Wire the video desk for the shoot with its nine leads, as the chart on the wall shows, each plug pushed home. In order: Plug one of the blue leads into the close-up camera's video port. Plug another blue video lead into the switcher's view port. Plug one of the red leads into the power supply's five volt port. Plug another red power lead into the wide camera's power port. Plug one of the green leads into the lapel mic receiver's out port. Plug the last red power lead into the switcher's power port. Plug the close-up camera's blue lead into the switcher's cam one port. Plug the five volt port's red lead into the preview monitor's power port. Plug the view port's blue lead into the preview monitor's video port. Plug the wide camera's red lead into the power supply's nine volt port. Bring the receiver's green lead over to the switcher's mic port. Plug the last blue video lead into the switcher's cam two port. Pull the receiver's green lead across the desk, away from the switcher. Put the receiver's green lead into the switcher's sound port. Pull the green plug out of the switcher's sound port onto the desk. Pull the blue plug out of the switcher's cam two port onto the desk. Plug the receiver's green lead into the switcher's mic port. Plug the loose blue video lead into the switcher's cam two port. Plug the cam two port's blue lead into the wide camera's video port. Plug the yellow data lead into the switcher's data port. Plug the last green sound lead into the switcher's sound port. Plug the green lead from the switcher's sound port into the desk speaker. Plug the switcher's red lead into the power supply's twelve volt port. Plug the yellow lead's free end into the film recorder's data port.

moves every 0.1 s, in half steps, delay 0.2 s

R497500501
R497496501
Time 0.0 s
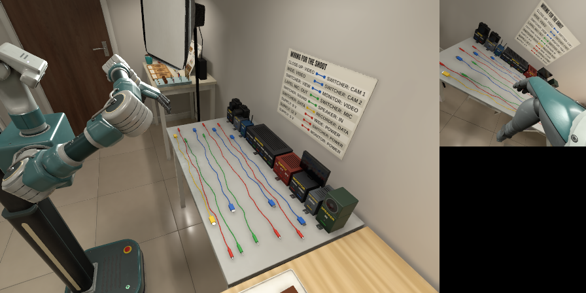C537 R428620463500600499595500532096t515488623i521606624m504606625r487607622l472604602e436578379

R497486501e500488500
R497472501e500472500
R497460501e500462500
R497450501e500458500
R497448501e500456500
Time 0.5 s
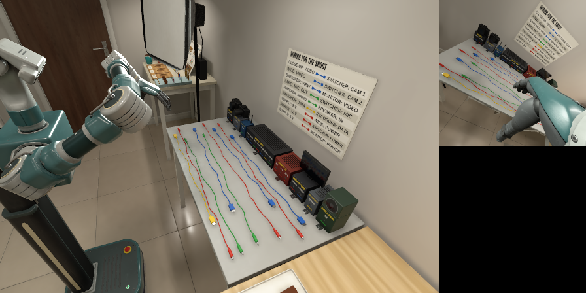C537 R428615463500600499595500532096t515488623i521606624m504606625r487607622l472604602e435575379

R497452501e500456500
R497458501e500458500
R497460501e500460500
R496462500e502462501
R496458500e502460501
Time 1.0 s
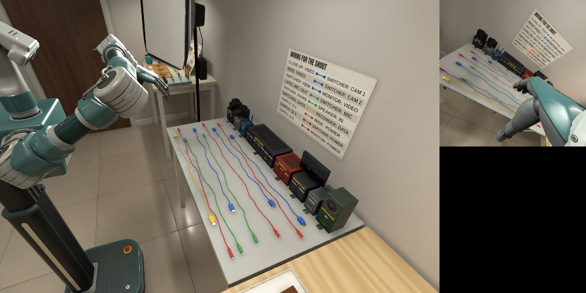C537 R428603463500600499595500532096t515488623i521606624m504606625r487607622l472604602e435564379

R497456501e502458501
R497456501e503458499
R497456501e501458498
R497460501e501460498
R498464499e503462499
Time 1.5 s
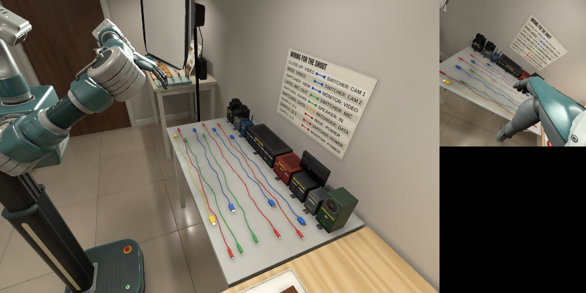C537 R428591463500600499595500532096t515488623i521606624m504606625r487607622l472604602e435552379

R498474499e504468500
R497486501e504482502
hold
hold
hold
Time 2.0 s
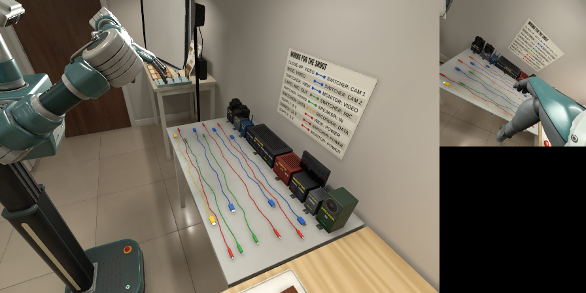C537 R428585463500600499595500532096t515488623i521606624m504606625r487607622l472604602e436543379

hold
hold
E488502
E464507
E439512
E429514
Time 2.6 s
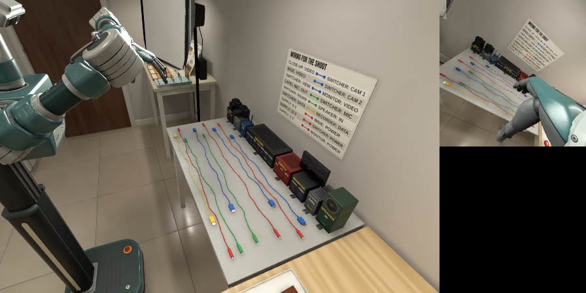C537 R428585463500600499595500532096t515488623i521606624m504606625r487607622l472604602e436543379

E443511
hold
hold
hold
hold
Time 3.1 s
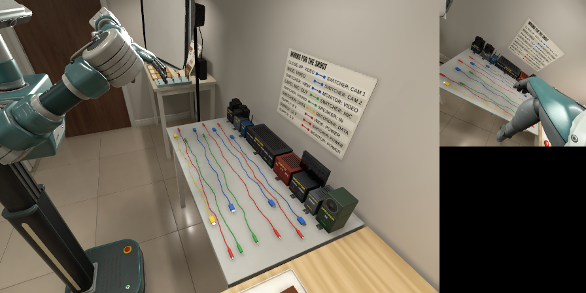C537 R428584463500600499595500532096t515488623i521606624m504606625r487607622l472604602e436543379

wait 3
Rm500498500
Ri498500500m500481499r500489501l500498501
Ri496500500m500456485r500458494l502476507
Ri495500500m502444462r502436467l506446496
Rm502457456r503447447l507438468
Ri498500500m502481467r502475452l504461454
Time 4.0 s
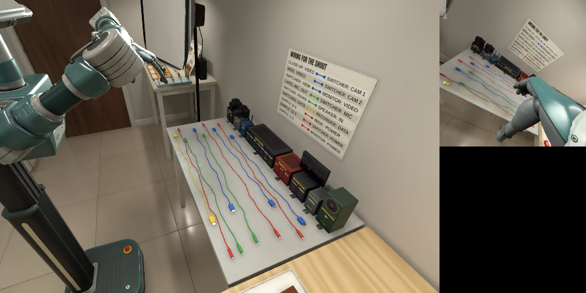C537 R428584463500600499595500532093t515488623i519606624m504586623r487592623l472599605e436543379

Rl501488464
Rm500499493l501500483
Rm500500496r500500498l501500495
R496500502l501499497
R494504501503502506500l500500498
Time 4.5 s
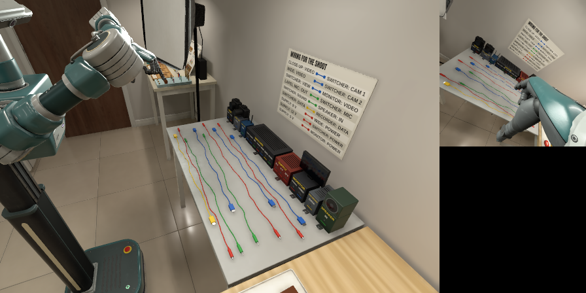C537 R428584463500600499595500532072t515488623i516605624m506544577r490540567l478539563e436543379

R489510505506504515500
R483516506511506525500e513518489
R477520507514508536500e516522484
R471522509519512547500e521532478
R466520512522518557500e527544475
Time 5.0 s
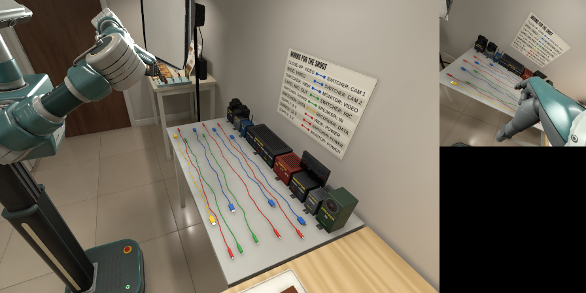C537 R426587464490599504595509529072t515488623i516605624m506544575r490540566l478539560e437545378

R460514513524524567500e530552469
R460504515525528577500e530558465
R462490516524534587500e529564461
R470474517523542597500e527572457
R482460516520548607500e524578452
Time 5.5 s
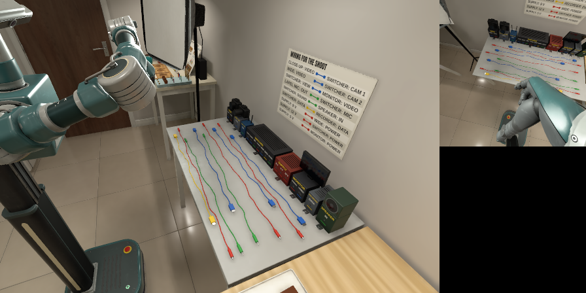C537 R414590468438571533578560518072t515488623i516605624m506544575r490540566l478539560e445560369

R505446513516552617500e520586448
R533438508511556626500e515590441
R566436502506558634500e507588436
R602442492502558639500e500594434
R633456481499556645500e492596431
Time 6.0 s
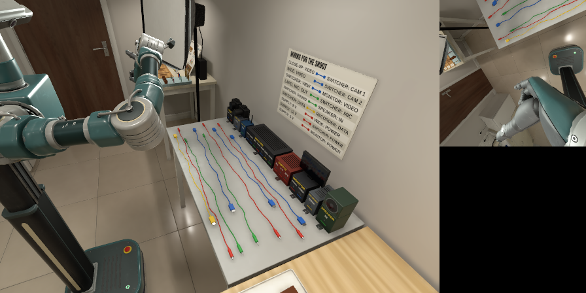C537 R414576473429495570504599511072t515488623i516605624m506544575r490540566l478539560e450577358

R661482467498554651500e484590430
R681514451498550655500e476586429
R689548434498548655500
R685584417500546655500
R673614401504544652500
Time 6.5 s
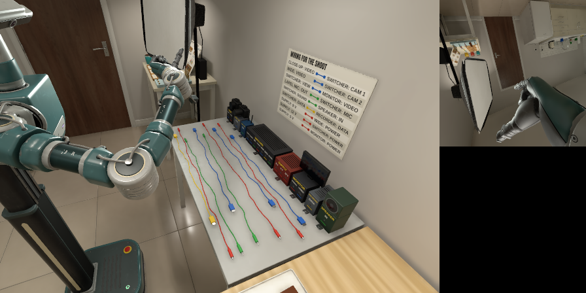C537 R460568465529460587410518539072t515488623i516606624m506544575r490540566l478539560e445602336

R654640389509544648500
R631660378511544642500
R604674369512546636500
R575676362513548626500
R544672362514550618500
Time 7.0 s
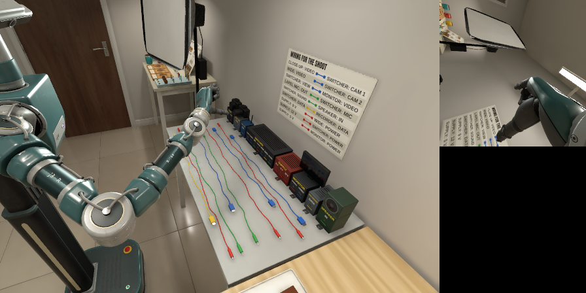C537 R500601439570528566469429563072t515488623i516606624m506544575r490540566l478539560e436614321

R518660367513550608500
R496646377511546596500e455512454
R481626389510544586500
R471608404509540576500
R465586417507536563500
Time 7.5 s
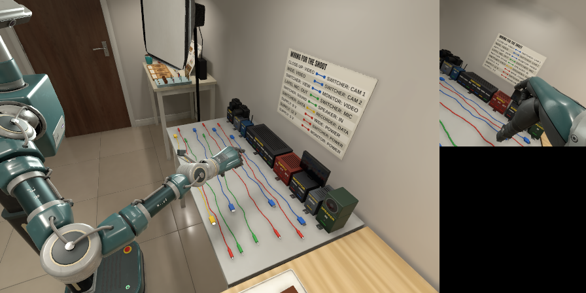C537 R510647402534580549571444543072t515488623i516606624m506544575r490540566l478539560e423619306

R464568431504530553500
R468550448503524541500
R474536461502518530500
R483522476500510518500
R491508491499504508500
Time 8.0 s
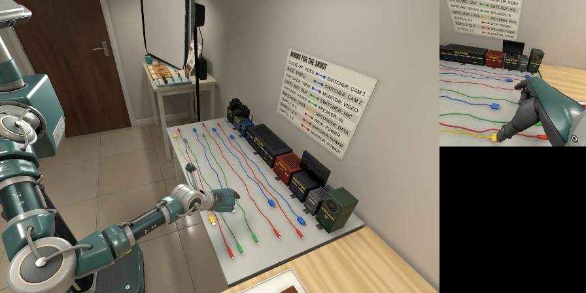C537 R500669381501587550599491513072t515488623i516606624m506544575r490540566l478539560e415617298

R494502499
hold
R498498502500500500500
hold
R492500501t500505501i499495501
R482504498t500511501i499489501
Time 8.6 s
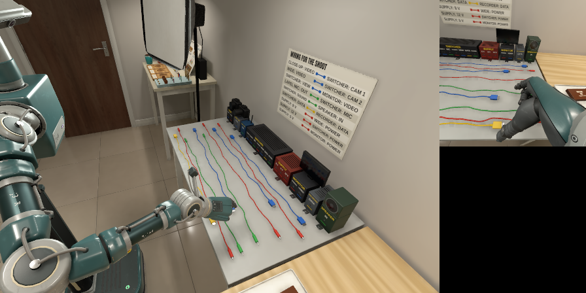C537 R498673377496586550600500508072t515488623i516606624m506544575r490540566l478539560e414617297

R475508493t500511501i500489501
R471512489t500513500i500488500
R471510491t500512500i500487500
R479508493t500513500i500487500
R486504496t500514500i500487500
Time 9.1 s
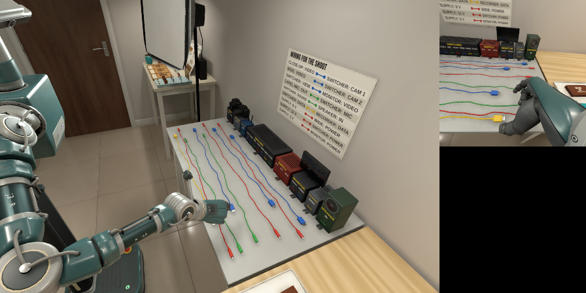C537 R493675375496587550600500508050t515502624i515591625m506544575r490540566l478539560e412616294

Rt500512500i500488500
Rt500510500i500493500
Rt500507500i500495500
Rt500502500i500497500
Rt500502500i500497500
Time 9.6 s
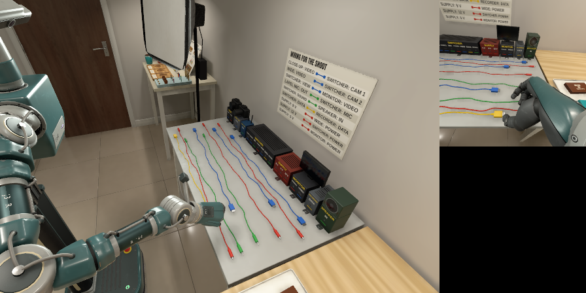C537 R491676374496586550600500508024t515520624i515574625m506544575r490540566l478539560e410615293

Rt501510498i501489498m500500498r500501498l501500499
R496498504t500501500i500499500m500499500r500501500l501500500
Rt501509498i501491498m500500499r500500499l500500499
R496498504t499496501i499504501m500500501r500500501l500500501
hold
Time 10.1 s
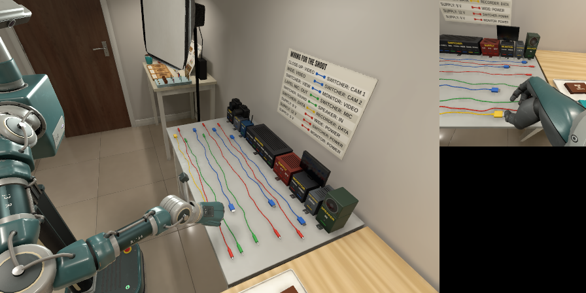C537 R491676374496586550600500508014t516526624i516567625m506543574r490540566l479539559e410615293

R496498502
hold
Ri500501500 B503503502
B509509505
B516517510
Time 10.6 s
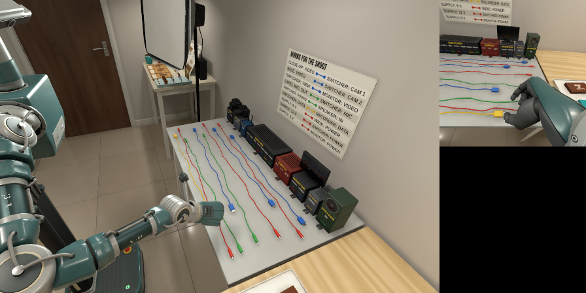C537 R491675375496586550600500508018t515524624i515570625m506544574r490540566l479539560e410615293

B523524514
B529531517
B534536520
B538541523
B541544525
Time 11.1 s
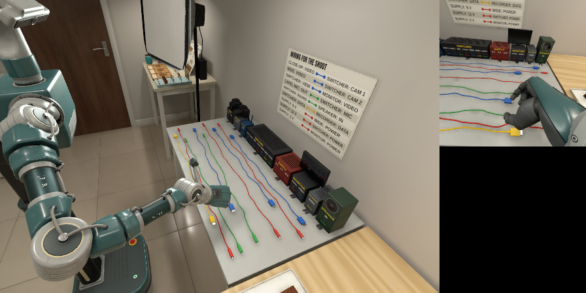C537 R498675396494586550599500512019t515523625i515570625m506544574r490540566l479539560e420615308

B544547526
B546550528
B547552529
B547552529
B547551529
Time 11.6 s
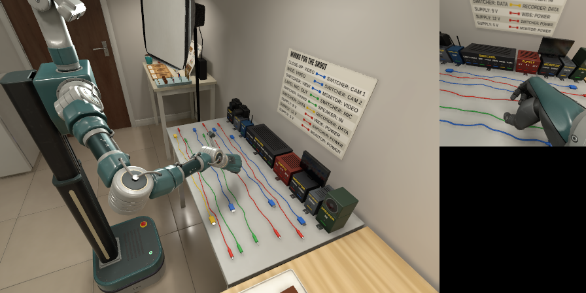C537 R511676443489586549598500522019t515523625i515570625m506544574r490540566l479539560e440615346

B546549528
B543547526
B540543524
B536539522
B532533519
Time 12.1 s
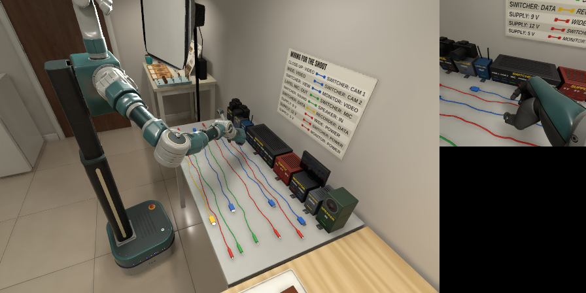C537 R518676494484587547595500532019t515523625i515570625m506544574r490540566l479539560e458615391

B526528516
B520521512
B514515509
B507508504
hold
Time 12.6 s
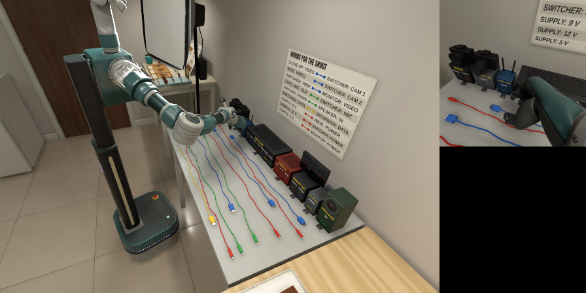C537 R520676524481587546593500538019t515523625i515570625m506544574r490540566l479539560e467614420

hold
hold
hold
hold
hold
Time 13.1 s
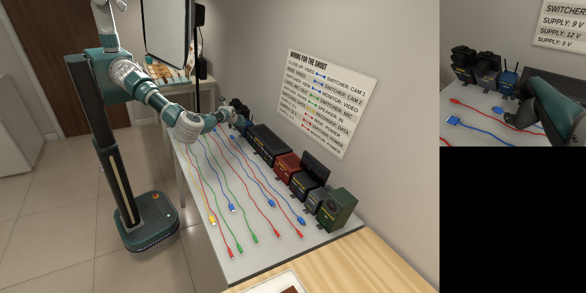C537 R520675526481586546593500538019t515523625i515570625m506544574r490540566l479539560e468614423

hold
hold
R500512509t500497500i500503500
R504528520
R507542527
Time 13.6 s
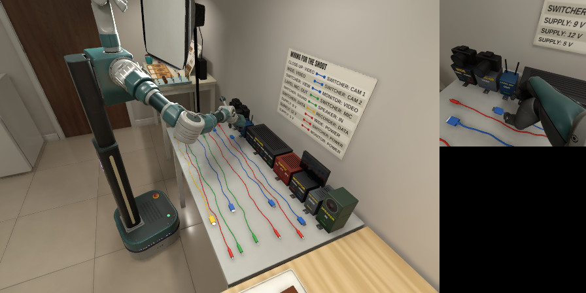C537 R520676527481586546592500538019t515523625i515570625m506544574r490540566l479539560e468615424

R509546528500498500500
R507540523
R504526515
R500514509
R500506504
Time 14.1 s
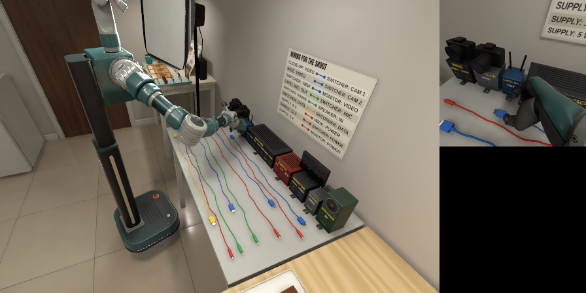C537 R523686533480586546592501539023t515521624i515573625m506544574r490540566l479539560e470623431

hold
hold
hold
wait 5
R493514506
R491532509498500499500
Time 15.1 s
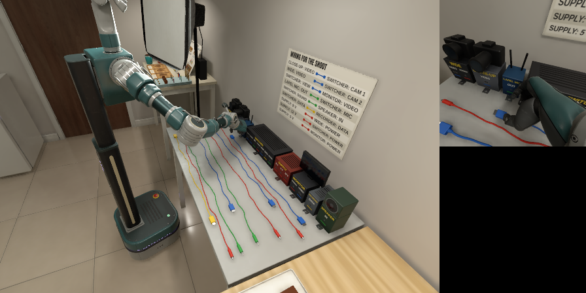C537 R523688534480586546592500539023t515521624i515573625m506544574r490540566l479539560e470624433

R492550512
R493556510499500497500
R493548506
R495532502
R497518501
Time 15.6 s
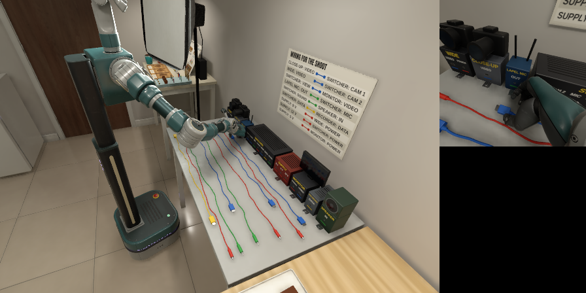C537 R522699536481587545592500539023t515521624i515573625m506544574r490540566l479539560e469630437

R497512501
R496512500
hold
Rt497501500
Ri499500500
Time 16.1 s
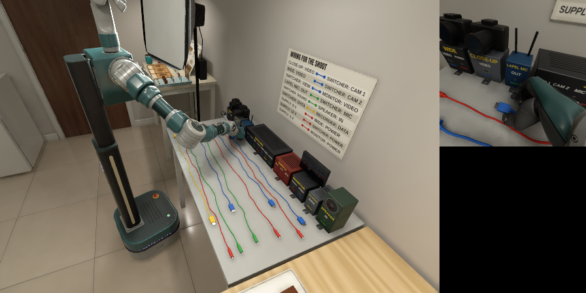C537 R523701536481587546592500539024t517520624i516573625m506544574r490540566l479539560e468632438

Rt497504500i499498500
R495506502498500499500t498505500i500496500
R495504502i500495500
R496502500t499506500i500495500
R496502500i500495500
Rt499506500i500495500
Rt498506500i500495500
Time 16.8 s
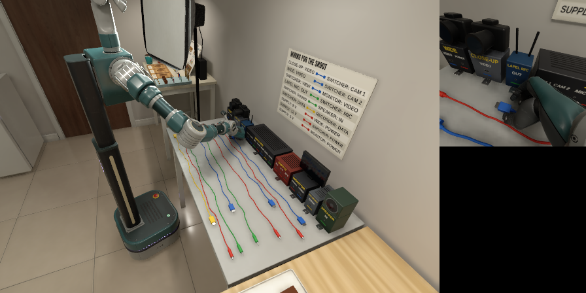C537 R522701536481587545592500539019t517523625i515569625m506544574r490540566l479539560e468631438

Rt498506500i500495500
Rt498507499i500495500
Rt498508499i500495500
Rt498508499i500494500
Rt498504499i500497499l500500499
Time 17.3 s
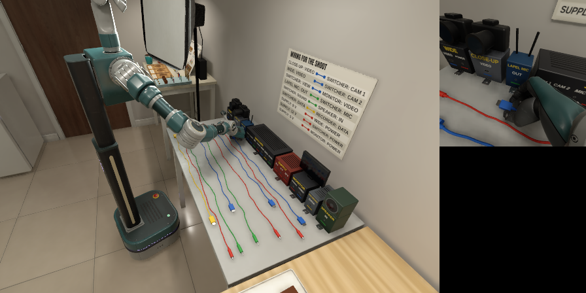C537 R522701536481587545592500539010t517528625i516562626m506544574r490540566l479539560e468632438

Rt499508498i501493498m500500499r500500498l500500498
Rt500512496i502489496m500500497r500500497l501500497
Rt500513496i502488496
Rt499514496i502487496m500500497r500500497l501501497
Rt499514496m500500497r500500497
R496496500t500520494i503482493m500500497l501500498
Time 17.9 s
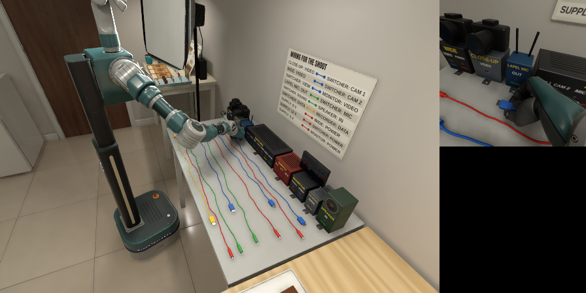C537 R522701536481587545592500539007t517530625i516560626m506544572r490540564l479539558e468632438

R494488499t500521493i503481492m500500497r500500497l500500498
R492474498500502500500t501517495i503484494m500500497l500500498
R489460499499504502500t501511497i502490497m500500497r500501497l500500498
R485448504499514502500t501510497i502491497m500500497r500501497l500501498
R480438511499528502500m500500497l500501498
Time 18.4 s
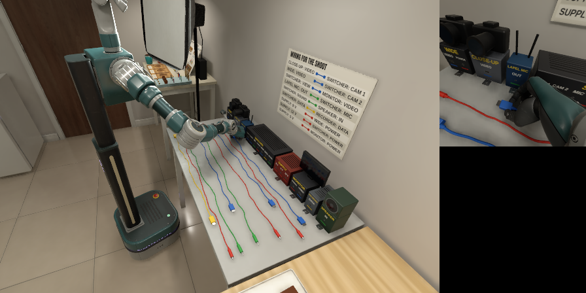C537 R522699536481587545592500539007t516530625i516559625m506544568r490540560l479540554e468631437

R476440520500544500500t501512497i501489496m500500497r500501498e483524503
R475448526498554499500t501513497i501487496m500501498l500501499
R476460529498560499500t502515496i502485495m500501498r500501499
R478474529500562500500t502517495i503483494r499501499
R480486530501562498500t502519494i503481493r499502499
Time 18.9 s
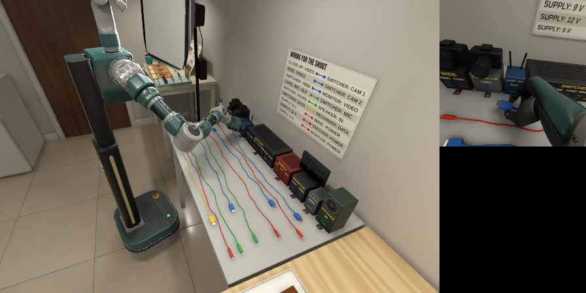C537 R518684539495587548600501510007t516530625i515560626m506544564r490541557l478541552e465635437

R479496532498562499500t502520493i504480492e484556592
R480500535498562499500
R482502536498560499500
R483504536498560499500i501480492
R487506538497562501500
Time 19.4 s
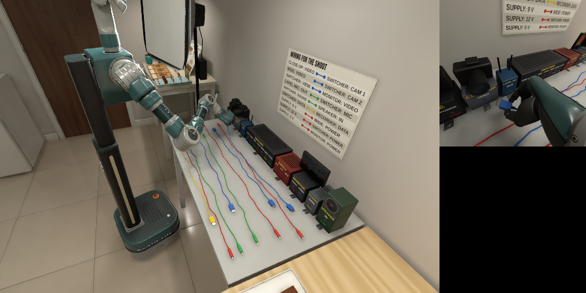C537 R514680548525587542586499450007t516531624i519560626m506545562r490543556l478542551e458652464

R490514542497562501500e483504624
R495520544498560499500
R502532538498546499500t503517495i502483494
R509548528500528500500t503516496i502485495
R511546514500514500500t503518495i503483494
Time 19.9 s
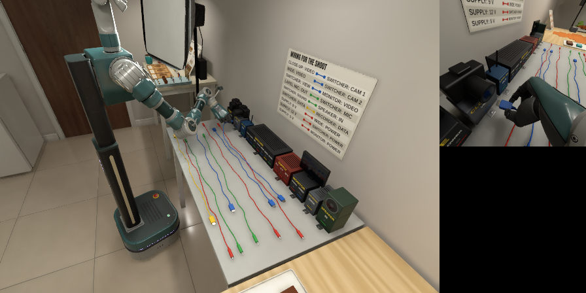C537 R513683556543587524551499414007t516531624i516560626m506545562r490543556l478542551e454654489

R508534506t502519494i503480493
R505520503
R501512503t501513496i502486495
Rt501509498i502490497
hold
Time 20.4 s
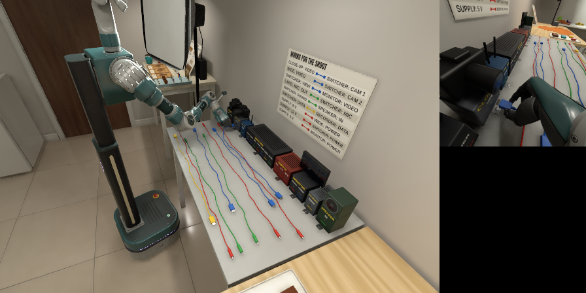C537 R516693560546587518539498408007t518531625i515560626m506545562r490543556l478542551e451653500

Rt500509498
hold
hold
R501496503499500502500
R502492505
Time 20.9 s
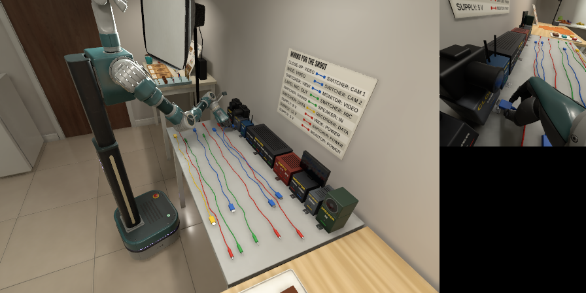C537 R517694560546587518539498408008t517530625i516560626m506545562r490543556l478542551e451653500

R502490505499498502500
R502492505
R505494504499498502500
R506498505
R506498505
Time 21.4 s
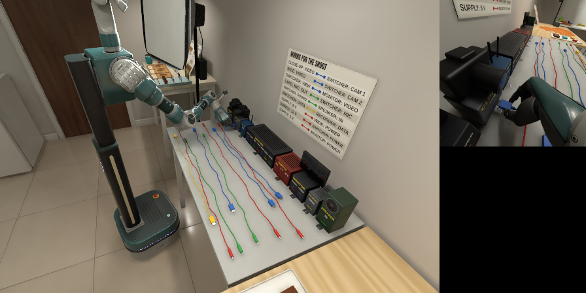C537 R518692561545588518540498408008t517530625i516560626m506545562r490543556l478542551e452652501

R505498504
R505498504501506498500
R504500506501508498500t502512497i501488496
R504500506500506500500t504514496i502486495
Rt505516495i503484494
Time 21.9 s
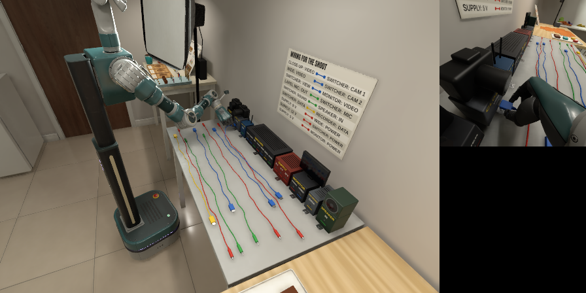C537 R519692562544588517539498408008t516530625i516560626m506545562r490543556l478542551e453651503

Rt505517494i503482493
Rt505519494i503480492
R502498501
R496498498501496498500
R494498495501492498500
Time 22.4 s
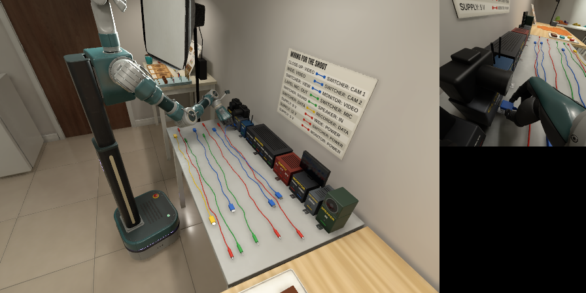C537 R520692563544588516537498407007t515531624i515560626m506545562r490543556l478542551e453650505

R488498492
R484498492500498500500t503514496i503486495
R483498494t501509498i502491497
R486498496
R491498496t500510498i501490497
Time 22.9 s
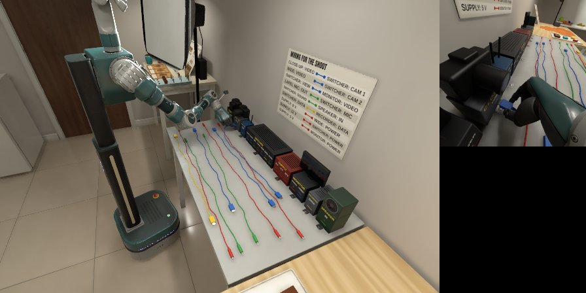C537 R518692562544588518540499408007t518530625i516560626m506545562r490543556l478542551e452652501

Re506498496
hold
hold
hold
R502494505499494502500
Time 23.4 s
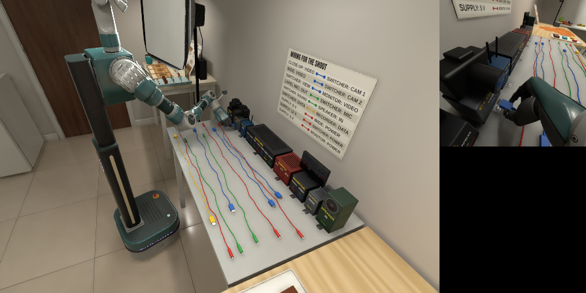C537 R516692561544588518540499408008t518530625i515560626m506545562r490543556l478542551e452653500

R507490508499490502500
R510492507499492502500
R508496506
R506498505
R505498504t499510497
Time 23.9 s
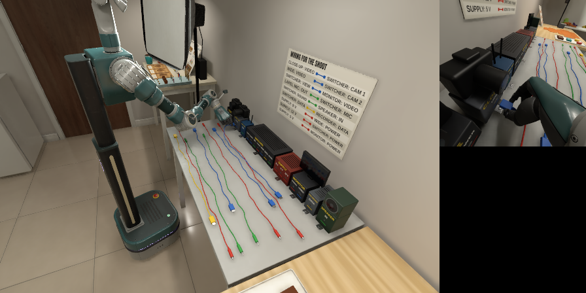C537 R518691562542589520545499411008t518530625i515560626m506545562r490543556l478542551e453652500

R503500503501504498500
R502498505501508498500
hold
R501498503498504499500t502511497i502487496
Rt502513497i502485495
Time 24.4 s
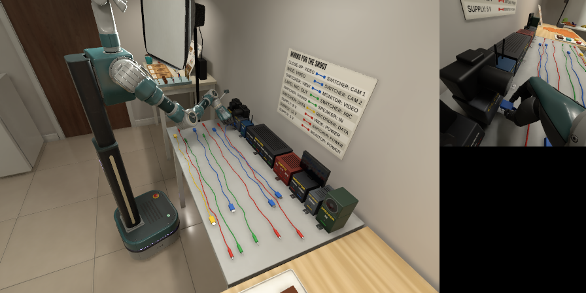C537 R519691563543589519542499409008t516531625i515561626m506545562r490543556l478542551e454650502

Rt503515496i503483494
R501498503t503520494i504478492m500500501
R503500503501502498500t504531487i506468484r500500501
R506500507501506498500t506537482i508463479
R508500510500506500500i507462478
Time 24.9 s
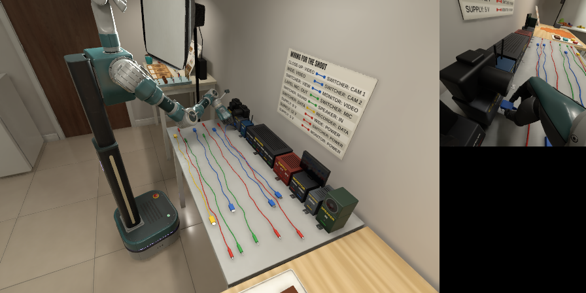C537 R520691563543589517541498409007t516531625i516560626m506545562r490543556l478542551e454650503

R510498511500506500500t507536483r500500499
R513498510501506498500i508462479
R514500513503506499500t509534484
R512502512
R513498510501500498500
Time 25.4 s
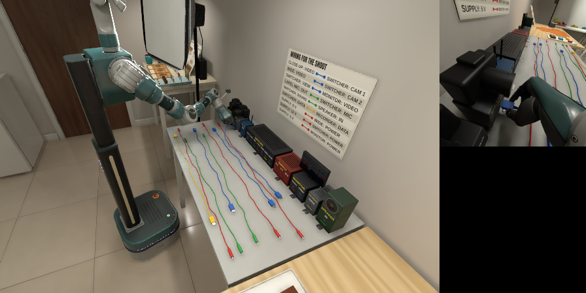C537 R521691563544589514535497406005t513534624i515561626m506545563r490543556l478542551e454648507

R512498508t505536482m500500499
hold
hold
R505498504503492499500
R504498502503486499500
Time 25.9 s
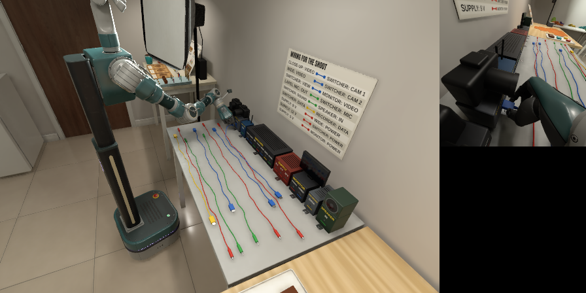C537 R522691564544589513533498406005t512534624i515562626m506545563r490543556l478542551e454646510

R501498498501484498500
R498498495501486498500
R495498496501490498500
R495498497
hold
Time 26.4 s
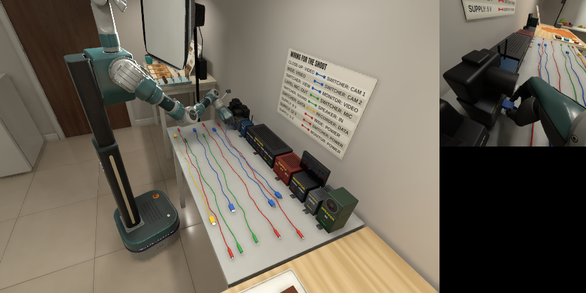C537 R522691564543589518542498409005t514534624i515562626m506545562r490543556l478542551e454649504

R496498498
hold
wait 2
R498498499t503528488i506470486
Rt501510497i502489497
Rt500499500i500501500
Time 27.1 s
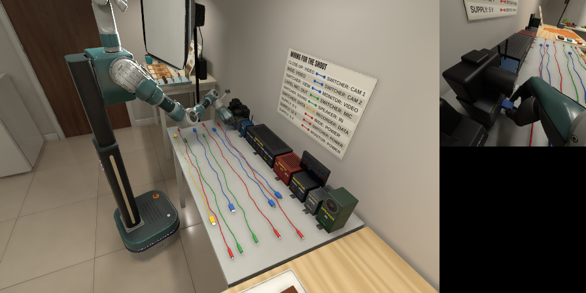C537 R522692564543588519543498410005t515533624i515561626m506545562r490543556l478542551e454650503

Rt500499500i500502500
Rt500499500
Rt500499500i500502500
Rt500496499i500505499m500500502r500499501l500499501
Rt500494499i500505499r500499502l500500503
Rt500495500m500499507r500498506l500499503
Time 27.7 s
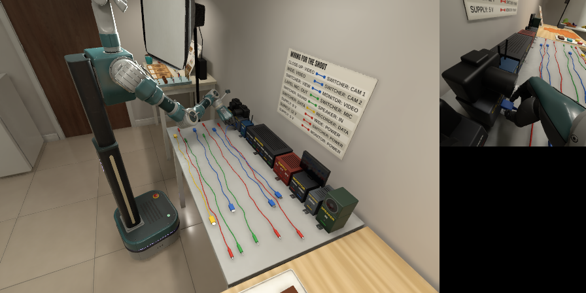C537 R522691563543588519543498410010t515530625i515564626m506545562r490543556l478542551e454650503

Rt500498500m500500506r500499504l501499506
Rm500500506r500497504l501498505
Ri500499500m500500503r500498503l500500503
Rm500500502r500499503l500500502
Rm500500502
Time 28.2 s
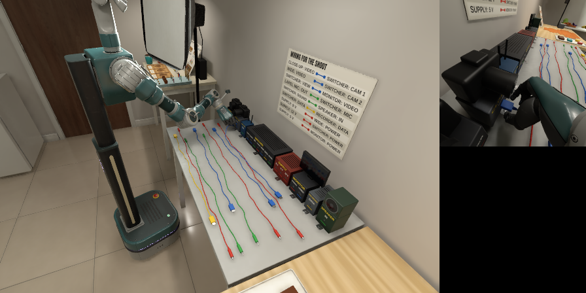C537 R522691563543588519543498410017t515525624i515569625m506545570r490540562l478539558e454650503

Rm500500502r500500502
Rr500501502
R497496501t500496500i500504500m500500502l501499501
R496482500i500505500
R492464498500496500500m500499501
R478450490500484500500e512506459
R463448481500468500500
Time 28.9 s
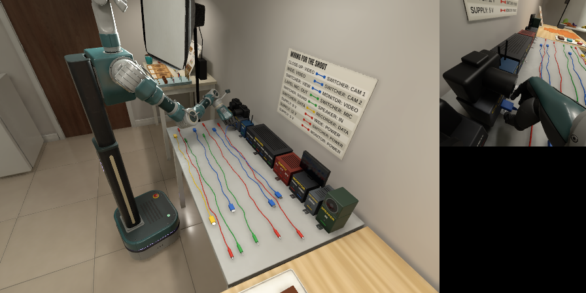C537 R521690563543588519543498410020t515523624i515571625m507544574r490540566l479539560e454650503

R453460474503452499500
R451474473503440499500
R455486477501436498500e511506389
R464492483501434498500e516492393
R473496488502434501500e516482397
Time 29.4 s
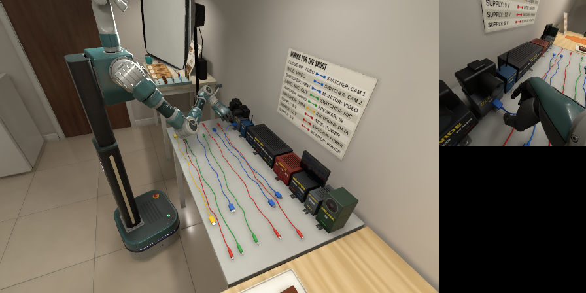C537 R512679559534588533571499429022t515521624i515573625m507543574r490540566l479539560e456654483

R475498487502434501500e516474402
R477502487502436501500e517466406
R475510488504436502500e517460411
R472518489504434502500e516454417
R471524487502436501500e515452430
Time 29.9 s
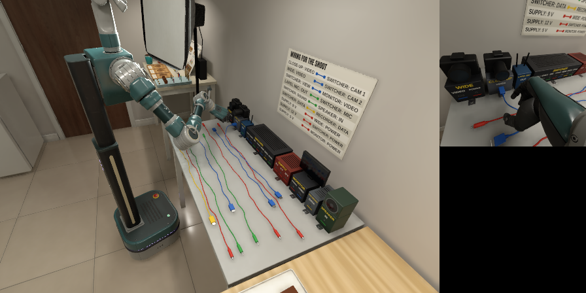C537 R503679555509588546598500482022t515521624i515573625m507543574r490540566l479539560e460649456

R476522489503448499500e513458449
R481522493502460501500
R486516496502472501500
R491508496502482501500
R493504497502490501500
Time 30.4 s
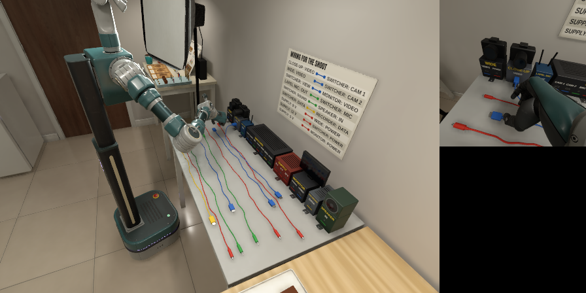C537 R496685552484588545595501533022t515521624i515573625m507543574r490540566l479539560e464639441

hold
R496502500500498500500
R497500501
hold
hold
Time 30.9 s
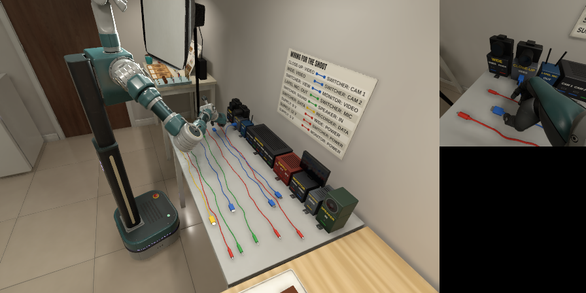C537 R494687551479587544591501541022t515521624i515573625m507543574r490540566l479539560e465637439

R495510506
R492522514
R488532521
R487536525499500497500
R488542521
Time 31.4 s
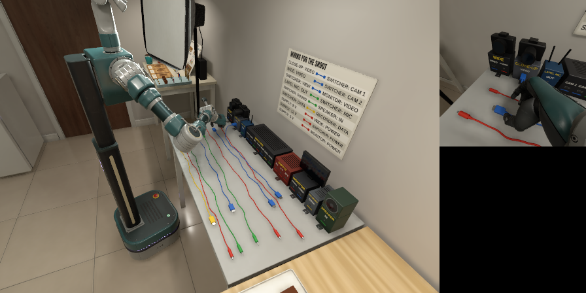C537 R493690553479587544591501542022t515521624i515573625m507543574r490540566l479539560e464638440

R491544516
R493536506
R496526500
R498514499
R497508501
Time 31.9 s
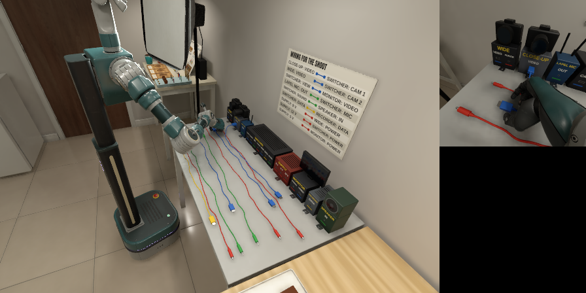C537 R492700557479587544591501542022t515521624i515573625m507543574r490540566l479539560e461645446

Rt499499500
Rt499499501
Rt500503500i500497500
Rt500509499i500491499m500500498r500500497l500500498
Rt500515497i501485497m500500497l501500497
R497504501t500514497m500500497r500500497
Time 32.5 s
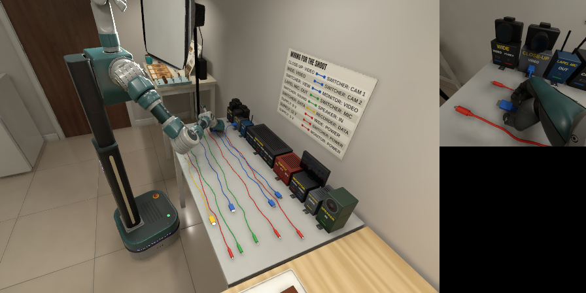C537 R492701557479587544591500542022t516521624i516572625m507543574r490540566l479539560e460645446

Rt500510498i501491498m500500497r500500497l501501497
Rt499505499i500496499m500500497r500500497
Rt499505499m500500497l500500498
Rt499506499i501495499m500500497r500500497l500500498
Ri501494499m500500497l500500498
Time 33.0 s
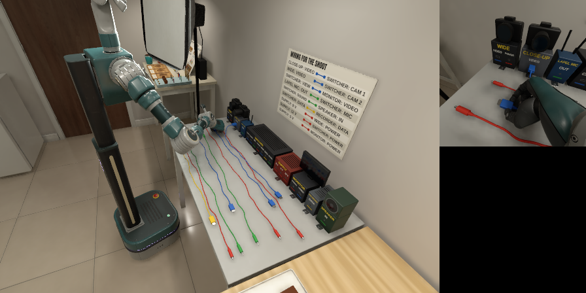C537 R492701557479587544591500542007t517531623i516562624m507543569r490540561l479540555e460645446

Rt499507499m500500497r500501497l500501498
Rm500500497l500501498
hold
Rt499508498i501492498m500501498r500501499l500501498
hold
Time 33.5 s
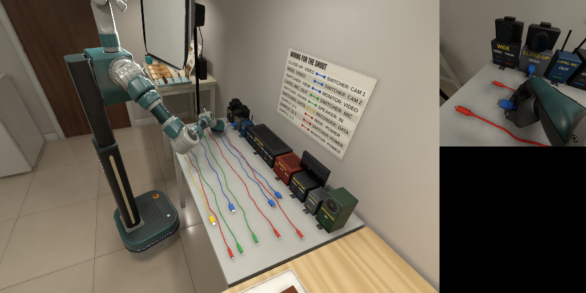C537 R492701557479587544591500542006t517532623i516563624m507543564r490541558l478541552e460645446

hold
Rm500501500r499501499l500501500
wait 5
R498494499t500514496i502487496r500501500
R498484499t500515495i502486495
R497468501t500512496i501487496r500501499
R499456497500502500500t500506498i500493498e516480490
R507440485500508500500t500504499i500494499
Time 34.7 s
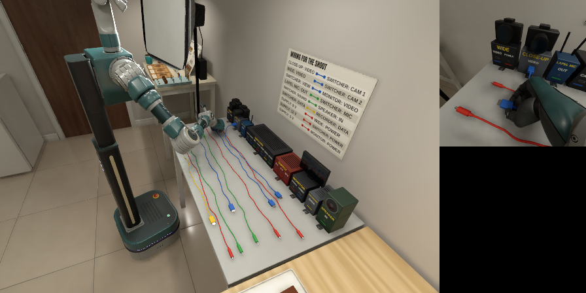C537 R492699557479587544591501542006t516532623i516562624m507545563r490543556l478542551e460645446

R518430471500518500500
R531428446500534500500
R545438426500546500500t501507499i501493498
R553462412498554499500t501509498i502491497e490480456
R557486409498556499500t501511497i502489497e487486461
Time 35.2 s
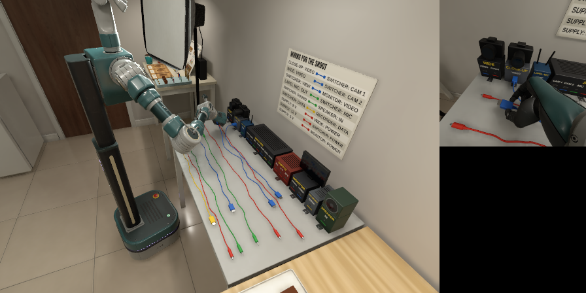C537 R499681547490587548598500519008t516531624i515562625m507545563r490543556l478542551e462639437

R560496408499558497500t501513496i502488496e484492468
R560500408501560498500t501515495i502486495e485496475
R558500408500560500500t501516495i502484495
R558500408498560499500
R559498410498560499500
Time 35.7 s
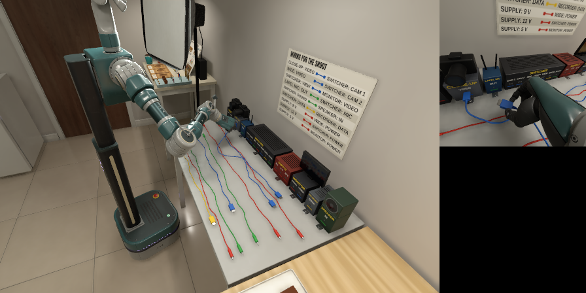C537 R515679525514587547596499472007t516532624i516562625m507545563r490543556l478542551e459636430

R559500410498558499500i503484494e498504504
R561500411498560499500e503504508
R562502412499560497500e506508516
R563512415500558500500e508514526
R564522424500554500500e511516534
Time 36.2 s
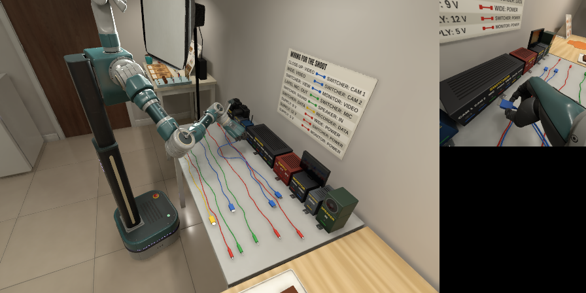C537 R532679500537587532567498426006t516532624i516561625m507545563r490543556l478542551e458637430

R550538453498536499500
R532550482498518499500
R518546499
R509530504
R503516503
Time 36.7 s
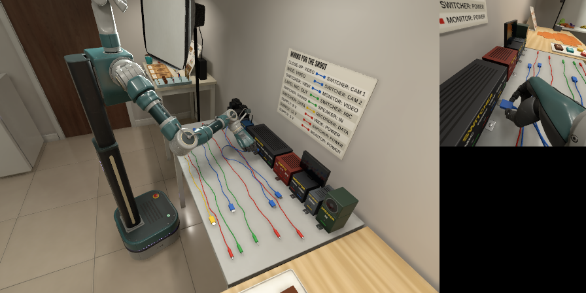C537 R546688486546587518539498408006t516532624i516561625m507545563r490543556l478542551e459642438

R499508502t501511497i501490497
Rt501506498i500495498
R497500501
hold
Rt500506499
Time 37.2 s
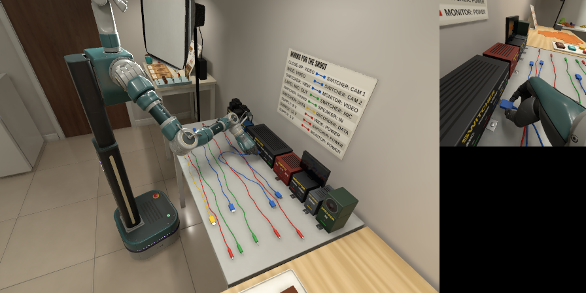C537 R547691487546587518539498408007t516532624i515562625m507545563r490543556l478542551e459644440

hold
hold
R499500502500502500500
R502502505499502502500
R504500506
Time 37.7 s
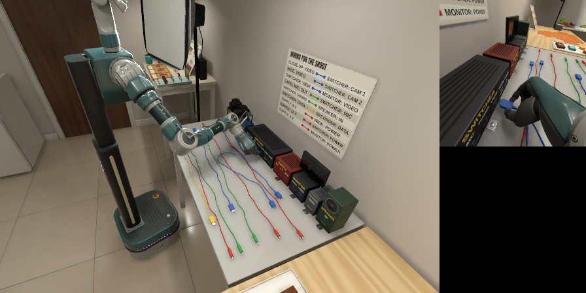C537 R547691487546587518539498408007t516531624i515562625m507545563r490543556l478542551e459644440

R506498505
R507498503
R505498502500502500500
R505498504500506500500
R504498506500508500500
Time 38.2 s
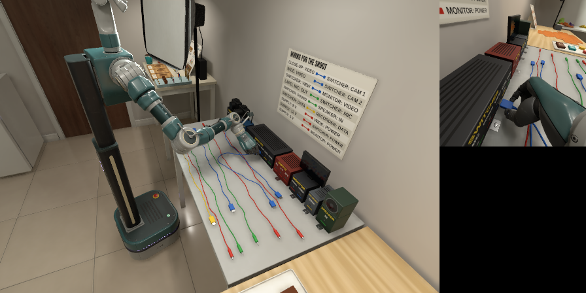C537 R549692488545587517539498408007t516532624i515562625m507545563r490543556l478542551e460644443

Rt502509498i501491498
Rt503511497i502490497
R501498503t503512496i502488496
Rt503514496i502486496
R501498503501502498500t503519493i503481493
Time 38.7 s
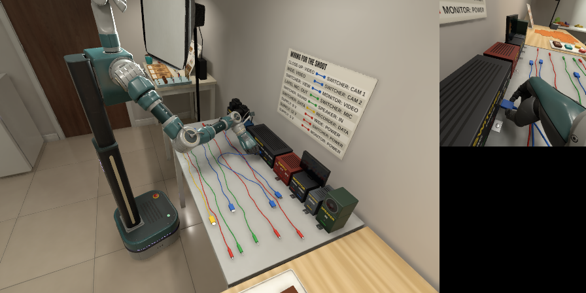C537 R550692488546588515535498406007t515532624i515562625m507545563r490543556l478542551e461645446

R503498503501504498500t505530487i506471487r500500501
R506498507500506500500t506534484i507467484
R507498508500508500500i507466483
R508498510501508498500r500500499
R511498509501508498500t507533484
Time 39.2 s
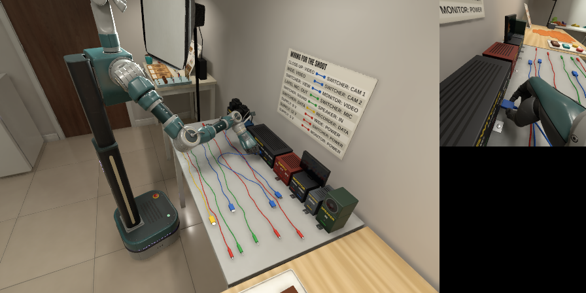C537 R551692489546588513531498405005t514534623i515562625m507545563r490543557l478542551e462645448

R513498510501506498500
R513498510501504498500
R515500511
hold
hold
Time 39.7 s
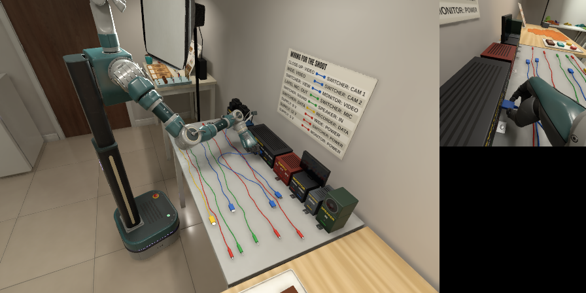C537 R552692489547588510525497403004t512535623i515563625m507545563r490543556l478542551e463646453

Rt511531485
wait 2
R506500505501492498500
R504500502501486498500
R500498500501484498500
R498498499502484501500
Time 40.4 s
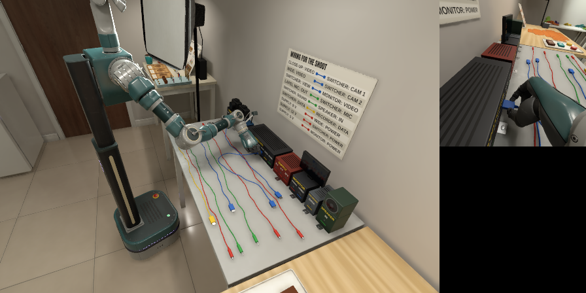C537 R552692489547588511527497404004t512535623i515563625m507545563r490543556l478542551e463645452

R496498498
R496498500501496498500e500492487
R497498501501498498500
R497498501
hold
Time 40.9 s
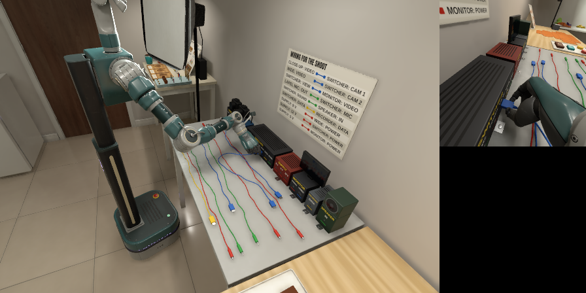C537 R552692489546588515536497407005t516534623i515562625m507545563r490543556l478542551e462644447

hold
Rt504517494i503481493
R499498502t499500500i500500501
Rt500499500i500501500
Rt500499500i500502500
Rt501499499i500501499
Rt501498500i500502500
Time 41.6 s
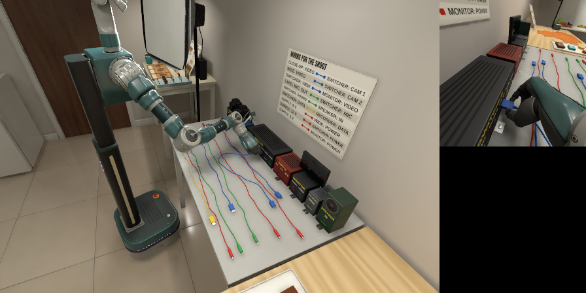C537 R552692489546587516537498407008t515532624i515564626m507545563r490543556l478542551e462644446

Rt501493500i500505500m500498503r500499504l501498502
Rt500494501m500499504l500499503
Ri500502500m500500506r500498507l501498505
Ri500499500m499500506l500499503
Rm499500506r500500503
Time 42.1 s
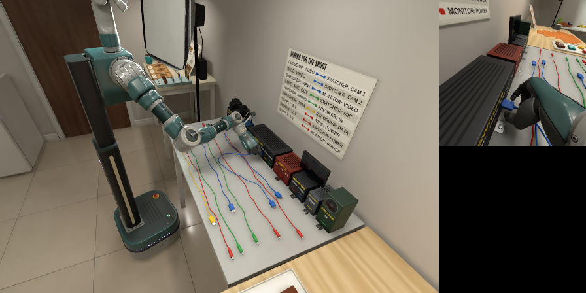C537 R552692489546587516537498407016t516526624i515570625m507544566r490542559l478541553e462644446

Rm500499505r500500502l500500502
Rm500500502r500500502
Rm500500502
Rr500500502l500500502
hold
Rl501500501
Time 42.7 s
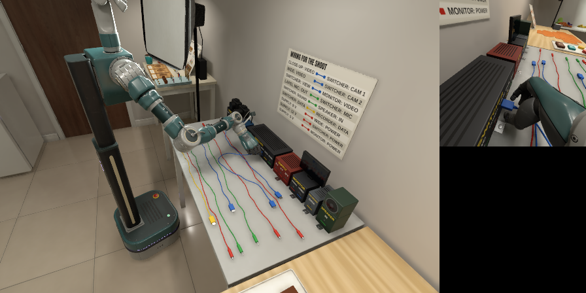C537 R552692489546587516537498407016t515525624i515569625m506543574r490541566l478540559e462644446

R496488500r500499500
R494470499l501499501
R480454506500494500500
R457446518500484500500
R430448532500472500500
R409456544500462500500e481480441
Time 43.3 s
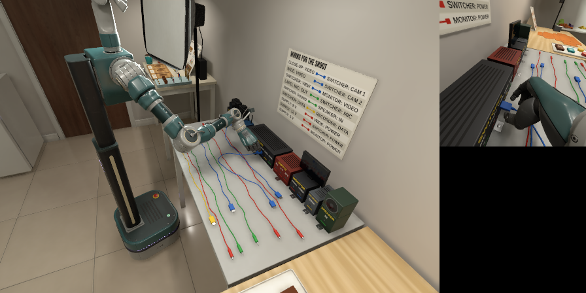C537 R547684491545587519542498409016t515525624i515569625m506543574r490540566l479539560e461642441

R408468546500460500500e483478446
R424478540502466501500e488482459
R446486530502476501500
R467490520500484500500
R480494511500490500500
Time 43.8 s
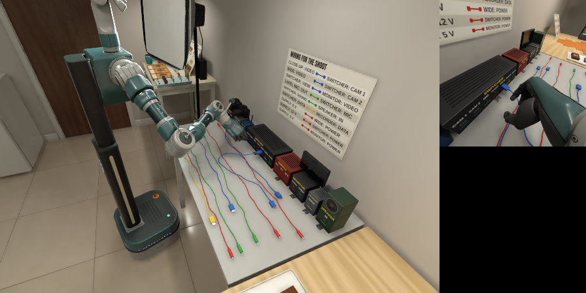C537 R528676501538587531566498425016t515525624i515569625m506543574r490540566l479539560e458638431

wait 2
R497498501
hold
Rt500499500i500502500
Rt499491502i499511502
Rt499478502i499524501
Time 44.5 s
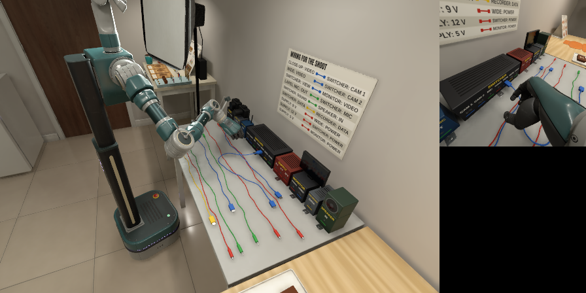C537 R525675503536587533570499429016t515525624i515569625m506543574r490540566l479539560e457637429

Rt500469500i500531499
Rt501471497i501526497
hold
Rt500492498
hold
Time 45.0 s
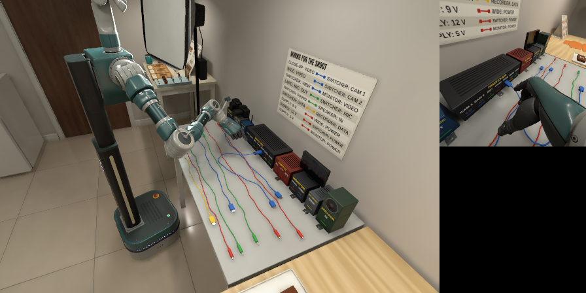C537 R525675503536587533570499429066t515493624i515603625m506543574r490540566l479539560e457637429

hold
R493502516500492500500t500505501i500494501
R486506535500484500500t500511501i500489501
R479510556500472500500t500513501i500488500
R470514574500462500500t500512499
R465514592502454501500t500510493i500493491e507508519
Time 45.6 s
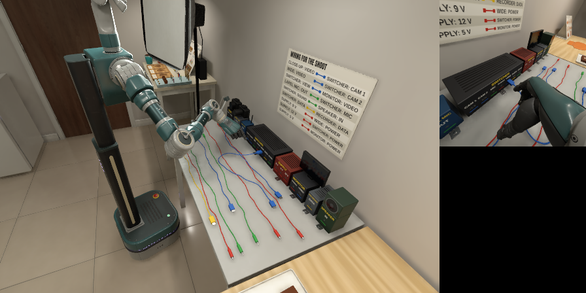C537 R524676506533587535574499433062t515493624i515597626m506543574r490540566l479539560e457638430

R461514605502448501500t500512485i500489483e512508526
R459514609502444501500t500511484i500489484e514508531
R458514611502444501500t501510488i501490490e515510535
R458512611502444501500t501511495i501490497e516508542
R460514611502444501500t501510498i501491499e518508548
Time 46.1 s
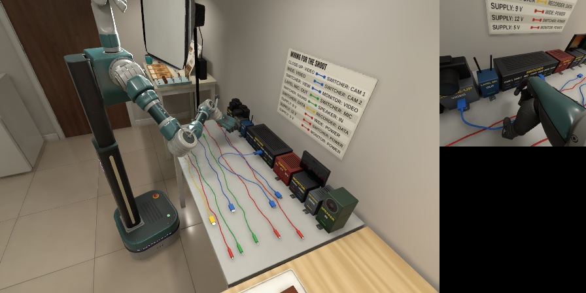C537 R514680531515588546595500470033t516513612i516579611m506543574r490540566l479539560e459641437

R459522609502446501500t501510499e521506551
R461530603502448501500t500504500i500499500
R469532582502458501500t500500499i501495498m500500499r500501499l500500499
R477532560502468501500t499494500i500498500m500501500r500501500l500501500
R482526538502480501500t501500500i500498500m500500501l500501500
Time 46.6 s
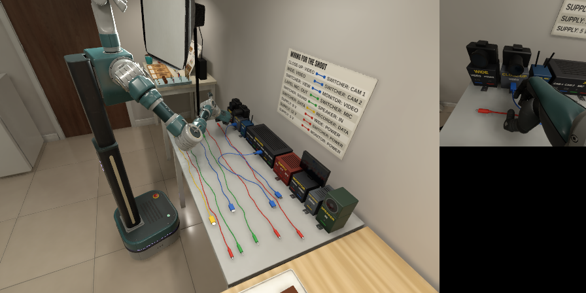C537 R503686560490587548598501519014t517527606i517568608m506543574r490540566l479539560e464644451

R489516524503488499500t500502500i500498500m500500501
R492508514502492501500t501511497i502491496m500500498r500500498l500500498
R495504506500496500500t500503500i500499500m500500499r500499500l500499500
R498502504t501505499i501496499m500500499r500500499l500499500
R497500501t500497501i499505502m500500501r500500501
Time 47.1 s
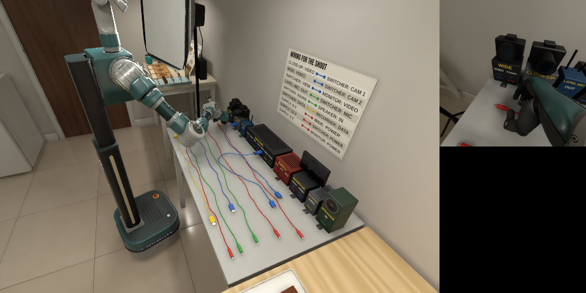C537 R499692570480587546593502537011t517528606i518564607m506543574r490541566l479540559e465645458

Rt500498501m500500501r500500501
hold
hold
hold
R495512511
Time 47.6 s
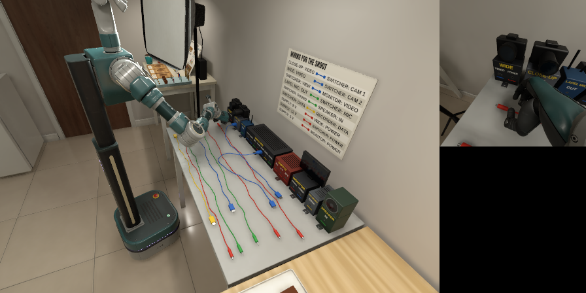C537 R499693570480587546593501538011t517529607i518565607m506543574r490540566l478539559e465645458

R494528522
R492544527501502498500
R493550525
R493544515
R496532505
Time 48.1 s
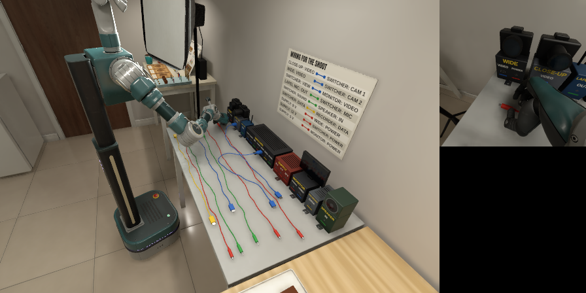C537 R498699575481587546593501537011t517529607i518566607m506543574r490540566l478539559e463648462

R496520500
R497510501
R498506499e504496502
hold
hold
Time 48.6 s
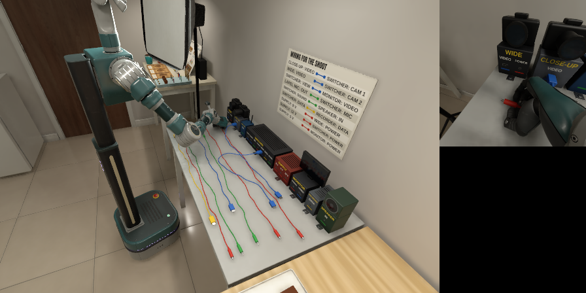C537 R498706576481586547593500537011t518529606i518566607m506543574r490540566l478539559e461651466

hold
Ri499500501
Rt499505500i500496501
hold
Ri501495500
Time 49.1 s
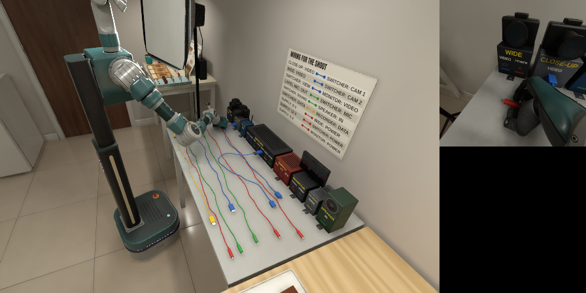C537 R498706576481586547593500537011t518529606i518565607m506543574r490540566l478539559e461650466

Rt500502500i501495500
Ri501495500
Rt500501501i500496501
Rt500502501i500496501
Rt500499500i500499500
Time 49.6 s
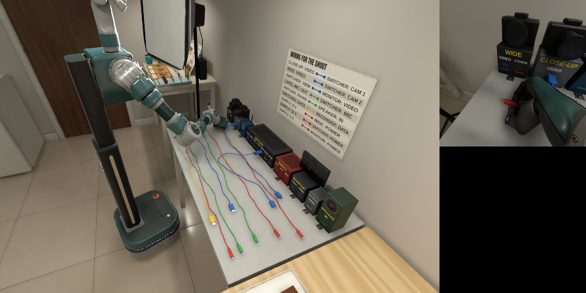C537 R498706576482587547593500537003t518534606i519559607m506543574r490540566l478539559e461650466

R496506500t500503498i500496498m500500499r500500499l501501499
Rt500506497i501494497m500500497r500500497l501500497
Ri501494497
Rm500500497r500500497l501500497
Rm500500497r500500497l501501497
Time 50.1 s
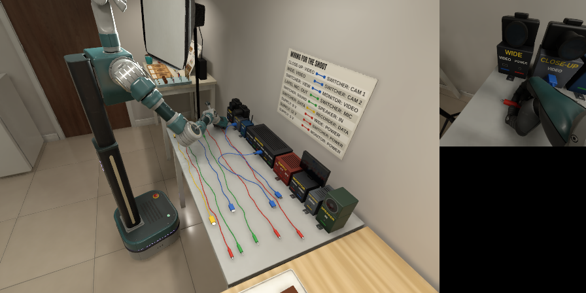C537 R498706576482587547593500537000t518535606i519556607m506543572r490540564l479539558e461650466

Rm500500497
Rm500500497r500500497l500500498
Rt500509496i501491496m500500497r500500497l500500498
Rt501514493i502487493m500500497
R496500500t501515492i503486492m500500497r500501498
R496492500l500501499
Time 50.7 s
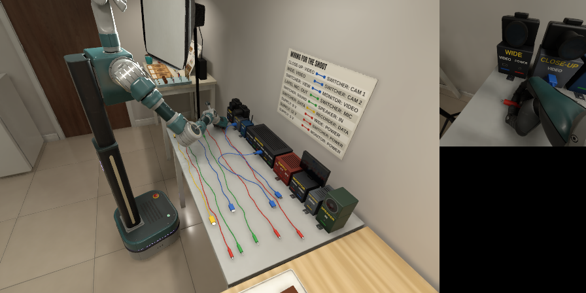C537 R498706576482587547593500537000t518535606i519556607m506544567r490540560l479540553e461650466

R496478500m500501498
R498462499t501511494i502489494m500501498r499501498l500501499
R502448492501504498500t501506497i502493497l500501499
R508434477501508498500m500501499
R518428456500516500500i501493497r500502499e516478457
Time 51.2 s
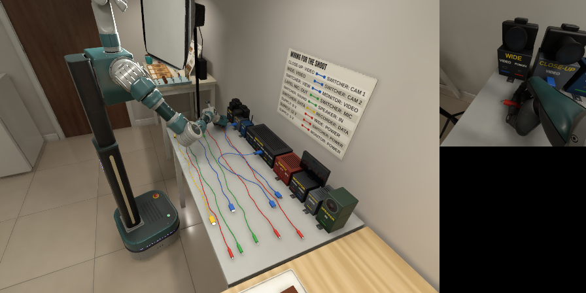C537 R498702576481587546593500537000t518535606i519556608m506544563r490541557l479541552e462649465

R531428428500526500500t500508497i500492496e513474442
R540446408500532500500t501509496i501491495e502476433
R544472395500536500500t501511495i502490494e490482430
R546492389500540500500t502513493i503488493e484484429
R547498387500542500500t502514492i502487491e482482433
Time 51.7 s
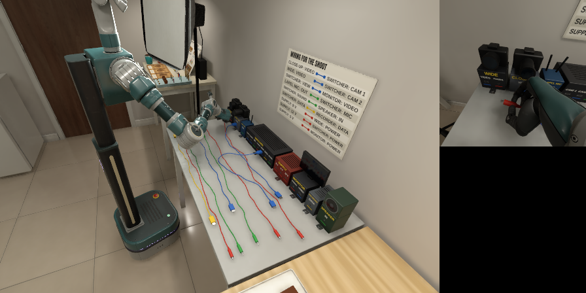C537 R505685561491586549598499519001t517535606i519556608m506545562r490543556l478542551e464644452

R549496388498542499500t502515491i503486491e483478437
R550498386498540499500e485476442
R547498387501540498500e486474445
R547498387501540498500t501513493i502487492
R547496387498542499500t501512494i502488493
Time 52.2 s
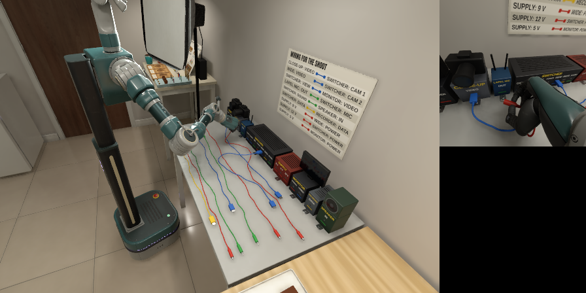C537 R519683531510587549598499481000t518535606i519556608m506545562r490543556l478542551e460639434

R547496387498542499500t501510495i501490494
R547498387500540500500t501511494i501489493e494468464
R547498387500540500500t502513493i503488492e497468468
R549496388498542499500t501509496i502491495e496476476
R546496389498542499500t501507496i502492495e498480481
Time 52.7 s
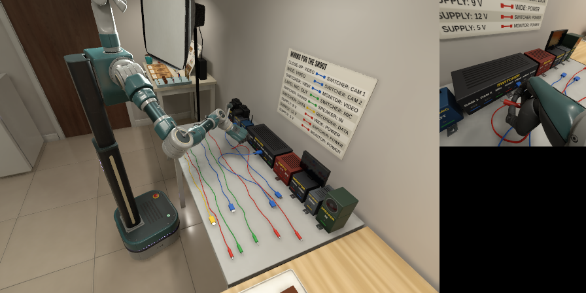C537 R533683501528586542584499446000t518535606i518556608m506545562r490543556l478542551e456631422

R548496390500540500500e500480487
R549498388501540498500t500507497i501493496e502486492
R554504393499540497500e505500504
R560516402498540499500e512516523
R557530429500532500500t501508496
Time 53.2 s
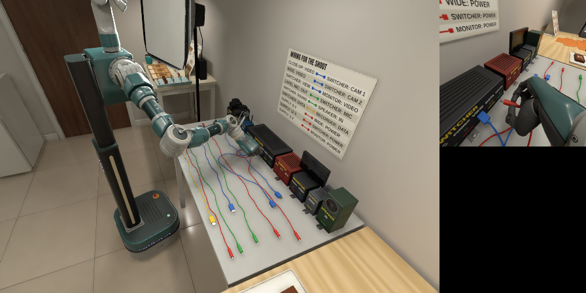C537 R548682470542586529559499419001t518535606i519556608m506545562r490543556l478542551e456626417

R540548466500518500500t501509495i502491495
R523550493t501511494i502490494
R514536504t501513494i502488493
R506522507t502514493i503487492
R500512504t501513493i502488492
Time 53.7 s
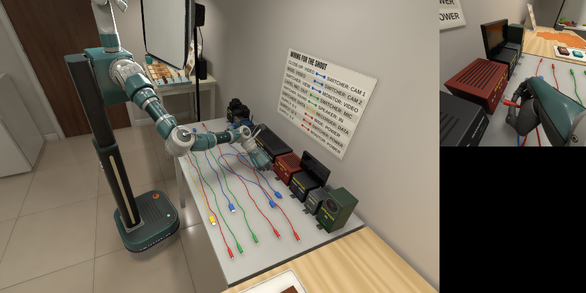C537 R561691454548586519539499408001t518535606i519556608m506545562r490543556l478542551e459632426

Rt501508496i499492495
Rt501506497i502493496
R497498501
hold
hold
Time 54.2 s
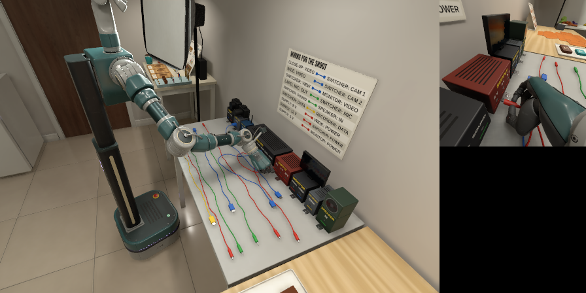C537 R562695454548586519539498408000t518535606i519556608m506545562r490543556l478542551e459634428

hold
hold
hold
hold
hold
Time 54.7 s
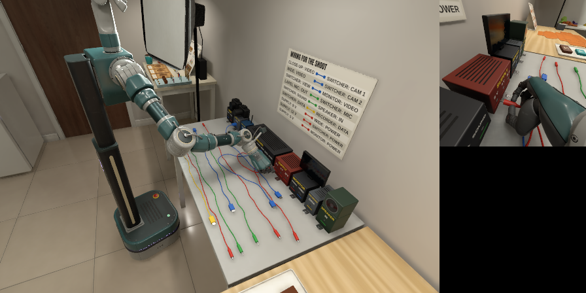C537 R562695454548586519539498408001t518535606i520556608m506545562r490543556l478542551e459634428

hold
hold
hold
hold
R500500500498504505500
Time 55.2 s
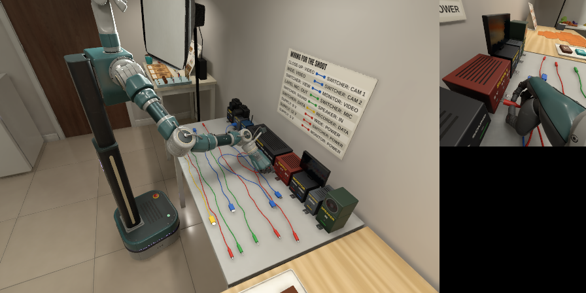C537 R562695454548586519539498408001t518535606i520556608m506545562r490543556l478542551e459634428

R501504503496506509500
R502506505495508511500
R500504504495508511500
R503500503497504507500
R504500502498502504500
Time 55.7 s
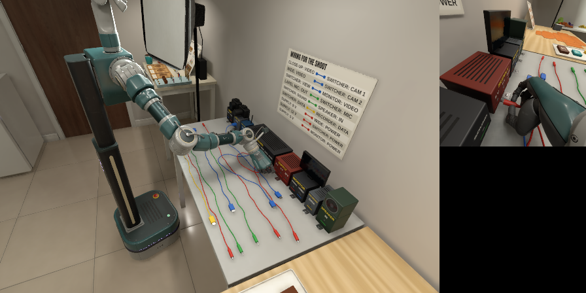C537 R563696454544589515535498407001t518535606i520556608m506545562r490543556l478542551e461635432

R505498503
R505498504
R506496505
R505498504500502500500
Rt502508496i501491495
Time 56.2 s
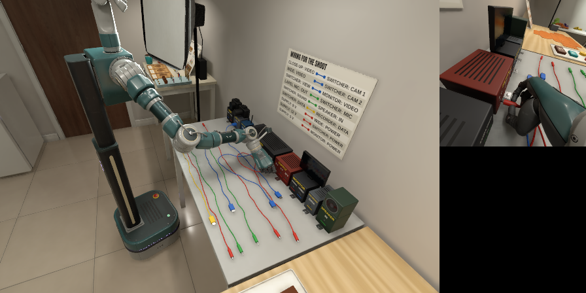C537 R565696455541590512533498406001t518535606i520556608m506545562r490543556l478542551e463636436

R500498504501502498500t502510495i501490494
Rt502512494i501489493
Rt503513493i502487492
Rt503514492i502486491
Rt503515492
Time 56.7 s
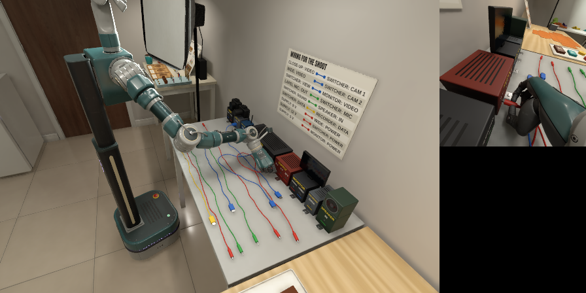C537 R565696455541590512532498405000t517535606i519556608m506545562r490543556l478542551e464636437

hold
R501496503500500500500t503515492i503485490
hold
Rt503518489i503482487
R503496503498506499500t504522486i505479484
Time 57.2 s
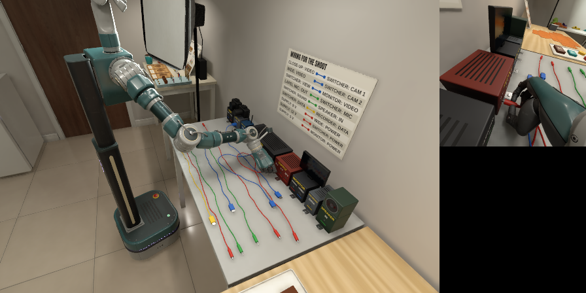C537 R565696455541590511532498405000t517536606i519556608m506545562r490543556l478542551e464636438

R506496507498512499500t504523485i505479483
R507496508501512498500i506478483
R510496507501508498500
Rt505523485
R506494505
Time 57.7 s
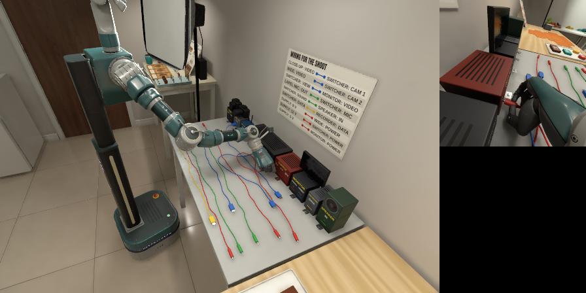C537 R566696456542590508526497403000t517536606i518556608m506545562r490543556l478542551e465637441

hold
hold
R509494504
R511494505501502498500
R515494507
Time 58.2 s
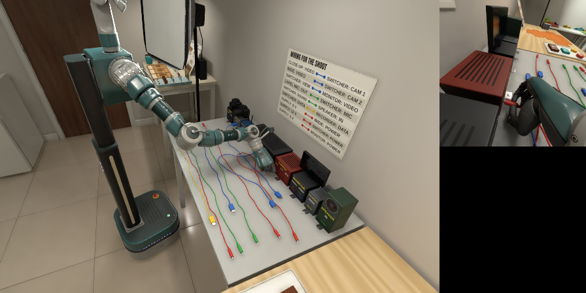C537 R566696456542590507524497403000t516536606i518556608m506545562r490543556l478542551e466638442

R516494507
R518494508500500500500
R517494510
hold
hold
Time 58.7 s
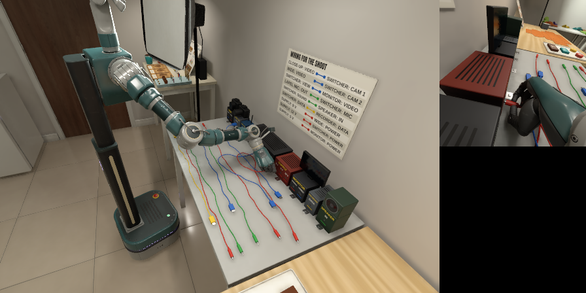C537 R567696456542590507523497403000t514537606i518556608m506545562r490543556l478542551e466638444

R507492503501492498500
R503492499503486499500
R497492497503482499500
R495492496503484499500
R497492501500494500500
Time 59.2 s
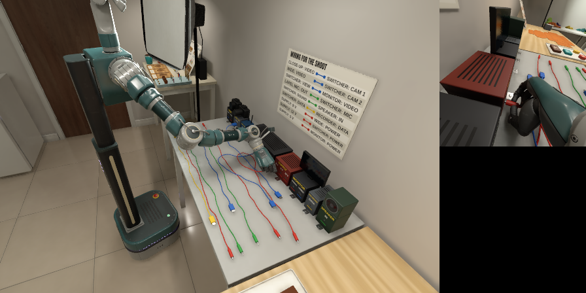C537 R567696456542590509527497404000t514537606i518556608m506545562r490543556l478542551e466637442

R500490504500504500500t505523484i505478483
R505492509501510498500
R507492510499510497500
R508492510499510497500
R511492509501510498500
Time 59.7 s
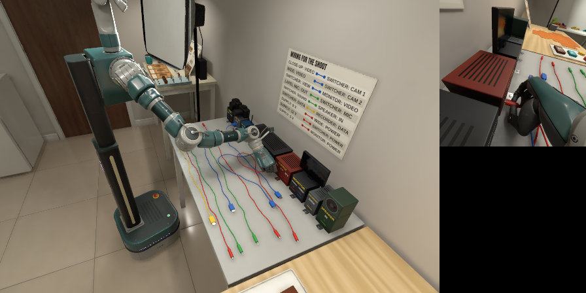C537 R567696456541591511530498405000t514537606i518556608m506545562r490543556l478542551e465637440

R513492510
R516494509
hold
hold
R506494507
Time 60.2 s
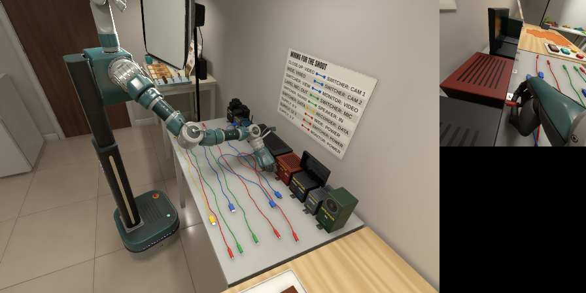C537 R568696456542590507524497403000t512537605i519557609m506545562r490543556l478542551e467637444

hold
hold
R504496506500494500500
R502498505500488500500
R499500502501486498500
R497500501503488499500
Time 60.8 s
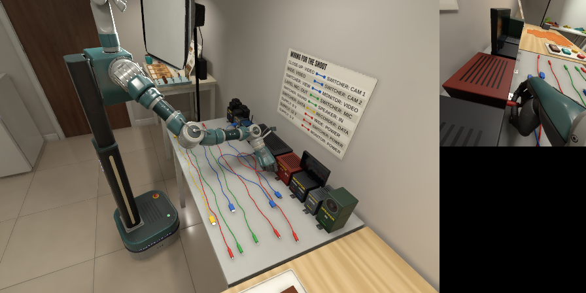C537 R568696456542590508525497403000t512537605i519557609m506545562r490543556l478542551e467637444

R496500500502492501500
R493500501e501494489
hold
hold
hold
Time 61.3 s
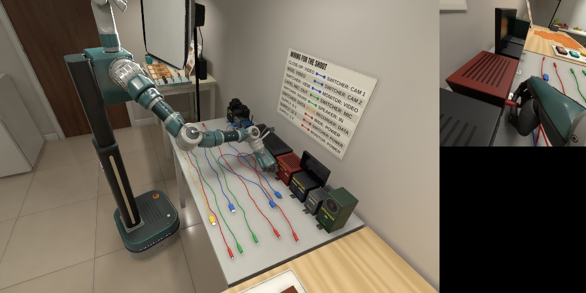C537 R568696456541590512533497406000t514537606i519556609m506545562r490543556l478542551e465636440

R497498503t504512493i503487492
R498498504t499500500i500499500
Rt500499500i500501500
Rt500498500i500502500
Rt500498500i500502500
Rt500497500i500502500
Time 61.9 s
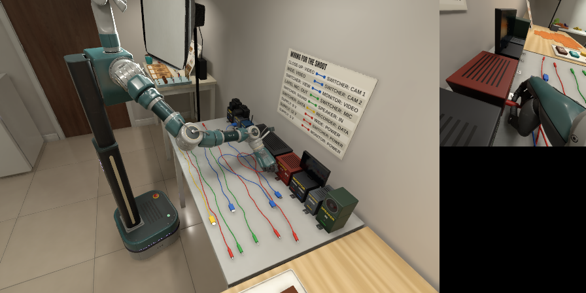C537 R568696456541590512533498406002t514535606i518558609m506545562r490543556l478542551e465636440

Rt502493501i500506499m500499504r500499504l500500502
Rt503496500i500506498m500498507l500499503
Ri499504499m500499508r500498507l501498506
Rt502500500i499501500m500499507
Ri500499500m500500505r500500503l500500503
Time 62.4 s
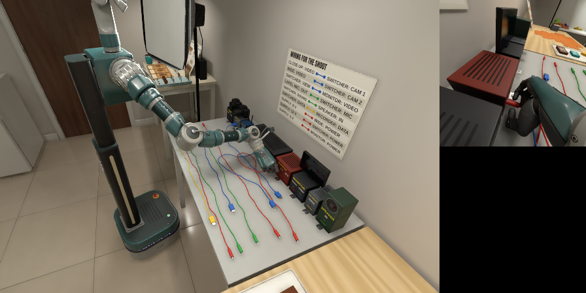C537 R568696457541590512533498406010t516530606i518565607m506544567r490542559l478541553e465636440

R497496497i500499500r500500502l500500502
Rr500500502l500500502
Rm500500501
hold
Rr500499501l500499501
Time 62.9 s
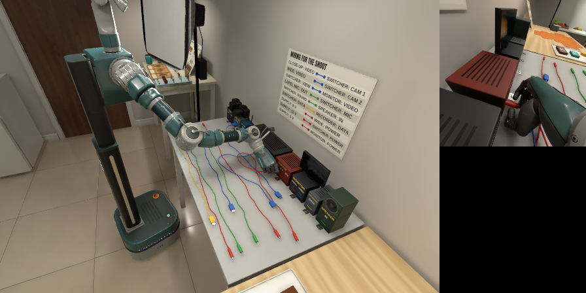C537 R568696456541590512533498406009t517530606i518564608m506543574r490541565l479540559e465636439

R496488500t500499500i500501500
R494472499
R482458510501494498500
R467452529501484498500
R446456550501474498500
R430470571501466498500e477482450
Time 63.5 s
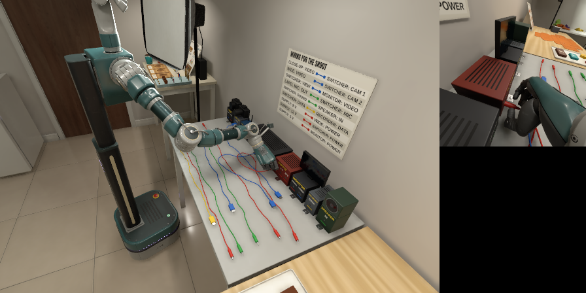C537 R566690458541590513536498407011t517529606i518565608m506543574r490540566l478539560e465635436

R421480585501460498500e478480452
R420486589503456499500
R419486590503454499500
R420484589503456499500
R420484589503456499500e491484481
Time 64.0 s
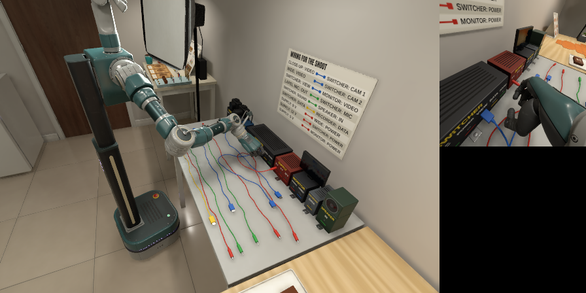C537 R547684478535589527565498424011t517529606i518565608m506543574r490540566l478539560e459630423

R420486589504456500500e496486485
R427488579504460502500e497492492
R443490562502470501500e500496496
R460492543503478499500
R474494528503486499500
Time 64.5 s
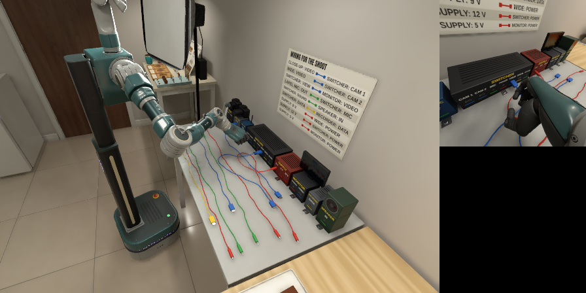C537 R526680501522589540588499453011t517529606i518565608m506543574r490540566l478539560e456628419

R484496515500492500500
R490498507
hold
hold
hold
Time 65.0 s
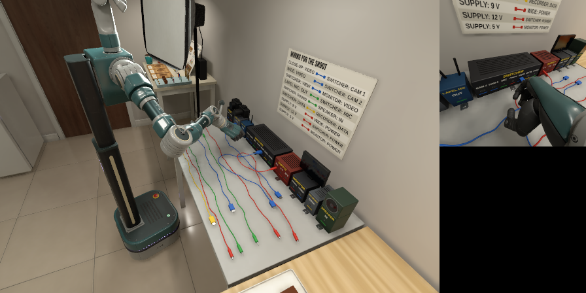C537 R521680506519588543592499462011t517529606i518565608m506543574r490540566l478539560e456628419

hold
hold
R499500502
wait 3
B500500505
B499501518
B499503537
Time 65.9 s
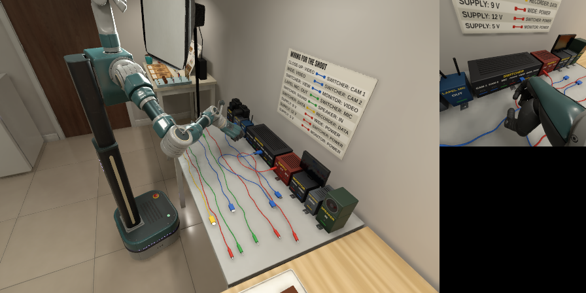C537 R521680506519588543592499462011t517529606i518565608m506543574r490540566l478539560e456628419

B498505552
R497500505500500500500 B498506559
B498505557
B499504547
R498498496 B499503530
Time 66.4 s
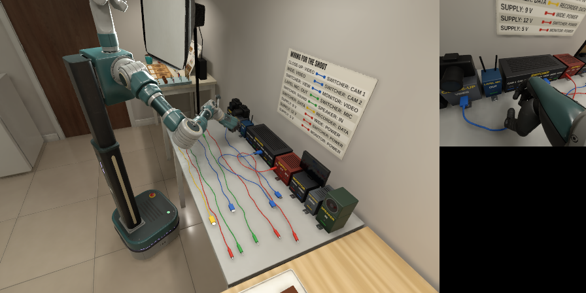C537 R516680532511588545597499477011t517529606i518565608m506543574r490540566l478539560e465628434

hold
hold
hold
hold
hold
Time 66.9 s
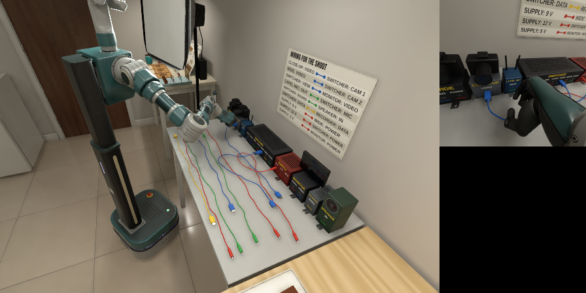C537 R512680543508588546599499484011t517529606i518565608m506543574r490540566l478539560e469628444

R484502510500494500500
R468508521500488500500
R448512533501480498500
R433512544503472500500
R417510554503466500500
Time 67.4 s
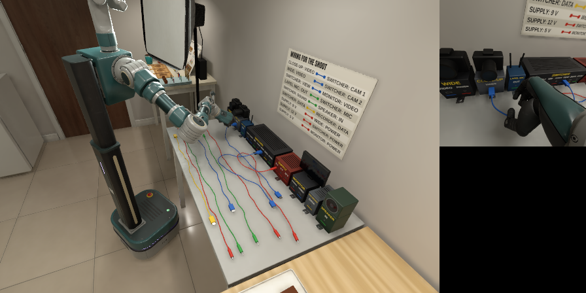C537 R508681546505588546599500490011t517529606i518565608m506543574r490540566l478539560e469629444

R408508562503462500500e497520520
R407516564502460501500
R411524562503462502500
R426530549502468501500
R444532535503478500500
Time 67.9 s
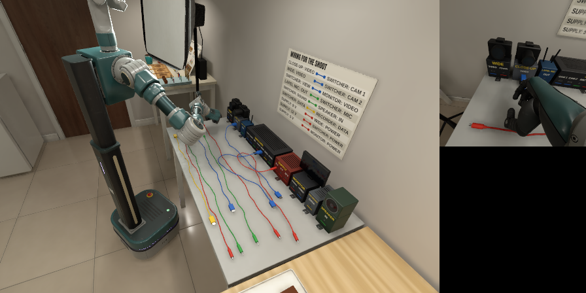C537 R485685562489587547597500523011t517529606i518565608m506543574r490540566l478539560e467636449

R464524523502486501500
R475518513502490501500
R487508507
R492506504500498500500
R496500502
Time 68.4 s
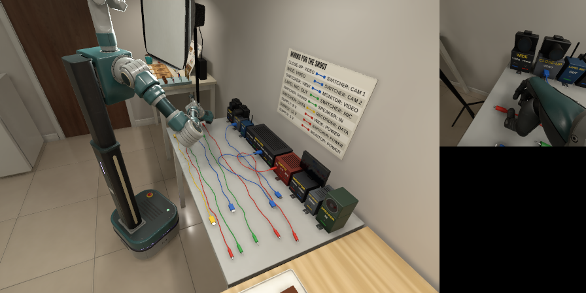C537 R474692569480587546592500539011t517529606i518565608m506543574r490540566l478539560e464642454

hold
hold
R495512509
R490528520
R486544527e485528526
R487550526501502498500e482528526
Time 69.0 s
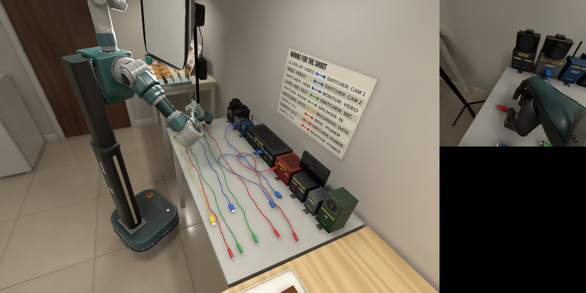C537 R473693570480587546592500539011t517529606i518565608m506543574r490540566l478539560e463643456

R493544515
R495532503
R498520499
R498512499
hold
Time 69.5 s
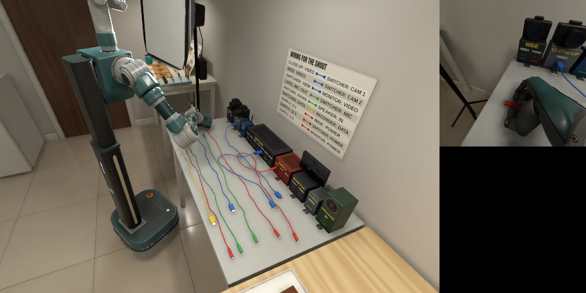C537 R471704575481587546592500539011t517529606i518565608m506543574r490540566l478539560e459650461

R498506499
hold
hold
Rt499499501
Rt499505501i500496501
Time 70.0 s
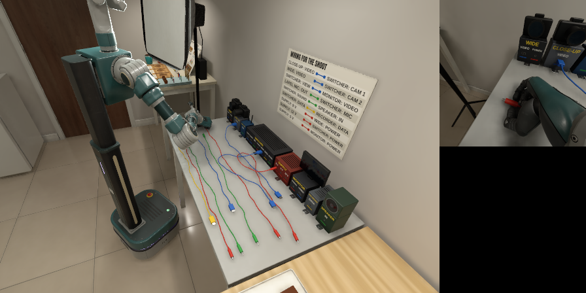C537 R471705575481586547592500539011t518529606i518565607m506543574r490540566l478539560e459650461

hold
Ri500495500
Ri501495500
Ri501495500
Ri500495500
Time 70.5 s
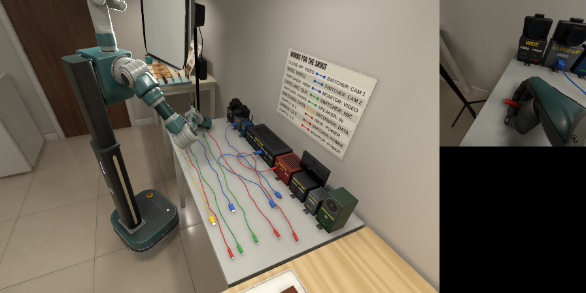C537 R471705575481586547592499539005t518533606i518561608m506543574r490540566l478539560e459650461

Rt499502500i500497500
Rt499500499i500499499
Rt500503498i501496498m500500499r500500499l501501499
Rt500505497i501494497m500500497r500500497l501500497
Rt500506498m500500497
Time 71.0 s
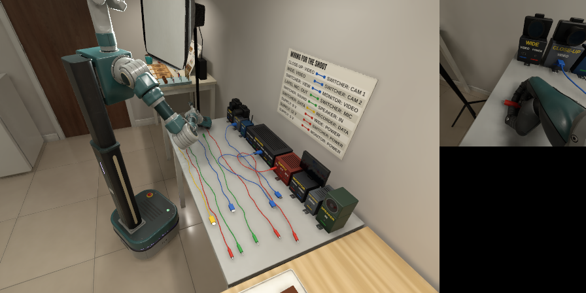C537 R471705575481586547592500539002t518533606i519557608m506543574r490540566l478539560e459650461

Ri501494498m500500497r500500497l501500497
Rm500500497r500500497l501501497
Rm500500497
Rm500500497r500500497l500500498
Rt500509496i501491496m500500497r500500497l500500498
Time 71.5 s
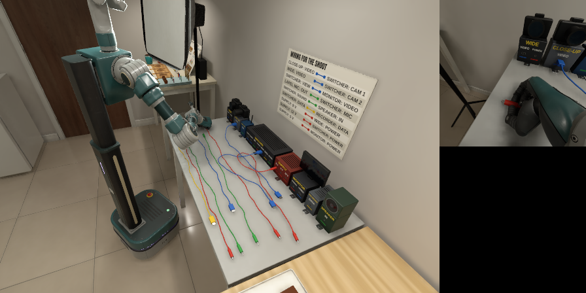C537 R472706575481586547592499539000t519534606i519556607m507543569r490540561l479540555e459650461

Rt501514493i503487492m500500497
R496500499i503486492m500500497r500501498l500501498
R497492498t501515492
R497478498i503486492m500501498
R499462502500502500500t500511494i502489494r499501499l500501499
R505448504500510500500t500507497i501493497m500501498
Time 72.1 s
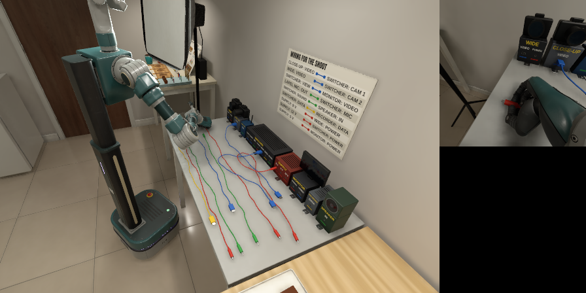C537 R471705575481586546592500539000t518535606i519556607m507543565r490540558l479540552e459650461

R515438504500524500500m500501499l500501499
R523436506500540500500i499493496r500501499e493514528
R531442509500554500500t501508496e486526547
R537454511498560499500t502509495i502491494r500502499
R538470510498560499500t502511494i502489493
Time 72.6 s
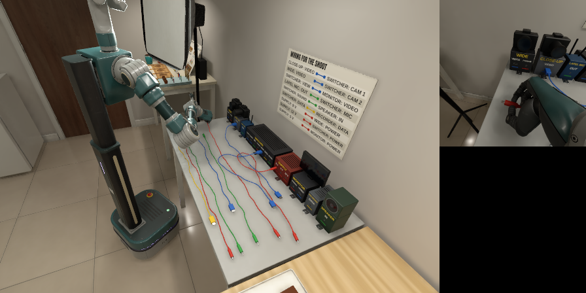C537 R475692576489586549597500522001t517535606i519556608m507545563r490541557l478542551e459651463

R538482510500562500500t502512493i502488493
R538492510500562500500t502514492i503487492
R538498510500562497500t502515491i503486491e478516587
R538502510500562497500t502515492e481508589
R538502510498562499500e481500592
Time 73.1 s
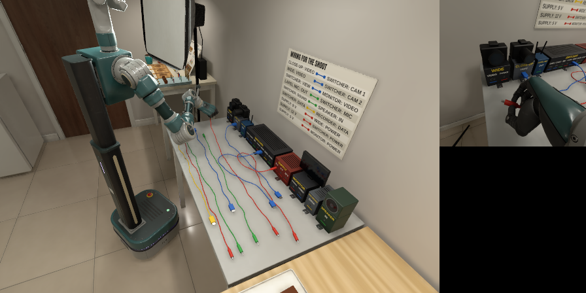C537 R487684579516586548595500468000t518535606i519555608m507545563r490543556l478542551e452659482

R538504510498562499500e482492595
R540508511498562499500e484484594
R541516512498560499500e488476597
R539530512500550500500e492472585
R531546512500532500500
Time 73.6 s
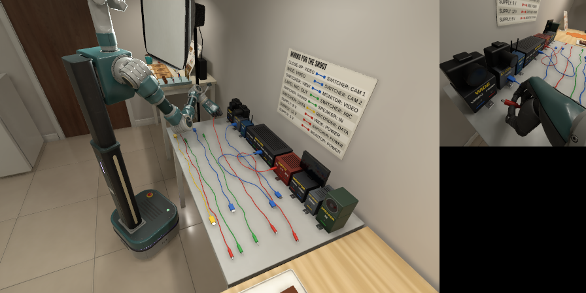C537 R499685581541586531562498422000t518535606i519555608m507545563r490543556l478542551e447659506

R522548507500516500500
R513536503
R506522502
R502510501t501513493i503487492
R499504502t501509496i502492495
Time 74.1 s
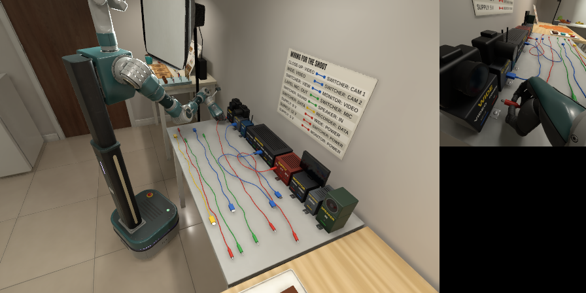C537 R508696583547586518539498408000t518535606i519555608m507545563r490543556l478542551e445654520

Rt500506497i501493496
hold
hold
Rt501507497
hold
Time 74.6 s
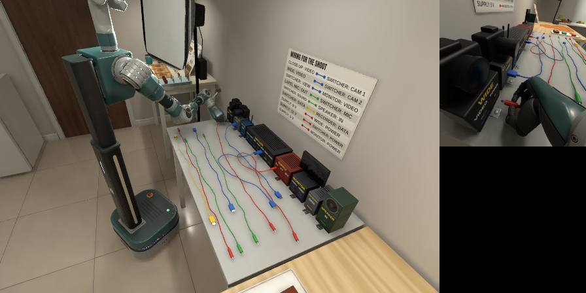C537 R509697583547586519539498408001t518535606i519556608m507545563r490543556l478542551e445653521

hold
hold
hold
hold
hold
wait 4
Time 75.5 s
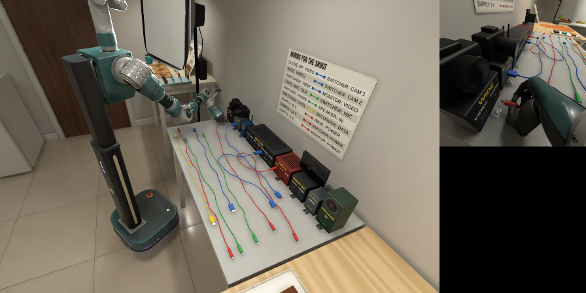C537 R509697583547586519540498408001t518534606i519555608m507545563r490543556l478542551e445653521

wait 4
R504494501499504502500
R510492500498508503500
R513490500498510506500
R511492499497508508500
R510494500
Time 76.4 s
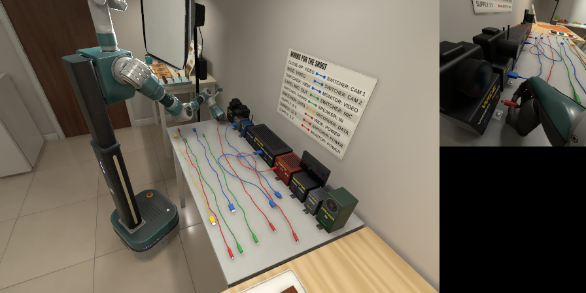C537 R511696583546587515535498406001t518534606i519555608m507545563r490543556l478542551e446651524

R508496503
R506498502
R505498504
R505498504500502500500
R503496505501504498500
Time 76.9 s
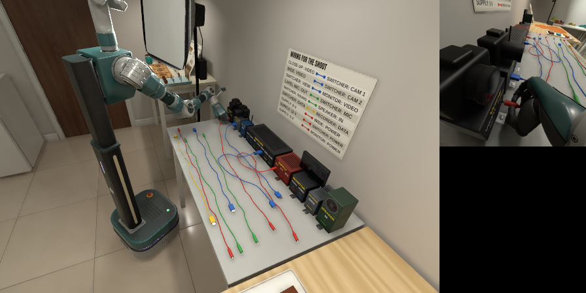C537 R513696583544589514534498406001t518534606i519555608m507545563r490543556l478542551e447648526

R502498504t501509496
Rt502510495i502491495
R502498501500500500500t502512494i502489494
Rt502513493i502487492
Rt502514492i502486491
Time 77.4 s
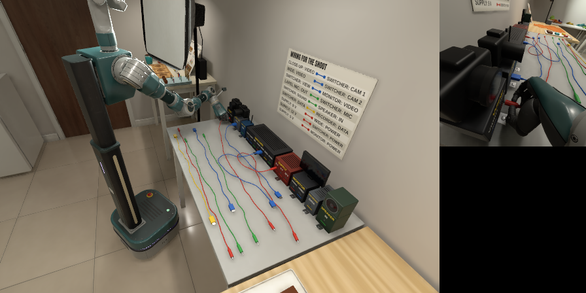C537 R514696584545588513532498405001t518535606i519556608m507545563r490543556l478542551e448647528

Rt502515492i502485491
Ri501485490
R499496504500500500500t504517490i502483488
R502498504500508500500t505522486i505479485
R503496505498514499500t505522485i505479484
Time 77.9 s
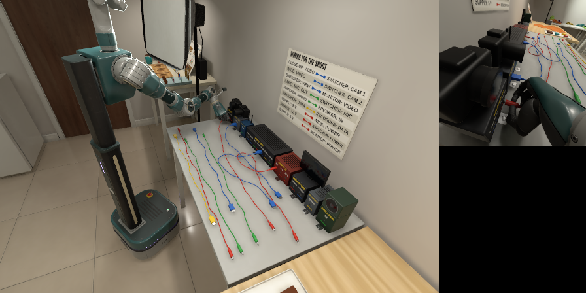C537 R514696584545588513532498405000t517535606i519556608m507545563r490543556l478542551e448647528

R507496508498512499500t504523485i505478483
R508496506501508498500t505523485
R506494505501504498500
hold
R508494503
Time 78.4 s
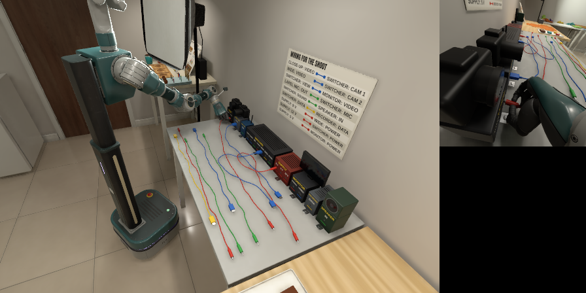C537 R515696585546588508523497403000t517536605i519556608m507545563r490543556l478542551e448642534

hold
hold
R510494503
R513494503501498498500
R515494504
R518494504
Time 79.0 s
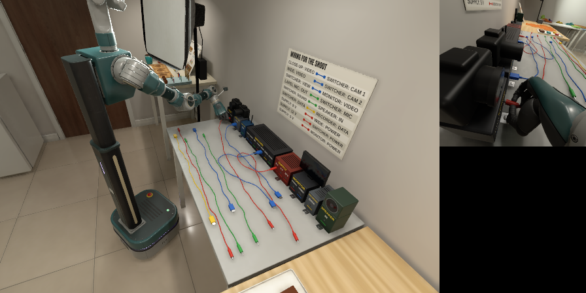C537 R515696585546588508523497403000t517536605i519556608m507545563r490543556l478542551e448642535

R519494505500498500500
R518494506t504522485
R518494506
hold
hold
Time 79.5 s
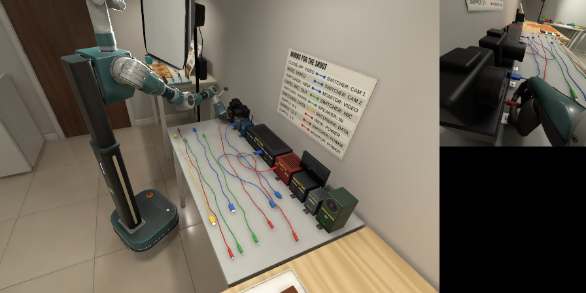C537 R516696585546589508524497403000t515537605i518557608m507545563r490543556l478542551e448641535

hold
hold
R506496502501494498500
R503496500501490498500
R498496499501488498500
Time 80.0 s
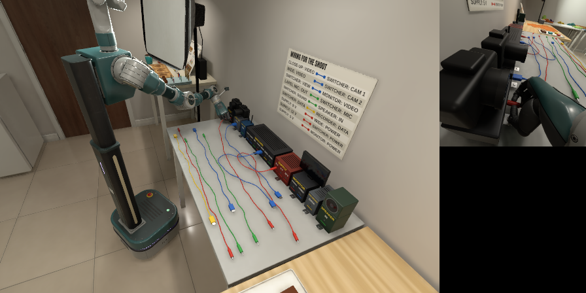C537 R517696585546589509524497403000t514537605i519557608m507545563r490543556l478542551e449640536

R497498498500490500500
R494498498500494500500
R491498498
Rt505521486i505478484
hold
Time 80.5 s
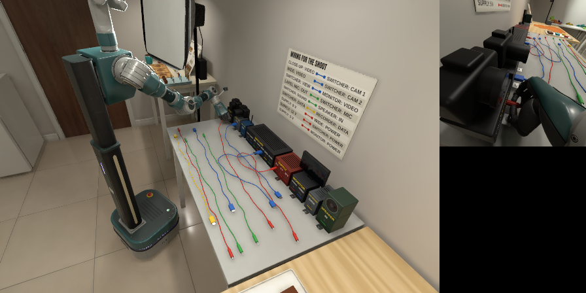C537 R517696585545588513532497405000t515537605i519556608m507545563r490543556l478542551e448645531

Rt505522485i505477483
hold
Rt504518489i504482488
R496498499t501506497i501493497
R497498500t500499500i500501500
Rt500499500
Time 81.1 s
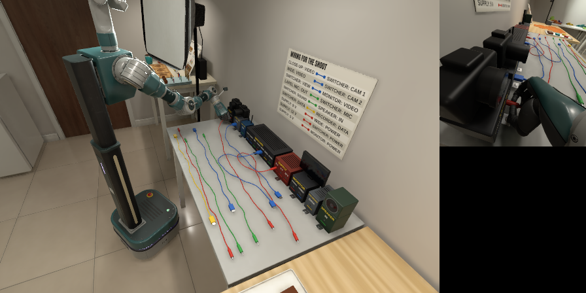C537 R516696585545588513532497405000t516536606i519556609m507545563r490543556l478542551e448645530

Rt500498500i500502500
Rt500497500i500502499
Rt500494500i499506499m500499502r500499501l500499501
Rt501495500i499507498m500499505r500499502
R498498499t502498500i499505499m500499506r500498506l500498505
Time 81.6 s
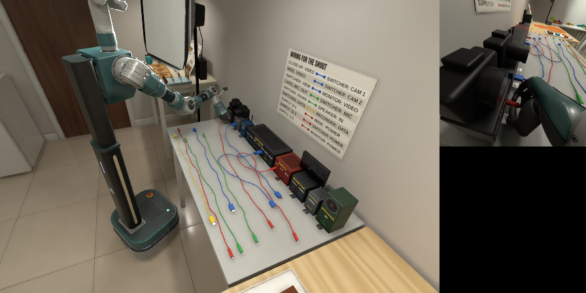C537 R516696585545588513532497405004t515533606i518560609m507545563r490543556l478542551e448645530

R498496499t502498501m500500506r500499504l501499504
R497480498m500500506r500499507l501498504
R492462494500496500500m500500505l501499504
R484454485501482498500r500499504l500500504
R475454473501468498500r500500502e510544419
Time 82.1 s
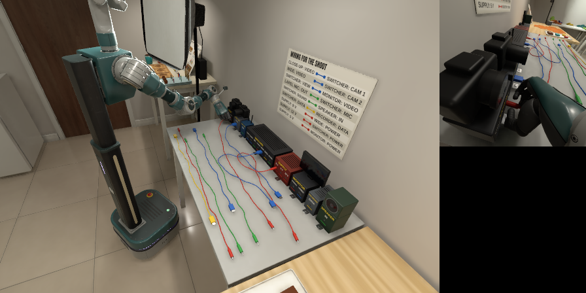C537 R516693585545588513532497405012t517528607i517566607m507544571r490541563l479539556e448645530

R471462462501454498500m500500501e514548394
R469470458501446498500e514542381
R465478457501442498500e514530379
R464480459501442498500e515516380
R465480460503442500500e518504380
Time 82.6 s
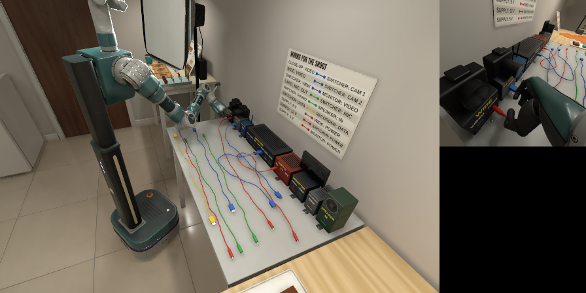C537 R509684577537588529564498423012t517528607i517566607m507544574r490540566l478539560e451656507

R470480461503444500500e520492384
R475484467503454500500
R479488476501466498500
R484492485501478498500
R489494491500486500500
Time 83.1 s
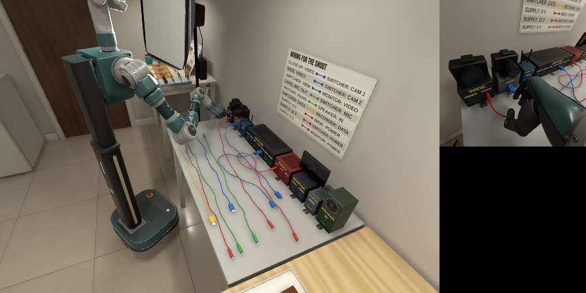C537 R500680568519587545593499462012t517528607i517566607m507544574r490540566l478539560e455656477

R495496496500492500500
hold
hold
hold
B496499500
B484496500
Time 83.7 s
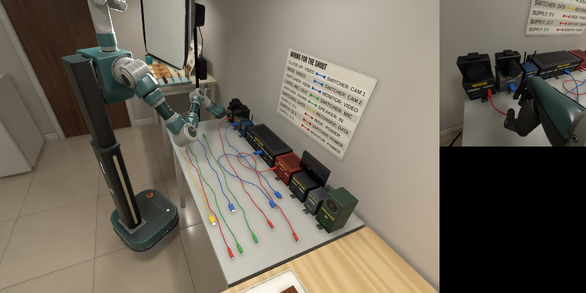C537 R499679566515587546596499471012t517528607i517566607m507544574r490540566l478539560e456655470

B468493500
R493496492 B457490499
B456490499
B464492499
B480496500
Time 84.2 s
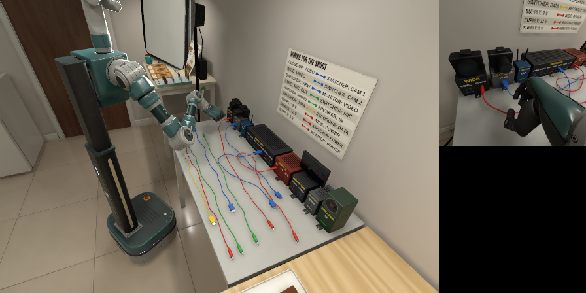C537 R493679556515587546596499471012t517528607i517566607m507544574r490540566l478539560e451655459

hold
hold
hold
hold
hold
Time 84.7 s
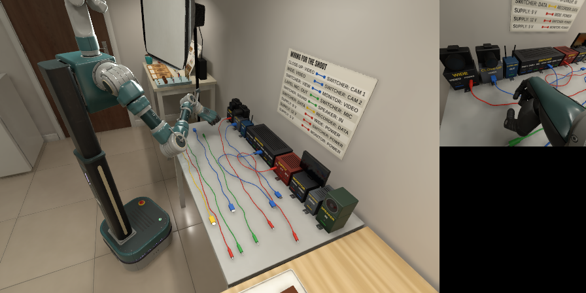C537 R489679547515587546596499471012t517528607i517566607m507544574r490540566l478539560e446655451

hold
hold
hold
hold
R496500499500498500500
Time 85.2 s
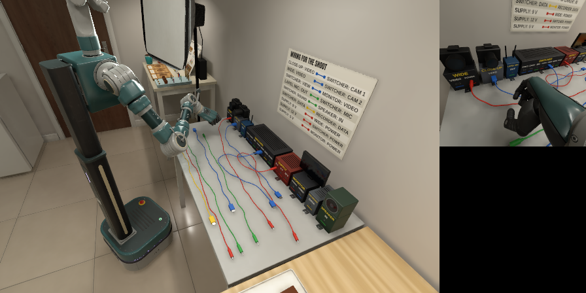C537 R489679547515587546596499471012t517528607i517566607m507544574r490540566l478539560e446655451

R492504494500492500500
R487510487500482500500
R479514478501470498500
R473516473501460498500
R466518469502450501500e520444409
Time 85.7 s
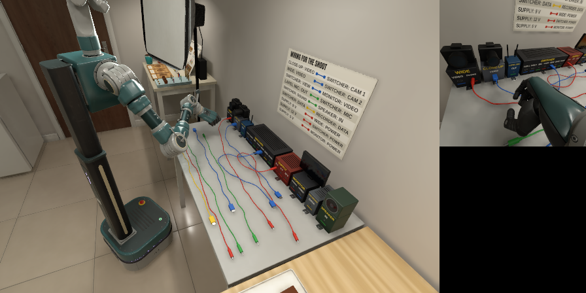C537 R487680546512587547597499477012t517528607i517566607m507544574r490540566l478539560e447654447

R465520467502446501500e525430410
R468528470502452501500e520436429
R474532477502464501500e513454451
R482530484502476501500e509470469
R489522489500484500500
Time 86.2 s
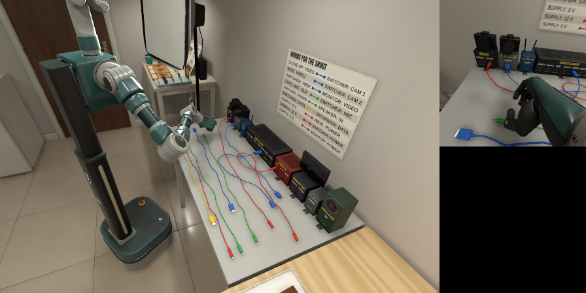C537 R479686538491587549598500519012t517528607i517566607m507544574r490540566l478539560e451640427

R492512494500490500500
R494506498500494500500
R496502499
hold
hold
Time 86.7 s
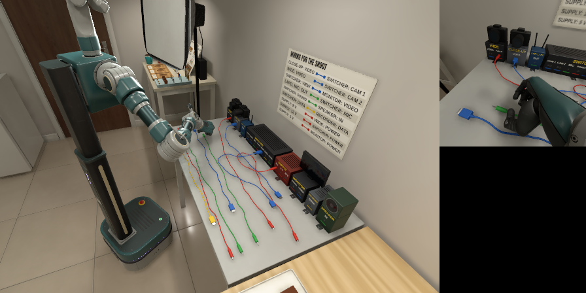C537 R476691535483587547594500533012t517528607i517566607m507544574r490540566l478539560e452636422

R495508506
R493518515
R490528523
R490536525501500498500
R491542521
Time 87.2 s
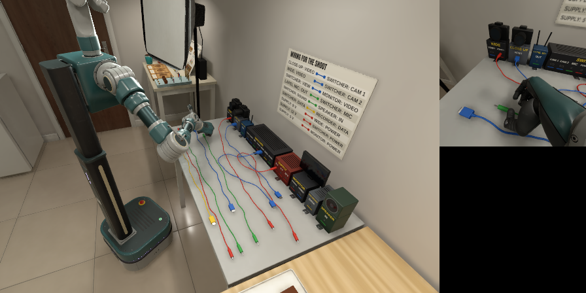C537 R475695538483587547594500534012t517528607i517566607m507544574r490540566l478539560e451640425

R492542514
R495534506
R496524502
R498514499
R498508499
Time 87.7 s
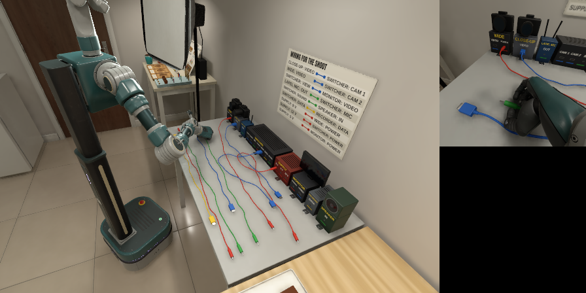C537 R474704541483586548594500534012t517528607i517566607m507544574r490540566l478539560e447646429

hold
Rt499501500
hold
hold
hold
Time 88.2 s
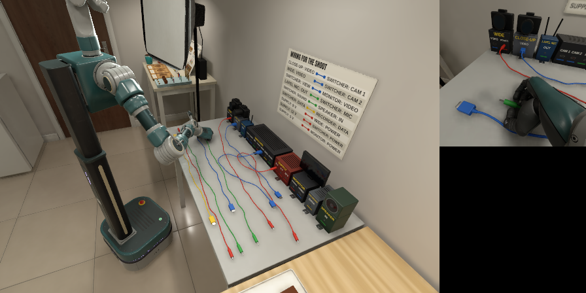C537 R474705541483586548594499534012t518528606i517566607m507544574r490540566l478539560e446647430

Rt499505500i500496500
hold
Ri500496500
Ri500496500
Ri500496500
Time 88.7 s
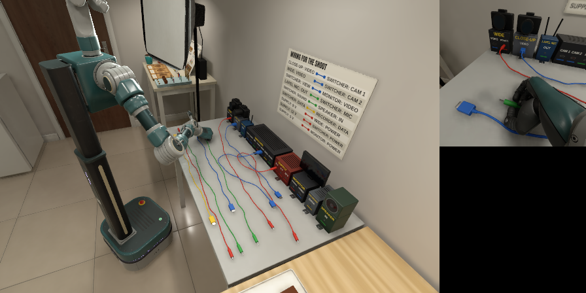C537 R474705541483586548594499534007t518532606i518563607m507544574r490540566l478539560e446647430

Rt499502500i500496500
Rt499503500i500496500
Ri500496501
Rt499499500i500500501
Rt500502499i501497499m500500499r500500499l501500499
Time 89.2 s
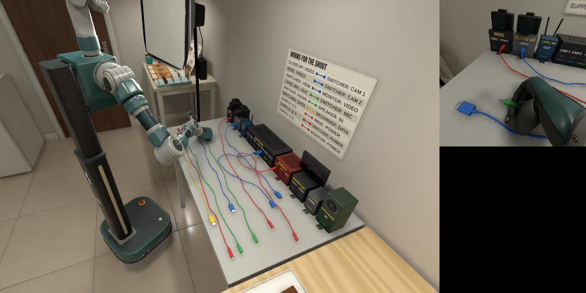C537 R474705541483586548594499534002t518534606i518558608m507544574r490540566l478539560e446647430

Rt500505497i501495497m500500497r500500497l501500497
R496504499t500507497i501494497
Rm500500497r500500497
Rm500500497r500500497l501500498
Rm500500497l501500498
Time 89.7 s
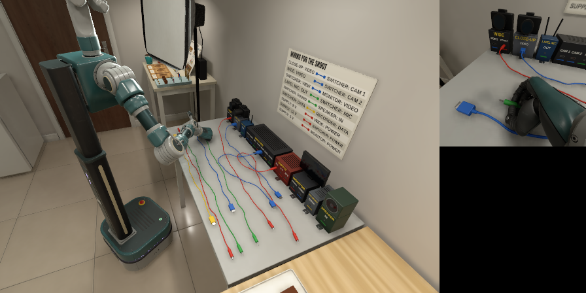C537 R474706541484586548594499534000t518535605i519557607m507544571r490540563l479539557e446647430

Rm500500497r500500497l500500498
Rm500500497r500500497l500500498
Rt501509496i502491496m500500497l500500498
Rt501514493i503487493m500500497r500501498l500501498
R496498499i502486492m500500497r500501498
R496492499t501515492m500501498l500501499
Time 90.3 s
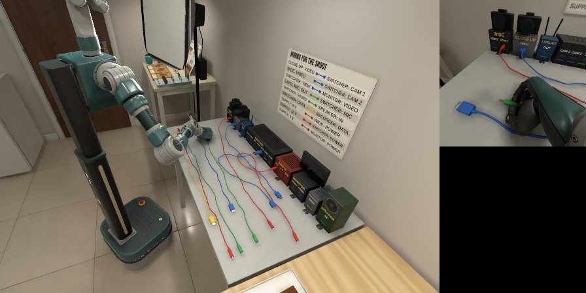C537 R474706541484586548594499534000t518535605i519557607m507544566r490540559l479540553e446647430

R497478500m500501498r499501498l500501499
R500462500499502502500t501511495i501489494l500501499
R507448501499510502500t501507497i500493496l500501499e518480496
R520436500500524503500i500493496r500502499
R536432500499538504500
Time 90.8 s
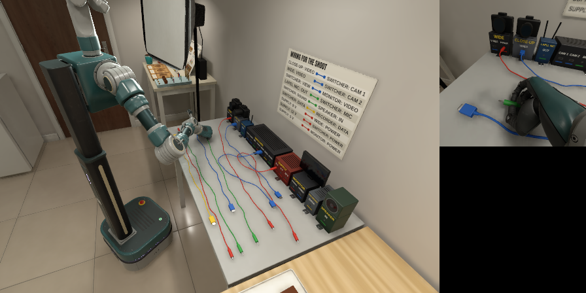C537 R474701541483586547594500533000t518535606i520556608m507545563r490542556l478541552e447646429

R548438500498550506500t501508496
R554452499499556507500t501509495i501491495
R557470499501560506500t501511494i502490494e494532556
R557486499501560506500t502512493i503489493
R557494499501560506500t502514492i503487492
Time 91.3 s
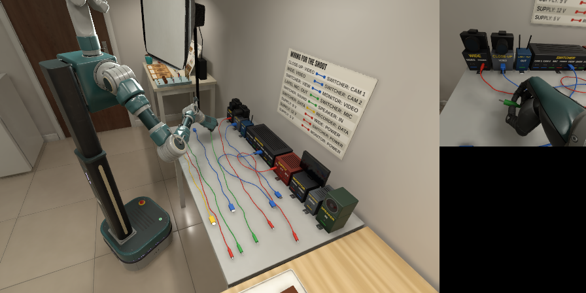C537 R485686541497586551600504497000t518535606i519556608m507545563r490543556l478542551e448648435

R556498500501560506500t502515492i503486491
R556502500503560505500
R556504500503560505500e498512580
R557504499503560505500e504504582
R557508499503560502500e505498585
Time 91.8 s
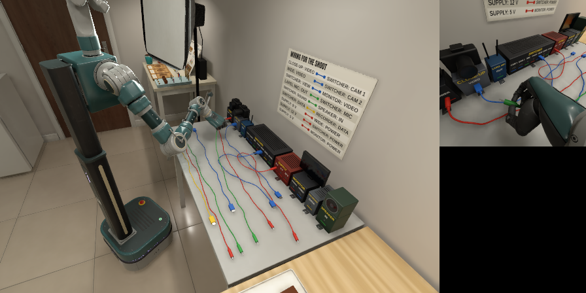C537 R502684541520586547583510446000t518536606i519556608m507545563r490543556l478542551e445656454

R557518502503560502500e505492588
R553530503503548502500
R541544506502530501500
R525546504501514498500
R513536503501504498500
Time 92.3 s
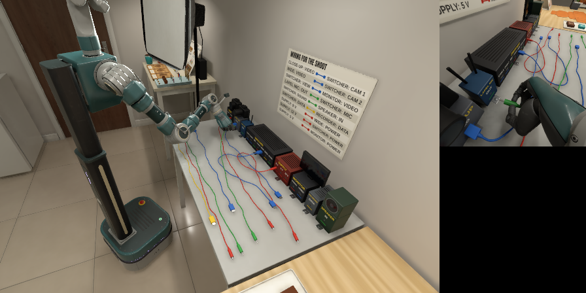C537 R519688541539585535545515412000t518536606i519556608m507545563r490543556l478542551e446655476

R507524501
R503512502500500500500t502513493i503487492
R499504502t501508496i502492495
Rt501506497i502493496
Ri501493496
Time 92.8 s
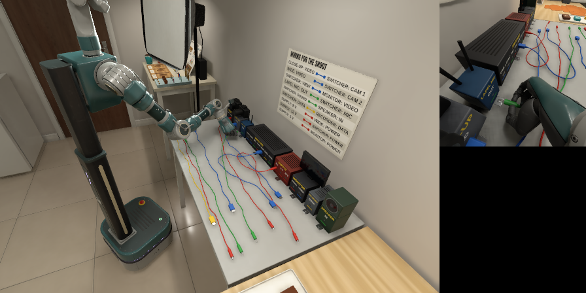C537 R524697542542585532539516409000t518536606i519556608m507545563r490543556l478542551e446654481

hold
Rt501507497
hold
hold
R503496500499504504500
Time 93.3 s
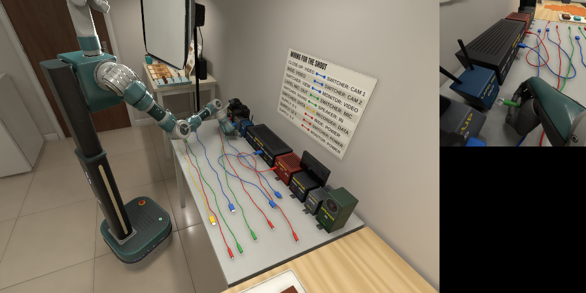C537 R524697542541585532539516409000t518535606i519556608m507545563r490543556l478542551e446654481

R510492500497508508500
R512490501495510509500
R510492500495508509500
R509494502498506506500
R506496502
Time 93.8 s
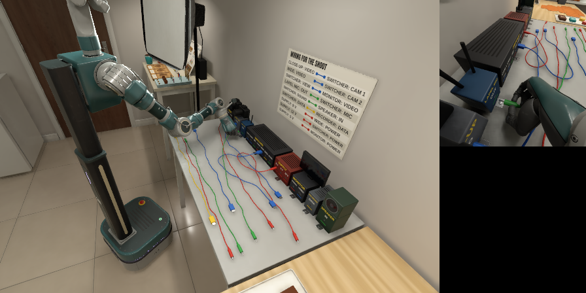C537 R526696542538588528533515407000t518535606i519556608m507545563r490543556l478542551e449651487

R505498504500500500500
R505498504
R505498504500502500500
R505498504
R502498504500502500500
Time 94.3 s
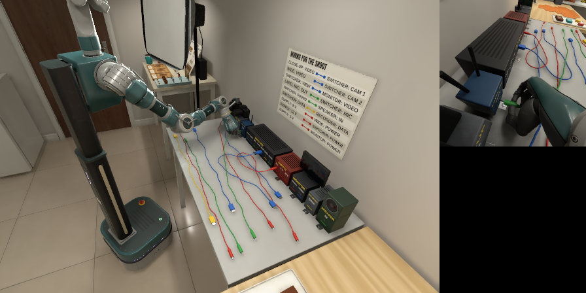C537 R529696542537589527531515406000t518535606i519556608m507545563r490543556l478542551e450649489

Rt501508496
Rt501509495i502491495
Rt501511494i502490494
Rt502514493i503487492
R502496501500504500500t503521487i504481486m500500501
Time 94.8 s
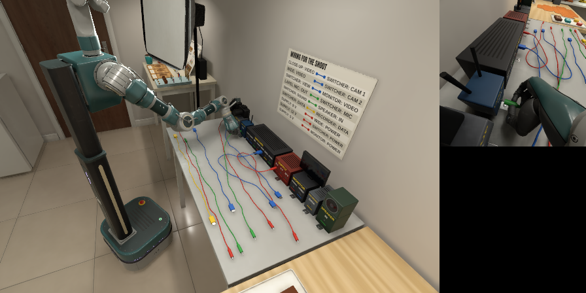C537 R529696543537589526530515406000t518535606i519556608m507545563r490543556l478542551e450648490

R505496504500506500500t503523485i505479484
R508496506499508502500
R509496507499508502500t504523485i505478484
R511496506498508499500m500500499
R509494507498508499500
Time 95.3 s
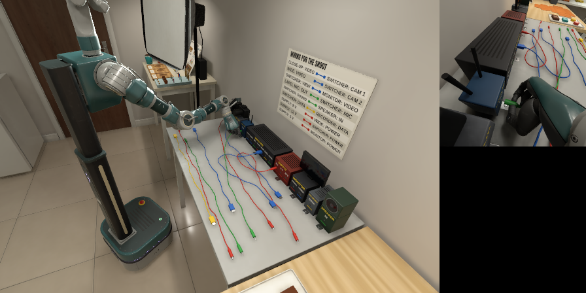C537 R530696543538589524526515405000t517536605i519557608m507545563r490543556l478542551e451646493

R512494507500506500500
R517496508500504500500
R518496509
R518494509
R517494508501500498500
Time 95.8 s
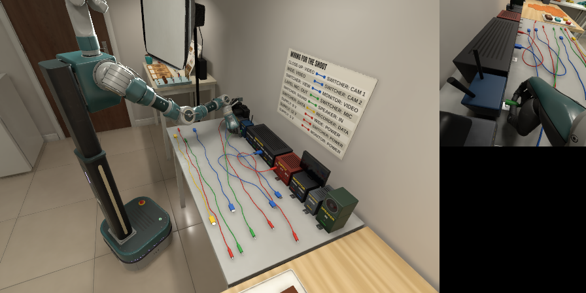C537 R531696544538590521520514403000t515537605i518557608m507545562r490543556l478542551e452643498

hold
hold
hold
R508492503502492497500
R503492500502484497500
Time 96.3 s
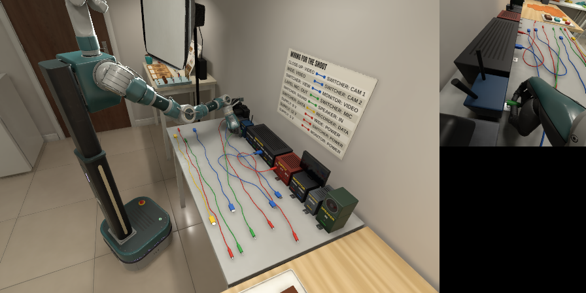C537 R532696544539590520519514403000t513537605i518557608m507545562r490543556l478542551e452642499

R497492495502480497500
R492492494502482497500
R496492499501494498500
R500492503500504500500
R503492505500510500500t504520486i505480485
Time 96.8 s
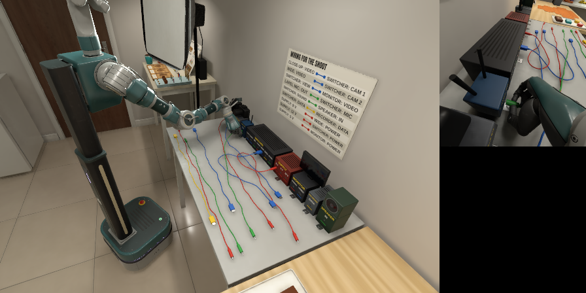C537 R531696543537589526531515406000t516537606i519557608m507545562r490543556l478542551e451647492

R508492506500512500500t504522484i505478483
R509492507500512500500t505522485
R509492507500508500500
R511492509498504499500
R514492508
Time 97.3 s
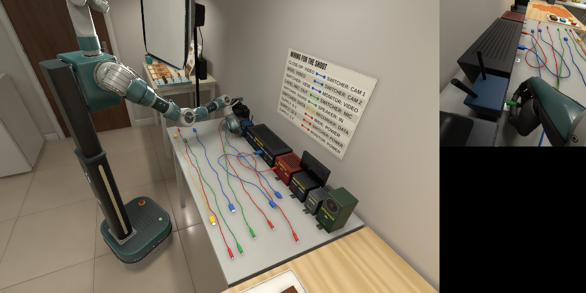C537 R532696544538590523523515404000t514537605i518557608m507545562r490543556l478542551e452644496

R514492508501500498500
hold
R509492507
hold
hold
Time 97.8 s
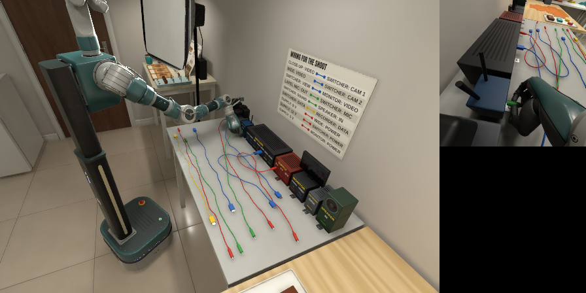C537 R533696544538590522521514403000t513537605i519557608m507545562r490543556l478542551e452642498

R503494505501494498500
R502496501502488497500
R500498500502486497500
R496500499502486497500
R493498499
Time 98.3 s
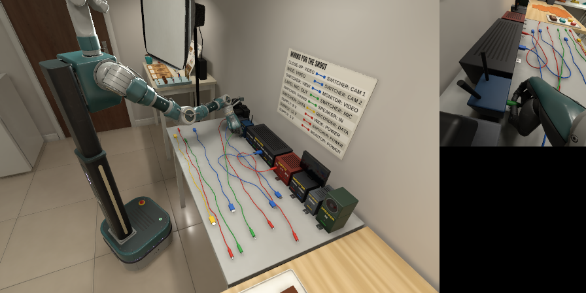C537 R533696544538589524525515404000t514537605i519557608m507545562r490543556l478542551e452644496

R493498499
hold
hold
Rt502512494i502487493
R497498500t499500500i500499500
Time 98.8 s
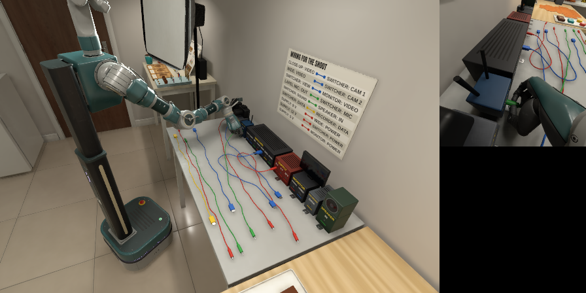C537 R533696544538589527531516406000t515537606i519557608m507545562r490543556l478542551e451646493

R499496502t499499500i499501500
Rt499498500i498501500
R499500502t500498499i499501499
Rt501497500i500502499
Rt501494500i499506498m500499504r500498504l501498502
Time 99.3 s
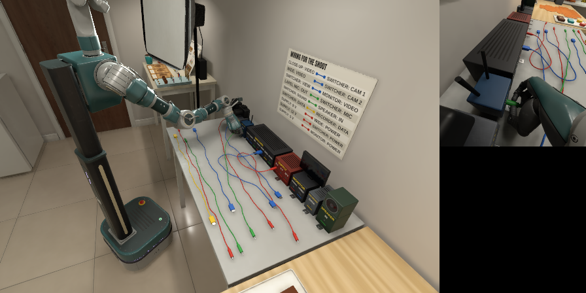C537 R533696544538589527531516406002t515535606i518559609m507545562r490543556l478542551e451646493

Rt502496501i499506499m500499506r500499503l501498503
Rm499500507r500498507l501498506
Ri500501500m499500506r500500504
Rt501500500i500499500m500500506r500500504l500499503
Ri500498500r500500502l500500502
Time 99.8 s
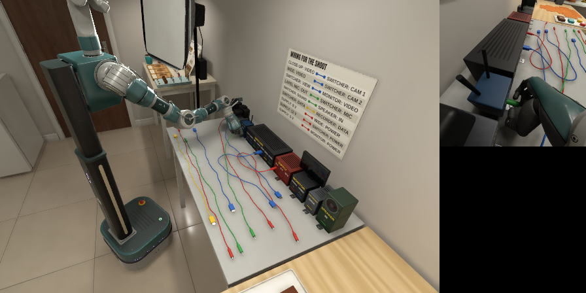C537 R533696544538589527531516406010t517530606i517566608m506544570r490541562l479539556e451646493

Rm500500502r500500502l500500502
Rm500500501
Rr500500502
Rr500499501
R496496499t500498500i500501500r500499501
R495480496r500499501
R491464495501498498500e508500483
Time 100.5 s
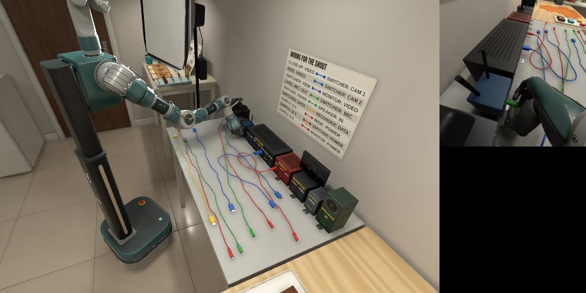C537 R533696544538589527531515406009t517530606i518564608m506544574r490541565l478539559e451646493

R472450493500488497500
R448446492497476498500
R421454491497460498500
R401468496497446495500
R394482503498440493500e477532406
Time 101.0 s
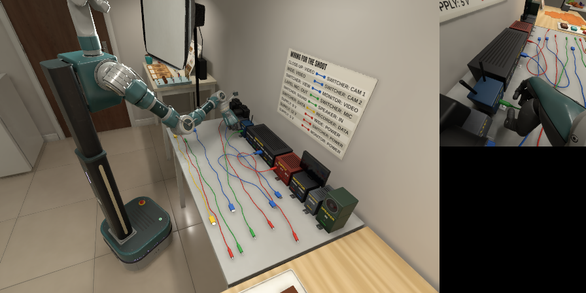C537 R525685543535588531542514411011t517528606i518565608m506544574r490540566l479539559e451650485

R397492508498438493500e483518411
R402498512498436493500e487510416
R401500514498436493500e489502420
R396500513499436494500e491496424
R392500512501438493500e493492428
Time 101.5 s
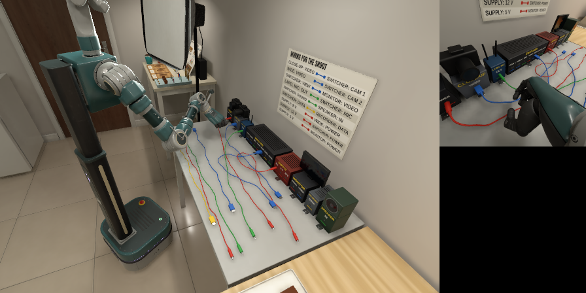C537 R495682545517588544587508452011t517528606i518565608m506544574r490540566l479539559e445657457

R387500511502442494500e494490437
R385500511502446494500e493490447
R383500510501450496500e493492457
R381502509502454497500e493494464
R384512509502456497500e489496469
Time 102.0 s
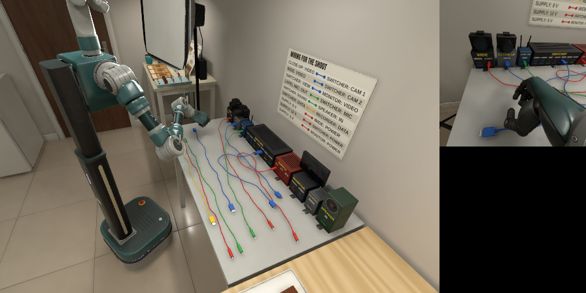C537 R467683548499587549600503497011t517528606i518565608m506544574r490540566l479539559e443655444

R390522508502460497500e486500476
R411528507504468498500
R434530504503478500500
R458526502500488500500
R473518502500492500500
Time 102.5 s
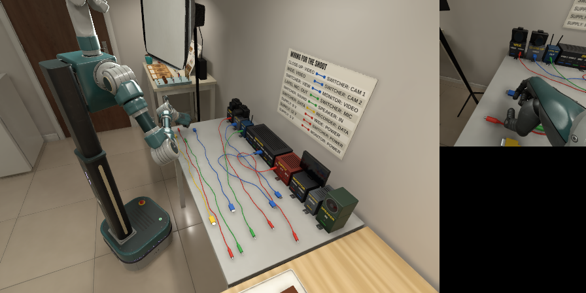C537 R438688549483587547594500533011t517528606i518565608m506544574r490540566l479539559e438656437

R483510502
R490506500
hold
hold
hold
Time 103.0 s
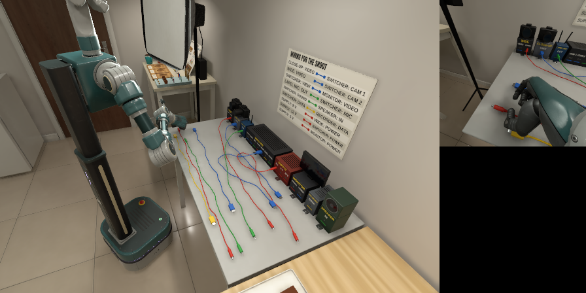C537 R434691550482587547593500537011t517528606i518565608m506544574r490540566l479539559e436657437

R494508508
R488518519
R483528528
R484534530501500498500
R486540527
R488542519e486512515
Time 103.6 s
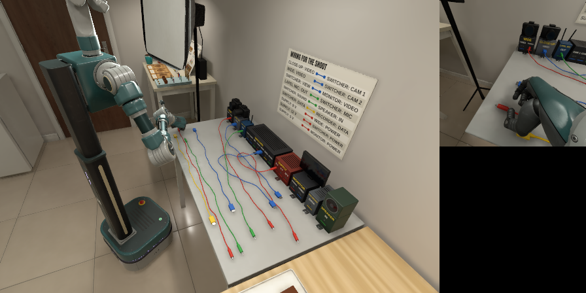C537 R432695553481587546593500537011t517528606i518565608m506544574r490540566l479539559e434659440

R494536508502502501500e492506507
R498524503e494502501
R498516499
R498510499
R497506498498500499500
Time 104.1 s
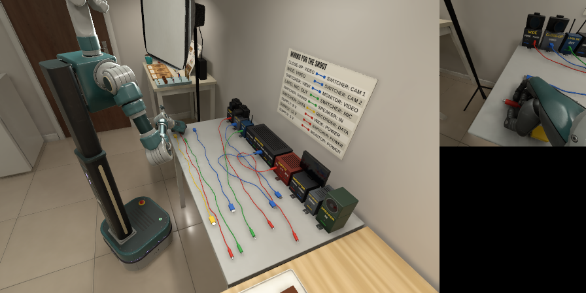C537 R431705558482586548593500536011t517528606i518565608m506544574r490540566l479539559e430662444

hold
hold
Rt500502501i500498501
Rt499504501i500496501
Ri500495500
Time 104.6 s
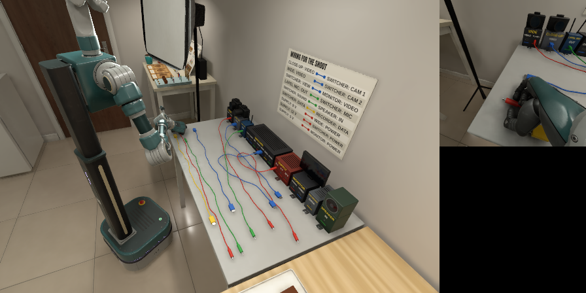C537 R431705558482586548593499536011t518529606i518565607m506544574r490540566l479539559e430662444

Rt499504500i500495500
Ri500495500
Ri500495500
Rt499502500i500495500
Rt499503500i500501500
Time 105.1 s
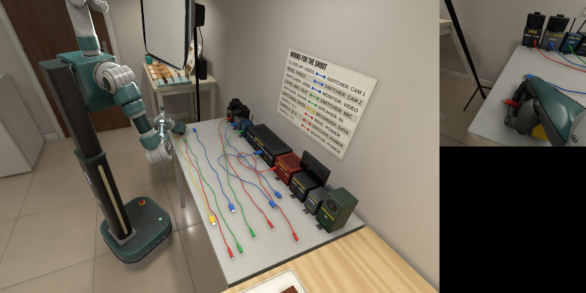C537 R430705557482586548593499536004t518533606i518560608m506544574r490540566l479539559e430662444

Rt499500499i500498499
Rt500503498i501496498m500500498r500500498l500500499
Rt500505497i501493497m500500497r500500497l501500497
Rm500500497
R498504499m500500497r500500497
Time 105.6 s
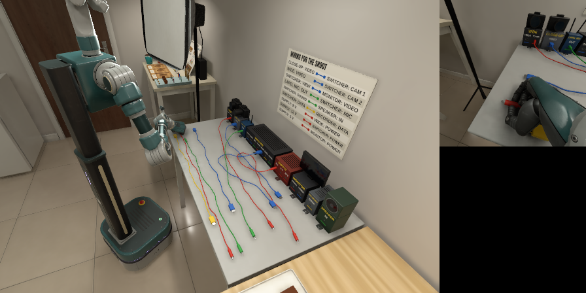C537 R431705558482586548593499536002t518534606i519557607m507544573r490540566l478539559e430662444

Rt500505498m500500497r500500497l501501498
Rm500500497l501501498
Rm500500497r500500497l500500498
Rm500500497r500500497l500500498
Rt500507497i501493497m500500497l500500498
Rt501511494i502489494r500501498
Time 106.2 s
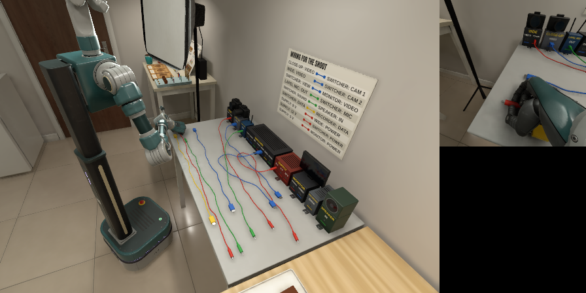C537 R431705558482586548593499536000t518535605i519556607m507544567r490540560l479540554e430662444

R498502499t501514493i503486493m500501498l500501499
R498496499t501515492i503486492m500501498r500501498l500501499
R498486499
R497470500t501513493i503488493r499501499l500501499
R501456498500502500500t500508496i501492496m500500499r499501499l500501499
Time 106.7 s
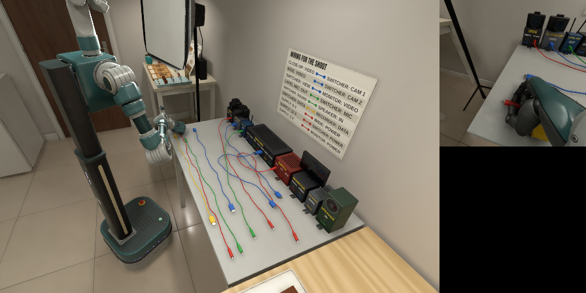C537 R431705557482586547593500536000t518535606i519556607m507545564r490541557l479541552e430662444

R512442491501506498500t500506497i501493497e518492496
R529430482501512498500r500501499e522488492
R554428466501524496500r500502499e520486485
R577436454501534493500
R593462446501540493500t501508496i502492495r500501500
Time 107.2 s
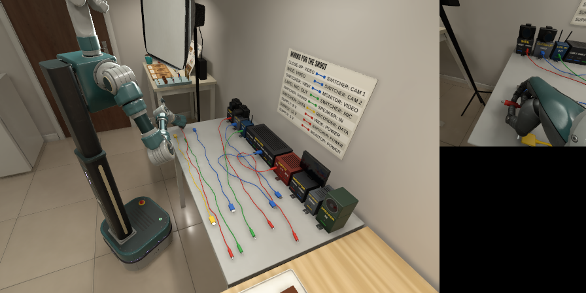C537 R436690555486586549596499529001t518535606i519556608m507545562r490542556l478542551e433661443

R604486442501542493500t501510495i502490494e507484468
R606498438501544493500t501511494i502489493e508484471
R608498437499546492500t501513493i502488492e506488479
R606498438499546492500t501511494i502489493e505492487
R606498438499546492500t502513492i499488492e507494495
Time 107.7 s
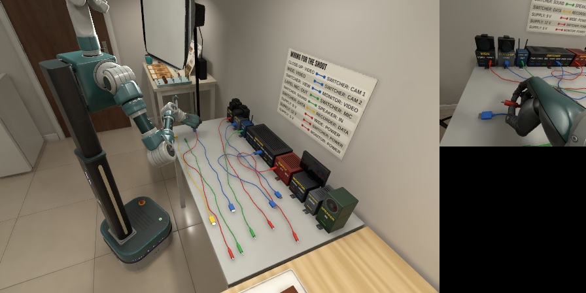C537 R463683540510586550599492492001t518535606i522556608m507545562r490543556l478542551e436657436

R606498438498546493500t503515492i501487492e509496502
R605498440496546492500t502515492i503486492e511498509
R605498440496546492500e513498515
R604498439495546493500e516500522
R604498439495546493500e521500529
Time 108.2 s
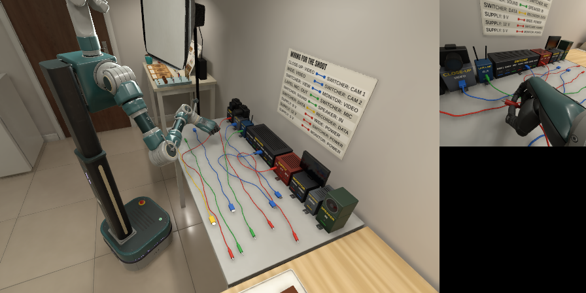C537 R494683523536585539587485453000t518535606i519555607m507545562r490543556l478542551e438655435

R605498440495544493500e524498537
R605498440495544493500e528494542
R604500442494546495500e532492550
R604512444494544495500e537490560
R597524451495540496500
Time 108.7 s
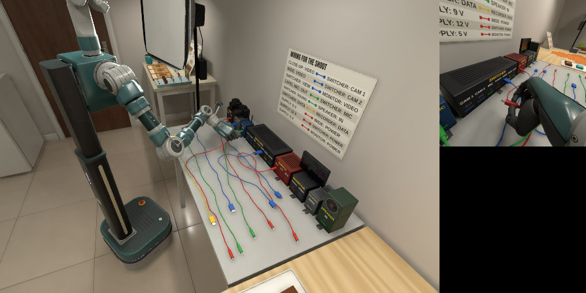C537 R527683504553584514556478420000t518535606i519555608m507545562r490543556l478542551e445654446

R571540471497526498500
R542548492498512499500
R519544502
R508530503498500499500
R502516504t502513493i503488492
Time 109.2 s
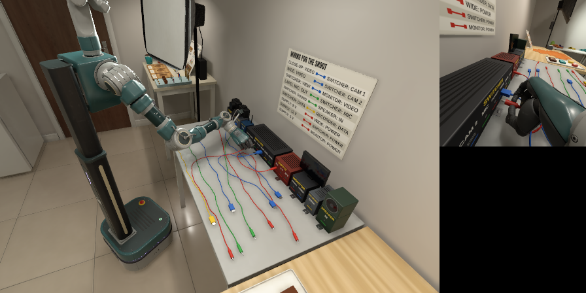C537 R544692497556583501538475411000t518535606i519555608m507545562r490543556l478542551e450653458

R500508503t501508496i502492495
R499502502t501506497i501494496
hold
hold
hold
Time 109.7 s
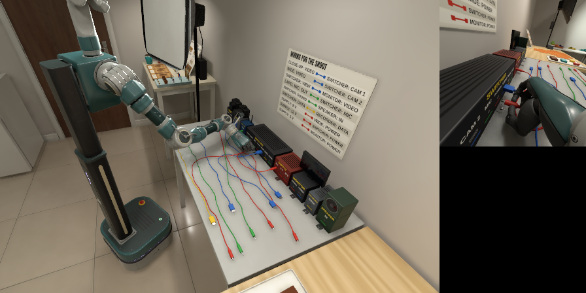C537 R545696498556583500538474411001t518535606i519556608m507545562r490543556l478542551e450653461

hold
R498498499499504504500
R501496498497508508500
R504496498495508509500
R503496500496508512500
R503496500496508512500
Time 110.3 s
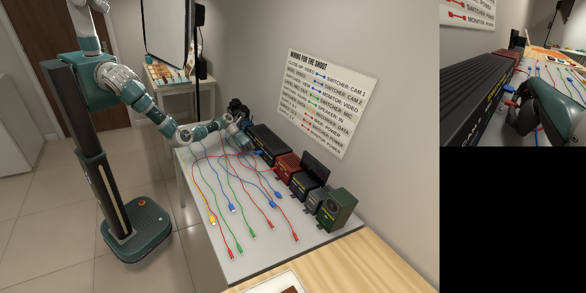C537 R546696497553585497536474410001t518535606i519556607m507545562r490543556l478542551e451652463

R503496500495508509500
R504498501
R506498502499502502500
R506496502
R505496504
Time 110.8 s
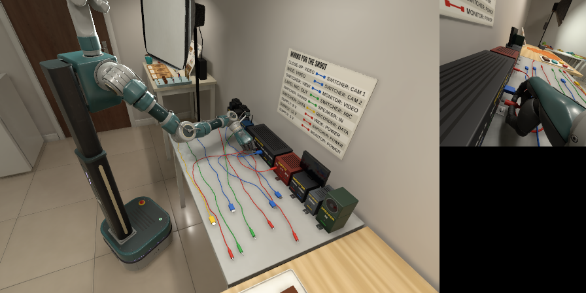C537 R547696497546588491532474409001t518535606i519556607m507545562r490543556l478542551e454650469

R505498504500502500500
R503498505t501508496i502492496
R502498504501502498500t501509496i502491496
Rt501511495i502490494
Rt501512494i501488493
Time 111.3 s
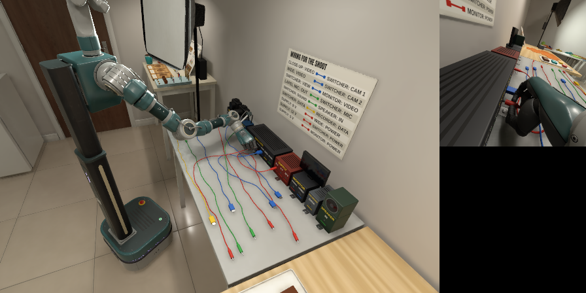C537 R549695498546588490530474408001t518535606i519556608m507545562r490543556l478542551e455648472

Rt502513493i502487491
Rt502514492i502485490
hold
hold
hold
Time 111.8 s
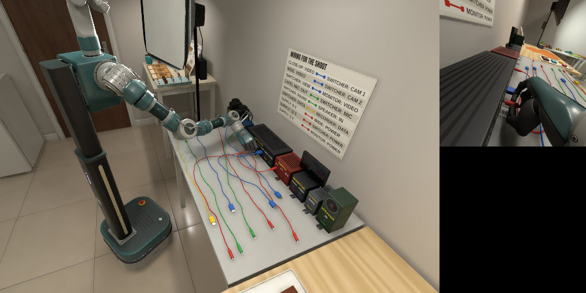C537 R549696498546588490530474408000t517535606i520556608m507545562r490543556l478542551e455648473

R502498504500506497500
R504496508498512496500t504520488i504480485
R505496509500512497500t505522486i505479483
R507496508500508497500t505523486i505478483
R506496505
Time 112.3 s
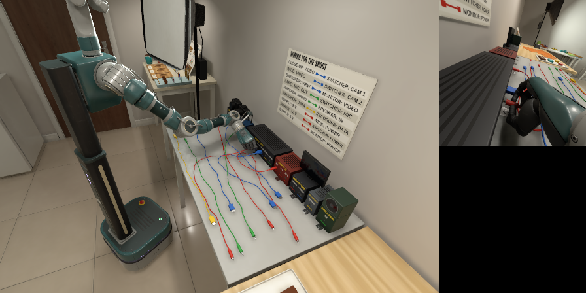C537 R549695498547587487525473407000t516536605i519556608m507545562r490543556l478542551e456647476

hold
hold
R508496506501500498500
R511494506
R512494507
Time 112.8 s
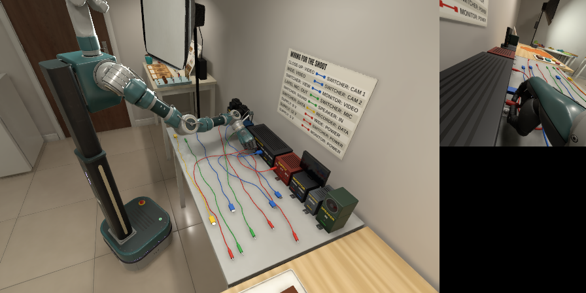C537 R550695498547587486522473406000t516536606i518556608m507545562r490543556l478542551e457646479

R515494507501500498500
R517494508
hold
R514494508
hold
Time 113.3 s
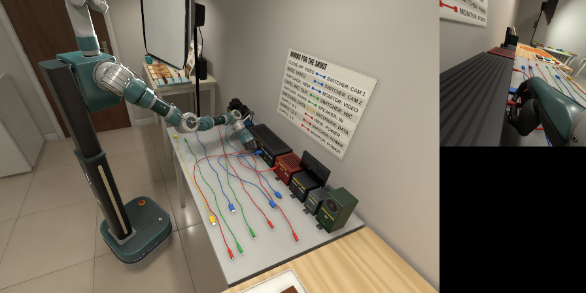C537 R551695499547587485521473406000t514537605i518557608m507545562r490543556l478542551e458644481

hold
R505494504500494500500
R503496502500488503500
R500496500502486501500
R496496499504486498500
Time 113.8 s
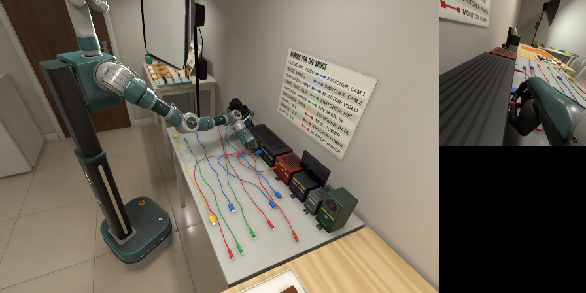C537 R552695499547587486524473407000t514537605i518557608m507545562r490543556l478542551e458644480

R493496499504492495500
R493496499t505522485
hold
R494496501501498498500
hold
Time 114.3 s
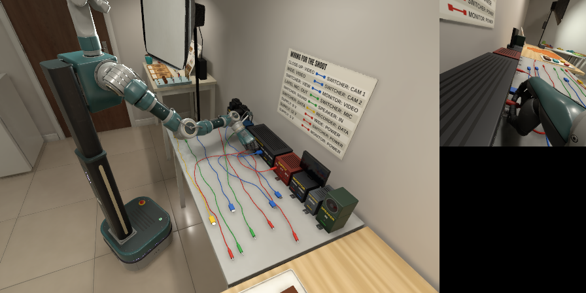C537 R551696499549587492530474408000t516537606i518556608m507545562r490543556l478542551e456648474

hold
Rt503517489i504482488
R496496502t501506497i501493497
Rt500499500i500501500
Rt500499500
Rt500498500i500502500
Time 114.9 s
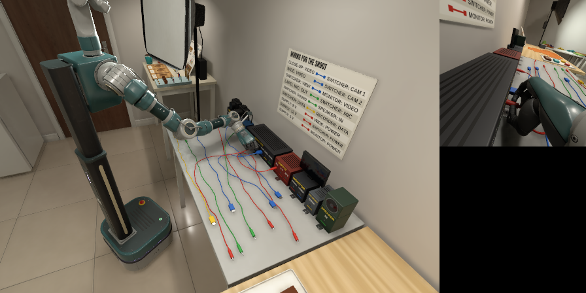C537 R551695499549587492530475408000t516536606i518557609m507545562r490543556l478542551e455648473

Rt500497500i500502499
Rt500494500i499506499m500500502r500499501l500499501
Rt501495500i499506499m500499506r500500503
Rt501498500m500498507r500499504l501498505
R498498499m500499507r500497505l500499503
Rm500500506r500498506l501499506
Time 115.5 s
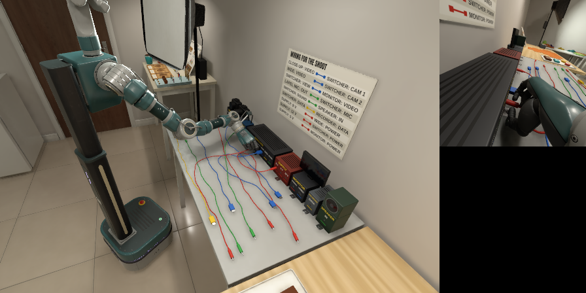C537 R551695499549587493531475408009t516530606i518563608m507544564r490543557l478541552e455648473

Rr500500504
Rr500501503l501499504
Ri500499500m499500501r500500502l500500502
hold
Rm500500501
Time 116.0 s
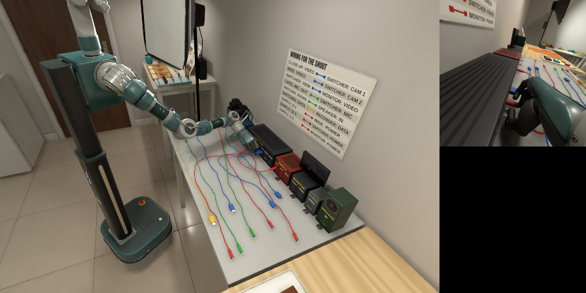C537 R551695499549587492531475408009t517530606i517565608m507543573r490541564l479539559e455648473

R496494499t500496500i500503500
R494482501501500498500t500493501i499506500
R489466501
R467452497502494497500t500496500e493510451
R442450490506486499500
R417458483508476503500
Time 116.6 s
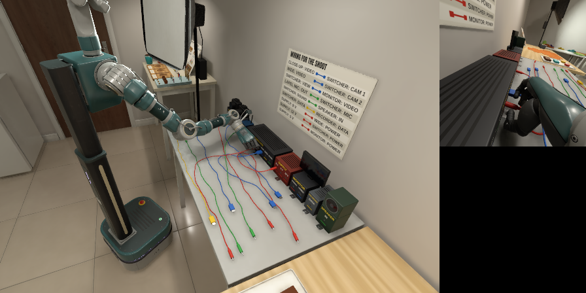C537 R550692499550586493530475408017t517525607i517570608m507543574r490541566l479539559e455649471

R400466482509472505500
R391472481509468505500
R388474481511466506500e452498386
R385476481509466507500e454486390
R385476481508468509500e452480399
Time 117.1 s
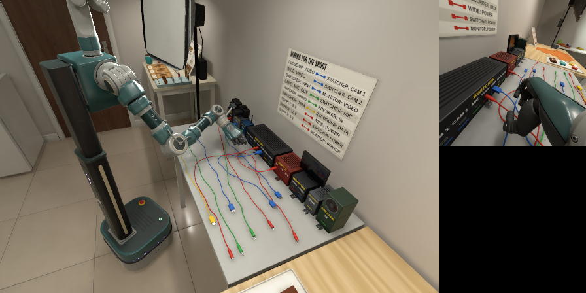C537 R528682496548587510550482415019t517523606i517571608m507543574r490541566l479539559e445654445

R385476481508468509500e449474402
R390476482508466509500e449468407
R407480486507472508500e457468426
R429486490505480507500e466472446
R454490494503486505500e478480463
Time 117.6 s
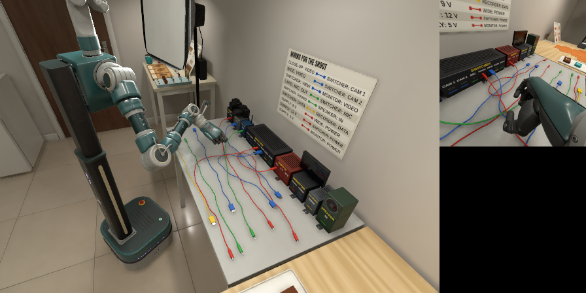C537 R498676492535589530574493434019t517523606i517571608m507543574r490541566l479539559e432649418

R470494497502490504500e486486476
R483498499
hold
hold
hold
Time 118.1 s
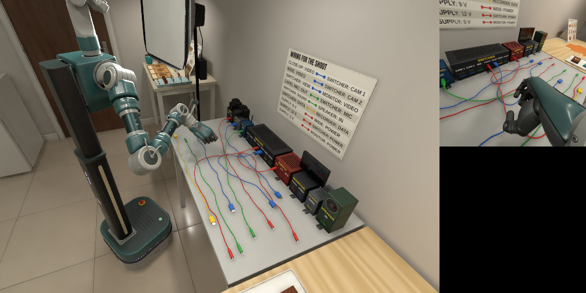C537 R485674491527589536582499443019t517523606i517571608m507543574r490541566l479539559e426644409

hold
hold
hold
R499500502
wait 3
B500496500
B499487500
B497477500
B496468500
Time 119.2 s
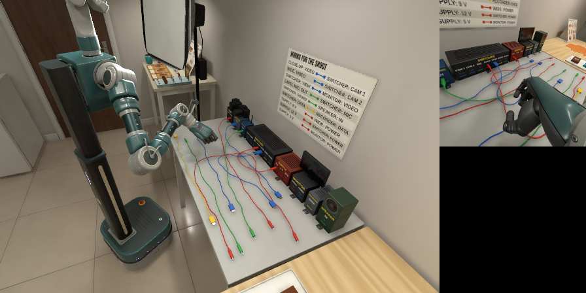C537 R486674491527589536582499443019t517523606i517571608m507543574r490541566l479539559e427644409

B495462500
B495457500
B495454500
B495454500
B495456500
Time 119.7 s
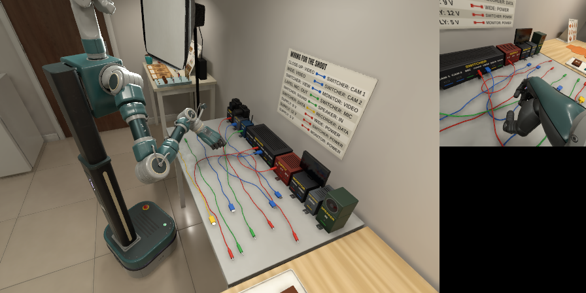C537 R498674478527589536582499443019t517523606i517571608m507543574r490541566l479539559e438644396

B495461500
B496467500
B497474500
B498483500
B499493500
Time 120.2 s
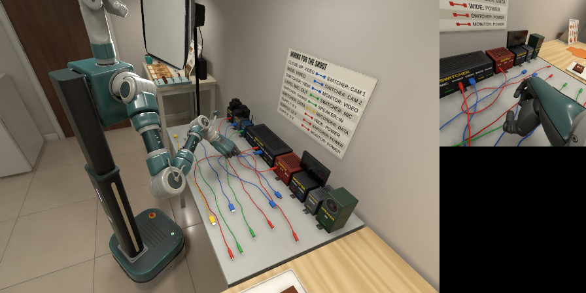C537 R514674460527589536582499443019t517523606i517571608m507543574r490541566l479539559e456644378

hold
hold
hold
hold
hold
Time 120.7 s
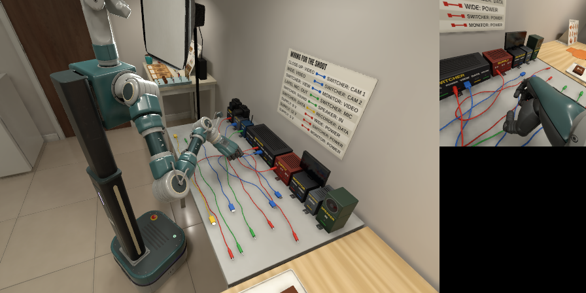C537 R516674459527589536582499443019t517523606i517571608m507543574r490541566l479539559e457644377

hold
hold
hold
hold
R500498503500498497500
R505496509499496494500
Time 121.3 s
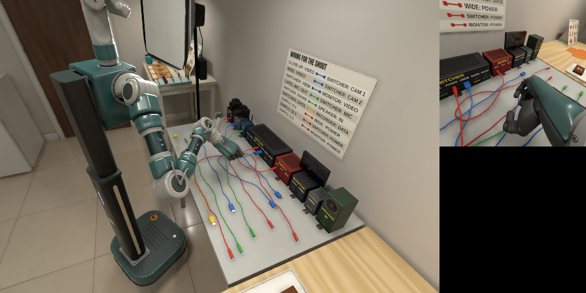C537 R516674458527589536582499443019t517523606i517571608m507543574r490541566l479539559e457644377

R508494516497492490500
R510490526497486488500
R515488532495482484500
R518484539494480478500
R517482546493476474500
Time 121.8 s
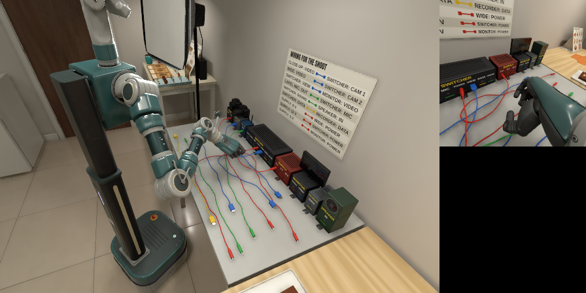C537 R519672462531588537586491450019t517523606i517571608m507543574r490541566l479539559e459644378

R515476552491470470500e533484506
R514474557489466466500e539478505
R511474564487462462500e538480510
R506472571482458458500e538480510
R496470573480454454500e541476509
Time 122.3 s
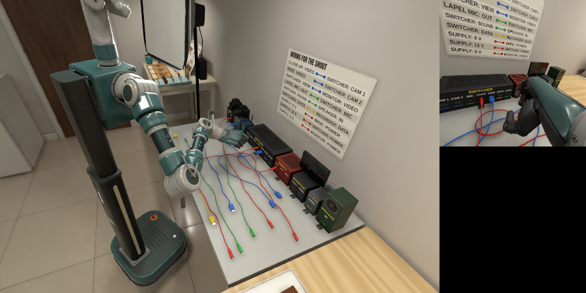C537 R524667476544581539590464475019t517523606i517571608m507543574r490541566l479539559e467641380

R487474576477448452500e542470508
R475480574472444448500e544466509
R465488571467442444500e544460509
R454500566463438440500e544456509
R444516555458436437500e543452506
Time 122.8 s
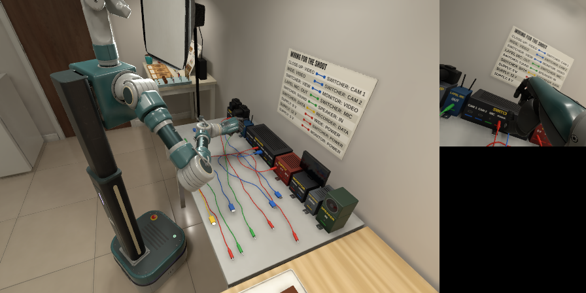C537 R522660495557568546565428525019t517523606i517571608m507543574r490541566l479539559e478636384

R437534542454432436500e543448506
R436548526448430434500e542442505
R442564506442428432500e539438505
R454574487439430432500e536436506
R477560484444440441500e532442507
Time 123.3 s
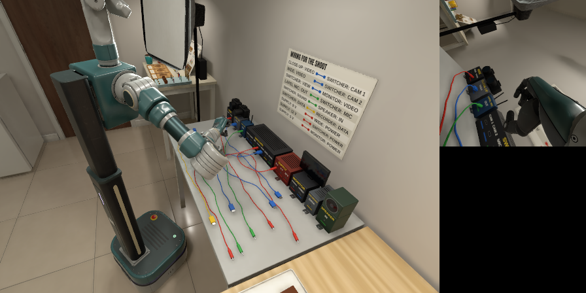C537 R508668507562554557488435575019t517523606i517571608m507543574r490541566l479539559e489624387

R498528499454452454500e529452512
R511504509461460465500e525460514
R517494508465464467500e520464513
R522492502466468469500e519464512
R526488495466470469500e515466510
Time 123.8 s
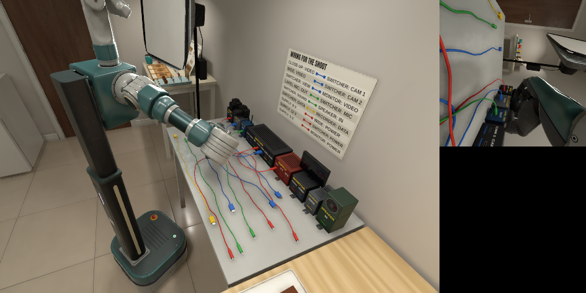C537 R506678506558552563432489572019t517523606i517571608m507543574r490541566l479539559e497611389

R533486487465472467500e512466507
R536484480465474467500e509468505
R540482475465476470500e507468501
R541482466465476473500e506468499
R539488457461476475500e504470498
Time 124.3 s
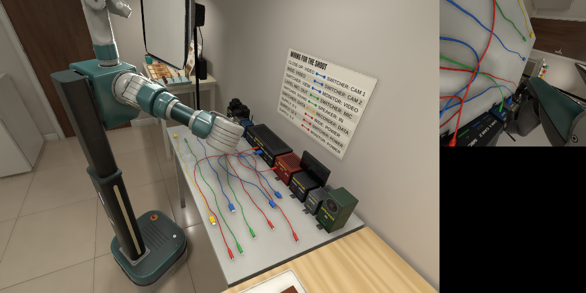C537 R516675502557555561418532548019t517523606i517571608m507543574r490541566l479539559e501602392

R524514440452474477500e505480504
R505544422443470486500e507490511
R492558410438466492500e509496517
R490552406435466495500e511494519
R494540404437468496500e511494519
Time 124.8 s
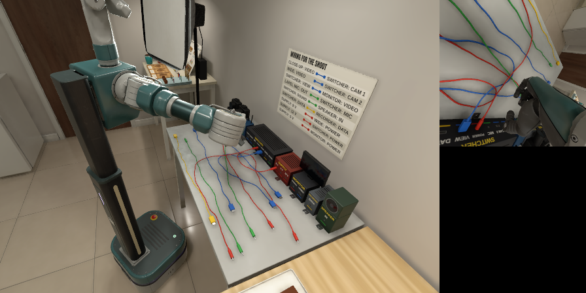C537 R523680485554569549419559506019t517523606i517571608m507543574r490541566l479539559e502595392

R499526403440472496500e509492515
R503514406443474498500e509492517
R506502408444476500500e509490517
R508492415448478502500e508494516
R510484422450480502500e508494516
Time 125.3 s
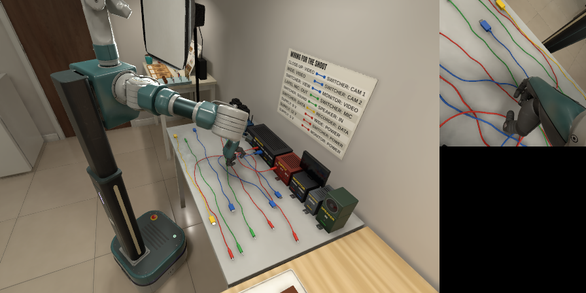C537 R523688458545587520427549453019t517523606i517571608m507543574r490541566l479539559e504593396

R510480429453482501500e507490513
R509476436458486502500e507488513
R509474443463488502500e506490512
R507474452466490501500
R506476459470492502500
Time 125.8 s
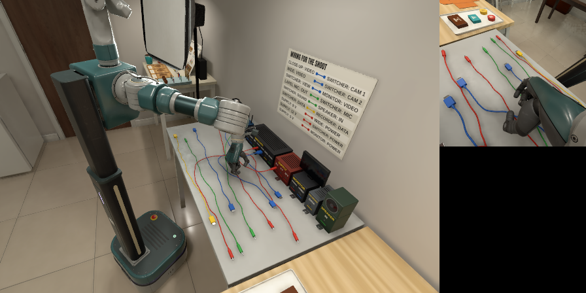C537 R526683438542590490436522426019t517523606i517571608m507543574r490541566l479539559e506590399

R506478467476494502500
R504480472480496500500
R502482478484498500500e503494505
R500488487489498501500e504492508
R499492494
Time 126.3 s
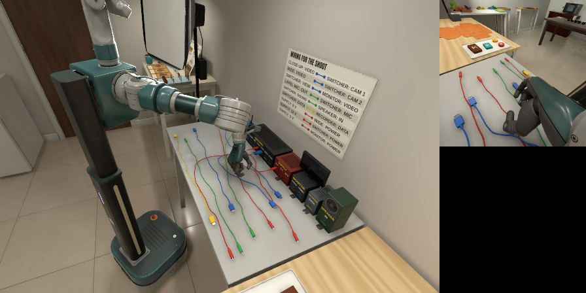C537 R528677427542587473441503419019t517523606i517571608m507543574r490541566l479539559e506589400

hold
hold
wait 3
R496498499
hold
hold
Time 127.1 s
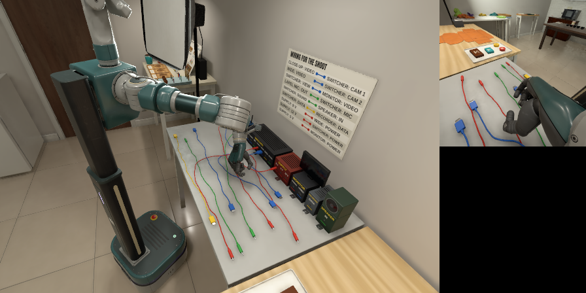C537 R529676426542586470442500419019t517523606i517571608m507543574r490541566l479539559e506588401

R513506500
R531516499e503514512
R555524497
R573530494
R591538495500500500500
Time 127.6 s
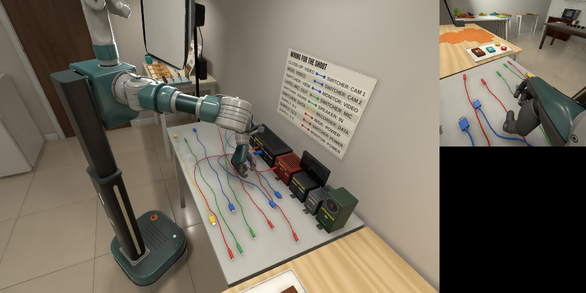C537 R535679425541586470442500419019t517523606i517571608m507543574r490541566l479539559e507590403

R598544495499500502500
R584540497
R561534500
R537526501
R522516502
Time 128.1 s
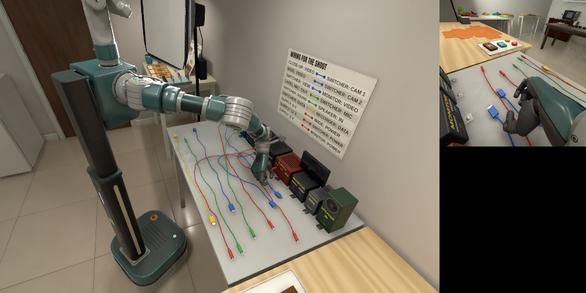C537 R557689424540586469441498419019t517523606i517571608m507543574r490541566l479539559e510595415

R512508501
R506504499
hold
hold
hold
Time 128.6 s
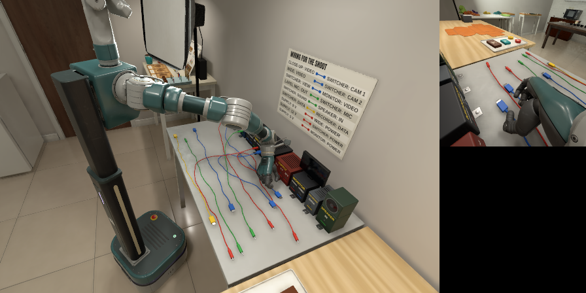C537 R563692424541586469442499419019t517523606i517571608m507543574r490541566l479539559e511599421

hold
R503506492500502500500
R510516487500506500500
R515526481498508499500
R516530477498508499500
R512536481500506500500
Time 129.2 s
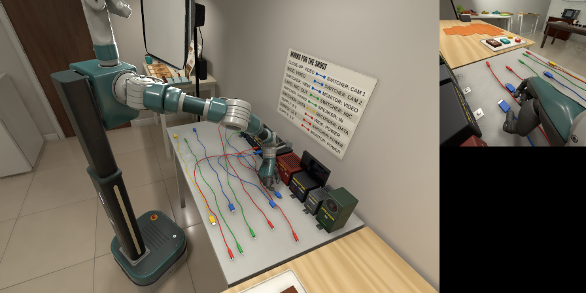C537 R564695423540586468439499420019t517523606i517571608m507543574r490541566l479539559e511601423

R505540487500504500500
R501534493
R497522498
R496510499
R496510499
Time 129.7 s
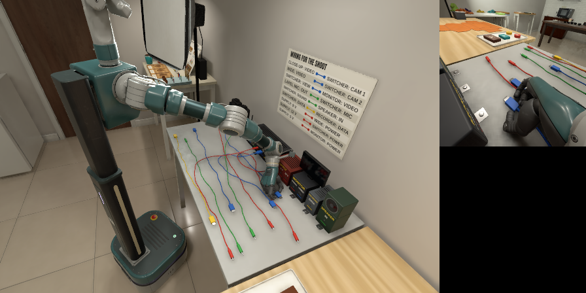C537 R567704419539586465436498423019t517523606i517571608m507543574r490541565l479539559e509611430

Rr500500501
Rt499500501
hold
Rt498500501r500500501
Rt499502501i500498501
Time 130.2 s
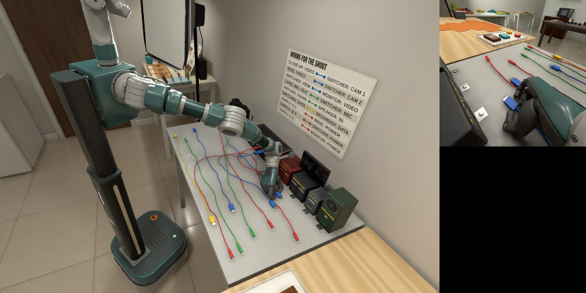C537 R567704419538586466436498423019t518523606i517571607m507543574r490540566l479539559e509612431

R496506499t500505501i501495501
R496504499
Ri500495500
R496504499i500495500
Rt499502500i500495500
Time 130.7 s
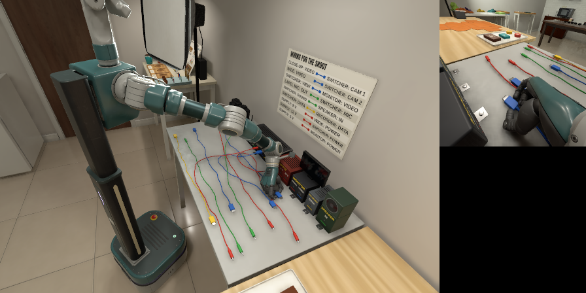C537 R567704419538586466436498423014t518526606i518566608m507543574r490540566l479539559e509612430

Rt499502500i501495500
Rt499501500i500499500
Rt499502499i501497499m500500499r500500499
Rt499505498i501495498m500500497r500500497l500500498
Rt499507498i501493497l501500497
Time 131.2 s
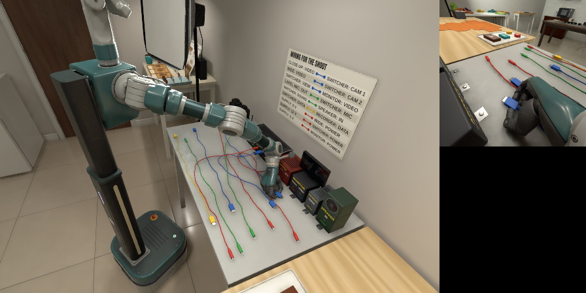C537 R567704419538586466436498423010t518528607i518562608m507543574r490540566l479539559e509612430

Rm500500497r500500497
Rt500506498i501493497m500500497r500500497l501501498
Rm500500497r500500497l501500498
Rm500500497r500500497l500500498
hold
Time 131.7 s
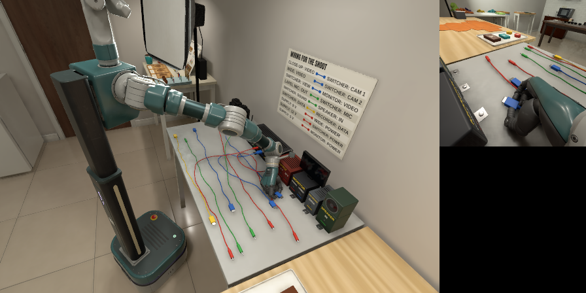C537 R567704419539586466436498423007t518530606i518562608m507544569r490540562l479540556e509612430

Ri501492497m500500497r500501497l500500498
hold
hold
Rt500506498m500501497r500501498l500501498
hold
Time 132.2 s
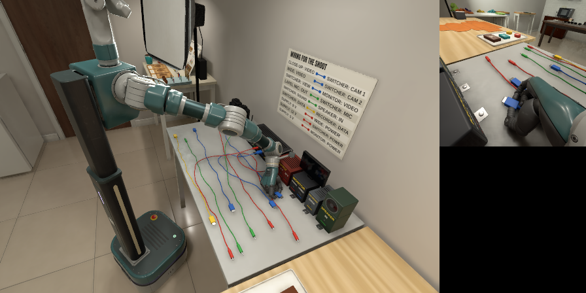C537 R567704419539586466436498423007t518531606i518562608m507544566r490541559l479540553e509612430

hold
Rm500501499r500501498l500501499
hold
hold
hold
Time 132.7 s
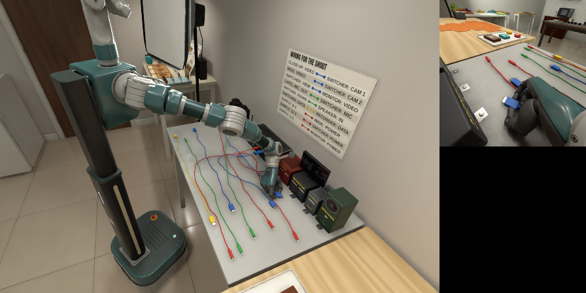C537 R567704419539585466436498423008t518531606i518562608m507545563r490542556l478542551e509612430

hold
Rt500508497i502490496m500500501
Rt501513493i503485492m500499501r500500501l501500501
Rt502518491i504481489
Rr500501500
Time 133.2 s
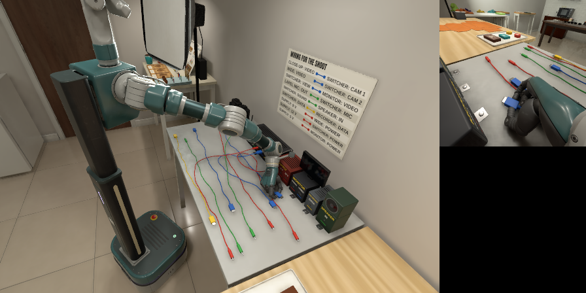C537 R567704419539585466436498423008t518531606i518562608m507545563r490542556l478542551e509612430

Rm500500499l500500499
hold
hold
R496496499
R496486499
R493470499
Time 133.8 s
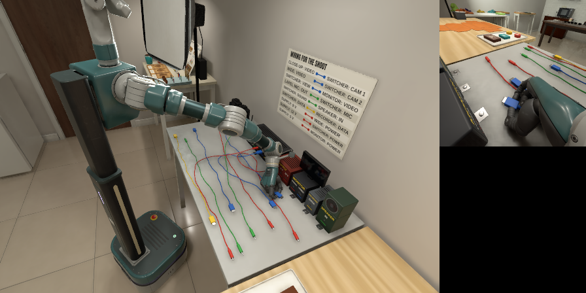C537 R567704419539585466436498423007t518531606i518562608m507545563r490543556l478542551e509612430

R486454502501500498500t501513494i503485492m500501500r499500499
R471440505501496498500t501508496i502489495m500501499
R452432513501492498500i502490495
R431430533500484500500
R421434555500478500500t501510495i503488493m500500501
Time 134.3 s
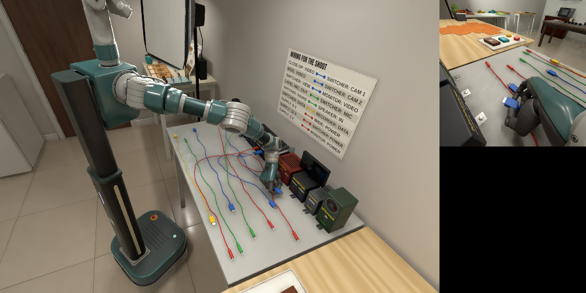C537 R565696419539586467437499422008t518531607i518561609m507545562r490543556l478542551e511603422

R432458587500470500500t501511495i503487493
R451482611498466499500t501513494i502485492
R463496626497464500500t501514493i501484491
R463500626499464502500t502513493i502485491
R462502623502464501500t501508496i501489494m500500499
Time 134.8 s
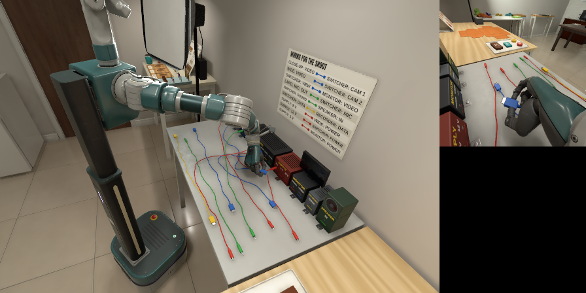C537 R548683438546586477457499410008t517531607i519561609m507546563r489543556l478542551e511593416

R464500621502464501500t502507497i496491495
R465498623500464500500
R464500624500464500500
R464500624503464500500m500500501
R465500623503464500500
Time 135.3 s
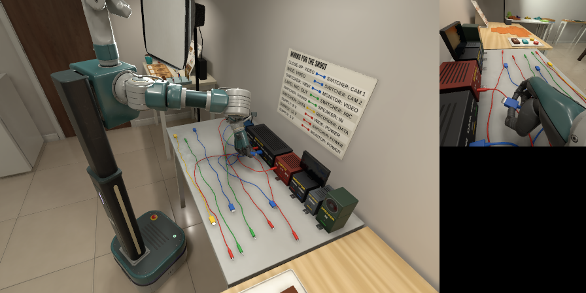C537 R540684472550586493489499401008t517531607i518561609m507546562r489543556l478542551e512596438

R466500621500464500500
R468502622500464500500
R475510623502464501500
R484522615502468501500t501509496i502489494
R498540580501478498500t501510495i502487493
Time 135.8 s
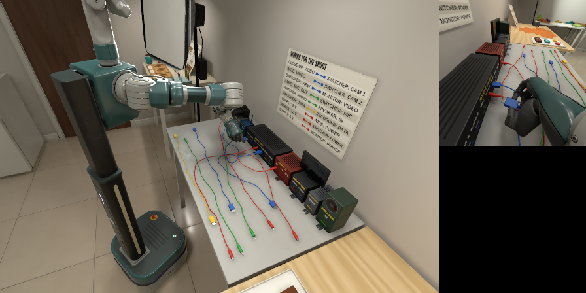C537 R531684509549586512525499403008t517531607i518561609m507546563r489543556l478542551e505599465

R509552540501490498500t501512494i502486492
R513546513t502513493i502485491
R510532503t502515492i503483490
R504518501t502514493i502484491
R500508500t501509496i501489494m500500499
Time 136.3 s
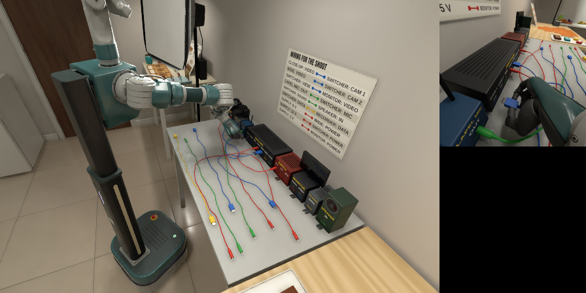C537 R532695525547586518538499407008t517531607i519561609m507546563r489543556l478542551e499606474

Rt501508496i502490495
hold
hold
hold
hold
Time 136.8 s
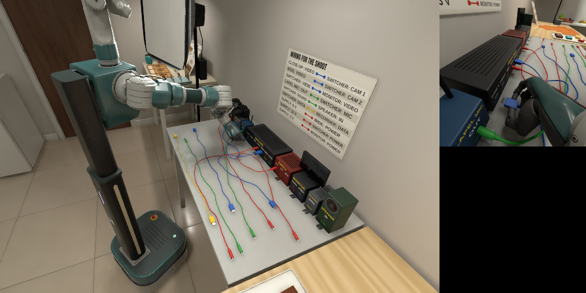C537 R533697525547586519538499407008t517531607i519561609m507546562r489543556l478542551e498608475

hold
R503496500
R508494499500498500500
R510494500
R510494500498498499500
R509494502
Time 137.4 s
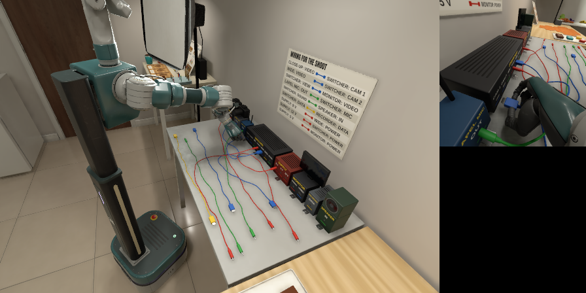C537 R535697525547586519539499408008t517531607i519561609m507546562r489543556l478542551e498608475

R508496503
R505498504
R505500504
R506498502500502500500
R506498502500504500500
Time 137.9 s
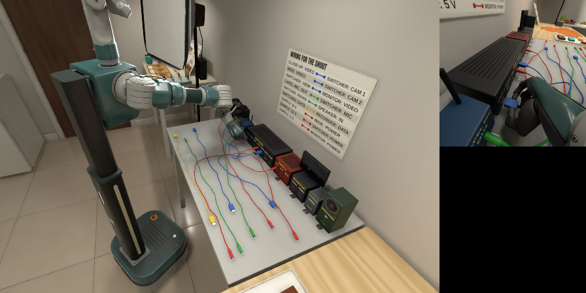C537 R537696526547586519539499408008t517531607i519561609m507546562r489543556l478542551e498608475

R503498502500504500500t501509496i501488494m500500501
Rt502511495i502486493
Rt502512494i502485492
Rt503514493i503484490
Rt503516492i503482489
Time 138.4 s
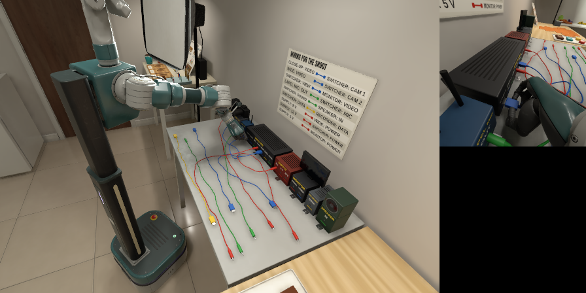C537 R538696526547586518537499407007t516531607i519561610m507546563r489543556l478542551e497609476

hold
hold
R503498502500504500500t503519490i504479487
R506498505500510500500t504524486i506475483
R509498505500512500500t505524485i506475482
R511498509500510500500
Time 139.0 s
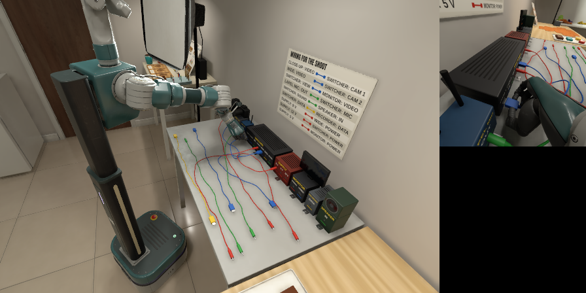C537 R538696526547587516535499406007t516531607i518562609m507546563r489543556l478542551e496609477

R512498507501510498500
R514496508501510498500
R515494507t505524485
R517494508
hold
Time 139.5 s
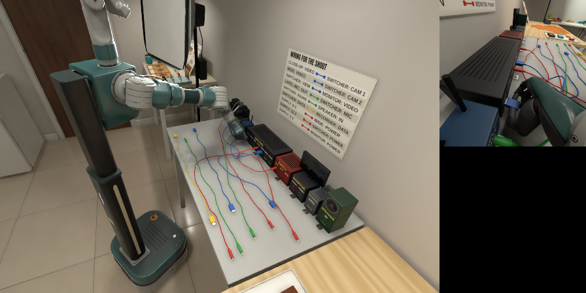C537 R539696527548587512527499404007t516532607i518562610m507546563r489543556l478542551e494611480

hold
hold
R506494502500490497500
R502492497500482497500
R498492493501478498500
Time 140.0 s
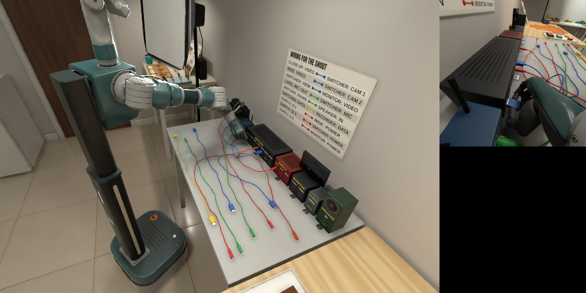C537 R540696527548587512526499404007t515532607i518562610m507546563r489543556l478542551e493612481

R496492492502480501500
R498492496500492500500
R500494500500504500500
R503494505500510500500
R508496506501512498500
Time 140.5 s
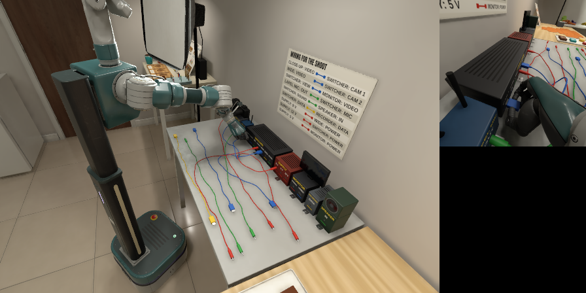C537 R540696526547587518539498408007t517531607i518561610m507546563r489543556l478542551e498608476

R509494507501512498500
R511494506501510498500
R512496507
R515496507501502498500
hold
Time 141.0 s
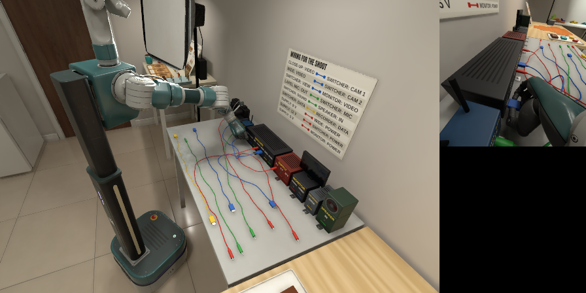C537 R540696527548587514530499405007t515532606i518562610m507546563r489543556l478542551e495610479

R509494505
hold
hold
hold
R505496504500496500500
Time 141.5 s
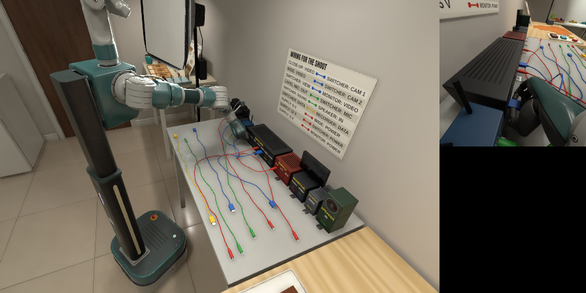C537 R542696527548587514530499405006t514533606i518562610m507546563r489543556l478542551e494611480

R503498502500490500500
R500498500501488498500
R497500498501488498500
R494500498500492500500
R492500497
hold
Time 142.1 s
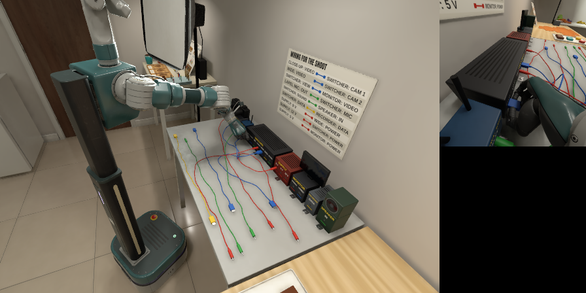C537 R541696527547586518537499407007t516532606i518562610m507546563r489543556l478542551e496609477

Rt504524485i506474481
Rt503522487i505475483
Rt503524485i506474481
Rt503523486i505475482
R499498502t502520489i504477485
R503498502t502518490i504479487
Rt502515492i503481489m500500499
Ri503482489
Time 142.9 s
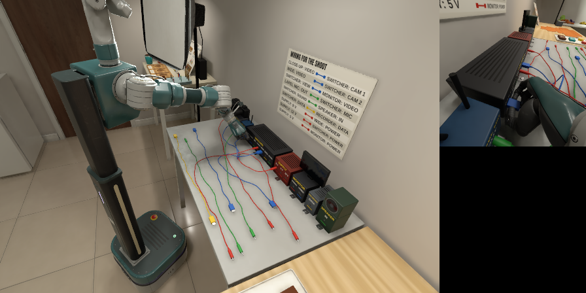C537 R541696527547587518538499408007t517532607i518562610m507546563r489543556l478542551e497609477

hold
Rt502514493i503483490
R503496502m500500501
Rt501509495i502489493m500499503r500499502l500499501
Rt501500500i501499496m500498507r500498506l501498505
Rt501494501i500506498m500498510r500499506l501498508
Rt500493502i499507499m500499509r500498508
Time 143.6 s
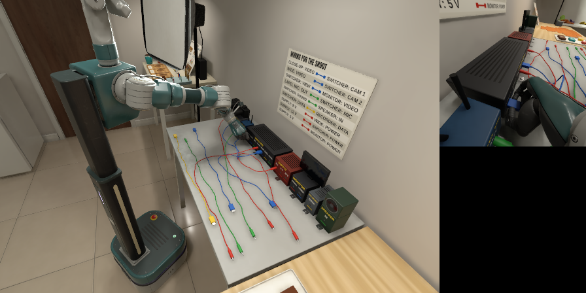C537 R541696527547587518538499407007t517532607i518562610m507545563r490543556l478541551e497609477

Rt500492501i499507499m500500503
Rt500498499i500503500m499500503l500500502
Rm499501503
Ri500499501
Ri500499500m500501503
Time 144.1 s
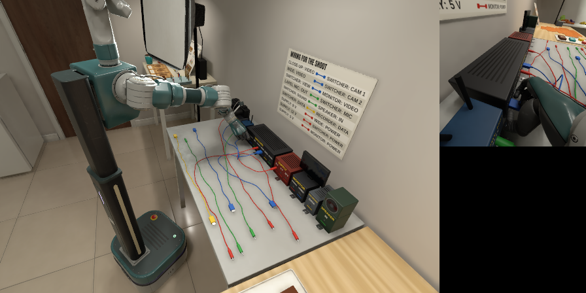C537 R542696528547587518538499408017t517525607i517570607m506543573r490540565l478539559e497609477

hold
hold
R494482498t500501500m501500500
R493464492t500503499i500497499m500500499
R492450468501510498500t500507498i501493498m500500497r500501498l501500497
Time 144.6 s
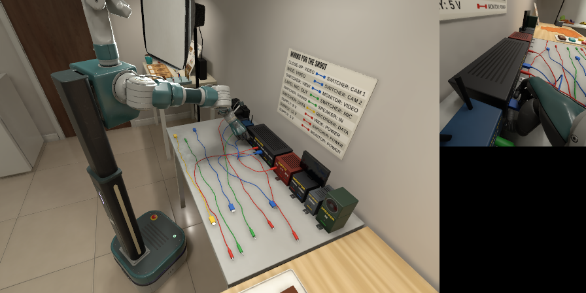C537 R542696527547587518538499408016t517525606i517569608m506544575r490540566l478539559e497609477

R490448439498522499500t501511496i502489496m500500497r500500497
R490456409498534499500t500499501i500500501m500500501r500500501l501500501
R492468387500542500500t500501500i500499500m500499500r500500501l500500501
R492476377500546500500t500495503i499505503m500500502r500500502l500500502e532480423
R492476380498544499500t500498501r500500501l500500501e526480424
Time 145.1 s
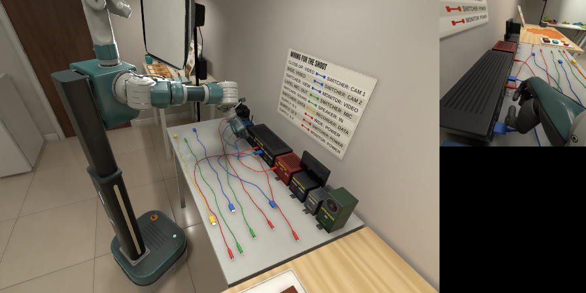C537 R540684512550586509521498402006t518532605i518562606m506543573r490540565l479539558e504601467

R494480401498536499500e519488436
R494486427498528499500e512492449
R494490452498520499500e506496469
R495492471500512500500
R497496485500506500500
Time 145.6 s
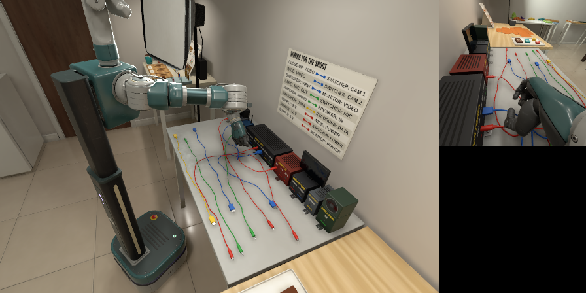C537 R538680485551586493489499401011t518529606i518565608m506544574r490540566l479539560e510596449

hold
hold
hold
hold
B498495500
B493487500
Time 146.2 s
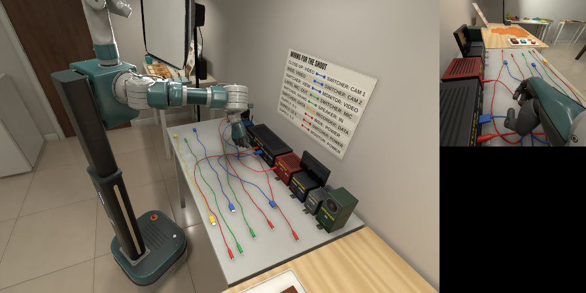C537 R538679483551586491485499401011t518529606i518565608m506544574r490540566l479539560e511596446

B488477500
B484468500
B481461500
B478456500
B477454500
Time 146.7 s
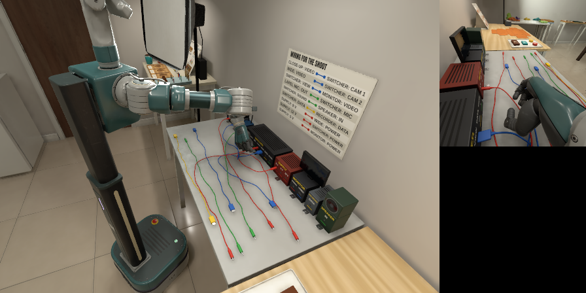C537 R543679472551586491485498401011t518529606i518565608m506544574r490540566l479539560e515596437

B477453501
B478455501
B479458501
B481463500
B485469500
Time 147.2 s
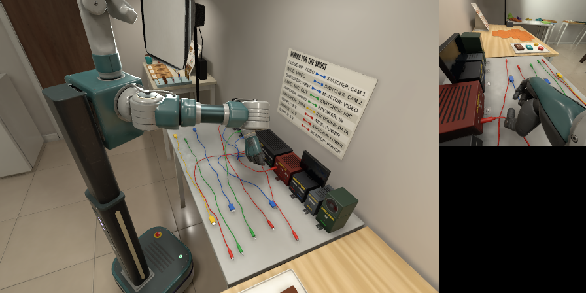C537 R554679447550586491485499401011t518529606i518565608m506544574r490540566l479539560e526596413

B489478500
B494488500
hold
hold
hold
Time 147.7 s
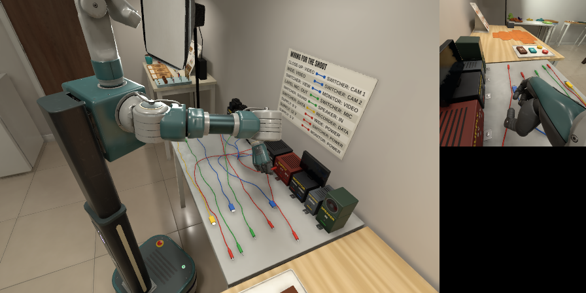C537 R559679434550586491485499401011t518529606i518565608m506544574r490540566l479539560e532596398

hold
hold
hold
hold
hold
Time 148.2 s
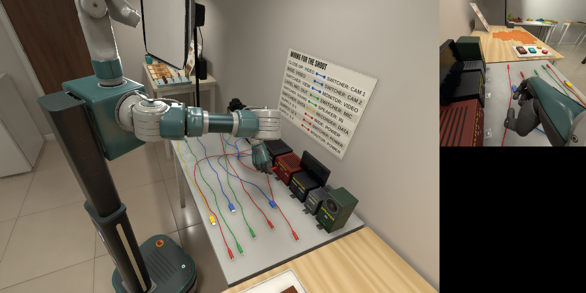C537 R559679434550586491485499401011t518529606i518565608m506544574r490540566l479539560e532596398

R498502483500506500500
R498504460500514500500
R501508434500524500500
R504508417500530500500
R509508398498538499500
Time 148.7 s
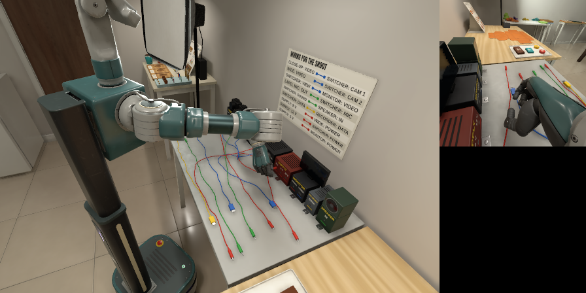C537 R559680429550586488478499402011t518529606i518565608m506544574r490540566l479539560e532596395

R512506385498544499500
R515504380500546500500
R515506380500546500500
R520514384500546500500
R527522391500544500500
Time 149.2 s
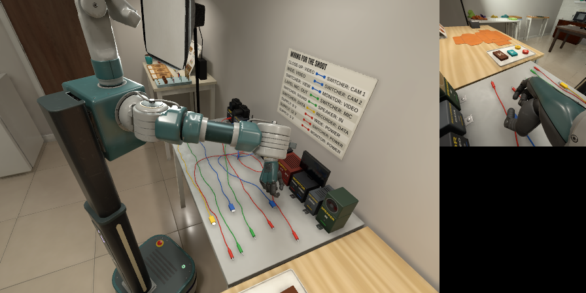C537 R562682399542586470444498417011t518529606i518565608m506544574r490540566l479539560e533596377

R531528415500536500500
R528530441500526497500
R522524466500516497500
R512514479500510500500
R507506488500506500500
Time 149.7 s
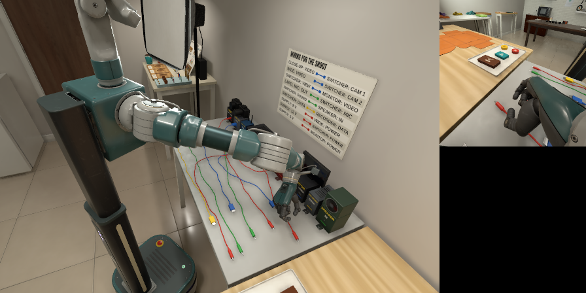C537 R569689376531585457420499440011t518529606i518565608m506544574r490540566l479539560e531599367

R501504493
hold
hold
R498498499
hold
R498500499
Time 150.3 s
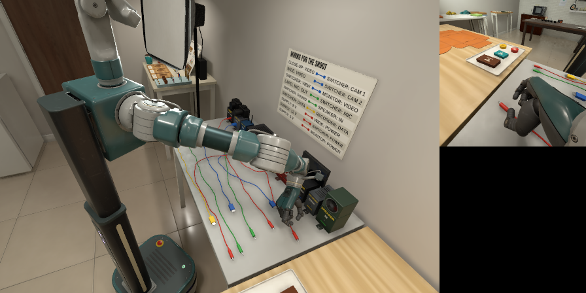C537 R571691373529585456418499443011t518529606i518565608m506544574r490540566l479539560e531601368

R499508494500502500500
R501518486
R503528480500502500500
R504534475502502501500
R503540480502502501500
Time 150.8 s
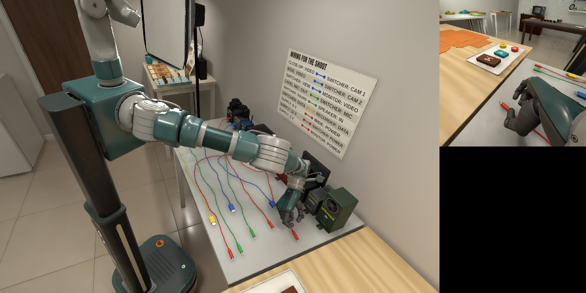C537 R572693372529585456417499444011t518529606i518565608m506544574r490540566l479539560e531602369

R500542487500502500500
R499534494
R497522498
R496512499
R496506499
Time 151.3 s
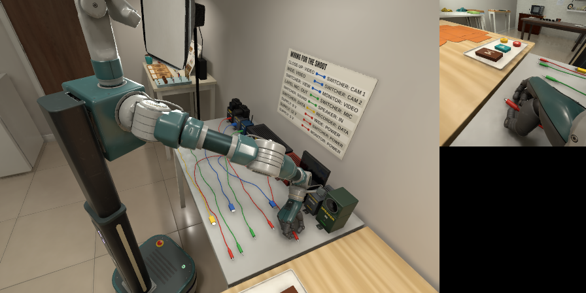C537 R573704367527585456416498445011t518529606i518565608m506544574r490540566l479539560e530610374

hold
hold
Rt499505500i500495500
hold
hold
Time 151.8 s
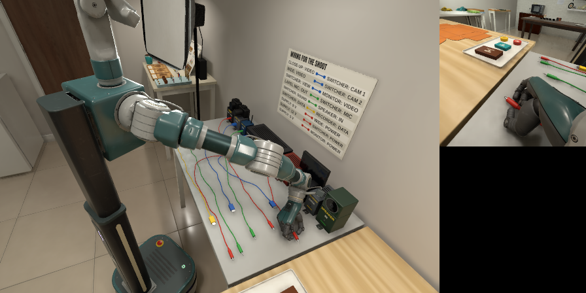C537 R573705367527585456416499445010t518529606i518565608m506544574r490540566l479539560e530611374

Ri500496500
Ri500496501
Rt499502501i500496501
Rt499498500i500501500
Rt500501499i501499499m500500499r500500499l500500499
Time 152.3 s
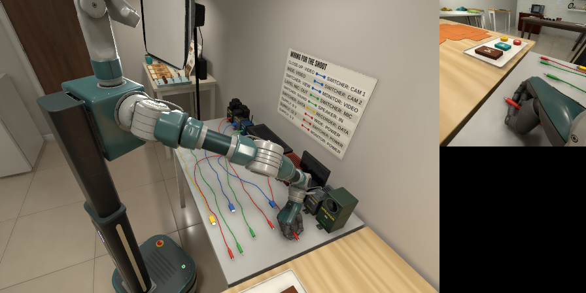C537 R573705367527585456416498445003t518533606i518559608m506544574r490540566l479539560e530611374

R497504500t500504498i501496498m500500497r500500497l501500497
Ri501495498
Rt499505498i500495498m500500497r500500497
Ri501495498m500500497r500500497l501500497
Rm500500497
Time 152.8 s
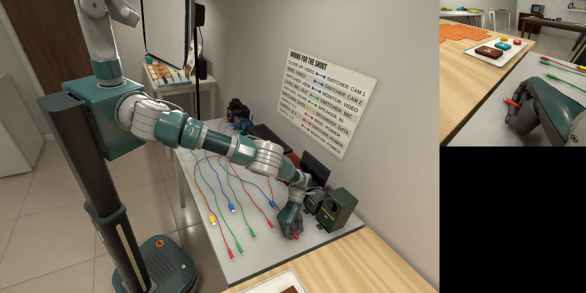C537 R573705367527585456416498445002t519534605i519558607m506544572r490540563l479539557e530611374

Rm500500497r500500497
Rt500504499i500495498m500500497r500501497l500500498
hold
Rt500504499m500500497r500501497l500501498
hold
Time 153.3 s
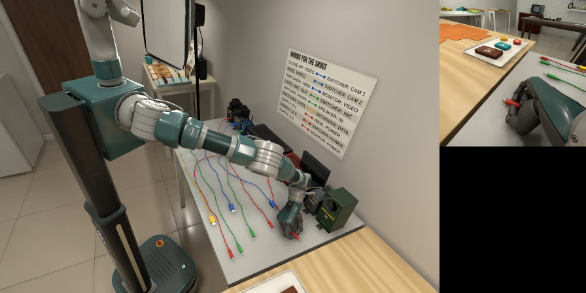C537 R573705367527585456416498445000t518535605i519557607m507544567r490540559l479539554e530611374

Rm500500497r500501498
Rm500501498l500501499
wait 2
Rt501509497i502491496r500501500
Rt502515493i503485492m500500501
Rt502516492i503484491
Rt502517491i503483490m500501500r499501499l500501500
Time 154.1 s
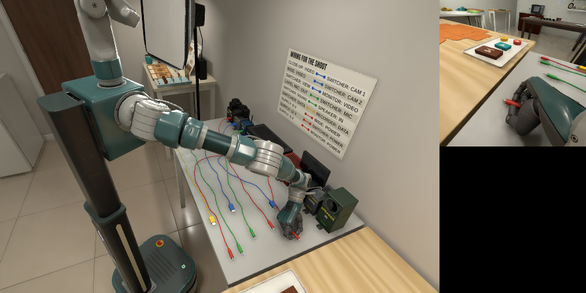C537 R573705367527585456416498445001t518535605i519557607m507545563r490542557l478541551e530611374

Rm500500499
hold
R497500500m500500499
R497494500
R497486500501500498500t502515492i503485491
R497470500t502513493i503486491l500500499e506474492
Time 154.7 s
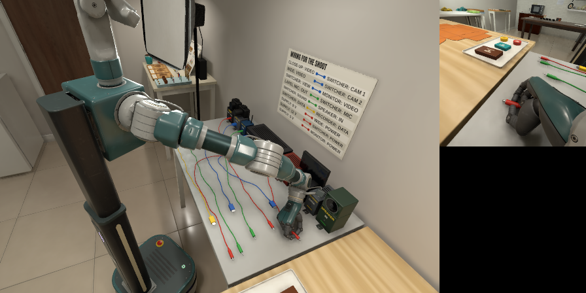C537 R573705367527585456416498445000t517536605i519557607m507545563r490543556l478542551e530611374

R496456502501498498500t502509496i502490494r500501499e506468482
R489440511500488500500t501506497i501493496e503458467
R481430524500476500500
R478428541500462500500
R480438555498450499500t502508496i502492495
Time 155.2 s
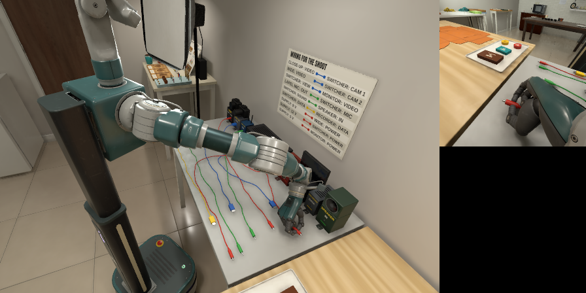C537 R573696369529586458418499442000t517536606i518556608m507545563r490543555l478542550e531603369

R487458566498444499500t502509495i502491494
R496478570500444500500t502511495i502489493
R502492572500446500500t501510496i501490494
R503498574500446500500t501506497i501494496
R505500575500444500500
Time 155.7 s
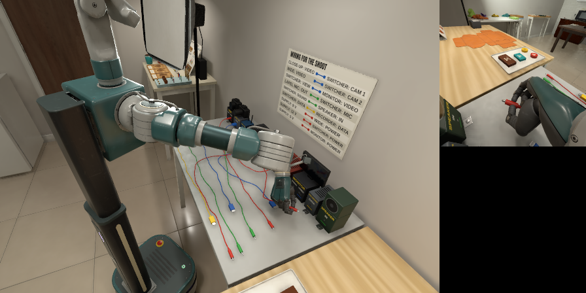C537 R570683384544586475451499413000t518535605i518556608m507545563r490544555l478542550e531595363

R504500572501444498500e506494525
R503500571501444498500
R501504570500444500500
R501514570500444500500
R503524568501448498500t501508497i501492496
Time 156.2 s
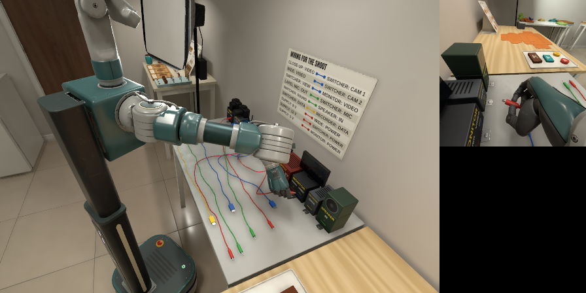C537 R572683405551586500501500400000t517535605i519557608m507545563r490544555l478542550e532593370

R507538549501464498500t501509496i502491494
R512548527500482500500t502511495i503489493
R510544513t502512494i503488492
R508530506t502514493i501486491
R504514501t503513492i497488492
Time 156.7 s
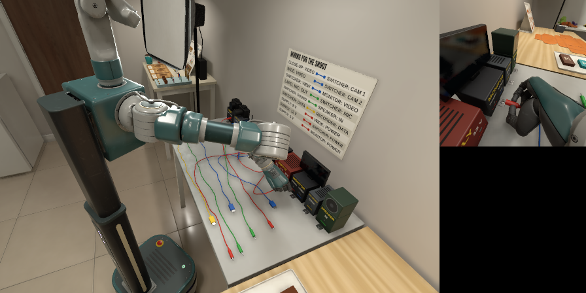C537 R574692420547586518538499407000t517536605i521557608m507545563r490544555l478542550e533597376

R500506500t503508496i501492496
Rt502506498i501494497
hold
hold
hold
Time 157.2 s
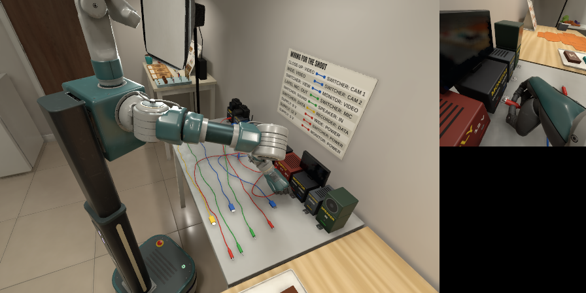C537 R576697421547586519538499408000t518536606i519556608m507545563r490544555l478542550e533599379

hold
hold
R500498500498498506500
R504498501495498513500
R507496501493498515500
R506496499493498515500
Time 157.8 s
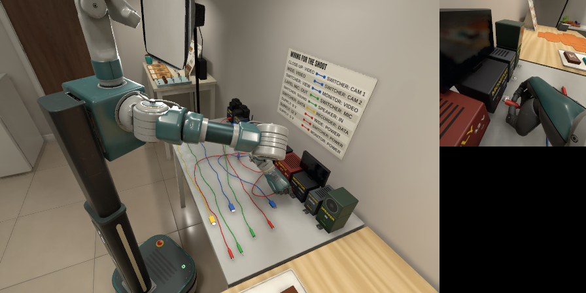C537 R576697421544588518539500408000t518535606i519557608m507545563r490544555l478542550e533599379

R506498502
R508498503499500504500
R505498504
R505498504
R505498504498502499500
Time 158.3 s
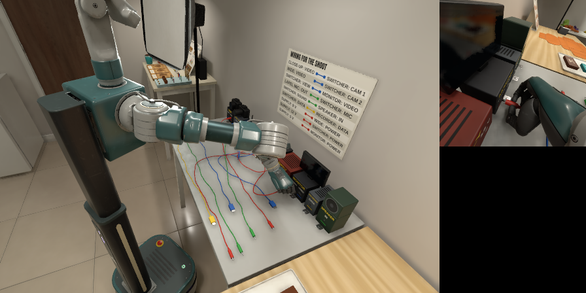C537 R578697421536592515539500408000t518535606i519557608m507545563r490544555l478542550e533598380

R505498504498504499500
Rt502508496i501492495
Rt503509495i502491494
Rt503511494i502489493
Rt503512494i503488493
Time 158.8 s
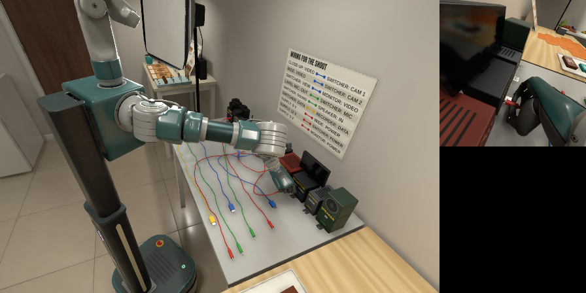C537 R579697422536592514538499407000t517536606i518557608m507545563r490544555l478542550e533599382

Rt503516491i503485490r500499501l501500501
R505498504501506498500t504522486i505480485
R507496508498512499500t504522485
R507496508498512499500t505523485i505479484
R511496506498510499500i505478484
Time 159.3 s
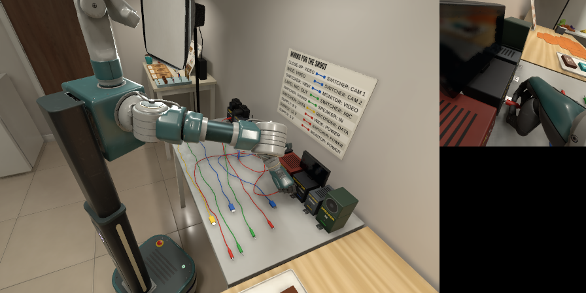C537 R580697422537592513535499406000t517536605i519557608m507545563r490543556l478542551e533599382

Rr500501499
R508494503501502498500
hold
hold
R510494503501502498500
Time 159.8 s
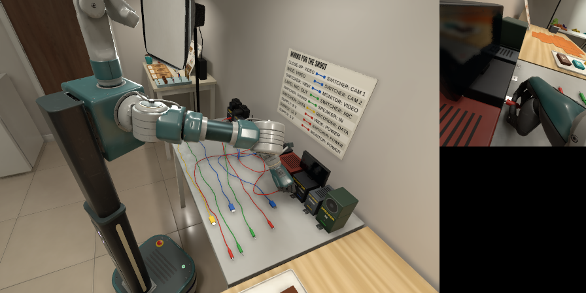C537 R580697423537592510530498405000t516536606i518557608m507545563r490543556l478542551e533600385

R512494504
R513494505498504499500
R516494505
R518496506
R518496506
hold
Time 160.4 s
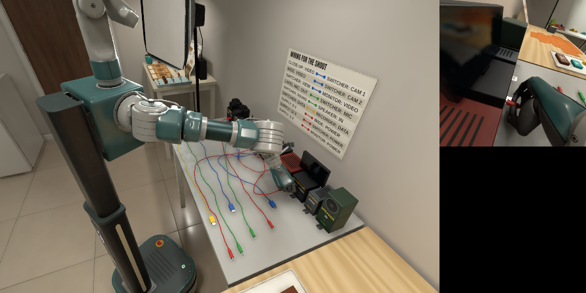C537 R581697423538592509528497404000t516537605i518557608m507545563r490544556l478542551e533601386

hold
hold
R506496502503494500500
R501496498503486500500e502486484
R497496495503482500500
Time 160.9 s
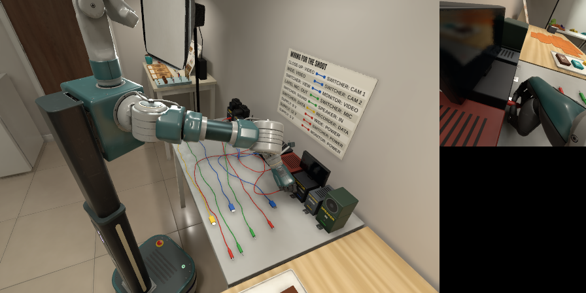C537 R581697423538592509529498404000t515537605i518557608m507545563r490544556l478542551e533601387

R492496494503484500500
R495496496503494500500
R499494502500504500500t503521486i505480485
R502494504498510499500t503522485
R505494507498512499500i505479483
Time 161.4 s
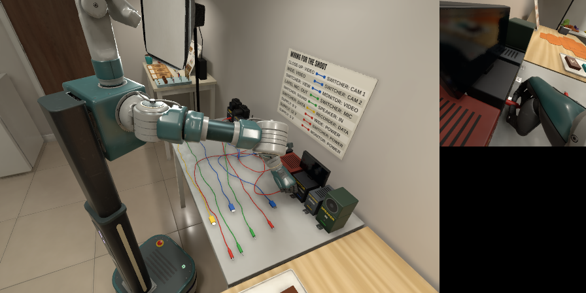C537 R581697423536592514538500407000t517536606i518556608m507545563r490544556l478542551e533598383

R508494506498512499500t504522484
R511494506500510497500i505478483
R512494507
R515496507
R515496507
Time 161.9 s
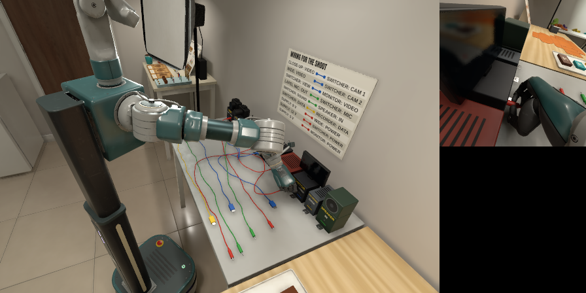C537 R582696423537592510530498404000t515537606i518557608m507545563r490544556l478542551e533599386

hold
hold
R509498502501494498500
R501500498503488500500
R495500496502484501500
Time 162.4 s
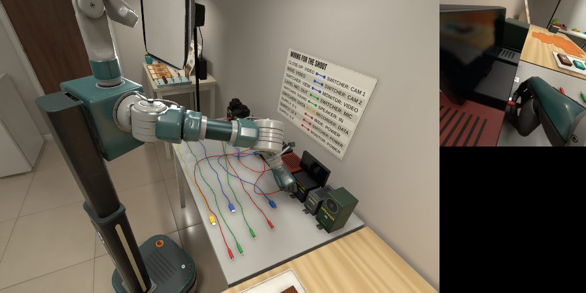C537 R582696423538592510530498405000t514537605i518557608m507545563r490544556l478542551e533600387

R491502495502486501500
R494500498500494500500
R499498502500504500500
R502498504498510499500t504521487i505480485
R503498505498512499500t503517490i503483488l500500499
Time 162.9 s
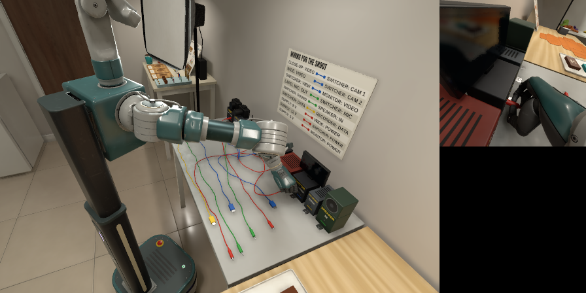C537 R581697423536592514538499408000t516537606i519556608m507545563r490544556l478542551e533598383

R508498506498512499500t504519488i504481486
R511498506500510500500t505521486i505479484
R512498507t505522485i505478483
R515498507
R515498507
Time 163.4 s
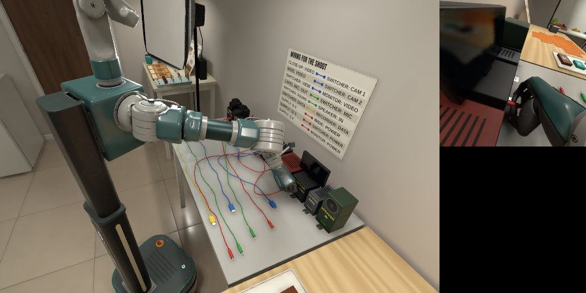C537 R582697423537592510529498404000t514537605i518557608m507545563r490543556l478542550e533600387

hold
hold
R509498505501494498500
R506498502501490498500
R500500500501486498500
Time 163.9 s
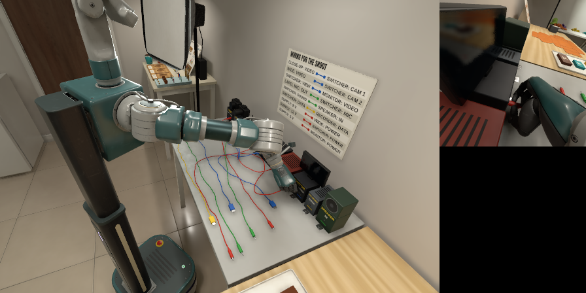C537 R582697423537592510529498404000t513537605i518557608m507545563r490543556l478542550e533600387

R496500499503486500500
R494498498
R493498499
R493498499
hold
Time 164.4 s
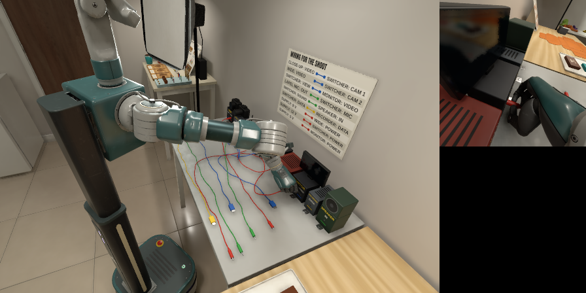C537 R582697423536592515538500408000t515537605i518556608m507545563r490543556l478542550e533599383

hold
R496498502t502512494i502488493
R497498500t499500500i500499500
Rt500499500i499500500
Rt499498500i495501499
R499500502t500498500i498502499
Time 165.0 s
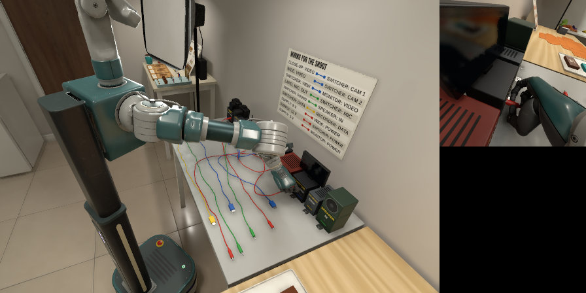C537 R581697422536592515538500407000t516536606i524557610m507545563r490543556l478542550e533599382

Rt500497500i499502499
Rt501493501i499507499m500499504r500498504l501498502
Rt502495501i499507499m500498507r500499503l501498505
Rt502498500i500504499m500499508r500498507l500499504
Rm500499507r500500504l500499506
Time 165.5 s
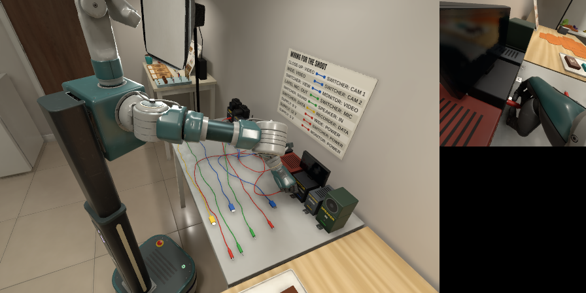C537 R581697423536592515538500408006t515532606i518561608m507545563r490543556l478542551e533599383

Ri500498500m500500505r500500504
R498496499r500500502l501499504
Rr500500502
hold
Rr500499501l500500501
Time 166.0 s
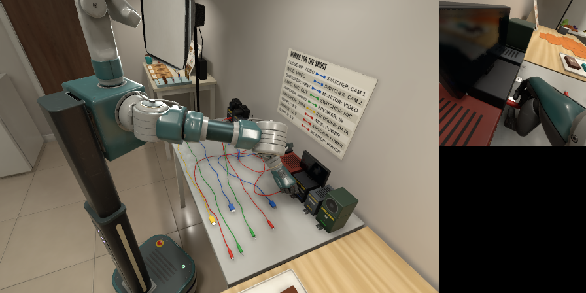C537 R581697423536592515538500408009t517530606i518564608m507543573r490542563l478539558e533599382

Rr500499501
R497492498
R494478498r500499501
R488464496
R476452491500504497500
R460446484500510497500
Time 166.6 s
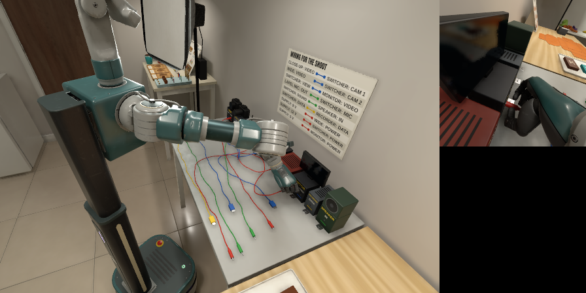C537 R581694423536592515538500408009t517530606i518564608m507543574r490540565l478539560e533598381

R439450477498514499500e499474469
R436460475498516499500e499482476
R448470479498514499500e498490480
R463480486500510500500e498496486
R475488490500508500500e499498492
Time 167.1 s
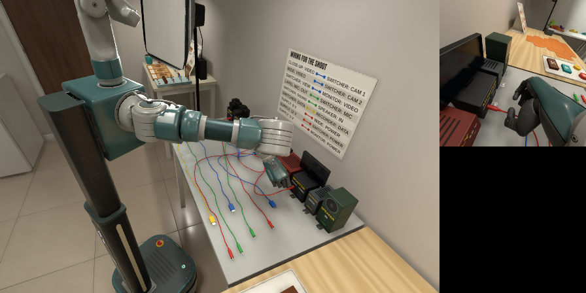C537 R569682417539591510529499404009t517530606i518564608m507543574r490540566l478539560e533591373

R484494495e500500497
R491496498e500500500
hold
hold
hold
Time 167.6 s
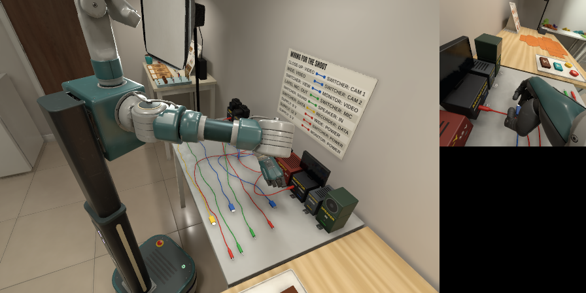C537 R564680416540591509524499403009t517530606i518564608m507543574r490540566l478539560e533590371

Rt500499501i499501502
Rt501493509i498509511
Rt501478517i497525517
Rt500466517i498534514
Rt498468509i500528505
Rt497479501i501517499
Rt498490498i501507498
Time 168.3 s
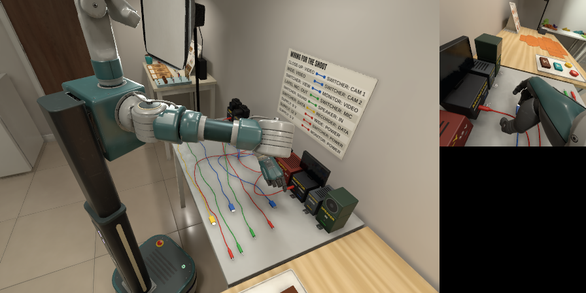C537 R564680416540591509524499403051t518503625i514595626m507543574r490540566l478539560e533590371

Ri500504499
hold
hold
hold
R494498498501510498500t499509501i500495501
R491498498500520497500t499515501i500489502
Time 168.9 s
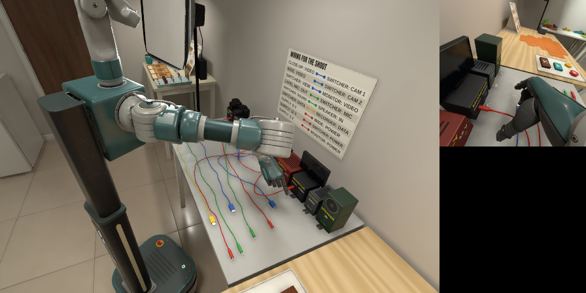C537 R564680416540591509524499403072t516488623i515606624m507543574r490540566l478539560e533590371

R487500500500532497500t499515501i500488501
R484500500500544497500t500512500i500487500
R478498498500554497500t500512500i500488500
R471498495500560497500t500513500i500488500
R468500492498562496500t500513500i500487500
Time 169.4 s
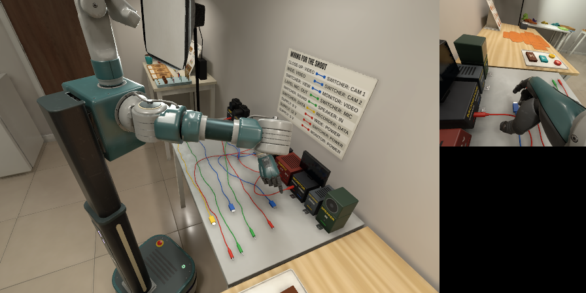C537 R562680415543590497496498400046t515506624i515590625m507543574r490540566l478539560e533592376

R468502492498564496500t500511500i500488500
R471504495498564496500t500501500i500496500e499512524
R475508496498562496500t501515497i501484497m500500498r500500498l501500498
R486516499497562498500t500501500i500497500m500500501r500500501l501500500
R494526501497562498500i500499500r500500501
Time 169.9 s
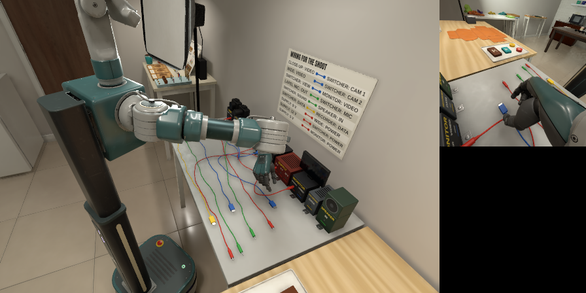C537 R554680412536588469437499422022t515521624i515573625m507543573r490540566l479539559e533597384

R502528504497552498500t501512497i502488497m499500500r500500499l500500499
R505524504498538499500t500499500i500501500m499500500r500501500l500500501
R503516502498526499500t501511498i501490498m500500498r500501499l500500499
R500510503500516497500t499492502i498509502m500500501r500500501l500500501
R499504502501508498500
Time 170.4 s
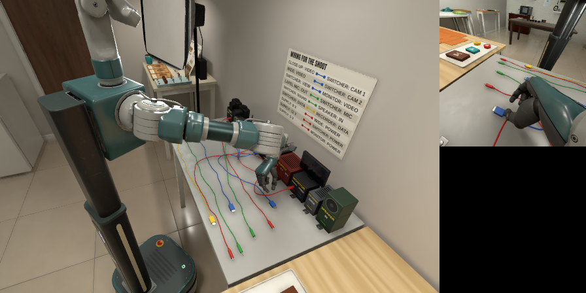C537 R554686413522586455411498454009t515529623i516564624m506543573r490540565l479539559e532603390

R498502499500504500500
R498500499
hold
hold
hold
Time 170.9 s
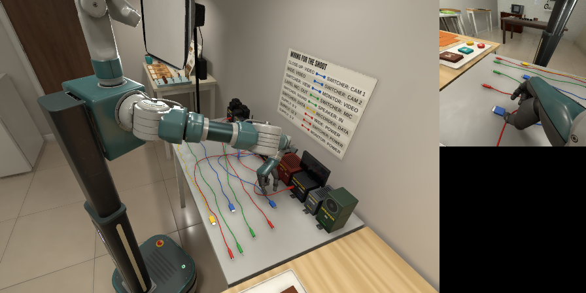C537 R555688413519586453409499459019t515523625i515571625m506543574r490540566l479539560e531605391

R502510491
R506526482501500498500
R509542476
R509548476
R502542484
R499528494
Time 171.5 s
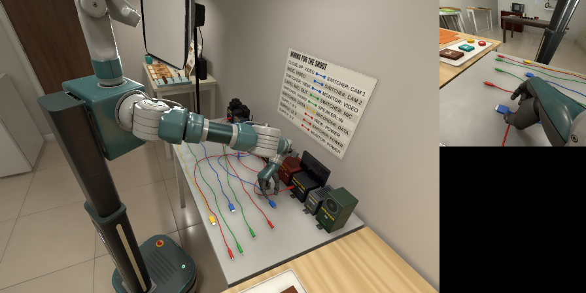C537 R557694409520586453409499459019t515523625i515571625m506543574r490540566l479539560e530609392

R497516500
R496510499
R496504499
R497504498
hold
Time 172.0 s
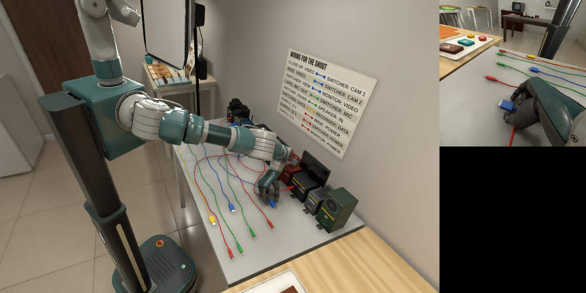C537 R557700408520586453409500459019t516523625i515571625m506543574r490540566l479539560e529612394

hold
Rt499506500i500496500
hold
Ri500495500
Rt499507499i500495500
Ri500495500
Rt498506500i500495500
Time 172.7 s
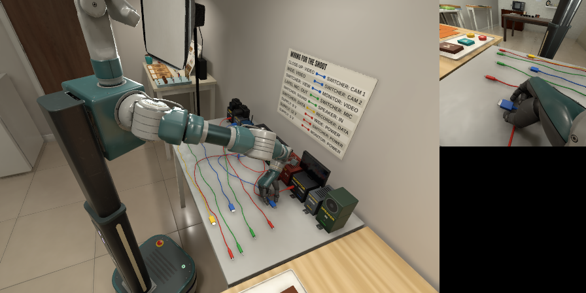C537 R557700408521586454409500459015t517525625i515568625m506543574r490540566l479539560e529612394

Ri500495500
Rt499504500i500494500
Rt499501499i500497499
Rt499507498i501492498m500500499r500500499l500500499
Rt500512497i502488497m500500497r500500497l500500497
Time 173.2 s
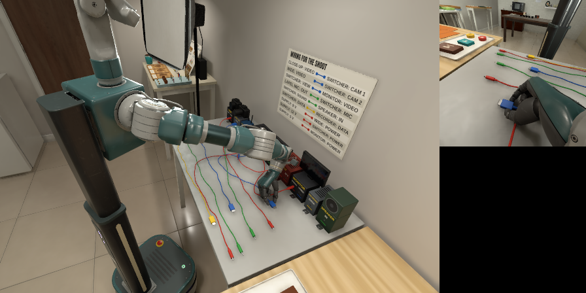C537 R557700408520586453409499459007t516531625i515564626m506543574r490540566l479539560e529612394

Rt500514496i502486496l501500497
Rm500500497r500500497
Rm500500497r500500497l501501497
Rm500500497
Rm500500497r500500497
Rm500500497r500500497l500500498
R497498498t501518494i503482494m500500497l500500498
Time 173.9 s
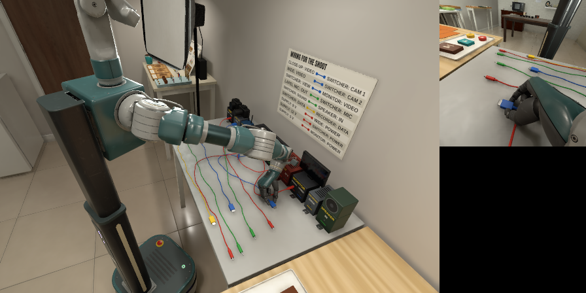C537 R557700408520586453409499459006t516532624i516562626m506543569r490540561l479540555e529612394

R497492498t501520493i503480493m500500497r500501498l500500498
R498478499m500500497l500501498
R497462500501498498500t500515496i502486495r500501498
R492448497500488500500t500510497i502490497m500501498r499501498
R489436491500474500500l500501499
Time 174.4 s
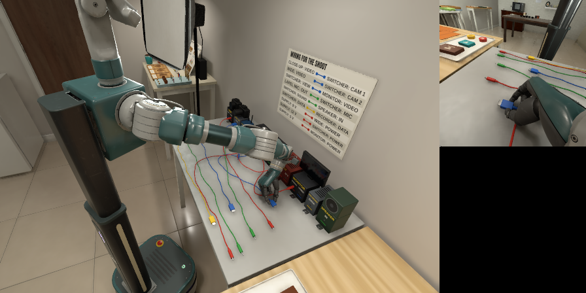C537 R557698408520586454409499459005t516532624i515562626m506544565r491541558l479540552e530611393

R490436490500460500500t500510497r499502499
R493442489500448500500i501490497
R502456491500442500500t500512497i501488497
R514470495498442499500t501510497i501490497e503470480
R524482499498442499500e503476487
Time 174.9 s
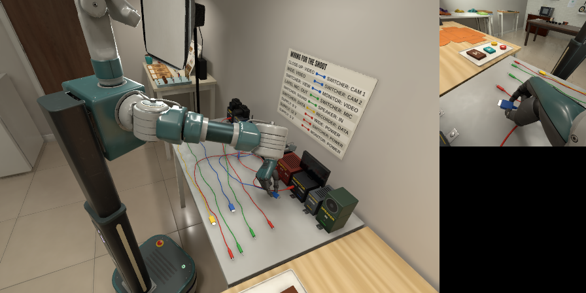C537 R557682406536587466432500427007t515532624i515562626m506545563r490543556l478542551e533598380

R530490503500440500500
R533496503500440500500
R534498502500442500500t501511497i502489497
R533500500500442497500i502490497
R531502499500440497500t501512497i502488496
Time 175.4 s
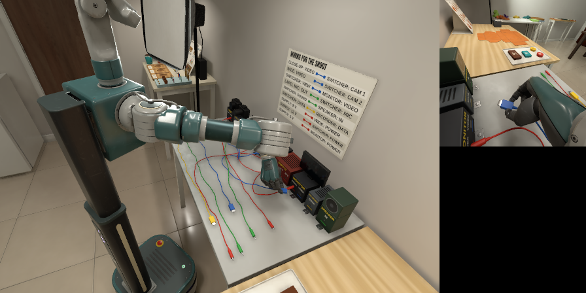C537 R565680407548587487475499403007t515532624i515562626m506545563r490543556l478542551e533594376

R528506499500440500500t501514496i502486495
R528514499500440500500t501516495i502484495
R528526499501452498500t502518494i503483494e490514461
R526544503501470498500t502520493i503482493e496522489
R521548506501484498500t502521493i503480493e502520514
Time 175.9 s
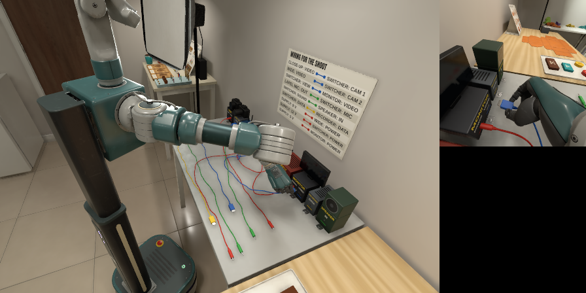C537 R573682408547587513529499404006t515532624i515562626m506545563r490543556l478542551e532591365

R512538507
R506522502t502520493
R500512500t501517495i503483494
R498504499t501511497i502488496m500501499
Rt501509498i502490497
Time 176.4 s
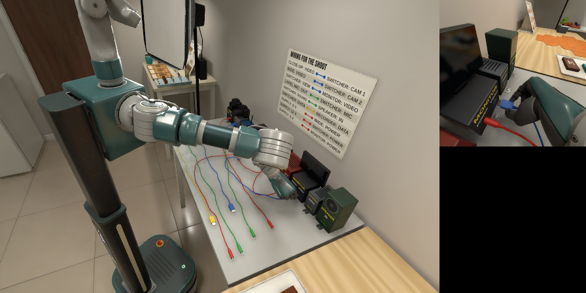C537 R578692410546587519539500408006t515533624i515562626m506545563r490543556l478542551e531596366

hold
R497498500t500511497
Rm500500501
hold
hold
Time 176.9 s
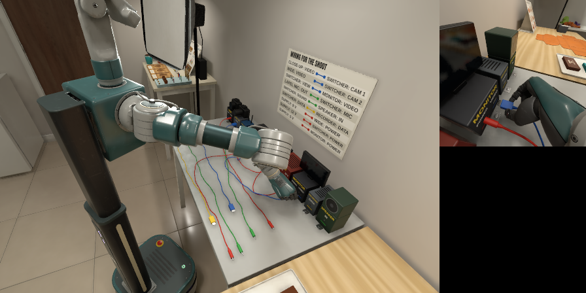C537 R578693410546587519538500408007t515532625i516562626m506546562r490543556l478542551e531596367

R502498501499504502500
R506498502499508502500
R508498503
R506498505498502499500
R506498505
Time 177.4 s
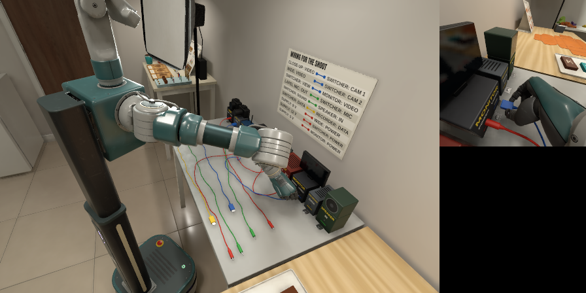C537 R579693410546587517535499406007t515532625i516562626m506545563r490543556l478542551e532597368

R506498505500502500500
R505498504500506500500
R503498505500508500500t502511497i501490497
R503500505500506500500t503512496i501488496
Rt505514496i502486496
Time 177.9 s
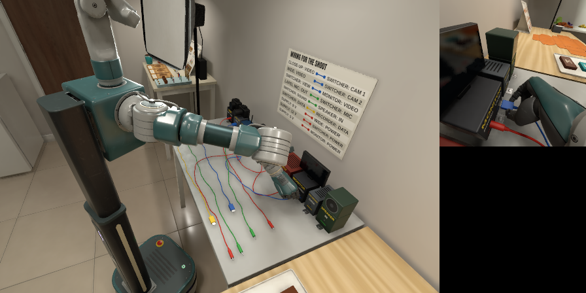C537 R581692411547587515532499405007t513532625i516562626m506545563r490543556l478542551e532597371

Rt505515496i503484495
Rt505517495i503482494
Rt505522492i504477491
R503498505501504498500t506533485i506466483m500499500r500500501l500500501
R505498507501508498500t507537482i507463480
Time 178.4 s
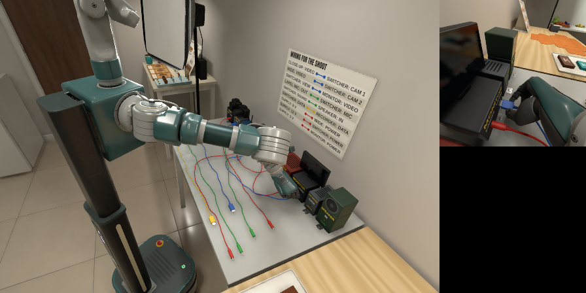C537 R581693411547587514530499405006t514533624i515562626m506545563r490543556l478542551e532597372

R508498509500510500500i507463480
R510498510500510500500r500500499
R510498513501510498500t510535482l501500499
R512498514501508498500
R515498514501506498500
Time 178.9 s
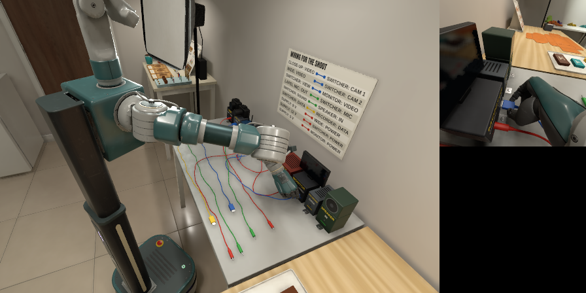C537 R582693412547588509522499402004t511535623i515563626m506545563r490543556l478542551e532599375

R516498512
R515498510t512533484r500501500
Rt509533484
hold
hold
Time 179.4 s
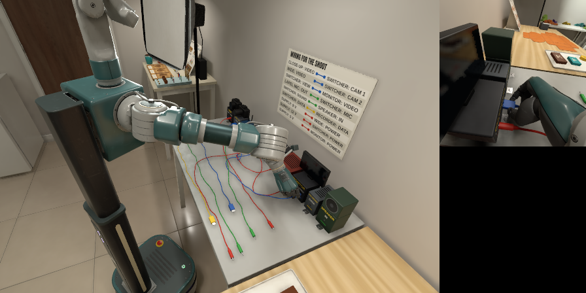C537 R584692413548588508519499402003t511537623i515564626m506545563r490543556l478542551e533599377

R505500504500492497500
R504500501500484497500
R500500497501480498500
R498500496501482498500
R495500496
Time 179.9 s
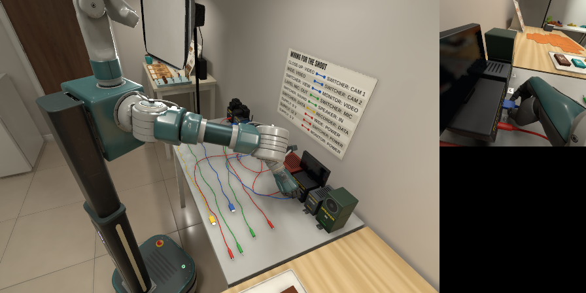C537 R583692412547587512527499404003t512536623i515564626m506545563r490543556l478542551e532598374

Rt506535482
R496500499500498500500
hold
hold
R499498502500506500500
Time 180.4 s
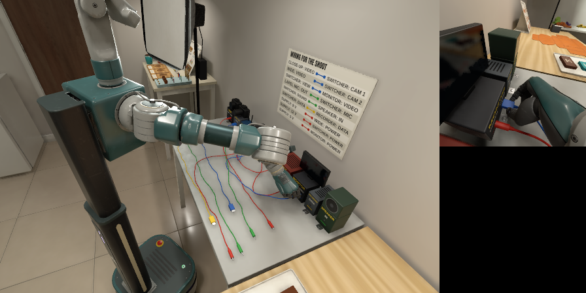C537 R583693412547587514531499405004t514535624i515563626m506545563r490543556l478542551e532598373

R501498506500510500500
R504498508500512500500t504532485i507465483m500501499
R505498509501512498500t505533484i507463482
R505498509501510498500t506535482i508462480
R508498509
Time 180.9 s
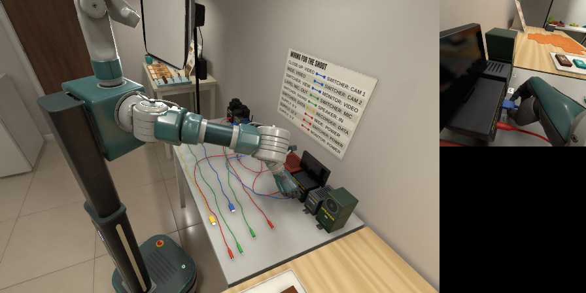C537 R583692412548587510524499403004t511536623i515564626m506545563r490543556l478542551e532598375

hold
hold
hold
hold
R505498504501492498500
R502498501501486498500
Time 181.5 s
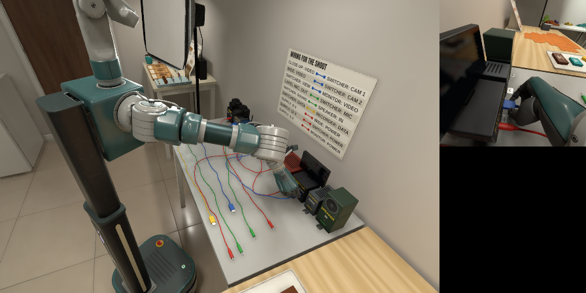C537 R584692413548587509520499402003t510537623i515564626m506546562r490543556l478542551e532599377

R500500497501482498500
R497500498501482498500
R494498498
R494500498500496500500
hold
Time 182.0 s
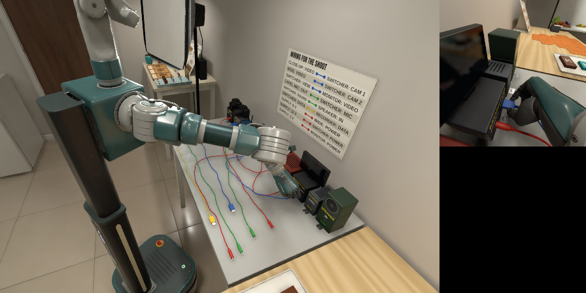C537 R583692412547587514531499405004t512536623i515564626m506546562r490543556l478542551e532598373

hold
R496498499
hold
Rt503527488i506470487
R497498500t501510497i502489497
Rt500499500i500501500
Rt500499500i500501500
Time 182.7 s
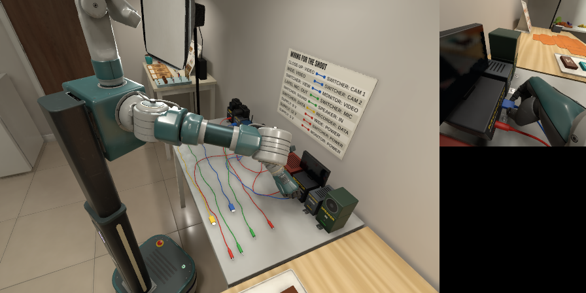C537 R583692412547587515532499405004t513535623i515563626m506545562r490543556l478542551e532598372

Rt500499500i500502500
Rt500499500i500502500
Rt500494500i500505500m500500502r500499501l500499501
Rt501491500i500504499m500498506r500500503
Rt502493500i500502499m500498507r500499505l500499504
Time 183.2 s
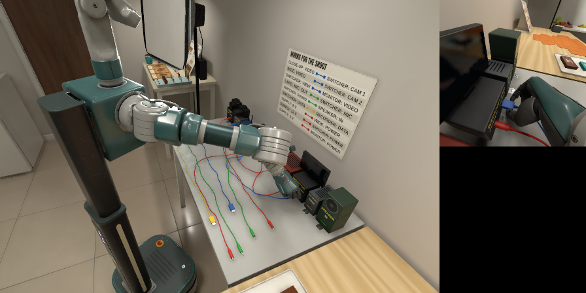C537 R583692412547587515532499405009t513532624i515567626m506546562r490543556l478542551e532598372

Ri500499499m500498507r500497505l500499504
Rt501500500m500500506r500498506l501499506
Ri500499500m500500505r500500503
Rm500500502r500501503l501499504
Rm500500502r500500502l500500502
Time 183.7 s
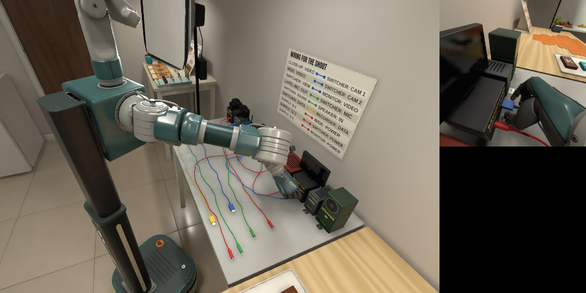C537 R583692412547587515532499405016t515525624i515569625m507543572r490540563l478540556e532598372

hold
Ri500499500l500500501
hold
R497496500
R496484499
R492468497
R479454491500508500500e499476482
R466446486500518500500
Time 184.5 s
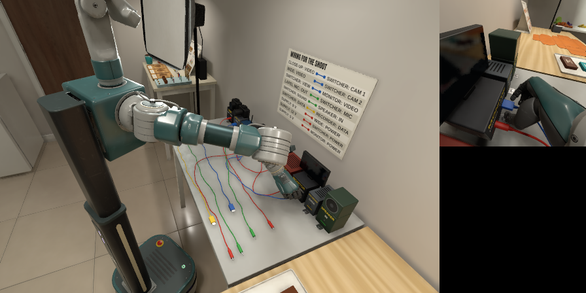C537 R583691412547587515532499405016t515525624i515569625m507543574r490541566l479539560e532597371

R450448476498532499500
R441456469498540499500
R445468472500536500500
R458478479500528500500
R473486486498520499500
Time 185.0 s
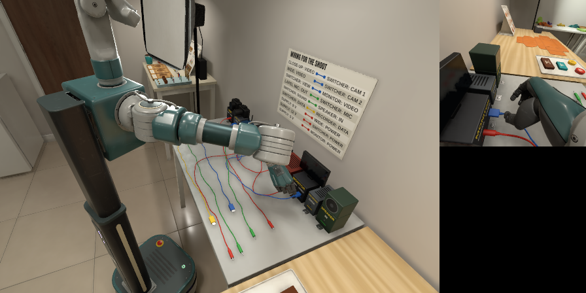C537 R573679407549587505512499401016t515525624i515568625m507543574r490541566l479539560e532592366

R483492492498512499500
R490496497500506500500
hold
hold
hold
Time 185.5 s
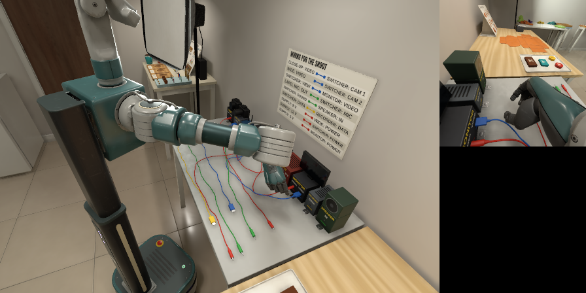C537 R567675403550587497496498400016t515525624i515568625m507543574r490541566l479539560e531592365

Rt500499501i500502501
Rt500491502i499511502
Rt500478502i499524501
Rt500469499i500531498
Rt500471497i501526497
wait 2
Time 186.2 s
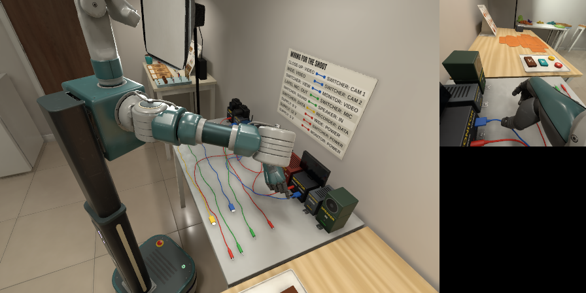C537 R567675403550587497496498400054t515501626i514596626m507543574r490541566l479539560e531592365

hold
hold
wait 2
R500506497500510500500t500508501i499491501
R504514495500520500500t500514501i499486501
R503522490500532500500t501515500i500484497
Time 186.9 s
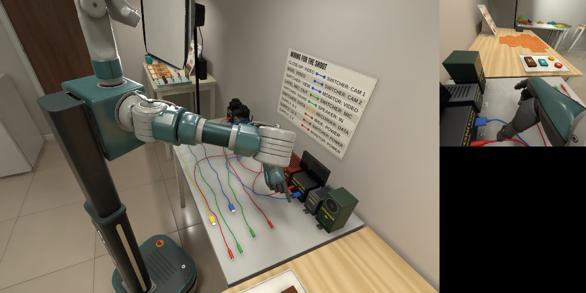C537 R567676403550587496495499400071t515488623i515605624m507543574r490541566l479539560e531592365

R497526485501542498500t500512495i500487490
R484526478500552497500t500511488i501487483
R471524472498558499500t500511484i501489486
R462518470500562500500t501509487i502490492
R458514469500562500500t501511492i501490498e499510502
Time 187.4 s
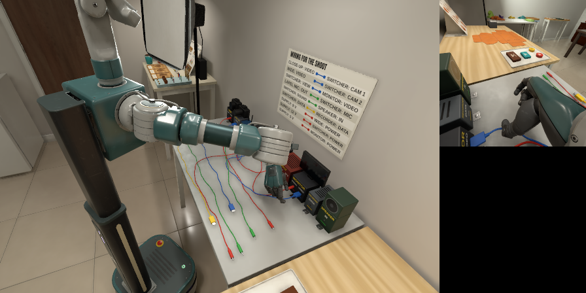C537 R566682398546586478459499409037t515510617i515580612m507543574r490541566l479539560e532596371

R453520469500560500500t501511497i501490500
R451526469500558500500t501511499i500495500
R455526473500550500500t500504500i500499500
R464522477500540500500t500501499i501496498m500500499r500500499l500500499
R474514485500526500500t499494500i500498500m499500500r500500501l501500500
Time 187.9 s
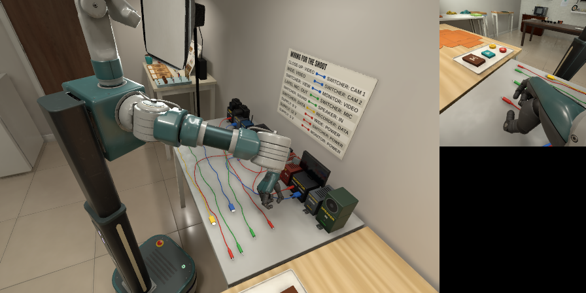C537 R554688389528586456417499444015t517526606i517567608m507543574r490541566l479539560e532600370

R483508489500516500500t501500500
R489504494500510500500t500502500i500498500r500500501
R492502497t501512497i501491496m500500498r500500498l500500498
Rt500503500i500501500m500501500r500499500l499500500
Rt501505499i501497499m500501500r500500499l500500499
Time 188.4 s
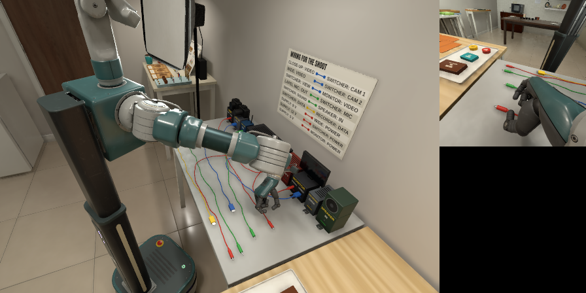C537 R549691386519585451408499461013t517526606i518565607m506543574r490541566l479539560e531602368

Rt500497501i499505502m500501502r500500501l500500501
Rt500498501m500500501
R498500499
R503512490
R506526479
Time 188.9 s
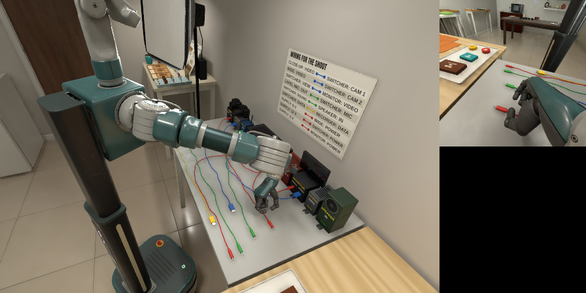C537 R548691386519585452408499461011t517529606i518565607m506544574r490540566l479539559e531602368

R507542472
R507552472
R504546482
R499532494
R497518500
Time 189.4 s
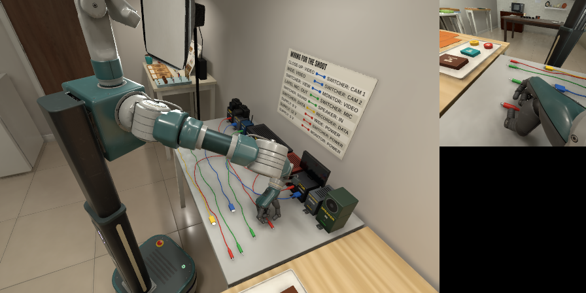C537 R551702380519585451408499461011t517528607i518565607m506544574r490540566l479539560e530607370

R496510499
R497504500
hold
hold
hold
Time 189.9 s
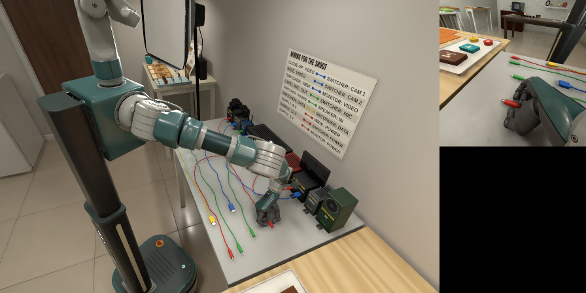C537 R551705380520585452408499461011t518528606i518565607m506544574r490540566l479539560e530609371

Rt499505500i500496500
hold
hold
Ri500496500
Ri500496501
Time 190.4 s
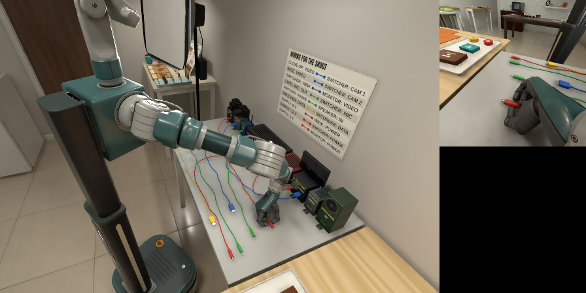C537 R551705380520585452408499461006t518532606i518563607m506544574r490540566l479539560e530609371

Rt499501501i500496501
Rt499502501i500496501
Rt500503500i501495500
Rt500503500i501495500
Rt500500499i500499499
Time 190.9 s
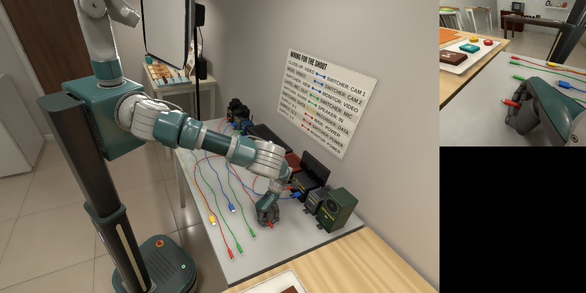C537 R551705380519585452408499461002t518534607i518558608m506544574r490540566l479539560e530609371

Rt500503498i501496498m500500498r500500498l500500498
Rt500506497i501494497m500500497r500500497l501500497
hold
Rm500500497r500500497l501501497
Rt500506498m500500497r500500497
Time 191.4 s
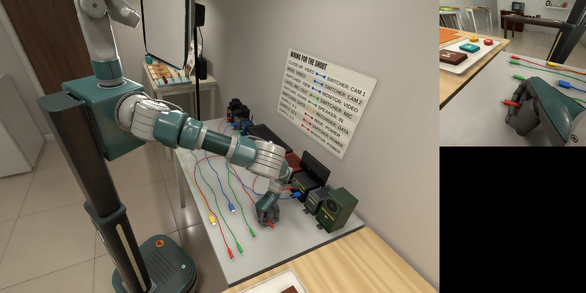C537 R551705380519585452408499461000t518535606i519556607m506544572r490540564l479539557e530609371

Rm500500497l500500498
Rm500500497r500500497l500500498
Rt500510495i501491495m500500497l500500498
Rt501515492i502487492m500500497r500501497l500501498
R498498499m500500497l500501498
R497490500i503486492
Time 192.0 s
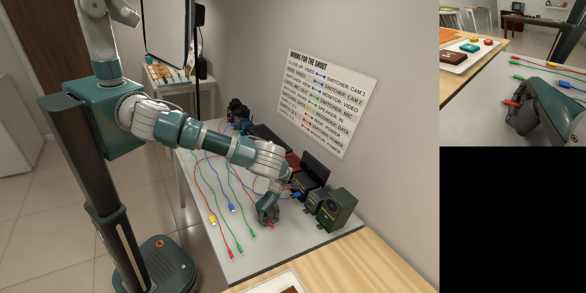C537 R551705380520585452408499461000t518535606i519556607m506544567r490540559l479540553e530609371

R497478500t501513494i502487493m500501498r499501498
R497464500t501508496i501491495m500501498l500501499
R499448507501492498500t500506497i501493496
R501434521502482497500r500501499
R502428540502470494500r500502499
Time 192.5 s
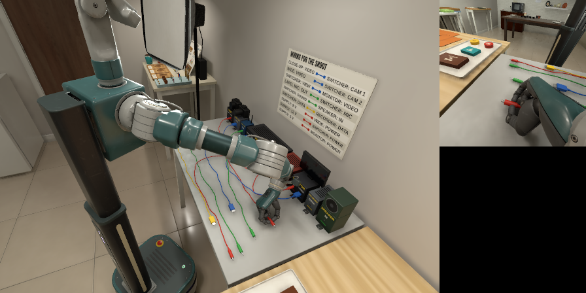C537 R551700380520585452408499460000t518535606i519556608m506545563r490542556l478541551e530607369

R506432558502458494500t501508496e507468508
R508448570505448494500t501510495i502491495e508476522
R508470575506446492500t501507497i501493497e508486529
R507488572506446492500e507494533
R509496573507444495500i501493496
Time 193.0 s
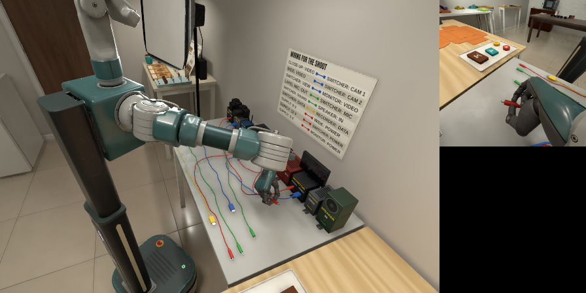C537 R554684395539586467428505431000t517535606i519556608m506545563r490543556l478542551e531598368

R509498573508444496500
R506498573509446495500
R507498572511446496500
R509498573510444497500
R510500571510444497500
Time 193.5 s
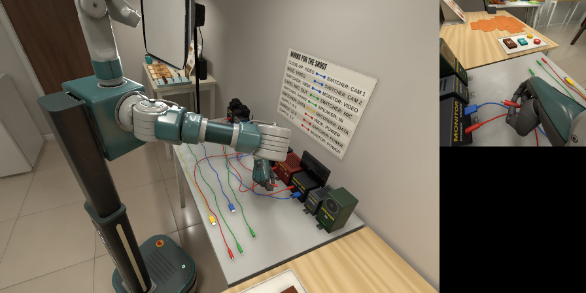C537 R557683416552585497471514405001t517535606i519556608m506545563r490543556l478542551e533597375

R509502573510444500500
R510508571510446500500t501508496
R513518574510446500500t502510495i502491495
R516534561509456502500t502511494i502490494e500508520
R518546539504474501500t502513493i503489493e499514524
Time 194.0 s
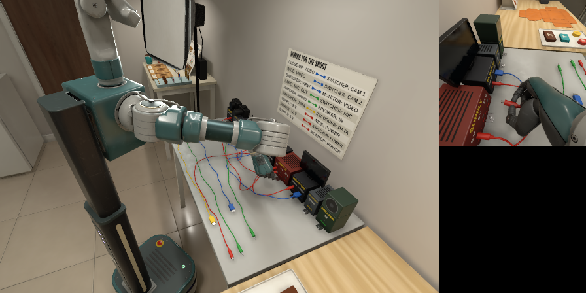C537 R561686439544584533526523406000t517535606i519556608m506545563r490543556l478542551e533597380

R516548518503490500500t502514493i503487492
R509538507t502516492i503486491
R504522501
R500510500500500500500t502513493i503487492
R500504500t501509495i502491494
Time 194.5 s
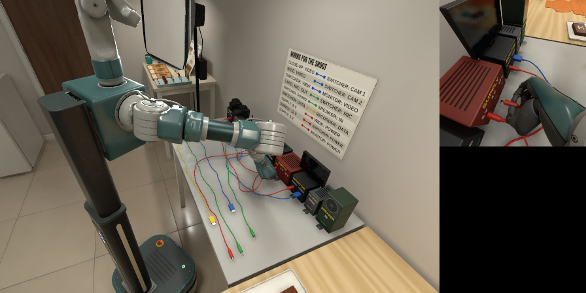C537 R565696445539583540537526411000t518535606i519556608m506545563r490543556l478542551e533601385

Rt500506497i501493496
hold
hold
Rt501507496
hold
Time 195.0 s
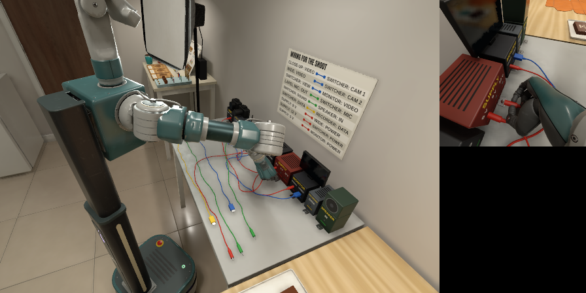C537 R565697445538583540537526411000t517535606i519556608m506545563r490543556l478542551e532601386

hold
R501498498499502502500
R506498499499506504500
R508496499499506504500
R508498499499506504500
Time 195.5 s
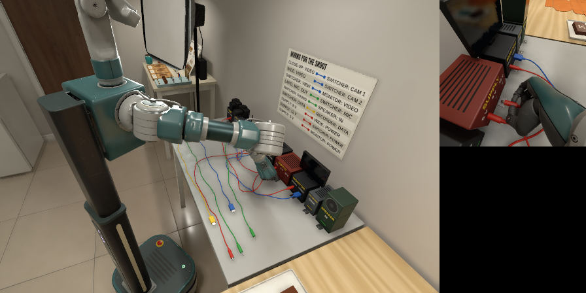C537 R566697445538584539536525410000t517535606i519556608m506545563r490543556l478542551e532601386

R507498501
R508498503
R505498504
R505498504
R505498504498502499500
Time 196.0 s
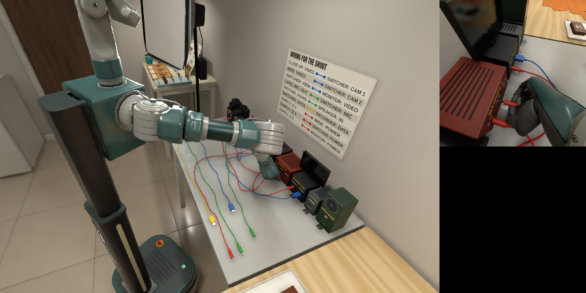C537 R569697445537585537532526409000t517535606i519556608m506545563r490543556l478542551e532601387

R505498504499504502500t501508496
hold
Rt502509496i502491495
Rt502511495i502490494
Rt502512494i502488493
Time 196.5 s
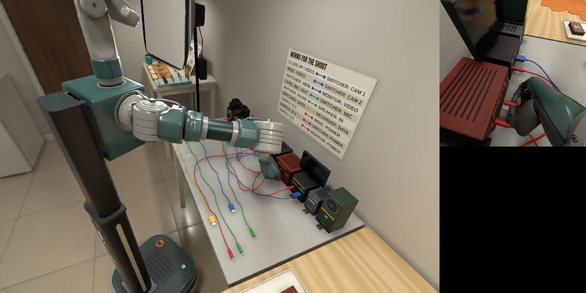C537 R570697446537586536530526408000t517535606i519556608m506545563r490543556l478542551e532601388

R502498501t503516491i503485490
R505498504500506500500t504522486i504479484
R507496508499512502500t504523485i502478482
R507496508499512502500t506524485i504477482
R509496505499508502500
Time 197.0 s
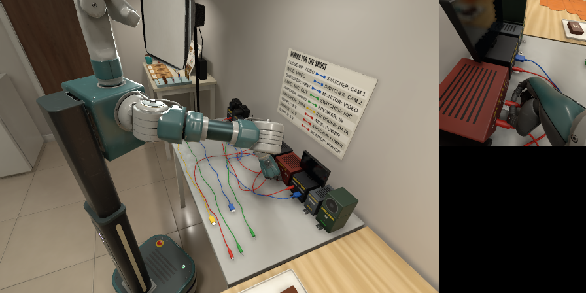C537 R570697446538586535527526407000t516536606i519556608m506545563r490543556l478542551e532602389

hold
R509498502500502500500
hold
hold
R510496500
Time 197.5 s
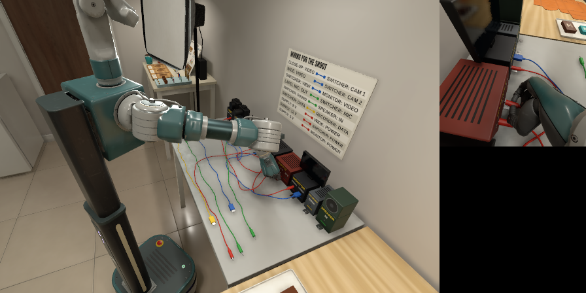C537 R570697447538587532522525406000t516536606i518556608m506545563r490543556l478542551e532602391

R514496501
R516496502500500497500
R518496504
R518496504
R519496505t506523485i505478483
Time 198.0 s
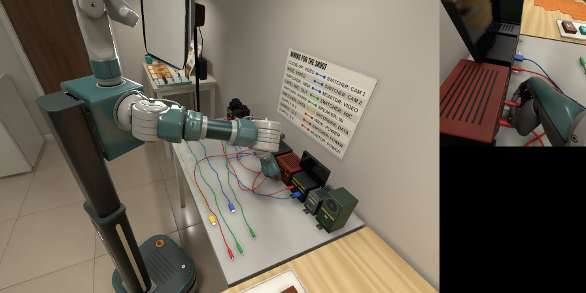C537 R571697447539587532523525406000t515536606i518556608m506545563r490543556l478542551e532602392

R516496505500500500500
hold
hold
hold
R509498502501496498500
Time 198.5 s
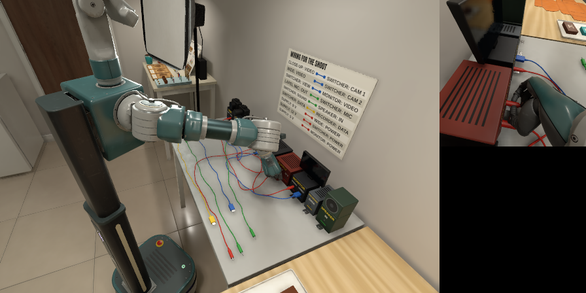C537 R572696447538587532523525406000t514536606i519557608m506545563r490543556l478542551e532602392

R504498501502492497500
R501500498502490497500
R497500498502490497500
R494500498501492498500
R492500497
hold
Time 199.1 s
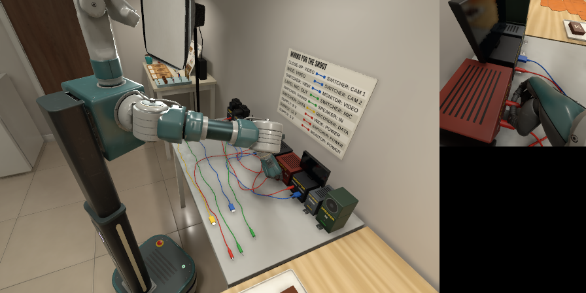C537 R572697447538585536529526408000t515536606i519556608m506545563r490543556l478542551e532602389

Rt504522485i504479484
Ri505479484
Rt504524484i505478483
Rt503519489i503482488
R496498499t501507497i501493497
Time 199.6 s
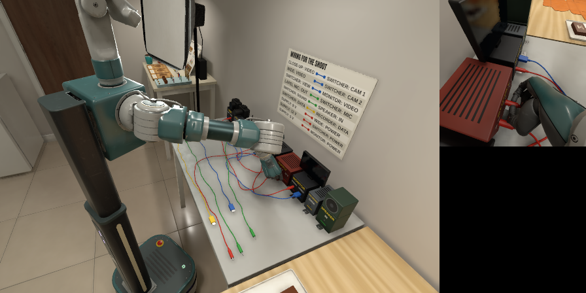C537 R572697446537585537531526409000t516536606i519556608m506545563r490543556l478542551e532602389

R497498500t500499500i501500500
Rt500498500i500501500
Rt500498500i500502500
Rt500498500i499502500
Rt500494501i499507499m500500502r500499501l500499501
Rt501495500i499508499m500499506r500499502l500500503
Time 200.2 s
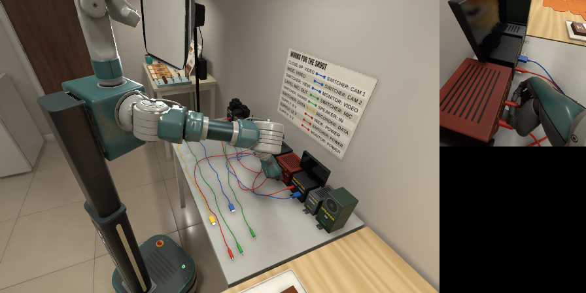C537 R571697446537585537531526408003t516534607i519558609m506545563r490543556l478542551e532602389

R498498499t501498500i499505499m500498507r500498506l500499503
R498496499t501499499m500499507r500499504l501498506
R498480496500500497500m500500506r500498506
R495464491501504496500r500499505l500500503
R493454467498512496500l500500502
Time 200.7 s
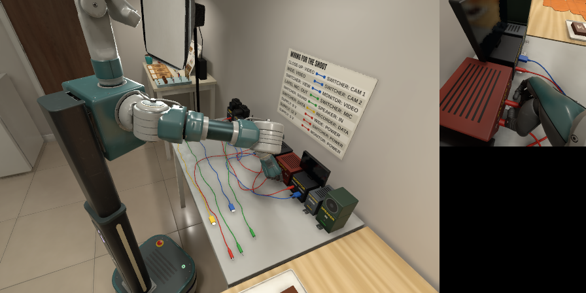C537 R571697446537585537531526409010t517529607i517565608m506543570r490541560l478540555e532602389

R495452438492524497500m500500501
R498460409488536496500m500500501r500500501e503478464
R500472393485546496500r500500501l501500501
R502478384482550496500
R501478382481552498500
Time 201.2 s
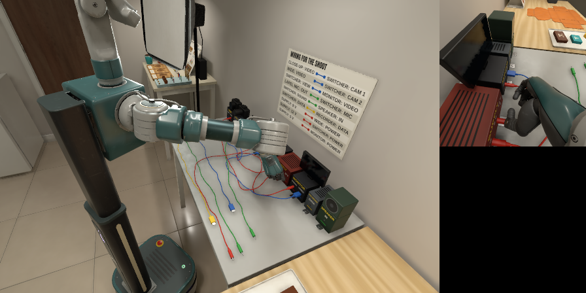C537 R571686434545585526516521404011t517528606i517565608m506543574r490540565l478539559e533596380

R500480380482552501500
R502480384482550504500
R500484406485542503500
R500486432489530501500
R499490456493520502500
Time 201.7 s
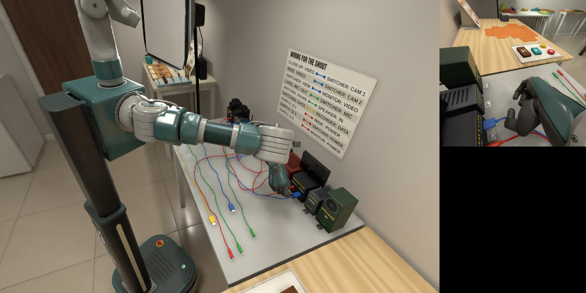C537 R572681401549586489471505404011t517528606i517565608m506543574r490540566l479539559e532594369

R498494470496514502500
hold
R497498495
hold
hold
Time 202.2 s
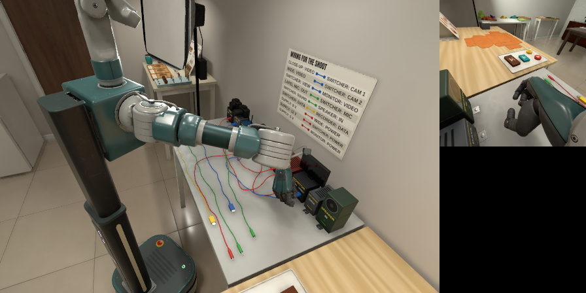C537 R572679389545586476454499411011t517528606i517565608m506543574r490540566l479539559e531594365

B500501499
B502506496
B507517491
B512529485
R495496506 B516540479
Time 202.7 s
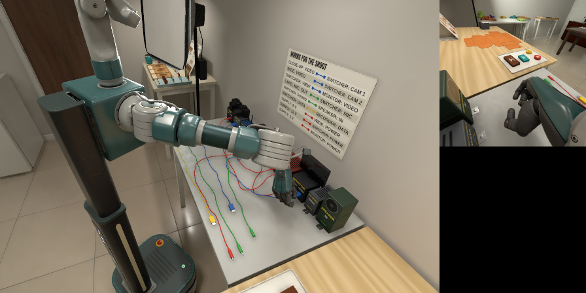C537 R571679389545586476454499411011t517528606i517565608m506543574r490540566l479539559e531594365

B519549474
B522555470
B524559468
B524560467
B524559468
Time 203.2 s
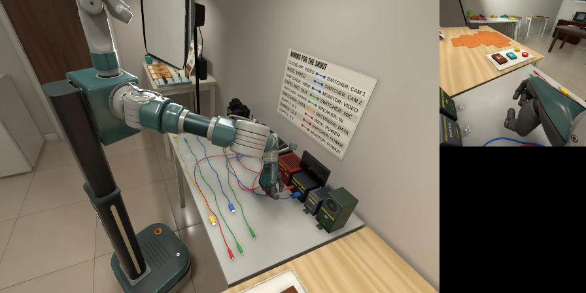C537 R556678399542586471445499416011t517528606i517565608m506543574r490540566l479539559e513594380

B523556470
B520550473
B516541477
B512531482
B508521488
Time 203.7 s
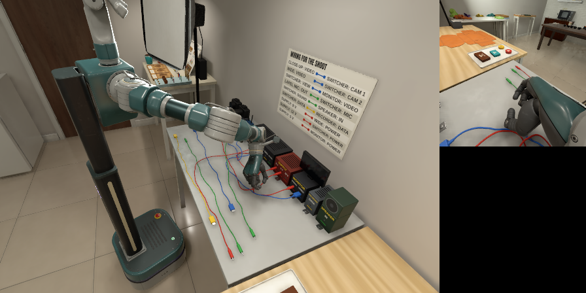C537 R541679411539586467436499423011t517528606i517565608m506543574r490540566l479539559e496594396

B504509495
hold
hold
hold
hold
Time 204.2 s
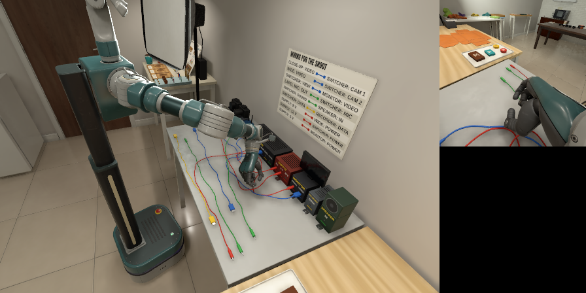C537 R539679412538586466435499424011t517528606i517565608m506543574r490540566l479539559e493594399

hold
hold
hold
hold
R492504483500508500500
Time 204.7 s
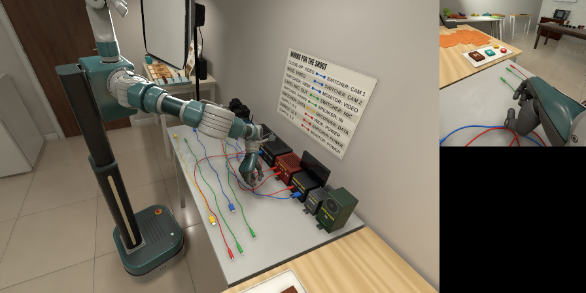C537 R539679413538586466435499424011t517528606i517565608m506543574r490540566l479539559e494594399

R485510465500516500500
R479514440500526500500
R476516419500534500500
R469520398500544500500
R466524392500548500500
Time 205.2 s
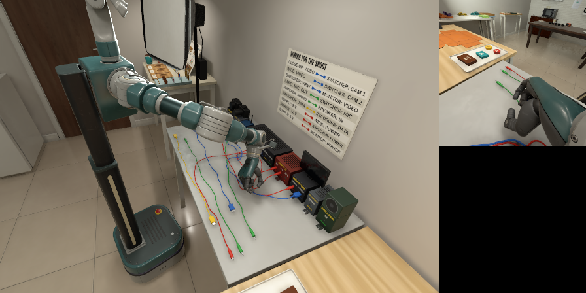C537 R536681403533586461425499434011t517528606i517565608m506543574r490540566l479539559e492595396

R471530410500540500500
R479532435498528499500
R485526460498518499500
R489518475500512500500
R493510486
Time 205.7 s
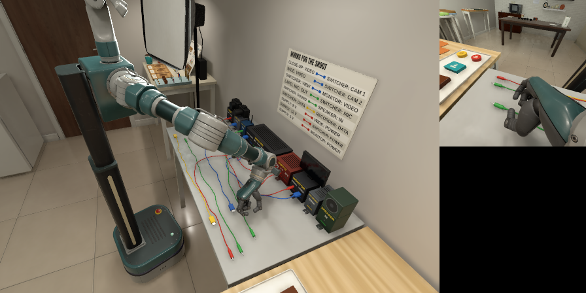C537 R529689379518585451407499464011t517528606i517565608m506543574r490540566l479539559e488597389

R494504493500504500500
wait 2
R497498501
hold
R498500499
R499508493
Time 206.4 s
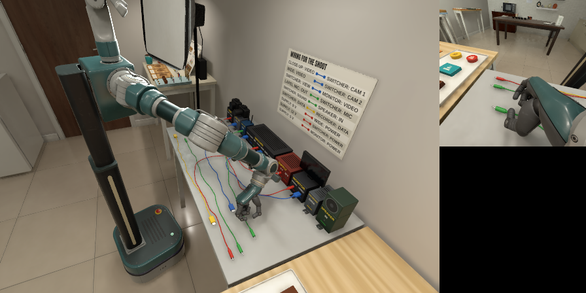C537 R528691377515586450405498468011t517528606i517565608m506543574r490540566l479539559e488599390

R502516486
R505526478501498498500
R509532476
R505538480
R501542487
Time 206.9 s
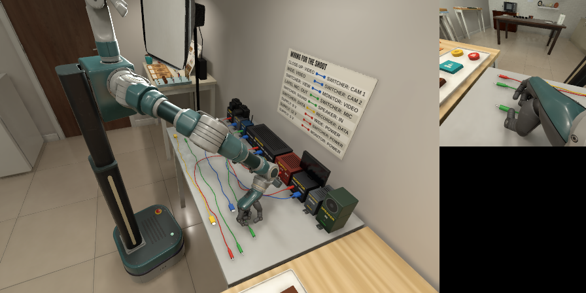C537 R529696373516586451405499468011t517528606i517565608m506543574r490540566l479539559e488601391

R501534494
R498522499
R497512503
R496506500
Ri500501500
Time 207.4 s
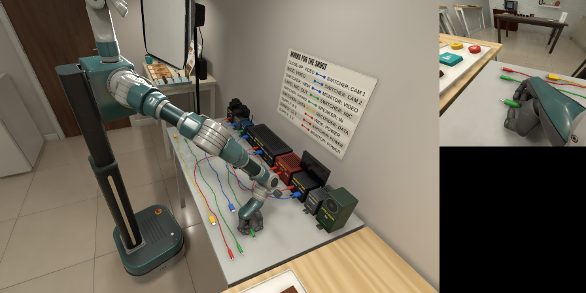C537 R531704370516585451405499468011t517528606i517565608m506543574r490540566l479539559e490607397

hold
Rt500500501i500501501
hold
hold
Rt499499501i499501501m500501501
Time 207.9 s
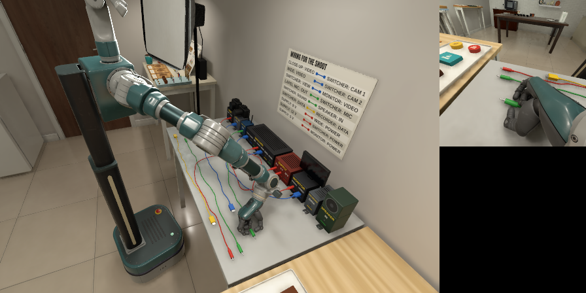C537 R531705370516586451405499467010t518529606i518565607m506543574r490540566l479539559e490608397

Rt499502501i499498501
Rt499505501i500496501
hold
Ri501495500
Rt499502500i500495500
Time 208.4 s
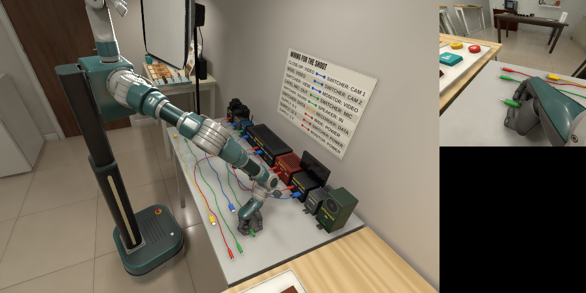C537 R531704370516586451405499467008t518531607i518563608m506544575r490540566l479539559e490608397

Ri500495500
Rt499502500i500496500
Rt499503500i500501500
Rt499500500i500499500m500500499
Rt500502499i501497499m500500498r500500498l500500499
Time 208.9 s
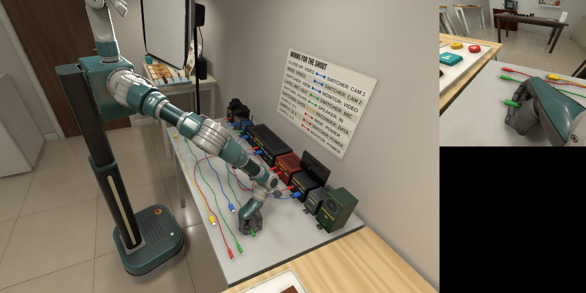C537 R531705370516586451405499468003t518534606i518558607m506544575r490540566l479539559e490608397

Rt500504498i501494498m500500497r500500497l500500497
Rt500505498i501494498m500500497
Rt500506498m500500497r500500497
Ri501495498m500500497r500500497l501501498
Rm500500497l501501498
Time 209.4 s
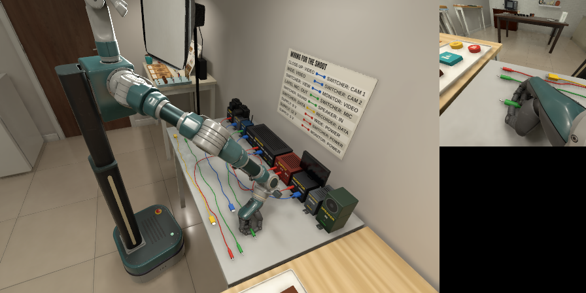C537 R531705370516586451405499467001t519534606i519556607m506544571r490540563l479540557e490608397

Rm500500497r500500497l501501498
Rm500500497l500500498
Rt499507497i500493497m500500497r500501497l500500498
Rt500512494i502489494m500500497l500500498
Rt500515492i502487492m500500497l500501498
R497494501t501515492i503486492m500501498r500501498
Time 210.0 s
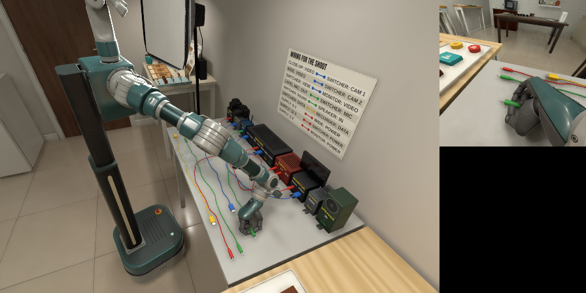C537 R531705370516586451405499467001t519535606i519556607m506544566r490540559l479540553e490608397

R497484501
R497470501t501513493i501487493m500501499l500501499
R496456505t501509496i502492496r499501499
R501440518499494502500t500506497i501494497
R508430535499488502500r499501499e501462487
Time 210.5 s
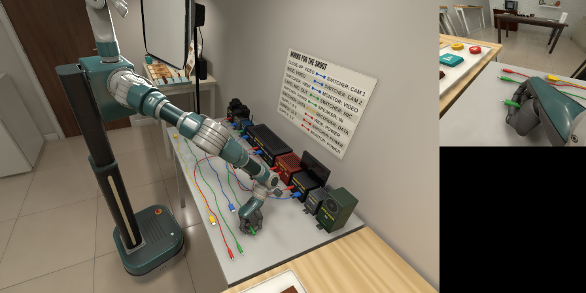C537 R531702370516586451405499467000t518535606i519556607m506545563r490542557l478542551e489606395

R515428564498480504500t501508496i501493496
R519434588498472504500t501510495i501492495
R519458608497466503500t502511495i502490495
R518482616496462505500t501513494i502489494
R515496621495460506500t501511494i502490494r500501500
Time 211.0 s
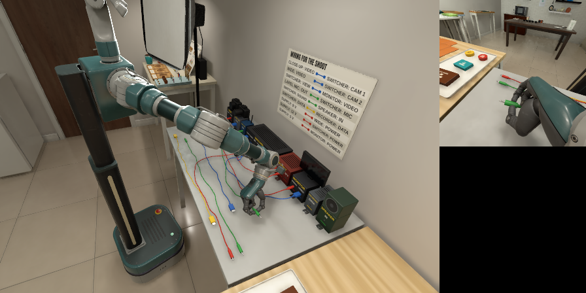C537 R534685383521586453411497454001t517535606i519556607m506545563r489543556l478542551e489596392

R515498621496460505500t501507497i501494497
R513498620497460503500
R513500620497460503500
R513500620496460505500
R512500620496458505500e521504584
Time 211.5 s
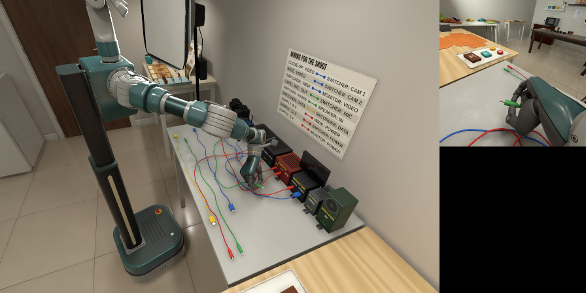C537 R540683415533586460434491426001t517535606i520556608m506545563r490543556l478542551e497598407

R503500620495458502500
R494498620496456500500
R483498620495454502500
R479498618493454501500
R477500619494454499500
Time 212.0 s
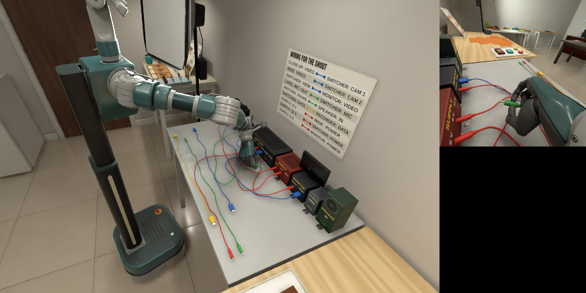C537 R543684448544585472467486407001t518535606i520556608m506545563r490543556l478542551e502599428

R477500619494454499500
R477500619494454499500
R477502617494454499500
R478512615496454500500
R482526606496458498500
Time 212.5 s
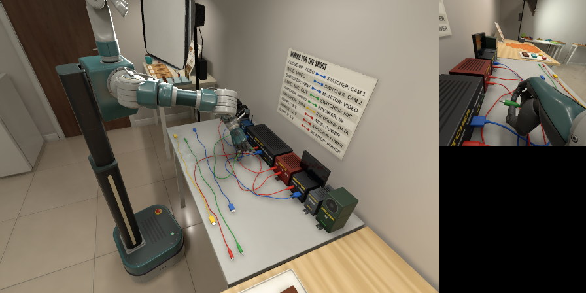C537 R538684481552584487509479403001t518535606i520556608m506545563r490543556l478542551e501601449

R496542573496472498500t502508496i500493496
R508550536t502510495i500491495
R512544512501496498500t502511494i501490494
R507530503t502513493i502489494
R502516501t502514492i503488493
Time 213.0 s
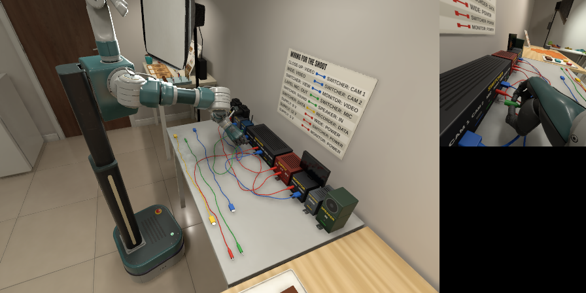C537 R537692504554584499537475410001t518535606i519556608m506545563r490543556l478542551e495607465

R500508500t502510495i502491495
R500502500t501507497i501494497
hold
hold
hold
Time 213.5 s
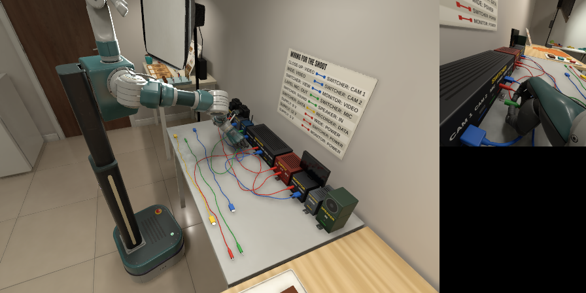C537 R539697504555583500537475411001t518535606i519556608m506545563r490543556l478542551e494611467

hold
R504496502498504505500
R512494503498508510500
R516494503497510512500
R514496502495508511500
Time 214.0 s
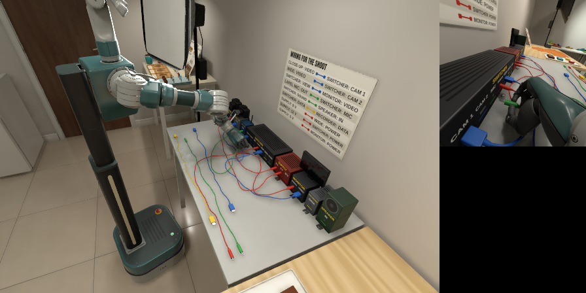C537 R539697505553585498536476410001t518535606i519556608m506545563r490543556l478542551e494611467

R512498503
R507498503499502502500
R507498503
R507498503
R505498504500502500500
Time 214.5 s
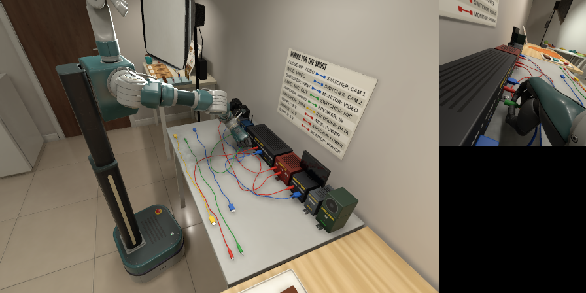C537 R543696505547588494533476409001t518535606i519556608m506545563r490543556l478542551e493611470

R505498504499504497500t501507496i502493496
Rt502509495i502491495
Rt502510494i502490494
Rt502512494i501488493
Rt502513493i502487492
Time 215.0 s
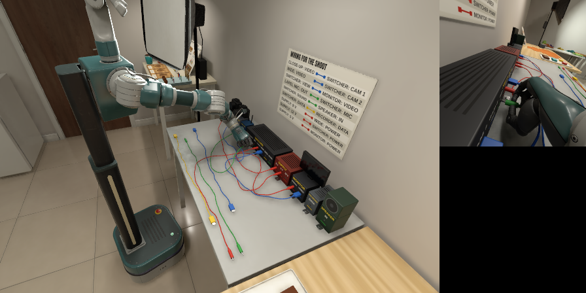C537 R544696506548588492531475408001t517535606i519556608m506545563r490543556l478542551e491612471

R504498502t503515492i501485491
R505498504500502500500t504515492
hold
R504496502501502498500
hold
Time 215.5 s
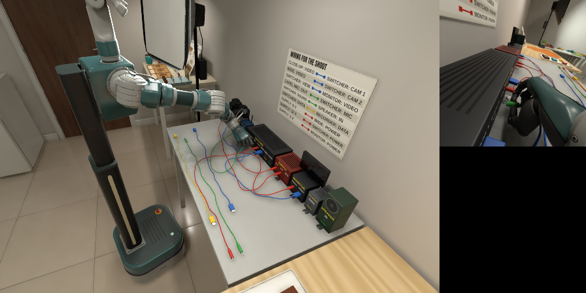C537 R545697506548588492531475408000t514536606i520556608m506545563r490543556l478542551e491613472

hold
R496496498500498500500
R489496495500494500500
R483498490
R480498491t503511494i501489493
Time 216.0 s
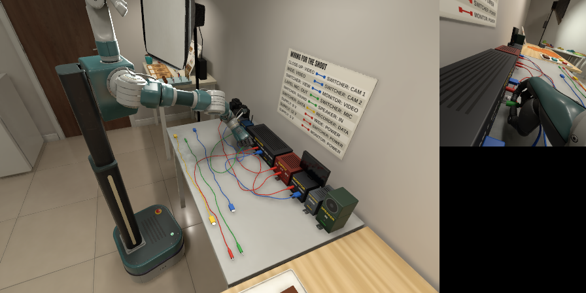C537 R544696506548588493532475408000t515536606i520556608m506545563r490543556l478542551e491612472

R483496494t502507497i500493496
R486496496
R490498498499500502500
hold
hold
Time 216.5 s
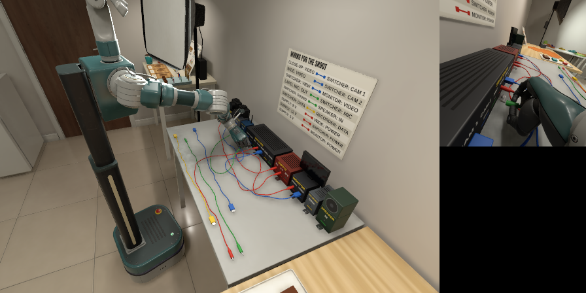C537 R541696504548588493533475409001t516535606i519556608m506545563r490543556l478542551e493611469

R502498501500504500500
R505498502500506500500
R506498505500506500500
R506498505501506498500
R506498505
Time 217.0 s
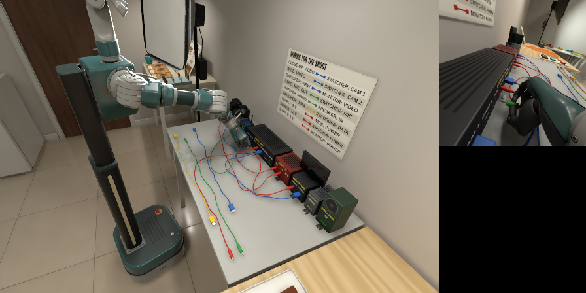C537 R542696504547588492530475408001t516535606i519556608m506545563r490543556l478542551e493611470

R506498505500502500500
R507498503
R505498502t501507497
R505498502501502498500
R505498504501504498500
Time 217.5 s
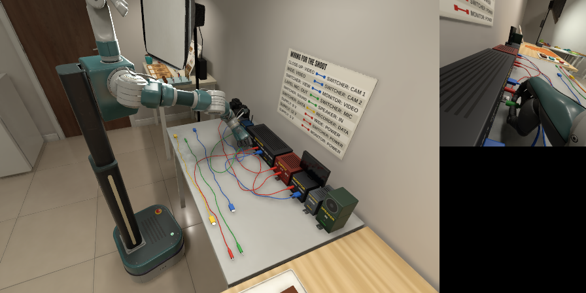C537 R544696506547588491528475407001t516535606i519556608m506545563r490543556l478542551e491612472

Rt501509496i502491495
Rt502510495i502489494
Rt502511494i502488492
Rt503513493i503486491
Rt503515492i503484490
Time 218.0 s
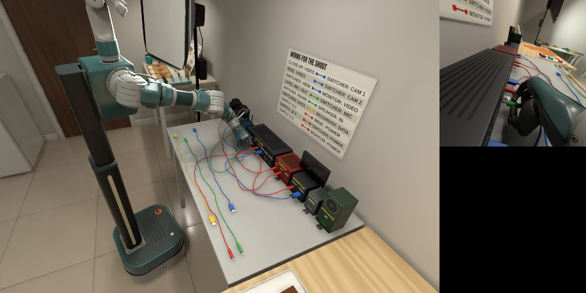C537 R545696506547588490526476407000t514536606i518556608m506545563r490543556l478542551e490613473

R505496504500502500500t506515492i500485491
R505496504
R504496502499502497500
hold
hold
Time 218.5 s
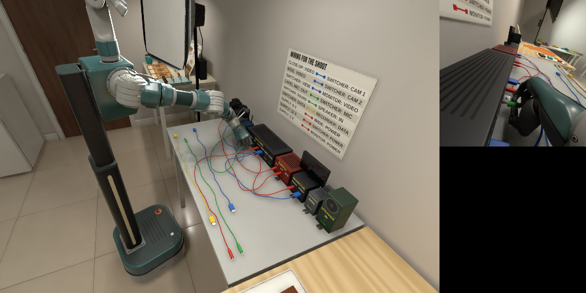C537 R545696506547588490525476406000t513536606i518556608m506545563r490543556l478542551e489614474

hold
hold
hold
R510496502501504498500t507517490i504483488
R514496504501510498500t508522486i505479484
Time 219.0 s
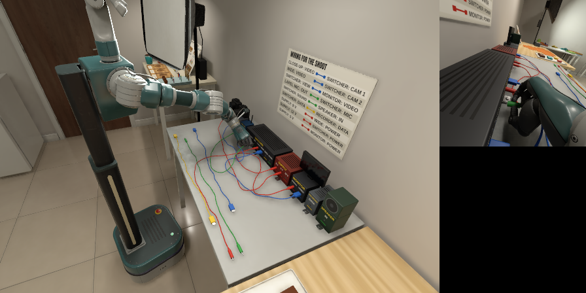C537 R545696506548587489525475406000t513536605i519556608m506545563r490543556l478542551e489614475

R515496507499512497500i505478483
R516496507500510496500t508523485
R521496507500510496500
R523496508500510496500
R520494509t511521487
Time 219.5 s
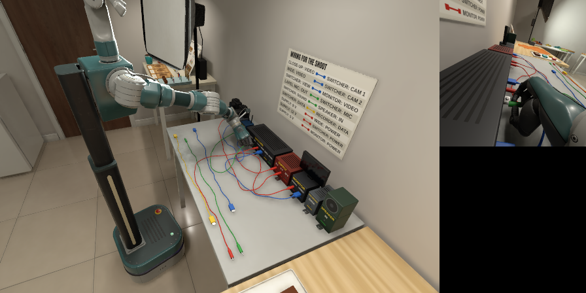C537 R546696507548587485517475405000t510537604i519556608m506545563r490543556l478542551e486617479

R520492509
hold
hold
hold
R510492507500494500500
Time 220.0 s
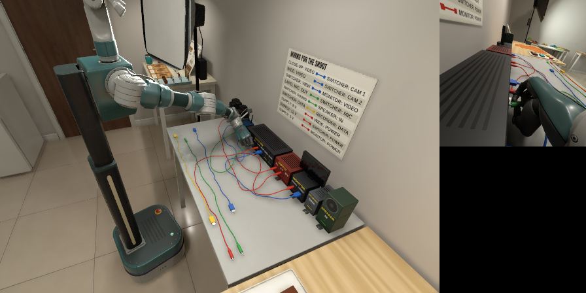C537 R548696507548586483513474404000t507539603i519555607m506545563r490544557l478542551e481620483

R501492503502488501500
R494494499501488503500
R486494496501490503500t514521488i505479485
R487494499500498500500
R496494500499506497500t513518491i503482488m500500499r500500499
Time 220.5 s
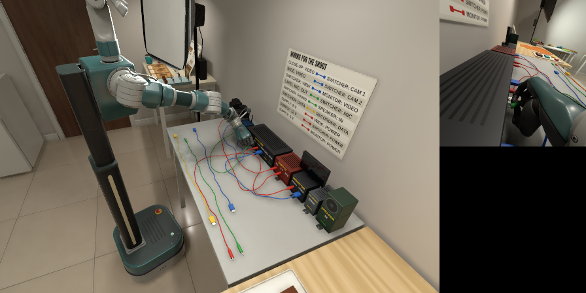C537 R547696507548587488522475406000t506539603i520553607m506545563r490543556l478542551e488615477

R501496503498510499500t513514493i503486490m500500498r500501498l500500499
R503496503498512499500t512510496i502490493
R505498504501510498500m500500499r500500499
R505498504502508496500t512512495i502489492m500500501r500499500l500500501
R509496504t513514493i503486490r500499501
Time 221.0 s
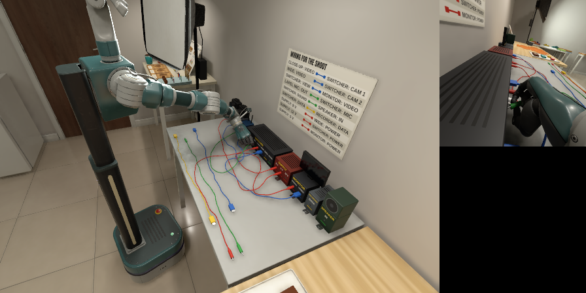C537 R547695507548586483514474404000t506538604i519553608m506545561r490544555l478542550e484618481

R509496504t513517492i503485489l501500501
R509496504t514518490i504483487
Rt514520488i504481485
R505498504500502500500t516521487i505480483
Ri504481484
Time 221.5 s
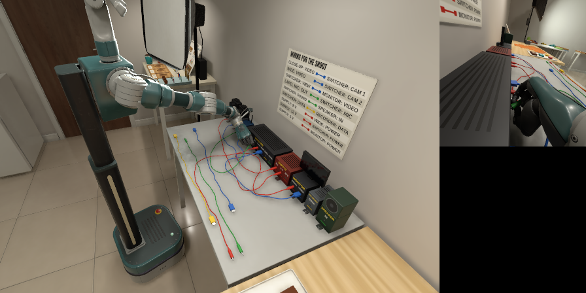C537 R549695507549586483512474404000t504540603i519551607m506545562r490543556l478542551e481619483

Rt517521488i504481484
R495496498t517519491i503485488
Rt516514495i502490493m500500499r500501498l500500499
Rt516508500i501497498m500499500r500500499
Rt515506500i500499498m500499502r500500501l500499501
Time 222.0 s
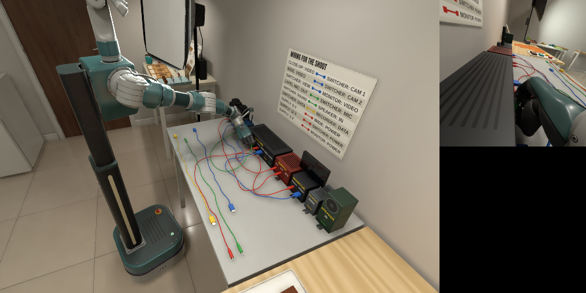C537 R549695508548586483511475404000t502541603i520547606m506545562r490543556l478542551e481620484

Rt516506500i500499498m500499504r500499503l501499503
Rt515507499m500499505r500498504l501498504
Rt516515493i502489491m500500503r500499503
R501496498498498499500t516519490i503485488m500500501r500500501l501500500
R501498498500490500500t516520489i503484487m500501498r500501499l500501499
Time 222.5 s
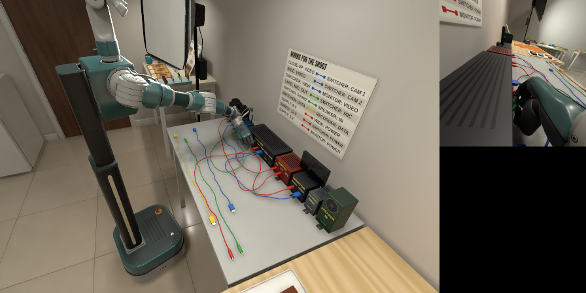C537 R549695508548586483511474404000t503540606i519551609m506544566r490542558l478541553e481620484

R501500498501484503500t516515493i502488491m500500499
R498500495502480501500t516511496i502492494
R494500495503480497500t515506498i500496496m500499502r500499501l501499501
R492500494505488494500t516506498i501496496
R492500499506496492500t516514494i503487491m500500501
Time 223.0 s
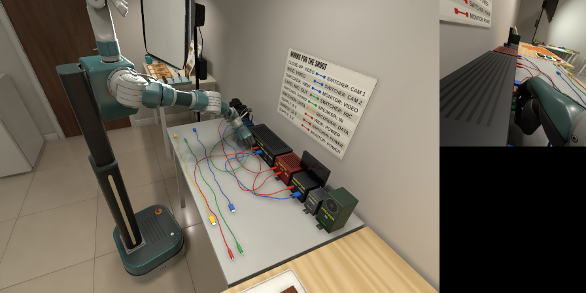C537 R549696508550586489523475406000t502541605i519550608m506544565r490543558l478541553e486616478

Rt515516492i504485490m500501498r500501499l500501499
Rt514519490i504483487r500501498
Rt514518491i504484488m500500497r500501497l500501498
Rt514519490i504483487m500501498
Rt514517491i503485488m500501498l500501499
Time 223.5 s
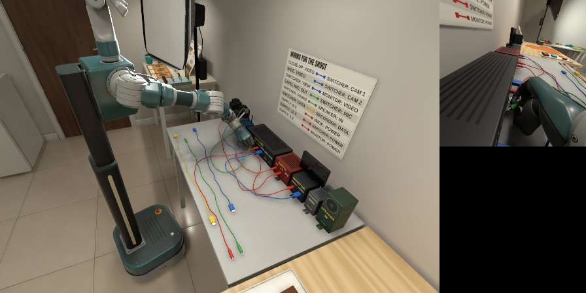C537 R549696507553584493525477406000t504539606i519552609m506545565r490543557l478541552e489614474

Rt510512495i502489492m500500499
Rt503504499i500497498m500499501l500500501
Rt500499500i499501500r500500501
Rt500498500i499502501
R498498499t502498500i500502501
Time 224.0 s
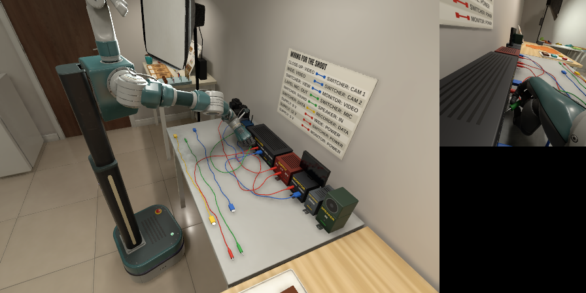C537 R549696507553584493525477406000t503539606i519552609m506544563r490543556l478542552e489614474

Rt502498500i500503500
Rt505494501i499508499m500500502r500499501l500499501
Rt508489501i498513497m500499506r500498504
Rt511489502i498511498m500500506r500499504l501498503
Rt510496500i499504499m500500506r500499503l501499503
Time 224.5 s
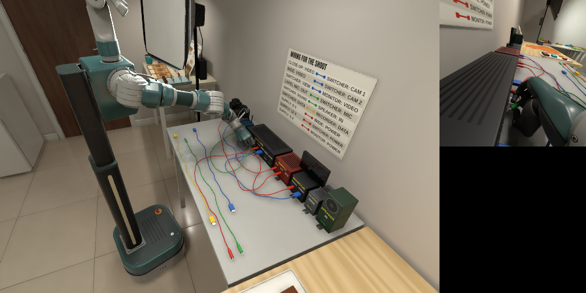C537 R549696507553584493525477406003t506533606i518558609m506544565r490542558l478541553e489614474

Rt506502499i500499500m500500505r500500502
Rt503505499r500500502l500500502
Rr500500502
Rr500500502l500500502
Rr500500502
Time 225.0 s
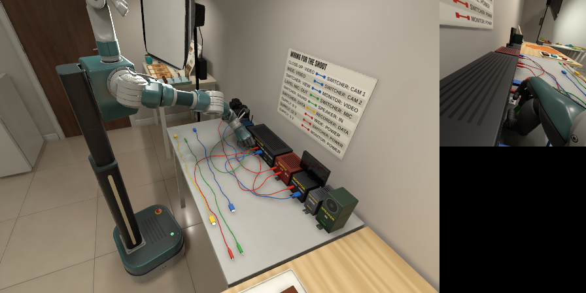C537 R549696507553584493525477406010t517529607i518564608m507543574r490541563l478539556e489614474

Rr500500502l500500502
hold
R496494500499500497500r500499501
R493482501l501500501
R490468498501502498500
R482454485504506500500
R473450468508512501500
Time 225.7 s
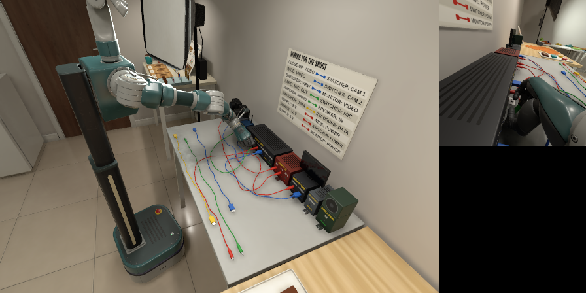C537 R548695507554584493525476406009t517530607i518564608m507543574r490540566l478539559e490613474

R463454446513520501500
R456464427517528501500e534474416
R451470419519532502500
R452474421517530501500
R461478436513524500500
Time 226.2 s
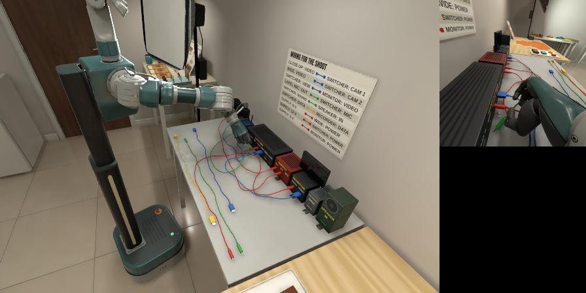C537 R541684497553585494512486402009t517530607i518564608m507543574r490540566l479539559e498603459

R472484454509520500500
R480490471506514501500
R487494481504508500500
R492496490
hold
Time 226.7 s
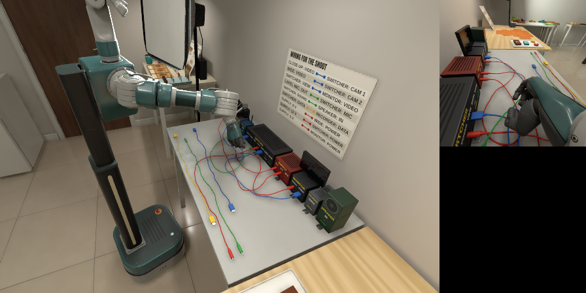C537 R532679482551586493492497400009t517530607i518564608m507543574r490540566l479539559e502600442

hold
hold
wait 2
Rt501496505i499505507
Rt500485515i497518516
Rt501472518i497533516
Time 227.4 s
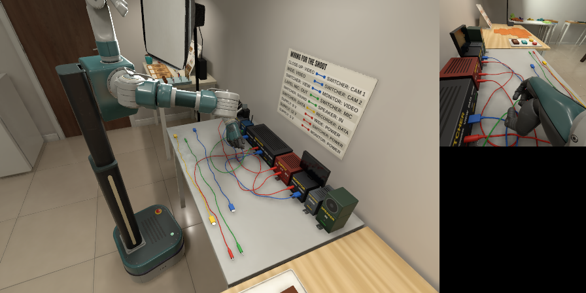C537 R531679480551586494490498400009t517530607i518564608m507543574r490540566l479539559e502600441

Rt498466512i499532509
Rt499472502
Rt497484498i501510498
hold
hold
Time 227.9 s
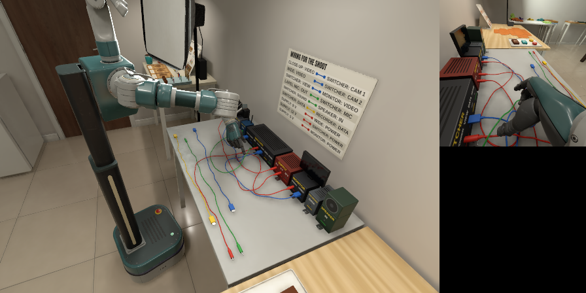C537 R531679480551586494490498400066t517492624i515602625m506543574r490540566l479539559e502600441

hold
hold
R509500489500508500500t500503501i500492502
R521500474500518500500t500508502i500486502
R526502452499532502500t500511501i500484501
R524500432500542500500t500512501i500488500
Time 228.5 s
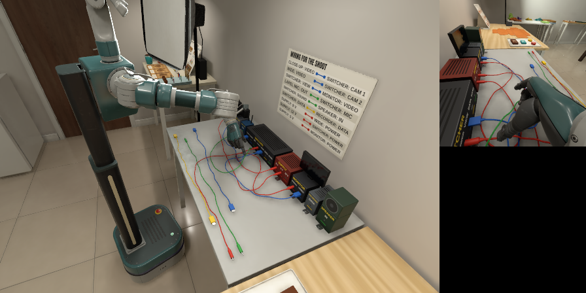C537 R533679479551586491486498401068t515489623i515602625m506543574r490540566l479539559e502600440

R516500413500548500500t500510500i500490500
R504498399502552501500t500510500i500488500
R490498392502554501500t500510500i500488500e498486442
R478496393500550500500t500510500i500488500e495482438
R464496400500546500500t500509500i500495500e491488432
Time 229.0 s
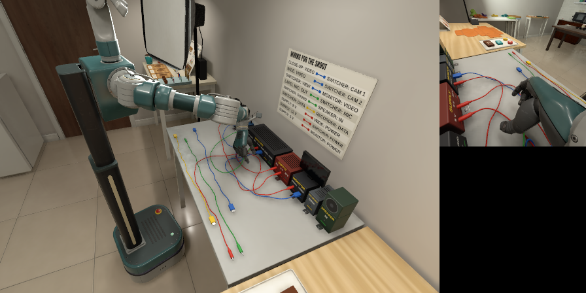C537 R537679456543586472447499415041t515506625i515580626m506543574r490540566l479539559e502601430

R454498402500542500500t500509500i500495500
R447502403500538500500t500509500
R442508405499536502500t500502499i500494499
R437518412499532502500t501516496i502481495m500500498r500501498l500500498
R434526422500526500500t500503500i500501500m500500501r499500500l500499500
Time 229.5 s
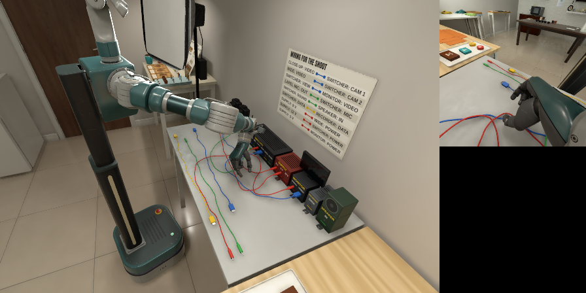C537 R526680429529586458418499442022t515520625i515571626m507543574r490540566l479539559e498597410

R440526438500520500500t501512498i501492498m500500499r500500499l500500499
R453520452500516500500t500495501i499511502m500500501r500500501l500500501
R468514468500510500500t500496501r500500501
R478510481500506500500
R485504489
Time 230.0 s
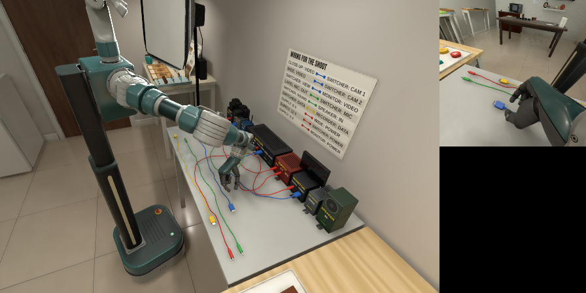C537 R511686411520586453408499460011t515528623i516565624m507543573r490540565l479539559e491597394

R492500494500502500500
hold
hold
R497500501
hold
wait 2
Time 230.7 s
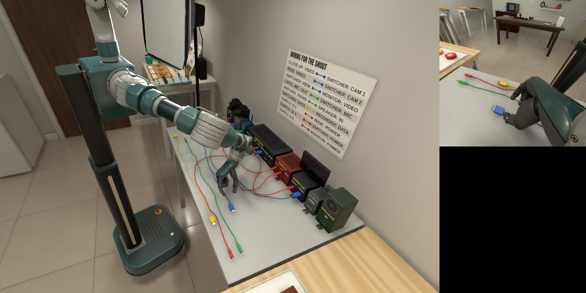C537 R509687409518586453407499462019t515523625i515570625m507543574r490540566l479539559e489597391

R499508493500502500500
R502518486500504500500
R505528480500504500500
R507534479502504501500
R505540480502504501500
R502540486501504498500
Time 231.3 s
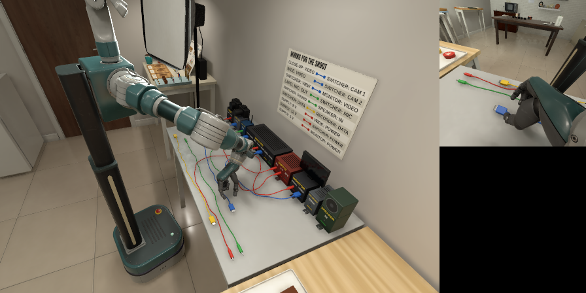C537 R509690406517586452407499464019t515523625i515570625m507543574r490540566l479539559e489599392

R499532493
R498522499
R497514501
R497508501
hold
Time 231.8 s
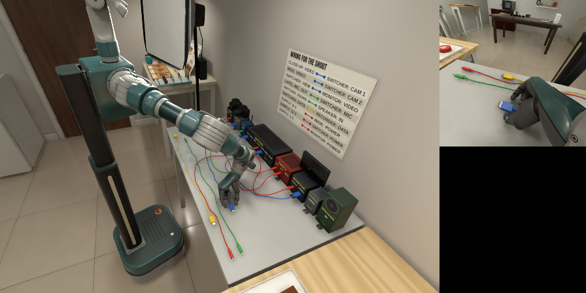C537 R511700403516586452406499466019t515523625i515570625m507543574r490540566l479539559e490603395

Rt498500500
hold
Ri499500501
Rt498503500i499499501
Rt498505500i499497500
Ri500495500
Rt499506500i500494500
Rt499506500
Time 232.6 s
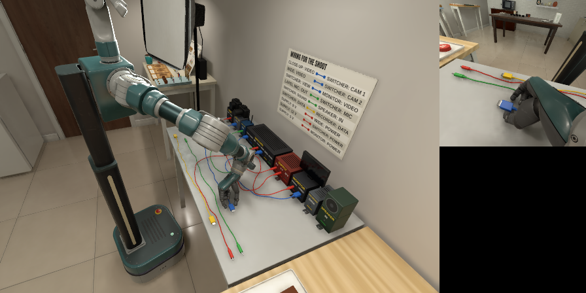C537 R511700403516586452406499466017t516525625i515570626m507543574r490540566l479539559e490603395

R498504499500500500500t499506500i500493500
Rt499506499i501492499
Rt499506499i501491499
R500506500t499506499i501491499
Rt499503499i500494499
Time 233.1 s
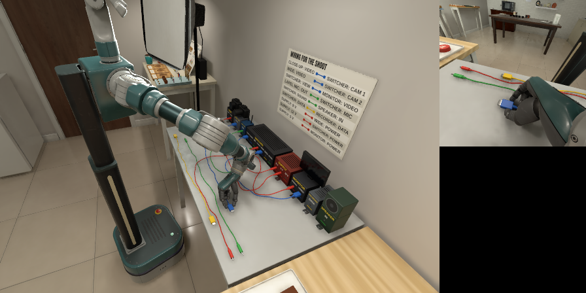C537 R510700403515586452406498467007t516532625i516564626m507543574r490540566l479539559e490603395

Rt499508498i501490497m500500498r500500498l500500499
Rt500512496i502486495m500500497r500500497l501500497
Rm500500497
Rt500513496m500500497r500500497
Ri501486496m500500497r500500497l501500498
Rm500500497l500500498
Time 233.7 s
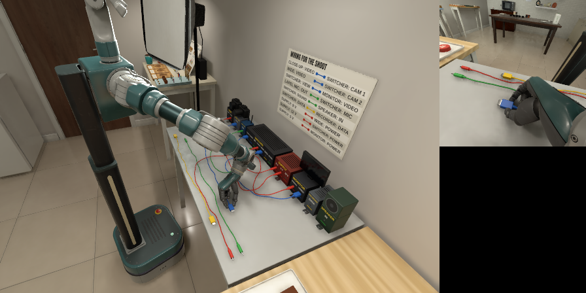C537 R510700403516586452406498467005t517533624i516563626m507543571r490540563l479539557e490603395

Rm500500497r500500497l500500498
R498502499t500515495i502484495m500500497l500500498
R498496499t501519494i503480493m500500497r500501497l500501498
R500486500t501519493m500500497l500501498e500486496
R499470502t501517495i503482494r500501498l500501498
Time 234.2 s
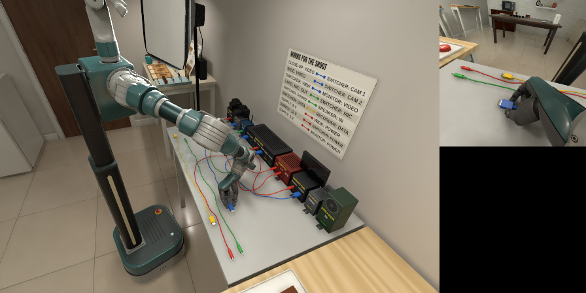C537 R510700403516586452406498467005t516533624i515563626m507544566r490540559l479539554e490603395

R501456507501498498500t501511497i502488497m500501498r500501498
R512444521501492498500t500509497i501490497l500501499
R526434540500486500500r499501499l500501499
R537434568500478500500t500510497i501488497r499502499
R545440591500470500500t501513496i502487496
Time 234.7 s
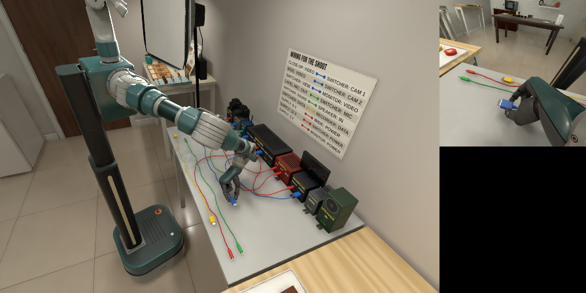C537 R513690406518587454407500463006t516533624i515563626m507545563r490541556l478541551e490599393

R546460607498462499500t501515495i502485495
R540482615498456499500t501510497i502490497
R536496620500452500500e534504595
R534498619500452500500
R534500619501452498500i501490497
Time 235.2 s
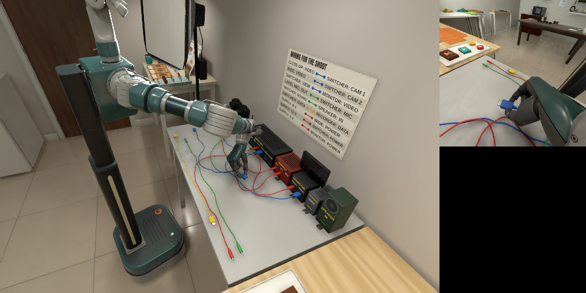C537 R527680436533587464427499431006t516532624i516562626m507545563r490543556l478542551e498598412

R532500618501452498500t500511497i501489497
R524498621501448498500t501513496i502487496
R511498621501446498500t501515495i502485495
R493498622501442498500t502517495i503483494
R483498620503440499500t501515496i502485495
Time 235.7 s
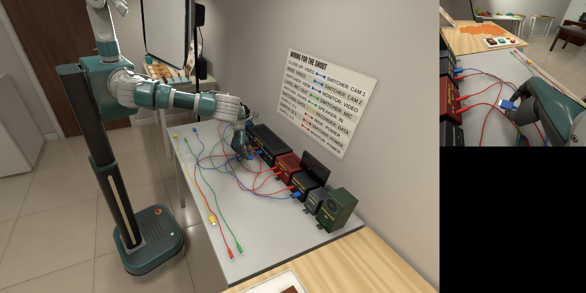C537 R535680469546587483466499406006t516533624i515562626m507545563r490543556l478542551e502599436

R478498620502438501500t501510497i502490497
R479500618500440500500
R481508619501440498500t501510497
R487520611503444499500t501512497i502488497
R499538579502464501500t501514496i502486496
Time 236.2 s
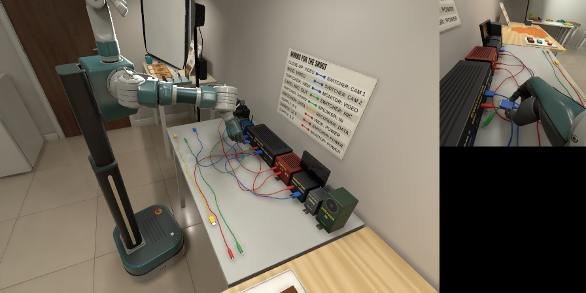C537 R532680499548587507516500401006t516532624i516563626m507545563r490543556l478542551e501598450

R510552540500484500500t501516495i502484495
R513548515501494498500t501517495i502482494
R507532503t502519494i503480493
R504516500t502520493
R500508500t501514496i502485495
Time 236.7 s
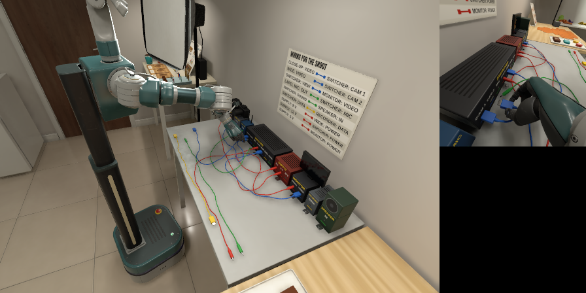C537 R533691514546587519538500408006t516533624i515562626m507545563r490543556l478542551e497604462

Rt501509498i501490497m500501499
R498500499
Rt501510497
hold
hold
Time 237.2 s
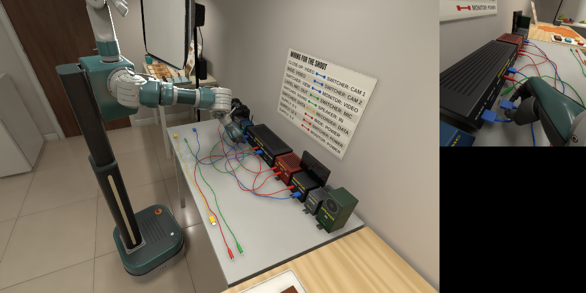C537 R534693514546587519538500408007t516532625i515562626m507546562r490543556l478542551e497605463

R504498502500504500500
R510498502498506499500
R512496503498506499500
R512496503498506499500
R509498504
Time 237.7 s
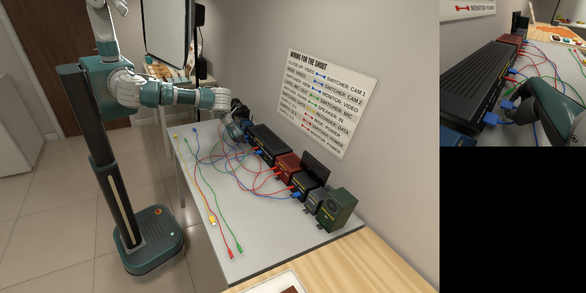C537 R536693514546587517536500407007t516532625i516563626m507546562r490543556l478542551e496606464

R506500505
R507498503
R505498502
R505498504501506498500
R504498506501510498500
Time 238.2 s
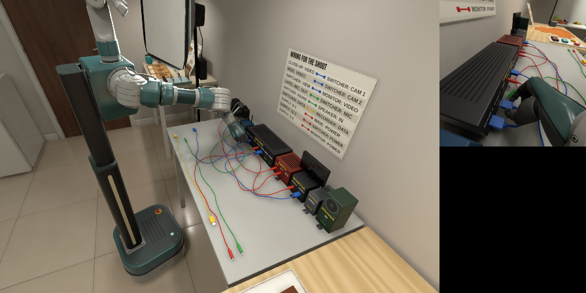C537 R539692515547587516534499406007t516533625i516563626m507546562r490543556l478542551e496606466

R502498505500506500500t503512496i502488496m500499501
Rt503513496i502486495
Rt503515496i502483495
R502498501t503516495i503482494
Rt503519493i503480493
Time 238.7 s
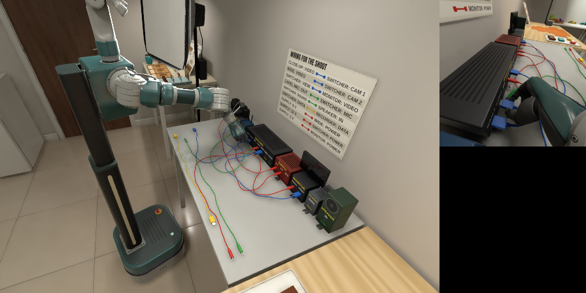C537 R539692516547587514530499405006t516533624i515563626m507545563r490543556l478542551e495607467

R504498502501502498500
R507498503501504498500
Ri504479493
hold
hold
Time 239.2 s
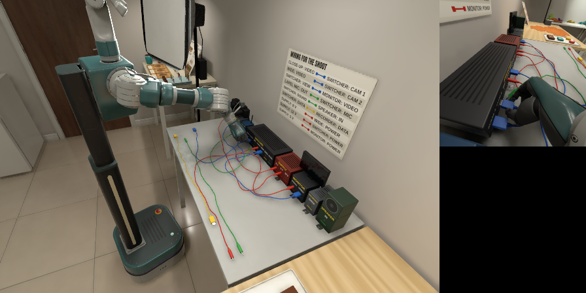C537 R540692516548587513528499404005t514534624i515563626m507545563r490543556l478542551e494608468

R506498505500504500500t506527489i505470487
R509498509500510500500t507534483i507462480
R512496512501512498500t508535483
R513496510501510498500
R516498509501506498500
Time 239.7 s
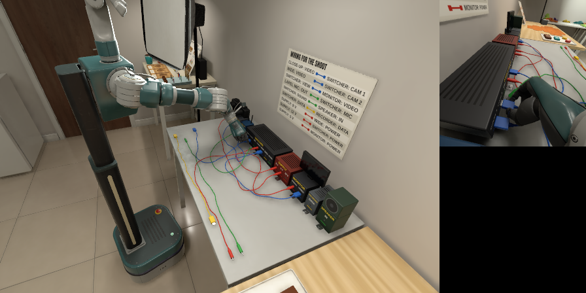C537 R540692517548587511523499403004t514535624i515563626m507545563r490543556l478542551e493609470

R518498508
hold
R511498505501500498500
hold
Rt512534483
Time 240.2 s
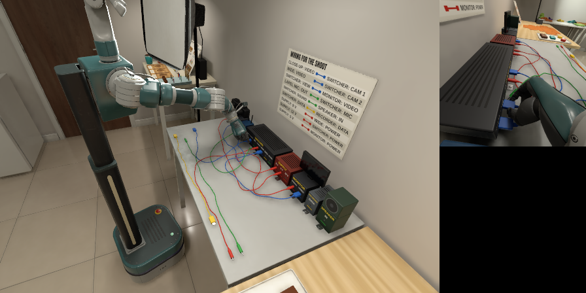C537 R541692517548587508519499402003t512536623i515564626m507545563r490543556l478542551e491610473

hold
R507500503502492496500
R504500500502486496500
R502500496501482498500
R498498495501484498500
R497498497501490498500
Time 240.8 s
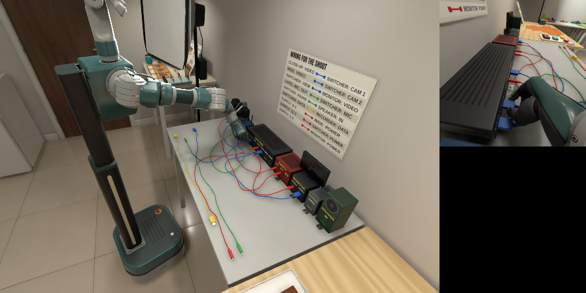C537 R541692517548587511524499403004t513536623i515564626m507545563r490543556l478542551e492609471

R496498498
R496498498
hold
hold
hold
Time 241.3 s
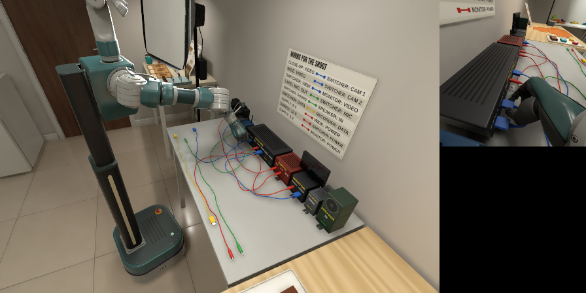C537 R541692517548587515531499405004t516535624i515563626m507545563r490543556l478542551e495607468

hold
R499498497
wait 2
Rt504519493i503480493
R499500497t500501500i500500501
Rt500499500i500501500
Rt500499500i500502500
Rt501499499i500502499
Rt501499499i500503499
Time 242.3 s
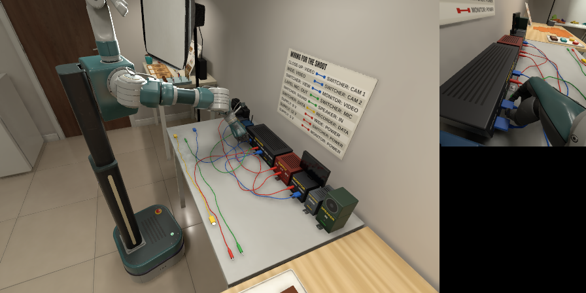C537 R541692516548587515531499405007t515532625i515564627m507545563r490543556l478542551e495607467

Rt501494500i500505500m500500502r500499504l500499503
Rt500493500i500503500m500499507
Rm499499509r500498507l501498506
Rt499498500
Rm499500505r500500504l500500503
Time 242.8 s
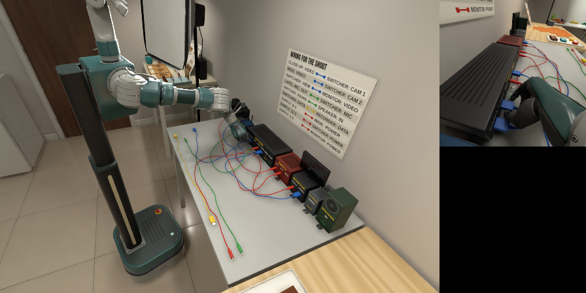C537 R541693516548587515531499405015t516526624i515568626m507544565r490542559l478541553e495607467

Rm500500502r500500502l500500502
Rt499499501m500500502r500500502l500500502
Rt498499501
hold
Rr500499501
hold
R496488500t499500500i500498500
R492472499
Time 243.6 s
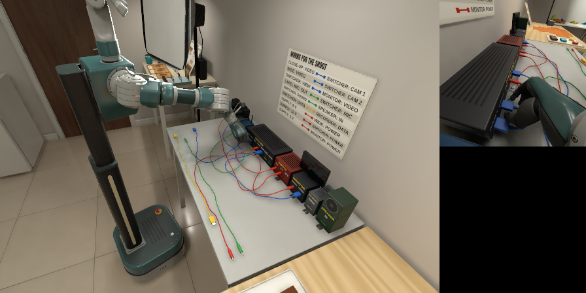C537 R541692516548587515531499405015t515526625i515569626m506543574r490540566l478539559e495607467

R484454486500498500500
R470446464499492502500
R464448435499486502500t501501500e531444422
R459462407498478504500
R464476387496470505500
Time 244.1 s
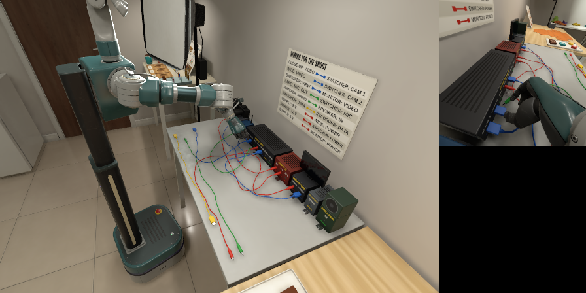C537 R537683511546587517535499406014t514526625i515567626m506543574r490540566l478539559e498601461

R474488378496466505500
R481500377496464505500
R481510377495464506500e480498346
R481518392496470505500e469514356
R481526417497478503500e466522390
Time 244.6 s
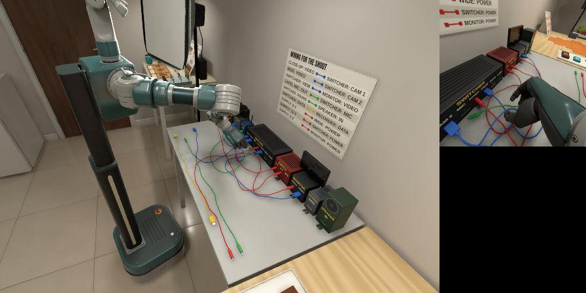C537 R528680477534590527563499422013t515527625i515567626m506543574r490540566l478539559e501590420

R485524445497484501500e473516428
R489520466499490502500e479514453
R494512480500494500500e485510469
R494506489e491506481
R496502494e494506489
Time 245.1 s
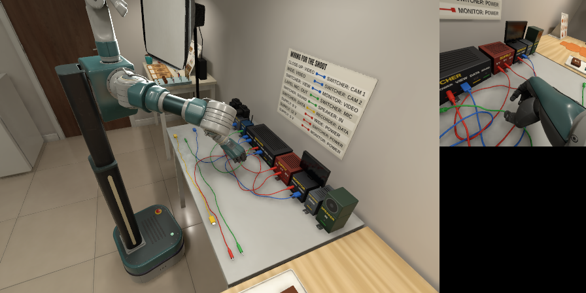C537 R525685463528591530573500432013t515527625i515567626m506543574r490540566l478539559e495593402

Re496504494
hold
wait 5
R497498503
hold
hold
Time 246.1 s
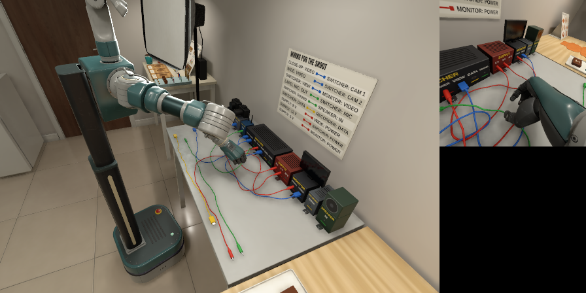C537 R525686462528591530573499432013t515527625i515567626m506543574r490540566l478539559e494595400

R497498501
hold
R498500504500498500500t500502499i500498499
R502504510497496503500t500506498i500493498m500500499r500500499l501500500
R505510518494494504500t500501500i500499500m500501500r500501500
R509516528493492506500t500506499i500494499m500500499r500501499
R512524532492490507500t501514496i502487496m500500497r500501498l500500498
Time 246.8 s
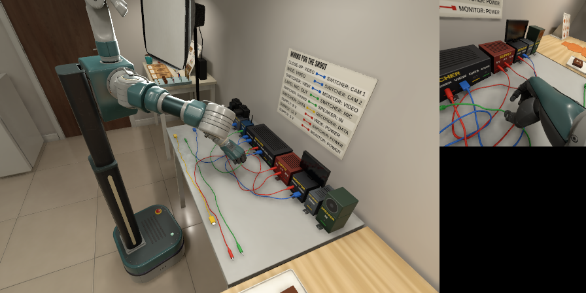C537 R525687464527592529575499433008t515530624i516563625m506543574r490540566l479539559e495595402

R513528530493490506500t500499500i500501500m500500501r500500501l500500501
R509532524496492505500
R505526513l500500501
R502518505
R501510503
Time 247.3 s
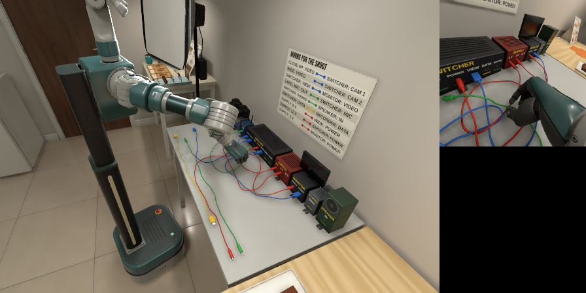C537 R528693470520594526579500439004t515533623i516561624m506543574r490540566l479539559e498597410

R499508502
hold
hold
hold
Rt500504500i500497500
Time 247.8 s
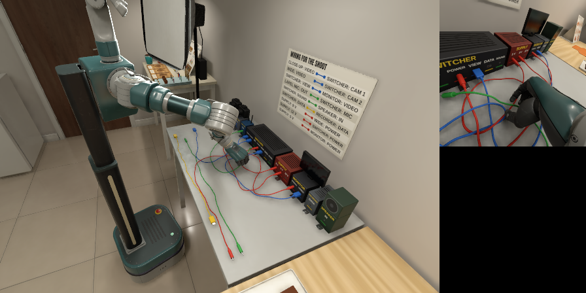C537 R529697471520595526580500440010t515529624i516564625m506544574r490540566l478540559e498599412

hold
Ri500497500
Rt500503500i500496500
Rt500503500
Ri500496500
Rt499503500i500496500
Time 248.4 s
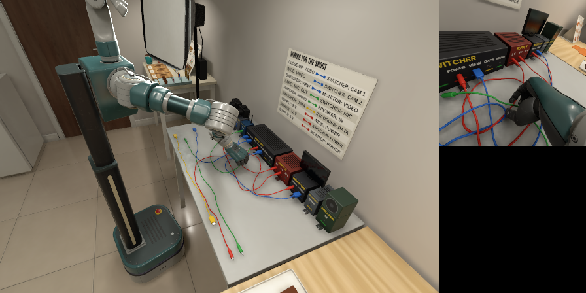C537 R529697471520595526580500440003t515534624i516560625m506544574r490540566l478540559e498599412

Rt499503500i500496500
Rt500503500i501496500
Rt500503500i500496500
Rt500503500i500496500
Rt500504500i500495499
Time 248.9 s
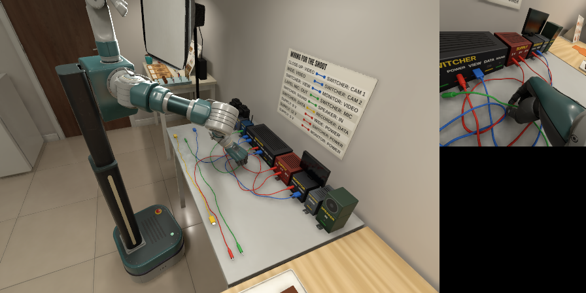C537 R529697471520595526580500440000t515538624i516555626m506544574r490540566l478540559e498599412

Rt500505500i501494499
Rt500506500
Rt500507499
Rt500506499i500497499
Rt501509497i502490497m500500499r500500499
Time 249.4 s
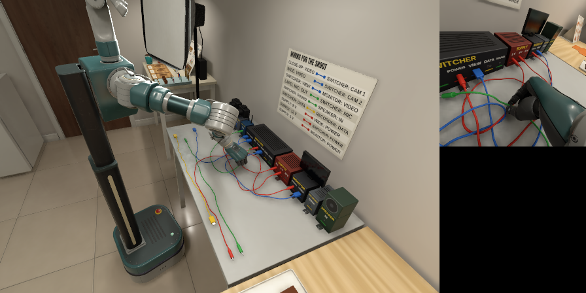C537 R529697471520595526580500440000t515539626i516554626m506544574r490540566l478540559e498599412

Rt501516494i503483494m500500497r500500497l500500498
Rt502520492i504478491l501500497
Rm500500497r500500497
Rm500500497r500500497l501501498
Rm500500497r500500497l501500498
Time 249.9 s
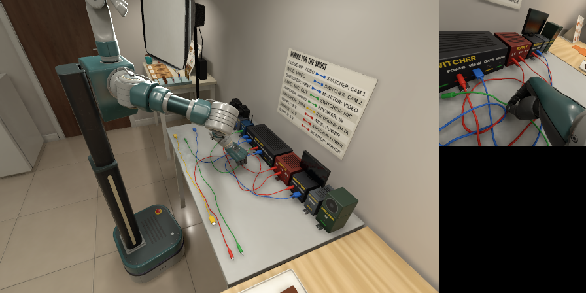C537 R529697471520595526580500440000t516542625i517550625m506544572r490540564l479540557e498599412

Rm500500497r500500497l500500498
Rm500500497r500500497l500500498
Rm500500497l500500498
R496494500m500500497r500501497l500501498
R495486498500502500500m500500497l500501498
R492474494499504497500l500501498
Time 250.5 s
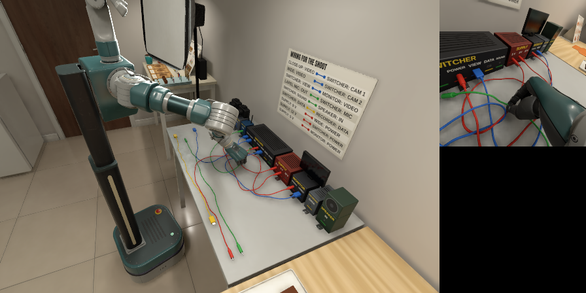C537 R529697471520595526580500440000t516542625i517551626m506544567r490540559l479540554e498599412

R489464491499506497500m500501498r500501499
R482454485500510500500l500501499
R475448478500514500500r500501499
R466448469500518500500r499501499
R457452463501522498500
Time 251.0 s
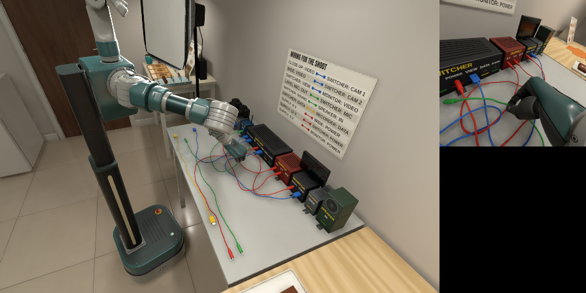C537 R527689469521594525577499436000t516542625i517551626m506545563r490542557l478541551e497596408

R457462463498522499500r500501499e491486476
R467472472498518499500
R478482481500512500500
R484488486500508500500
R490492493500506500500
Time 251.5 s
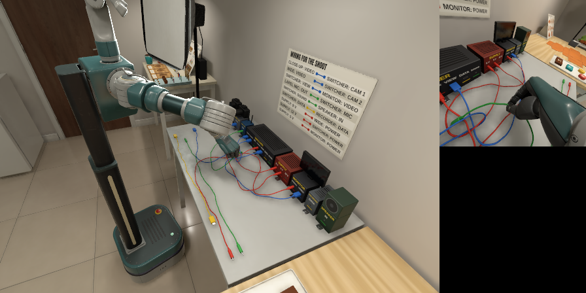C537 R518678460526594520564499423000t516542625i517551626m506545563r490543556l478542551e495592401

R495496498
hold
hold
R497494497500502500500
R497486492500506500500
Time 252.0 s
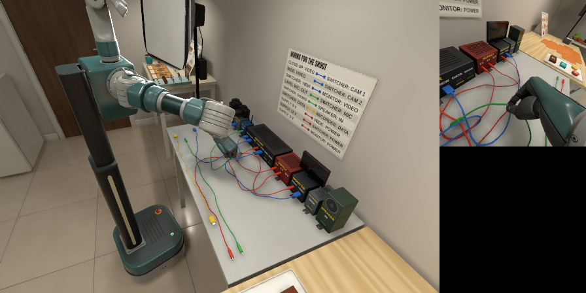C537 R516677458527594519561499420000t516542625i517551626m506545563r490543556l478542551e494592400

R500476487500510500500
R499470482500514500500
R496466474500522500500
R489464466498528499500
R480470462498530499500
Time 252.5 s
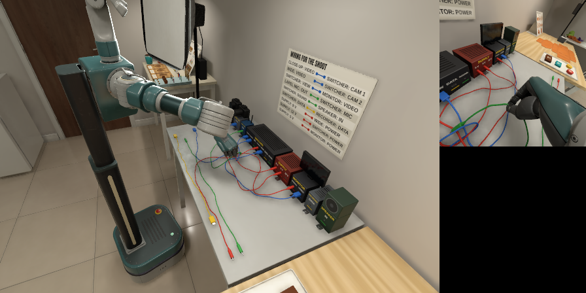C537 R516672456528594518555499416000t516542625i517551626m506545563r490543556l478542551e493591397

R473480463500530500500
R473488468500526500500
R478494477498520499500
R484498486498512499500
R488498492500508500500
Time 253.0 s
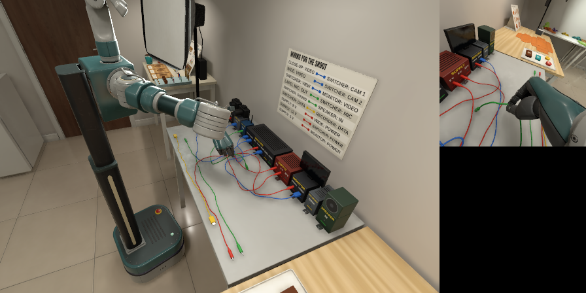C537 R512666446532594510532499405000t516542625i517551626m506545563r490543556l478542551e490590392

hold
hold
hold
R503498503
R510498507499500502500
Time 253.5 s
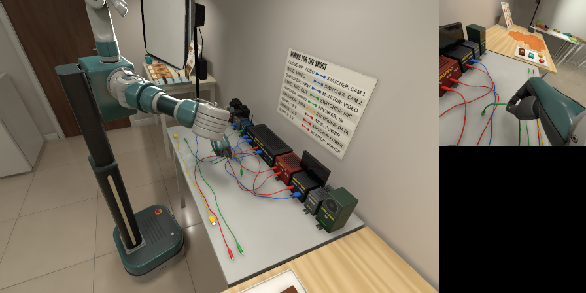C537 R510665444532594507525499403000t516542625i517551626m506545563r490543556l478542551e490590392

R518500513
R524502515500500504500
R523510517499500506500
R516520514498500510500e512496521
R494532504497500512500
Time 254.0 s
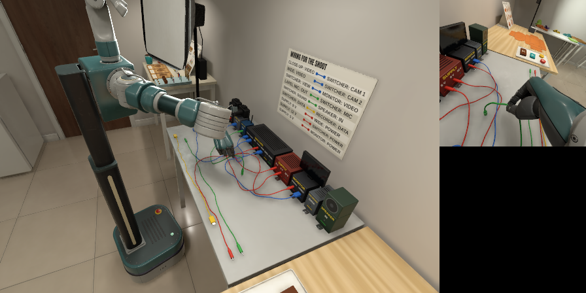C537 R514666446530595507525499403000t516542625i517551626m506545563r490543556l478542551e491590394

R476536494498498510500
R466538487498498510500
R463538485498498510500
R463536485498496510500
R464536488498496510500
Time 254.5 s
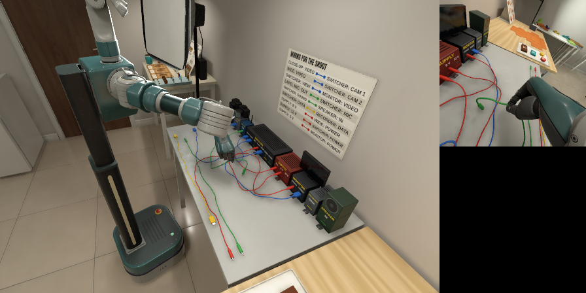C537 R512674446521598505526499403000t516542625i517551626m506545563r490543556l478542551e493591397

R464538488498496510500
R466540487498496510500
R468542488499496508500
R470544489497496507500
R472544489497496507500
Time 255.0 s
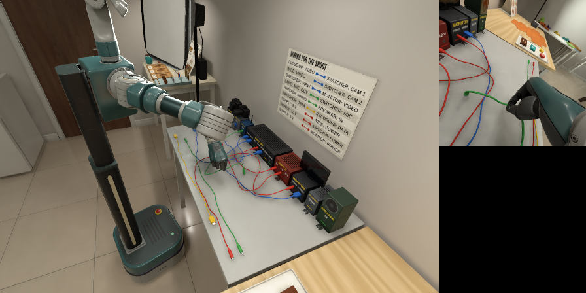C537 R502685442512599503529499404000t516542625i517551626m506545563r490543556l478542551e493595397

R476544491499496508500
R481536494499496506500
R485526495498498504500
R490518498e505502509
R494510499499500502500
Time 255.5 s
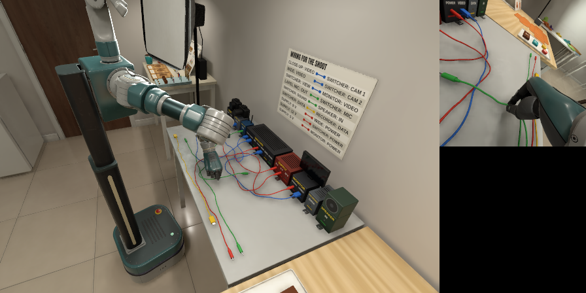C537 R496696439505600501533500406000t516542625i517551626m506545563r490543556l478542551e493600400

R496504500
hold
hold
hold
hold
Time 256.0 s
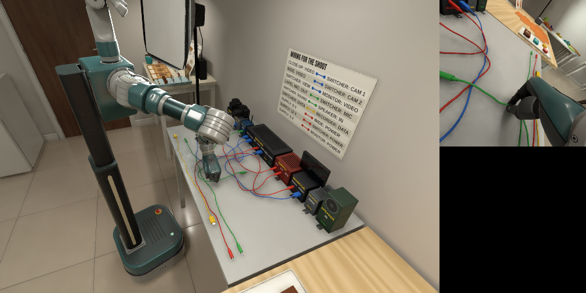C537 R495699439504600501533499406000t516542625i517551626m506545563r490543556l478542551e494601402

hold
hold
hold
hold
hold
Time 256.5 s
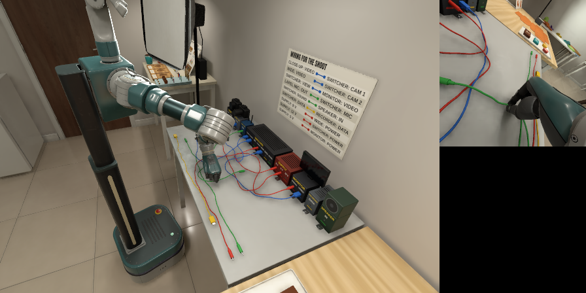C537 R495699439504600501533499406000t516542625i517551626m506545563r490543556l478542551e494601402

hold
hold
hold
hold
hold
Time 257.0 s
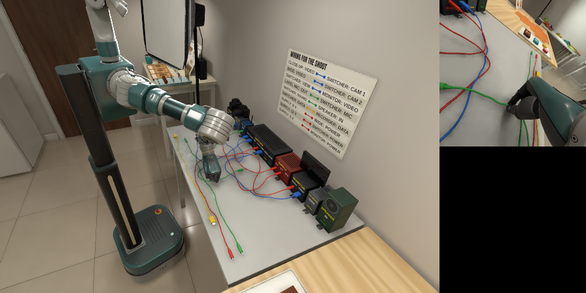C537 R495699439504600501533499406000t516542625i517551626m506545563r490543556l478542551e494600402

hold
hold
hold
hold
hold
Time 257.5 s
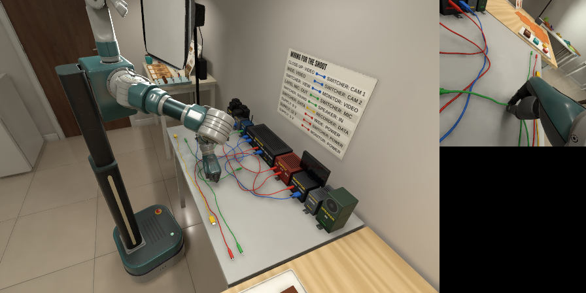C537 R495699439504600501533499406000t516542625i517551626m506545563r490543556l478542551e494600402

hold
hold
hold
hold
hold
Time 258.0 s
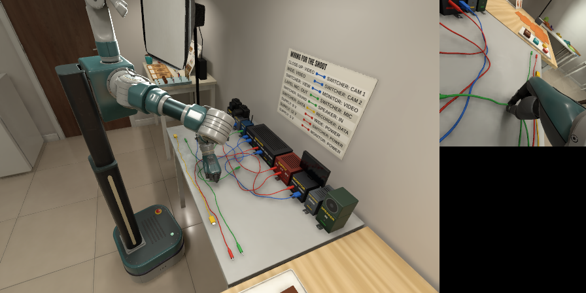C537 R495699439504600501533499406000t516542625i517551626m506545563r490543556l478542551e494600402

hold
hold
hold
hold
hold
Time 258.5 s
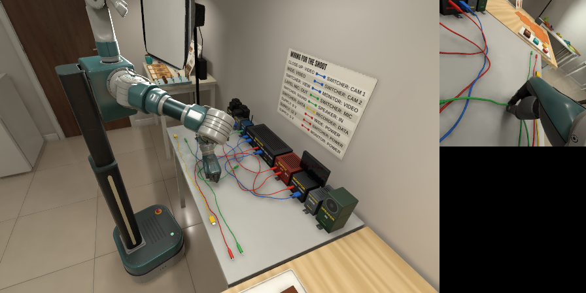C537 R495699439504600501533499406000t516542625i517551626m506545563r490543556l478542551e494600402

hold
hold
hold
hold
hold
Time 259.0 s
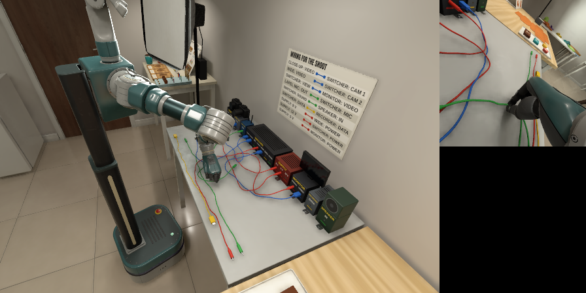C537 R495699439504600501533499406000t516542625i517551626m506545563r490543556l478542551e494600402

hold
hold
hold
hold
hold
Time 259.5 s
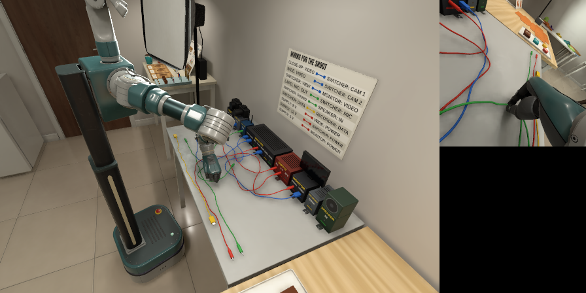C537 R495699439504600501533499406000t516542625i517551626m506545563r490543556l478542551e494600402

hold
hold
hold
hold
hold
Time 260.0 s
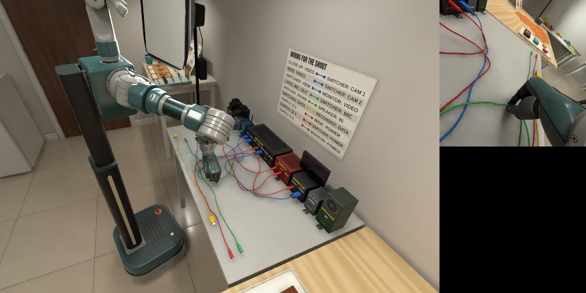C537 R495699439504600501533499406000t516542625i517551626m506545563r490543556l478542551e494600402

hold
R499494502500502500500
R500488504500504500500
R501480507500508500500
R501476507500512500500
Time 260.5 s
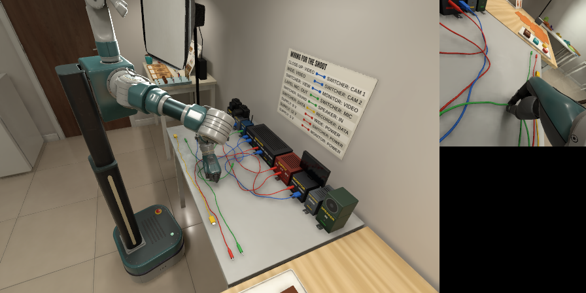C537 R495699439504600501532500405000t516542625i517551626m506545563r490543556l478542551e494600401

R502468510500518500500
R503464512500522500500
R502470514498526499500
R500480515498528499500
R498488519500530500500
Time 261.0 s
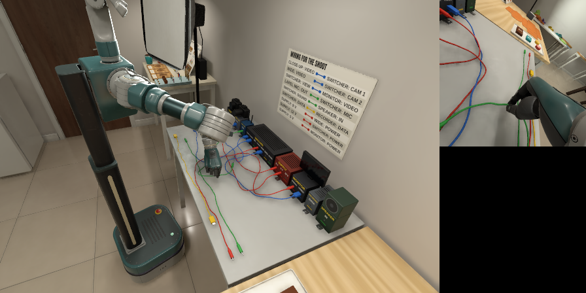C537 R496692441504600500520500402000t516542625i517551626m506545563r490543556l478542551e494598401

R496492518500530500500
R494496517500530500500
R493498516500530500500
R493502516500530500500
R491506516500530500500
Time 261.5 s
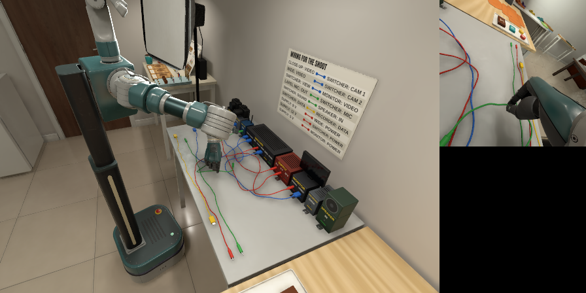C537 R496689446504600499490499401000t516542625i517551626m506545563r490543556l478542551e496599406

R488514517500530500500
R484520517500526500500
R482530511500520500500
R481534509500514500500
R484530506500510500500
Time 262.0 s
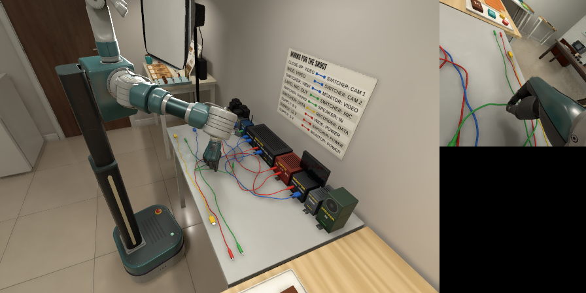C537 R494692450504600497466499406000t516542625i517551626m506545563r490543556l478542551e497602409

R489520506500506500500e502506510
R492514503500504500500e501504507
R493508501e501500503
hold
R497500501
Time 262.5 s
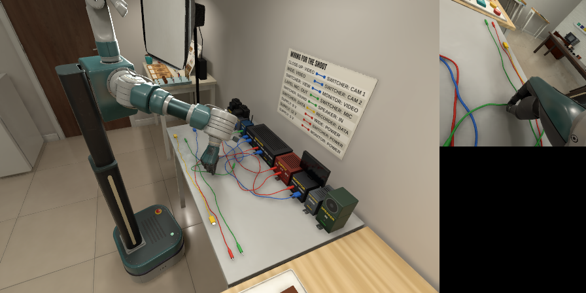C537 R491699451504600496458498409000t516542625i517551626m506545563r490543556l478542551e497605413

hold
hold
R494498499501496498500
R487496499501492498500
R481494498500488500500
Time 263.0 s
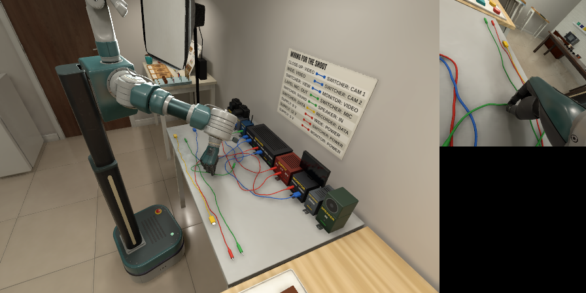C537 R490699451504600497458498409000t516542625i517551626m506545563r490543556l478542551e497605413

R479494497500482500500
R470494498500476500500
R462492496500472500500
R457492494500472500500
R454494490502472501500
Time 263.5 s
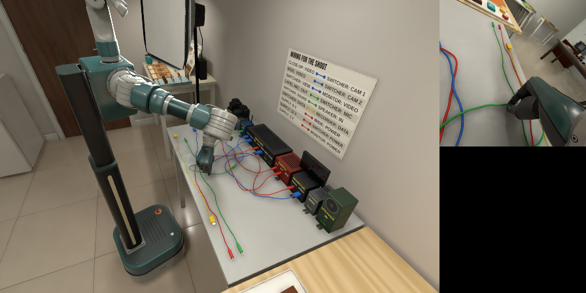C537 R485698450504600498473499404000t516542625i517551626m506545563r490543556l478542551e497605413

R450498488501476503500
R449498488500480504500
R450498488500482504500
R452500489500482504500
R460500491498484504500
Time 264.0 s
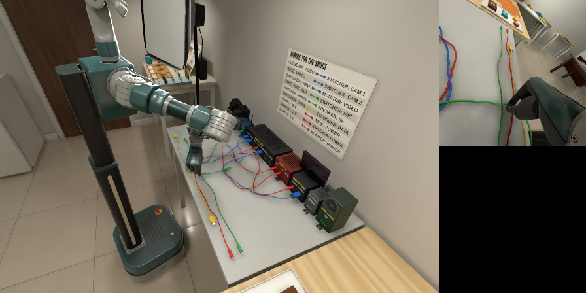C537 R471697447502600500497500400000t516542625i517551626m506545563r490543556l478542551e497607413

R470498493499488502500
R480498495
R486500496500496500500
R492500499
hold
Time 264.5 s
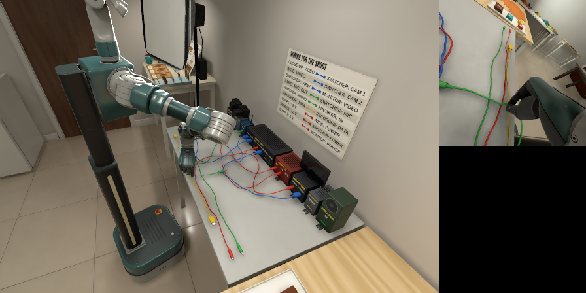C537 R465697446500600500506500400000t516542625i517551626m506545563r490543556l478542551e497609414

hold
R490500498499500502500
R483500494500500504500
R476498491499500506500
R472498489499500506500
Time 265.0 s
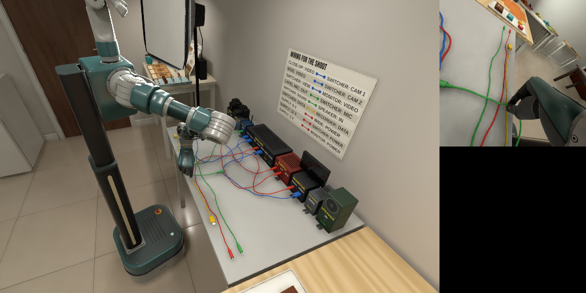C537 R463697445499600499508499400000t516542625i517551626m506545563r490543556l478542551e497610414

R474500490
R481500494498500504500
R486500496
R490500498499500502500
hold
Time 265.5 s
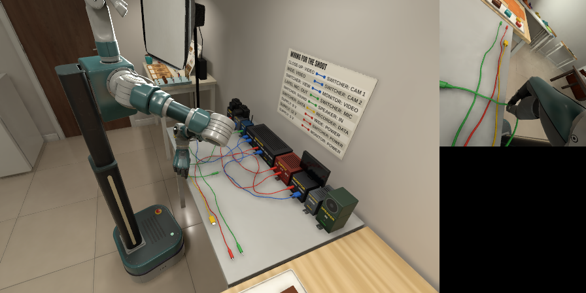C537 R457697443494600498508499400000t516542625i517551626m506545563r490543556l478542551e496611413

hold
hold
Rt501516493i503484493r499500501
Rt500505497i501496498m500499505r500499504l501498502
Rt500492499i499509500m500500506r500498508l501499505
Rt499487500i498514500m500498508r500498505l501498505
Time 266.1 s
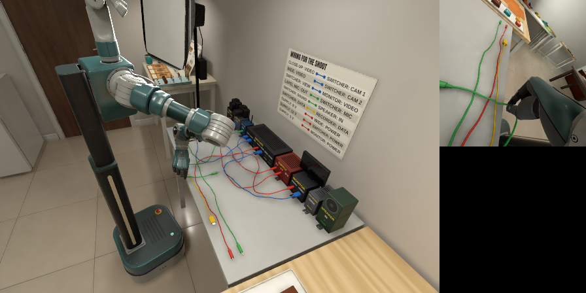C537 R457697442494600498508499400000t516541625i517551625m506545563r490543556l478542551e496611413

Rt499486500i498515500
Rt500491500i499510500m500499504r500500502
Rt500497500i500503500r500500502l500500502
Rm500501502l500500502
Rt500501500r500500502
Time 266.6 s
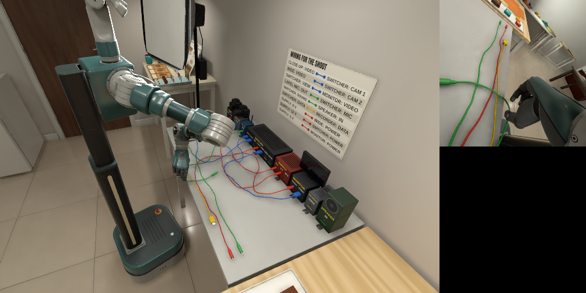C537 R457697442494600498508499400013t515527624i515566625m506543572r490541563l479540556e496611413

Rr500500502l500500502
Rm500500501
hold
R499488502501498498500l500499501e503488497
R501470503501496494500e505482498
R515460507502490486500e505480498
R538458513503482475500e507480503
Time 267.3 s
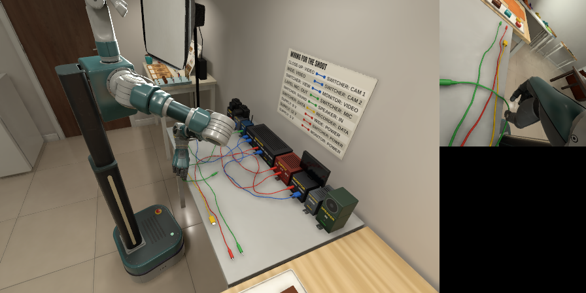C537 R457694443496600499509499400012t515528624i515566625m506543574r490541566l478539560e496609413

R563468520506474463500e509480509
R583484525512468455500e507482510
R583494525513470457500
R570496521510476463500
R551498514508482473500
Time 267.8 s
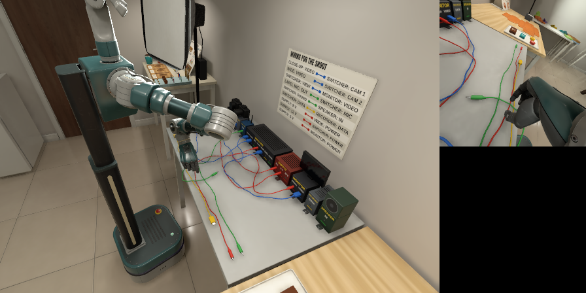C537 R474688447523597507529500404012t515528624i515566625m506543574r490541566l478539560e498605415

R533498509506488481500
R520498505505492489500
R508500501502496495500
R502500501502498496500
R499500502
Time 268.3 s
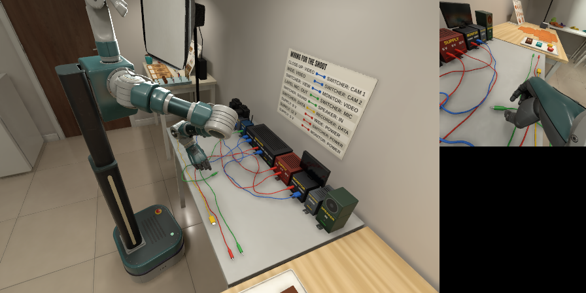C537 R485687451539591517542500409012t515528624i515566625m506543574r490541566l478539560e498604414

hold
hold
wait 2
R506512501498486504500
R517526501495470506500
R526540501494462508500e491494467
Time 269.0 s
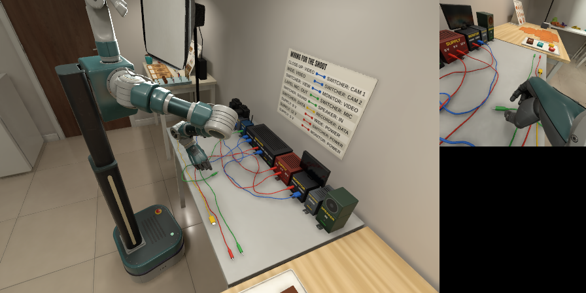C537 R486688451539590518543500410012t515528624i515566625m506543574r490541566l478539560e498604414

R526550501494462508500e484508458
R516544499496474505500e485516469
R504530500e491518487
R498518504
R497512503
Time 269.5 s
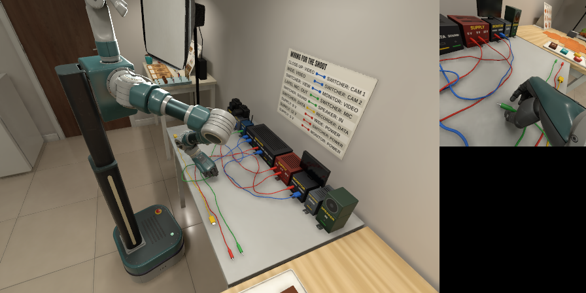C537 R491699451527593523566499425012t515528624i515566625m506543574r490541566l478539560e496604408

R497506501
hold
R498504499500500500500t500503499i500495499l501500499
Rt501510498i501489497m500500497r500500497l501501498
Rt501515496i502484495l501501497
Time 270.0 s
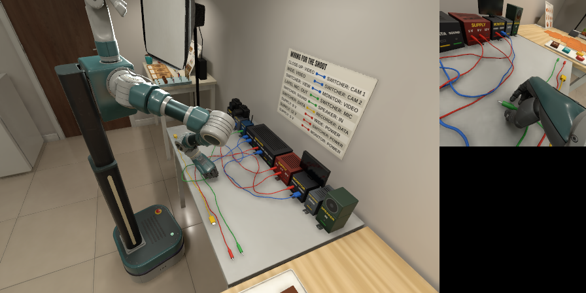C537 R491700451527593524566500425011t515529624i516566625m506543574r490541566l478539560e495606408

Ri502489497m500500497r500500497
Rt500506499i501496499m500500497r500500497l501500497
Rm500500497r500500497
Ri500496499m500500497l500500498
Rt499506499i500495499m500500497r500500497l500500498
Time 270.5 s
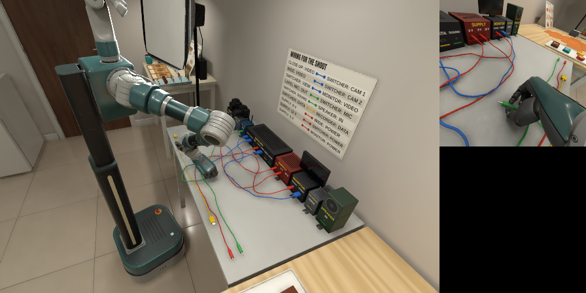C537 R491701451527593524567500425000t517536623i517557623m507543570r490541562l479540556e495606408

Rt499506498i500494498m500500497l500500498
Rt499507498i501493498m500500497r500501497l500501498
Rm500500497l500501498
Rr500501498
Rt500507498m500501498r499501498l500501499
hold
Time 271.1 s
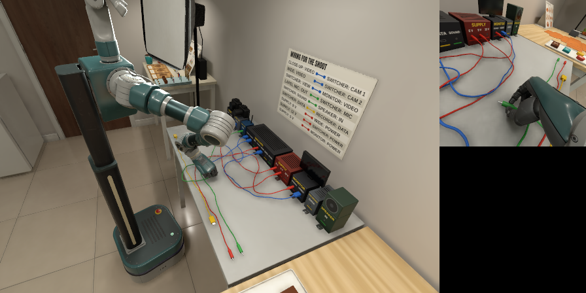C537 R491701451527593524567500425000t516536623i516557624m507544565r490541558l479541552e495606408

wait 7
R498500499t500509497i502491497r500501500l500500499
R498496499t500510497
R498492499
R498488499t500508498i500493498
R497484501t500503499i500496499
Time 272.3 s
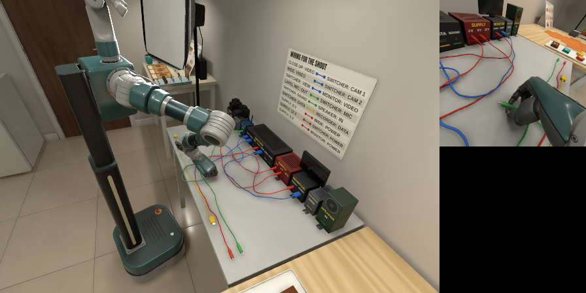C537 R491700451527593524566500425000t516536623i517557624m507545563r490543556l478541551e495606408

R497480501t500502500i499498500l501500501
R497482501i500497499m500500501r500500501
R497488501t501503500i501496499
R497492501t500503499m500500502l500500501
R497494501t500504499i500497499m500500501
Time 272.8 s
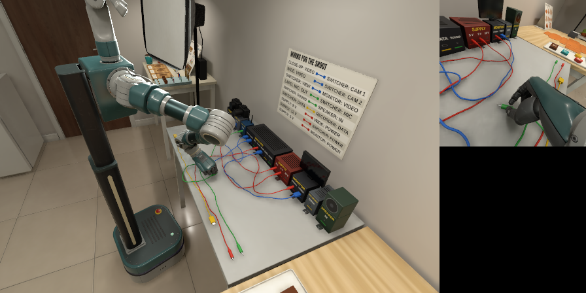C537 R491696451527593524566500425000t516538623i516555624m507544563r490543557l478541551e495604406

Rt499501501i499502502m499499510r500498509l501498508
Ri499502502
Ri500500502
Rt500503500i501496500
Rt500503500i501493499
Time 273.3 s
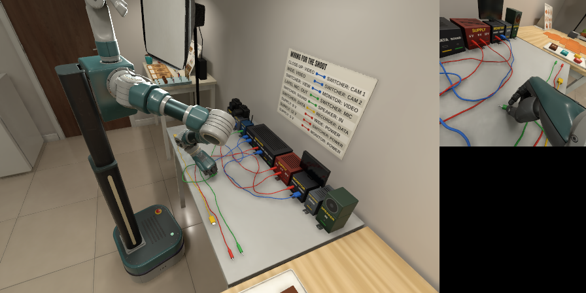C537 R491696451527593524566500425000t515540624i516556625m506543573r490541565l479539559e495604406

Rt499497502i499504501
Rt499481503i498524503
Rt499469502i497539501
Rt501461500i498540499
Rt501465497i500526497
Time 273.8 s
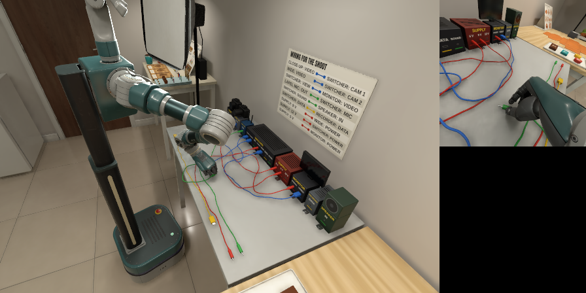C537 R491696451527593524566500425009t514531627i515566628m506544574r490541566l479539560e495604406

Rt501475496i501518496
hold
hold
hold
hold
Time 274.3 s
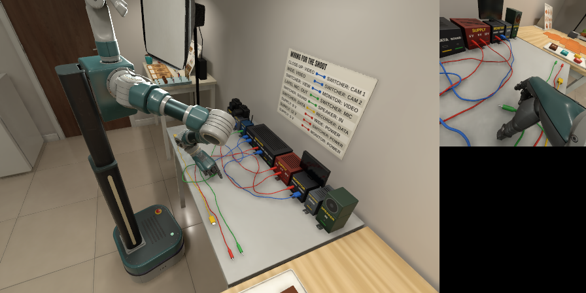C537 R491696451527593524566500425070t515489623i515605624m506544574r490541566l479539560e495604406

R489492495502500496500t500507501i500497501e506488505
R481486489504500495500t500513501i500492501e509482515
R481484489504500495500t500515500i500489501e510478516
R484488491502500495500t500513495i500488500e511482518
R491492496t500512488i500487491e507490514
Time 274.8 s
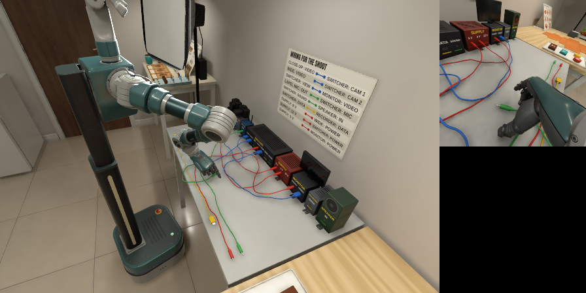C537 R489694450529592525566500425059t515497624i515599625m506544574r490541566l479539560e496602407

R494496499t500512484i500487486
Rt500509487i501488484
Rt501511493i501490490
Rt501510497i501490496
Rt501511499i501491499
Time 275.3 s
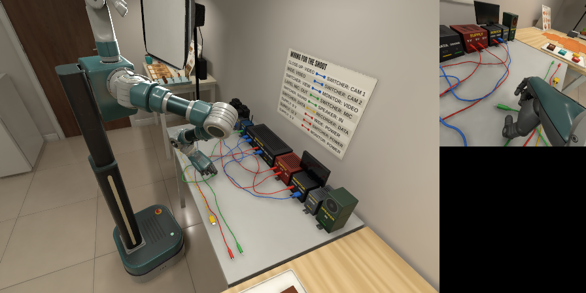C537 R488692449531592526566499425030t516516608i516578610m506544574r490541566l479539560e498600411

hold
Rt501504500i501495500
Rt500495500i501498499
Rt500495500i500498500
Rt500501500
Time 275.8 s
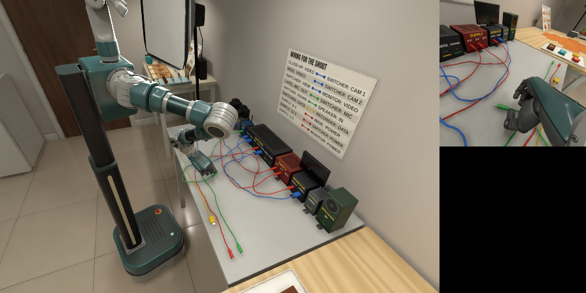C537 R488692449531592526566499425013t517528607i517567608m506543574r490541566l479539560e498600411

Ri500499500
Rt500503500
R502506501503502499500t500502499i501496499m500500499r500500499l500500499
R509518504503506499500t500500499i500499499m501500500r500499500l500499500
R514532508503510499500t500503499i500496499m500500499r500500499l500500499e493528497
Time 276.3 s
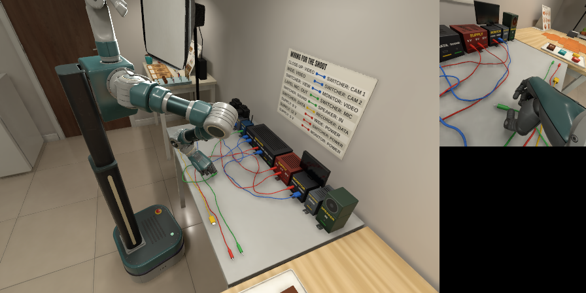C537 R488692449531591526566499425013t517527607i518566608m506543574r490541566l479539560e498600411

R517546512501512498500t500500501i499501500m500500501r500500501l500500501e489544491
R513548506500510500500t500500501e488542492
R505536502
R499522502i500501501
R497514501
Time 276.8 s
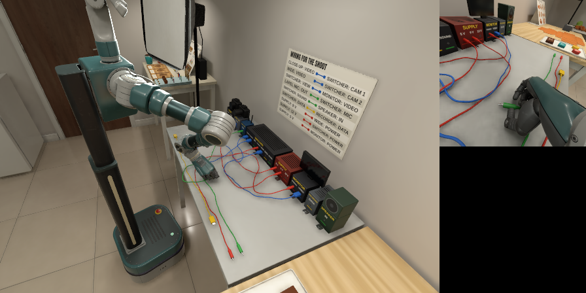C537 R492703451533591525560500420011t517529607i518565607m506543574r490541566l479539560e496609411

R497508501
hold
hold
Rt500505500i500495500
hold
hold
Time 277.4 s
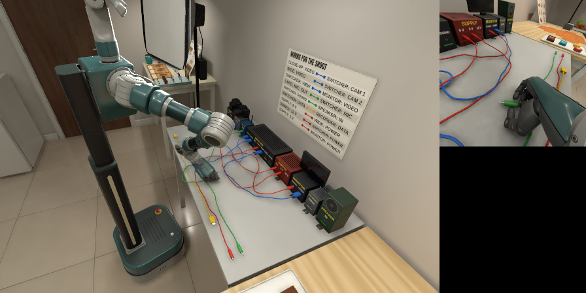C537 R492705451533591525560500420011t518529606i518566608m506543574r490541566l479539560e496610412

Ri501495500
hold
Rt499501500i500496500
Rt499502500i500496500
Rt500499500i500499500r500500499l500500499
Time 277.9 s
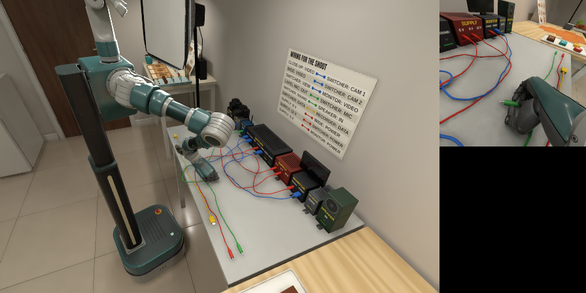C537 R492705451533591525560500420003t518533606i519559607m506543574r490541566l479539560e496610412

Rt500503499i501497499m500500498r500500498l500500498
Rt500505498i501495498m500500497r500500497l501500497
Ri501495498m500500497r500500497
Rt500505498i501494498m500500497r500500497l501501497
Rt500506498m500500497r500500497
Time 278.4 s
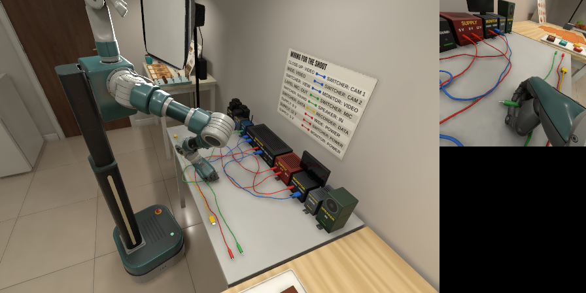C537 R492705451533591525560500420001t518534606i519557607m506543573r490541565l478539558e496610412

Rm500500497r500500497l501500498
Rm500500497r500500497l500500498
Rt500510495i501491495m500500497l500500498
Rt501516491i502485491m500500497r500501497l500501498
Rt502518490i503484490m500500497l500501498
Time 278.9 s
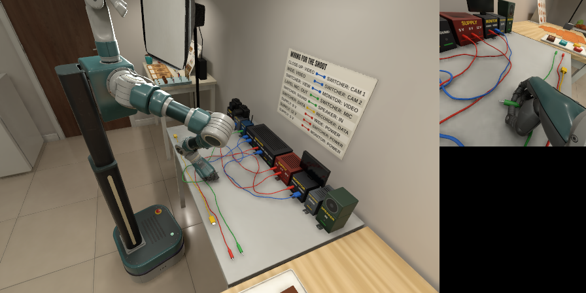C537 R492705451533591525560500420000t518535606i519556607m506543568r490540560l479540554e496610412

Ri503484490m500501498r500501498
Rm500501498r500501498l500501499
Rl500501499
Rm500501499r500501499
R498498499
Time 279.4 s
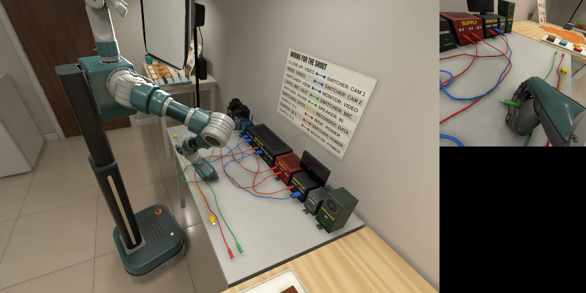C537 R492705451533591525560500420000t518535606i519556607m506544564r490542557l478541552e496610412

R498492499t501517491i503485491r499501499
R497480501t501515492i503487492
R497466501t500510495i502491495m500500499l500500499
R504452502499502497500t500507497i501493497r500501499
R517438506
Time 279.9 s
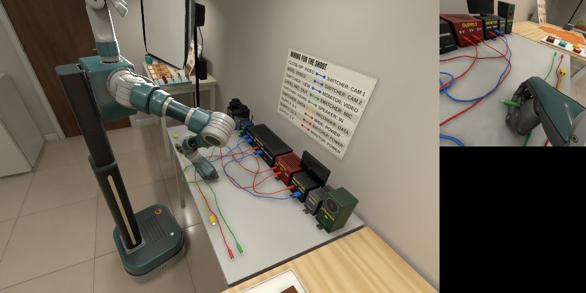C537 R492703451533591525560500420000t518535606i519556607m506545563r490543556l478542551e496609411

R538430513498506499500t500507496
R562428519500508500500
R584444523500510500500
R598468525500512500500e504466502
R606488528498514499500e511476518
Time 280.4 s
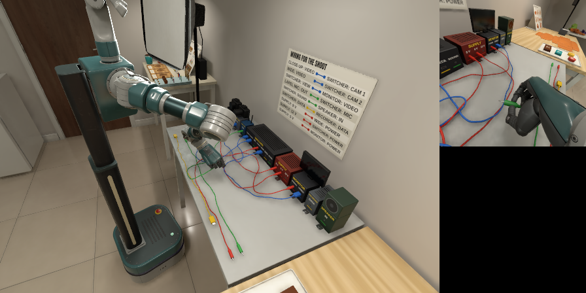C537 R503686454535591523556499417001t518535607i519556608m506545562r490543555l478542550e495599404

R607494531498514499500e514486528
R606498528500514500500t501509495i502492495m500500501r500500501e513494534
R606500528501514498500t501511494i502491494e514498542
R604510528501512498500t501512493i502489493
R599522528500512500500t501514492i502488493
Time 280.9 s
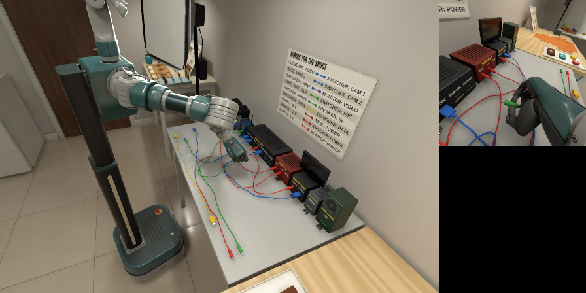C537 R532684461537591517545499411001t518535606i519556608m506545562r490543556l478542550e498593409

R580536523500510500500t502515491i502487492
R550546516t503516491i499487492
R524546509
R509534504
R502520501
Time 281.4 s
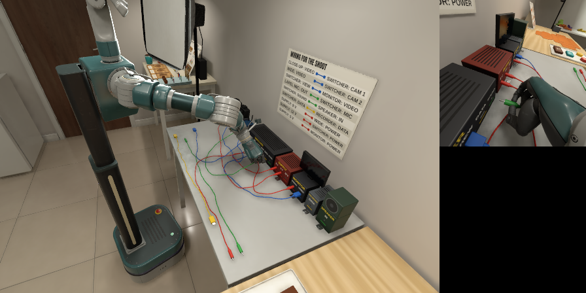C537 R553693466538591514538499407000t517535606i519556607m506545563r490543556l478542550e501598423

R499510502t502514492i502488493
R500504500t502509495i502492496m500500499r500500499
Rt502507496i501494497
hold
hold
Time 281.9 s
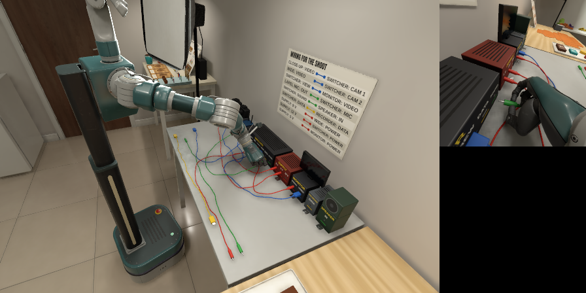C537 R555697467539591515538499408000t518535606i521556608m506545563r490543556l478542550e501602426

Ri500494497
hold
hold
hold
hold
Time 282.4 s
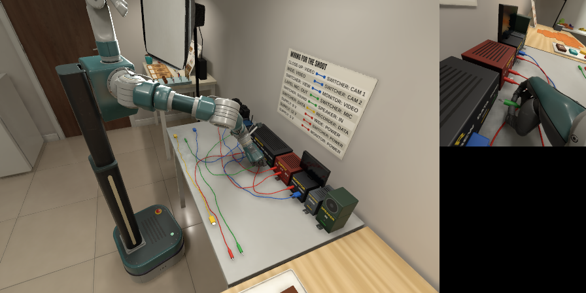C537 R555697467539591515538499408001t518535606i519556608m506545562r490543555l478542550e501602426

R500498500498504505500
R504496502496508509500
R507496503495510511500
R507496503495510511500
R505496502497506507500
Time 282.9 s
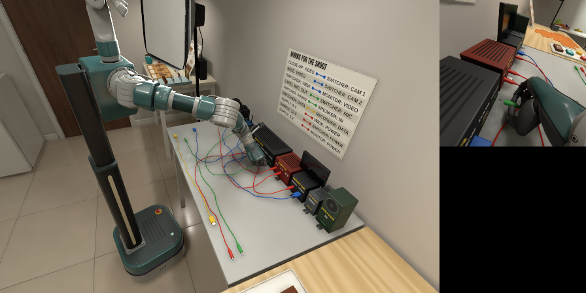C537 R556697467535593511535498406001t518535606i519556608m506545562r490543555l478542550e501602428

R505498502
R505498502
R505498502
R505498504500502500500
R505498504
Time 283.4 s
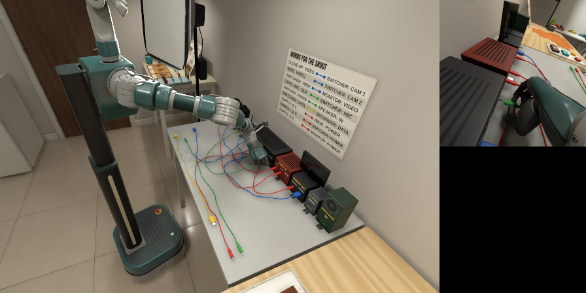C537 R558697467531595508531498405001t519535606i519556608m506545562r490543555l478542550e501602431

R503498503
Rt501508496i501493496m500500501
Rt501510495i501491495
Rt501511494i502490494
Rt502513493i503488493
Rt502515492i503487492
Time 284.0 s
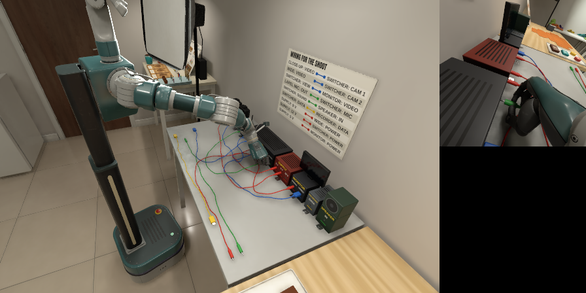C537 R559697468531595508530498405000t518535606i519556608m506545563r490543555l478542550e501603433

R501498503i503486491
R503498503
hold
hold
R503498503500502500500t503517490i503484490
R505498504500504500500t503519489i504483489
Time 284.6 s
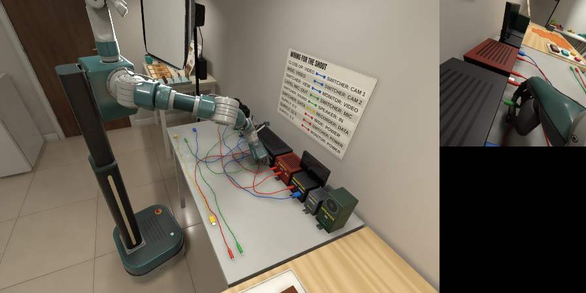C537 R559697468531595508530498405000t518535606i519556608m506545563r490543555l478542550e501603433

R505498504500506500500t503520488i504482488
R503498503
hold
hold
R500498500501498498500
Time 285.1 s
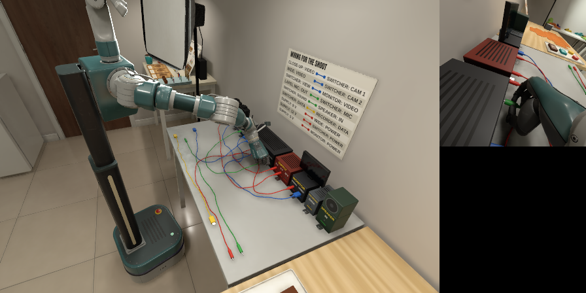C537 R560697468531595507527498404000t517536606i519556608m506545563r490543555l478542550e501603435

R498498499501496498500
R496498498500496500500
R495498498500496500500
Rt503518489i504483488
Rt502513493i503487492m500500499
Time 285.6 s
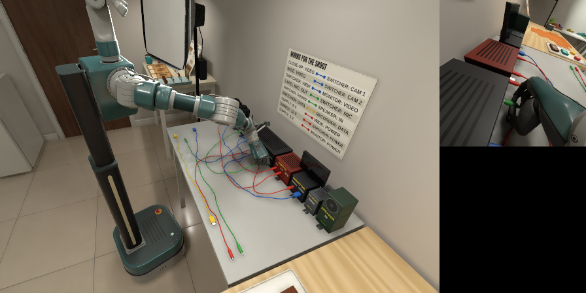C537 R560697468532594508529498404000t518536606i519556608m506545563r490543555l478542550e501603434

Rt501509496i502491495
hold
Rt501509495
hold
hold
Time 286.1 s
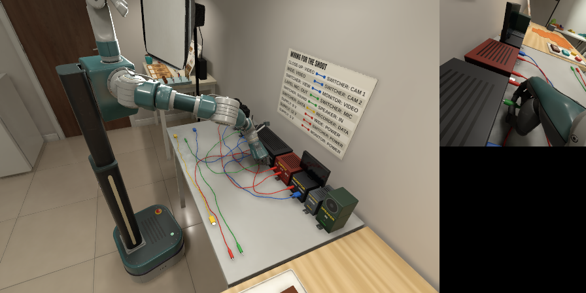C537 R560697468532594508530498405000t518535607i519556608m506545562r490543555l478542550e501603433

Rt500505498i500495498
Rt500500501i500499500
Rt500499500i500501500
Rt500498500i500502500
Rt500498499i500502499
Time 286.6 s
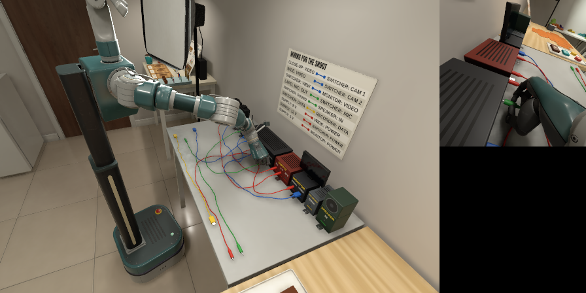C537 R560697468532594508530498405001t518535607i519556609m506545562r490543555l478542550e501603433

Rt500497500i500503499
Rt500495500i500507499m500499504r500498504l501498502
Rt500497500i499505500m500498507l501498505
Rt500499500m500498508r500498507l500499504
Rt499501500m500499507l500499506
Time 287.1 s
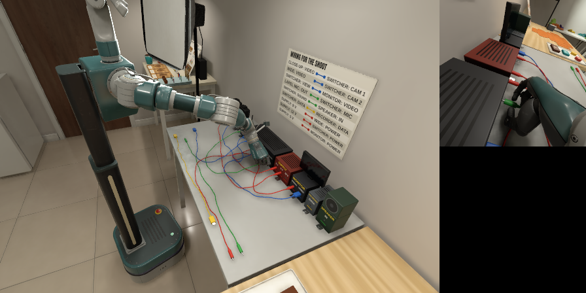C537 R559697468532594508530498405009t518530607i519562608m506544564r490542557l478541551e501603433

Rm500501505
Rm500501504r500500502l501499504
Rr500500502
Rr500500502
Rr500500502l500500501
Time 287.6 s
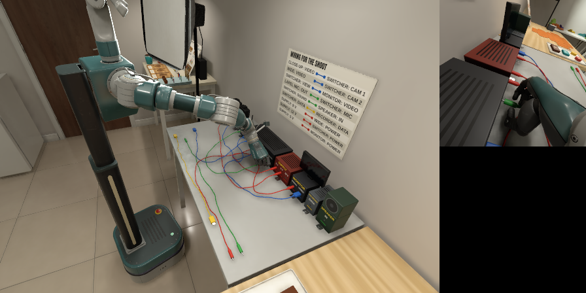C537 R559697468532594508530498405009t517530607i518564608m506544574r490541564l479539559e501603433

R496492498
R496480498501500498500
R492464499502498495500
R486448496503496488500
R481446494505492485500
R477454492506490483500e498470457
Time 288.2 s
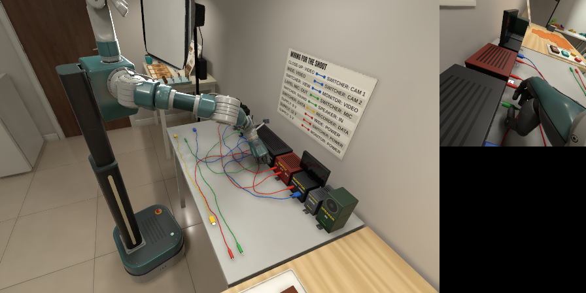C537 R559692468534593510531498405009t517530607i518564608m506544574r490541566l478539560e502600430

R479466493507492484500e497480468
R485476495505494489500
R490486498503496493500
R494494499
R496496500
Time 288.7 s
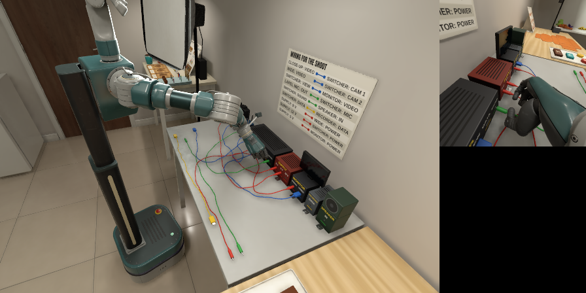C537 R555682466545588517538499407009t517530607i518564608m506544574r490541566l478539560e501594420

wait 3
Rt500499501i499501502
Rt501493509i498509511
Rt501478517i497525517
Rt499465516i498534514
Rt500466507i500528505
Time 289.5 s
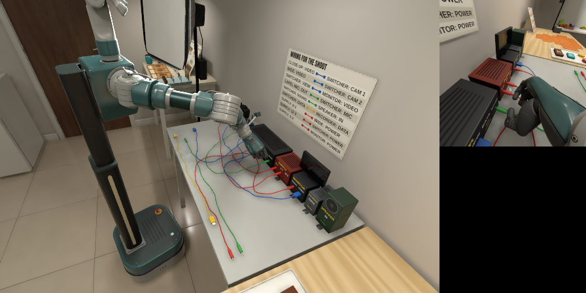C537 R554681466545587518538499408012t517528609i517566612m506544574r490541566l478539560e501593419

Rt497479500i500517498
Rt498490498i500507498
hold
hold
hold
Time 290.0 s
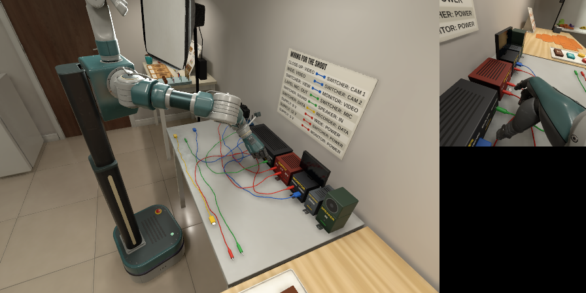C537 R554682466545587518538499408071t515488623i515605624m506544574r490541566l478539560e501593419

hold
R496502500t500510502i500489502
R494506499501498498500t500515502i500484502
R494508499t500515501i500484501
R494506499t500511500i500489500
Rt500509500i500489500
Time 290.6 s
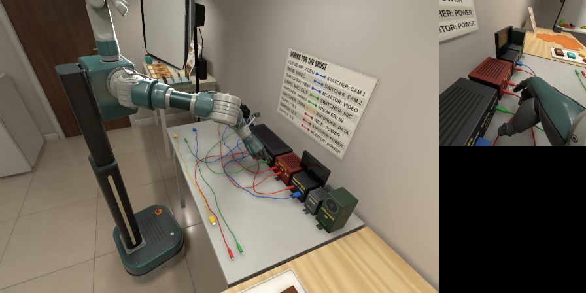C537 R554683466546587518539499408055t515499625i515593626m506544574r490541566l478539560e501594419

Rt499511500i500488500
Rt500511500i500489500
Rt500509500i500488500
Rt500509500i500493500
Rt500509500i500494500
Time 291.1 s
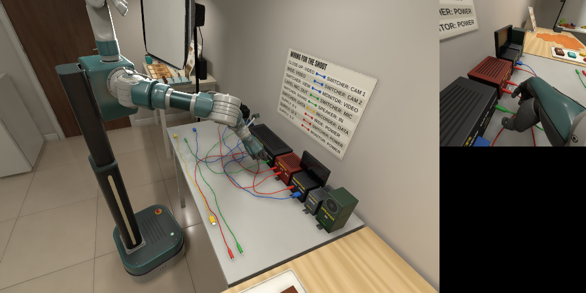C537 R554683466546587518539499408028t515516625i515574626m506544574r490541566l478539560e501594419

Rt500502500i500498500
Rt500508498i501488497m500500499r500500499l501500499
Rt500502500i500497500m500500501r500499500l501500500
Rt501509498i501493498m500500499
Rt500500501i499504501m500500501
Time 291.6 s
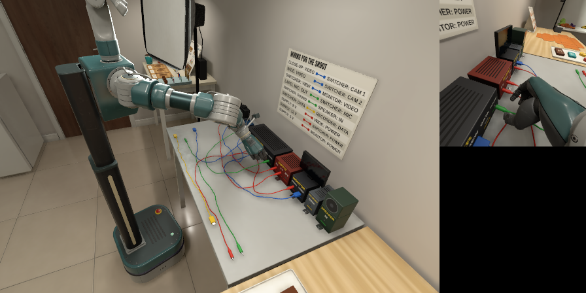C537 R554683466546587518539499408015t515525624i516564624m506544574r490541565l479539559e501594419

Rt500501500
hold
hold
R501506503
R507514503
R511522505500502500500
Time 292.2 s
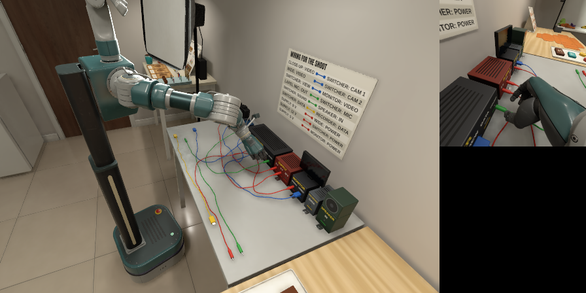C537 R554683466546587518539499408013t515527624i515566625m506544575r490540566l479539559e501594419

R512524508
R512528508
R511528505
R505524502
R499516502
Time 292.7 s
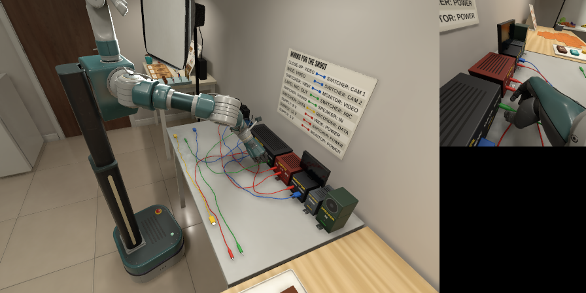C537 R557689468546587518538499408013t515527624i515566625m506544575r490540566l479539559e501598423

R497510501
R497506501
hold
hold
hold
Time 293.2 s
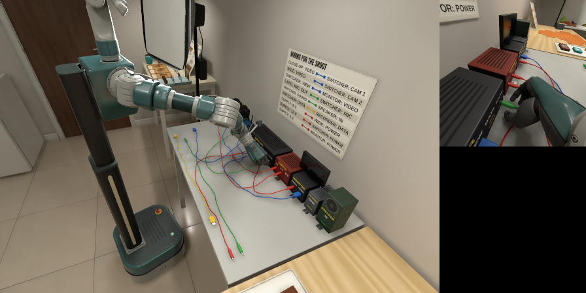C537 R558694468546587518538499408013t515527624i515566625m506544575r490540566l479539559e501601426

Rt499505500i500496500
hold
Rt500505500i500496500
Rt500504500i500495500
Rt500504500
Rt500504500i500495500
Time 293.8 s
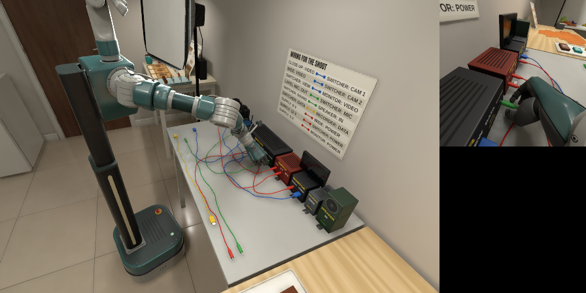C537 R558694468546587518538499408006t515532624i515563625m506544575r490540566l479539559e501601426

Rt500504500i500495500
Rt500501500i500499500
Rt501505498i501494498m500500499l500500499
Rt501511496i502489496m500500497r500500497l500500498
Rt502514495i503486495l501500497
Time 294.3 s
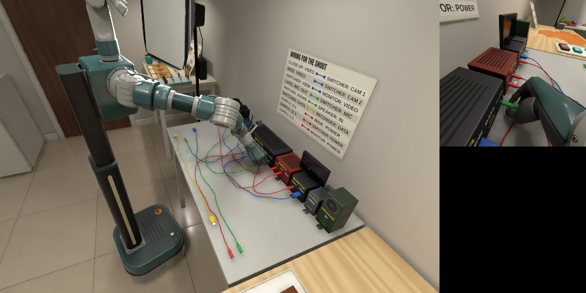C537 R558694468546587518538499408001t515535625i516559626m506544575r490540566l479539559e501601426

Ri502487495m500500497r500500497
Rt501513496i502486495m500500497r500500497l501501497
Rm500500497r500500497
Rm500500497l500500498
Rm500500497r500500497l500500498
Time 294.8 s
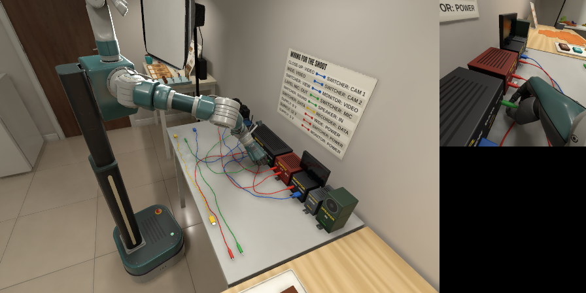C537 R558694468546587518538499408000t515537624i516557625m506544570r490540562l479539556e501601426

hold
Rt502520492i504480491m500500497r500501498l500501498
Rt503523490i505477489m500500497r500501498
Rt503524490i504475488m500500497
R499498502500500500500m500501497r499501499l500501499
Ri505476489
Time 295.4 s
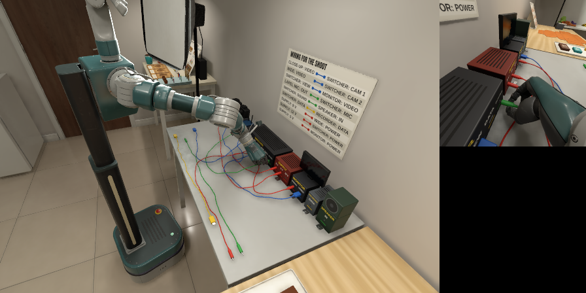C537 R558694468546587518538499408000t515538624i516557625m507544565r490540558l479540552e501601426

Rt502520492i504479491r500501499l500501499
Rt501512496i502486495r500501499l500501499
R496498500t501509497i502489496
R494498499r500502499
R490498498
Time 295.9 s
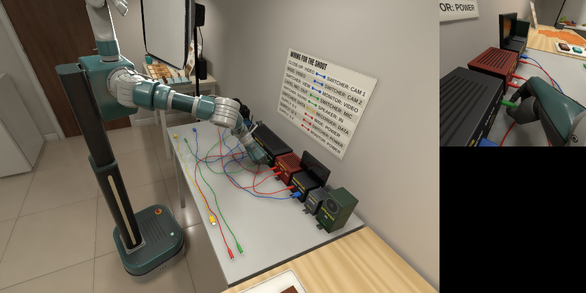C537 R558694468546587518538499408000t515538624i516557625m507545563r490542556l478542551e501601426

R488498497
R485498495t501513496i502486495
R483498494t501516495i503484494
R485496493t502517494i503483493
R486498496
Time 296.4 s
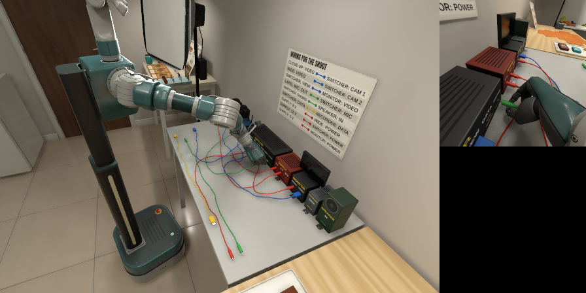C537 R556694467546587518538499408000t515537624i516557625m507545563r490543556l478542551e501601425

R486498496i502482493
R486500496
Rt502513495i503486495
R495498498t502510497i502489496
hold
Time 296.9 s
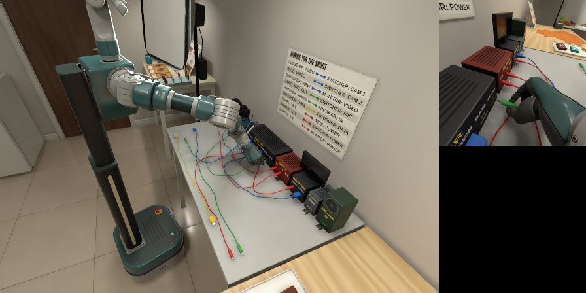C537 R553694466546587518538499408000t515537624i516557625m507545563r490543556l478542551e501600423

hold
hold
Rt500508497
Rt500510497i501491497
Rt499497501i499505502m500499505r500498505l501498504
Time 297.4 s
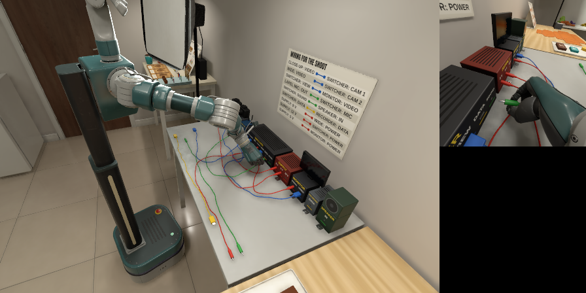C537 R553694466546587518538499408000t516541623i517552624m507545563r490543556l478542551e501600423

Rt500500502i500500502m500499512r500497510l501497509
Rt500502500i500499500m500499511
Rt502514495i503486494m500500504r500499503l500500503
R497498501t503524489i504477488m500500497r500500497l500500498
Rt503524489i504477489m500500497r500500497l501500497
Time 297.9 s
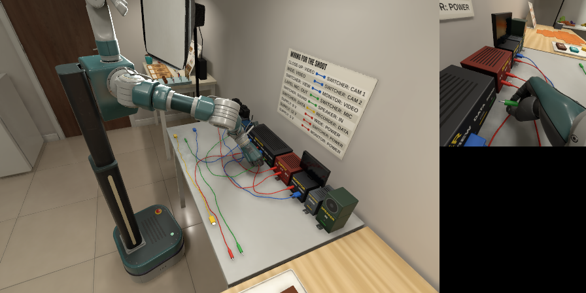C537 R553694466546587518538499408000t515540625i516553626m507544573r490540565l479539559e501600423

Ri503478489m500500497r500500497l501501498
Rm500500497r500500497l501501498
Rl500500498
Rm500500497r500500497l500500498
R492498499500502500500m500500497r500501497l500500498
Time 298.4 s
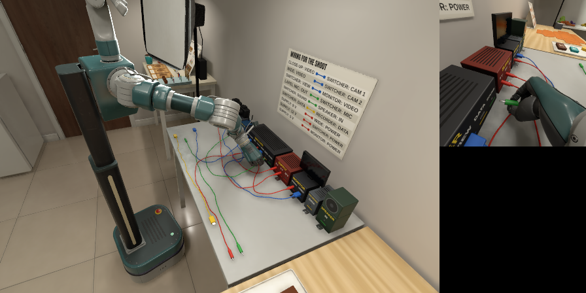C537 R553694466546587518538499408000t514543623i517551625m507544568r490540560l479540555e501600423

R486498498m500500497l500501498
R476496496497504501500m500500497l500501498
R468496492497508503500m500501498r499501499
R460496491498510504500m500501498l500501499
R452496489498512504500r499501499l500501499
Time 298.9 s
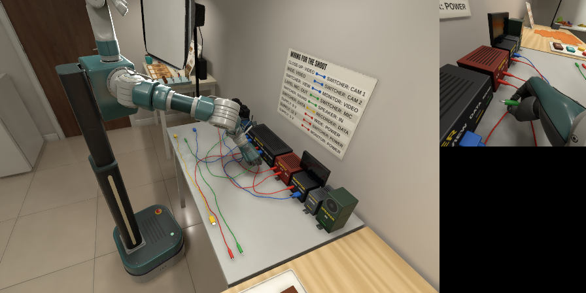C537 R550694465546588516536498407000t514543623i517551625m507544564r491541557l479541552e501600422

R448496489499514502500r500502499e501498498
R446500489499516502500
R448502489499518502500
R448504489499520502500
R447504491499520502500
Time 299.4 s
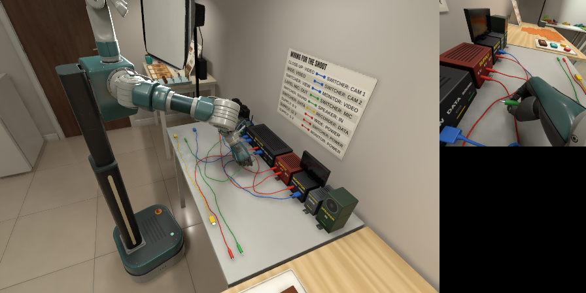C537 R536693461545589509522498402000t514543623i517551625m507545563r490543556l478542551e500600421

R447506491499520502500
R450512490499518502500
R456518491500514500500
R470522493500508500500
R483522494
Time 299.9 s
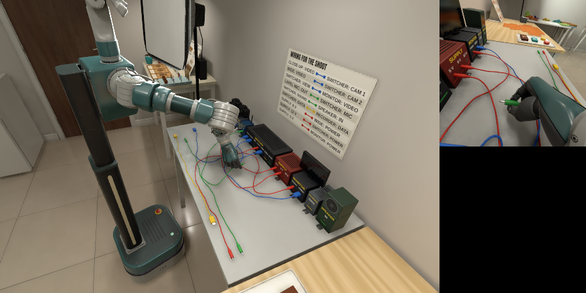C537 R524696459545589501506498400000t514543623i517551625m507545563r490543556l478542551e500603422

R490516498
R492510499
hold
hold
Rt504521490i504479489
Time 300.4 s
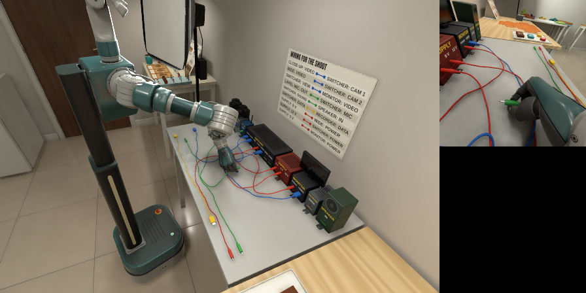C537 R521700458545589500504498400000t514543623i517551625m507545563r490543556l478542551e499607423

Rt502510496i502490496
Rt500499500i501500500
Ri500501500
Rt500499500i499502500
Rt500499500i499502500
Rt500497500i499503500
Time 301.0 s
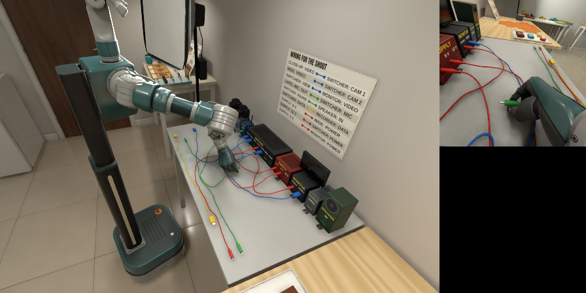C537 R521700458545589500504498400000t514541624i518553625m507545563r490543556l478542551e499607423

Rt501491500i499510500m500500502r500499502l500500502
Rt501484501i498518500m500499507r500498506l500499504
Ri499514500m500499505r500498504l501497505
Rm500497505r500498507l501498505
Rm499500506l500500503
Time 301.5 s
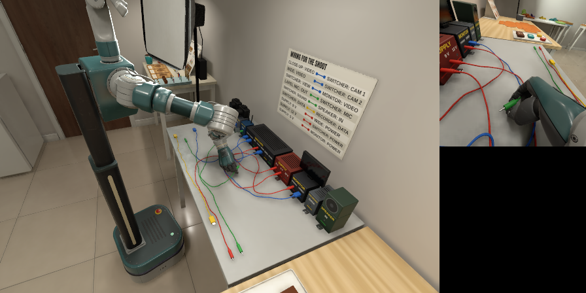C537 R521700458545589500504498400006t515532624i516563625m507544565r490542558l478542553e499607423

Rr500499505l500500503
Rr500500502
hold
hold
Rl500500501
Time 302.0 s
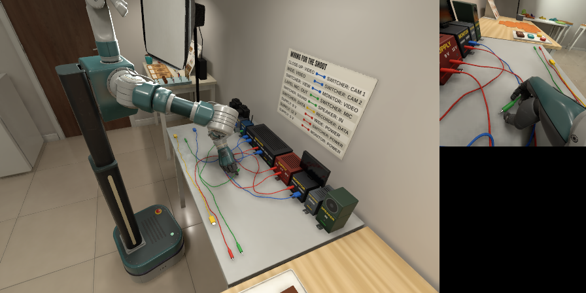C537 R521700458545589500504498400019t515523625i516571625m506544573r490540566l478539559e499607423

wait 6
R497492501
R497480501
R498468499
R498460499
R498458504
R502458510
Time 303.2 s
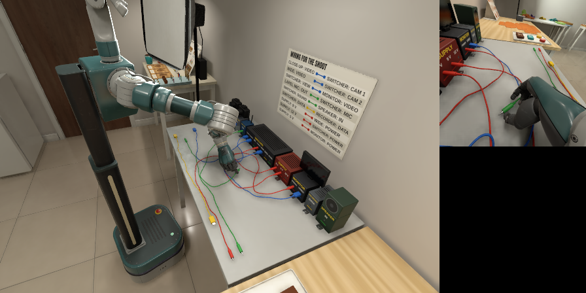C537 R521697458545589500504498400019t515523625i516571625m506544574r490540566l478539560e500605422

R503468508
R500484504
hold
hold
R500488513500498500500t500502500i499498501
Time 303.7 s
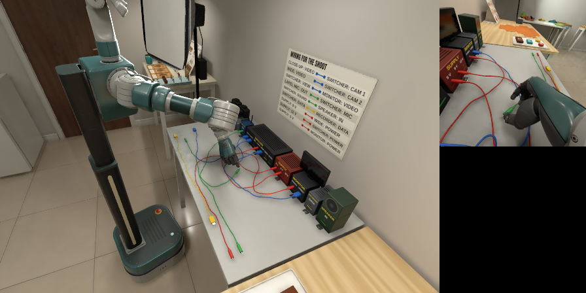C537 R521688459545589500504498400019t515523625i516571625m506544574r490540566l478539560e500601420

R503476528500494500500t501505499i500498500
R507464547501492498500t501513497i501490498m500500499r500500498l501500498e508480530
R511462562501488498500t500502499i500497499m500500501r500500501l501500500e510478542
R518470585499484497500t499497500i499500500r500500501e508490559
R521482599499482497500
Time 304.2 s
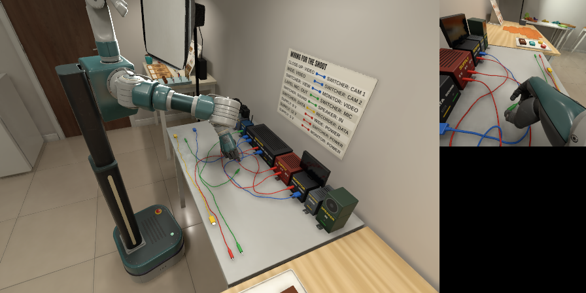C537 R524682468545589503510499401007t516532623i516565624m506544573r490540565l479539559e502597426

R521492608502480496500t500496501
R521498608502480496500
R522504607502480496500
R521508604502480496500
R518510587503484497500
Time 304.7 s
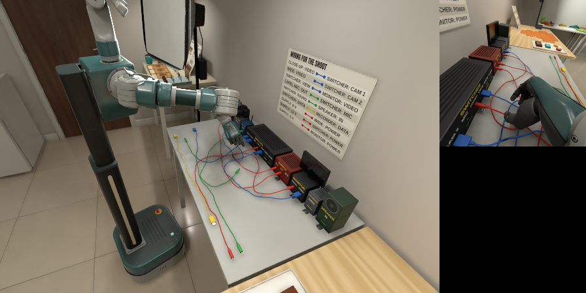C537 R531680497546588511528498404016t515525624i515568625m506543574r490540566l479539560e502599447

R512510565503488499500
R508508541501490498500
R505506527501494498500
R502504514
R499502508
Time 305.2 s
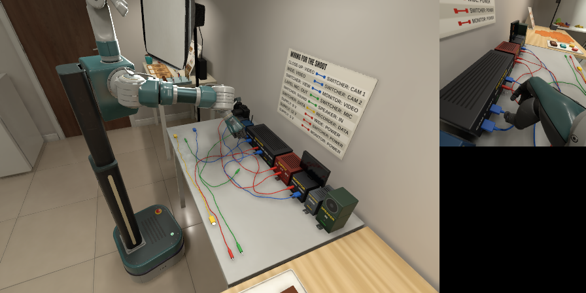C537 R534683513546587517537499407016t515525624i515568625m506543574r490540566l479539560e499601458

R498500504500498500500
R497498501
hold
hold
hold
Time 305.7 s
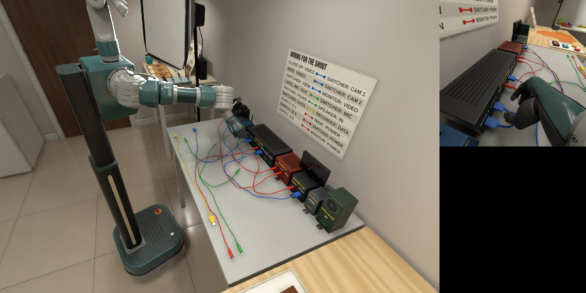C537 R535683514545587518538499408016t515525624i515568625m506543574r490540566l479539560e498602460

R504504502
R509510504501500498500
R515516507
R519520506
R517524506
R512526503
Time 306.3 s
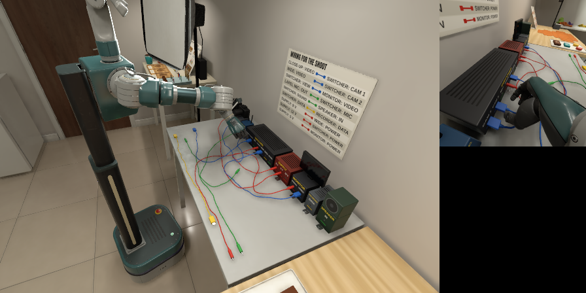C537 R537685515546587518538499408016t515525624i515568625m506543574r490540566l479539560e498603461

R505522502501500498500
R502516501
R500510500
hold
R497500501
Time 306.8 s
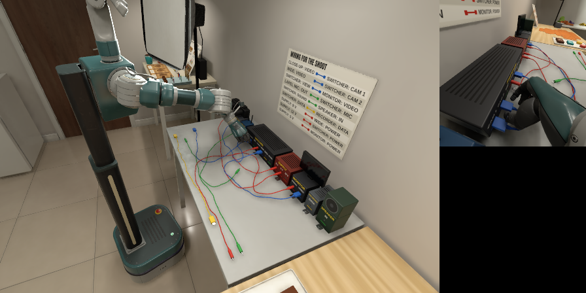C537 R541692516546587518538499408016t515525624i515568625m506543574r490540566l479539560e496607463

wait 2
Rt500505500i500496500
hold
Rt500505500
Rt500504500i500496500
Rt500504500i500496500
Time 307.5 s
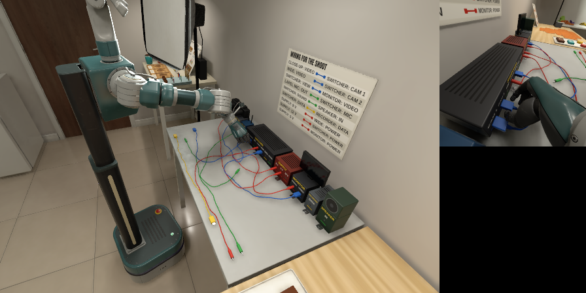C537 R541692516546587518538499408010t515530624i515565625m506543574r490540566l479539560e496608464

Rt500499500i500496500
Rt500505498i500495498
Rt502519494i503483494m500500497r500500497l500500498
Rt503532487i505472487
Rt504534484i506470485m500500497r500500497l500500497
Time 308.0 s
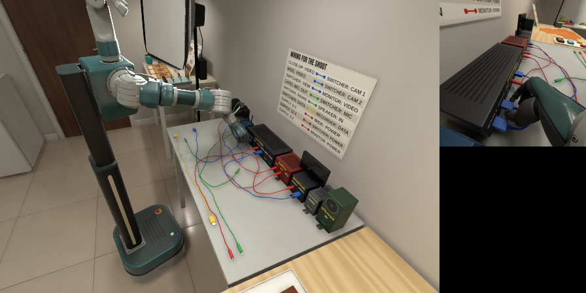C537 R541692516546587518538499408007t515531624i515562625m506544574r490540566l479539560e496608464

Rt504533485i506469485m500500497r500500497l501500497
Rm500500497r500500497
Rm500500497r500500497l501501498
Ri506469485m500500497r500500497l500500498
hold
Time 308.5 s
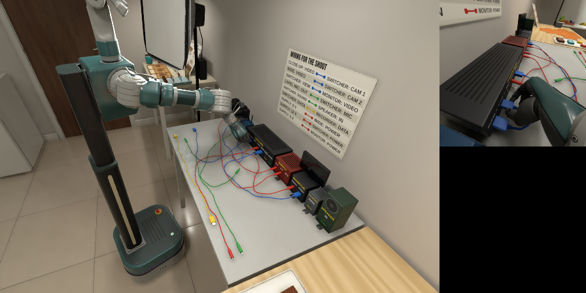C537 R541692516546587518538499408004t515533624i515562625m506544569r491540561l479540555e496608464

Rm500500497r500501497l500500498
R496500498
Rm500500497l500501498
hold
Rm500501498r499501499
hold
Rr499501499l500501499
hold
R496498498
R495498498r500502499
R491498496
R489498495
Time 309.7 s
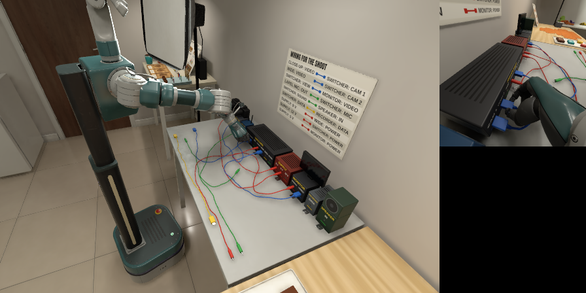C537 R541692516546587518538499408005t516533624i516562625m506545563r490542556l478542551e496608464

R487498494
R485498493
R483498494
R481498494
R479498493
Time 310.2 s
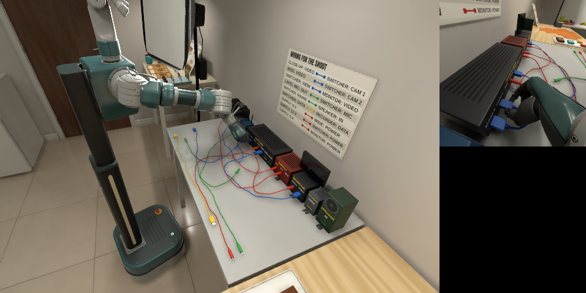C537 R540693515547586519539499408005t517533624i516561625m506545563r490543556l478542551e496607463

R485496493
R486498496
R486500498
R486498498
R486498496
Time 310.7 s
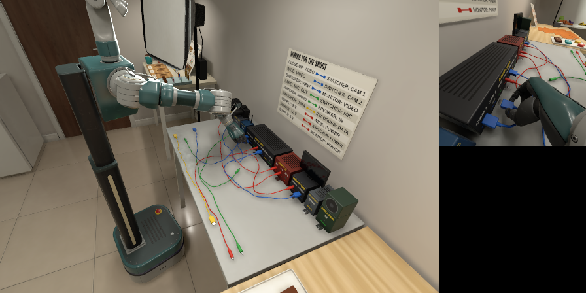C537 R536692513546587518538499408005t515533624i516562625m506545563r490543556l478542551e497607461

hold
hold
hold
hold
R492492499500502500500t505530486i505471486
R485486495500504500500t504527489i504475489
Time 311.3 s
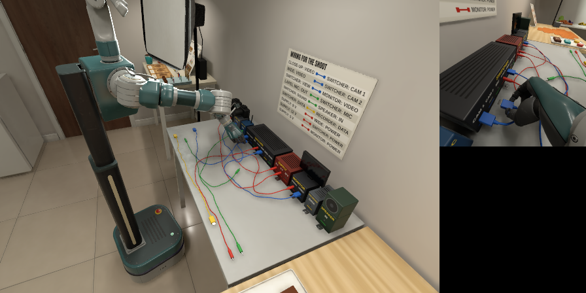C537 R534692513546587518538499408005t515533624i516562625m506545563r490543556l478542551e497607461

R476476489500506500500t504524490i504477491
R468468483499508502500t503522492i503479492
R459462464498522499500t503521492i501480492
R451460445498536499500t504519493
R450462431500544500500t505519493i501481493e510486467
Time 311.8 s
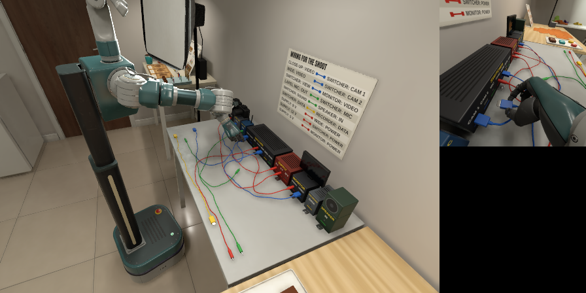C537 R530688511547587516534499406005t515534624i521562625m506545563r490543556l478542551e498605459

R451464425500548500500t504518493i502482493e511472476
R451466425498550499500t503518494i502482494e510458483
R455468425498550499500e509450484
R465482418497550501500t501517494i503483494e509468467
R474494411499548502500
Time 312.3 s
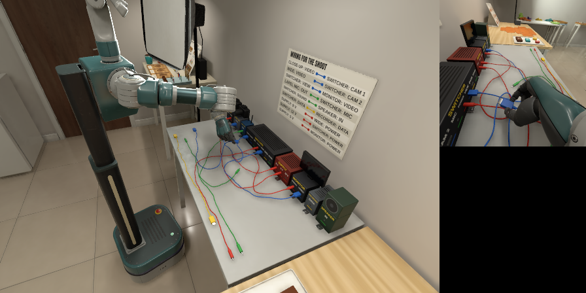C537 R517678492550586497496499400006t517533624i515562625m506545563r490543556l478542551e501598451

R481504406500546500500
R486508406500544500500t500517494
R488510406498544499500
R489510407498544499500
R489510407500544500500
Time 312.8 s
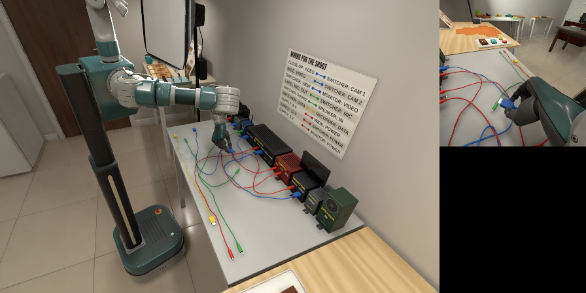C537 R511677465544586475452499413006t517533624i516563625m506545563r490543556l478542551e502595432

R491512408500542500500
R498520409500536500500
R504528409500532500500
R509532412500530500500
R513536414498528499500
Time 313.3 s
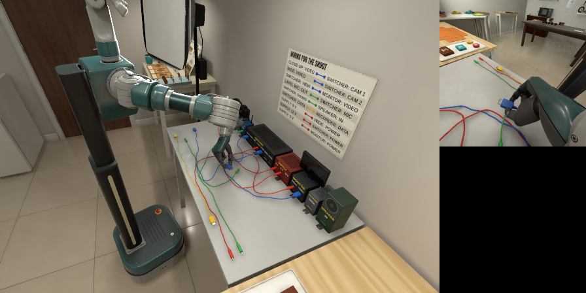C537 R509681442533586461425499434006t517533624i516563625m506545563r490543556l478542551e500596415

R511546422498524499500
R508554433500520500500
R503550460
R500540485501504498500
R498524499
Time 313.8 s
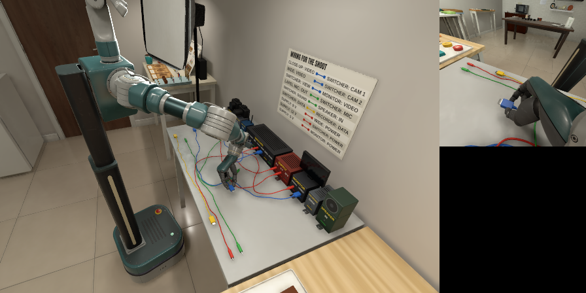C537 R511692420522586454411499454006t517533624i516563625m506545563r490543556l478542551e495599404

R497514501500500500500t500516495
hold
hold
hold
hold
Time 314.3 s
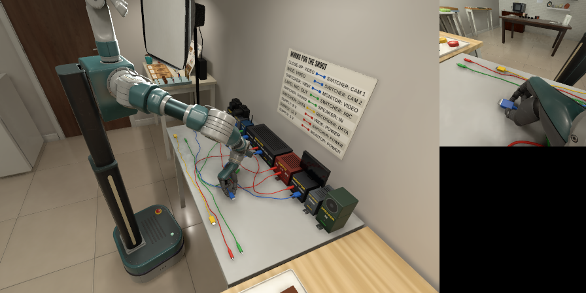C537 R512699418522586453410499456006t516533624i516562625m506545563r490543556l478542551e495602405

hold
R497498503
hold
hold
hold
Rt500509497i501491497
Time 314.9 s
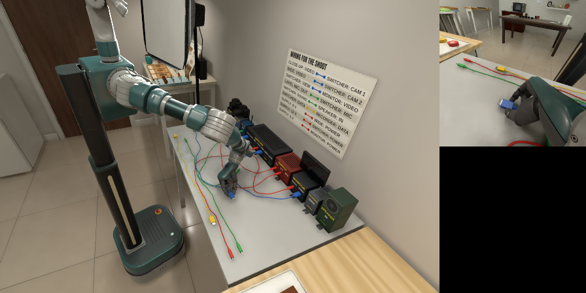C537 R512699418522586454410499456006t516533624i516562625m506545563r490543556l478542551e495602406

Rt500501500i500499500
Rt500499500i500501500
Rt500498500i500502500
Rt500498500i500502500
Rt500498500i500502500
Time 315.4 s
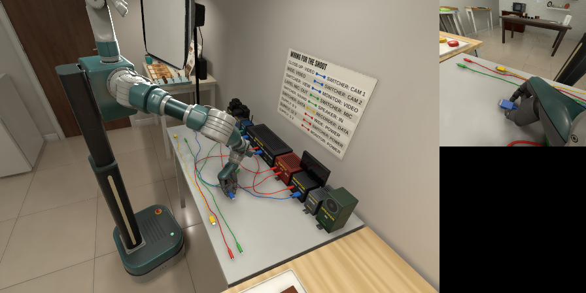C537 R512699418522586454410499456009t516531625i515564625m506545563r490543556l478542551e495602406

Rt500491500i500508500m500498503r500498504l500499503
Rt500490500i500509500m500497505
Rm500498508r500498507l501498506
Rm500500506r500500504
Rm500501505r500500504l500500503
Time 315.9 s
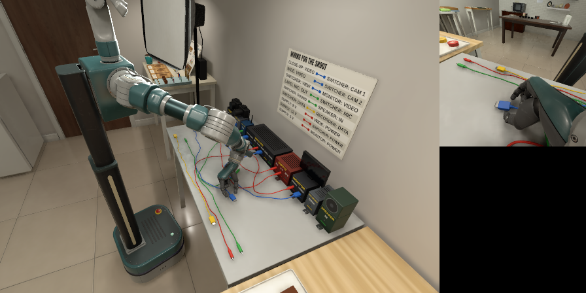C537 R512699418522586454410499456021t515522625i515572625m506542567r490541559l478541553e495602406

Rm500501504r500500502l500500502
Rr500500502l500500502
Rr500500502l501499502
hold
Rr500499501
R497492501r500499501
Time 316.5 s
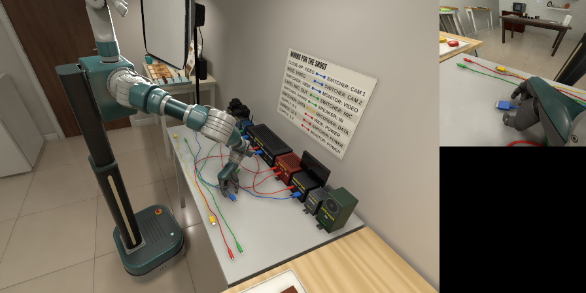C537 R512699418522586454410499456024t515520624i515574625m506543574r490541565l479539559e495602406

R497482501
R498470499
R498462499
R497466501
hold
hold
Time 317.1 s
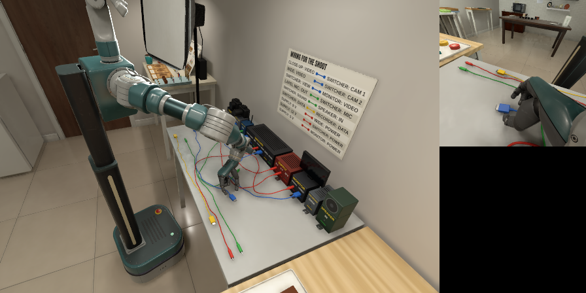C537 R512693418522586454410499456024t515520624i515574625m506543574r490540566l479539559e495600403

hold
hold
Rt500499500
Rt499496501i499505501
Rt499487501i499515501
Rt500477500i500525500
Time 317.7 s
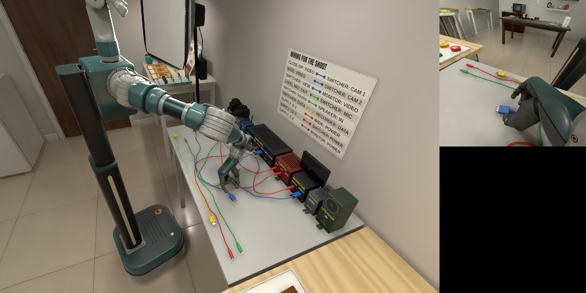C537 R512691418522586454410499456024t515519624i515574625m506543574r490540566l479539559e494599402

Rt500474498i500525497
Rt501480497i501517497
Rt500489498
hold
hold
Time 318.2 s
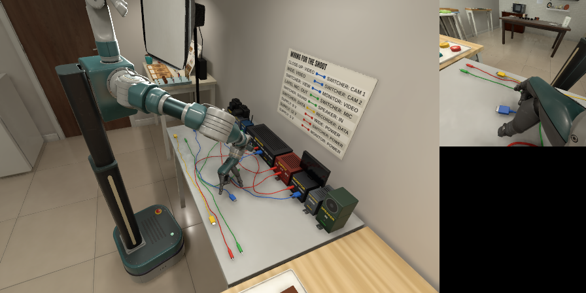C537 R512691418522586454410499456065t515492624i515602625m506543574r490540566l479539559e494599402

hold
R499492506500490500500t500503501i500497501
R500486513501480498500t500508502i500492502
R500478520501466498500t500511501i500489501
R499472526500456500500t500512501i500488501
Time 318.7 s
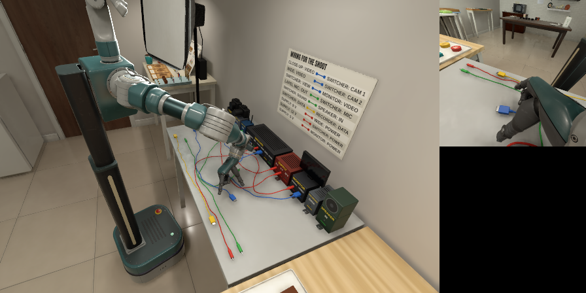C537 R512691419523586454412499453071t515488623i515605624m506543574r490540566l479539559e495599402

R500472533500446500500t500510498i500489494
R503474537500438500500t500509493i500488487
R503480537500436500500t500511487i500488483e506482507
R503486537500436500500t501511484i501490487
R504492539500436500500t501510488i501490494
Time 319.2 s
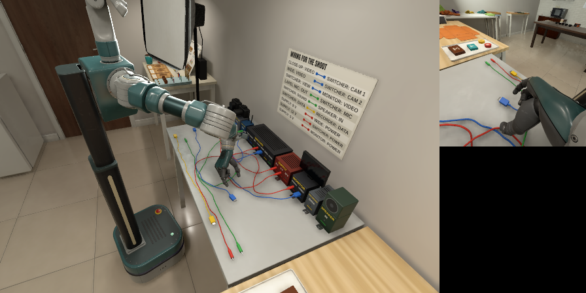C537 R513685427540586469439499420044t515505623i515585620m506543574r490540566l479539559e495596402

R503496537500436500500t501512493i501490498
R503500537500436500500t501510498i501495500
R503504537500436500500t501510499i501495500
R505508537500436500500t500501500i500499500e488510477
R505514537500436500500t499498499i500496499m500500499r500500499l500500499e485516471
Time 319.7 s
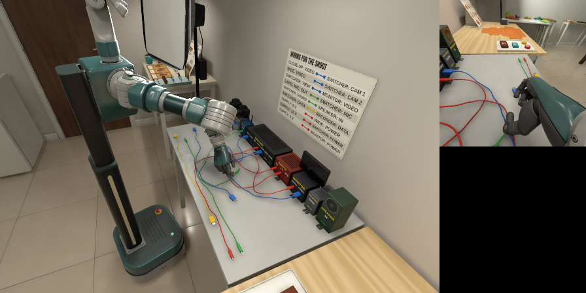C537 R516683439549587500501499400018t517524607i517570608m506543574r490540566l479539559e496593403

R505520537500436500500t500497500i500497500m500501500r500500501l500500501e486512474
R505524537502438501500t500503500r500500501e488502477
R504522530500446500500t501504500m500500501r500500501l500500501e494494489
R503518523500458500500t500501500e507478510
R502512519500474500500t501503498i501495498m500500498r500500498l500501498e514472522
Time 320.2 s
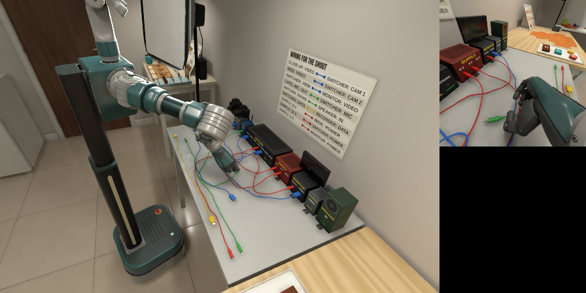C537 R517688449541588525551500414016t517524606i517566608m506544574r490540566l479539560e493595398

R502506514499486502500t500501500i500500501m500500499r500500499l500500499e513476524
R499502506499494502500t500502499i500498499e507484510
Rt500500501i499503501m500500501
R496498498500500500500m500500501
hold
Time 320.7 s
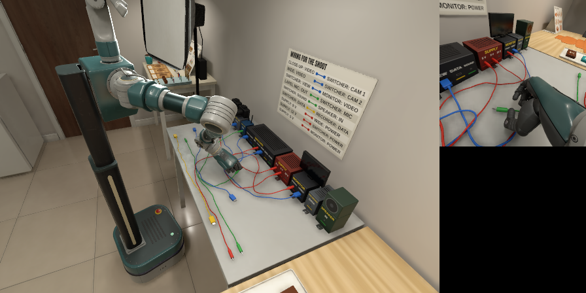C537 R518691454534588533570500428011t517528606i518564608m506543573r490540565l478539559e496590403

hold
R502510505
R508520512500498500500
R513530515
R515536516
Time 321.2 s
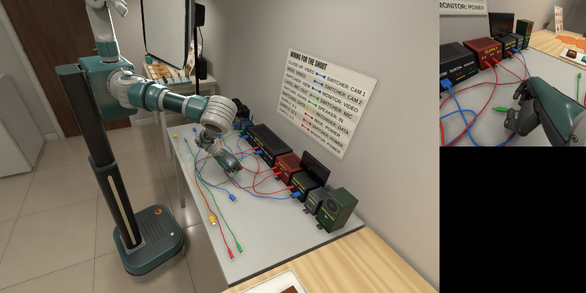C537 R518692454534588533570500428012t517528606i517566608m506543574r490540566l478539559e496591403

R509542513e513520543
R507542510498498499500e512518545
R502534505e507518532
R497522501500500500500e503512517
R496512500
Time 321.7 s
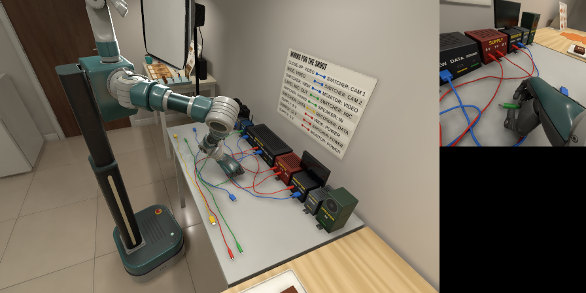C537 R522702457533588533571500430012t517528606i517566608m506543574r490540566l478539559e499596413

R498508499
Rl501500501
Rr500500501
hold
Rl500501501
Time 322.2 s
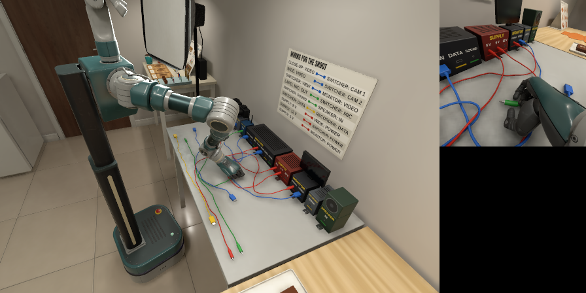C537 R522705457533588533571500430011t518528606i517566608m506543574r490540566l479539559e500597416

hold
hold
Rt500503500i500497500
Rt500505500i501495500l499500500
hold
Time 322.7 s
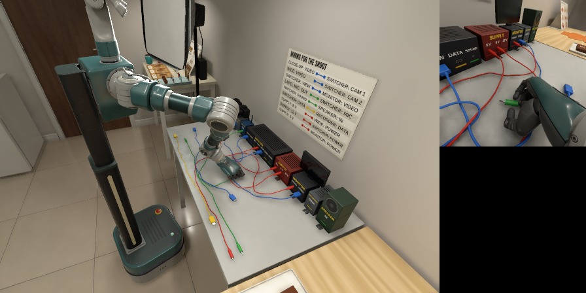C537 R522705457533589533571500430011t518528606i517566607m506543574r490540566l480539560e500597416

Ri501495500
Ri500496500
Rt499501500i500496500
Rt499502500i500496500
Rt500503500i500501500
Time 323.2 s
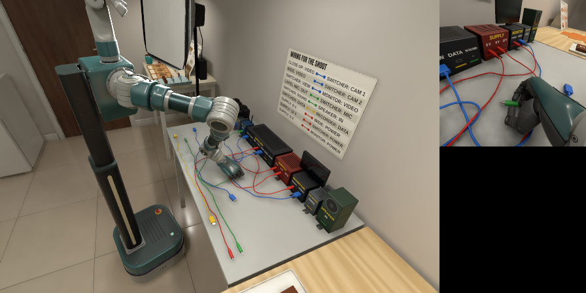C537 R522705457533589533571500430004t518533606i519560607m506543574r490540566l479539559e500597416

Rt500501499i500498499r500500499
Rt500504498i501496498m500500498r500500498l500500498
Rt500505497i501493497m500500497r500500497l501500497
Rm500500497r500500497
Rm500500497r500500497l501501497
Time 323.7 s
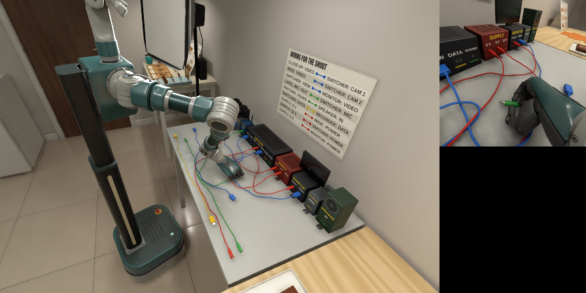C537 R522705457533589533571500429002t518534606i518558607m506543574r490540565l479539559e500597416

Rt500506498i501495498m500500497r500500497
Rm500500497r500500497l500500498
Rm500500497r500500497l500500498
Rt500508497i501493497m500500497l500500498
Rt501514493i502488493m500500497r500501498
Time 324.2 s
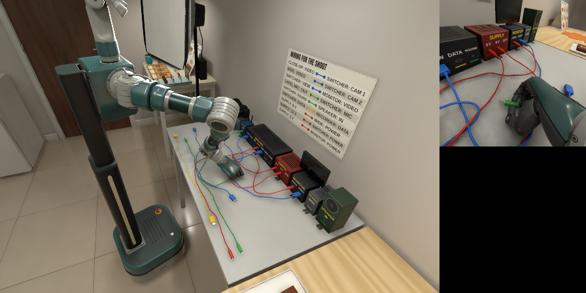C537 R522705457533589533571500430001t518534606i519557607m506544569r490540561l479540555e500597416

Rt501518490i503484490m500500497l500501498
Rm500501498r500501498
Rm500501498
Ri502484490r499501498l500501499
Rl500501499
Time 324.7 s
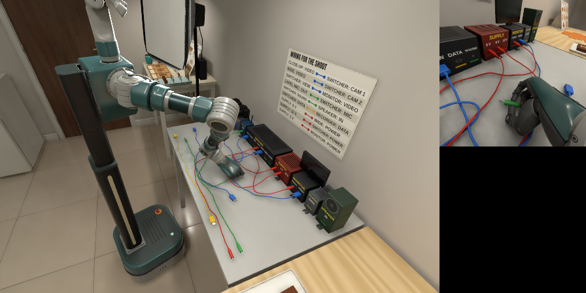C537 R522705457533588533571500430000t518535606i520556607m507544564r490541558l478541552e500597416

R497502501
R497496501r500502499
R497488501
R498474499t501515492i502486492m500501499
R497460501499500497500t501510495i502490495l500500499e493486468
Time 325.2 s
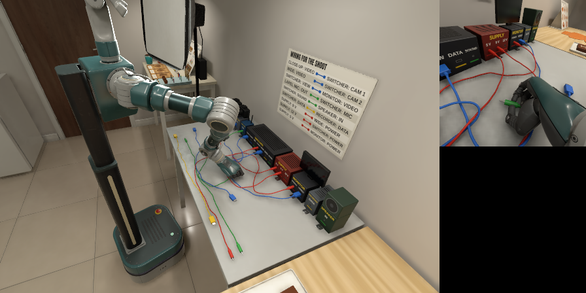C537 R522705457533589533571500430000t518535606i519556607m507545563r490542556l478542551e500597416

R499444513499504497500t501507497i501493497e488492459
R505434528497508497500t500508496e491496472
R513430554494512493500e501504503
R518434576491518491500t501510495i500492496e515506549
R522456596489522491500t501511494i501490495l501500501
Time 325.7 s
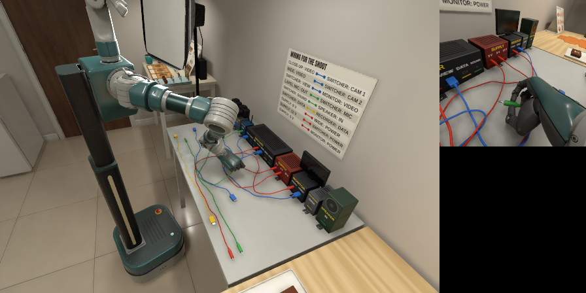C537 R523694460535588531569498428001t518535607i520556608m506546562r490543556l478542550e498594409

R526480606487526490500t501512493i501489493
R525498610487528490500t501511494i501490494e511524650
R524506607487526490500t500508496i499493496e496526648
R525516604486524492500t502507496i497494497
R526530593487524494500t502508496i502493496
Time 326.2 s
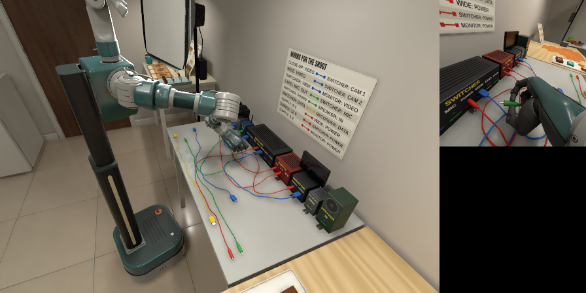C537 R530685484547587513552485416000t517535607i523555608m507546562r490543556l478542551e502599436

R523544561493516497500
R520548529t501510495i502491495
R515540507t501512494i501490494
R508528501t501513493i501488493
R504514502t501512493i501489493
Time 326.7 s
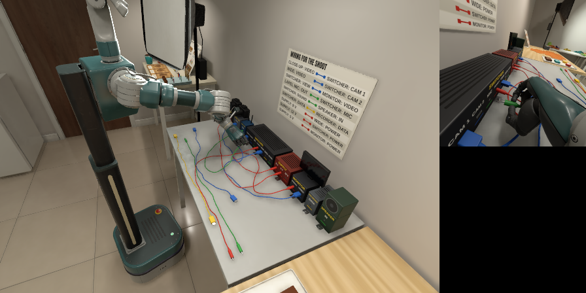C537 R538693504552585497537475411001t518535607i520556608m507546562r490543556l478542551e495610464

R502506501t500507496i501493496
Ri498494497
R498500499t502507496
Rt503508496
hold
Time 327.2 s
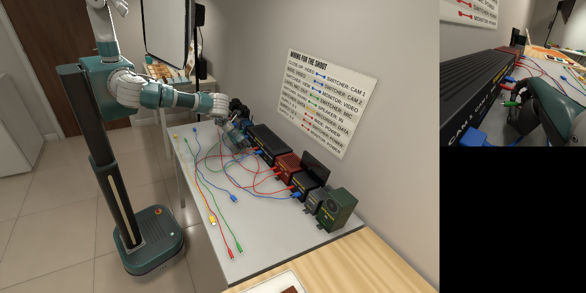C537 R540698504552585498537475411001t515535607i521556608m507546562r490543556l478542551e494613465

R497498501
hold
hold
R499496502500506500500
R504496502499514502500
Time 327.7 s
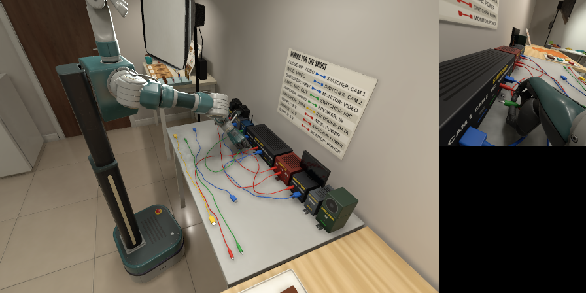C537 R540698504552585498537475411001t517535607i520556608m507546562r490543556l478542551e494613465

R504496502498516504500
R504496502498516504500
R504496502498514504500
R504496502498514504500
R504496502498516504500
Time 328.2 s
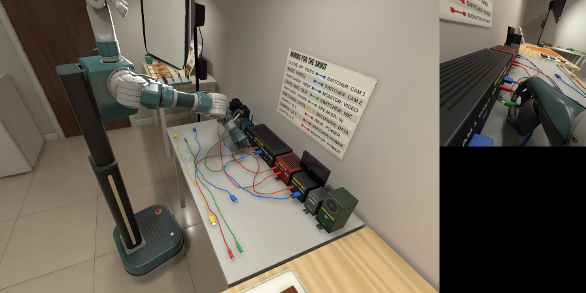C537 R541697504550586492528475407001t517535607i520556608m507546562r490543556l478542551e492614469

R504496502497514503500
R505496502497508501500
R506496505
R505498502
R504498502
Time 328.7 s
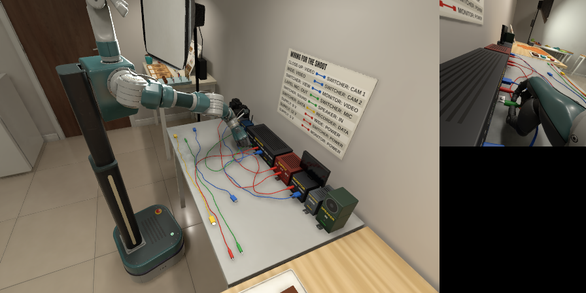C537 R543696504546587484518474405001t517535607i520556608m507546562r490543556l478542551e489616474

R503498503
R503498503501502498500
hold
Ri500492496
Rt502510495i501491495
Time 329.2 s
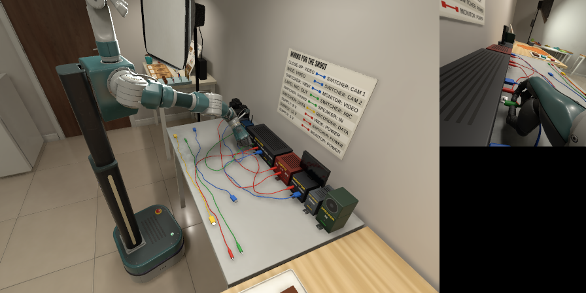C537 R544696505547587484517474405001t517535607i520556608m507546562r490543556l478542551e487617476

Rt502512494i502490494
Ri502489493
R502498501t502515491i501486491
R503498503500502500500t503518489i498485489
R501498507t504519488i497484488
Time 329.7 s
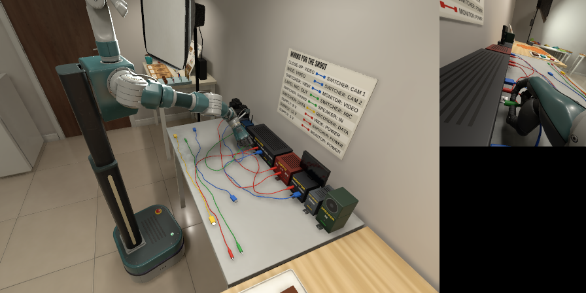C537 R545696505547587484516474405000t517535606i524556608m507546562r490543556l478542551e487617476

R502498505500502500500t506518489i501483488
R504498502501504498500t506515492i502485490
R505496502t506516491i503484489
Rt506518489i503482487
Rt506519488
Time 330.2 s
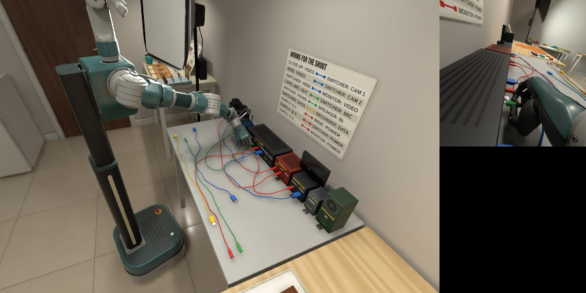C537 R546697506547587483514474404000t514536606i520556608m507546562r490543556l478542551e485618478

hold
hold
R500498500498502499500t504510495i502490494
Rt501500500i500499500
R500496500500500500500t500499500i500501500
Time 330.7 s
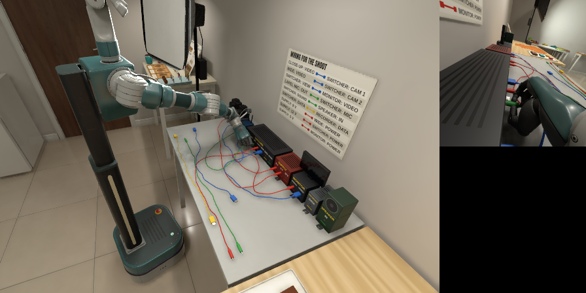C537 R546696506547587483514474404000t514536606i519556608m507546562r490543556l478542551e484619479

Rt500498500i498501500
Rt500498500i499502500
Rt500497501i499502500
Rt500496500i499504499
Ri499503499
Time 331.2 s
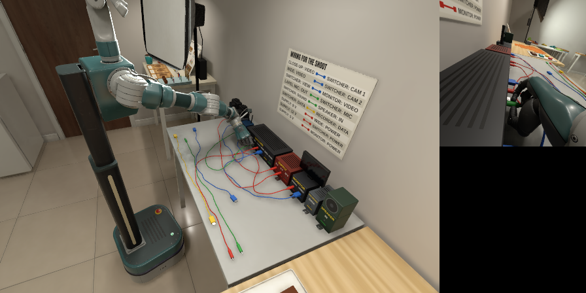C537 R547696506546587483513474404003t514534606i520558608m507546562r490543556l478542551e484619479

Rt501500500i499503500m500499502r500499502l500499501
Rt502501500m500499506r500498503l501498503
Rt503501500r500498507l501498506
Rm500500506r500499504l501498504
Rm500500506
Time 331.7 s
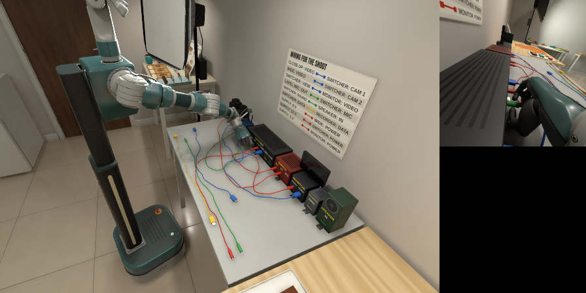C537 R547696506546587483513474404007t515531606i518562608m507545564r490542557l478541552e484619479

Rr500500502l500500502
R496498498501496498500m500499504l500500502
R496498498501486494500
R496496498501480492500r500500502l500500502
R495496498503478493500
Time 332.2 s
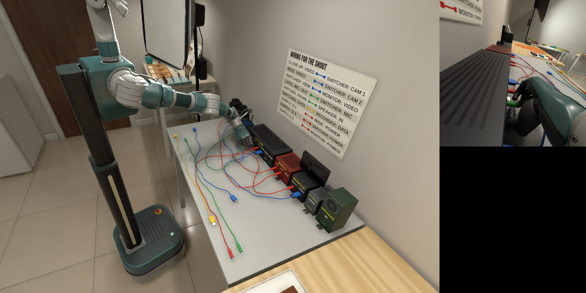C537 R547696506547587483514474405007t517531606i518562608m507544573r490541563l479539557e485619479

R495498498502478495500
R494498499502478495500r500499501
R494498499502482496500
R496498498501488498500r500499501
R498498499501492498500
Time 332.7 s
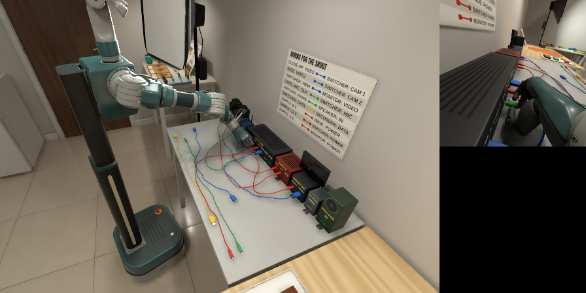C537 R546696506554584495531474409007t517531606i518563608m507543574r490541565l478539559e491614470

hold
hold
Rt500503500i500497500
Rt500505500i500495500
Ri500495500
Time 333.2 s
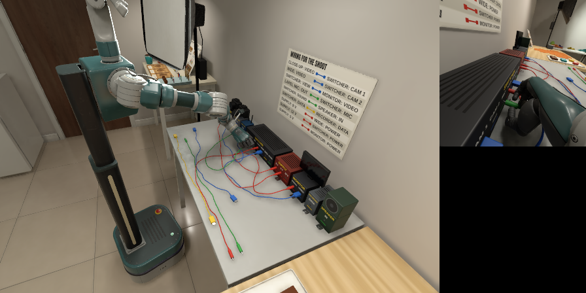C537 R546696506555583499537475411007t517531606i518562608m507543574r490540566l478539559e493613468

Ri501495500
Rt500497500i500499499
Rt501503497i501494496m500500499r500500499l501500499
Rt502509494i502490493m500500497r500500497l501500497
Rt502515492i503487492
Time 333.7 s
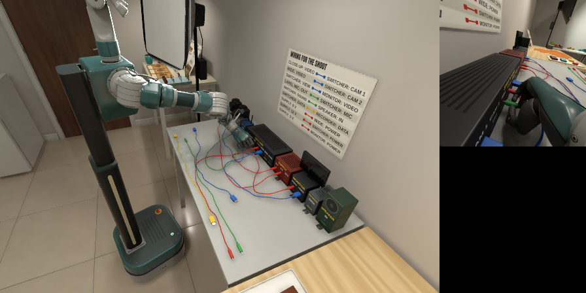C537 R546696506555583499537475411002t517534606i518558608m507543574r490540566l478539559e493613468

Rt502514493m500500497r500500497
Rt501511495i502490495m500500497r500500497l501501497
Rt501506497i501494497m500500497
Rm500500497r500500497
Rm500500497r500500497l500500498
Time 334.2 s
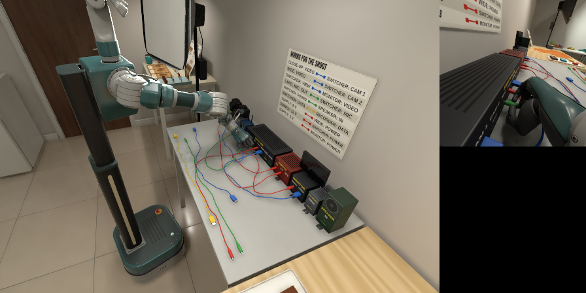C537 R546696506555583499537475411000t517535606i519557608m507543570r490540561l479540555e493613468

Rm500500497l500500498
R499498502499502497500
R501498503499504497500m500500497r500501498l500501498
Rt501507497i502493497m500501498
Rt501508496i502491496m500501498
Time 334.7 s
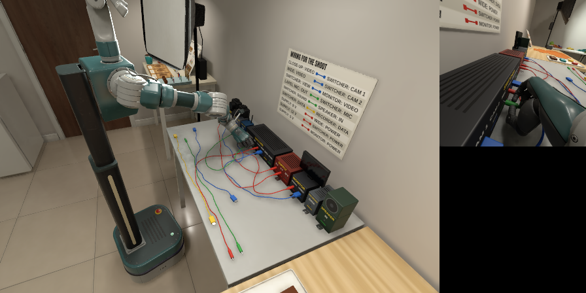C537 R546696506556583498536474410000t517535606i518557608m507543565r490540558l479540552e493613468

Rt501510495i502490495m500501499r499501499l500501499
Rt501511494i501488493r499502499
Rt502513493i502487492
Rt502516490i502483489
R503498503500504500500t504521486i503479484r500501500
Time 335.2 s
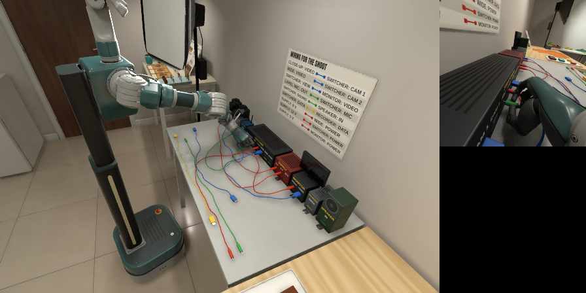C537 R546696506556583498535474410000t517535606i521557608m507545563r490542556l478542551e492614469

R505498504501508498500t504518490i504483488
R508498506502510496500t504518489i504482487
R510498507502510496500t505519488i505480486
R513496506502510496500t505521486i505478483
R515494507502510496500
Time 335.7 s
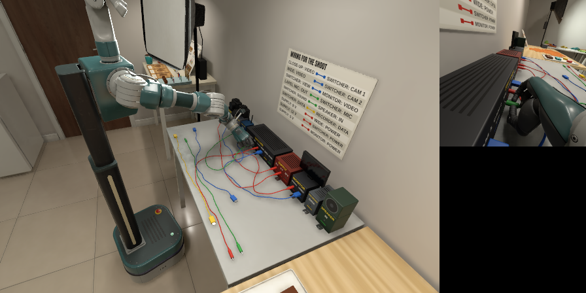C537 R547696507557582495530474408000t516536605i518557608m507545563r490543556l478542551e491615471

R516494507
R519496506
hold
hold
R510496502499494502500
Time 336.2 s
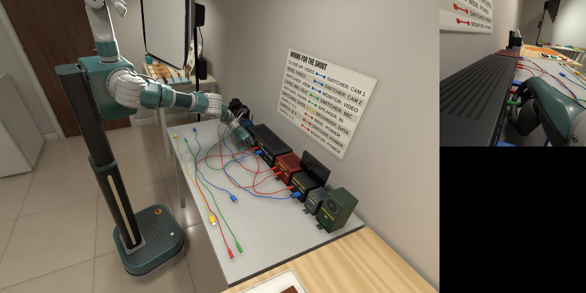C537 R548696508558581492524474407000t515537605i518558608m507545563r490543556l478542551e488617475

R506496501499486502500
R503498499499484502500
R497498497498484504500
R495498496
R495498498
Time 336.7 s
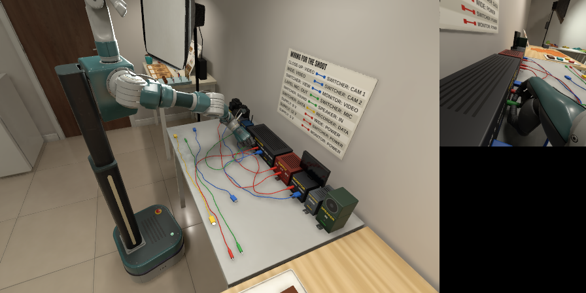C537 R548696507557582497533474409000t516537605i518557608m507545563r490543556l478542551e490615472

hold
Rt504519487i505480485
Rt503516490i504483488m500501499r500501499
R496498498500498500500t502511494i503487492m500501498r500501498l500501499
Rt501509495i502489494r500501499
Rt502510494i503488493
Rt501509495i502490494m500500501l500500501
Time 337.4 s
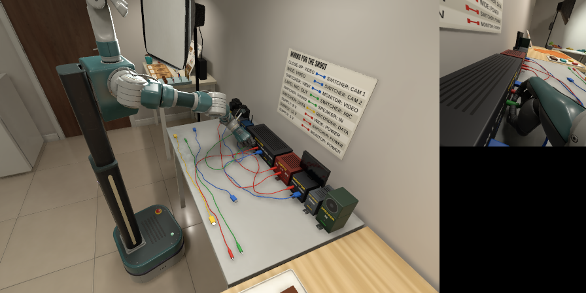C537 R548696507556583498536474411000t517536605i518557608m507546562r490544555l478542550e492614469

R497498501t500503498i500497498m500500501
R499498502t500499500i500501500l500499500
Ri500502500
Rt500498500i500502500
Rt500497500i500503500
Rt500494502i499506500m500499502r500499502l501500501
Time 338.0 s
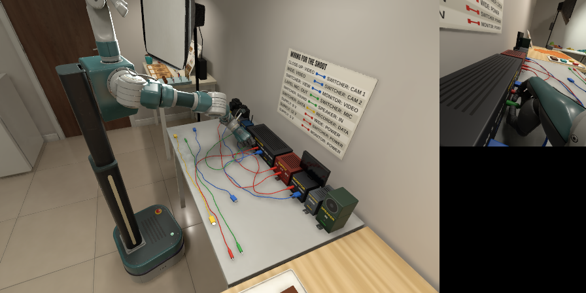C537 R548696507556583498536474411002t517535606i518558608m507546562r490544555l478542550e492613469

Rt500495501m500499505r500497504l501499503
Rt500498501m500499506r500497507l501498507
R496496500t501500500i500501500m500500506r500499504l500498504
R494480499501500498500m499500506r500500502
R490462498503502497500m499499505r500500502l501499503
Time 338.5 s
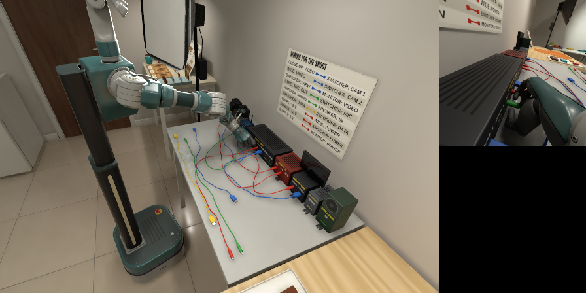C537 R548696507556583499537474411010t517529607i517564608m507544567r490541560l478540554e492614469

R477448478507510499500m500499504l501499503
R459446455514522504500m500500502
R445450427521534507500r500500502l500500502
R439460413524540506500m500500501r500500502
R446470421523536504500r500500502
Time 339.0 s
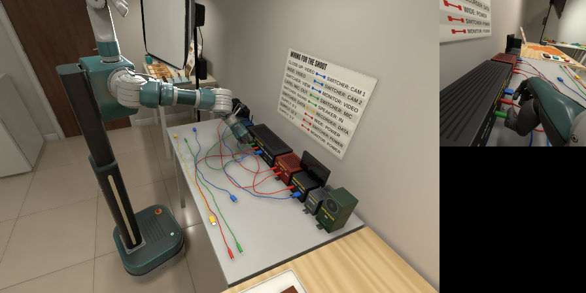C537 R542685501555584499527481405010t518530607i518565608m506544573r490541563l479539558e497606462

R458478442516528503500
R471486463510520502500r500499501
R482492477506514501500
R491496487
hold
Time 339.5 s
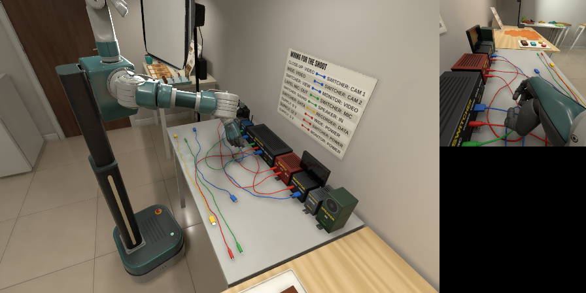C537 R531679484552585499502498400010t518530607i518565608m506543574r490540566l479539559e502601442

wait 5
R496500500
hold
hold
hold
Rt500500501i499501502
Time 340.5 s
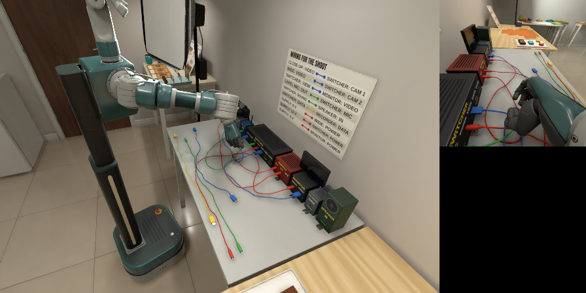C537 R530679483552585499500498400010t518530607i518565609m506543574r490540566l479539559e502601440

Rt501493508i498509510
Rt501478517i497524517
Rt498466516i497533513
Rt499466508i500528505
Rt498479501i501518499
Rt498490498
hold
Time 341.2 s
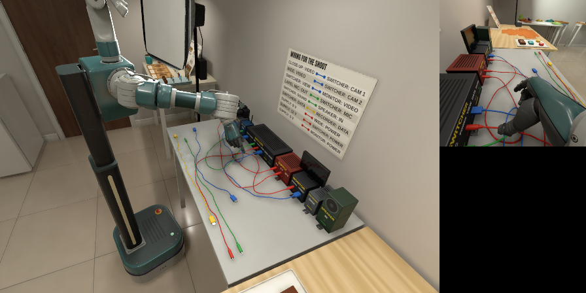C537 R530679483552585499500498400063t517494624i514600625m506543574r490540566l479539559e502601440

hold
hold
hold
R494498489500510500500t500509502i500490502
R487498475500520500500t500515502i500484502e501494494
R481500459502532501500t500516501i500484501e502488490
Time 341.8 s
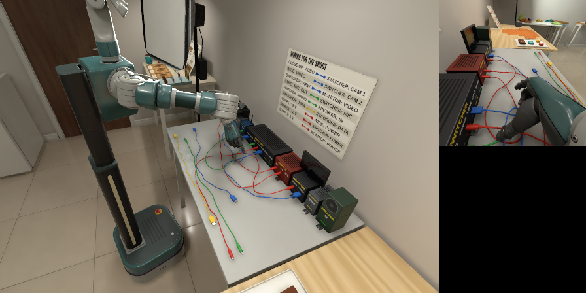C537 R530679483552585499500498400072t515488623i515606624m506543574r490540566l479539559e502601440

R475500445502542501500t500511500i500488500e503484484
R469498429499552502500t500509500i500489500e503486475
R465498414499558502500t500511500i500488500e500490456
R462498406499562502500t500512500i500488500e499486445
R461498401499562502500t500509500i500489500e495490434
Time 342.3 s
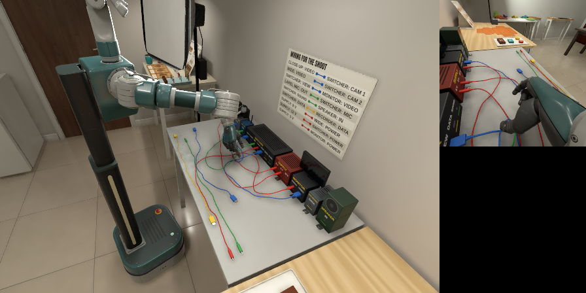C537 R525679470549586483468499405043t515506625i515585625m506543574r490540566l479539559e502598436

R462496399502558501500t500509500i500495500e489492418
R461500397502554501500t500501499i500496499
R459510396499548502500t501516497i502482496m500500498r500501498l500501499
R461518401499542502500t500502500i500499500m499500500r500501500l500500501
R469526422500532500500t501510499i501493499m500500499l501500500
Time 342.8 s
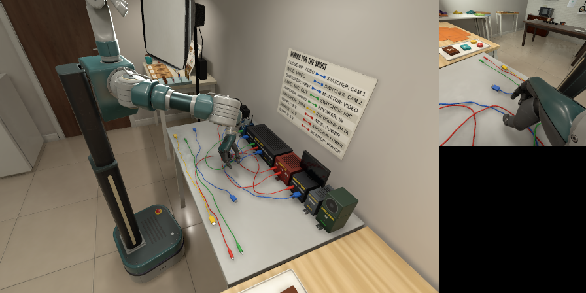C537 R515679443533586461424500435023t515520625i515572625m506543574r490540566l479539559e500595416

R477528444500522500500t499496501i498509502m500500501r500500501
R483524464500512500500i499505501
R488516477500508500500
R492508488
R494502493500502500500t500499500
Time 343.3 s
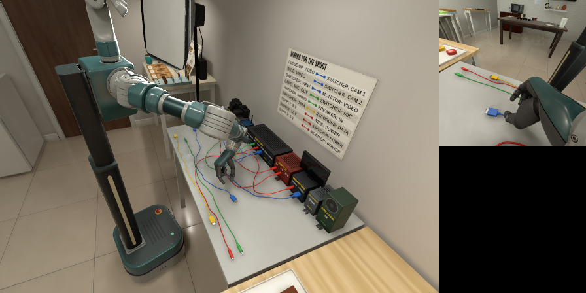C537 R507686423521586454410499457016t515525624i515568625m506543574r490541566l479539559e494597401

R497500497
hold
hold
hold
R503508493500496500500
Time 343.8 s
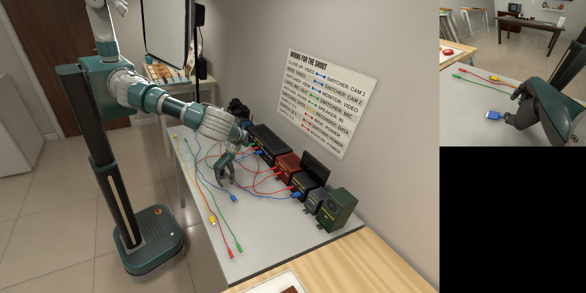C537 R506687421520586453409499459019t515523624i515570625m506543574r490541566l479539559e494597400

R511518485500490500500
R519526478500484500500
R522532477502480501500
R519538478503482499500
R515540482501486498500
R509534491
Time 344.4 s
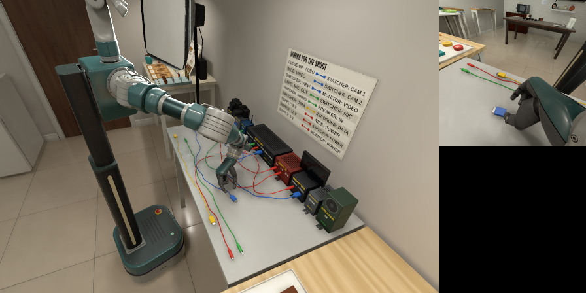C537 R510692417524587456413498450019t515523624i515570625m506543574r490541566l479539559e494599401

R501524498
R497514501
R496508500
hold
hold
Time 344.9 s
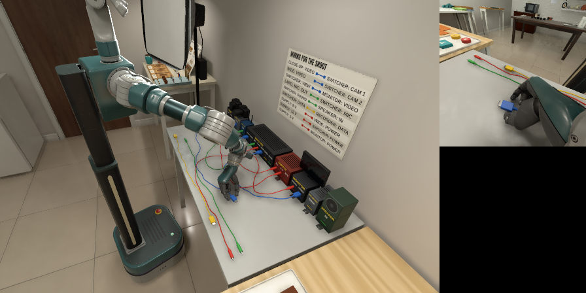C537 R513700415527586458417499445018t515523624i515570625m506543574r490541566l479539559e494602403

R498504499t499502500i499498500
Rt499504500i499496500
hold
Rt499505500i500495500
Rt499504500i500494500
Rt499504500i500494500
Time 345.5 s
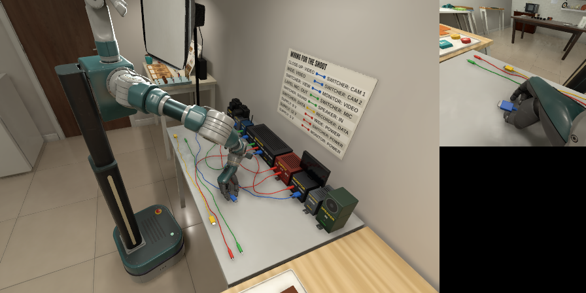C537 R513700415527586458417499445015t516526624i515568626m506543574r490541566l479539559e494603403

Rt499505500i500493499
Ri500491499
Rt499504500
Rt499500500i500497500
Rt500505498i501494498
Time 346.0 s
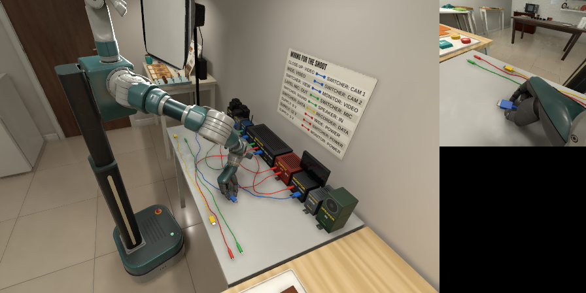C537 R513700415527586457417499445008t516531625i515563626m506543574r490541566l479539559e494603404

Rt500509497i501490497m500500497r500500497l500500498
Rt500512497i502487496
Rt500511497m500500497l501500497
Rt500511497m500500497r500500497
Rm500500497l501500497
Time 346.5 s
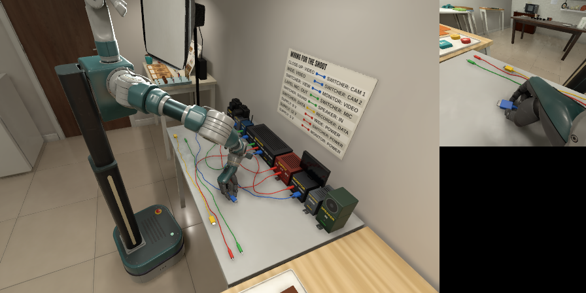C537 R513700415527586457417499445006t516532624i516562626m506544572r490541563l479539557e494603404

Rm500500497r500500497
Rt500513496i502485495m500500497r500500497l500500498
R498496499t501517494i503481493m500500497l500500498
R500488500m500500497r499501497l500501498
R499474502t501515495i502483494m500500497
R499460506500498500500t500509498i501489497m500500497l500501499e499476488
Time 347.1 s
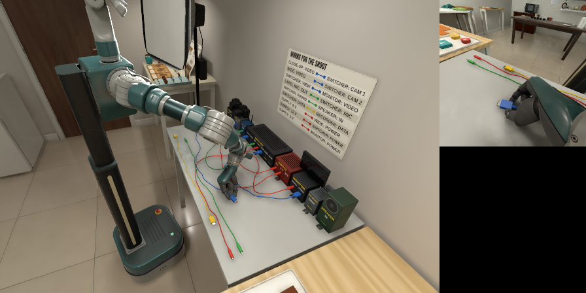C537 R513700415527587458417499445006t516532624i516562626m506544567r491540559l479539554e494603403

R510446518500494500500t500507498i501491497m500501498r500501498l500501499e502472495
R522438534500488500500
R536436556500482500500t501510497i502490497r500501499l500501499
R545440575500476500500r500501499
R546456593501470498500l500501500
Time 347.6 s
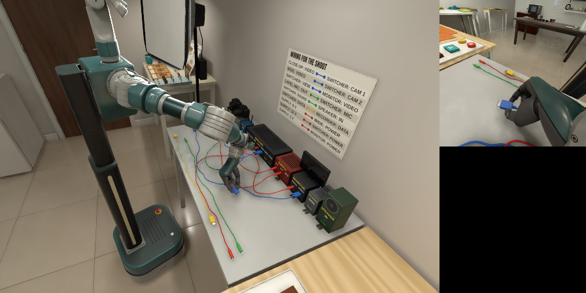C537 R516689419529587460419499441007t515531624i515561625m507545563r490542556l479541551e495597402

R540476601499464497500t501509498i501491498
R533490607498460499500
R530496608500460500500
R530498608501458498500e514500585
R530500608501458498500e508498583
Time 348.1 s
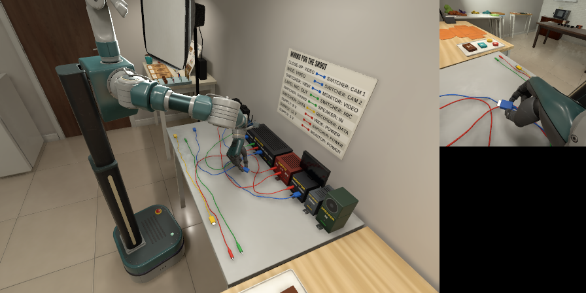C537 R528680443539587469440499420007t516531624i516562626m506545563r490543556l478542551e500595418

R521498608500456500500t501510498i501490497e505500581
R509500610502452501500t501512497i501488496
R493498611503448499500t501510498i501490497
R481498610501446498500
R474498609501446498500t501510497
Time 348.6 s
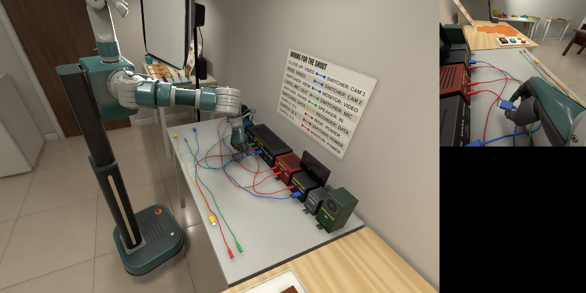C537 R536680473547587488476499403007t516532625i515562626m506545563r490543556l478542551e502595440

R476502610501446498500t501509497i501491497
R482512608503448499500
R490526599502454501500t501510497i502490497
R501540566500470500500t501512496i502488496
R509550533500486500500t501513496i502486496
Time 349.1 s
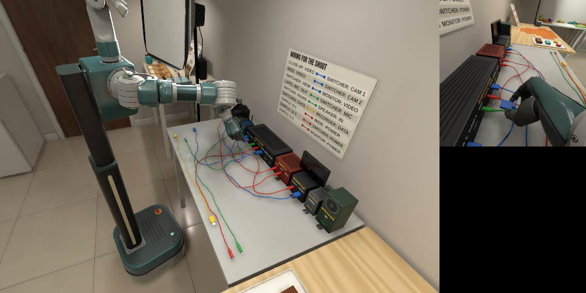C537 R531681504548587512525500403007t516531624i515562626m507545563r490543556l478542551e500595456

R511544509t501515495i502485495
R507530503t502517495i503483494
R504514502t501515496i502485495
R500508500t501509498i502490497m500500499r500501500
Rt500508498i501491498
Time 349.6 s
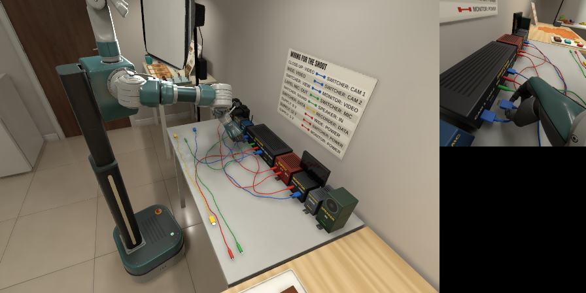C537 R533692514545587519539500408006t516532624i515562626m507545563r490543556l478542551e497602464

hold
Ri501491497
Rm500500501
hold
hold
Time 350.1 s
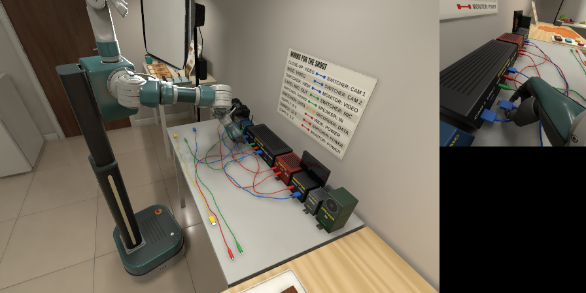C537 R534693514545587519539500408007t516531625i515562626m507545562r490543556l478542551e497603464

hold
R504496502501504498500
R508496501500510496500
R510496502500510496500
R512496503500510496500
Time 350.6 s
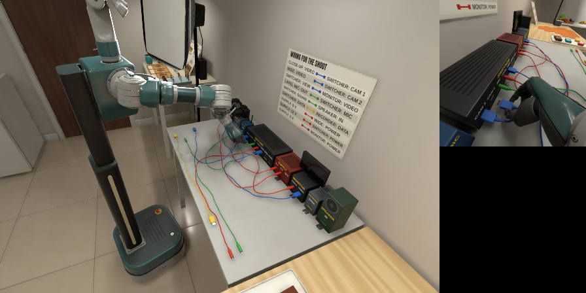C537 R534693514546587519538500407007t516531624i515562626m507545563r490543556l478542551e497603464

R510496502
R507498503
R507500503
R505500504
R504498506501506498500
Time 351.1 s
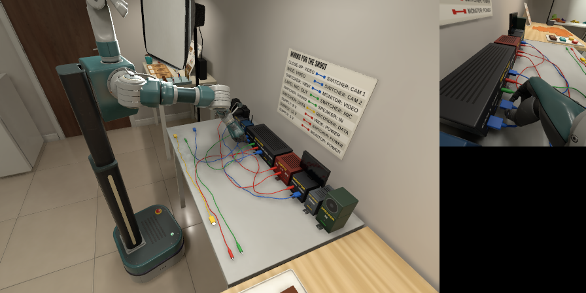C537 R538692515549586516532499405007t516531624i515562626m507545563r490543556l478542551e495605467

R504498506501510498500
Rt502511497i502489497
R502498501500502500500t503512496i502487496
R502498501t503514495i502485495
Rt503516495i503483494
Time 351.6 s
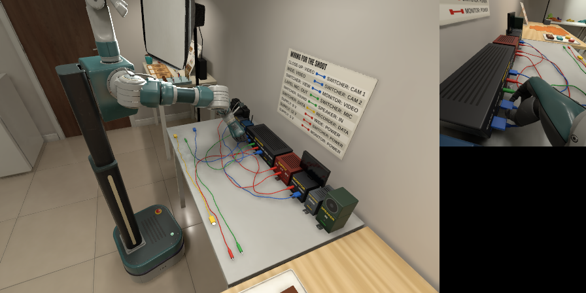C537 R539692516550586514527499404007t515532624i515562626m507545563r490543556l478542551e494606469

Rt504521493i504478492
R503498503500504500500t505532486i506468484r500500501
R506498505500506500500t506535483i507464481
R509498509501508498500r499500500
R511498509501508498500
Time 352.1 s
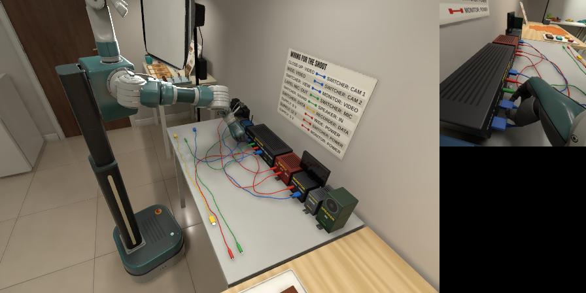C537 R539692516550586512525499403005t515533624i516562625m507545563r490543556l478542551e494606470

R512498508501508498500
R514496508501508498500
R516496507
R516498507
R513500506
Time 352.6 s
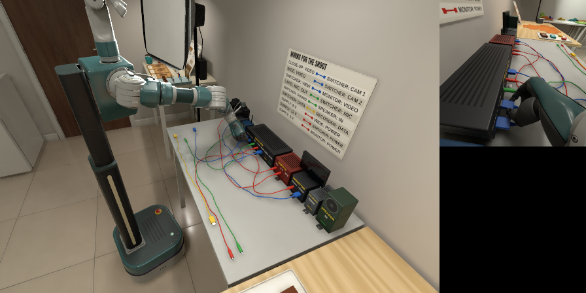C537 R540692517551586509519499402004t513534623i515562626m507545563r489543556l478542551e492608473

Rt510532485
hold
hold
R507498503501492498500
R504498500501486498500
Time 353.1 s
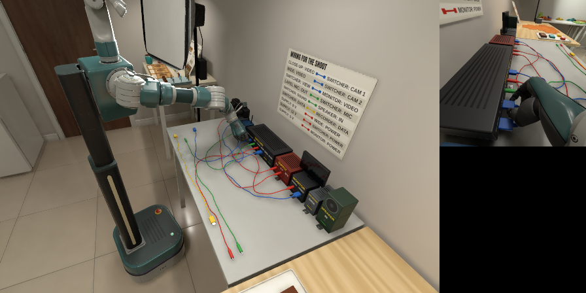C537 R541692517551586509518499402004t512536623i515563626m507545563r489543556l478542551e491608474

R502498496501484498500
R498498495501484498500t511532485i508463481
R497498497
R496498498
R496498498
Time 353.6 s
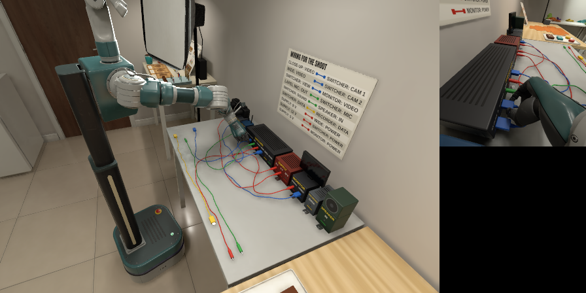C537 R541692516550586514528499404004t514535623i515563626m507545563r489543556l478542551e494606470

hold
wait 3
R496496498
hold
hold
Rt506527489i506472488
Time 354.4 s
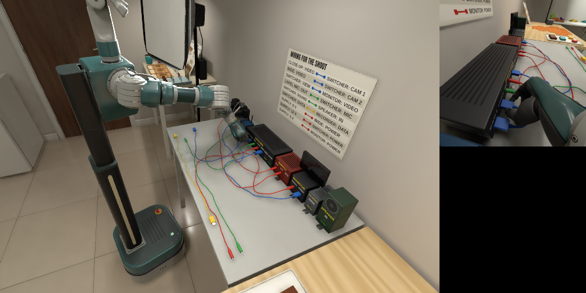C537 R541692516550585515530500404005t516533624i515562625m507545563r489543556l478542551e495605469

R498498499t502510497i502490497
Rt500499500i500501500
Rt500499500i500501500
R498498499t501499500i500502500
Rt501499500i500502500
Rt501495500i500505500m500500502r500499501l500499501
Rt500494500m500500504r500500503l500500503
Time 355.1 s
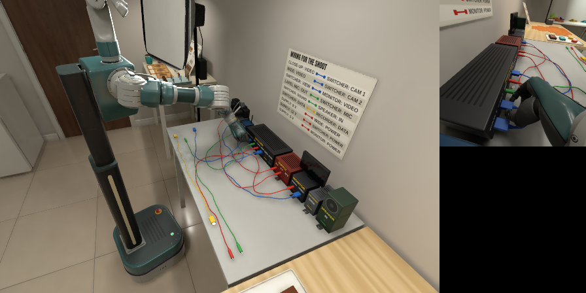C537 R541692516550585515529500404009t515530624i515564626m507545563r489543556l478542551e495605469

Rm500499504r500499504l501498505
Rt499498500m500500506l501499503
Rm500500504r501497504l501498505
Rm500500502r501498504
Rm500500502r500499504l501499503
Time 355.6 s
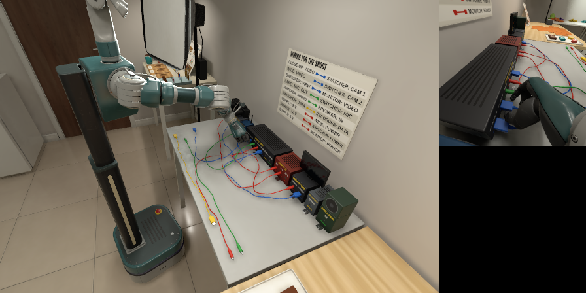C537 R541692516550585515529500404016t516525624i515569626m507544569r490542560l478540555e495605469

Rr500500502l500500502
Rm500500502r500500502
Rm500500502
hold
Rt499499500m499500502
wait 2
R497500503m500500501
hold
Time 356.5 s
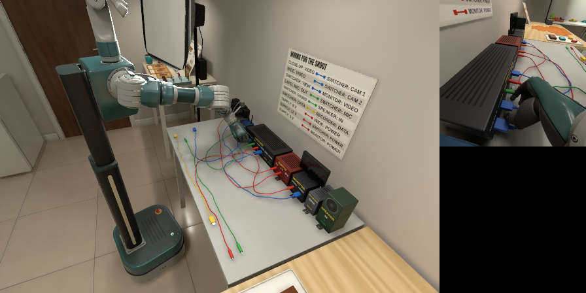C537 R541692516550585515529500404016t515526624i515569626m506544574r490540566l478539560e495605469

hold
Rt499498501
hold
R496490500t499495501i500501500
R494474499t498494501
R481458498t499494500
R459448499498502499500t500497500
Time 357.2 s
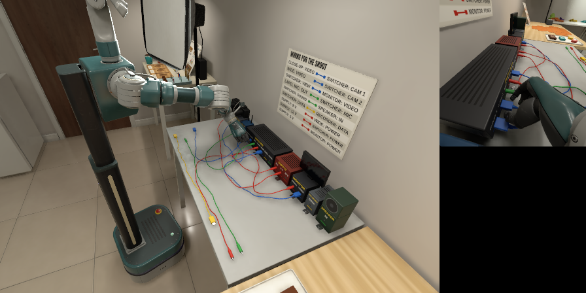C537 R540690516550585515529500404018t515524625i516570626m506544574r490540566l478539560e495604468

R434450501498506499500t501501499
R408460504498510499500
R392468506498512499500t501502500
R387470506498512499500e491490524
R387470506500512500500e487484534
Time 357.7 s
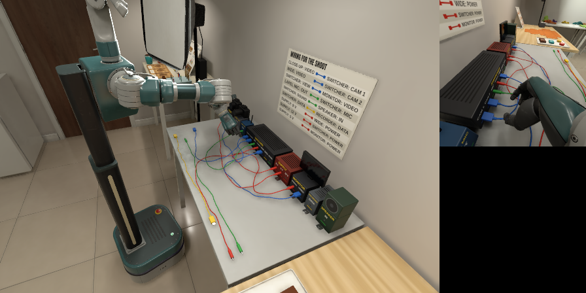C537 R522679516551585511524499403020t515522624i516570626m506544574r490540566l478539560e496598468

R387472506499514502500e483478543
R399476505497512501500
R421480504498508499500
R446486504500506500500
R464492501e493494516
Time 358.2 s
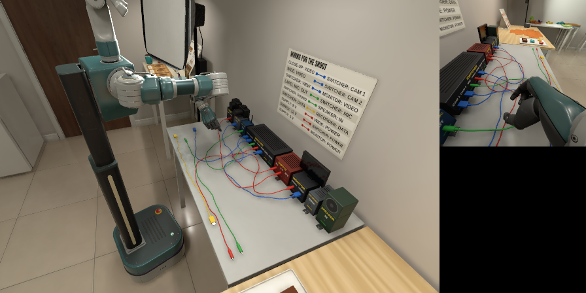C537 R497672518552585506515498401019t515523625i516570626m506544574r490540566l478539560e493594476

R478496501499504502500e494488513
hold
hold
hold
hold
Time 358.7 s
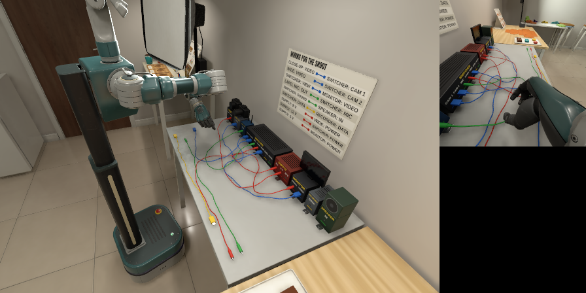C537 R491671518552585504511498401019t515523625i516570626m506544574r490540566l478539560e492593479

hold
R495500502503502499500
R491504500506506501500
R487510500510512502500
R484514501515518505500
R481518502519526506500
R477520503523532508500
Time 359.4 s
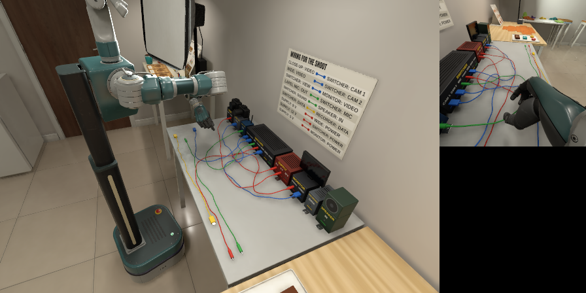C537 R489672518551586506507503400019t515523625i516570626m506544574r490540566l478539560e492594478

R472520503524538509500
R465524504527544512500
R462524507531552514500
R455526508531562519500
R441526513530570525500
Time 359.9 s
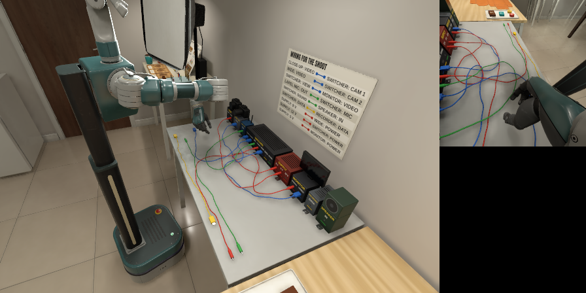C537 R483678519547588509475523406019t515523625i516570626m506544574r490540566l478539560e494600473

R426522519531578534500e507536455
R414512529531582543500e507532451
R408498537528580550500e507532446
R408484544525576555500e505530450
R411468550523574556500e504524453
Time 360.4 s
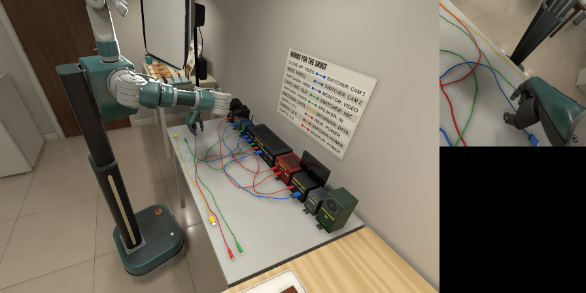C537 R466684523529595508417529452019t515523625i516570626m506544574r490540566l478539560e496609462

R416454554522568558500e502522457
R424442556521562560500e500520461
R435434556519560559500e501516463
R448430556517560558500e500514467
R463428551514560557500e499512469
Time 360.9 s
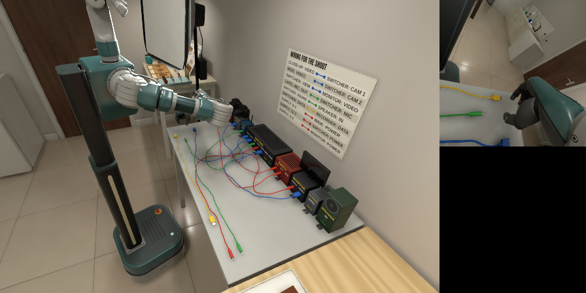C537 R442675537487597522403483517019t515523625i516570626m506544574r490540566l478539560e497615451

R482428549510560555500e499512469
R502434545506562553500e497514468
R519444540500564553500e497516468
R532454530497564551500
R545468523493564549500
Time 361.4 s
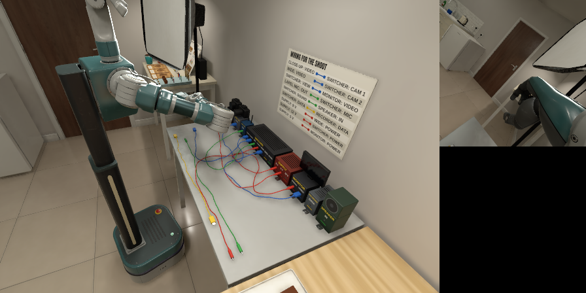C537 R434656552461580546446439559019t515523625i516570626m506544574r490540566l478539560e497617443

R553482513488564545500e494512469
R558498502485562544500e494512471
R559510492482560540500e495510472
R557520482479558537500e496508474
R554530472476554533500
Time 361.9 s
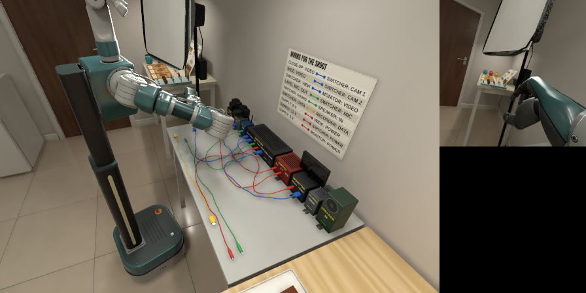C537 R447648557462567564517437576019t515523625i516570626m506544574r490540566l478539560e496619435

R550538463473550530500
R543542458473548525500
R535542452475544522500
R528542449474538519500e499498482
R522540446475534517500e500494485
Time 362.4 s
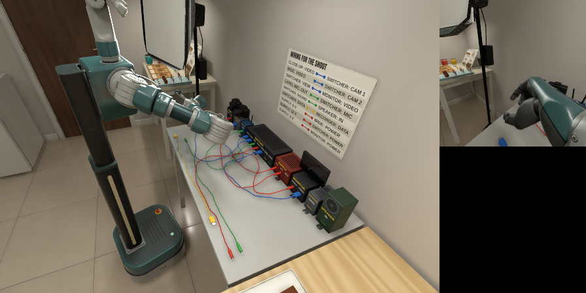C537 R464658548475572564571469563019t515523625i516570626m506544574r490540566l478539560e495622428

R517536448476530515500
R512532450477526512500
R509526456479522508500
R505522460481520507500
R501518468486516507500
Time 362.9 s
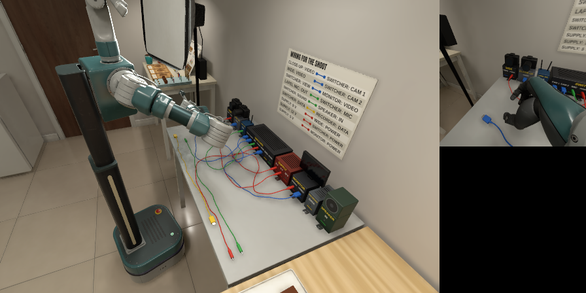C537 R469667535481581555589491545019t515523625i516570626m506544574r490540566l478539560e495621424

R500514476489510504500
R500508485493506501500
hold
hold
hold
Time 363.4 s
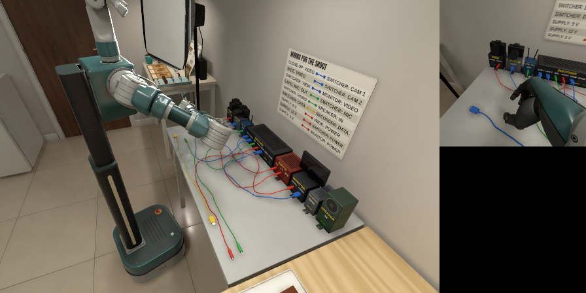C537 R471672526483586548594500534019t515523625i516570626m506544574r490540566l478539560e494622422

R492508512498500499500
R485516524e501508531
R477524540
R473528556
R468538567498500499500
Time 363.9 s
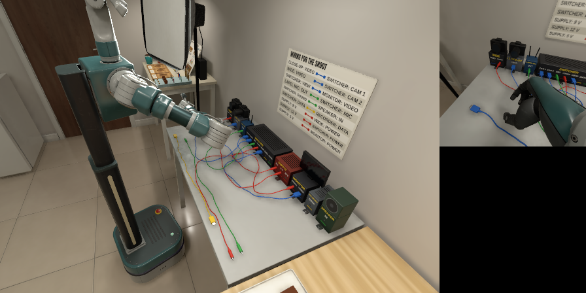C537 R469674529484587547594500533019t515523625i516570626m506544574r490540566l478539560e494623426

R465542572e480534579
R469540558498500499500
R477536540
R485528524
R491518516500500500500
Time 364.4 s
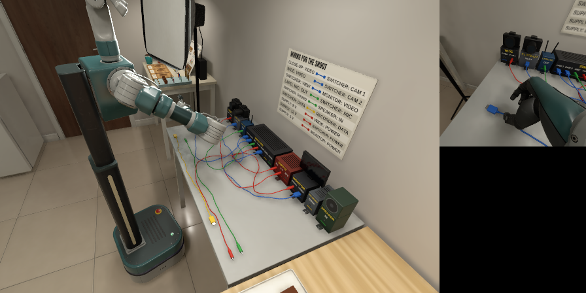C537 R462685546484588545594500534019t515523625i516570626m506544574r490540566l478539560e490632444

R494510508
R496506505
hold
hold
hold
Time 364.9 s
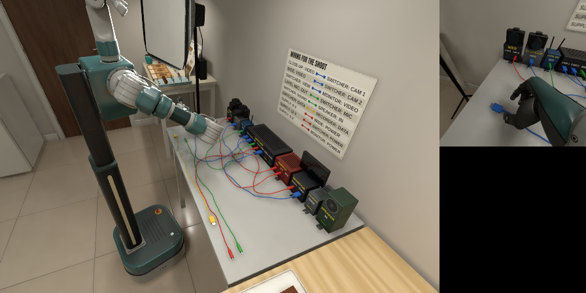C537 R460688549484588545594500534019t515523625i516570626m506544574r490540566l478539560e487635448

R496508509500502500500
R494518519500504500500
R489526528500506500500
R490532531501508498500e480518535
R490538526501508498500e480518530
R494540519e480518520
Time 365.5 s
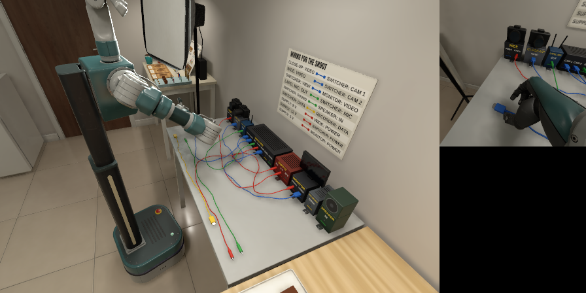C537 R460692552485588546595500531019t515523625i516570626m506544574r490540566l478539560e484638452

R496534509500502500500e485514509
R497524501
R496514500
R497510501
hold
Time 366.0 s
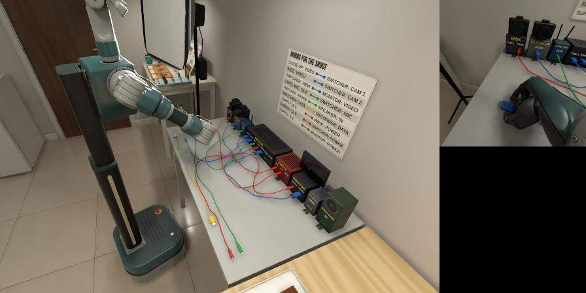C537 R459701556487587547596500528019t515523625i516570626m506544574r490540566l478539560e480642457

Ri499501499
Rt499500499
hold
Rt498503500i499498500
R496506498t499504500
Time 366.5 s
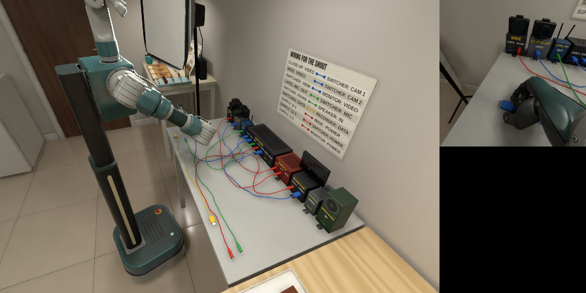C537 R459701557487587547596500528019t516523624i515570625m506544574r490540566l478539560e480642457

R496504498i500497501
R498504499t499505500i500496500
Rt499504500i500495500
Rt499504500i500494500
Rt499504500
Rt499504500i500494500
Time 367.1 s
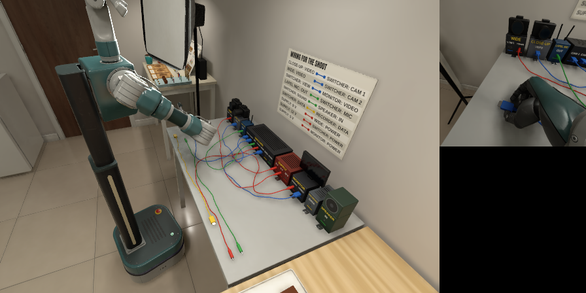C537 R459701557487587547596499528013t516527624i515567626m506544574r490540566l478539560e480642457

Rt499504500i500493500
Rt499505500i501493500
Rt500502500i501496499
Rt500506498i501492497m500500499r500500499l500500499
Rt500510497i501488496m500500497r500500497l501500497
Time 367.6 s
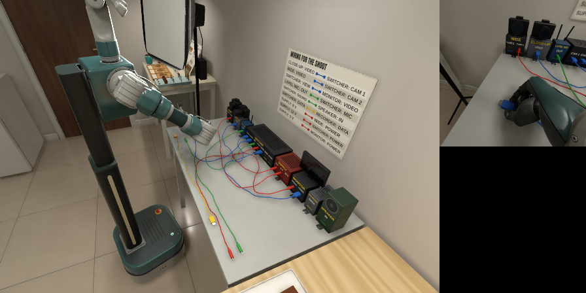C537 R459701557487587547596499527008t515530625i515562627m506544574r490540566l478539560e480642457

Rt500512496i502487495
Rm500500497r500500497
Rt501515495i503485495m500500497r500500497l501500497
R496496500t501518494i503481493m500500497
R496486498t501519494m500500497r500500497
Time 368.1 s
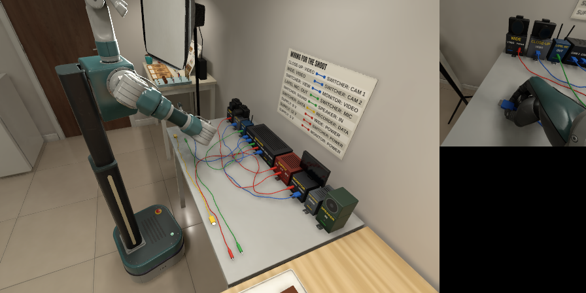C537 R459701557487587547596500528007t516531624i516561625m506544571r490540562l479539557e480642457

R499470497500502500500t501516495i502483494m500500497r500500497l500500498
R500462489500506500500t501511497i502489497m500500497l500500498e512486497
R501460465500516500500t500509498i501491498m500500497r499501498l500500498e511492485
R503462435500530500500m500500497l500501498e505504469
R506468404500544500500i502489497m500500497e497516454
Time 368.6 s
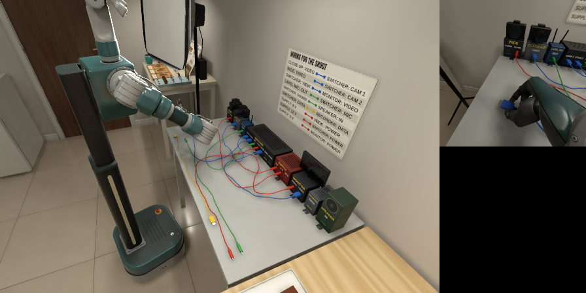C537 R459694553489587547598500522007t516531624i515561626m506544566r491540558l479539553e482640455

R508472385501552498500t501512497i502487496r500501499e491522448
R509476379499556497500t502514496i503485495m500501498r500501499l500501499e485526447
R508478385498556499500t502516495i502484494e483524451
R507482413498544499500t502518494i503482493r500501499
R505488441499530497500t502520493i503481492r500502499l500501500e482520468
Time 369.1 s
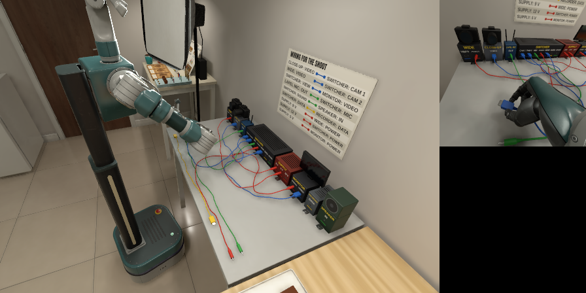C537 R462687527510587548598499482007t515531624i516561626m506545563r490541557l478541551e480644444

R501492459501522498500i503481493e444552450
R501492459500520500500e399580432
R502492452498520499500t502517495i503483494e382578431
R503490444499526497500t502519494i503480493e372566439
R507488431501534498500e355556443
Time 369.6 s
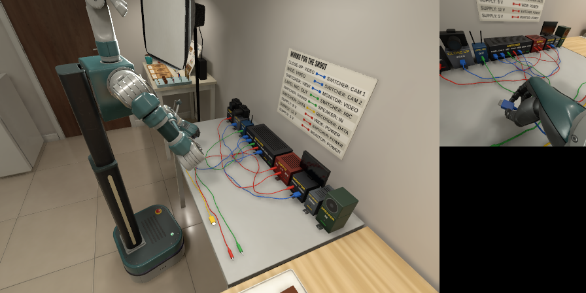C537 R464683512521587544591500458007t516532624i515561626m506545563r490543556l478542551e468656431

R508486416499540497500e348542448
R508486416499540497500e371524461
R505486430499534497500e399512476
R505490450499526497500e430506486
R502494466499518497500e455502493
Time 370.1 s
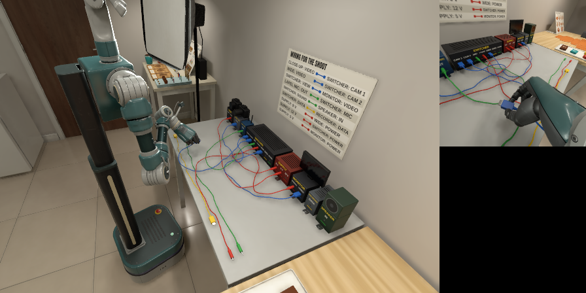C537 R466679493533587536573499432007t516532624i515561626m506545562r490543556l478542551e432668417

R501496483499510497500t502518494i503481493e477500496
Rt501513496i502487495
Rt501509498i502491497
hold
hold
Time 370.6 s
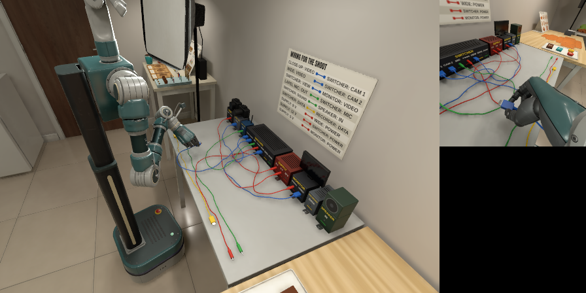C537 R467678486538587531566498424007t516531624i515561626m506545562r490543556l478542551e421669415

Ri501490497
hold
hold
R499500502
hold
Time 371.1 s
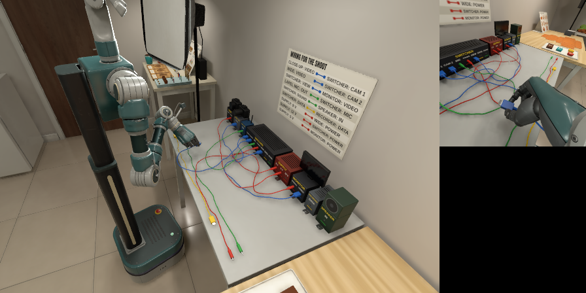C537 R467678486538587531566498424008t516531625i515561626m506545562r490543556l478542551e421669415

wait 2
B501504505
B503514517
B506529533
B508542548
B509552559
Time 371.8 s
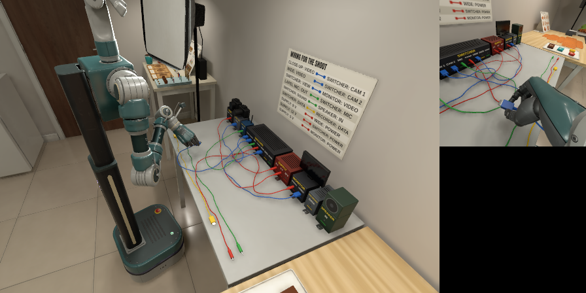C537 R466678489538587532567498426008t516531625i515561626m506545562r490543556l478542551e421669418

B510558567
B510562571
B510561571
B509557566
B509550558
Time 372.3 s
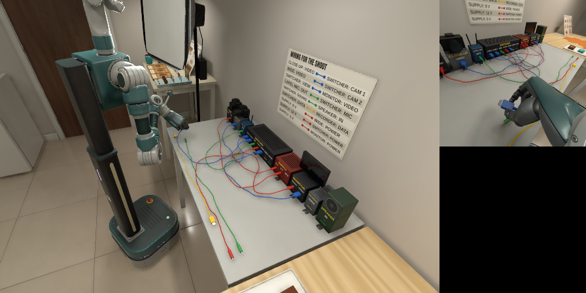C537 R444678532530587539582498442008t516531625i515561626m506545562r490543556l478542551e416669453

B507541547
B505529534
B503515519
hold
hold
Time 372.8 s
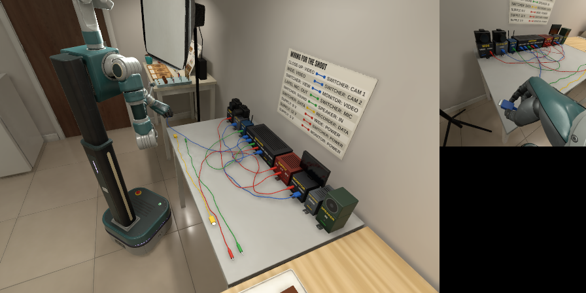C537 R416678566522587544591498460008t516531625i515561626m506545562r490543556l478542551e405669481

hold
hold
hold
B500500500
hold
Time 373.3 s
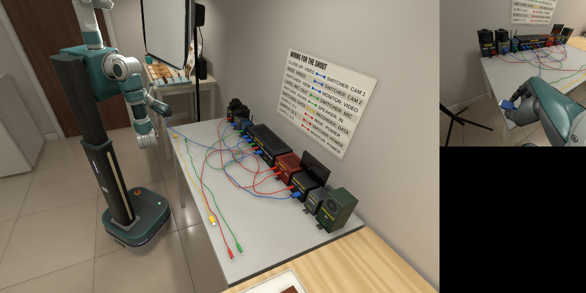C537 R416678566521587545592498460008t516531625i515561626m506545562r490543556l478542551e405669483

hold
hold
R515500506e493500498
R536500515e483502498
R562500524500502500500e477504506
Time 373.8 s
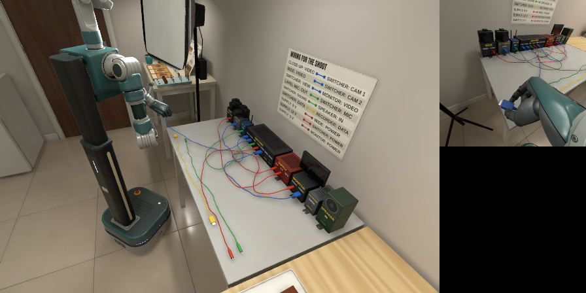C537 R415678566521587545592498460008t516531625i515561626m506545562r490543556l478542551e405669482

R581500531t502511497e497504518
R599500537500506500500
R613500541502508499500t502513496i502488496e531502547
R618500545502512499500t502515496i502486496e536500556
R618498545500514500500t502516495i503484495e533500564
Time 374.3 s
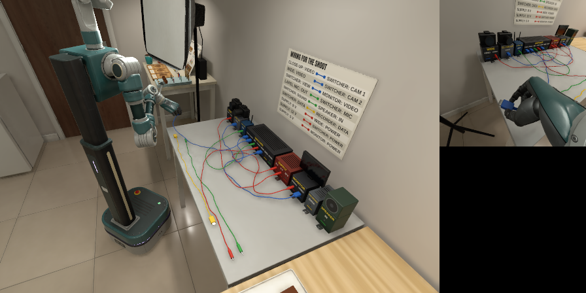C537 R433678573522587544591498458008t516531625i515561626m506545562r490543556l478542551e404670487

R617498543500514500500t502518494i503483494
R615500545502514499500t502519493i504480492
R617498543502522499500
R613498541500530500500i503480493e550476586
R599498535500544500500e551468593
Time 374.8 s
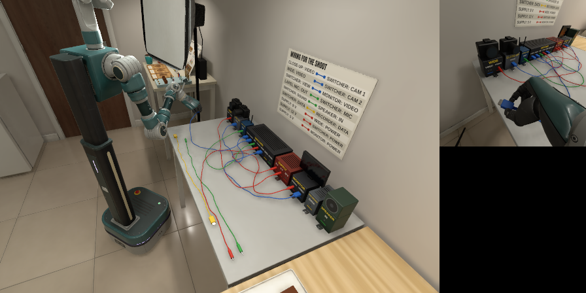C537 R466679585527587542585499448006t517532624i516561626m506545562r490543556l478542551e413669503

R586500528502556499500e539462600
R568508522502560499500
R554518518502556499500
R537536513499538498500
R526550509499518498500
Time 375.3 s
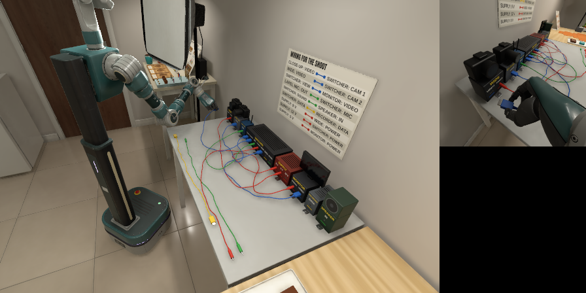C537 R493680594541587528557499418006t517532624i517561626m506545562r490543556l478542551e424660529

R517546504500506500500
R510530502
R504514502
R500508500t502513496i501485495
Rt501508498i499490497
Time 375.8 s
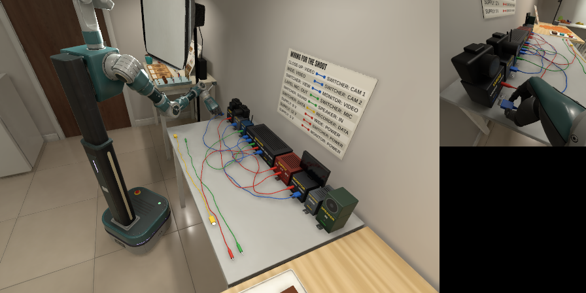C537 R501690596546587519540499408006t517532624i517561626m506545562r490543556l478542551e425655539

hold
R497498500
hold
hold
hold
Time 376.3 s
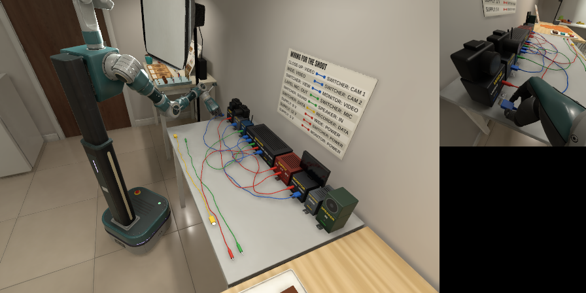C537 R501692596546587519540499409007t517531624i515561626m506545562r490543556l478542551e425655539

hold
hold
R499496498
hold
hold
R496498498
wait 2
R502498496
R505498493500498500500
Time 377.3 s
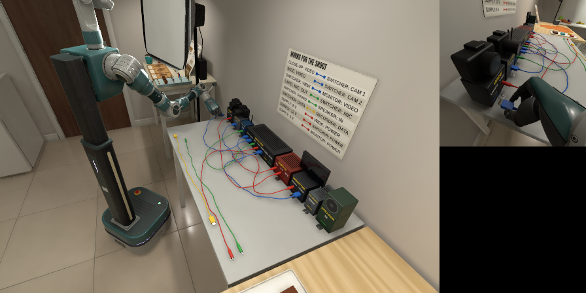C537 R501691596546587519541499409007t517531624i515561626m506545562r490543556l478542551e425655539

R505496491500496500500
R505496491500496503500
R505496491
R505496491500498500500
R505498491500496500500
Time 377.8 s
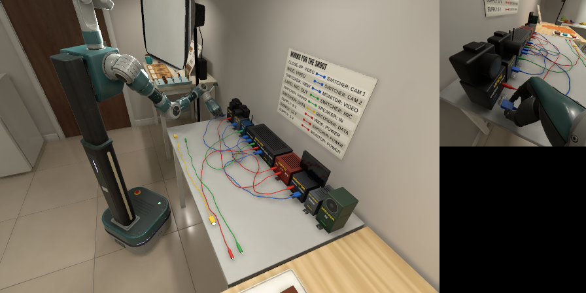C537 R503691594544587520543499410007t517531624i515561626m506545562r490543556l478542551e426655537

R505498491498496501500
hold
hold
hold
hold
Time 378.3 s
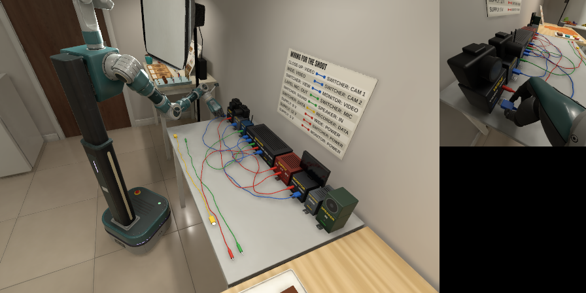C537 R504691593543588521545499411007t517531624i515561626m506545562r490543556l478542551e427656535

hold
R504500502t500509498i502490497
R511500504500498500500
R511498504
R508498504
R505498503
R505498503
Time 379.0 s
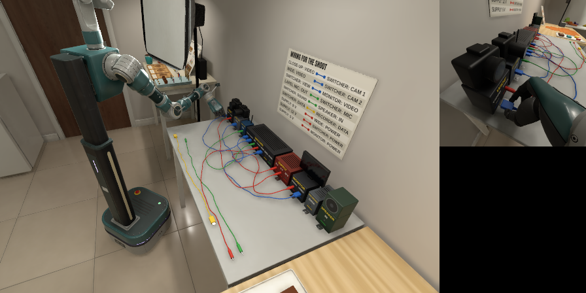C537 R506691593543588521545499411008t516531625i516561626m506545562r490543556l478542551e428655536

R505498503502506499500
R504498505502508499500
R501498504500506500500t502511497i501488496
Rt504513496i502486495
Rt504515496i502484495
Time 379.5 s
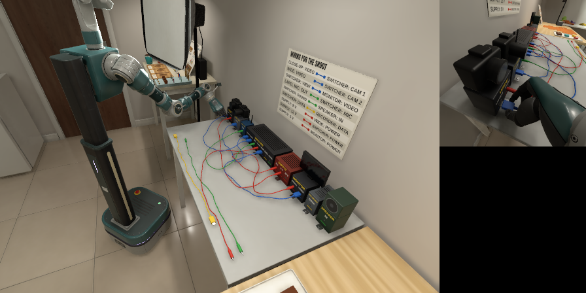C537 R508691594544588520542499409007t514531624i516562626m506545562r490543556l478542551e429653539

Rt505516495i503483494
R501496502t505521492i504477491m500500501
R504498505502506499500t507532485i507466483r500500501
R505498509502512499500t507535483i508463480
R507496512500514500500t508535483i508462480r499500500
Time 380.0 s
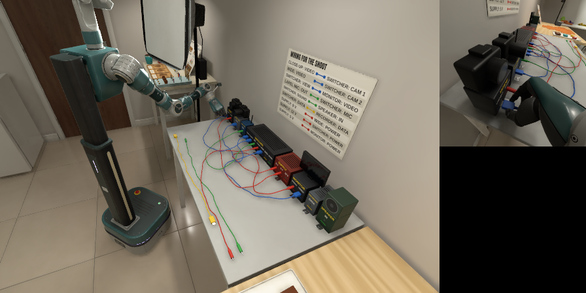C537 R508691594544588519541499409006t514533624i515562626m506545563r490543556l478542551e429652540

R509496514499512498500
R510498515500512497500i508462480r500500499
R511498517502510499500t511532485m500500499
R513496515502506499500
R513498513t510531485i508459479
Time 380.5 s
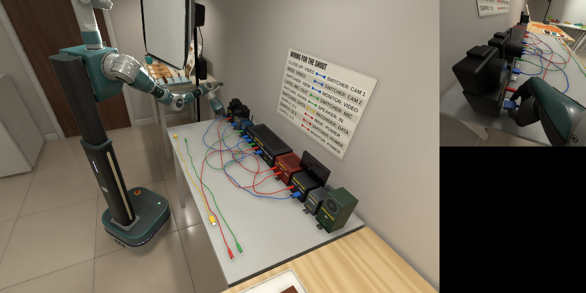C537 R509691595546588512528498404003t509537622i515564626m506545563r490543556l478542551e431645548

hold
R508496506503498497500
hold
hold
hold
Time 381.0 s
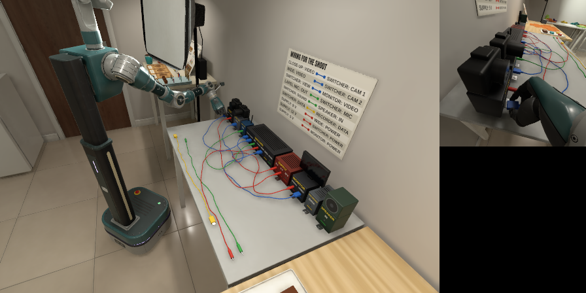C537 R510691596546588512527498404002t507538622i515564626m506545562r490543556l478542551e432644549

hold
R505498509502500499500
R506498510502502499500
R509496514502504499500t514530486
R509496514502504499500
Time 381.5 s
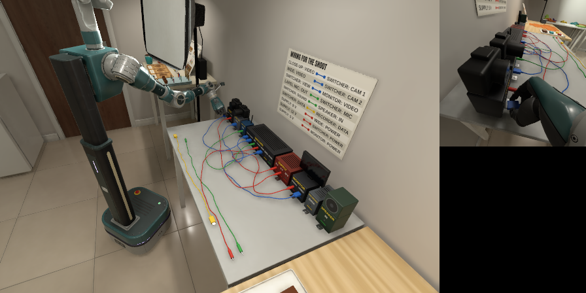C537 R511691596546588511526498403002t506538621i515564626m506545562r490543556l478542551e433643550

Rt513529486
R506498510
hold
hold
hold
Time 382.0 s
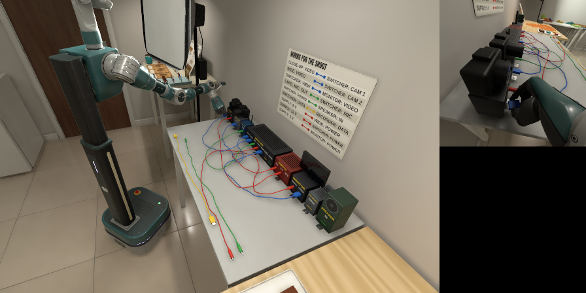C537 R511691597547588509523498403000t503541620i516565627m506545562r490543556l478542551e433640552

hold
R502500506503488497500t517526488
R501500502503478497500
R500500497503474500500
R496500495503474500500
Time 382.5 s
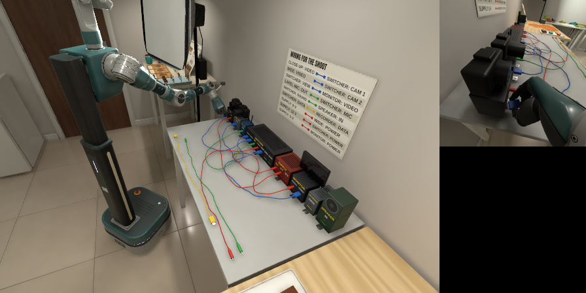C537 R512691597547588512528498404000t502541620i516565627m506545562r490543556l478542551e433642551

R493500498
R492500499502494499500
R493498501
hold
hold
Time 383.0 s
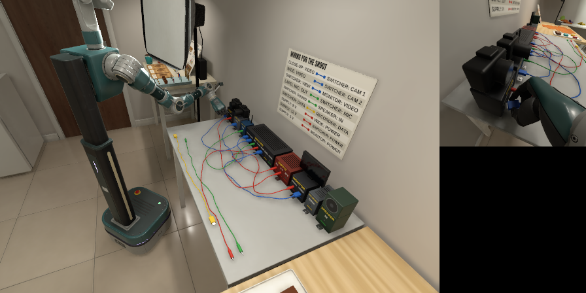C537 R511691596544588519541499409000t504540621i517564627m506545562r490543556l478542551e431650542

hold
R500498503500506500500t515523491i505467485m500500499r500501499l500500499
R504498507500514500500t515515495i503475490m500501498r499501498l500501498
R506496511499514498500t515513496i502479492m500500499l500501499
R507496512499510498500t515519493i502475490r499500500
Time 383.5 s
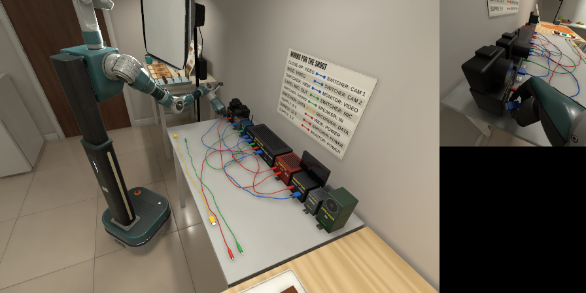C537 R511691596545588518538499407001t504538621i516562626m506545562r490543556l478542551e431649543

R507496512502504499500t515521492i501471487m500499501r500500501l501499501
Rt517527489i506469486
Rt517530487i507466484m500500501
Rt517533484i508463481m500500501
hold
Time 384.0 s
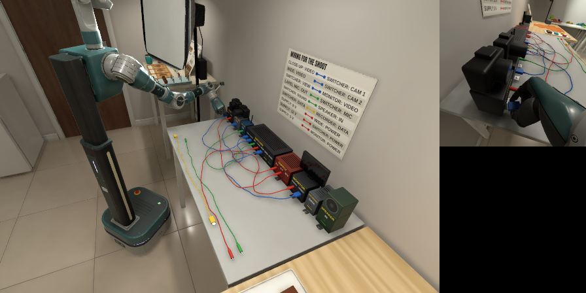C537 R511691597545588514531499405002t503537621i515562626m507545561r490544556l478542550e432645548

R507496505502498499500t518532485
R507498502502492499500t518531486
R504498499502486499500
R499498496503484497500
R495498494503484497500
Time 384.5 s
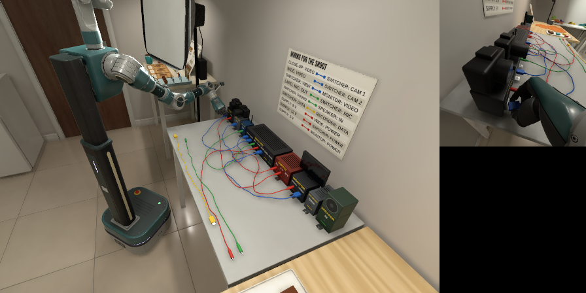C537 R511691597545588515535499406001t502538621i515562626m507545562r490544556l478542550e432645547

R496498495502488499500
hold
hold
R497498500
hold
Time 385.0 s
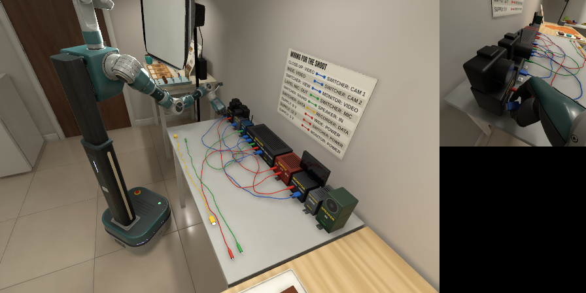C537 R511691596543588521543500410002t504537622i516562626m507545562r490544556l478542550e430651541

hold
R496498498500498500500t516525489i505471487m500501499r500500499
R495498497500496500500t515518494i503479492r500501498l500501499
R489498493t514516495i502483494r500500499
R485498492t510518494
R484498493t505519493m500499501l500499501
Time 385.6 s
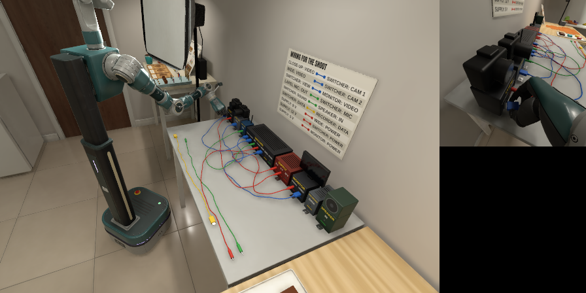C537 R510691596543588521545500410004t508535623i516562626m507546561r490544555l478542550e430652540

R486498493t501519493r500500501e502504490
R492498496
Rt500518494i503481494
hold
hold
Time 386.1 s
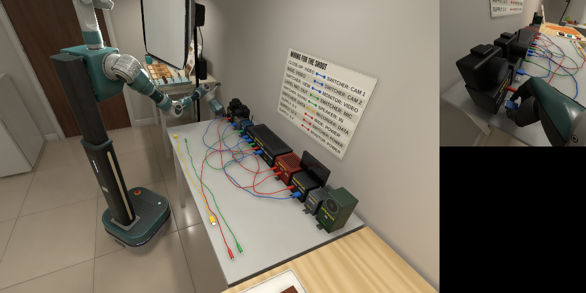C537 R507691595543588521545500411005t512534623i515563626m507545562r490544555l477542550e429654537

hold
hold
hold
R498498501498504501500t503517494i503482494l501500500
R498498501498508501500t502515495i503484495
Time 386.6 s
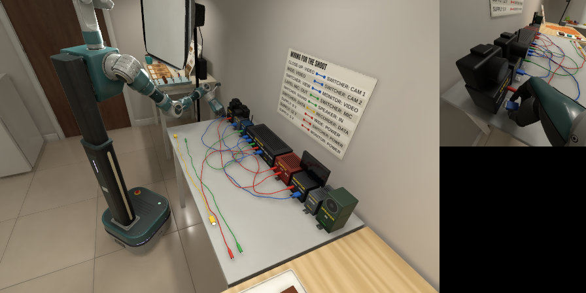C537 R507691595543588521545500411005t509534623i515563626m507545562r490544556l477542550e429654538

R500496503498512501500t503513496i503485496
R501498502498514501500t504512497
R501496502498512501500t505511497i501487496
R500498500497510503500
R503498500498508501500t505511497
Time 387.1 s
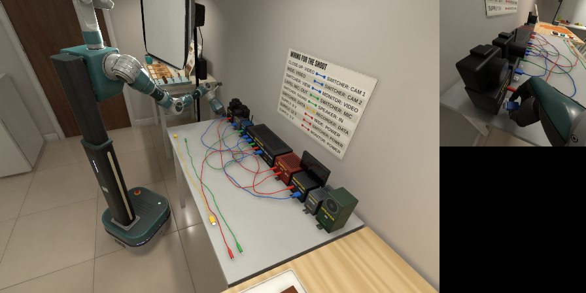C537 R508691595544588517538499407004t507535623i517563627m507545562r490544556l478542550e430650542

R505496503
R505498503
R505498503
R504498502t505511497
R504496502500502500500
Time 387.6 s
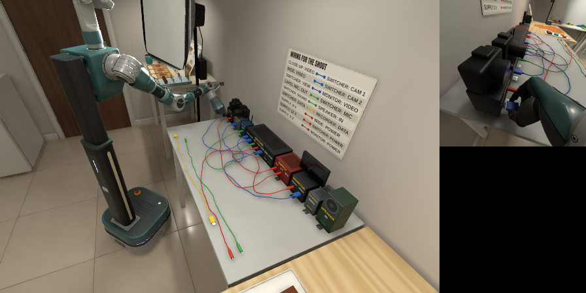C537 R510691596543589513532498405005t508534623i516562626m507545562r490544556l478542550e432647546

Rt505512496
R501498502t504515495i502485495
Rt505517495i503483495
Rt505518494i503481493
Rt506520493i503478492
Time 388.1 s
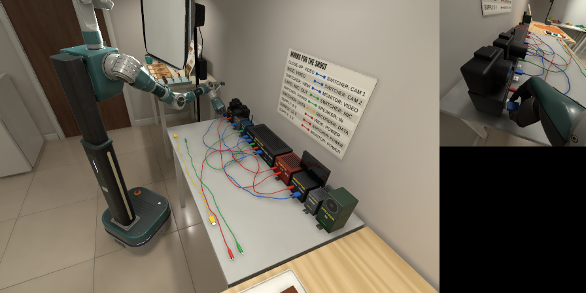C537 R511691596543589513531498405004t506535622i515563626m507545562r490544556l478542550e432645547

Rt507521492i503476490
Ri504476491
Rt507513496i503483494
Rt509507499i502489497
Rt509509498
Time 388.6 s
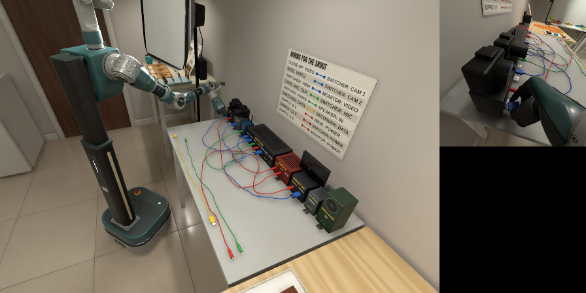C537 R511691596543589513531498405002t503536622i515562626m507545562r490544556l478542550e433645547

R497498500t509513497i502486496
R492498496t508515496i502485495
R482498491t508516495i503483494
R469498482502496499500t506514496i502485496
R457498473500488497500t507508498i501490497
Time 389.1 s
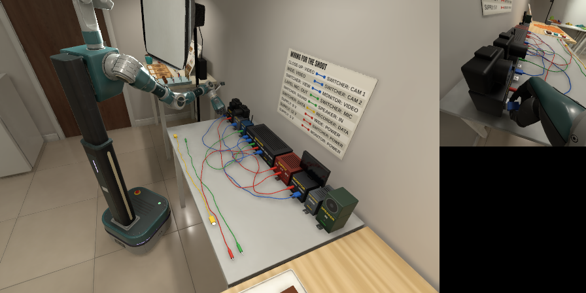C537 R510691596544589513532498405004t506535622i516562626m507545562r490544556l478542550e432646547

R444502461502472496500t506509498
R435504450503460495500t506512497i501488496
R427510441503458495500t503515496i501486496
R424516441503460495500t503517494i502485495e459548370
R439526455502468496500t503518493i502483494
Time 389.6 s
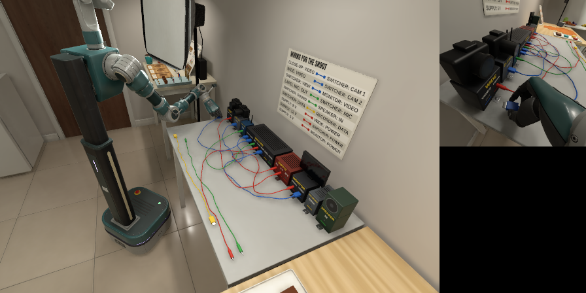C537 R498691589542588523549499413005t509533623i516562626m507545562r490544556l478542550e423661529

R465532474500482497500t504519493i503480493
R487530490500494500500t505515495i502483495
R496520498t507508499i501489497
R497508500t508506499i500491497
Rt507507499
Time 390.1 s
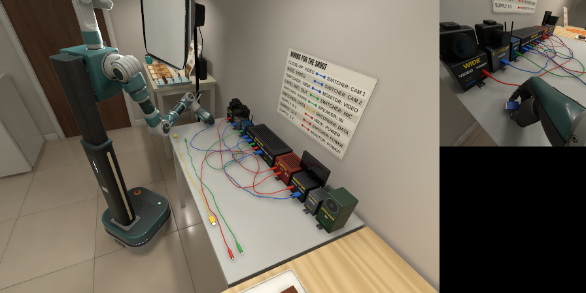C537 R485698579538586533568499426003t505536622i517562626m507545562r490544556l478542550e416668507

hold
R499500498i501490497
Rt503508498
Rt501504499i500495499
Rt499500500i500501500
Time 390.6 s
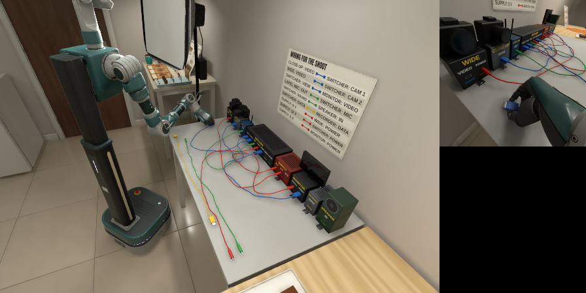C537 R485699580537587533568499426006t510533624i516562626m507545562r490544556l478542550e415668507

Rt500499500
Rt500498500i500502500
Rt500497500i500502500
Rt500496500i500503500
Rt502489500i500508499m500499505r500500503l500499501
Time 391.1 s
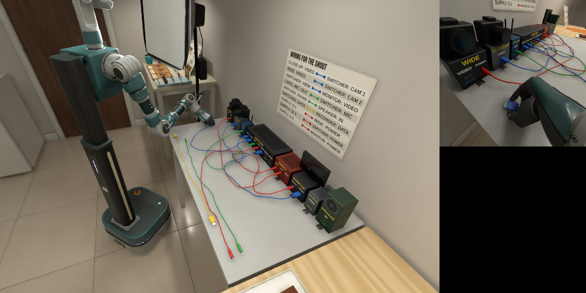C537 R485699579537587533568499426008t510532624i516565626m507545562r490544556l478542550e415668507

Rt504484500i499509499m500498507r500498506l501498505
Rt505484500m500499509r500496505l500498504
R497498500t503495501r500498504l501499506
Rt501501501m500501505r500501503
Rt500504501r500501503l501500504
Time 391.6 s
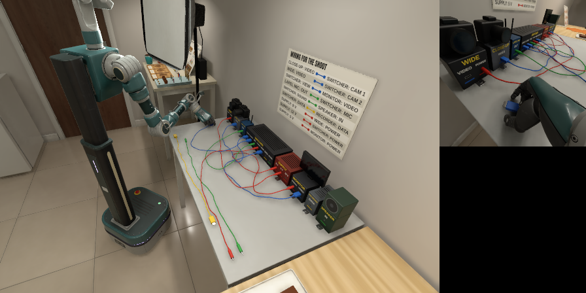C537 R485700579537587533568499426027t513517624i515574625m507543569r490542561l478540554e415668507

Rr500500502l500500502
hold
Rr500499501l500500501
Rr500499501
R497490500
R497480500r500500501
R497468500r500500501
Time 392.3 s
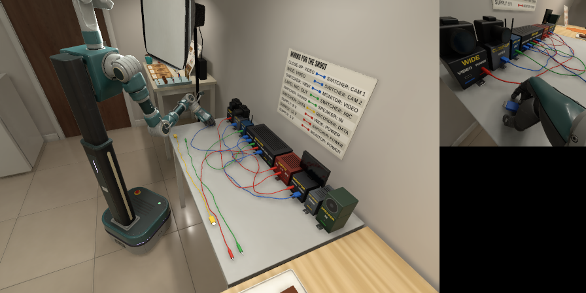C537 R485699580537587533568499426026t515518625i515575625m507544574r490541565l478539559e415668507

R497460500
R499468498
hold
hold
hold
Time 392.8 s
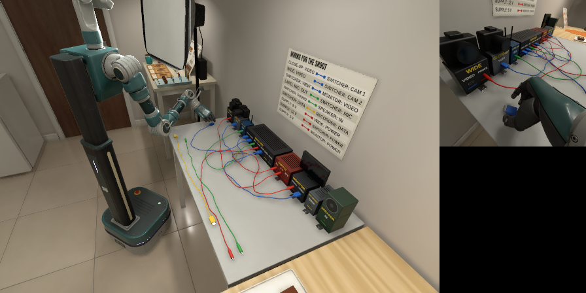C537 R485692580537587533568499426026t515518625i515575625m507544574r490540566l479539560e416668508

R497498500
R496496498500498500500t500504500i500497500
R490492491500490500500t500504499
R483486480499482498500t501510498i501491498m500500498r500500498l500500498e507500452
R478480471499474498500t500502500i500499500m500500501r499500500l501500500
R476478468500470500500t501507499i501493499m500500499r500500499l500500499
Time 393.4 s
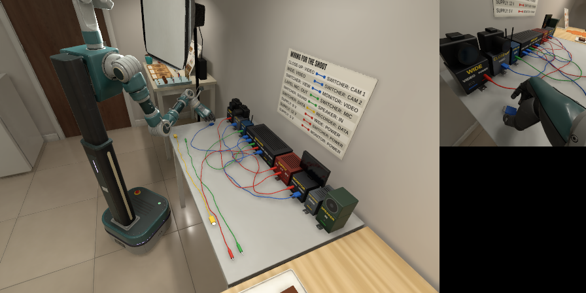C537 R485691579536587534570499428023t515521625i515573625m507544574r490540566l479539560e416668506

R481482474500476500500t500497501i500502501m500500502r500500501l500500501
R486488483500484500500t500505499i500495499m499500500r501500500
R491492492500492500500t499496501i499503501m499500501r500500501
R495496497500496500500
R497498497
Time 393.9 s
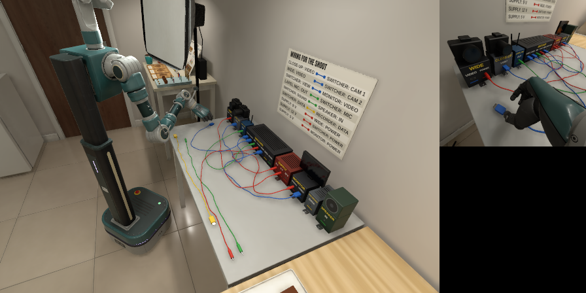C537 R480687572528587541583499445016t515526624i516569625m507544574r490540566l478539559e417667491

hold
hold
hold
hold
R504512507500510500500
R511528517500520500500
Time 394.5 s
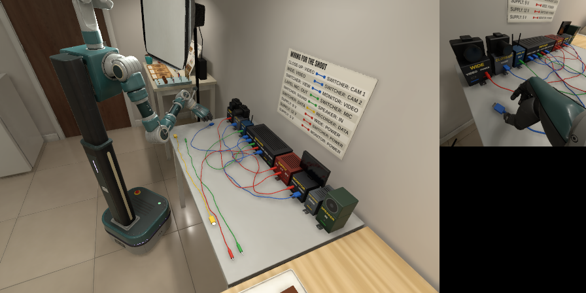C537 R479687572528587541584499446019t515523625i515571626m506544574r490540566l478539560e417667490

R515544524500528500500
R516552523500528500500e495504556
R509544514500520500500
R503532503
R497518497
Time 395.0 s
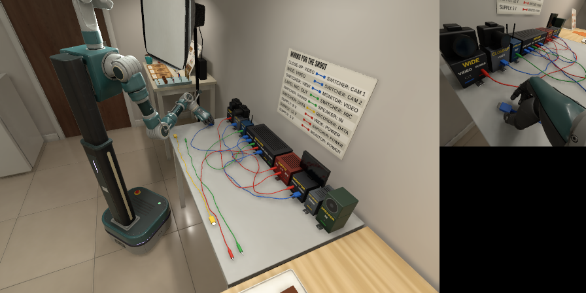C537 R483697577535587535572499431019t515523625i515571626m506544574r490540566l478539560e415668501

R497512497
hold
R497506500500500500500
hold
hold
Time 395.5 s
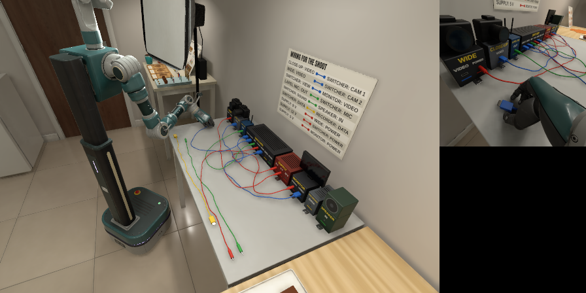C537 R484700576536587535571499429019t516523625i515571626m506544574r490540566l478539560e414669502

R498504501t499507500i500494500
R498502501
Ri500493500
Rt499506499i500493499
Rt499506499i500493499
Ri501493500
R497502497t499501499i500498499
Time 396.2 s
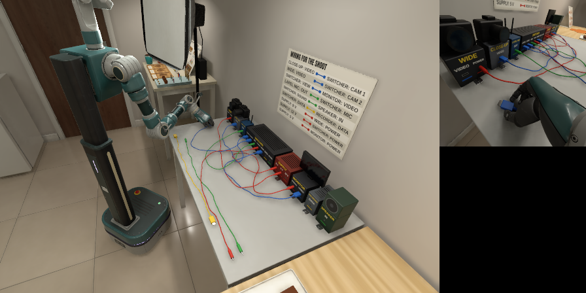C537 R484700577536587535571499429011t516529625i515565626m506544574r490540566l478539560e414669502

Rt499505498i501495498m500500499r500500499l501500499
Rt500510497i501491496m501500497r500500497l501500497
Rt500512497i501490497
Rm500500497r500500497
Rm500500497r500500497l500500498
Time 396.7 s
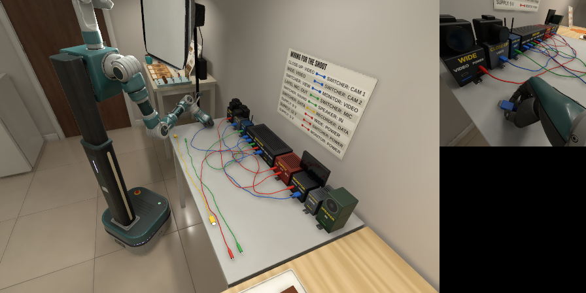C537 R484700577536587535571499429008t516530624i516561625m506544573r490540565l479539559e414669502

Rm500500497l500500498
Rm500500497r500500497l501500498
R499500498t500514496i502489496m500500497r500500497l501501498
R499494498t500518494i502485494m500500497l500501498
R497486500i503484494m500500497r500501497l500500498
R497472500t501516495i503486495m500500497l500500498
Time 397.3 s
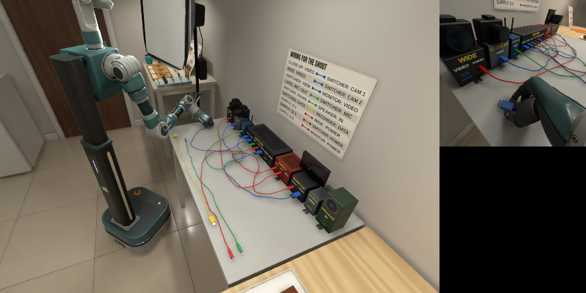C537 R484700577536587535571499429007t516530624i516560625m507544567r490540559l479540554e414669502

R498458501t501510498i502492498m500500497l500501498
R504442507499504498500t501508498i501493498m500501498r500501499
R513430518499512498500i500493498e526490544
R529428535500524500500r499502499
R548440551500536500500t501509498i501491498
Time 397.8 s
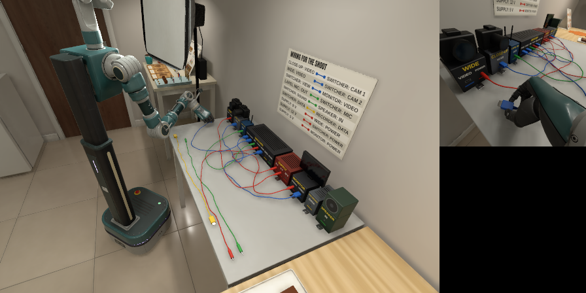C537 R484692577536587534570498429007t516531624i517561625m507545563r490541557l478541551e415668504

R561478564500542500500t501508498i501492498
R561516564500542500500
R546540543500528500500t501508498i501491497
R528548521500512500500t501510497i501489496
R514542504t501512497i502487496
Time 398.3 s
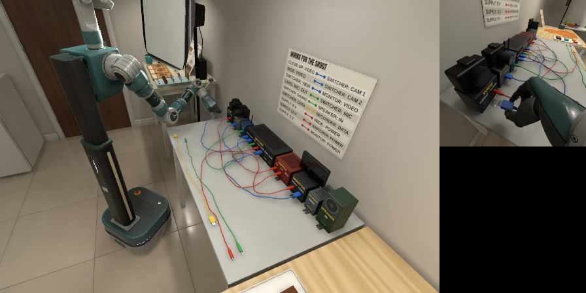C537 R498683590545587521544498410008t516531624i516562626m507545563r490543556l478541551e424659533

R506528501t501514496i502486495
R501514502t502512496i502488496
R501508502t501507498i501493498
hold
hold
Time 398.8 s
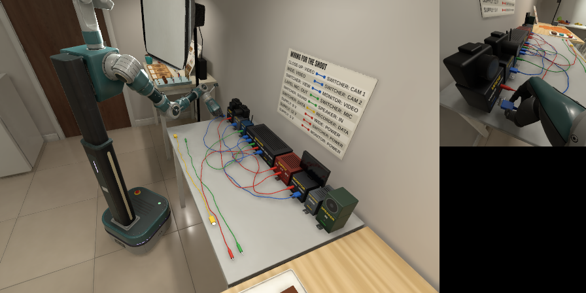C537 R503692593546587518539498408007t516531624i515561625m507545563r490543556l478541551e425655538

hold
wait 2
R502496499
R506494498502502499500
R509494498
R510494499
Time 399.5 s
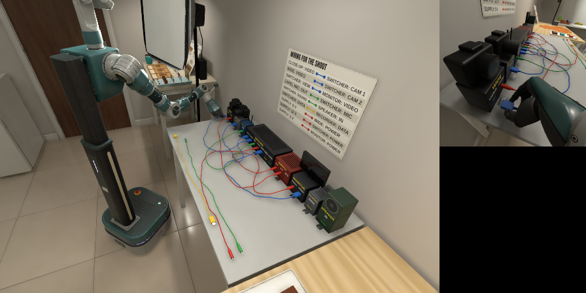C537 R504692593546587518540498408008t516531624i515561625m507545563r490543556l478541551e426655538

R508494501
R507496502
R505498503
R505498503
R504498502500502500500
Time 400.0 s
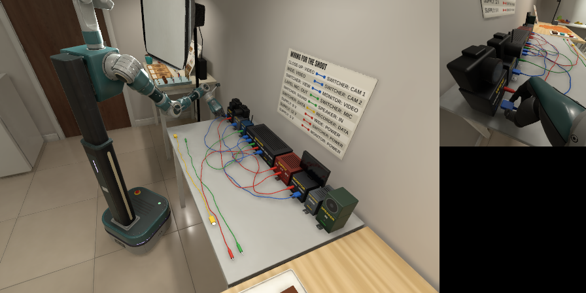C537 R507691593547586518539499408008t516531624i515561625m507545563r490543556l478541551e427654539

hold
R501498502t501508498i501491497
Rt502510498i502489497
Rt503512497i502487496
Rt503514496i502486495
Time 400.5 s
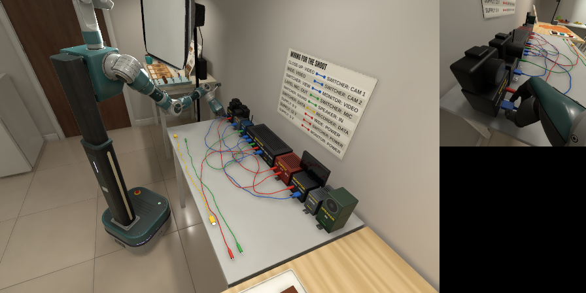C537 R508691594547587518538499407007t515531624i515561625m507545563r490543556l478541551e428652541

R500498500500502497500t503519494i503481493
R501498502t504526490i505474489
R503498503500504500500t505527489
Rt505527489i505473488
R503496503500504500500
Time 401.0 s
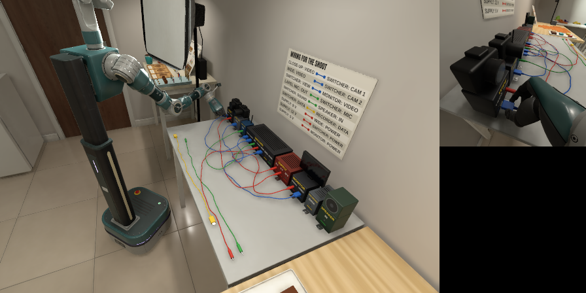C537 R508691594548586517537498407006t515532624i515561625m507545563r490543556l478541551e428652542

R503498503
hold
hold
R505498506502506499500t506530487i506468485
R508498509502510499500t507533485i507465482
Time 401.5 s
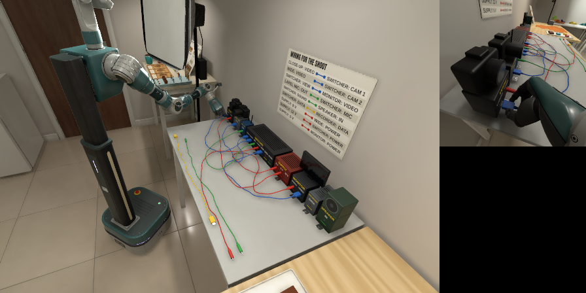C537 R508691594547587516534498406006t515533624i516561625m507545563r490543556l478541551e429651543

R510498512502512499500t507534484i507465481
R512496511502512499500t508534484
R515496511502508499500i508464481
R515496511502504499500
R512498508
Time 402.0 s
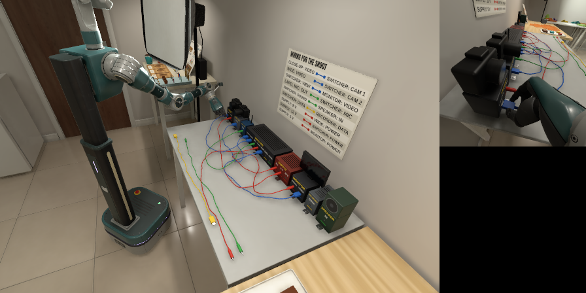C537 R509691595549587511525498403005t514534623i515562625m507545563r490543556l478541551e431645549

Rt506533484
hold
hold
hold
hold
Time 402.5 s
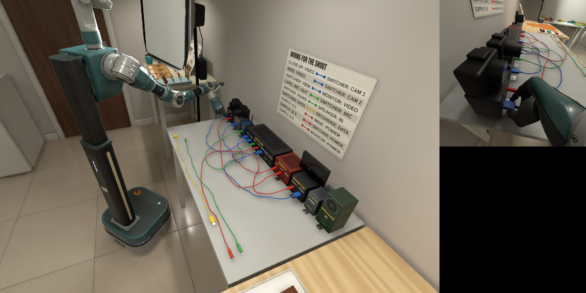C537 R510691596549587510524498403004t512535623i515563626m507545563r490543556l478541551e432643550

R505498503500492497500
R503498500500486497500
R499498496502482499500
R496498493502482499500
R495498494502488499500
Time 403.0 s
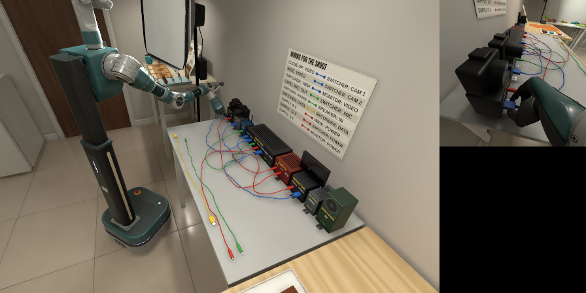C537 R510691596548587513529498404004t513535623i515563626m507545563r490543556l478541551e430647546

R493498495
hold
Rt503527488i506470486m500500499r500501499l500501499
Rt502519493i504477491
Rt501516495i503480493
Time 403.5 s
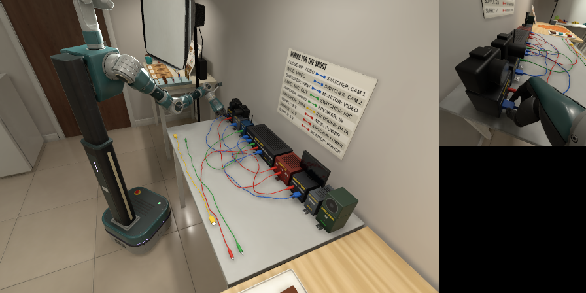C537 R510691595548586517536498407005t515534623i515562626m507545563r490543556l478541551e429651543

Rt501514495i503483494
R497498500t500506499i501494499
Rt500501499i500501500
Rt500500499i500502500
R499498498t500499499i500502499
Rt500499500i500502500
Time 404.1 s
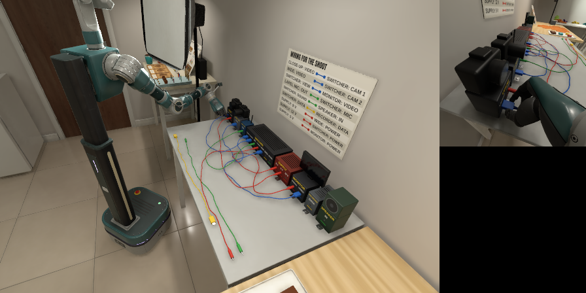C537 R510691595548586517536498407008t515532624i515563626m507545562r490543555l478542550e429650543

Rt500495500i500505500m500500502r500499502l500499501
Rt500494501m500500504r500498504l501498505
Rt500495501i500503500m500500507r500497505l500498503
R497496500t500497501i500502500r500498506l501498506
R496482498t500498500m499500506l500500503
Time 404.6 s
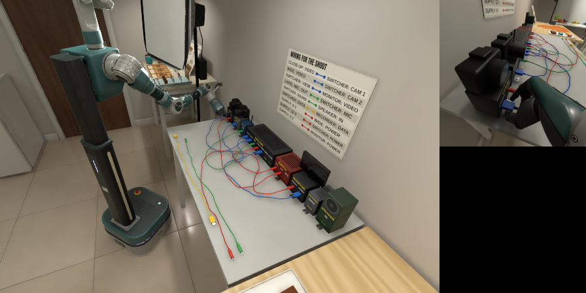C537 R510691595547586517536499407015t515527624i515568626m507545564r490542557l478541552e429650543

R489464499500498500500m499499503l500500503
R472452500500488500500m500500502r500500502l500500502e496516477
R450446505500476500500m500500502r500500502
R427452509500462500500r500500502
R415462516500452500500r500500502l501500501
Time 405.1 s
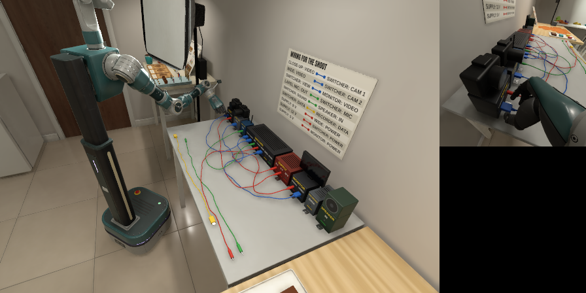C537 R506684596546586520542499409019t515524624i515570626m506544571r490540564l478540558e427654538

R423474514499458498500m500499501
R445482512500468500500
R464488509500478500500m500499501l500499501
R477492504500486500500m500500501
R486496502
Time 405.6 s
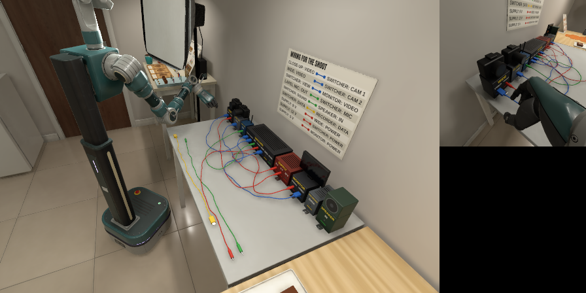C537 R488676599537587533569498427019t515524624i515570626m506544573r490540566l479540559e422661529

hold
hold
hold
B498498499
B494491495
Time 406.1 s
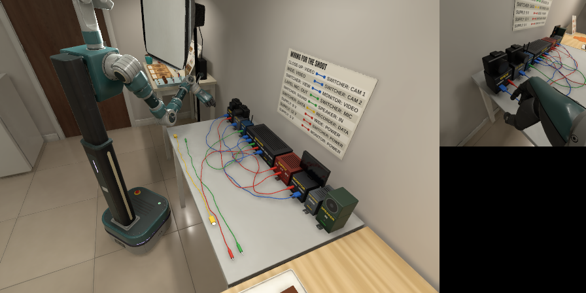C537 R485675600535587535573498432019t515524624i515570626m506544574r490540566l478539560e421662527

B487482490
B479472485
B473464481
B468457477
B464453474
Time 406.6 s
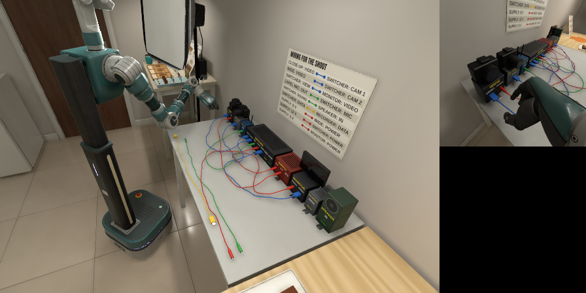C537 R493675586536587534571498429019t515524624i515570626m506544574r490540566l478539560e425662518

B462450473
R497498500 B462450473
B463451473
B466454474
B469459477
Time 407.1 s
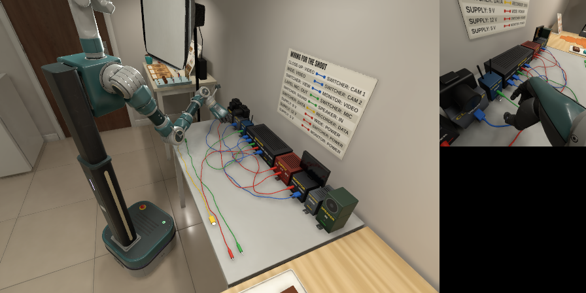C537 R513675541539587531564499423019t515524624i515570626m506544574r490540566l478539560e438662482

B474466482
B480473486
B487482490
B494492495
hold
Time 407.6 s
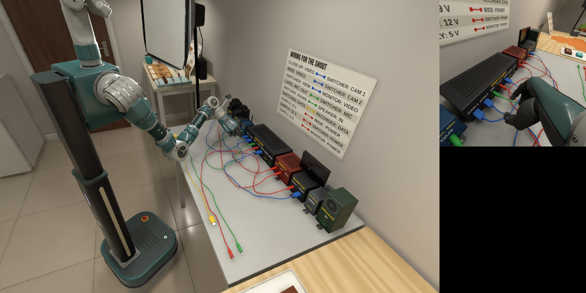C537 R525675506541587528558499418019t515524624i515570626m506544574r490540566l478539560e447662449

hold
R483500502500494500500 B500500500
R465502503500486500500
R441504507500476500500
R424506516500468500500
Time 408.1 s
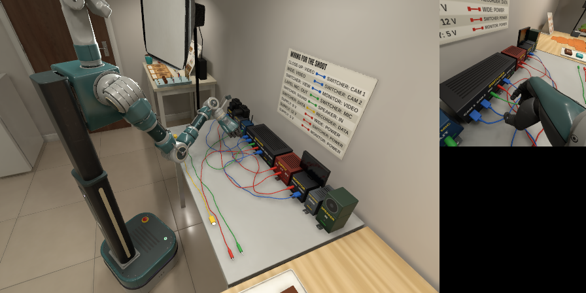C537 R523675507540587529560499420019t515524624i515570626m506544574r490540566l478539560e447663448

R406506525500460500500e485516442
R394504528500454500500e496510433
R391504526500452500500e487510442
R389504527500452500500e476510453
R390504530500454500500e475508460
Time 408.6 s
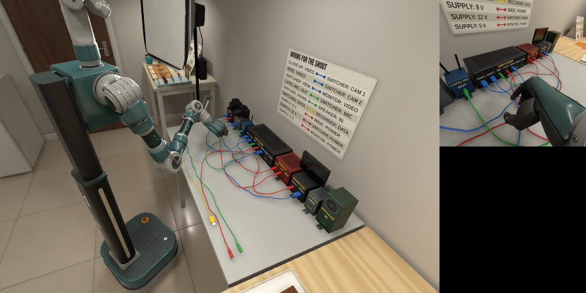C537 R500677513528587540584498445019t515524624i515570626m506544574r490540566l478539560e441667435

R390504530500454500500e466508468
R390504530500452500500e470508471
R388504532502452501500e483504474
R391504531500452503500
R391506531499452502500
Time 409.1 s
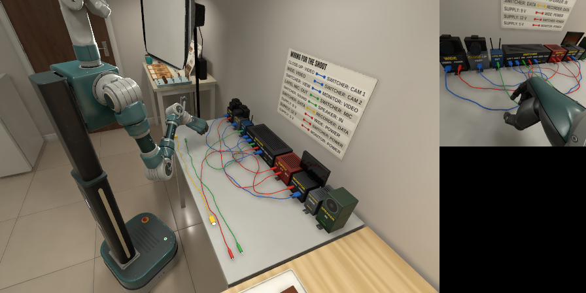C537 R469678521509587548599498486019t515524624i515570626m506544574r490540566l478539560e433669425

R391514531500454500500
R395524529502456501500e500500487
R416532523502464501500e504498488
R441532517500472500500
R460526512500482500500
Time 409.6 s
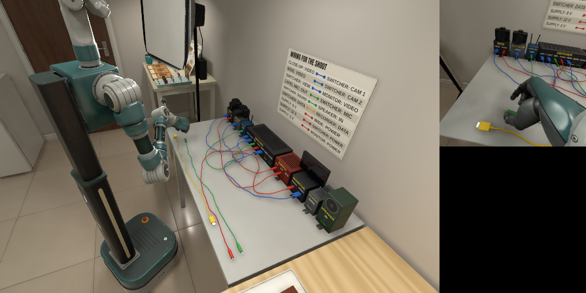C537 R441683529487587547596499527019t515524624i515570626m506544574r490540566l478539560e431670421

R474516507500490500500
R483508505502494501500
R490504503
R497502500500498500500
hold
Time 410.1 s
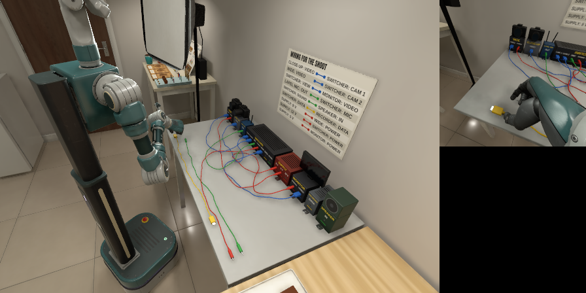C537 R432688531481587545592499539019t515524624i515570626m506544574r490540566l478539560e431670420

hold
R497500500
R496502502
R493512509
R490524520
R486540527
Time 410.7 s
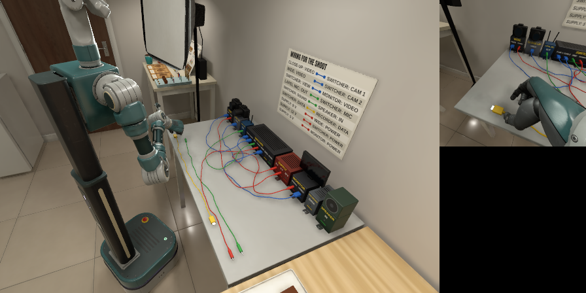C537 R432688531481587545592500540019t515524624i515570626m506544574r490540566l478539560e431670420

R486550527500502500500
R489544517e494500508
R495532503
R498520499
R498512499
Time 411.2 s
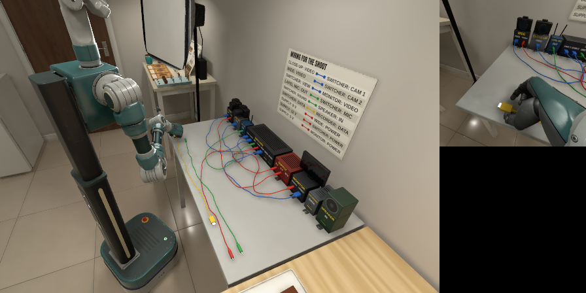C537 R430698537481587545592500539019t515524624i515570626m506544574r490540566l478539560e428671424

hold
R497508500
hold
Ri499500500
Rt499501501i499497500
R497506500t499504501i499494500
R498504499t500504500
Rt500506500i501493500
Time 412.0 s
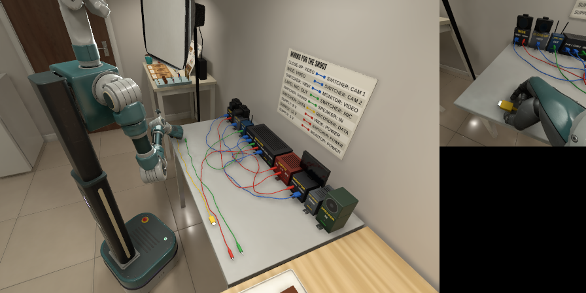C537 R430700537481587546592499539019t515524624i515570626m506544574r490540566l478539560e428670424

Rt500507499i501493499
Ri501493500
R496504499t499505500i500493500
Rt499502499i500497499
Rt500508498i501493497m500500499r500500499l501501499
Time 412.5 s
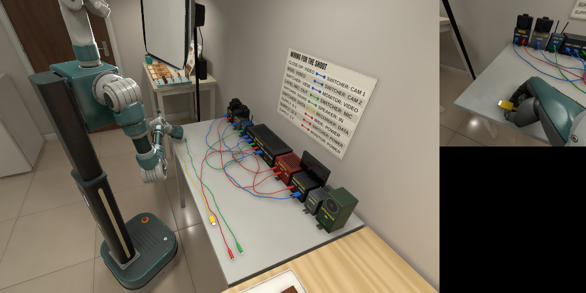C537 R430700537481587545592500539009t516529625i516561626m506544574r490540566l478539560e428670423

R497498500t500514495i502487494m500500497r500500497l501500497
R497486500t501519494i503483493
R498470499t501516495i503486495m500500497r500500497l501500497e519498505
R502458497t501509497i502491497m500500497r500500497l501501497e523496506
R515444491500506500500t501507498i501493498m500500497e516498505
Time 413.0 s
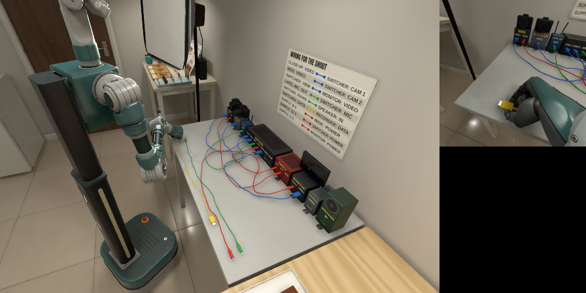C537 R430699537481587545592500539007t515530624i516560625m506544572r490540564l479539557e428670424

R528432484500512500500m500500497r500500497l500500498e508498506
R552432470500522500500m500500497r500500497l500500498e508498499
R575440457500530500500t501510498i501491497m500500497l500500498e512498491
R591464449500538500500t501512497i501489496m500500497r500501498l500501498e511498483
R599486446500540500500t501514497i502487496m500500497r500501498e510496477
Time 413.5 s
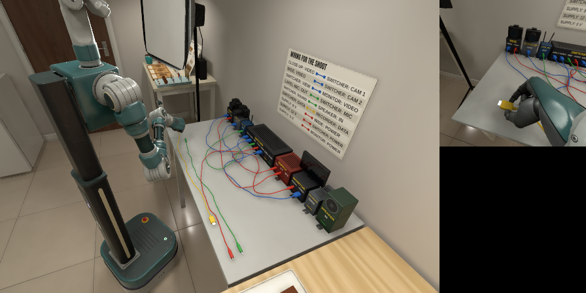C537 R437684533485587547595500530008t516530624i516560625m506544568r490540560l479539554e432670425

R603496444500542497500t501515496i502486495m500500497l500501499e510496475
R603498444500542497500t502517495i503484494m500501498r500501499l500501499e510496480
R602500445498542499500t501515496i502485495e511496486
R602500445500542500500t502516495i503484494r499501499l500501499e512496491
R602498445501542498500t502517494i503483493r499501499e514496496
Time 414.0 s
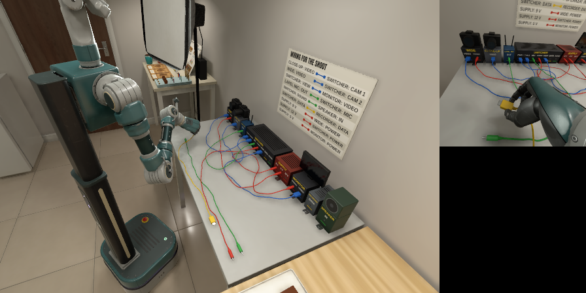C537 R465679519503587549600499494007t516530624i516560625m507544563r490541557l478541552e435669419

R600498444500540497500e517496501
R601498447498540499500t501514496i502486495r500502499e519494508
R601498447498542499500t501517495i502484494e522494515
R601496447500542500500t501515495i502486495e526492518
R601498447500542500500t501517495i502484495e530492521
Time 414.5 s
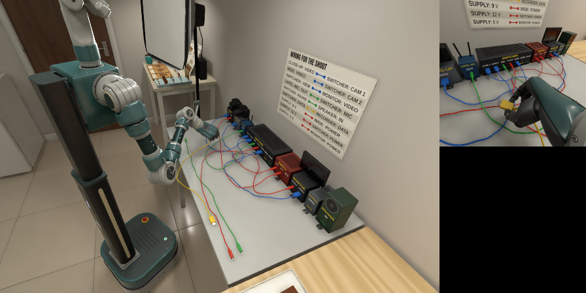C537 R493679504521587545591499458007t516530624i516560625m507545563r490542556l478542551e439668419

R602496448500542497500t501515495i502486495e533490526
R602498448498542499500t501516495i503484494e536488528
R602498448500540500500t501517494i503483493e541484532
R602500448500540500500e544480535
R600510451500540497500e546476536
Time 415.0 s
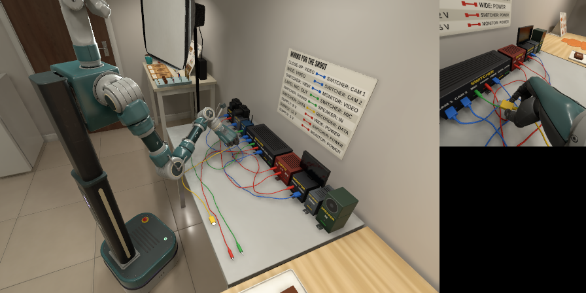C537 R522679490537587533568499427007t516531624i516560625m507545563r490543556l478542551e447665425

R593522456500536497500
R568538475500524500500
R538548494500510500500
R518542504
R506528505
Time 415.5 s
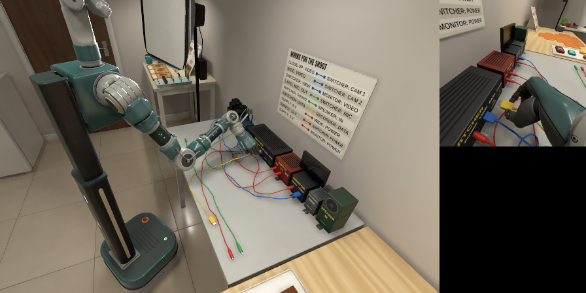C537 R548684478546587520541499409007t516531624i516560625m507545563r490543556l478542551e457659434

R502516504t501514496i502486495
R500508503t501509498i501491497
Rt501507499i501493498
R497500500
Rt501508498
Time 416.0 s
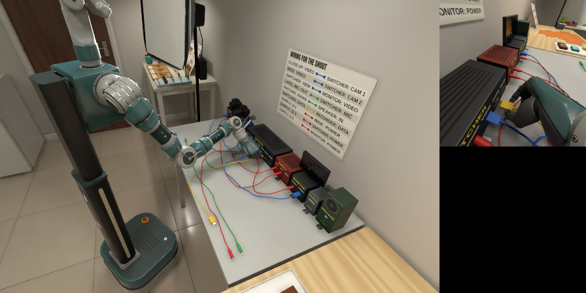C537 R552691479546586519540499408008t516530624i516560625m507545563r490543556l478542551e458659436

R496498499500502500500
hold
hold
hold
hold
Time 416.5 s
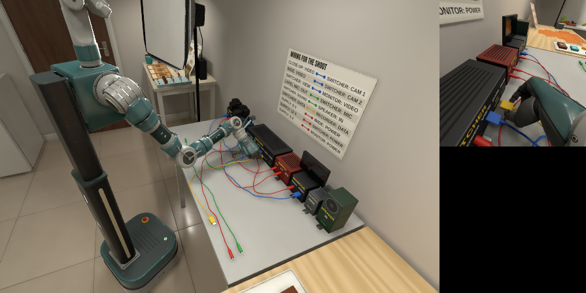C537 R552691479546587519540499408008t516530624i516560625m507545563r490543556l478542551e458659437

hold
R498498499
hold
R498498499
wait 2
R502498494498498499500
R507498491
R508498493
R507498501
R505498504
R505498504
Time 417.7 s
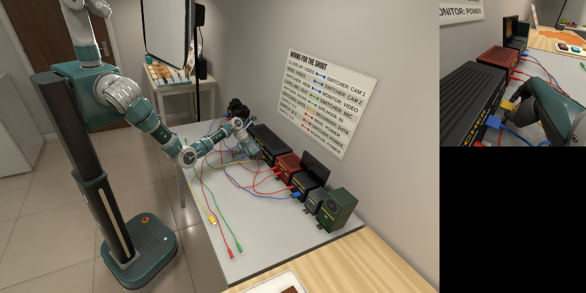C537 R553691477547586519540498408008t516530624i516560625m507545563r490543556l478542551e458659436

R505498504
R505498504500502500500t501509498i501492498
R502498504500504500500t502511497i502490497
Rt503512497i502488496
Rt503514496i502486495
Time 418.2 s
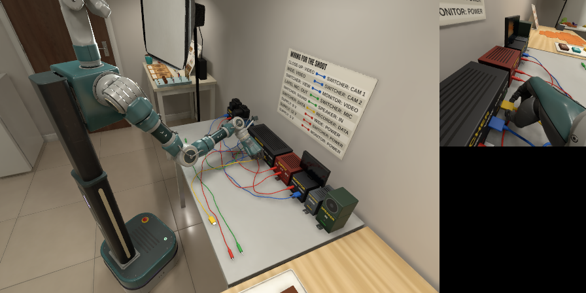C537 R555691478546587518540498408008t515530624i516560625m507545563r490543556l478542551e460657437

R502498501t504515495i503484494
Rt504517495i503483494
R503498502
R505498504501502498500
R503498505
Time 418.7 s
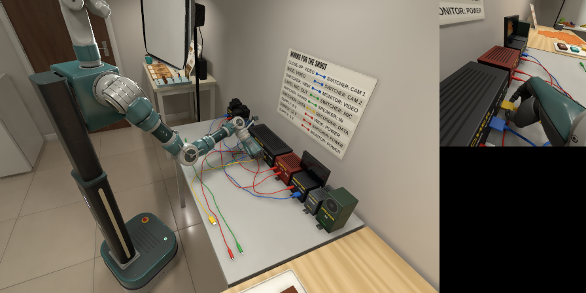C537 R555692478546587518539498408007t515531624i516560625m507545563r490543556l478542551e460657438

R503498505500504500500
R505498504
hold
R503496502
hold
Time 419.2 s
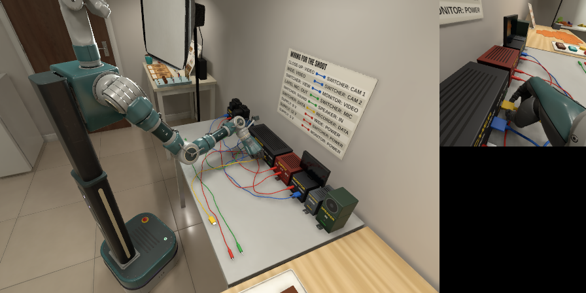C537 R555692479546587517536498407007t514531624i516560625m507545563r490543556l478542551e461657440

Rt506521493i504479491
R505498507500506497500t508532486i507469484r500500501l500500501
R509498512500512497500t508534484i507466482
R509498515501514498500t509535484i507466482
R512496514501514498500r500500499l501500500
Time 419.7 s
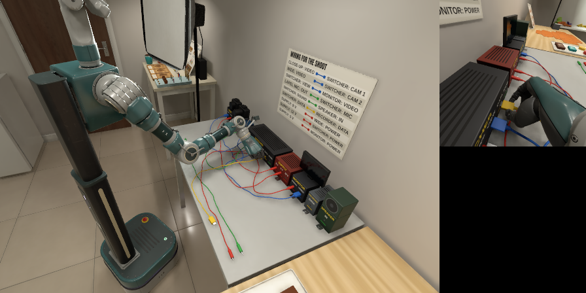C537 R556692479547587516535498406006t514531624i516560625m507545563r490543556l478542551e461656441

R514496514
R514498511501504498500
Rt506533485i507464481
hold
hold
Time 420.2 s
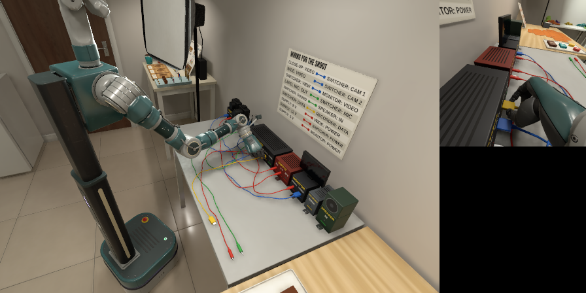C537 R557691480548587511525498403005t512533623i515561625m507545563r490543556l478542551e463653447

R506500505501492498500
R504500501501484498500
R500500497501480498500
R498500496500482500500
R495500496498488499500
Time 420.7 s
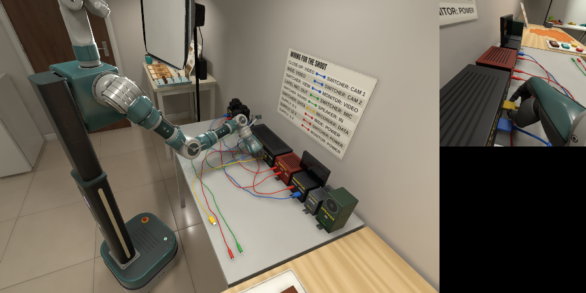C537 R557691480548587513529498404005t511534623i516561626m507545563r490543556l478542551e462654445

R494500498
hold
hold
R498498503500506500500
R502498507500510500500
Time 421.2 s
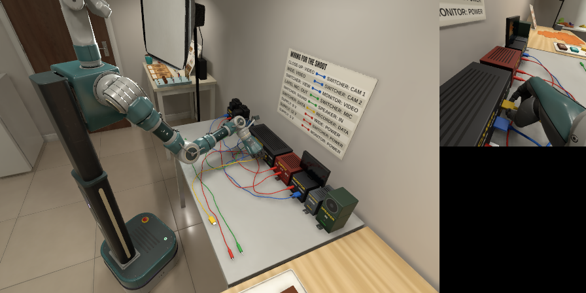C537 R557691480547587517538498407005t514533623i516561626m507545563r490543556l478542551e461656440

R503498510500512500500t504531486i506467483
R504498511501512498500t505532485i506466482
R507498511501508498500t506533484i507464480
R510498510
R508498509
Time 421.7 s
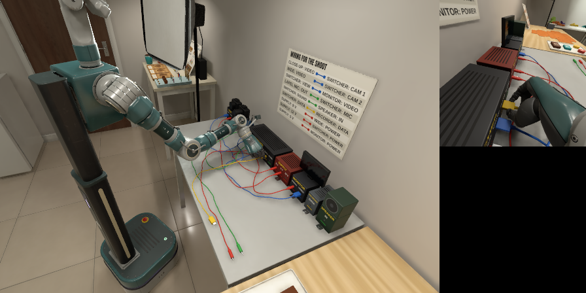C537 R557691480548587513529498404005t512533623i516561626m507545563r490543556l478542551e462654445

hold
hold
R506498505501492498500
R504498501501486498500e503504474
R501498498501482498500
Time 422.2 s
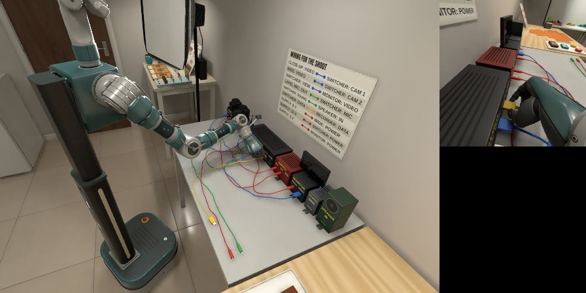C537 R557691480548587512528498404004t510534623i515562626m507545563r490543556l478542551e463653446

R498498496501484498500
R497498498501488498500
R496498499
hold
hold
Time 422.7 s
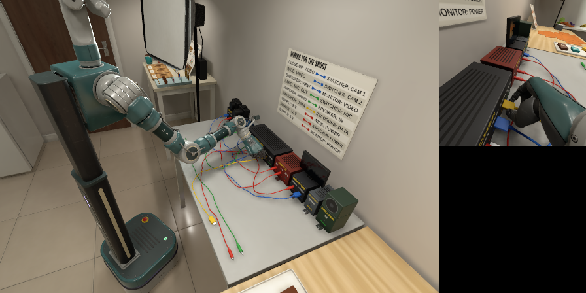C537 R557691480547587518538498408005t513533623i515561625m507545563r490543556l478542551e462656440

Rt504526489i506472487
R499498502t501509497i502490497
R500498500500500500500t500499500i500501500
Rt500499500i500501500
Rt500499500i500502500
Rt501499500i500502500
Rt501495500i500505500m500500502r500499501l500499501
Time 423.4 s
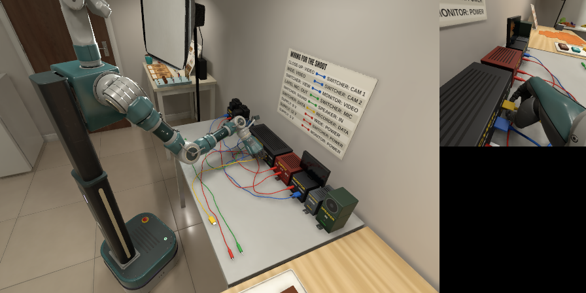C537 R557691480547587518539498408009t513530624i515563626m507545563r490543556l478542551e461656440

Rt502494500m500501504r500499502l500500503
Rt501495501m500499505r500498506l500498505
Rt501498501m500498508r500499504l500499503
Rr500497504l501498505
Rm500501503r500498503
Rm500500502r500499503l501499503
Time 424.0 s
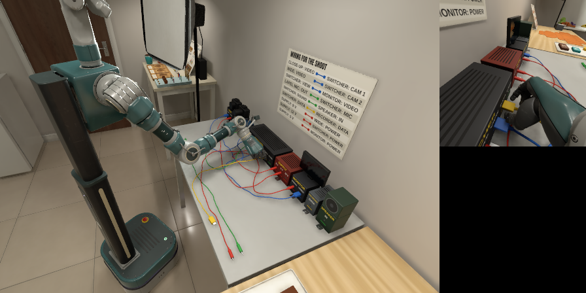C537 R557691479547587518539498408016t515525624i515569626m507544568r490541561l478540555e461656439

Rm500500502r500500502l500500502
Rr500500502
Rr500500502
R497494500r500501501
R494480501r500501501
R487464500500498500500
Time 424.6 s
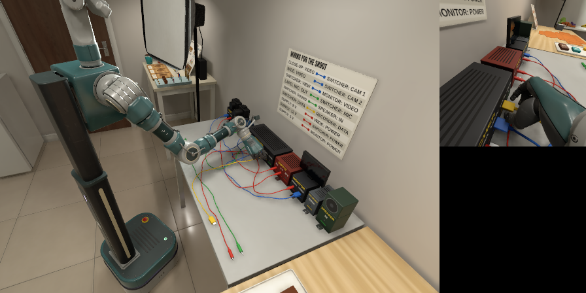C537 R557691479547587518539498408016t515525624i515569626m507543574r490539565l478539560e461656439

R468450505500490500500
R444446512500478500500
R417452524500466500500
R404462531500460500500e464526446
R415474530500464500500
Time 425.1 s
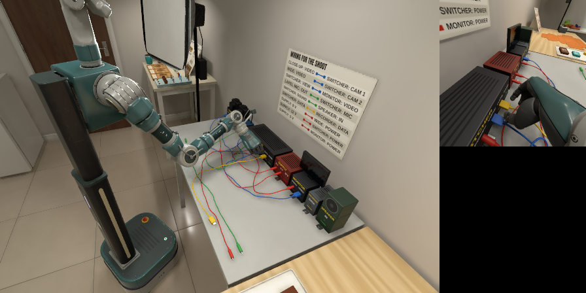C537 R548681482544587523549498413016t515525625i515569626m507543574r490540566l479539560e457660433

R436482523500472500500
R458488518500480500500
R471492510500488500500
R485496503500494500500
hold
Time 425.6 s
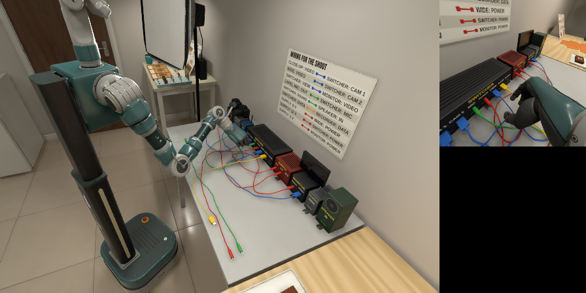C537 R531675488537587533569498428016t515525625i515569626m507543574r490540566l479539560e451663426

hold
hold
Ri499502500
Rt500492501i499511501
Rt500478502i499524501
Rt500468500i500531499
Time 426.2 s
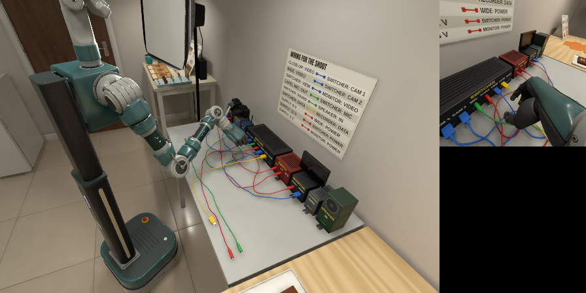C537 R529675489536587534571498430017t515525625i515570626m507543574r490540566l479539560e451663425

Rt500471497i501526497
hold
R497498500t500492498
hold
hold
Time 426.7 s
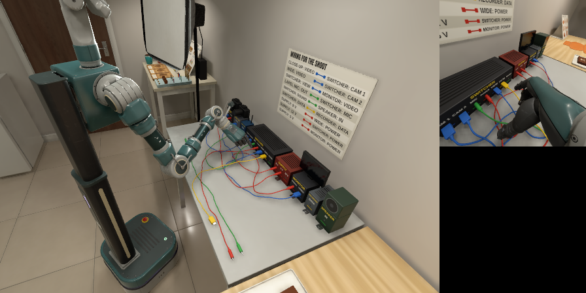C537 R529675489536587534571498430069t515490623i515605624m507543574r490540566l479539560e451663425

R497498500
hold
R489500504500496500500t500505501i500490501
R475504509500490500500t500510501i500484501
R454506517501482498500t500512501i500484497
R433510524501472498500t500511499i500487489e477506464
R414510532500464500500t500511494i501488483e475506457
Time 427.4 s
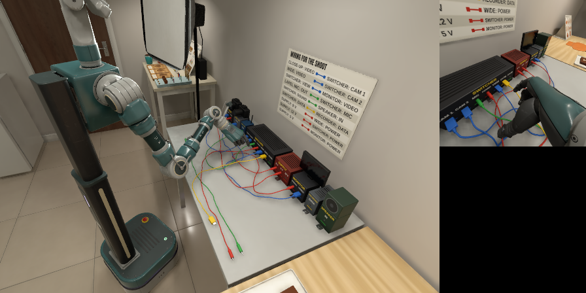C537 R526676491534587536575499433058t515495624i515593625m507543574r490540566l479539560e450664424

R402510537500458500500t500512487i501490487e473506456
R394512544500454500500t501512484i501490493e472504458
R391512544500452500500t501510487i501490498e475502460
R391510544502452501500t501511493i500494499e480500464
R391510544502452501500t501510498i501495500e486498469
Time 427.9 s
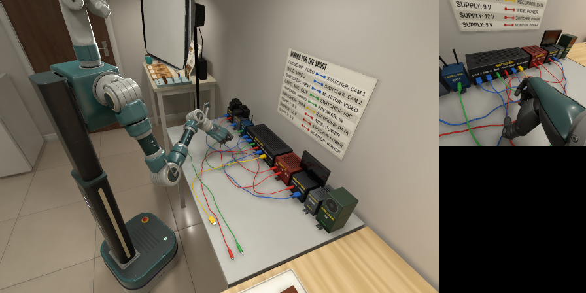C537 R501679500519587546593498464030t516514611i516574608m507543574r490540566l479539560e442666414

R391512544502452501500t501508500i500499500e493496474
R391512544502452501500t500502499i501495498m500500499r500500499l500500499e495496481
R391516544500452500500t499496500i500498500m499500500r499500500l501500500e496498486
R393524543500454500500t500501500i500498501e497498490
R406530538502460501500t501503500i500500501m500500501r500500501e499498494
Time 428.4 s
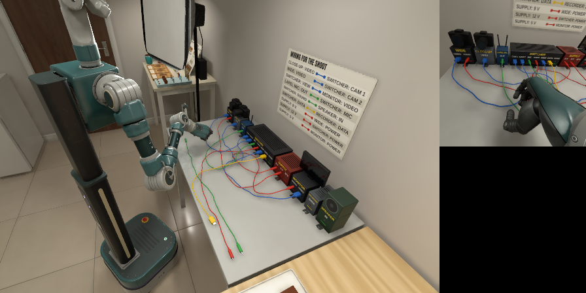C537 R471682512497587550600499508015t517525606i517567607m507543573r490540566l478539559e439665407

R429534528502468501500e501500496
R451530520502478501500t500502499i500496499e500500497
R469522511500486500500t501509497i502490496m500500498r500500498l500500498
R479512507500492500500t500501500i500498500m499500500r500500499l499500500
R488508503500496500500t500500501i500503501r499500500l500500501
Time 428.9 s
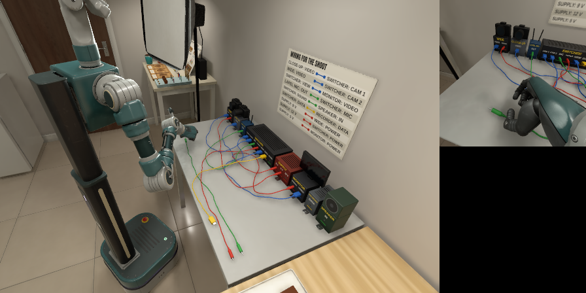C537 R451690520482586547593500537012t517527606i518564607m506543574r490540566l479539560e438666406

R493504502i499506502m500500501r500500501l500500501
hold
hold
hold
R494508508500504500500
R490518515500510500500
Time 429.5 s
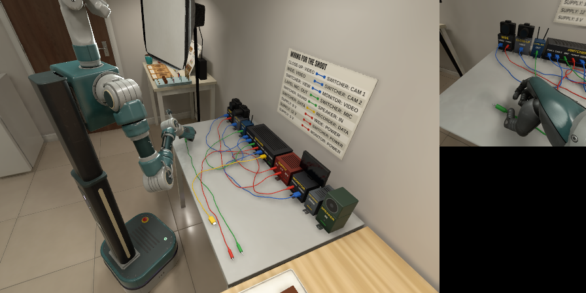C537 R449692521480586546592500539011t517528607i518565608m506543574r490540566l478539560e437666406

R485526522500514500500
R483534525500516500500
R485540522500514500500
R492542514500510500500
R495534506
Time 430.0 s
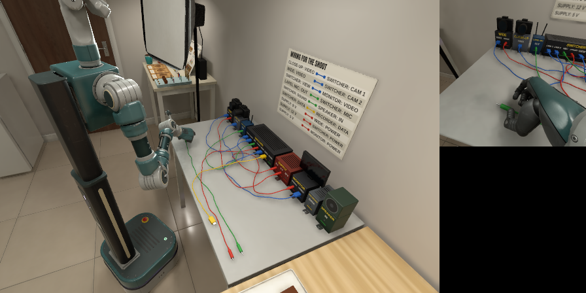C537 R447697525484586548595500531011t517528607i518565608m506543574r490540566l478539560e430669412

R497522500e501500498
R498512499
R500508500
hold
hold
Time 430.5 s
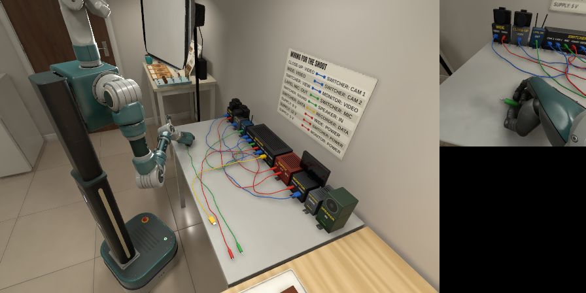C537 R446705527486586549596500527011t518528606i518565608m506543574r490540566l478539560e427670414

hold
R497504500t500503500i500498500
R497502500t499505500i500496500
hold
Ri500496500
Rt500502500i501496500
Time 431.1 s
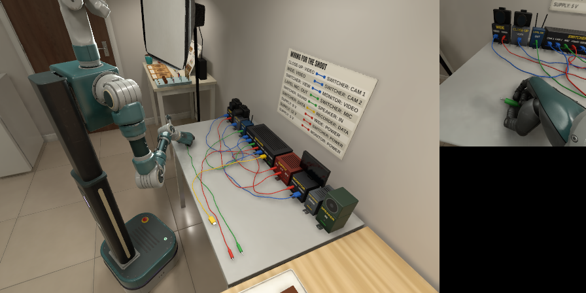C537 R446705527487586549596500527009t518530606i518564607m506543574r490540566l478539560e427670414

Ri501496500
Rt500502500i501496500
Rt500503500i500498500
Rt500499500i499500500
Rt500502499i500497499m500500499r500500499l500500499
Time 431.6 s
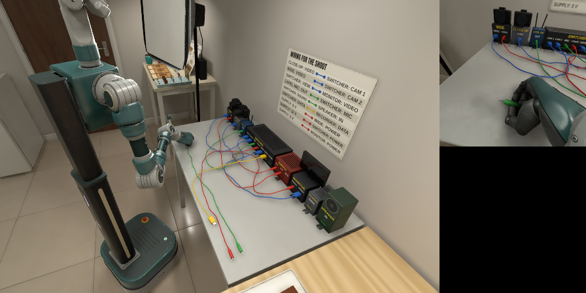C537 R446705527487586549596500527002t518534606i519558608m506543574r490540566l478539560e427670414

Rt500504498i501495498m500500497r500500497l501500497
Rt500506497i501494497
Rm500500497r500500497
Rt500506498i501494498m500500497r500500497l501500498
Rm500500497l501500498
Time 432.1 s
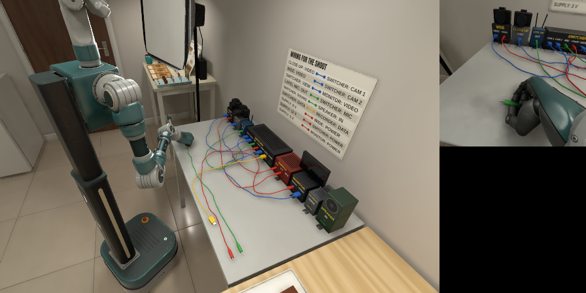C537 R446705527487586549596500527000t518535606i519557607m506543571r490540563l479539557e427670414

Rt500507497i501493497m500500497r500500497l500500498
Rt501512494i502489494m500500497r500500497l500500498
Rt501514492i502487492m500500497l500500498
R497494500t502515492i503486492m500500497r500501498l500501498
R497484500l500501498
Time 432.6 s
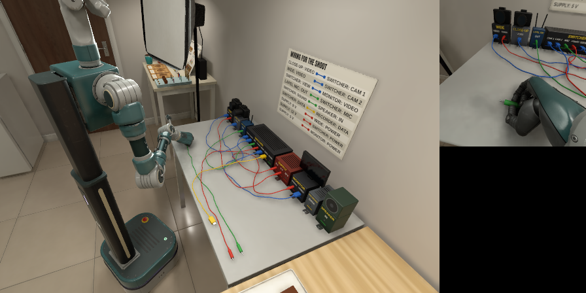C537 R446705527487586549596500527000t518535606i519556607m506543567r490540560l479539554e427670414

R500470500501500498500t501514493i501487493m500501498r500501498
R501458498t501509496i502492495r499501498
R512444491500506500500t500507497i501493496l500501499
R526430483499512502500m500501499r499501499e512498504
R550428468500522503500r500502499l500501499e516498502
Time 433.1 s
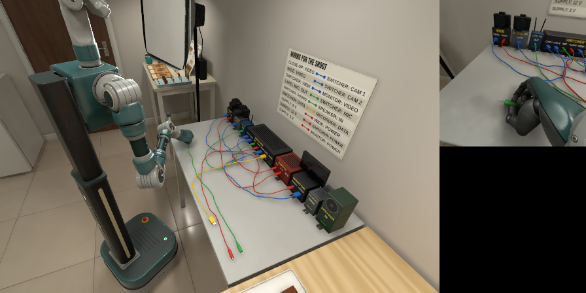C537 R447700527487586549596499527000t518535606i519556608m506544563r490541557l479540552e427670414

R573436456501530506500t501508496e516498500
R589460445499536507500t501509495i502491495e512496494
R599482443499540507500t501511494i502490494e509496492
R601496440499542507500t501510495e509496492
R601500440501544506500t501508496i502492496e511496496
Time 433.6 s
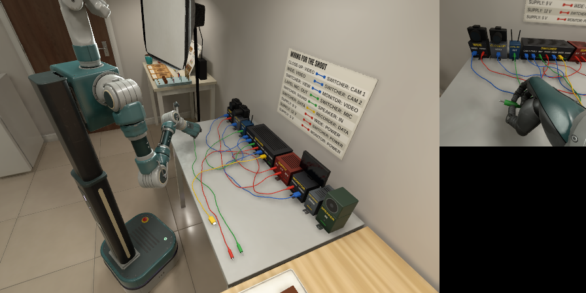C537 R463683518495586551600504505000t518535606i519556608m506545562r490543556l478542551e430669414

R602500438501544506500t501509495i502491495e513498500
R602498438502542507500t501511494i502490494e516498505
R601498440502542507500t501510495i501491494e520498510
R601496440503542505500t501507497i501493496e523496516
R601496440503542505500t501508496e526496518
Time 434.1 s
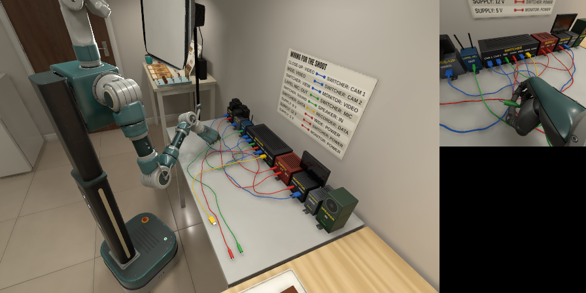C537 R492683502509585551594511466000t518535606i519556608m506545562r490543556l478542551e433668413

R601496440503542505500t501509495i502491495e531494522
R600498441503544505500t501511494i502490494e536492526
R600498441505544504500t501512493i502488492e539488528
R600498441505542504500t501514492i502487491e543486529
R601500440506542505500t502515491i502486490e548482533
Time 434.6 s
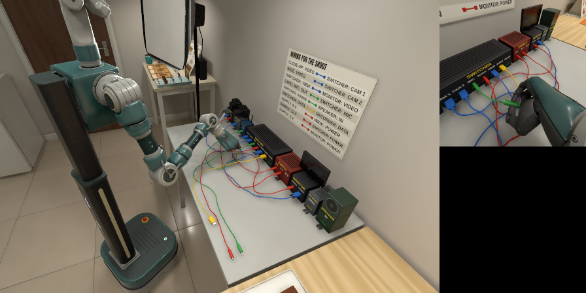C537 R520682486523584548573518434000t518535606i519556608m506545562r490543556l478542551e441667418

R600512444508540503500e550480534
R594524452506536502500e546478532
R566540471503524500500e534484524
R539548493501512498500
R518542504
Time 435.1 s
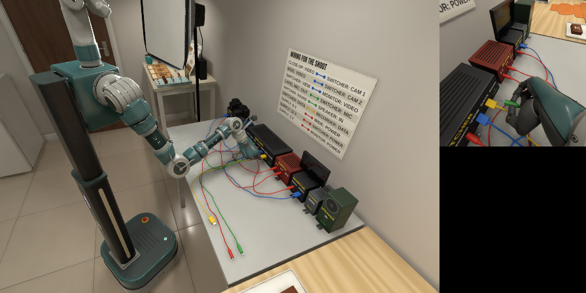C537 R549685471537583542543525413000t518535606i519556608m506545562r490543556l478542551e453662427

R508528503
R502516501498500499500t502513493i502487492
R500508503t501509496i501491495
Rt501507497i501493496
hold
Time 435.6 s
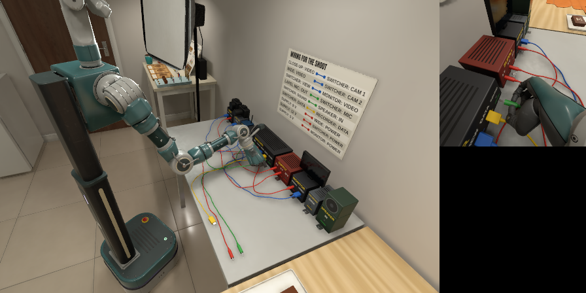C537 R555695470539583540538525411000t518535606i519556608m506545562r490543556l478542551e455661430

hold
hold
hold
R500498497498500506500
R504498495497502510500
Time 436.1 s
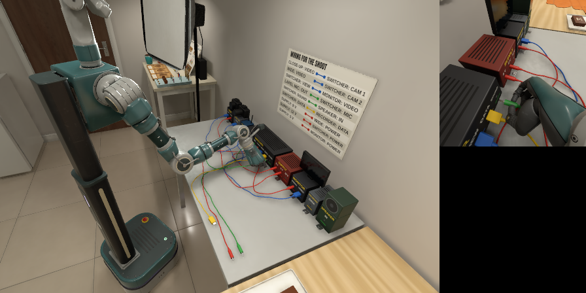C537 R555695470540583540538525411000t518535606i519556608m506545562r490543556l478542551e455661430

R507498495496502512500
R507500498494502511500
R506500499497502508500
R506498502
R506498502
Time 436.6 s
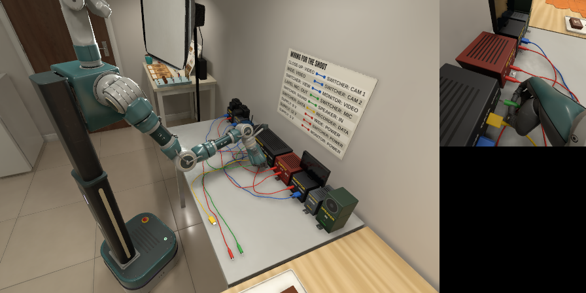C537 R557696469533587537535525410000t518535606i519556608m506545562r490543556l478542551e459658433

R505498504
R505496504
R505496504
R500498503498502499500
Rt501508496i501492495
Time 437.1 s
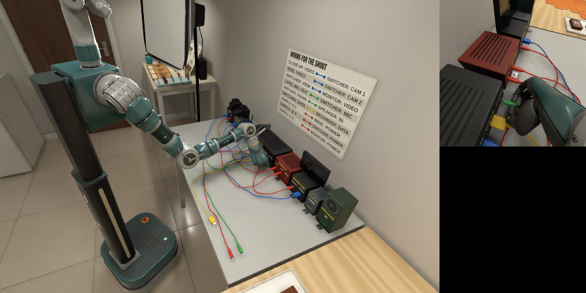C537 R559696470532587537534525409000t518535606i519556608m506545562r490543556l478542551e461657434

R499498502500500500500t502510495i502490494
Rt501508496i501492495
R500498500t502510495i502490494
Rt501512494i501489493
Rt502513493i502488492
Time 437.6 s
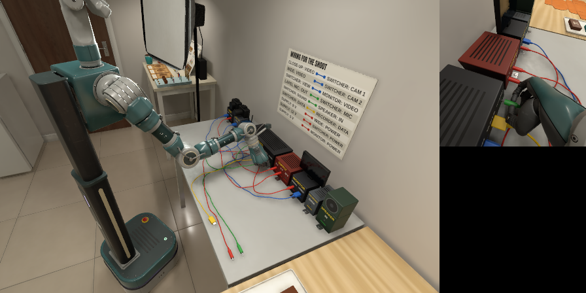C537 R559696470532588536533525409000t518535606i520556608m506545562r490543556l478542551e462656435

Rt502514492i500485490
Rt502515492i497484489
Ri501484489
Rt503510495i502489493
Rt503508496i501490494
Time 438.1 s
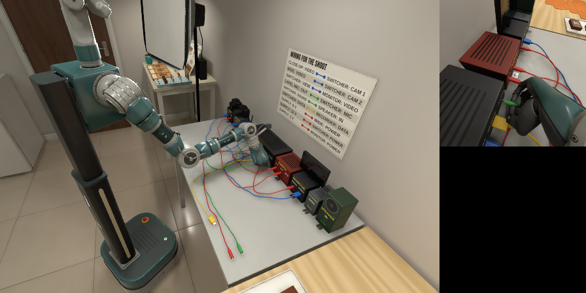C537 R560696470532587536534525409000t517536606i519557608m506545562r490543556l478542551e462656435

R500496503500504500500t503510495i501488492
R505494509499508502500t502513493i498485489
R507498508498510503500t503516491i503484489
R509498505499510502500t504518490i504483488
R511496506497510500500t504520488i504481486
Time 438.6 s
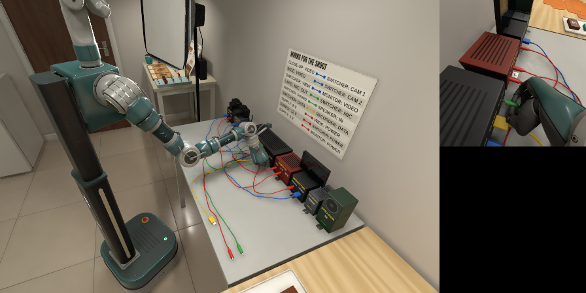C537 R560695471533588535531525408000t518536606i518556608m506545562r490543556l478542551e463656437

R509496507497510500500t505522486i505479484
R512496507499508502500t505523486i505478483
R514496508499506502500t506523486
R517496508
R518498509t505523485
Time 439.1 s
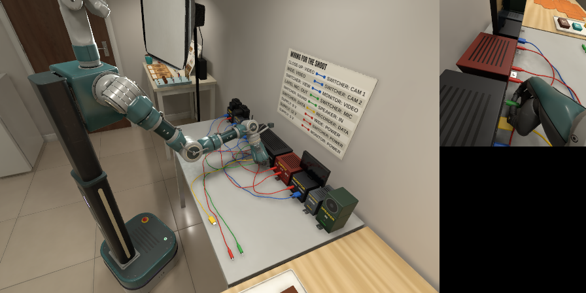C537 R561695471534589530521523405000t515536605i518557608m506545562r490543556l478542551e466652442

R517496508
hold
hold
hold
R503496505502492497500
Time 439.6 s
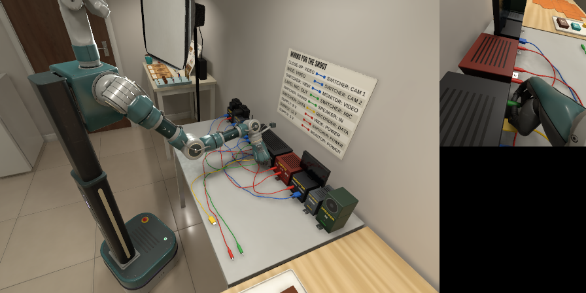C537 R563696471534589529520523405000t513537605i519557608m506545562r490543556l478542551e467651443

R502498501504484495500
R500498500504482495500
R496498499502484497500
R493498499502488497500
R493498499
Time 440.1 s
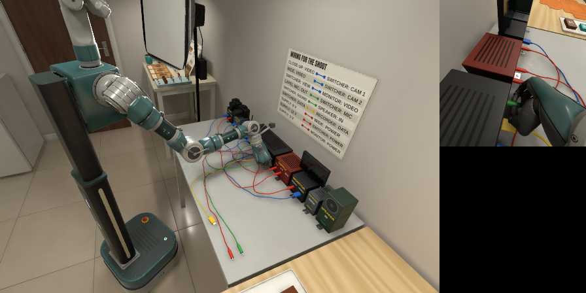C537 R563696471533588533528524407000t514537606i519557608m506545562r490543556l478542551e466653440

hold
hold
R496496505498510503500
R498496509496520505500
R504494511495520503500
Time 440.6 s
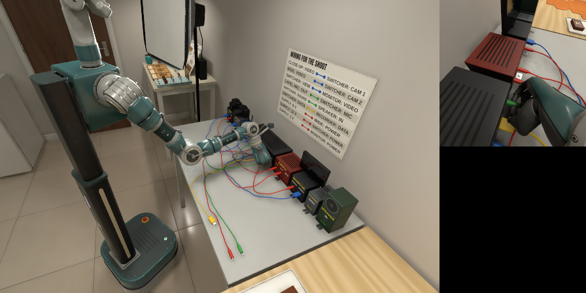C537 R563696471533588536533525409000t515537606i519557608m506545562r490543556l478542551e465654439

R507494511496514502500
hold
R505496507501502498500
R505496507
hold
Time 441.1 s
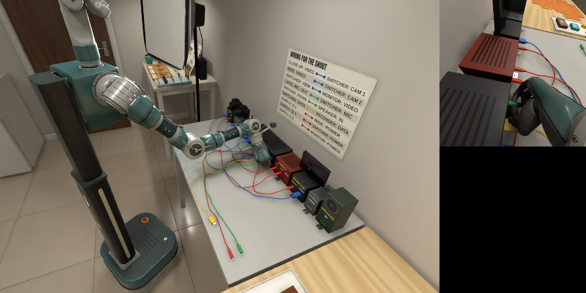C537 R563696472534590528519523405000t514537606i519557608m506545562r490543556l478542551e467651444

hold
R503496505500492497500
R500498503502484497500
R497498500504482495500
R496498499504482495500
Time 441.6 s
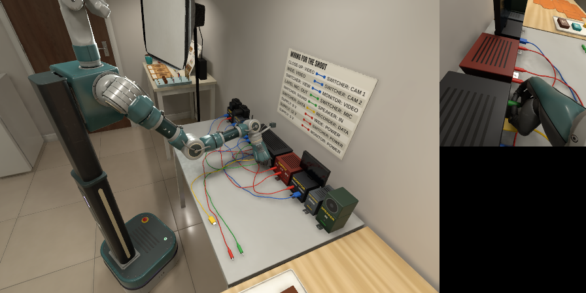C537 R563696472533589531524524406000t514537606i519557608m506545562r490543556l478542551e466652442

R493498499502488497500
R492498501
hold
hold
R495498503t502512493i502487492
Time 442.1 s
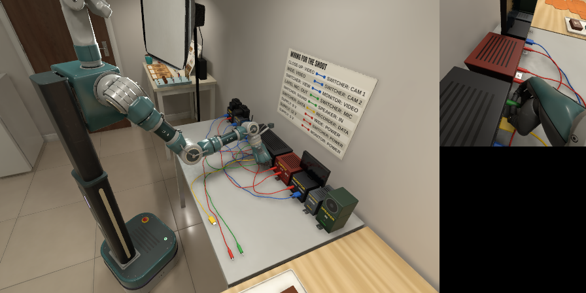C537 R563696472532588535532525409000t515537606i519557608m506545562r490543556l478542551e464654438

R498498503t499500500i500499500
Rt499499500i499500500
Rt499498500i497501499
Rt500498499i499501499
Rt500497500i500502499
Rt501494501i499506499m500499504r500499504l500499503
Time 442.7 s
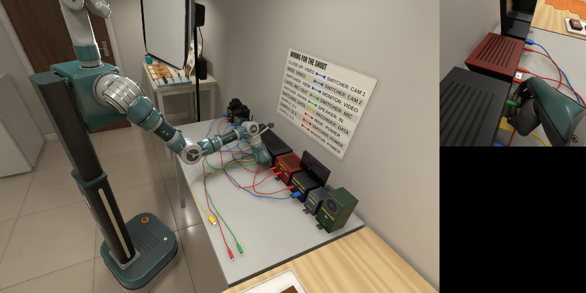C537 R563695472533588535532525409002t515536606i518559609m506545562r490543556l478542551e464654439

Rt502495501m500498507
Rt502496501m500499508r500498507l501498506
Rt502497501i500501500m500499507r500499504l500499504
Ri500499500m500500505r500500502l500500503
Rt501498501r500500502l500500502
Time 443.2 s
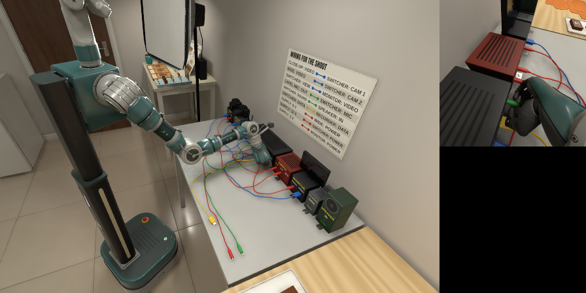C537 R563696472532588536532525409009t517530606i517565607m506543570r490541561l478540555e464654439

hold
Rr500500502
Rm500500501r500500502l501500501
Rl501500501
R497496500t500497500i500501500
R497482498500500497500r500499501e503498490
R491466495l500500501
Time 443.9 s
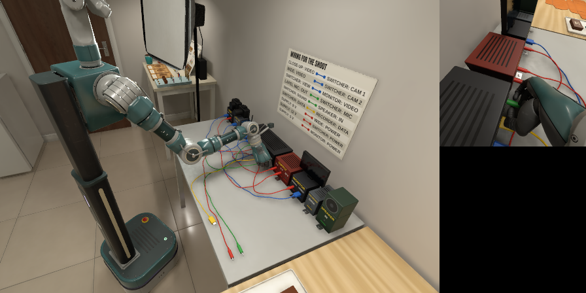C537 R563696472532588536532525409010t518529606i518565608m506543574r490541565l479539559e464654438

R469450494498492496500t499501500
R444446494494482495500
R417454496489472494500
R398464501485464493500
R388468503485458490500e443528424
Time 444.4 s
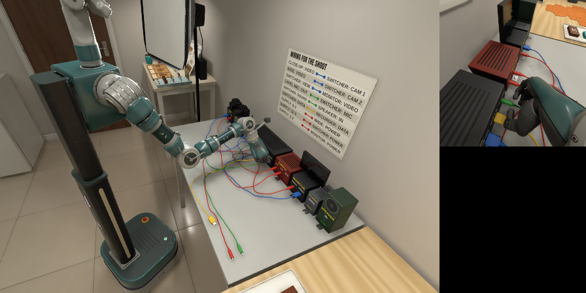C537 R556687471532588536539522411012t518528606i518565608m506543574r490540566l479539560e461657433

R385470504485458490500e446520419
R386472502487458490500e448514421
R391472503487460490500e451508426
R409476502490466490500e461500439
R431482504493476492500e473496453
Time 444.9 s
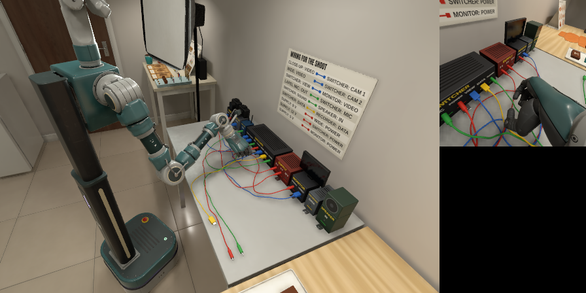C537 R528678471527590535569507428011t517528606i518566608m506543574r490540566l479539560e446664414

R455490502495484496500e484496469
R472492501497488498500
R484496500
hold
hold
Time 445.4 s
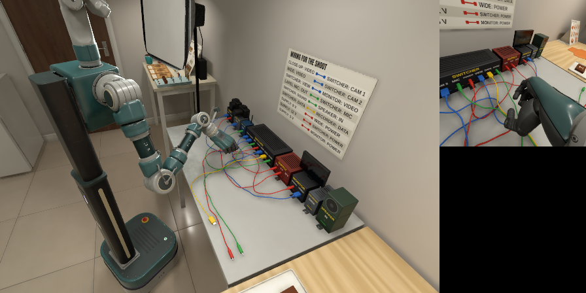C537 R511674472525590535583498444011t517528606i518566608m506543574r490540566l479539560e439664403

hold
hold
B499499500
B497495500
B494488500
B490479500
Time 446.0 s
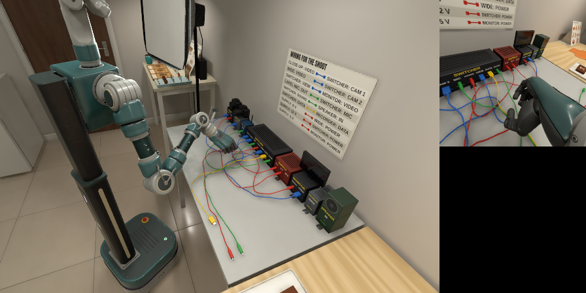C537 R511674472525590535583498445011t517528606i518566608m506543574r490540566l479539560e438664402

B485471500
B481463500
B478458500
B476454500
B475451500
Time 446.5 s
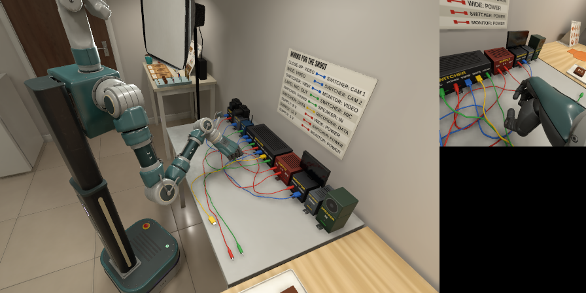C537 R517674457525590535583498445011t517528606i518566608m506543574r490540566l479539560e444664389

B474449500
B474450500
B475452500
B477456500
B480460500
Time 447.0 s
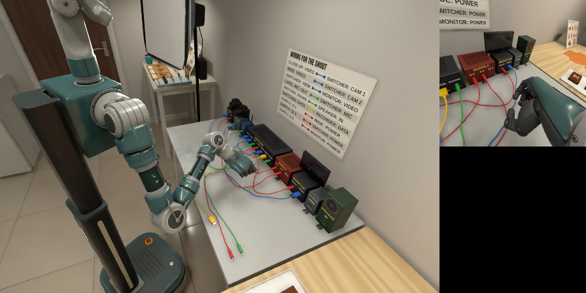C537 R529674429525590535583499445011t517528606i518566608m506543574r490540566l479539560e455664362

B483466500
B486474500
B490482500
B495490500
hold
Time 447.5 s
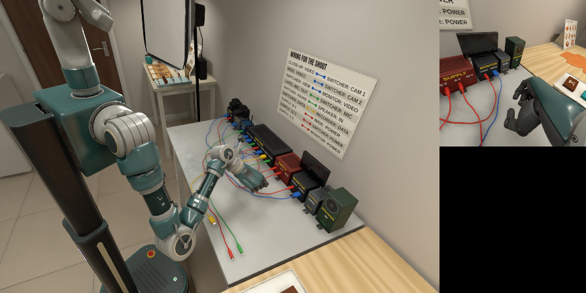C537 R537674409525590535583499445011t517528606i518566608m506543574r490540566l479539560e465664340

hold
hold
hold
hold
hold
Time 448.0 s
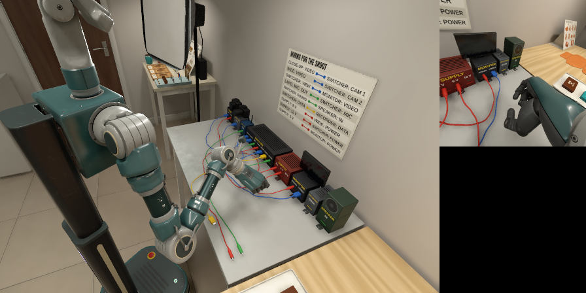C537 R537674409525590535583498445011t517528606i518566608m506543574r490540566l479539560e465664339

R497498500
hold
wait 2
R500496503500498497500
R502494507499494494500
R504490514499488492500
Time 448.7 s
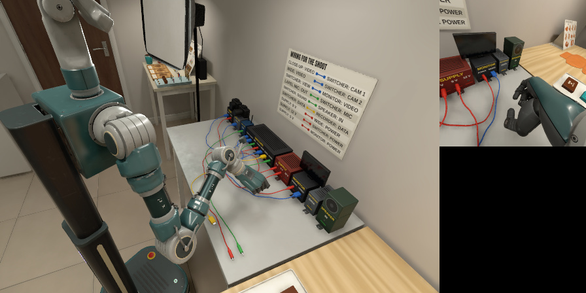C537 R537674409525590535583498445011t517528606i518566608m506543574r490540566l479539560e465664339

R508486519496484489500
R512480527497480485500
R512476533496474482500e528482481
R510474539495470478500e533478478
R509472543493466477500e534476476
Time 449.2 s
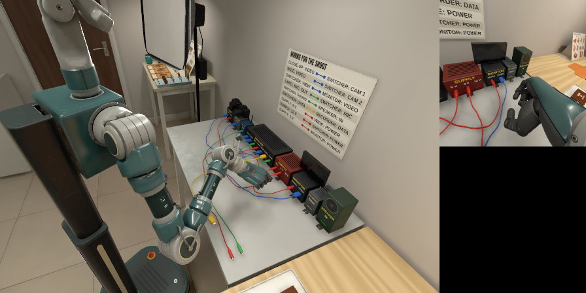C537 R540671414529588537590488457011t517528606i518566608m506543574r490540566l479539560e468662338

R506472548493460474500e534474476
R499472553491456470500e537470473
R492472555489452469500e541464471
R485474557488448467500e544458471
R477480558486444466500e546454470
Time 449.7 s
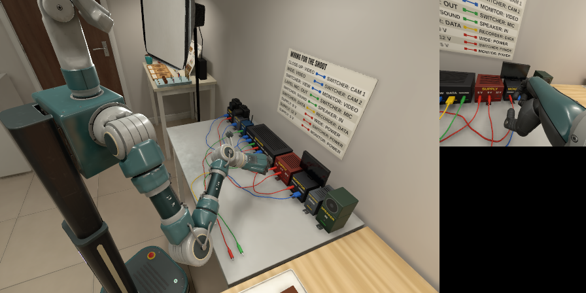C537 R542664427536584541593464492011t517528606i518566608m506543574r490540566l479539560e478656332

R465486557483442466500e546448470
R456492552482438465500e548442469
R445500543482434465500e546436468
R437512532480432467500e544430466
R428520520479430468500e545424469
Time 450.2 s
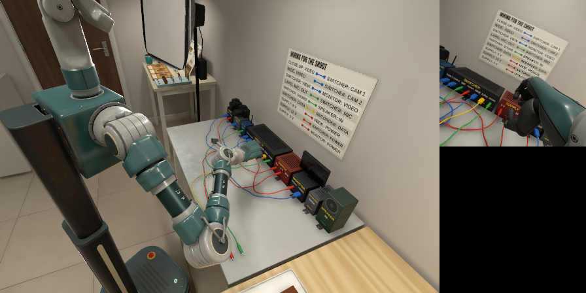C537 R535660442537579548568441545011t517528606i518566608m506543574r490540566l479539560e490644326

R424528506479428468500
R422532492480426471500
R422534479481426472500
R427532470483426474500
R434526468486426476500
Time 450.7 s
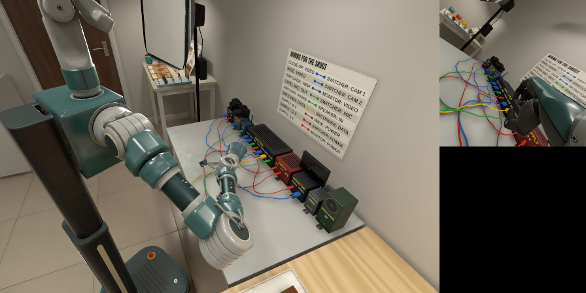C537 R516667444527580554507443582011t517528606i518566608m506543574r490540566l479539560e501625319

R445518469489426476500
R453510476493432477500e521464512
R461508482496438479500e515486517
R462512483492442484500e515494522
R466516481490446484500e519492528
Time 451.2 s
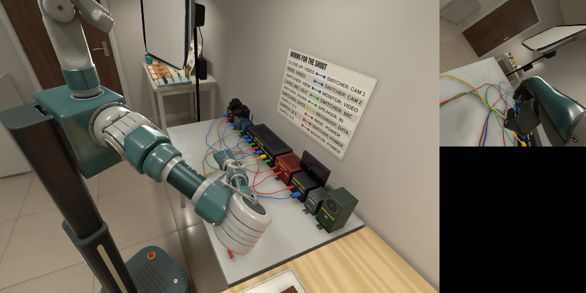C537 R499673436507581558439458567011t517528606i518566608m506543574r490540566l479539560e509609320

R467522471486448486500e519490528
R468526457481448488500e517488524
R473528443477450490500e515486522
R480528435473452489500e515484522
R492528430470454489500e514486521
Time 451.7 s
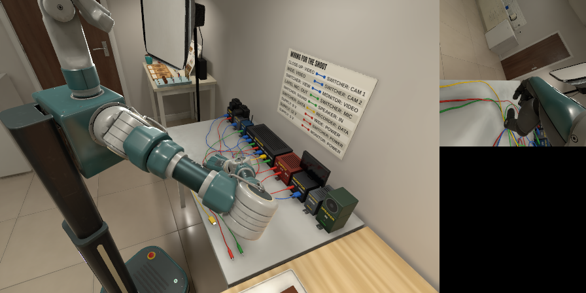C537 R492679427493588548412472538011t517528606i518566608m506543574r490540566l479539560e513607325

R501526424467456490500e514482521
R512520420466458488500e512482517
R522514421467462487500e512478517
R528508420464466487500e510478513
R534502422464470487500e509480512
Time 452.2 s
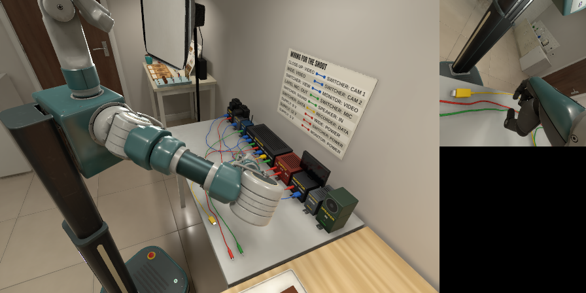C537 R492686406489598518401488505011t517528606i518566608m506543574r490540566l479539560e517602330

R538496423464472487500e509478512
R541490428467474487500e507480511
R542486434467478487500e507478511
R541484438469482488500e505480507
R540480443471484488500e503484505
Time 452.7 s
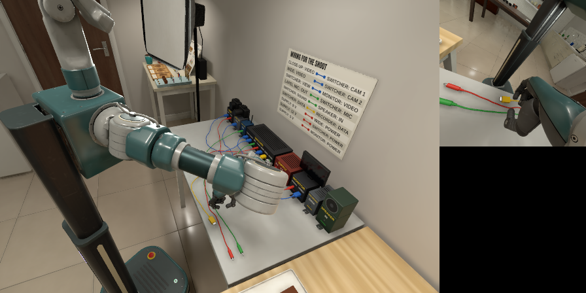C537 R503685384499599486402496481011t517528606i518566608m506543574r490540566l479539560e519596333

R538478449473486489500e503484505
R533476455475488490500e503484505
R528478464477490490500e504488508
R525480469481492492500e503486505
R521482473483492492500
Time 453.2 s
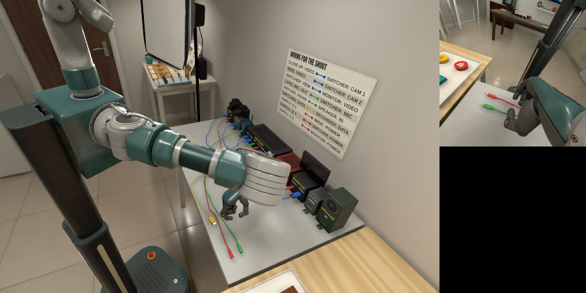C537 R514680369512592463405499468011t517528606i518566608m506543574r490540566l479539560e520591334

R515484478487494494500
R510486485491496495500
R506490489494498498500
hold
R498498499498500499500
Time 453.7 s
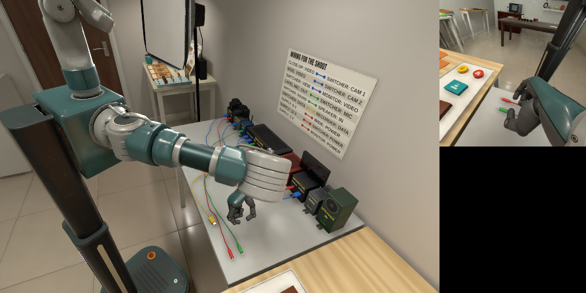C537 R520675362519586453407500463011t517528606i518566608m506543574r490540566l479539560e520589334

hold
hold
R497500500
hold
R496502502
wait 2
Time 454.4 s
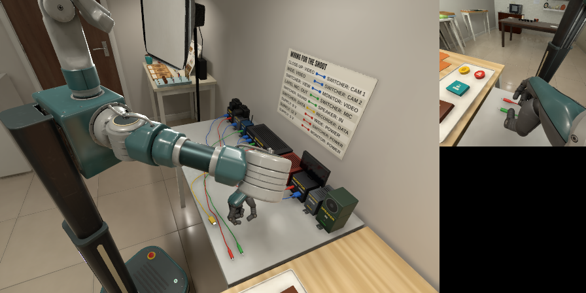C537 R520675362519586452407500463011t517528606i518566608m506543574r490540566l479539560e520589334

R497498500
hold
R497502500
R497518498
R495536496
R497554495
R497560495
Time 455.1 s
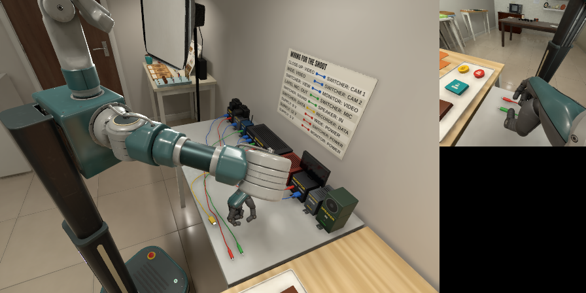C537 R520679362519586452407500463011t517528606i518566608m506543574r490540566l479539560e521590336

R497550495
R495534496502500501500
R497518498
R497508500
R497502500500498500500
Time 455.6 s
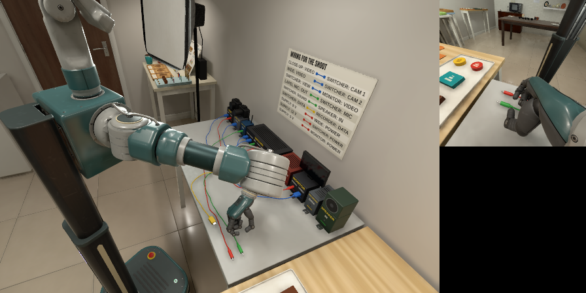C537 R520691361518586452407499463011t517528606i518566608m506543574r490540566l479539560e522594341

hold
hold
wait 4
R497504495e498508496
R496510489500502500500e496514492
R494516482e494516488
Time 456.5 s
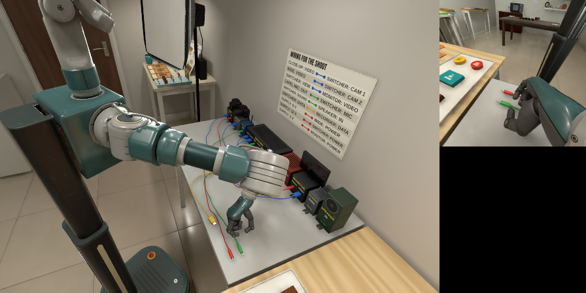C537 R520691361519586452407499462011t517528606i518566608m506543574r490540566l479539560e522595342

R493520479e494514488
R493524479
R494524482498500499500
R496526486
R496528492
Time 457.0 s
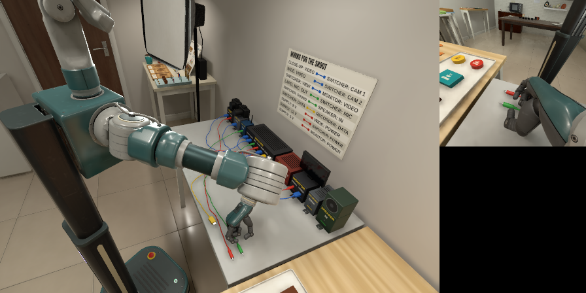C537 R519696356518586452407499463011t517528606i518566608m506543574r490540566l479539560e521598339

R498528499
R502526501
R503518502
R503510502
R500506500
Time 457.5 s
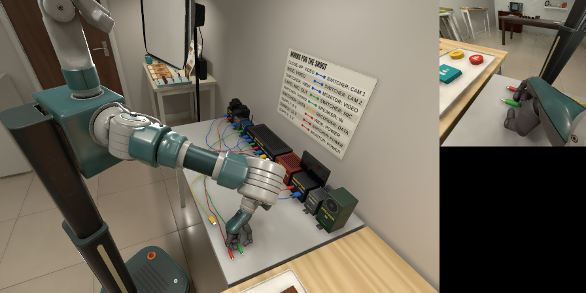C537 R519704355518585451407499463011t517528606i518566608m506543574r490540566l479539560e521602343

R498506499
hold
hold
Rm499501500
R498504499t499504501i500496501
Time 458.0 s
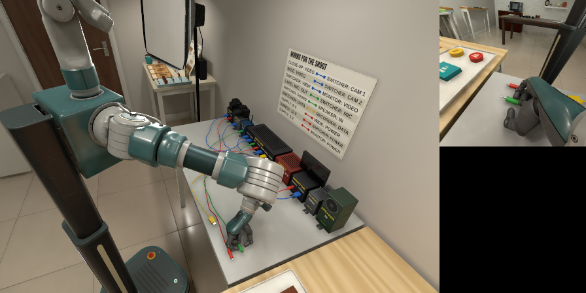C537 R519705355519585451407499463011t518529606i518565607m506543574r490540566l479539560e521603344

R498502499
Rm500500501
R498502499t499503500i500495500
Ri500495500
Rt499502500i500495500
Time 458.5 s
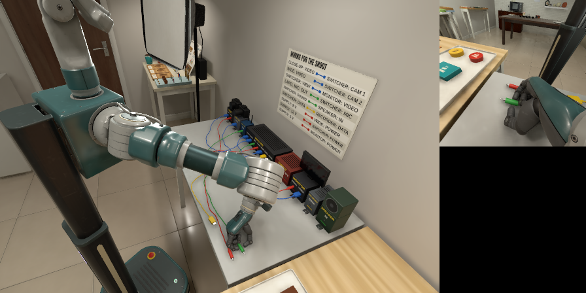C537 R519705355518585451407499463007t518532606i518563608m506544574r490540566l479539560e521602343

Rt499502500i500495500
Rt499503500i500500501
Rt499500500i500499500
Rt500501499i501497499m500500499l500500499
Rt500503498i501494498m500500497r500500497l500500497
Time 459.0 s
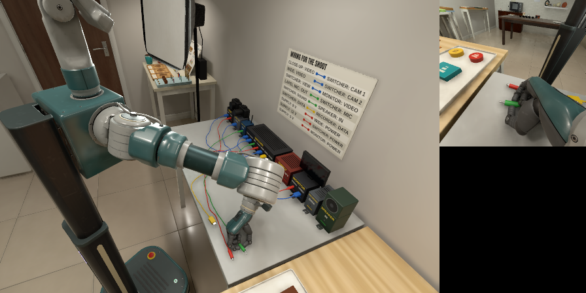C537 R519705355518585451407499463002t518534606i518559608m506543574r490540566l479539560e521602343

Rt500505497i501493497
Rm500500497r500500497l501500497
Rt500506498m500500497r500500497l501501498
Rm500500497r500500497l501501498
Ri501494498m500500497r500500497l500500498
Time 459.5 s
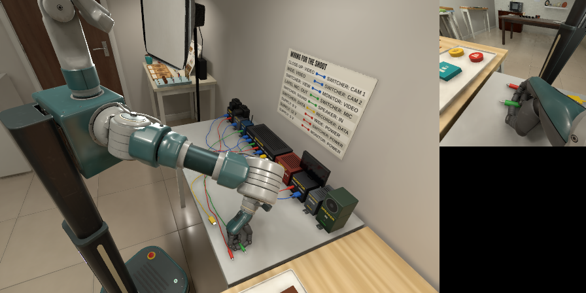C537 R519705355518585451407499463001t518534605i519557607m506543571r490540563l479540557e521603344

Rt501510495i502490495m500500497r500500497l500500498
Rt501516491i503485491m500500497r500501498l500500498
Rt502518490i504484490m500500497r500501498l500501498
Ri503484490l500501498
Rm500501498r499501498
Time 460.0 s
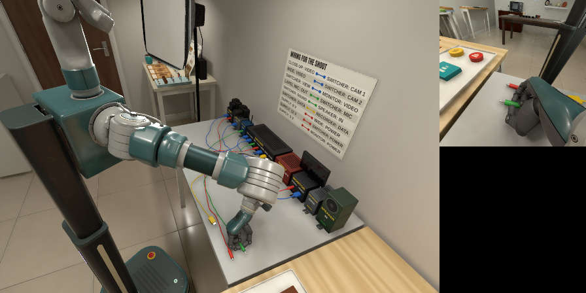C537 R520705355519585451407499463000t518535606i519556607m506544566r490540559l479540554e521603344

hold
Rl500501499
R498496499m500501499r500501499
R498490499t501517491i503485491
R498476499t501515492i503487492r500502499
R498464499t500510495i502491495m500500499l500500499
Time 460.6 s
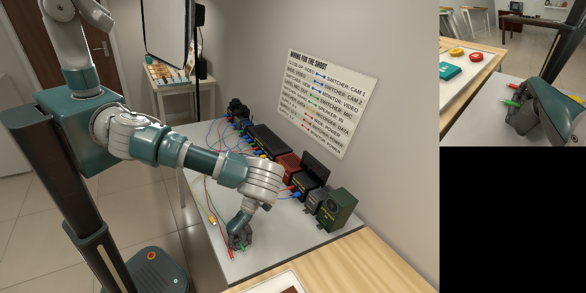C537 R520705355519585451407499463000t519535606i519556607m506545563r490541557l478542551e521602343

R506450502500494500500t500507497i501493497
R522436505500486500500
R541430509500472500500t501508496i501493496
R563432514500456500500
R576448519500448500500t501510495i502491495l501500501
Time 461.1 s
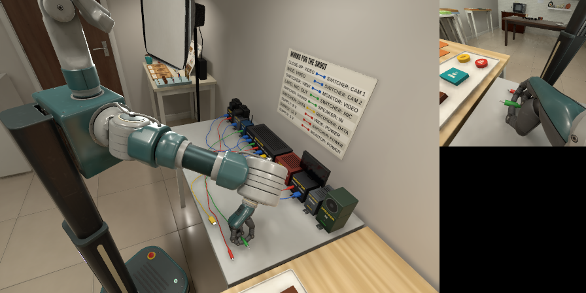C537 R523692356522586453410499456001t518535607i519556608m506545562r490543556l478542550e520596337

R581472520498444499500t501511493i501490494m500500501e508484519
R582490519498442499500t501513492i501489493
R582496519500442497500t501514491i502487492
R582500519501444498500t502516491i503486491
R582500519501442498500
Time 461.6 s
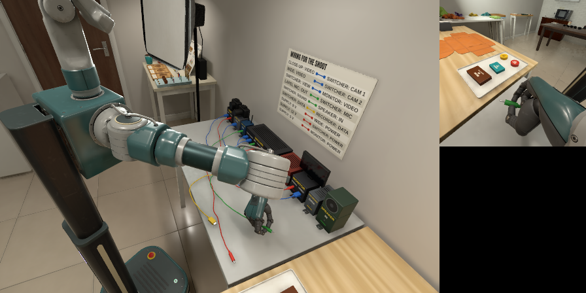C537 R545683361540586469441499419001t518535606i520556608m506545563r490543556l478542551e522592340

R582500519500442500500
R583500517501442498500t502515491e496506489
R583500517501442498500
R583502517501442498500
R585510518501442498500
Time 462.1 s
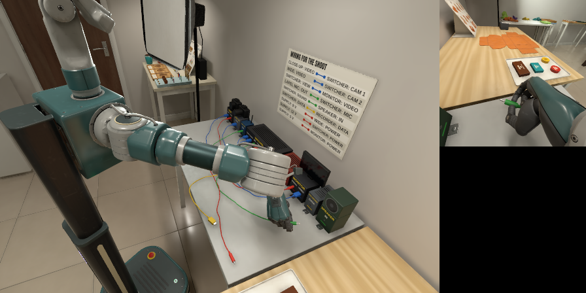C537 R566684367549587492485499401000t518535606i519556607m506545563r490543556l478542551e521592339

R586520520501444498500
R573534517501454498500
R547548514501474498500e506530528
R525548510501488498500
R512538507
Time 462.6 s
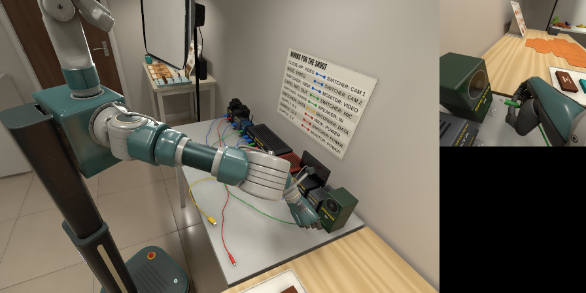C537 R589688372547587516533500406000t518535606i519556607m506545563r490543556l478542551e521594339

R505524504
R500512500t501513493i502488493
R498504499t501509496i502492496m500500499
Rt500507497i500494497
hold
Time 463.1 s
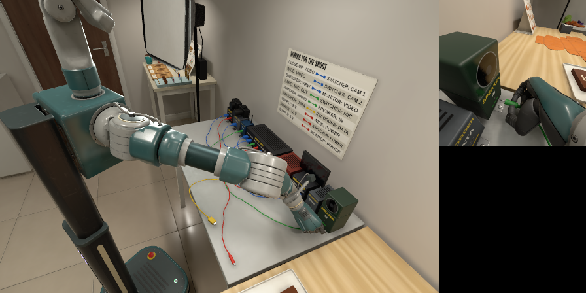C537 R593697374547586519538500408000t519535606i519556607m506545563r490543556l478542551e522599345

hold
Rt501507496
hold
hold
R499496502496502505500
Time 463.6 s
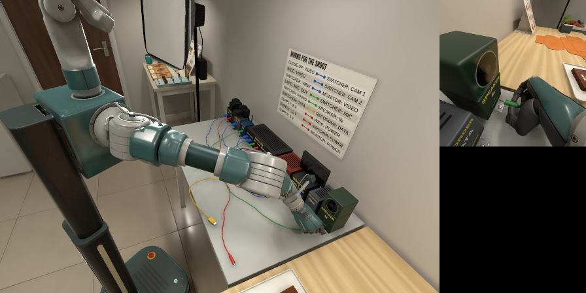C537 R593697374547586519538500407001t518535607i519556608m506545562r490543556l478542551e522599345

R502496504495506509500
R504494508496506512500
R502494507496504512500
R505494504497504508500
R505496504
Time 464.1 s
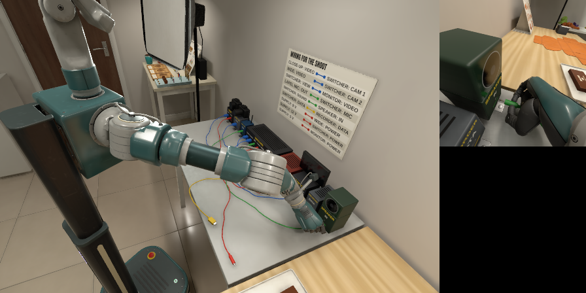C537 R594697375541590515535500406001t519535606i519556608m506545562r490543556l478542551e523599348

R505498504500500500500
R505498504
R506498502
R503498502500502500500
hold
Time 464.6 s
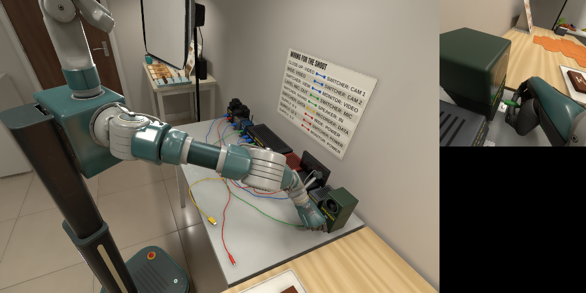C537 R596697376539591514534500406001t519535606i519556608m506545562r490543556l478542551e523600350

Rt501509496i502492496m500500501
Rt501510495i502491495
Rt501512494i502489494
Rt501513493i502488493
R499498502t502517490i503485490
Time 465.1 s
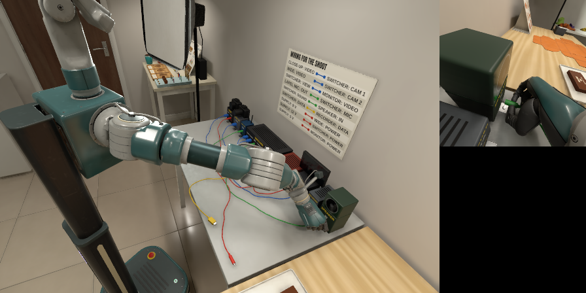C537 R596697376540591513533500406001t518535606i519556608m506545563r490543556l478542551e523600351

R502498504498504499500t503523485i505480485
R503498505498508499500
R506496505500508500500t503523484i505479484
R509496505500510500500
R509498505498510499500
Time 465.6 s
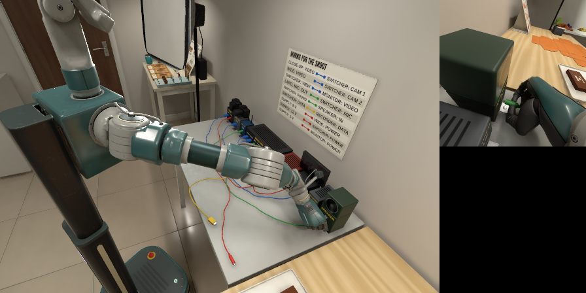C537 R597697377540591512530499405000t518536606i519556607m506545563r490543556l478542551e523601353

R511496506498510499500
R512496507500508500500
R514496508500506500500
R514496508
R517496508
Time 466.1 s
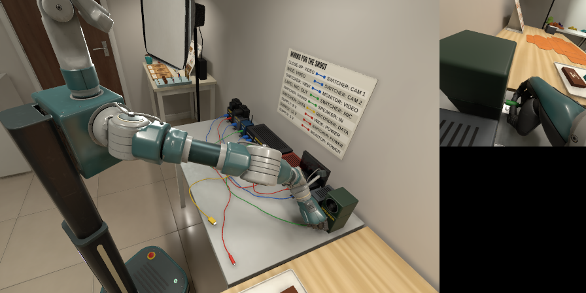C537 R598697377541591508522498403000t516536606i519556607m506545563r490543556l478542551e524603358

hold
hold
hold
R506498505501494498500
R503498502503486500500
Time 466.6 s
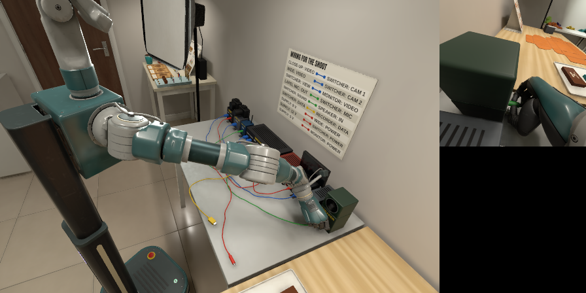C537 R600697378541591507521498402000t514537605i519556607m506545563r490543556l478542551e523604360

R500498500503482500500
R496498499502482501500
R493498499
R493498499
hold
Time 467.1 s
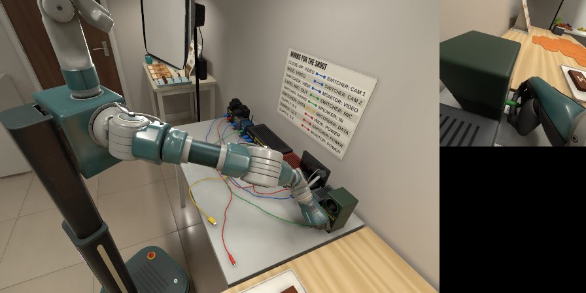C537 R600697378540591512531499405000t516537606i519556607m506545563r490543556l478542551e524602355

Rt503521486i504480486
Rt502517490i503483490m500500499r500500499l500500499
Rt501513493i502487493m500501498r500501498
Rt501510495i502490495m500500499r500500499
Rt500504498i500496498l500500501
R499498502t500500499i498500499m500499501r500500501
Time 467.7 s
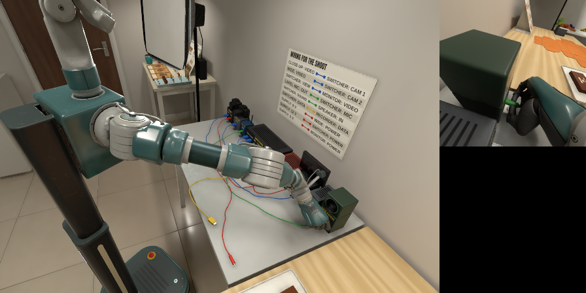C537 R599697377539591513533499406000t517536606i520556608m506545562r490543555l478542550e524601353

Rt499499500i497501499m500500501r500500501
Rt500498499i499501499
Rt500498500i500502500
Rt500494501i499506500m500499502r500499501l501500501
Rt500495501i499506500m500499506r500500503l501498503
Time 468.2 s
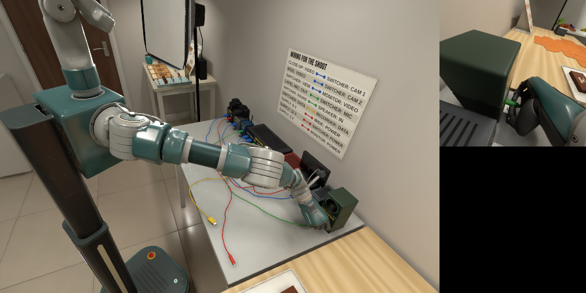C537 R599697378539591513533500406003t517534606i519559608m506545563r490543556l478542551e523601353

Rt500498500r500499504l501498506
R496494499t500499500i499503500m500500506r500497505l500499503
R494480498m500500506r500498506l500500502
R490462497i500501500l500500502
R469448491501508498500m500499503
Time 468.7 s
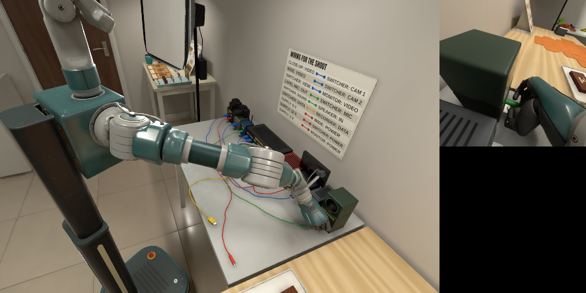C537 R599697378539591513533499406010t517529606i518565608m506544569r490542560l478540556e523601353

R446442485500518497500m500500502r500500502
R415452479500534497500l500500501
R393468477500546497500l500500501
R382486475500556497500
R379496473500560497500e500498497
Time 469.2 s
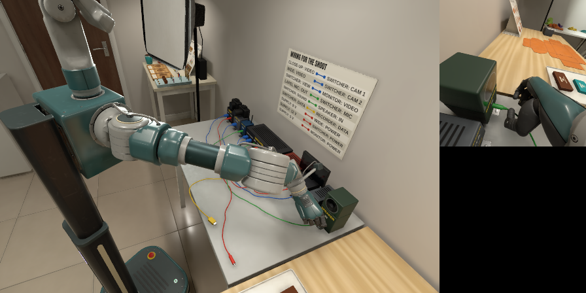C537 R588685374542590508520499402011t517529607i518566608m506544574r490540565l478540558e522594343

R379500473498562496500l501499501
R377500475498562496500
R376502473497562498500
R377500475497562498500
R377500475497564498500
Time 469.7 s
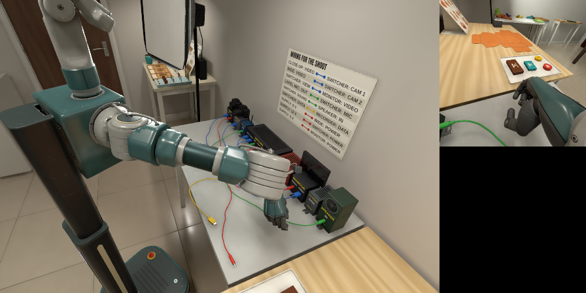C537 R557683367544588484468500405011t517529607i518566608m506544574r490540566l479539559e521594339

R379502473497564498500
R379510473498562499500
R385520475497558500500
R405530478497548500500
R431534484497536500500
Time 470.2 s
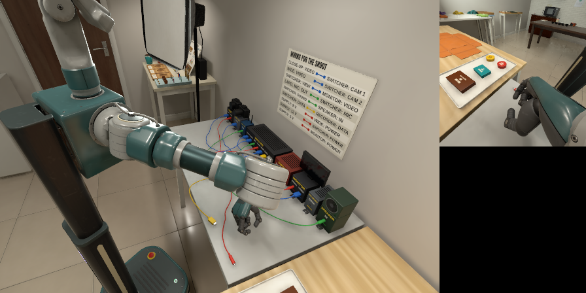C537 R525683360532586461422500437011t517529607i518566608m506544574r490540566l479539559e519596334

R455526490497524500500
R469518494500516500500
R480510497
R488506499500504500500
hold
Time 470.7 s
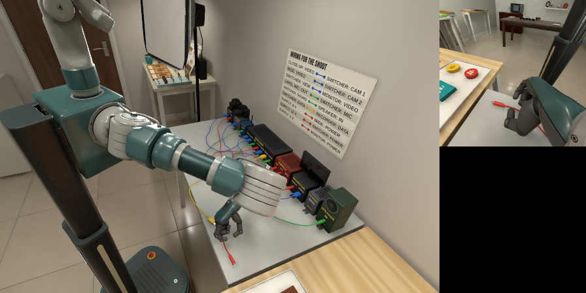C537 R508690355519585451407500463011t517529607i518566608m506544574r490540566l479539559e518598332

hold
hold
R500506487502498501500
R503516474502496501500
R504526462502494501500e498496493
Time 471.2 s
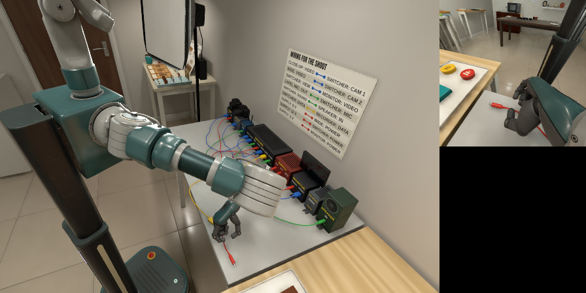C537 R507691355518585451407499464011t517529607i518566608m506544574r490540566l479539559e518598332

R505530458502492501500
R506538464502492501500
R502544471500494500500
R500536484
R498526496
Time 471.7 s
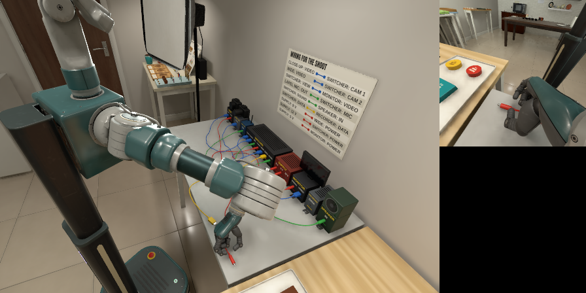C537 R509698346520586453409498459011t517529607i518566608m506544574r490540566l479539559e517599331

R499516502
R497510500
hold
hold
hold
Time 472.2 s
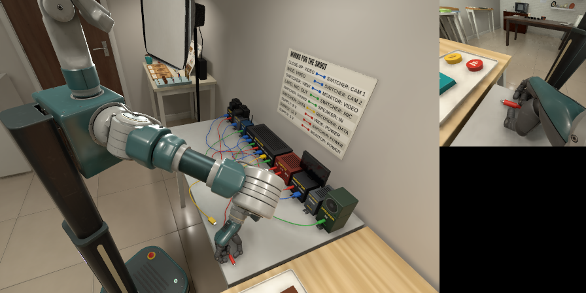C537 R509705345521586453409499458011t518529606i518566607m506544574r490540566l479539559e518602333

Rt499499501
Rt499502501i500498501
Rt499504501i500496501
hold
Rt499504500i500495500
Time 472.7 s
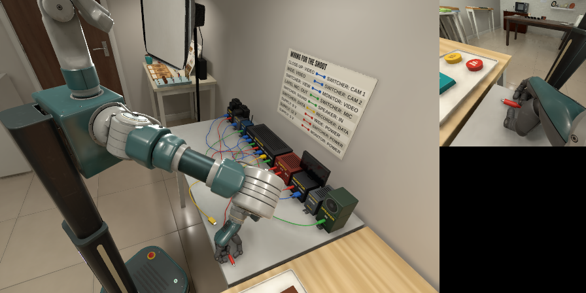C537 R509705345521586453409499458011t518529606i518566607m506544574r490540566l479539559e518602333

Ri500495500
Rt499502500i500495500
Rt499502500i500495500
Rt499503500i500496500
Ri500500501
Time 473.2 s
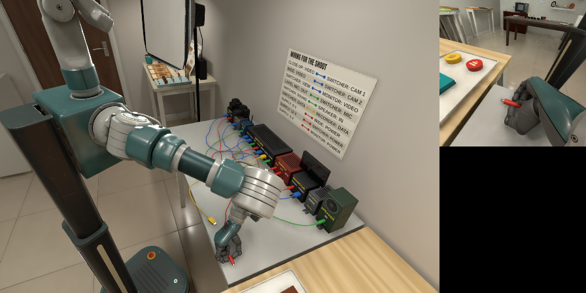C537 R509705344520586453409498458004t519533606i518559607m506544574r490540566l479539559e518602333

Rt499501500i500498500
Rt500503498i501496498m500500497r500500498l500500498
Rt500505497i501494497r500500497
Rm500500497l501500497
Rm500500497r500500497
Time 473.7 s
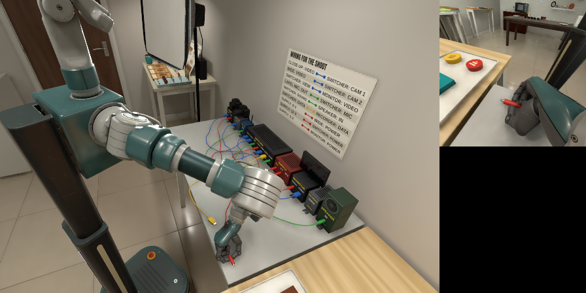C537 R509705344520586453409498458002t519534606i519557607m506544574r490540566l479539559e518602333

Rm500500497r500500497l501501498
Rm500500497l500500498
Rm500500497r500500497l500500498
Rt500506498i501493498m500500497l500500498
Rt500511495i502489495m500500497r500501497l500501498
Rt501514493i503487493m500500497l500501498
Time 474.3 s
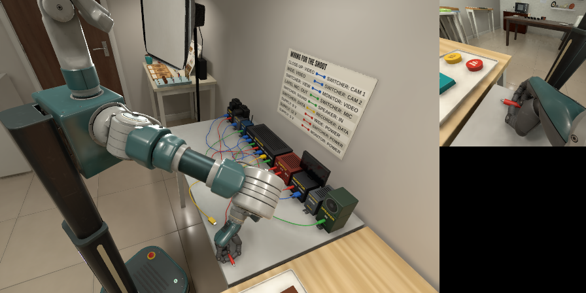C537 R509705344520586453409498458000t519535605i519557607m506544567r490540560l479540554e518602333

R499496502t501515492i503486492
R499486502501500498500m500501498r499501498l500501499
R500472500t501513494i503487493l500501499
R499458502501498498500t500508496i502492495m500501499l500501499
R506442512501494498500t500506497i501493496r500501499
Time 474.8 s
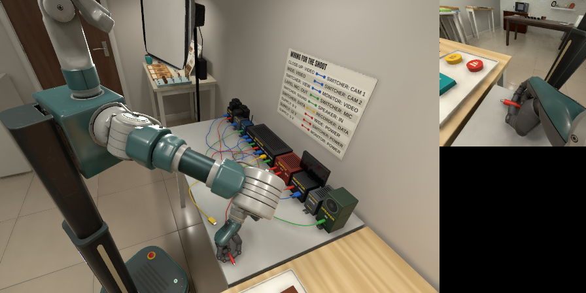C537 R509703345521586453409499458000t519535606i519556607m506545563r490541557l478541552e518601333

R515430527500486497500
R529428551501474496500t500507496i501493496r500501499
R541434571502464494500t501509495i502491495
R552458589503456492500t501511495i502490494
R557482599506452492500t501512494i502489493e527504572
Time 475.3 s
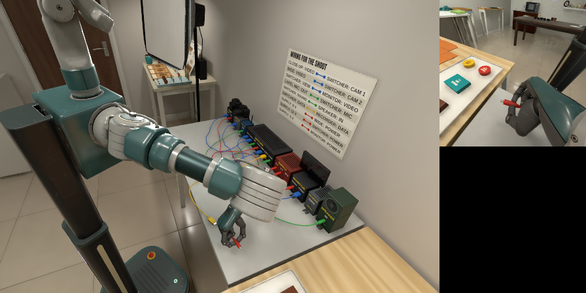C537 R514687352529586458416502446001t518535606i519556608m506545563r490542556l478542551e517596328

R559496600506450492500t501514493i502487492
R559498600506448492500t501509496i501491495r500501500
R557500599507448495500t501508496i497493496
R559498600508450496500t503510495i499491495
R559498600509450495500t503511494i501490494
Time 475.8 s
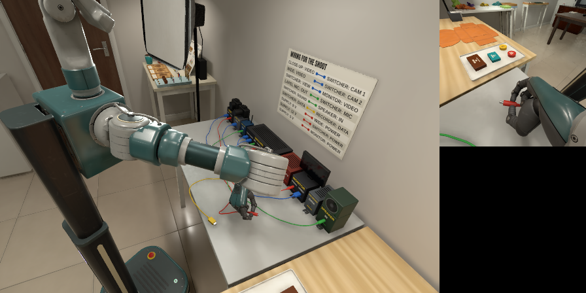C537 R531684379548586481449509415001t517535606i521556608m506545563r490543556l478542551e523597345

R560498598511448496500t503513493i502489493e507490549
R560498598510448497500t502514492i502487492
R562498600510448497500t502515491i503486491
R560500598511448499500
R558502597510450500500
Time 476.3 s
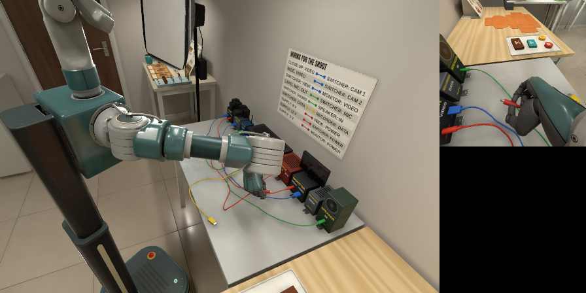C537 R550684410551585515498518402000t518535606i519556608m506545563r490543556l478542551e525596362

R560514596510452500500
R557528589509456502500
R544542557507470501500
R529550528503486500500
R514544508
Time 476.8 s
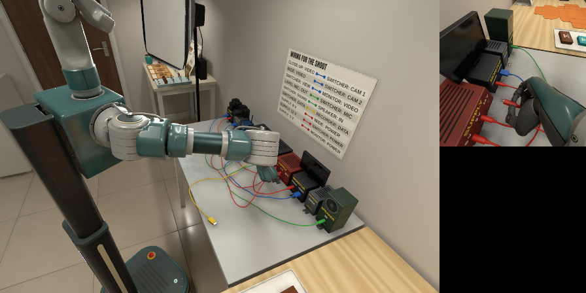C537 R566689434539583539535526410000t518535606i519556608m506545563r490543556l478542551e524599372

R506530502
R503516500t502513493i503488492
R500508500t501509496i501492495m500500499
Rt501506497i501494497
hold
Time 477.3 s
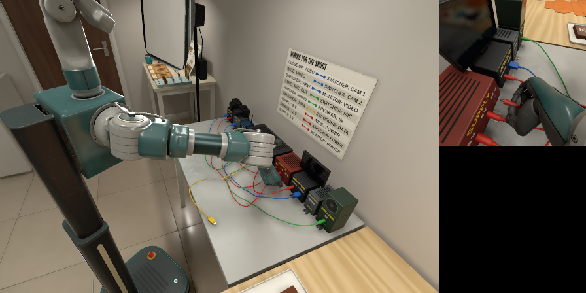C537 R568697436538583540537526411000t518535606i519556608m506545563r490543556l478542551e523603376

hold
Rt501507497m500500501
hold
hold
R502498497499500504500
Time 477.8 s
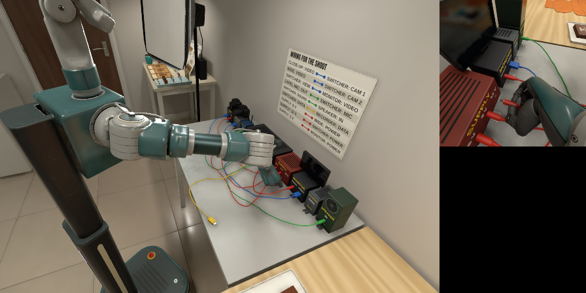C537 R568697436538583540537526411001t519535606i519556608m506545562r490543556l478542551e523603376

R508498496498500509500e499494507
R511498496496498512500
R510498497494498511500
R507498501497500508500
R506498502
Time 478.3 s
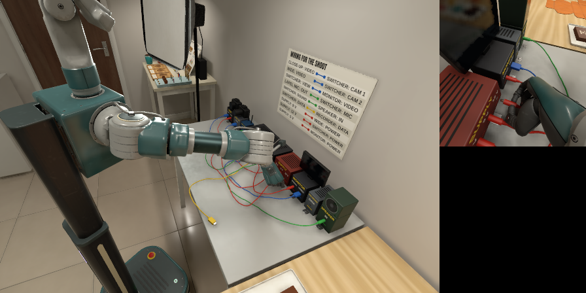C537 R570697435533587538536526410001t519535606i519556608m506545563r490543556l478542551e523602377

R505498504
R503498502
R503498502
R503498502500502500500
Ri501493496
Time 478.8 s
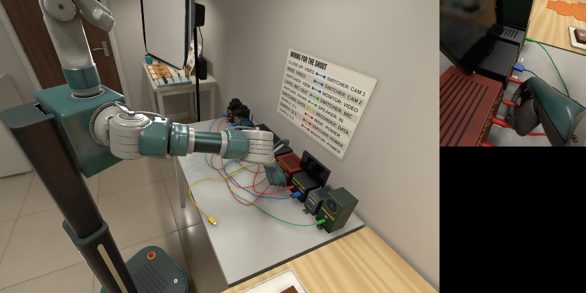C537 R573697436531588537535526410001t518535606i519556608m506545563r490543556l478542551e523603378

Rt502509496i502491495
Rt501511495i502490494
Rt502512494i503489493
Rt502516491i503485490
R504496501497506500500t503522486i505480485
R508496503497512500500t503523485i505479484
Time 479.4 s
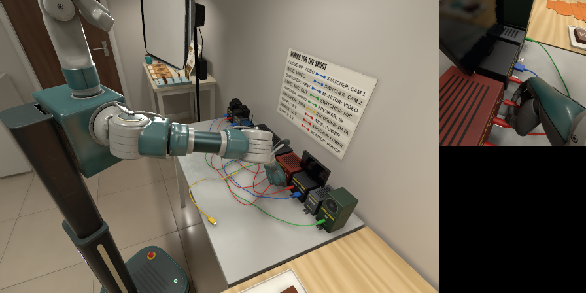C537 R573697436531588537534526410001t518535606i519556608m506545563r490543556l478542551e522603379

R509496505499512502500
R512496504499510502500t504523485i505478483
hold
hold
hold
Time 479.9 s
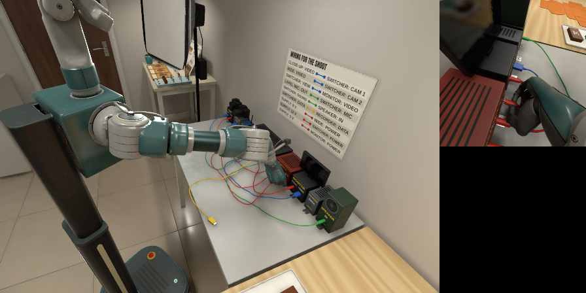C537 R574697437532589533527525407000t517536606i519556608m506545563r490543556l478542551e521604383

R510496500500502500500
R513496500
R517494501
R519494502
R519494502
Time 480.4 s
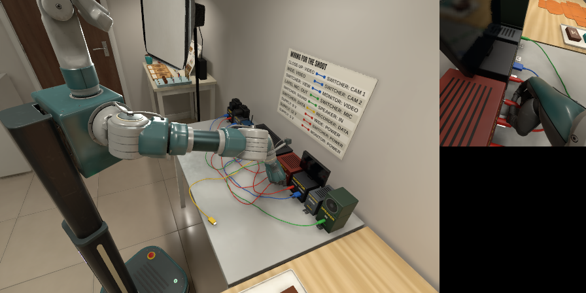C537 R574697437532589533526525407000t517536606i519556608m506545563r490543556l478542551e521605384

R519494502
R518494504
hold
hold
R507496501501496498500
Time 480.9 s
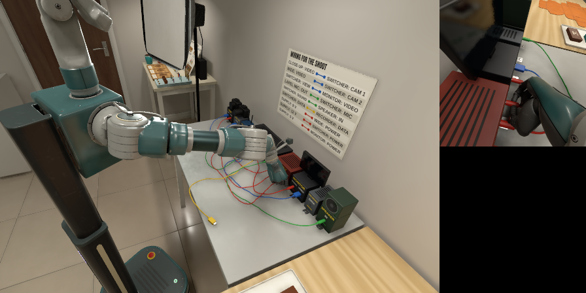C537 R576697437532589532526525407000t514536605i519556608m506545563r490543556l478542551e521605385

R504498498502490497500
R501498498504488495500
R497498498502488497500t506523485i505478484
R495498496
R492498497
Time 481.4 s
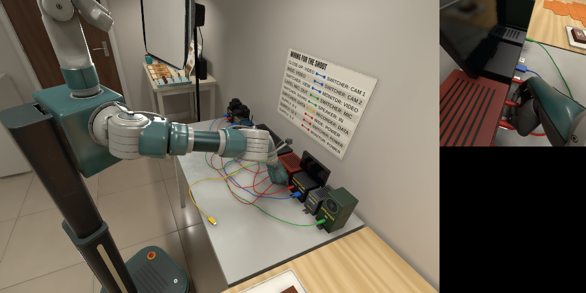C537 R576697437532588535531526408000t515536606i519556608m506545563r490543556l478542551e522604382

hold
Rt504519487i504481487m500500499
Rt504519488i504482488
Rt504521486i504480486
Rt503517489i503484489
R496498499t501506497i501494497
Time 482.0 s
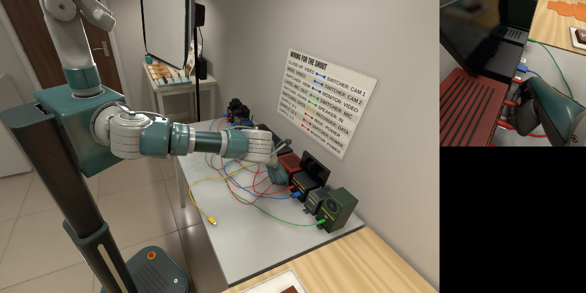C537 R575697437531588537534526410000t516536606i519556608m506545562r490543556l478542551e522604380

R498498499501500498500t500499500i499500500
Rt500499500i500501500
Rt500498500i500502500
Rt500498500i500502500
Rt500494501i499507499m500499502r500499501l500499501
R497498500t501494500i499507499m500498506r500500503
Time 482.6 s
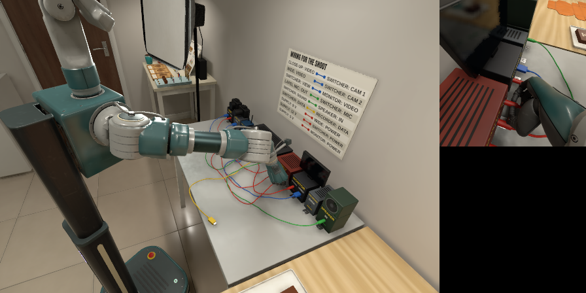C537 R575697437531588537534526410003t516534606i519558608m506545562r490543556l478542551e522604380

Rm500498508r500499505l501498505
Rt501500499i499503500m500499507r500497505l500499503
R498496499t501502500m500500506r500498506l500499503
R497486498501500498500m500501504l500499504
R494472495500500497500m500501503r500501503
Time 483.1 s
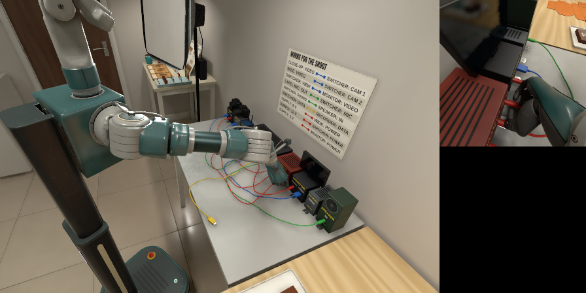C537 R575697437531588537534526410011t517528606i518565607m506543570r490541561l478540555e522604380

R485454490497502495500r500500502l501500504
R471446485489506494500i500499500
R452446477481512492500
R440452473472518491500
R443464475472516491500
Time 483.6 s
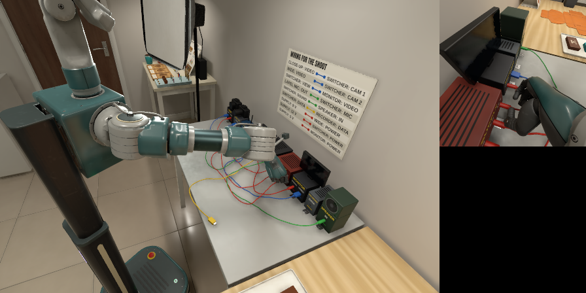C537 R571687434536588531532520407010t518530606i518565607m506544574r490540566l479539560e524599377

R455474483478512493500
R469484488485508496500
R481490492491506498500
R489494494494504501500
R494496498497502500500
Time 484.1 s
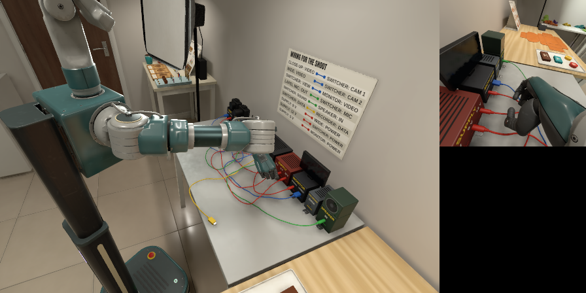C537 R560680428544589510522500403009t518530606i518565607m506544574r490540566l479539560e523595380

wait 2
Ri500500501
Rt500497504i499504506
Rt500486514i497516515
Rt500473518i497531516
Rt499465513i499535509
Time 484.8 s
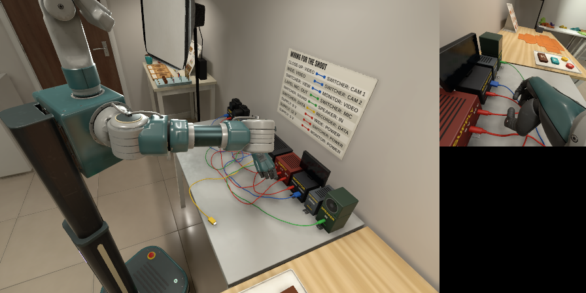C537 R560679428544590508521499402010t518529607i517566609m506544574r490540566l479539560e523595381

Rt499471504
Rt498483498i501511498
hold
Ri500501500
Rt499499500
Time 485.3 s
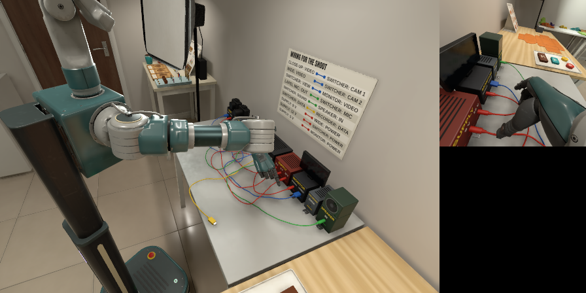C537 R560679428544590508521499402070t517490624i515605624m506544574r490540566l479539560e523595381

hold
R494498498t500508502i500491502
R481498492500508500500t500514502i500488502
R462498483500520497500t500515501i500488501
R437500473500534497500t500511500i500488500
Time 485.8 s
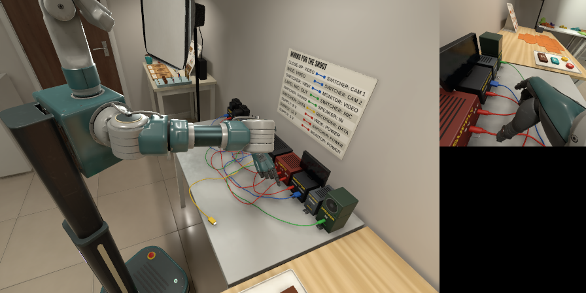C537 R559679428544590508521499402070t515489623i515604624m506544574r490540566l479539560e523595381

R418500466500544497500t500509500i500489500e499508502
R401500455500554497500t500511500i500488500e500510497
R389498450498562499500t500512500i500488500e500502500
R384498447498566499500t500510500i500488500e501504493
R384498447498566499500t500509500i500494500e503498487
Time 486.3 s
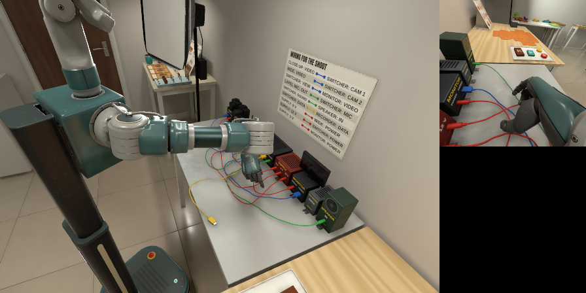C537 R539679418546588491483499401038t515510625i515582626m506544574r490540566l479539560e523597380

R385500445498566499500t500508500i500495500e504498482
R387500446498566499500t500503499i500494499l500500499
R387508446498566499500t501516496i502479495m500500498r500500498l500500498
R391518447498564499500t500502499i500497499m500500501r500500501l500499500
R412526456497552500500t501515497i502488497m500500499r500500499l500500499
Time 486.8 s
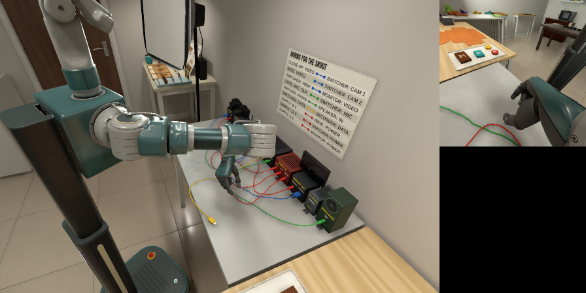C537 R512679405537587468435499424021t515522625i515572625m506544574r490540566l479539560e524597376

R435532469497538500500t500494502i499511503m500500501r500500501l500500501
R456528481500526500500i499508502
R471518488500516500500t499491502r500500501
R483510492500508500500
R491506495500504500500
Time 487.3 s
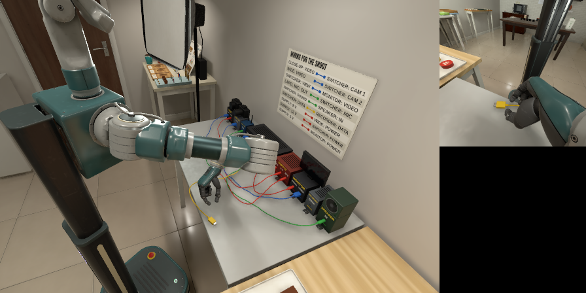C537 R491686394522586454410500457013t516528624i516567625m507544574r490540565l478539559e524603367

hold
hold
hold
R496508492500490500500
R495518481502478501500
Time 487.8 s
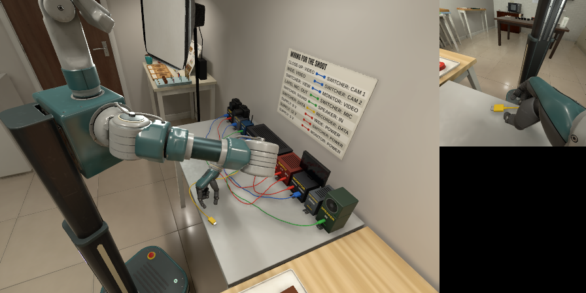C537 R489687393520586453408500460019t515524624i515570625m507544574r490540566l478539560e524604366

R495526471502468501500
R495532468502462501500
R497538472500466500500
R496540479500474500500
R496534489500486500500
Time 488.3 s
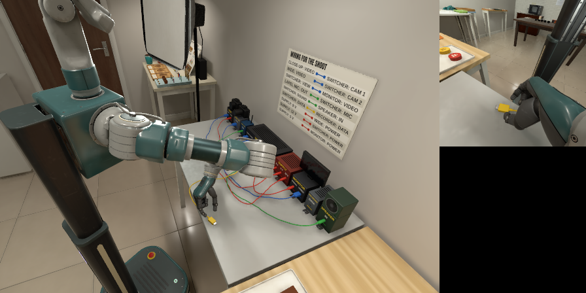C537 R489694387530587460421499439019t515524624i515570625m507544574r490540566l478539560e523606368

R498524496
R497514500
R497508500
hold
hold
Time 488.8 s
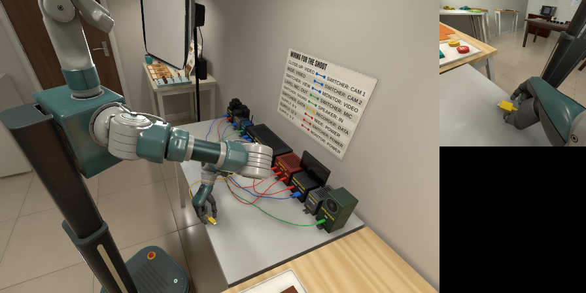C537 R489700385533586462426499432019t516524624i515570625m507544574r490540566l478539560e522610370

Rt499506500i500495500
hold
hold
Rt499506500i500494500
Rt498505500
Rt498505500i500494500
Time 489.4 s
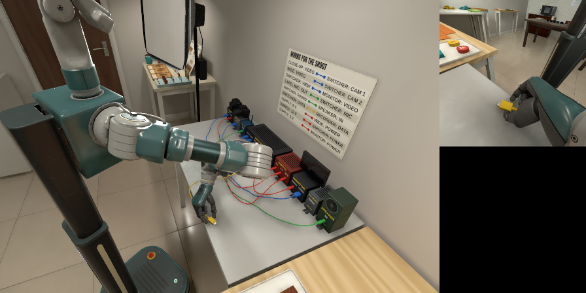C537 R489700385533587462426499432013t517527625i516567626m507544574r490540566l478539560e522611370

Rt498506499i500492499
Rt498507499i500492499
Rt498504499i500495499
Rt499508497i501491497m500500499r500500499l501500499
Rt500512496i502487496m500500497r500500497l501500497
Rt500513496i502486496
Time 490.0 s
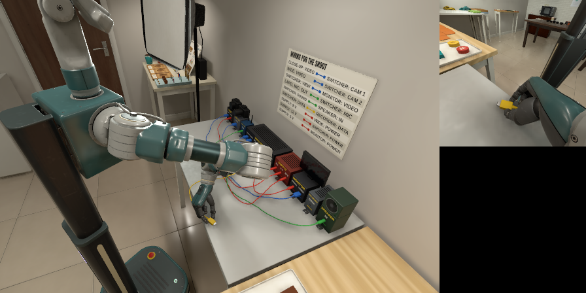C537 R489700385533586462426498432008t516531625i515563626m507544574r490540566l478539560e522611370

Ri502487496m500500497r500500497
Rm500500497r500500497l501500498
Rm500500497l501501498
hold
Rm500500497r500500497l500500498
R499500502t501518494i503483494m500500497l500500498
R499494502t501519494i503481493m500500497l500500498
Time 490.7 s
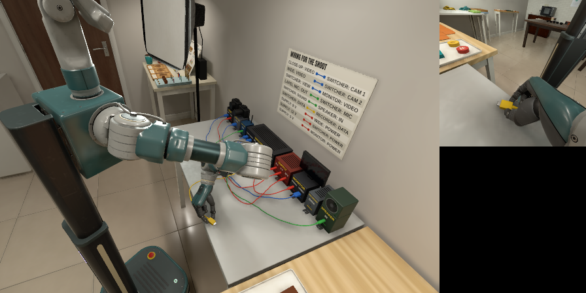C537 R489700385533587462426498432007t517532625i516562626m507544568r490540561l479540555e522611370

R500480500t501520494m500500497r500501498l500501498
R500466500t500514496i502486495m500500497
R507450501501496498500t499509497i501491497m500501498
R520436500501490498500r499501499l500501499
R544432502500480500500t500509497
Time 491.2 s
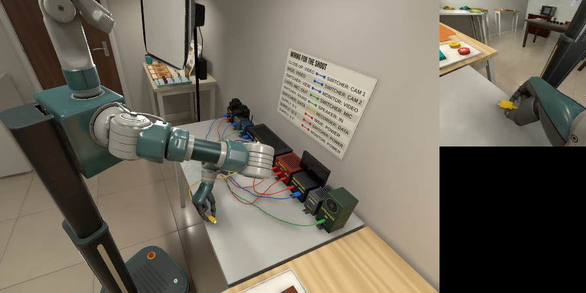C537 R490696385533587463427499432006t516532625i515562626m507544563r491541557l479541552e523607368

R573434504500470500500t501511497i502489497r499501499
R595450506498464499500t501513496i502487496r500501499
R606474507500458497500t501515496i502486496r500502499
R612492507500454497500t502516495i503484495
R615498506498454499500t502518495i503482494
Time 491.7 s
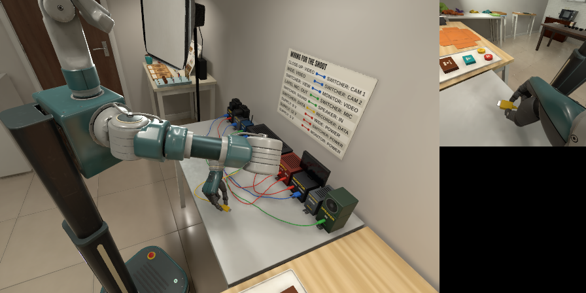C537 R505681387540587471442500419007t516532624i515562626m507545563r490542556l478542551e525598362

R616500508498454499500t502519494i504480493e501476486
R616500508500452497500
R617500506500452497500
R617500506501452498500
R617500506501454498500e494502462
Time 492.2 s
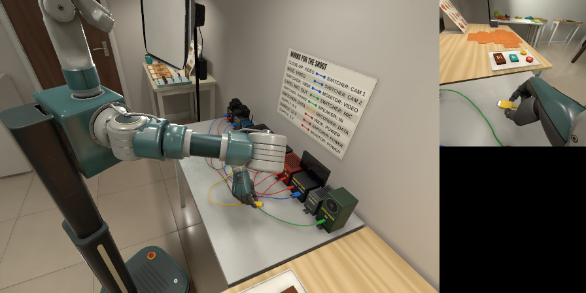C537 R537680389548587490480499402006t516533624i517562626m507545563r490543556l478542551e525592357

R617500506501454498500e494508462
R617508506500454497500e493514467
R615518509501454496500e497514485
R592532509501466498500e499514504
R558546510501480498500e503522528
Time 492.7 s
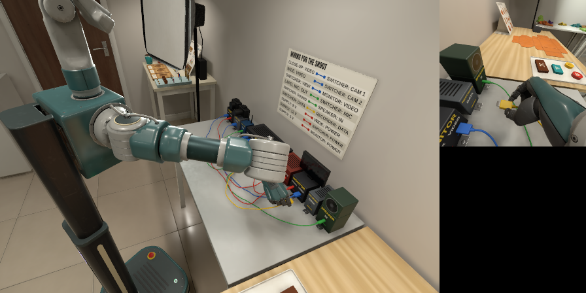C537 R568681392547587511522500402006t516532624i518562626m507545563r490543556l478542551e524592349

R528548509t503519493i501480492e502526532
R512538507
R505522504
R500512500t502516495i501483494
Rt501511497i500489497
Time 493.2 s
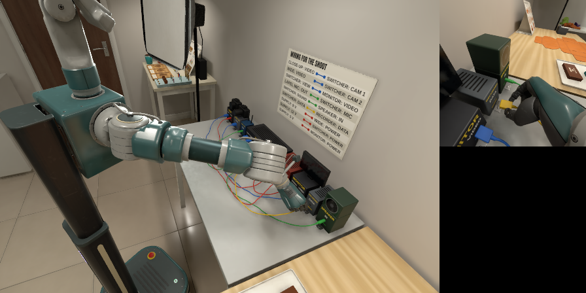C537 R584692394546587519538500408006t518532624i517562626m507545563r490543556l478542551e524597354

R497502500t500509497i500491497
Ri501491497
hold
Rt499509498
hold
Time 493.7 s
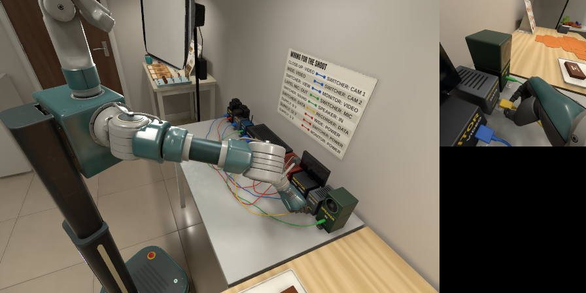C537 R584693394546587519538500408007t518532624i515562626m507545563r490543556l478542551e524598355

hold
hold
R501494498499498502500
R507490498
R508492499
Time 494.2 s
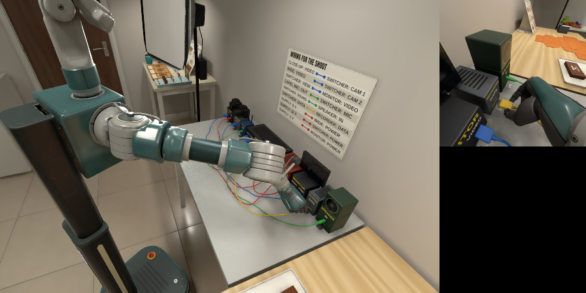C537 R584693394546587519538500408007t518531625i515562625m507545563r490543556l478542551e524598355

R506496502498500499500
R505498504
R505498504
R503498502500502500500
R503498502500504500500
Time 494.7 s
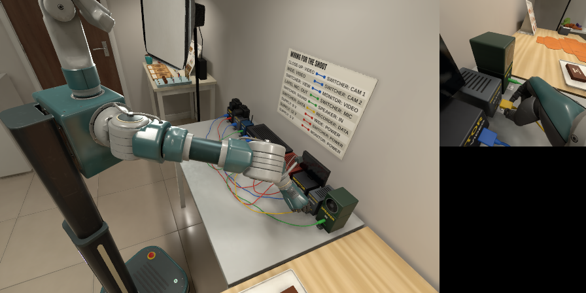C537 R587692394545587518539499408007t518531625i515562625m507545563r490543556l478542551e524598356

Rt501512497i502489497
Rt501514496i502487496
R500498503t502515495i502485495
Rt503516494i503482494
Rt503519494i503480493
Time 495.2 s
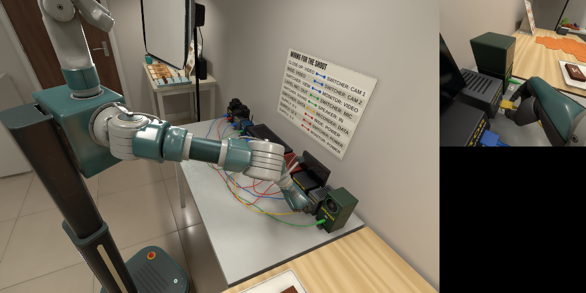C537 R587692394545588517537499407007t516532625i515562626m507545563r490543556l478542551e524598357

R497498500501498498500
R493498499501496498500
R490498497
R487498494t502516495i503483494
R489496494t500510497i502488497
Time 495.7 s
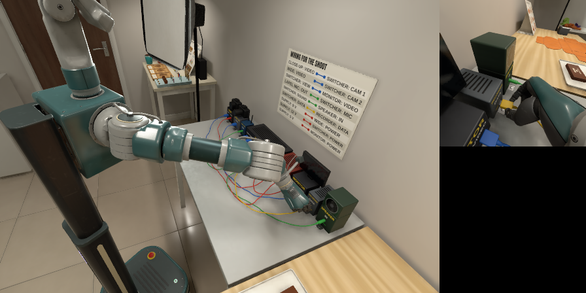C537 R587692395545587518539499408006t517533624i515562626m507545563r490543556l478542551e524598356

R491496495t500508497i502490497
hold
hold
Rt500510497i501491497
hold
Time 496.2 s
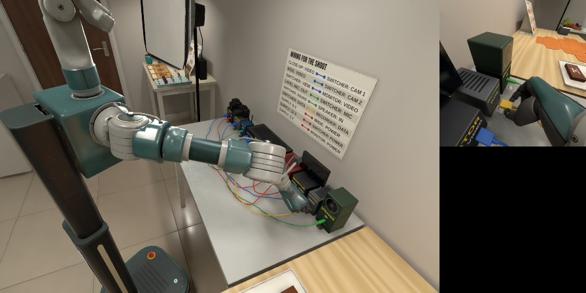C537 R585692394545587518539499408007t517531624i516562626m507545563r490543556l478542551e524597354

hold
R496498502500502500500
R496498502501506498500
R502498501
R506498502500502500500
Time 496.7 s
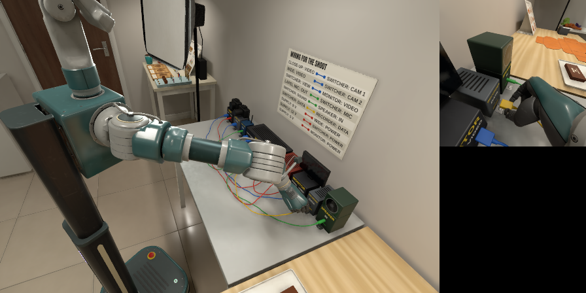C537 R585692394545587518538499407007t517531624i515562625m507545563r490543556l478542551e524598355

R506498502
R505498504
R505498504500502500500
R502498504500504500500
Rt501511497i502490497
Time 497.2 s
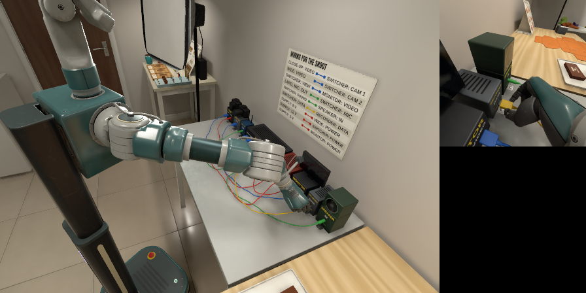C537 R587692394546587517536499407007t517531624i515562625m507545563r490543556l478542551e524598356

Rt501512497i502488497
Rt501514496i502486496
Rt502516496i503484495
Rt502518494i503481493
R497496500t502519494i503480493
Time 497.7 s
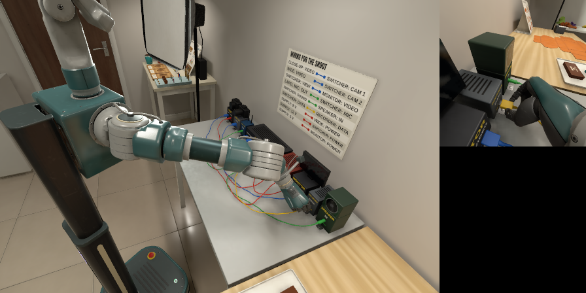C537 R587692395546587516534499406007t516532624i515562626m507545563r490543556l478542551e524598357

R494496498501498498500
R492496497t502516495i503483494
R491496495500498500500t501510497i502488496
Rt501508498i502490497
R496496499
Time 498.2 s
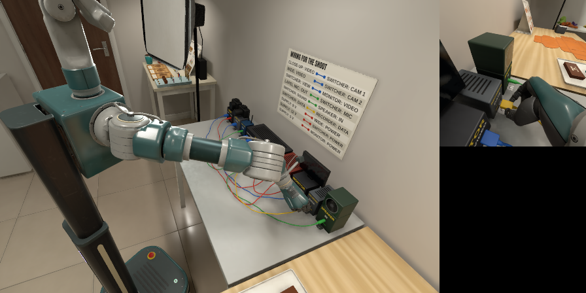C537 R587692395546587517535500406006t517532624i515562626m507545563r490543556l478542551e524598356

R500496500
R503498502t500510497
R505498504
R503498505500504500500
Rt501512497i501489497
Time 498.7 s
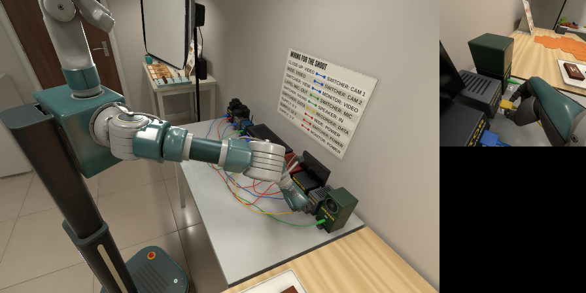C537 R587692395546587517536500407007t516532625i516562626m507545563r490543556l478542551e524598356

Rt503514496i502487496
Rt503515495i502485495
Rt504517495i503483494
R500498500t504519494i503480493
R497498498500498497500
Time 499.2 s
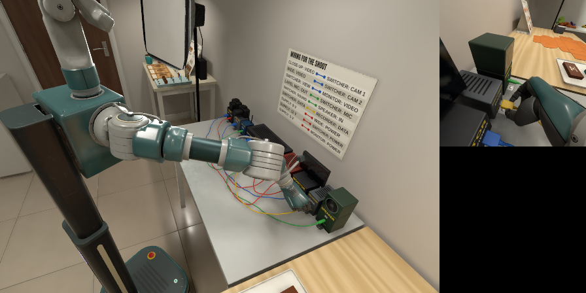C537 R587692395546587516534500406006t515532624i515562626m507545563r490543556l478542551e524598357

R494498498
R492498497500496500500
R491498495t502514496i502486496
Rt501509497i502491497
Rt500509498
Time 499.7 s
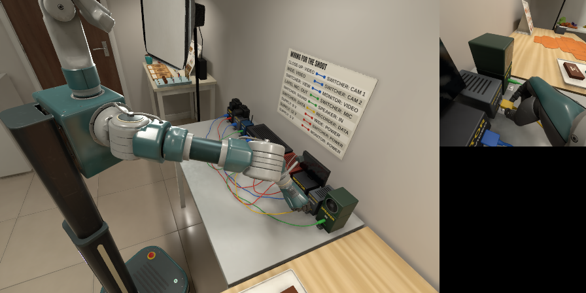C537 R587692395546587517536499407006t517532624i515562626m507545563r490543556l478542551e524598356

R500500500
R503500502i501490497
R505498504500502500500
R502498504500504500500
R500498503
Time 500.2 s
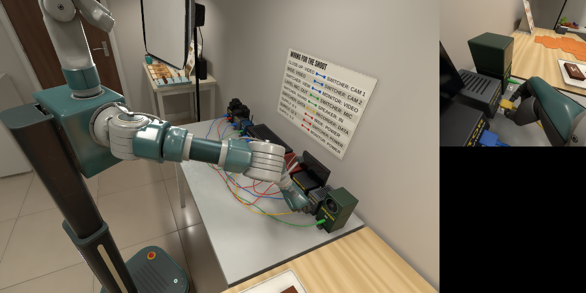C537 R587692394546587517536499407007t517532625i516562625m507545563r490543556l478542551e524598356

Rt502512496i502489497
Rt502514495i502487496
Rt502516495i502485495
Rt502518494i503482494
R497498500t502519494i503480493
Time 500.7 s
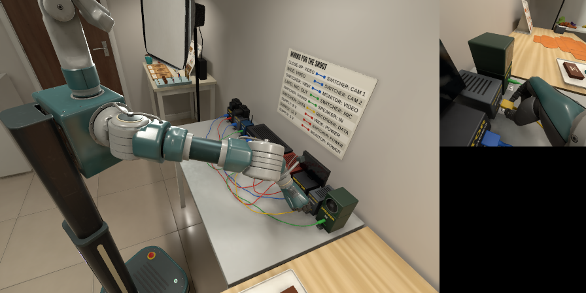C537 R587692395546587516534499406007t516532624i515562626m507545563r490543556l478542551e524598357

R492498497501496498500
R490498497
R488498496t501514496i502486496
R488498499t501509498i502491498
R490498497
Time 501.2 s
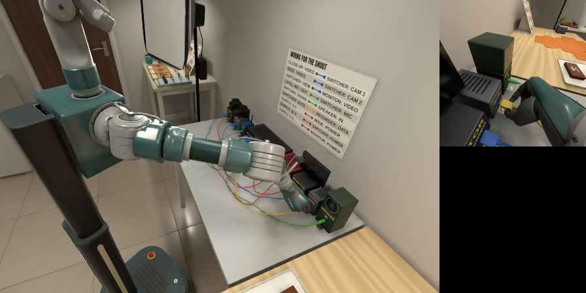C537 R587692394546587518536500407006t517532624i515562626m507545563r490543556l478542551e524598356

hold
Ri501490497
hold
hold
R500496500497494500500
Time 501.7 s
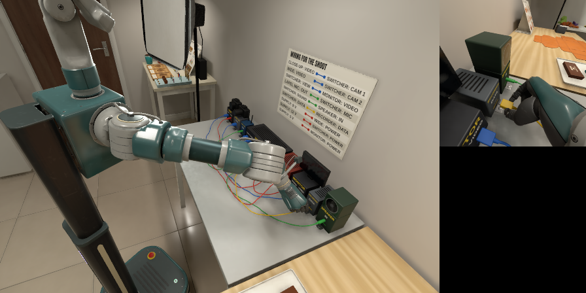C537 R585692394546587518536500407007t517532625i516562626m507545563r490543556l478542551e524598355

R502496501496488502500
R504496501498492503500
R506498502
hold
hold
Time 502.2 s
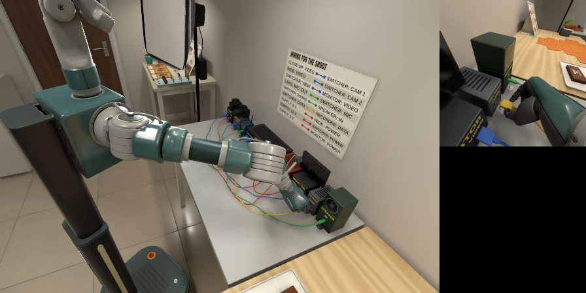C537 R586692394544588518541499409007t517532625i515562626m507545563r490543556l478542551e524598354

hold
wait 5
R497496500
R499496502
R500496503t499509497
R500498503
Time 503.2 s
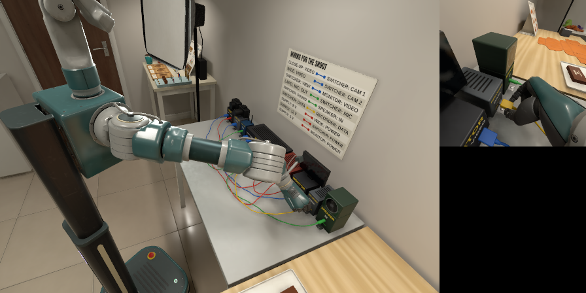C537 R587692395544588518541499409007t517532625i515562626m507545563r490543556l478542551e524598355

R503498502500502500500
R503498502500504500500
hold
Rt502511497i502488496
Rt503513496i502486495
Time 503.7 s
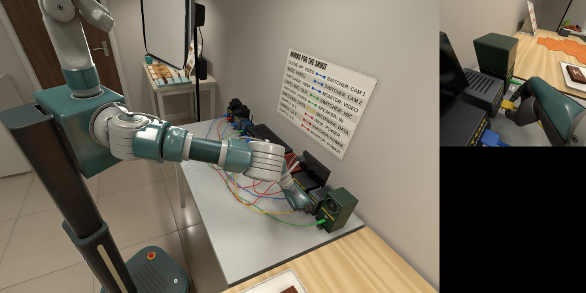C537 R588692395544588517539499408007t515532624i515562626m507545563r490543556l478542551e524598356

Rt503515496i503484495
Rt503517495i503483494
Rt503519494i503481494
R500498503i503480493
hold
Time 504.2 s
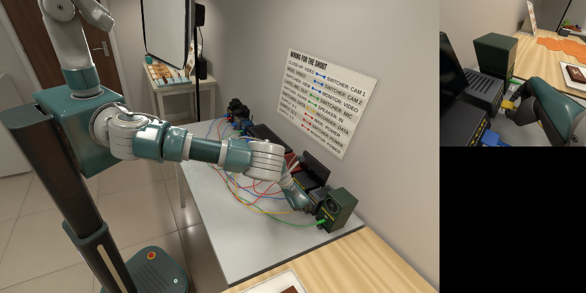C537 R588692395544588517539499408006t516532624i515562626m507545563r490543556l478542551e524598356

R502498504501502498500
R503498505501504498500
hold
R502496507500502500500
hold
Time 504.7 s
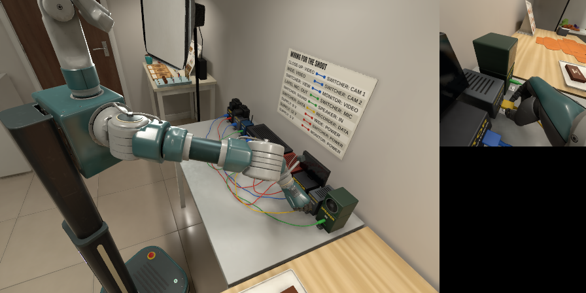C537 R588692395544588517537499407006t515533624i515562626m507545563r490543556l478542551e524598357

R502498504
hold
R502498504t505523491i504476490
R505498507501504498500t507533485i507466483
R507498511501508498500t507536483i508464481
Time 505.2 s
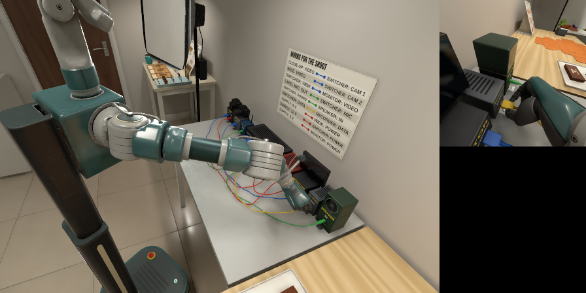C537 R588692395544588516537498407006t515533624i515562626m507545563r490543556l478542551e524599358

R510498513501512498500t507536482i508463480
R510498513501512498500
R512498514
R514498514501502498500
hold
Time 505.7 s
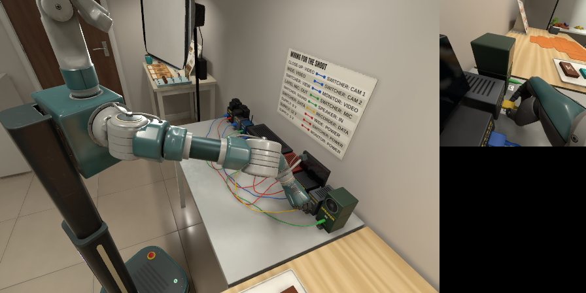C537 R589692396546588512528498404005t514534624i515562626m507545563r490543556l478542551e524600362

hold
Rt510533484
hold
R507498508501498498500
R505498507501492498500
R503496502501486498500
R501496498503484500500
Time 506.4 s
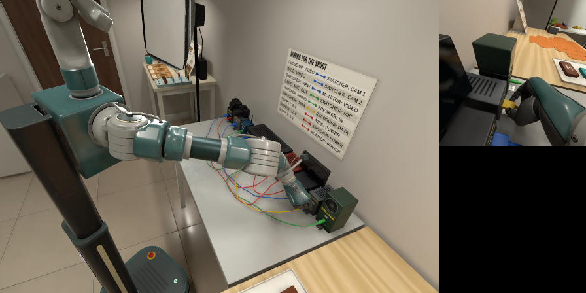C537 R590692397546588511528498404004t514535624i515563626m507545563r490543556l478542551e524600362

R498496499503484500500
R496496499501488498500e501490488
R494496501
hold
hold
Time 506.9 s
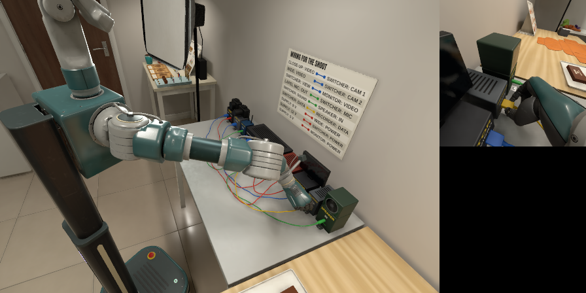C537 R589692396544588517539498408005t517534624i515562626m507545563r490543556l478542551e524598358

Rt505527489i506470487
Rt502509497i502489497
Rt500499500i500501500
Rt500499500i500501500
Rt500499500i499502500
Rt500498500
Rt500494500i500504499m500500502r500499501l500499501
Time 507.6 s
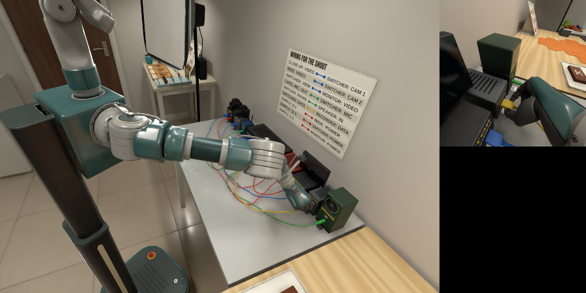C537 R589692396544588518540499408008t517532624i515565626m507545563r490543556l478542551e524598358

Rt499493500i500505499m500501504r500500503l501498503
Rm500499506r500499504l500498505
Rt498497500i500501500m500497506r500498507l500500504
Rt499499500i500498500m499497505l500500503
R498498499t499500500m499500505r500500503
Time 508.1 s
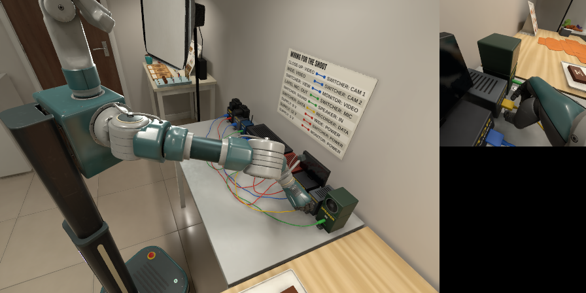C537 R589692396544588518540499408017t516526624i515570625m507545567r490543559l479540554e524598358

Rr500500502l500500502
Rm500500502r500500502
Ri500499500m500500502l500500502
Rm500500501
Rr500499501
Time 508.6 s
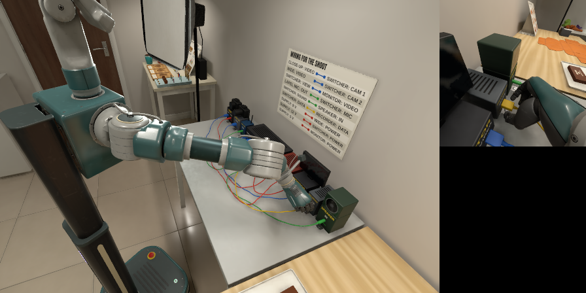C537 R589692396544588518539499408016t515525624i515569625m506543574r490541565l478540559e524598358

R496496499
R494480498l501499501
R490460497
R473442489
R452430480
R427426470
R410426462
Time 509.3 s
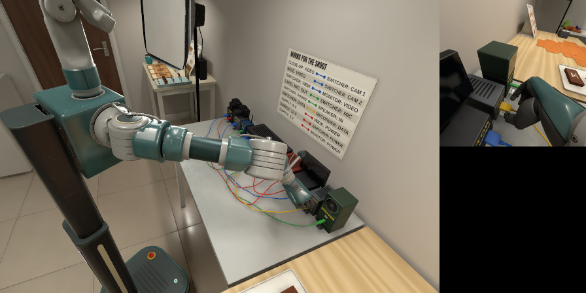C537 R586683395544588518539499408016t515525624i515569625m506543574r490540566l479539560e524592349

R403428459
R406430461
R418442468
R437456476
R457470484
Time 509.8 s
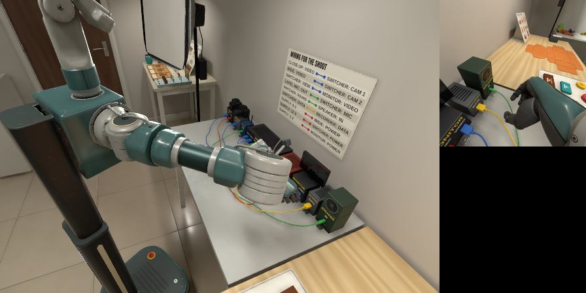C537 R562664385544588518539499408016t515525624i515569625m506543574r490540566l479539560e517587327

R471480488
R482490494
R490494497
hold
hold
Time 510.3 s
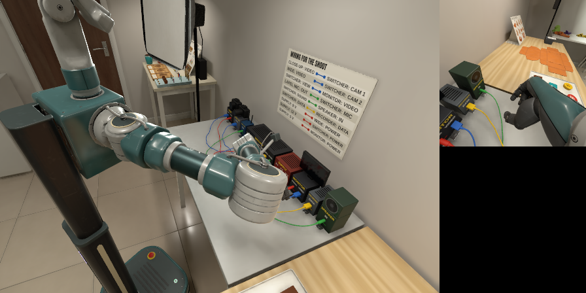C537 R554658382544588518539499408016t515525624i515569625m506543574r490540566l479539560e514587322

hold
Rt500494500i500505500
Rt500491500i500509500
hold
Rt500495500
hold
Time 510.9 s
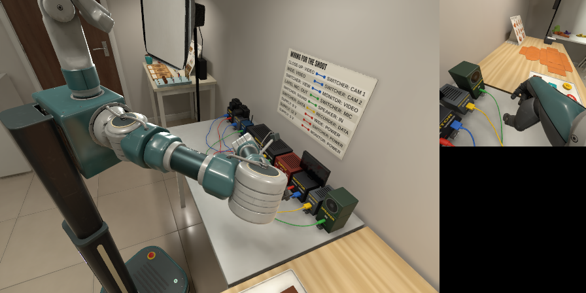C537 R554658382544588518539499408025t515519624i515575626m506543574r490540566l479539560e514587322

hold
hold
hold
hold
hold
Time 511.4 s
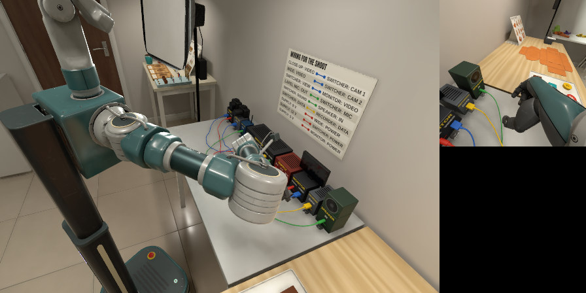C537 R554658382544588518539499408030t515516624i515578626m506543574r490540566l479539560e514587322

hold
hold
hold
hold
hold
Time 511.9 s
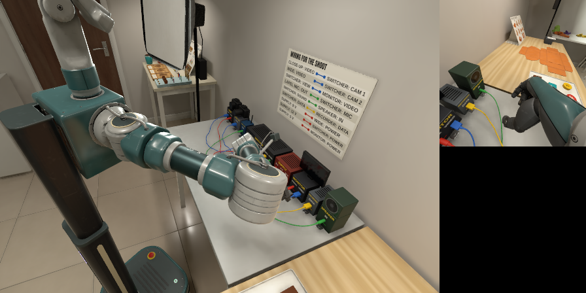C537 R554658382544588518539499408030t515516624i515578626m506543574r490540566l479539560e514587322

done
